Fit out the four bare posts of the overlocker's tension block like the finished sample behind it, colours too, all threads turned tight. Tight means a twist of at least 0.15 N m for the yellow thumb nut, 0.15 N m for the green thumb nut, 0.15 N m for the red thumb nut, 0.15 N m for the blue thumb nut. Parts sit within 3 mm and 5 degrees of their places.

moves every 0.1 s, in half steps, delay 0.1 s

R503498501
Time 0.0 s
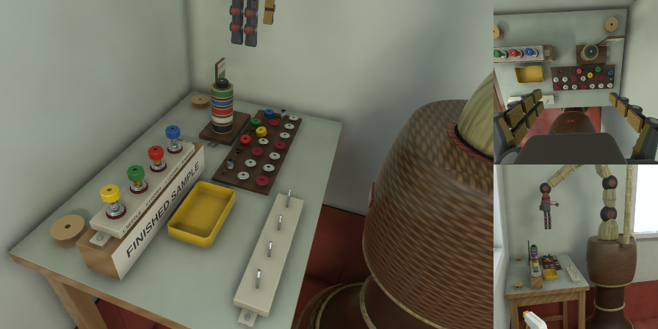C539 R511547406500600500534500594132e591421368

R504500502
R503502505
R506514513
R511528524
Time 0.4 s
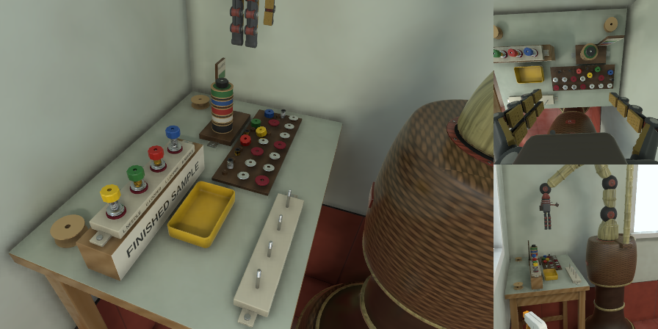C539 R511549407500600500534500594132e590421369

R514542529
R514552532
R511544524
R508526516500500500500
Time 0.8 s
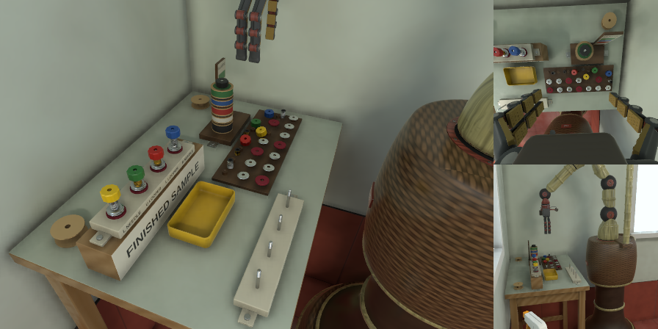C539 R513559413500600500534500594132e585424374

R506510506
hold
hold
hold
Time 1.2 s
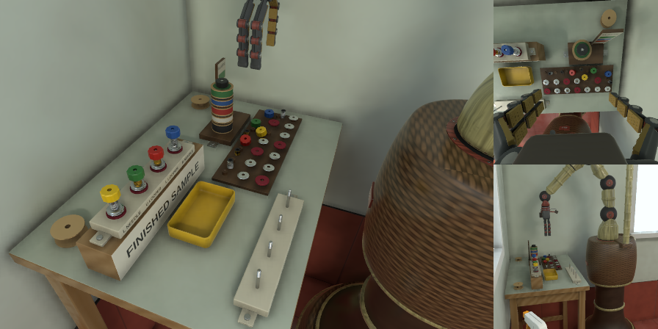C539 R514561414500600500534500594132e584424375

hold
hold
R503496501
R503494501
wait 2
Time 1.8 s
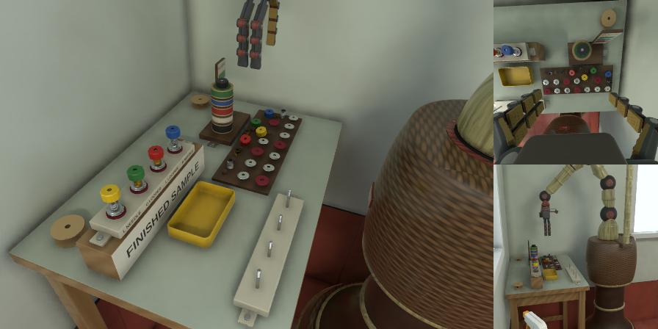C539 R514561414500600500534500594132e584424375

hold
R503502501
R504516499e495520503
R504534499e495538503
R504546499e493548504
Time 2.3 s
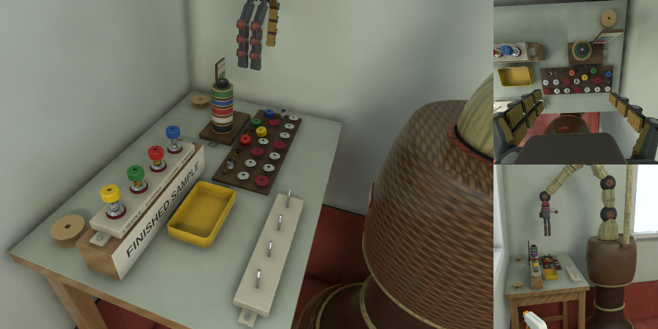C539 R514564414500600500534500594132e584428375

R500546500e491546504
R500542500e491544504
R503532501e497540502
R503518501e503534498
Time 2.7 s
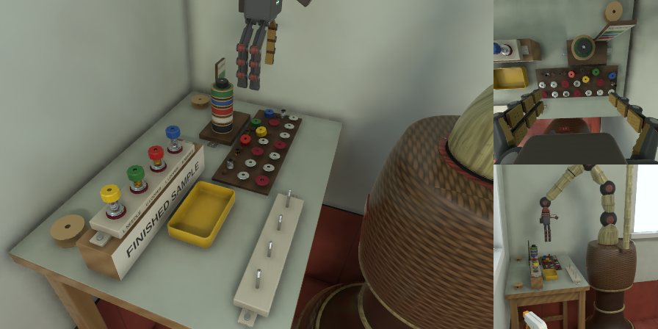C539 R514574414500600500534500594132e583437375

hold
hold
hold
hold
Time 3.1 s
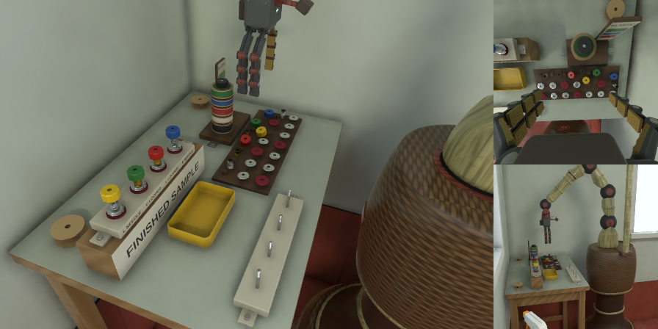C539 R514575414500600500534500594132e584439375

hold
R504498502500500500460
R508498504500500500460
R510500512500500500460
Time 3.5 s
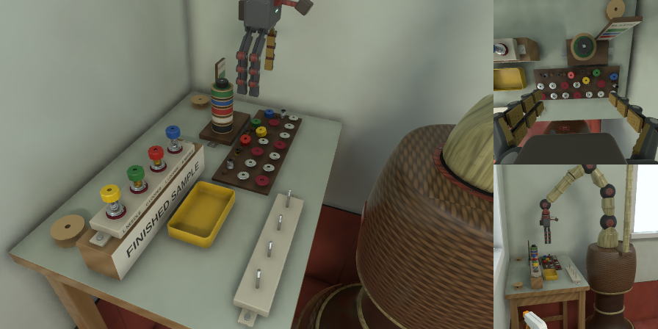C539 R514576414500600500534500594132e584439375

R515506519
R519518528
R523530535500500500460
R524544537500500500460
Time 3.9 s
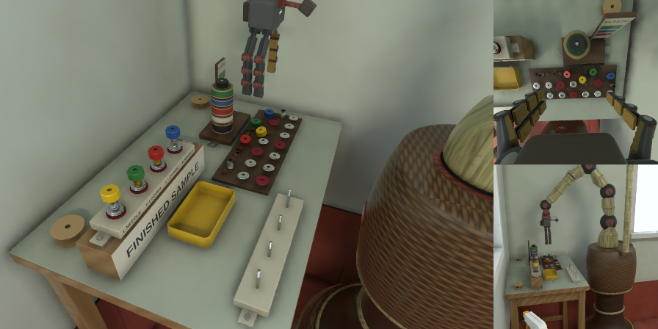C539 R517579419500600500534500594117e583441378

R526552536501500502460
R526560536501500502460
R525562534501500502460
R523562535502500499460
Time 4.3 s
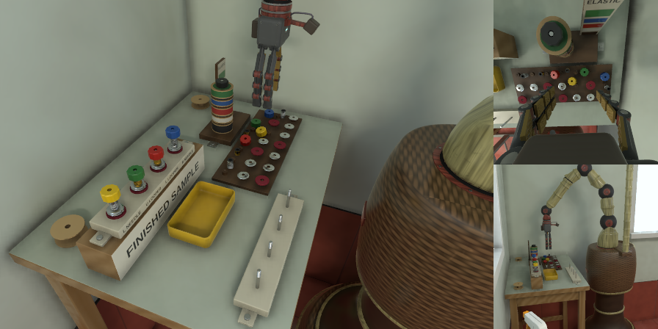C539 R522591427500600499534501594080e579446386

R522558533502500499461
R521552529
R517542522
R512528514
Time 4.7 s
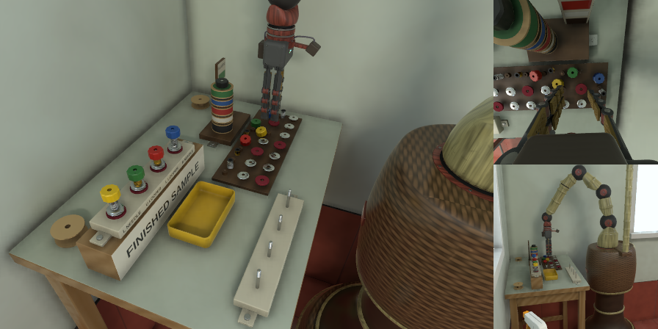C539 R527604434500600499534501594044e574452394

R506516506
R503504501
hold
hold
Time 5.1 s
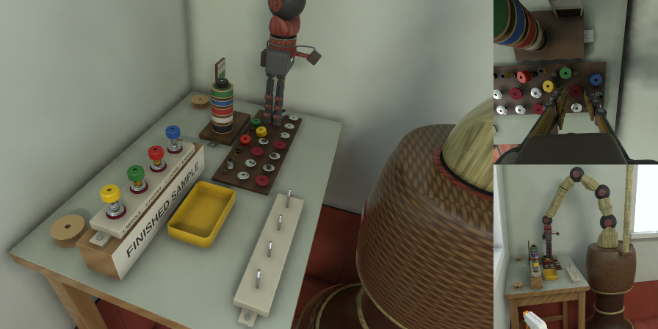C539 R528608436500600499534500594037e573453395

hold
hold
R499496498
hold
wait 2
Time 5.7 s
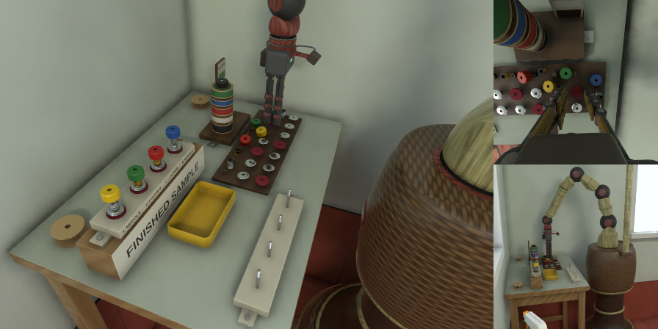C539 R527608436500600500534500594037e573453395

R502506499
R500514500
R500516500
R502510499
hold
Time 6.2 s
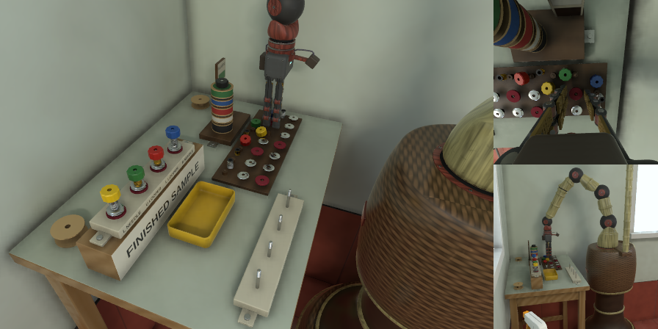C539 R527611436500600500534500594037e571455397

R503498498
hold
hold
R499498498500500500484
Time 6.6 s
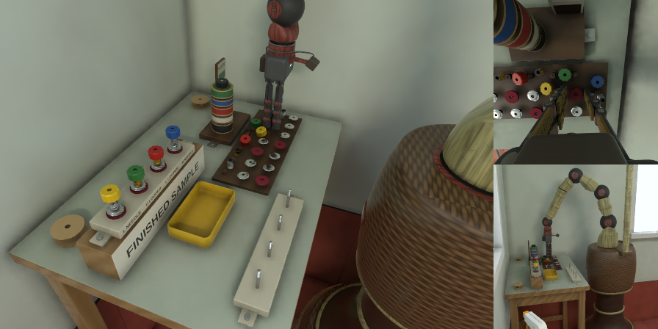C539 R527611436500600500534500594037e571455397

hold
R502496499
hold
hold
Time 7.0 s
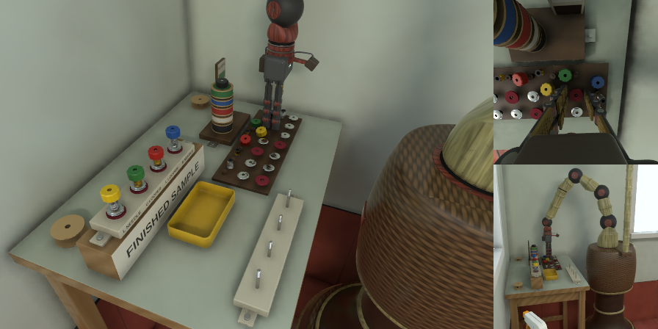C539 R527611436500600500534500594031e571455397

hold
hold
hold
R501498497501500502490
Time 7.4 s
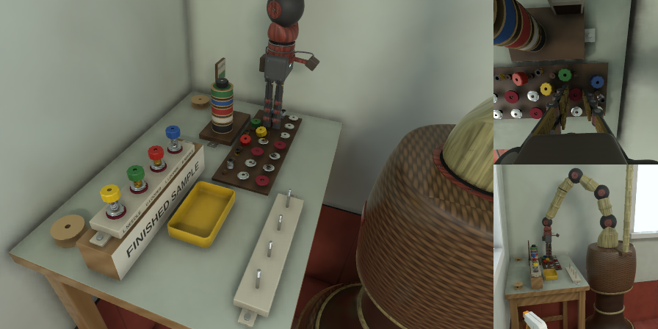C539 R527611436500600500534500594028e571455397

hold
hold
hold
hold
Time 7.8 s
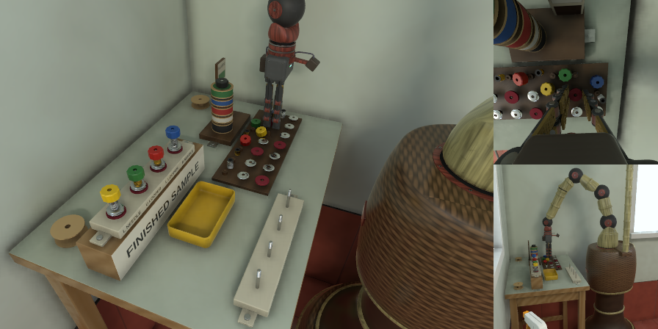C539 R527611436500600500534500594028e571455397

hold
R502480499
R501462494
R502442482
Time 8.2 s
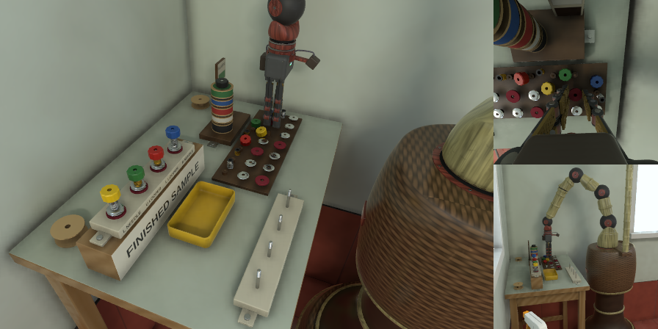C539 R527608436499600500534500594028e573453395

R502434467
R501444444
R503466424
R504484408
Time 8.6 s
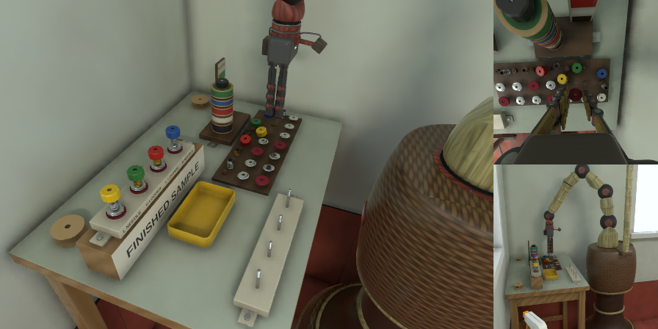C539 R527597424499600501534499594028e580446384

R503494402
R503498402
R503498402497500499500
R505496403
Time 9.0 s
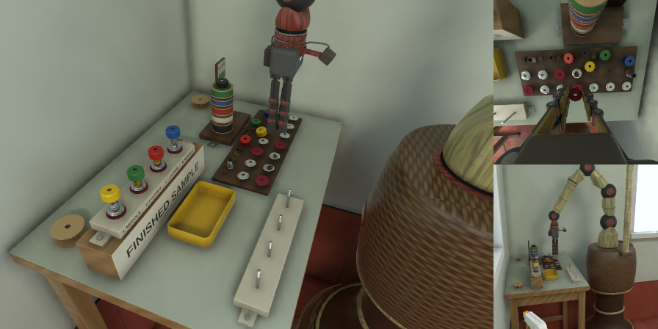C539 R528596403500600501534499594028e582443374

R505498403
R503498402
R503498402
R504498404
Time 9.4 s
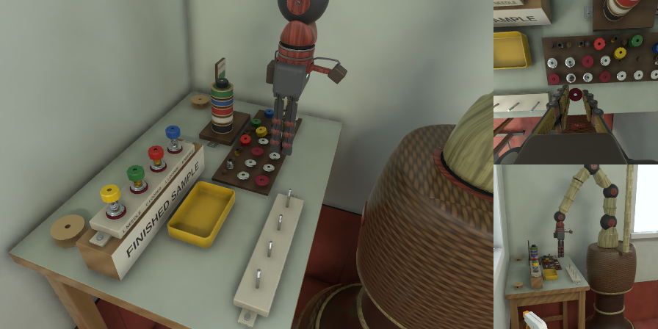C539 R528596382500600501534499594028e585441365

R504498404
R503498410
R504500416
R503502436
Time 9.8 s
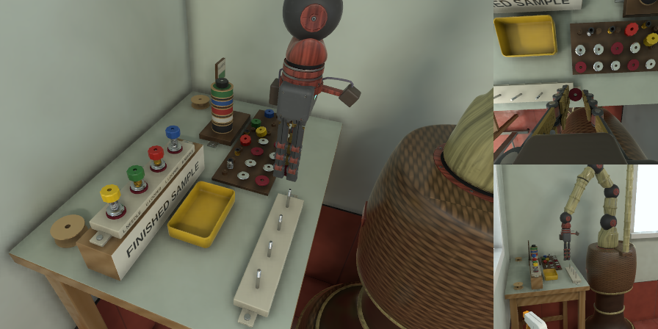C539 R529596362500600501534499594028e586440358

R501502458
R500502481
R501502494
hold
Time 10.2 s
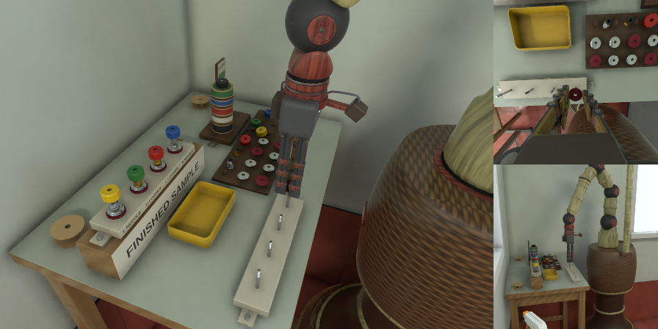C539 R528597356500600500534500594028e585441356

hold
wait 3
R502498503
hold
hold
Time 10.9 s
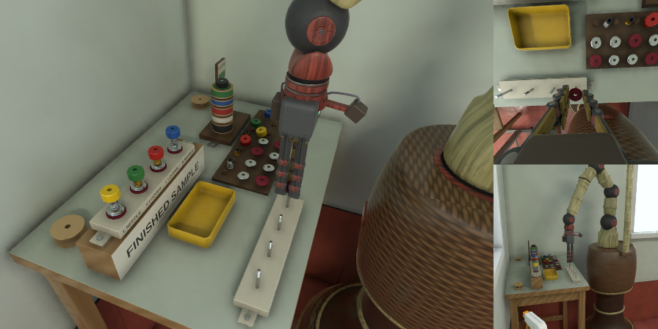C539 R529598357500600500534500594028e585441356

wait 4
R504500502
R506504501
R506506501
R503506501
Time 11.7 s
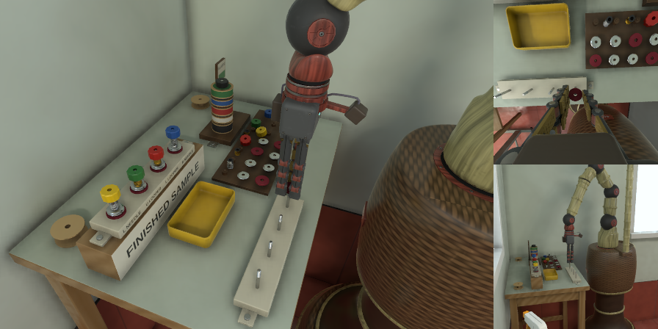C539 R529599357500600500534500594028e585441356

hold
hold
hold
R503506501
R501516502
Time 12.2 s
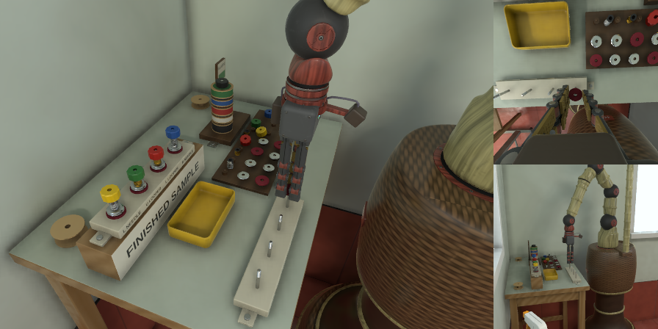C539 R529600357500600500534500594028e583442356

R501524502
R501528502
R504530502
R503528501
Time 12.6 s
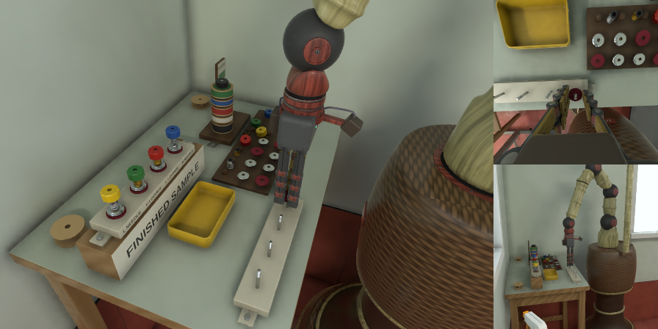C539 R529606357500600500534500594028e577445356

R503518501
R503510501
R503502501
hold
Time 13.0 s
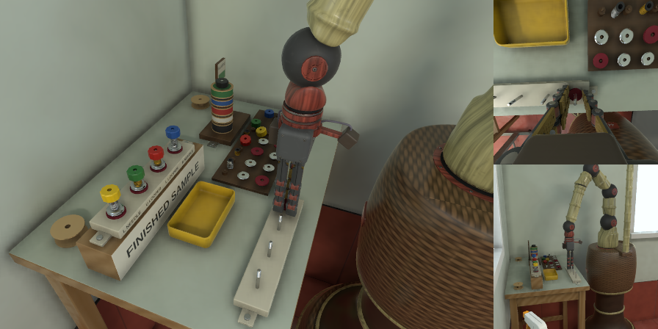C539 R529610357500600500534500594028e574447356

hold
R501496502500500500510
R501498502500500500506
hold
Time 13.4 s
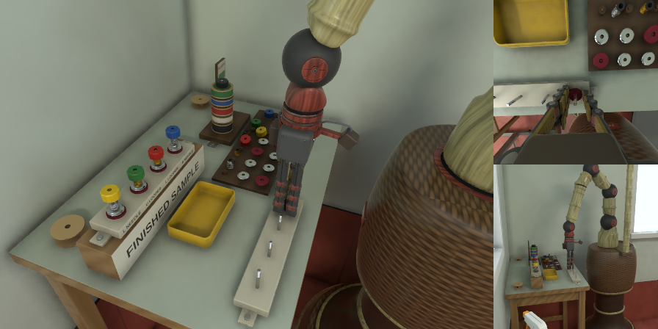C539 R529610357500600500534500594028e574447356

hold
R503496501
hold
R503488501
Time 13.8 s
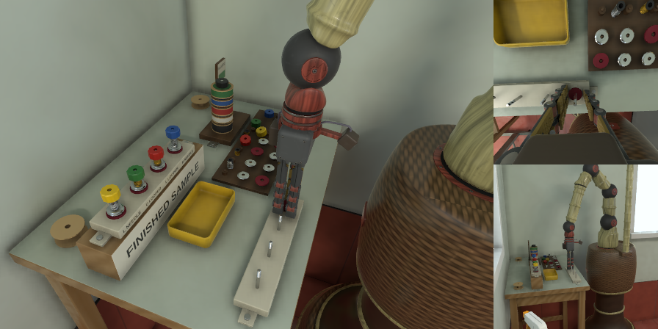C539 R529610357500600500534500594034e574447356

R503472501
R503452501
R503438501
R501442504
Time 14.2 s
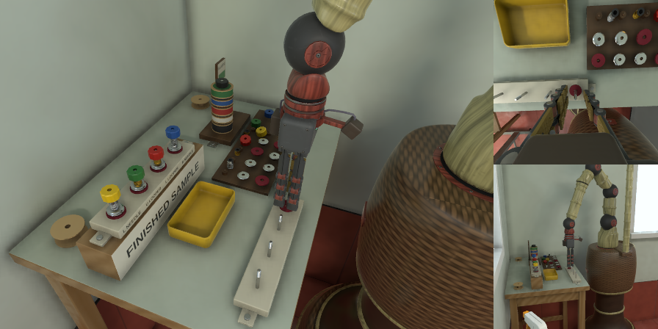C539 R529601357500600500534500594034e583442356

R500462507
R496482519
R491492537
R487496557
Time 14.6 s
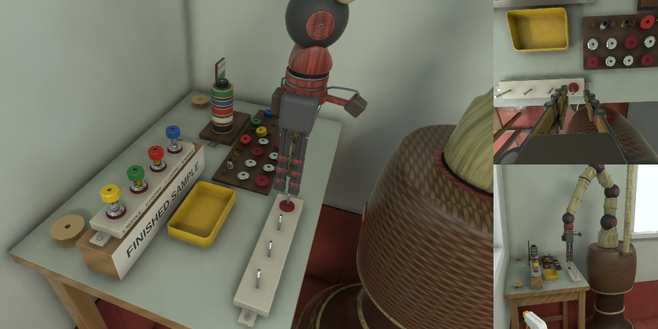C539 R528596361500600499534501594034e586440358

R486498569
R486500576
R484504580
R485518575
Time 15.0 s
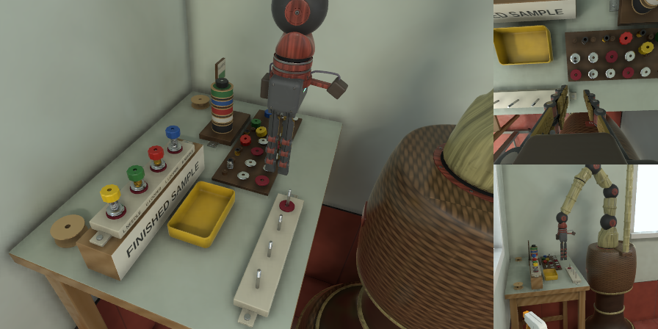C539 R524597377500600499534501594034e582442364

R486540562
R491548544
R497544524
R502528511
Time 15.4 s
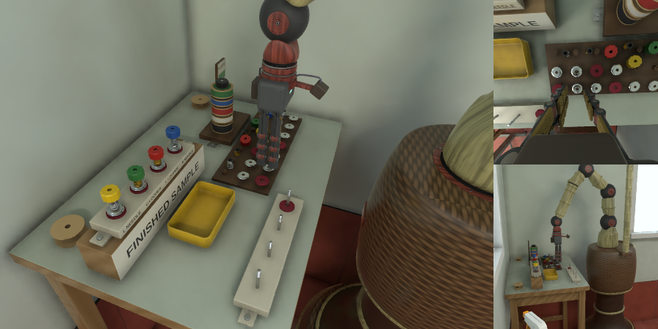C539 R521606387501600499534501594034e573448371

R504510502
hold
hold
hold
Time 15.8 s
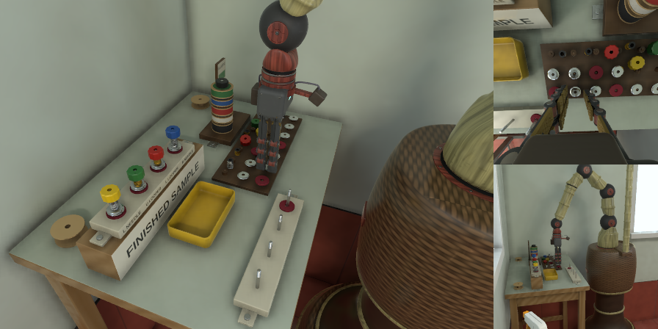C539 R522608387500600500534500594034e572448371

R501508502
R501514502
R503514501
R503508501
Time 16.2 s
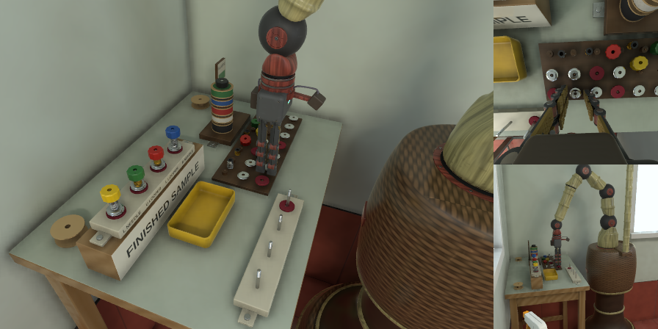C539 R521611387500600500534500594034e569450372

R503502501
R501498502
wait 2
R501498502500500500481
hold
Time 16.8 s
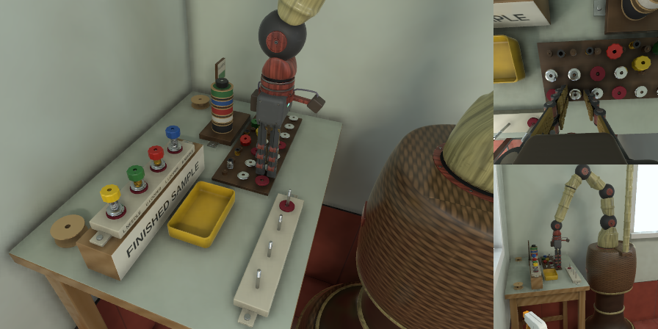C539 R521611387500600500534500594034e569450372

R503496501
hold
hold
hold
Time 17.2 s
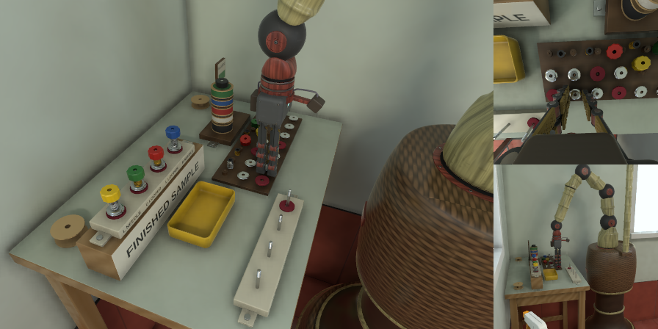C539 R521611387500600500534500594024e569450372

hold
hold
hold
hold
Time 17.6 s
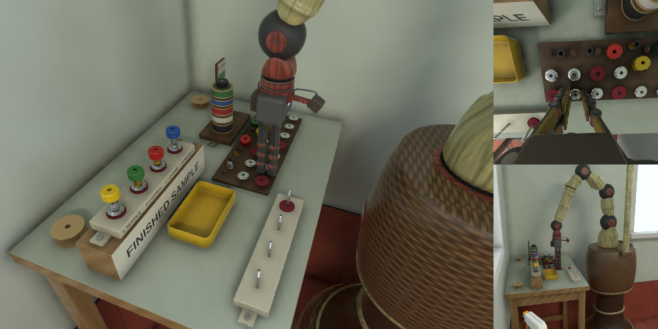C539 R521611387500600500534500594023e569450372

R503482501
R503464498
R507444488
R510436475
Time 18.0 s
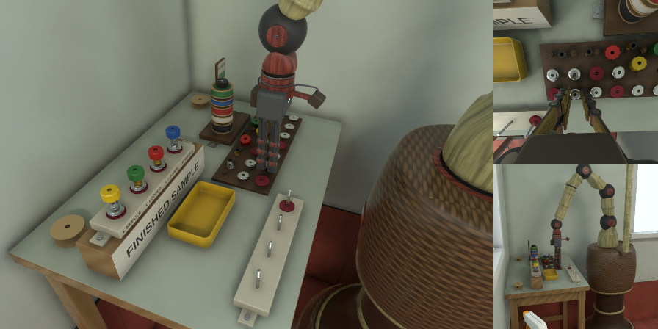C539 R521606386500600500534500594023e574446369

R514444455
R519462437
R519482427
R521494424
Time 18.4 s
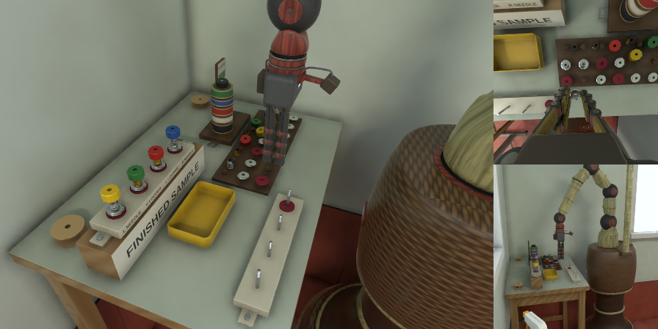C539 R524596376500600501534499594023e584441362

R523498425
R521498431
R516498448
R511500466
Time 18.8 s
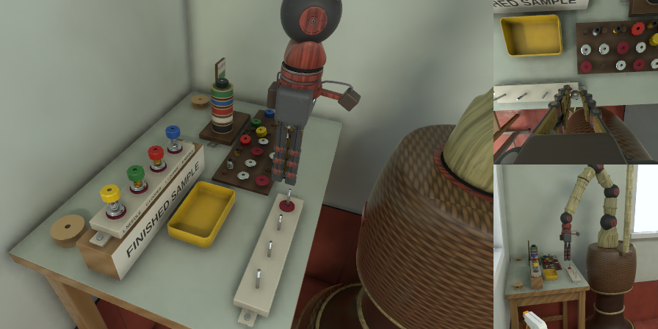C539 R528596360500600501534499594023e587440357

R506502484
R504504495
R503504501
R503502501
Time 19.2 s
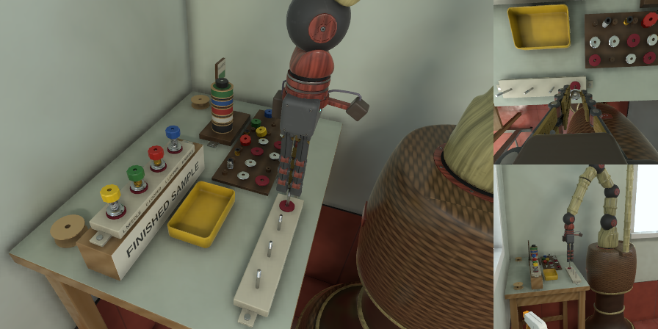C539 R529597357500600500534500594023e586441356

hold
hold
hold
R503502501
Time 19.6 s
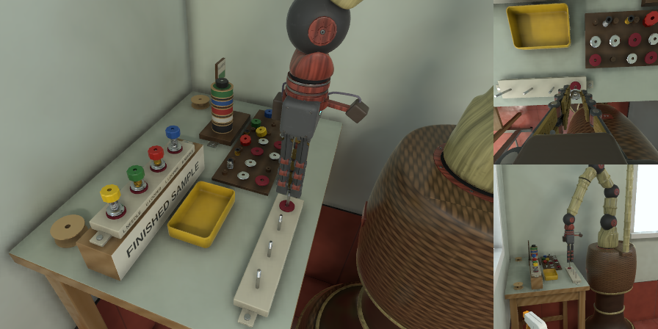C539 R529598357500600500534500594023e586441356

R503504501
R501506502
R501506502
hold
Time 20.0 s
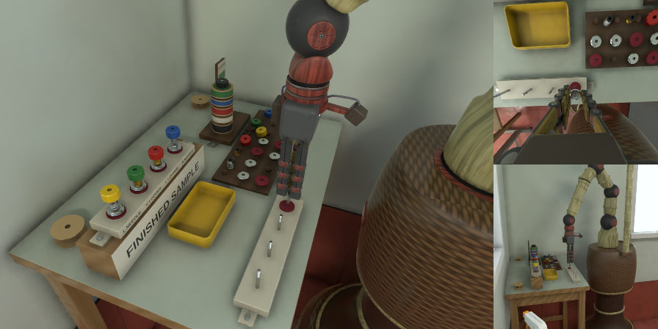C539 R529600357500600500534500594023e584442356

hold
hold
R503504501
R503514501
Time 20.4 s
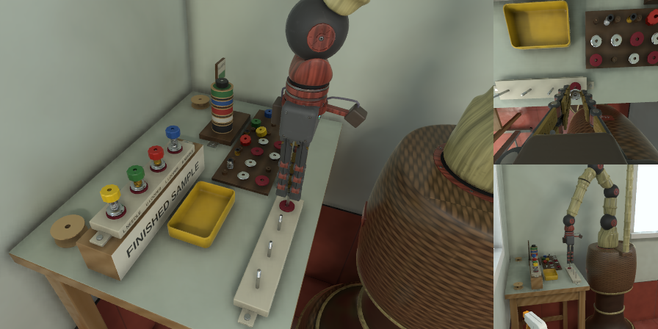C539 R529600357500600500534500594023e583442356

R503522501
R503526501
R503526501
R503524501
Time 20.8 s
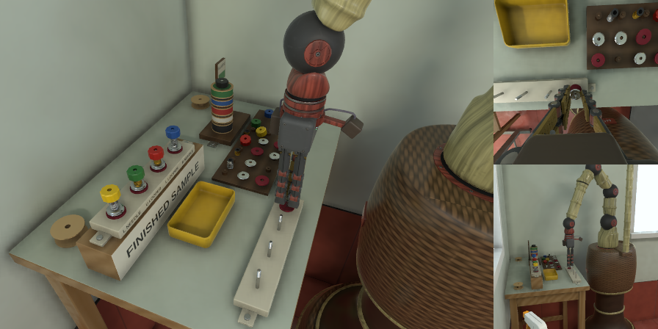C539 R529606356501600500534500594023e578445356

R501516502
R503508501
R503502501
hold
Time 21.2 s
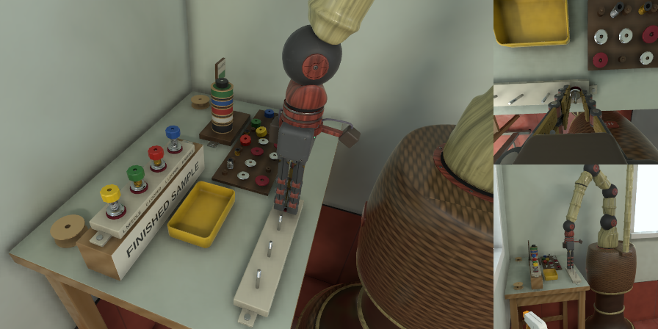C539 R529609356500600500534500594023e575446356

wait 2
R501498502500500500510
R501498502500500500509
hold
R503496501
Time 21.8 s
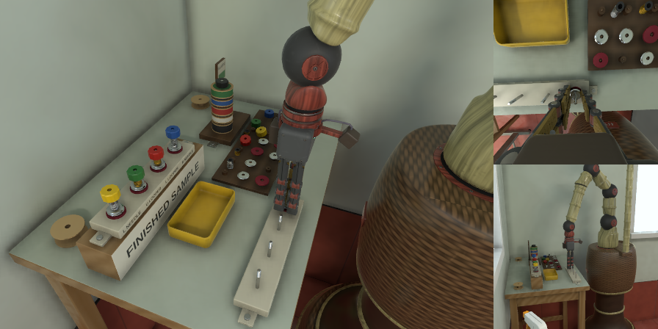C539 R529609357500600500534500594023e575446356

hold
hold
hold
hold
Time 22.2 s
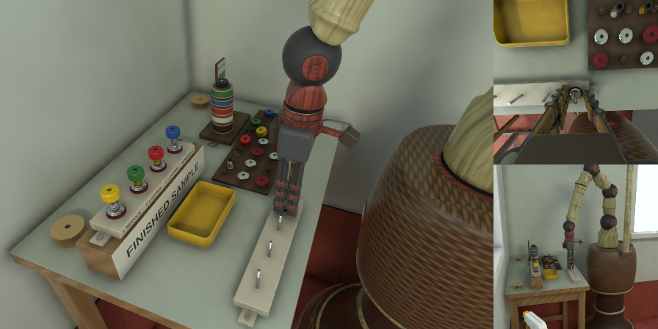C539 R529609356500600500534500594032e575446356

R504488502
R504470502
R503452501
R503440501
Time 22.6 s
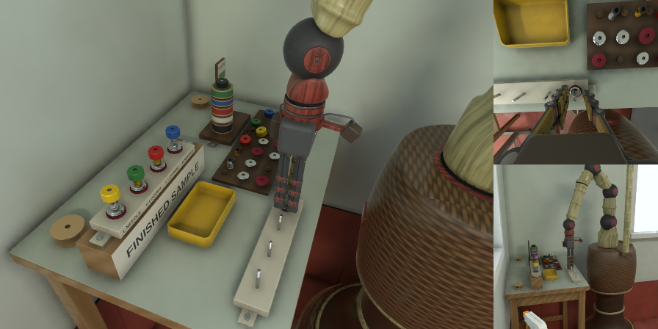C539 R529604357500600500534500594032e580443356

R502446503
R501468509
R499488527
R495496551
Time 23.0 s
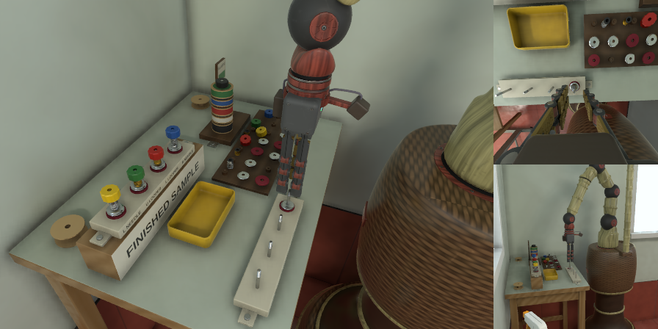C539 R529597359500600500534500594032e587440357

R495496575
R493496595
R494500607
R492504608
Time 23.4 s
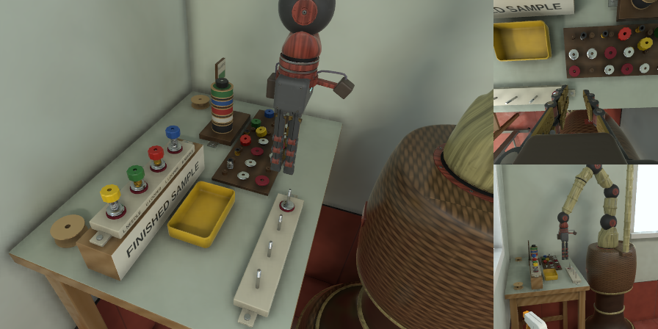C539 R527597378500600499534501594032e584441364

R494518600
R494540585
R497550562
R499544534
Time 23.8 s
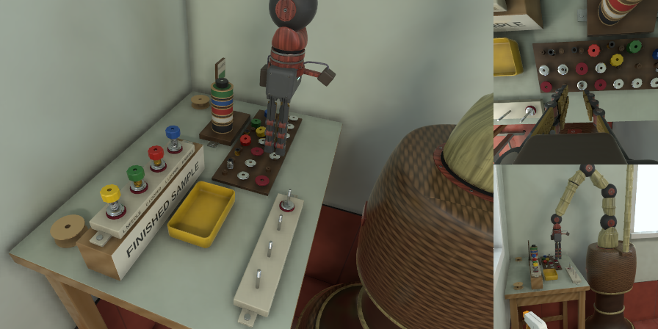C539 R525604396501600499534501594032e576447374

R500528514
hold
hold
R504496499501500502500
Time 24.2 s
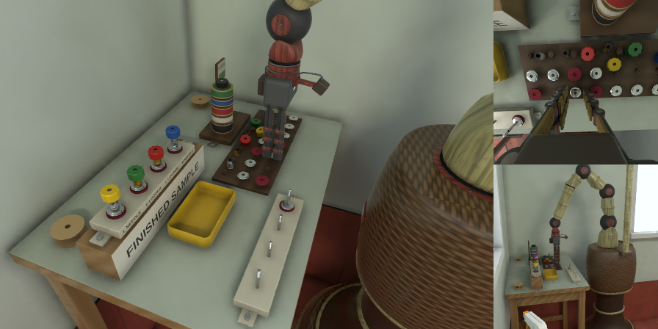C539 R525608398500600500534500594032e573449376

R503498501
hold
R500502500
R503510501
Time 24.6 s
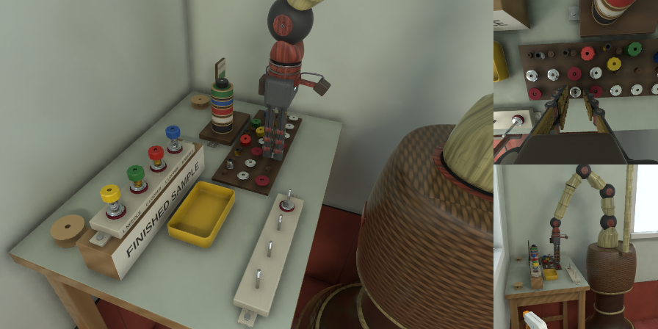C539 R525608398500600500534500594032e573449376

R503514501
R501512502
R501506502
R503500501
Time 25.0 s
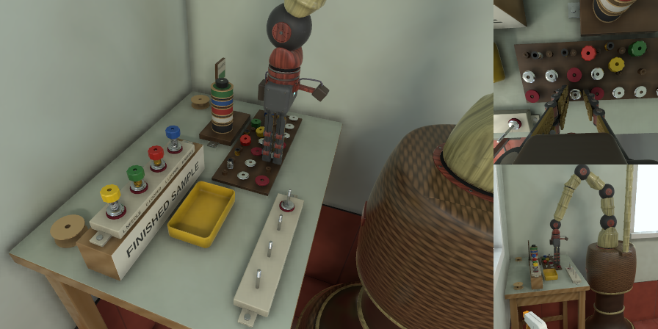C539 R525611398500600500534500594032e571451377

hold
hold
hold
R502498499500500500483
hold
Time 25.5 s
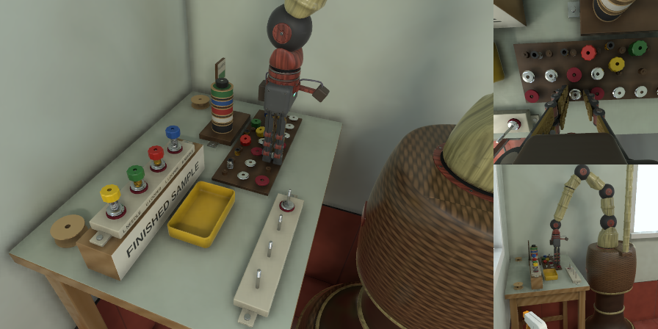C539 R525611398500600500534500594032e571451377

hold
R501496502
hold
hold
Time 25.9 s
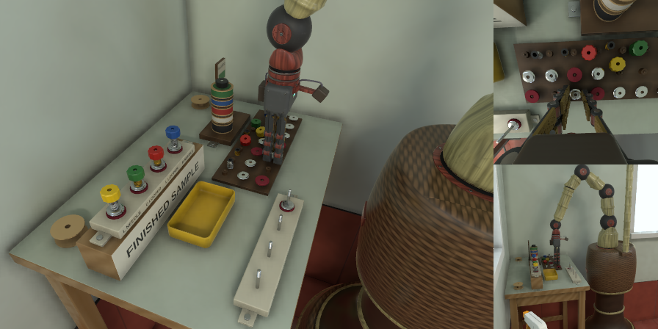C539 R525611398500600500534500594024e571450377

hold
hold
hold
R503498501500500500490
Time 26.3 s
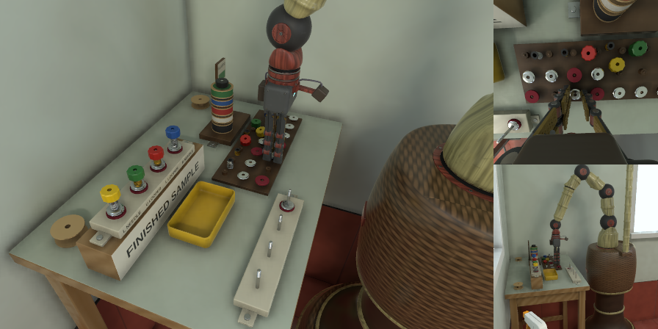C539 R525611398500600500534500594023e571451377

hold
hold
hold
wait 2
R502480499
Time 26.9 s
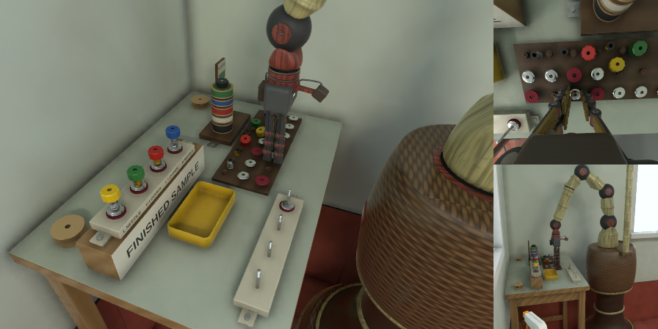C539 R525611398500600500534500594023e571451377

R502462496
R504444488
R506436472
R507446452
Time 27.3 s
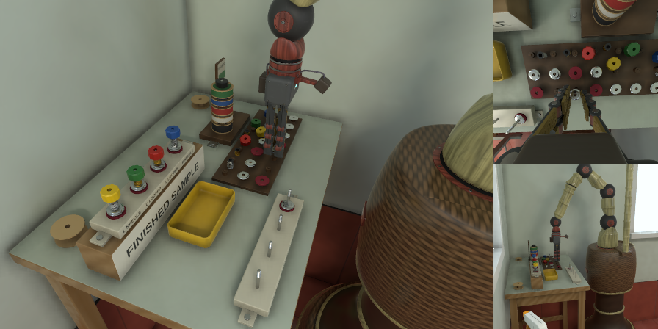C539 R526603396500600500534500594023e579445372

R506462433
R509482422
R510492417
R510500414
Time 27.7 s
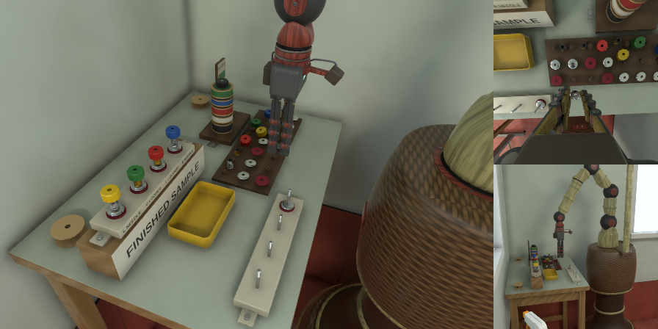C539 R527596382500600501534499594023e585441364

R510498417
R512498420
R509498427
R509500444e492498481
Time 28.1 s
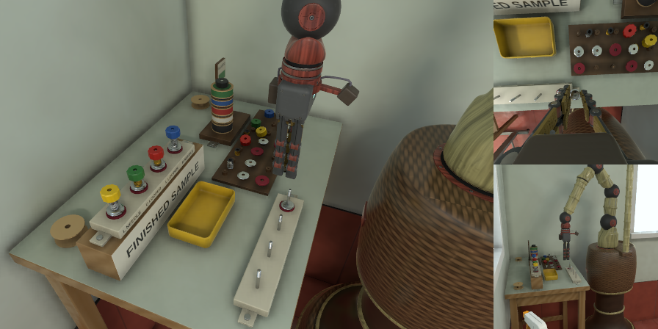C539 R529596364500600501534499594023e587440358

R505500463e490500488
R502502482e489502495
R504506495e491506497
R503504501e490504499
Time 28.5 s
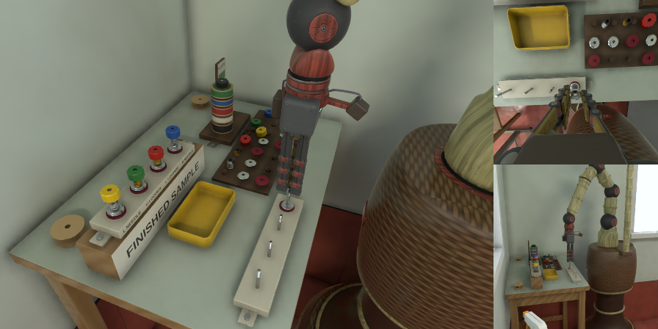C539 R529597357500600500534500594023e586440356

R503502501e492504498
Re494502499
hold
hold
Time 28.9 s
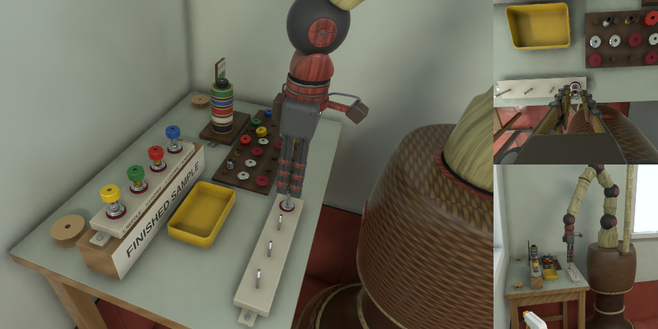C539 R529598356500600500534500594023e585441356

R501500502
R501504502
R503506501
R503506501
hold
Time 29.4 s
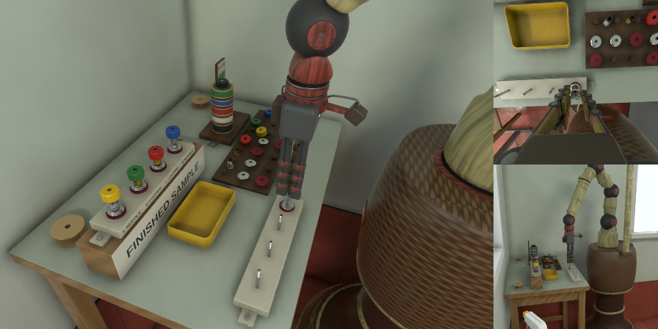C539 R529599357500600500534500594023e584441356

hold
hold
R503504501
R503512501
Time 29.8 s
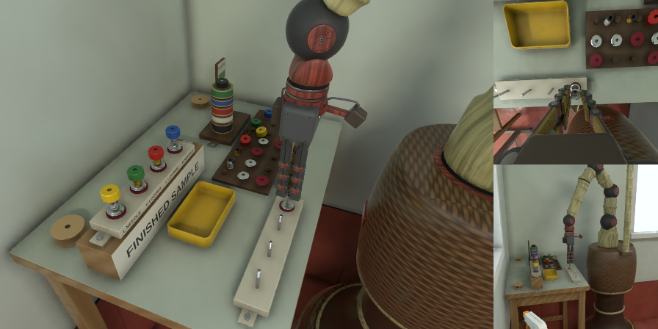C539 R529600356500600500534500594023e583442356

R503520501
R502522503
R502522503
R503520501
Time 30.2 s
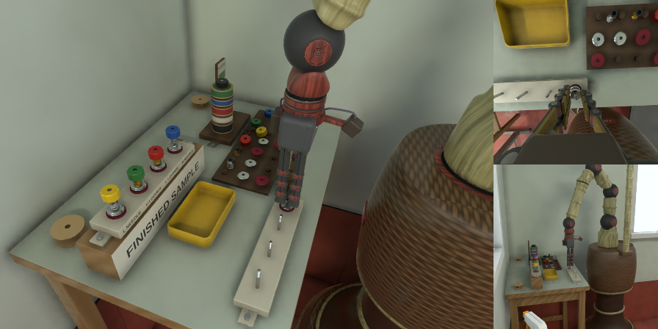C539 R529606357501600500534500594023e578444356

R503514501
R503508501
hold
hold
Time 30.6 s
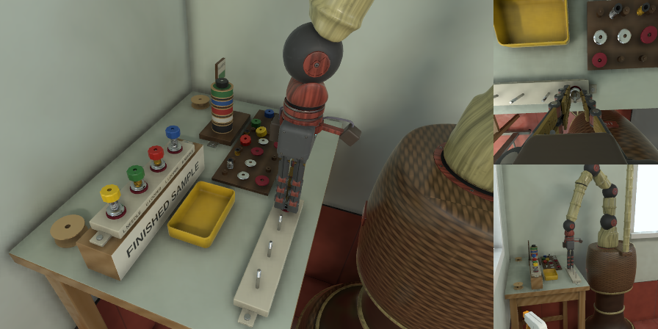C539 R529608357500600500534500594023e576446356

hold
R501496502500500500510
R501498502500500500507
hold
hold
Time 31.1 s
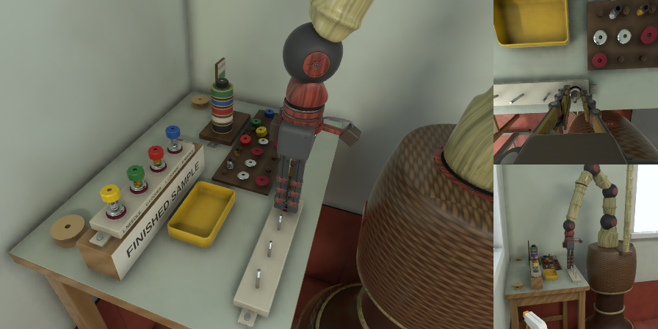C539 R529608357500600500534500594023e576446356

hold
R503496501
R503486501
R503468501
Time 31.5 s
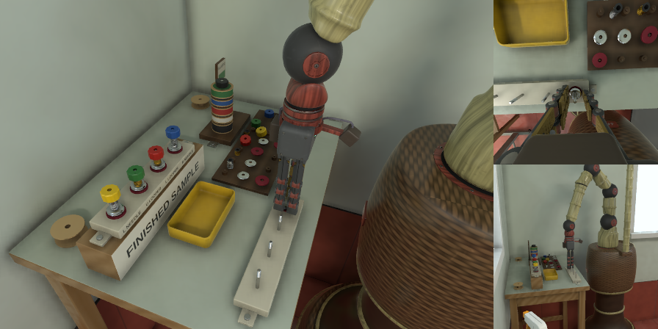C539 R529608357500600500534500594030e577445356

R503452501
R503444501
R503452505
R502474511
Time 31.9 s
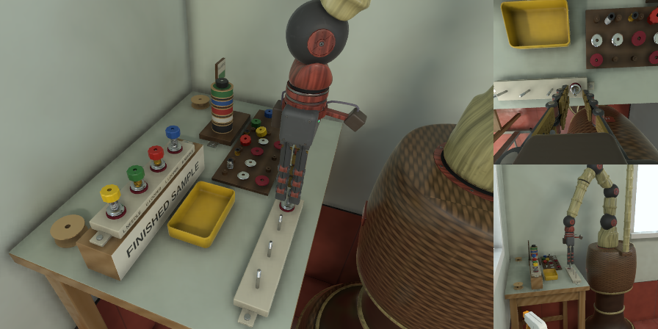C539 R529598357500600500534500594030e586440356

R502490528
R504498553
R507498577
R509498597
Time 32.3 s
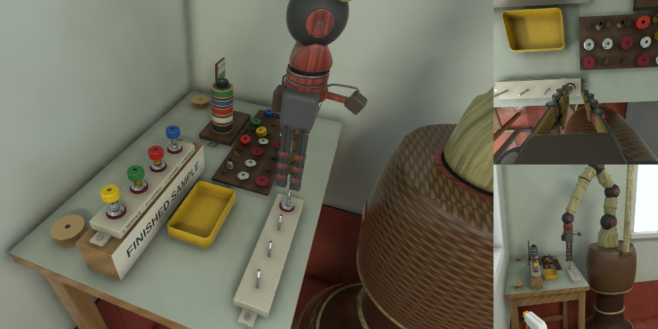C539 R530597365500600499534500594030e587440360

R509496609
R510496613
R510498613
R510498613
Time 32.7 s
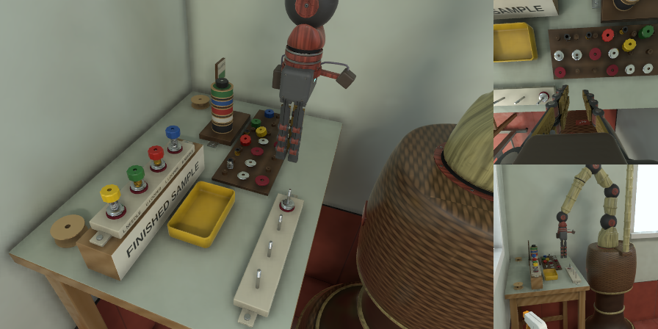C539 R531596388500600499534501594030e586441369

R510498613
R510498613503500501500
R510498613
R510498613
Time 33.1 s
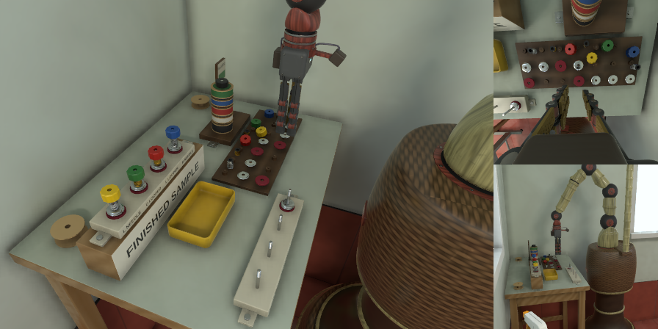C539 R533596412500600498534502594030e584443380

R507500613
R507504613
R508514603
R507530587
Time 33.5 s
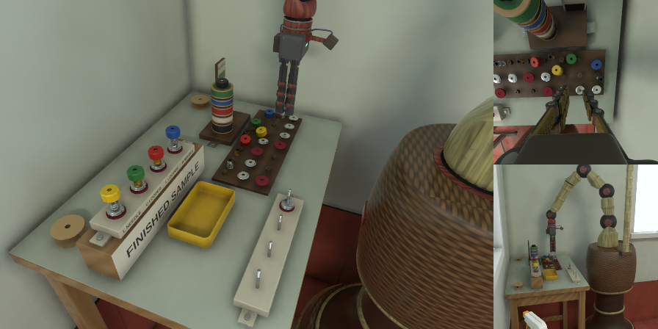C539 R534597436500600499534501594030e581448393

R506536560
R503534534
R502520513
R503508501
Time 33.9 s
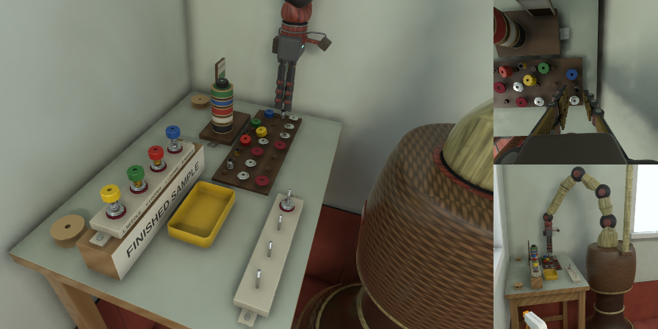C539 R535605448500600499534501594030e578453401

hold
hold
hold
hold
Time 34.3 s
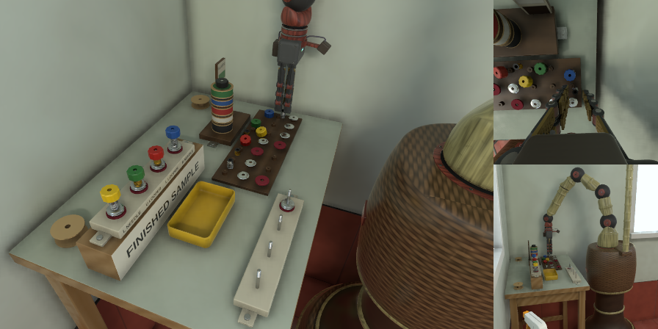C539 R535606448500600500534500594030e578453401

hold
R499496496
hold
R499496496
hold
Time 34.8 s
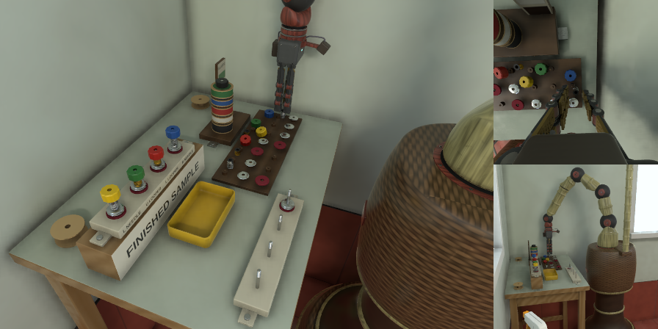C539 R535606448500600500534500594030e578453400

hold
R502508499
R500516500
R499516498
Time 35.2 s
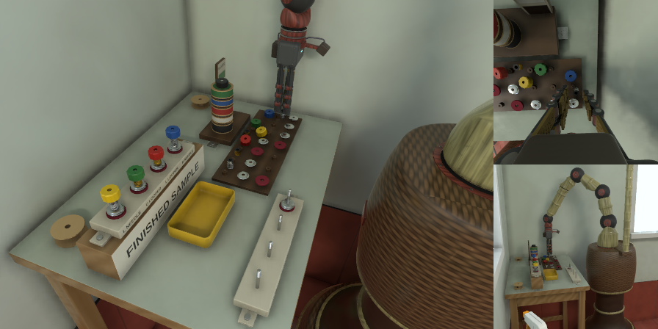C539 R535608448500600500534500594030e577455402

R499510498
R502504499
hold
hold
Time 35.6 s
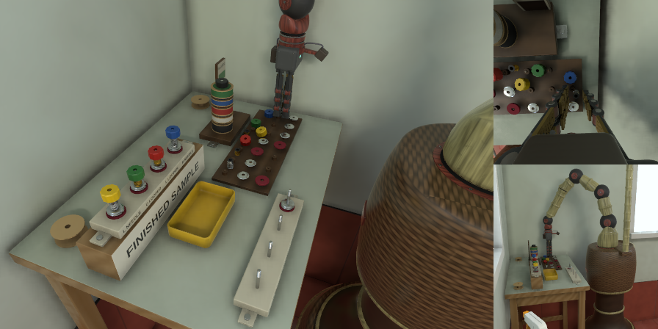C539 R535610448500600500534500594030e576456402

R501496497
R501496497500500500477
hold
hold
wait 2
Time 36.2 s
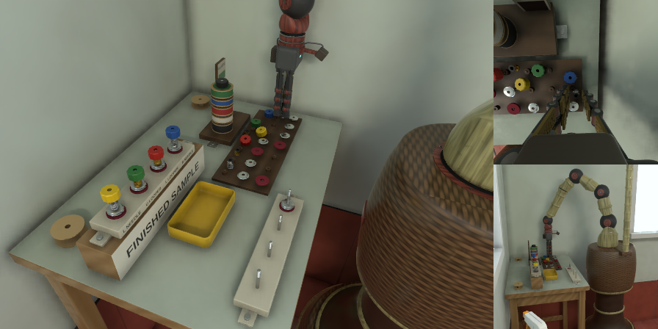C539 R535610448500600500534500594021e576456402

hold
hold
hold
hold
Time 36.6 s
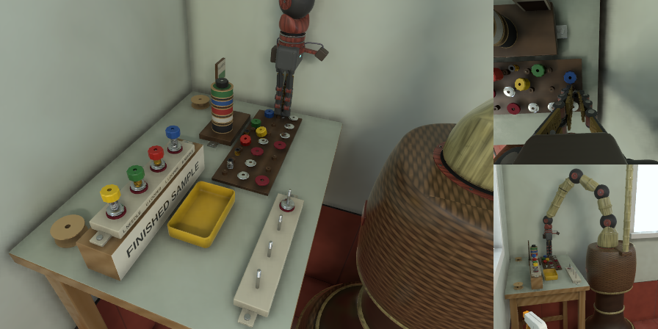C539 R535610448500600500534500594012e576456402

hold
hold
hold
R502482492
R502464484
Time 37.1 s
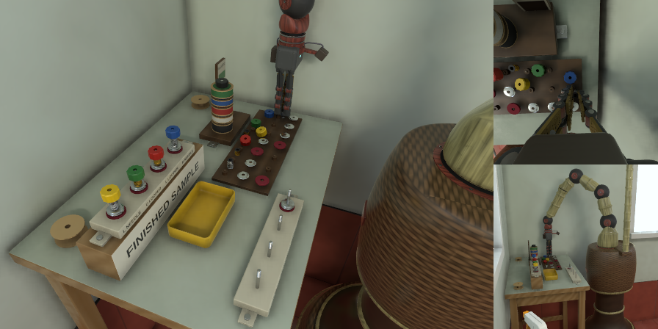C539 R535609448500600500534500594011e576455402

R500444464
R498434442
R495440420
R495458405
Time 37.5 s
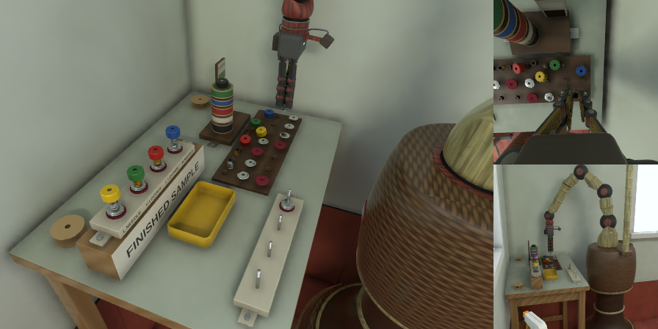C539 R534596436500600501534500594011e582447390

R494478401
R496492400
R496500400
R496500400
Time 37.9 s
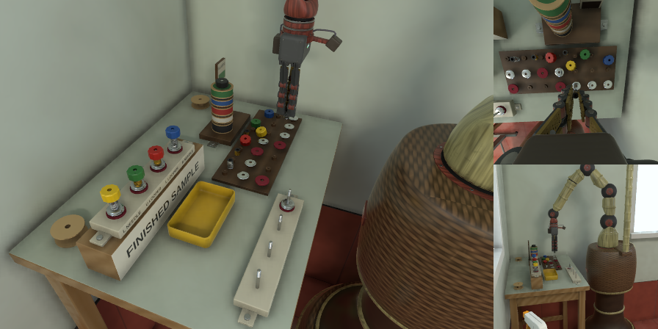C539 R533594415500600501534499594011e585442378

R496498400
R496498400
R496498400
R496498400
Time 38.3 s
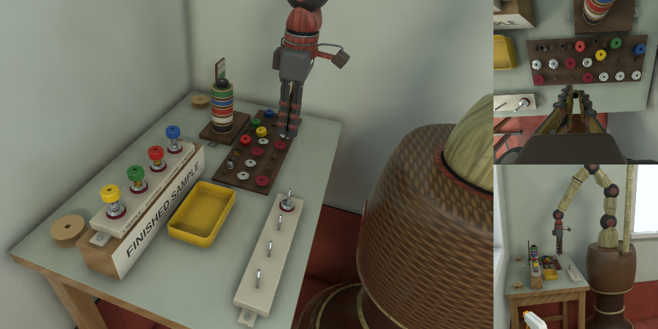C539 R531594393500600501535499594011e588440369

R494498401
R495500402
R495500402
R497498404
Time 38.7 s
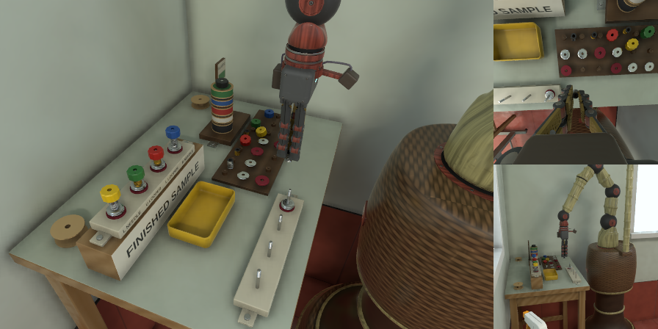C539 R530594372500600501534499594011e589439361

R497498416
R499498433
R501498458
R501498480
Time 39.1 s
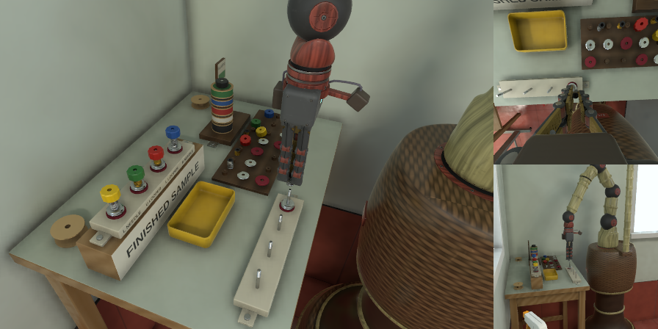C539 R529594357500600500534500594011e589439356

R500498493
hold
hold
hold
hold
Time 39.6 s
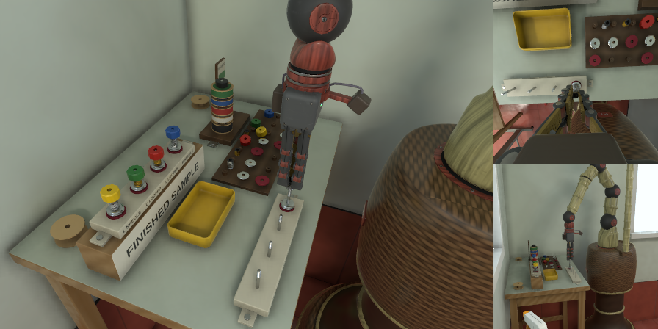C539 R529594356500600499534500594011e589439356

R504498502
R505498504
hold
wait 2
R501500502
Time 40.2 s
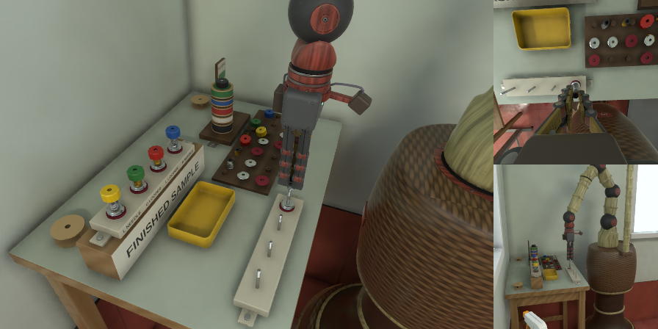C539 R529594356500600499534500594011e589439356

R501504502
R503506501
R503506501
hold
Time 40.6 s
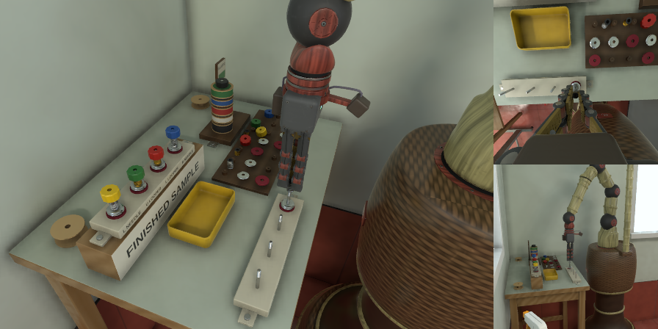C539 R529596356500600500534500594011e587440356

hold
hold
R504504502
R503512501
R501518502
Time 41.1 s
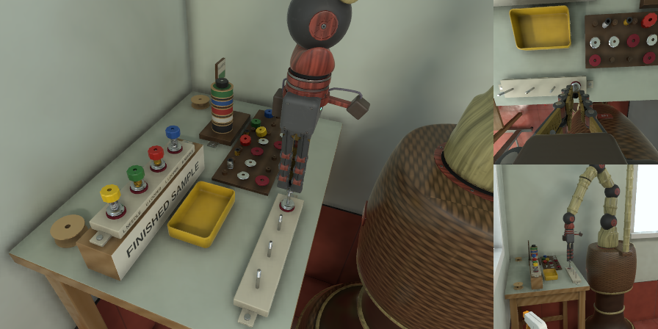C539 R529597357500600499534500594011e586441356

R501520502
R504522502
R503520501
R503514501
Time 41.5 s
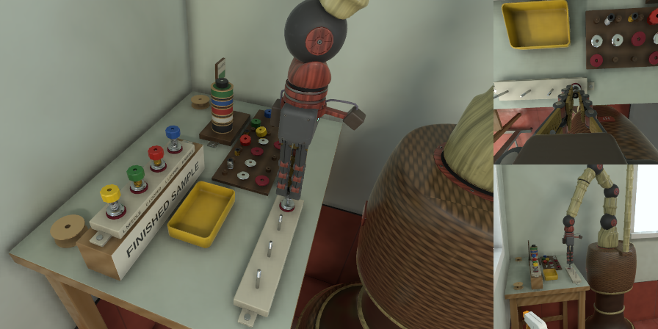C539 R529602357500600499534500594011e581443356

R503506501
hold
R503498501
hold
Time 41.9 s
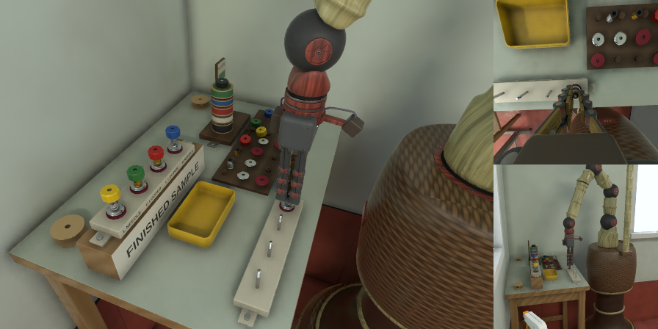C539 R529604356500600500534500594011e580444356

hold
R501496502500500500523
hold
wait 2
R503498501
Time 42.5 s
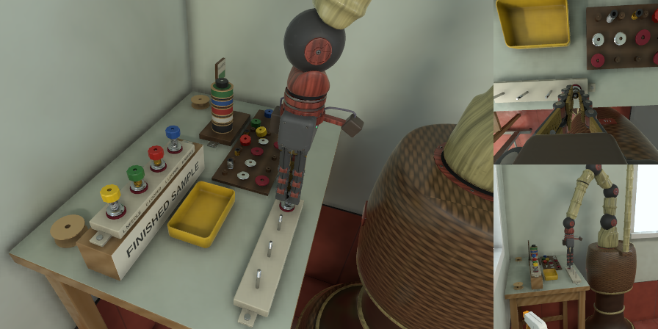C539 R529604357500600500534500594012e580444356

hold
hold
hold
R503494501
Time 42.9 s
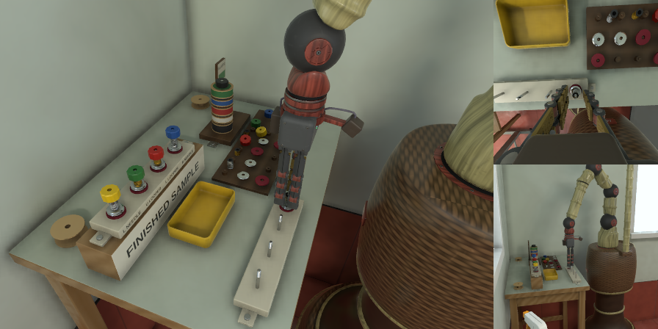C539 R529604357500600500534500594035e580444356

R503484501
R503474501
R502464503
R502464506
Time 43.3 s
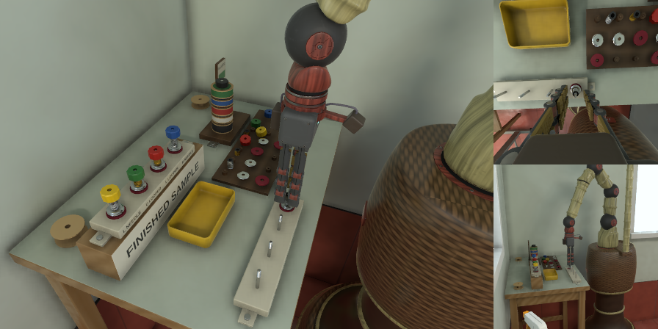C539 R529601356500600500534500594035e584442356

R500474519
R501490535
R499496560
R498498585
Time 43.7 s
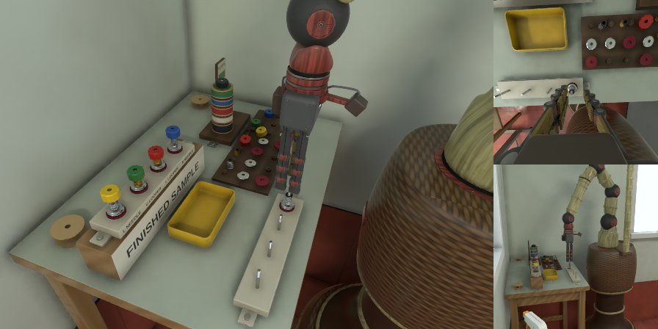C539 R529597362500600499534501594035e586440359

R497496600
R497496605
R497496608
R498498606
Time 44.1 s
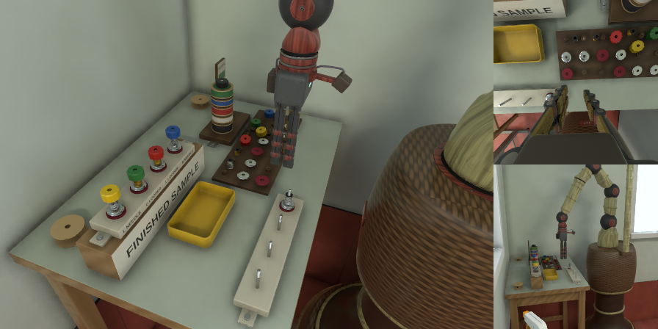C539 R528596383500600498534501594035e584442367

R497498608
R497498608
R497498608
R497498608
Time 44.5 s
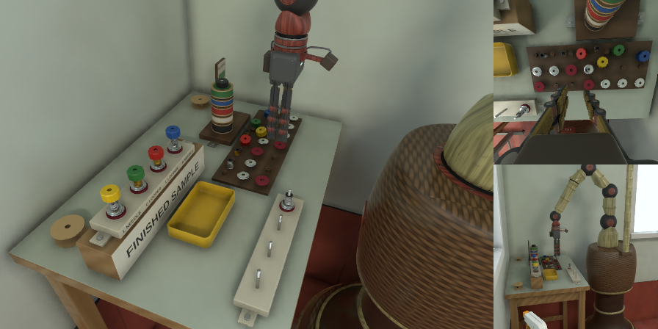C539 R527596406500600498534501594035e581444378

R497498608
R497498608
R497500608
R496508603
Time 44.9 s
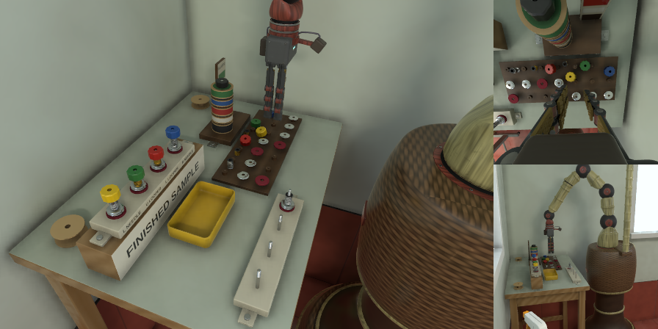C539 R526597430500600499534501594035e578448389

R497526590
R497542572
R498542544
R500532522
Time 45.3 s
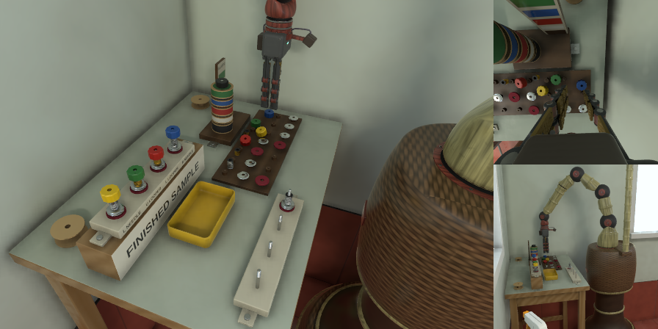C539 R525604448500600498534501594035e573456401

R501516504
hold
R501496497
hold
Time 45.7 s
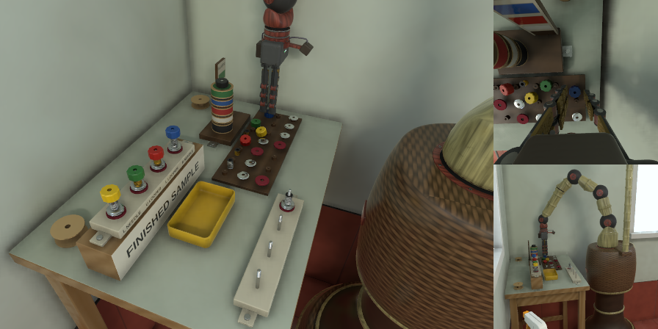C539 R525607449500600500534500594035e572457402

hold
hold
R499498496
hold
hold
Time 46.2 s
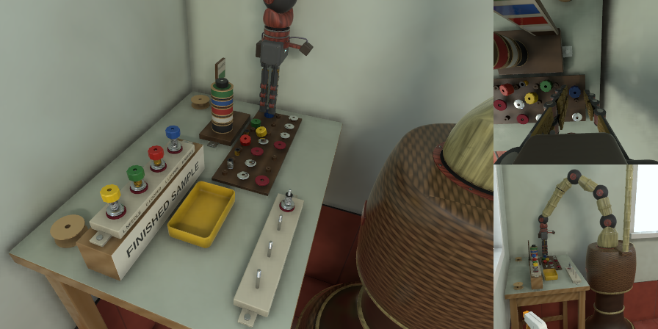C539 R525607449500600500534500594035e572457402

R501496497
hold
hold
R501510497
R501522497
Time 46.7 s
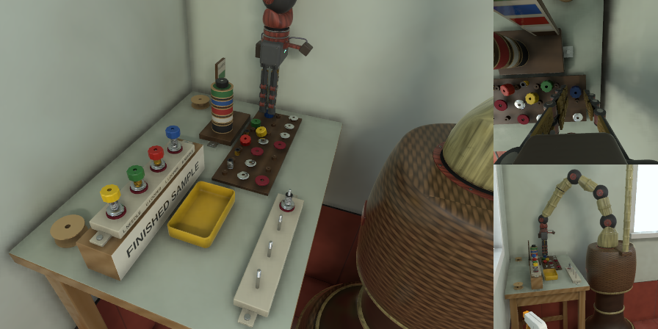C539 R525608449500600500534500594035e571458402

R501524497
R502516499
hold
R501498497
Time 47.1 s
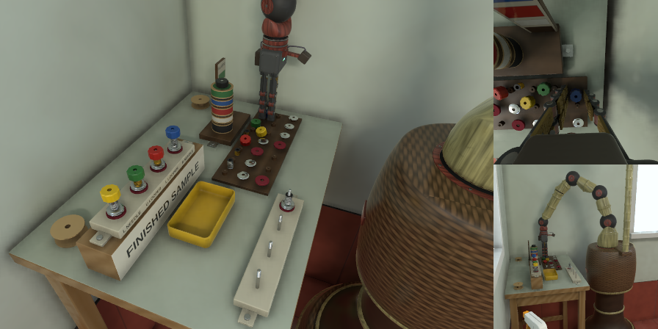C539 R525613449500600500534500594035e570460404

R501496497
hold
R502496499500500500483
hold
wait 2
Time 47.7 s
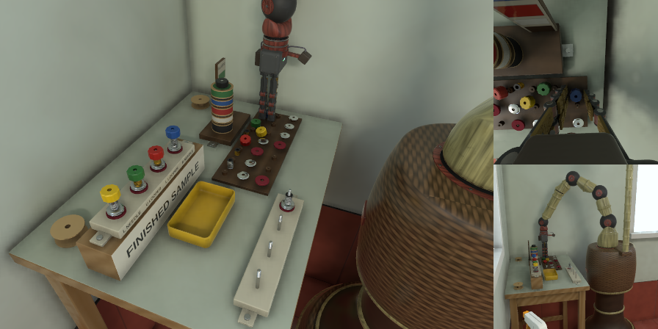C539 R525612449500600500534500594035e570460404

hold
hold
hold
hold
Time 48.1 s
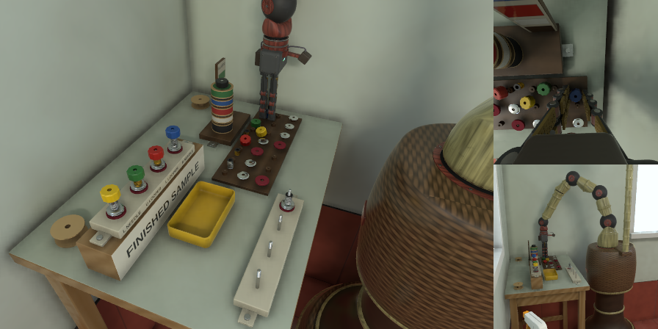C539 R525612449500600500534500594027e570460404

hold
hold
hold
hold
R500482493
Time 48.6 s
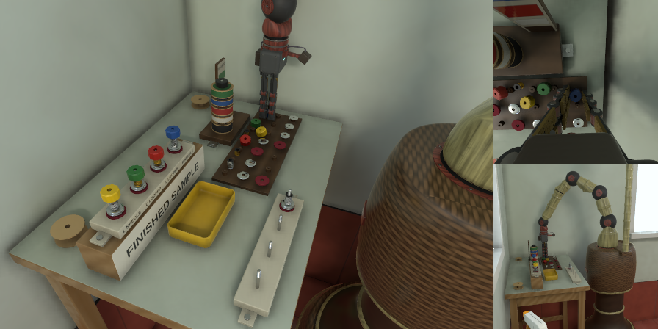C539 R525612449500600500534500594026e570460404

R502464484
R503442465500496500500
R506434441500494500500
R505440420500494500500
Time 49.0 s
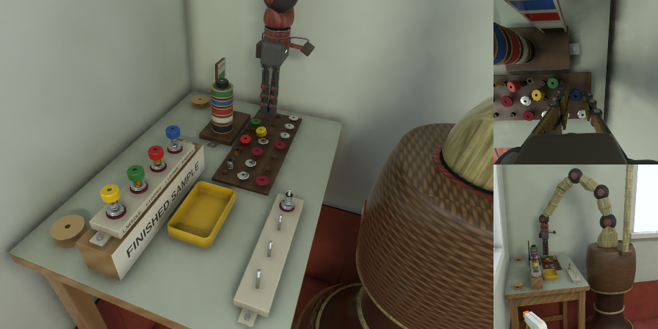C539 R525602442500600500532500595026e575452396

R507458405500492500500
R505480399497490499500
R507494397497490499500
R505498399497492499500
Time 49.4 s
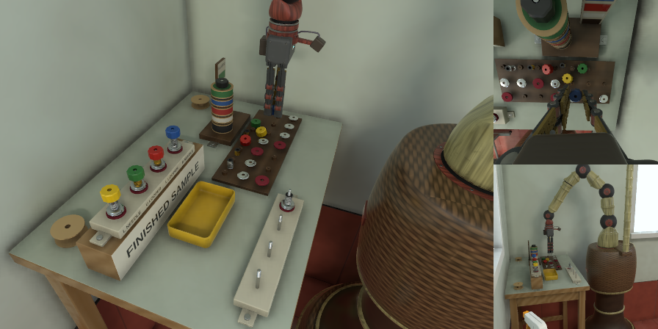C539 R526597421500600501526499597026e580446383

R508498399497492499500
R508498399498490501500
R508498399498490501500
R508498399497490499500
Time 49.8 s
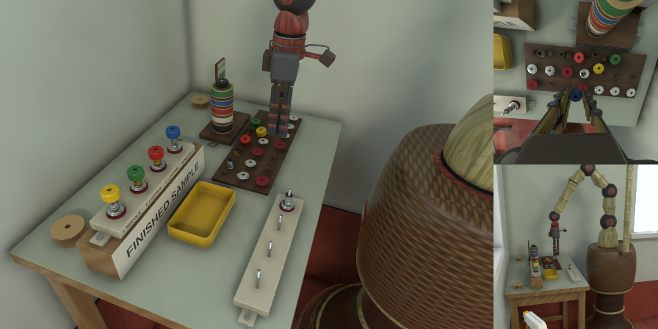C539 R527597399500600501520499598026e583443372

R508500399497492499500
R506500400497492499500
R506498400497490499500
R508498399497490499500
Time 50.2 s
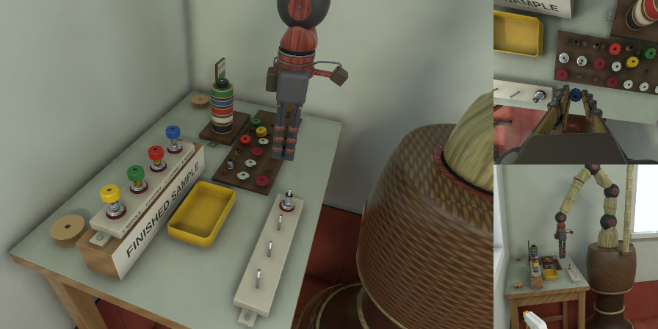C539 R528597377500600501513499599026e585441363

R508498404497492502500
R507498416497492502500
R505498432497494499500
R503498457497496499500
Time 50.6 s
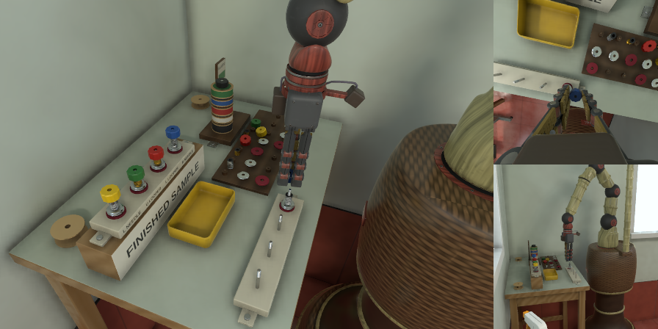C539 R529597359500600501507499600026e587441357

R501498480
R503498493
hold
R503498501
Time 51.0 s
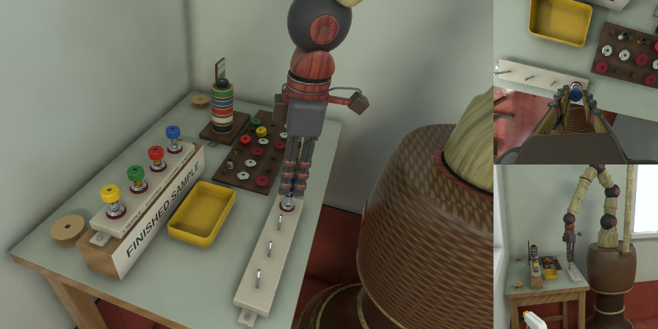C539 R529597356500600500507500600026e587441356

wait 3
R502498503
hold
hold
R504496502
hold
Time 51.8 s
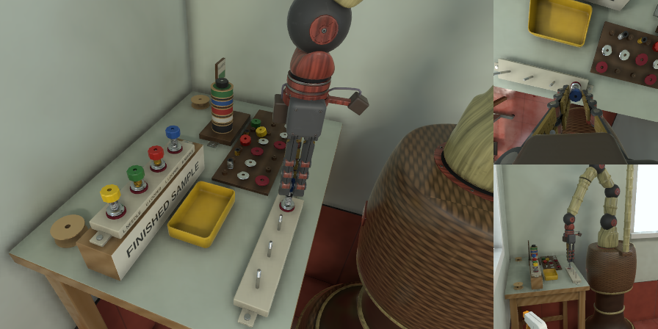C539 R529597356500600500507500600026e587441356

hold
R503500501
R501504502
R501506502
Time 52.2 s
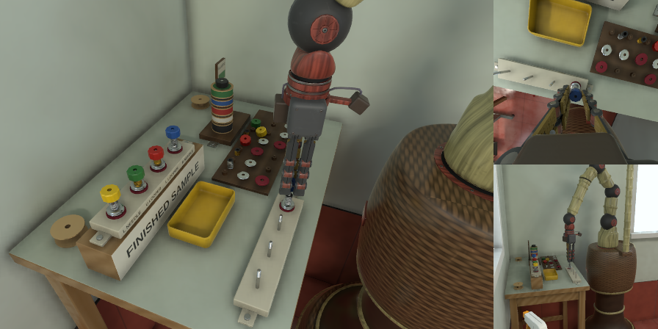C539 R529597356500600500507500600026e586441356

R503506501
hold
R503500501
hold
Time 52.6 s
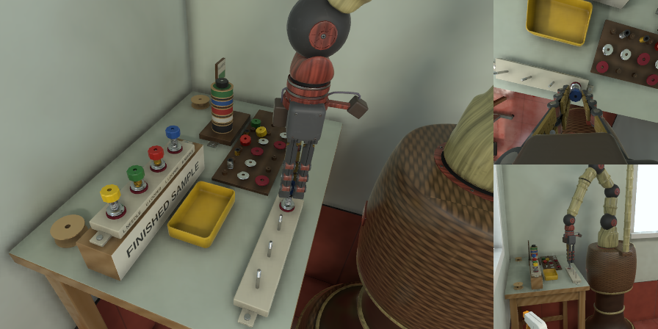C539 R529599356500600500507500600026e585442356

hold
R503502501
R503506501
R501508502
R501504502500508500500
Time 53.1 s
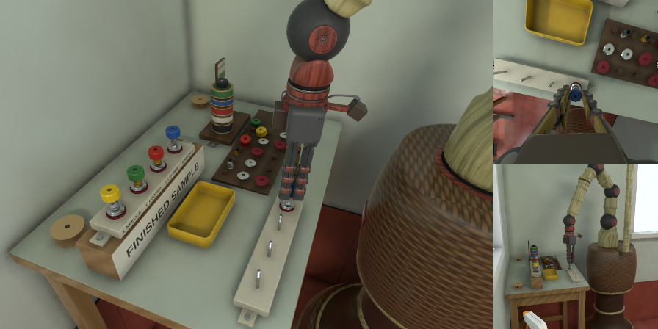C539 R529601356500600500507500600026e584442356

R501500502500546500500
R503500501500586500500
R501502502500606500500
R501502502500610500500
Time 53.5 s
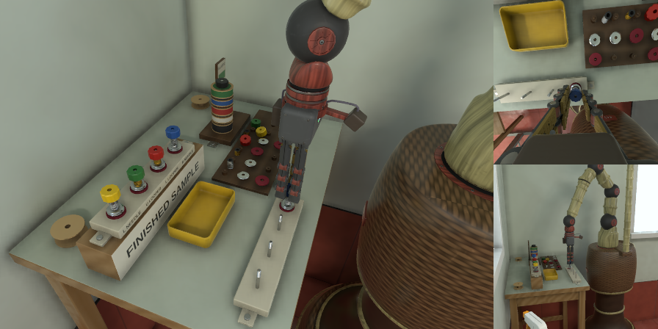C539 R529601356500600500556500583026e584442356

R501502502500610500500
R501502502500610500500
R501502502500610500500
R501500502502610499500
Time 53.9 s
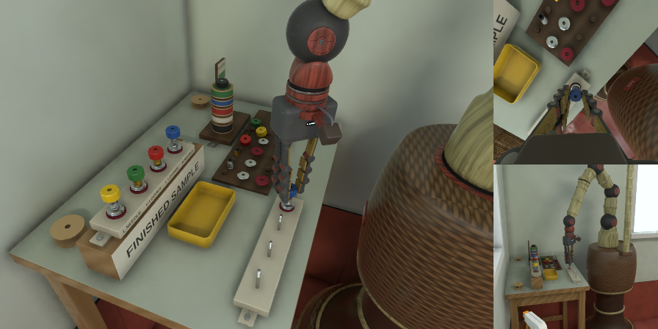C539 R529601356500600499599500516026e583442356

R501500502502612499500
R501502502500612500500
R501502502500610500500
R501502502500610500500
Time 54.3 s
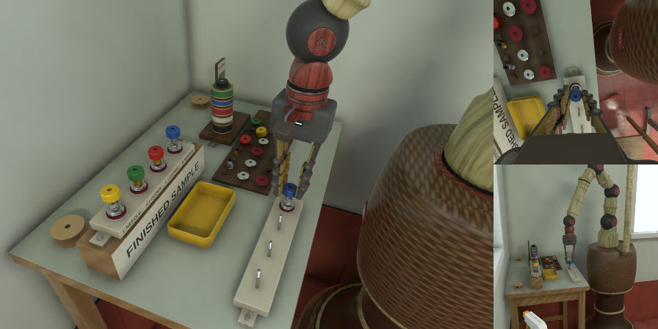C539 R529601356500600500579500439026e583442356

R501502502500612500500
R501500502500604500500
R501500502500564500500
R501500502500524500500
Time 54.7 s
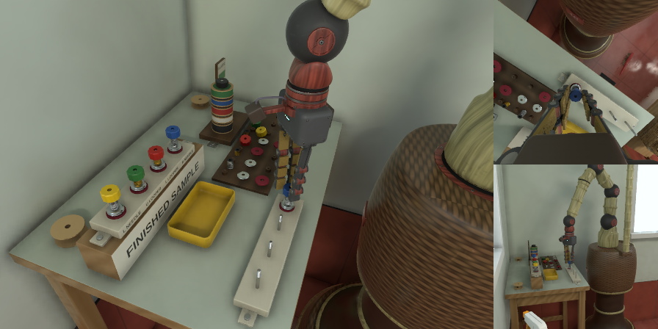C539 R529601356500600500523500403026e583442356

hold
hold
R501500502500500500510
R501500502500500500509
hold
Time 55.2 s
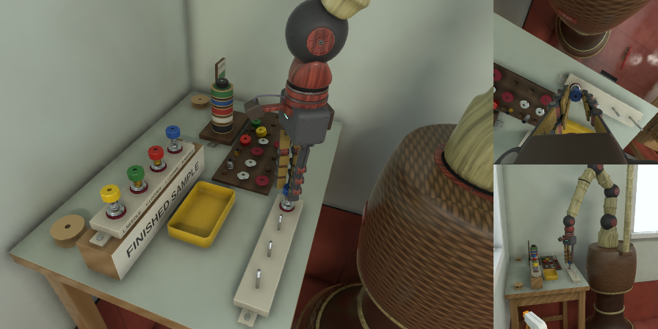C539 R529601356500600500521500402026e583442356

hold
hold
hold
R504496502500492500500
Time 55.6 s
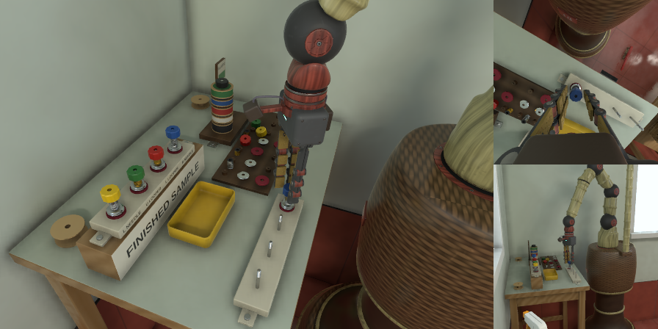C539 R529601356500600500521500402035e583443356

R504496502500454500500
R503496501500412500500
R503496501500392500500
R503496501498390501500
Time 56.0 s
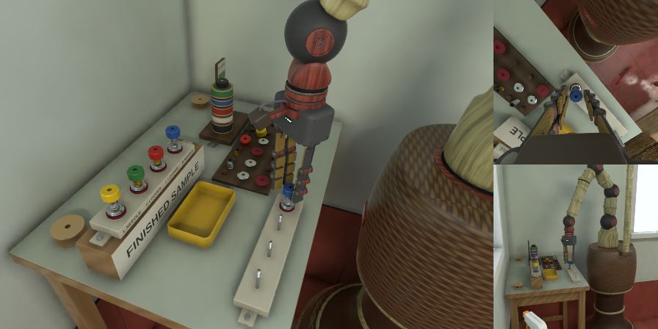C539 R529601356500600500568500427035e583442356

R503496501498390501500
R504496502500388500500
R504496502500388500500
R501496502498388501500
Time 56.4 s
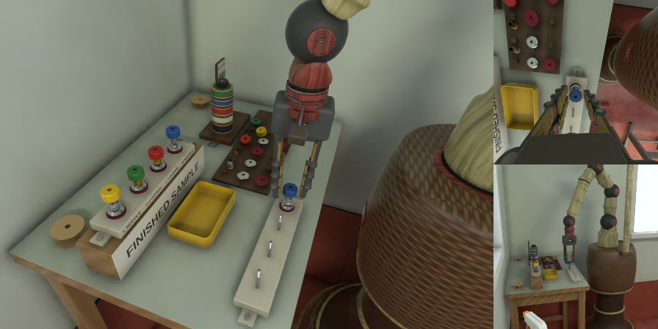C539 R529601356500600500600500501035e584442356

R501498502498388501500
R503498501500390500500
R503496501500390500500
R501496502500388500500
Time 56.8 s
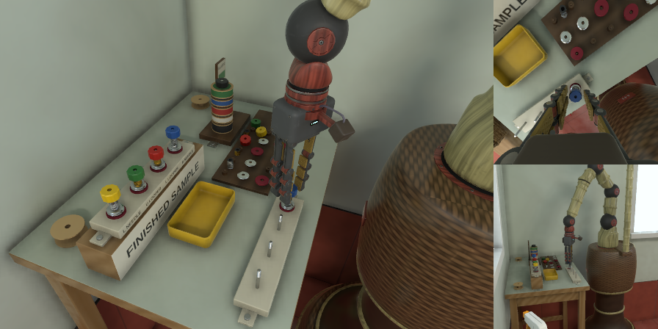C539 R529601356500600500566500575035e584442356

R501498502500388500500
R503498501498388501500
R503496501498388501500
R501496502500390500500
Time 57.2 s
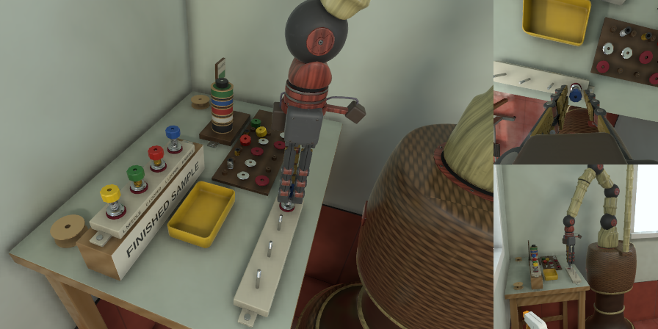C539 R529601356500600499489501599035e584442356

R501498502500390500500
R503498501500388500500
R503498501498388501500
R503496501498388501500
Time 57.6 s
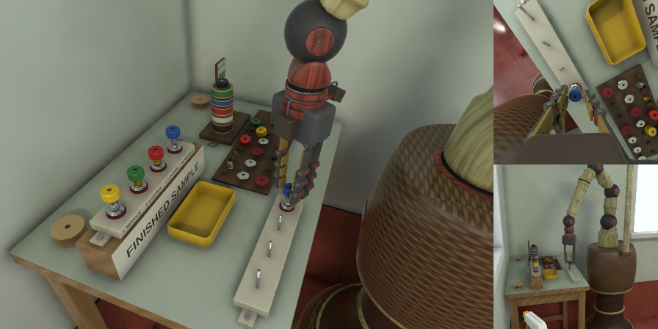C539 R529601356500600500419500558035e584443356

R501496502500388500500
R501496502501388502500
R503498501498390501500
R504498499498390501500
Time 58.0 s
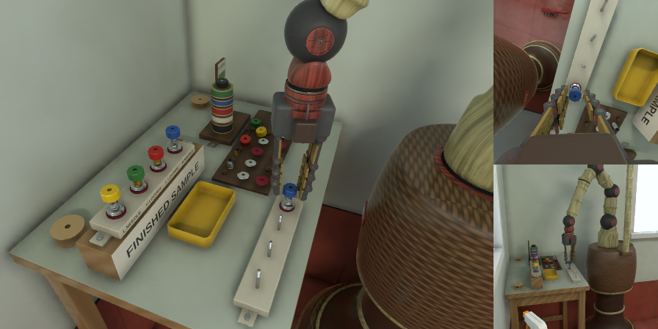C539 R529601356500600500402500479035e584443356

R503498501500388500500
R501496502500388500500
R501496502498388501500
R503496501498396501500
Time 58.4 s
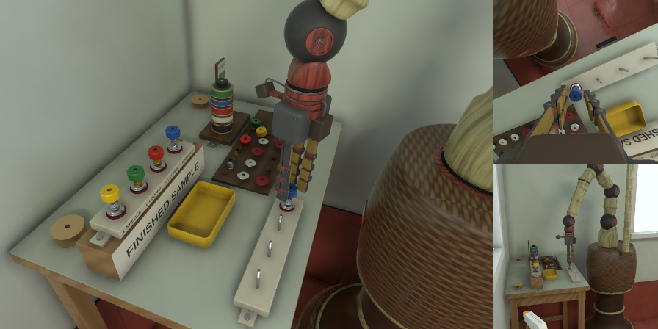C539 R529601356500600500450500413035e584443356

R503498501500436500500
R503498501500478500500
hold
hold
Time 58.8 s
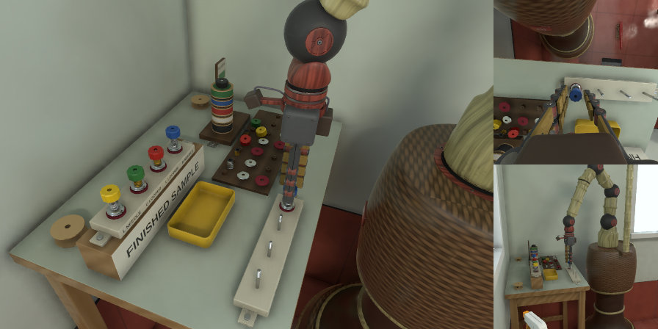C539 R529601356500600500477500403035e584443356

R503496501501500502482
hold
hold
hold
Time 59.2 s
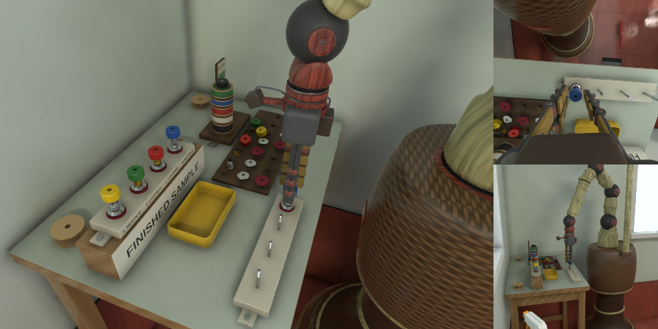C539 R529601356500600500477500403032e584443356

hold
hold
hold
hold
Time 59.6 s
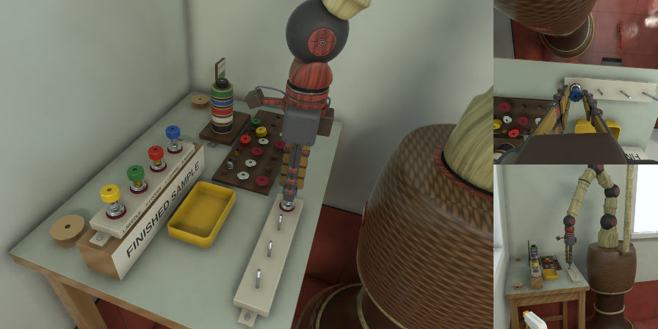C539 R529601356500600500477500403026e584443356

R501498502500508500500
R501498502500546500500
R501498502500588500500
R501498502500608500500
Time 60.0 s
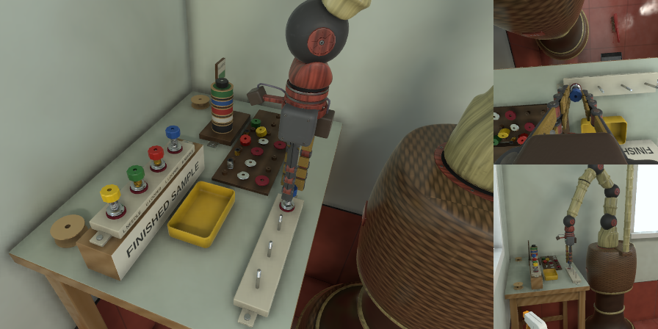C539 R529601356500600500446500416026e584443356

R501498502500610500500
R501498502500612500500
R501498502500612500500
R501498502500612500500
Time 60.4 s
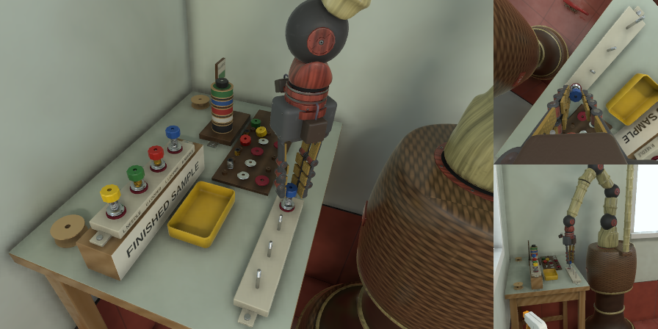C539 R529601356500600500401500484026e584443356

R501498502500612500500
R501498502500612500500
R501498502500612500500
R501498502500612500500
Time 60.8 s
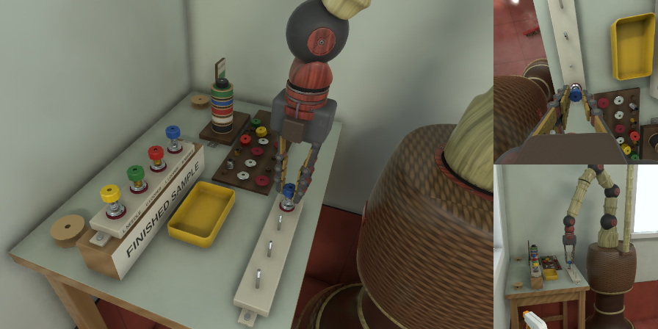C539 R529601356500600500422500562026e584443356

R501498502500610500500
R501498502500610500500
R501498502500612500500
R501498502500612500500
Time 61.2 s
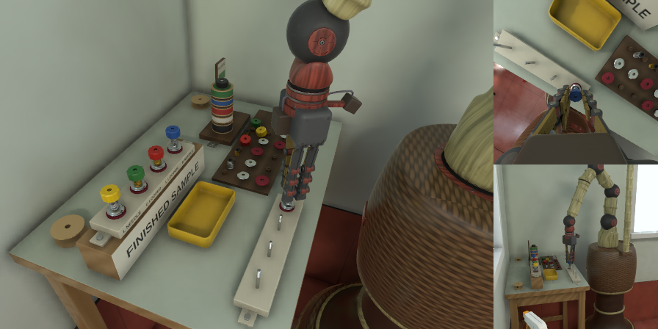C539 R529601356500600500494500600026e584443356

R501498502500612500500
R501498502500612500500
R501498502500612500500
R501498502500612500500
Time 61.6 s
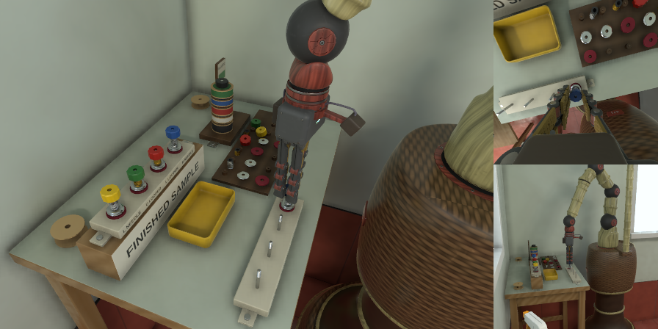C539 R529601356500600500570500572026e584443356

R501498502500612500500
R501498502500612500500
R501498502500612500500
R501498502500612500500
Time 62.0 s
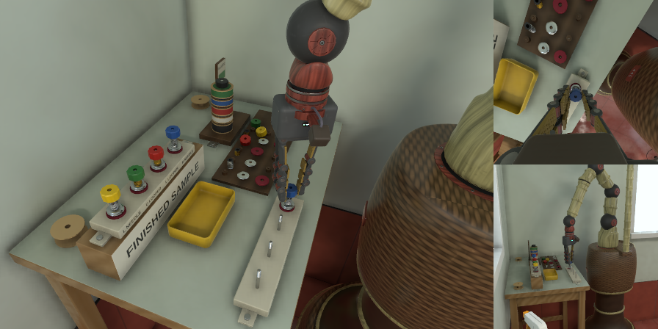C539 R529601356500600500600500496026e584443356

R501498502500612500500
R501498502500612500500
R501498502500610500500
R501498502499610498500
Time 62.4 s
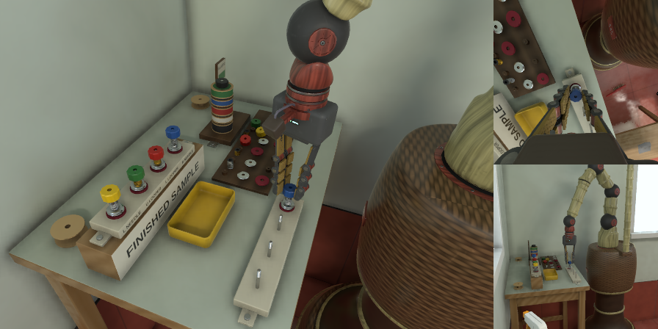C539 R529601356499600500564500423026e584443356

R501498502499604498500
R501498502500566500500
R501498502500524500500
hold
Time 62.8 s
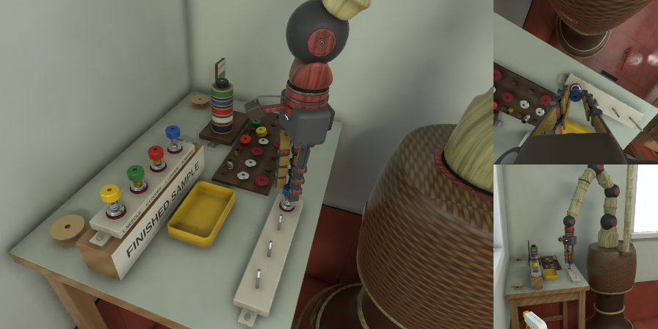C539 R529601356500600500519500402026e584443356

hold
R501498502500500500510
R501498502500500500509
hold
hold
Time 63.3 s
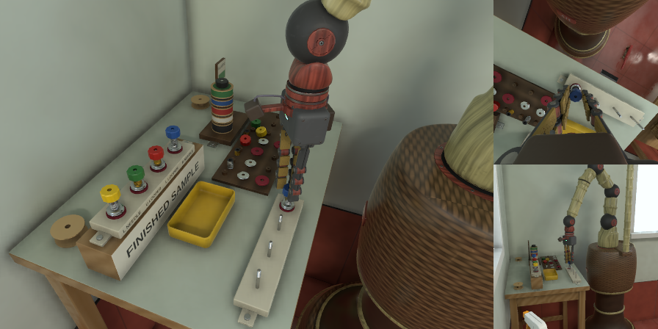C539 R529601356500600500519500402029e583443356

hold
hold
R503496501500492500500
R503496501500452500500
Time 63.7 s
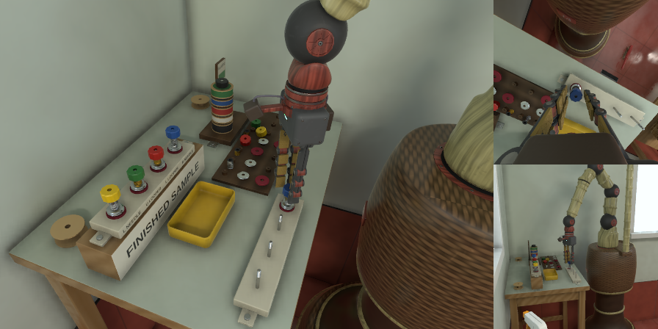C539 R529601356500600500519500402036e583443356

R503496501500410500500
R503498501498392501500
R504498502498390501500
R504496502500388500500
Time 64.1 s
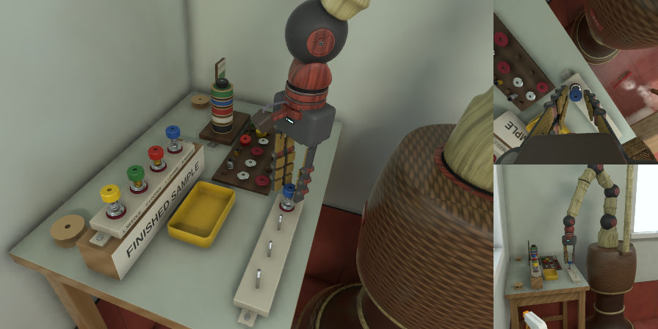C539 R529601356500600500575500433035e584443356

R501496502500388500500
R501498502500388500500
R503498501500388500500
R503496501498388501500
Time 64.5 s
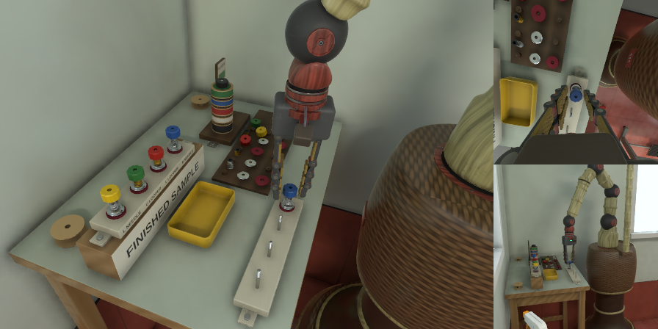C539 R529601356500600500599500511035e584443356

R501496502498388501500
R502498503500388500500
R503498501500388500500
R503496501500388500500
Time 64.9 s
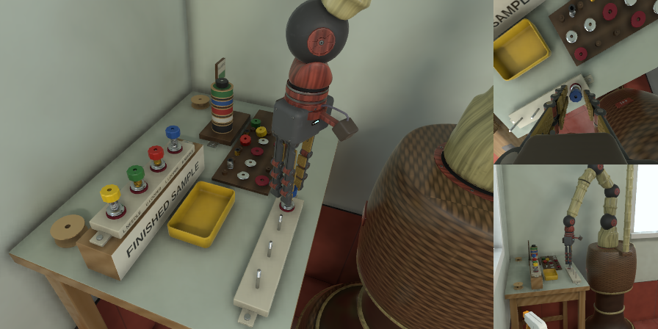C539 R529601357500600500558500581035e584443356

R501496502500390500500
R501498502500390500500
R501498502500388500500
R503498501498388501500
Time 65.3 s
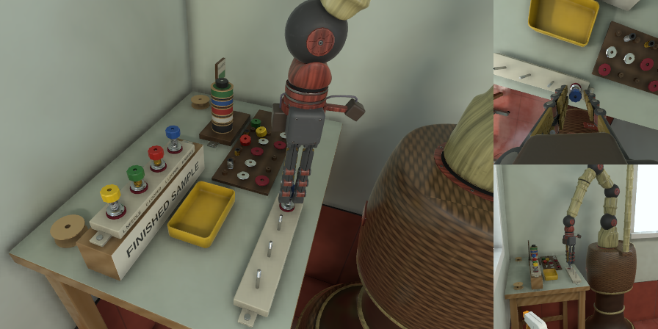C539 R529601357500600500479500598035e584443356

R503496501498388501500
R503496501500388500500
R503496501500388500500
R503498501500388500500
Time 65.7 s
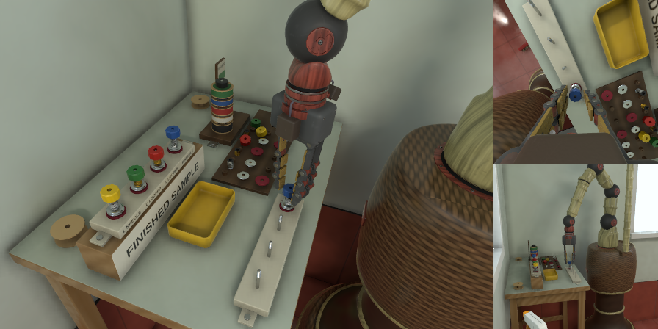C539 R529601356500600500413500550035e584443356

R501498502498388501500
R501498502498388501500
R503496501500388500500
R503496501501388502500
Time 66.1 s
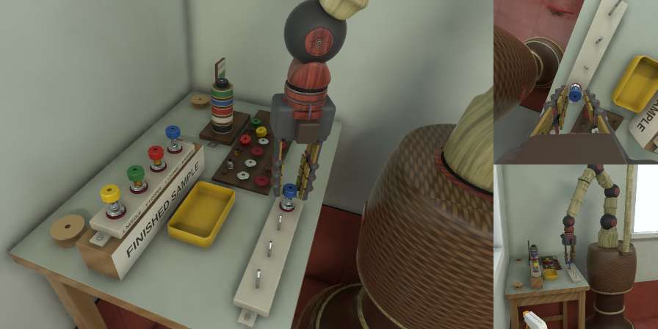C539 R529601357500600500405500469035e584443356

R503496501498388501500
R503498501498390501500
R503498501500396500500
R503498501500434500500
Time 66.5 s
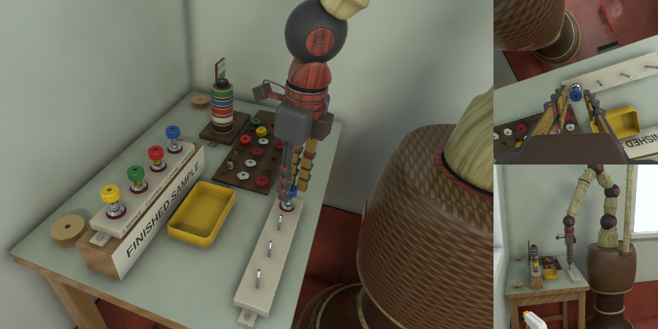C539 R529601356500600500459500409035e584443356

hold
hold
R503496501500500500500
R503496501500500500482
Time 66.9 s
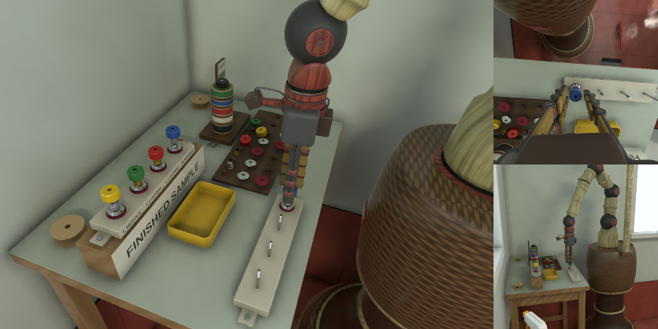C539 R529601356500600500477500403035e584443356

hold
hold
hold
hold
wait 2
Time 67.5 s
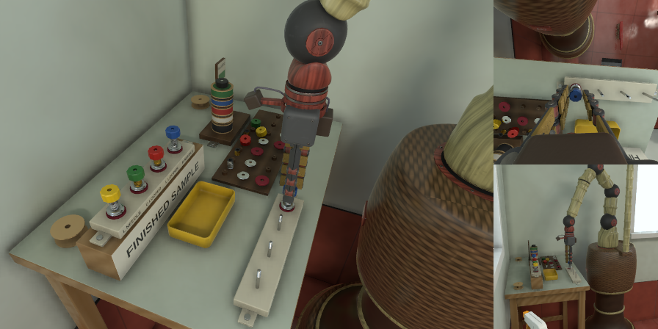C539 R529601356500600500477500403027e584443356

hold
hold
hold
R501498502500508500500
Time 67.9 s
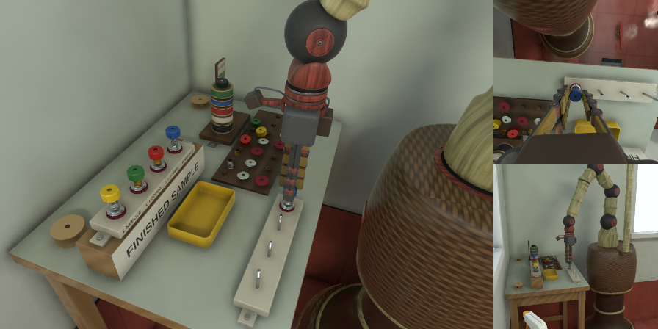C539 R529601356500600500477500403026e584443356

R501498502500546500500
R501498502501588502500
R501498502501608502500
R501498502500610500500
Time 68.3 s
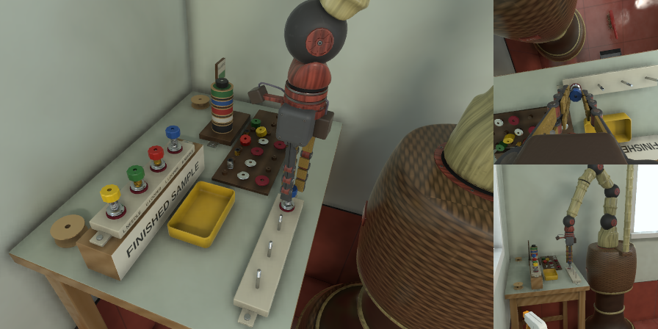C539 R529601356500600500438500422026e584443356

R501498502500612500500
R501498502500612500500
R501498502500612500500
R501498502502612499500
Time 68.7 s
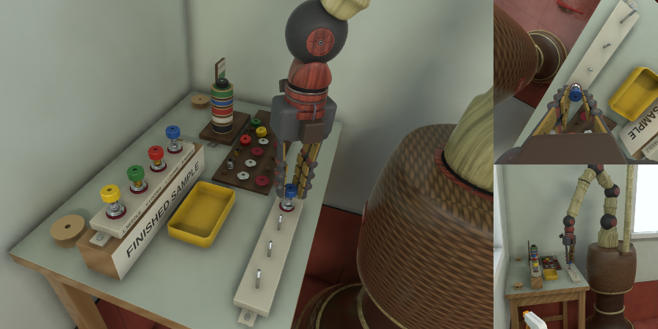C539 R529601356500600499400500494026e584443356

R501498502502612499500
R501498502500612500500
R501498502500612500500
R501498502500612500500
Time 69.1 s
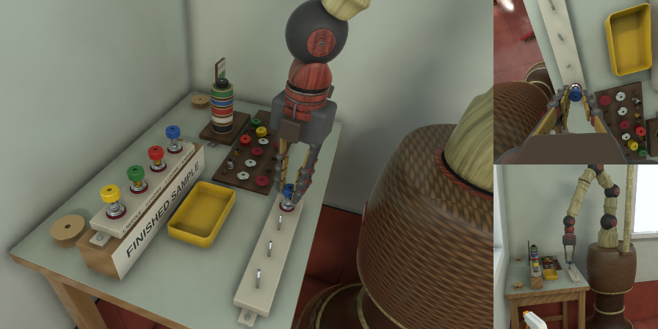C539 R529601356500600500429500570026e584443356

R501498502500612500500
R501498502500612500500
R501498502500610500500
R501498502500610500500
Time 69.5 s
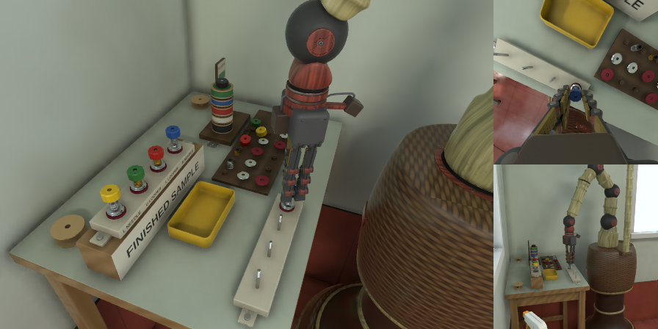C539 R529601356500600500504500600026e584443356

R501498502500612500500
R501498502500612500500
R501498502500612500500
R501498502502612499500
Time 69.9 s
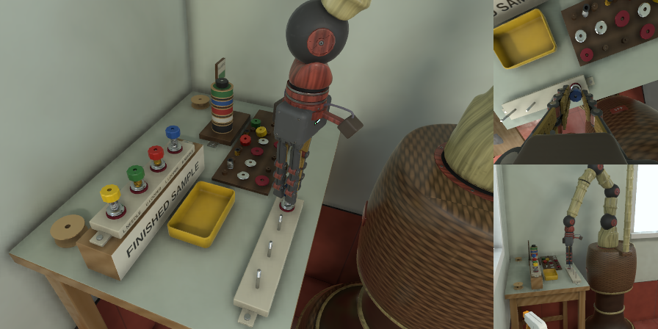C539 R529601356500600499576501564026e584443356

R501498502502612499500
R501498502502612499500
R501498502500612500500
R501498502500612500500
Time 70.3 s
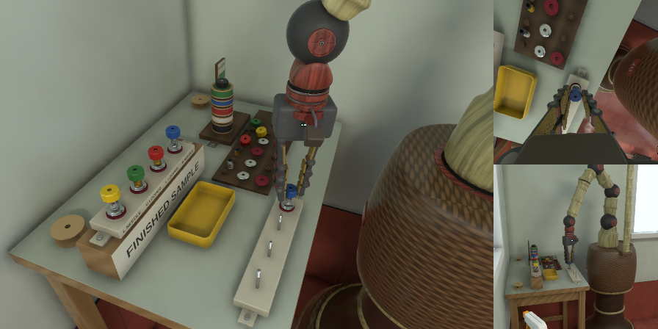C539 R529601356500600500599500486026e584443356

R501498502500612500500
R501498502500612500500
R501498502500612500500
R501498502499604498500
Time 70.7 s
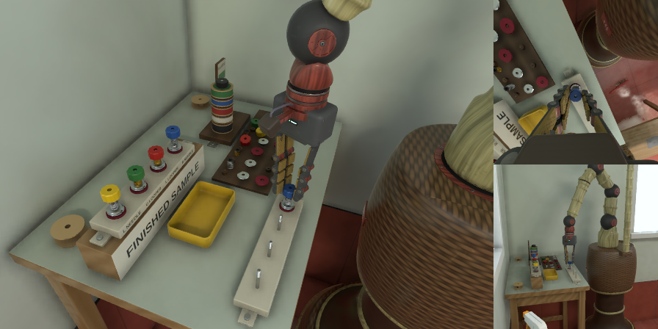C539 R529601356499600500556500417026e584443356

R501498502499564498500
R501498502500524500500
R501498502500504500500
hold
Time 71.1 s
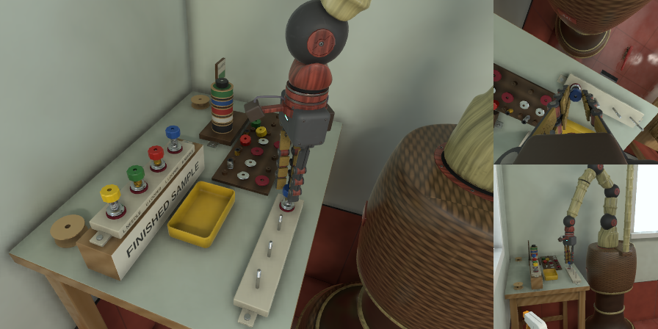C539 R529601356500600500519500402026e583443356

R501498502500498500510
R501498502500498500509
hold
hold
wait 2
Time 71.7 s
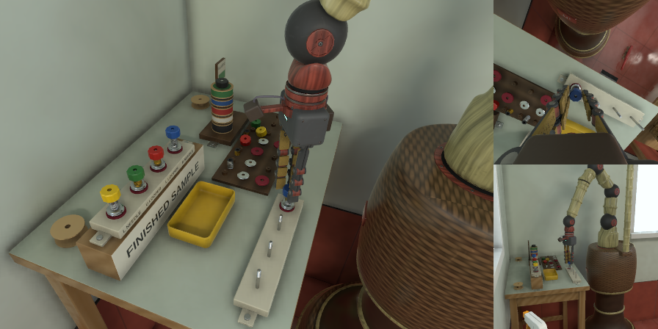C539 R529601356500600500520500402034e583443356

R506496501500492500500
R506496501500454500500
R503496501500412500500
R501496502498392501500
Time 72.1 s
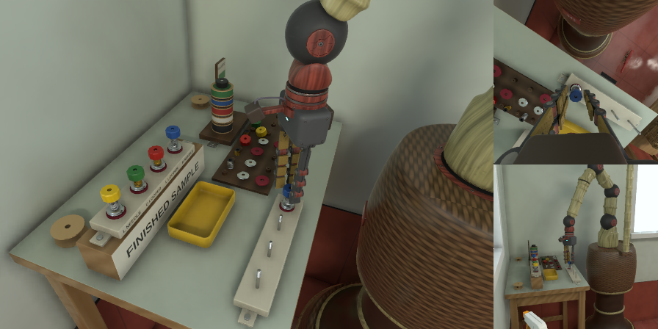C539 R529601356500600500542500409035e583443356

R501498502498388501500
R503498501500388500500
R503496501500388500500
R503496501500388500500
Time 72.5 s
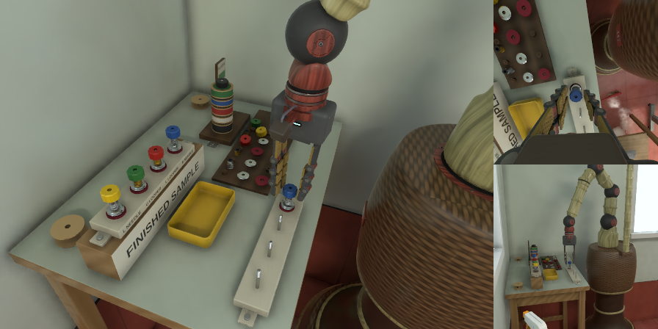C539 R529601356500600500595500470035e583443356

R502498503498388501500
R502498503498388501500
R501496502500390500500
R503496501500388500500
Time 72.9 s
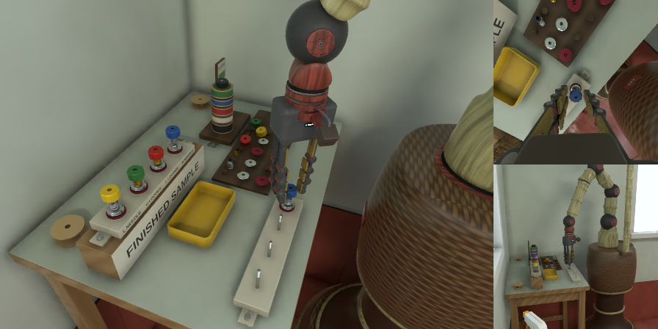C539 R529601357500600500586500551035e584443356

R503498501500388500500
R503498501500388500500
R501496502500388500500
R501496502498388501500
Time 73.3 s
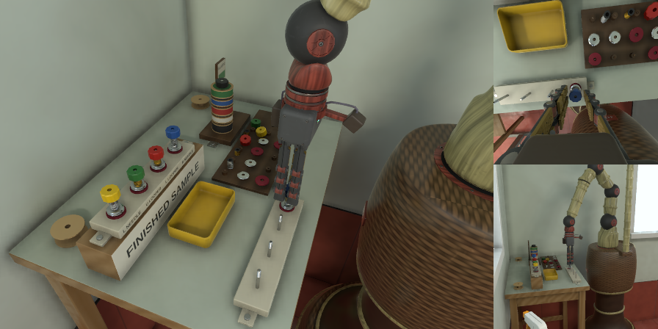C539 R529601356500600500520500598035e584443356

R501498502498388501500
R503498501500388500500
R503498501500388500500
R503496501500390500500
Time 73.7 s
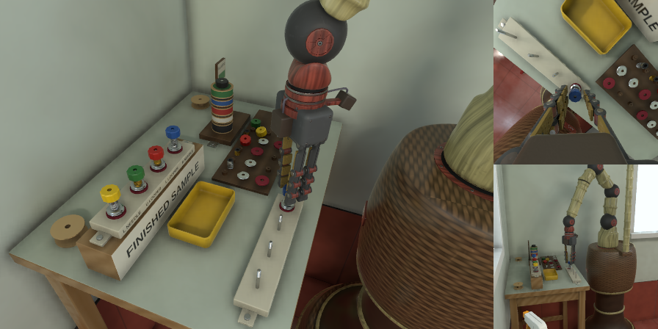C539 R529601356500600500440500580035e583443356

R503496501498390501500
R501496502498388501500
R501498502501388502500
R503498501501388502500
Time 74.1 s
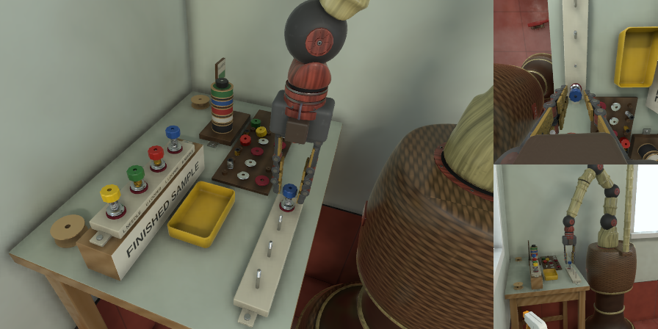C539 R529601357500600500400500510035e584443356

R504498499500388500500
R503496501500388500500
R501496502498388501500
R503498501498388501500
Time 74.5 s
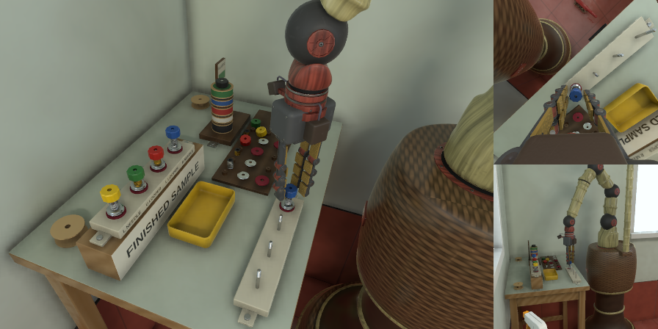C539 R529601356500600500426500432035e584443356

R503498501500396500500
R503496501500434500500
hold
hold
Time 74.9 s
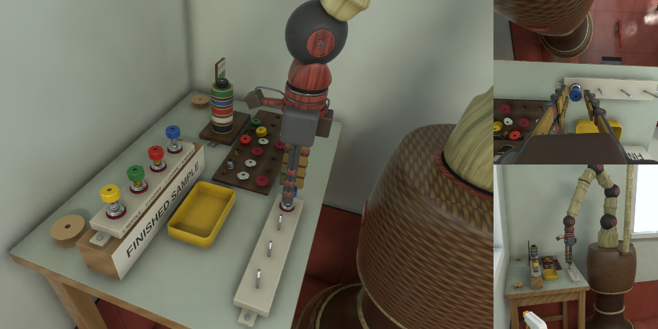C539 R529601356500600500478500402035e584443356

hold
R503498501500500500482
hold
hold
hold
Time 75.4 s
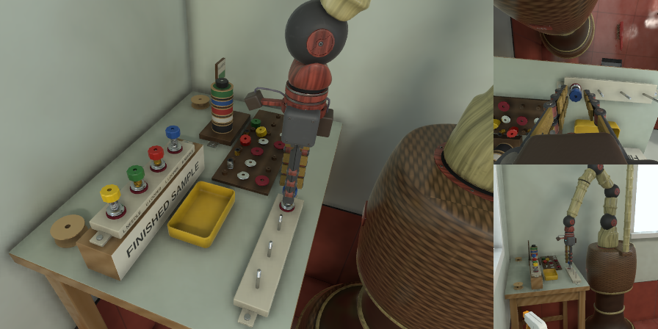C539 R529601356500600500478500402035e584443356

hold
hold
hold
hold
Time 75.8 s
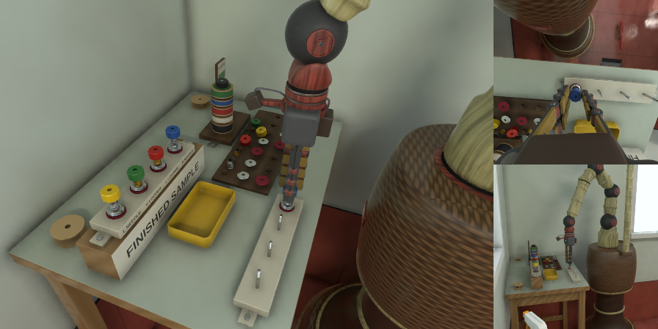C539 R529601356500600500478500402026e584443356

hold
hold
R501496502500526500500
R501498502500570500500
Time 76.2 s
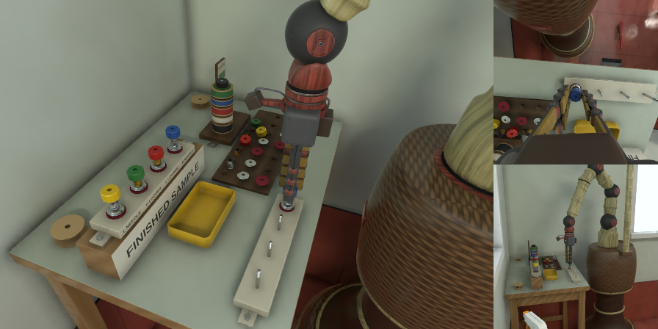C539 R529601356500600500471500404026e584443356

R501498502500600500500
R501496502500610500500
R501496502500612500500
R501498502502612499500
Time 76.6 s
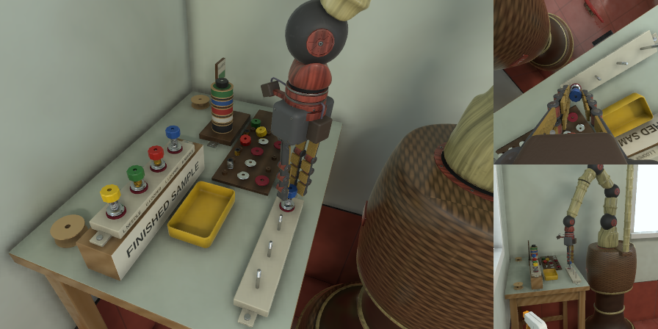C539 R529601356500600499412499453026e584443356

R501498502502612499500
R501498502500612500500
R501498502500612500500
R501496502500612500500
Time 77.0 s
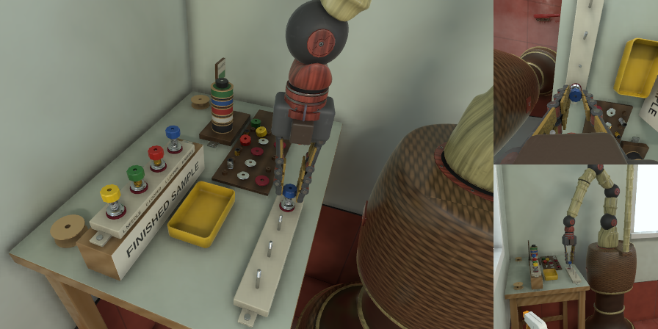C539 R529601356500600500406500534026e584443356

R501496502500612500500
R501496502500612500500
R501498502500610500500
R501498502500610500500
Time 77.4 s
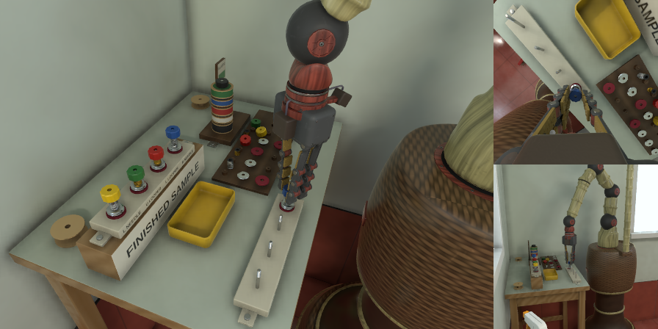C539 R529601356500600500462500593026e584443356

R501498502500612500500
R501496502500612500500
R501496502500612500500
R501496502500612500500
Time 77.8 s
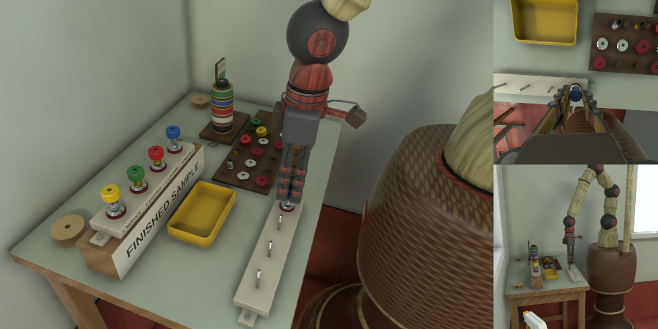C539 R529601356500600500543500590026e584443356

R501498502500612500500
R501498502500612500500
R501498502500612500500
R501496502500612500500
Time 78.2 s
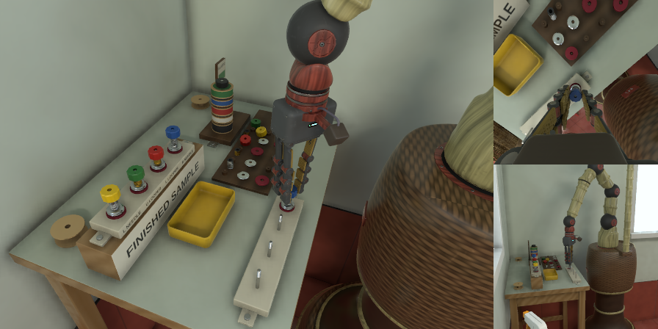C539 R529601356500600500596500528026e584443356

R501496502500612500500
R501496502500612500500
R501498502500612500500
R501498502499612498500
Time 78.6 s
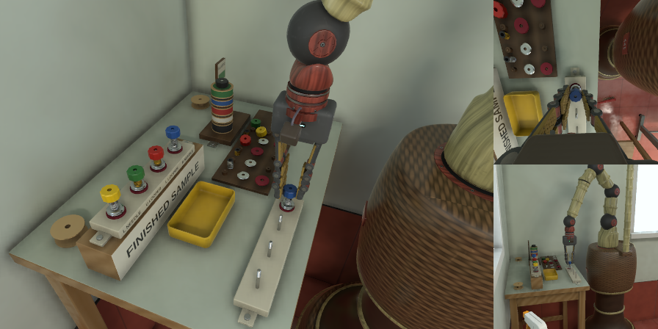C539 R529601356499600500585500448026e584443356

R501498502499612498500
R501496502499612498500
R501496502500586500500
R501496502500542500500
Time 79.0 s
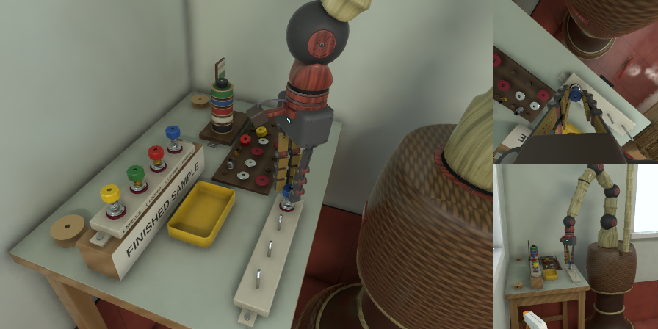C539 R529601356499600500525500403026e583443356

Re478496500
hold
hold
hold
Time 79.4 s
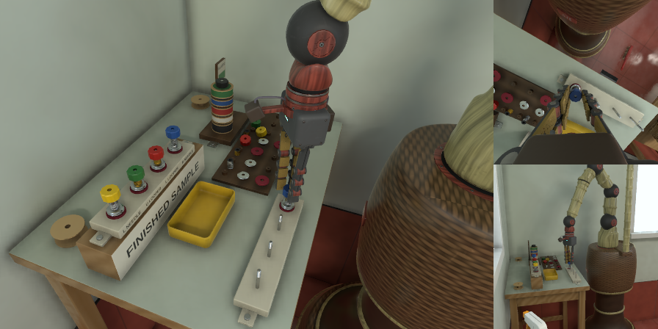C539 R529601356500600500520500402026e582442356

R501496502500500500510
R501496502500500500509
hold
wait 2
R504498502
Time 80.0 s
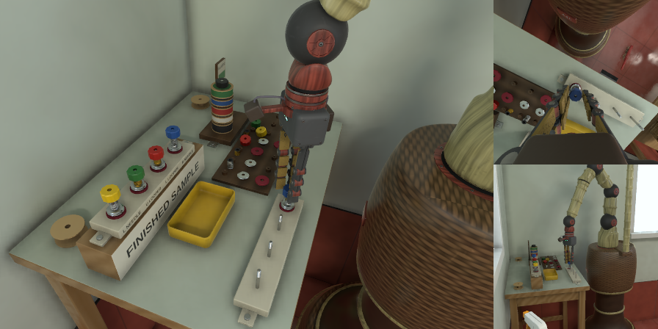C539 R529601356500600500520500402035e582442356

hold
hold
R503496501500474500500
R503496501500430500500
R503498501500400500500
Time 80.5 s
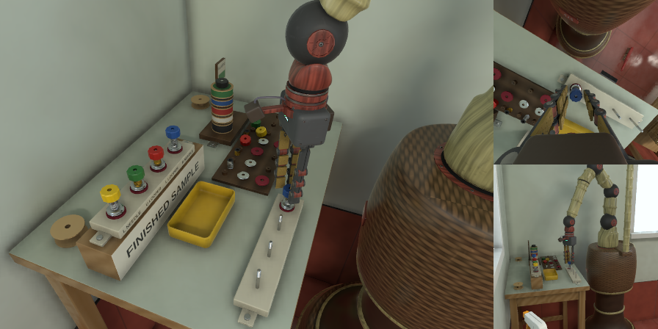C539 R529601356500600500534500406035e583442356

R503498501500390500500
R503498501500388500500
R503496501498388501500
R504496502498388501500
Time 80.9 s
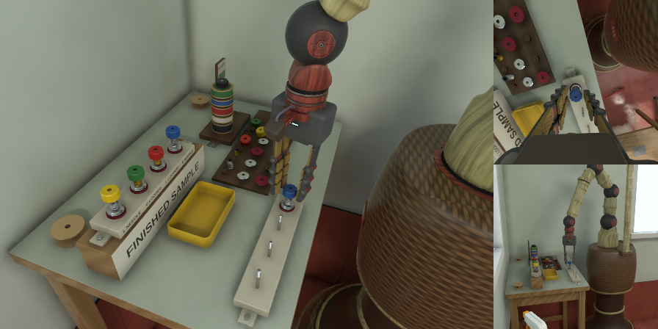C539 R529601356500600500592500461035e583442356

R502496503500388500500
R501498502500388500500
R501498502500388500500
R503498501500390500500
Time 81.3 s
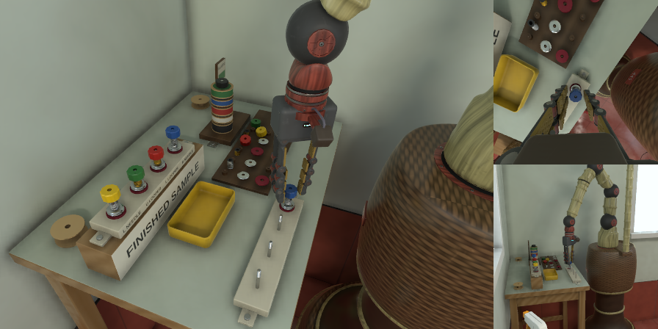C539 R529601356500600500591500542035e583442356

R503496501500390500500
R503496501500388500500
R501496502498388501500
R501498502498388501500
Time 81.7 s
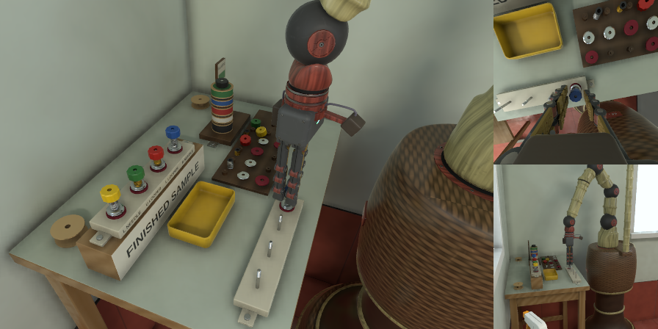C539 R529601356500600500530500595035e583442356

R501498502500388500500
R501498502500388500500
R503496501500388500500
R503496501500390500500
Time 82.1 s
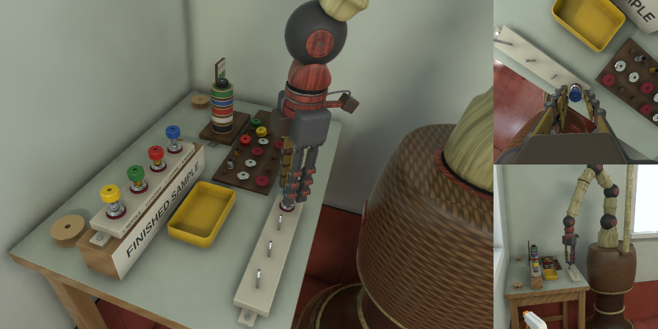C539 R529601356500600500449500586035e582443356

R503496501500390500500
R501498502498388501500
R501498502498388501500
R503498501500388500500
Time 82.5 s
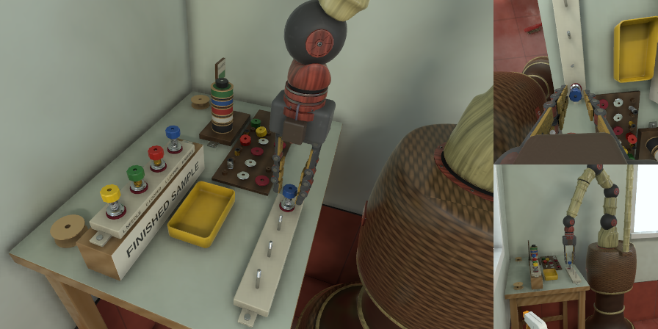C539 R529601356500600499402500520035e582443356

R503496501501388502500
R503496501498388501500
R503496501498390501500
R503498501500390500500
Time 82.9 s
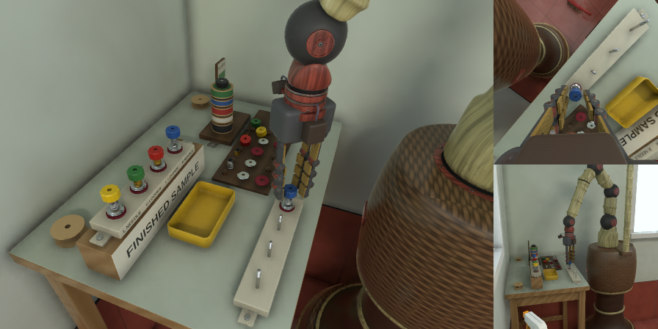C539 R529601356500600500419500441035e583443356

R503498501500388500500
R503498501500412500500
R503496501498458501500
R503496501
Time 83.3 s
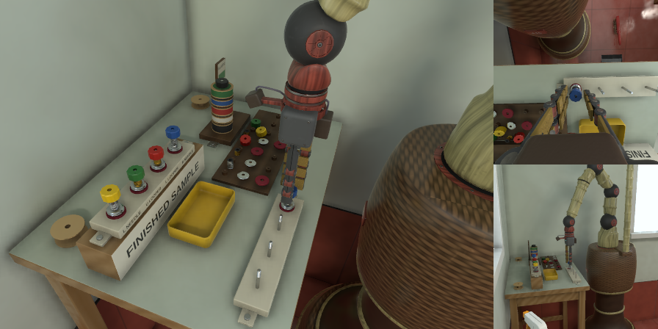C539 R529601356500600500476500403035e583443356

R501496502500500500500
R501498502
hold
R503498501500500500482
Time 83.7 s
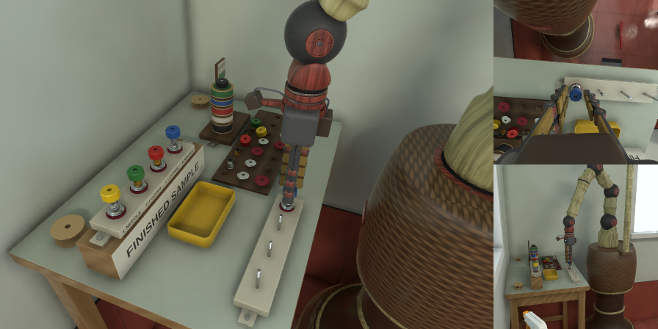C539 R529601356500600500477500403035e583443356

hold
hold
hold
hold
hold
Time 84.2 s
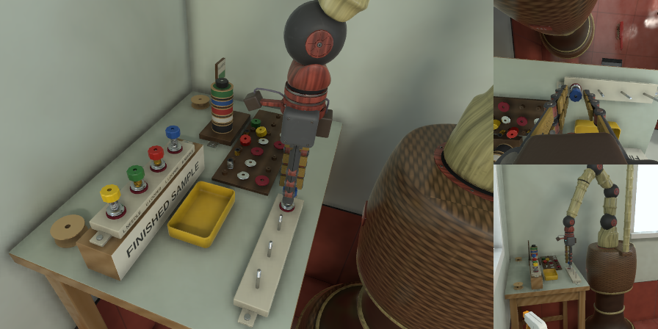C539 R529601356500600500477500403028e582443356

hold
hold
hold
hold
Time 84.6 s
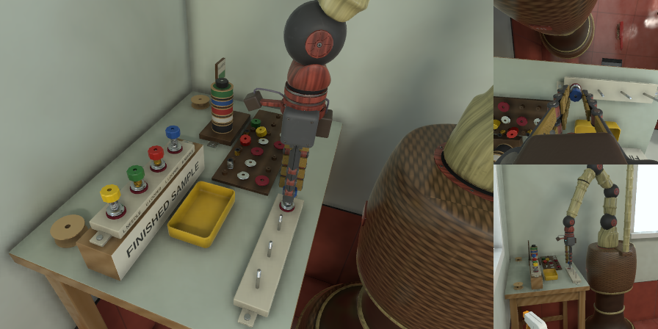C539 R529601356500600500477500403026e582443356

R504496502500524500500
R504496502500566500500
R503496501501594502500
R503496501501604502500
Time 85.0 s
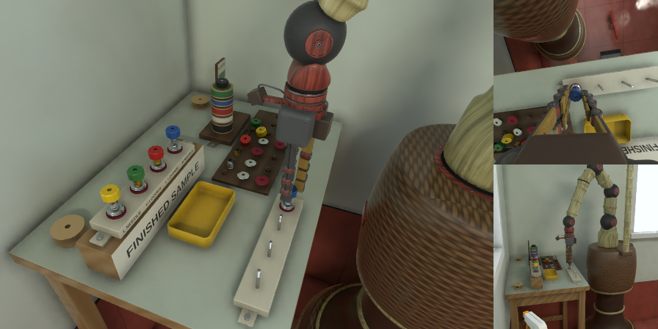C539 R529601356500600500440500420026e583443356

R503496501500604500500
R503496501500604500500
R503496501500604500500
R503496501500606500500
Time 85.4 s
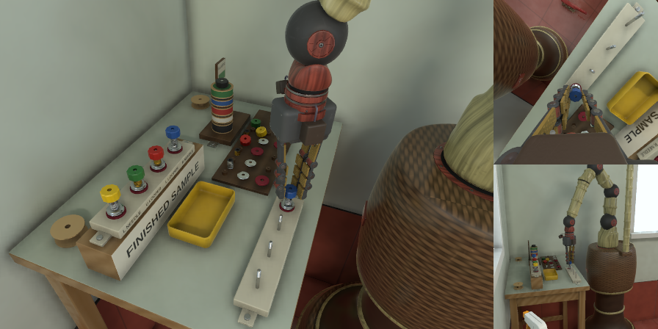C539 R529601356500600500401500485026e583443356

R503496501500606500500
R503496501500604500500
R501496502500604500500
R501496502500604500500
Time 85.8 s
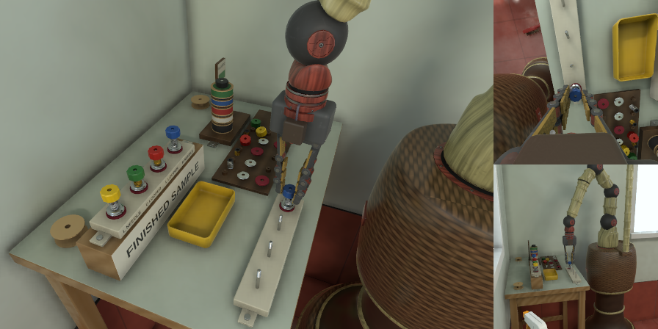C539 R529602357500600500420500559026e583443356

R501496502500604500500
R501496502500606500500
R501496502500606500500
R501496502500604500500
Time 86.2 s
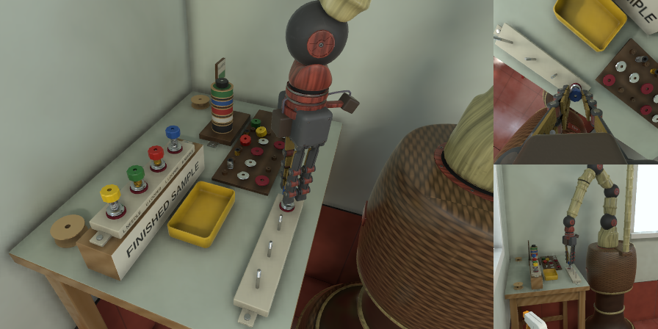C539 R529602356500600500485500599026e583443356

R501496502500604500500
R501496502500604500500
R501496502500604500500
R501496502500606500500
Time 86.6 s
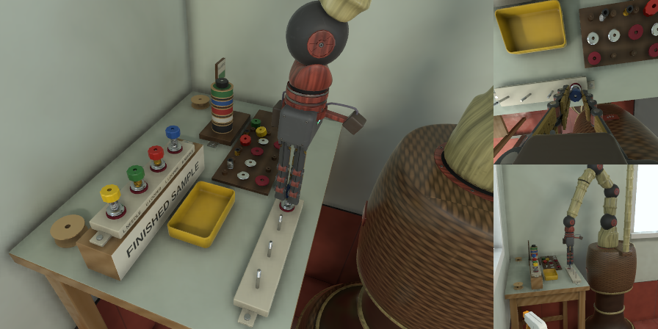C539 R529602356500600500559500581026e583443356

R501496502500606500500
R501496502502604499500
R501496502502604499500
R501496502500604500500
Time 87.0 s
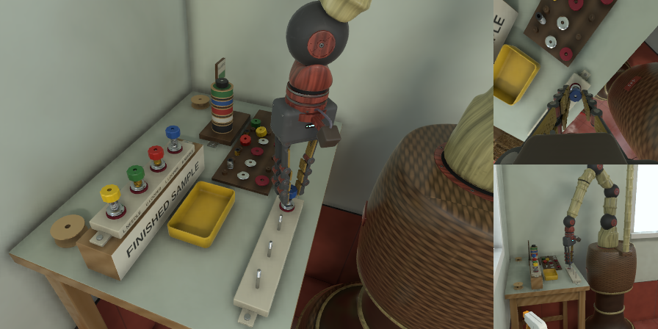C539 R529602356500600500599500515026e583443356

R501496502500604500500
R501496502500606500500
R501496502500608500500
R501496502500608500500
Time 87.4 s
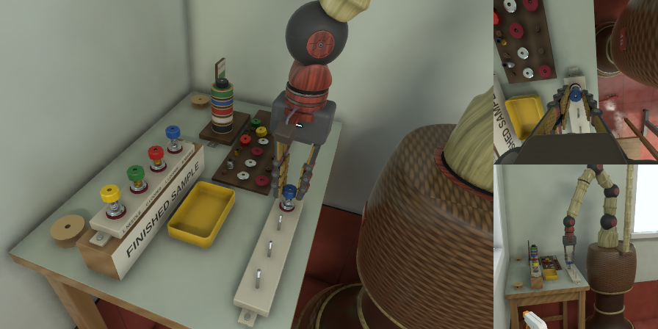C539 R529602356500600499581500442026e583443356

R501496502500584500500
R502496503500542500500
R504496502500514500500
hold
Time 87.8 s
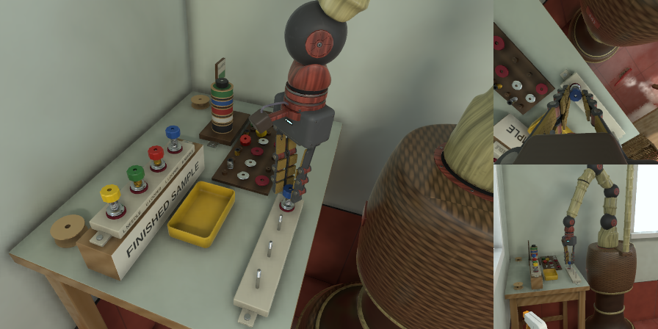C539 R529602356500600499554499416026e583443356

hold
R504496502502518499500
R504496502502532499500
R502496503500524500500
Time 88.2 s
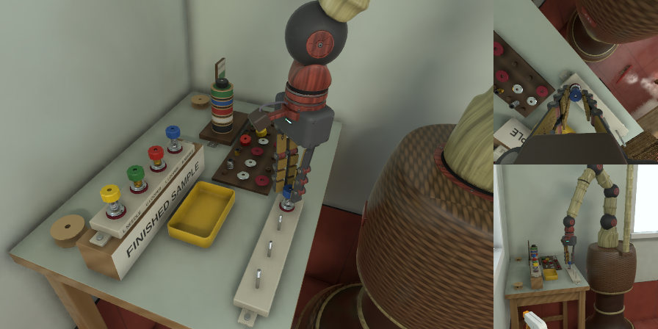C539 R529602356500600500544500410026e583443356

hold
R502498503500504500500
hold
hold
R502498503500502500511
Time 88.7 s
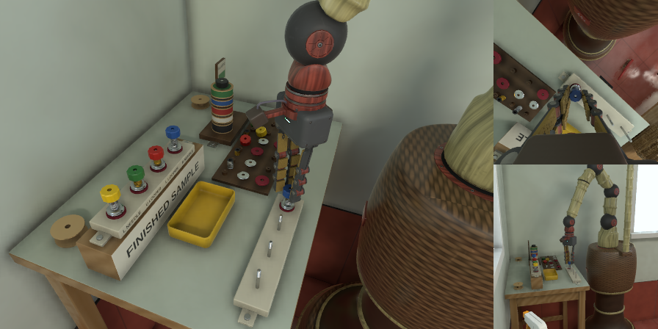C539 R529602356500600500541499409026e582443356

hold
hold
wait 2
R503496501
hold
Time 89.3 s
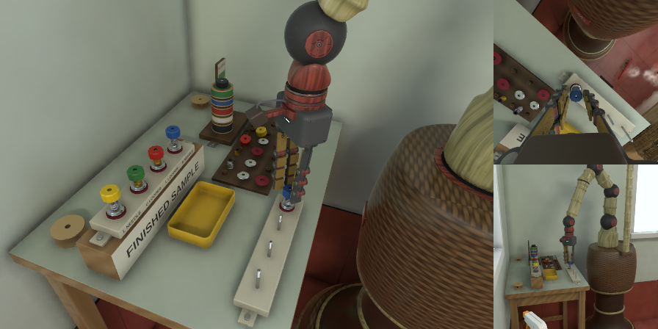C539 R529602357500600499540499408037e582443356

hold
R503496501
R503488501
R503480501
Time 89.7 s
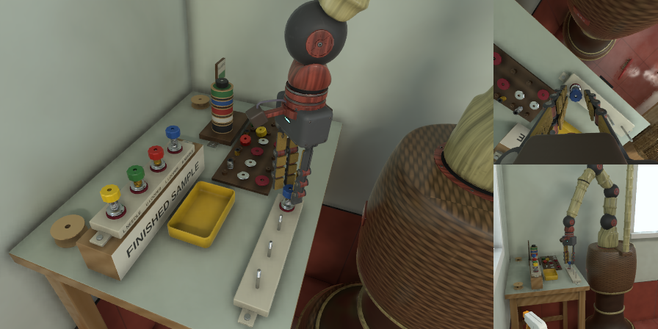C539 R529601356500600500540500408037e583442356

R501472502
R501470504500496500500
R499480513500482500500
R497492524500466500500
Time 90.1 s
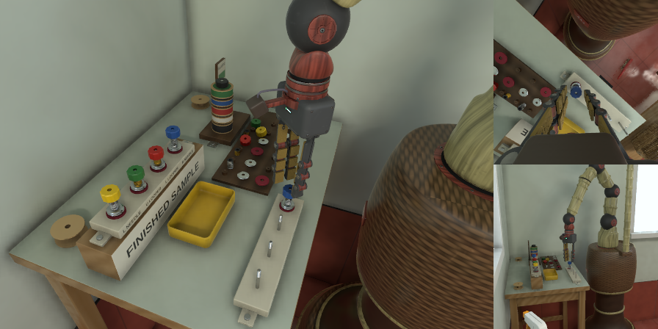C539 R529596357500600500543500410037e587440357

R489496541500442500500
R484498556500420500500
R483498564500406500500
R484496566501400502500
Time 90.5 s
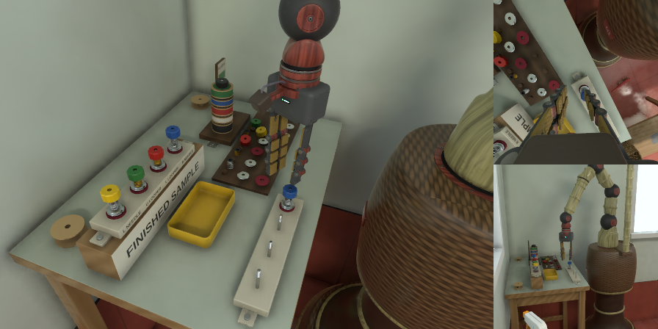C539 R526596366500600499580499440037e584441360

R482496567501396502500
R481496570501394502500
R480498571500394500500
R480498571500394500500
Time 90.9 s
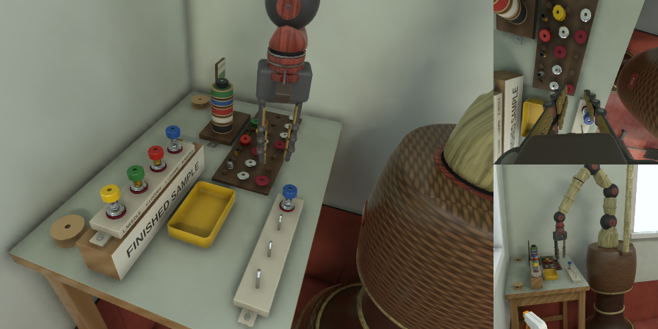C539 R521596381500600499599500513037e581443367

R480502571501394502500
R483510569501396502500
R486530559501410502500
R487548549501426502500
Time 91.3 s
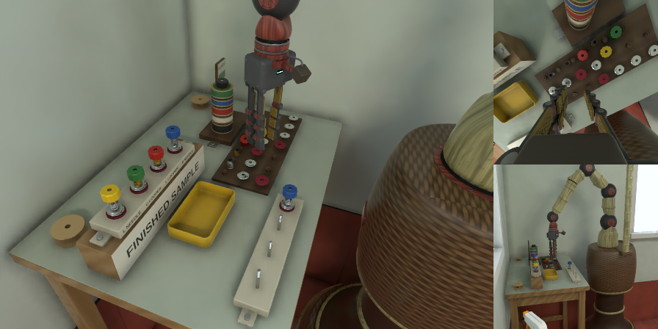C539 R517598396500600499562501578037e574446374

R492550532503450501500
R498538516503474501500
R502520503
R503504501501498502500
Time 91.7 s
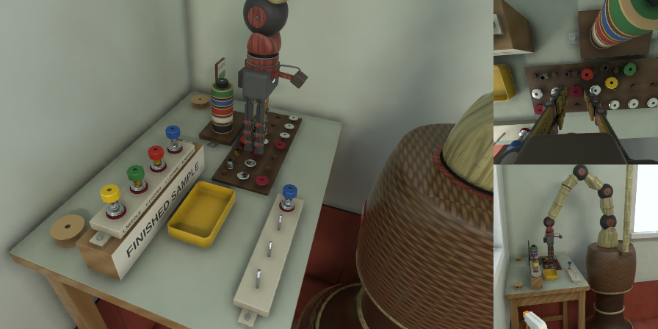C539 R515608402501600499535500594037e568452378

hold
hold
R502506499
R500514500
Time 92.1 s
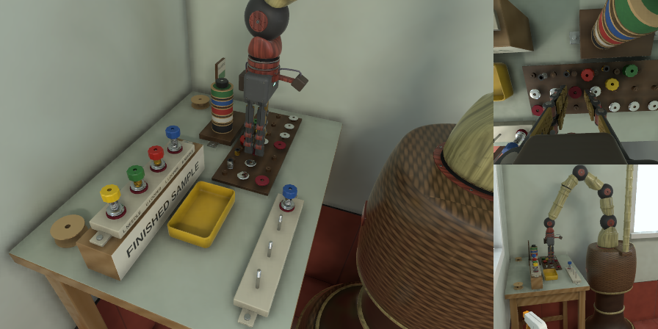C539 R515608402500600500535500594037e567452379

R501514502
R503508501
hold
hold
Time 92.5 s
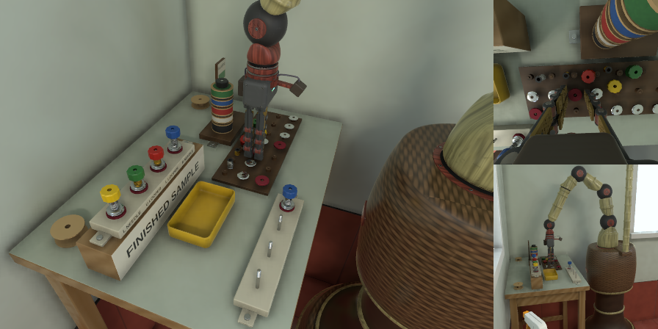C539 R515611402500600500535500594037e566453379

hold
hold
R500498500500500500483
hold
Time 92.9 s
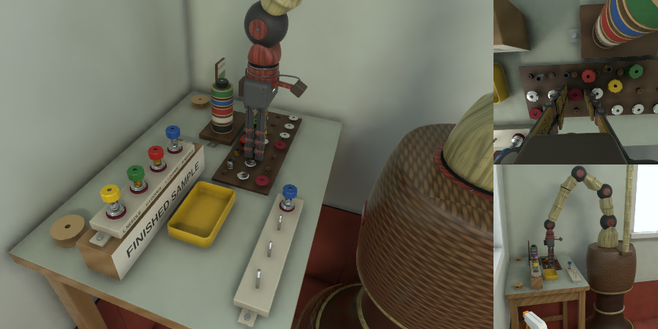C539 R515611402500600500535500594037e566453379

hold
hold
hold
hold
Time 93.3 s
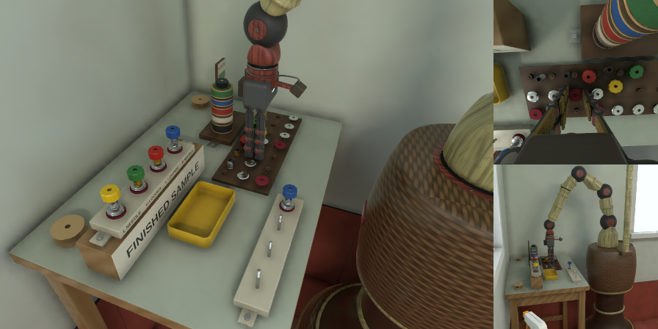C539 R515611402500600500535500594029e566454379

hold
hold
hold
hold
R503482501
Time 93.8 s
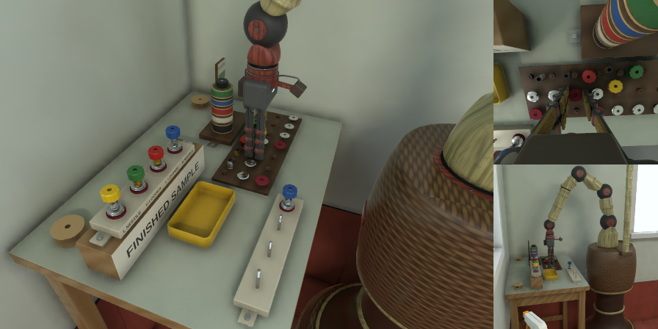C539 R515611402500600500535500594028e566454379

R503464498
R505442482
R509434463
R511442437
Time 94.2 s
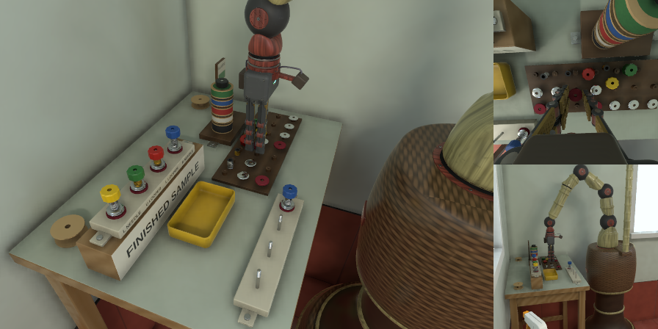C539 R515603400500600500535500594028e573447374

R513460415
R515478399
R517492391
R518498390
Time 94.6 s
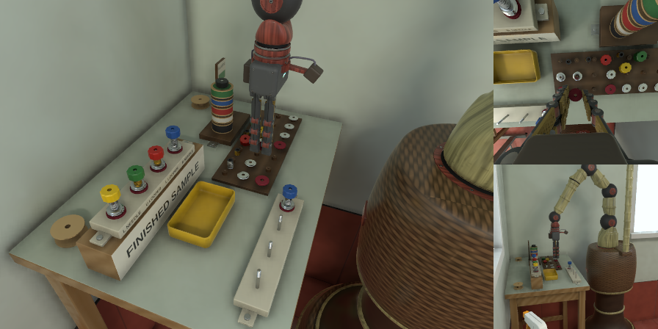C539 R518595380500600501535499594028e580443364

R518500390
R518498390
R519498394
R516500408
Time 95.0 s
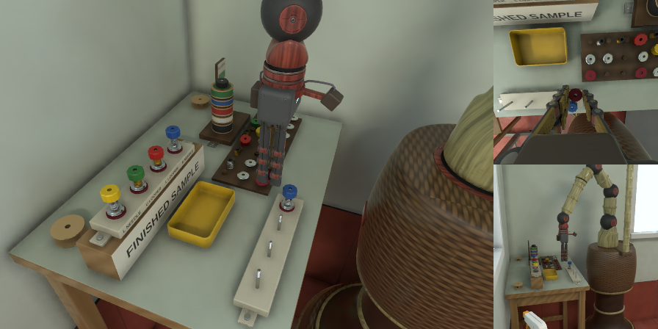C539 R521596356500600501535499594028e583442355

R511504426
R508510454
R505516478
R503516493
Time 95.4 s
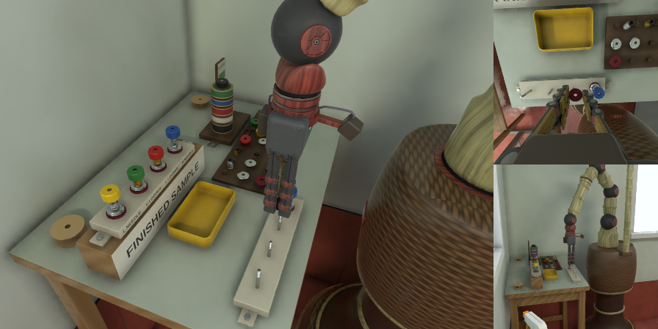C539 R523597343500600500535500594028e582443351

R503512498
hold
hold
hold
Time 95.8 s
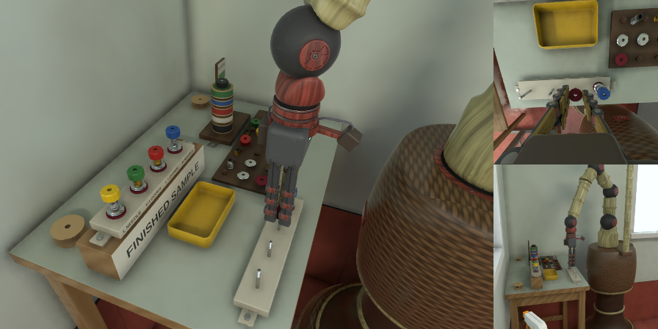C539 R523600342500600500535500594028e580443350

R501498502
hold
hold
hold
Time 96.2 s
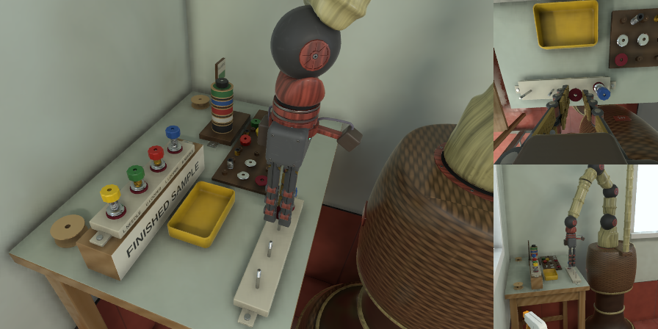C539 R523600342500600500535500594028e580443350

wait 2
R503500501
R504502502
R504504502
R503504501
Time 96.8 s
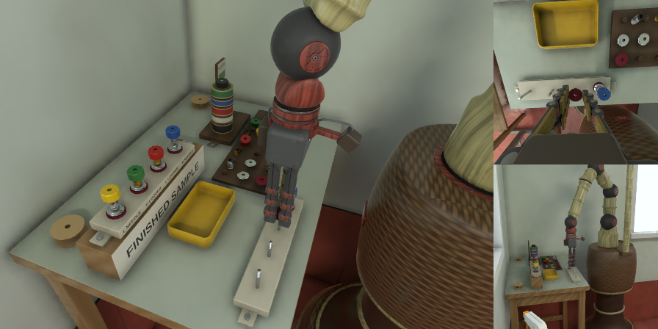C539 R523601342500600500535500594028e579444350

R503502501
hold
hold
R503504501
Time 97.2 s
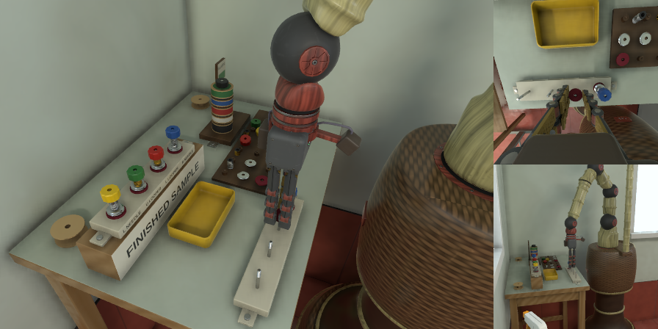C539 R523602342500600500535500594028e579444350

R503512501
R501520502
R501522502
R503524501
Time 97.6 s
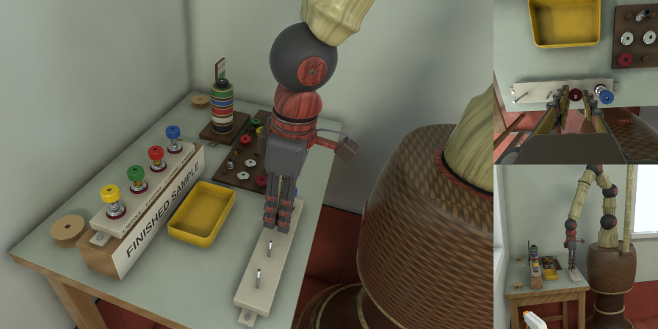C539 R523605342500600500535500594028e576446350

R503528501
R503532501
R503532501
R500514500
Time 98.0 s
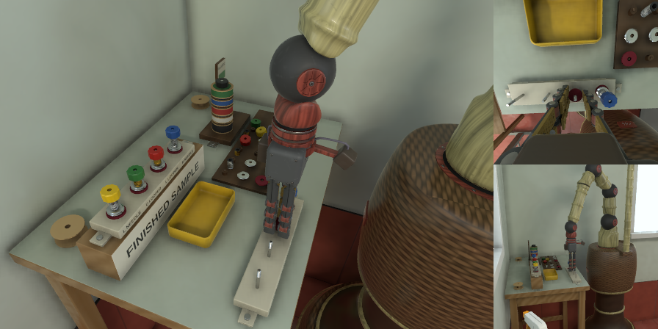C539 R523610342501600500535500594028e571449349

hold
hold
R501496502500500500510
R501496502500500500506
hold
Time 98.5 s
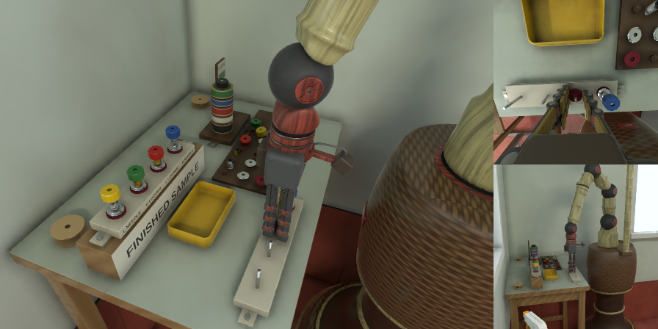C539 R523610342500600500535500594028e572449349

hold
hold
hold
R503488501
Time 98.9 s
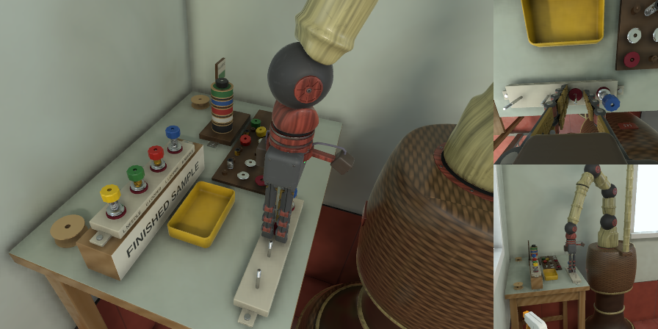C539 R523610342500600500535500594034e572449349

R503472501
R503452501
R506438501
R502440503
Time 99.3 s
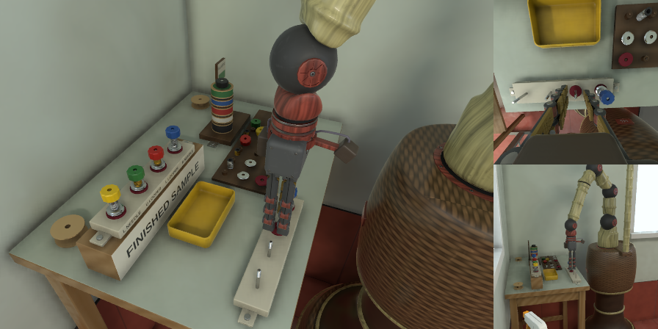C539 R523601342500600500535500594034e579444350

R501458509
R495478525
R489492545
R483496569
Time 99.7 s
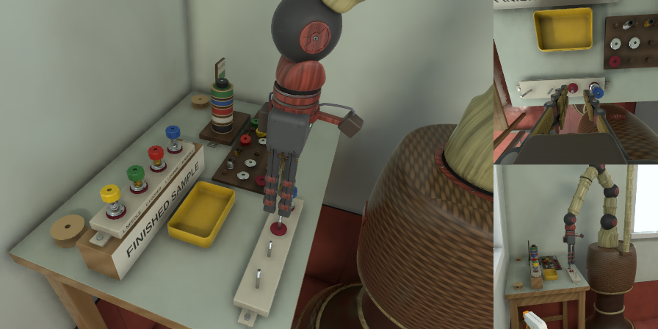C539 R522596347500600499535500594034e583442353

R479496588
R477496596
R477498599
R477500599
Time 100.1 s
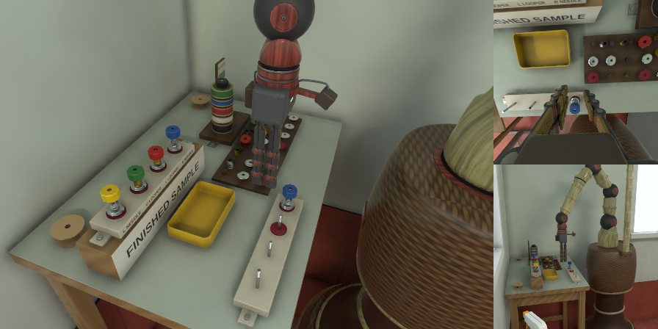C539 R517596367500600499535501594034e579443360

R477506599
R478520591
R481542577
R487550557
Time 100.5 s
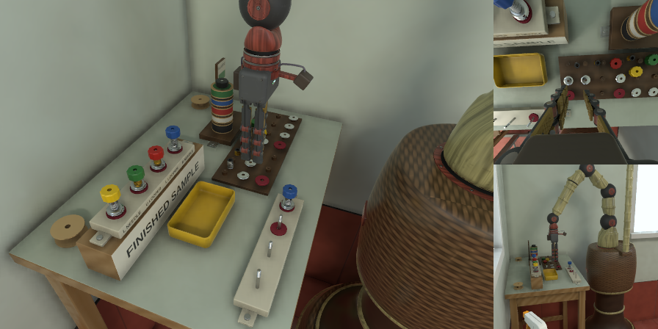C539 R512601386501600499535501594034e571448370

R493544533
R500528514
R504512502
hold
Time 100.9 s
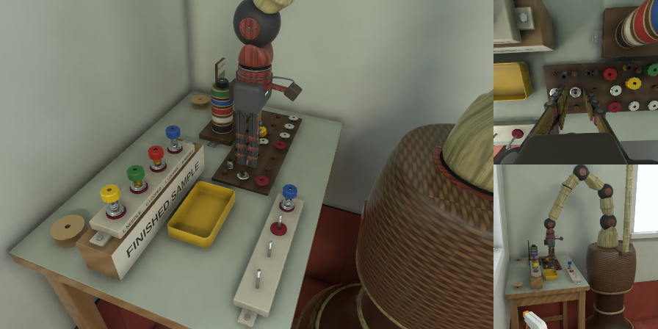C539 R511608391501600499535500594034e566452373

hold
hold
R501506502
R501512502
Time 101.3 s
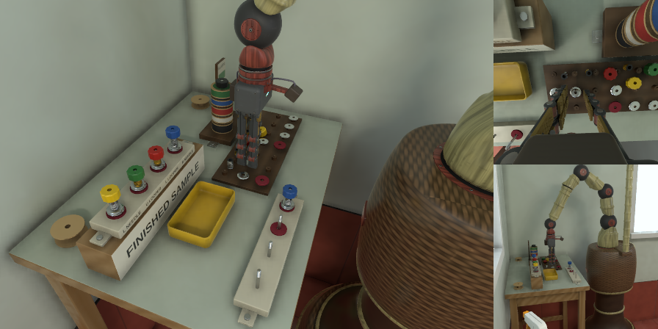C539 R511609391500600500535500594034e565452373

R503514501
R503510501
hold
hold
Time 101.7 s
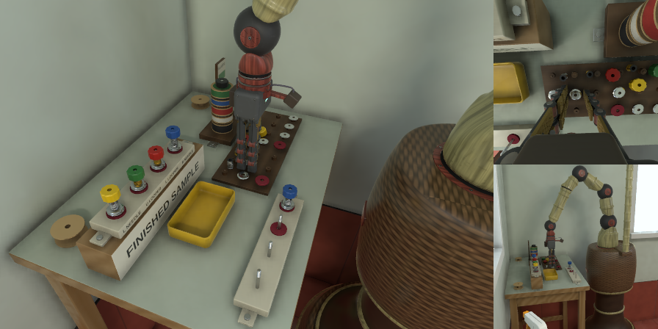C539 R511611391500600500535500594034e564454373

hold
R503498501500500500481
hold
hold
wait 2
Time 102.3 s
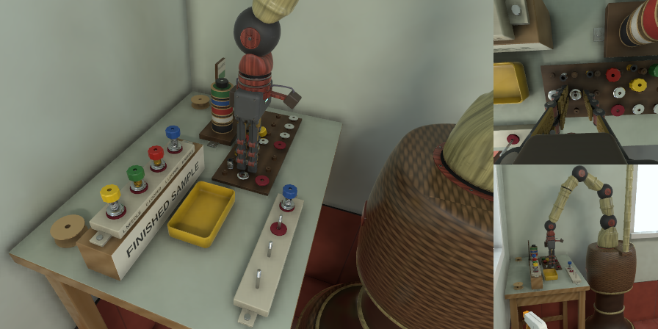C539 R511611391500600500535500594026e564454373

hold
hold
hold
hold
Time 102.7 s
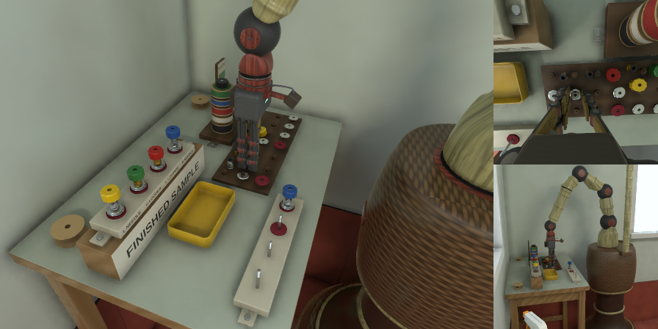C539 R511611391500600500535500594023e564454373

hold
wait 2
R503480501
R503462498
R506444487
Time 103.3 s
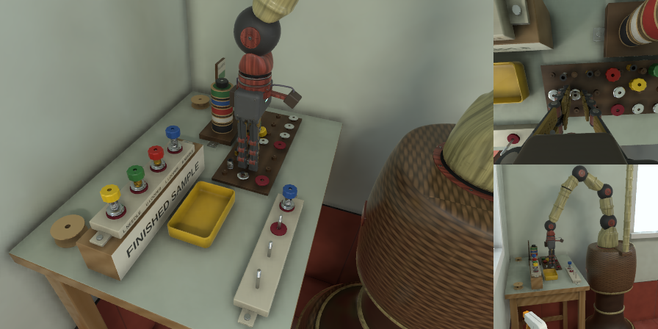C539 R511609391500600500535500594023e566451372

R510436475
R515442454
R519458437
R521478426
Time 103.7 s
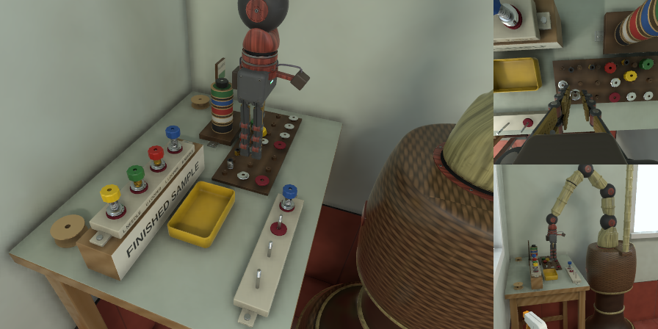C539 R513597383500600500535500594023e576445366

R523492422
R524498420
R524498420
R524498420
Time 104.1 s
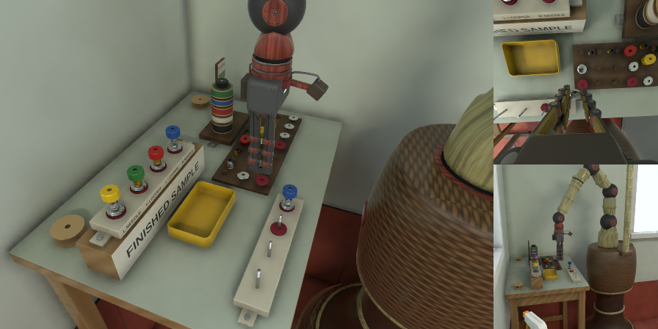C539 R517596366500600501535499594023e580443358

R525498421
R523500425
R521502431
R515508447
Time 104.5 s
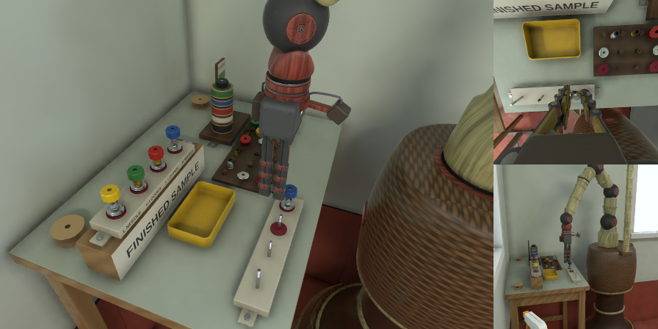C539 R522596349500600501535499594023e583442352

R510514465
R506516484
R504512495498500501500
hold
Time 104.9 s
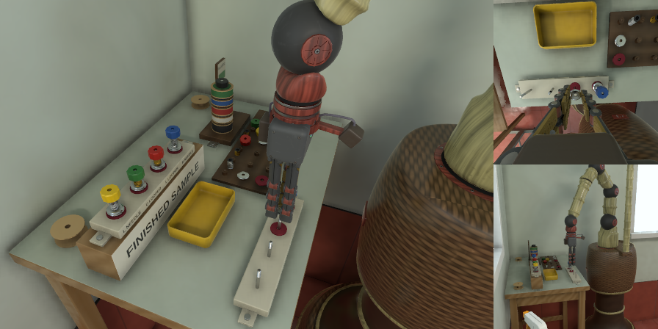C539 R524599342501600500535500594023e581443351

hold
hold
R501502502
R501504502
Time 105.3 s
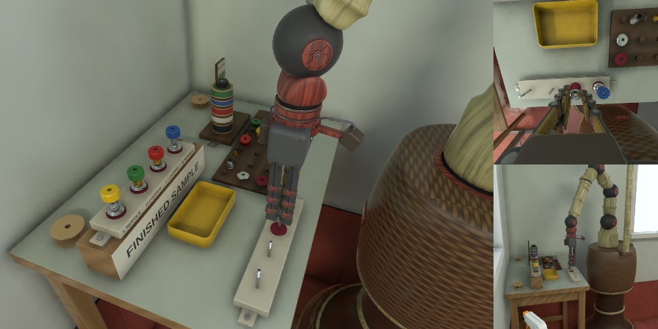C539 R524600342500600500535500594023e580443350

R503506501
R503506501
hold
hold
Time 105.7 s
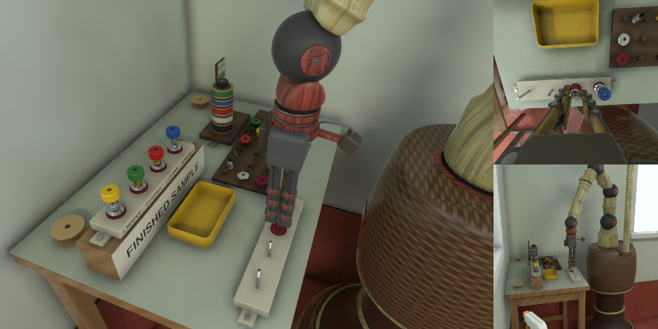C539 R524602342500600500535500594023e579444350

hold
R503504501
R503510501
R503516501
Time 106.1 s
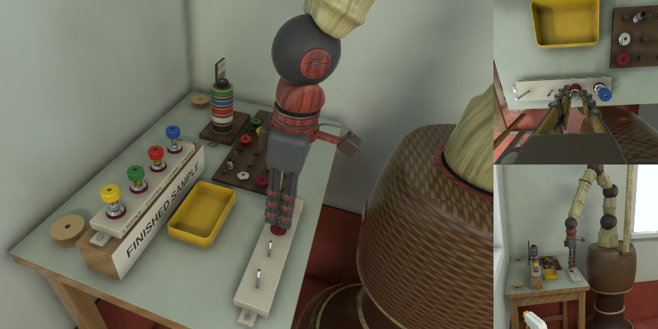C539 R524603342500600500535500594023e578445350

R501518502
R503520501
R503518501
R503512501
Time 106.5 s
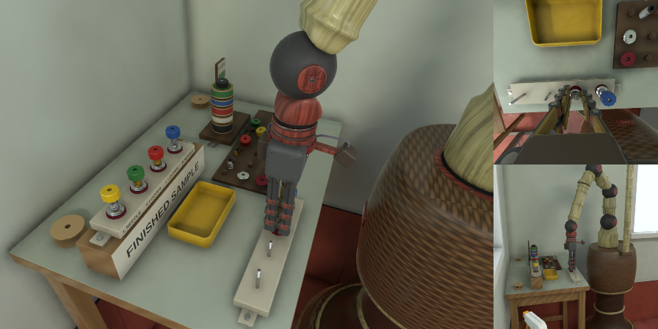C539 R524608342500600500535500594023e574447349

R501506502
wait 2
R503496501
hold
R503496501500500500510
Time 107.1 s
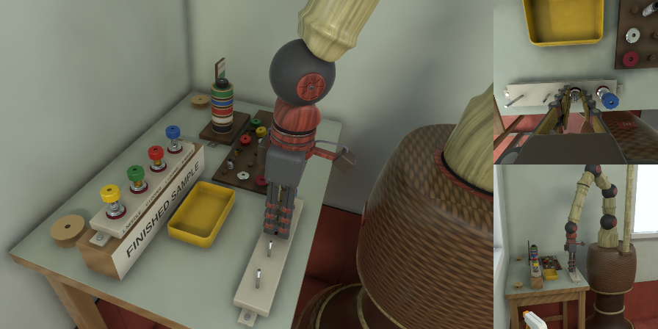C539 R524609342500600500535500594023e573448349

R503496501500500500509
hold
hold
hold
R501498502
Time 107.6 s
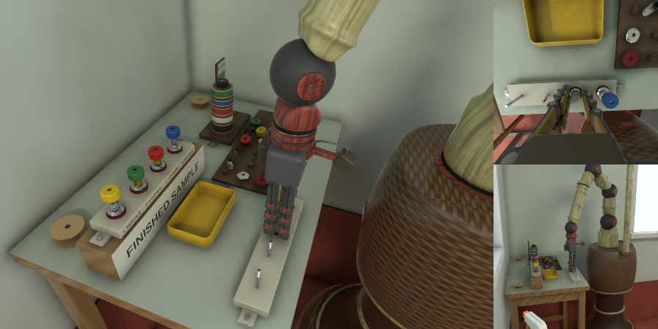C539 R524609342500600500535500594032e573448349

R501494502
R504480502
R504462502
R504444502
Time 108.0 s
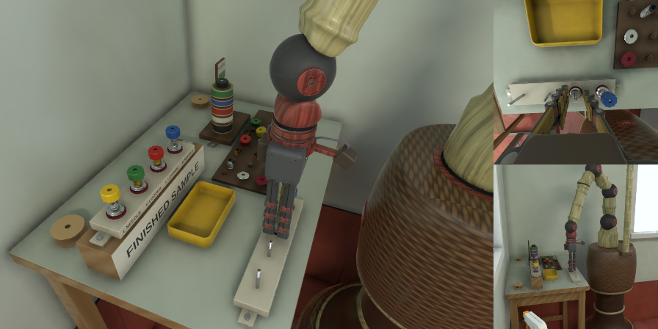C539 R524605342500600500535500594032e576446350

R501438502
R502454506
R504476517
R506490539
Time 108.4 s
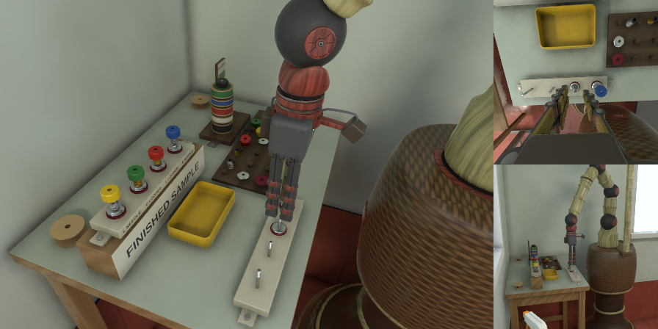C539 R524596343500600500535500594032e584442352

R509496564
R515498588
R516496604
R516496612
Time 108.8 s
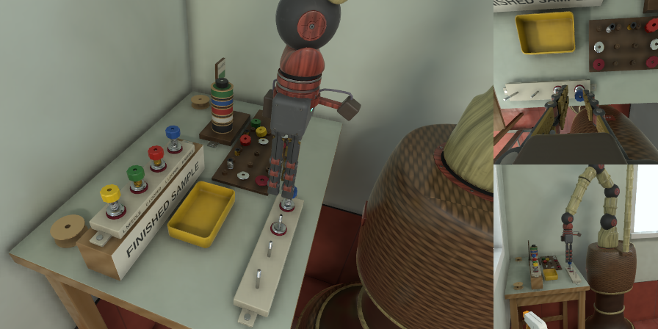C539 R526596361500600499535501594032e586441358

R516498612
R516498612
R516498614
R516498614
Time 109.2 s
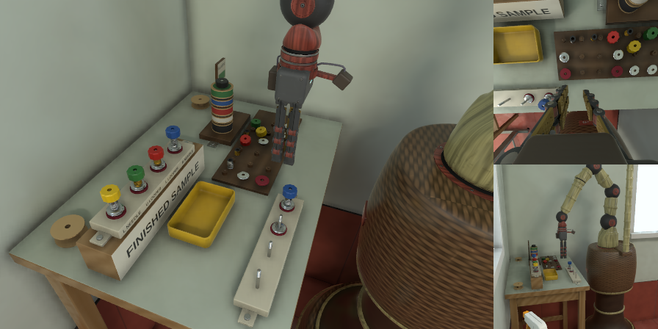C539 R529596385500600498535501594032e586441367

R516498614
R516502612
R515512610
R513532597
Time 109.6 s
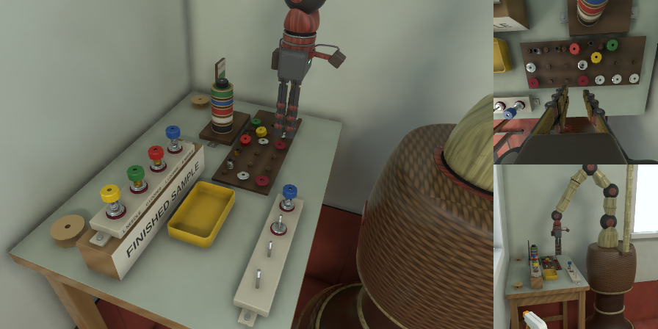C539 R532597409500600499535501594032e584444377

R512548576
R508550548
R504538524
R503518508
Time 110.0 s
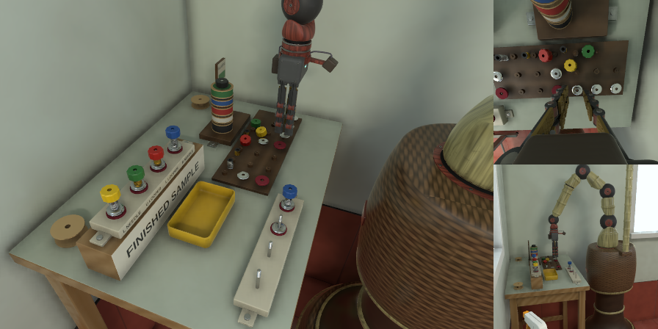C539 R534607421500600499535501594032e578450387

R503504501
hold
hold
hold
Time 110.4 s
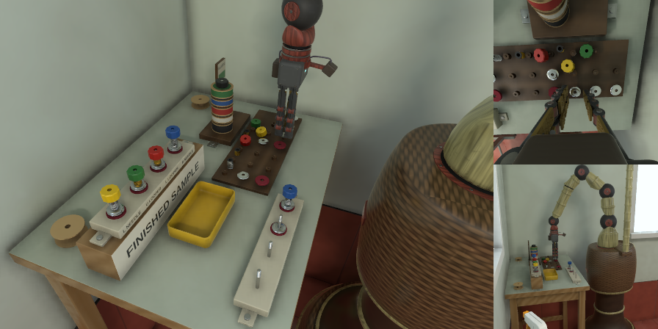C539 R534608421500600500535500594032e578450387

hold
R501496497
R501496497
hold
hold
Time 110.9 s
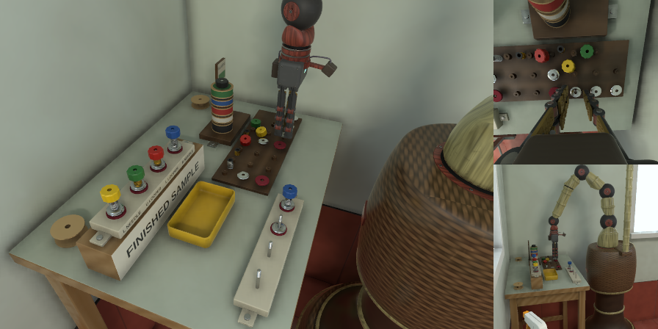C539 R534608421500600500535500594032e578450387

R502506499
R502514499
R502514499
R501508502
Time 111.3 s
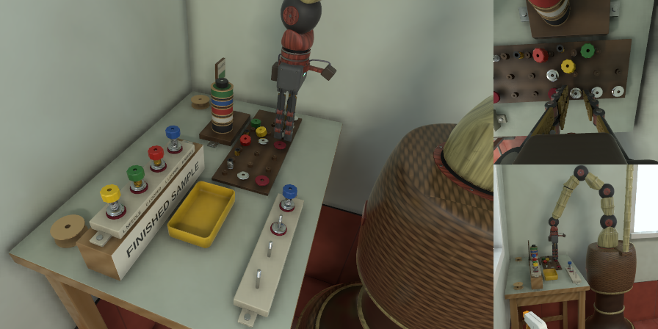C539 R533611421500600500535500594032e576452388

R503504501
hold
hold
R502496499
hold
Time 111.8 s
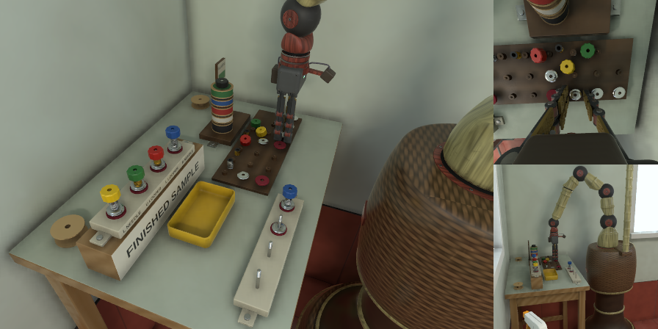C539 R534611421500600500535500594032e576452388

hold
R502498499500500500483
hold
hold
R502496499
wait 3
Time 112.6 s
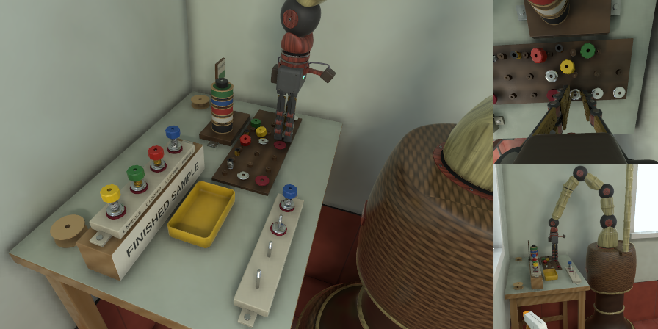C539 R534611421500600500535500594024e576452388

hold
hold
hold
hold
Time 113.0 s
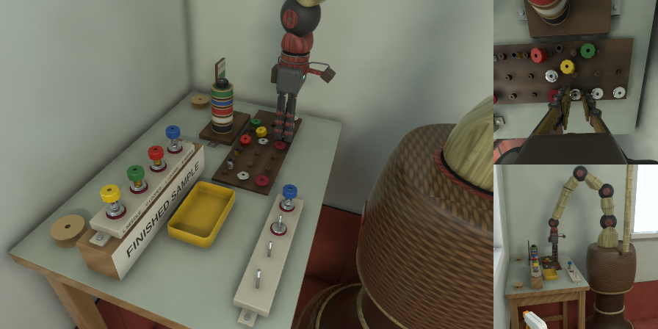C539 R534611421500600500535500594023e576452388

hold
R502482499
R501464494
R501444483
R497434466
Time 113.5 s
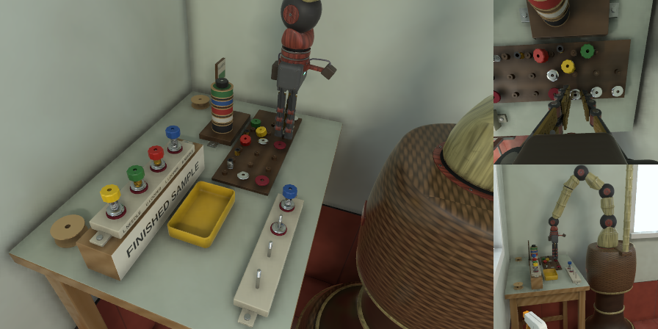C539 R534607420500600500535500594023e580448384

R494442440
R491458417
R489478404
R488492398
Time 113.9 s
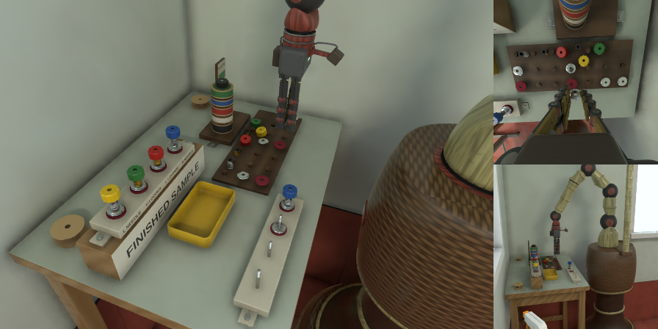C539 R532596406500600501535499594023e586442373

R488500395
R490500394
R491498396
R489498397
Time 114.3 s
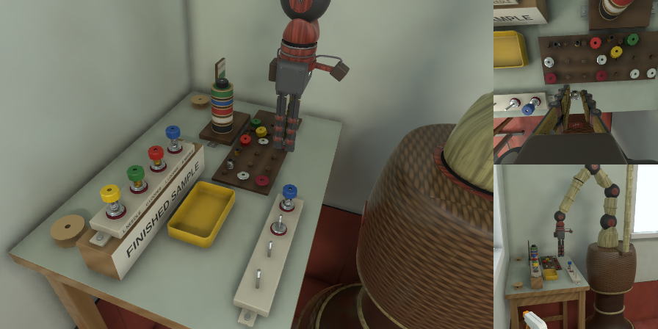C539 R529596383501600501535499594023e587441364

R488498395
R488500395
R489500397
R490500401
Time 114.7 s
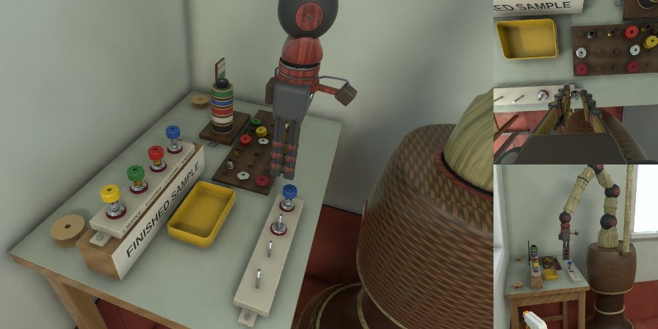C539 R526596361500600501535499594023e586441356

R490500413
R491502429
R495508456
R500514478
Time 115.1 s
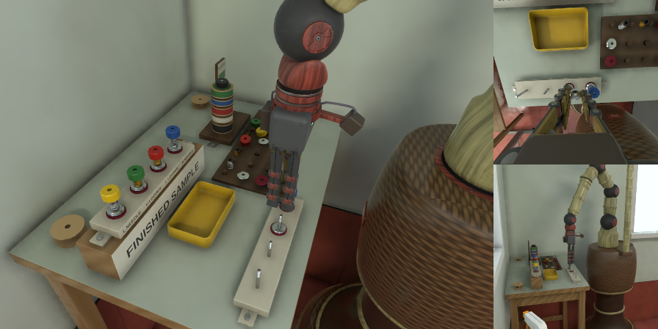C539 R524596343500600501535499594023e583442351

R501516494
R502512499
hold
hold
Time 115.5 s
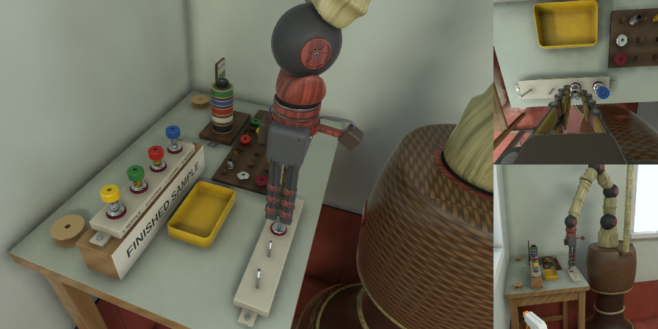C539 R524600342500600500535500594023e581443350

hold
hold
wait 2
R502496503
hold
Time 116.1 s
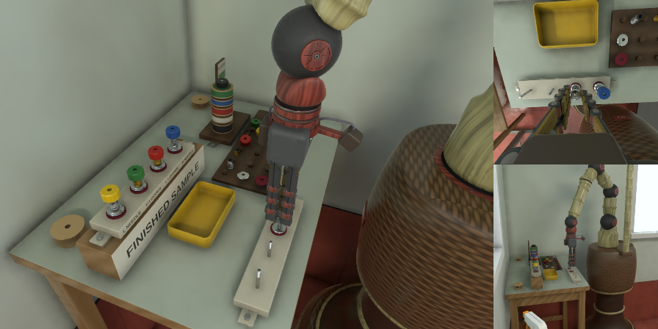C539 R524600342500600500535500594023e581443350

hold
R503498501
hold
R503498501
R503502501
R503504501
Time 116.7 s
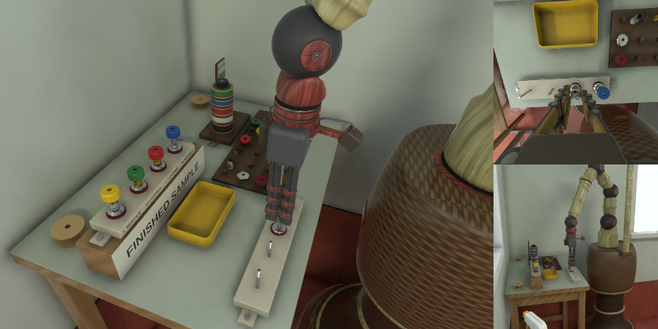C539 R524600342500600500535500594023e580444350

R501506502
R503504501
R504502502
hold
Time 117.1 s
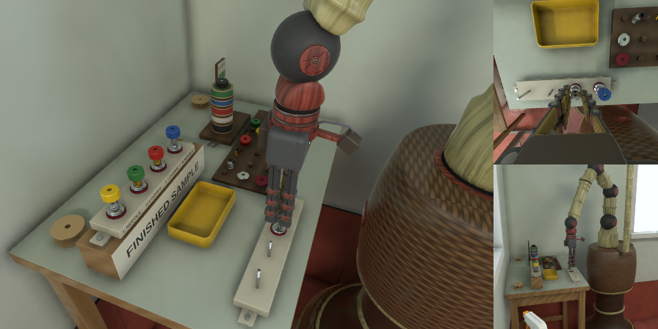C539 R524602342500600500535500594023e579444350

hold
R503496501
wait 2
R503502501
R503508501
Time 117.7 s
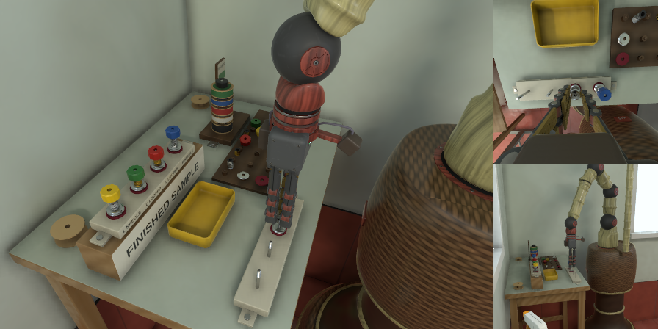C539 R524602342500600500535500594023e579445350

R501514502
R501516502
R503516501
R503514501
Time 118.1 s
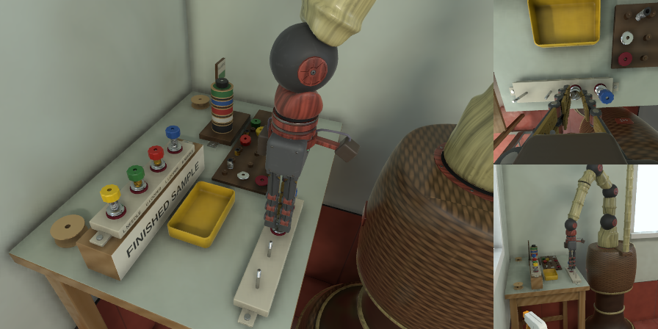C539 R524606342500600500535500594023e576447350

R503510501
R503506501
hold
hold
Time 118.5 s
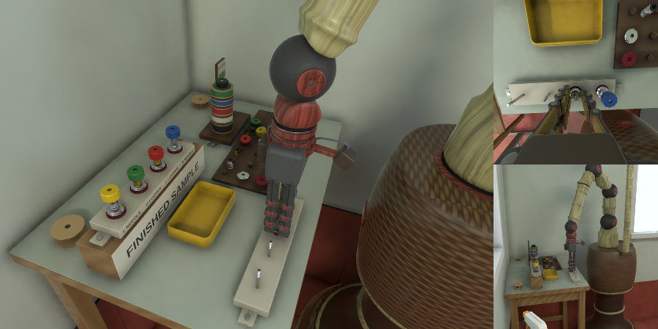C539 R524608342500600500535500594023e574448349

R501496502
hold
R501496502500500500510
R503496501500500500507
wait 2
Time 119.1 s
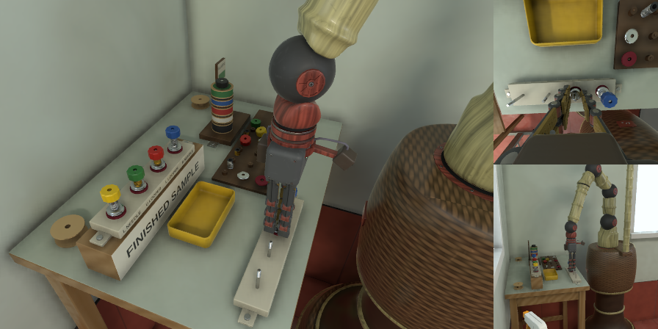C539 R524608342500600500535500594023e574448349

hold
hold
R501494502
R501478502
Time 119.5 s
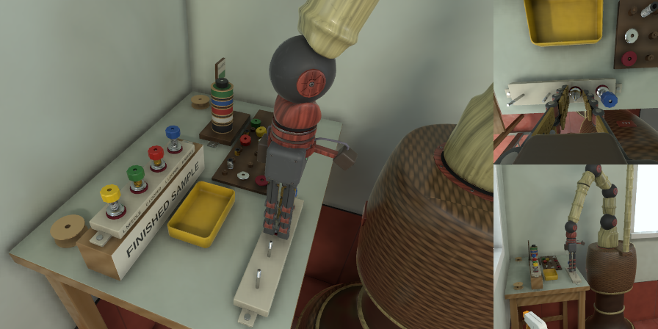C539 R524608342500600500535500594030e574447350

R503460501
R504446502
R503442505500502500500
R497458517500510500500
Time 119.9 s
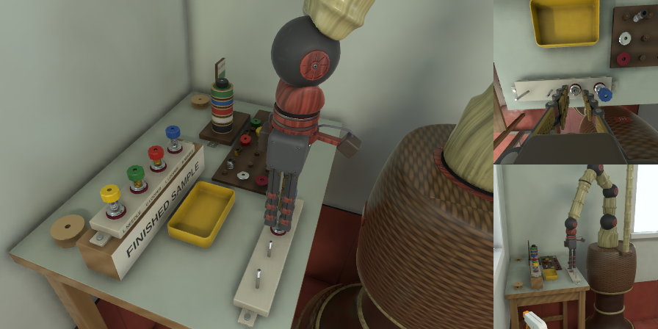C539 R524599342500600500535500594030e583443351

R489482531500522500500
R482496553500540500500
R476498573500554500500
R474496587500564500500
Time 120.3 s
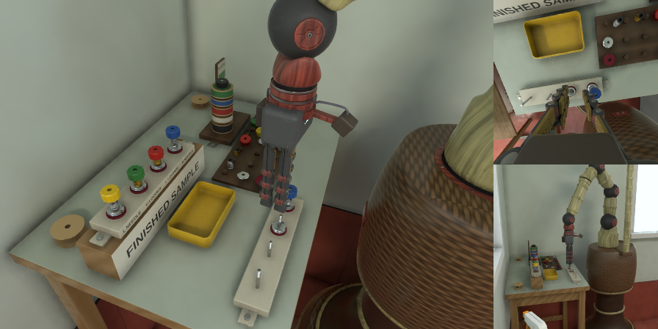C539 R520596350500600499555501584030e582442355

R472496593502568499500
R471496594503570501500
R470498592503570501500
R470498592503570501500
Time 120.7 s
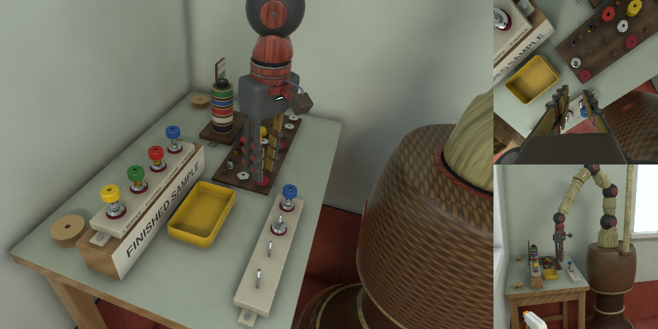C539 R514596370500600499589501546030e577444363

R471498594503570501500
R471502594503568501500
R471508591503566501500
R475528579502560499500
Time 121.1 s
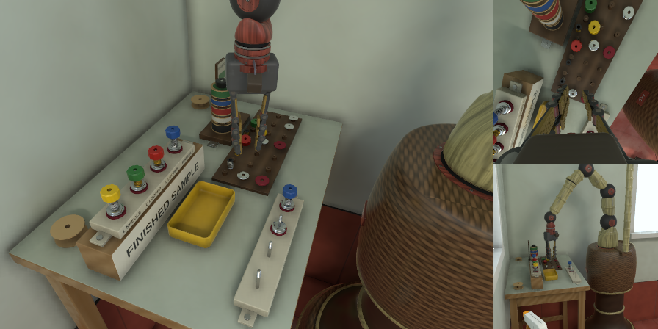C539 R507596390500600499600500497030e570448372

R481546563502548499500
R489550538503530501500
R496538519502514503500
R499518506502506503500
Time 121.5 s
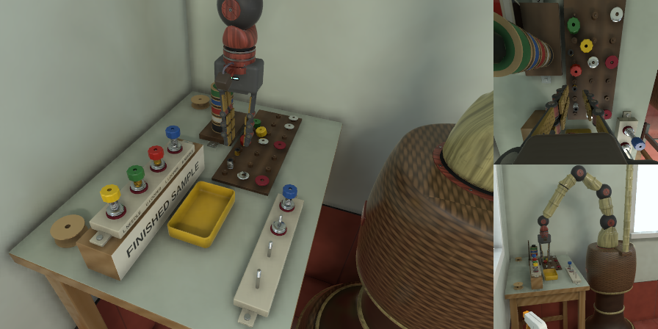C539 R503606402501600499594499467030e562454378

R503504501
hold
hold
R502500499
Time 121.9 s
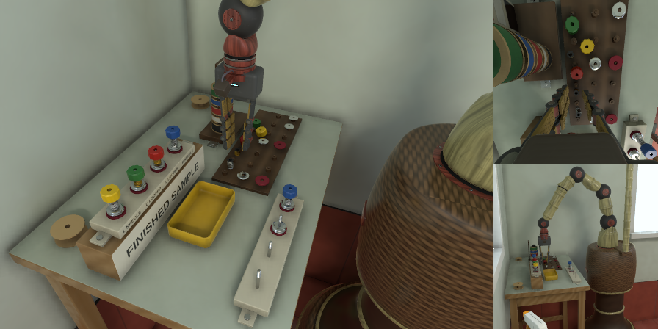C539 R503608402500600500594500465030e562455378

R503502498
R506508498
R504514499
R503516501
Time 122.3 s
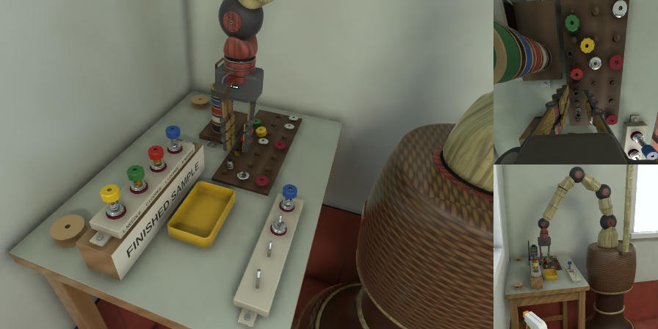C539 R503609402500600500594500465030e561456379

R501514502
hold
Re480500506
hold
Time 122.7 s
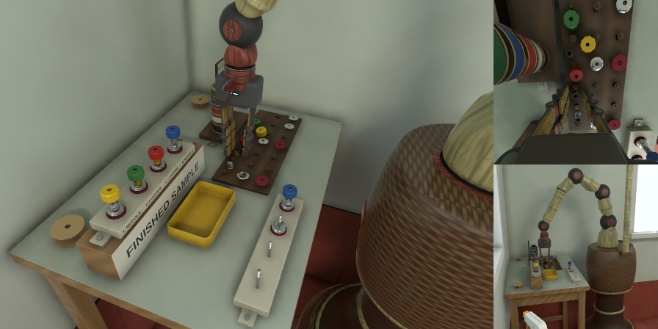C539 R503612402500600500594500465030e559457380

hold
R502496499500500500476
hold
hold
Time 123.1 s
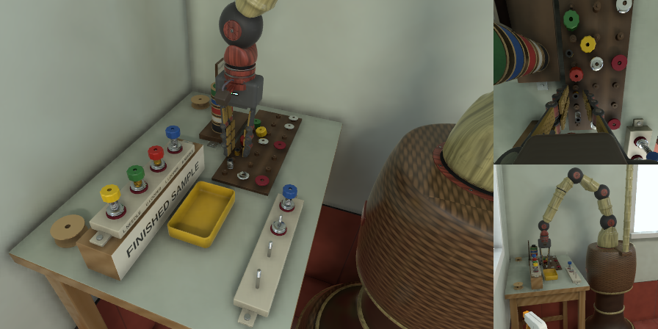C539 R503612402500600500594500465030e559457379

hold
hold
hold
hold
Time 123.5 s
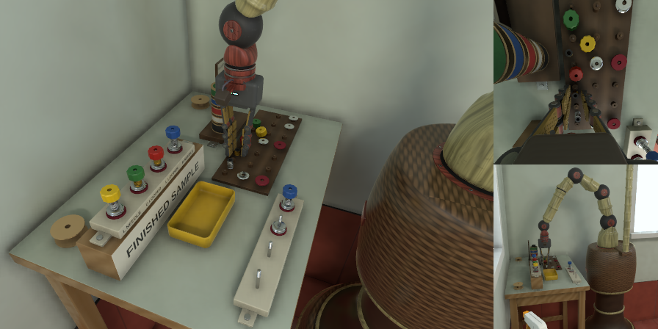C539 R503612402500600500594500465015e559457379

R503498501
hold
hold
hold
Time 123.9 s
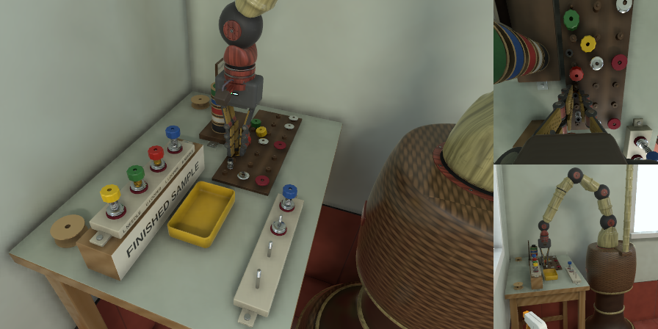C539 R503612402500600500594500465012e559457380

hold
R503482501
R503464498500498500500
R507444486500488500500
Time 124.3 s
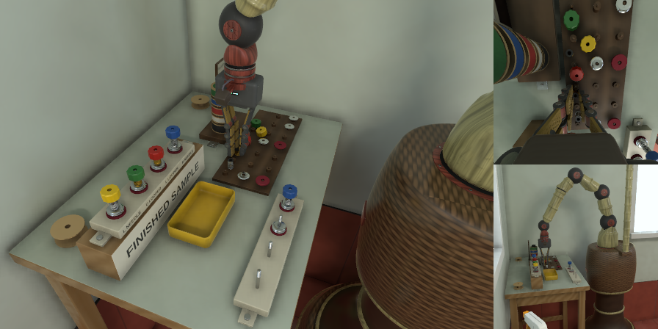C539 R503610402500600500594500466011e561455379

R513434470500476500500
R519438449500460500500
R526456430499446498500
R530478415499436498500
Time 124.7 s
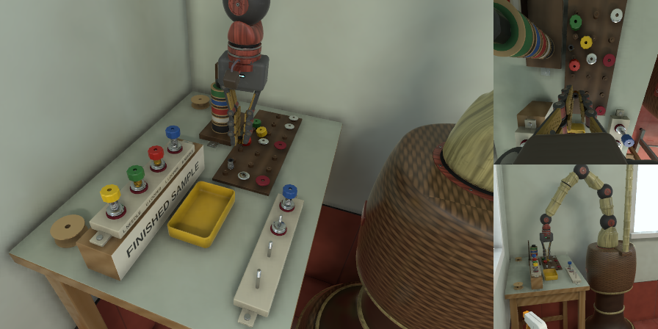C539 R506598393499600501599501488011e571447371

R531492410497432499500
R533498409497430499500
R534498410497430499500
R534498410497430499500
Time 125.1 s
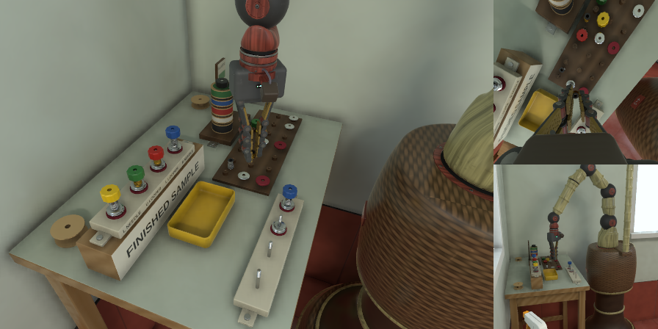C539 R513596374500600501593500537011e577444362

R534498410497430499500
R533498409497430499500
R533500411497432499500
R529504424497440499500
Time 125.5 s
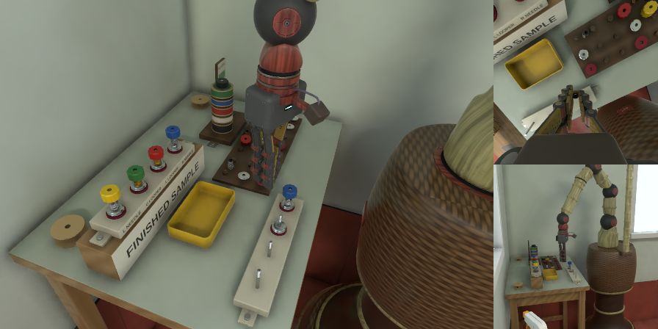C539 R519596354500600501562500578011e581442354

R524508439497452499500
R515510461497470499500
R510506482498484501500
R504502495
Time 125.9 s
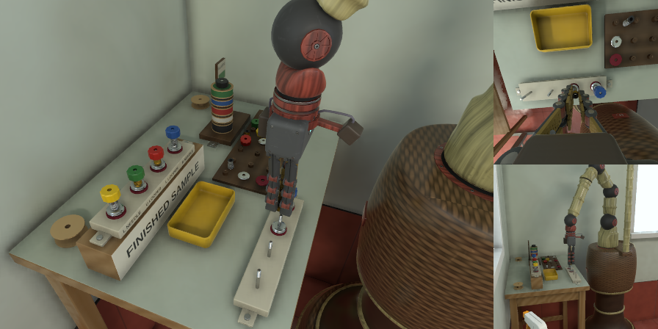C539 R523598342500600500536500593011e582442351

hold
R503498501
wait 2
R503500501
R503504501
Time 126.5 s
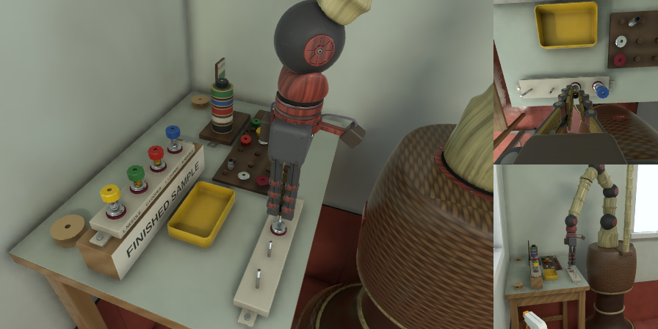C539 R524599342500600500534500594011e581442351

R501506502
R501506502
R503502501
R503500501500500500500
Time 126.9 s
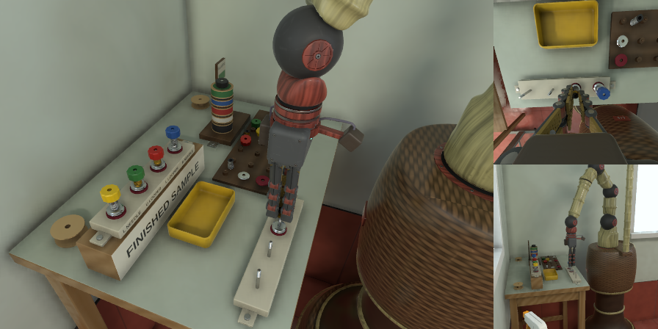C539 R524600342500600500534500594011e580443350

hold
hold
R503504501
R503514501
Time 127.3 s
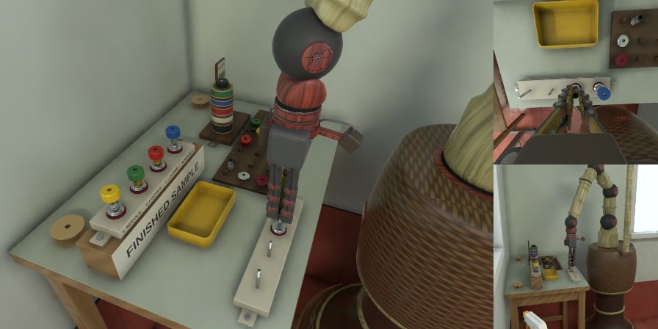C539 R524601342500600500534500594011e579444350

R503520501
R501520502
R501514502
R503508501
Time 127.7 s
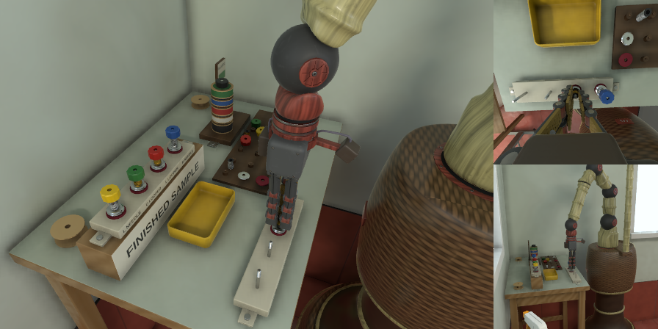C539 R524606342500600500534500594011e575446350

R503502501
hold
hold
R501496502500500500523
hold
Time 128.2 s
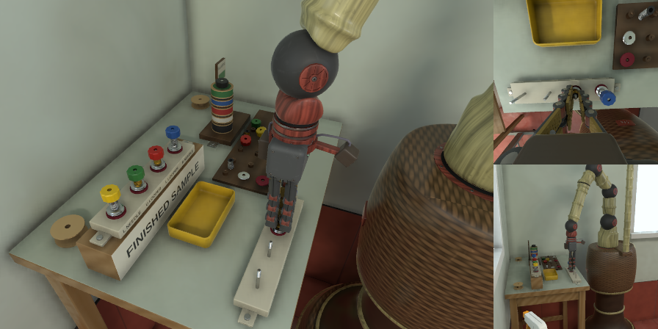C539 R524606342500600500534500594011e575446350

hold
hold
hold
hold
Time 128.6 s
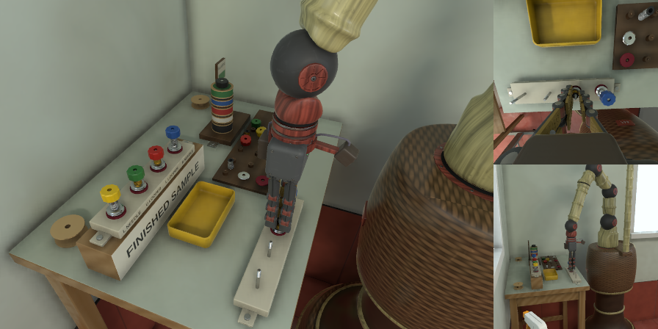C539 R523606342500600500534500594019e575446350

hold
hold
R503494501
R503480501
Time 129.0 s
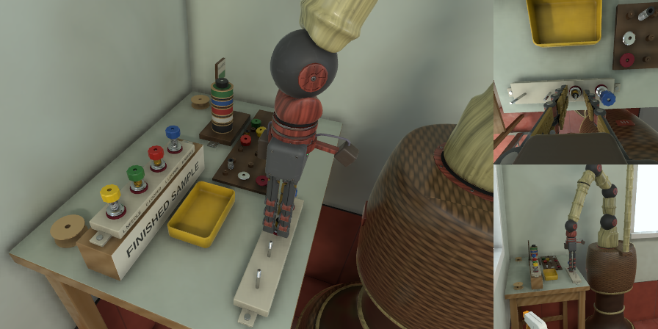C539 R524606342500600500534500594034e575446350

R503464501
R504452502
R503450505500502500500
R498466516502512499500
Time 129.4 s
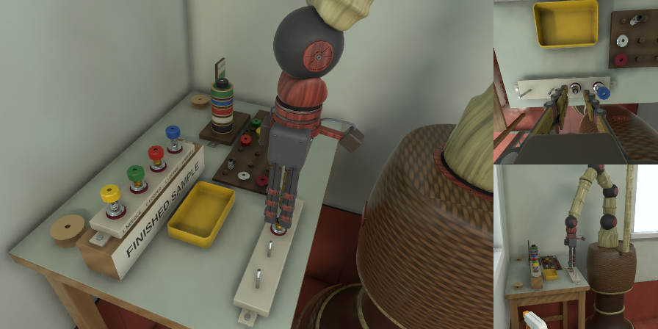C539 R524597342499600500535500594034e583442351

R492484532506524498500
R486496555509540499500
R483498576511556502500
R482498589515566505500
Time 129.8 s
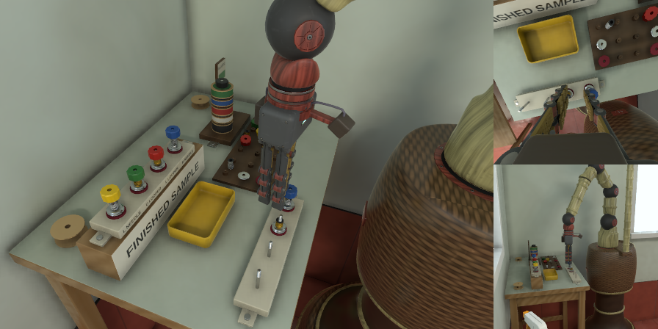C539 R521596353501600505560495580034e581442354

R481496594518570505500
R481498594520570506500
R479498595523570509500
R479498595522570512500
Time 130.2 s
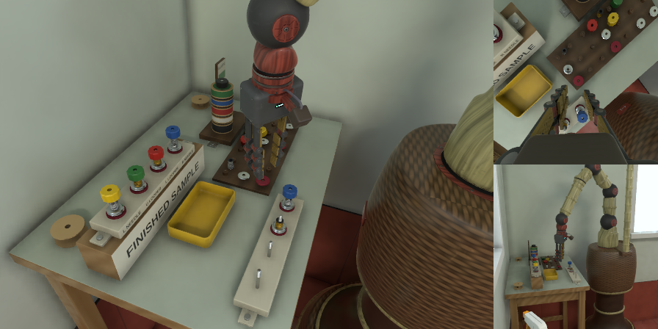C539 R516596373503598518592491538034e577444358

R479496595522570515500e472518519
R480496597521568517500e471518521
R479498595520568520500e472520523
R481502591518564519500
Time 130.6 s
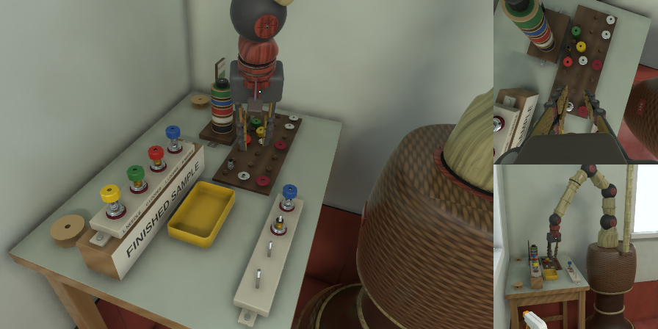C539 R511596394504596529599500487034e572448363

R481506584515558519500
R487522564513544516500
R491536542508530512500
R497536521504516507500
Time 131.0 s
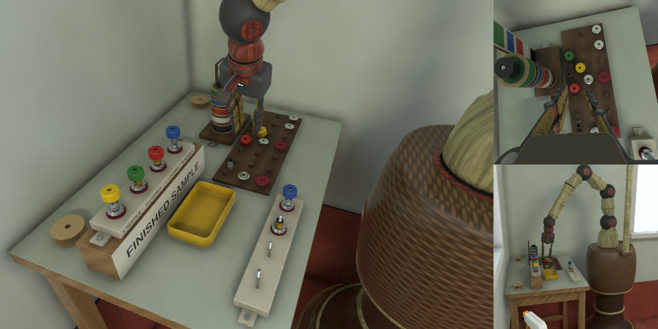C539 R508601408505594535588513455034e567453368

R501528509
R503514501
hold
R503498501
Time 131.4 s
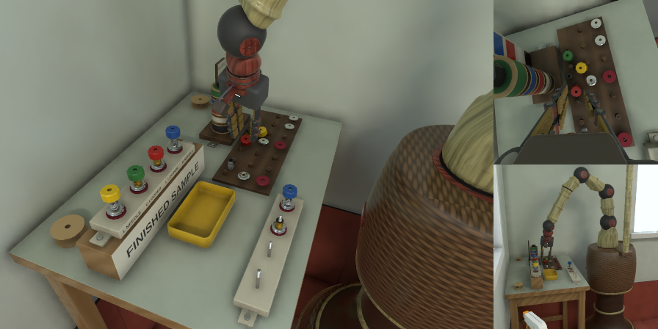C539 R507605409505593536587514453035e564456369

hold
hold
hold
R503506505
R504516507
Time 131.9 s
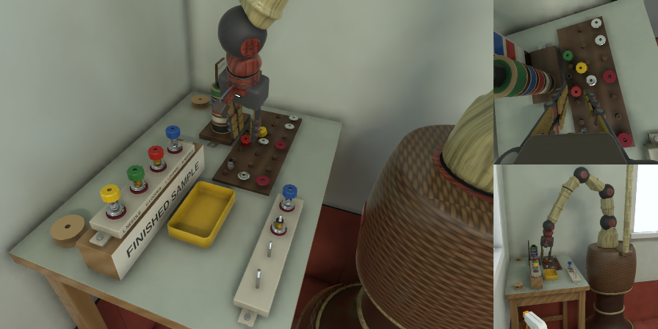C539 R507605409504593536587514453034e564456369

R506522508
R504518509
R503512508
R502506503501500502500
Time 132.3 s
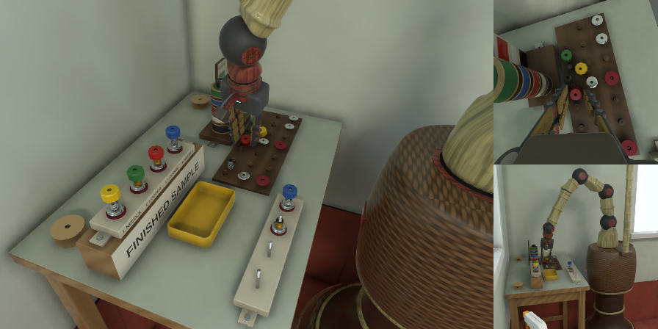C539 R508610411505593536587514453034e561459371

hold
hold
R501496502
hold
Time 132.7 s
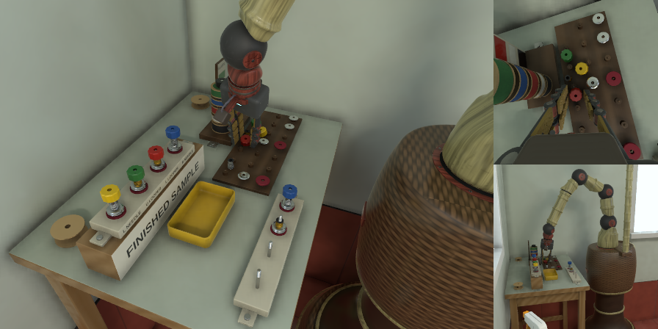C539 R508611411504593536587515453035e561459371

R503498501500500500483
R503498501
hold
hold
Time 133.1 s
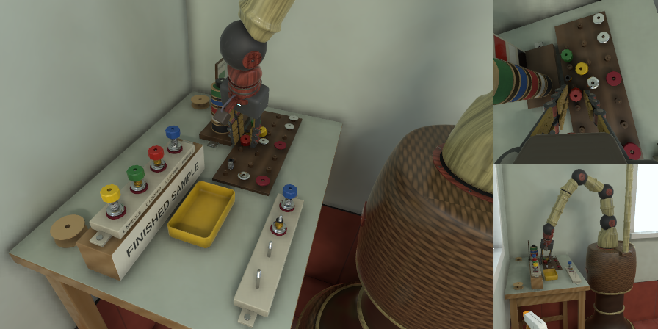C539 R508611411504593536587514453031e561459371

hold
hold
hold
hold
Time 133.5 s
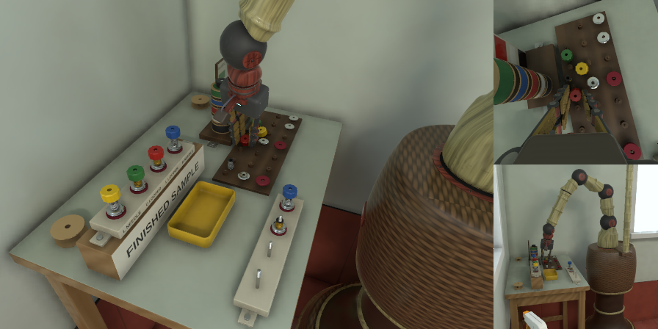C539 R508611411504593536587514453026e561459371

hold
hold
R503482501
R503464498500498500500
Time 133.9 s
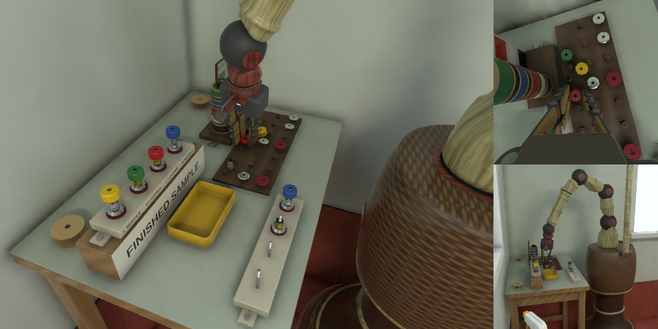C539 R508610411504593537587514453026e562459371

R506444487498488497500
R510434472496474491500
R514438448493456483500
R519456430490440478500
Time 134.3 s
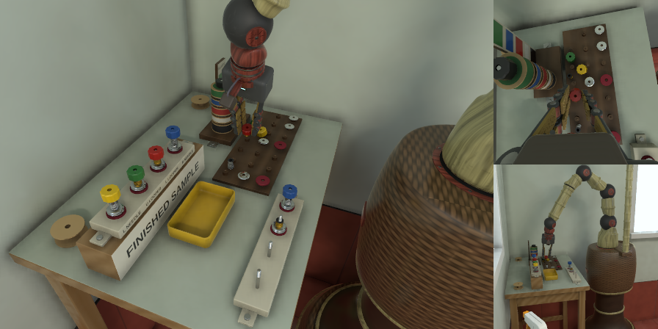C539 R509598404503594535595508470026e570450366

R521476416486428476500
R523490411482422476500
R523498411478420478500
R524500412477420479500
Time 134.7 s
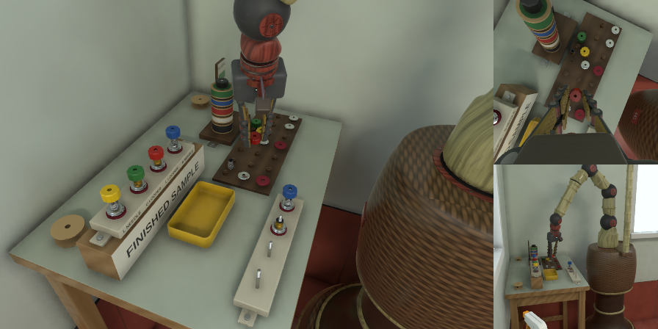C539 R514595385502596526596491526026e576445360

R524498412476420482500
R524498410476418485500
R524498410476416489500
R523498411478416493500
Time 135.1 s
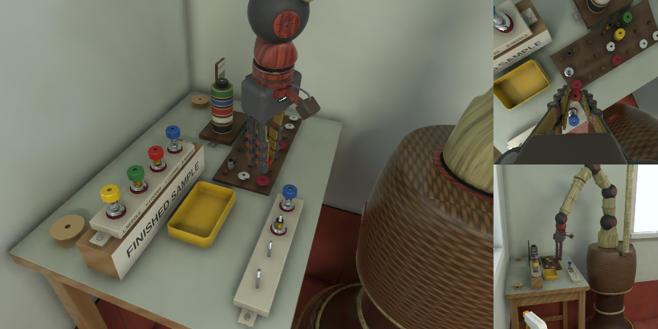C539 R518595366501599512562490578026e579442357

R523498411481418496500
R522502414483420497500
R519508423487428499500
R514512438492442498500
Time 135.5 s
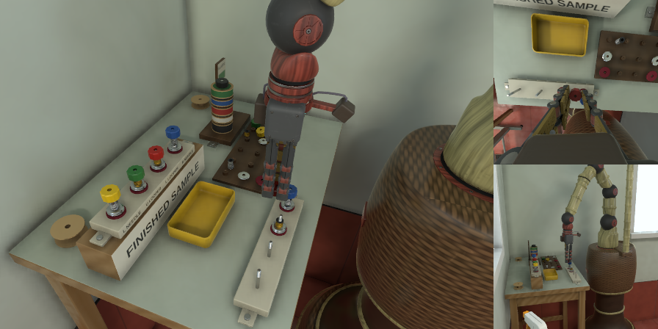C539 R522596348500600502509498600026e582441352

R511512462494464499500
R507510481497482499500
R506504494498492501500
hold
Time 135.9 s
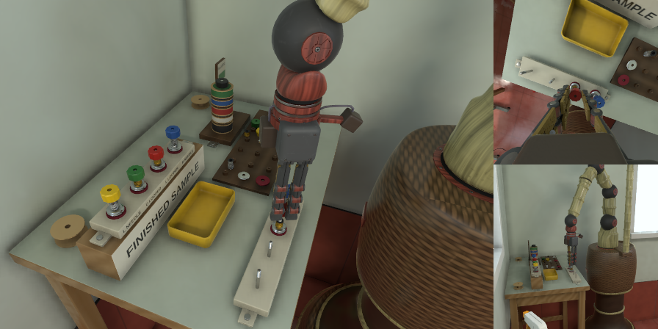C539 R524598342500600500491500600026e580441350

hold
hold
R500502500
R500504500
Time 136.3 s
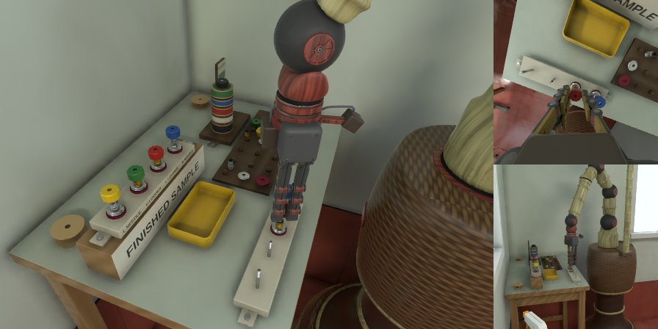C539 R524599342500600500491500600026e580442350

R503506501
R503504501
hold
R501498502
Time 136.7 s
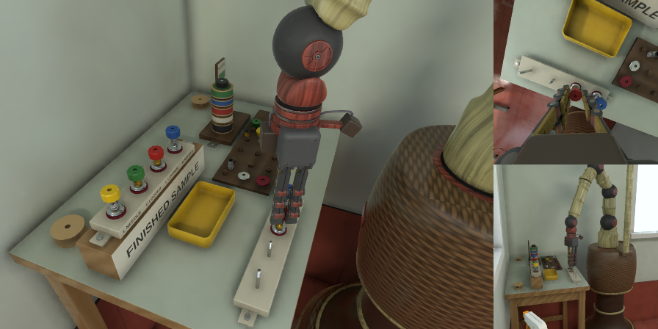C539 R524600342500600500491500600026e579442350

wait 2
R503502501
R503506501
R503508501
R501506502500508500500
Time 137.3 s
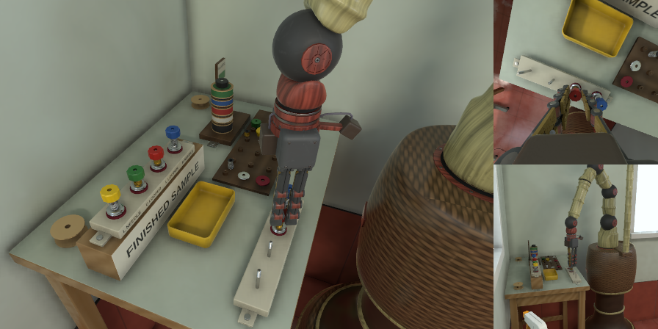C539 R524601342500600500491500600026e577443350

R503502501500546500500
R503500501500586500500
R503500501500606500500
R503500501500610500500
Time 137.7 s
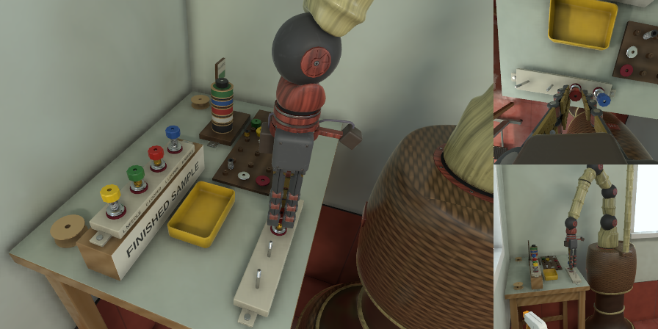C539 R524602342500600500533500594026e577443350

R503500501500610500500
R503500501500612500500
R503500501500612500500
R503500501500610500500
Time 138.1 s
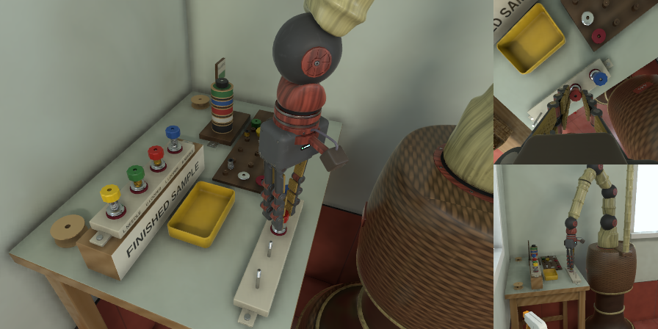C539 R524602342500600500592500540026e577443350

R503500501502610499500
R503500501502612499500
R501500502500612500500
R501500502500610500500
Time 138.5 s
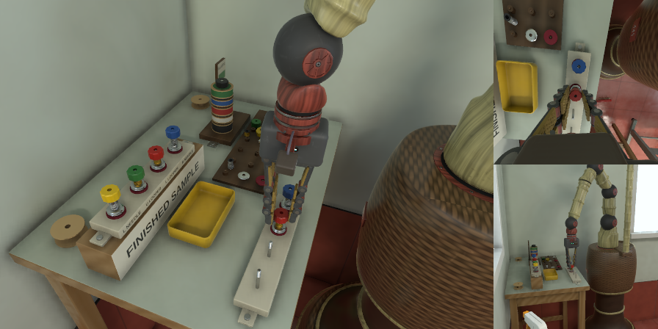C539 R524602342500600500592500460026e577443350

R501500502500610500500e486502497
R501500502500604500500
R501500502500566500500
R501500502500524500500
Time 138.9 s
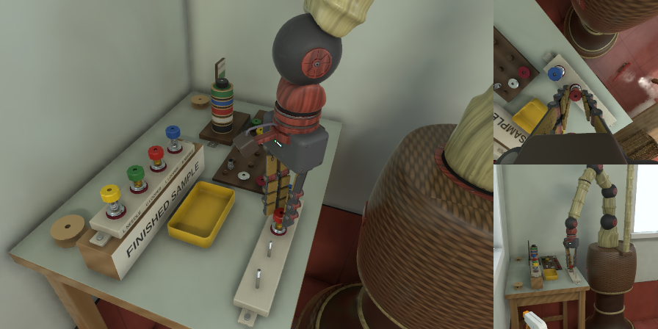C539 R524602342500600500539500408026e577443350

hold
hold
R501500502500500500510
R501500502500500500509
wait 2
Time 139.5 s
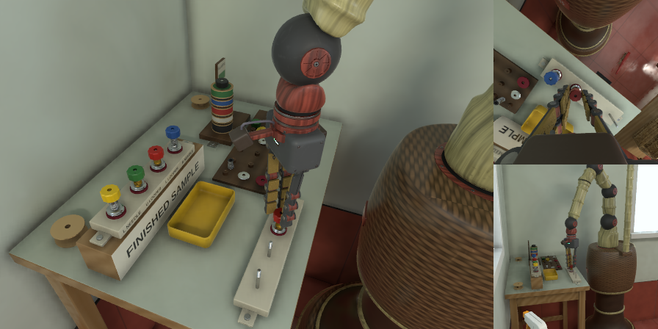C539 R524602342500600500535500406026e576443350

hold
hold
R504496499500492500500
R504496499498454501500
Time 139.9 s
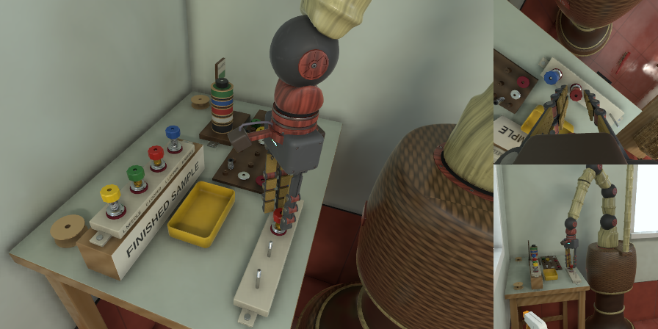C539 R523602342500600500536500407035e576443350

R503496501498412501500
R502496503500392500500
R502494503500390500500
R503496501500388500500
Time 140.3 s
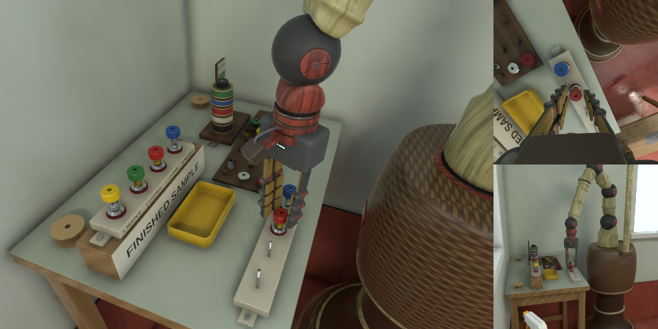C539 R524602342500600500585500447035e577443350

R503496501498388501500
R503496501498388501500
R502496503500388500500
R502498503500388500500
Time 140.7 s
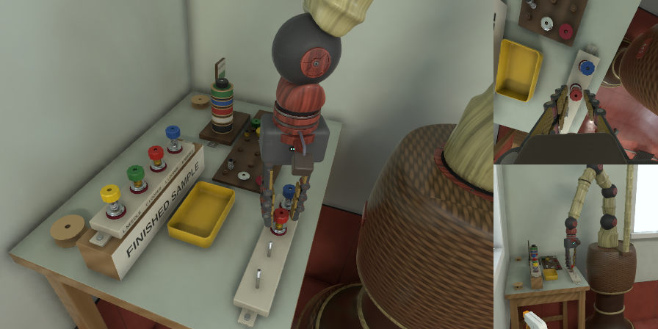C539 R524602342500600500596500527035e577443350

R503498501500390500500
R503496501500390500500
R501496502500388500500
R501496502498388501500
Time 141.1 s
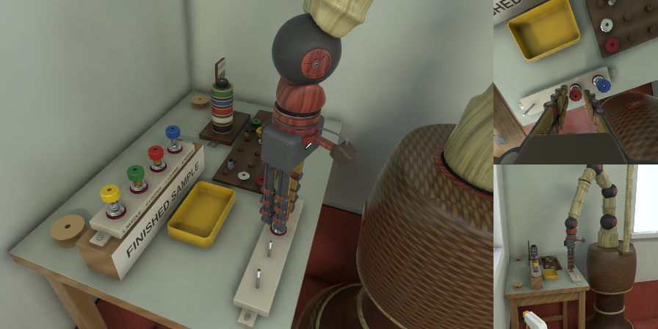C539 R524602342500600500545500589035e577443350

R503498501498388501500
R503496501500388500500
R501496502500388500500
R501496502500388500500
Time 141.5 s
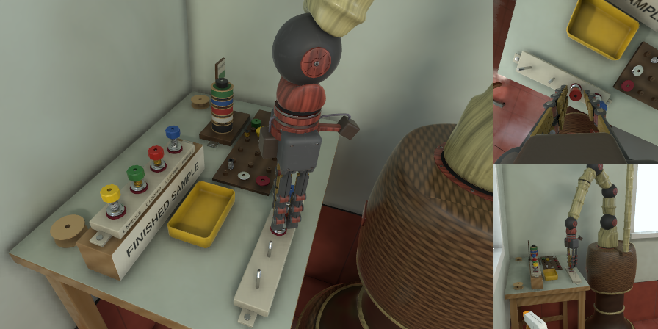C539 R524602342500600500463500593035e577443350

R503498501500388500500
R503498501498388501500
R503498501498390501500
R501496502500390500500
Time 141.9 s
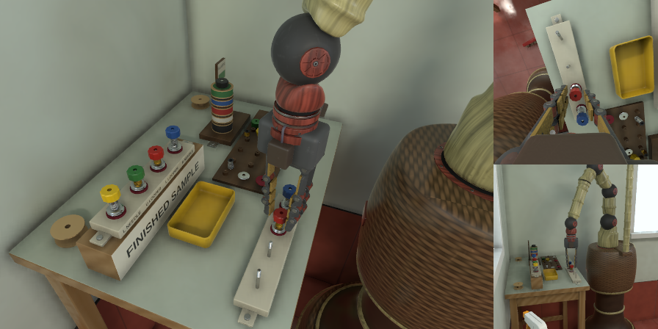C539 R524602342500600499406500535035e577443350

R501496502500388500500
R502498499498388501500
R503498501498388501500
R503496501501388502500
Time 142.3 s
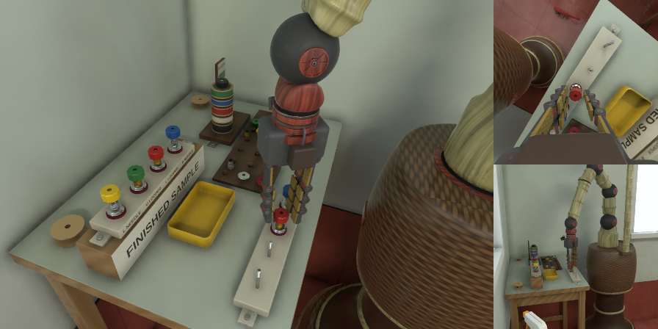C539 R524602342500600499411500454035e577443350

R503496501501388502500
R503496501498388501500
R503496501497396499500
R501498502500436500500
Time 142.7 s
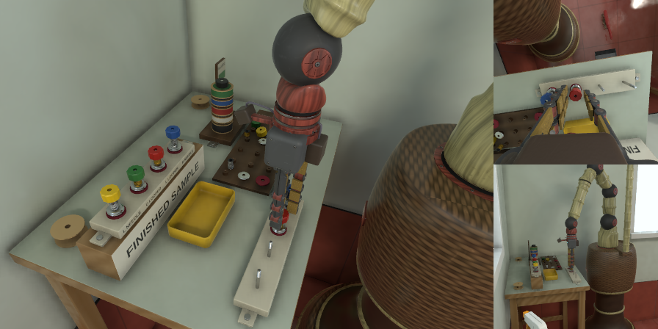C539 R524602342500600500474500403035e578443350

R501498502500476500500
R503496501500496500500
hold
hold
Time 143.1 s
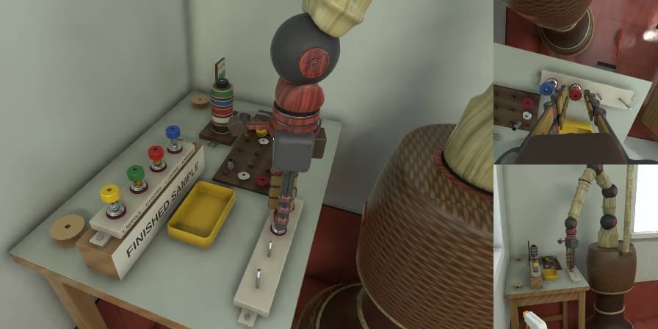C539 R524602342500600500493500400035e578443350

R503498501500500500482
hold
hold
hold
hold
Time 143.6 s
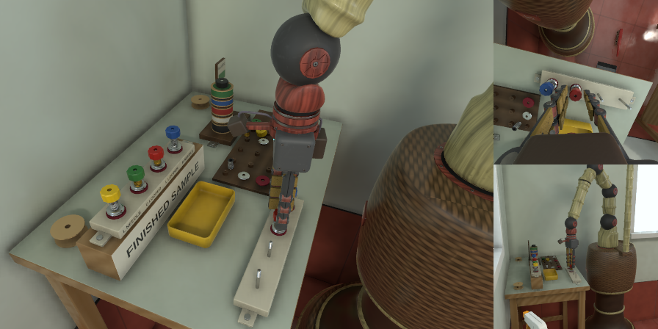C539 R524602342500600500493500400035e577443350

hold
hold
hold
hold
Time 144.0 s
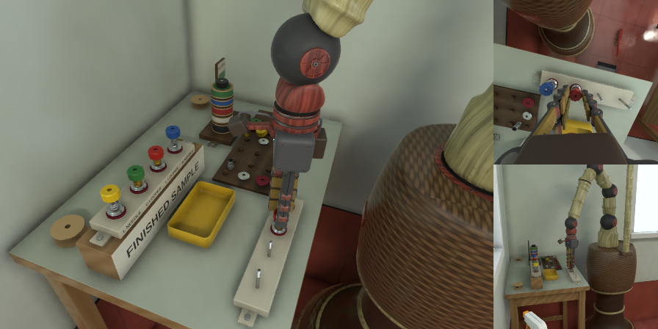C539 R524602342500600500493500400026e577443350

hold
R501496502500508500500
R501496502500548500500
R501496502501588502500
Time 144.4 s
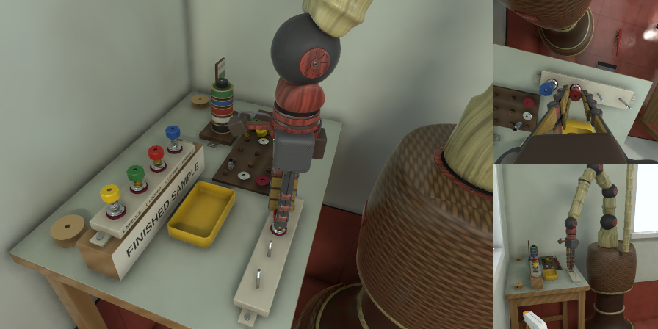C539 R524602342501600500486500401026e577443350

R501496502501608502500
R501496502500612500500
R501496502500612500500
R501496502500610500500
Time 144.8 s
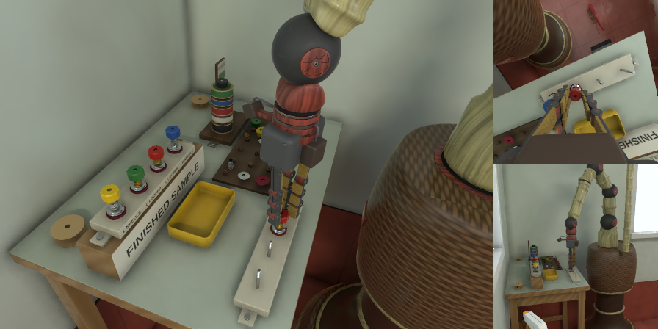C539 R524602342500600499420500441026e578443350

R501496502500612500500
R501496502502612499500
R501496502502612499500
R501496502500612500500
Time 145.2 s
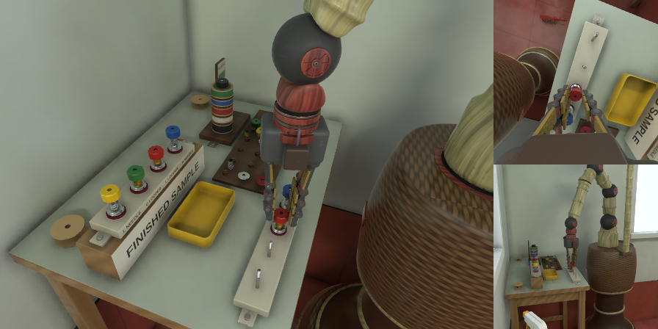C539 R524602342500600500402500519026e577444350

R503496501500612500500
R503496501500612500500
R503496501500612500500
R503496501500612500500
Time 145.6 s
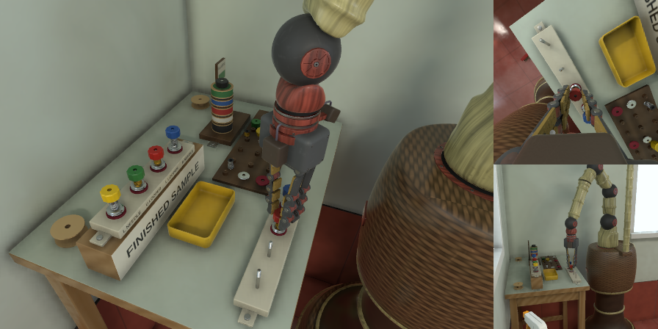C539 R524602342500600500449500586026e578444350

R503496501500612500500
R503496501500612500500
R501496502500612500500
R501496502500612500500
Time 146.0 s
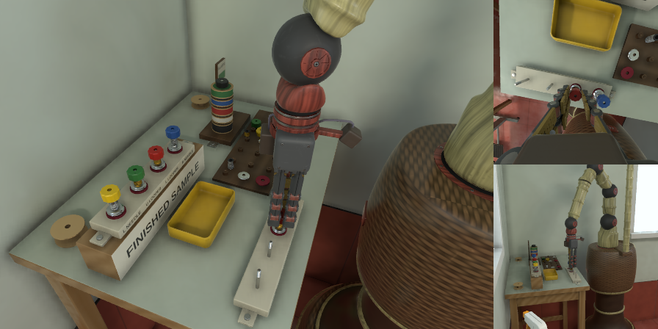C539 R524602342500600500530500596026e578444350

R501496502500610500500
R501496502500610500500
R501496502502612499500
R501496502502612499500
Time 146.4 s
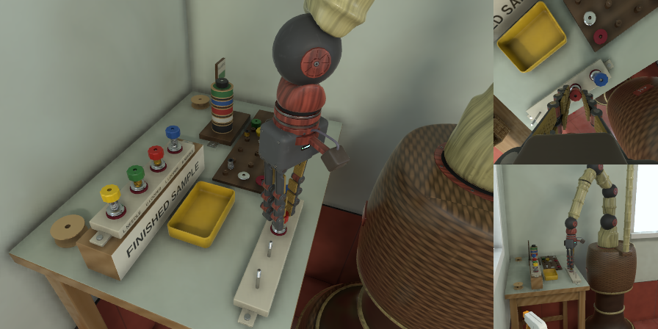C539 R524602342500600499591500543026e578444350

R501496502500612500500
R501496502500612500500
R501496502502612499500
R501496502502612499500
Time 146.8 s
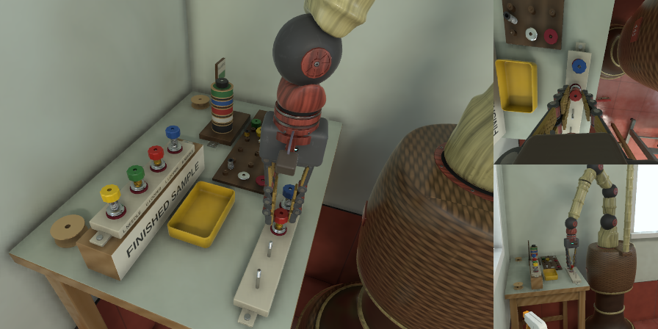C539 R524602342500600500592500461026e578444350

R501496502500612500500
R501496502500604500500
R501496502500564500500
R501496502500524500500
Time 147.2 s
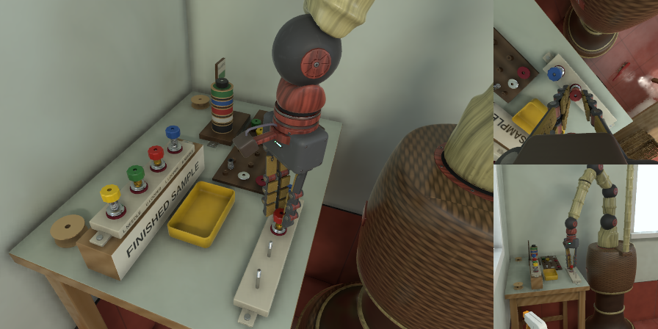C539 R524602342500600500539500408026e578444350

hold
hold
R501496502500498500510
R501496502500498500509
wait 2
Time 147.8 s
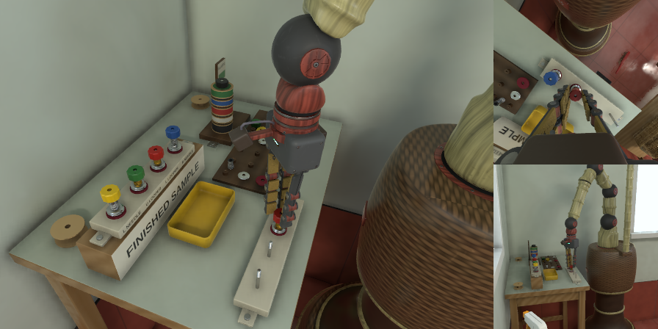C539 R524602342500600500534500406026e577444350

hold
hold
R504498502500492500500
R506498501500452500500
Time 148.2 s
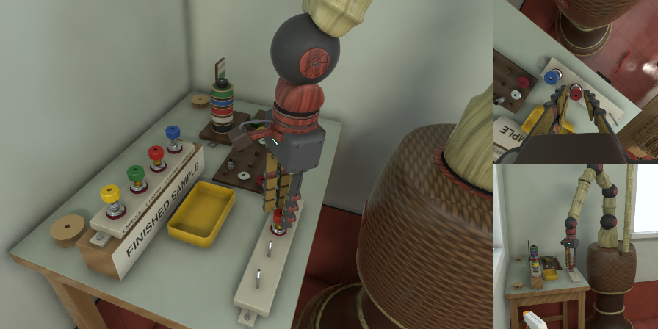C539 R523602342500600500537500407035e578444350

R503498501500412500500
R503496501498392501500
R503496501498388501500
R504496502500388500500
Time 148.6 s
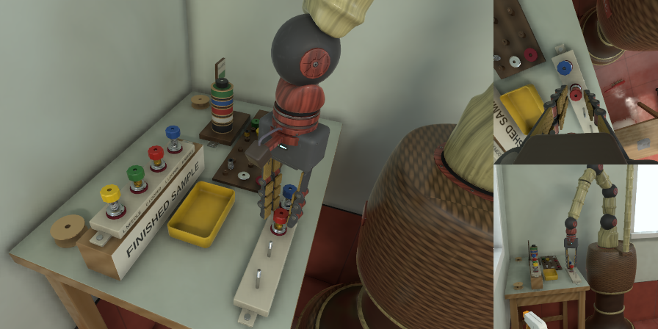C539 R524602342500600500590500456035e578444350

R503498501500388500500
R501498502500388500500
R501498502500388500500
R503496501498388501500
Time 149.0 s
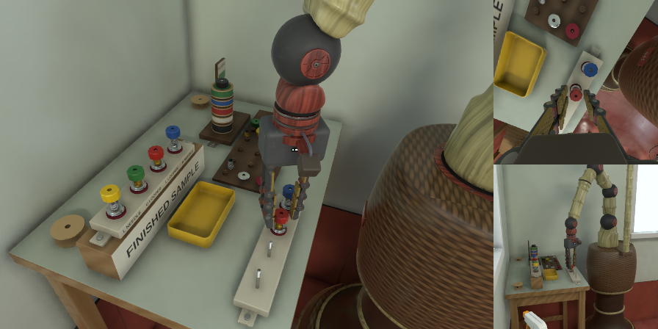C539 R523602342500600500593500537035e578444350

R504496502498388501500
R504498502500390500500
R503498501500390500500
R501498502500388500500
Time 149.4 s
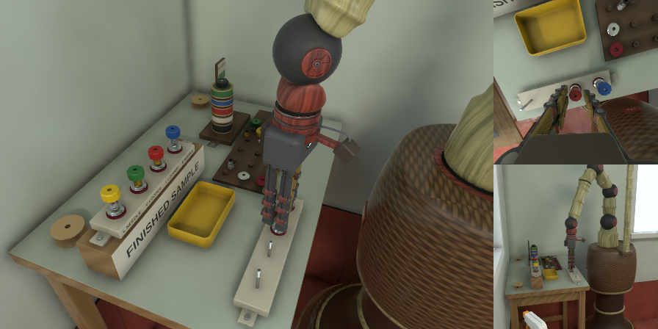C539 R524602342500600500535500594035e578444350

R501496502500388500500
R503496501500388500500
R503496501500388500500
R503498501498388501500
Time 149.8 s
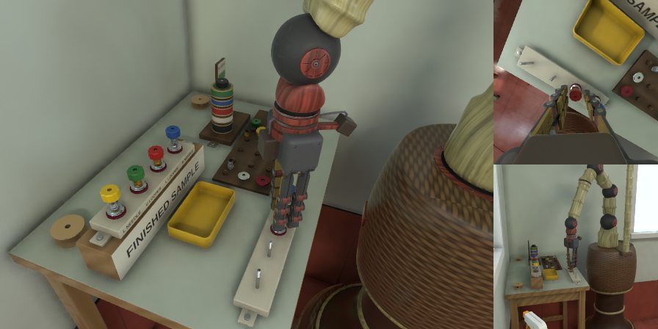C539 R524602342500600500454500589035e578444350

R501498502498388501500
R501498502500388500500
R503496501500388500500
R503496501500388500500
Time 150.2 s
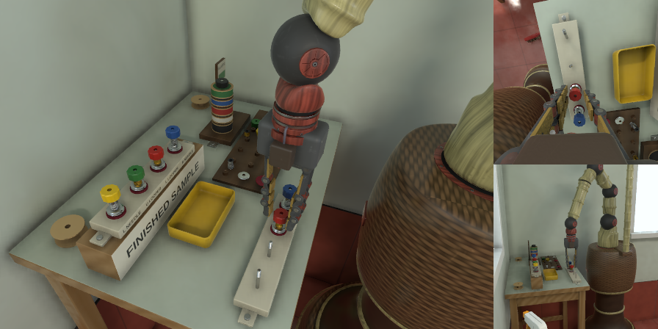C539 R524602342500600500403500525035e578444350

R503496501498388501500
R503498501498390501500
R501498502500390500500
R501496502501388502500
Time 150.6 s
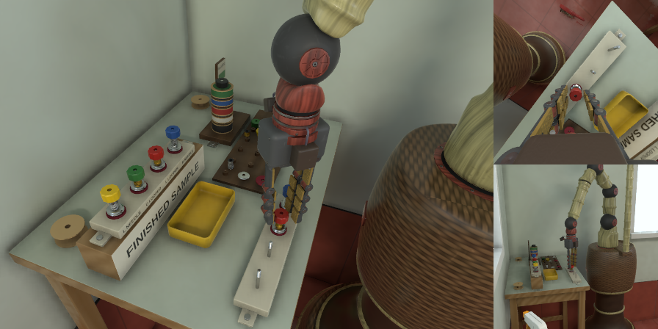C539 R524602342500600500416500445035e578444350

R503496501498388501500
R503496501498388501500
R503496501500396500500
R503496501500434500500
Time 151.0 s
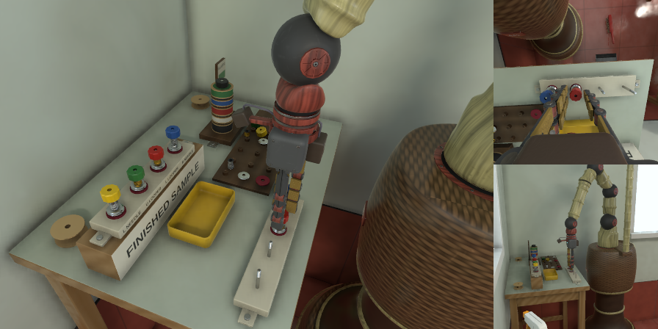C539 R524602342500600500483500402035e578444350

hold
hold
hold
R501498502500500500482
hold
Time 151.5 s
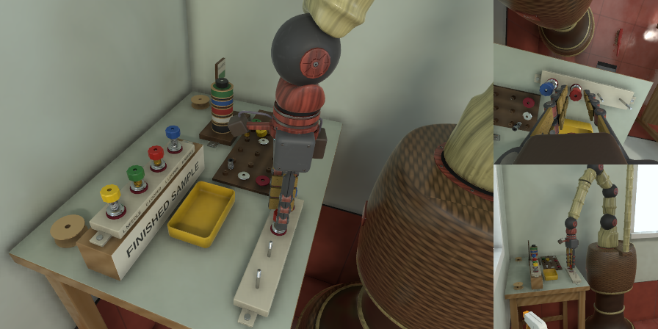C539 R524602342500600500493500400035e578444350

hold
R503496501
hold
hold
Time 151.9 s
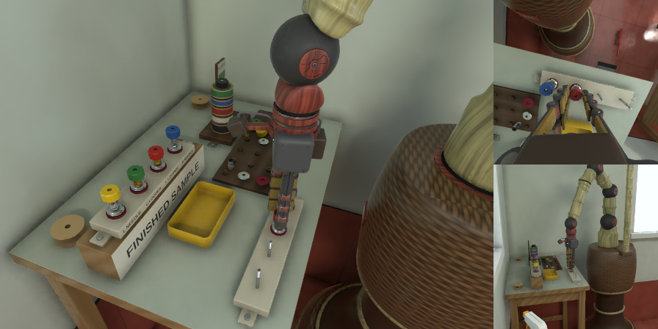C539 R523602342500600500493500400027e578444350

hold
hold
R503496501500526500500
R503496501500570500500
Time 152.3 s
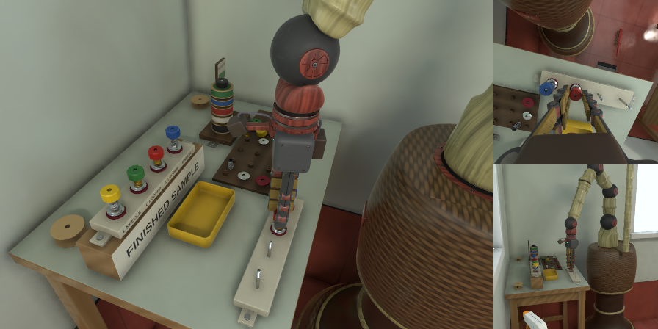C539 R523602342500600500491500400026e578444350

R503496501500600500500
R503496501501610502500
R503496501500612500500
R503496501500612500500
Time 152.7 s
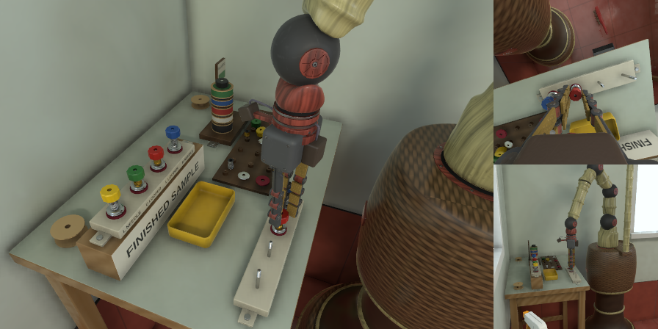C539 R524602342500600500427500432026e578444350

R503496501500612500500
R503496501500612500500
R503496501500612500500
R503496501500612500500
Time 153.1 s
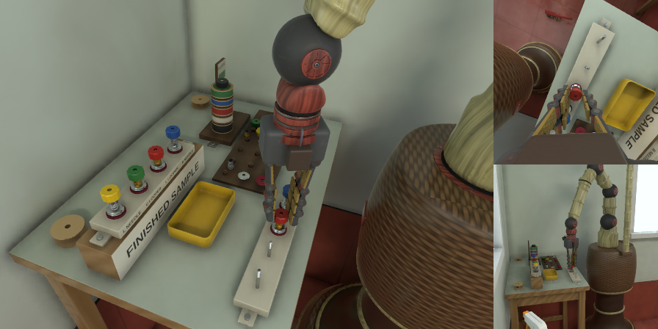C539 R524602342500600500400500509026e578444350

R503496501500612500500
R501496502500612500500
R501496502500612500500
R501496502500610500500
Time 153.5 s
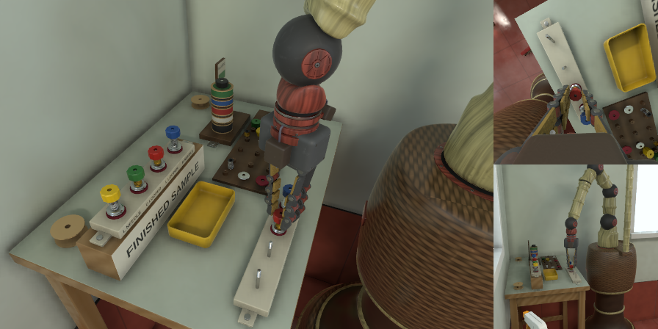C539 R524602342500600500440500580026e578444350

R501496502500610500500
R501496502500612500500
R501496502500612500500
R501496502500612500500
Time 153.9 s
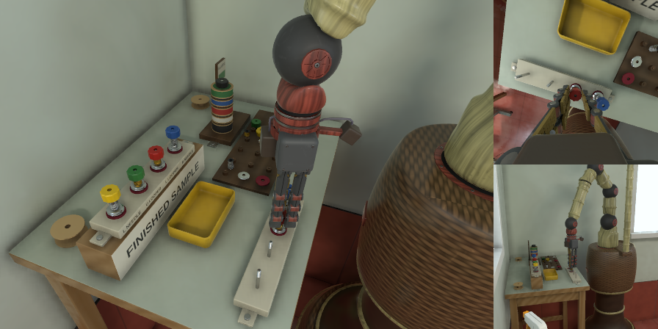C539 R524602342500600500519500598026e578444350

R501496502500612500500
R501496502500612500500
R501496502500612500500
R501496502500612500500
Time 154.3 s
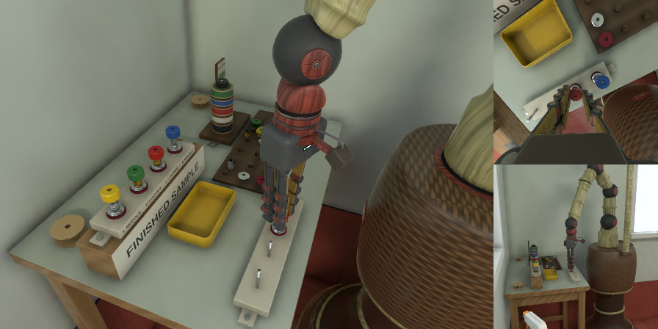C539 R524602342500600499586500552026e578444350

R501496502502612499500
R501496502502612499500
R501496502500612500500
R501496502500612500500
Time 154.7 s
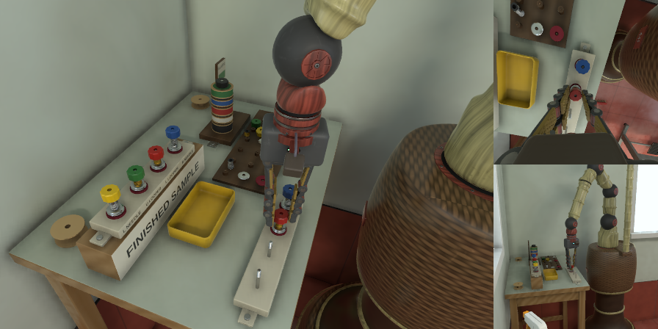C539 R524602342500600500596500471026e578444350

R501496502500610500500
R501496502500610500500
R501496502500588500500
R502496503500544500500
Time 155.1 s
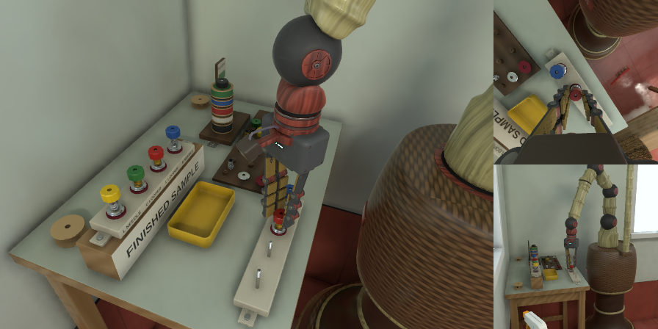C539 R524602342500600500545500411026e578444350

hold
hold
R503496501500498500510
R503496501500498500509
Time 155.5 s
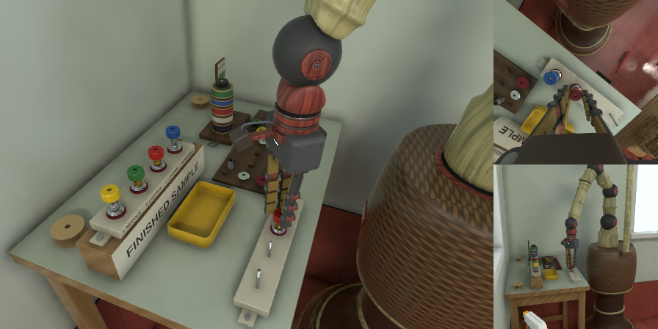C539 R524602342500600500535500406026e578444350

hold
hold
hold
hold
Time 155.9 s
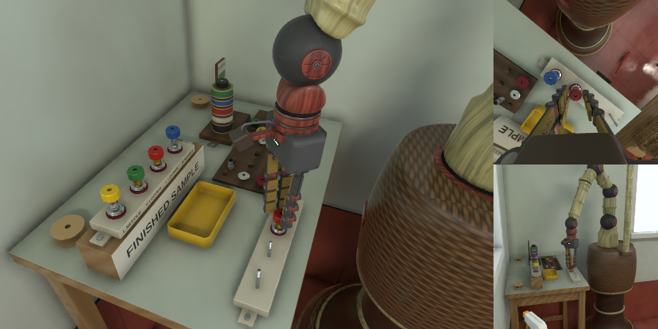C539 R524602342500600500535500406035e578444350

R502498503500492500500
R502498503500454500500
R503496501500412500500
R503496501500392500500
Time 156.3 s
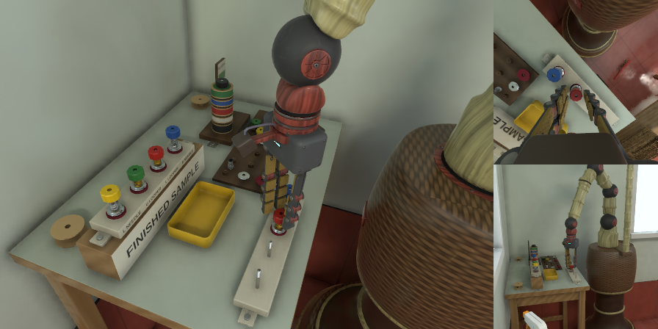C539 R524602342500600500564500423035e578444350

R503496501500390500500
R503498501500388500500
R501498502500388500500
R501496502498388501500
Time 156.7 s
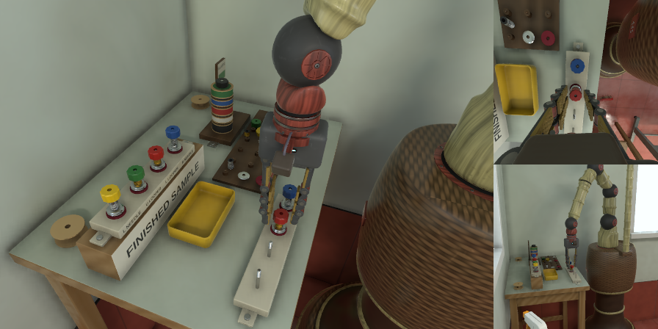C539 R524602342500600500600500496035e578444350

R503496501498388501500
R504496502500388500500
R504498502500388500500
R501498502500390500500
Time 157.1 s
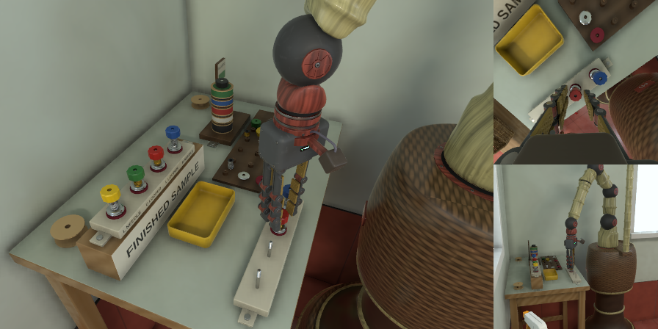C539 R524602342500600500570500572035e578444350

R501498502500390500500
R501496502500388500500
R503496501500388500500
R503496501500388500500
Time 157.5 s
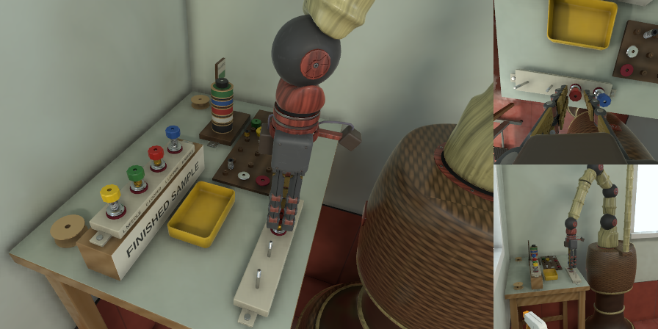C539 R524602342500600500494500600035e578444350

R503498501500388500500
R501498502498388501500
R501496502498388501500
R501496502500390500500
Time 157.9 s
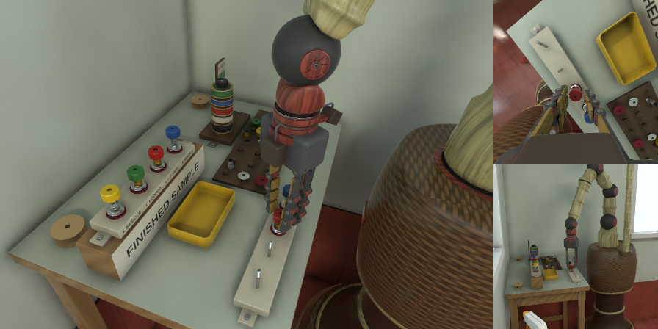C539 R524602342500600499422500562035e578444350

R503496501500390500500
R502498499500388500500
R503498501500388500500
R503498501498388501500
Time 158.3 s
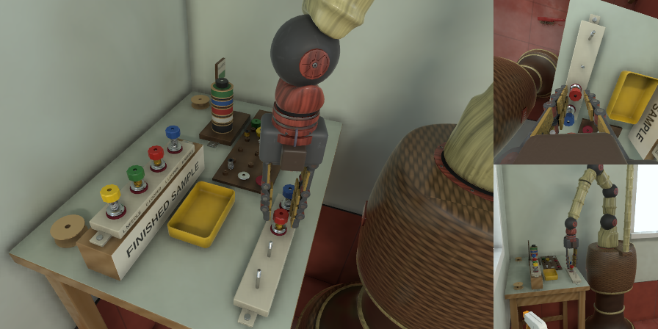C539 R524602342500600500401500484035e578444350

R503496501498388501500
R503496501500388500500
R503496501500388500500
R503498501498388501500
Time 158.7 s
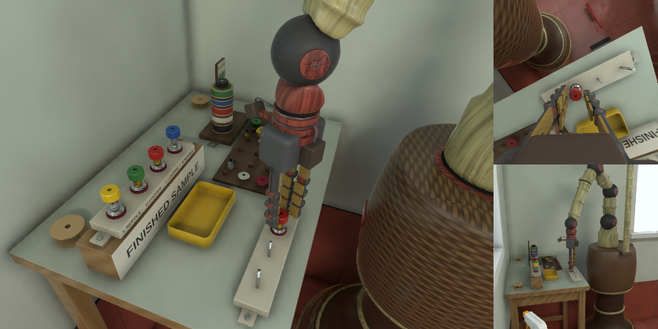C539 R524602342500600500446500416035e578444350

R503498501498396501500
R504496502500436500500
R501496502500478500500
Re482490498
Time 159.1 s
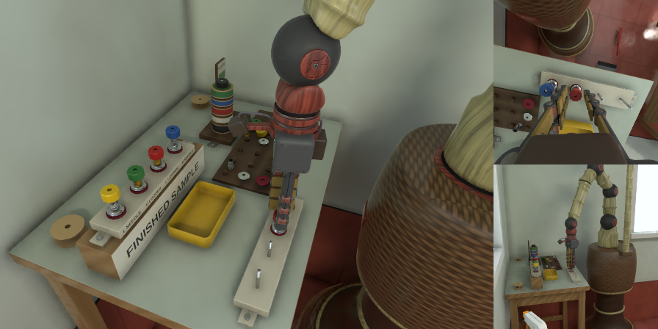C539 R524602342500600500493500400035e578444350

Re482490498
hold
R504498502500500500500
R504496502500500500482
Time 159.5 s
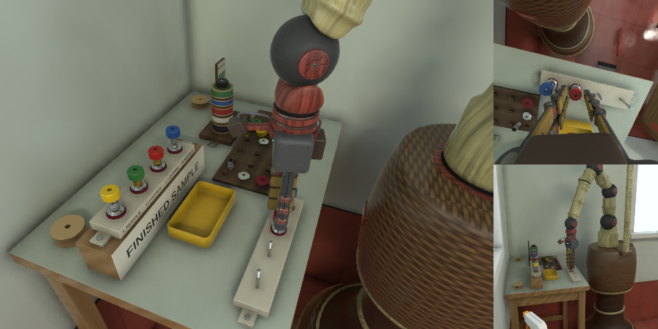C539 R523602342500600500493500400035e577444350

hold
hold
hold
R503498501
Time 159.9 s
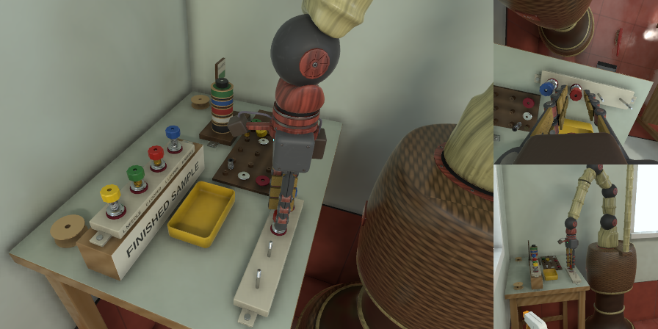C539 R524602342500600500493500400033e577444350

hold
hold
hold
hold
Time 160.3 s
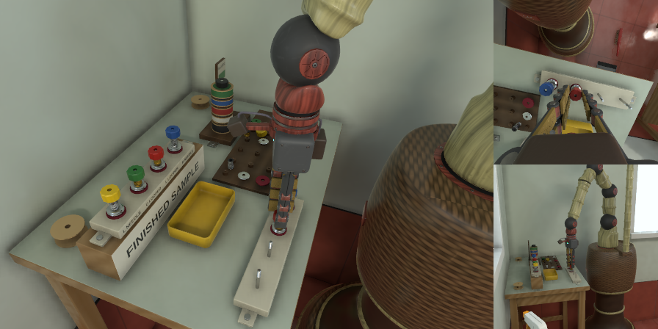C539 R524602342500600500493500400026e577444350

hold
R503498501500508500500
R503498501500546500500
R503498501500588500500
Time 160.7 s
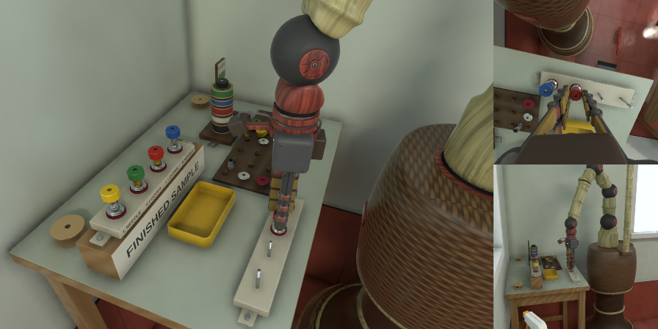C539 R523602342500600500478500402026e577444350

R503498501500608500500
R503498501500610500500
R503498501500610500500
R503498501502612499500
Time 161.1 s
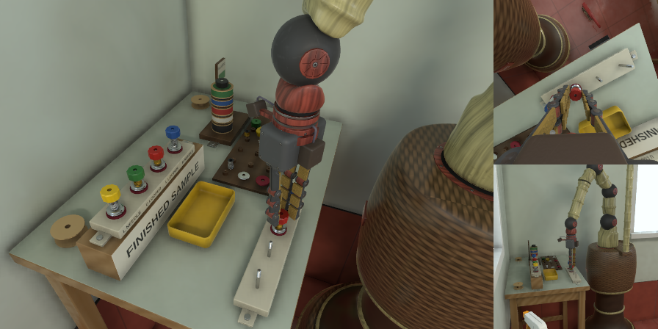C539 R524602342500600499414500449026e577444350

R503498501502612499500
R503498501500612500500
R503498501500612500500
R501498502500612500500
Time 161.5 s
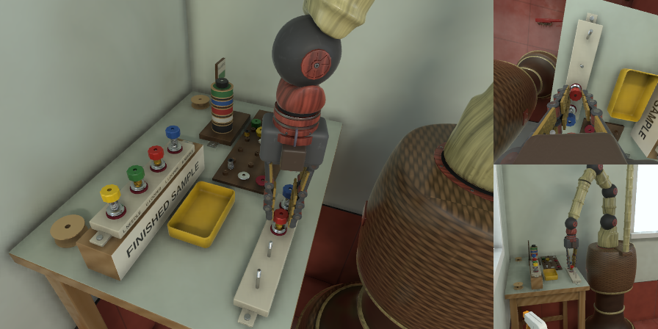C539 R524602342500600500404500529026e577444350

R501498502500612500500
R501498502500612500500
R501498502500612500500
R501498502500612500500
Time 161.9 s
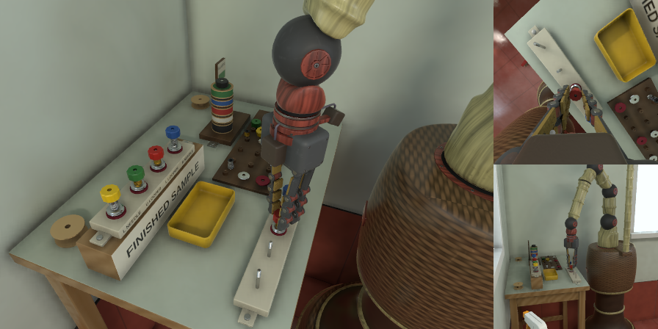C539 R524602342500600500458500591026e577444350

R501498502500612500500
R501498502500612500500
R501498502500612500500
R501498502500612500500
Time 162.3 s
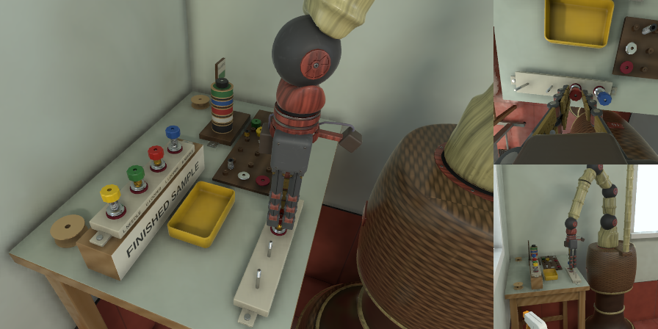C539 R524602342500600500539500592026e577444350

R501498502500612500500
R501498502500612500500
R501498502502610499500
R501498502502610499500
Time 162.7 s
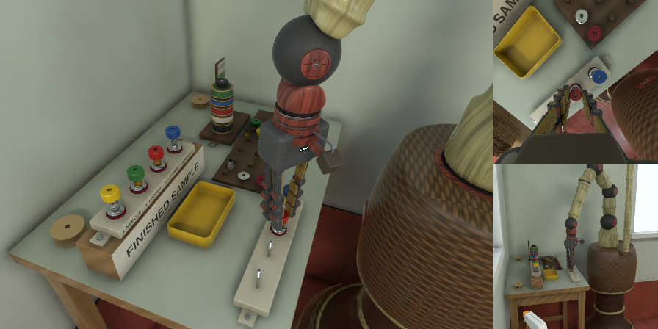C539 R524602342500600499594500533026e577444350

R501498502502612499500
R501498502500612500500
R501498502500612500500
R501498502500612500500
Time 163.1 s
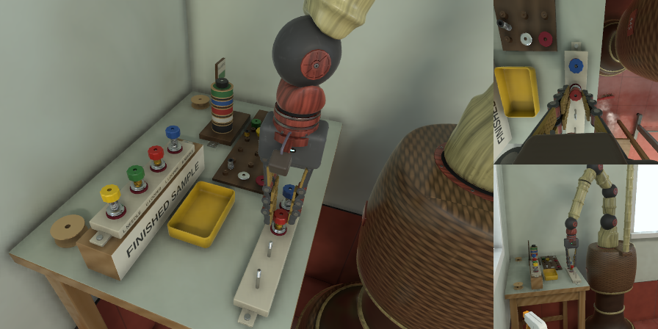C539 R524603342500600499588500452026e577444350

R501498502502612499500
R501498502502604499500
R503498501500566500500
hold
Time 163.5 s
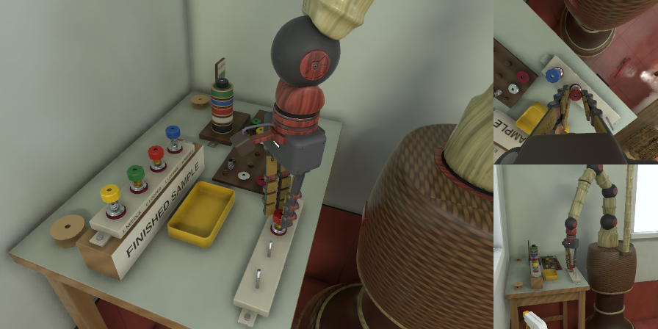C539 R524603342500600500536500407026e577444350

hold
hold
R503498501500500500510
R503498501500500500509
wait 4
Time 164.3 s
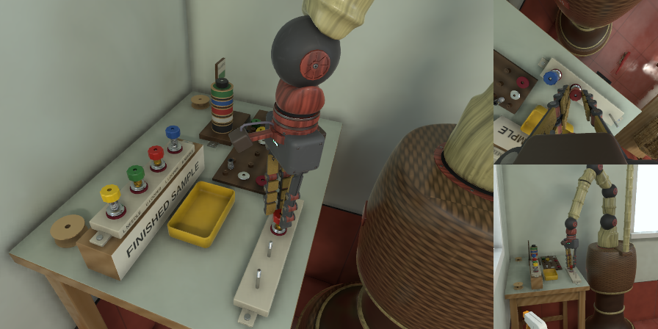C539 R524603342500600500535500406026e577444350

hold
hold
R501496502
hold
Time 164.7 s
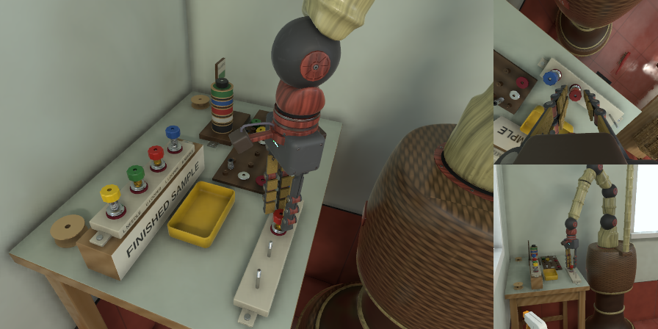C539 R524603342500600500535500406035e577444350

R501496502500476500500
R504496502500430500500
R503496501498400501500
R503498501498390501500
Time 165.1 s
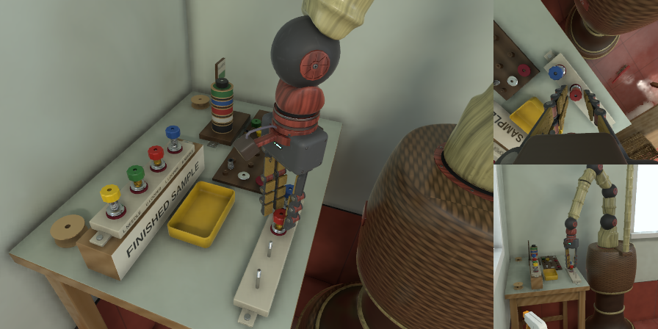C539 R524603342500600500571500430035e577444350

R502498503500388500500
R502496503500388500500
R503496501500388500500
R503496501498388501500
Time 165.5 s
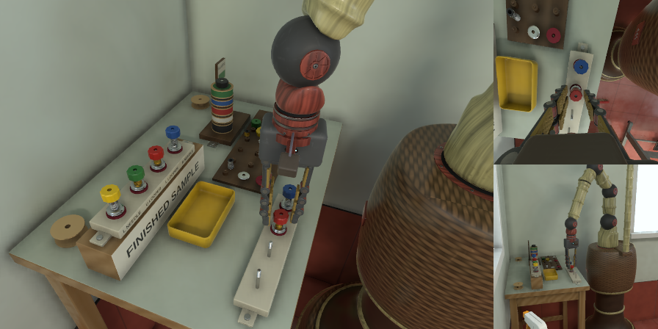C539 R524603342500600500600500506035e577444350

R503498501498388501500
R501498502500388500500
R501498502500388500500
R503496501500390500500
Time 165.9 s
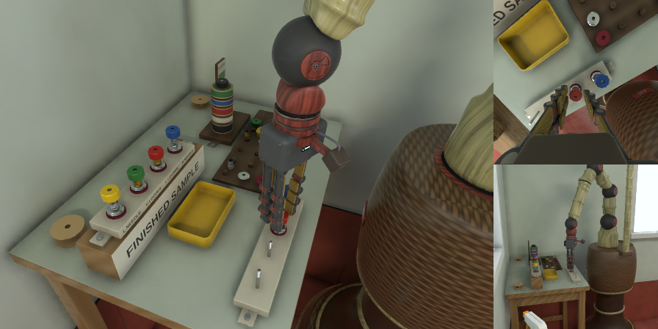C539 R523603342500600500562500579035e577444350

R504496502500390500500
R503496501500388500500
R501498502500388500500
R501498502500388500500
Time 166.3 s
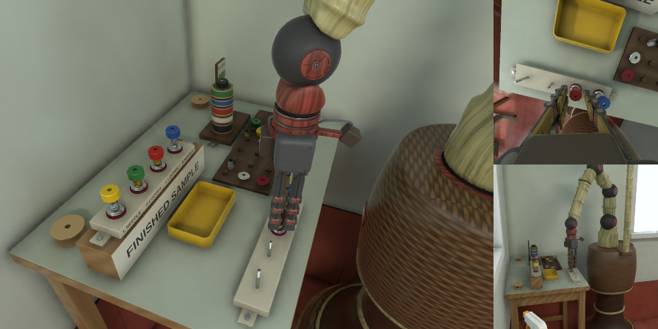C539 R524602342500600500484500599035e577444350

R503498501498388501500
R503496501498388501500
R503496501500388500500
R501498502500388500500
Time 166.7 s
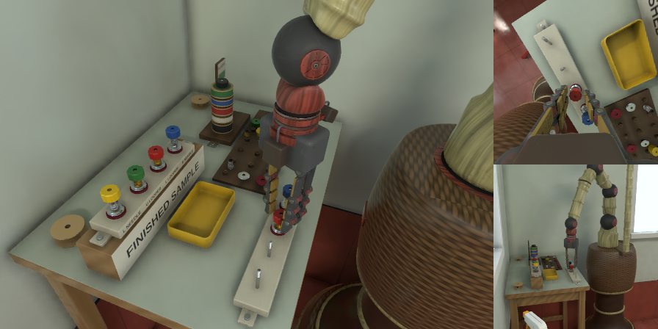C539 R524602342500600500416500554035e578444350

R503498501500390500500
R503498501500390500500
R503496501500388500500
R503496501498388501500
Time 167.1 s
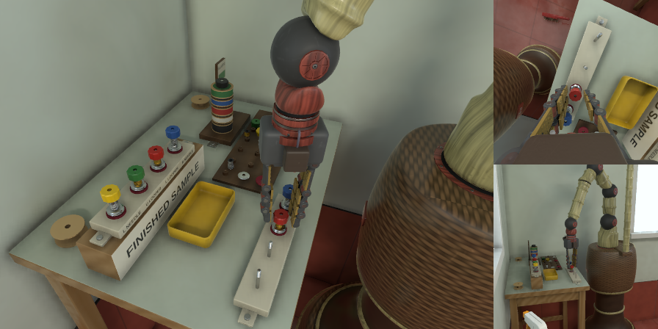C539 R524603342500600500403500474035e577444350

R503496501498388501500
R503498501500388500500
R503498501500388500500
R503498501498388501500
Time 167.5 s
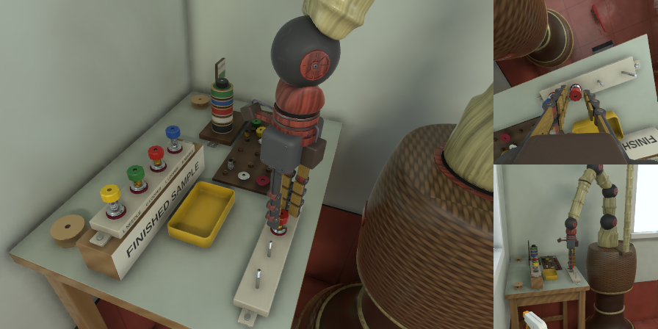C539 R524603342500600500455500411035e577444350

R501496502498414501500
R502496503500458500500
hold
hold
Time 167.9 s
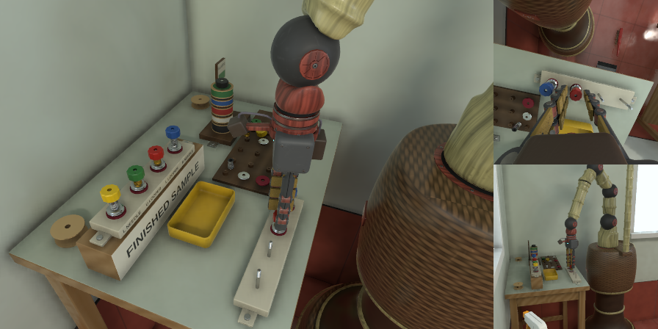C539 R524603342500600500493500400035e577444350

hold
R503496501500500500482
hold
hold
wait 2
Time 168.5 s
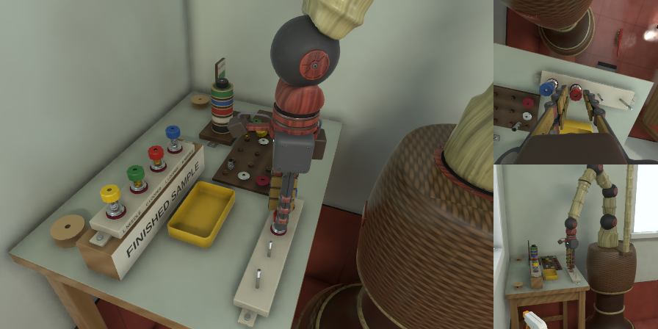C539 R524602342500600500493500400027e578444350

R503498501
hold
hold
hold
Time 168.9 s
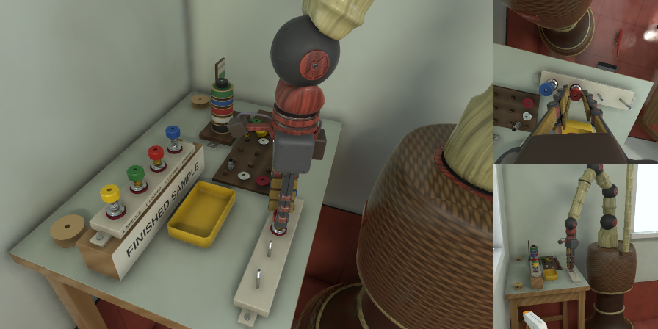C539 R524602342500600500493500400026e577444350

hold
R503498501500524500500
R503498501500566500500
R501498502500594500500
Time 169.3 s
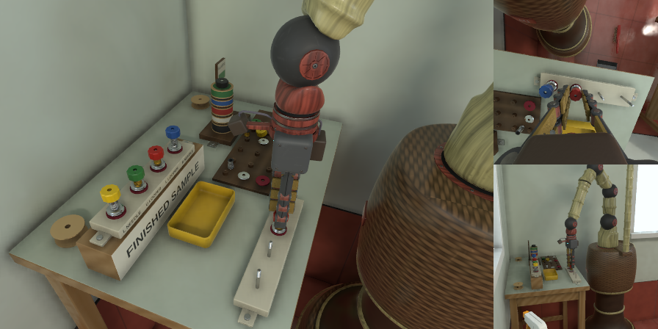C539 R524602342500600500471500404026e578444350

R501498502501602502500
R501498502501604502500
R501498502500606500500
R501498502500606500500
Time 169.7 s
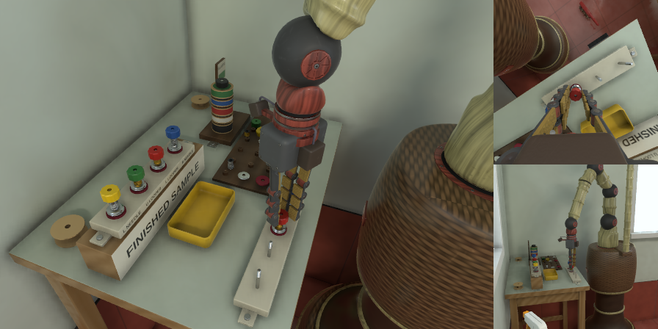C539 R524603342500600500412500452026e578444350

R501498502500604500500
R501498502500604500500
R501498502500604500500
R501498502500604500500
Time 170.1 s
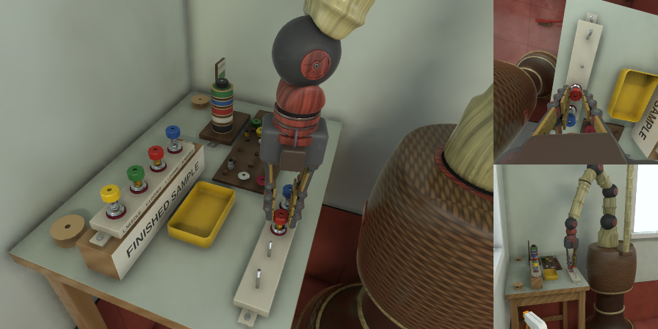C539 R524603342500600500404500528026e578444350

R501498502500604500500
R501498502500604500500
R501498502500606500500
R501498502500606500500
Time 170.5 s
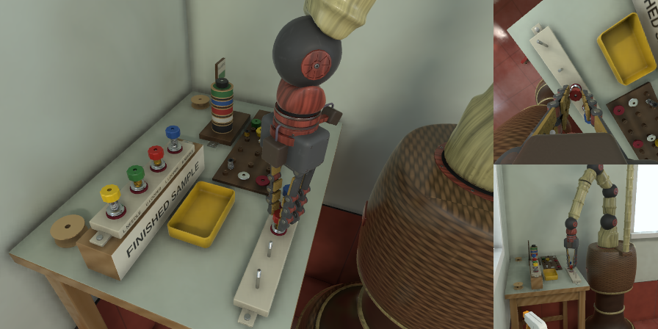C539 R524603342500600500452500588026e578444350

R501498502500604500500
R501498502500604500500
R501498502500604500500
R501498502500604500500
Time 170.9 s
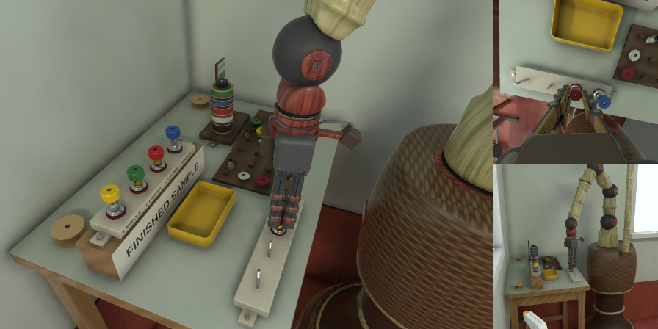C539 R524603342500600500527500596026e578444350

R501498502500604500500
R501498502500606500500
R501498502500606500500
R501498502500604500500
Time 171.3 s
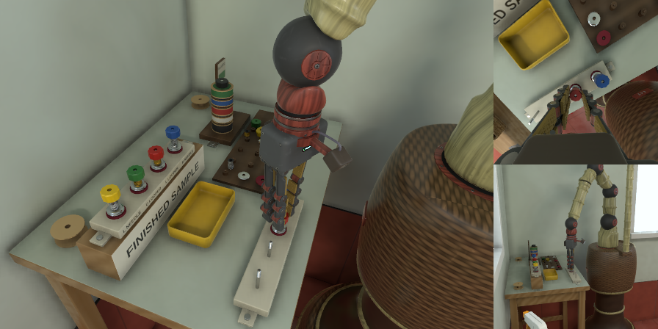C539 R524603342500600500587501548026e578444350

R501498502500604500500
R501498502500604500500
R501498502502606499500
R501498502502608499500
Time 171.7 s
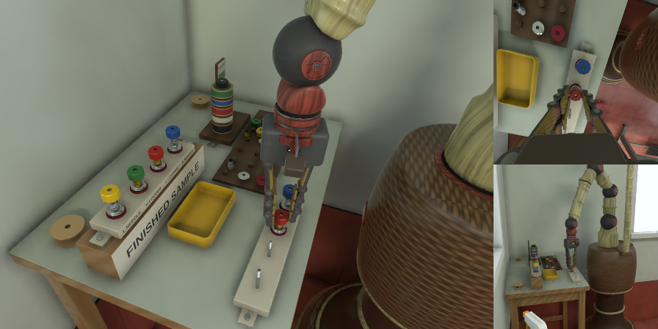C539 R524603342500600500597500474026e578444350

R501498502500608500500
R502498503500584500500
R501498502501542502500
hold
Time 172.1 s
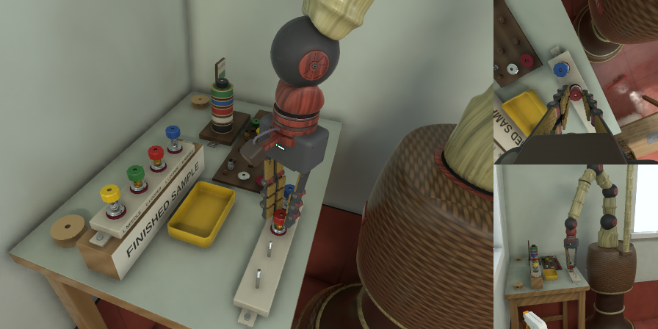C539 R524603342500600500567500426026e578444350

hold
R501498502500502500500
hold
Re484492498
Re484492498
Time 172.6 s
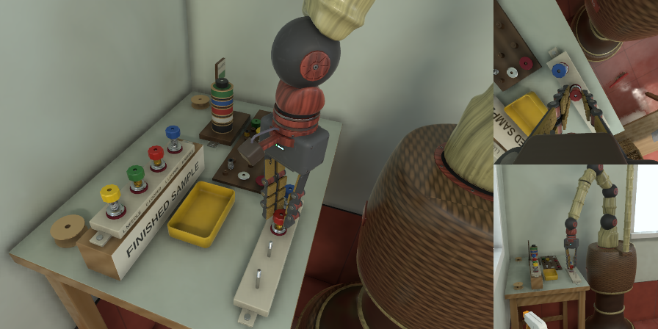C539 R524603342500600500567500426026e577444350

hold
hold
hold
R501496502500518500500
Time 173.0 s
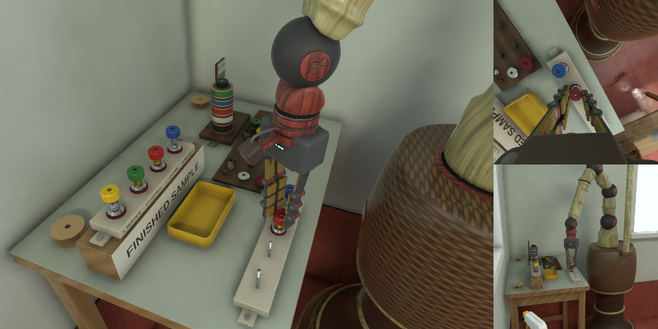C539 R524603342500600500567500426026e576444350

R501496502500532500500
R503498501500526500500
hold
hold
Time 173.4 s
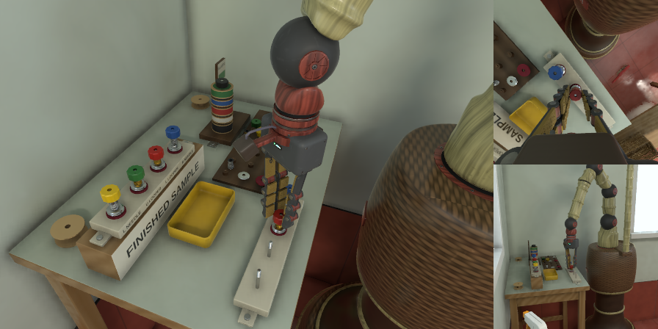C539 R524603342500600500555500416026e576444350

R504498502500520500500
R504498502500534500500
R501498502501526502500
hold
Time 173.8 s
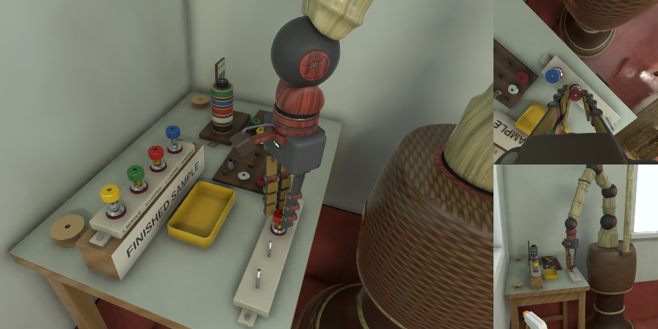C539 R524603342500600500542500409026e576444350

hold
hold
R501496502500502500511
hold
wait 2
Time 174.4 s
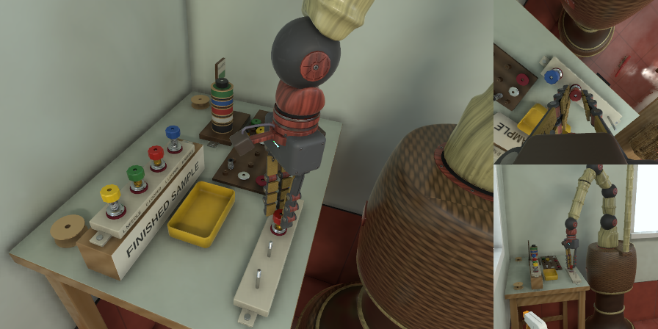C539 R524603342500600500541500409027e576444350

hold
hold
R503492501
R503482501
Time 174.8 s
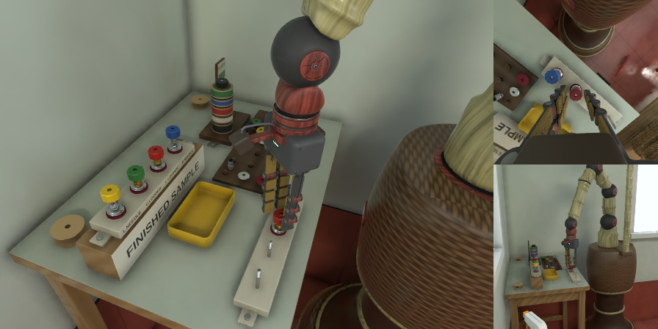C539 R524602342500600500540500408037e577443350

R504470502498496501500
R503464505498492501500
R500468512500478500500
R498484523500456500500
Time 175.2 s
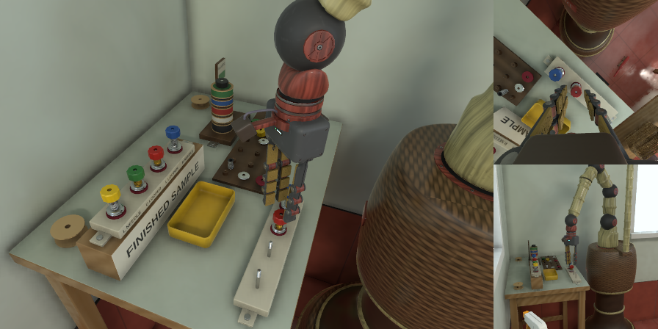C539 R524596343500600500548500412037e582441351

R493494533500436500500
R493498543500418500500
R493496548500406500500
R496496548500402500500
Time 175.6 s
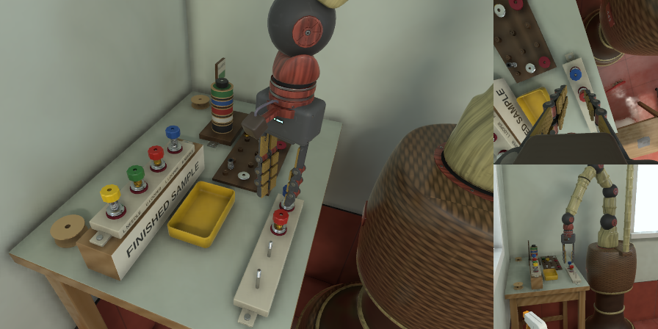C539 R522596351500600499588499452037e581441354

R495496547501402502500
R493498548501402502500
R491498549501402502500
R491498549500402500500
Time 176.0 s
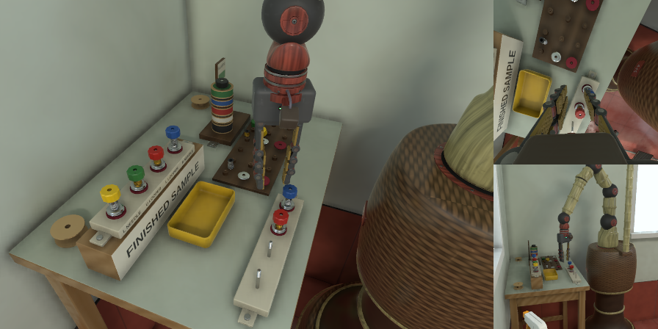C539 R520596361500600499597501523037e580441358

R493500548500402500500
R493506548501404502500
R495520544501412502500
R495540537501424502500
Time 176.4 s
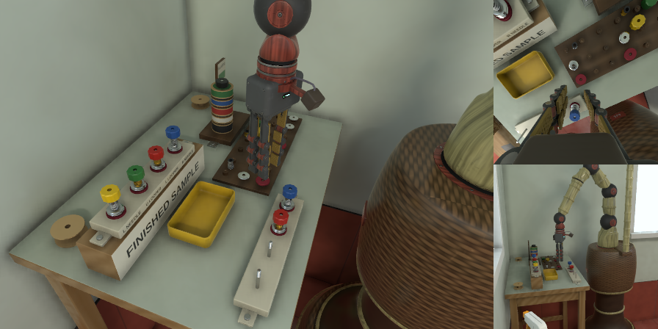C539 R518598371500600499559501581037e577443363

R499550527503444501500
R498544516503468501500
R502526506501486502500
R504508502
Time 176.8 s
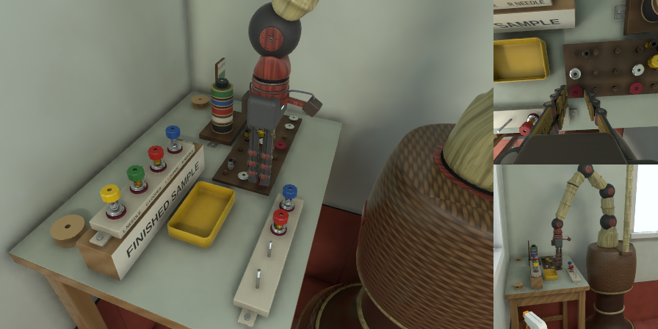C539 R517608375500600500534500594037e569448365

hold
hold
hold
R501506502
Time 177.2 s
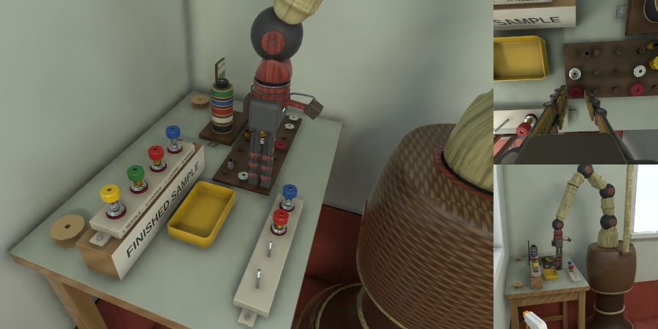C539 R517608375500600500534500594037e569448365

R504514502
R504514502
R503508501
R503504501500500500500
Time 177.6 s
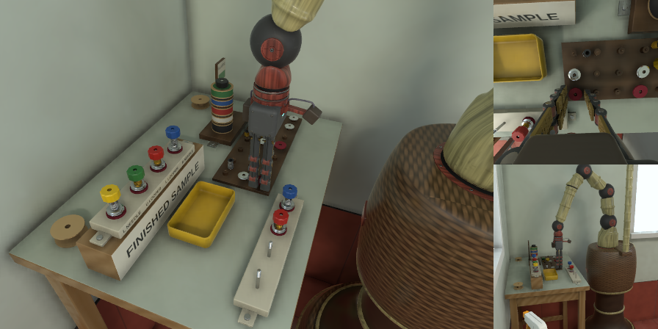C539 R517611376500600500534500594037e567450366

hold
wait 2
R501496502500500500483
hold
hold
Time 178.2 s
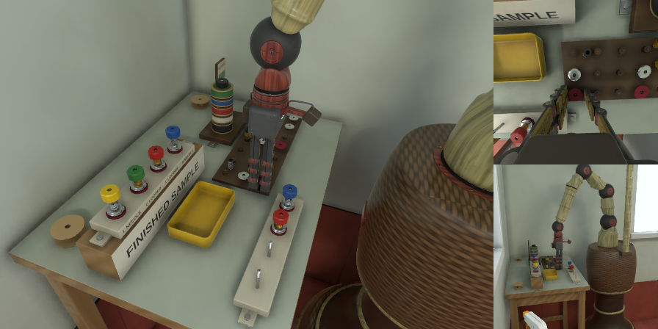C539 R517611376500600500534500594037e566450366

hold
hold
hold
hold
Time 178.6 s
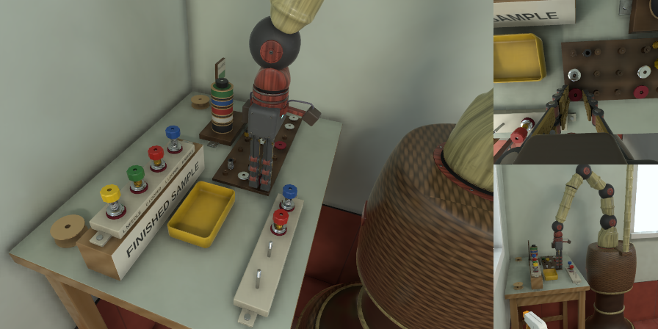C539 R517611376500600500534500594029e566450366

hold
hold
hold
R503482501
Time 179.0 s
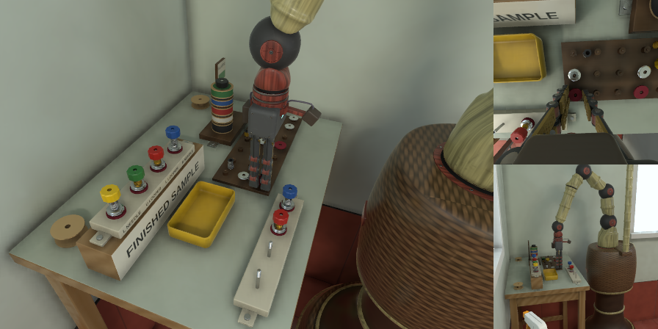C539 R517611376500600500534500594028e566450366

R502464496
R502444484
R501434466
R499440441
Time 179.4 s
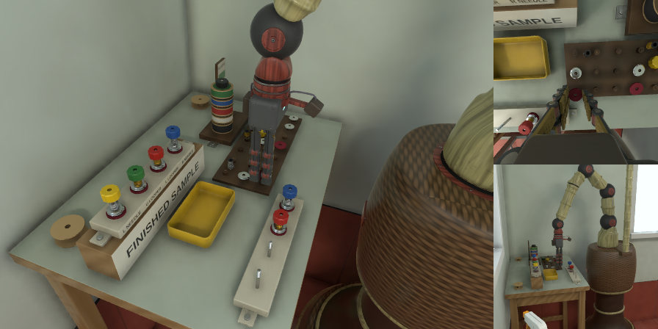C539 R517603373500600500534500594028e575444363

R497458418
R492478405
R493494399
R494500396
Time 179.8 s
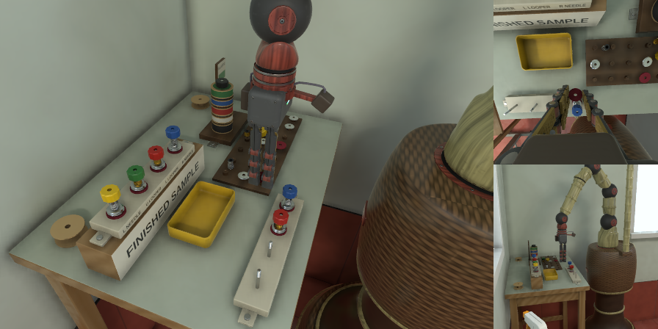C539 R516595355500600501534499594028e578442354

R496498395
R496498395
R496498395
R494500401
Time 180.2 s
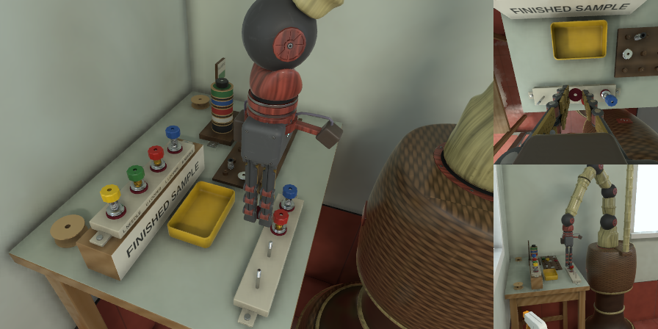C539 R514596332500600501534499594028e576443345

R495500410
R497504430
R498506453
R500508478
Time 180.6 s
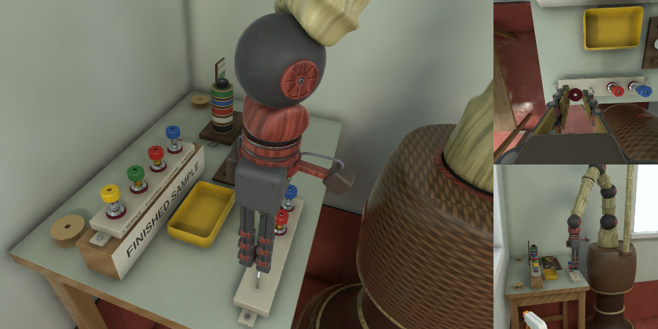C539 R513597314500600501534499594028e573445338

R501504494
hold
hold
R503498501
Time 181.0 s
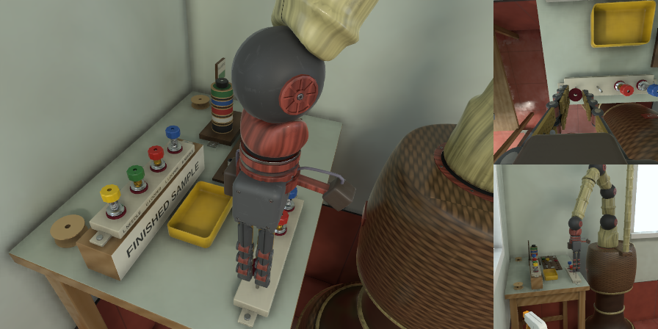C539 R513598313500600500534500594028e573446338

hold
hold
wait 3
R504500502
R504502502
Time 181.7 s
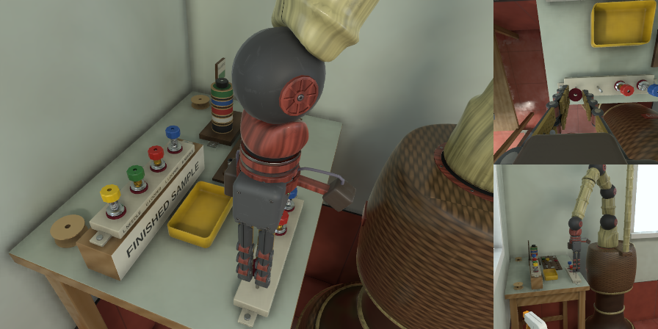C539 R513598313500600500534500594028e572446337

R503504501
R501504502
R501502502
hold
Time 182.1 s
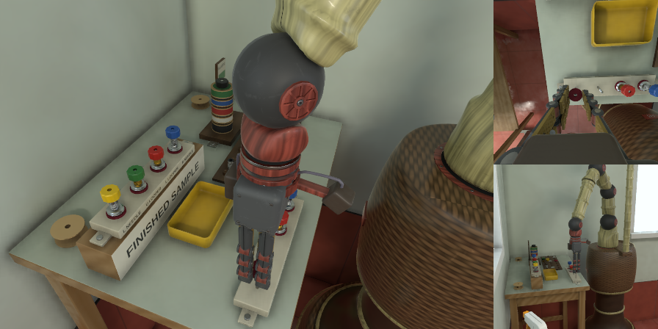C539 R513599313500600500534500594028e571447337

hold
R503506501
R503516501
R503524501
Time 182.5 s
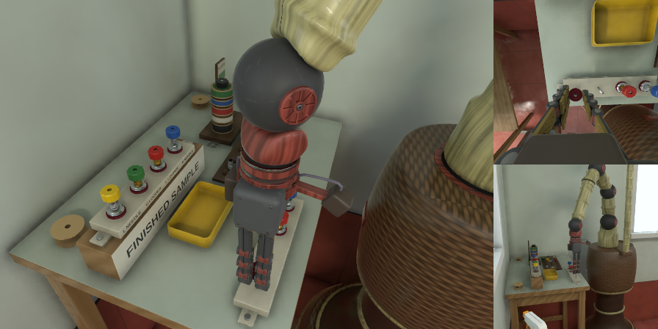C539 R513602313500600500534500594028e570448336

R503528501
R503530501
R503542501
R503546501
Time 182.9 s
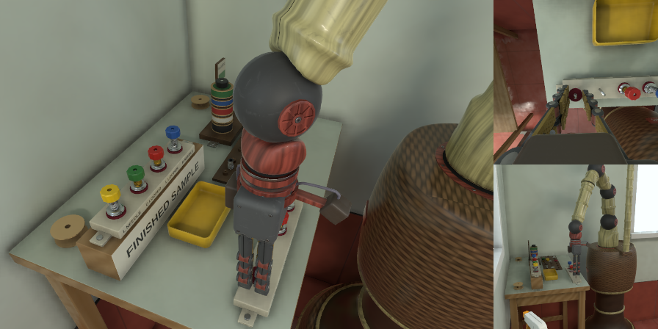C539 R513607313500600500534500594028e566451335

R500518500
hold
hold
R501496502500502500510
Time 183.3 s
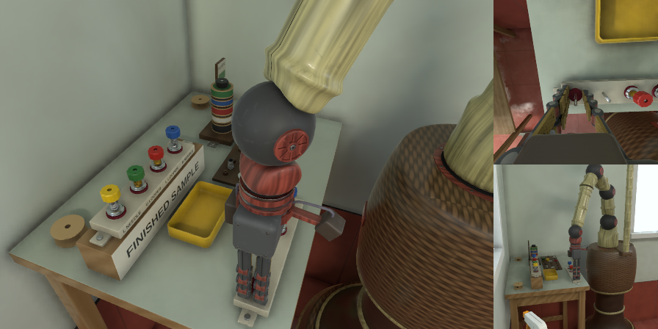C539 R513610313500600500534500594028e565452334

R501496502500500500506
hold
hold
hold
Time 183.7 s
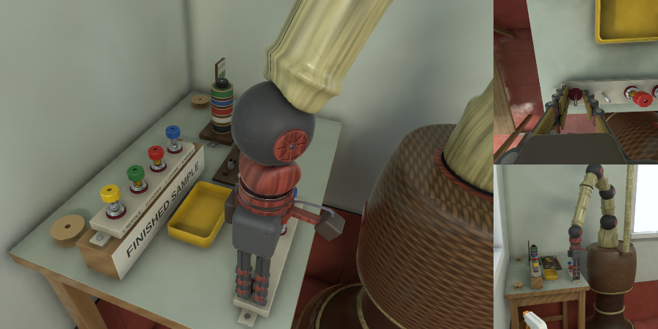C539 R513610313500600500534500594034e565452334

hold
R503488501
R503472501
R503452501
R504438502
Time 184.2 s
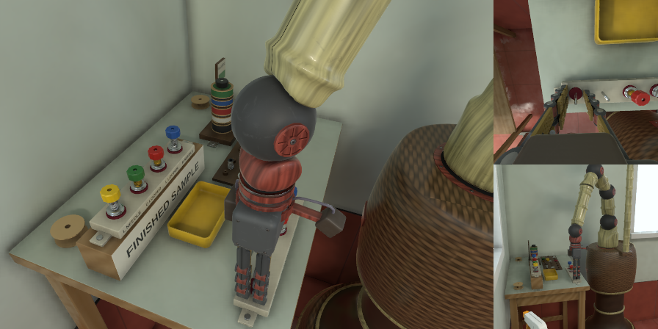C539 R513607313500600500534500594034e568449336

R502440503
R501458509
R499478527
R495490551
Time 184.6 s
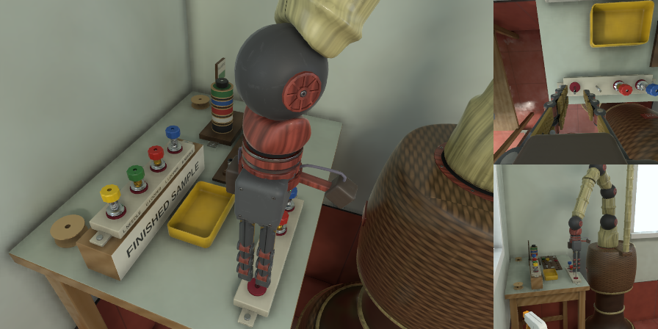C539 R513596314500600500534500594034e574445339

R496496577
R495496597
R494496607
R494496611
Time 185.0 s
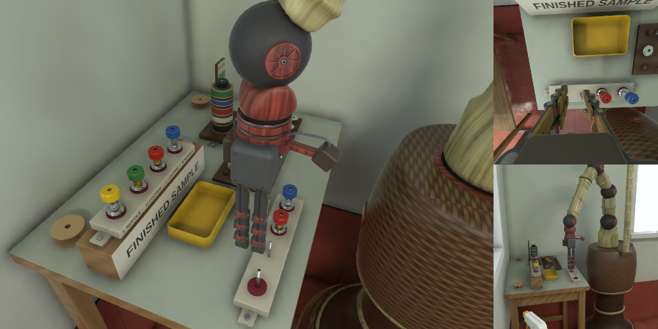C539 R511596332500600499534501594034e574444348

R493498613
R492498611
R492500611
R492506611
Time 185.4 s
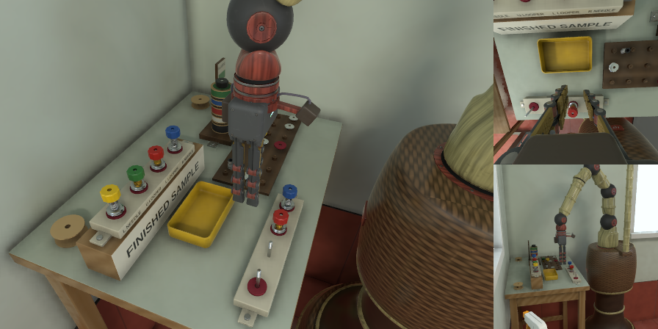C539 R509596356500600499534501594034e573444357

R493522603
R495542587
R496550563
R499544534
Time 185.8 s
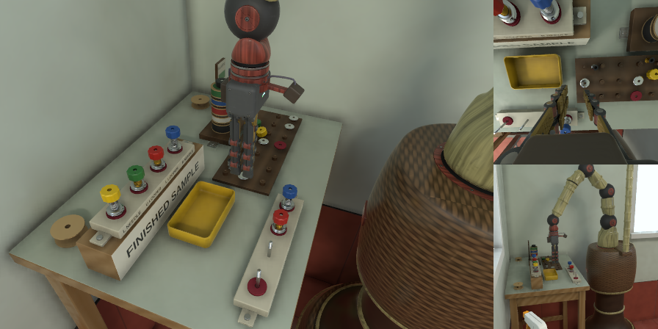C539 R507602376500600499534501594034e566449366

R500528514
R503510505
hold
hold
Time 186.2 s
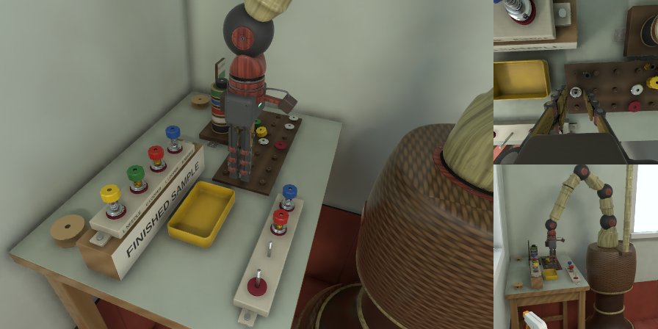C539 R507608379500600500534500594034e564451367

hold
R501506502
R503514501
R503514501
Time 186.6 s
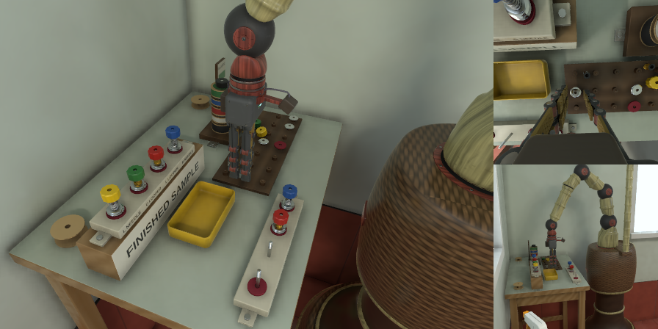C539 R507609379500600500534500594034e562452368

R503510501
hold
hold
hold
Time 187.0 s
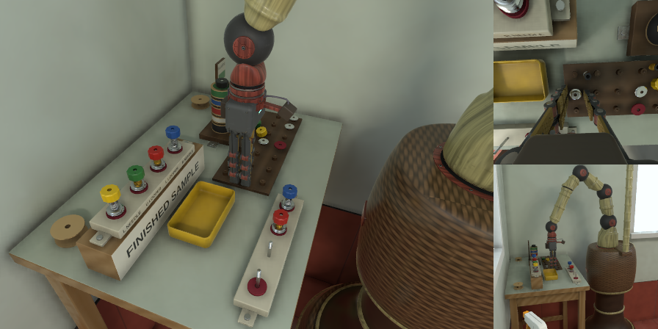C539 R507611379500600500534500594034e561453368

R501498502500500500481
R501498502e486496504
hold
R503496501
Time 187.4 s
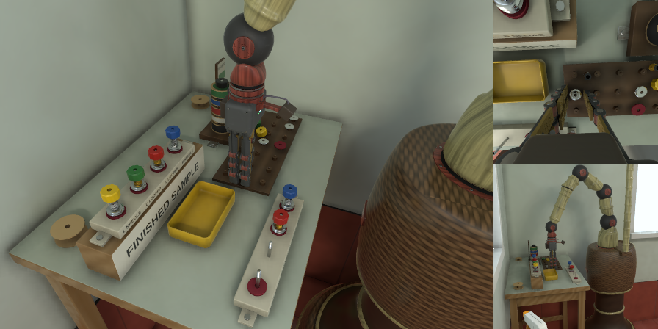C539 R507611379500600500534500594034e560453368

hold
hold
hold
hold
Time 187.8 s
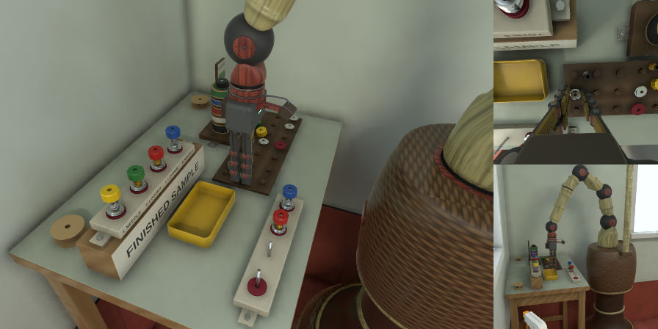C539 R507611379500600500534500594024e561453368

hold
hold
hold
hold
R503482501
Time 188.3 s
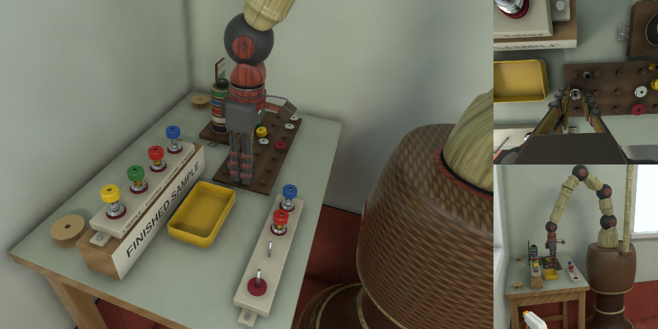C539 R507611379500600500534500594023e560453368

R503464498
R505444485
R507434467
R507440442
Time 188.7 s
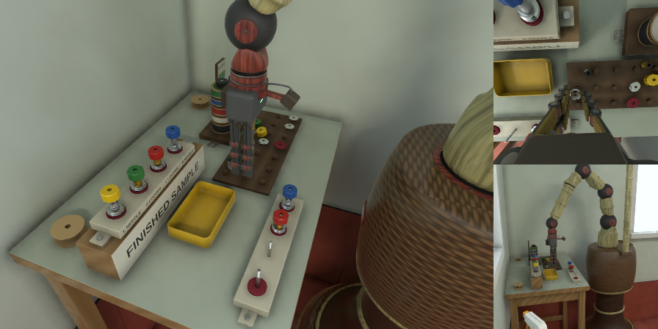C539 R508601376500600500534500594023e568447365

R508458421
R510480407
R510492402
R510498400
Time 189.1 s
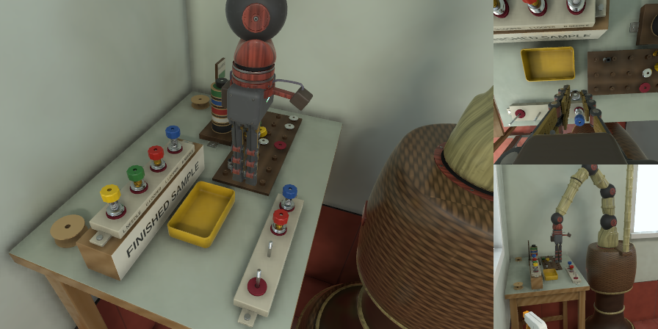C539 R509596356500600501534499594023e573444356

R512498399
R515498399
R515498399
R512500399
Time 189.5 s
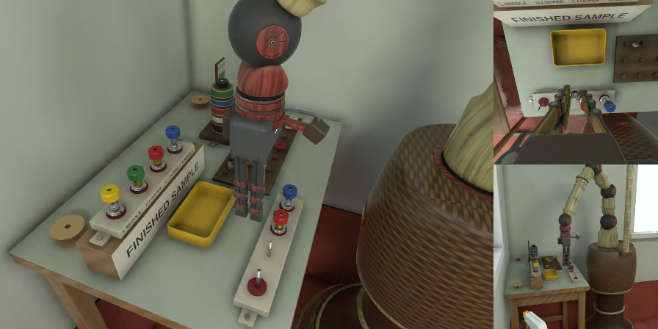C539 R511596334500600501534499594023e574444347

R510500402
R509500415
R508500432
R507502457
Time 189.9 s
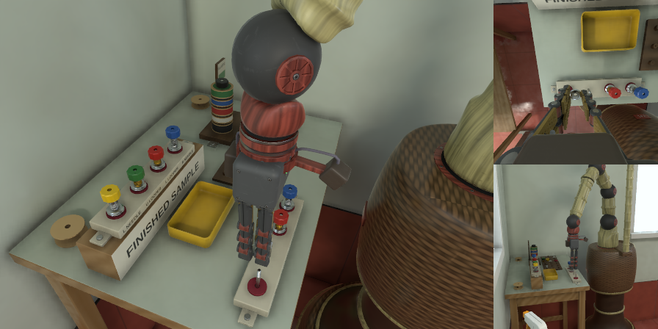C539 R513596316500600501534499594023e574445339

R505504478
R503506493
R503504501
R501502502
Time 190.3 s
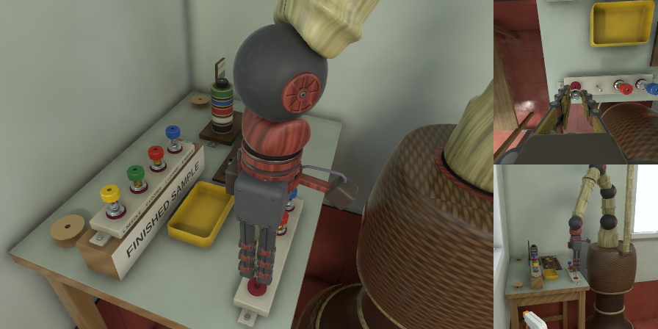C539 R513597313500600500534500594023e573446337

hold
hold
hold
R504500502
R504504502
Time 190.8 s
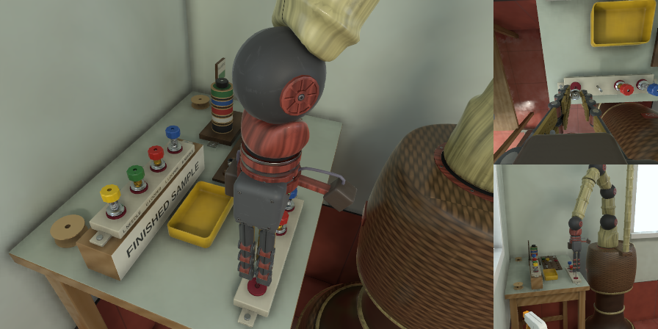C539 R513598313500600500534500594023e572446337

R503506501
R501504502
R501500502
hold
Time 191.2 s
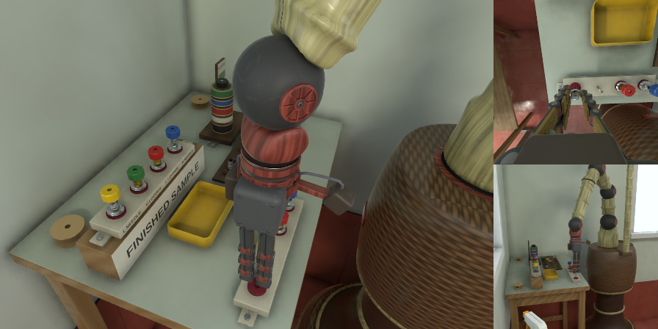C539 R513600313500600500534500594023e571447337

R503496501
hold
R503498501
R503506501
R503514501
R501520502
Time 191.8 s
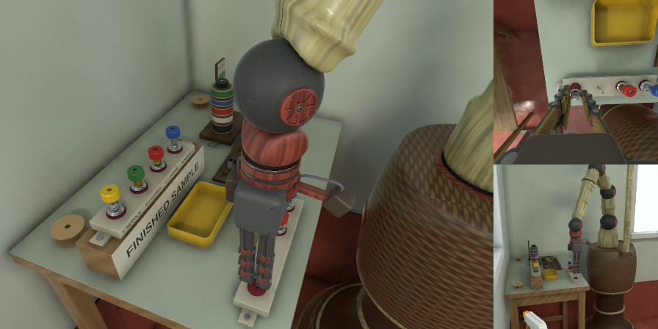C539 R513601313500600500534500594023e570448336

R501524502
R503526501
R503530501
R501518502499500503490
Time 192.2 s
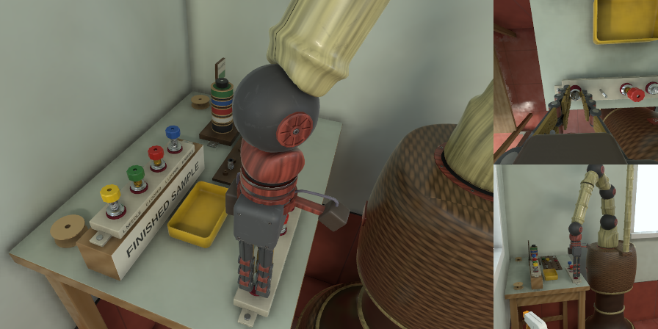C539 R513608313501600500534500594023e566451335

R501508502
hold
hold
hold
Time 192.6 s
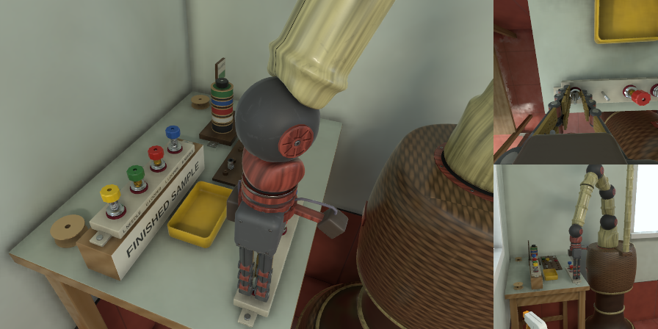C539 R513609313499600500534500594023e566451334

hold
R503496501500500500510
R503496501500500500509
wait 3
Re485502495
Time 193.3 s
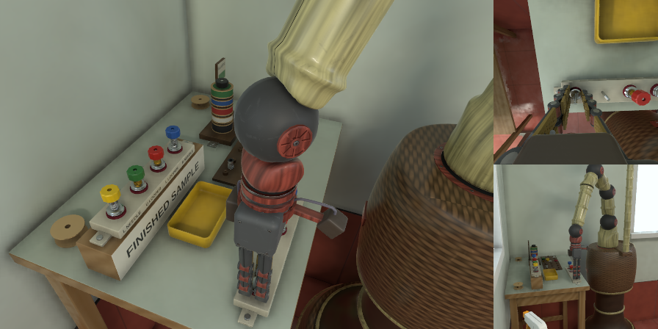C539 R513609313500600500534500594031e566451334

R501488502
R501472502
R504452502
R506438501
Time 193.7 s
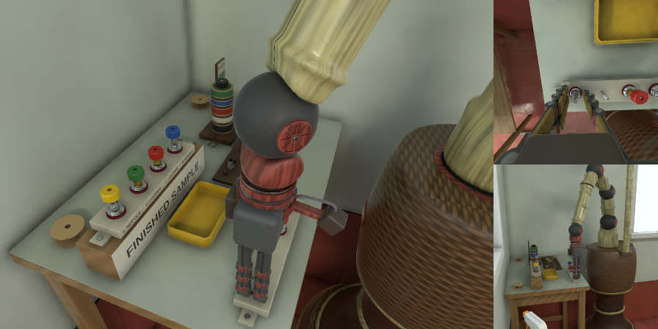C539 R513605313500600500534500594032e569448336

R502442503
R504464509
R507484524
R510494548
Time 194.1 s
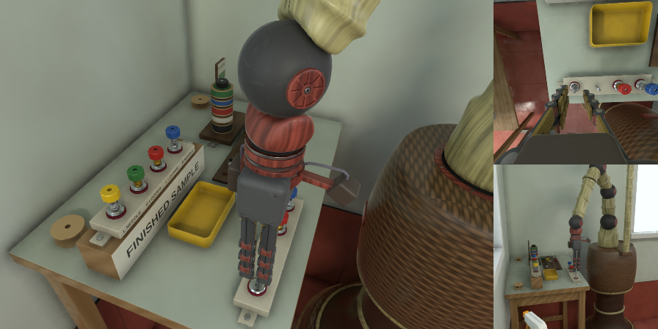C539 R514596314499600500534501594032e574444339

R517496573
R522496591
R524496602
R524498606
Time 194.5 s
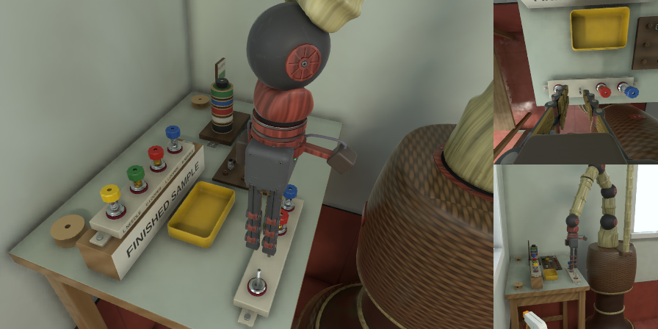C539 R517596330500600499534501594032e578442347

R524498606
R524498606
R524496606
R524496606
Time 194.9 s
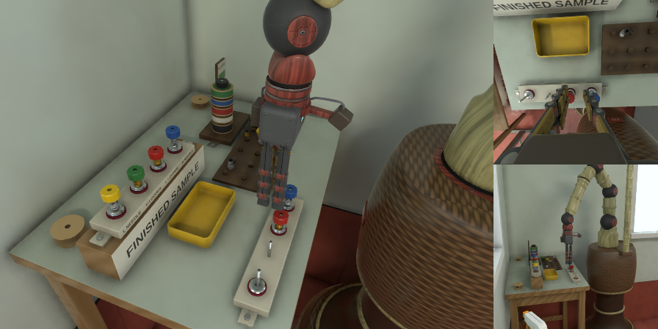C539 R522596353499600499534501594032e582440356

R524498606
R523498604
R523498604
R523498607
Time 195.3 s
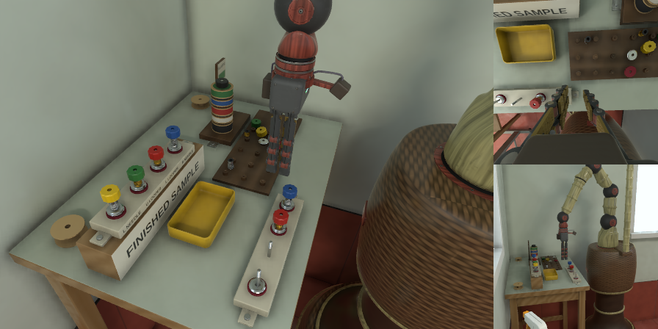C539 R526596376499600499534502594032e584440365

R523498607
R523498607
R524496606
R524496606
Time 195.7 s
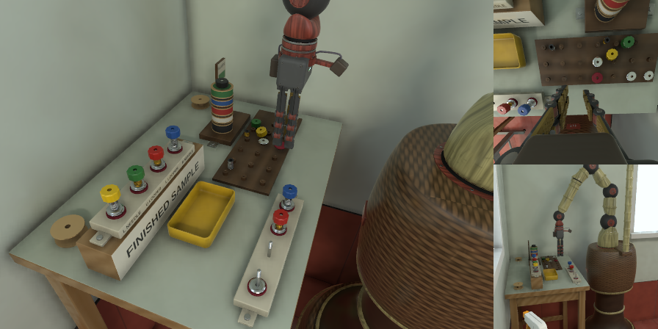C539 R531596399499600499534501594032e585441374

R523500607
R523508607
R519522598502500499500
R518542582
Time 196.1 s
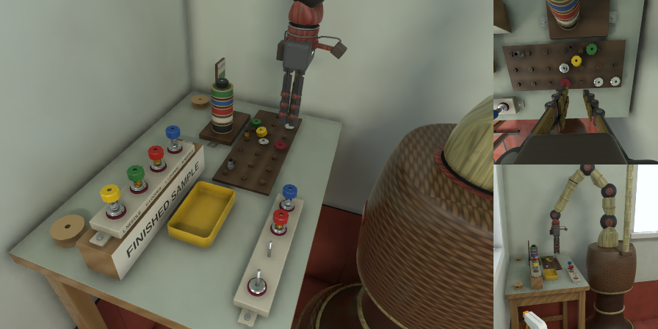C539 R536597421499600499534501594032e583444385

R514550558
R508544533
R503528512
hold
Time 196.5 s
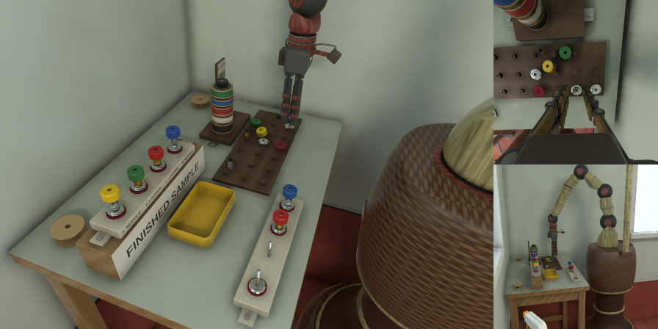C539 R538607432500600498534502594032e579450394

hold
hold
R502498499
hold
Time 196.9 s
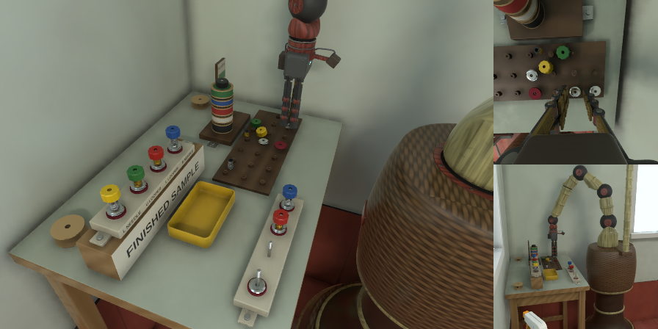C539 R538608433500600499534501594032e579450394

hold
R501498497
hold
R501498497
hold
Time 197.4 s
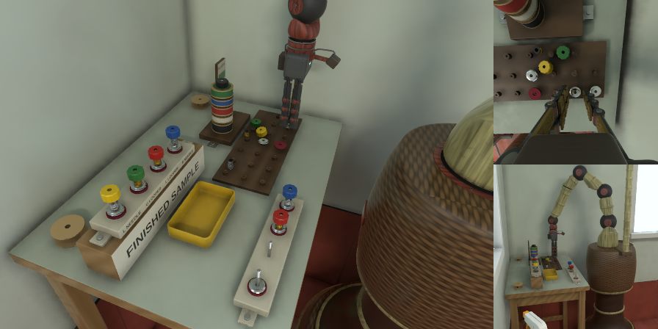C539 R538608432500600499534501594032e578450394

hold
R502504499
R502512499
R502514499
R502510499
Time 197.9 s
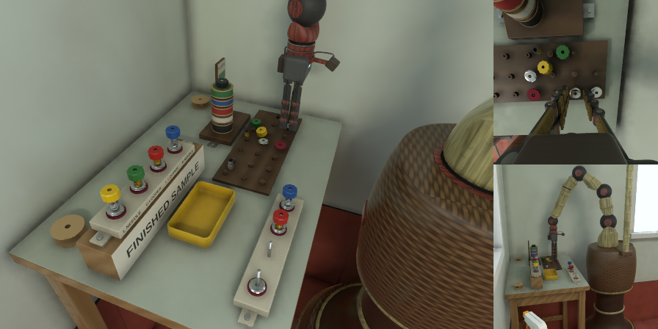C539 R538610432500600499534501594032e577452395

hold
hold
hold
hold
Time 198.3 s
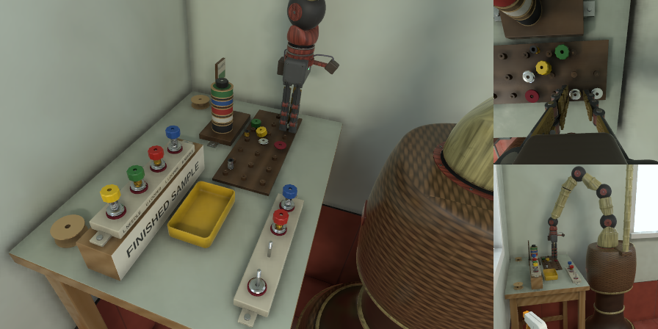C539 R538611432500600500534501594032e577452395

R501498497500500500483
hold
R502498499
hold
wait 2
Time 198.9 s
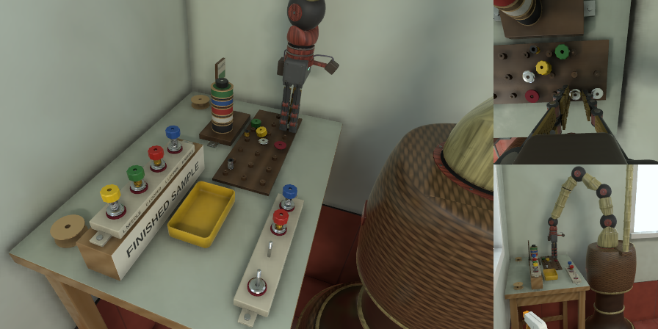C539 R538611432500600499534501594024e577452396

hold
hold
hold
hold
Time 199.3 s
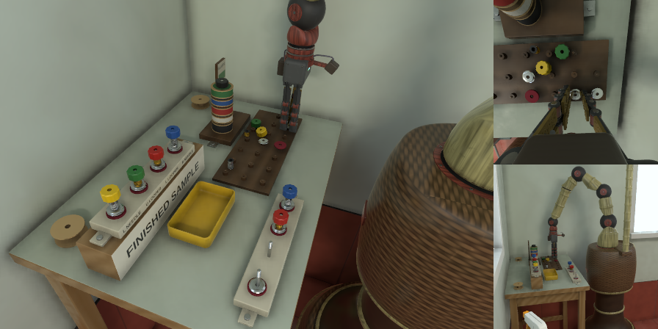C539 R538611432500600499534501594023e577452396

R501480497
R501462494
R498444482
R494436466
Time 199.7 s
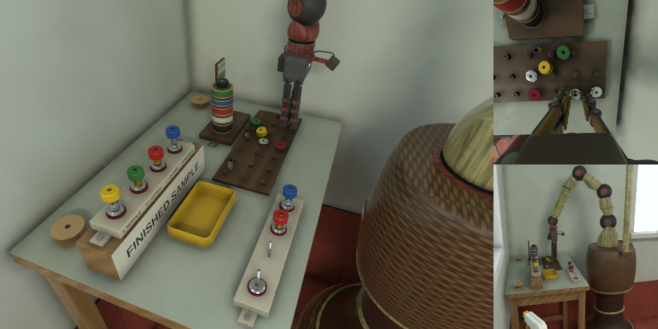C539 R538606432500600500534501594023e580448391

R488444438
R485462416
R481482402
R479494396
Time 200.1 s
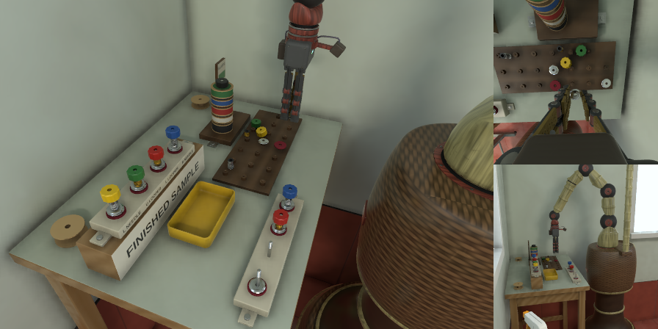C539 R535596417500600501534500594023e584442379

R478498395
R480498393498500501500
R480498393
R481500395
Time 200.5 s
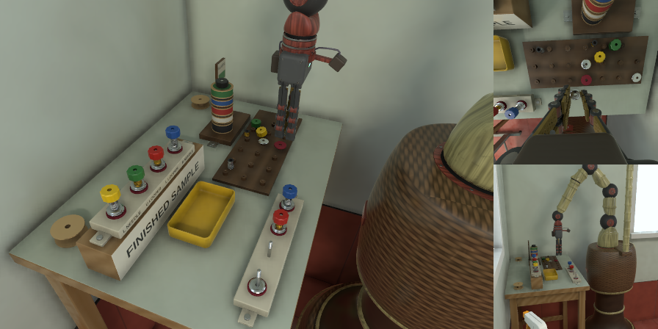C539 R529596392500600501534499594023e584441369

R481500395
R481500395
R481498395
R479498396
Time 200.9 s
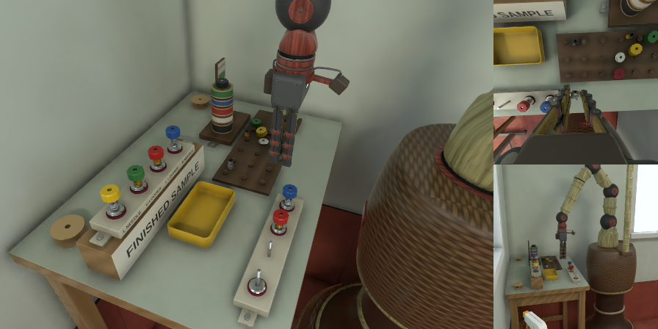C539 R525596372500600501534499594023e583441360

R479498396
R478498395
R480498393
R479498396
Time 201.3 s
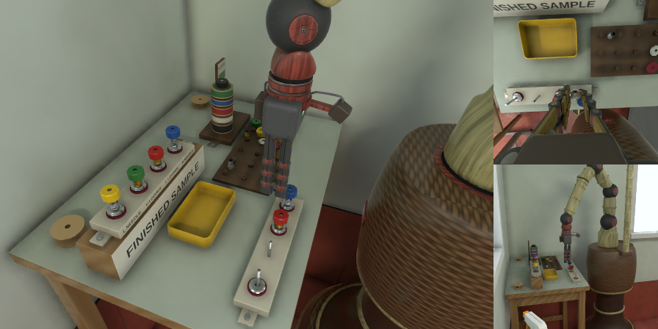C539 R521596349500600501534499594023e580442352

R479498396
R479498396
R482500400
R483500408
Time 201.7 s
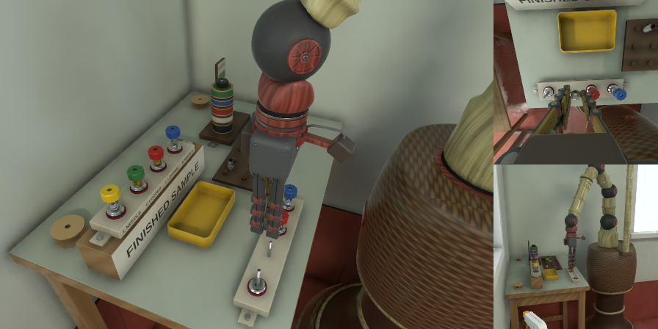C539 R516596326500600501534499594023e576444342

R485498431
R492498455
R497500478
R498502494
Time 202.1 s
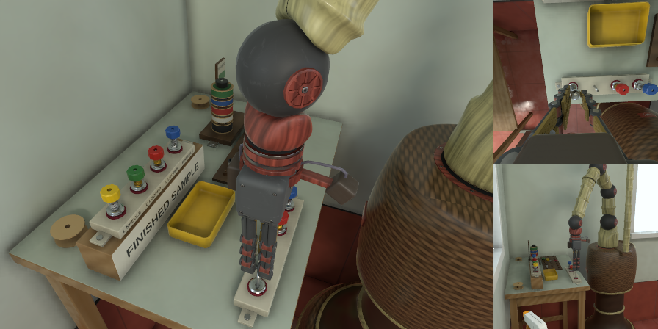C539 R513597313500600500534500594023e574445338

R500502500
R503502501
R503500501
hold
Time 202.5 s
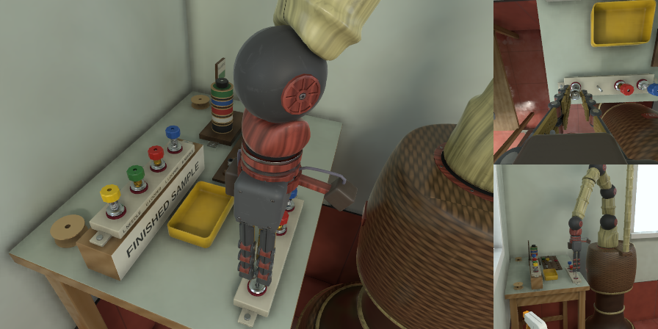C539 R513598312500600500534500594023e573446337

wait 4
R502496503
hold
hold
R503496501
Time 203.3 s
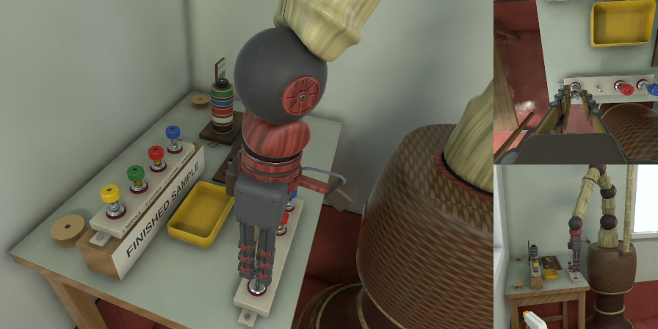C539 R513598313500600500534500594023e573446338

hold
R503498501
R503502501
R503504501
R501504502
R501504502
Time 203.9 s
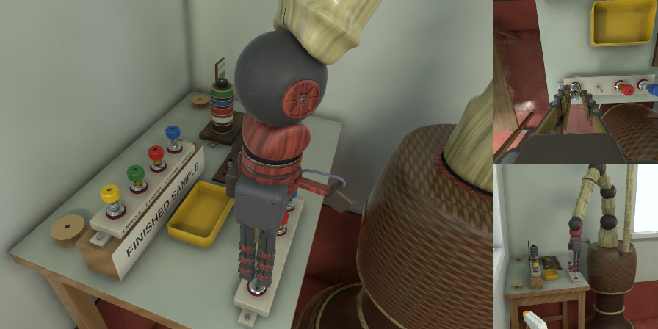C539 R513599313500600500534500594023e572446337

hold
R504498502
hold
hold
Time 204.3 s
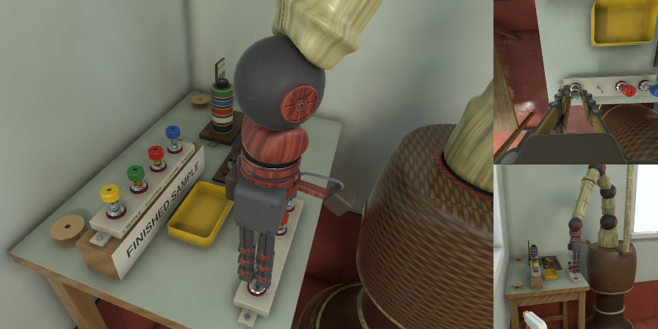C539 R513600313500600500534500594023e572447337

R503504501
R503512501
R503520501
R503522501
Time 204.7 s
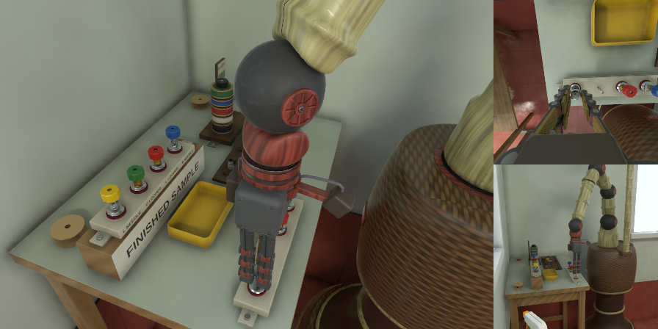C539 R513602313500600500534500594023e570448336

R501522502
R501520502
R503514501
R503506501
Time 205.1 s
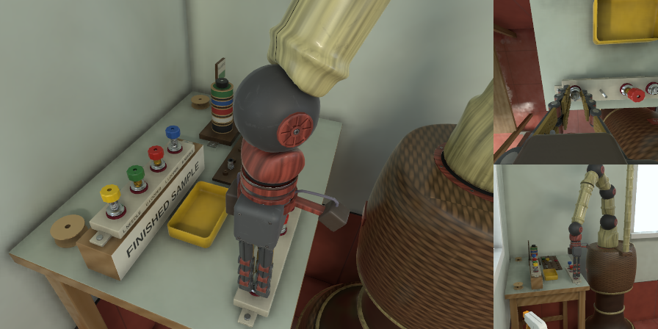C539 R513608313500600500534500594023e567451335

Re483502492
hold
R501498502
hold
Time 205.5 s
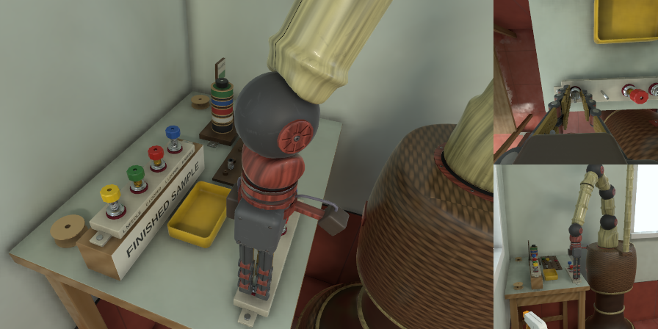C539 R513608313500600500534500594023e566451335

R503496501500500500510
R503496501500500500507
hold
hold
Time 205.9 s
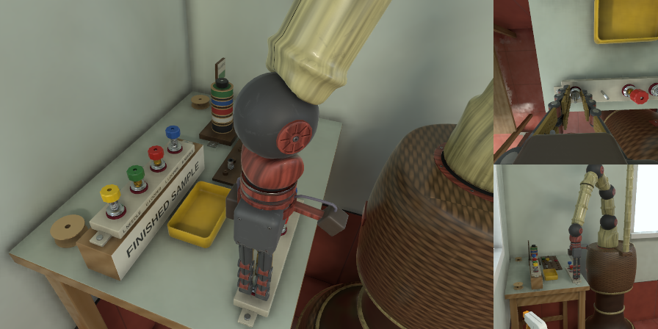C539 R513608313500600500534500594026e566451335

hold
hold
R503494501
R503478501
R503460501
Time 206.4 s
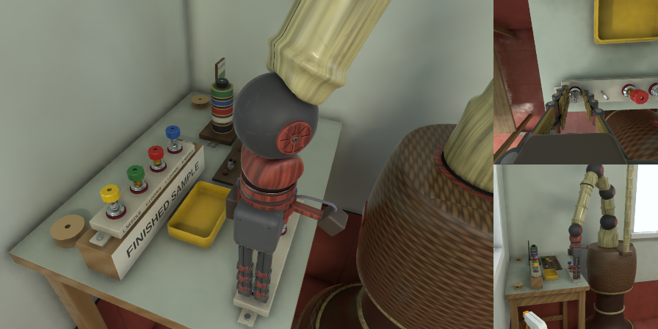C539 R513608313500600500534500594030e567450335

R504444502
R502440503
R500458507
R498482516
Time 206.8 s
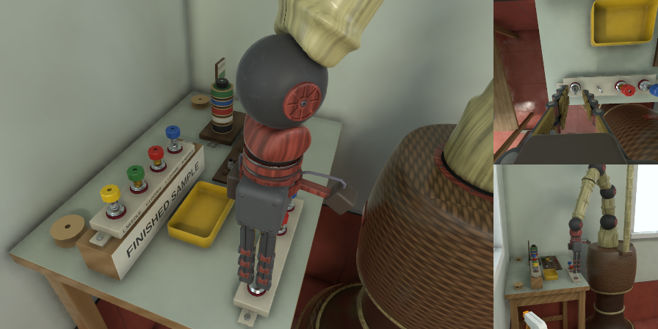C539 R513597313500600499534501594030e574445338

R494496538
R490496562
R489496584
R487496600
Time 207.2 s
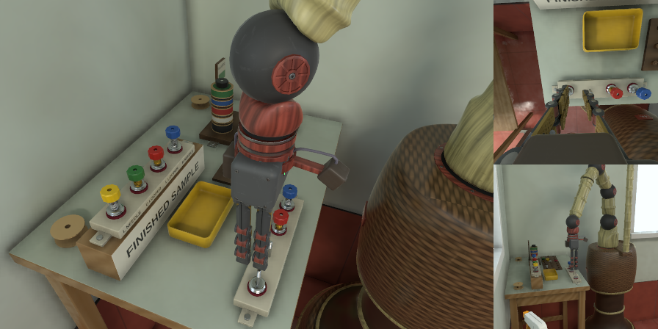C539 R511596323500600499534501594030e573444344

R484496606
R482496608
R482498608
R482498608
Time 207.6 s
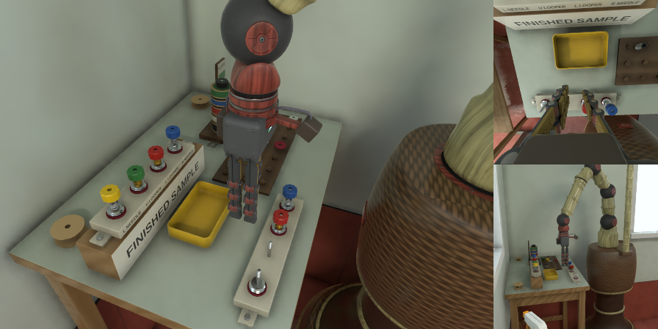C539 R507596346500600499534501594030e571444353

R481496609
R481496609
R482500608
R483508605
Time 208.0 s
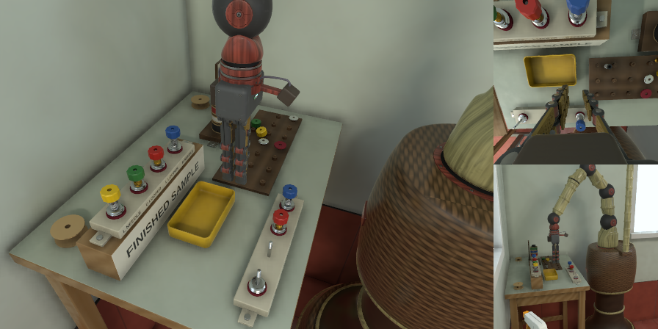C539 R503596369500600499534501594030e568446363

R486524591
R489538574
R493540548
R497530524
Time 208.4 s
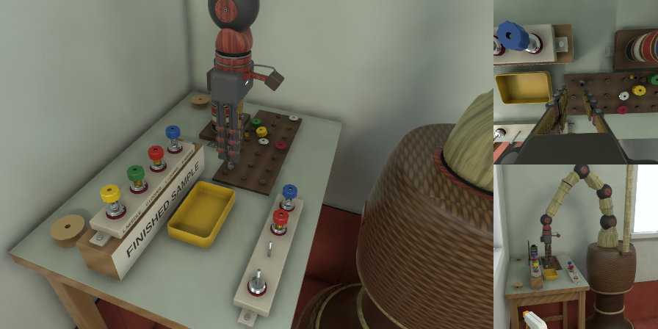C539 R500602387500600499534501594030e562451371

R500514507
hold
R503498501
hold
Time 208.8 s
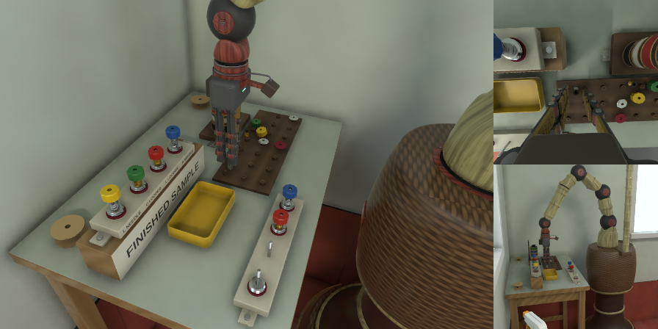C539 R500605389500600500534500594030e560452372

hold
hold
R503508501
R504516502
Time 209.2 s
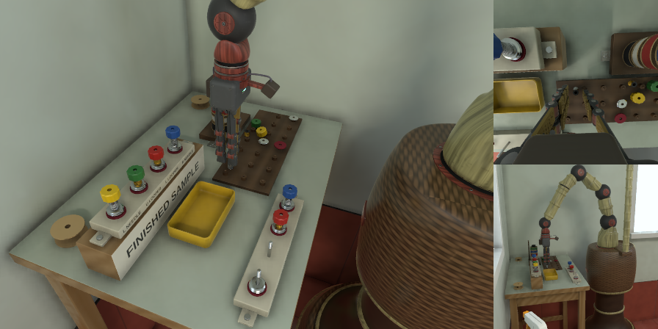C539 R500606389500600500534500594030e560453372

R504518502
R501512502
hold
hold
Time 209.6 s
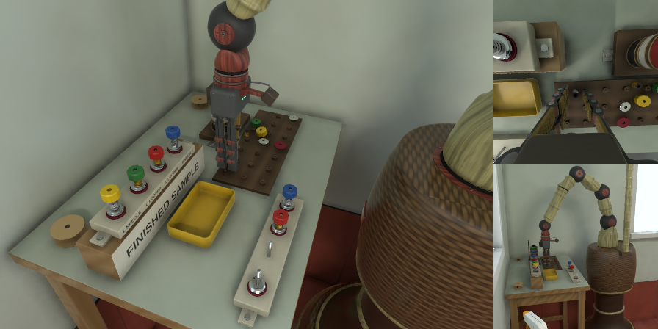C539 R500610389500600500534500594030e558455373

hold
hold
R501498502500500500476
hold
hold
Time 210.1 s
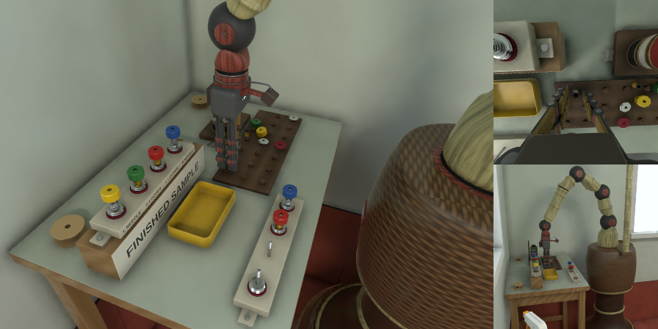C539 R500610389500600500534500594030e558455373

R503496501
hold
hold
hold
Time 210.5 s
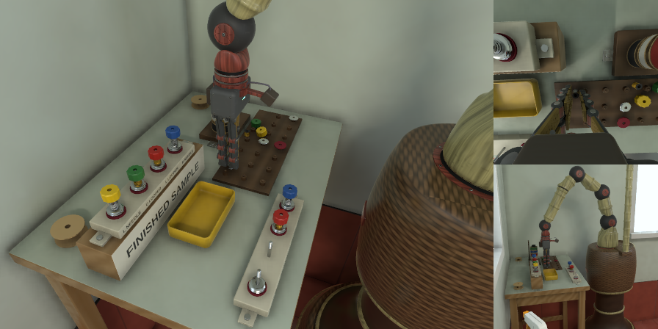C539 R500610389500600500534500594012e558455373

hold
hold
hold
hold
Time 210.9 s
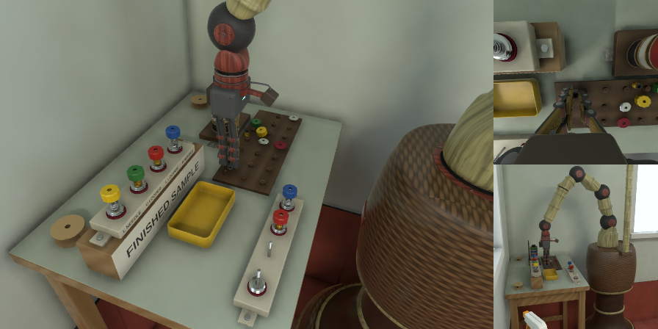C539 R500610389500600500534500594011e558455373

hold
R503482498
R505464489
R508442468
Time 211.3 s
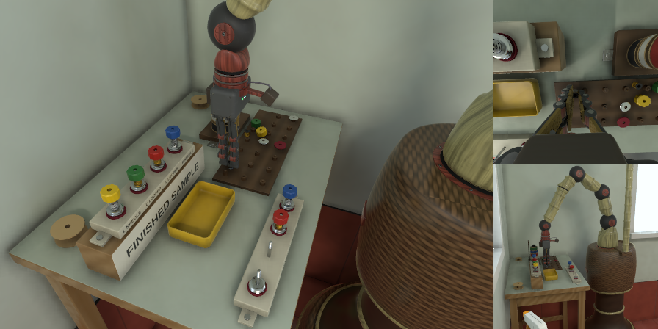C539 R500607388500600500534500594011e560452371

R512434446
R515440428
R518458414
R519478409
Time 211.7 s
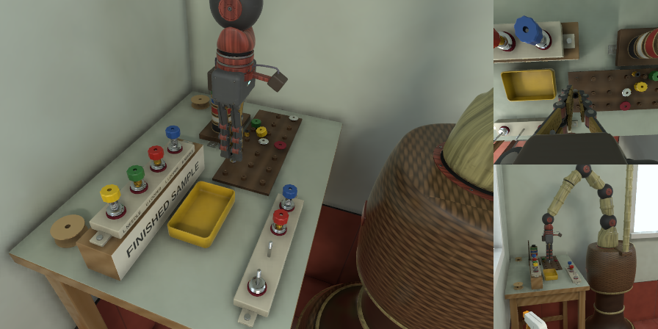C539 R502595375500600501534499594011e569445363

R519492409
R519498409
R518498407
R519498406
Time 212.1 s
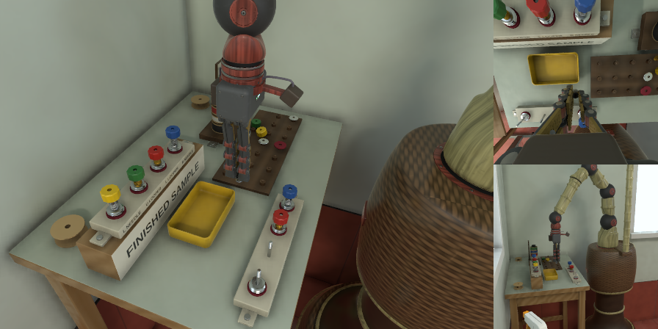C539 R505594355500600501534499594011e573444354

R520500407
R520498407
R519498409
R519498409
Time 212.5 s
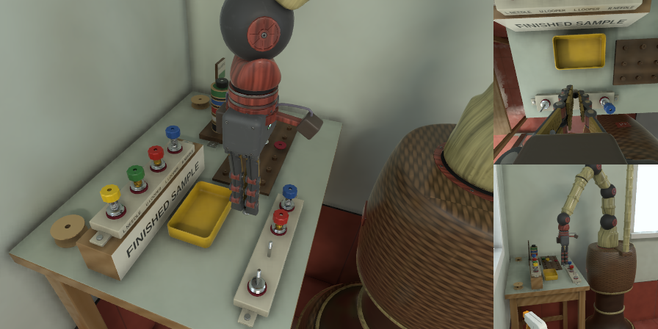C539 R509594335500600501534499594011e574443346

R517498410
R516498420
R514498438
R511500462
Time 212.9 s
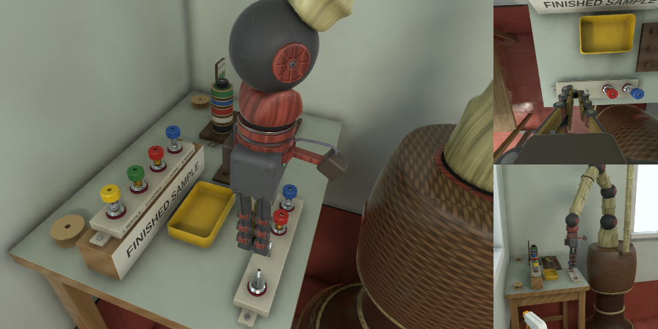C539 R512594317500600501534499594011e575444339

R505498482
R503498493
hold
hold
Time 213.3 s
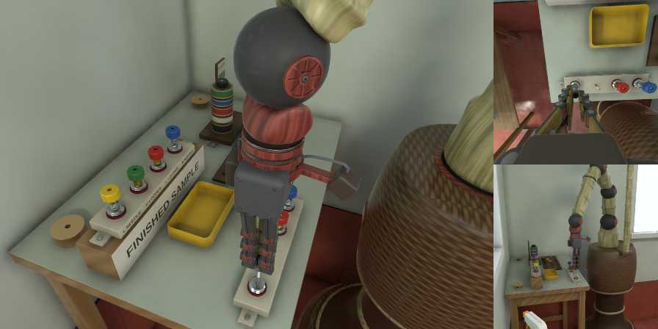C539 R513594313500600500534500594011e575444338

hold
R501500502
R501504502
R503506501
R503504501
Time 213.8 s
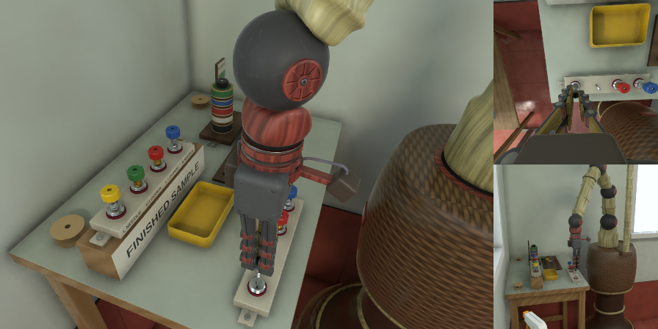C539 R513595313500600500534500594011e574445338

hold
R504498502
hold
hold
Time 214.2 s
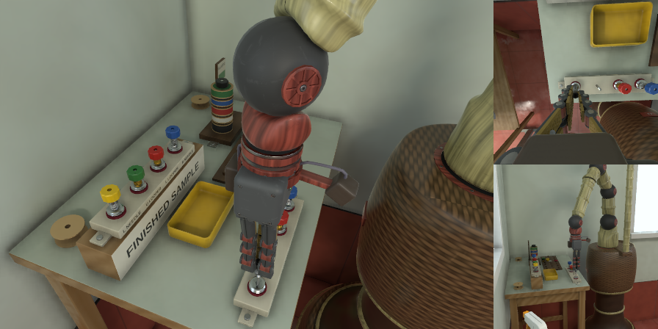C539 R513596313500600500534500594011e574445338

R501504502
R501512502
R501518502
R503520501
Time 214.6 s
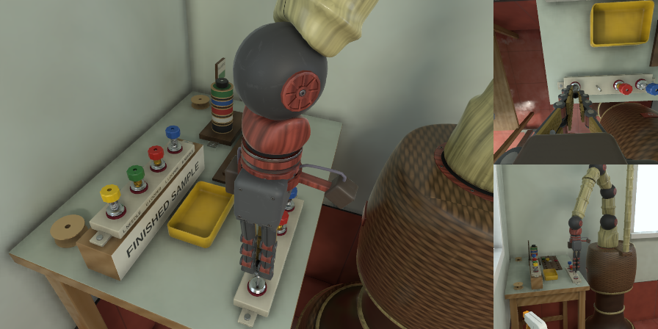C539 R513598313500600500534500594011e572446337

R503522501
R503524501
R503528501
R500518500
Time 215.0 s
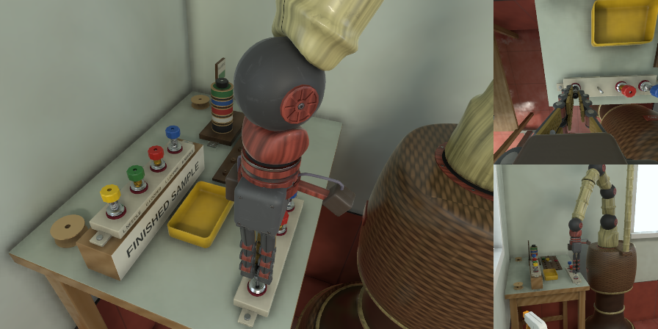C539 R513603313500600500534500594011e569449336

hold
hold
R503494501499500503524
hold
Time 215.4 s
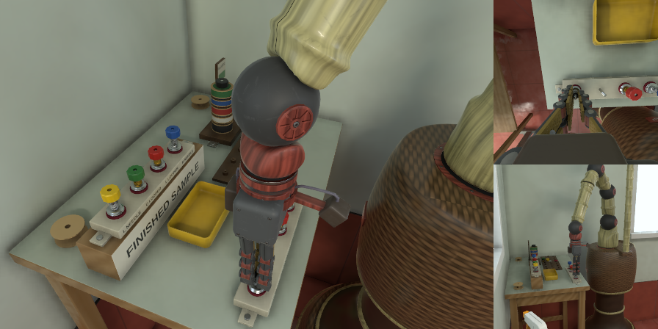C539 R513604313500600500534500594011e569449336

hold
hold
hold
hold
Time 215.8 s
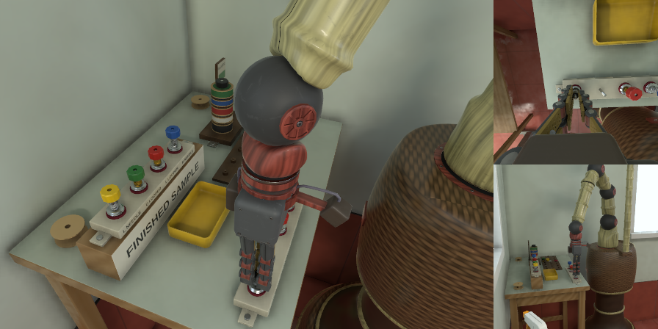C539 R513604313500600500534500594017e569449336

hold
hold
R502494503
R502484503
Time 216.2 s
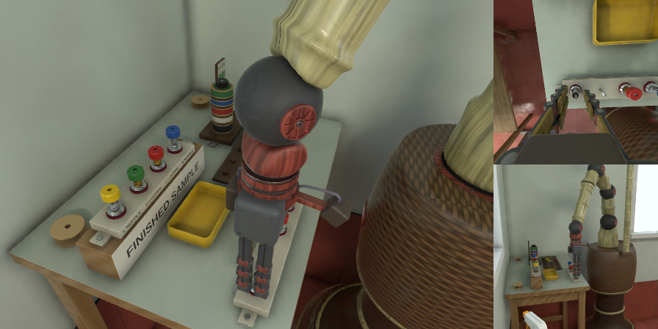C539 R513604313500600500534500594035e569449336

R504472502
R503460505
R503458515500498500500
R503472537500492500500
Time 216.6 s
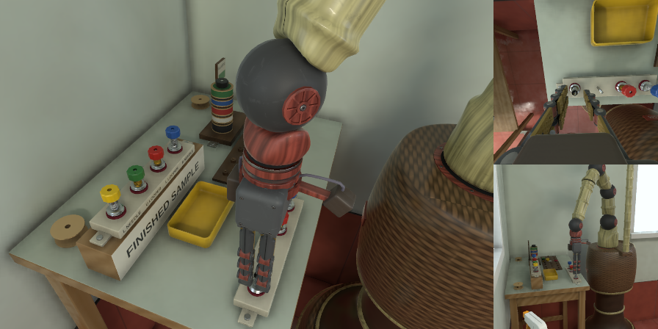C539 R513598313499600500534501594035e574445338

R502488561500488500500
R506496585502484499500
R507496601500480500500
R507496605500478500500
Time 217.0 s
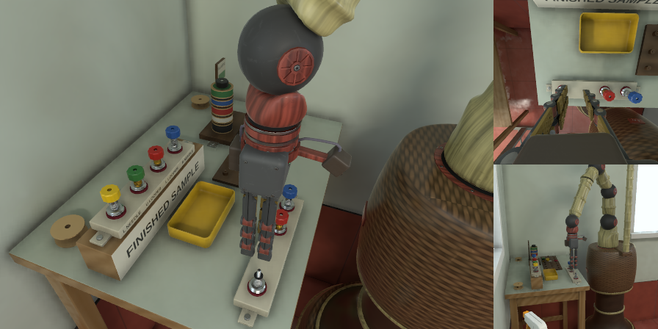C539 R514596328500600500524501597035e576443346

R508498607502478499500
R507496608503478501500
R507498608503478501500
R508498607503478501500
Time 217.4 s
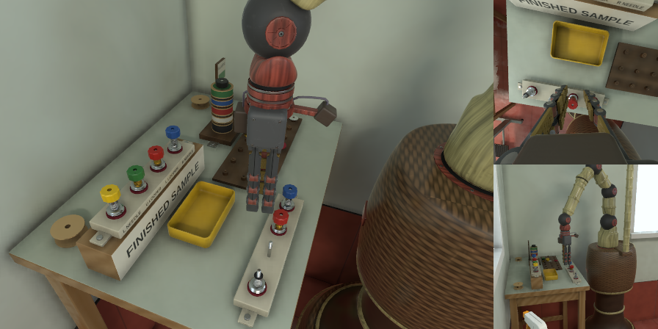C539 R515596351500600499508501600035e577442356

R508498607503478501500
R507496608503476501500
R507496608503476501500
R507498608503478501500
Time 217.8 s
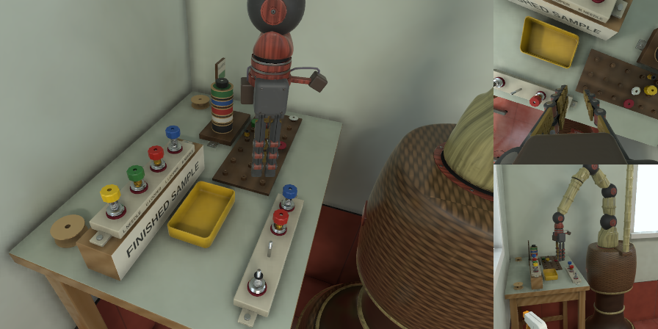C539 R516596374500600499491501600035e578443365

R508498610502478499500
R507498608502478499500
R505498609503478501500
R507502608503478501500
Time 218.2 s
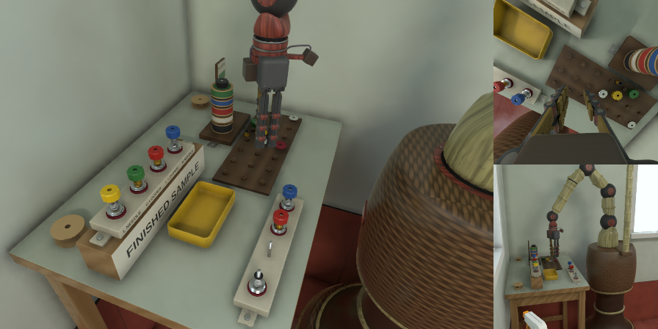C539 R517596398500600498474502597035e576444375

R506506604503478501500
R506520592503482501500
R504534574503486501500
R502536547503490501500
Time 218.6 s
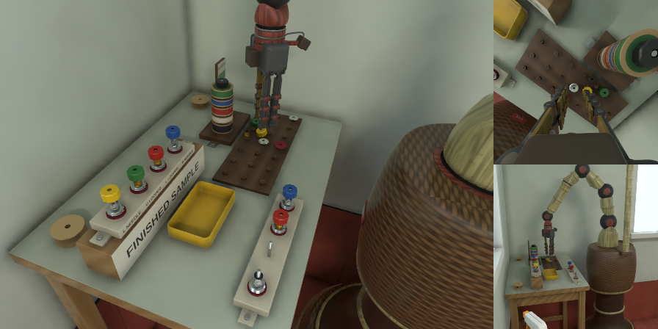C539 R518599419500600498461502592035e573449386

R501528523
R502514506
hold
hold
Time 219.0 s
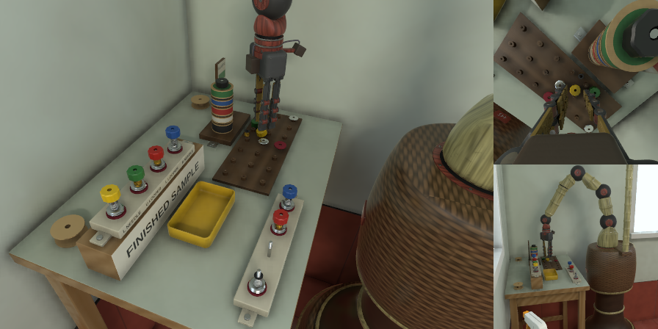C539 R518605423500600499458501591035e570451388

hold
hold
hold
Re484500505
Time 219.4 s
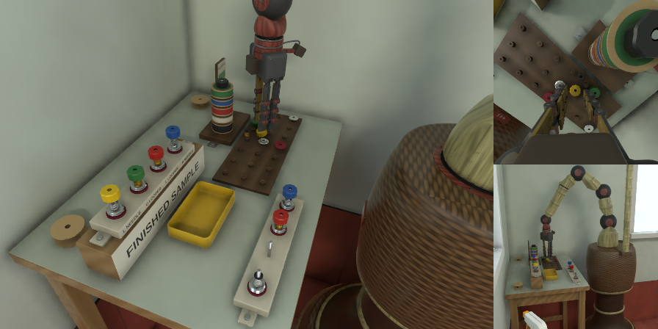C539 R518605423500600499458500591035e570451388

R501498497
hold
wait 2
R502498499
R503502501
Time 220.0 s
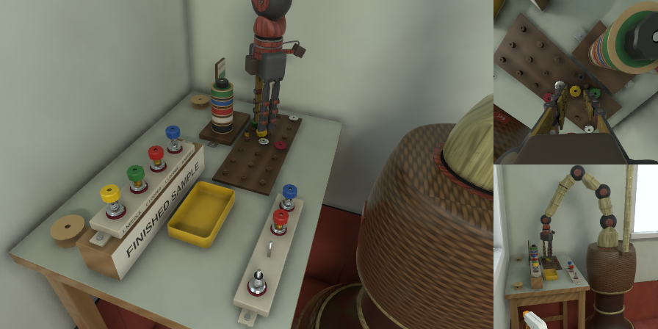C539 R518605423500600500458500591035e570451388

R501510502
R500516500
R502516499
R502512499
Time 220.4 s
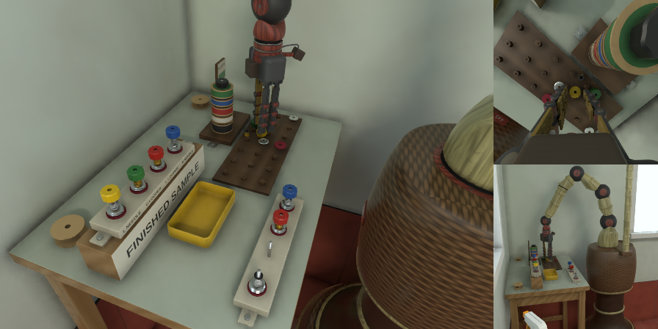C539 R518608423500600499458501591035e568453390

R502506499
hold
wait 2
R502496499500500500483
hold
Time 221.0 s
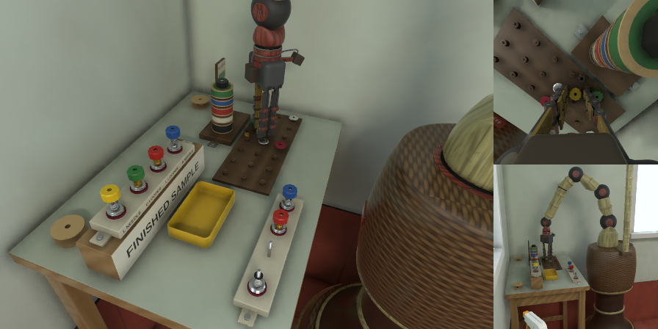C539 R518609423500600499458500591035e567454390

hold
hold
hold
hold
hold
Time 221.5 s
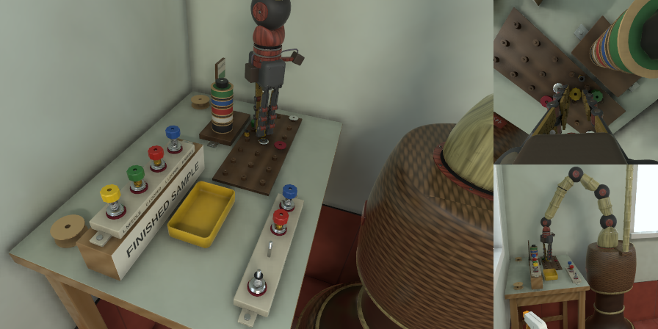C539 R518609423500600499458500591027e567454390

hold
hold
hold
hold
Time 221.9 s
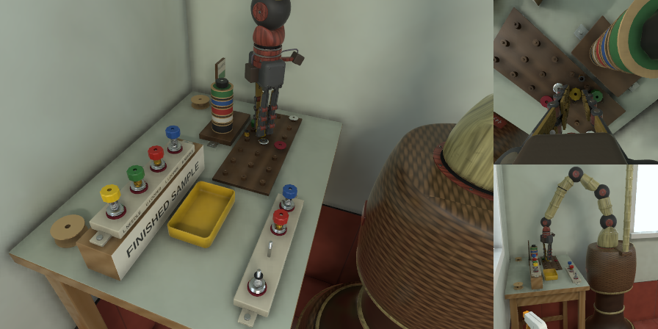C539 R518609423500600499458500591026e567454390

hold
R502480499
R501460497
R501446487500504500500
R502444474500510500500
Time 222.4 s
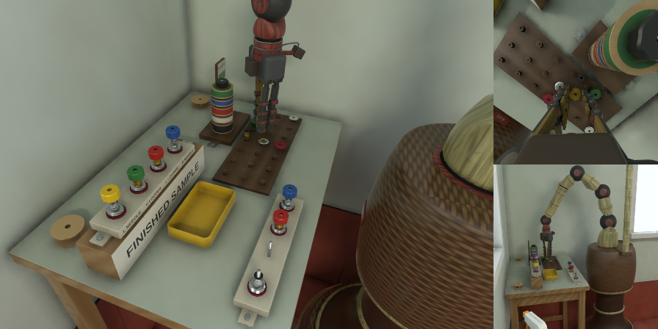C539 R518603422500600500459500591026e571450387

R499462455500518500500
R496484440500526500500
R496498428499530498500
R495498424499532498500
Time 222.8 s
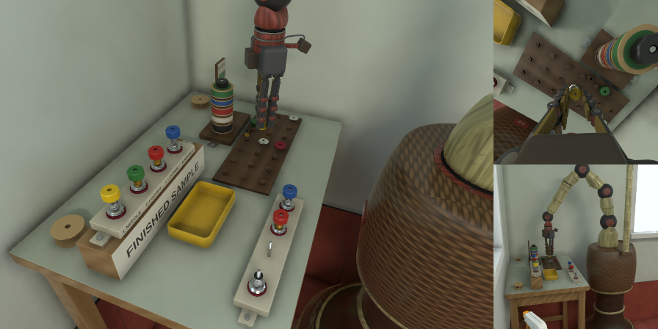C539 R517598410500600500476500597026e574446379

R497496423498532501500
R498498425498532501500
R498502425498532501500
R495508427498530501500
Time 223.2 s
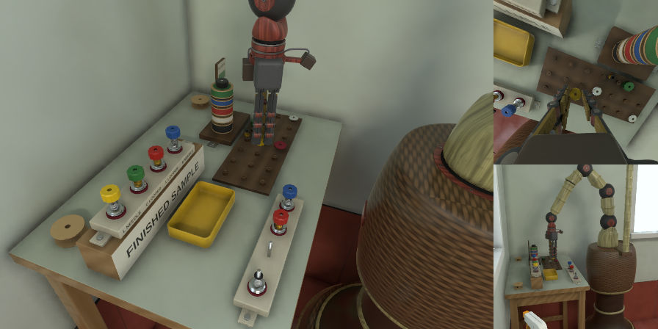C539 R516598393500600501500499600026e574445372

R496528436498526501500
R497544449497522499500
R501546468497514499500
R501536487498508501500
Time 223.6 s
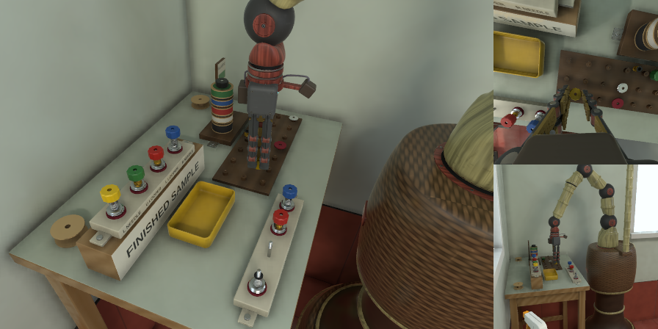C539 R515606382501600500516500599026e568448369

R502518496
hold
R503496501
hold
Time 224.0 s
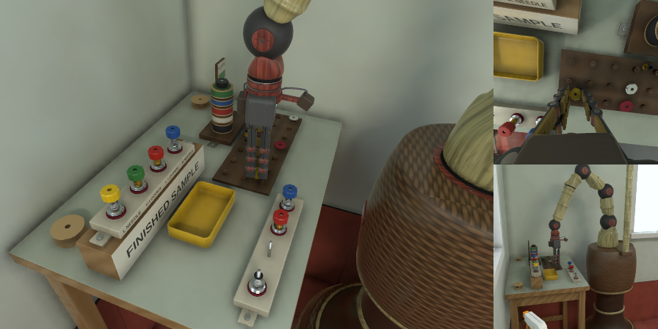C539 R515609381500600500517500598026e566450369

hold
hold
R502498503
hold
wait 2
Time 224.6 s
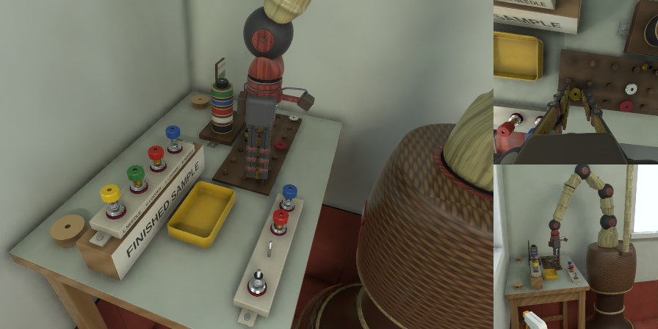C539 R515609382500600500517500598026e566450369

R503496501500500500510
R503496501500500500508
hold
hold
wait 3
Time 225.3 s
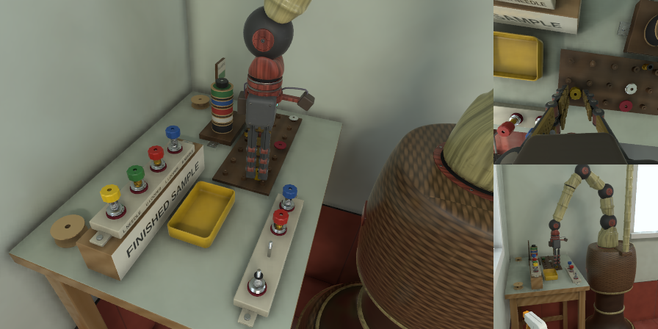C539 R515609382500600500517500599034e566450369

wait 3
R503506501
R503512501
R503512501
R504512502
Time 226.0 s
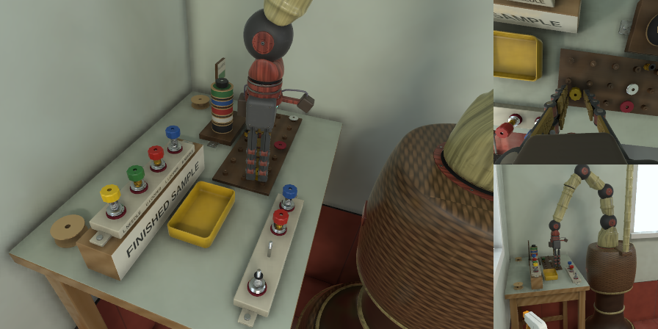C539 R515610381500600499517501598034e565450369

R504514502
hold
hold
hold
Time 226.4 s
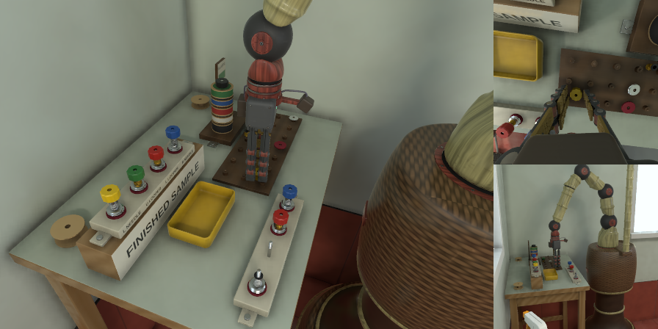C539 R515611381500600498517502598034e565451370

R503504505
R503498505
R502494503
R503494501
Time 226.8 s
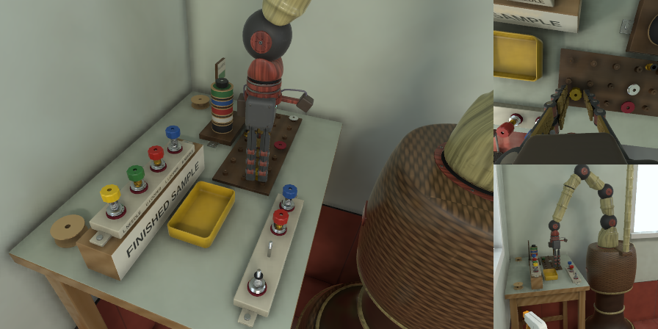C539 R515610382501600498517501598034e565450370

R503494501
hold
hold
hold
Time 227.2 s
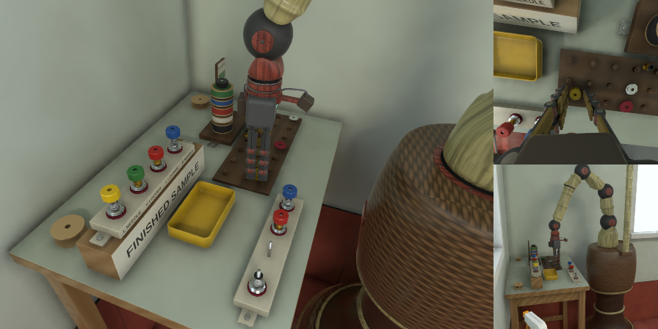C539 R515610382500600500517500598034e566450369

R503498501500500500483
hold
hold
R501496502
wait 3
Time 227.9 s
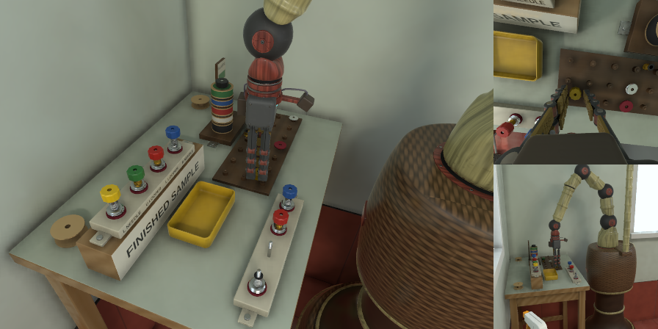C539 R515610382500600500517500599034e566450369

hold
hold
hold
hold
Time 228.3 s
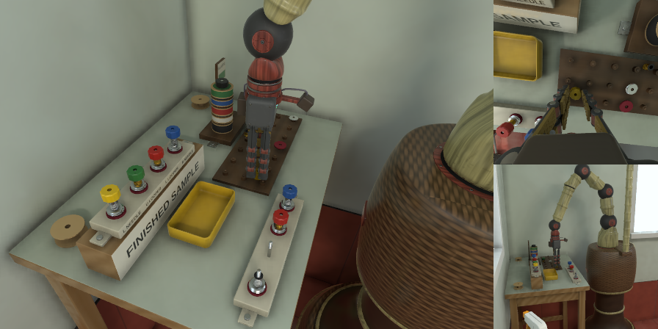C539 R515610382500600500517500599026e566450369

hold
hold
hold
R503482501
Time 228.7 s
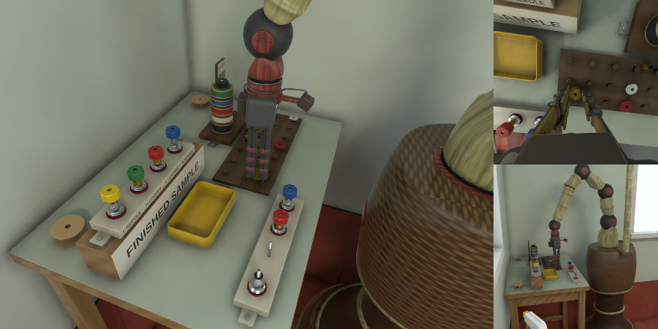C539 R515610382500600500517500599026e566450369

R502464496
R503444483501496502500
R504434466500492500500
R499440441500488500500
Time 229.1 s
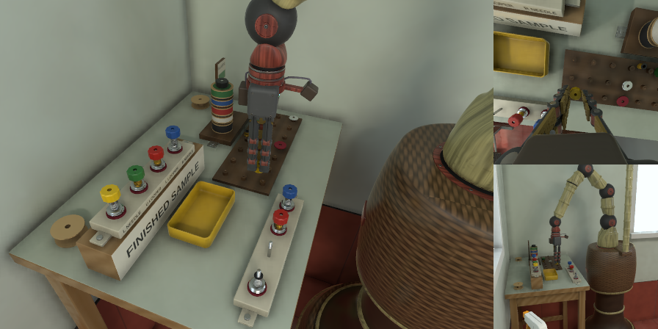C539 R515599378500600500514500599026e574444365

R498458417499482498500
R498478403497478499500
R498492398497478499500
R498498396497478499500
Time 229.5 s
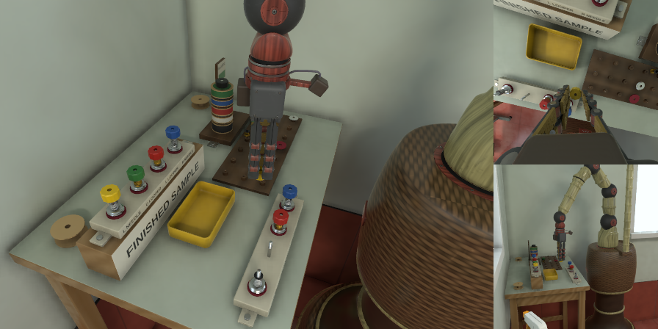C539 R514594358500600501500499600026e578442356

R498498396497476499500
R500498395498476501500
R500498395497478499500
R500498395497478499500
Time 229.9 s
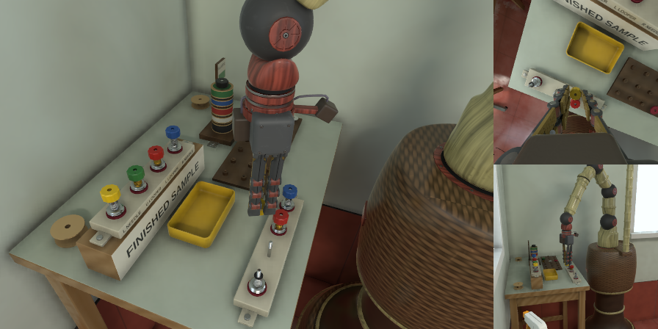C539 R514594335500600501483499599026e577442347

R499500397496478501500
R499500412496480501500
R499498429497484499500
R499496455497490499500
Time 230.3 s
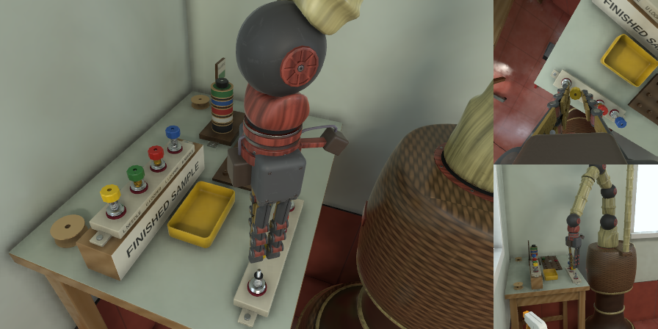C539 R513594316500600501469499595026e575444340

R503498479
R503498493498498501500
hold
hold
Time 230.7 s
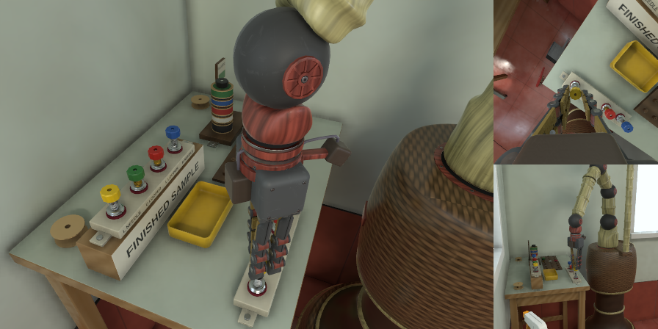C539 R513594313500600500467500594026e575444338

hold
R503500501
R503502501
R501502502
R501502502
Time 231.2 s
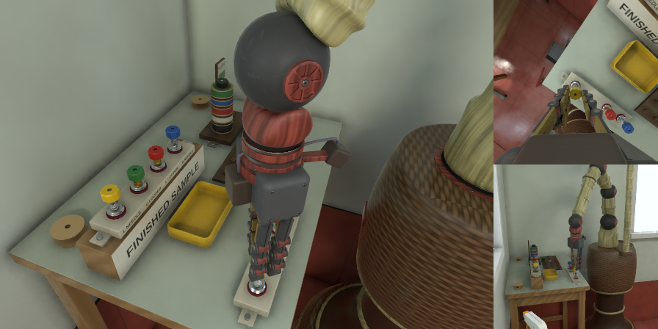C539 R513595313500600500467500594026e574445338

R503504501
R503502501
hold
hold
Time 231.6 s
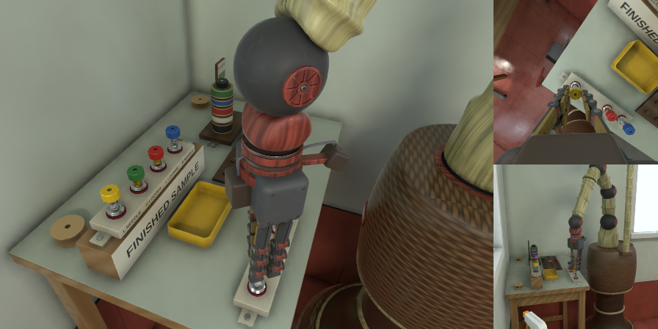C539 R513596313500600500467500594026e574445338

hold
R504502502
R503506501
R501508502
R501504502500508500500
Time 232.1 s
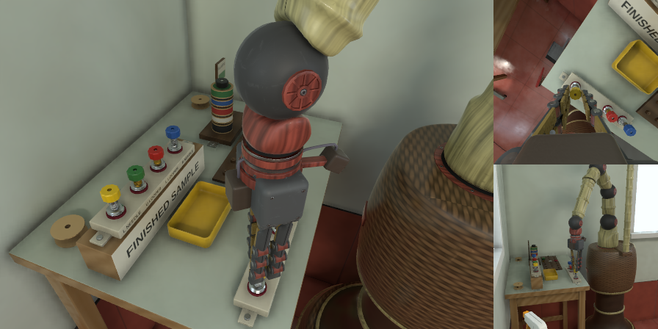C539 R513597313500600500467500594026e573446337

R502500503500546500500
R502500503500586500500
R502500503500606500500
R502500503501612502500
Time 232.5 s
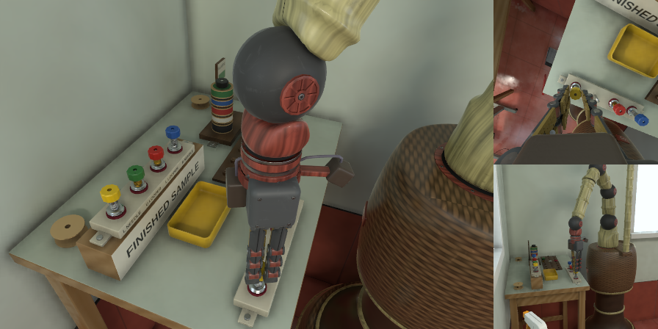C539 R513598313500600500509500600026e572446338

R502500503501612502500
R501500502500610500500
R501500502500612500500
R501500502500612500500
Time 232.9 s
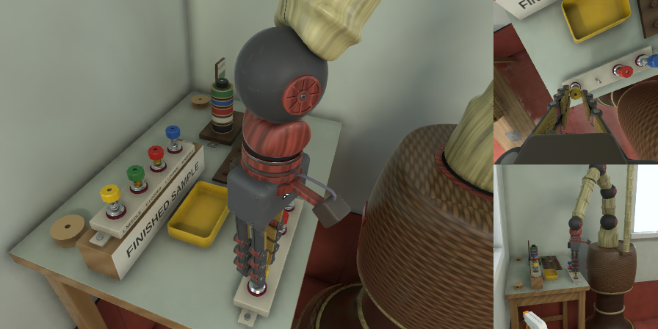C539 R513598313500600499579500561026e573446338

R501500502502612499500
R501500502502610499500
R501500502501610502500
R501500502501612502500
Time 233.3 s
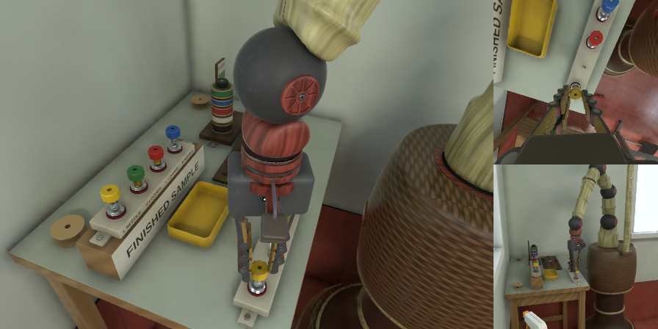C539 R513598313500600500599500484026e573446337

R501500502500612500500
R501500502500604500500
R501500502501566502500
hold
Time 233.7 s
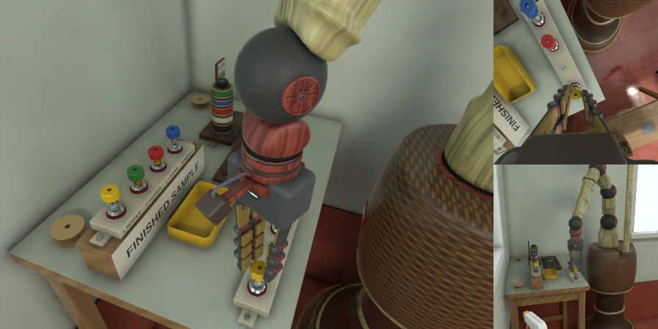C539 R513598312500600499560499420026e573446337

R501500502500504500500
hold
hold
R501500502501500502510
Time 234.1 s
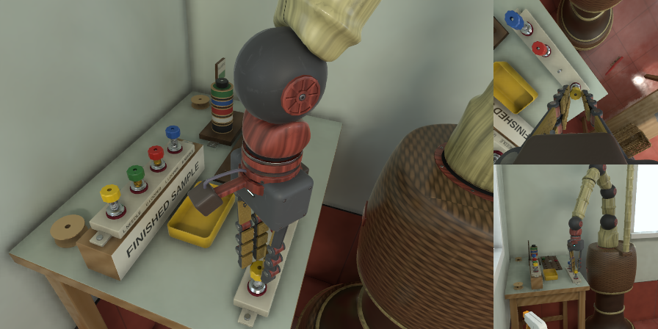C539 R513598312500600499556499417026e573446337

R501500502501500502509
hold
R501500502500500500500
hold
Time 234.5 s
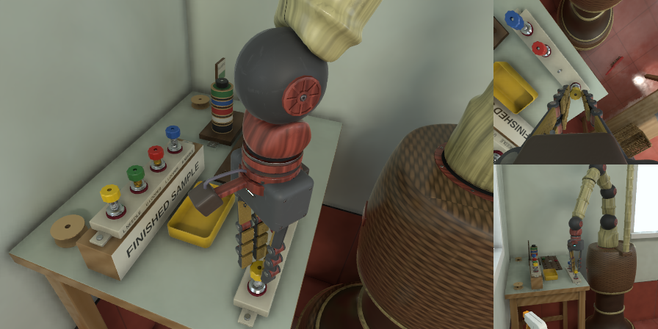C539 R513598312500600500556499417028e572446337

hold
R504496502501492502500
R504496502501454502500
R503498501500412500500
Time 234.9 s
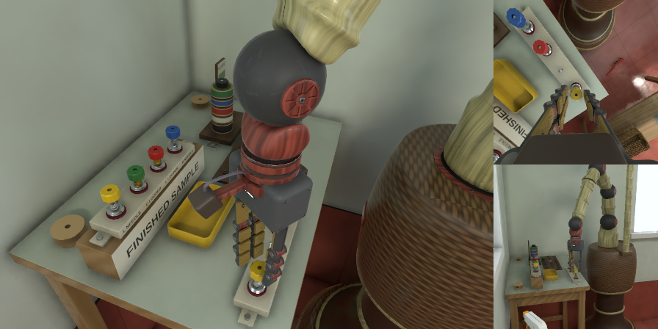C539 R513598313500600500567500426035e573446337

R501498502500392500500
R501500502500390500500
R503500501497388499500
R503498501499388498500
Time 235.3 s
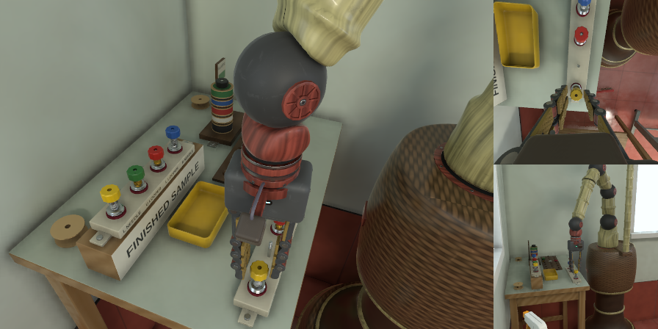C539 R513599313500600500600500499035e572447337

R501498502500388500500
R503498501498388501500
R504500502498390501500
R502498503500390500500
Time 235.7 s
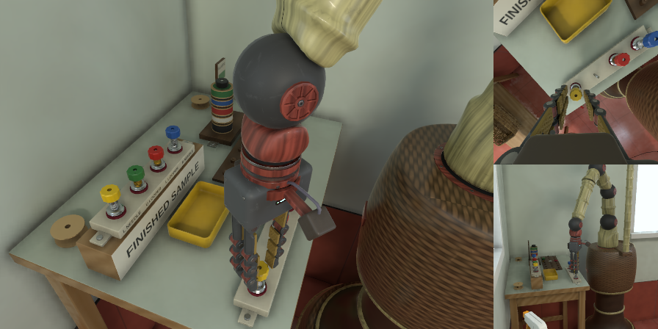C539 R513599313500600499568500573035e572447337

R501498502500388500500
R501498502500388500500
R503498501500388500500
R503496501500388500500
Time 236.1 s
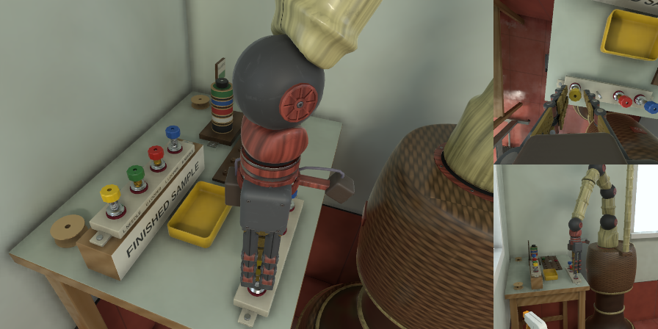C539 R513600313500600500491500600035e572447337

R503496501498388501500
R501496502498388501500
R501496502500390500500
R501496502500390500500
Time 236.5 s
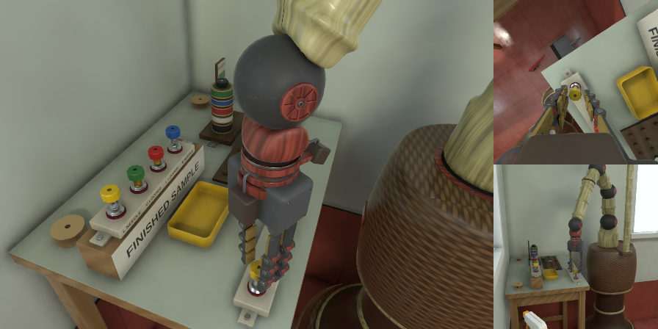C539 R513599313500600500420500560035e572447337

R503498501500388500500
R503498501498388501500
R503496501498388501500
R503496501500388500500
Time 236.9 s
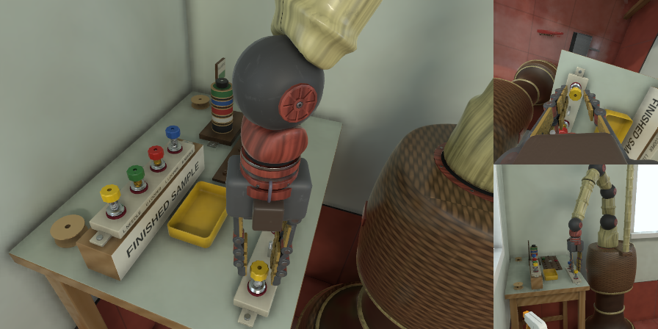C539 R513600313500600499402500481035e572447337

R503496501500388500500
R502496499498388501500
R501496502498390501500
R501496502500390500500
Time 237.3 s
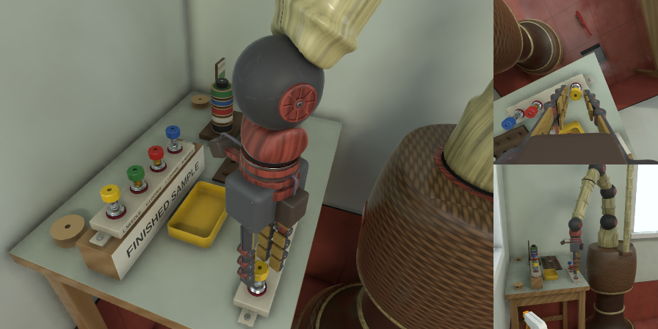C539 R513599313500600500448500415035e572447337

R503496501500388500500
R503498501498396501500
R504498502498434501500
hold
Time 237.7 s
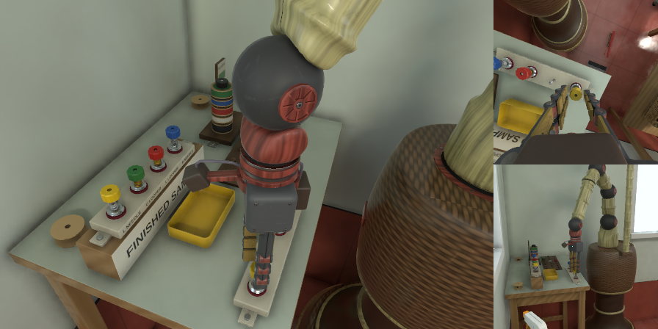C539 R513600313500600500515500401035e572447337

hold
hold
R503496501500500500482
hold
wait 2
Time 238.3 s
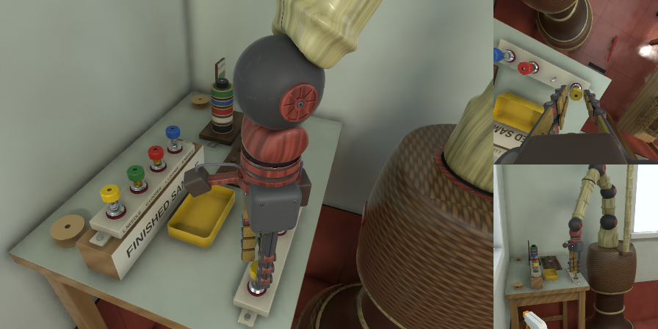C539 R513599313500600500516500401035e572447337

hold
hold
hold
hold
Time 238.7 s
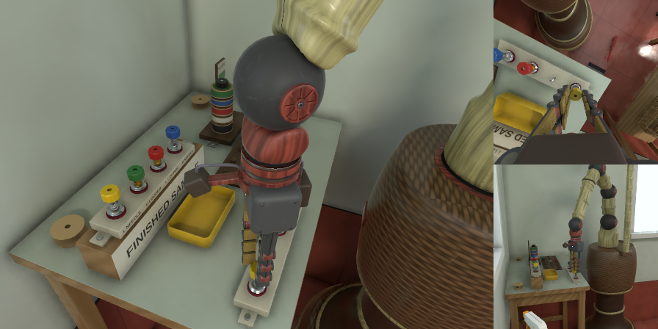C539 R513599312500600499516499401026e572447337

hold
hold
R501496502501526502500
R501496502501570502500
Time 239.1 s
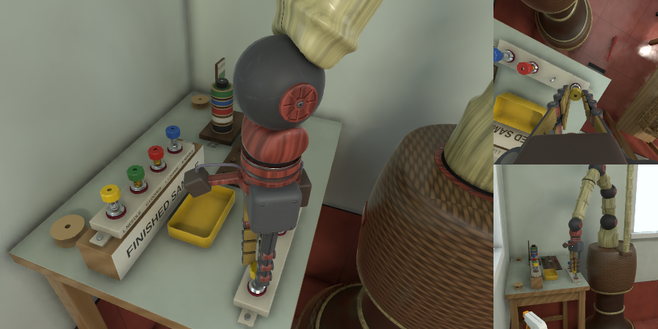C539 R513599312500600499509499400026e572447337

R501496502500600500500
R499496503502610499500
R502496503502612499500
R502496503501612502500
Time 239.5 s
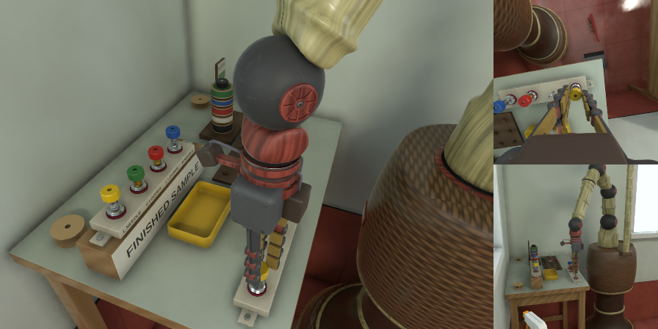C539 R513600312500600499436499423026e572447337

R502496503503612501500
R502496503502612499500
R502496503500612500500
R502496503500612500500
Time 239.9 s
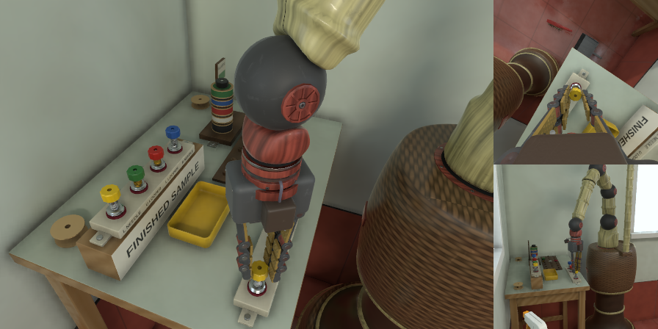C539 R513600312500600499400500496026e572447337

R502496503502612499500
R502496503502614499500
R502496503500614500500
R502496503500612500500
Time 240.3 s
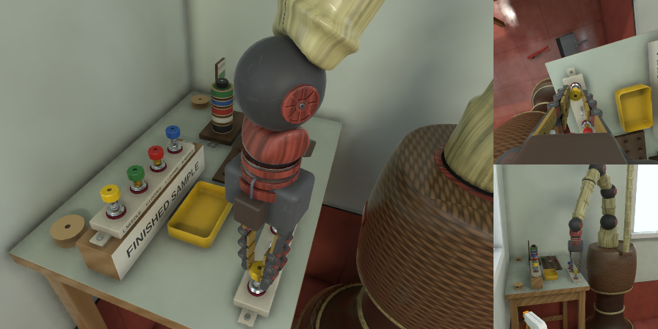C539 R513600313500600500430500572026e572447337

R501496502500612500500
R501496502500612500500
R501496502500612500500
R501496502500612500500
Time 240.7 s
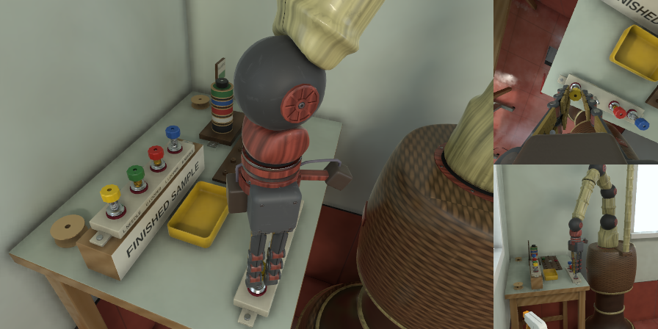C539 R513600313500600500506500600026e572447337

R501496502500612500500
R501496502500612500500
R501496502500612500500
R501496502500614500500
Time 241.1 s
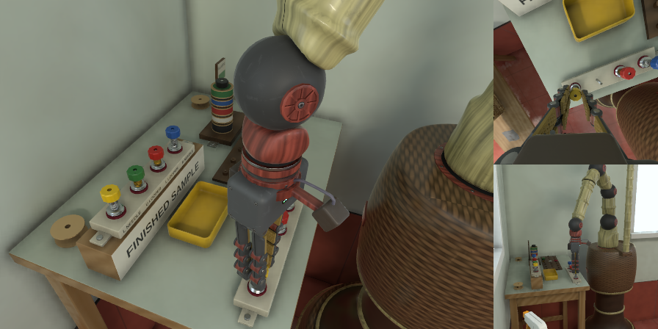C539 R513600313500600499578500563026e572447337

R501496502500614500500
R501496502502612499500
R501496502502612499500
R501496502500612500500
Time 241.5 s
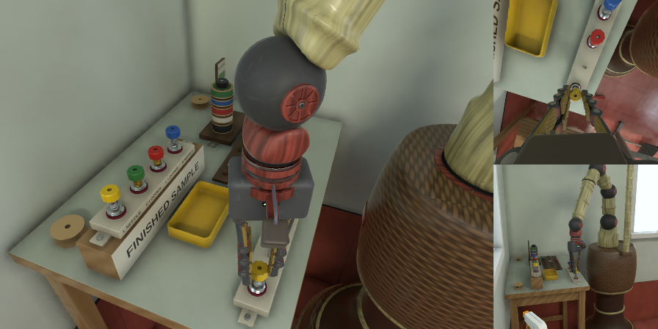C539 R513600312500600500599500484026e572447337

R501496502500612500500
R501496502502612499500
R501496502502588499500
R501496502500544500500
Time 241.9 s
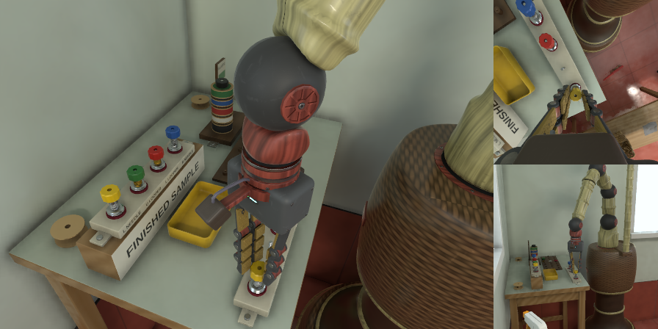C539 R513600312500600500560500420026e572447337

hold
hold
R501496502501498502510
R501496502501498502509
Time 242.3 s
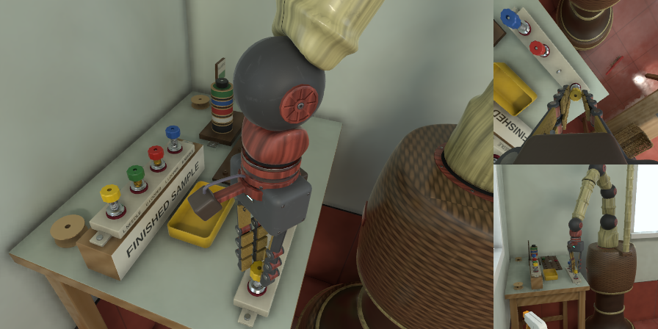C539 R513600312500600500556500417026e572447337

R501496502500500500500
hold
hold
R504498502
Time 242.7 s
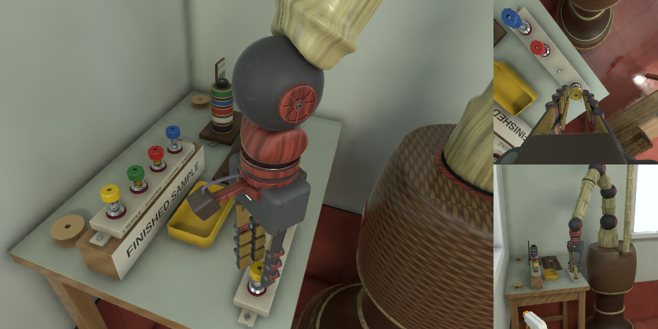C539 R513600313500600500555500417035e572447337

R504498502500492500500
R503496501500454500500
R503496501498412501500
R503498501498392501500
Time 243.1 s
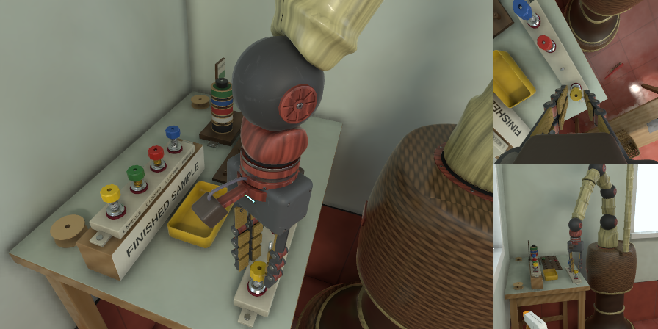C539 R513600312500600500580500440035e572447337

R502498503500388500500
R501496502500388500500
R503496501500388500500
R504496502498388501500
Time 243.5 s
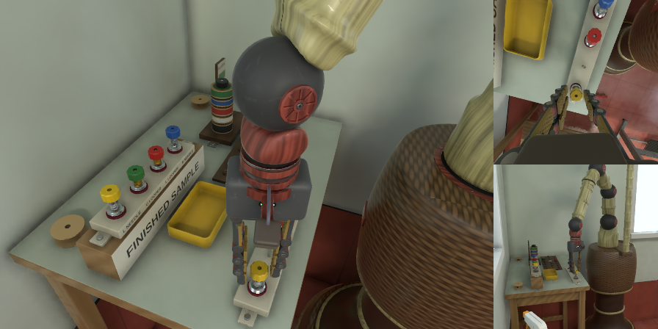C539 R513600313500600500598500519035e572447337

R504496502498388501500
R501496502500388500500
R501498502500388500500
R501498502500388500500
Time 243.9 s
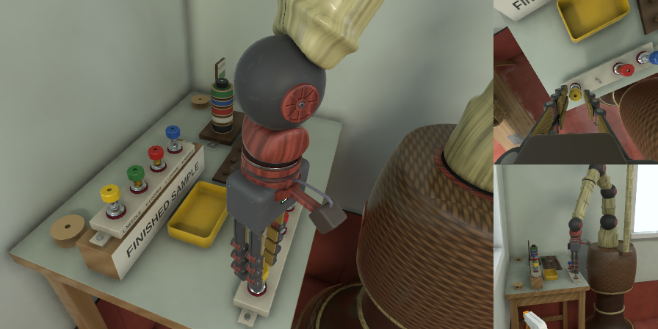C539 R513600313500600500551500586035e572447337

R503498501500388500500
R503496501500388500500
R503496501500388500500
R501496502498388501500
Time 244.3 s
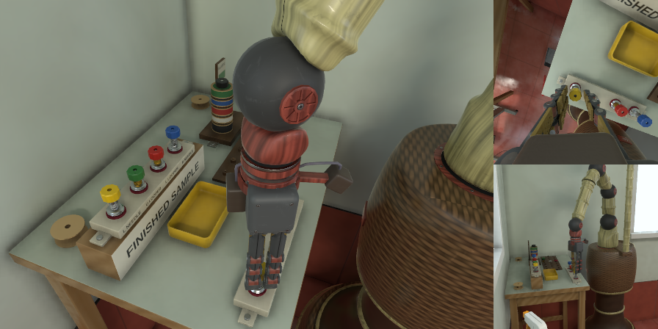C539 R513600313500600500470500596035e572448337

R501496502498390501500
R503496501500390500500
R503496501500388500500
R503498501500388500500
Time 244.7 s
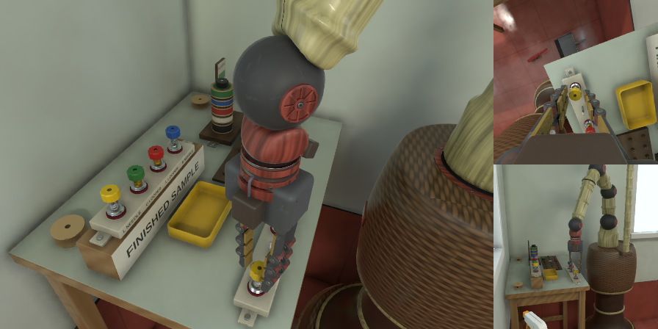C539 R513600313500600500409500542035e572448337

R501498502500388500500
R503496501500388500500
R503496501498388501500
R503496501498388501500
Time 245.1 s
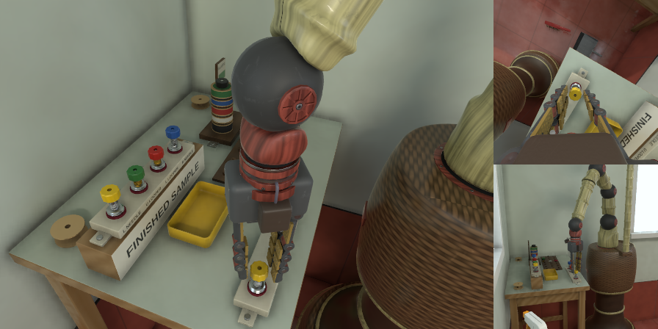C539 R513600313500600500408500461035e572448337

R503496501500388500500
R503496501500388500500
R503498501498388501500
R503498501498388501500
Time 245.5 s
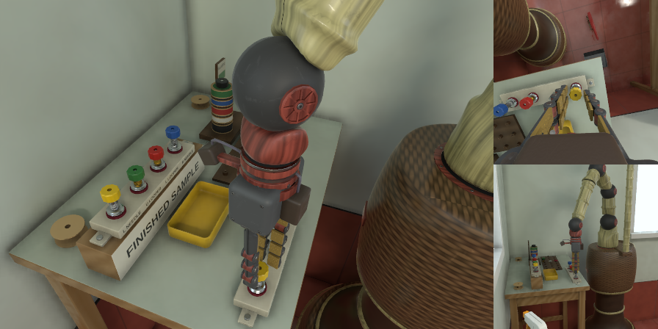C539 R513600312500600500468500405035e572448337

R502496503500396500500
R501496502500436500500
R503496501500478500500
hold
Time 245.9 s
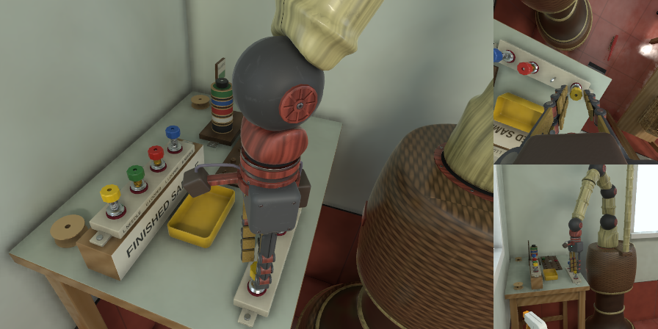C539 R513600313500600500517500401035e572448337

hold
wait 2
R501498502500500500482
hold
hold
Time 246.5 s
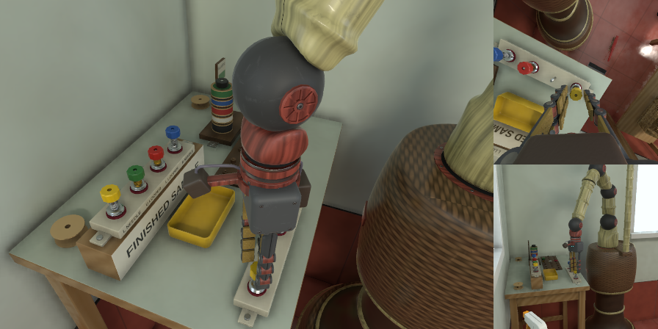C539 R513600313500600500516500401035e572448337

R503496501
hold
hold
hold
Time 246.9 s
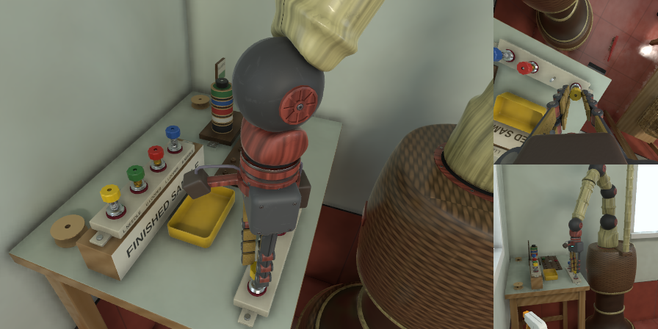C539 R513600312500600500516500401027e572448337

hold
hold
hold
R502496503500524500500
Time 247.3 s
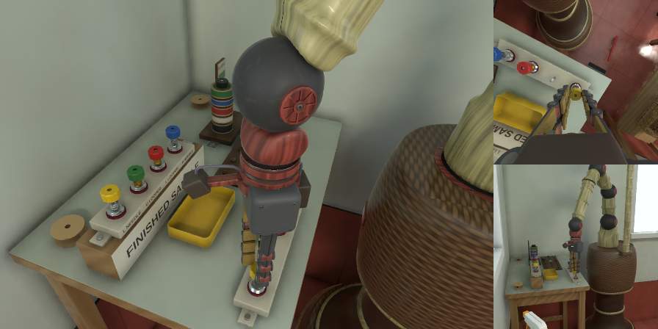C539 R513600312500600500516500401026e572448337

R502496503500568500500
R502496503501602502500
R502496503501612502500
R502496503500612500500
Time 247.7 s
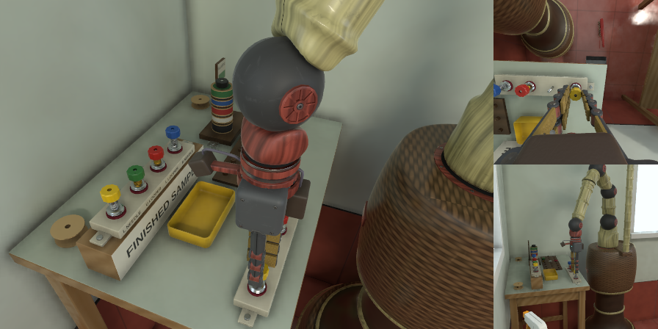C539 R513600312500600500454500411026e572448337

R501496502500612500500
R501496502500612500500
R501496502500612500500
R501496502502612499500
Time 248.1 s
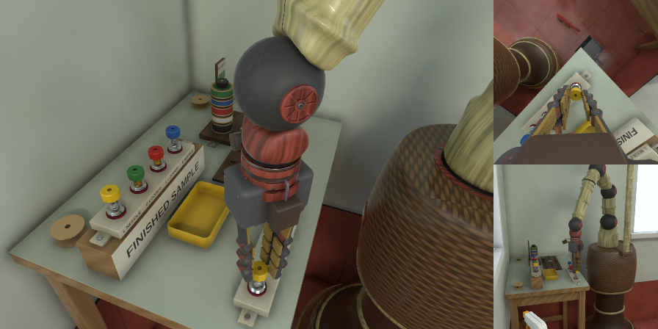C539 R513600313500600499403500475026e573448337

R501496502502612499500
R501496502500612500500
R501496502500612500500
R501496502500612500500
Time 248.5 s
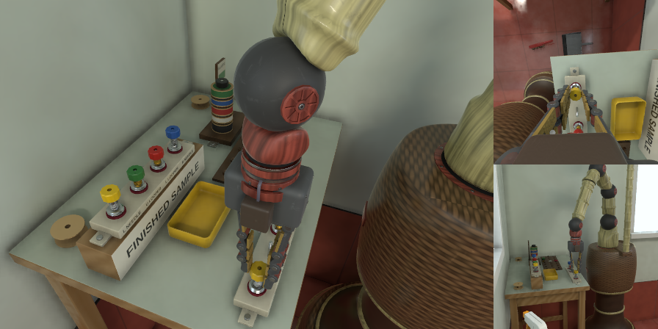C539 R513600313500600500416500555026e572448337

R501496502500612500500
R501496502500612500500
R501496502500612500500
R501496502500612500500
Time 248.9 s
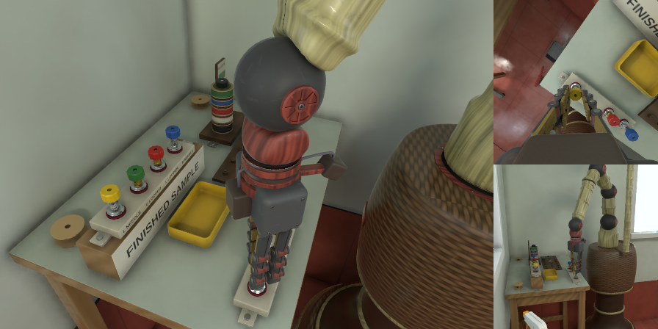C539 R513600313500600500485500599026e572448337

R501496502500612500500
R501496502501612502500
R499496503501612502500
R499496503500612500500
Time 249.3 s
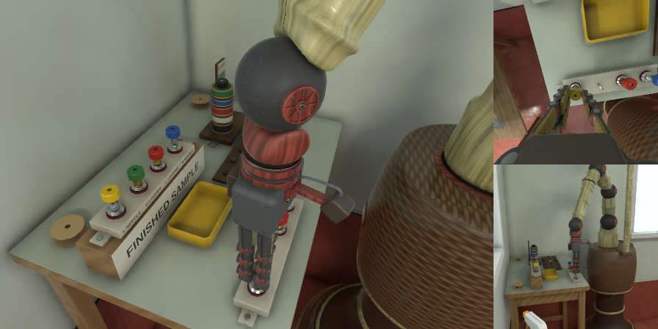C539 R513600312500600499563501577026e573448337

R499496503500612500500
R499496503502612499500
R499496503502612499500
R501496502503612501500
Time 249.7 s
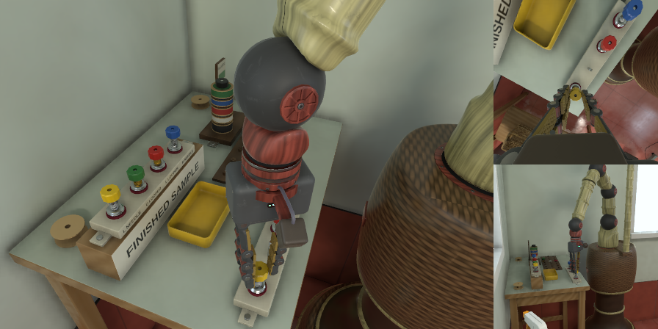C539 R513600312500600499600500505026e572448337

R501496502503612501500
R502496503500610500500
R502496503500610500500
R502496503500586500500
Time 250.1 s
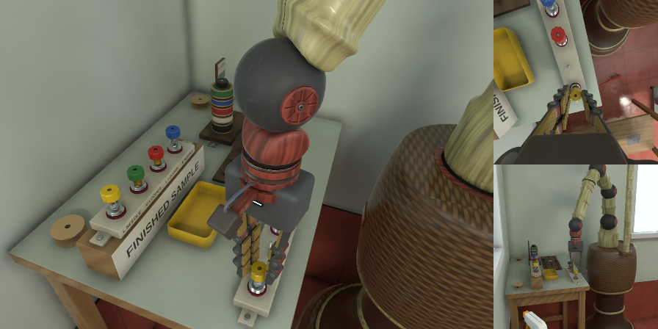C539 R513600312500600499571500429026e572448337

R502496503502544499500
hold
hold
hold
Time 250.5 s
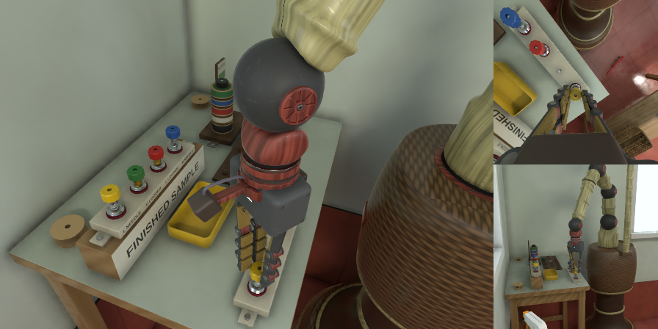C539 R513600312500600499556499417026e572448337

R502496503500498500510
R502496503500498500509
hold
hold
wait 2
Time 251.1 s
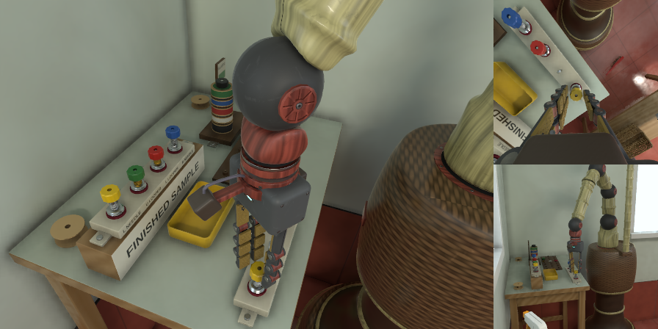C539 R513600313500600499556499417035e572448337

R503498501501474502500
R503496501501430502500
R503496501500400500500
R503496501499390498500
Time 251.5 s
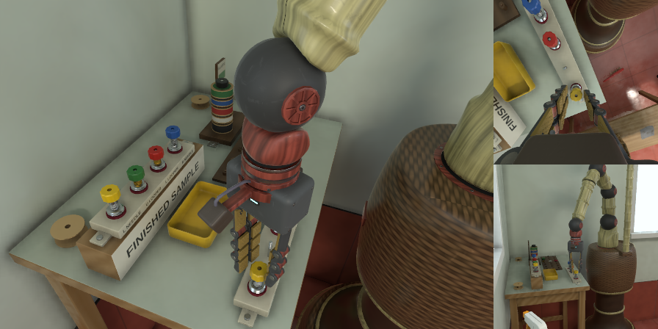C539 R513600313500600500586500449035e573448337

R503498501500388500500
R501498502498388501500
R504496502498388501500
R504496502500388500500
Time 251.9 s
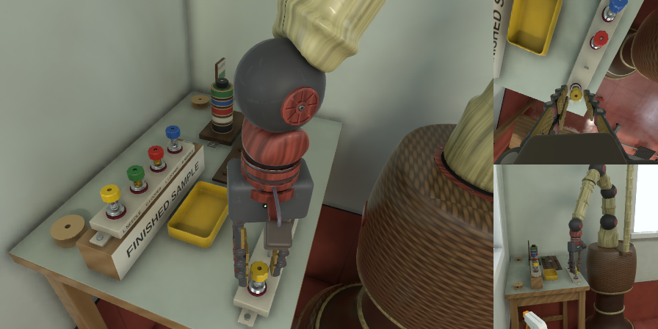C539 R513600313500600500595500530035e573448337

R503496501500388500500
R501498502500388500500
R501498502500390500500
R501496502500390500500
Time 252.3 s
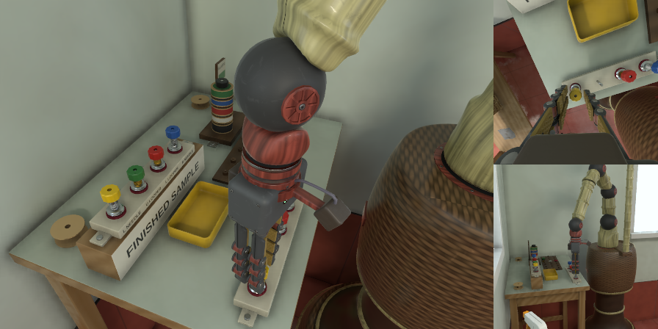C539 R513600313500600500542500591035e572448337

R503496501500388500500
R503496501500388500500
R503496501500388500500
R501496502500388500500
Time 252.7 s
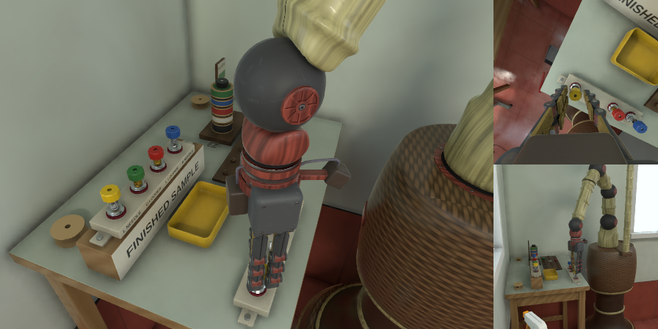C539 R513600313500600500461500592035e573448337

R501498502500388500500
R501498502500388500500
R503496501500388500500
R503496501498388501500
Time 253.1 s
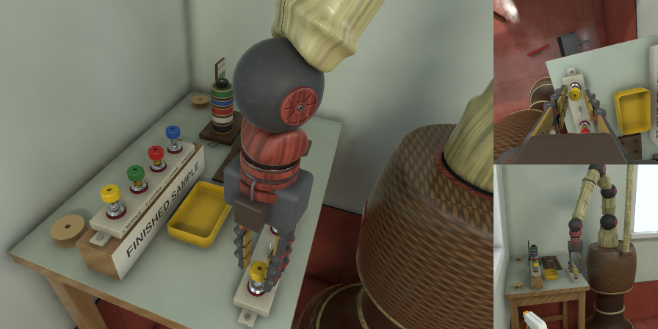C539 R513600313500600500405500532035e572448337

R503496501498388501500
R503496501500388500500
R503496501500388500500
R503498501500390500500
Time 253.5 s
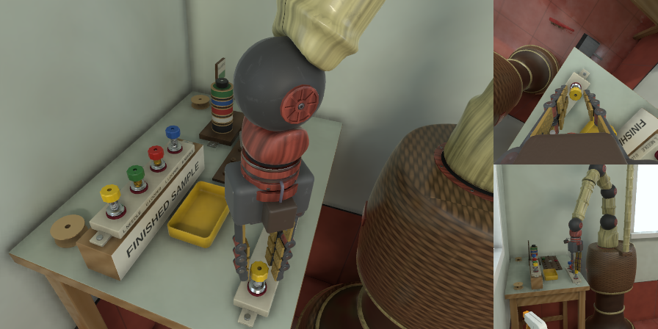C539 R513600313500600500413500451035e573448337

R501498502500390500500
R503496501500388500500
R503496501498388501500
R504496502498388501500
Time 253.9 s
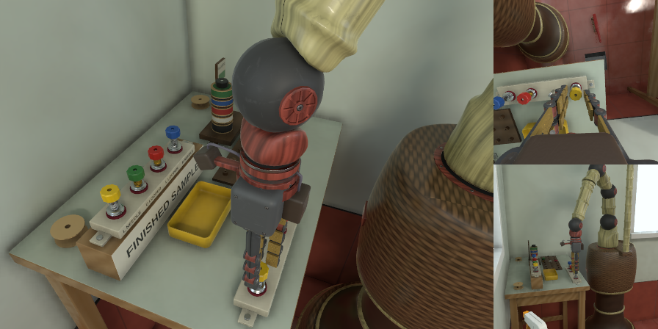C539 R513600312500600500478500403035e573448337

R504498502500414500500
R503496501500458500500
hold
R501496502
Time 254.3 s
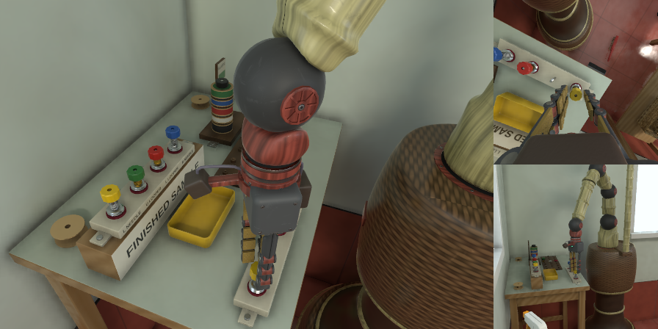C539 R513600312500600500517500402035e573448337

R501498502500500500500
hold
hold
R503496501500500500482
hold
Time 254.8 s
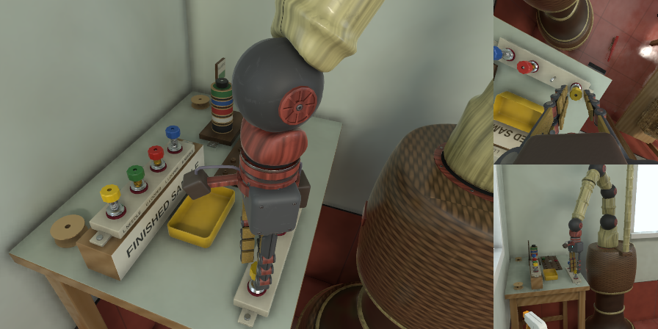C539 R513600312500600500518500402035e572448337

hold
hold
hold
hold
hold
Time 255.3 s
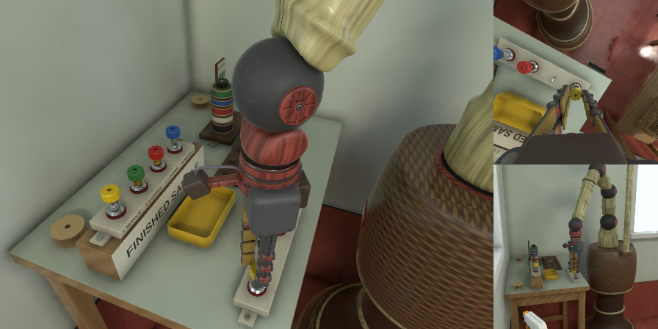C539 R513600312500600500518500402027e572448337

hold
hold
hold
R504496502500526500500
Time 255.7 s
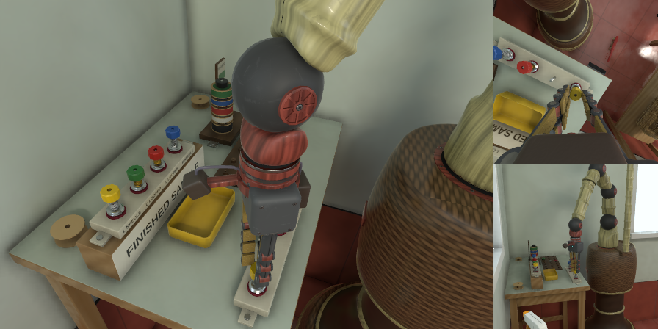C539 R513600312500600500518500402026e572448337

R504496502500570500500
R504496502500600500500
R504496502500610500500
R504496502500612500500
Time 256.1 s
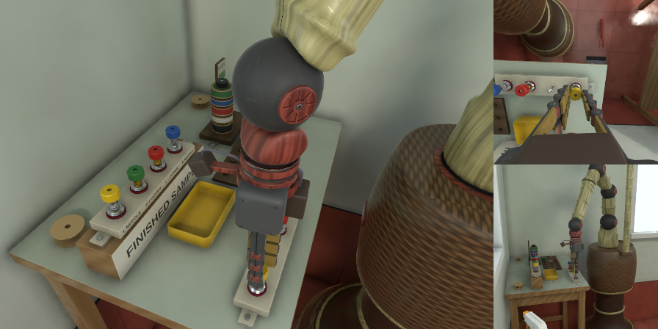C539 R513600313500600499454500411026e573448337

R503496501500612500500
R503496501500612500500
R503496501502612499500
R501496502502612499500
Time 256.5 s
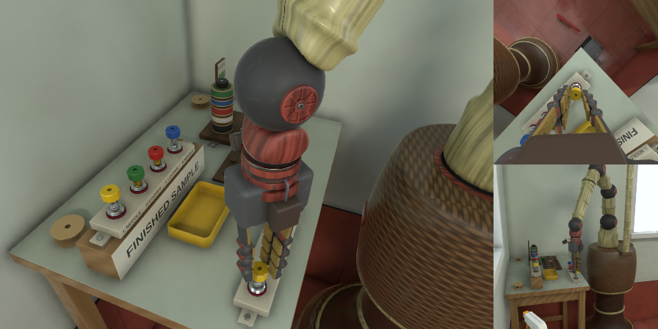C539 R513600313500600500403500475026e573448337

R501496502500612500500
R501496502500612500500
R501496502500612500500
R501496502500612500500
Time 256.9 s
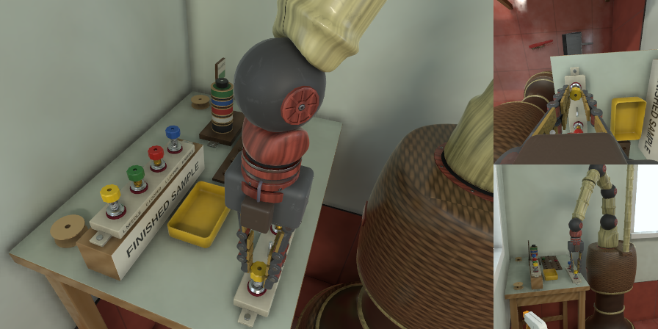C539 R513600313500600500416500555026e572448337

R501496502500612500500
R501496502500612500500
R501496502500612500500
R499496503501612502500
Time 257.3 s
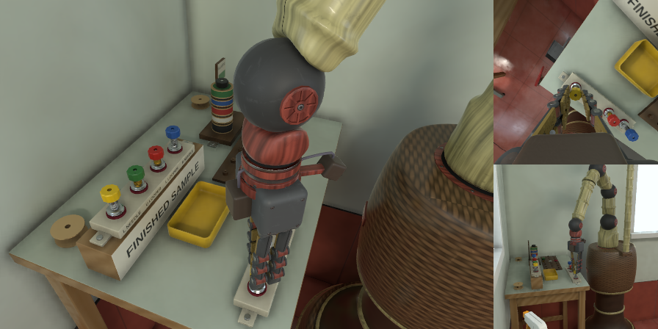C539 R513600313500600500485500599026e572448337

R499496503501612502500
R499496503501612502500
R499496503501612502500
R499496503500610500500
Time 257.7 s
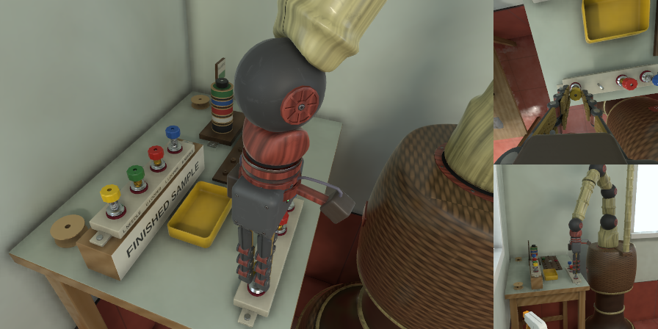C539 R513600312500600499563500578026e573448337

R499496503502610499500
R499496503503612501500
R501496504503612501500
R502496503501612502500
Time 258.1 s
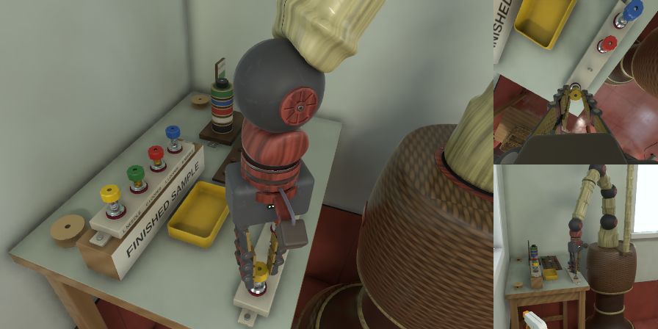C539 R513600312500600500600500506026e572448337

R502496503501612502500
R502496503500612500500
R502496503500612500500
R502496503502586499500
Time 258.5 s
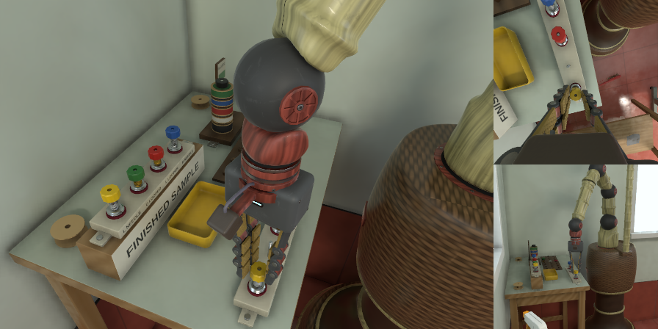C539 R513600312500600499571499430026e573448338

R502496503502542499500
hold
hold
R502496503501500502510
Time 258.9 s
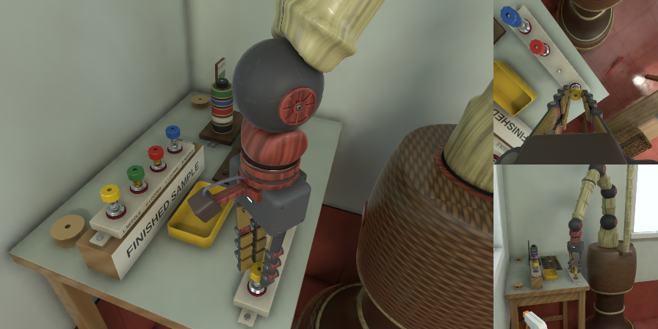C539 R513600312500600499556499417026e572448337

R502496503501500502509
hold
hold
hold
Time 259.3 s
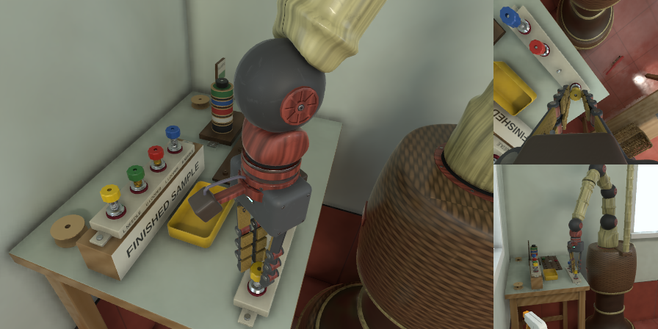C539 R513600313500600500556500417029e573448337

hold
R503498501500492500500
R503498501500452500500
R503496501500412500500
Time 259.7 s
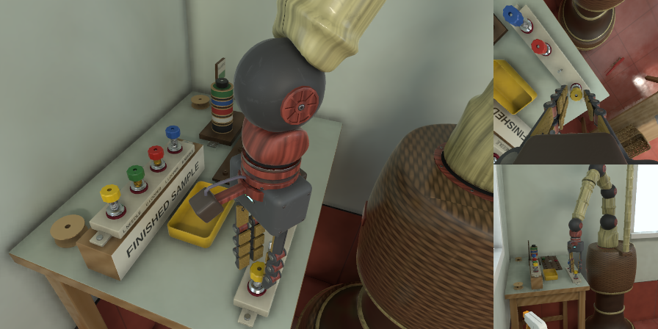C539 R513600313500600500568500426035e572448337

R503496501500392500500
R503496501500388500500
R503498501500388500500
R501498502500390500500
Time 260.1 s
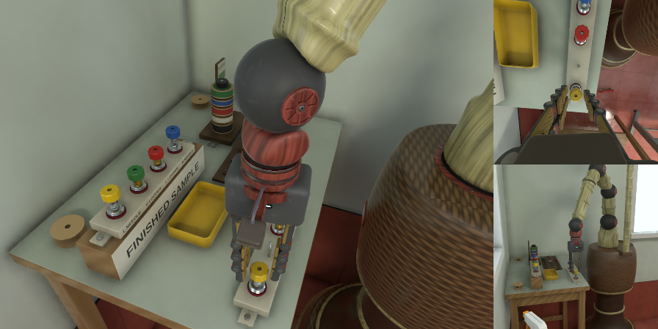C539 R513600313500600500600500499035e573448337

R502496503500390500500
R504496502500388500500
R503496501497388499500
R501496502499388498500
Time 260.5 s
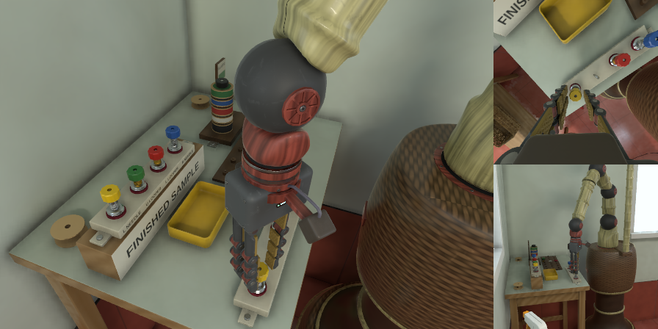C539 R513600313500600500568500574035e573448337

R501496502500388500500
R503498501500388500500
R503498501498390501500
R501496502498390501500
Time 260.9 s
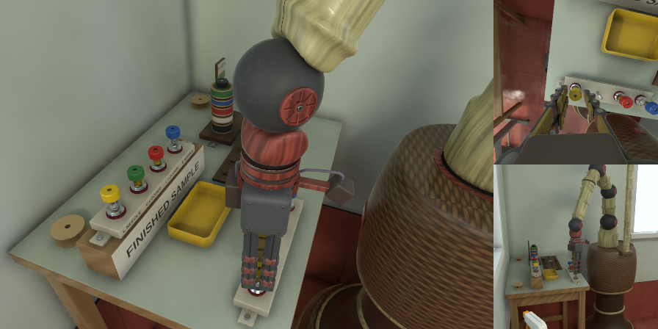C539 R513600313500600500491500600035e572448337

R501496502500388500500
R501496502500388500500
R503498501500388500500
R503496501500388500500
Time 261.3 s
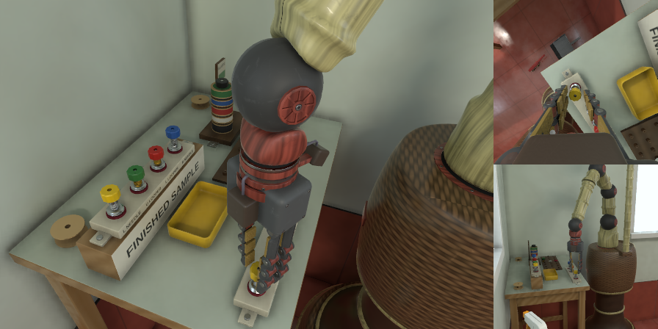C539 R513600313500600500420500560035e572448337

R503496501498388501500
R503496501498390501500
R504498502500390500500
R501496502500388500500
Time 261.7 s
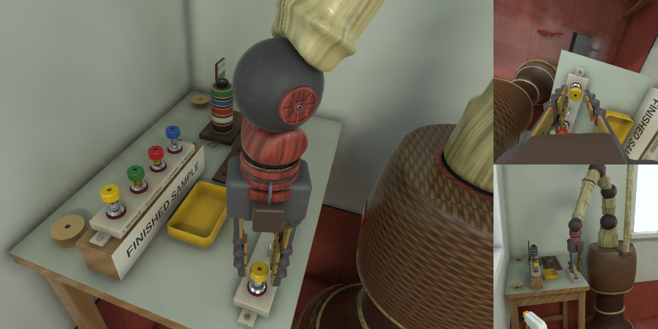C539 R513600313500600500402500481035e572448337

R502496499498388501500
R503496501498388501500
R504498502500388500500
R503496501500388500500
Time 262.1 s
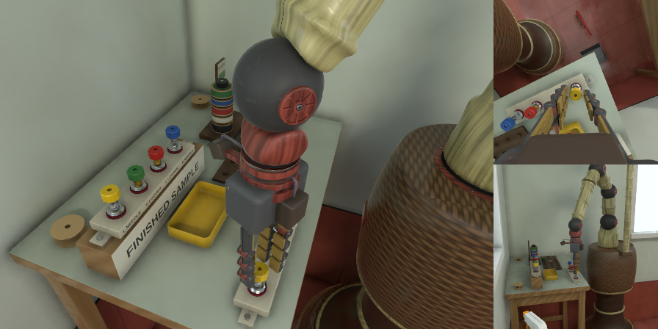C539 R513600313500600500448500414035e572448337

R503496501498388501500
R503496501498396501500
R504498502500436500500
R501496502500478500500
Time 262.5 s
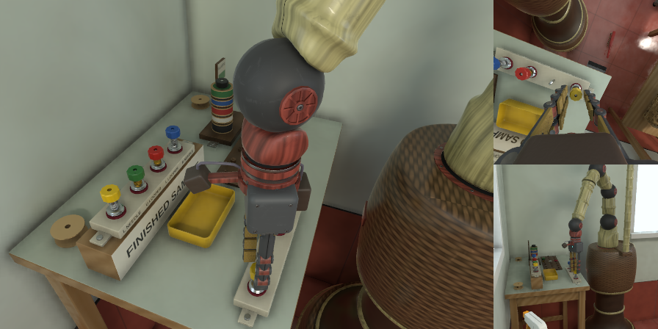C539 R513600313500600500515500401035e573448337

hold
hold
R503498501500500500482
hold
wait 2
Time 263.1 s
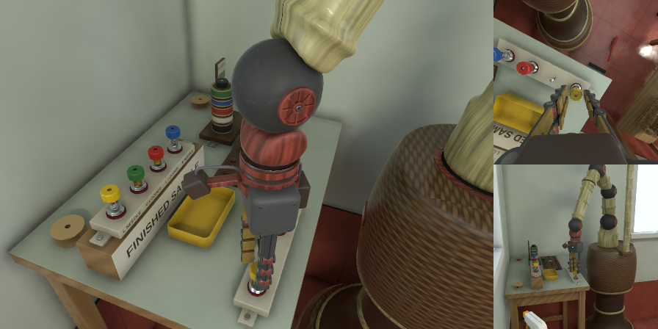C539 R513600313501600500516500401035e572448337

hold
hold
hold
hold
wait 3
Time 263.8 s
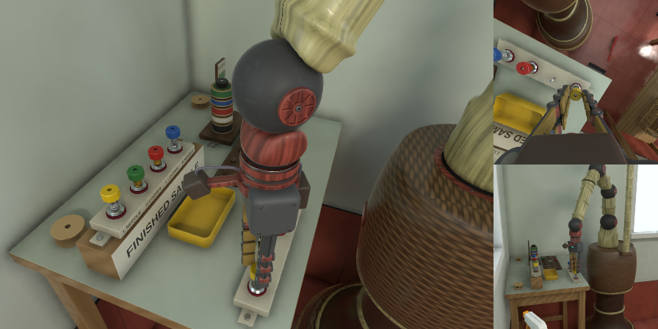C539 R513600312501600500516500401027e572448337

hold
hold
hold
R502496503501508502500
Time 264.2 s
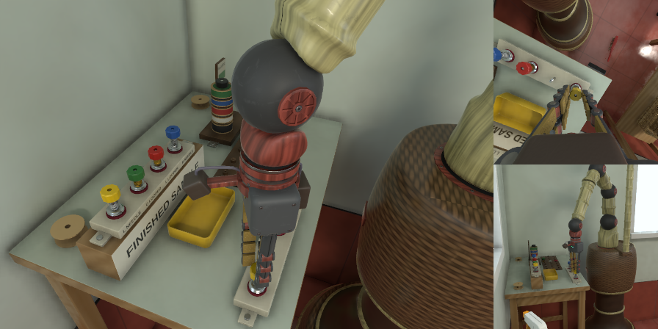C539 R513600312501600500516500401026e572448337

R501496502501544502500
R501496502500582500500
R501496502500600500500
R501496502500604500500
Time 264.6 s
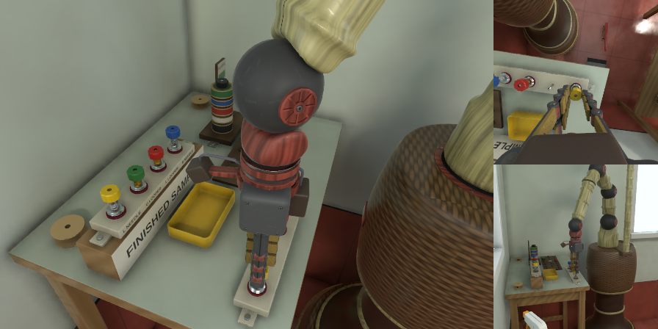C539 R513600312500600499466500406026e572448337

R501496502501604502500
R501496502501604502500
R501496502500604500500
R501496502500606500500
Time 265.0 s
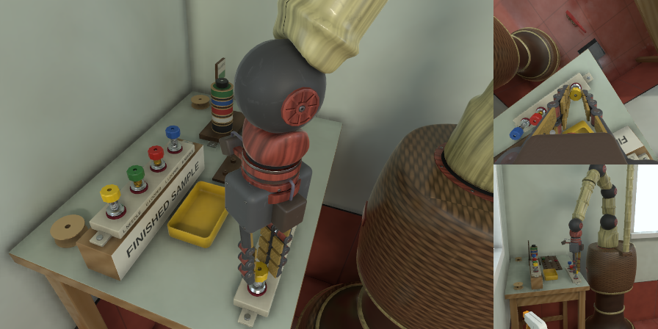C539 R513600313500600500410500457026e573448337

R501496502500606500500
R501496502500604500500
R501496502500604500500
R501496502500604500500
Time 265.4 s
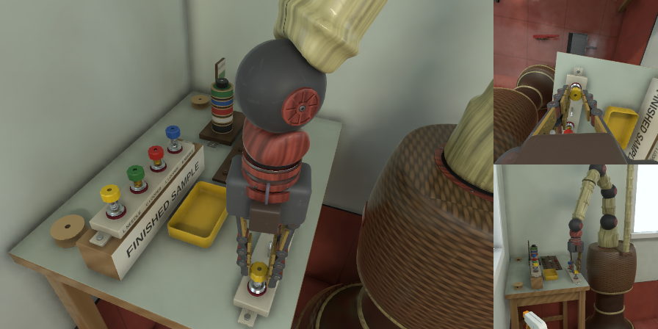C539 R513600313500600500409500542026e573448337

R501496502500604500500
R501496502500604500500
R501496502500604500500
R501496502500606500500
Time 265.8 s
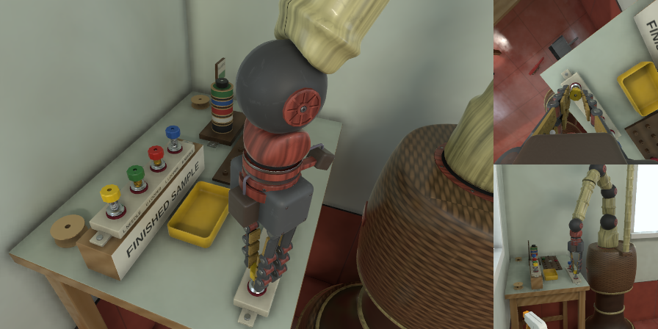C539 R513600313500600500456500590026e573448337

R499496503500606500500
R499496503500604500500
R499496503500604500500
R501496502500604500500
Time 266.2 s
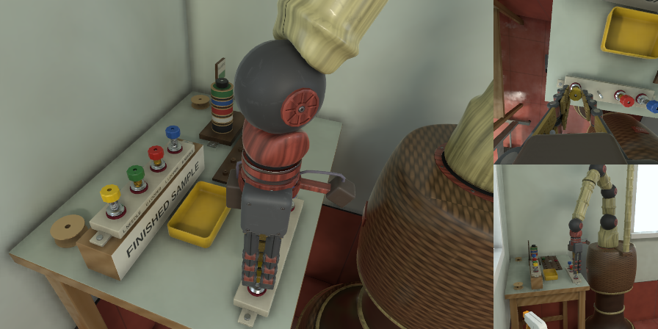C539 R513600312500600500533500595026e572448337

R501496502500604500500
R501496502501604502500
R501496502501606502500
R502496503500606500500
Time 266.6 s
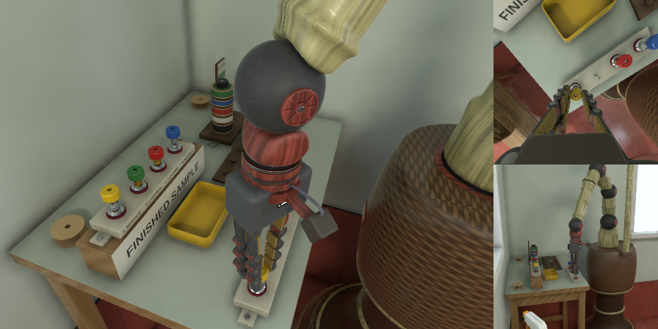C539 R513600312500600500590500544026e573448337

R502496503500604500500
R502496503502606499500
R501496502502608499500
R501496502501600502500
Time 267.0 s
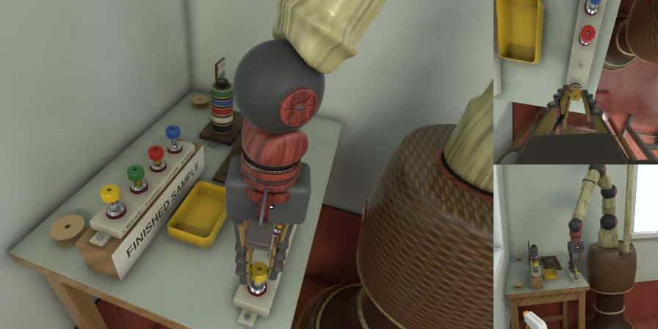C539 R513600312501600499595499469027e572448337

R501496504501564502500
R501496502500524500500
R501496502500506500500
hold
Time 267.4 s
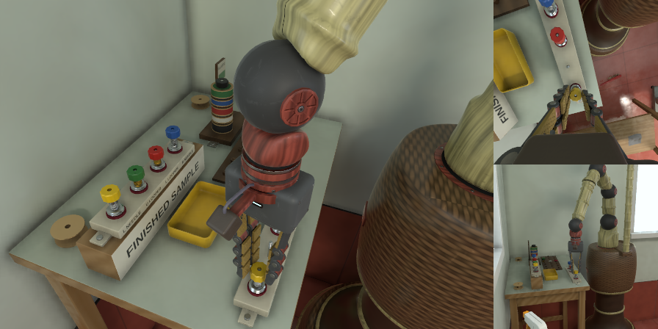C539 R513600312500600500583500444026e572448337

hold
R501496502500502500511
hold
hold
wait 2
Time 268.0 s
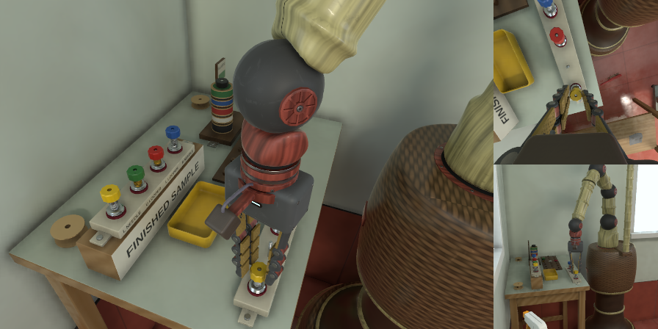C539 R513600313500600500582500443035e572448337

hold
hold
R504490502
R504482502
R501476502
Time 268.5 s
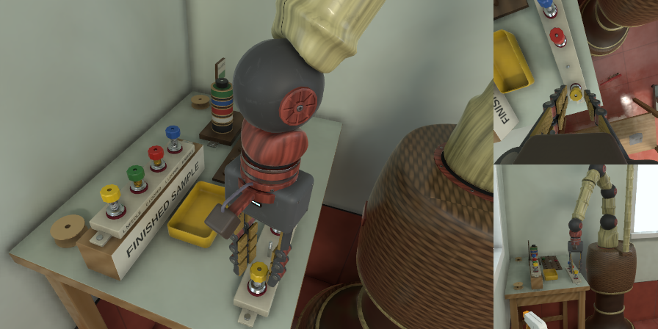C539 R513599313500600500582500443037e574448338

R503476505500498500500
R505484518500490500500
R508492538500480500500
R514496565500466500500
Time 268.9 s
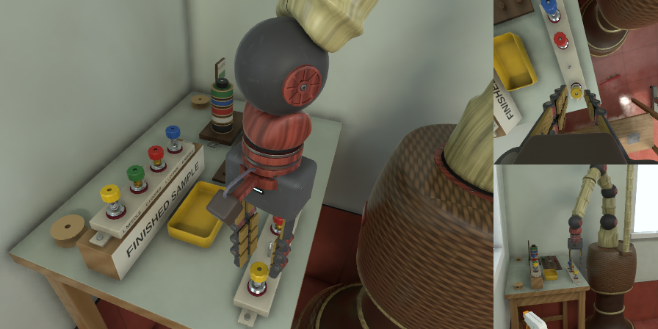C539 R513596315500600500585500448037e576446340

R518496589500452500500
R521496604500444500500
R522496610501440502500
R522498613501440502500
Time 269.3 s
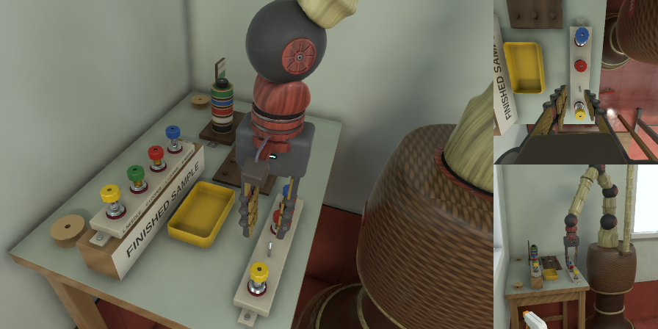C539 R517596335500600499598500481037e580443349

R521496611503440501500
R521496611503440501500
R522498613502438499500
R522498613502438499500
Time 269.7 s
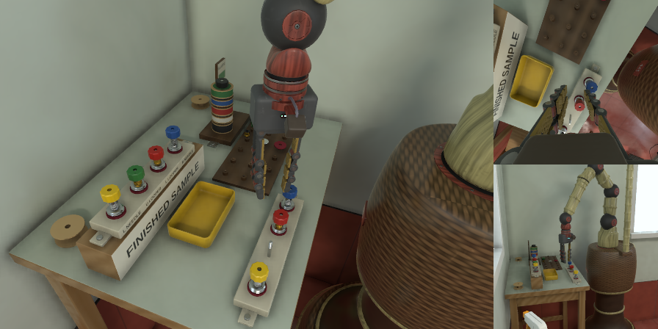C539 R521596359500600499596501526037e584442358

R522498613503440501500
R522496613503440501500
R522498613503440501500
R522502613503440501500
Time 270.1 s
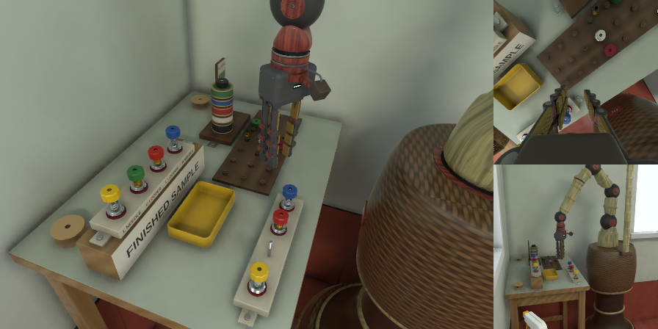C539 R525596383500600498575502566037e585442367

R519512609504440499500
R518532596504448499500
R515550577503458501500
R510548548503474501500
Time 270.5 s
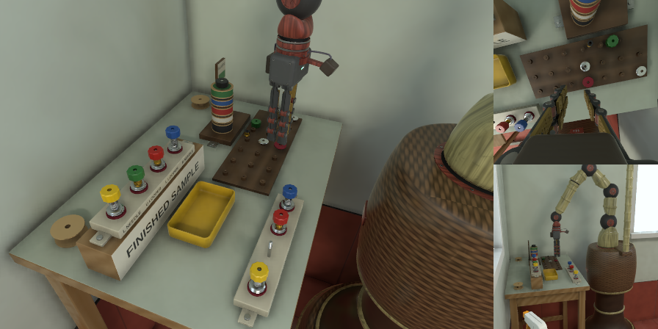C539 R529601405500600499543501590037e580447378

R505536526503488501500
R503520508503494501500
hold
hold
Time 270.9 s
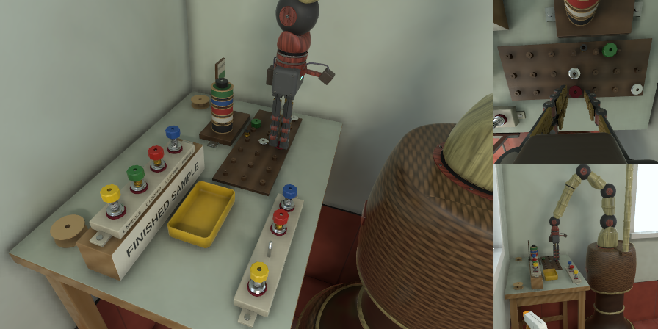C539 R530608410500600499533501594037e577450381

hold
hold
hold
R503506501
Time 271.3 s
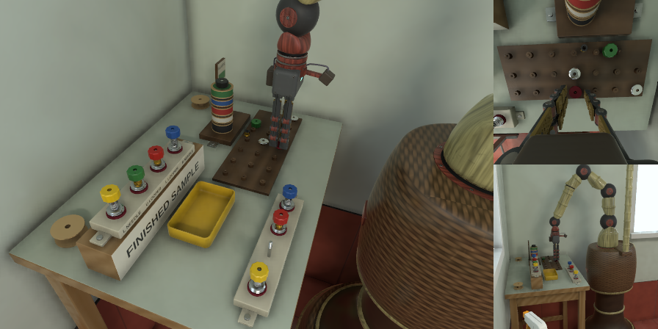C539 R530608410500600500534500594037e577450381

R503512501
R502514499
R500510500
hold
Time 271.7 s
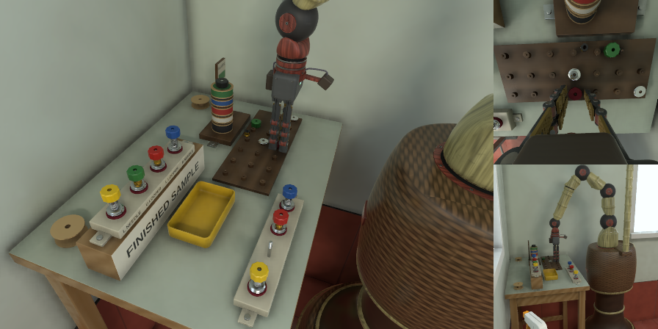C539 R530611410500600500534500594037e575451382

hold
hold
hold
hold
R503498498
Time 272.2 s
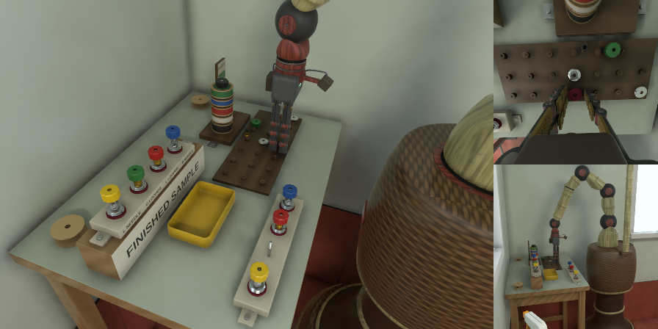C539 R530611410500600500534500594037e575452382

hold
hold
hold
R500496500500500500483
hold
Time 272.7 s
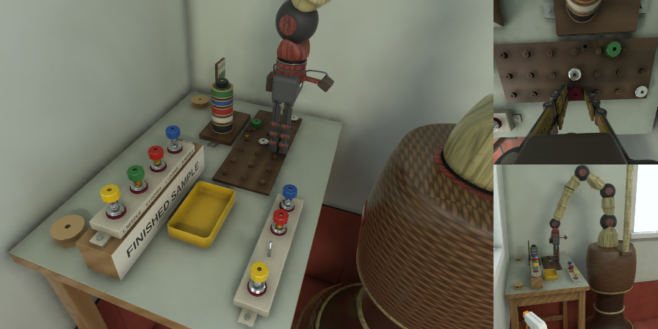C539 R530611409500600500534500594037e575451382

hold
hold
R503498501
hold
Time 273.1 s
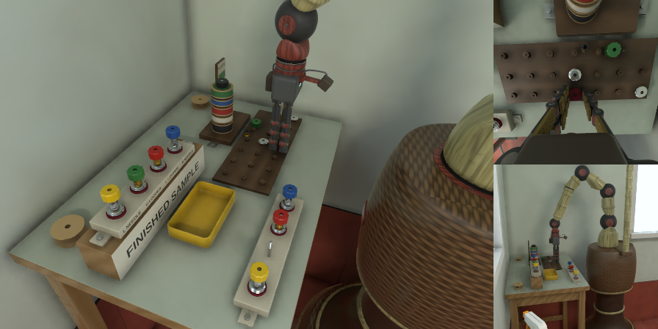C539 R530611409500600500534500594029e575451382

hold
hold
hold
hold
R502482499
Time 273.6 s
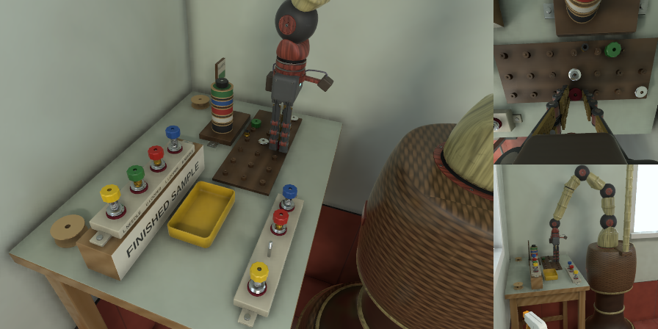C539 R530611410500600500534500594028e575451382

R502464496
R501444483
R497434463
R493442438
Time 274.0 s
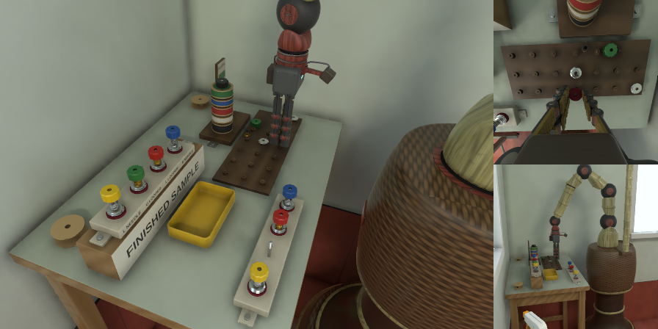C539 R530603407499600500534500594028e582446376

R489460414
R486478399
R487492393
R488498391497500499500
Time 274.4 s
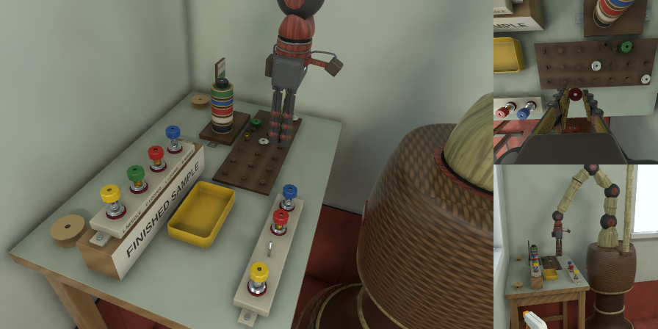C539 R527595388500600501534499594028e586442366

R488498391
R488500391
R489500392
R489498392
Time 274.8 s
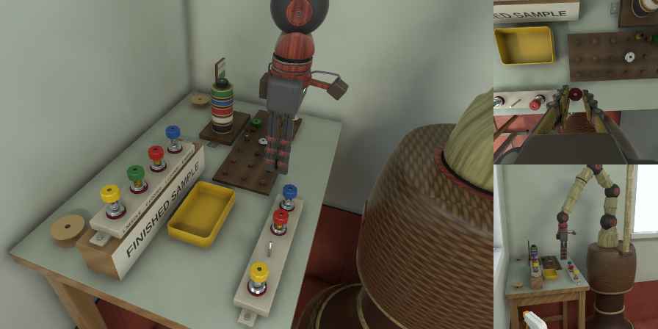C539 R523596365500600501534499594028e585442358

R488498391
R488500391
R488504395
R490510408
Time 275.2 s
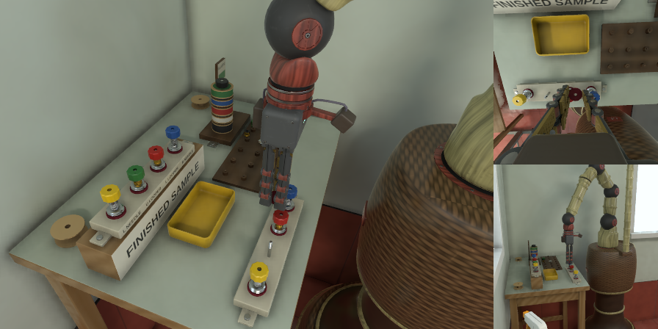C539 R520596339500600501534499594028e582443349

R492514426497502499500
R495514453
R500512478
R501506494
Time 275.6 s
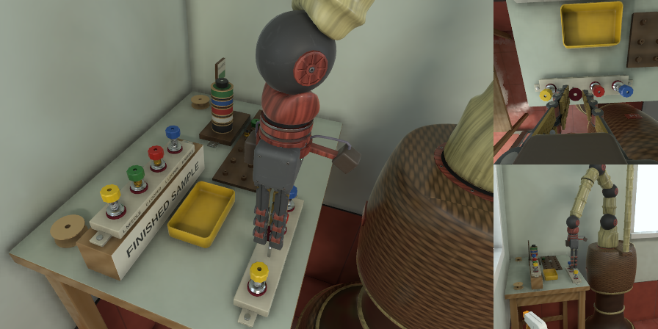C539 R518599328500600501535499594028e578445344

R502500499
hold
hold
hold
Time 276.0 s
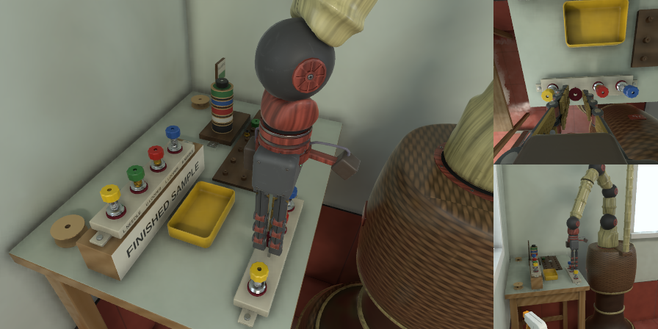C539 R518600327500600500535500594028e577446344

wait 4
R504496502
hold
hold
hold
R501500502
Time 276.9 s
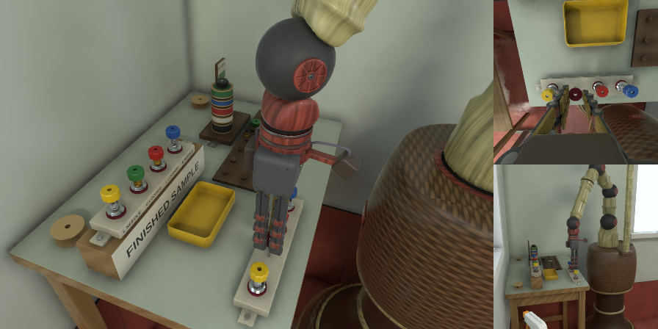C539 R518600327500600500535500594028e577446344

R504504502
R504506502
R503504501
hold
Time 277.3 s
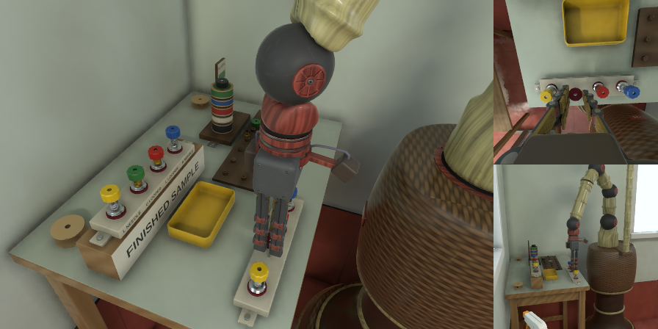C539 R519601327500600500535500594028e576446344

hold
hold
R501504502
R501512502
R503520501
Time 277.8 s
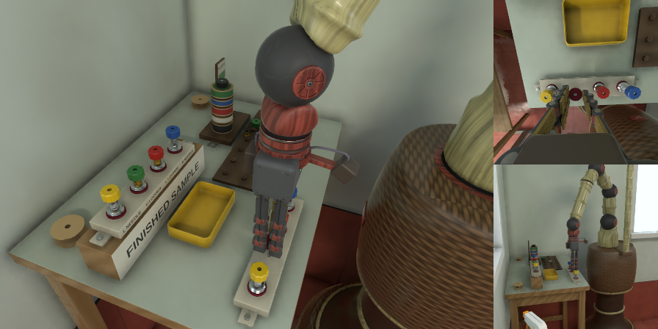C539 R518602327500600500535500594028e575447344

R503524501
R504524502
R504522502
R503514501
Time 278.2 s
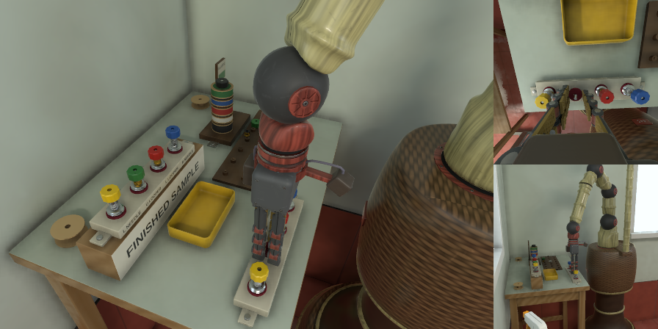C539 R519608327501600500535500594028e571450343

R503506501
R503500501
hold
R501498502
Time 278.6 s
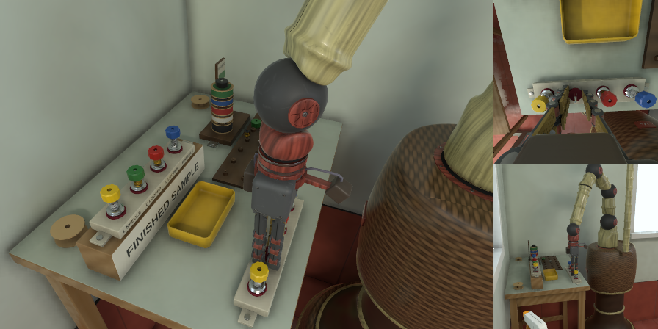C539 R519610327500600500535500594028e570451342

hold
R503498501500500500510
R503496501500500500506
hold
hold
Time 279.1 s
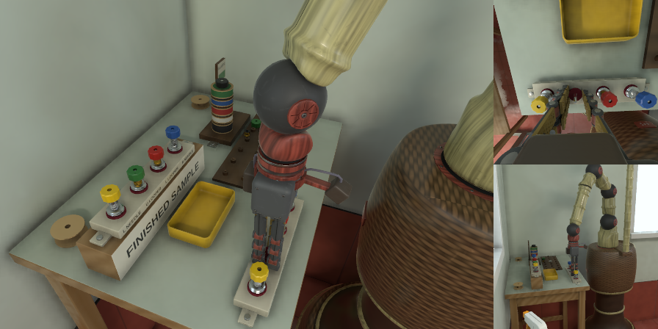C539 R519610327501600500535500594031e570451342

R501494502
R503480501
R503464501
R504444502
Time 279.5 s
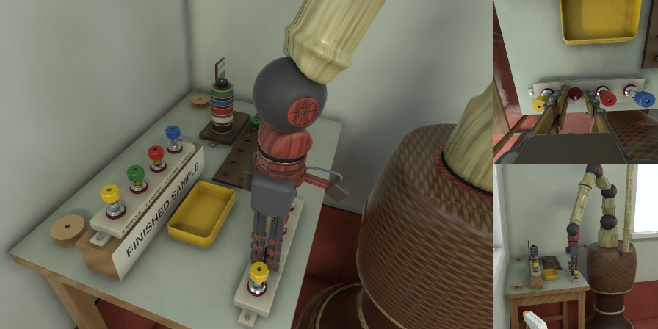C539 R518606327500600500535500594034e572449343

R503436505
R503448519
R501468538500500500500
R501486567
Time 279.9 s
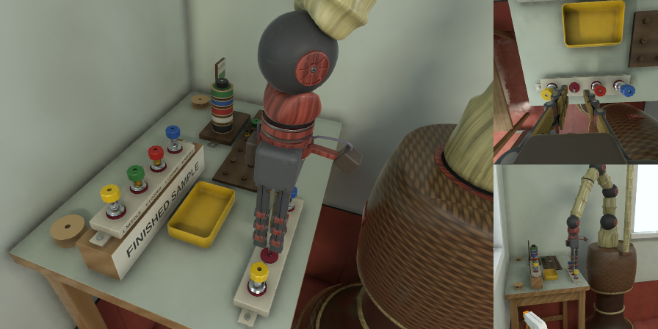C539 R519597330500600500534500594034e580444347

R502494590
R504498605
R503496610
R503496613
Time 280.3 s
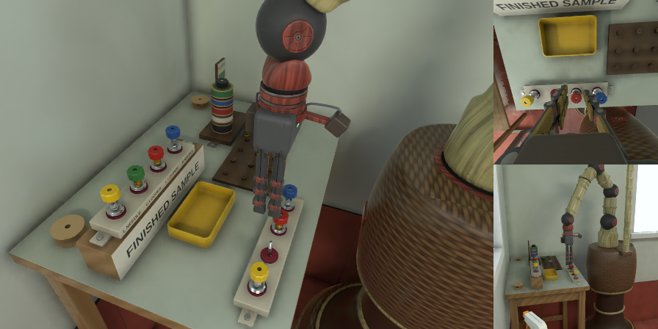C539 R519596350500600499534501594034e582443355

R504498615
R504498615
R504498615
R501498614
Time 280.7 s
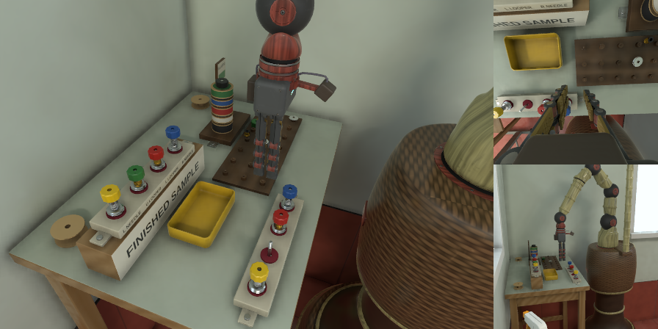C539 R519596374500600499534501594034e581443364

R501498614
R504504615
R503512610503498501500
R503532596
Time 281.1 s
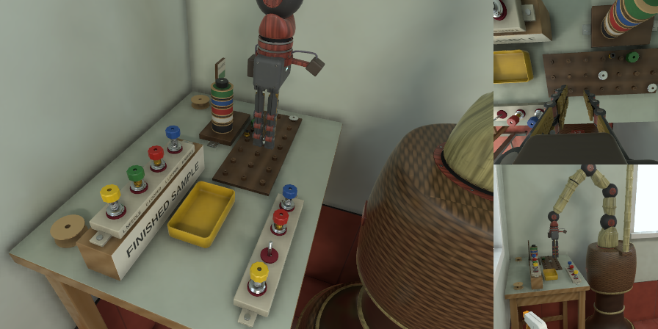C539 R519597398500600499534501594034e578446375

R501548578
R501548549
R500538526
R503520508
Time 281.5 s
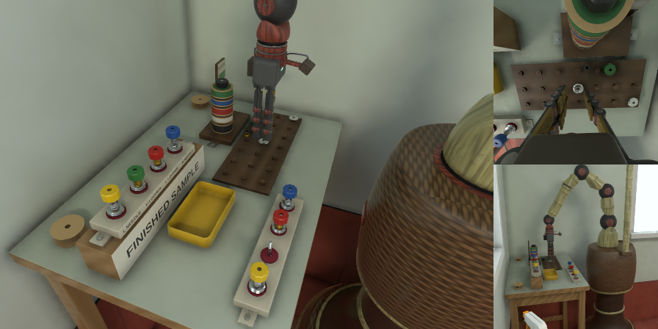C539 R519606413500600499534501594034e571452383

hold
hold
hold
hold
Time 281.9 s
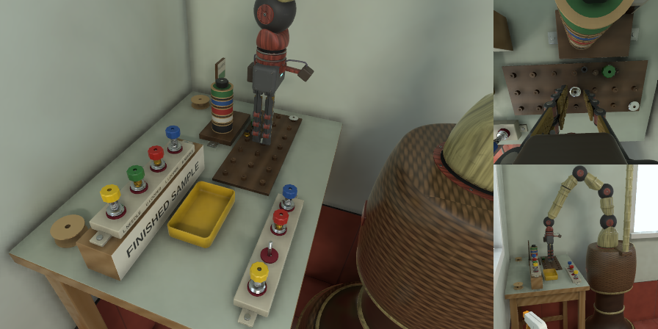C539 R520608413500600500534500594034e571452383

hold
hold
R502498499
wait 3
R500506500
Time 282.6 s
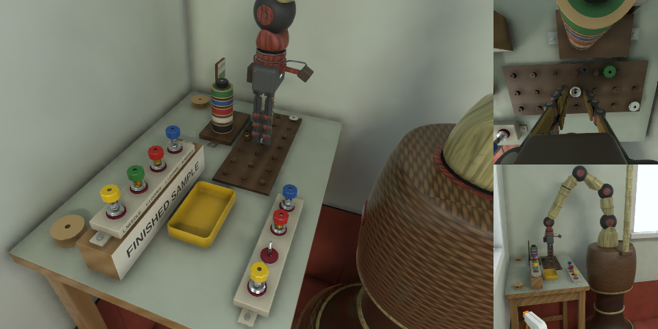C539 R519608413500600500534500594034e571453383

R500514500
R503514501
R503508501
hold
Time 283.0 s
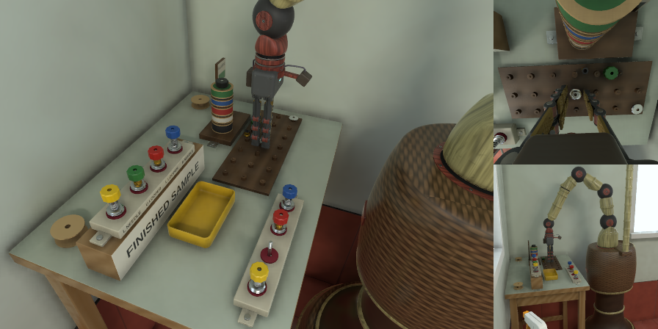C539 R519611413500600500534500594034e569454384

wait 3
R502498499500500500481
hold
hold
R503498501
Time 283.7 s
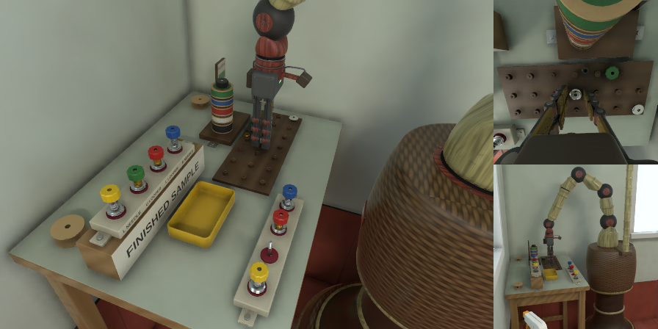C539 R519611413500600500534500594033e569454384

hold
hold
hold
hold
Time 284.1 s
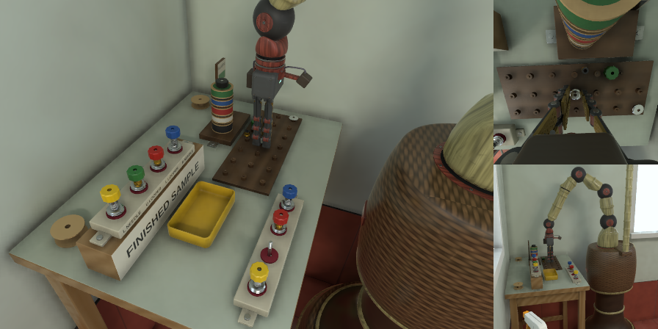C539 R519611413500600500534500594024e569454384

hold
hold
R502482499
R502464496
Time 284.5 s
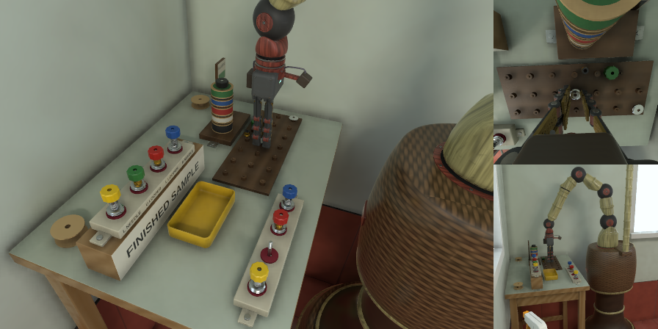C539 R519611413500600500534500594023e569454384

R502444484
R501434466
R501440440
R500458416
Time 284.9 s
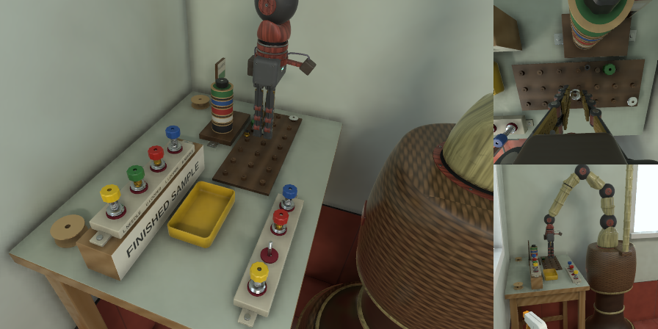C539 R519600408500600500534500594023e577447376

R500478402
R501492396
R500498395
R500498395
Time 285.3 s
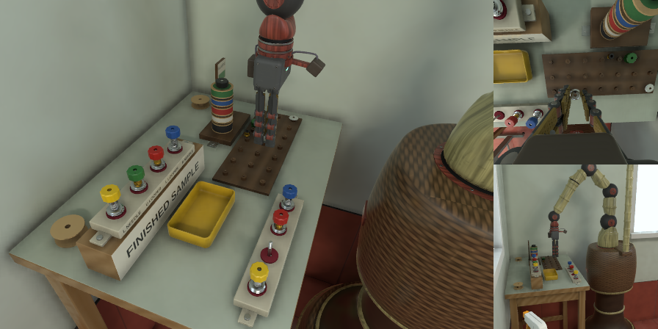C539 R519596387500600501534499594023e581444366

R501498396
R503500395
R500498395
R500498395
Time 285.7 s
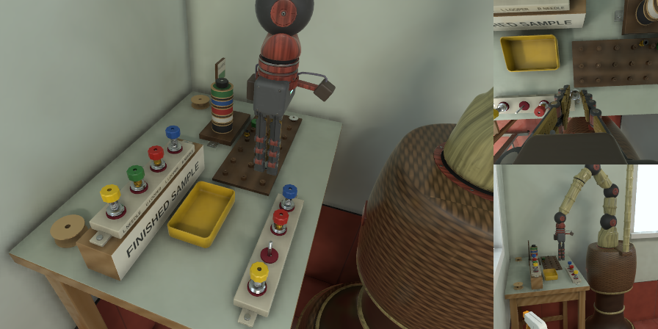C539 R519596364500600501534499594023e582443357

R501498396
R501500396
R500500399
R500502409
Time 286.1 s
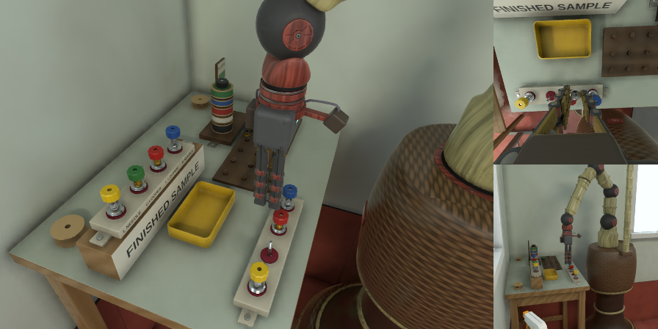C539 R519596341500600501534499594023e581443349

R500508431
R501514454497502499500
R502516477
R501512494498500501500
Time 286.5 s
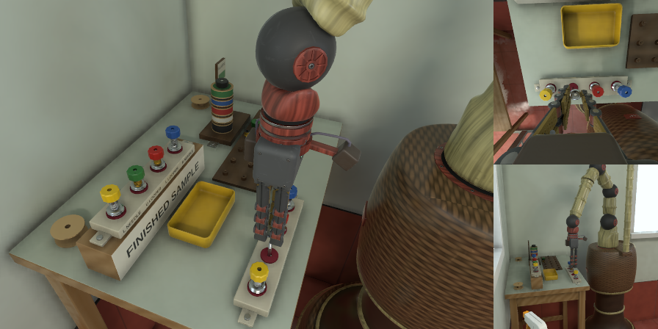C539 R518598328500600500535499594023e578445344

R503506501
hold
hold
hold
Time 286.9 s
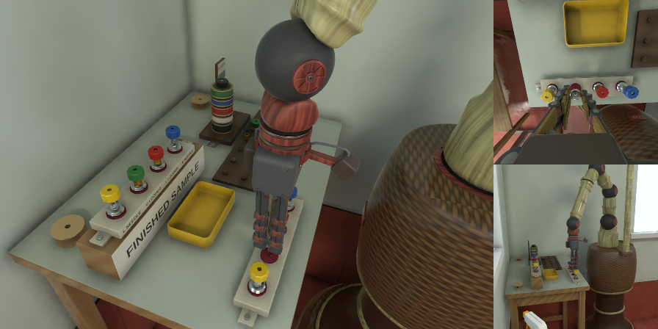C539 R518600327500600500534500594023e577446344

R503500501
R503502501
R501504502
R501504502
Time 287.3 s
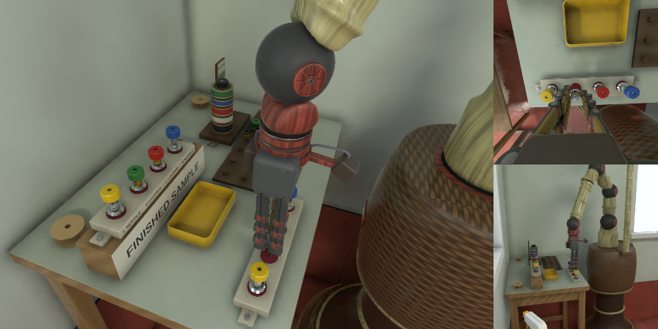C539 R518601327500600500534500594023e576446344

R503502501
hold
hold
hold
hold
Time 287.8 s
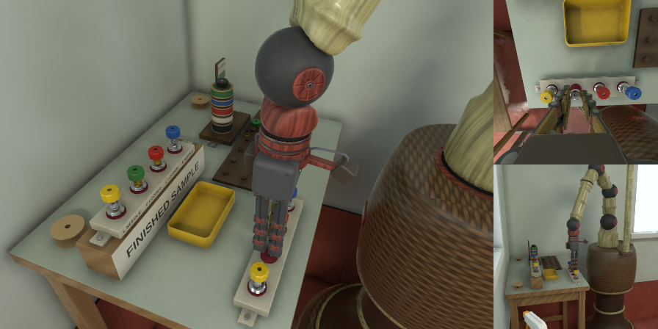C539 R518602327500600500534500594023e576447344

hold
hold
R504496502
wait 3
R501504502
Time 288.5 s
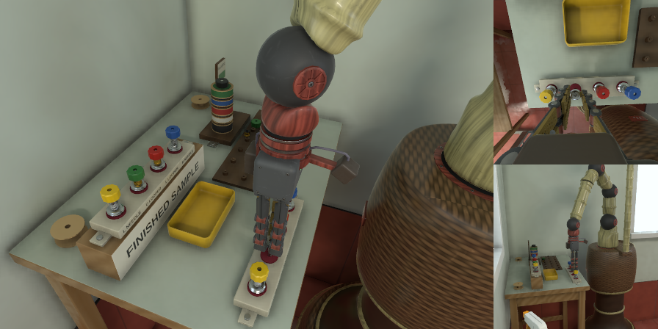C539 R519602327500600500534500594023e576446344

R501510502
R503516501
R503520501
R503522501
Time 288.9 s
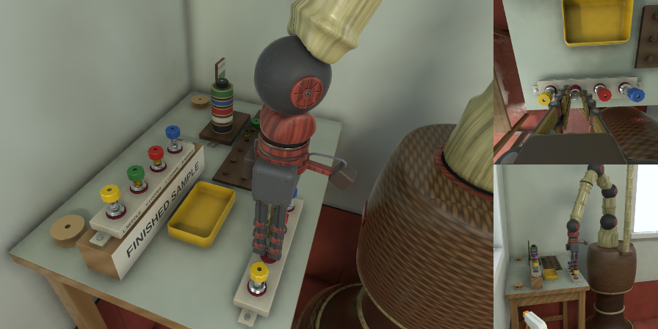C539 R518605327500600500534500594023e573448343

R503518501
R501510502
R501504502
hold
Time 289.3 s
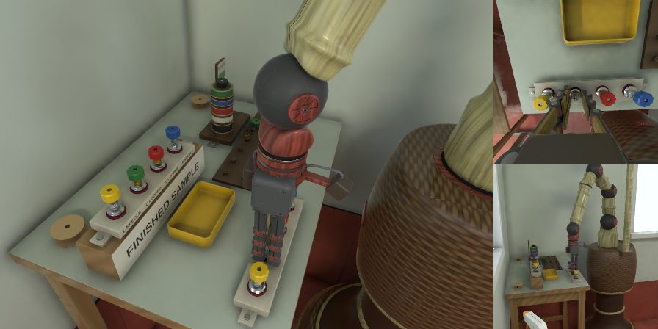C539 R518609327500600500534500594023e571450342

R503498501
R503498501
hold
R503496501500500500510
R503496501500500500509
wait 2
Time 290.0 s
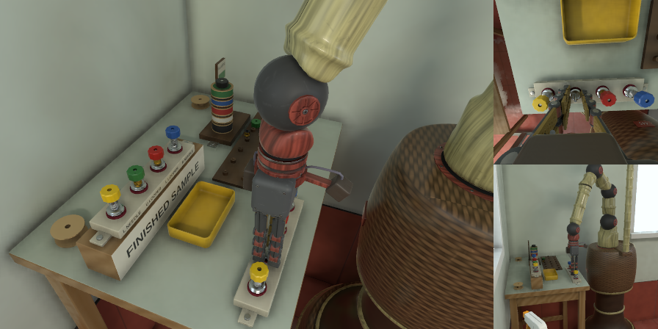C539 R518609327500600500534500594023e571450342

hold
hold
R501494502
R501480502
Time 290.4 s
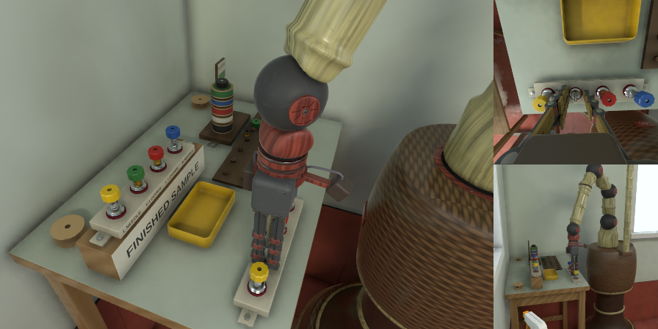C539 R518609327500600500534500594032e571450342

R504462502
R504444502
R503438505
R505452518
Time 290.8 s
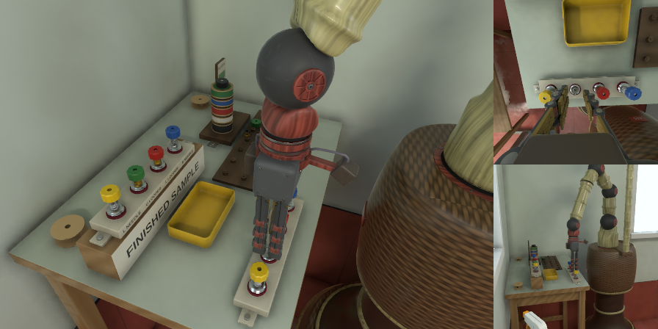C539 R519599328500600500534500594032e578445345

R509474535
R515490562
R518496586
R523498600
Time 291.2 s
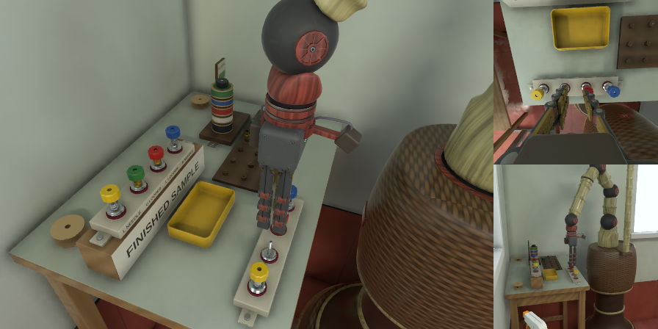C539 R521596340500600499534501594032e583443350

R524498606
R526496608
R526498608
R524498609
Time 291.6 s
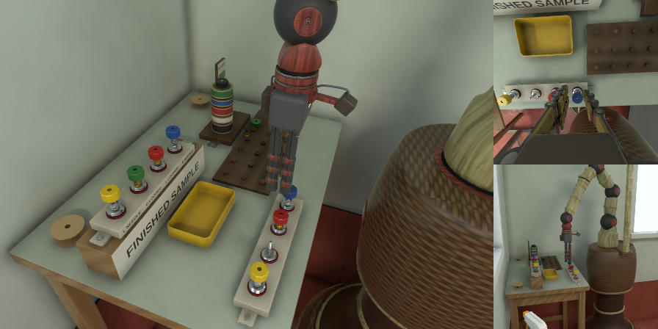C539 R526596363500600499534501594032e587441359

R524498609
R524498609
R524498609
R524498609
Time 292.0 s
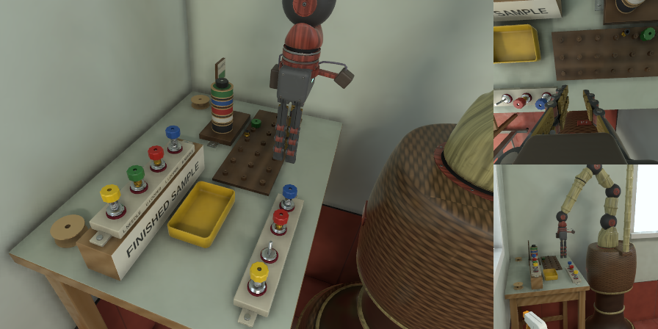C539 R530596386500600499534501594032e588442366

R524498609
R524498609
R524498609502500499500
R524496609
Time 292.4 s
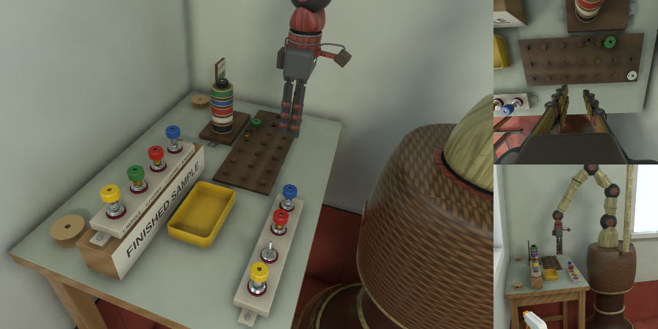C539 R535596409500600498534502594032e588443376

R524498609
R523504607
R521512604
R517532592
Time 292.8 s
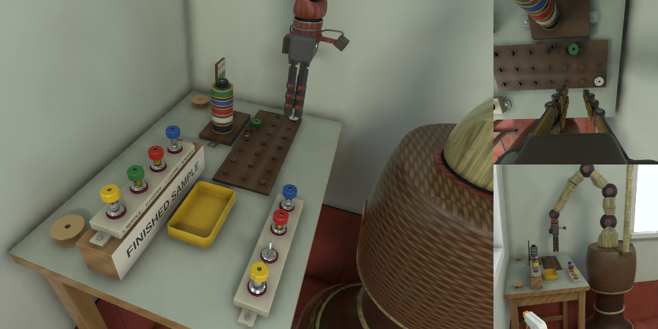C539 R540597432500600498534502594032e586446387

R515548574
R511550546
R505538523
R503520505
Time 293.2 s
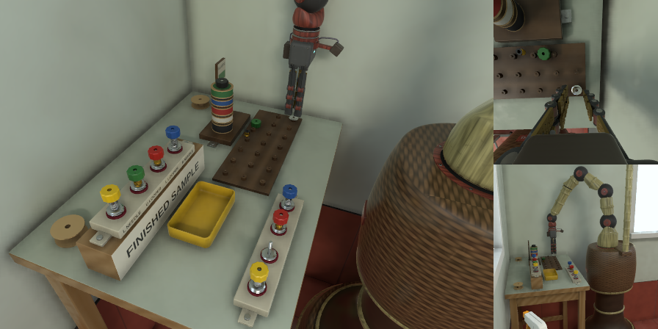C539 R542607444500600499534501594032e582453398

hold
hold
hold
hold
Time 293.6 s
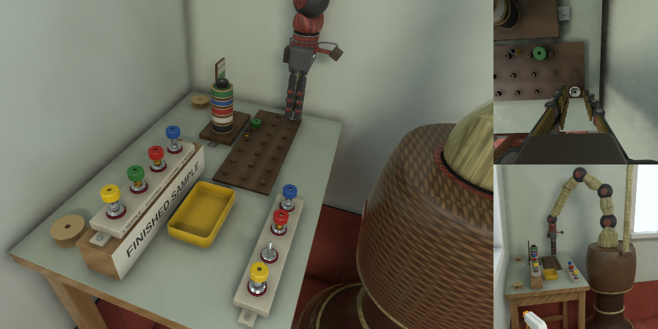C539 R542608444500600500534500594032e581453398

hold
hold
R499498496
hold
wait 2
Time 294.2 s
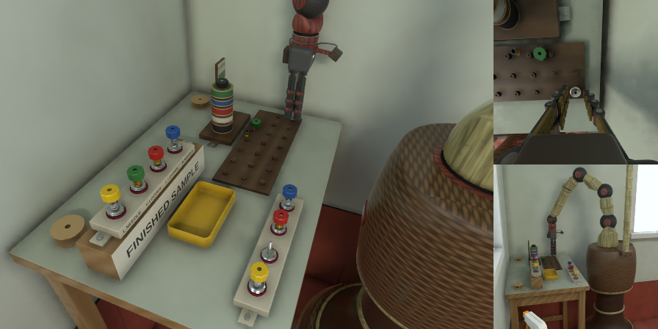C539 R542608444500600500534500594032e581453398

R501504497
R501512497
R501514497
R500508500
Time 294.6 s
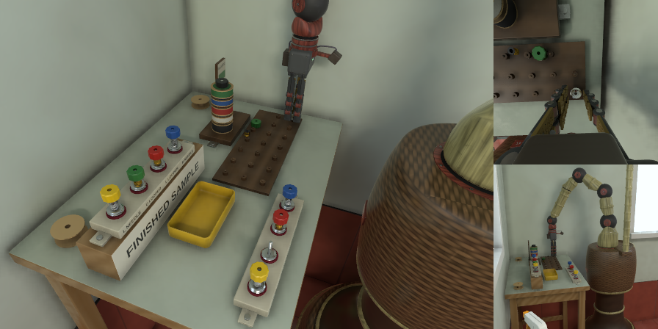C539 R542611443500600499534500594032e580455399

R502502499
hold
hold
hold
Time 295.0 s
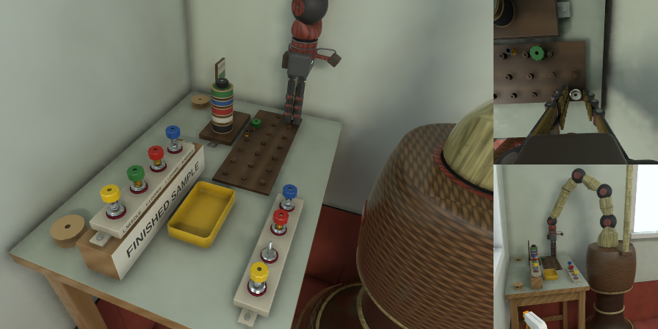C539 R542611443500600500534500594032e580455400

R501496497501500502483
hold
hold
hold
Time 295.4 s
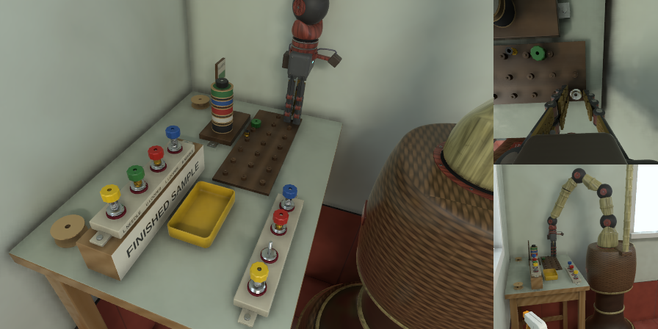C539 R542611443500600500534500594032e580455399

hold
hold
hold
hold
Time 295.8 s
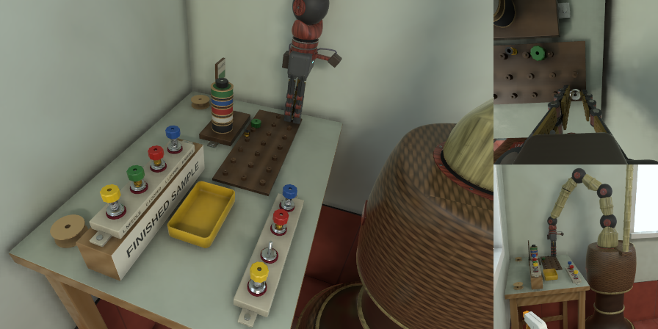C539 R542611443500600500534500594024e580455399

hold
hold
hold
hold
R501482497
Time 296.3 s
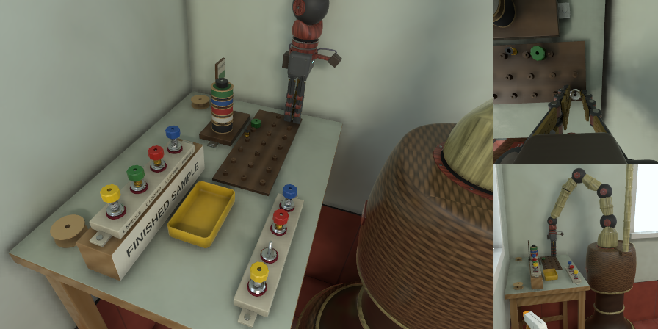C539 R542611443500600500534500594023e580455399

R499464496500500500490
R498444482
R496434464
R491440439
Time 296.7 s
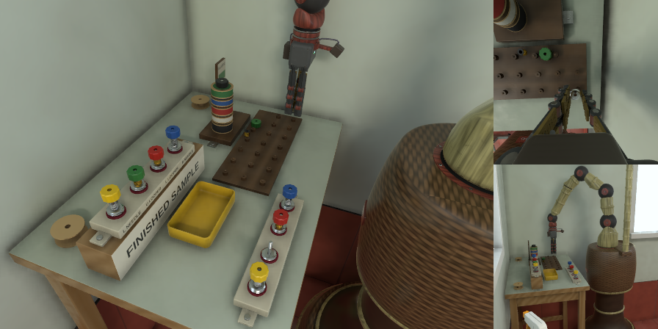C539 R541599438499600501534500594023e585449392

R487458418
R482478404
R481492398
R479498396
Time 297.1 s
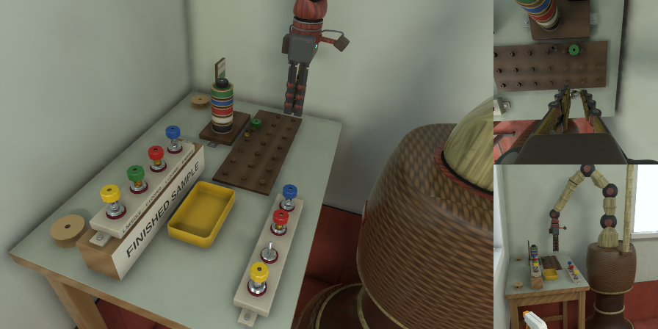C539 R537596421500600501534499594023e587444380

R481498398
R482500397
R482500397
R482498397
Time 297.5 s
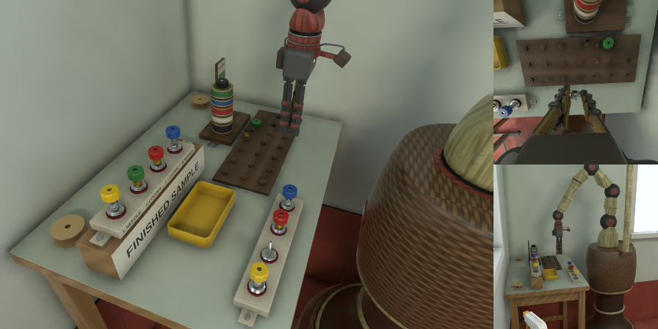C539 R532596396500600501534499594023e588442370

R482498397
R482500397
R482500397
R481498398
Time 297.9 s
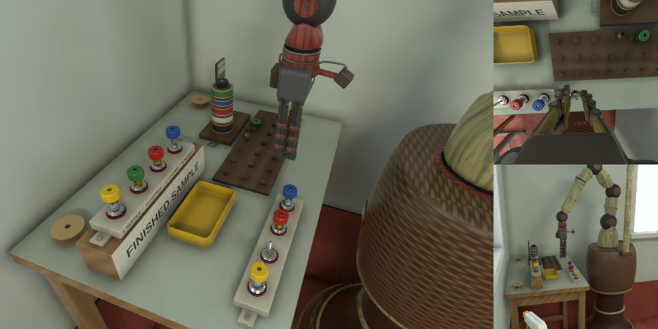C539 R528596376500600501534499594023e588441362

R481498398
R481500398
R483500398
R483498398
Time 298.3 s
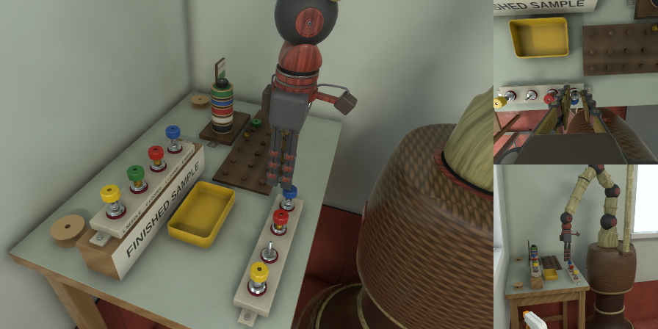C539 R524596354500600501534499594023e585442355

R482498400
R482500404497500499500
R483502413
R488510431
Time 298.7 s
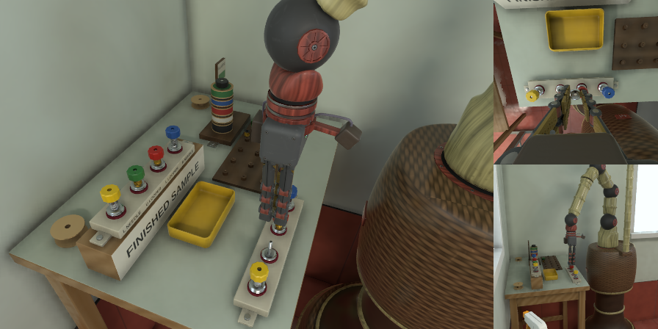C539 R520596333500600501534499594023e581443347

R492514455
R498514479
R500510493
R502506499
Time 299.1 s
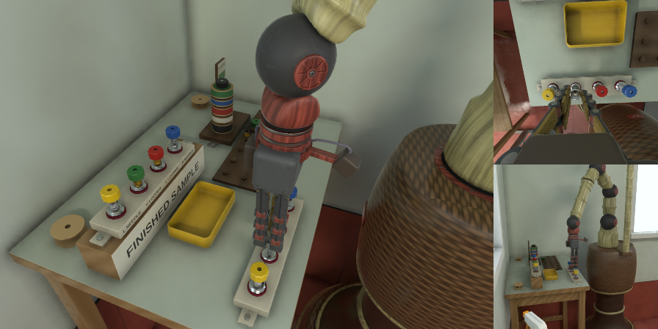C539 R518599327500600500534500594023e578445344

hold
hold
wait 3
R505496504
hold
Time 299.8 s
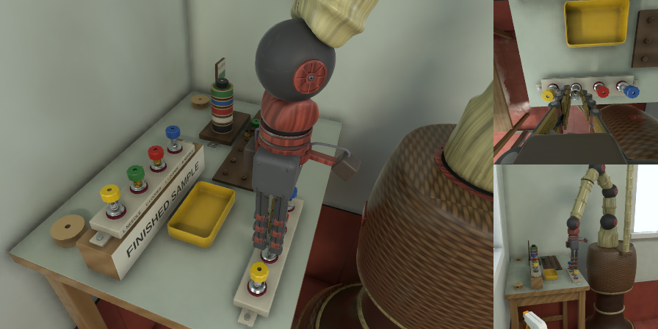C539 R518600327500600500534500594023e577446344

hold
hold
R501500502
R501504502
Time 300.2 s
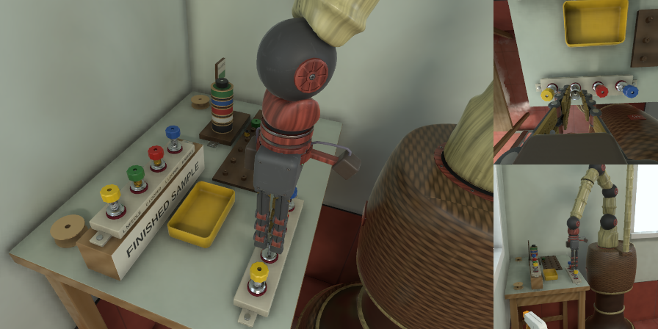C539 R519600327500600500534500594023e577446344

R503506501
R503506501
hold
hold
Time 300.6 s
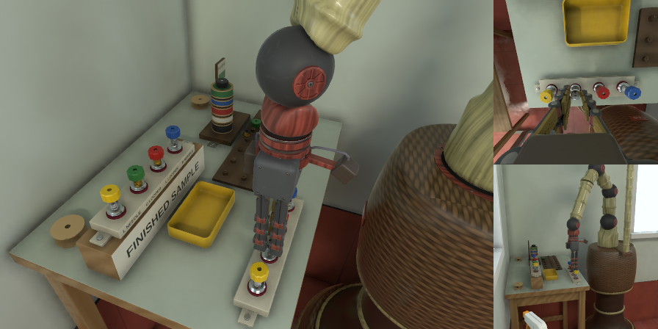C539 R518602327500600500534500594023e576446344

hold
hold
R501502502
R501508502
R503514501
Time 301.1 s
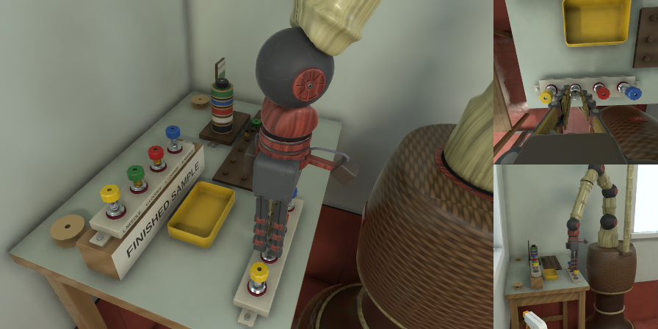C539 R518603327500600500534500594023e575447344

R503516501
R503518501
R503516501
R504510502
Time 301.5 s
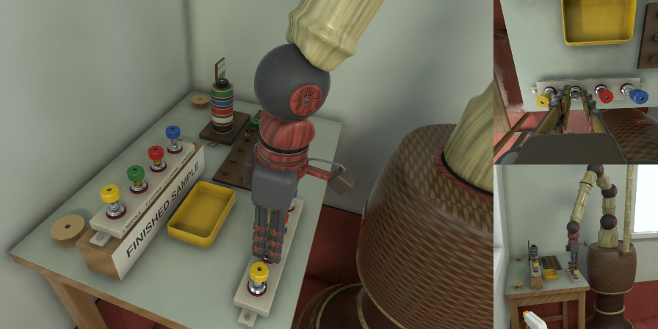C539 R518607327500600500534500594023e572449343

R501504502
hold
R503498501
hold
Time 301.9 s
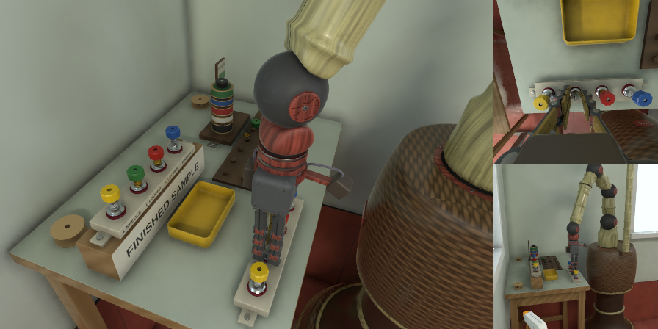C539 R518608327500600500534500594023e571450343

hold
R501496502500500500510
R501496502500500500507
hold
hold
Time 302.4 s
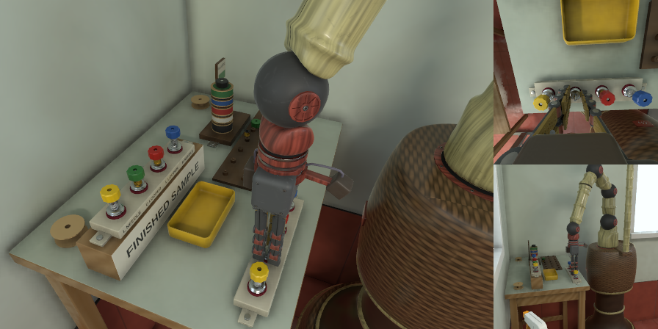C539 R518608327500600500534500594023e571450343

hold
hold
hold
hold
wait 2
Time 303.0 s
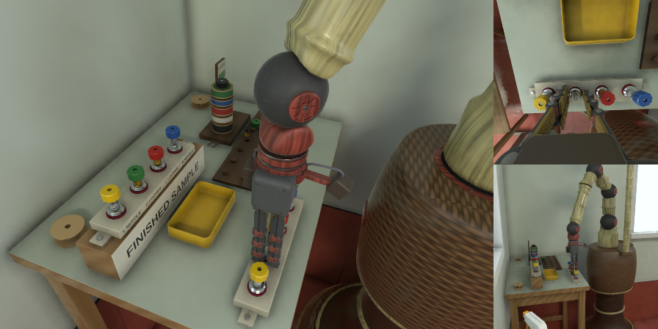C539 R518608327500600500534500594030e571450343

R503494501
R503478501
R503460501
R502444506500496500500
R503442515500490500500
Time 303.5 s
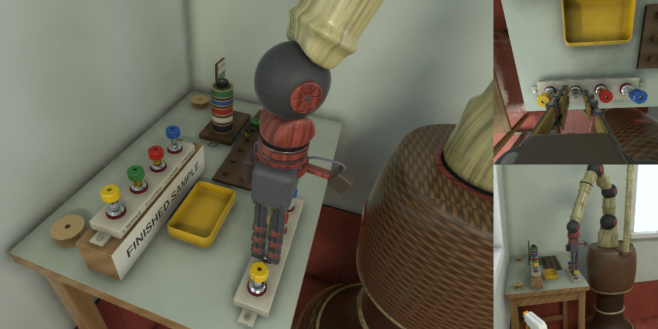C539 R518603327500600500534500594030e577446344

R498458537500474500500
R496482560500456500500
R494496581500438500500
R492498596500428500500
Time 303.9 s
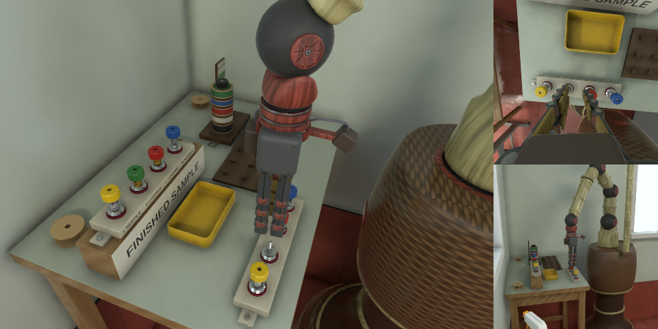C539 R518596337500600499510501600030e580443350

R492496604500422500500
R492496604503420501500
R492498604503420501500
R492498604503420501500
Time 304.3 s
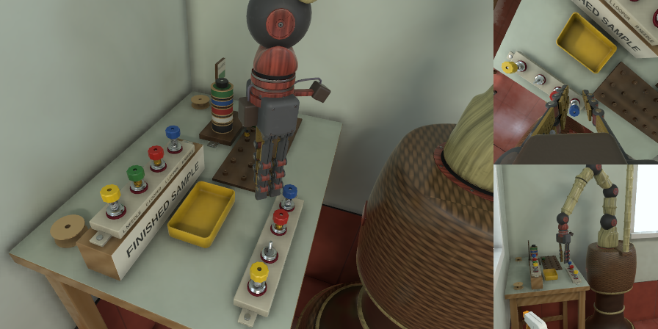C539 R515596359500600499453501588030e579444358

R493498605501420502500
R492496604501420502500
R492496604503420501500
R490498605504420502500
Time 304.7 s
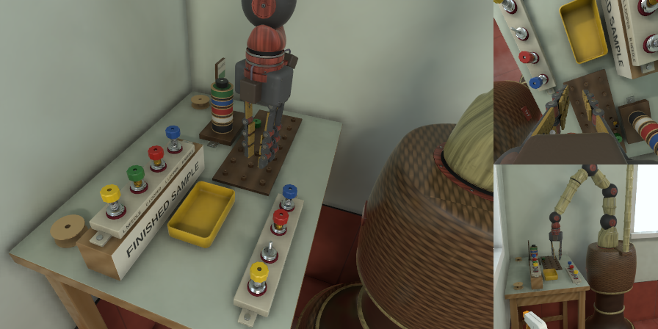C539 R513596381500600498412501547030e576445367

R490498605503420501500
R491498606503422501500
R490502605501422502500
R492510601501422502500
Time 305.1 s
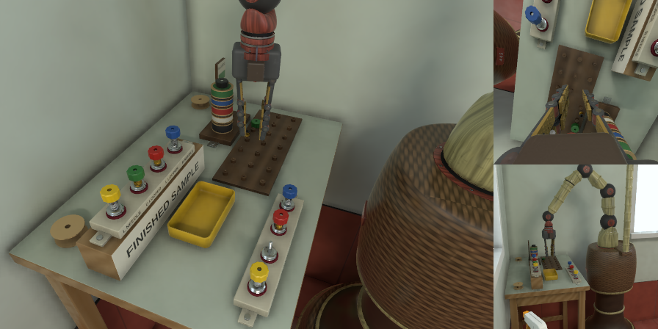C539 R511596404500600499401500490030e573448378

R493528588503432501500
R494546571503446501500
R497550543503466501500
R499538520503482501500
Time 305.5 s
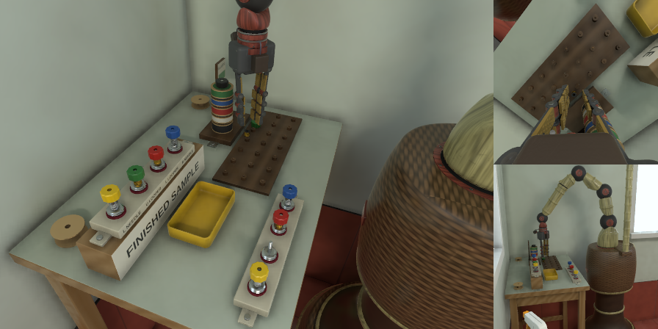C539 R509603421501600499415500447030e566455387

R500518507
R503504501501498502500
R502498499
hold
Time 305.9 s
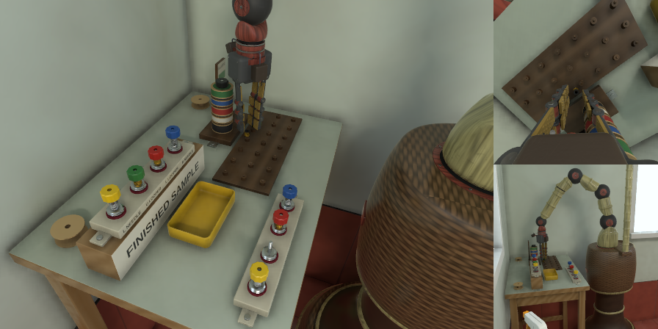C539 R509607423500600499418500442030e565456389

hold
hold
hold
R501498497
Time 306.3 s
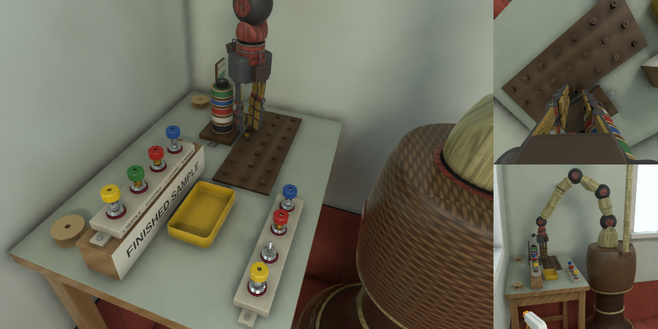C539 R509607423500600499418500442030e565457389

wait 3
R503496501500500500489
hold
hold
R502498499
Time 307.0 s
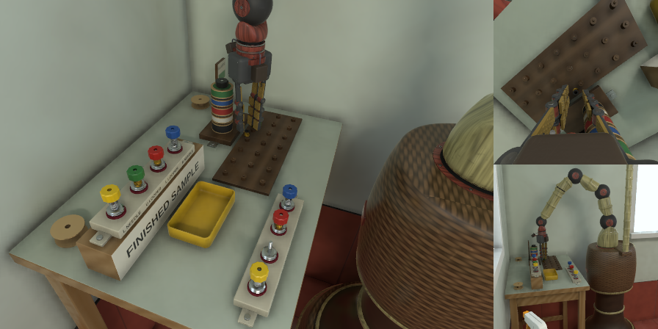C539 R509607423500600499418500442029e565457389

hold
hold
hold
R498498497
R496502498
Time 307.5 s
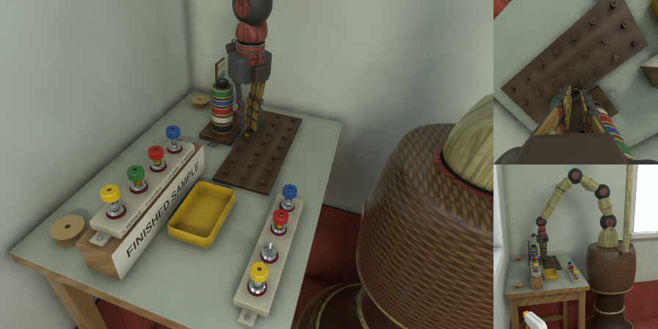C539 R509608423500600499418500442019e565457388

R499508498
R502510499
R502510499
hold
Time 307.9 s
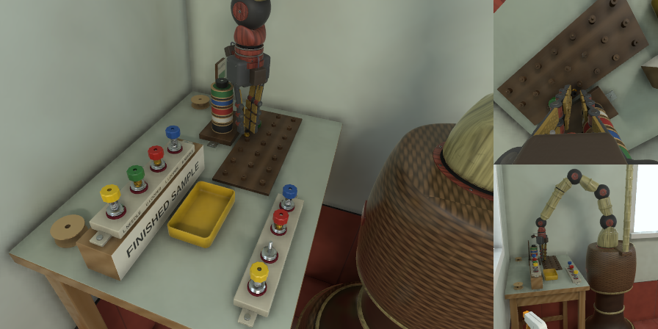C539 R508610422500600499418500442019e563458389

R502500499
hold
hold
R501496502500500500487
hold
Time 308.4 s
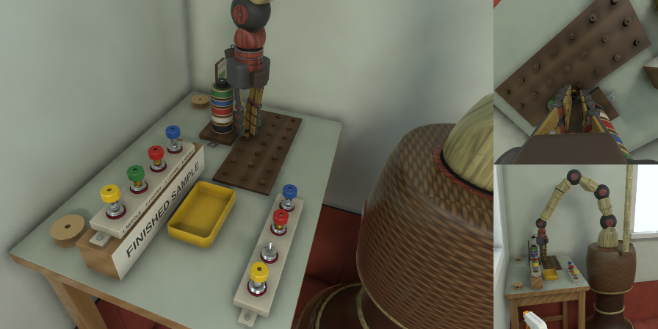C539 R508611422500600499418500442019e563458389

hold
hold
hold
hold
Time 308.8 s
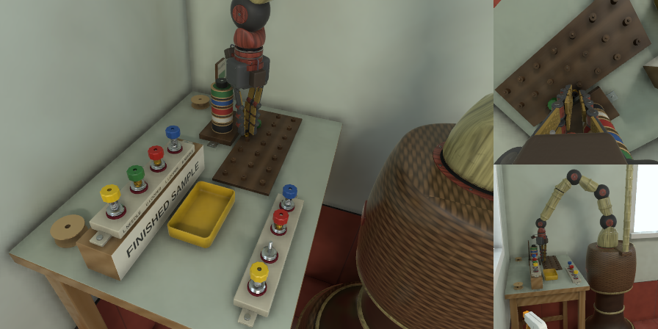C539 R508611423500600499418500442012e563458389

hold
hold
hold
hold
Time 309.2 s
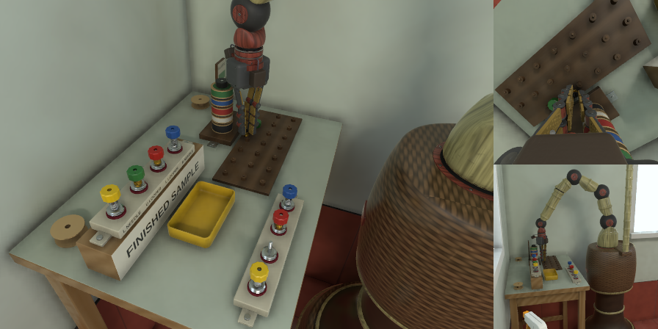C539 R508611423500600499418500442011e563458389

hold
hold
R503482498
R504462495501504502500
R504442481501514502500
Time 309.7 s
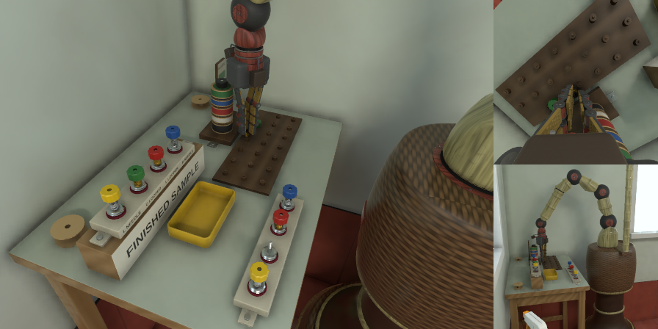C539 R508608422500600500418500443011e565456388

R506436462500526500500
R509446437499546498500
R510466414499566498500
R512482399499578498500
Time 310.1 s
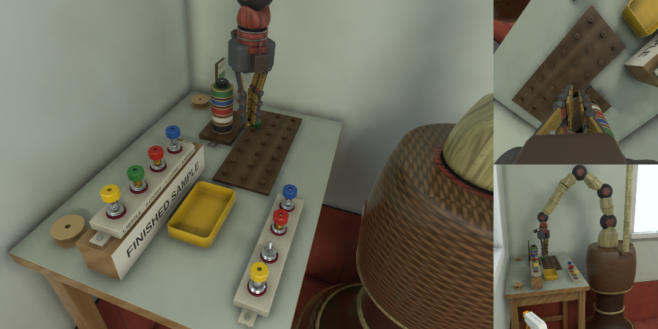C539 R509597412500600500406500467011e572449378

R512492391499582498500
R514498390497584499500
R514500390498584501500
R515500392498584501500
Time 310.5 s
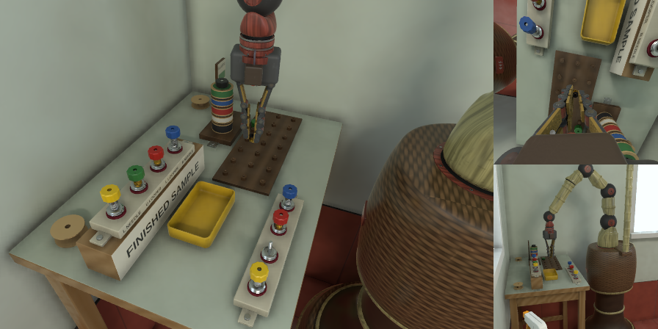C539 R512596389500600501404500527011e576445367

R514498390497584499500
R514498390497586499500
R514498390497586499500
R515500392497584499500
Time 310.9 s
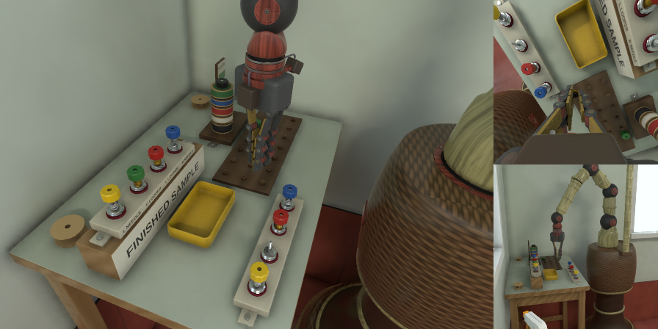C539 R514596365500600501439499579011e579444358

R515498392498584501500
R515498392498584501500
R514500395496582501500
R513502407496572501500
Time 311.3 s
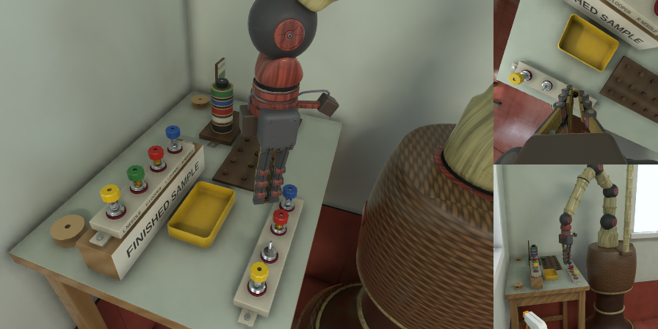C539 R517596342500600502496498600011e580444349

R511504426497558499500
R507504452497536499500
R503502476497518499500
R500500493498508501500
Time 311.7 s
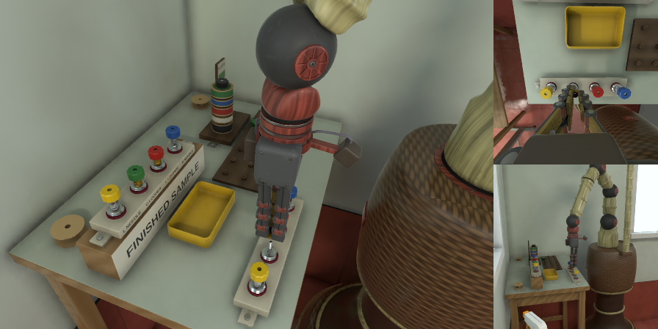C539 R518597328500600501532499595011e579444345

R502498499
hold
hold
hold
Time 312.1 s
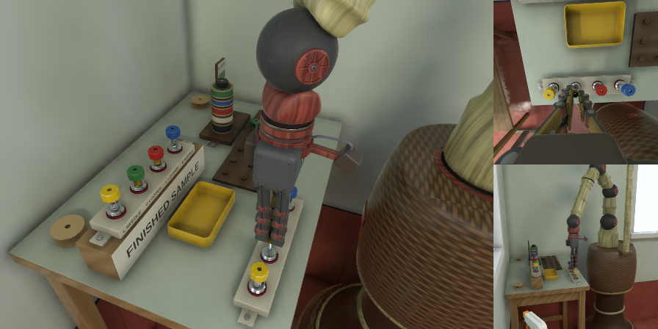C539 R518597327500600500534500594011e579445345

hold
R502496503
hold
hold
hold
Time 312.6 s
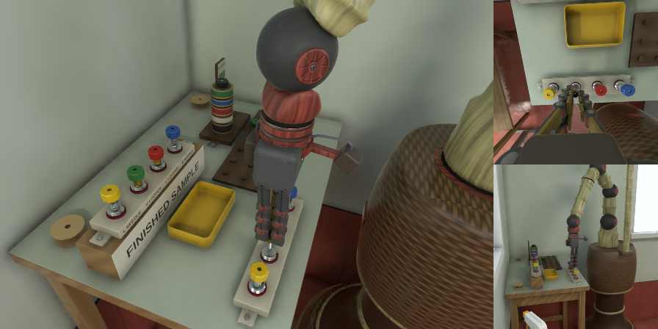C539 R518597327500600500534500594011e579444345

R503500501
R503504501
R503506501
R501506502
hold
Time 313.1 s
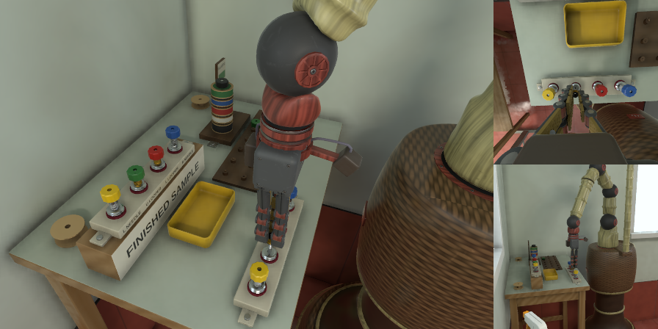C539 R518599327500600500534500594011e578445344

hold
hold
R503506501
R503514501
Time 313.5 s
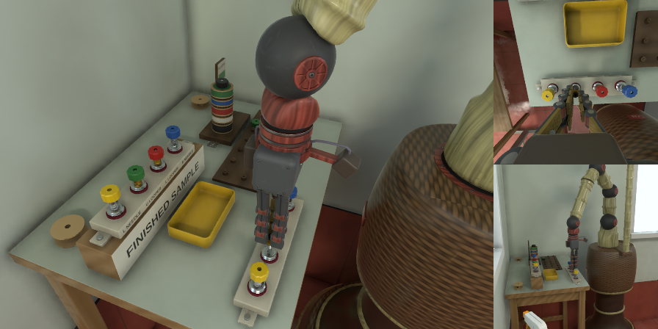C539 R518600327500600500534500594011e577446344

R503520501
R503520501
R504514502
R504516502
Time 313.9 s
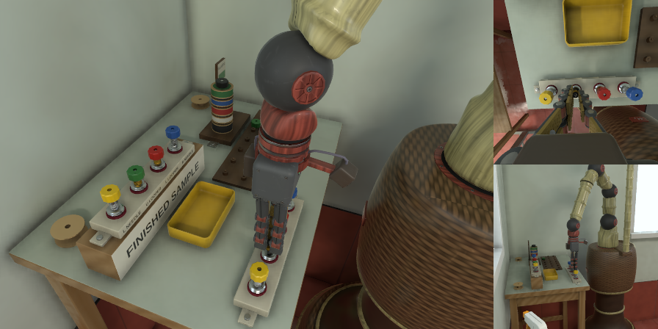C539 R518603327500600500534500594011e575447344

hold
hold
hold
hold
R502502503
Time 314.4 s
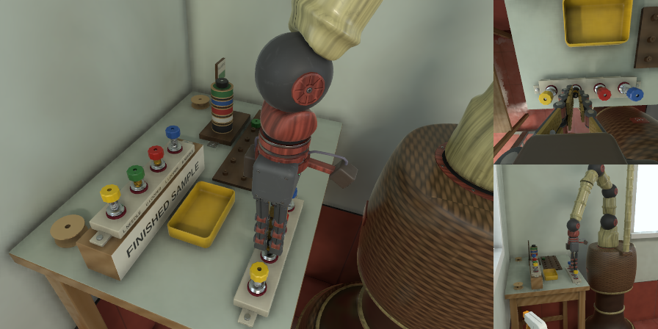C539 R518603327500600500534500594011e574447343

R502494503
R502490503
R501488502
hold
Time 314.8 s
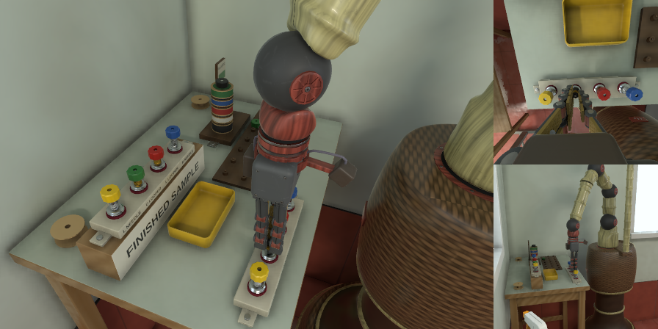C539 R518602327500600500534500594011e575447344

hold
hold
R501500502
R501504502
R501506502
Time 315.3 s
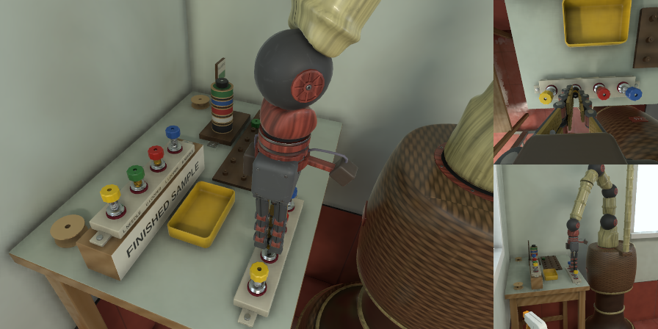C539 R518603327500600500534500594011e575447344

R501504502
R501504502
hold
hold
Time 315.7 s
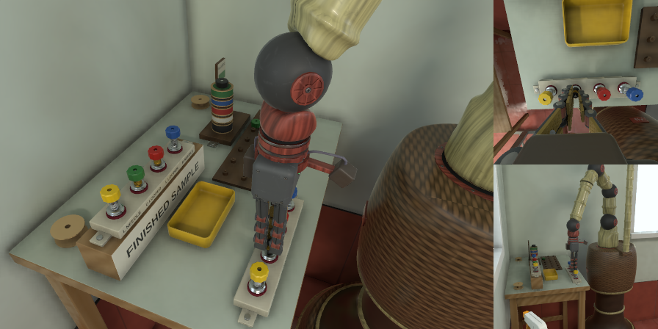C539 R518603327500600500534500594011e574447344

R503498501
R507492500
R507490500
R506490501
hold
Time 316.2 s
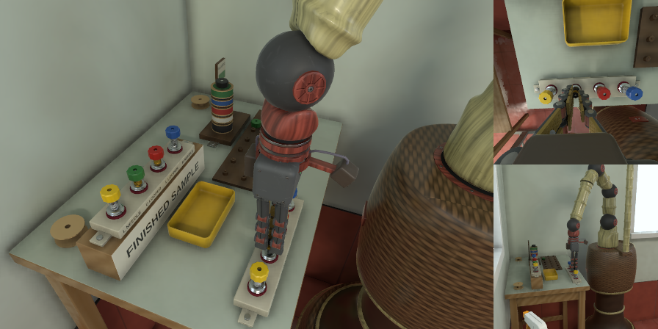C539 R519602327500600500534500594011e576447344

hold
hold
R503500501
R503504501
R503506501
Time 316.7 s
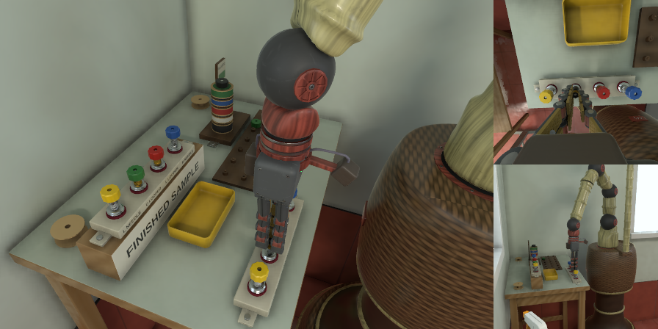C539 R519602327500600500534500594011e575447344

R503506501
hold
hold
R502498503
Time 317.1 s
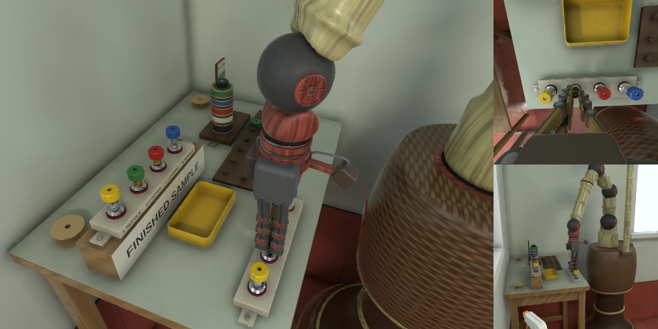C539 R519603327500600500534500594011e575447343

R502492506
R501490504
R502490503
hold
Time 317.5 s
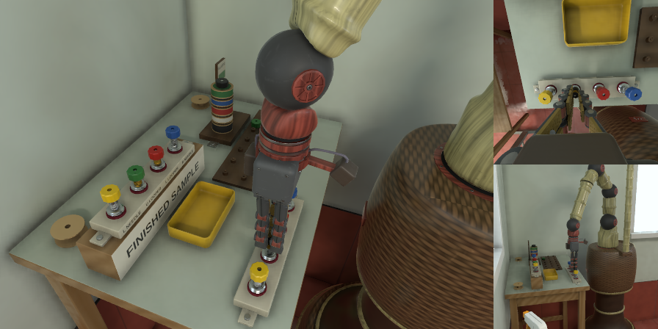C539 R518602328500600500534500594011e576447344

hold
R504496502
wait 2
R504500502
R504504502
R504506502
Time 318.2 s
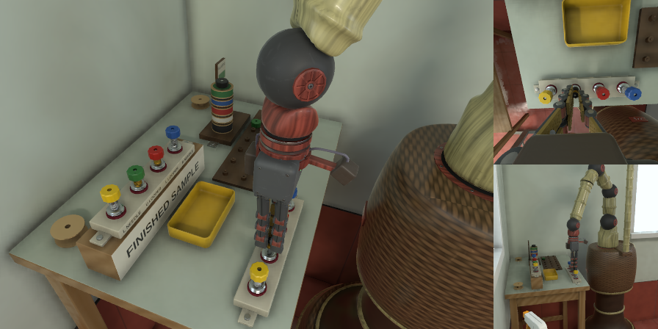C539 R518603328500600500534500594011e576447344

R502506503
R502504503
hold
hold
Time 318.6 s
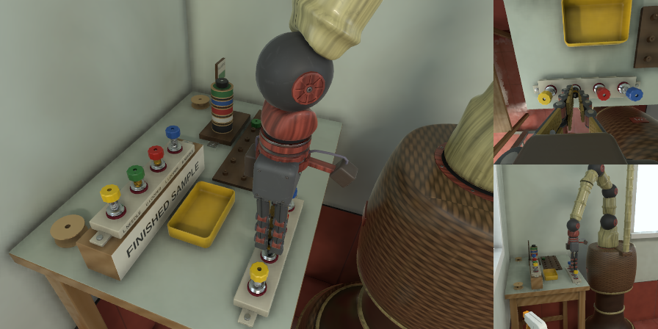C539 R518603328500600500534500594011e575447344

R502498499
R501492497
R501490497
R503490498
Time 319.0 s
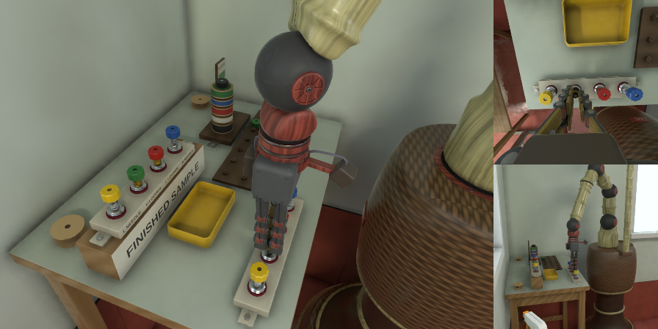C539 R518602327500600500534500594011e575447344

hold
hold
hold
R500500500
R500504500
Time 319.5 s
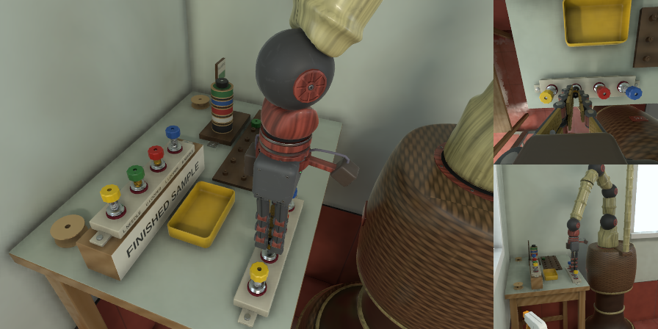C539 R518602327500600500534500594011e575447344

R500506500
R503506501
hold
hold
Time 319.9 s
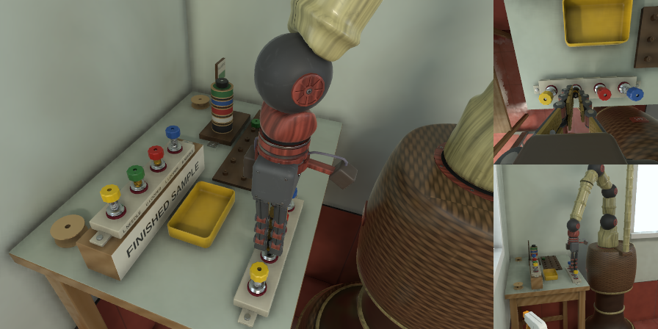C539 R518603327500600500534500594011e575447343

R502498503
R502492506
R502490506
R502490503
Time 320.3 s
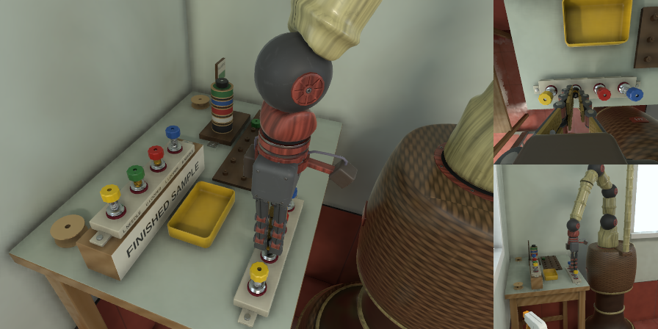C539 R518602327500600500534500594011e575447344

hold
hold
hold
R501500502
R501504502
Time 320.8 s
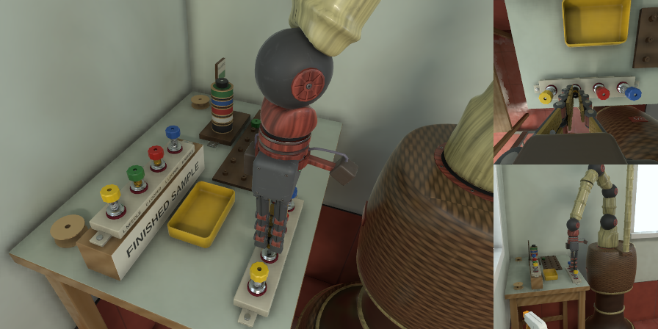C539 R518602327500600500534500594011e575447344

R501506502
R502504503
R502502503
hold
hold
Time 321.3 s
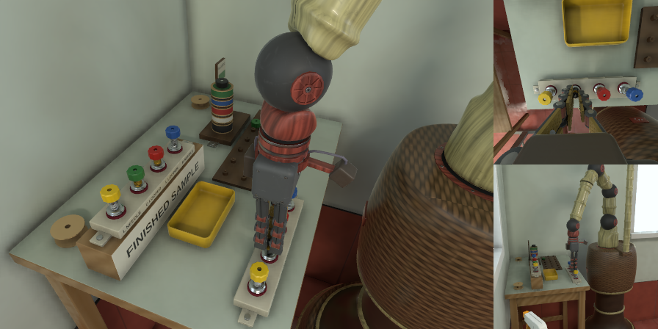C539 R518603327500600500534500594011e575447344

R503498501
R505492497
R505490497
R504490499
hold
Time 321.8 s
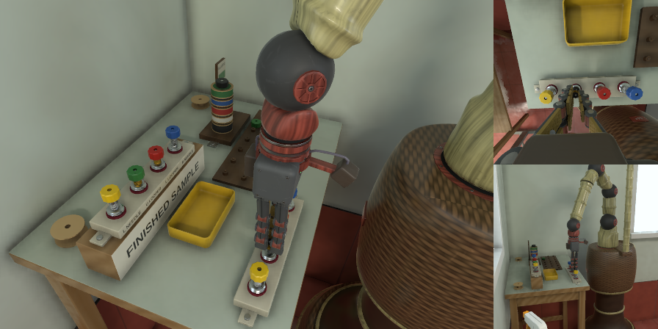C539 R519602327500600500534500594011e576447344

hold
hold
R503500501
R503504501
R503506501
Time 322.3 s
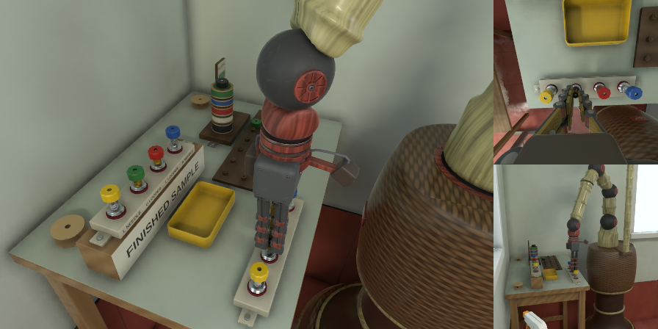C539 R519603327500600500534500594011e575447344

R503506501
hold
hold
R502498503
R503492505
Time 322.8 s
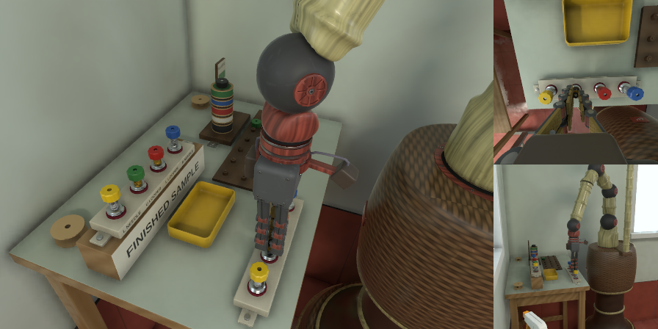C539 R519603327500600500534500594011e575447343

R503490505
R504490502
hold
hold
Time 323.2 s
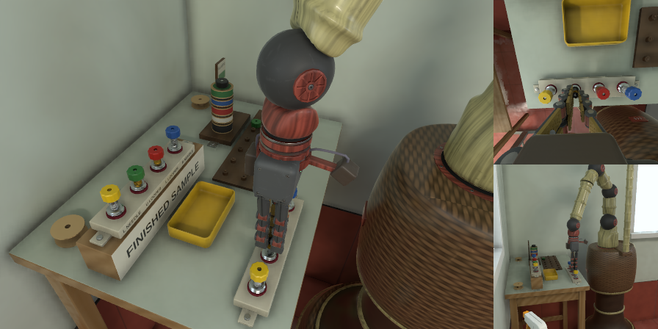C539 R519602327500600500534500594011e576447344

hold
R503500501
R503504501
R503506501
R503506501
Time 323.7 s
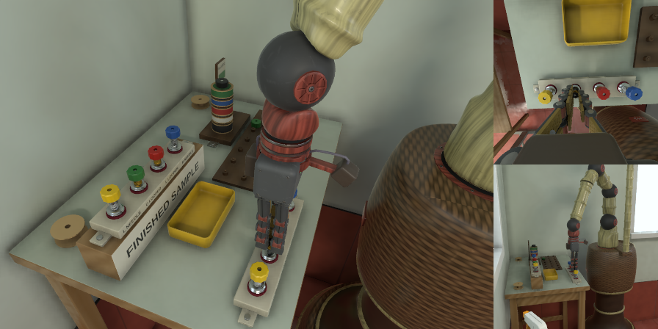C539 R519603327500600500534500594011e575447344

hold
hold
R500496500
R497492499
R497490499
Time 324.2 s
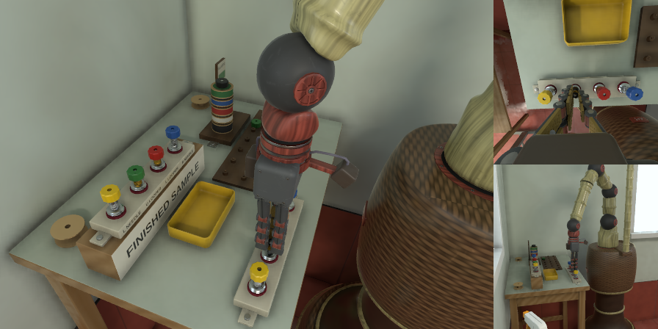C539 R518603327500600500534500594011e575447344

R500490500
hold
hold
hold
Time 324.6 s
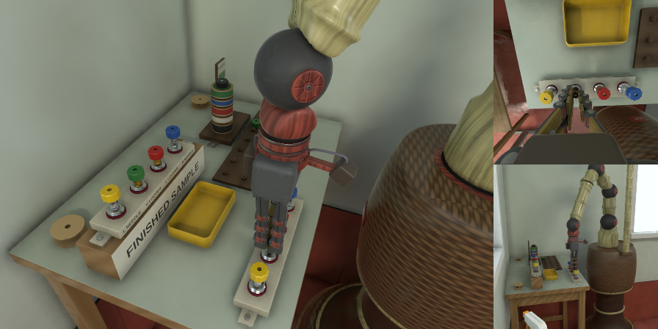C539 R518602327500600500534500594011e575447344

R500500500
R501504502
R500506500
R500504500
R500502500
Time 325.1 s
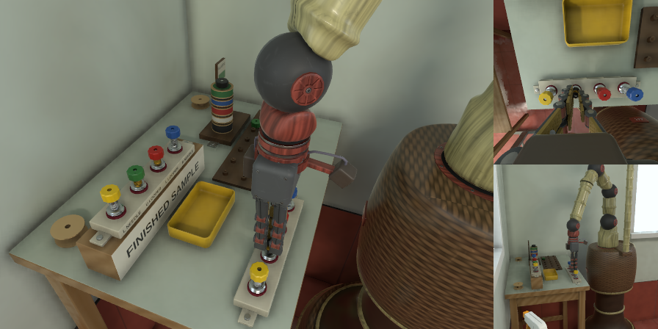C539 R518603327500600500534500594011e574447343

hold
hold
R500502500498500501510
hold
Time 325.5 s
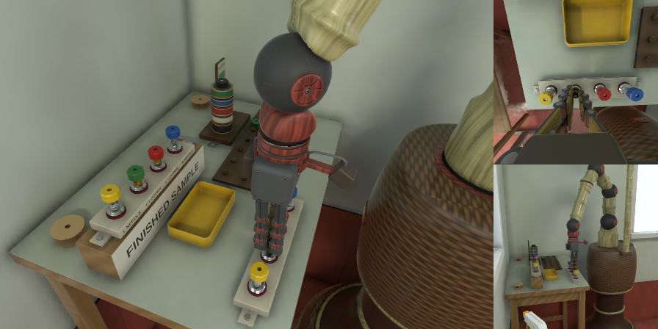C539 R518603327500600500534500594011e574447343

hold
hold
hold
hold
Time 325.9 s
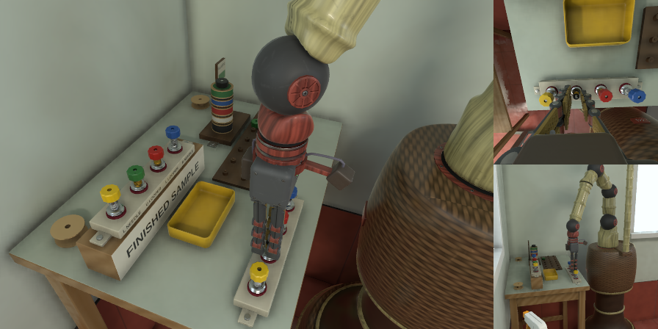C539 R518604327500600500534500594021e574448343

hold
hold
hold
R506498501
R507498503
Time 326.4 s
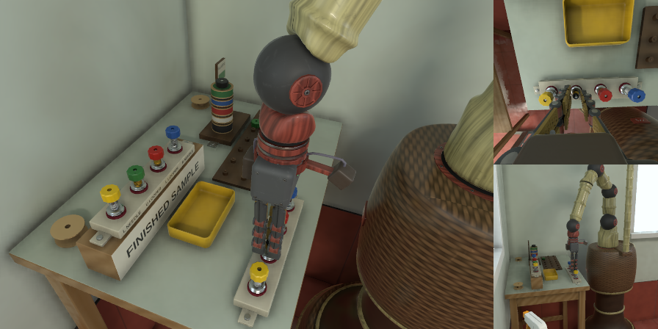C539 R518604327500600500534500594021e574448344

hold
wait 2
R503496501500500500486
hold
hold
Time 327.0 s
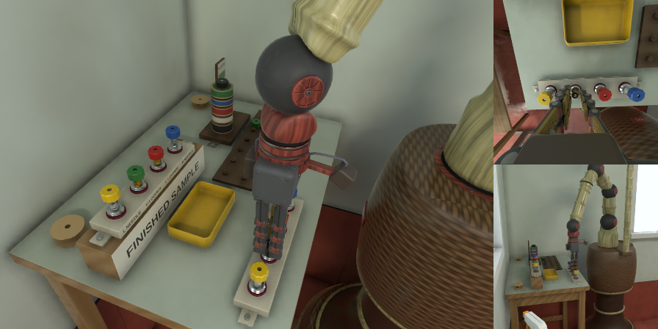C539 R519604327500600500534500594021e575448344

hold
hold
hold
hold
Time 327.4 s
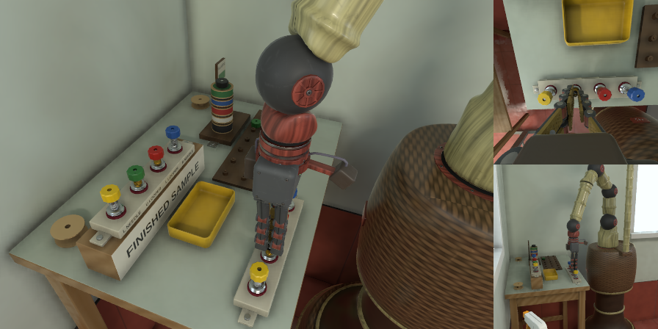C539 R519604327500600500534500594003e575448344

hold
hold
hold
R503498501500500500531
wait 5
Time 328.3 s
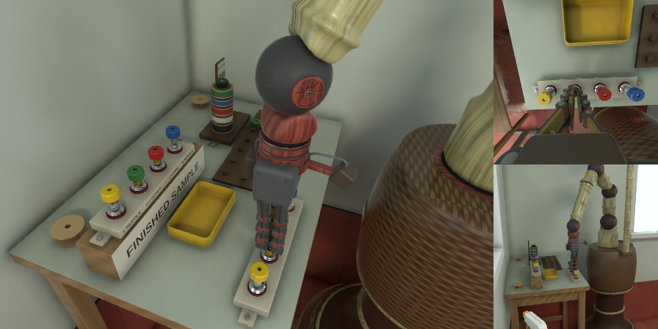C539 R519604327500600500534500594011e574448343

hold
hold
hold
hold
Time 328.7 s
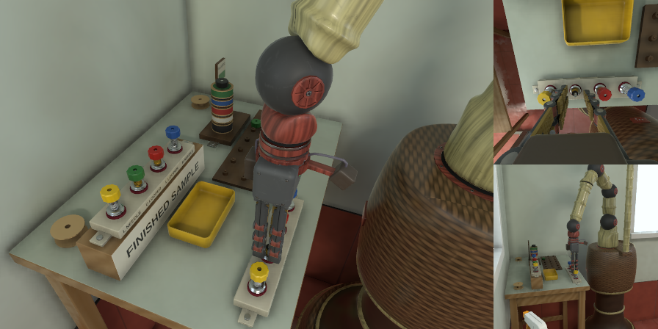C539 R519604327500600500534500594034e574448344

R501490502
R501478502
R502466511
R503458527
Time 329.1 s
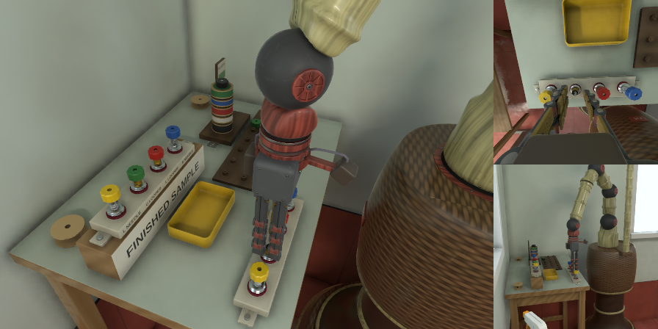C539 R519600328500600500534500594034e577446345

R500464550
R499480578
R499494597
R498496606
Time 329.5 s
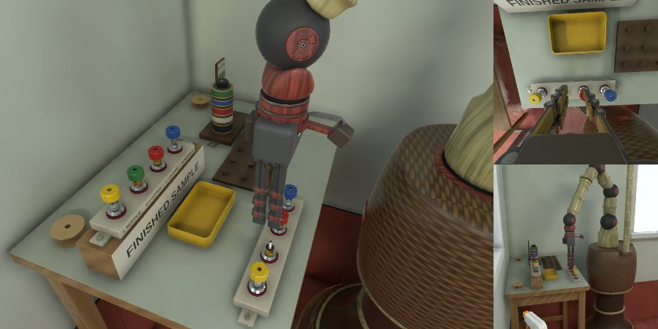C539 R518596343500600499534501594034e581443352

R498496609
R499496611
R499498611
R497498612
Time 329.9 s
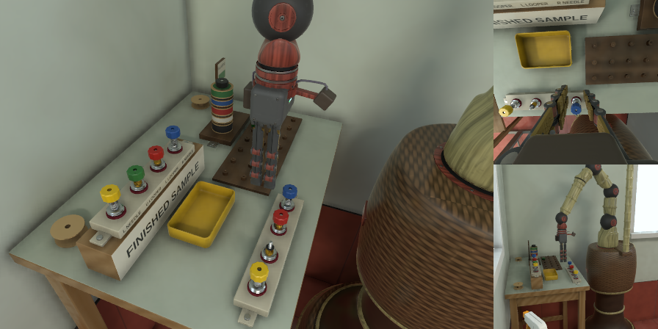C539 R517596367500600499534501594034e581443360

R497498612
R499498611
R497496612
R497496612
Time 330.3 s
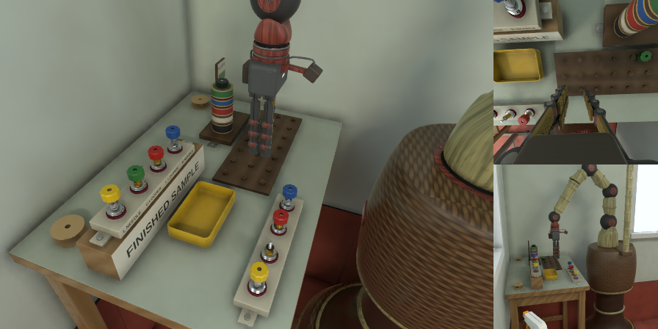C539 R517596391500600499534501594034e578445370

R497498612
R497498612
R499500611
R498504609
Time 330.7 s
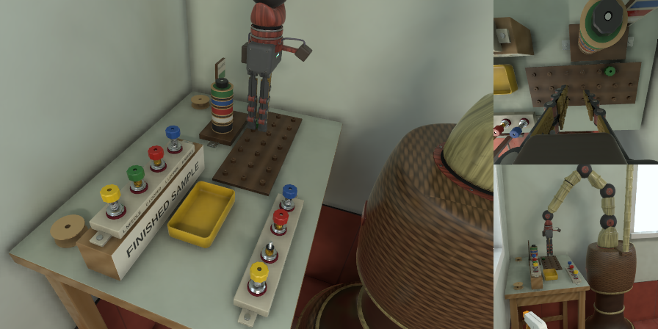C539 R516596415500600499534501594034e575448381

R498518602
R497538586
R497548562
R499542534
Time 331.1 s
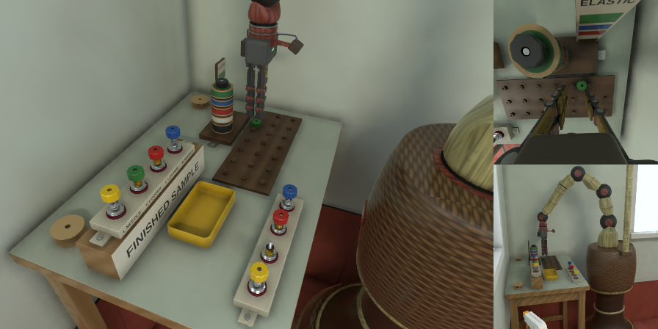C539 R515604434500600499534501594034e570455392

R500526514
R501510502
hold
hold
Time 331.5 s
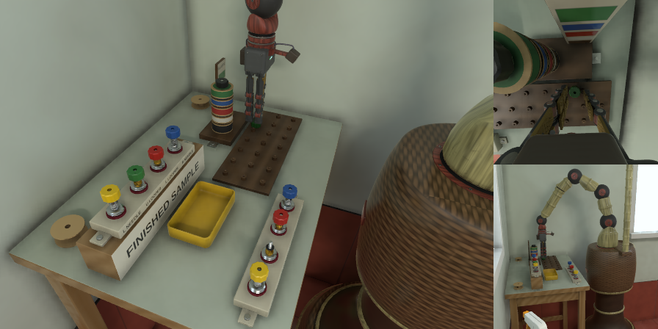C539 R515607435500600500534500594034e568457394

hold
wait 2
R501498497
hold
hold
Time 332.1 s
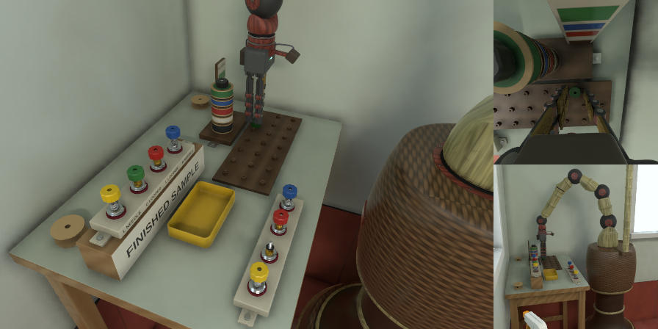C539 R515607435500600500534500594034e568457394

R502496499
hold
R502498499
R502504499
R502510499
R502510499
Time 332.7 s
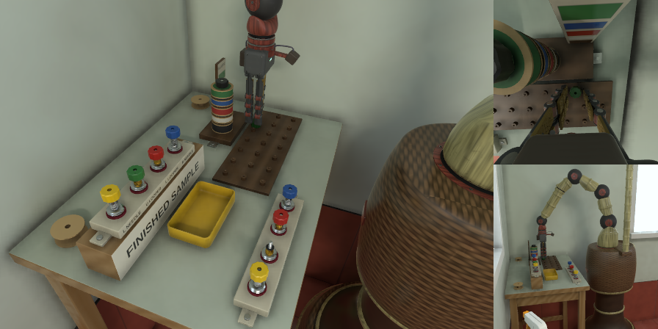C539 R515608435500600500534500594034e567458395

R502506499
hold
R502498499
hold
hold
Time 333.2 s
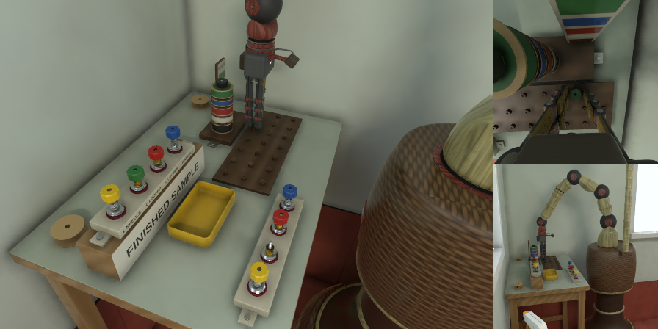C539 R515610435500600500534500594034e567458395

R502496499500500500483
hold
hold
hold
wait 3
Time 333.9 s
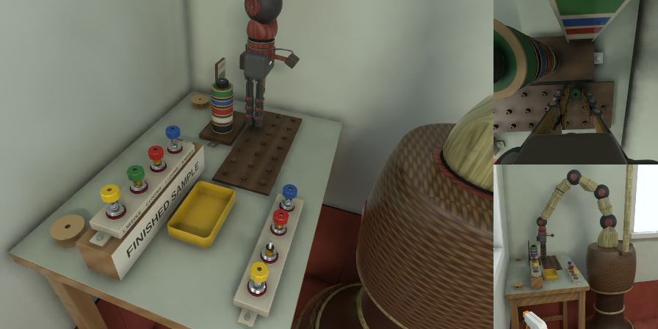C539 R515610435500600500534500594027e567458395

hold
hold
hold
hold
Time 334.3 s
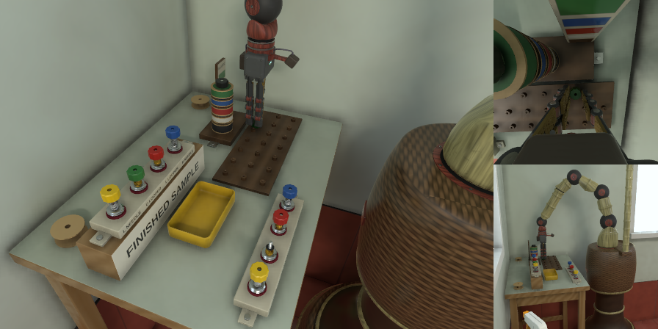C539 R515610435500600500534500594026e567458395

hold
R502482499
R502462496
R502442482500496500500
R504436462500494500500
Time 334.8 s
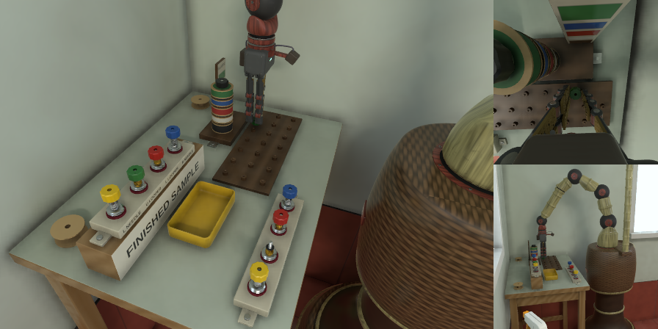C539 R515605434500600500534500594026e570454392

R505446435500490500500
R504464411498486501500
R504482397497484499500
R503494392499484498500
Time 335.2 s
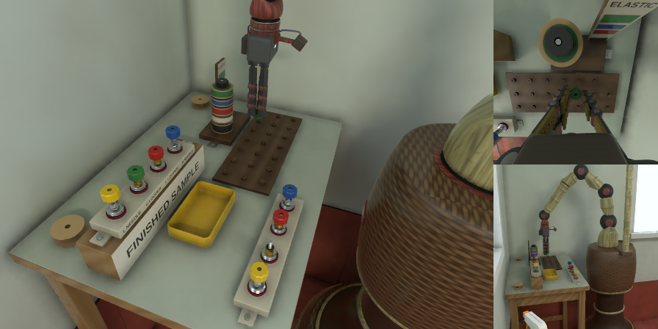C539 R516595419499600501526500597026e576447380

R504498390499484498500
R506498389498484501500
R507498390497482502500
R507500390497482499500
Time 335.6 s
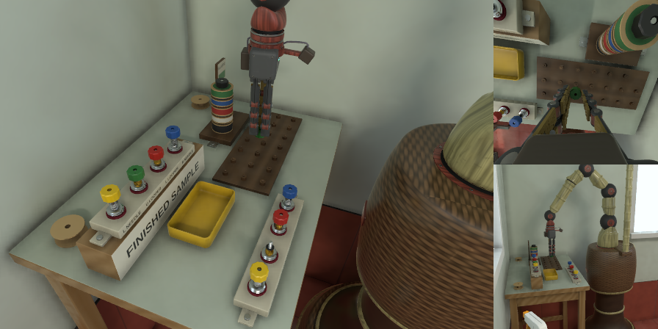C539 R516595395500600501514499599026e579445369

R506498389497484499500
R504498390497484499500
R505498391496482501500
R507500390496482501500
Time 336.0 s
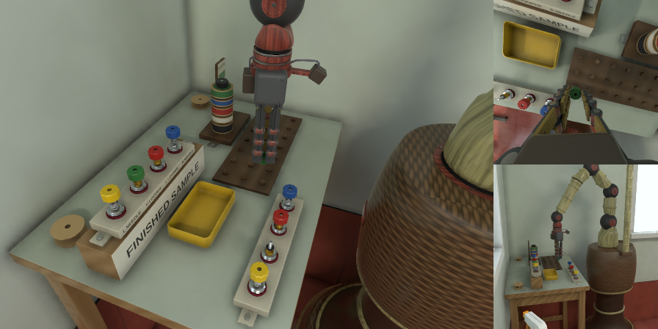C539 R517595371500600501501499600026e581443360

R507498390497484499500
R505498391498484501500
R505498391498482501500
R504500394497484499500
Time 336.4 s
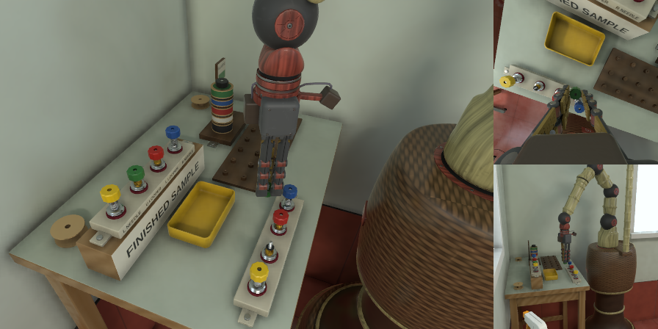C539 R518595347500600501488499599026e582443351

R503502407496486501500
R504504426496488501500
R504502455497492499500
R502502477
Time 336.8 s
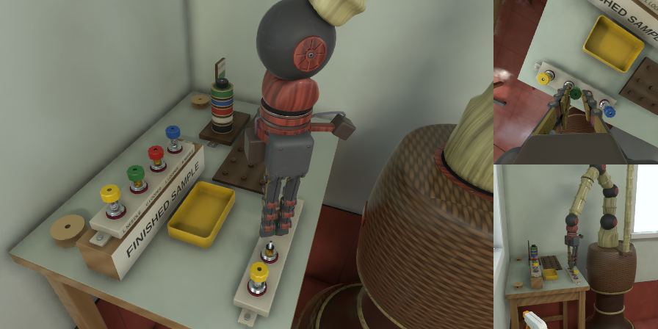C539 R518596329500600501479499598026e580444345

R502500492
hold
hold
hold
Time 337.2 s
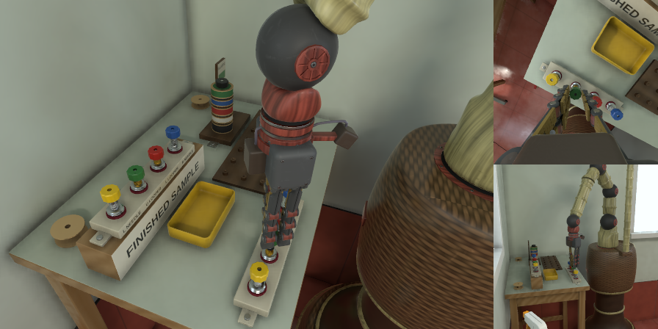C539 R518596327500600500478500598026e580444345

hold
hold
R502496503
hold
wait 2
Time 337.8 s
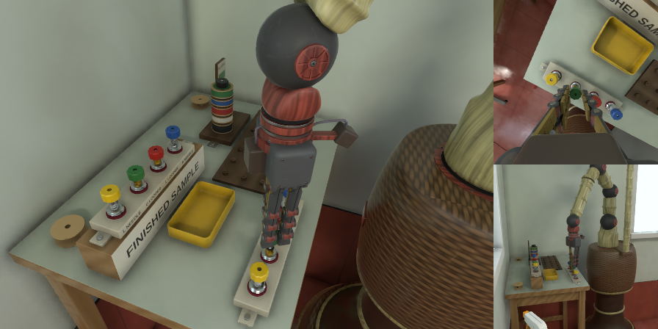C539 R518596327500600500478500598026e580444345

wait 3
R503500501
R503504501
R503506501
R503504501
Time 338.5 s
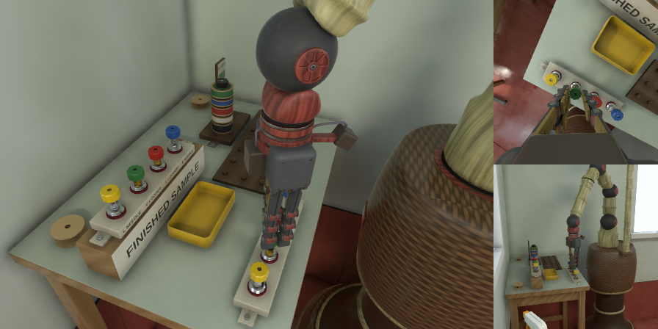C539 R518598327500600500478500598026e579445345

R503502501
hold
hold
hold
R501500502
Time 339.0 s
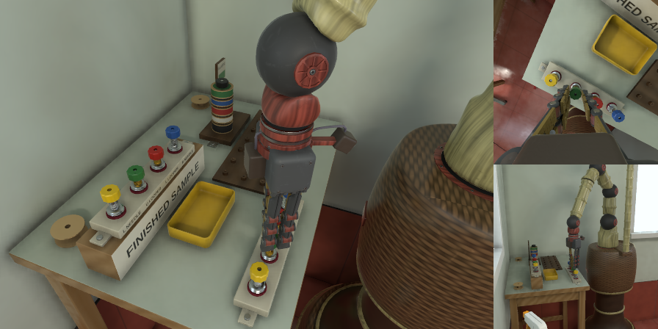C539 R518598327500600500478500598026e578445345

R501506502
R504508502
R503506501500506500500
R501502502500544500500
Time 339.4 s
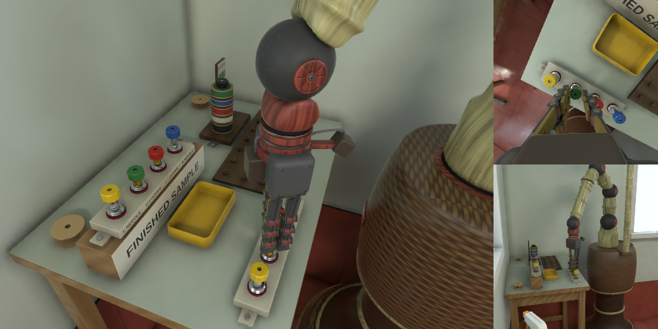C539 R518600327500600500480500598026e577446344

R501502502500586500500
R501502502500606500500
R501502502500610500500
R501502502501612502500
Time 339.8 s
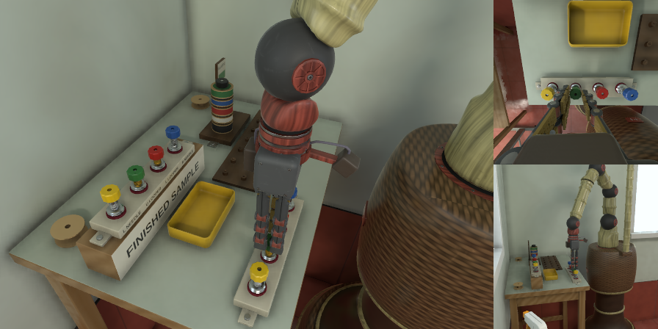C539 R518600327501600500548500588026e577446344

R501502502501612502500
R501502502501610502500
R501502502500610500500
R501502502500612500500
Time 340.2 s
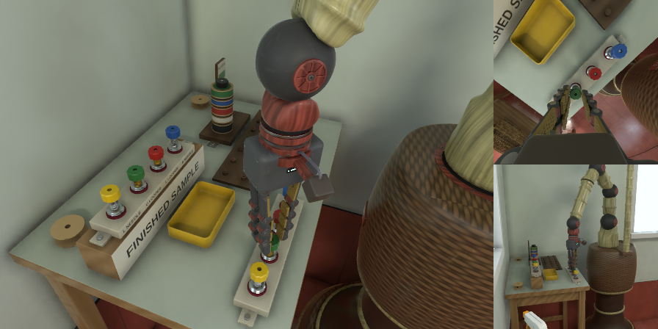C539 R518600327500600500597500524026e577446344

R501502502501612502500
R501502502501610502500
R501502502500610500500
R501502502500610500500
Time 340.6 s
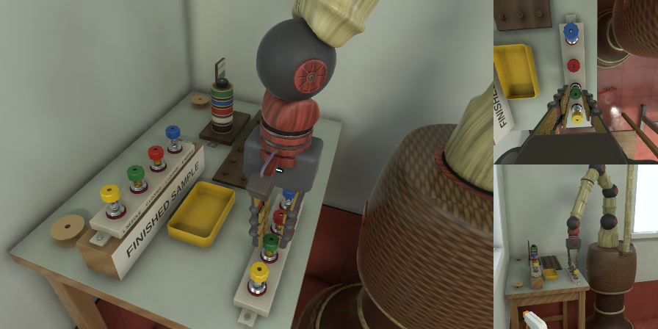C539 R519600327500600499584499446026e577446344

R501502502502604499500
R501502502502566499500
R501502502501524502500
hold
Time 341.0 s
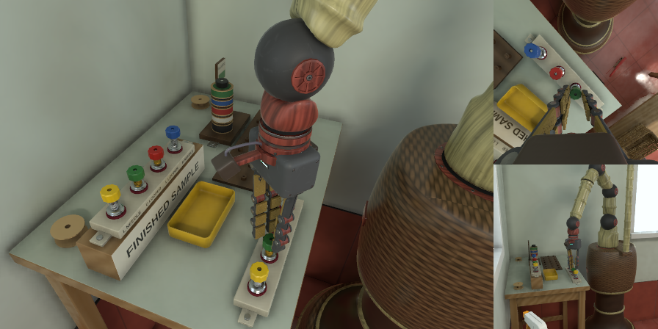C539 R518600327500600500548499412026e577446344

hold
R501502502500500500510
R501502502500500500509
R501502502501500502500
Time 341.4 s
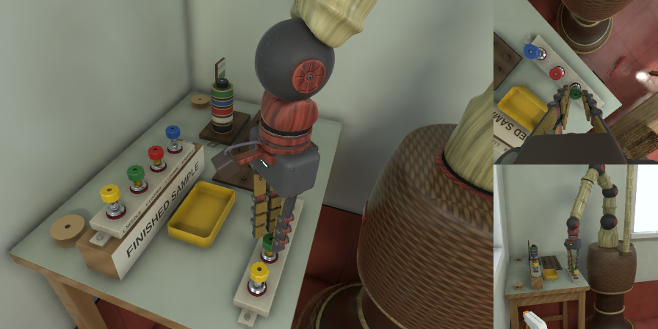C539 R518600327501600499548499412026e577446344

hold
hold
hold
R504494502500492500500
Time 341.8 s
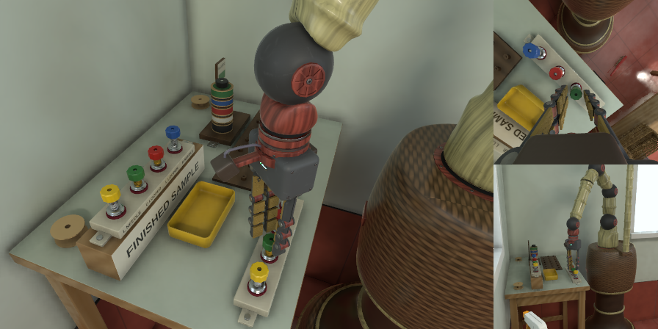C539 R518601327500600500548500412035e577446344

R504496502500454500500
R503498501498412501500
R503500501498392501500
R501498502500390500500
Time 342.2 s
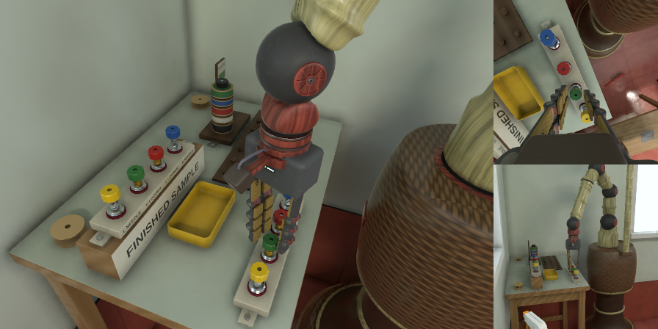C539 R518601327500600499586500450035e577446344

R501498502500390500500
R503498501500388500500
R503500501500388500500
R503500501498388501500
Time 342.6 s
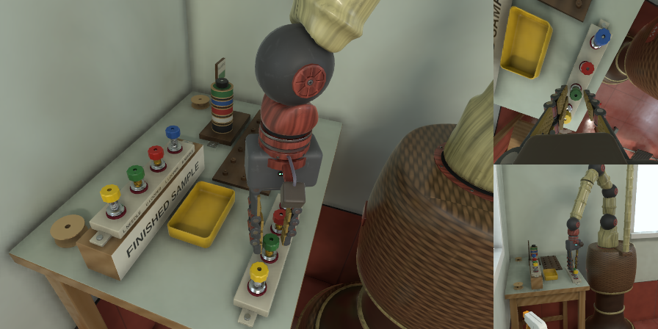C539 R518601327500600500595500530035e576446344

R501498502498390501500
R502498503500390500500
R504498502500388500500
R503498501500388500500
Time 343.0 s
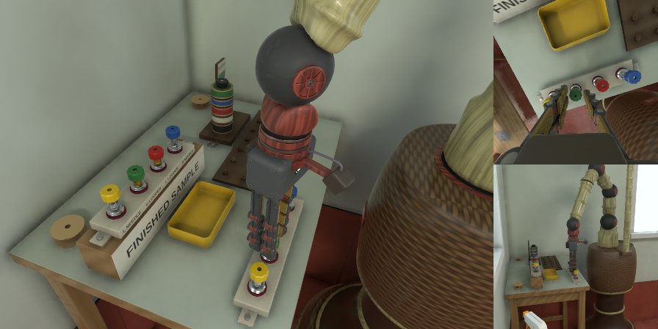C539 R518601327500600500542500591035e576446344

R501498502500388500500
R501498502500388500500
R503496501500390500500
R503496501498390501500
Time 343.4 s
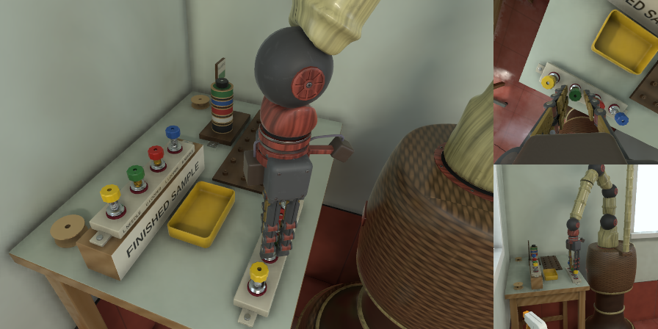C539 R518602327500600500461500592035e576447344

R503496501498388501500
R501498502500388500500
R503498501500388500500
R503498501500390500500
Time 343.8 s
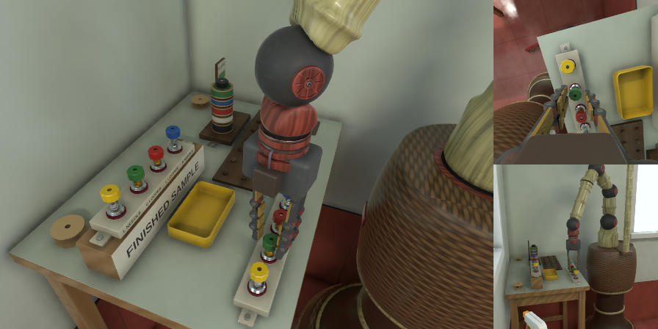C539 R518602327500600500405500533035e576447344

R503496501500390500500
R503496501498388501500
R503496501498388501500
R501496502500388500500
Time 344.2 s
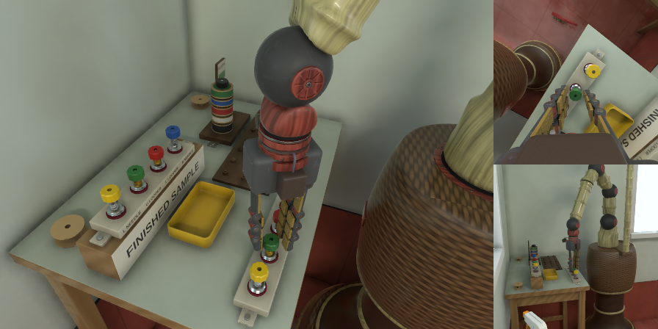C539 R518602327500600500412500452035e576447344

R503496501500388500500
R503498501498390501500
R503498501498390501500
R503496501500396500500
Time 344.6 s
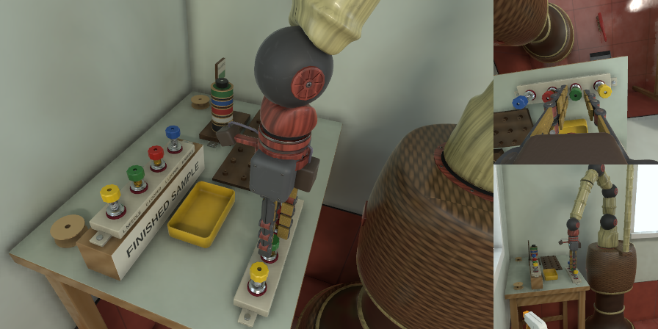C539 R518602327500600500476500403035e576447344

R503496501500434500500
hold
hold
hold
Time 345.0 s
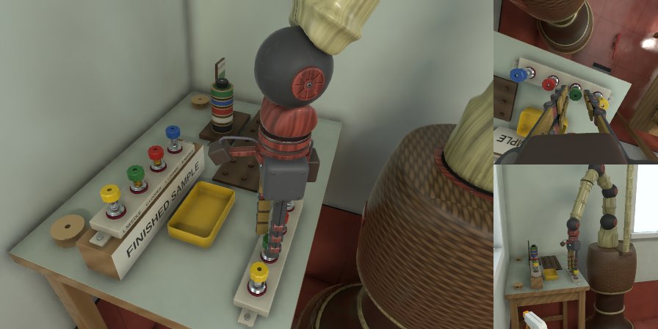C539 R518602327500600500505500400035e576447344

R501498502500500500482
hold
hold
R503496501
hold
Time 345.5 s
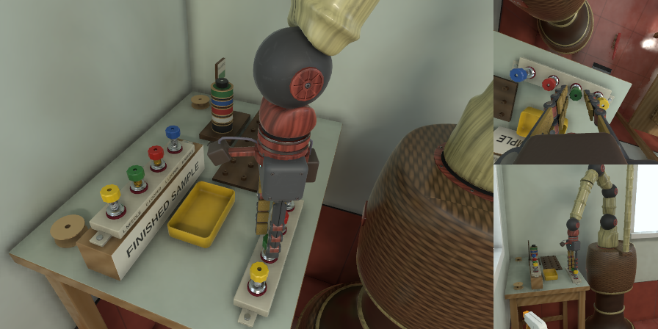C539 R518602327501600500505500400033e576447344

hold
hold
hold
hold
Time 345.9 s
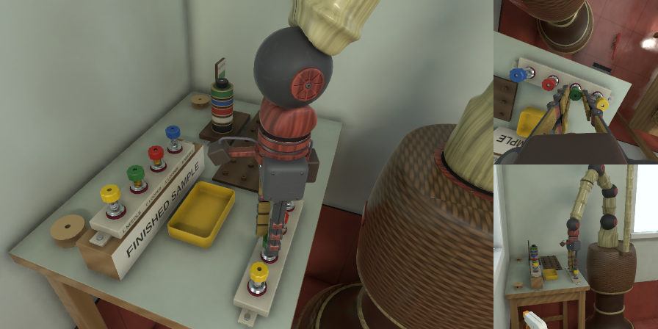C539 R518602327500600500505500400026e576447344

hold
R504496502501524502500
R504496502501570502500
R502496503500602500500
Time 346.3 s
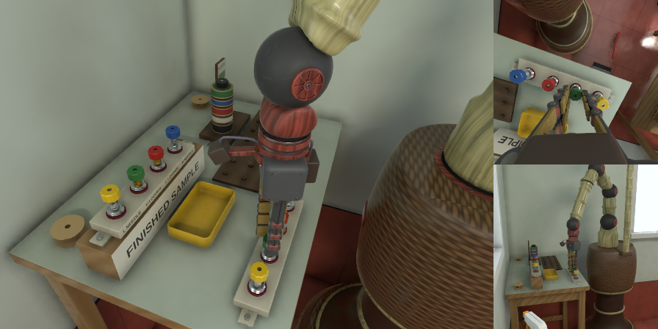C539 R518602327500600500491500400026e576447344

R502496503500610500500
R504496502500610500500
R503496501500612500500
R503496501500612500500
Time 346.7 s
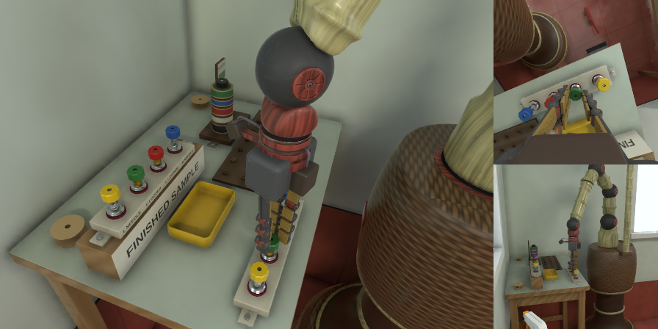C539 R518602327500600500421500439026e576447344

R503496501500612500500
R503496501500612500500
R501496502500612500500
R501496502500612500500
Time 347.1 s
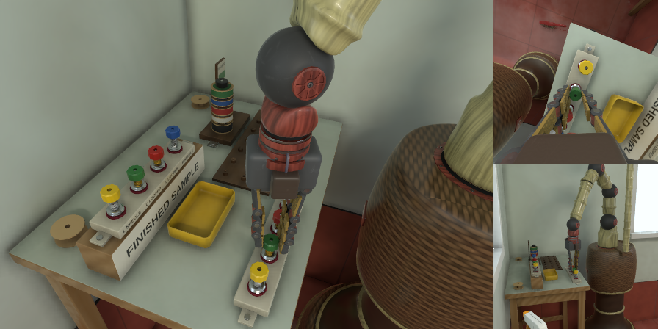C539 R518602327500600500402500518026e576447344

R501496502500612500500
R501496502500612500500
R501496502500612500500
R501496502500612500500
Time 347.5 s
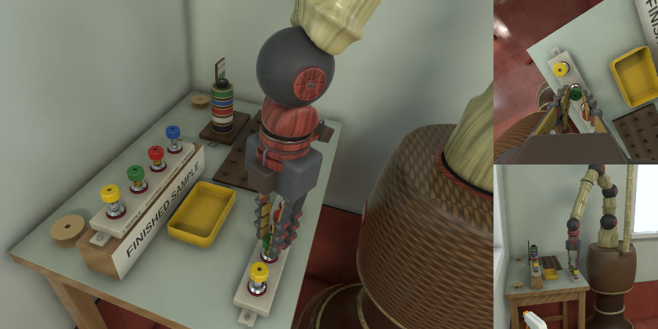C539 R518602327500600500447500585026e576447344

R501496502500612500500
R501496502500610500500
R501496502500610500500
R501496502500612500500
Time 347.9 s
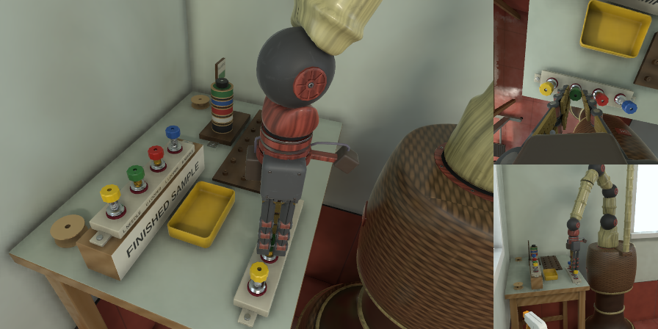C539 R519602327500600500527500596026e576447344

R501496502500612500500
R501496502500612500500
R501496502502612499500
R501496502502612499500
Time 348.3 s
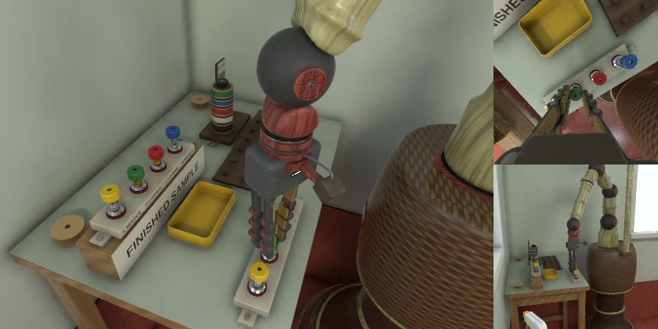C539 R519602327500600499590500544026e576447344

R501496502500612500500
R501496502500612500500
R501496502502612499500
R501496502502612499500
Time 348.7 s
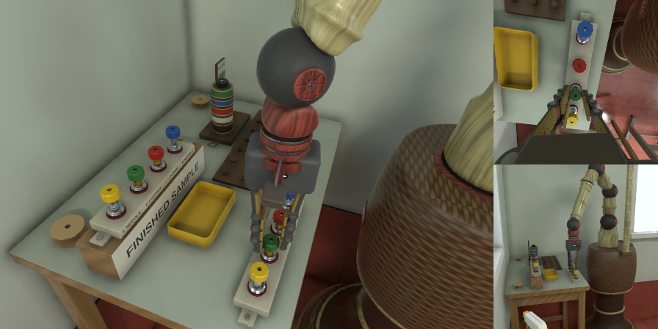C539 R518602327500600499593500463026e576447344

R502496503500612500500
R502496503500586500500
R502496503500542500500
hold
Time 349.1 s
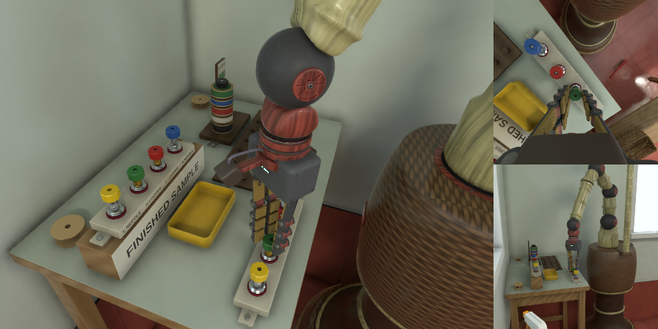C539 R518602327500600500548500412026e576447344

hold
R502496503500498500510
R502496503500498500509
hold
hold
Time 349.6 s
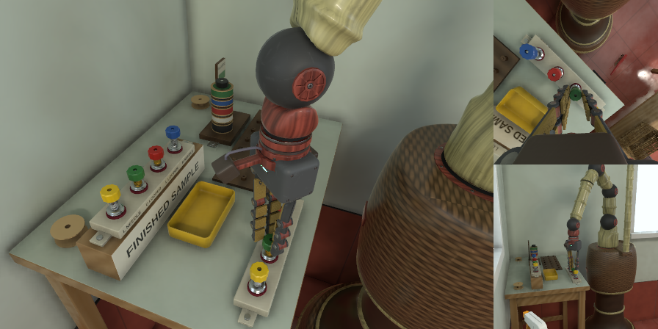C539 R518602327500600500546500411027e576447344

hold
hold
R502496499500492500500
R503496501500454500500
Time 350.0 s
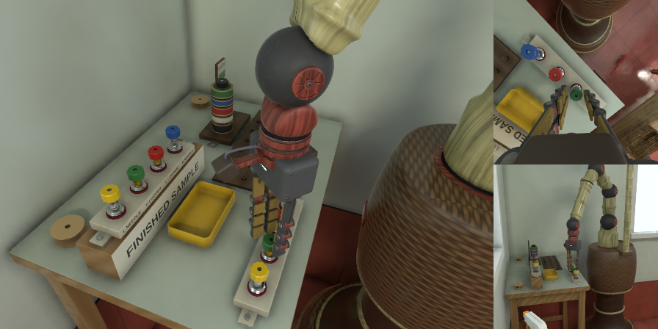C539 R518602327500600500547500412035e576447344

R503498501500412500500
R503498501500392500500
R503496501500388500500
R504496502498388501500
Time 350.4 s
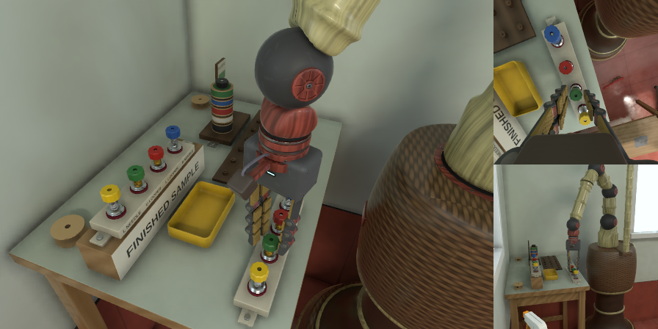C539 R518602327500600500591500457035e576447344

R504496502498388501500
R502498503500388500500
R501498502500388500500
R503498501500390500500
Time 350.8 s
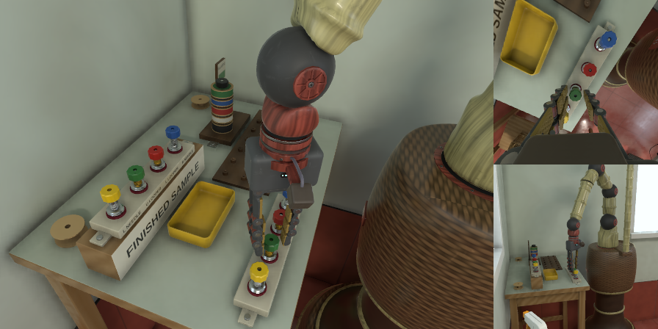C539 R518602327500600500592500539035e576447344

R503496501500390500500
R503496501500388500500
R501496502498388501500
R501496502498388501500
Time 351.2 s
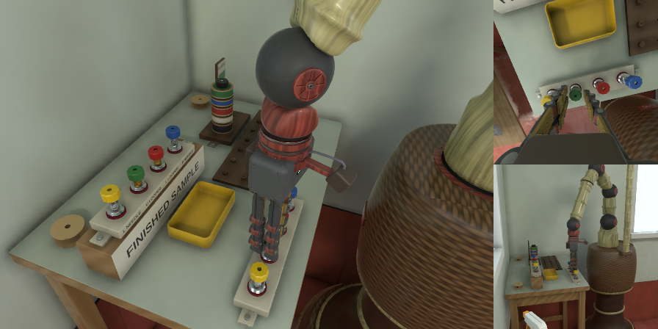C539 R518602327500600500533500594035e576447344

R501496502500388500500
R503498501500388500500
R503498501500388500500
R503498501500388500500
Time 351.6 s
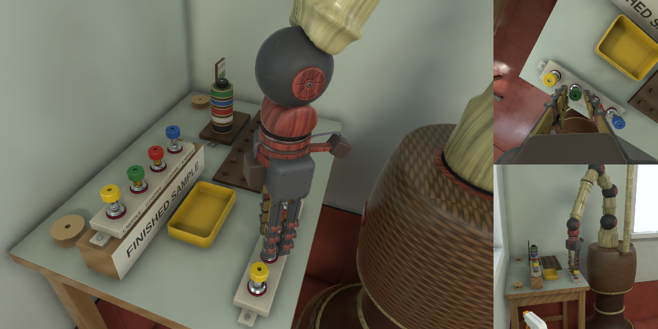C539 R518602327500600500452500588035e576447344

R501496502500388500500
R501496502500388500500
R503496501498388501500
R503498501498388501500
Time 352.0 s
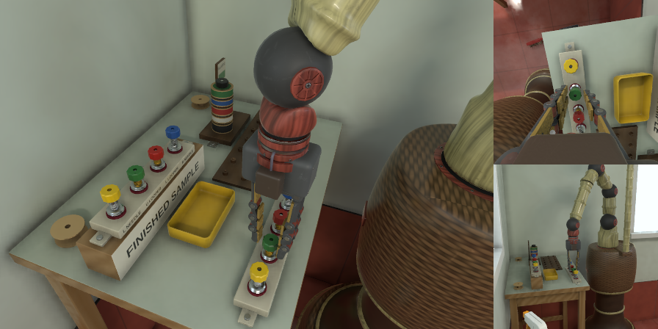C539 R518602327500600500403500523035e576447344

R503496501500390500500
R503496501500390500500
R503496501498388501500
R503498501498388501500
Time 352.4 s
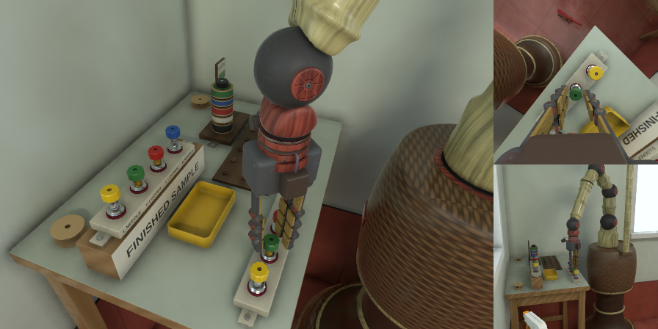C539 R518602327500600500418500443035e576447344

R503498501500388500500
R503498501500388500500
R501496502498396501500
R501496502498434501500
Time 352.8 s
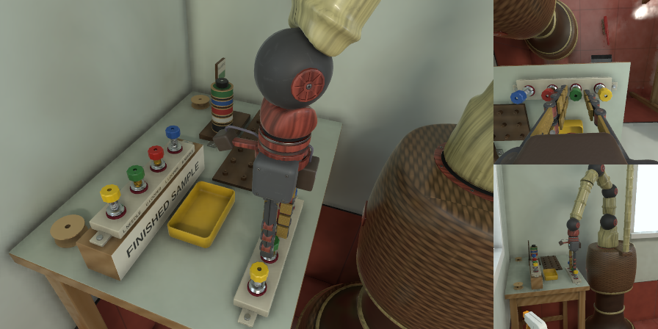C539 R518602327500600500486500401035e576447344

hold
hold
hold
R503496501500500500482
hold
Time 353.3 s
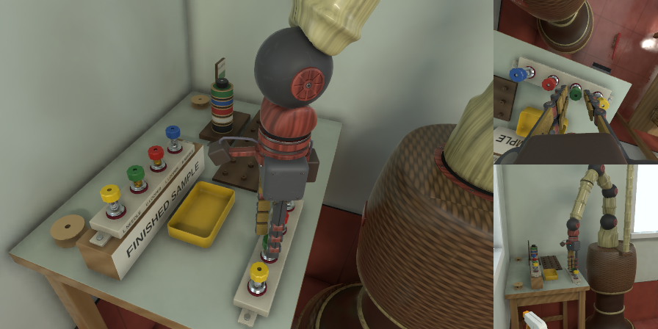C539 R518602327500600500506500400035e576447344

hold
hold
hold
hold
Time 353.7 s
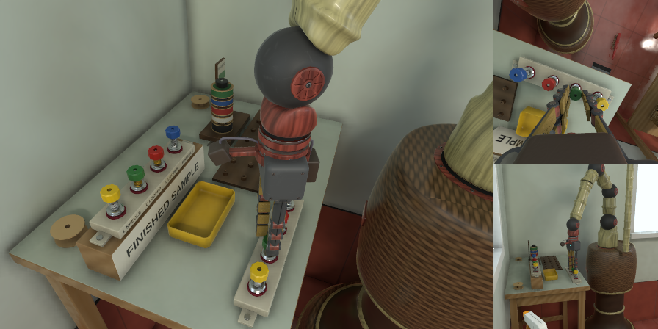C539 R518602327500600500506500400027e576447344

hold
hold
hold
hold
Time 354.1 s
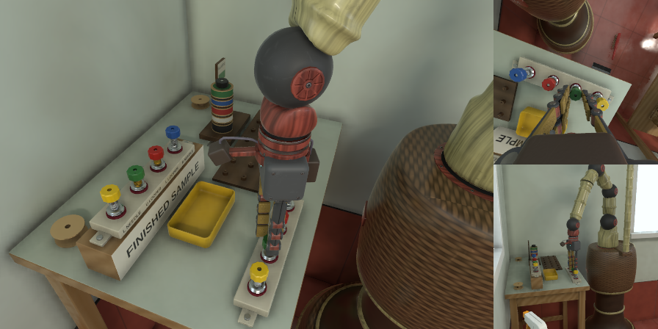C539 R518602327500600500506500400026e576447344

R504498502500526500500
R504498502500570500500
R503498501500600500500
R503498501500610500500
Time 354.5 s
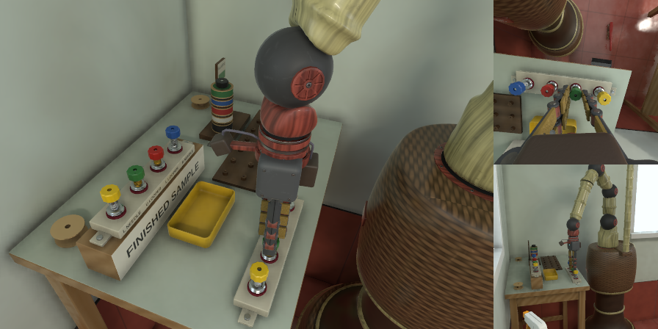C539 R518602327500600499463499407026e576447344

R503498501500612500500
R503498501502612499500
R501498502502612499500
R501498502502612499500
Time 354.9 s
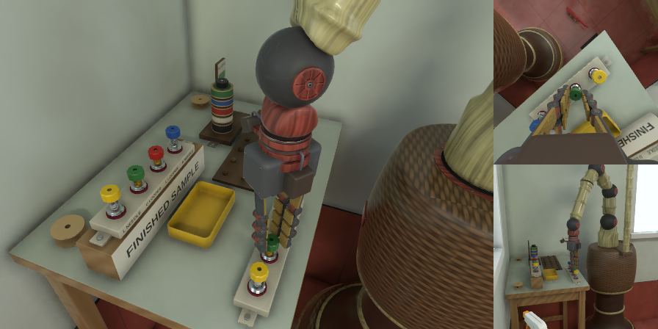C539 R518602327500600500406500466026e576447344

R501498502500612500500
R501498502500612500500
R501498502500612500500
R501498502500612500500
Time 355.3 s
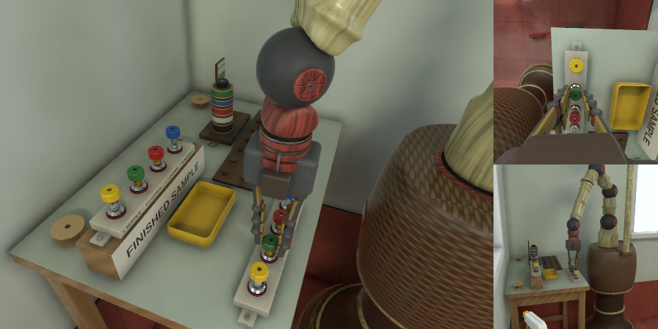C539 R518602327500600500412500547026e576447344

R501498502500612500500
R501498502500612500500
R501498502500612500500
R501498502500612500500
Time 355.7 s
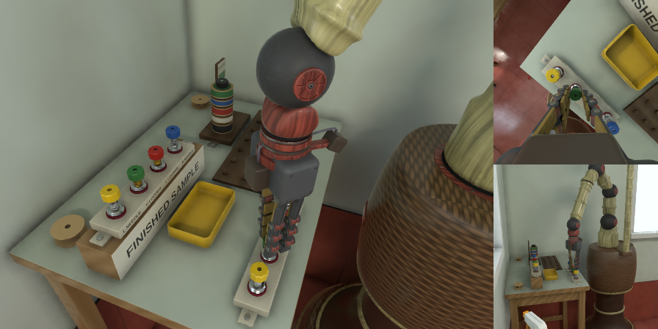C539 R518602327500600500475500597026e576447344

R501498502500612500500
R501498502500612500500
R501498502500612500500
R501498502500610500500
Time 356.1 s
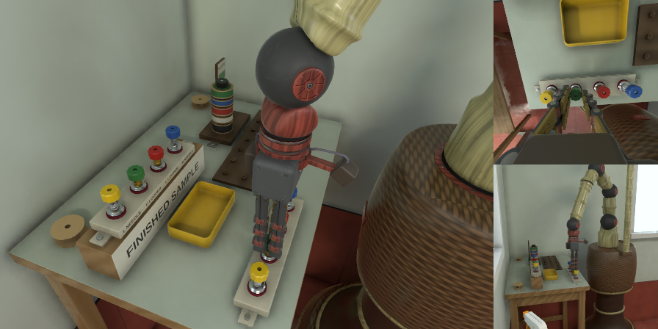C539 R519602327500600499556500583026e576447344

R501498502500610500500
R501498502502612499500
R501498502502612499500
R501498502502612499500
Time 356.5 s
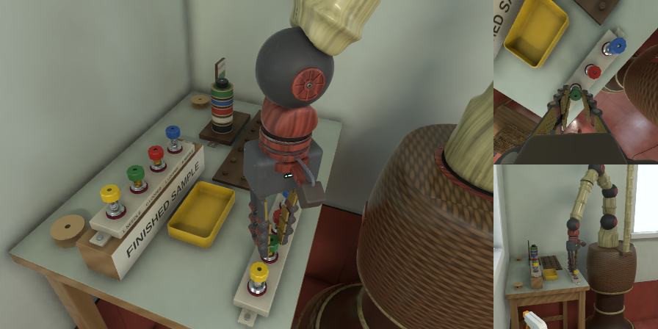C539 R518602327500600499599500515026e576447344

R501498502501612502500
R501498502501612502500
R501498502502612499500
R501498502502612499500
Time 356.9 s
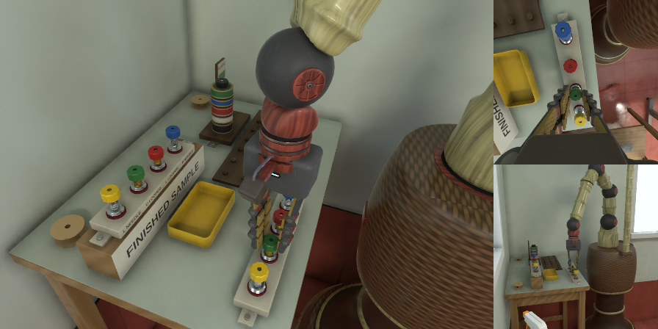C539 R518602327500600499577500436026e576447344

R501498502500586500500
R502498503501542502500
hold
hold
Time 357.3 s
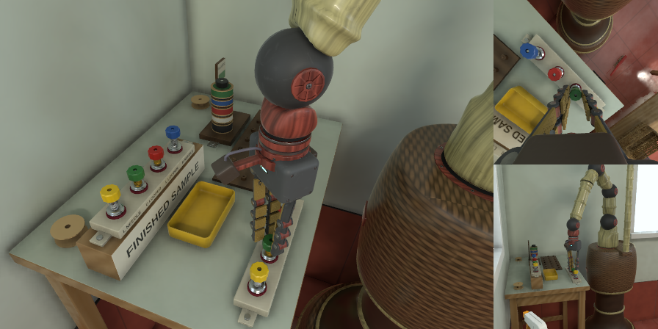C539 R518602327500600500547499412026e576447344

R502498503500500500500
hold
hold
R502498503501498502510
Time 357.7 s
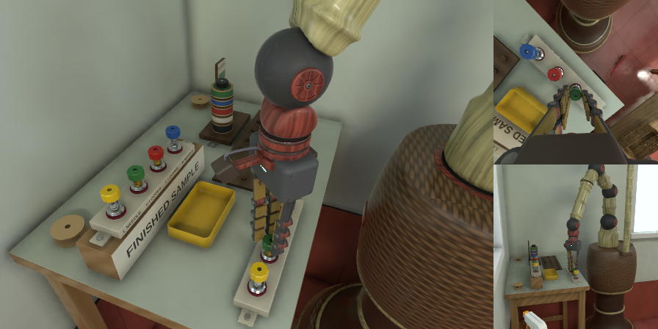C539 R518602327500600499546499411026e575447344

R501498502501498502509
hold
hold
R503496501
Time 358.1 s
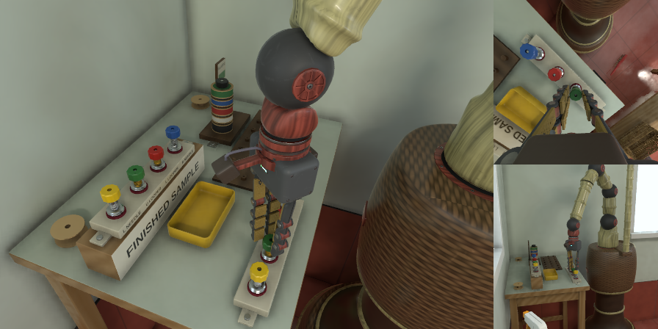C539 R518602327500600500546500411034e575447344

hold
R503496501500474500500
R504498502500430500500
R502498503500400500500
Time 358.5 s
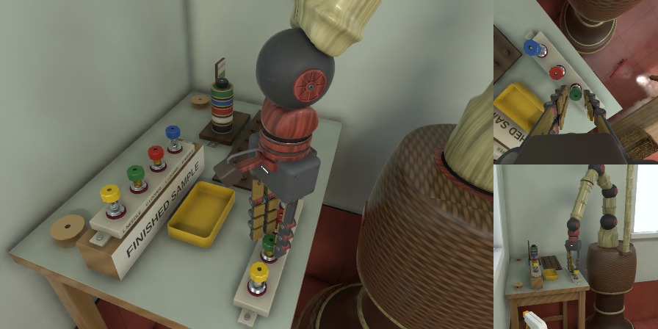C539 R518602327500600500566500425035e576447344

R503496501500390500500
R503496501500388500500
R503496501500388500500
R501496502499390498500
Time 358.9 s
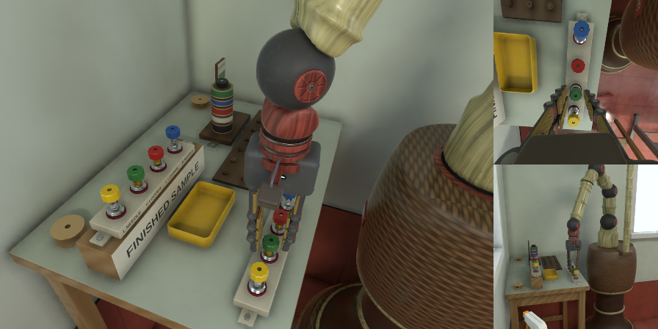C539 R518602327500600500600500498035e576447344

R501496502499390498500
R502498503498388501500
R504498502498388501500
R503496501500388500500
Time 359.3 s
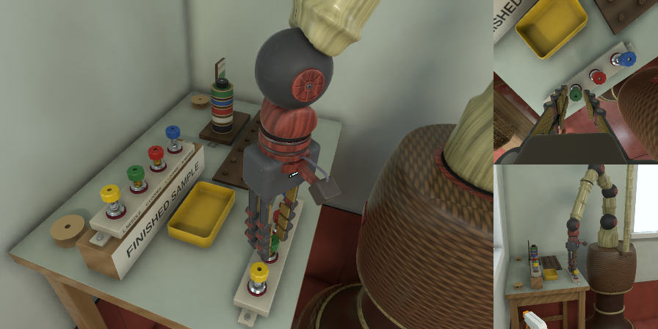C539 R518602327500600500569500573035e576447344

R500496500500388500500
R501498502500388500500
R504498502500388500500
R503496501500388500500
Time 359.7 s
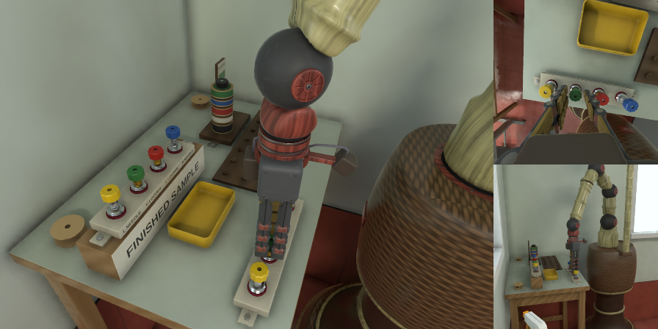C539 R518602327500600500491500600035e576447344

R503496501498390501500
R501496502498390501500
R501496502500388500500
R500496500500388500500
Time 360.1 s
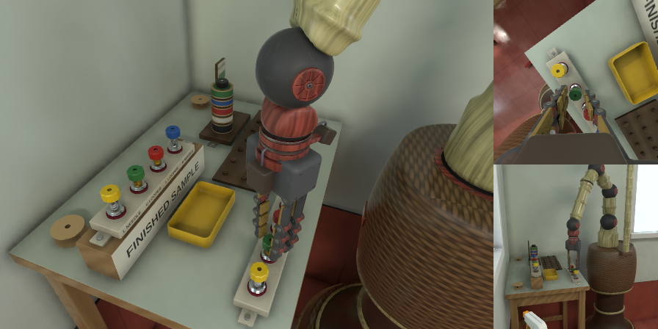C539 R518602327500600500421500561035e576447344

R503498501500388500500
R503498501500388500500
R503496501498388501500
R503496501498388501500
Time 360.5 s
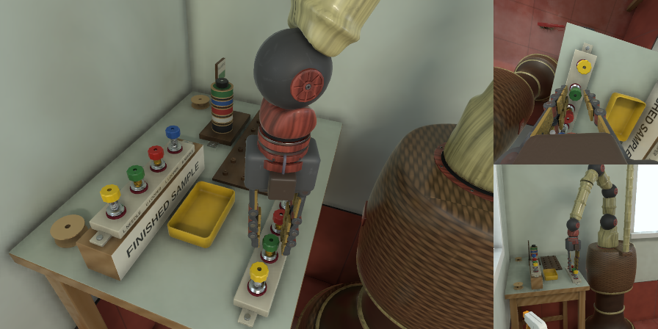C539 R518602327500600499404500471035e575447344

R504498502500388500500
R503498501500388500500
R503496501498390501500
R503496501498390501500
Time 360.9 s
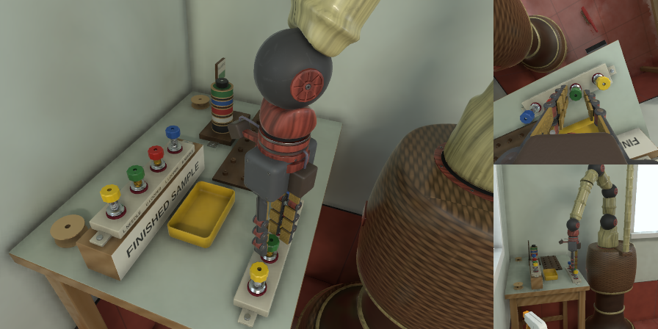C539 R518602327500600500448500415035e576447344

R503496501500388500500
R503498501500412500500
R503498501500458500500
hold
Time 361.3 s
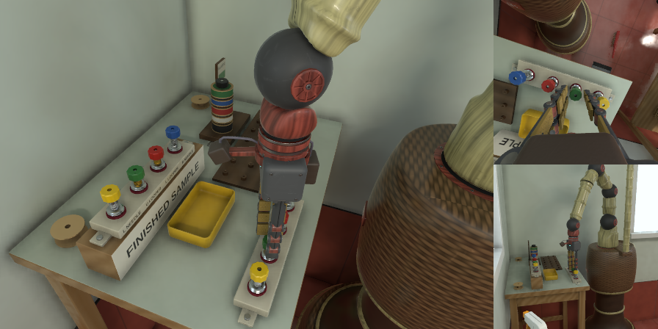C539 R518602327500600500505500400035e575447344

hold
R501496502498500501482
hold
hold
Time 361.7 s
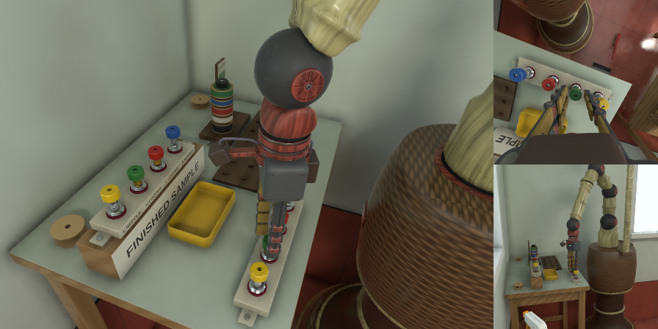C539 R518602327500600499506499400034e576447344

hold
hold
hold
hold
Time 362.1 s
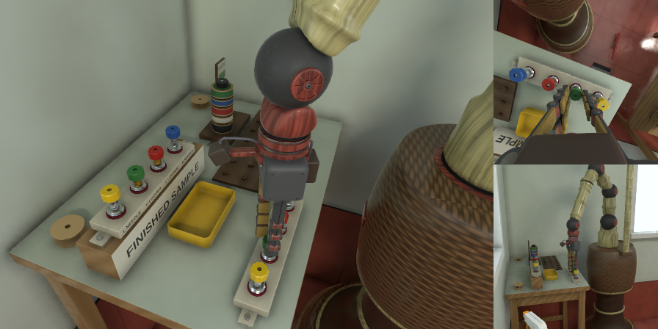C539 R518602327500600499506499400026e576447344

hold
R504496502500508500500
R503496501500546500500
R503496501500588500500
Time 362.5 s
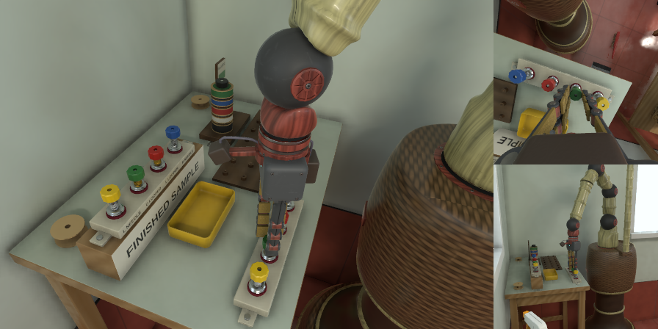C539 R518602327500600499491499400026e576447344

R503496501502608499500
R503496501502612499500
R503496501500612500500
R503496501500612500500
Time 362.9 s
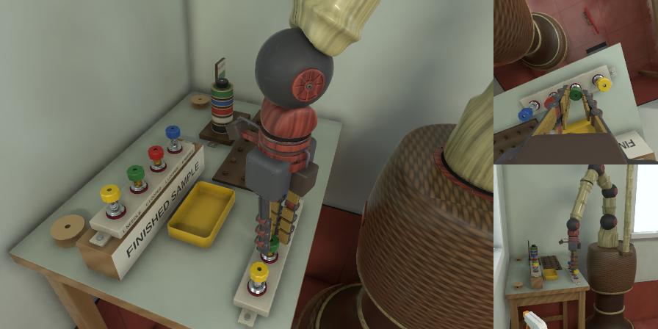C539 R518602327500600500421500439026e576447344

R503496501500612500500
R503496501500612500500
R501496502500612500500
R501496502500612500500
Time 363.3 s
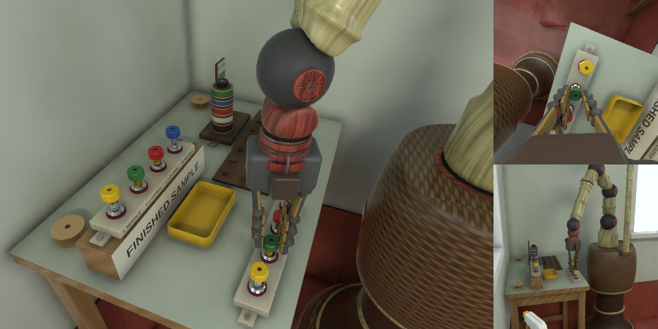C539 R518602327500600500402500517026e576447344

R501496502500612500500
R501496502500612500500
R501496502500612500500
R501496502500612500500
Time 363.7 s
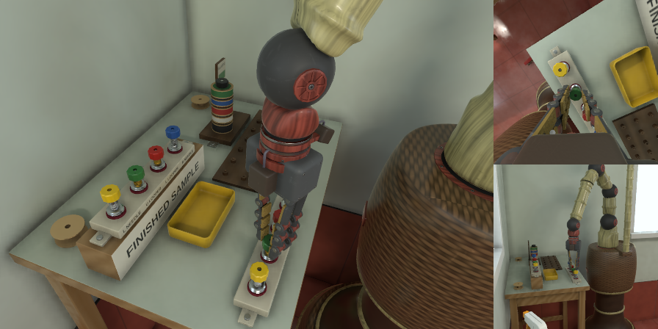C539 R519602327500600500447500585026e576447344

R501496502500612500500
R501496502500612500500
R501496502500612500500
R501496502500612500500
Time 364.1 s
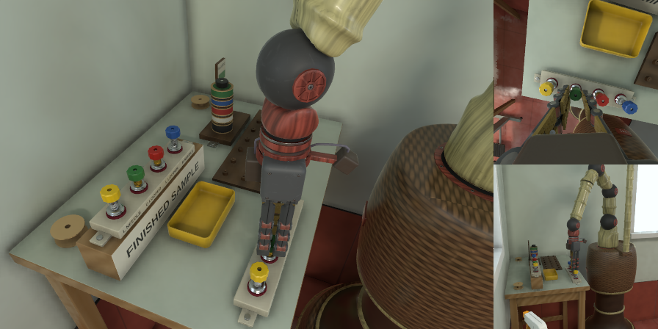C539 R519602327500600500528500596026e576447344

R501496502500612500500
R501496502500610500500
R501496502500610500500
R501496502502612499500
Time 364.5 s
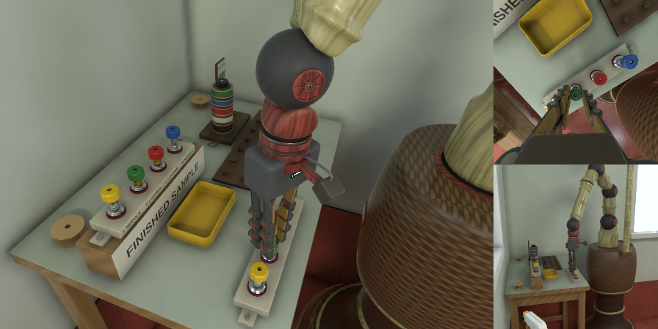C539 R519602327500600499590500545026e576447344

R501496502502612499500
R502496503502612499500
R502496503500612500500
R502496503500612500500
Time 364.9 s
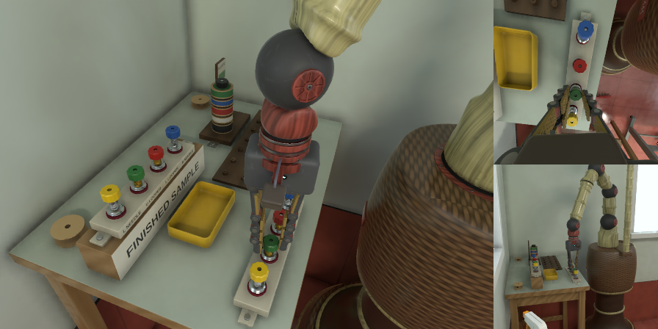C539 R518602327500600499593500463026e576447344

R502496503502612499500
R502496503502604499500
R502496503500566500500
hold
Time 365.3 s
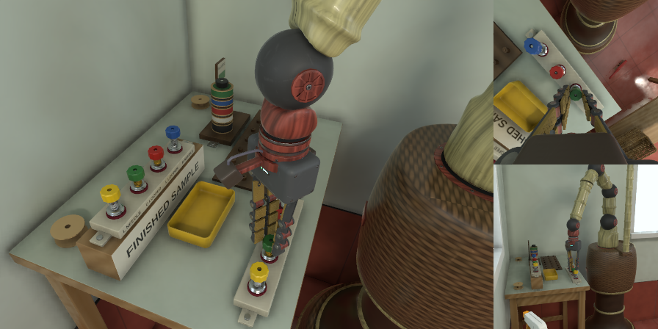C539 R518602327500600499548499412026e575447344

hold
hold
R504496502500500500510
R504496502500500500509
hold
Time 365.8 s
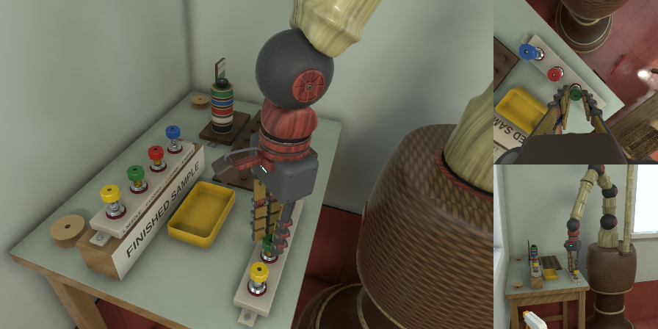C539 R518602327500600499546500411026e576447344

hold
R501496502500498500500
hold
R502498499500474500500
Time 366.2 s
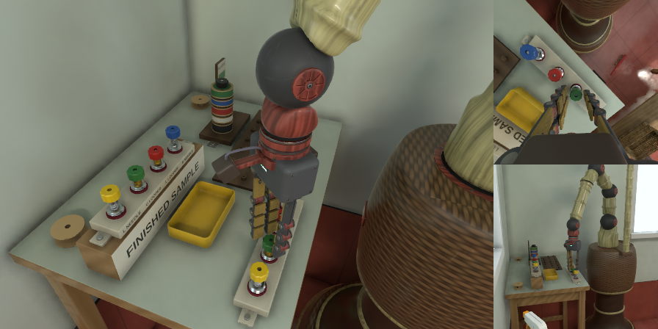C539 R518602327500600500546500411035e575447344

R503498501500430500500
R504498502500400500500
R504496502500390500500
R503496501500388500500
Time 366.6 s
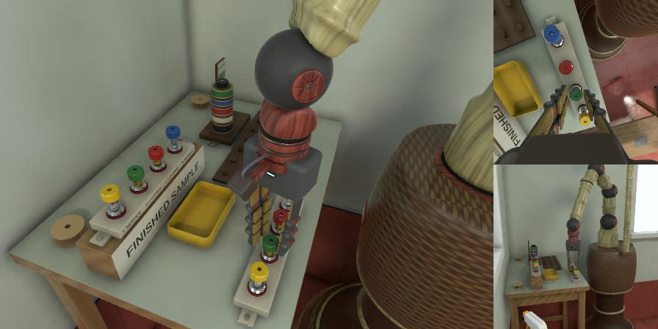C539 R518602327500600500590500457035e575447344

R503496501498388501500
R501498502498388501500
R502498503500388500500
R501496502500388500500
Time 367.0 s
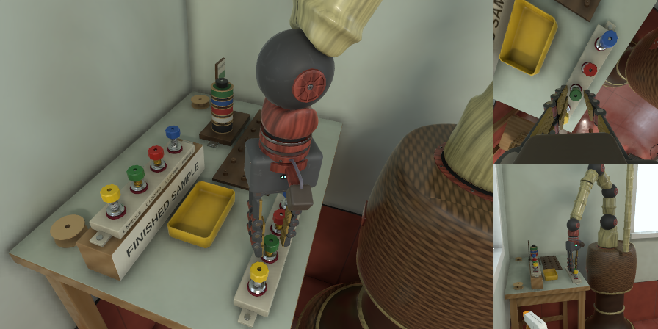C539 R518602327500600500592500539035e575447344

R503496501500388500500
R503496501500390500500
R503498501500390500500
R501496502500388500500
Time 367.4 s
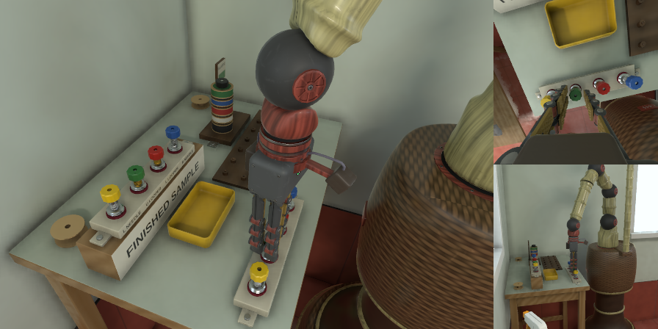C539 R518602327500600500533500594035e575447344

R501496502500388500500
R501496502498388501500
R503498501498388501500
R503498501500388500500
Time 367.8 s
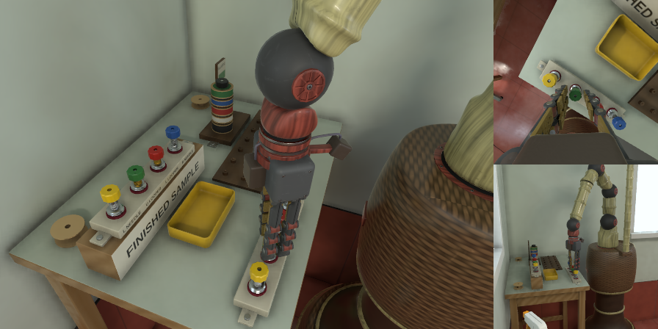C539 R518602327500600499452500588035e576447344

R503496501500388500500
R501496502500388500500
R503496501500390500500
R503498501500390500500
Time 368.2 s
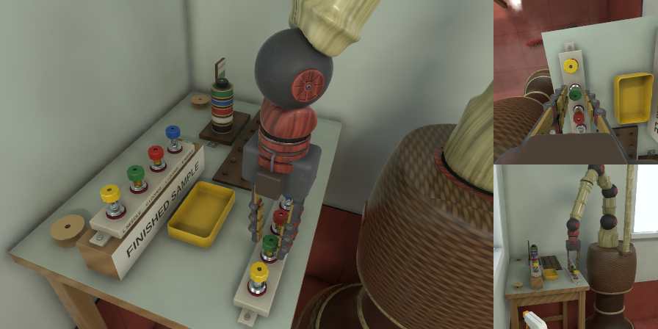C539 R518602327500600500403500524035e575447344

R503498501500388500500
R503498501498388501500
R503496501498388501500
R503496501500388500500
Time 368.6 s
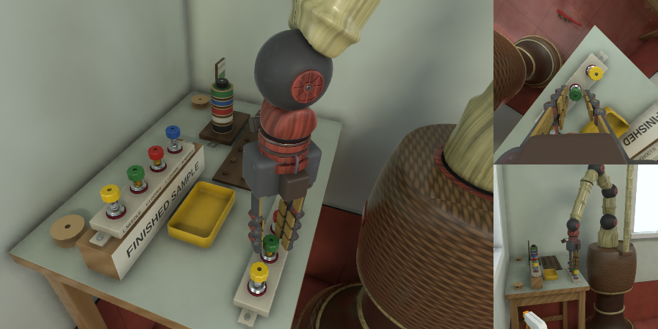C539 R518602327500600500417500444035e575447344

R503496501500388500500
R503496501498388501500
R502496503498390501500
R502498503500414500500
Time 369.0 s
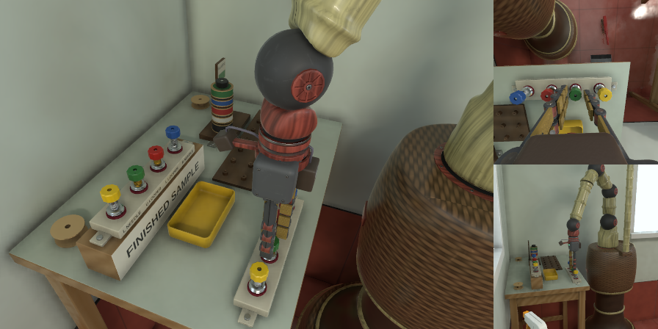C539 R518602327500600500486500401035e576447344

R503498501500458500500
hold
R503496501
R503496501500500500500
R501496502500500500482
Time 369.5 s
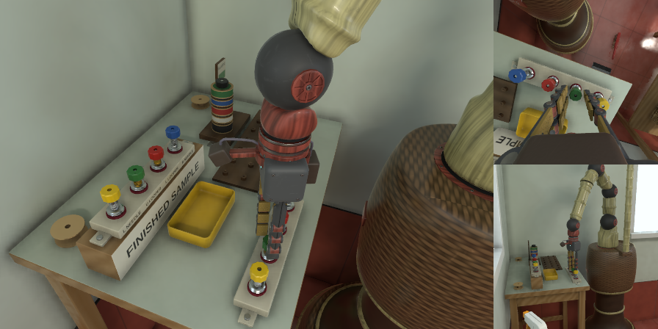C539 R518602327500600500505500400035e575447344

hold
hold
hold
hold
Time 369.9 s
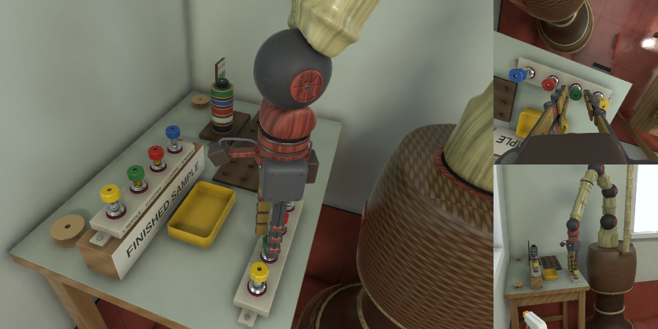C539 R518602327500600500505500400030e575447344

hold
hold
hold
hold
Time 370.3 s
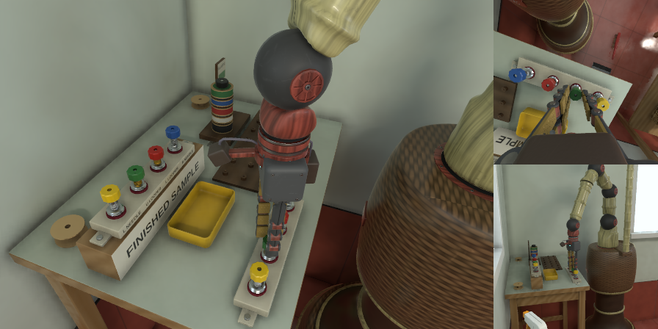C539 R518602327500600500505500400026e575447344

hold
R504496502500522500500
R504496502500564500500
R503498501501594502500
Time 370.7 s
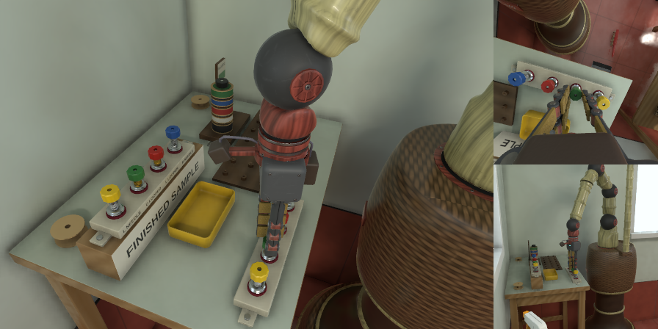C539 R518602327500600500483500401026e575447344

R503496501500604500500
R503498501500606500500
R503498501500606500500
R503498501500604500500
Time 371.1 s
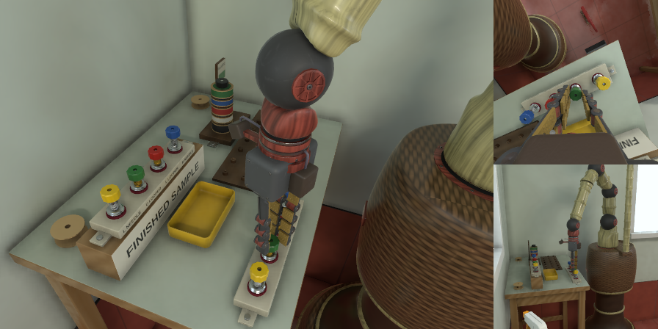C539 R518602327500600500419499442026e576447344

R503496501500604500500
R503496501500604500500
R501496502500604500500
R501496502500606500500
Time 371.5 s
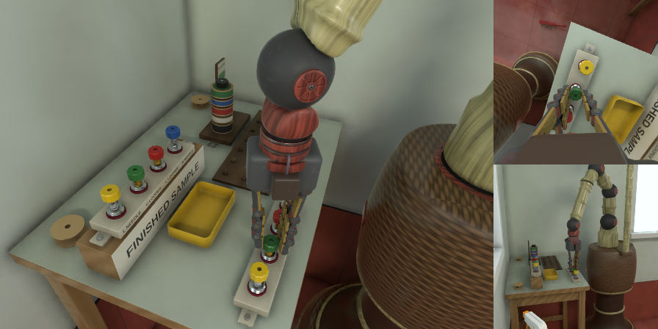C539 R518602327499600500401499516026e576447344

R501496502500606500500
R501496502499604498500
R501496502499604498500
R501496502500606500500
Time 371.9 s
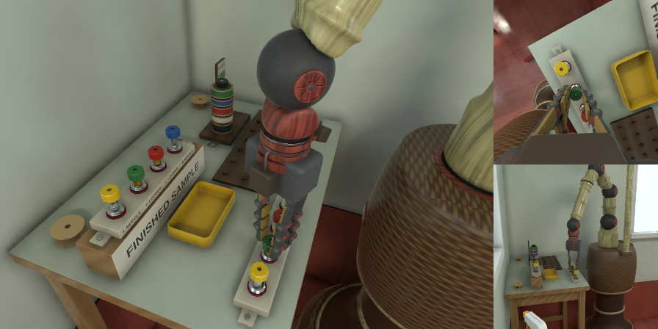C539 R519602327500600500441500581026e576447344

R501496502500606500500
R501496502500604500500
R501496502500604500500
R501496502500604500500
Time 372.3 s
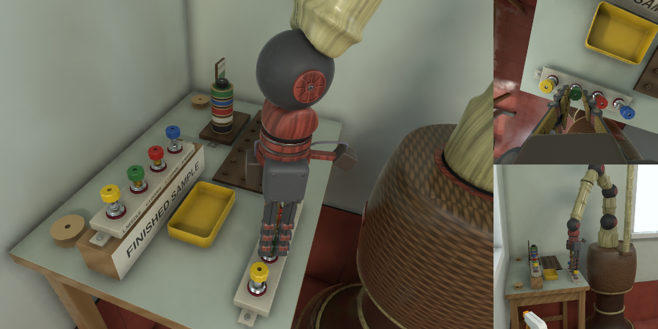C539 R519602327500600500516500599026e575447344

R501496502500606500500
R501496502500606500500
R501496502500604500500
R501496502500604500500
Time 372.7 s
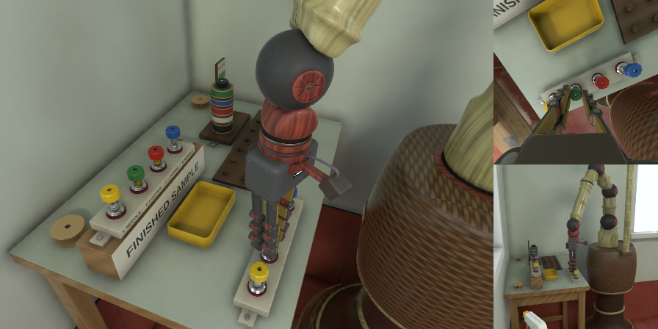C539 R519602327500600499581500559026e575447344

R501496502502604499500
R502496503502606499500
R502496503503606501500
R502496503501606502500
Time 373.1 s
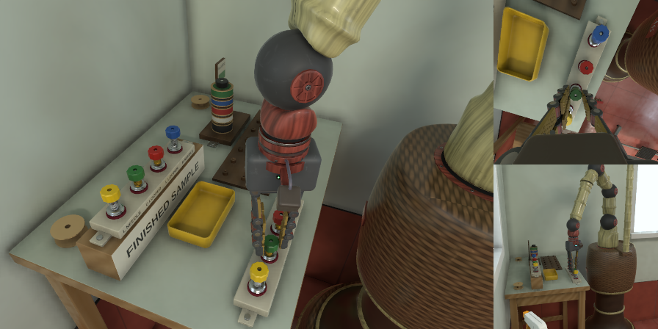C539 R518602327500600500599500486026e575447344

R501496502500608500500
R502496503500586500500
R501496502500542500500
hold
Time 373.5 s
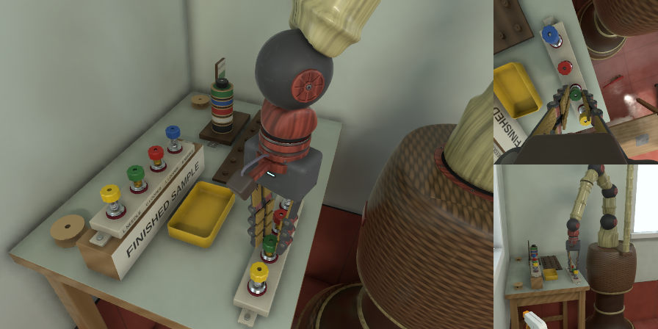C539 R518602327500600499576500435026e575447344

R501498502500504500500
hold
hold
R501498502501518502500
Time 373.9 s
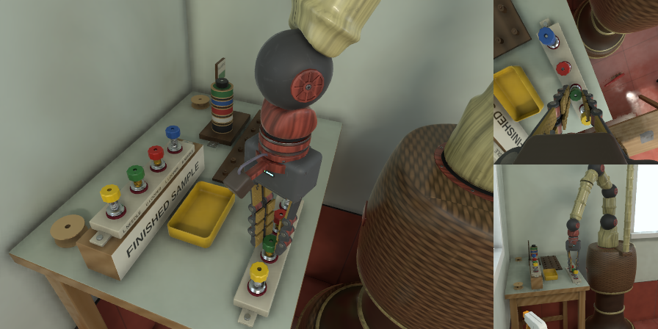C539 R518602327500600499575499434026e575447344

R501496502501532502500
R501496502500526500500
hold
hold
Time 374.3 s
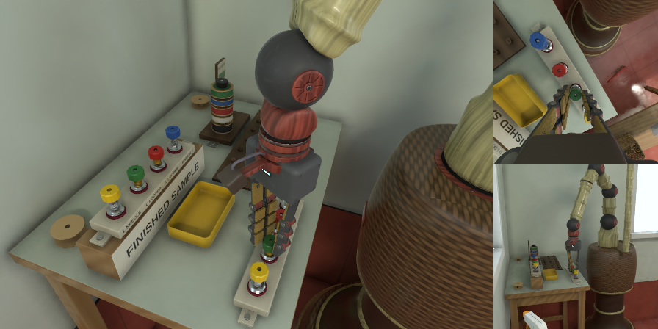C539 R518602327500600499564500423026e575447344

R502496503500502500524
hold
hold
hold
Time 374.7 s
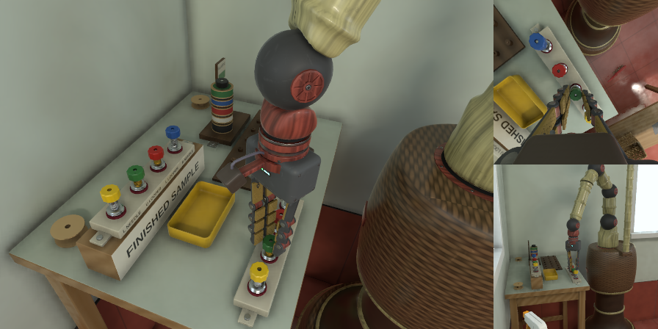C539 R518602327500600499563499423032e575447344

R503498501
hold
hold
hold
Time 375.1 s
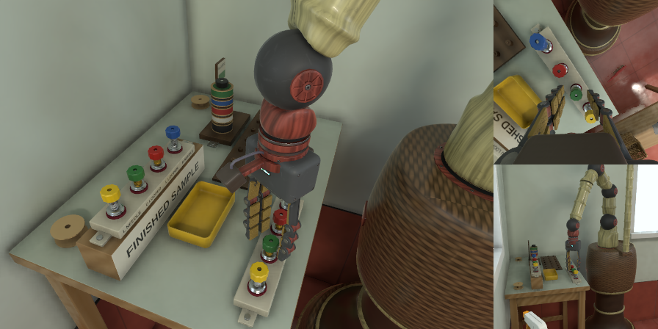C539 R518602327500600500563500423050e575447344

hold
R503492501
R503484501
R503474501
R504464502
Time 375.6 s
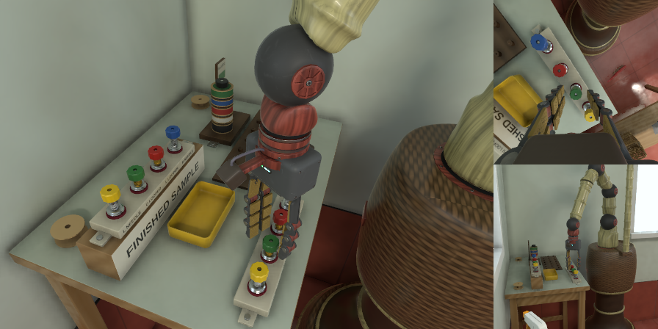C539 R518599327500600500563500423050e577445344

R507456500
R513450498
R520444494
R528442491
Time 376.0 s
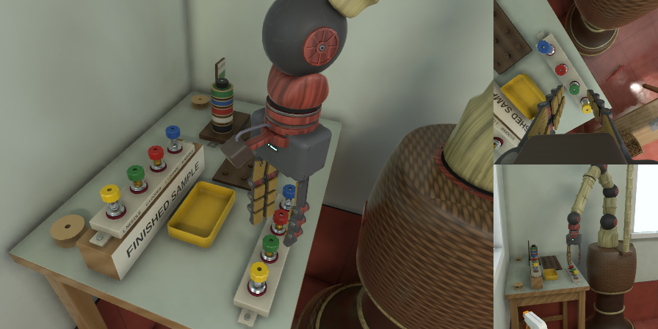C539 R521590326500600499563500423050e586441346

R532444491
R534448490
R531454489
R528460491
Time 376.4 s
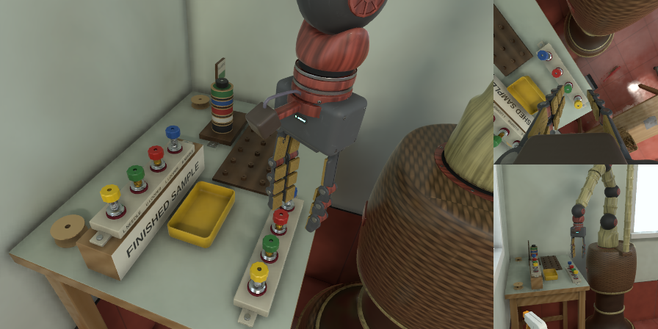C539 R527579324499600500563500423050e598436349

R523472495
R515482497
R509490499
hold
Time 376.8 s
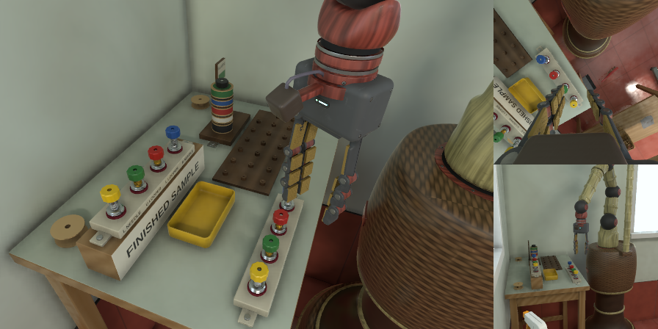C539 R530575323500600500563500423050e603435350

hold
hold
hold
hold
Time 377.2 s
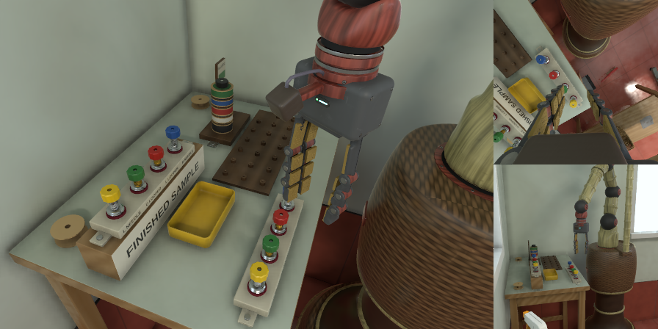C539 R530575323500600500563499423050e603435350

hold
hold
hold
hold
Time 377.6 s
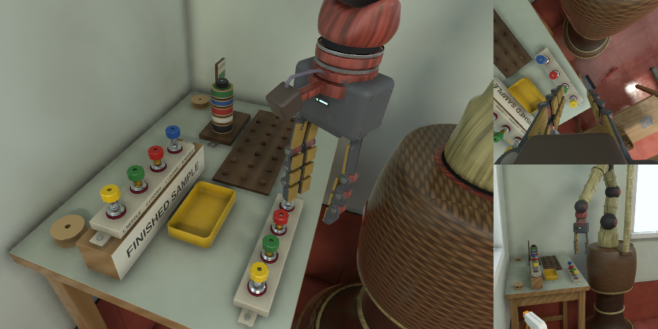C539 R530575323500600499563499423050e603435350

done
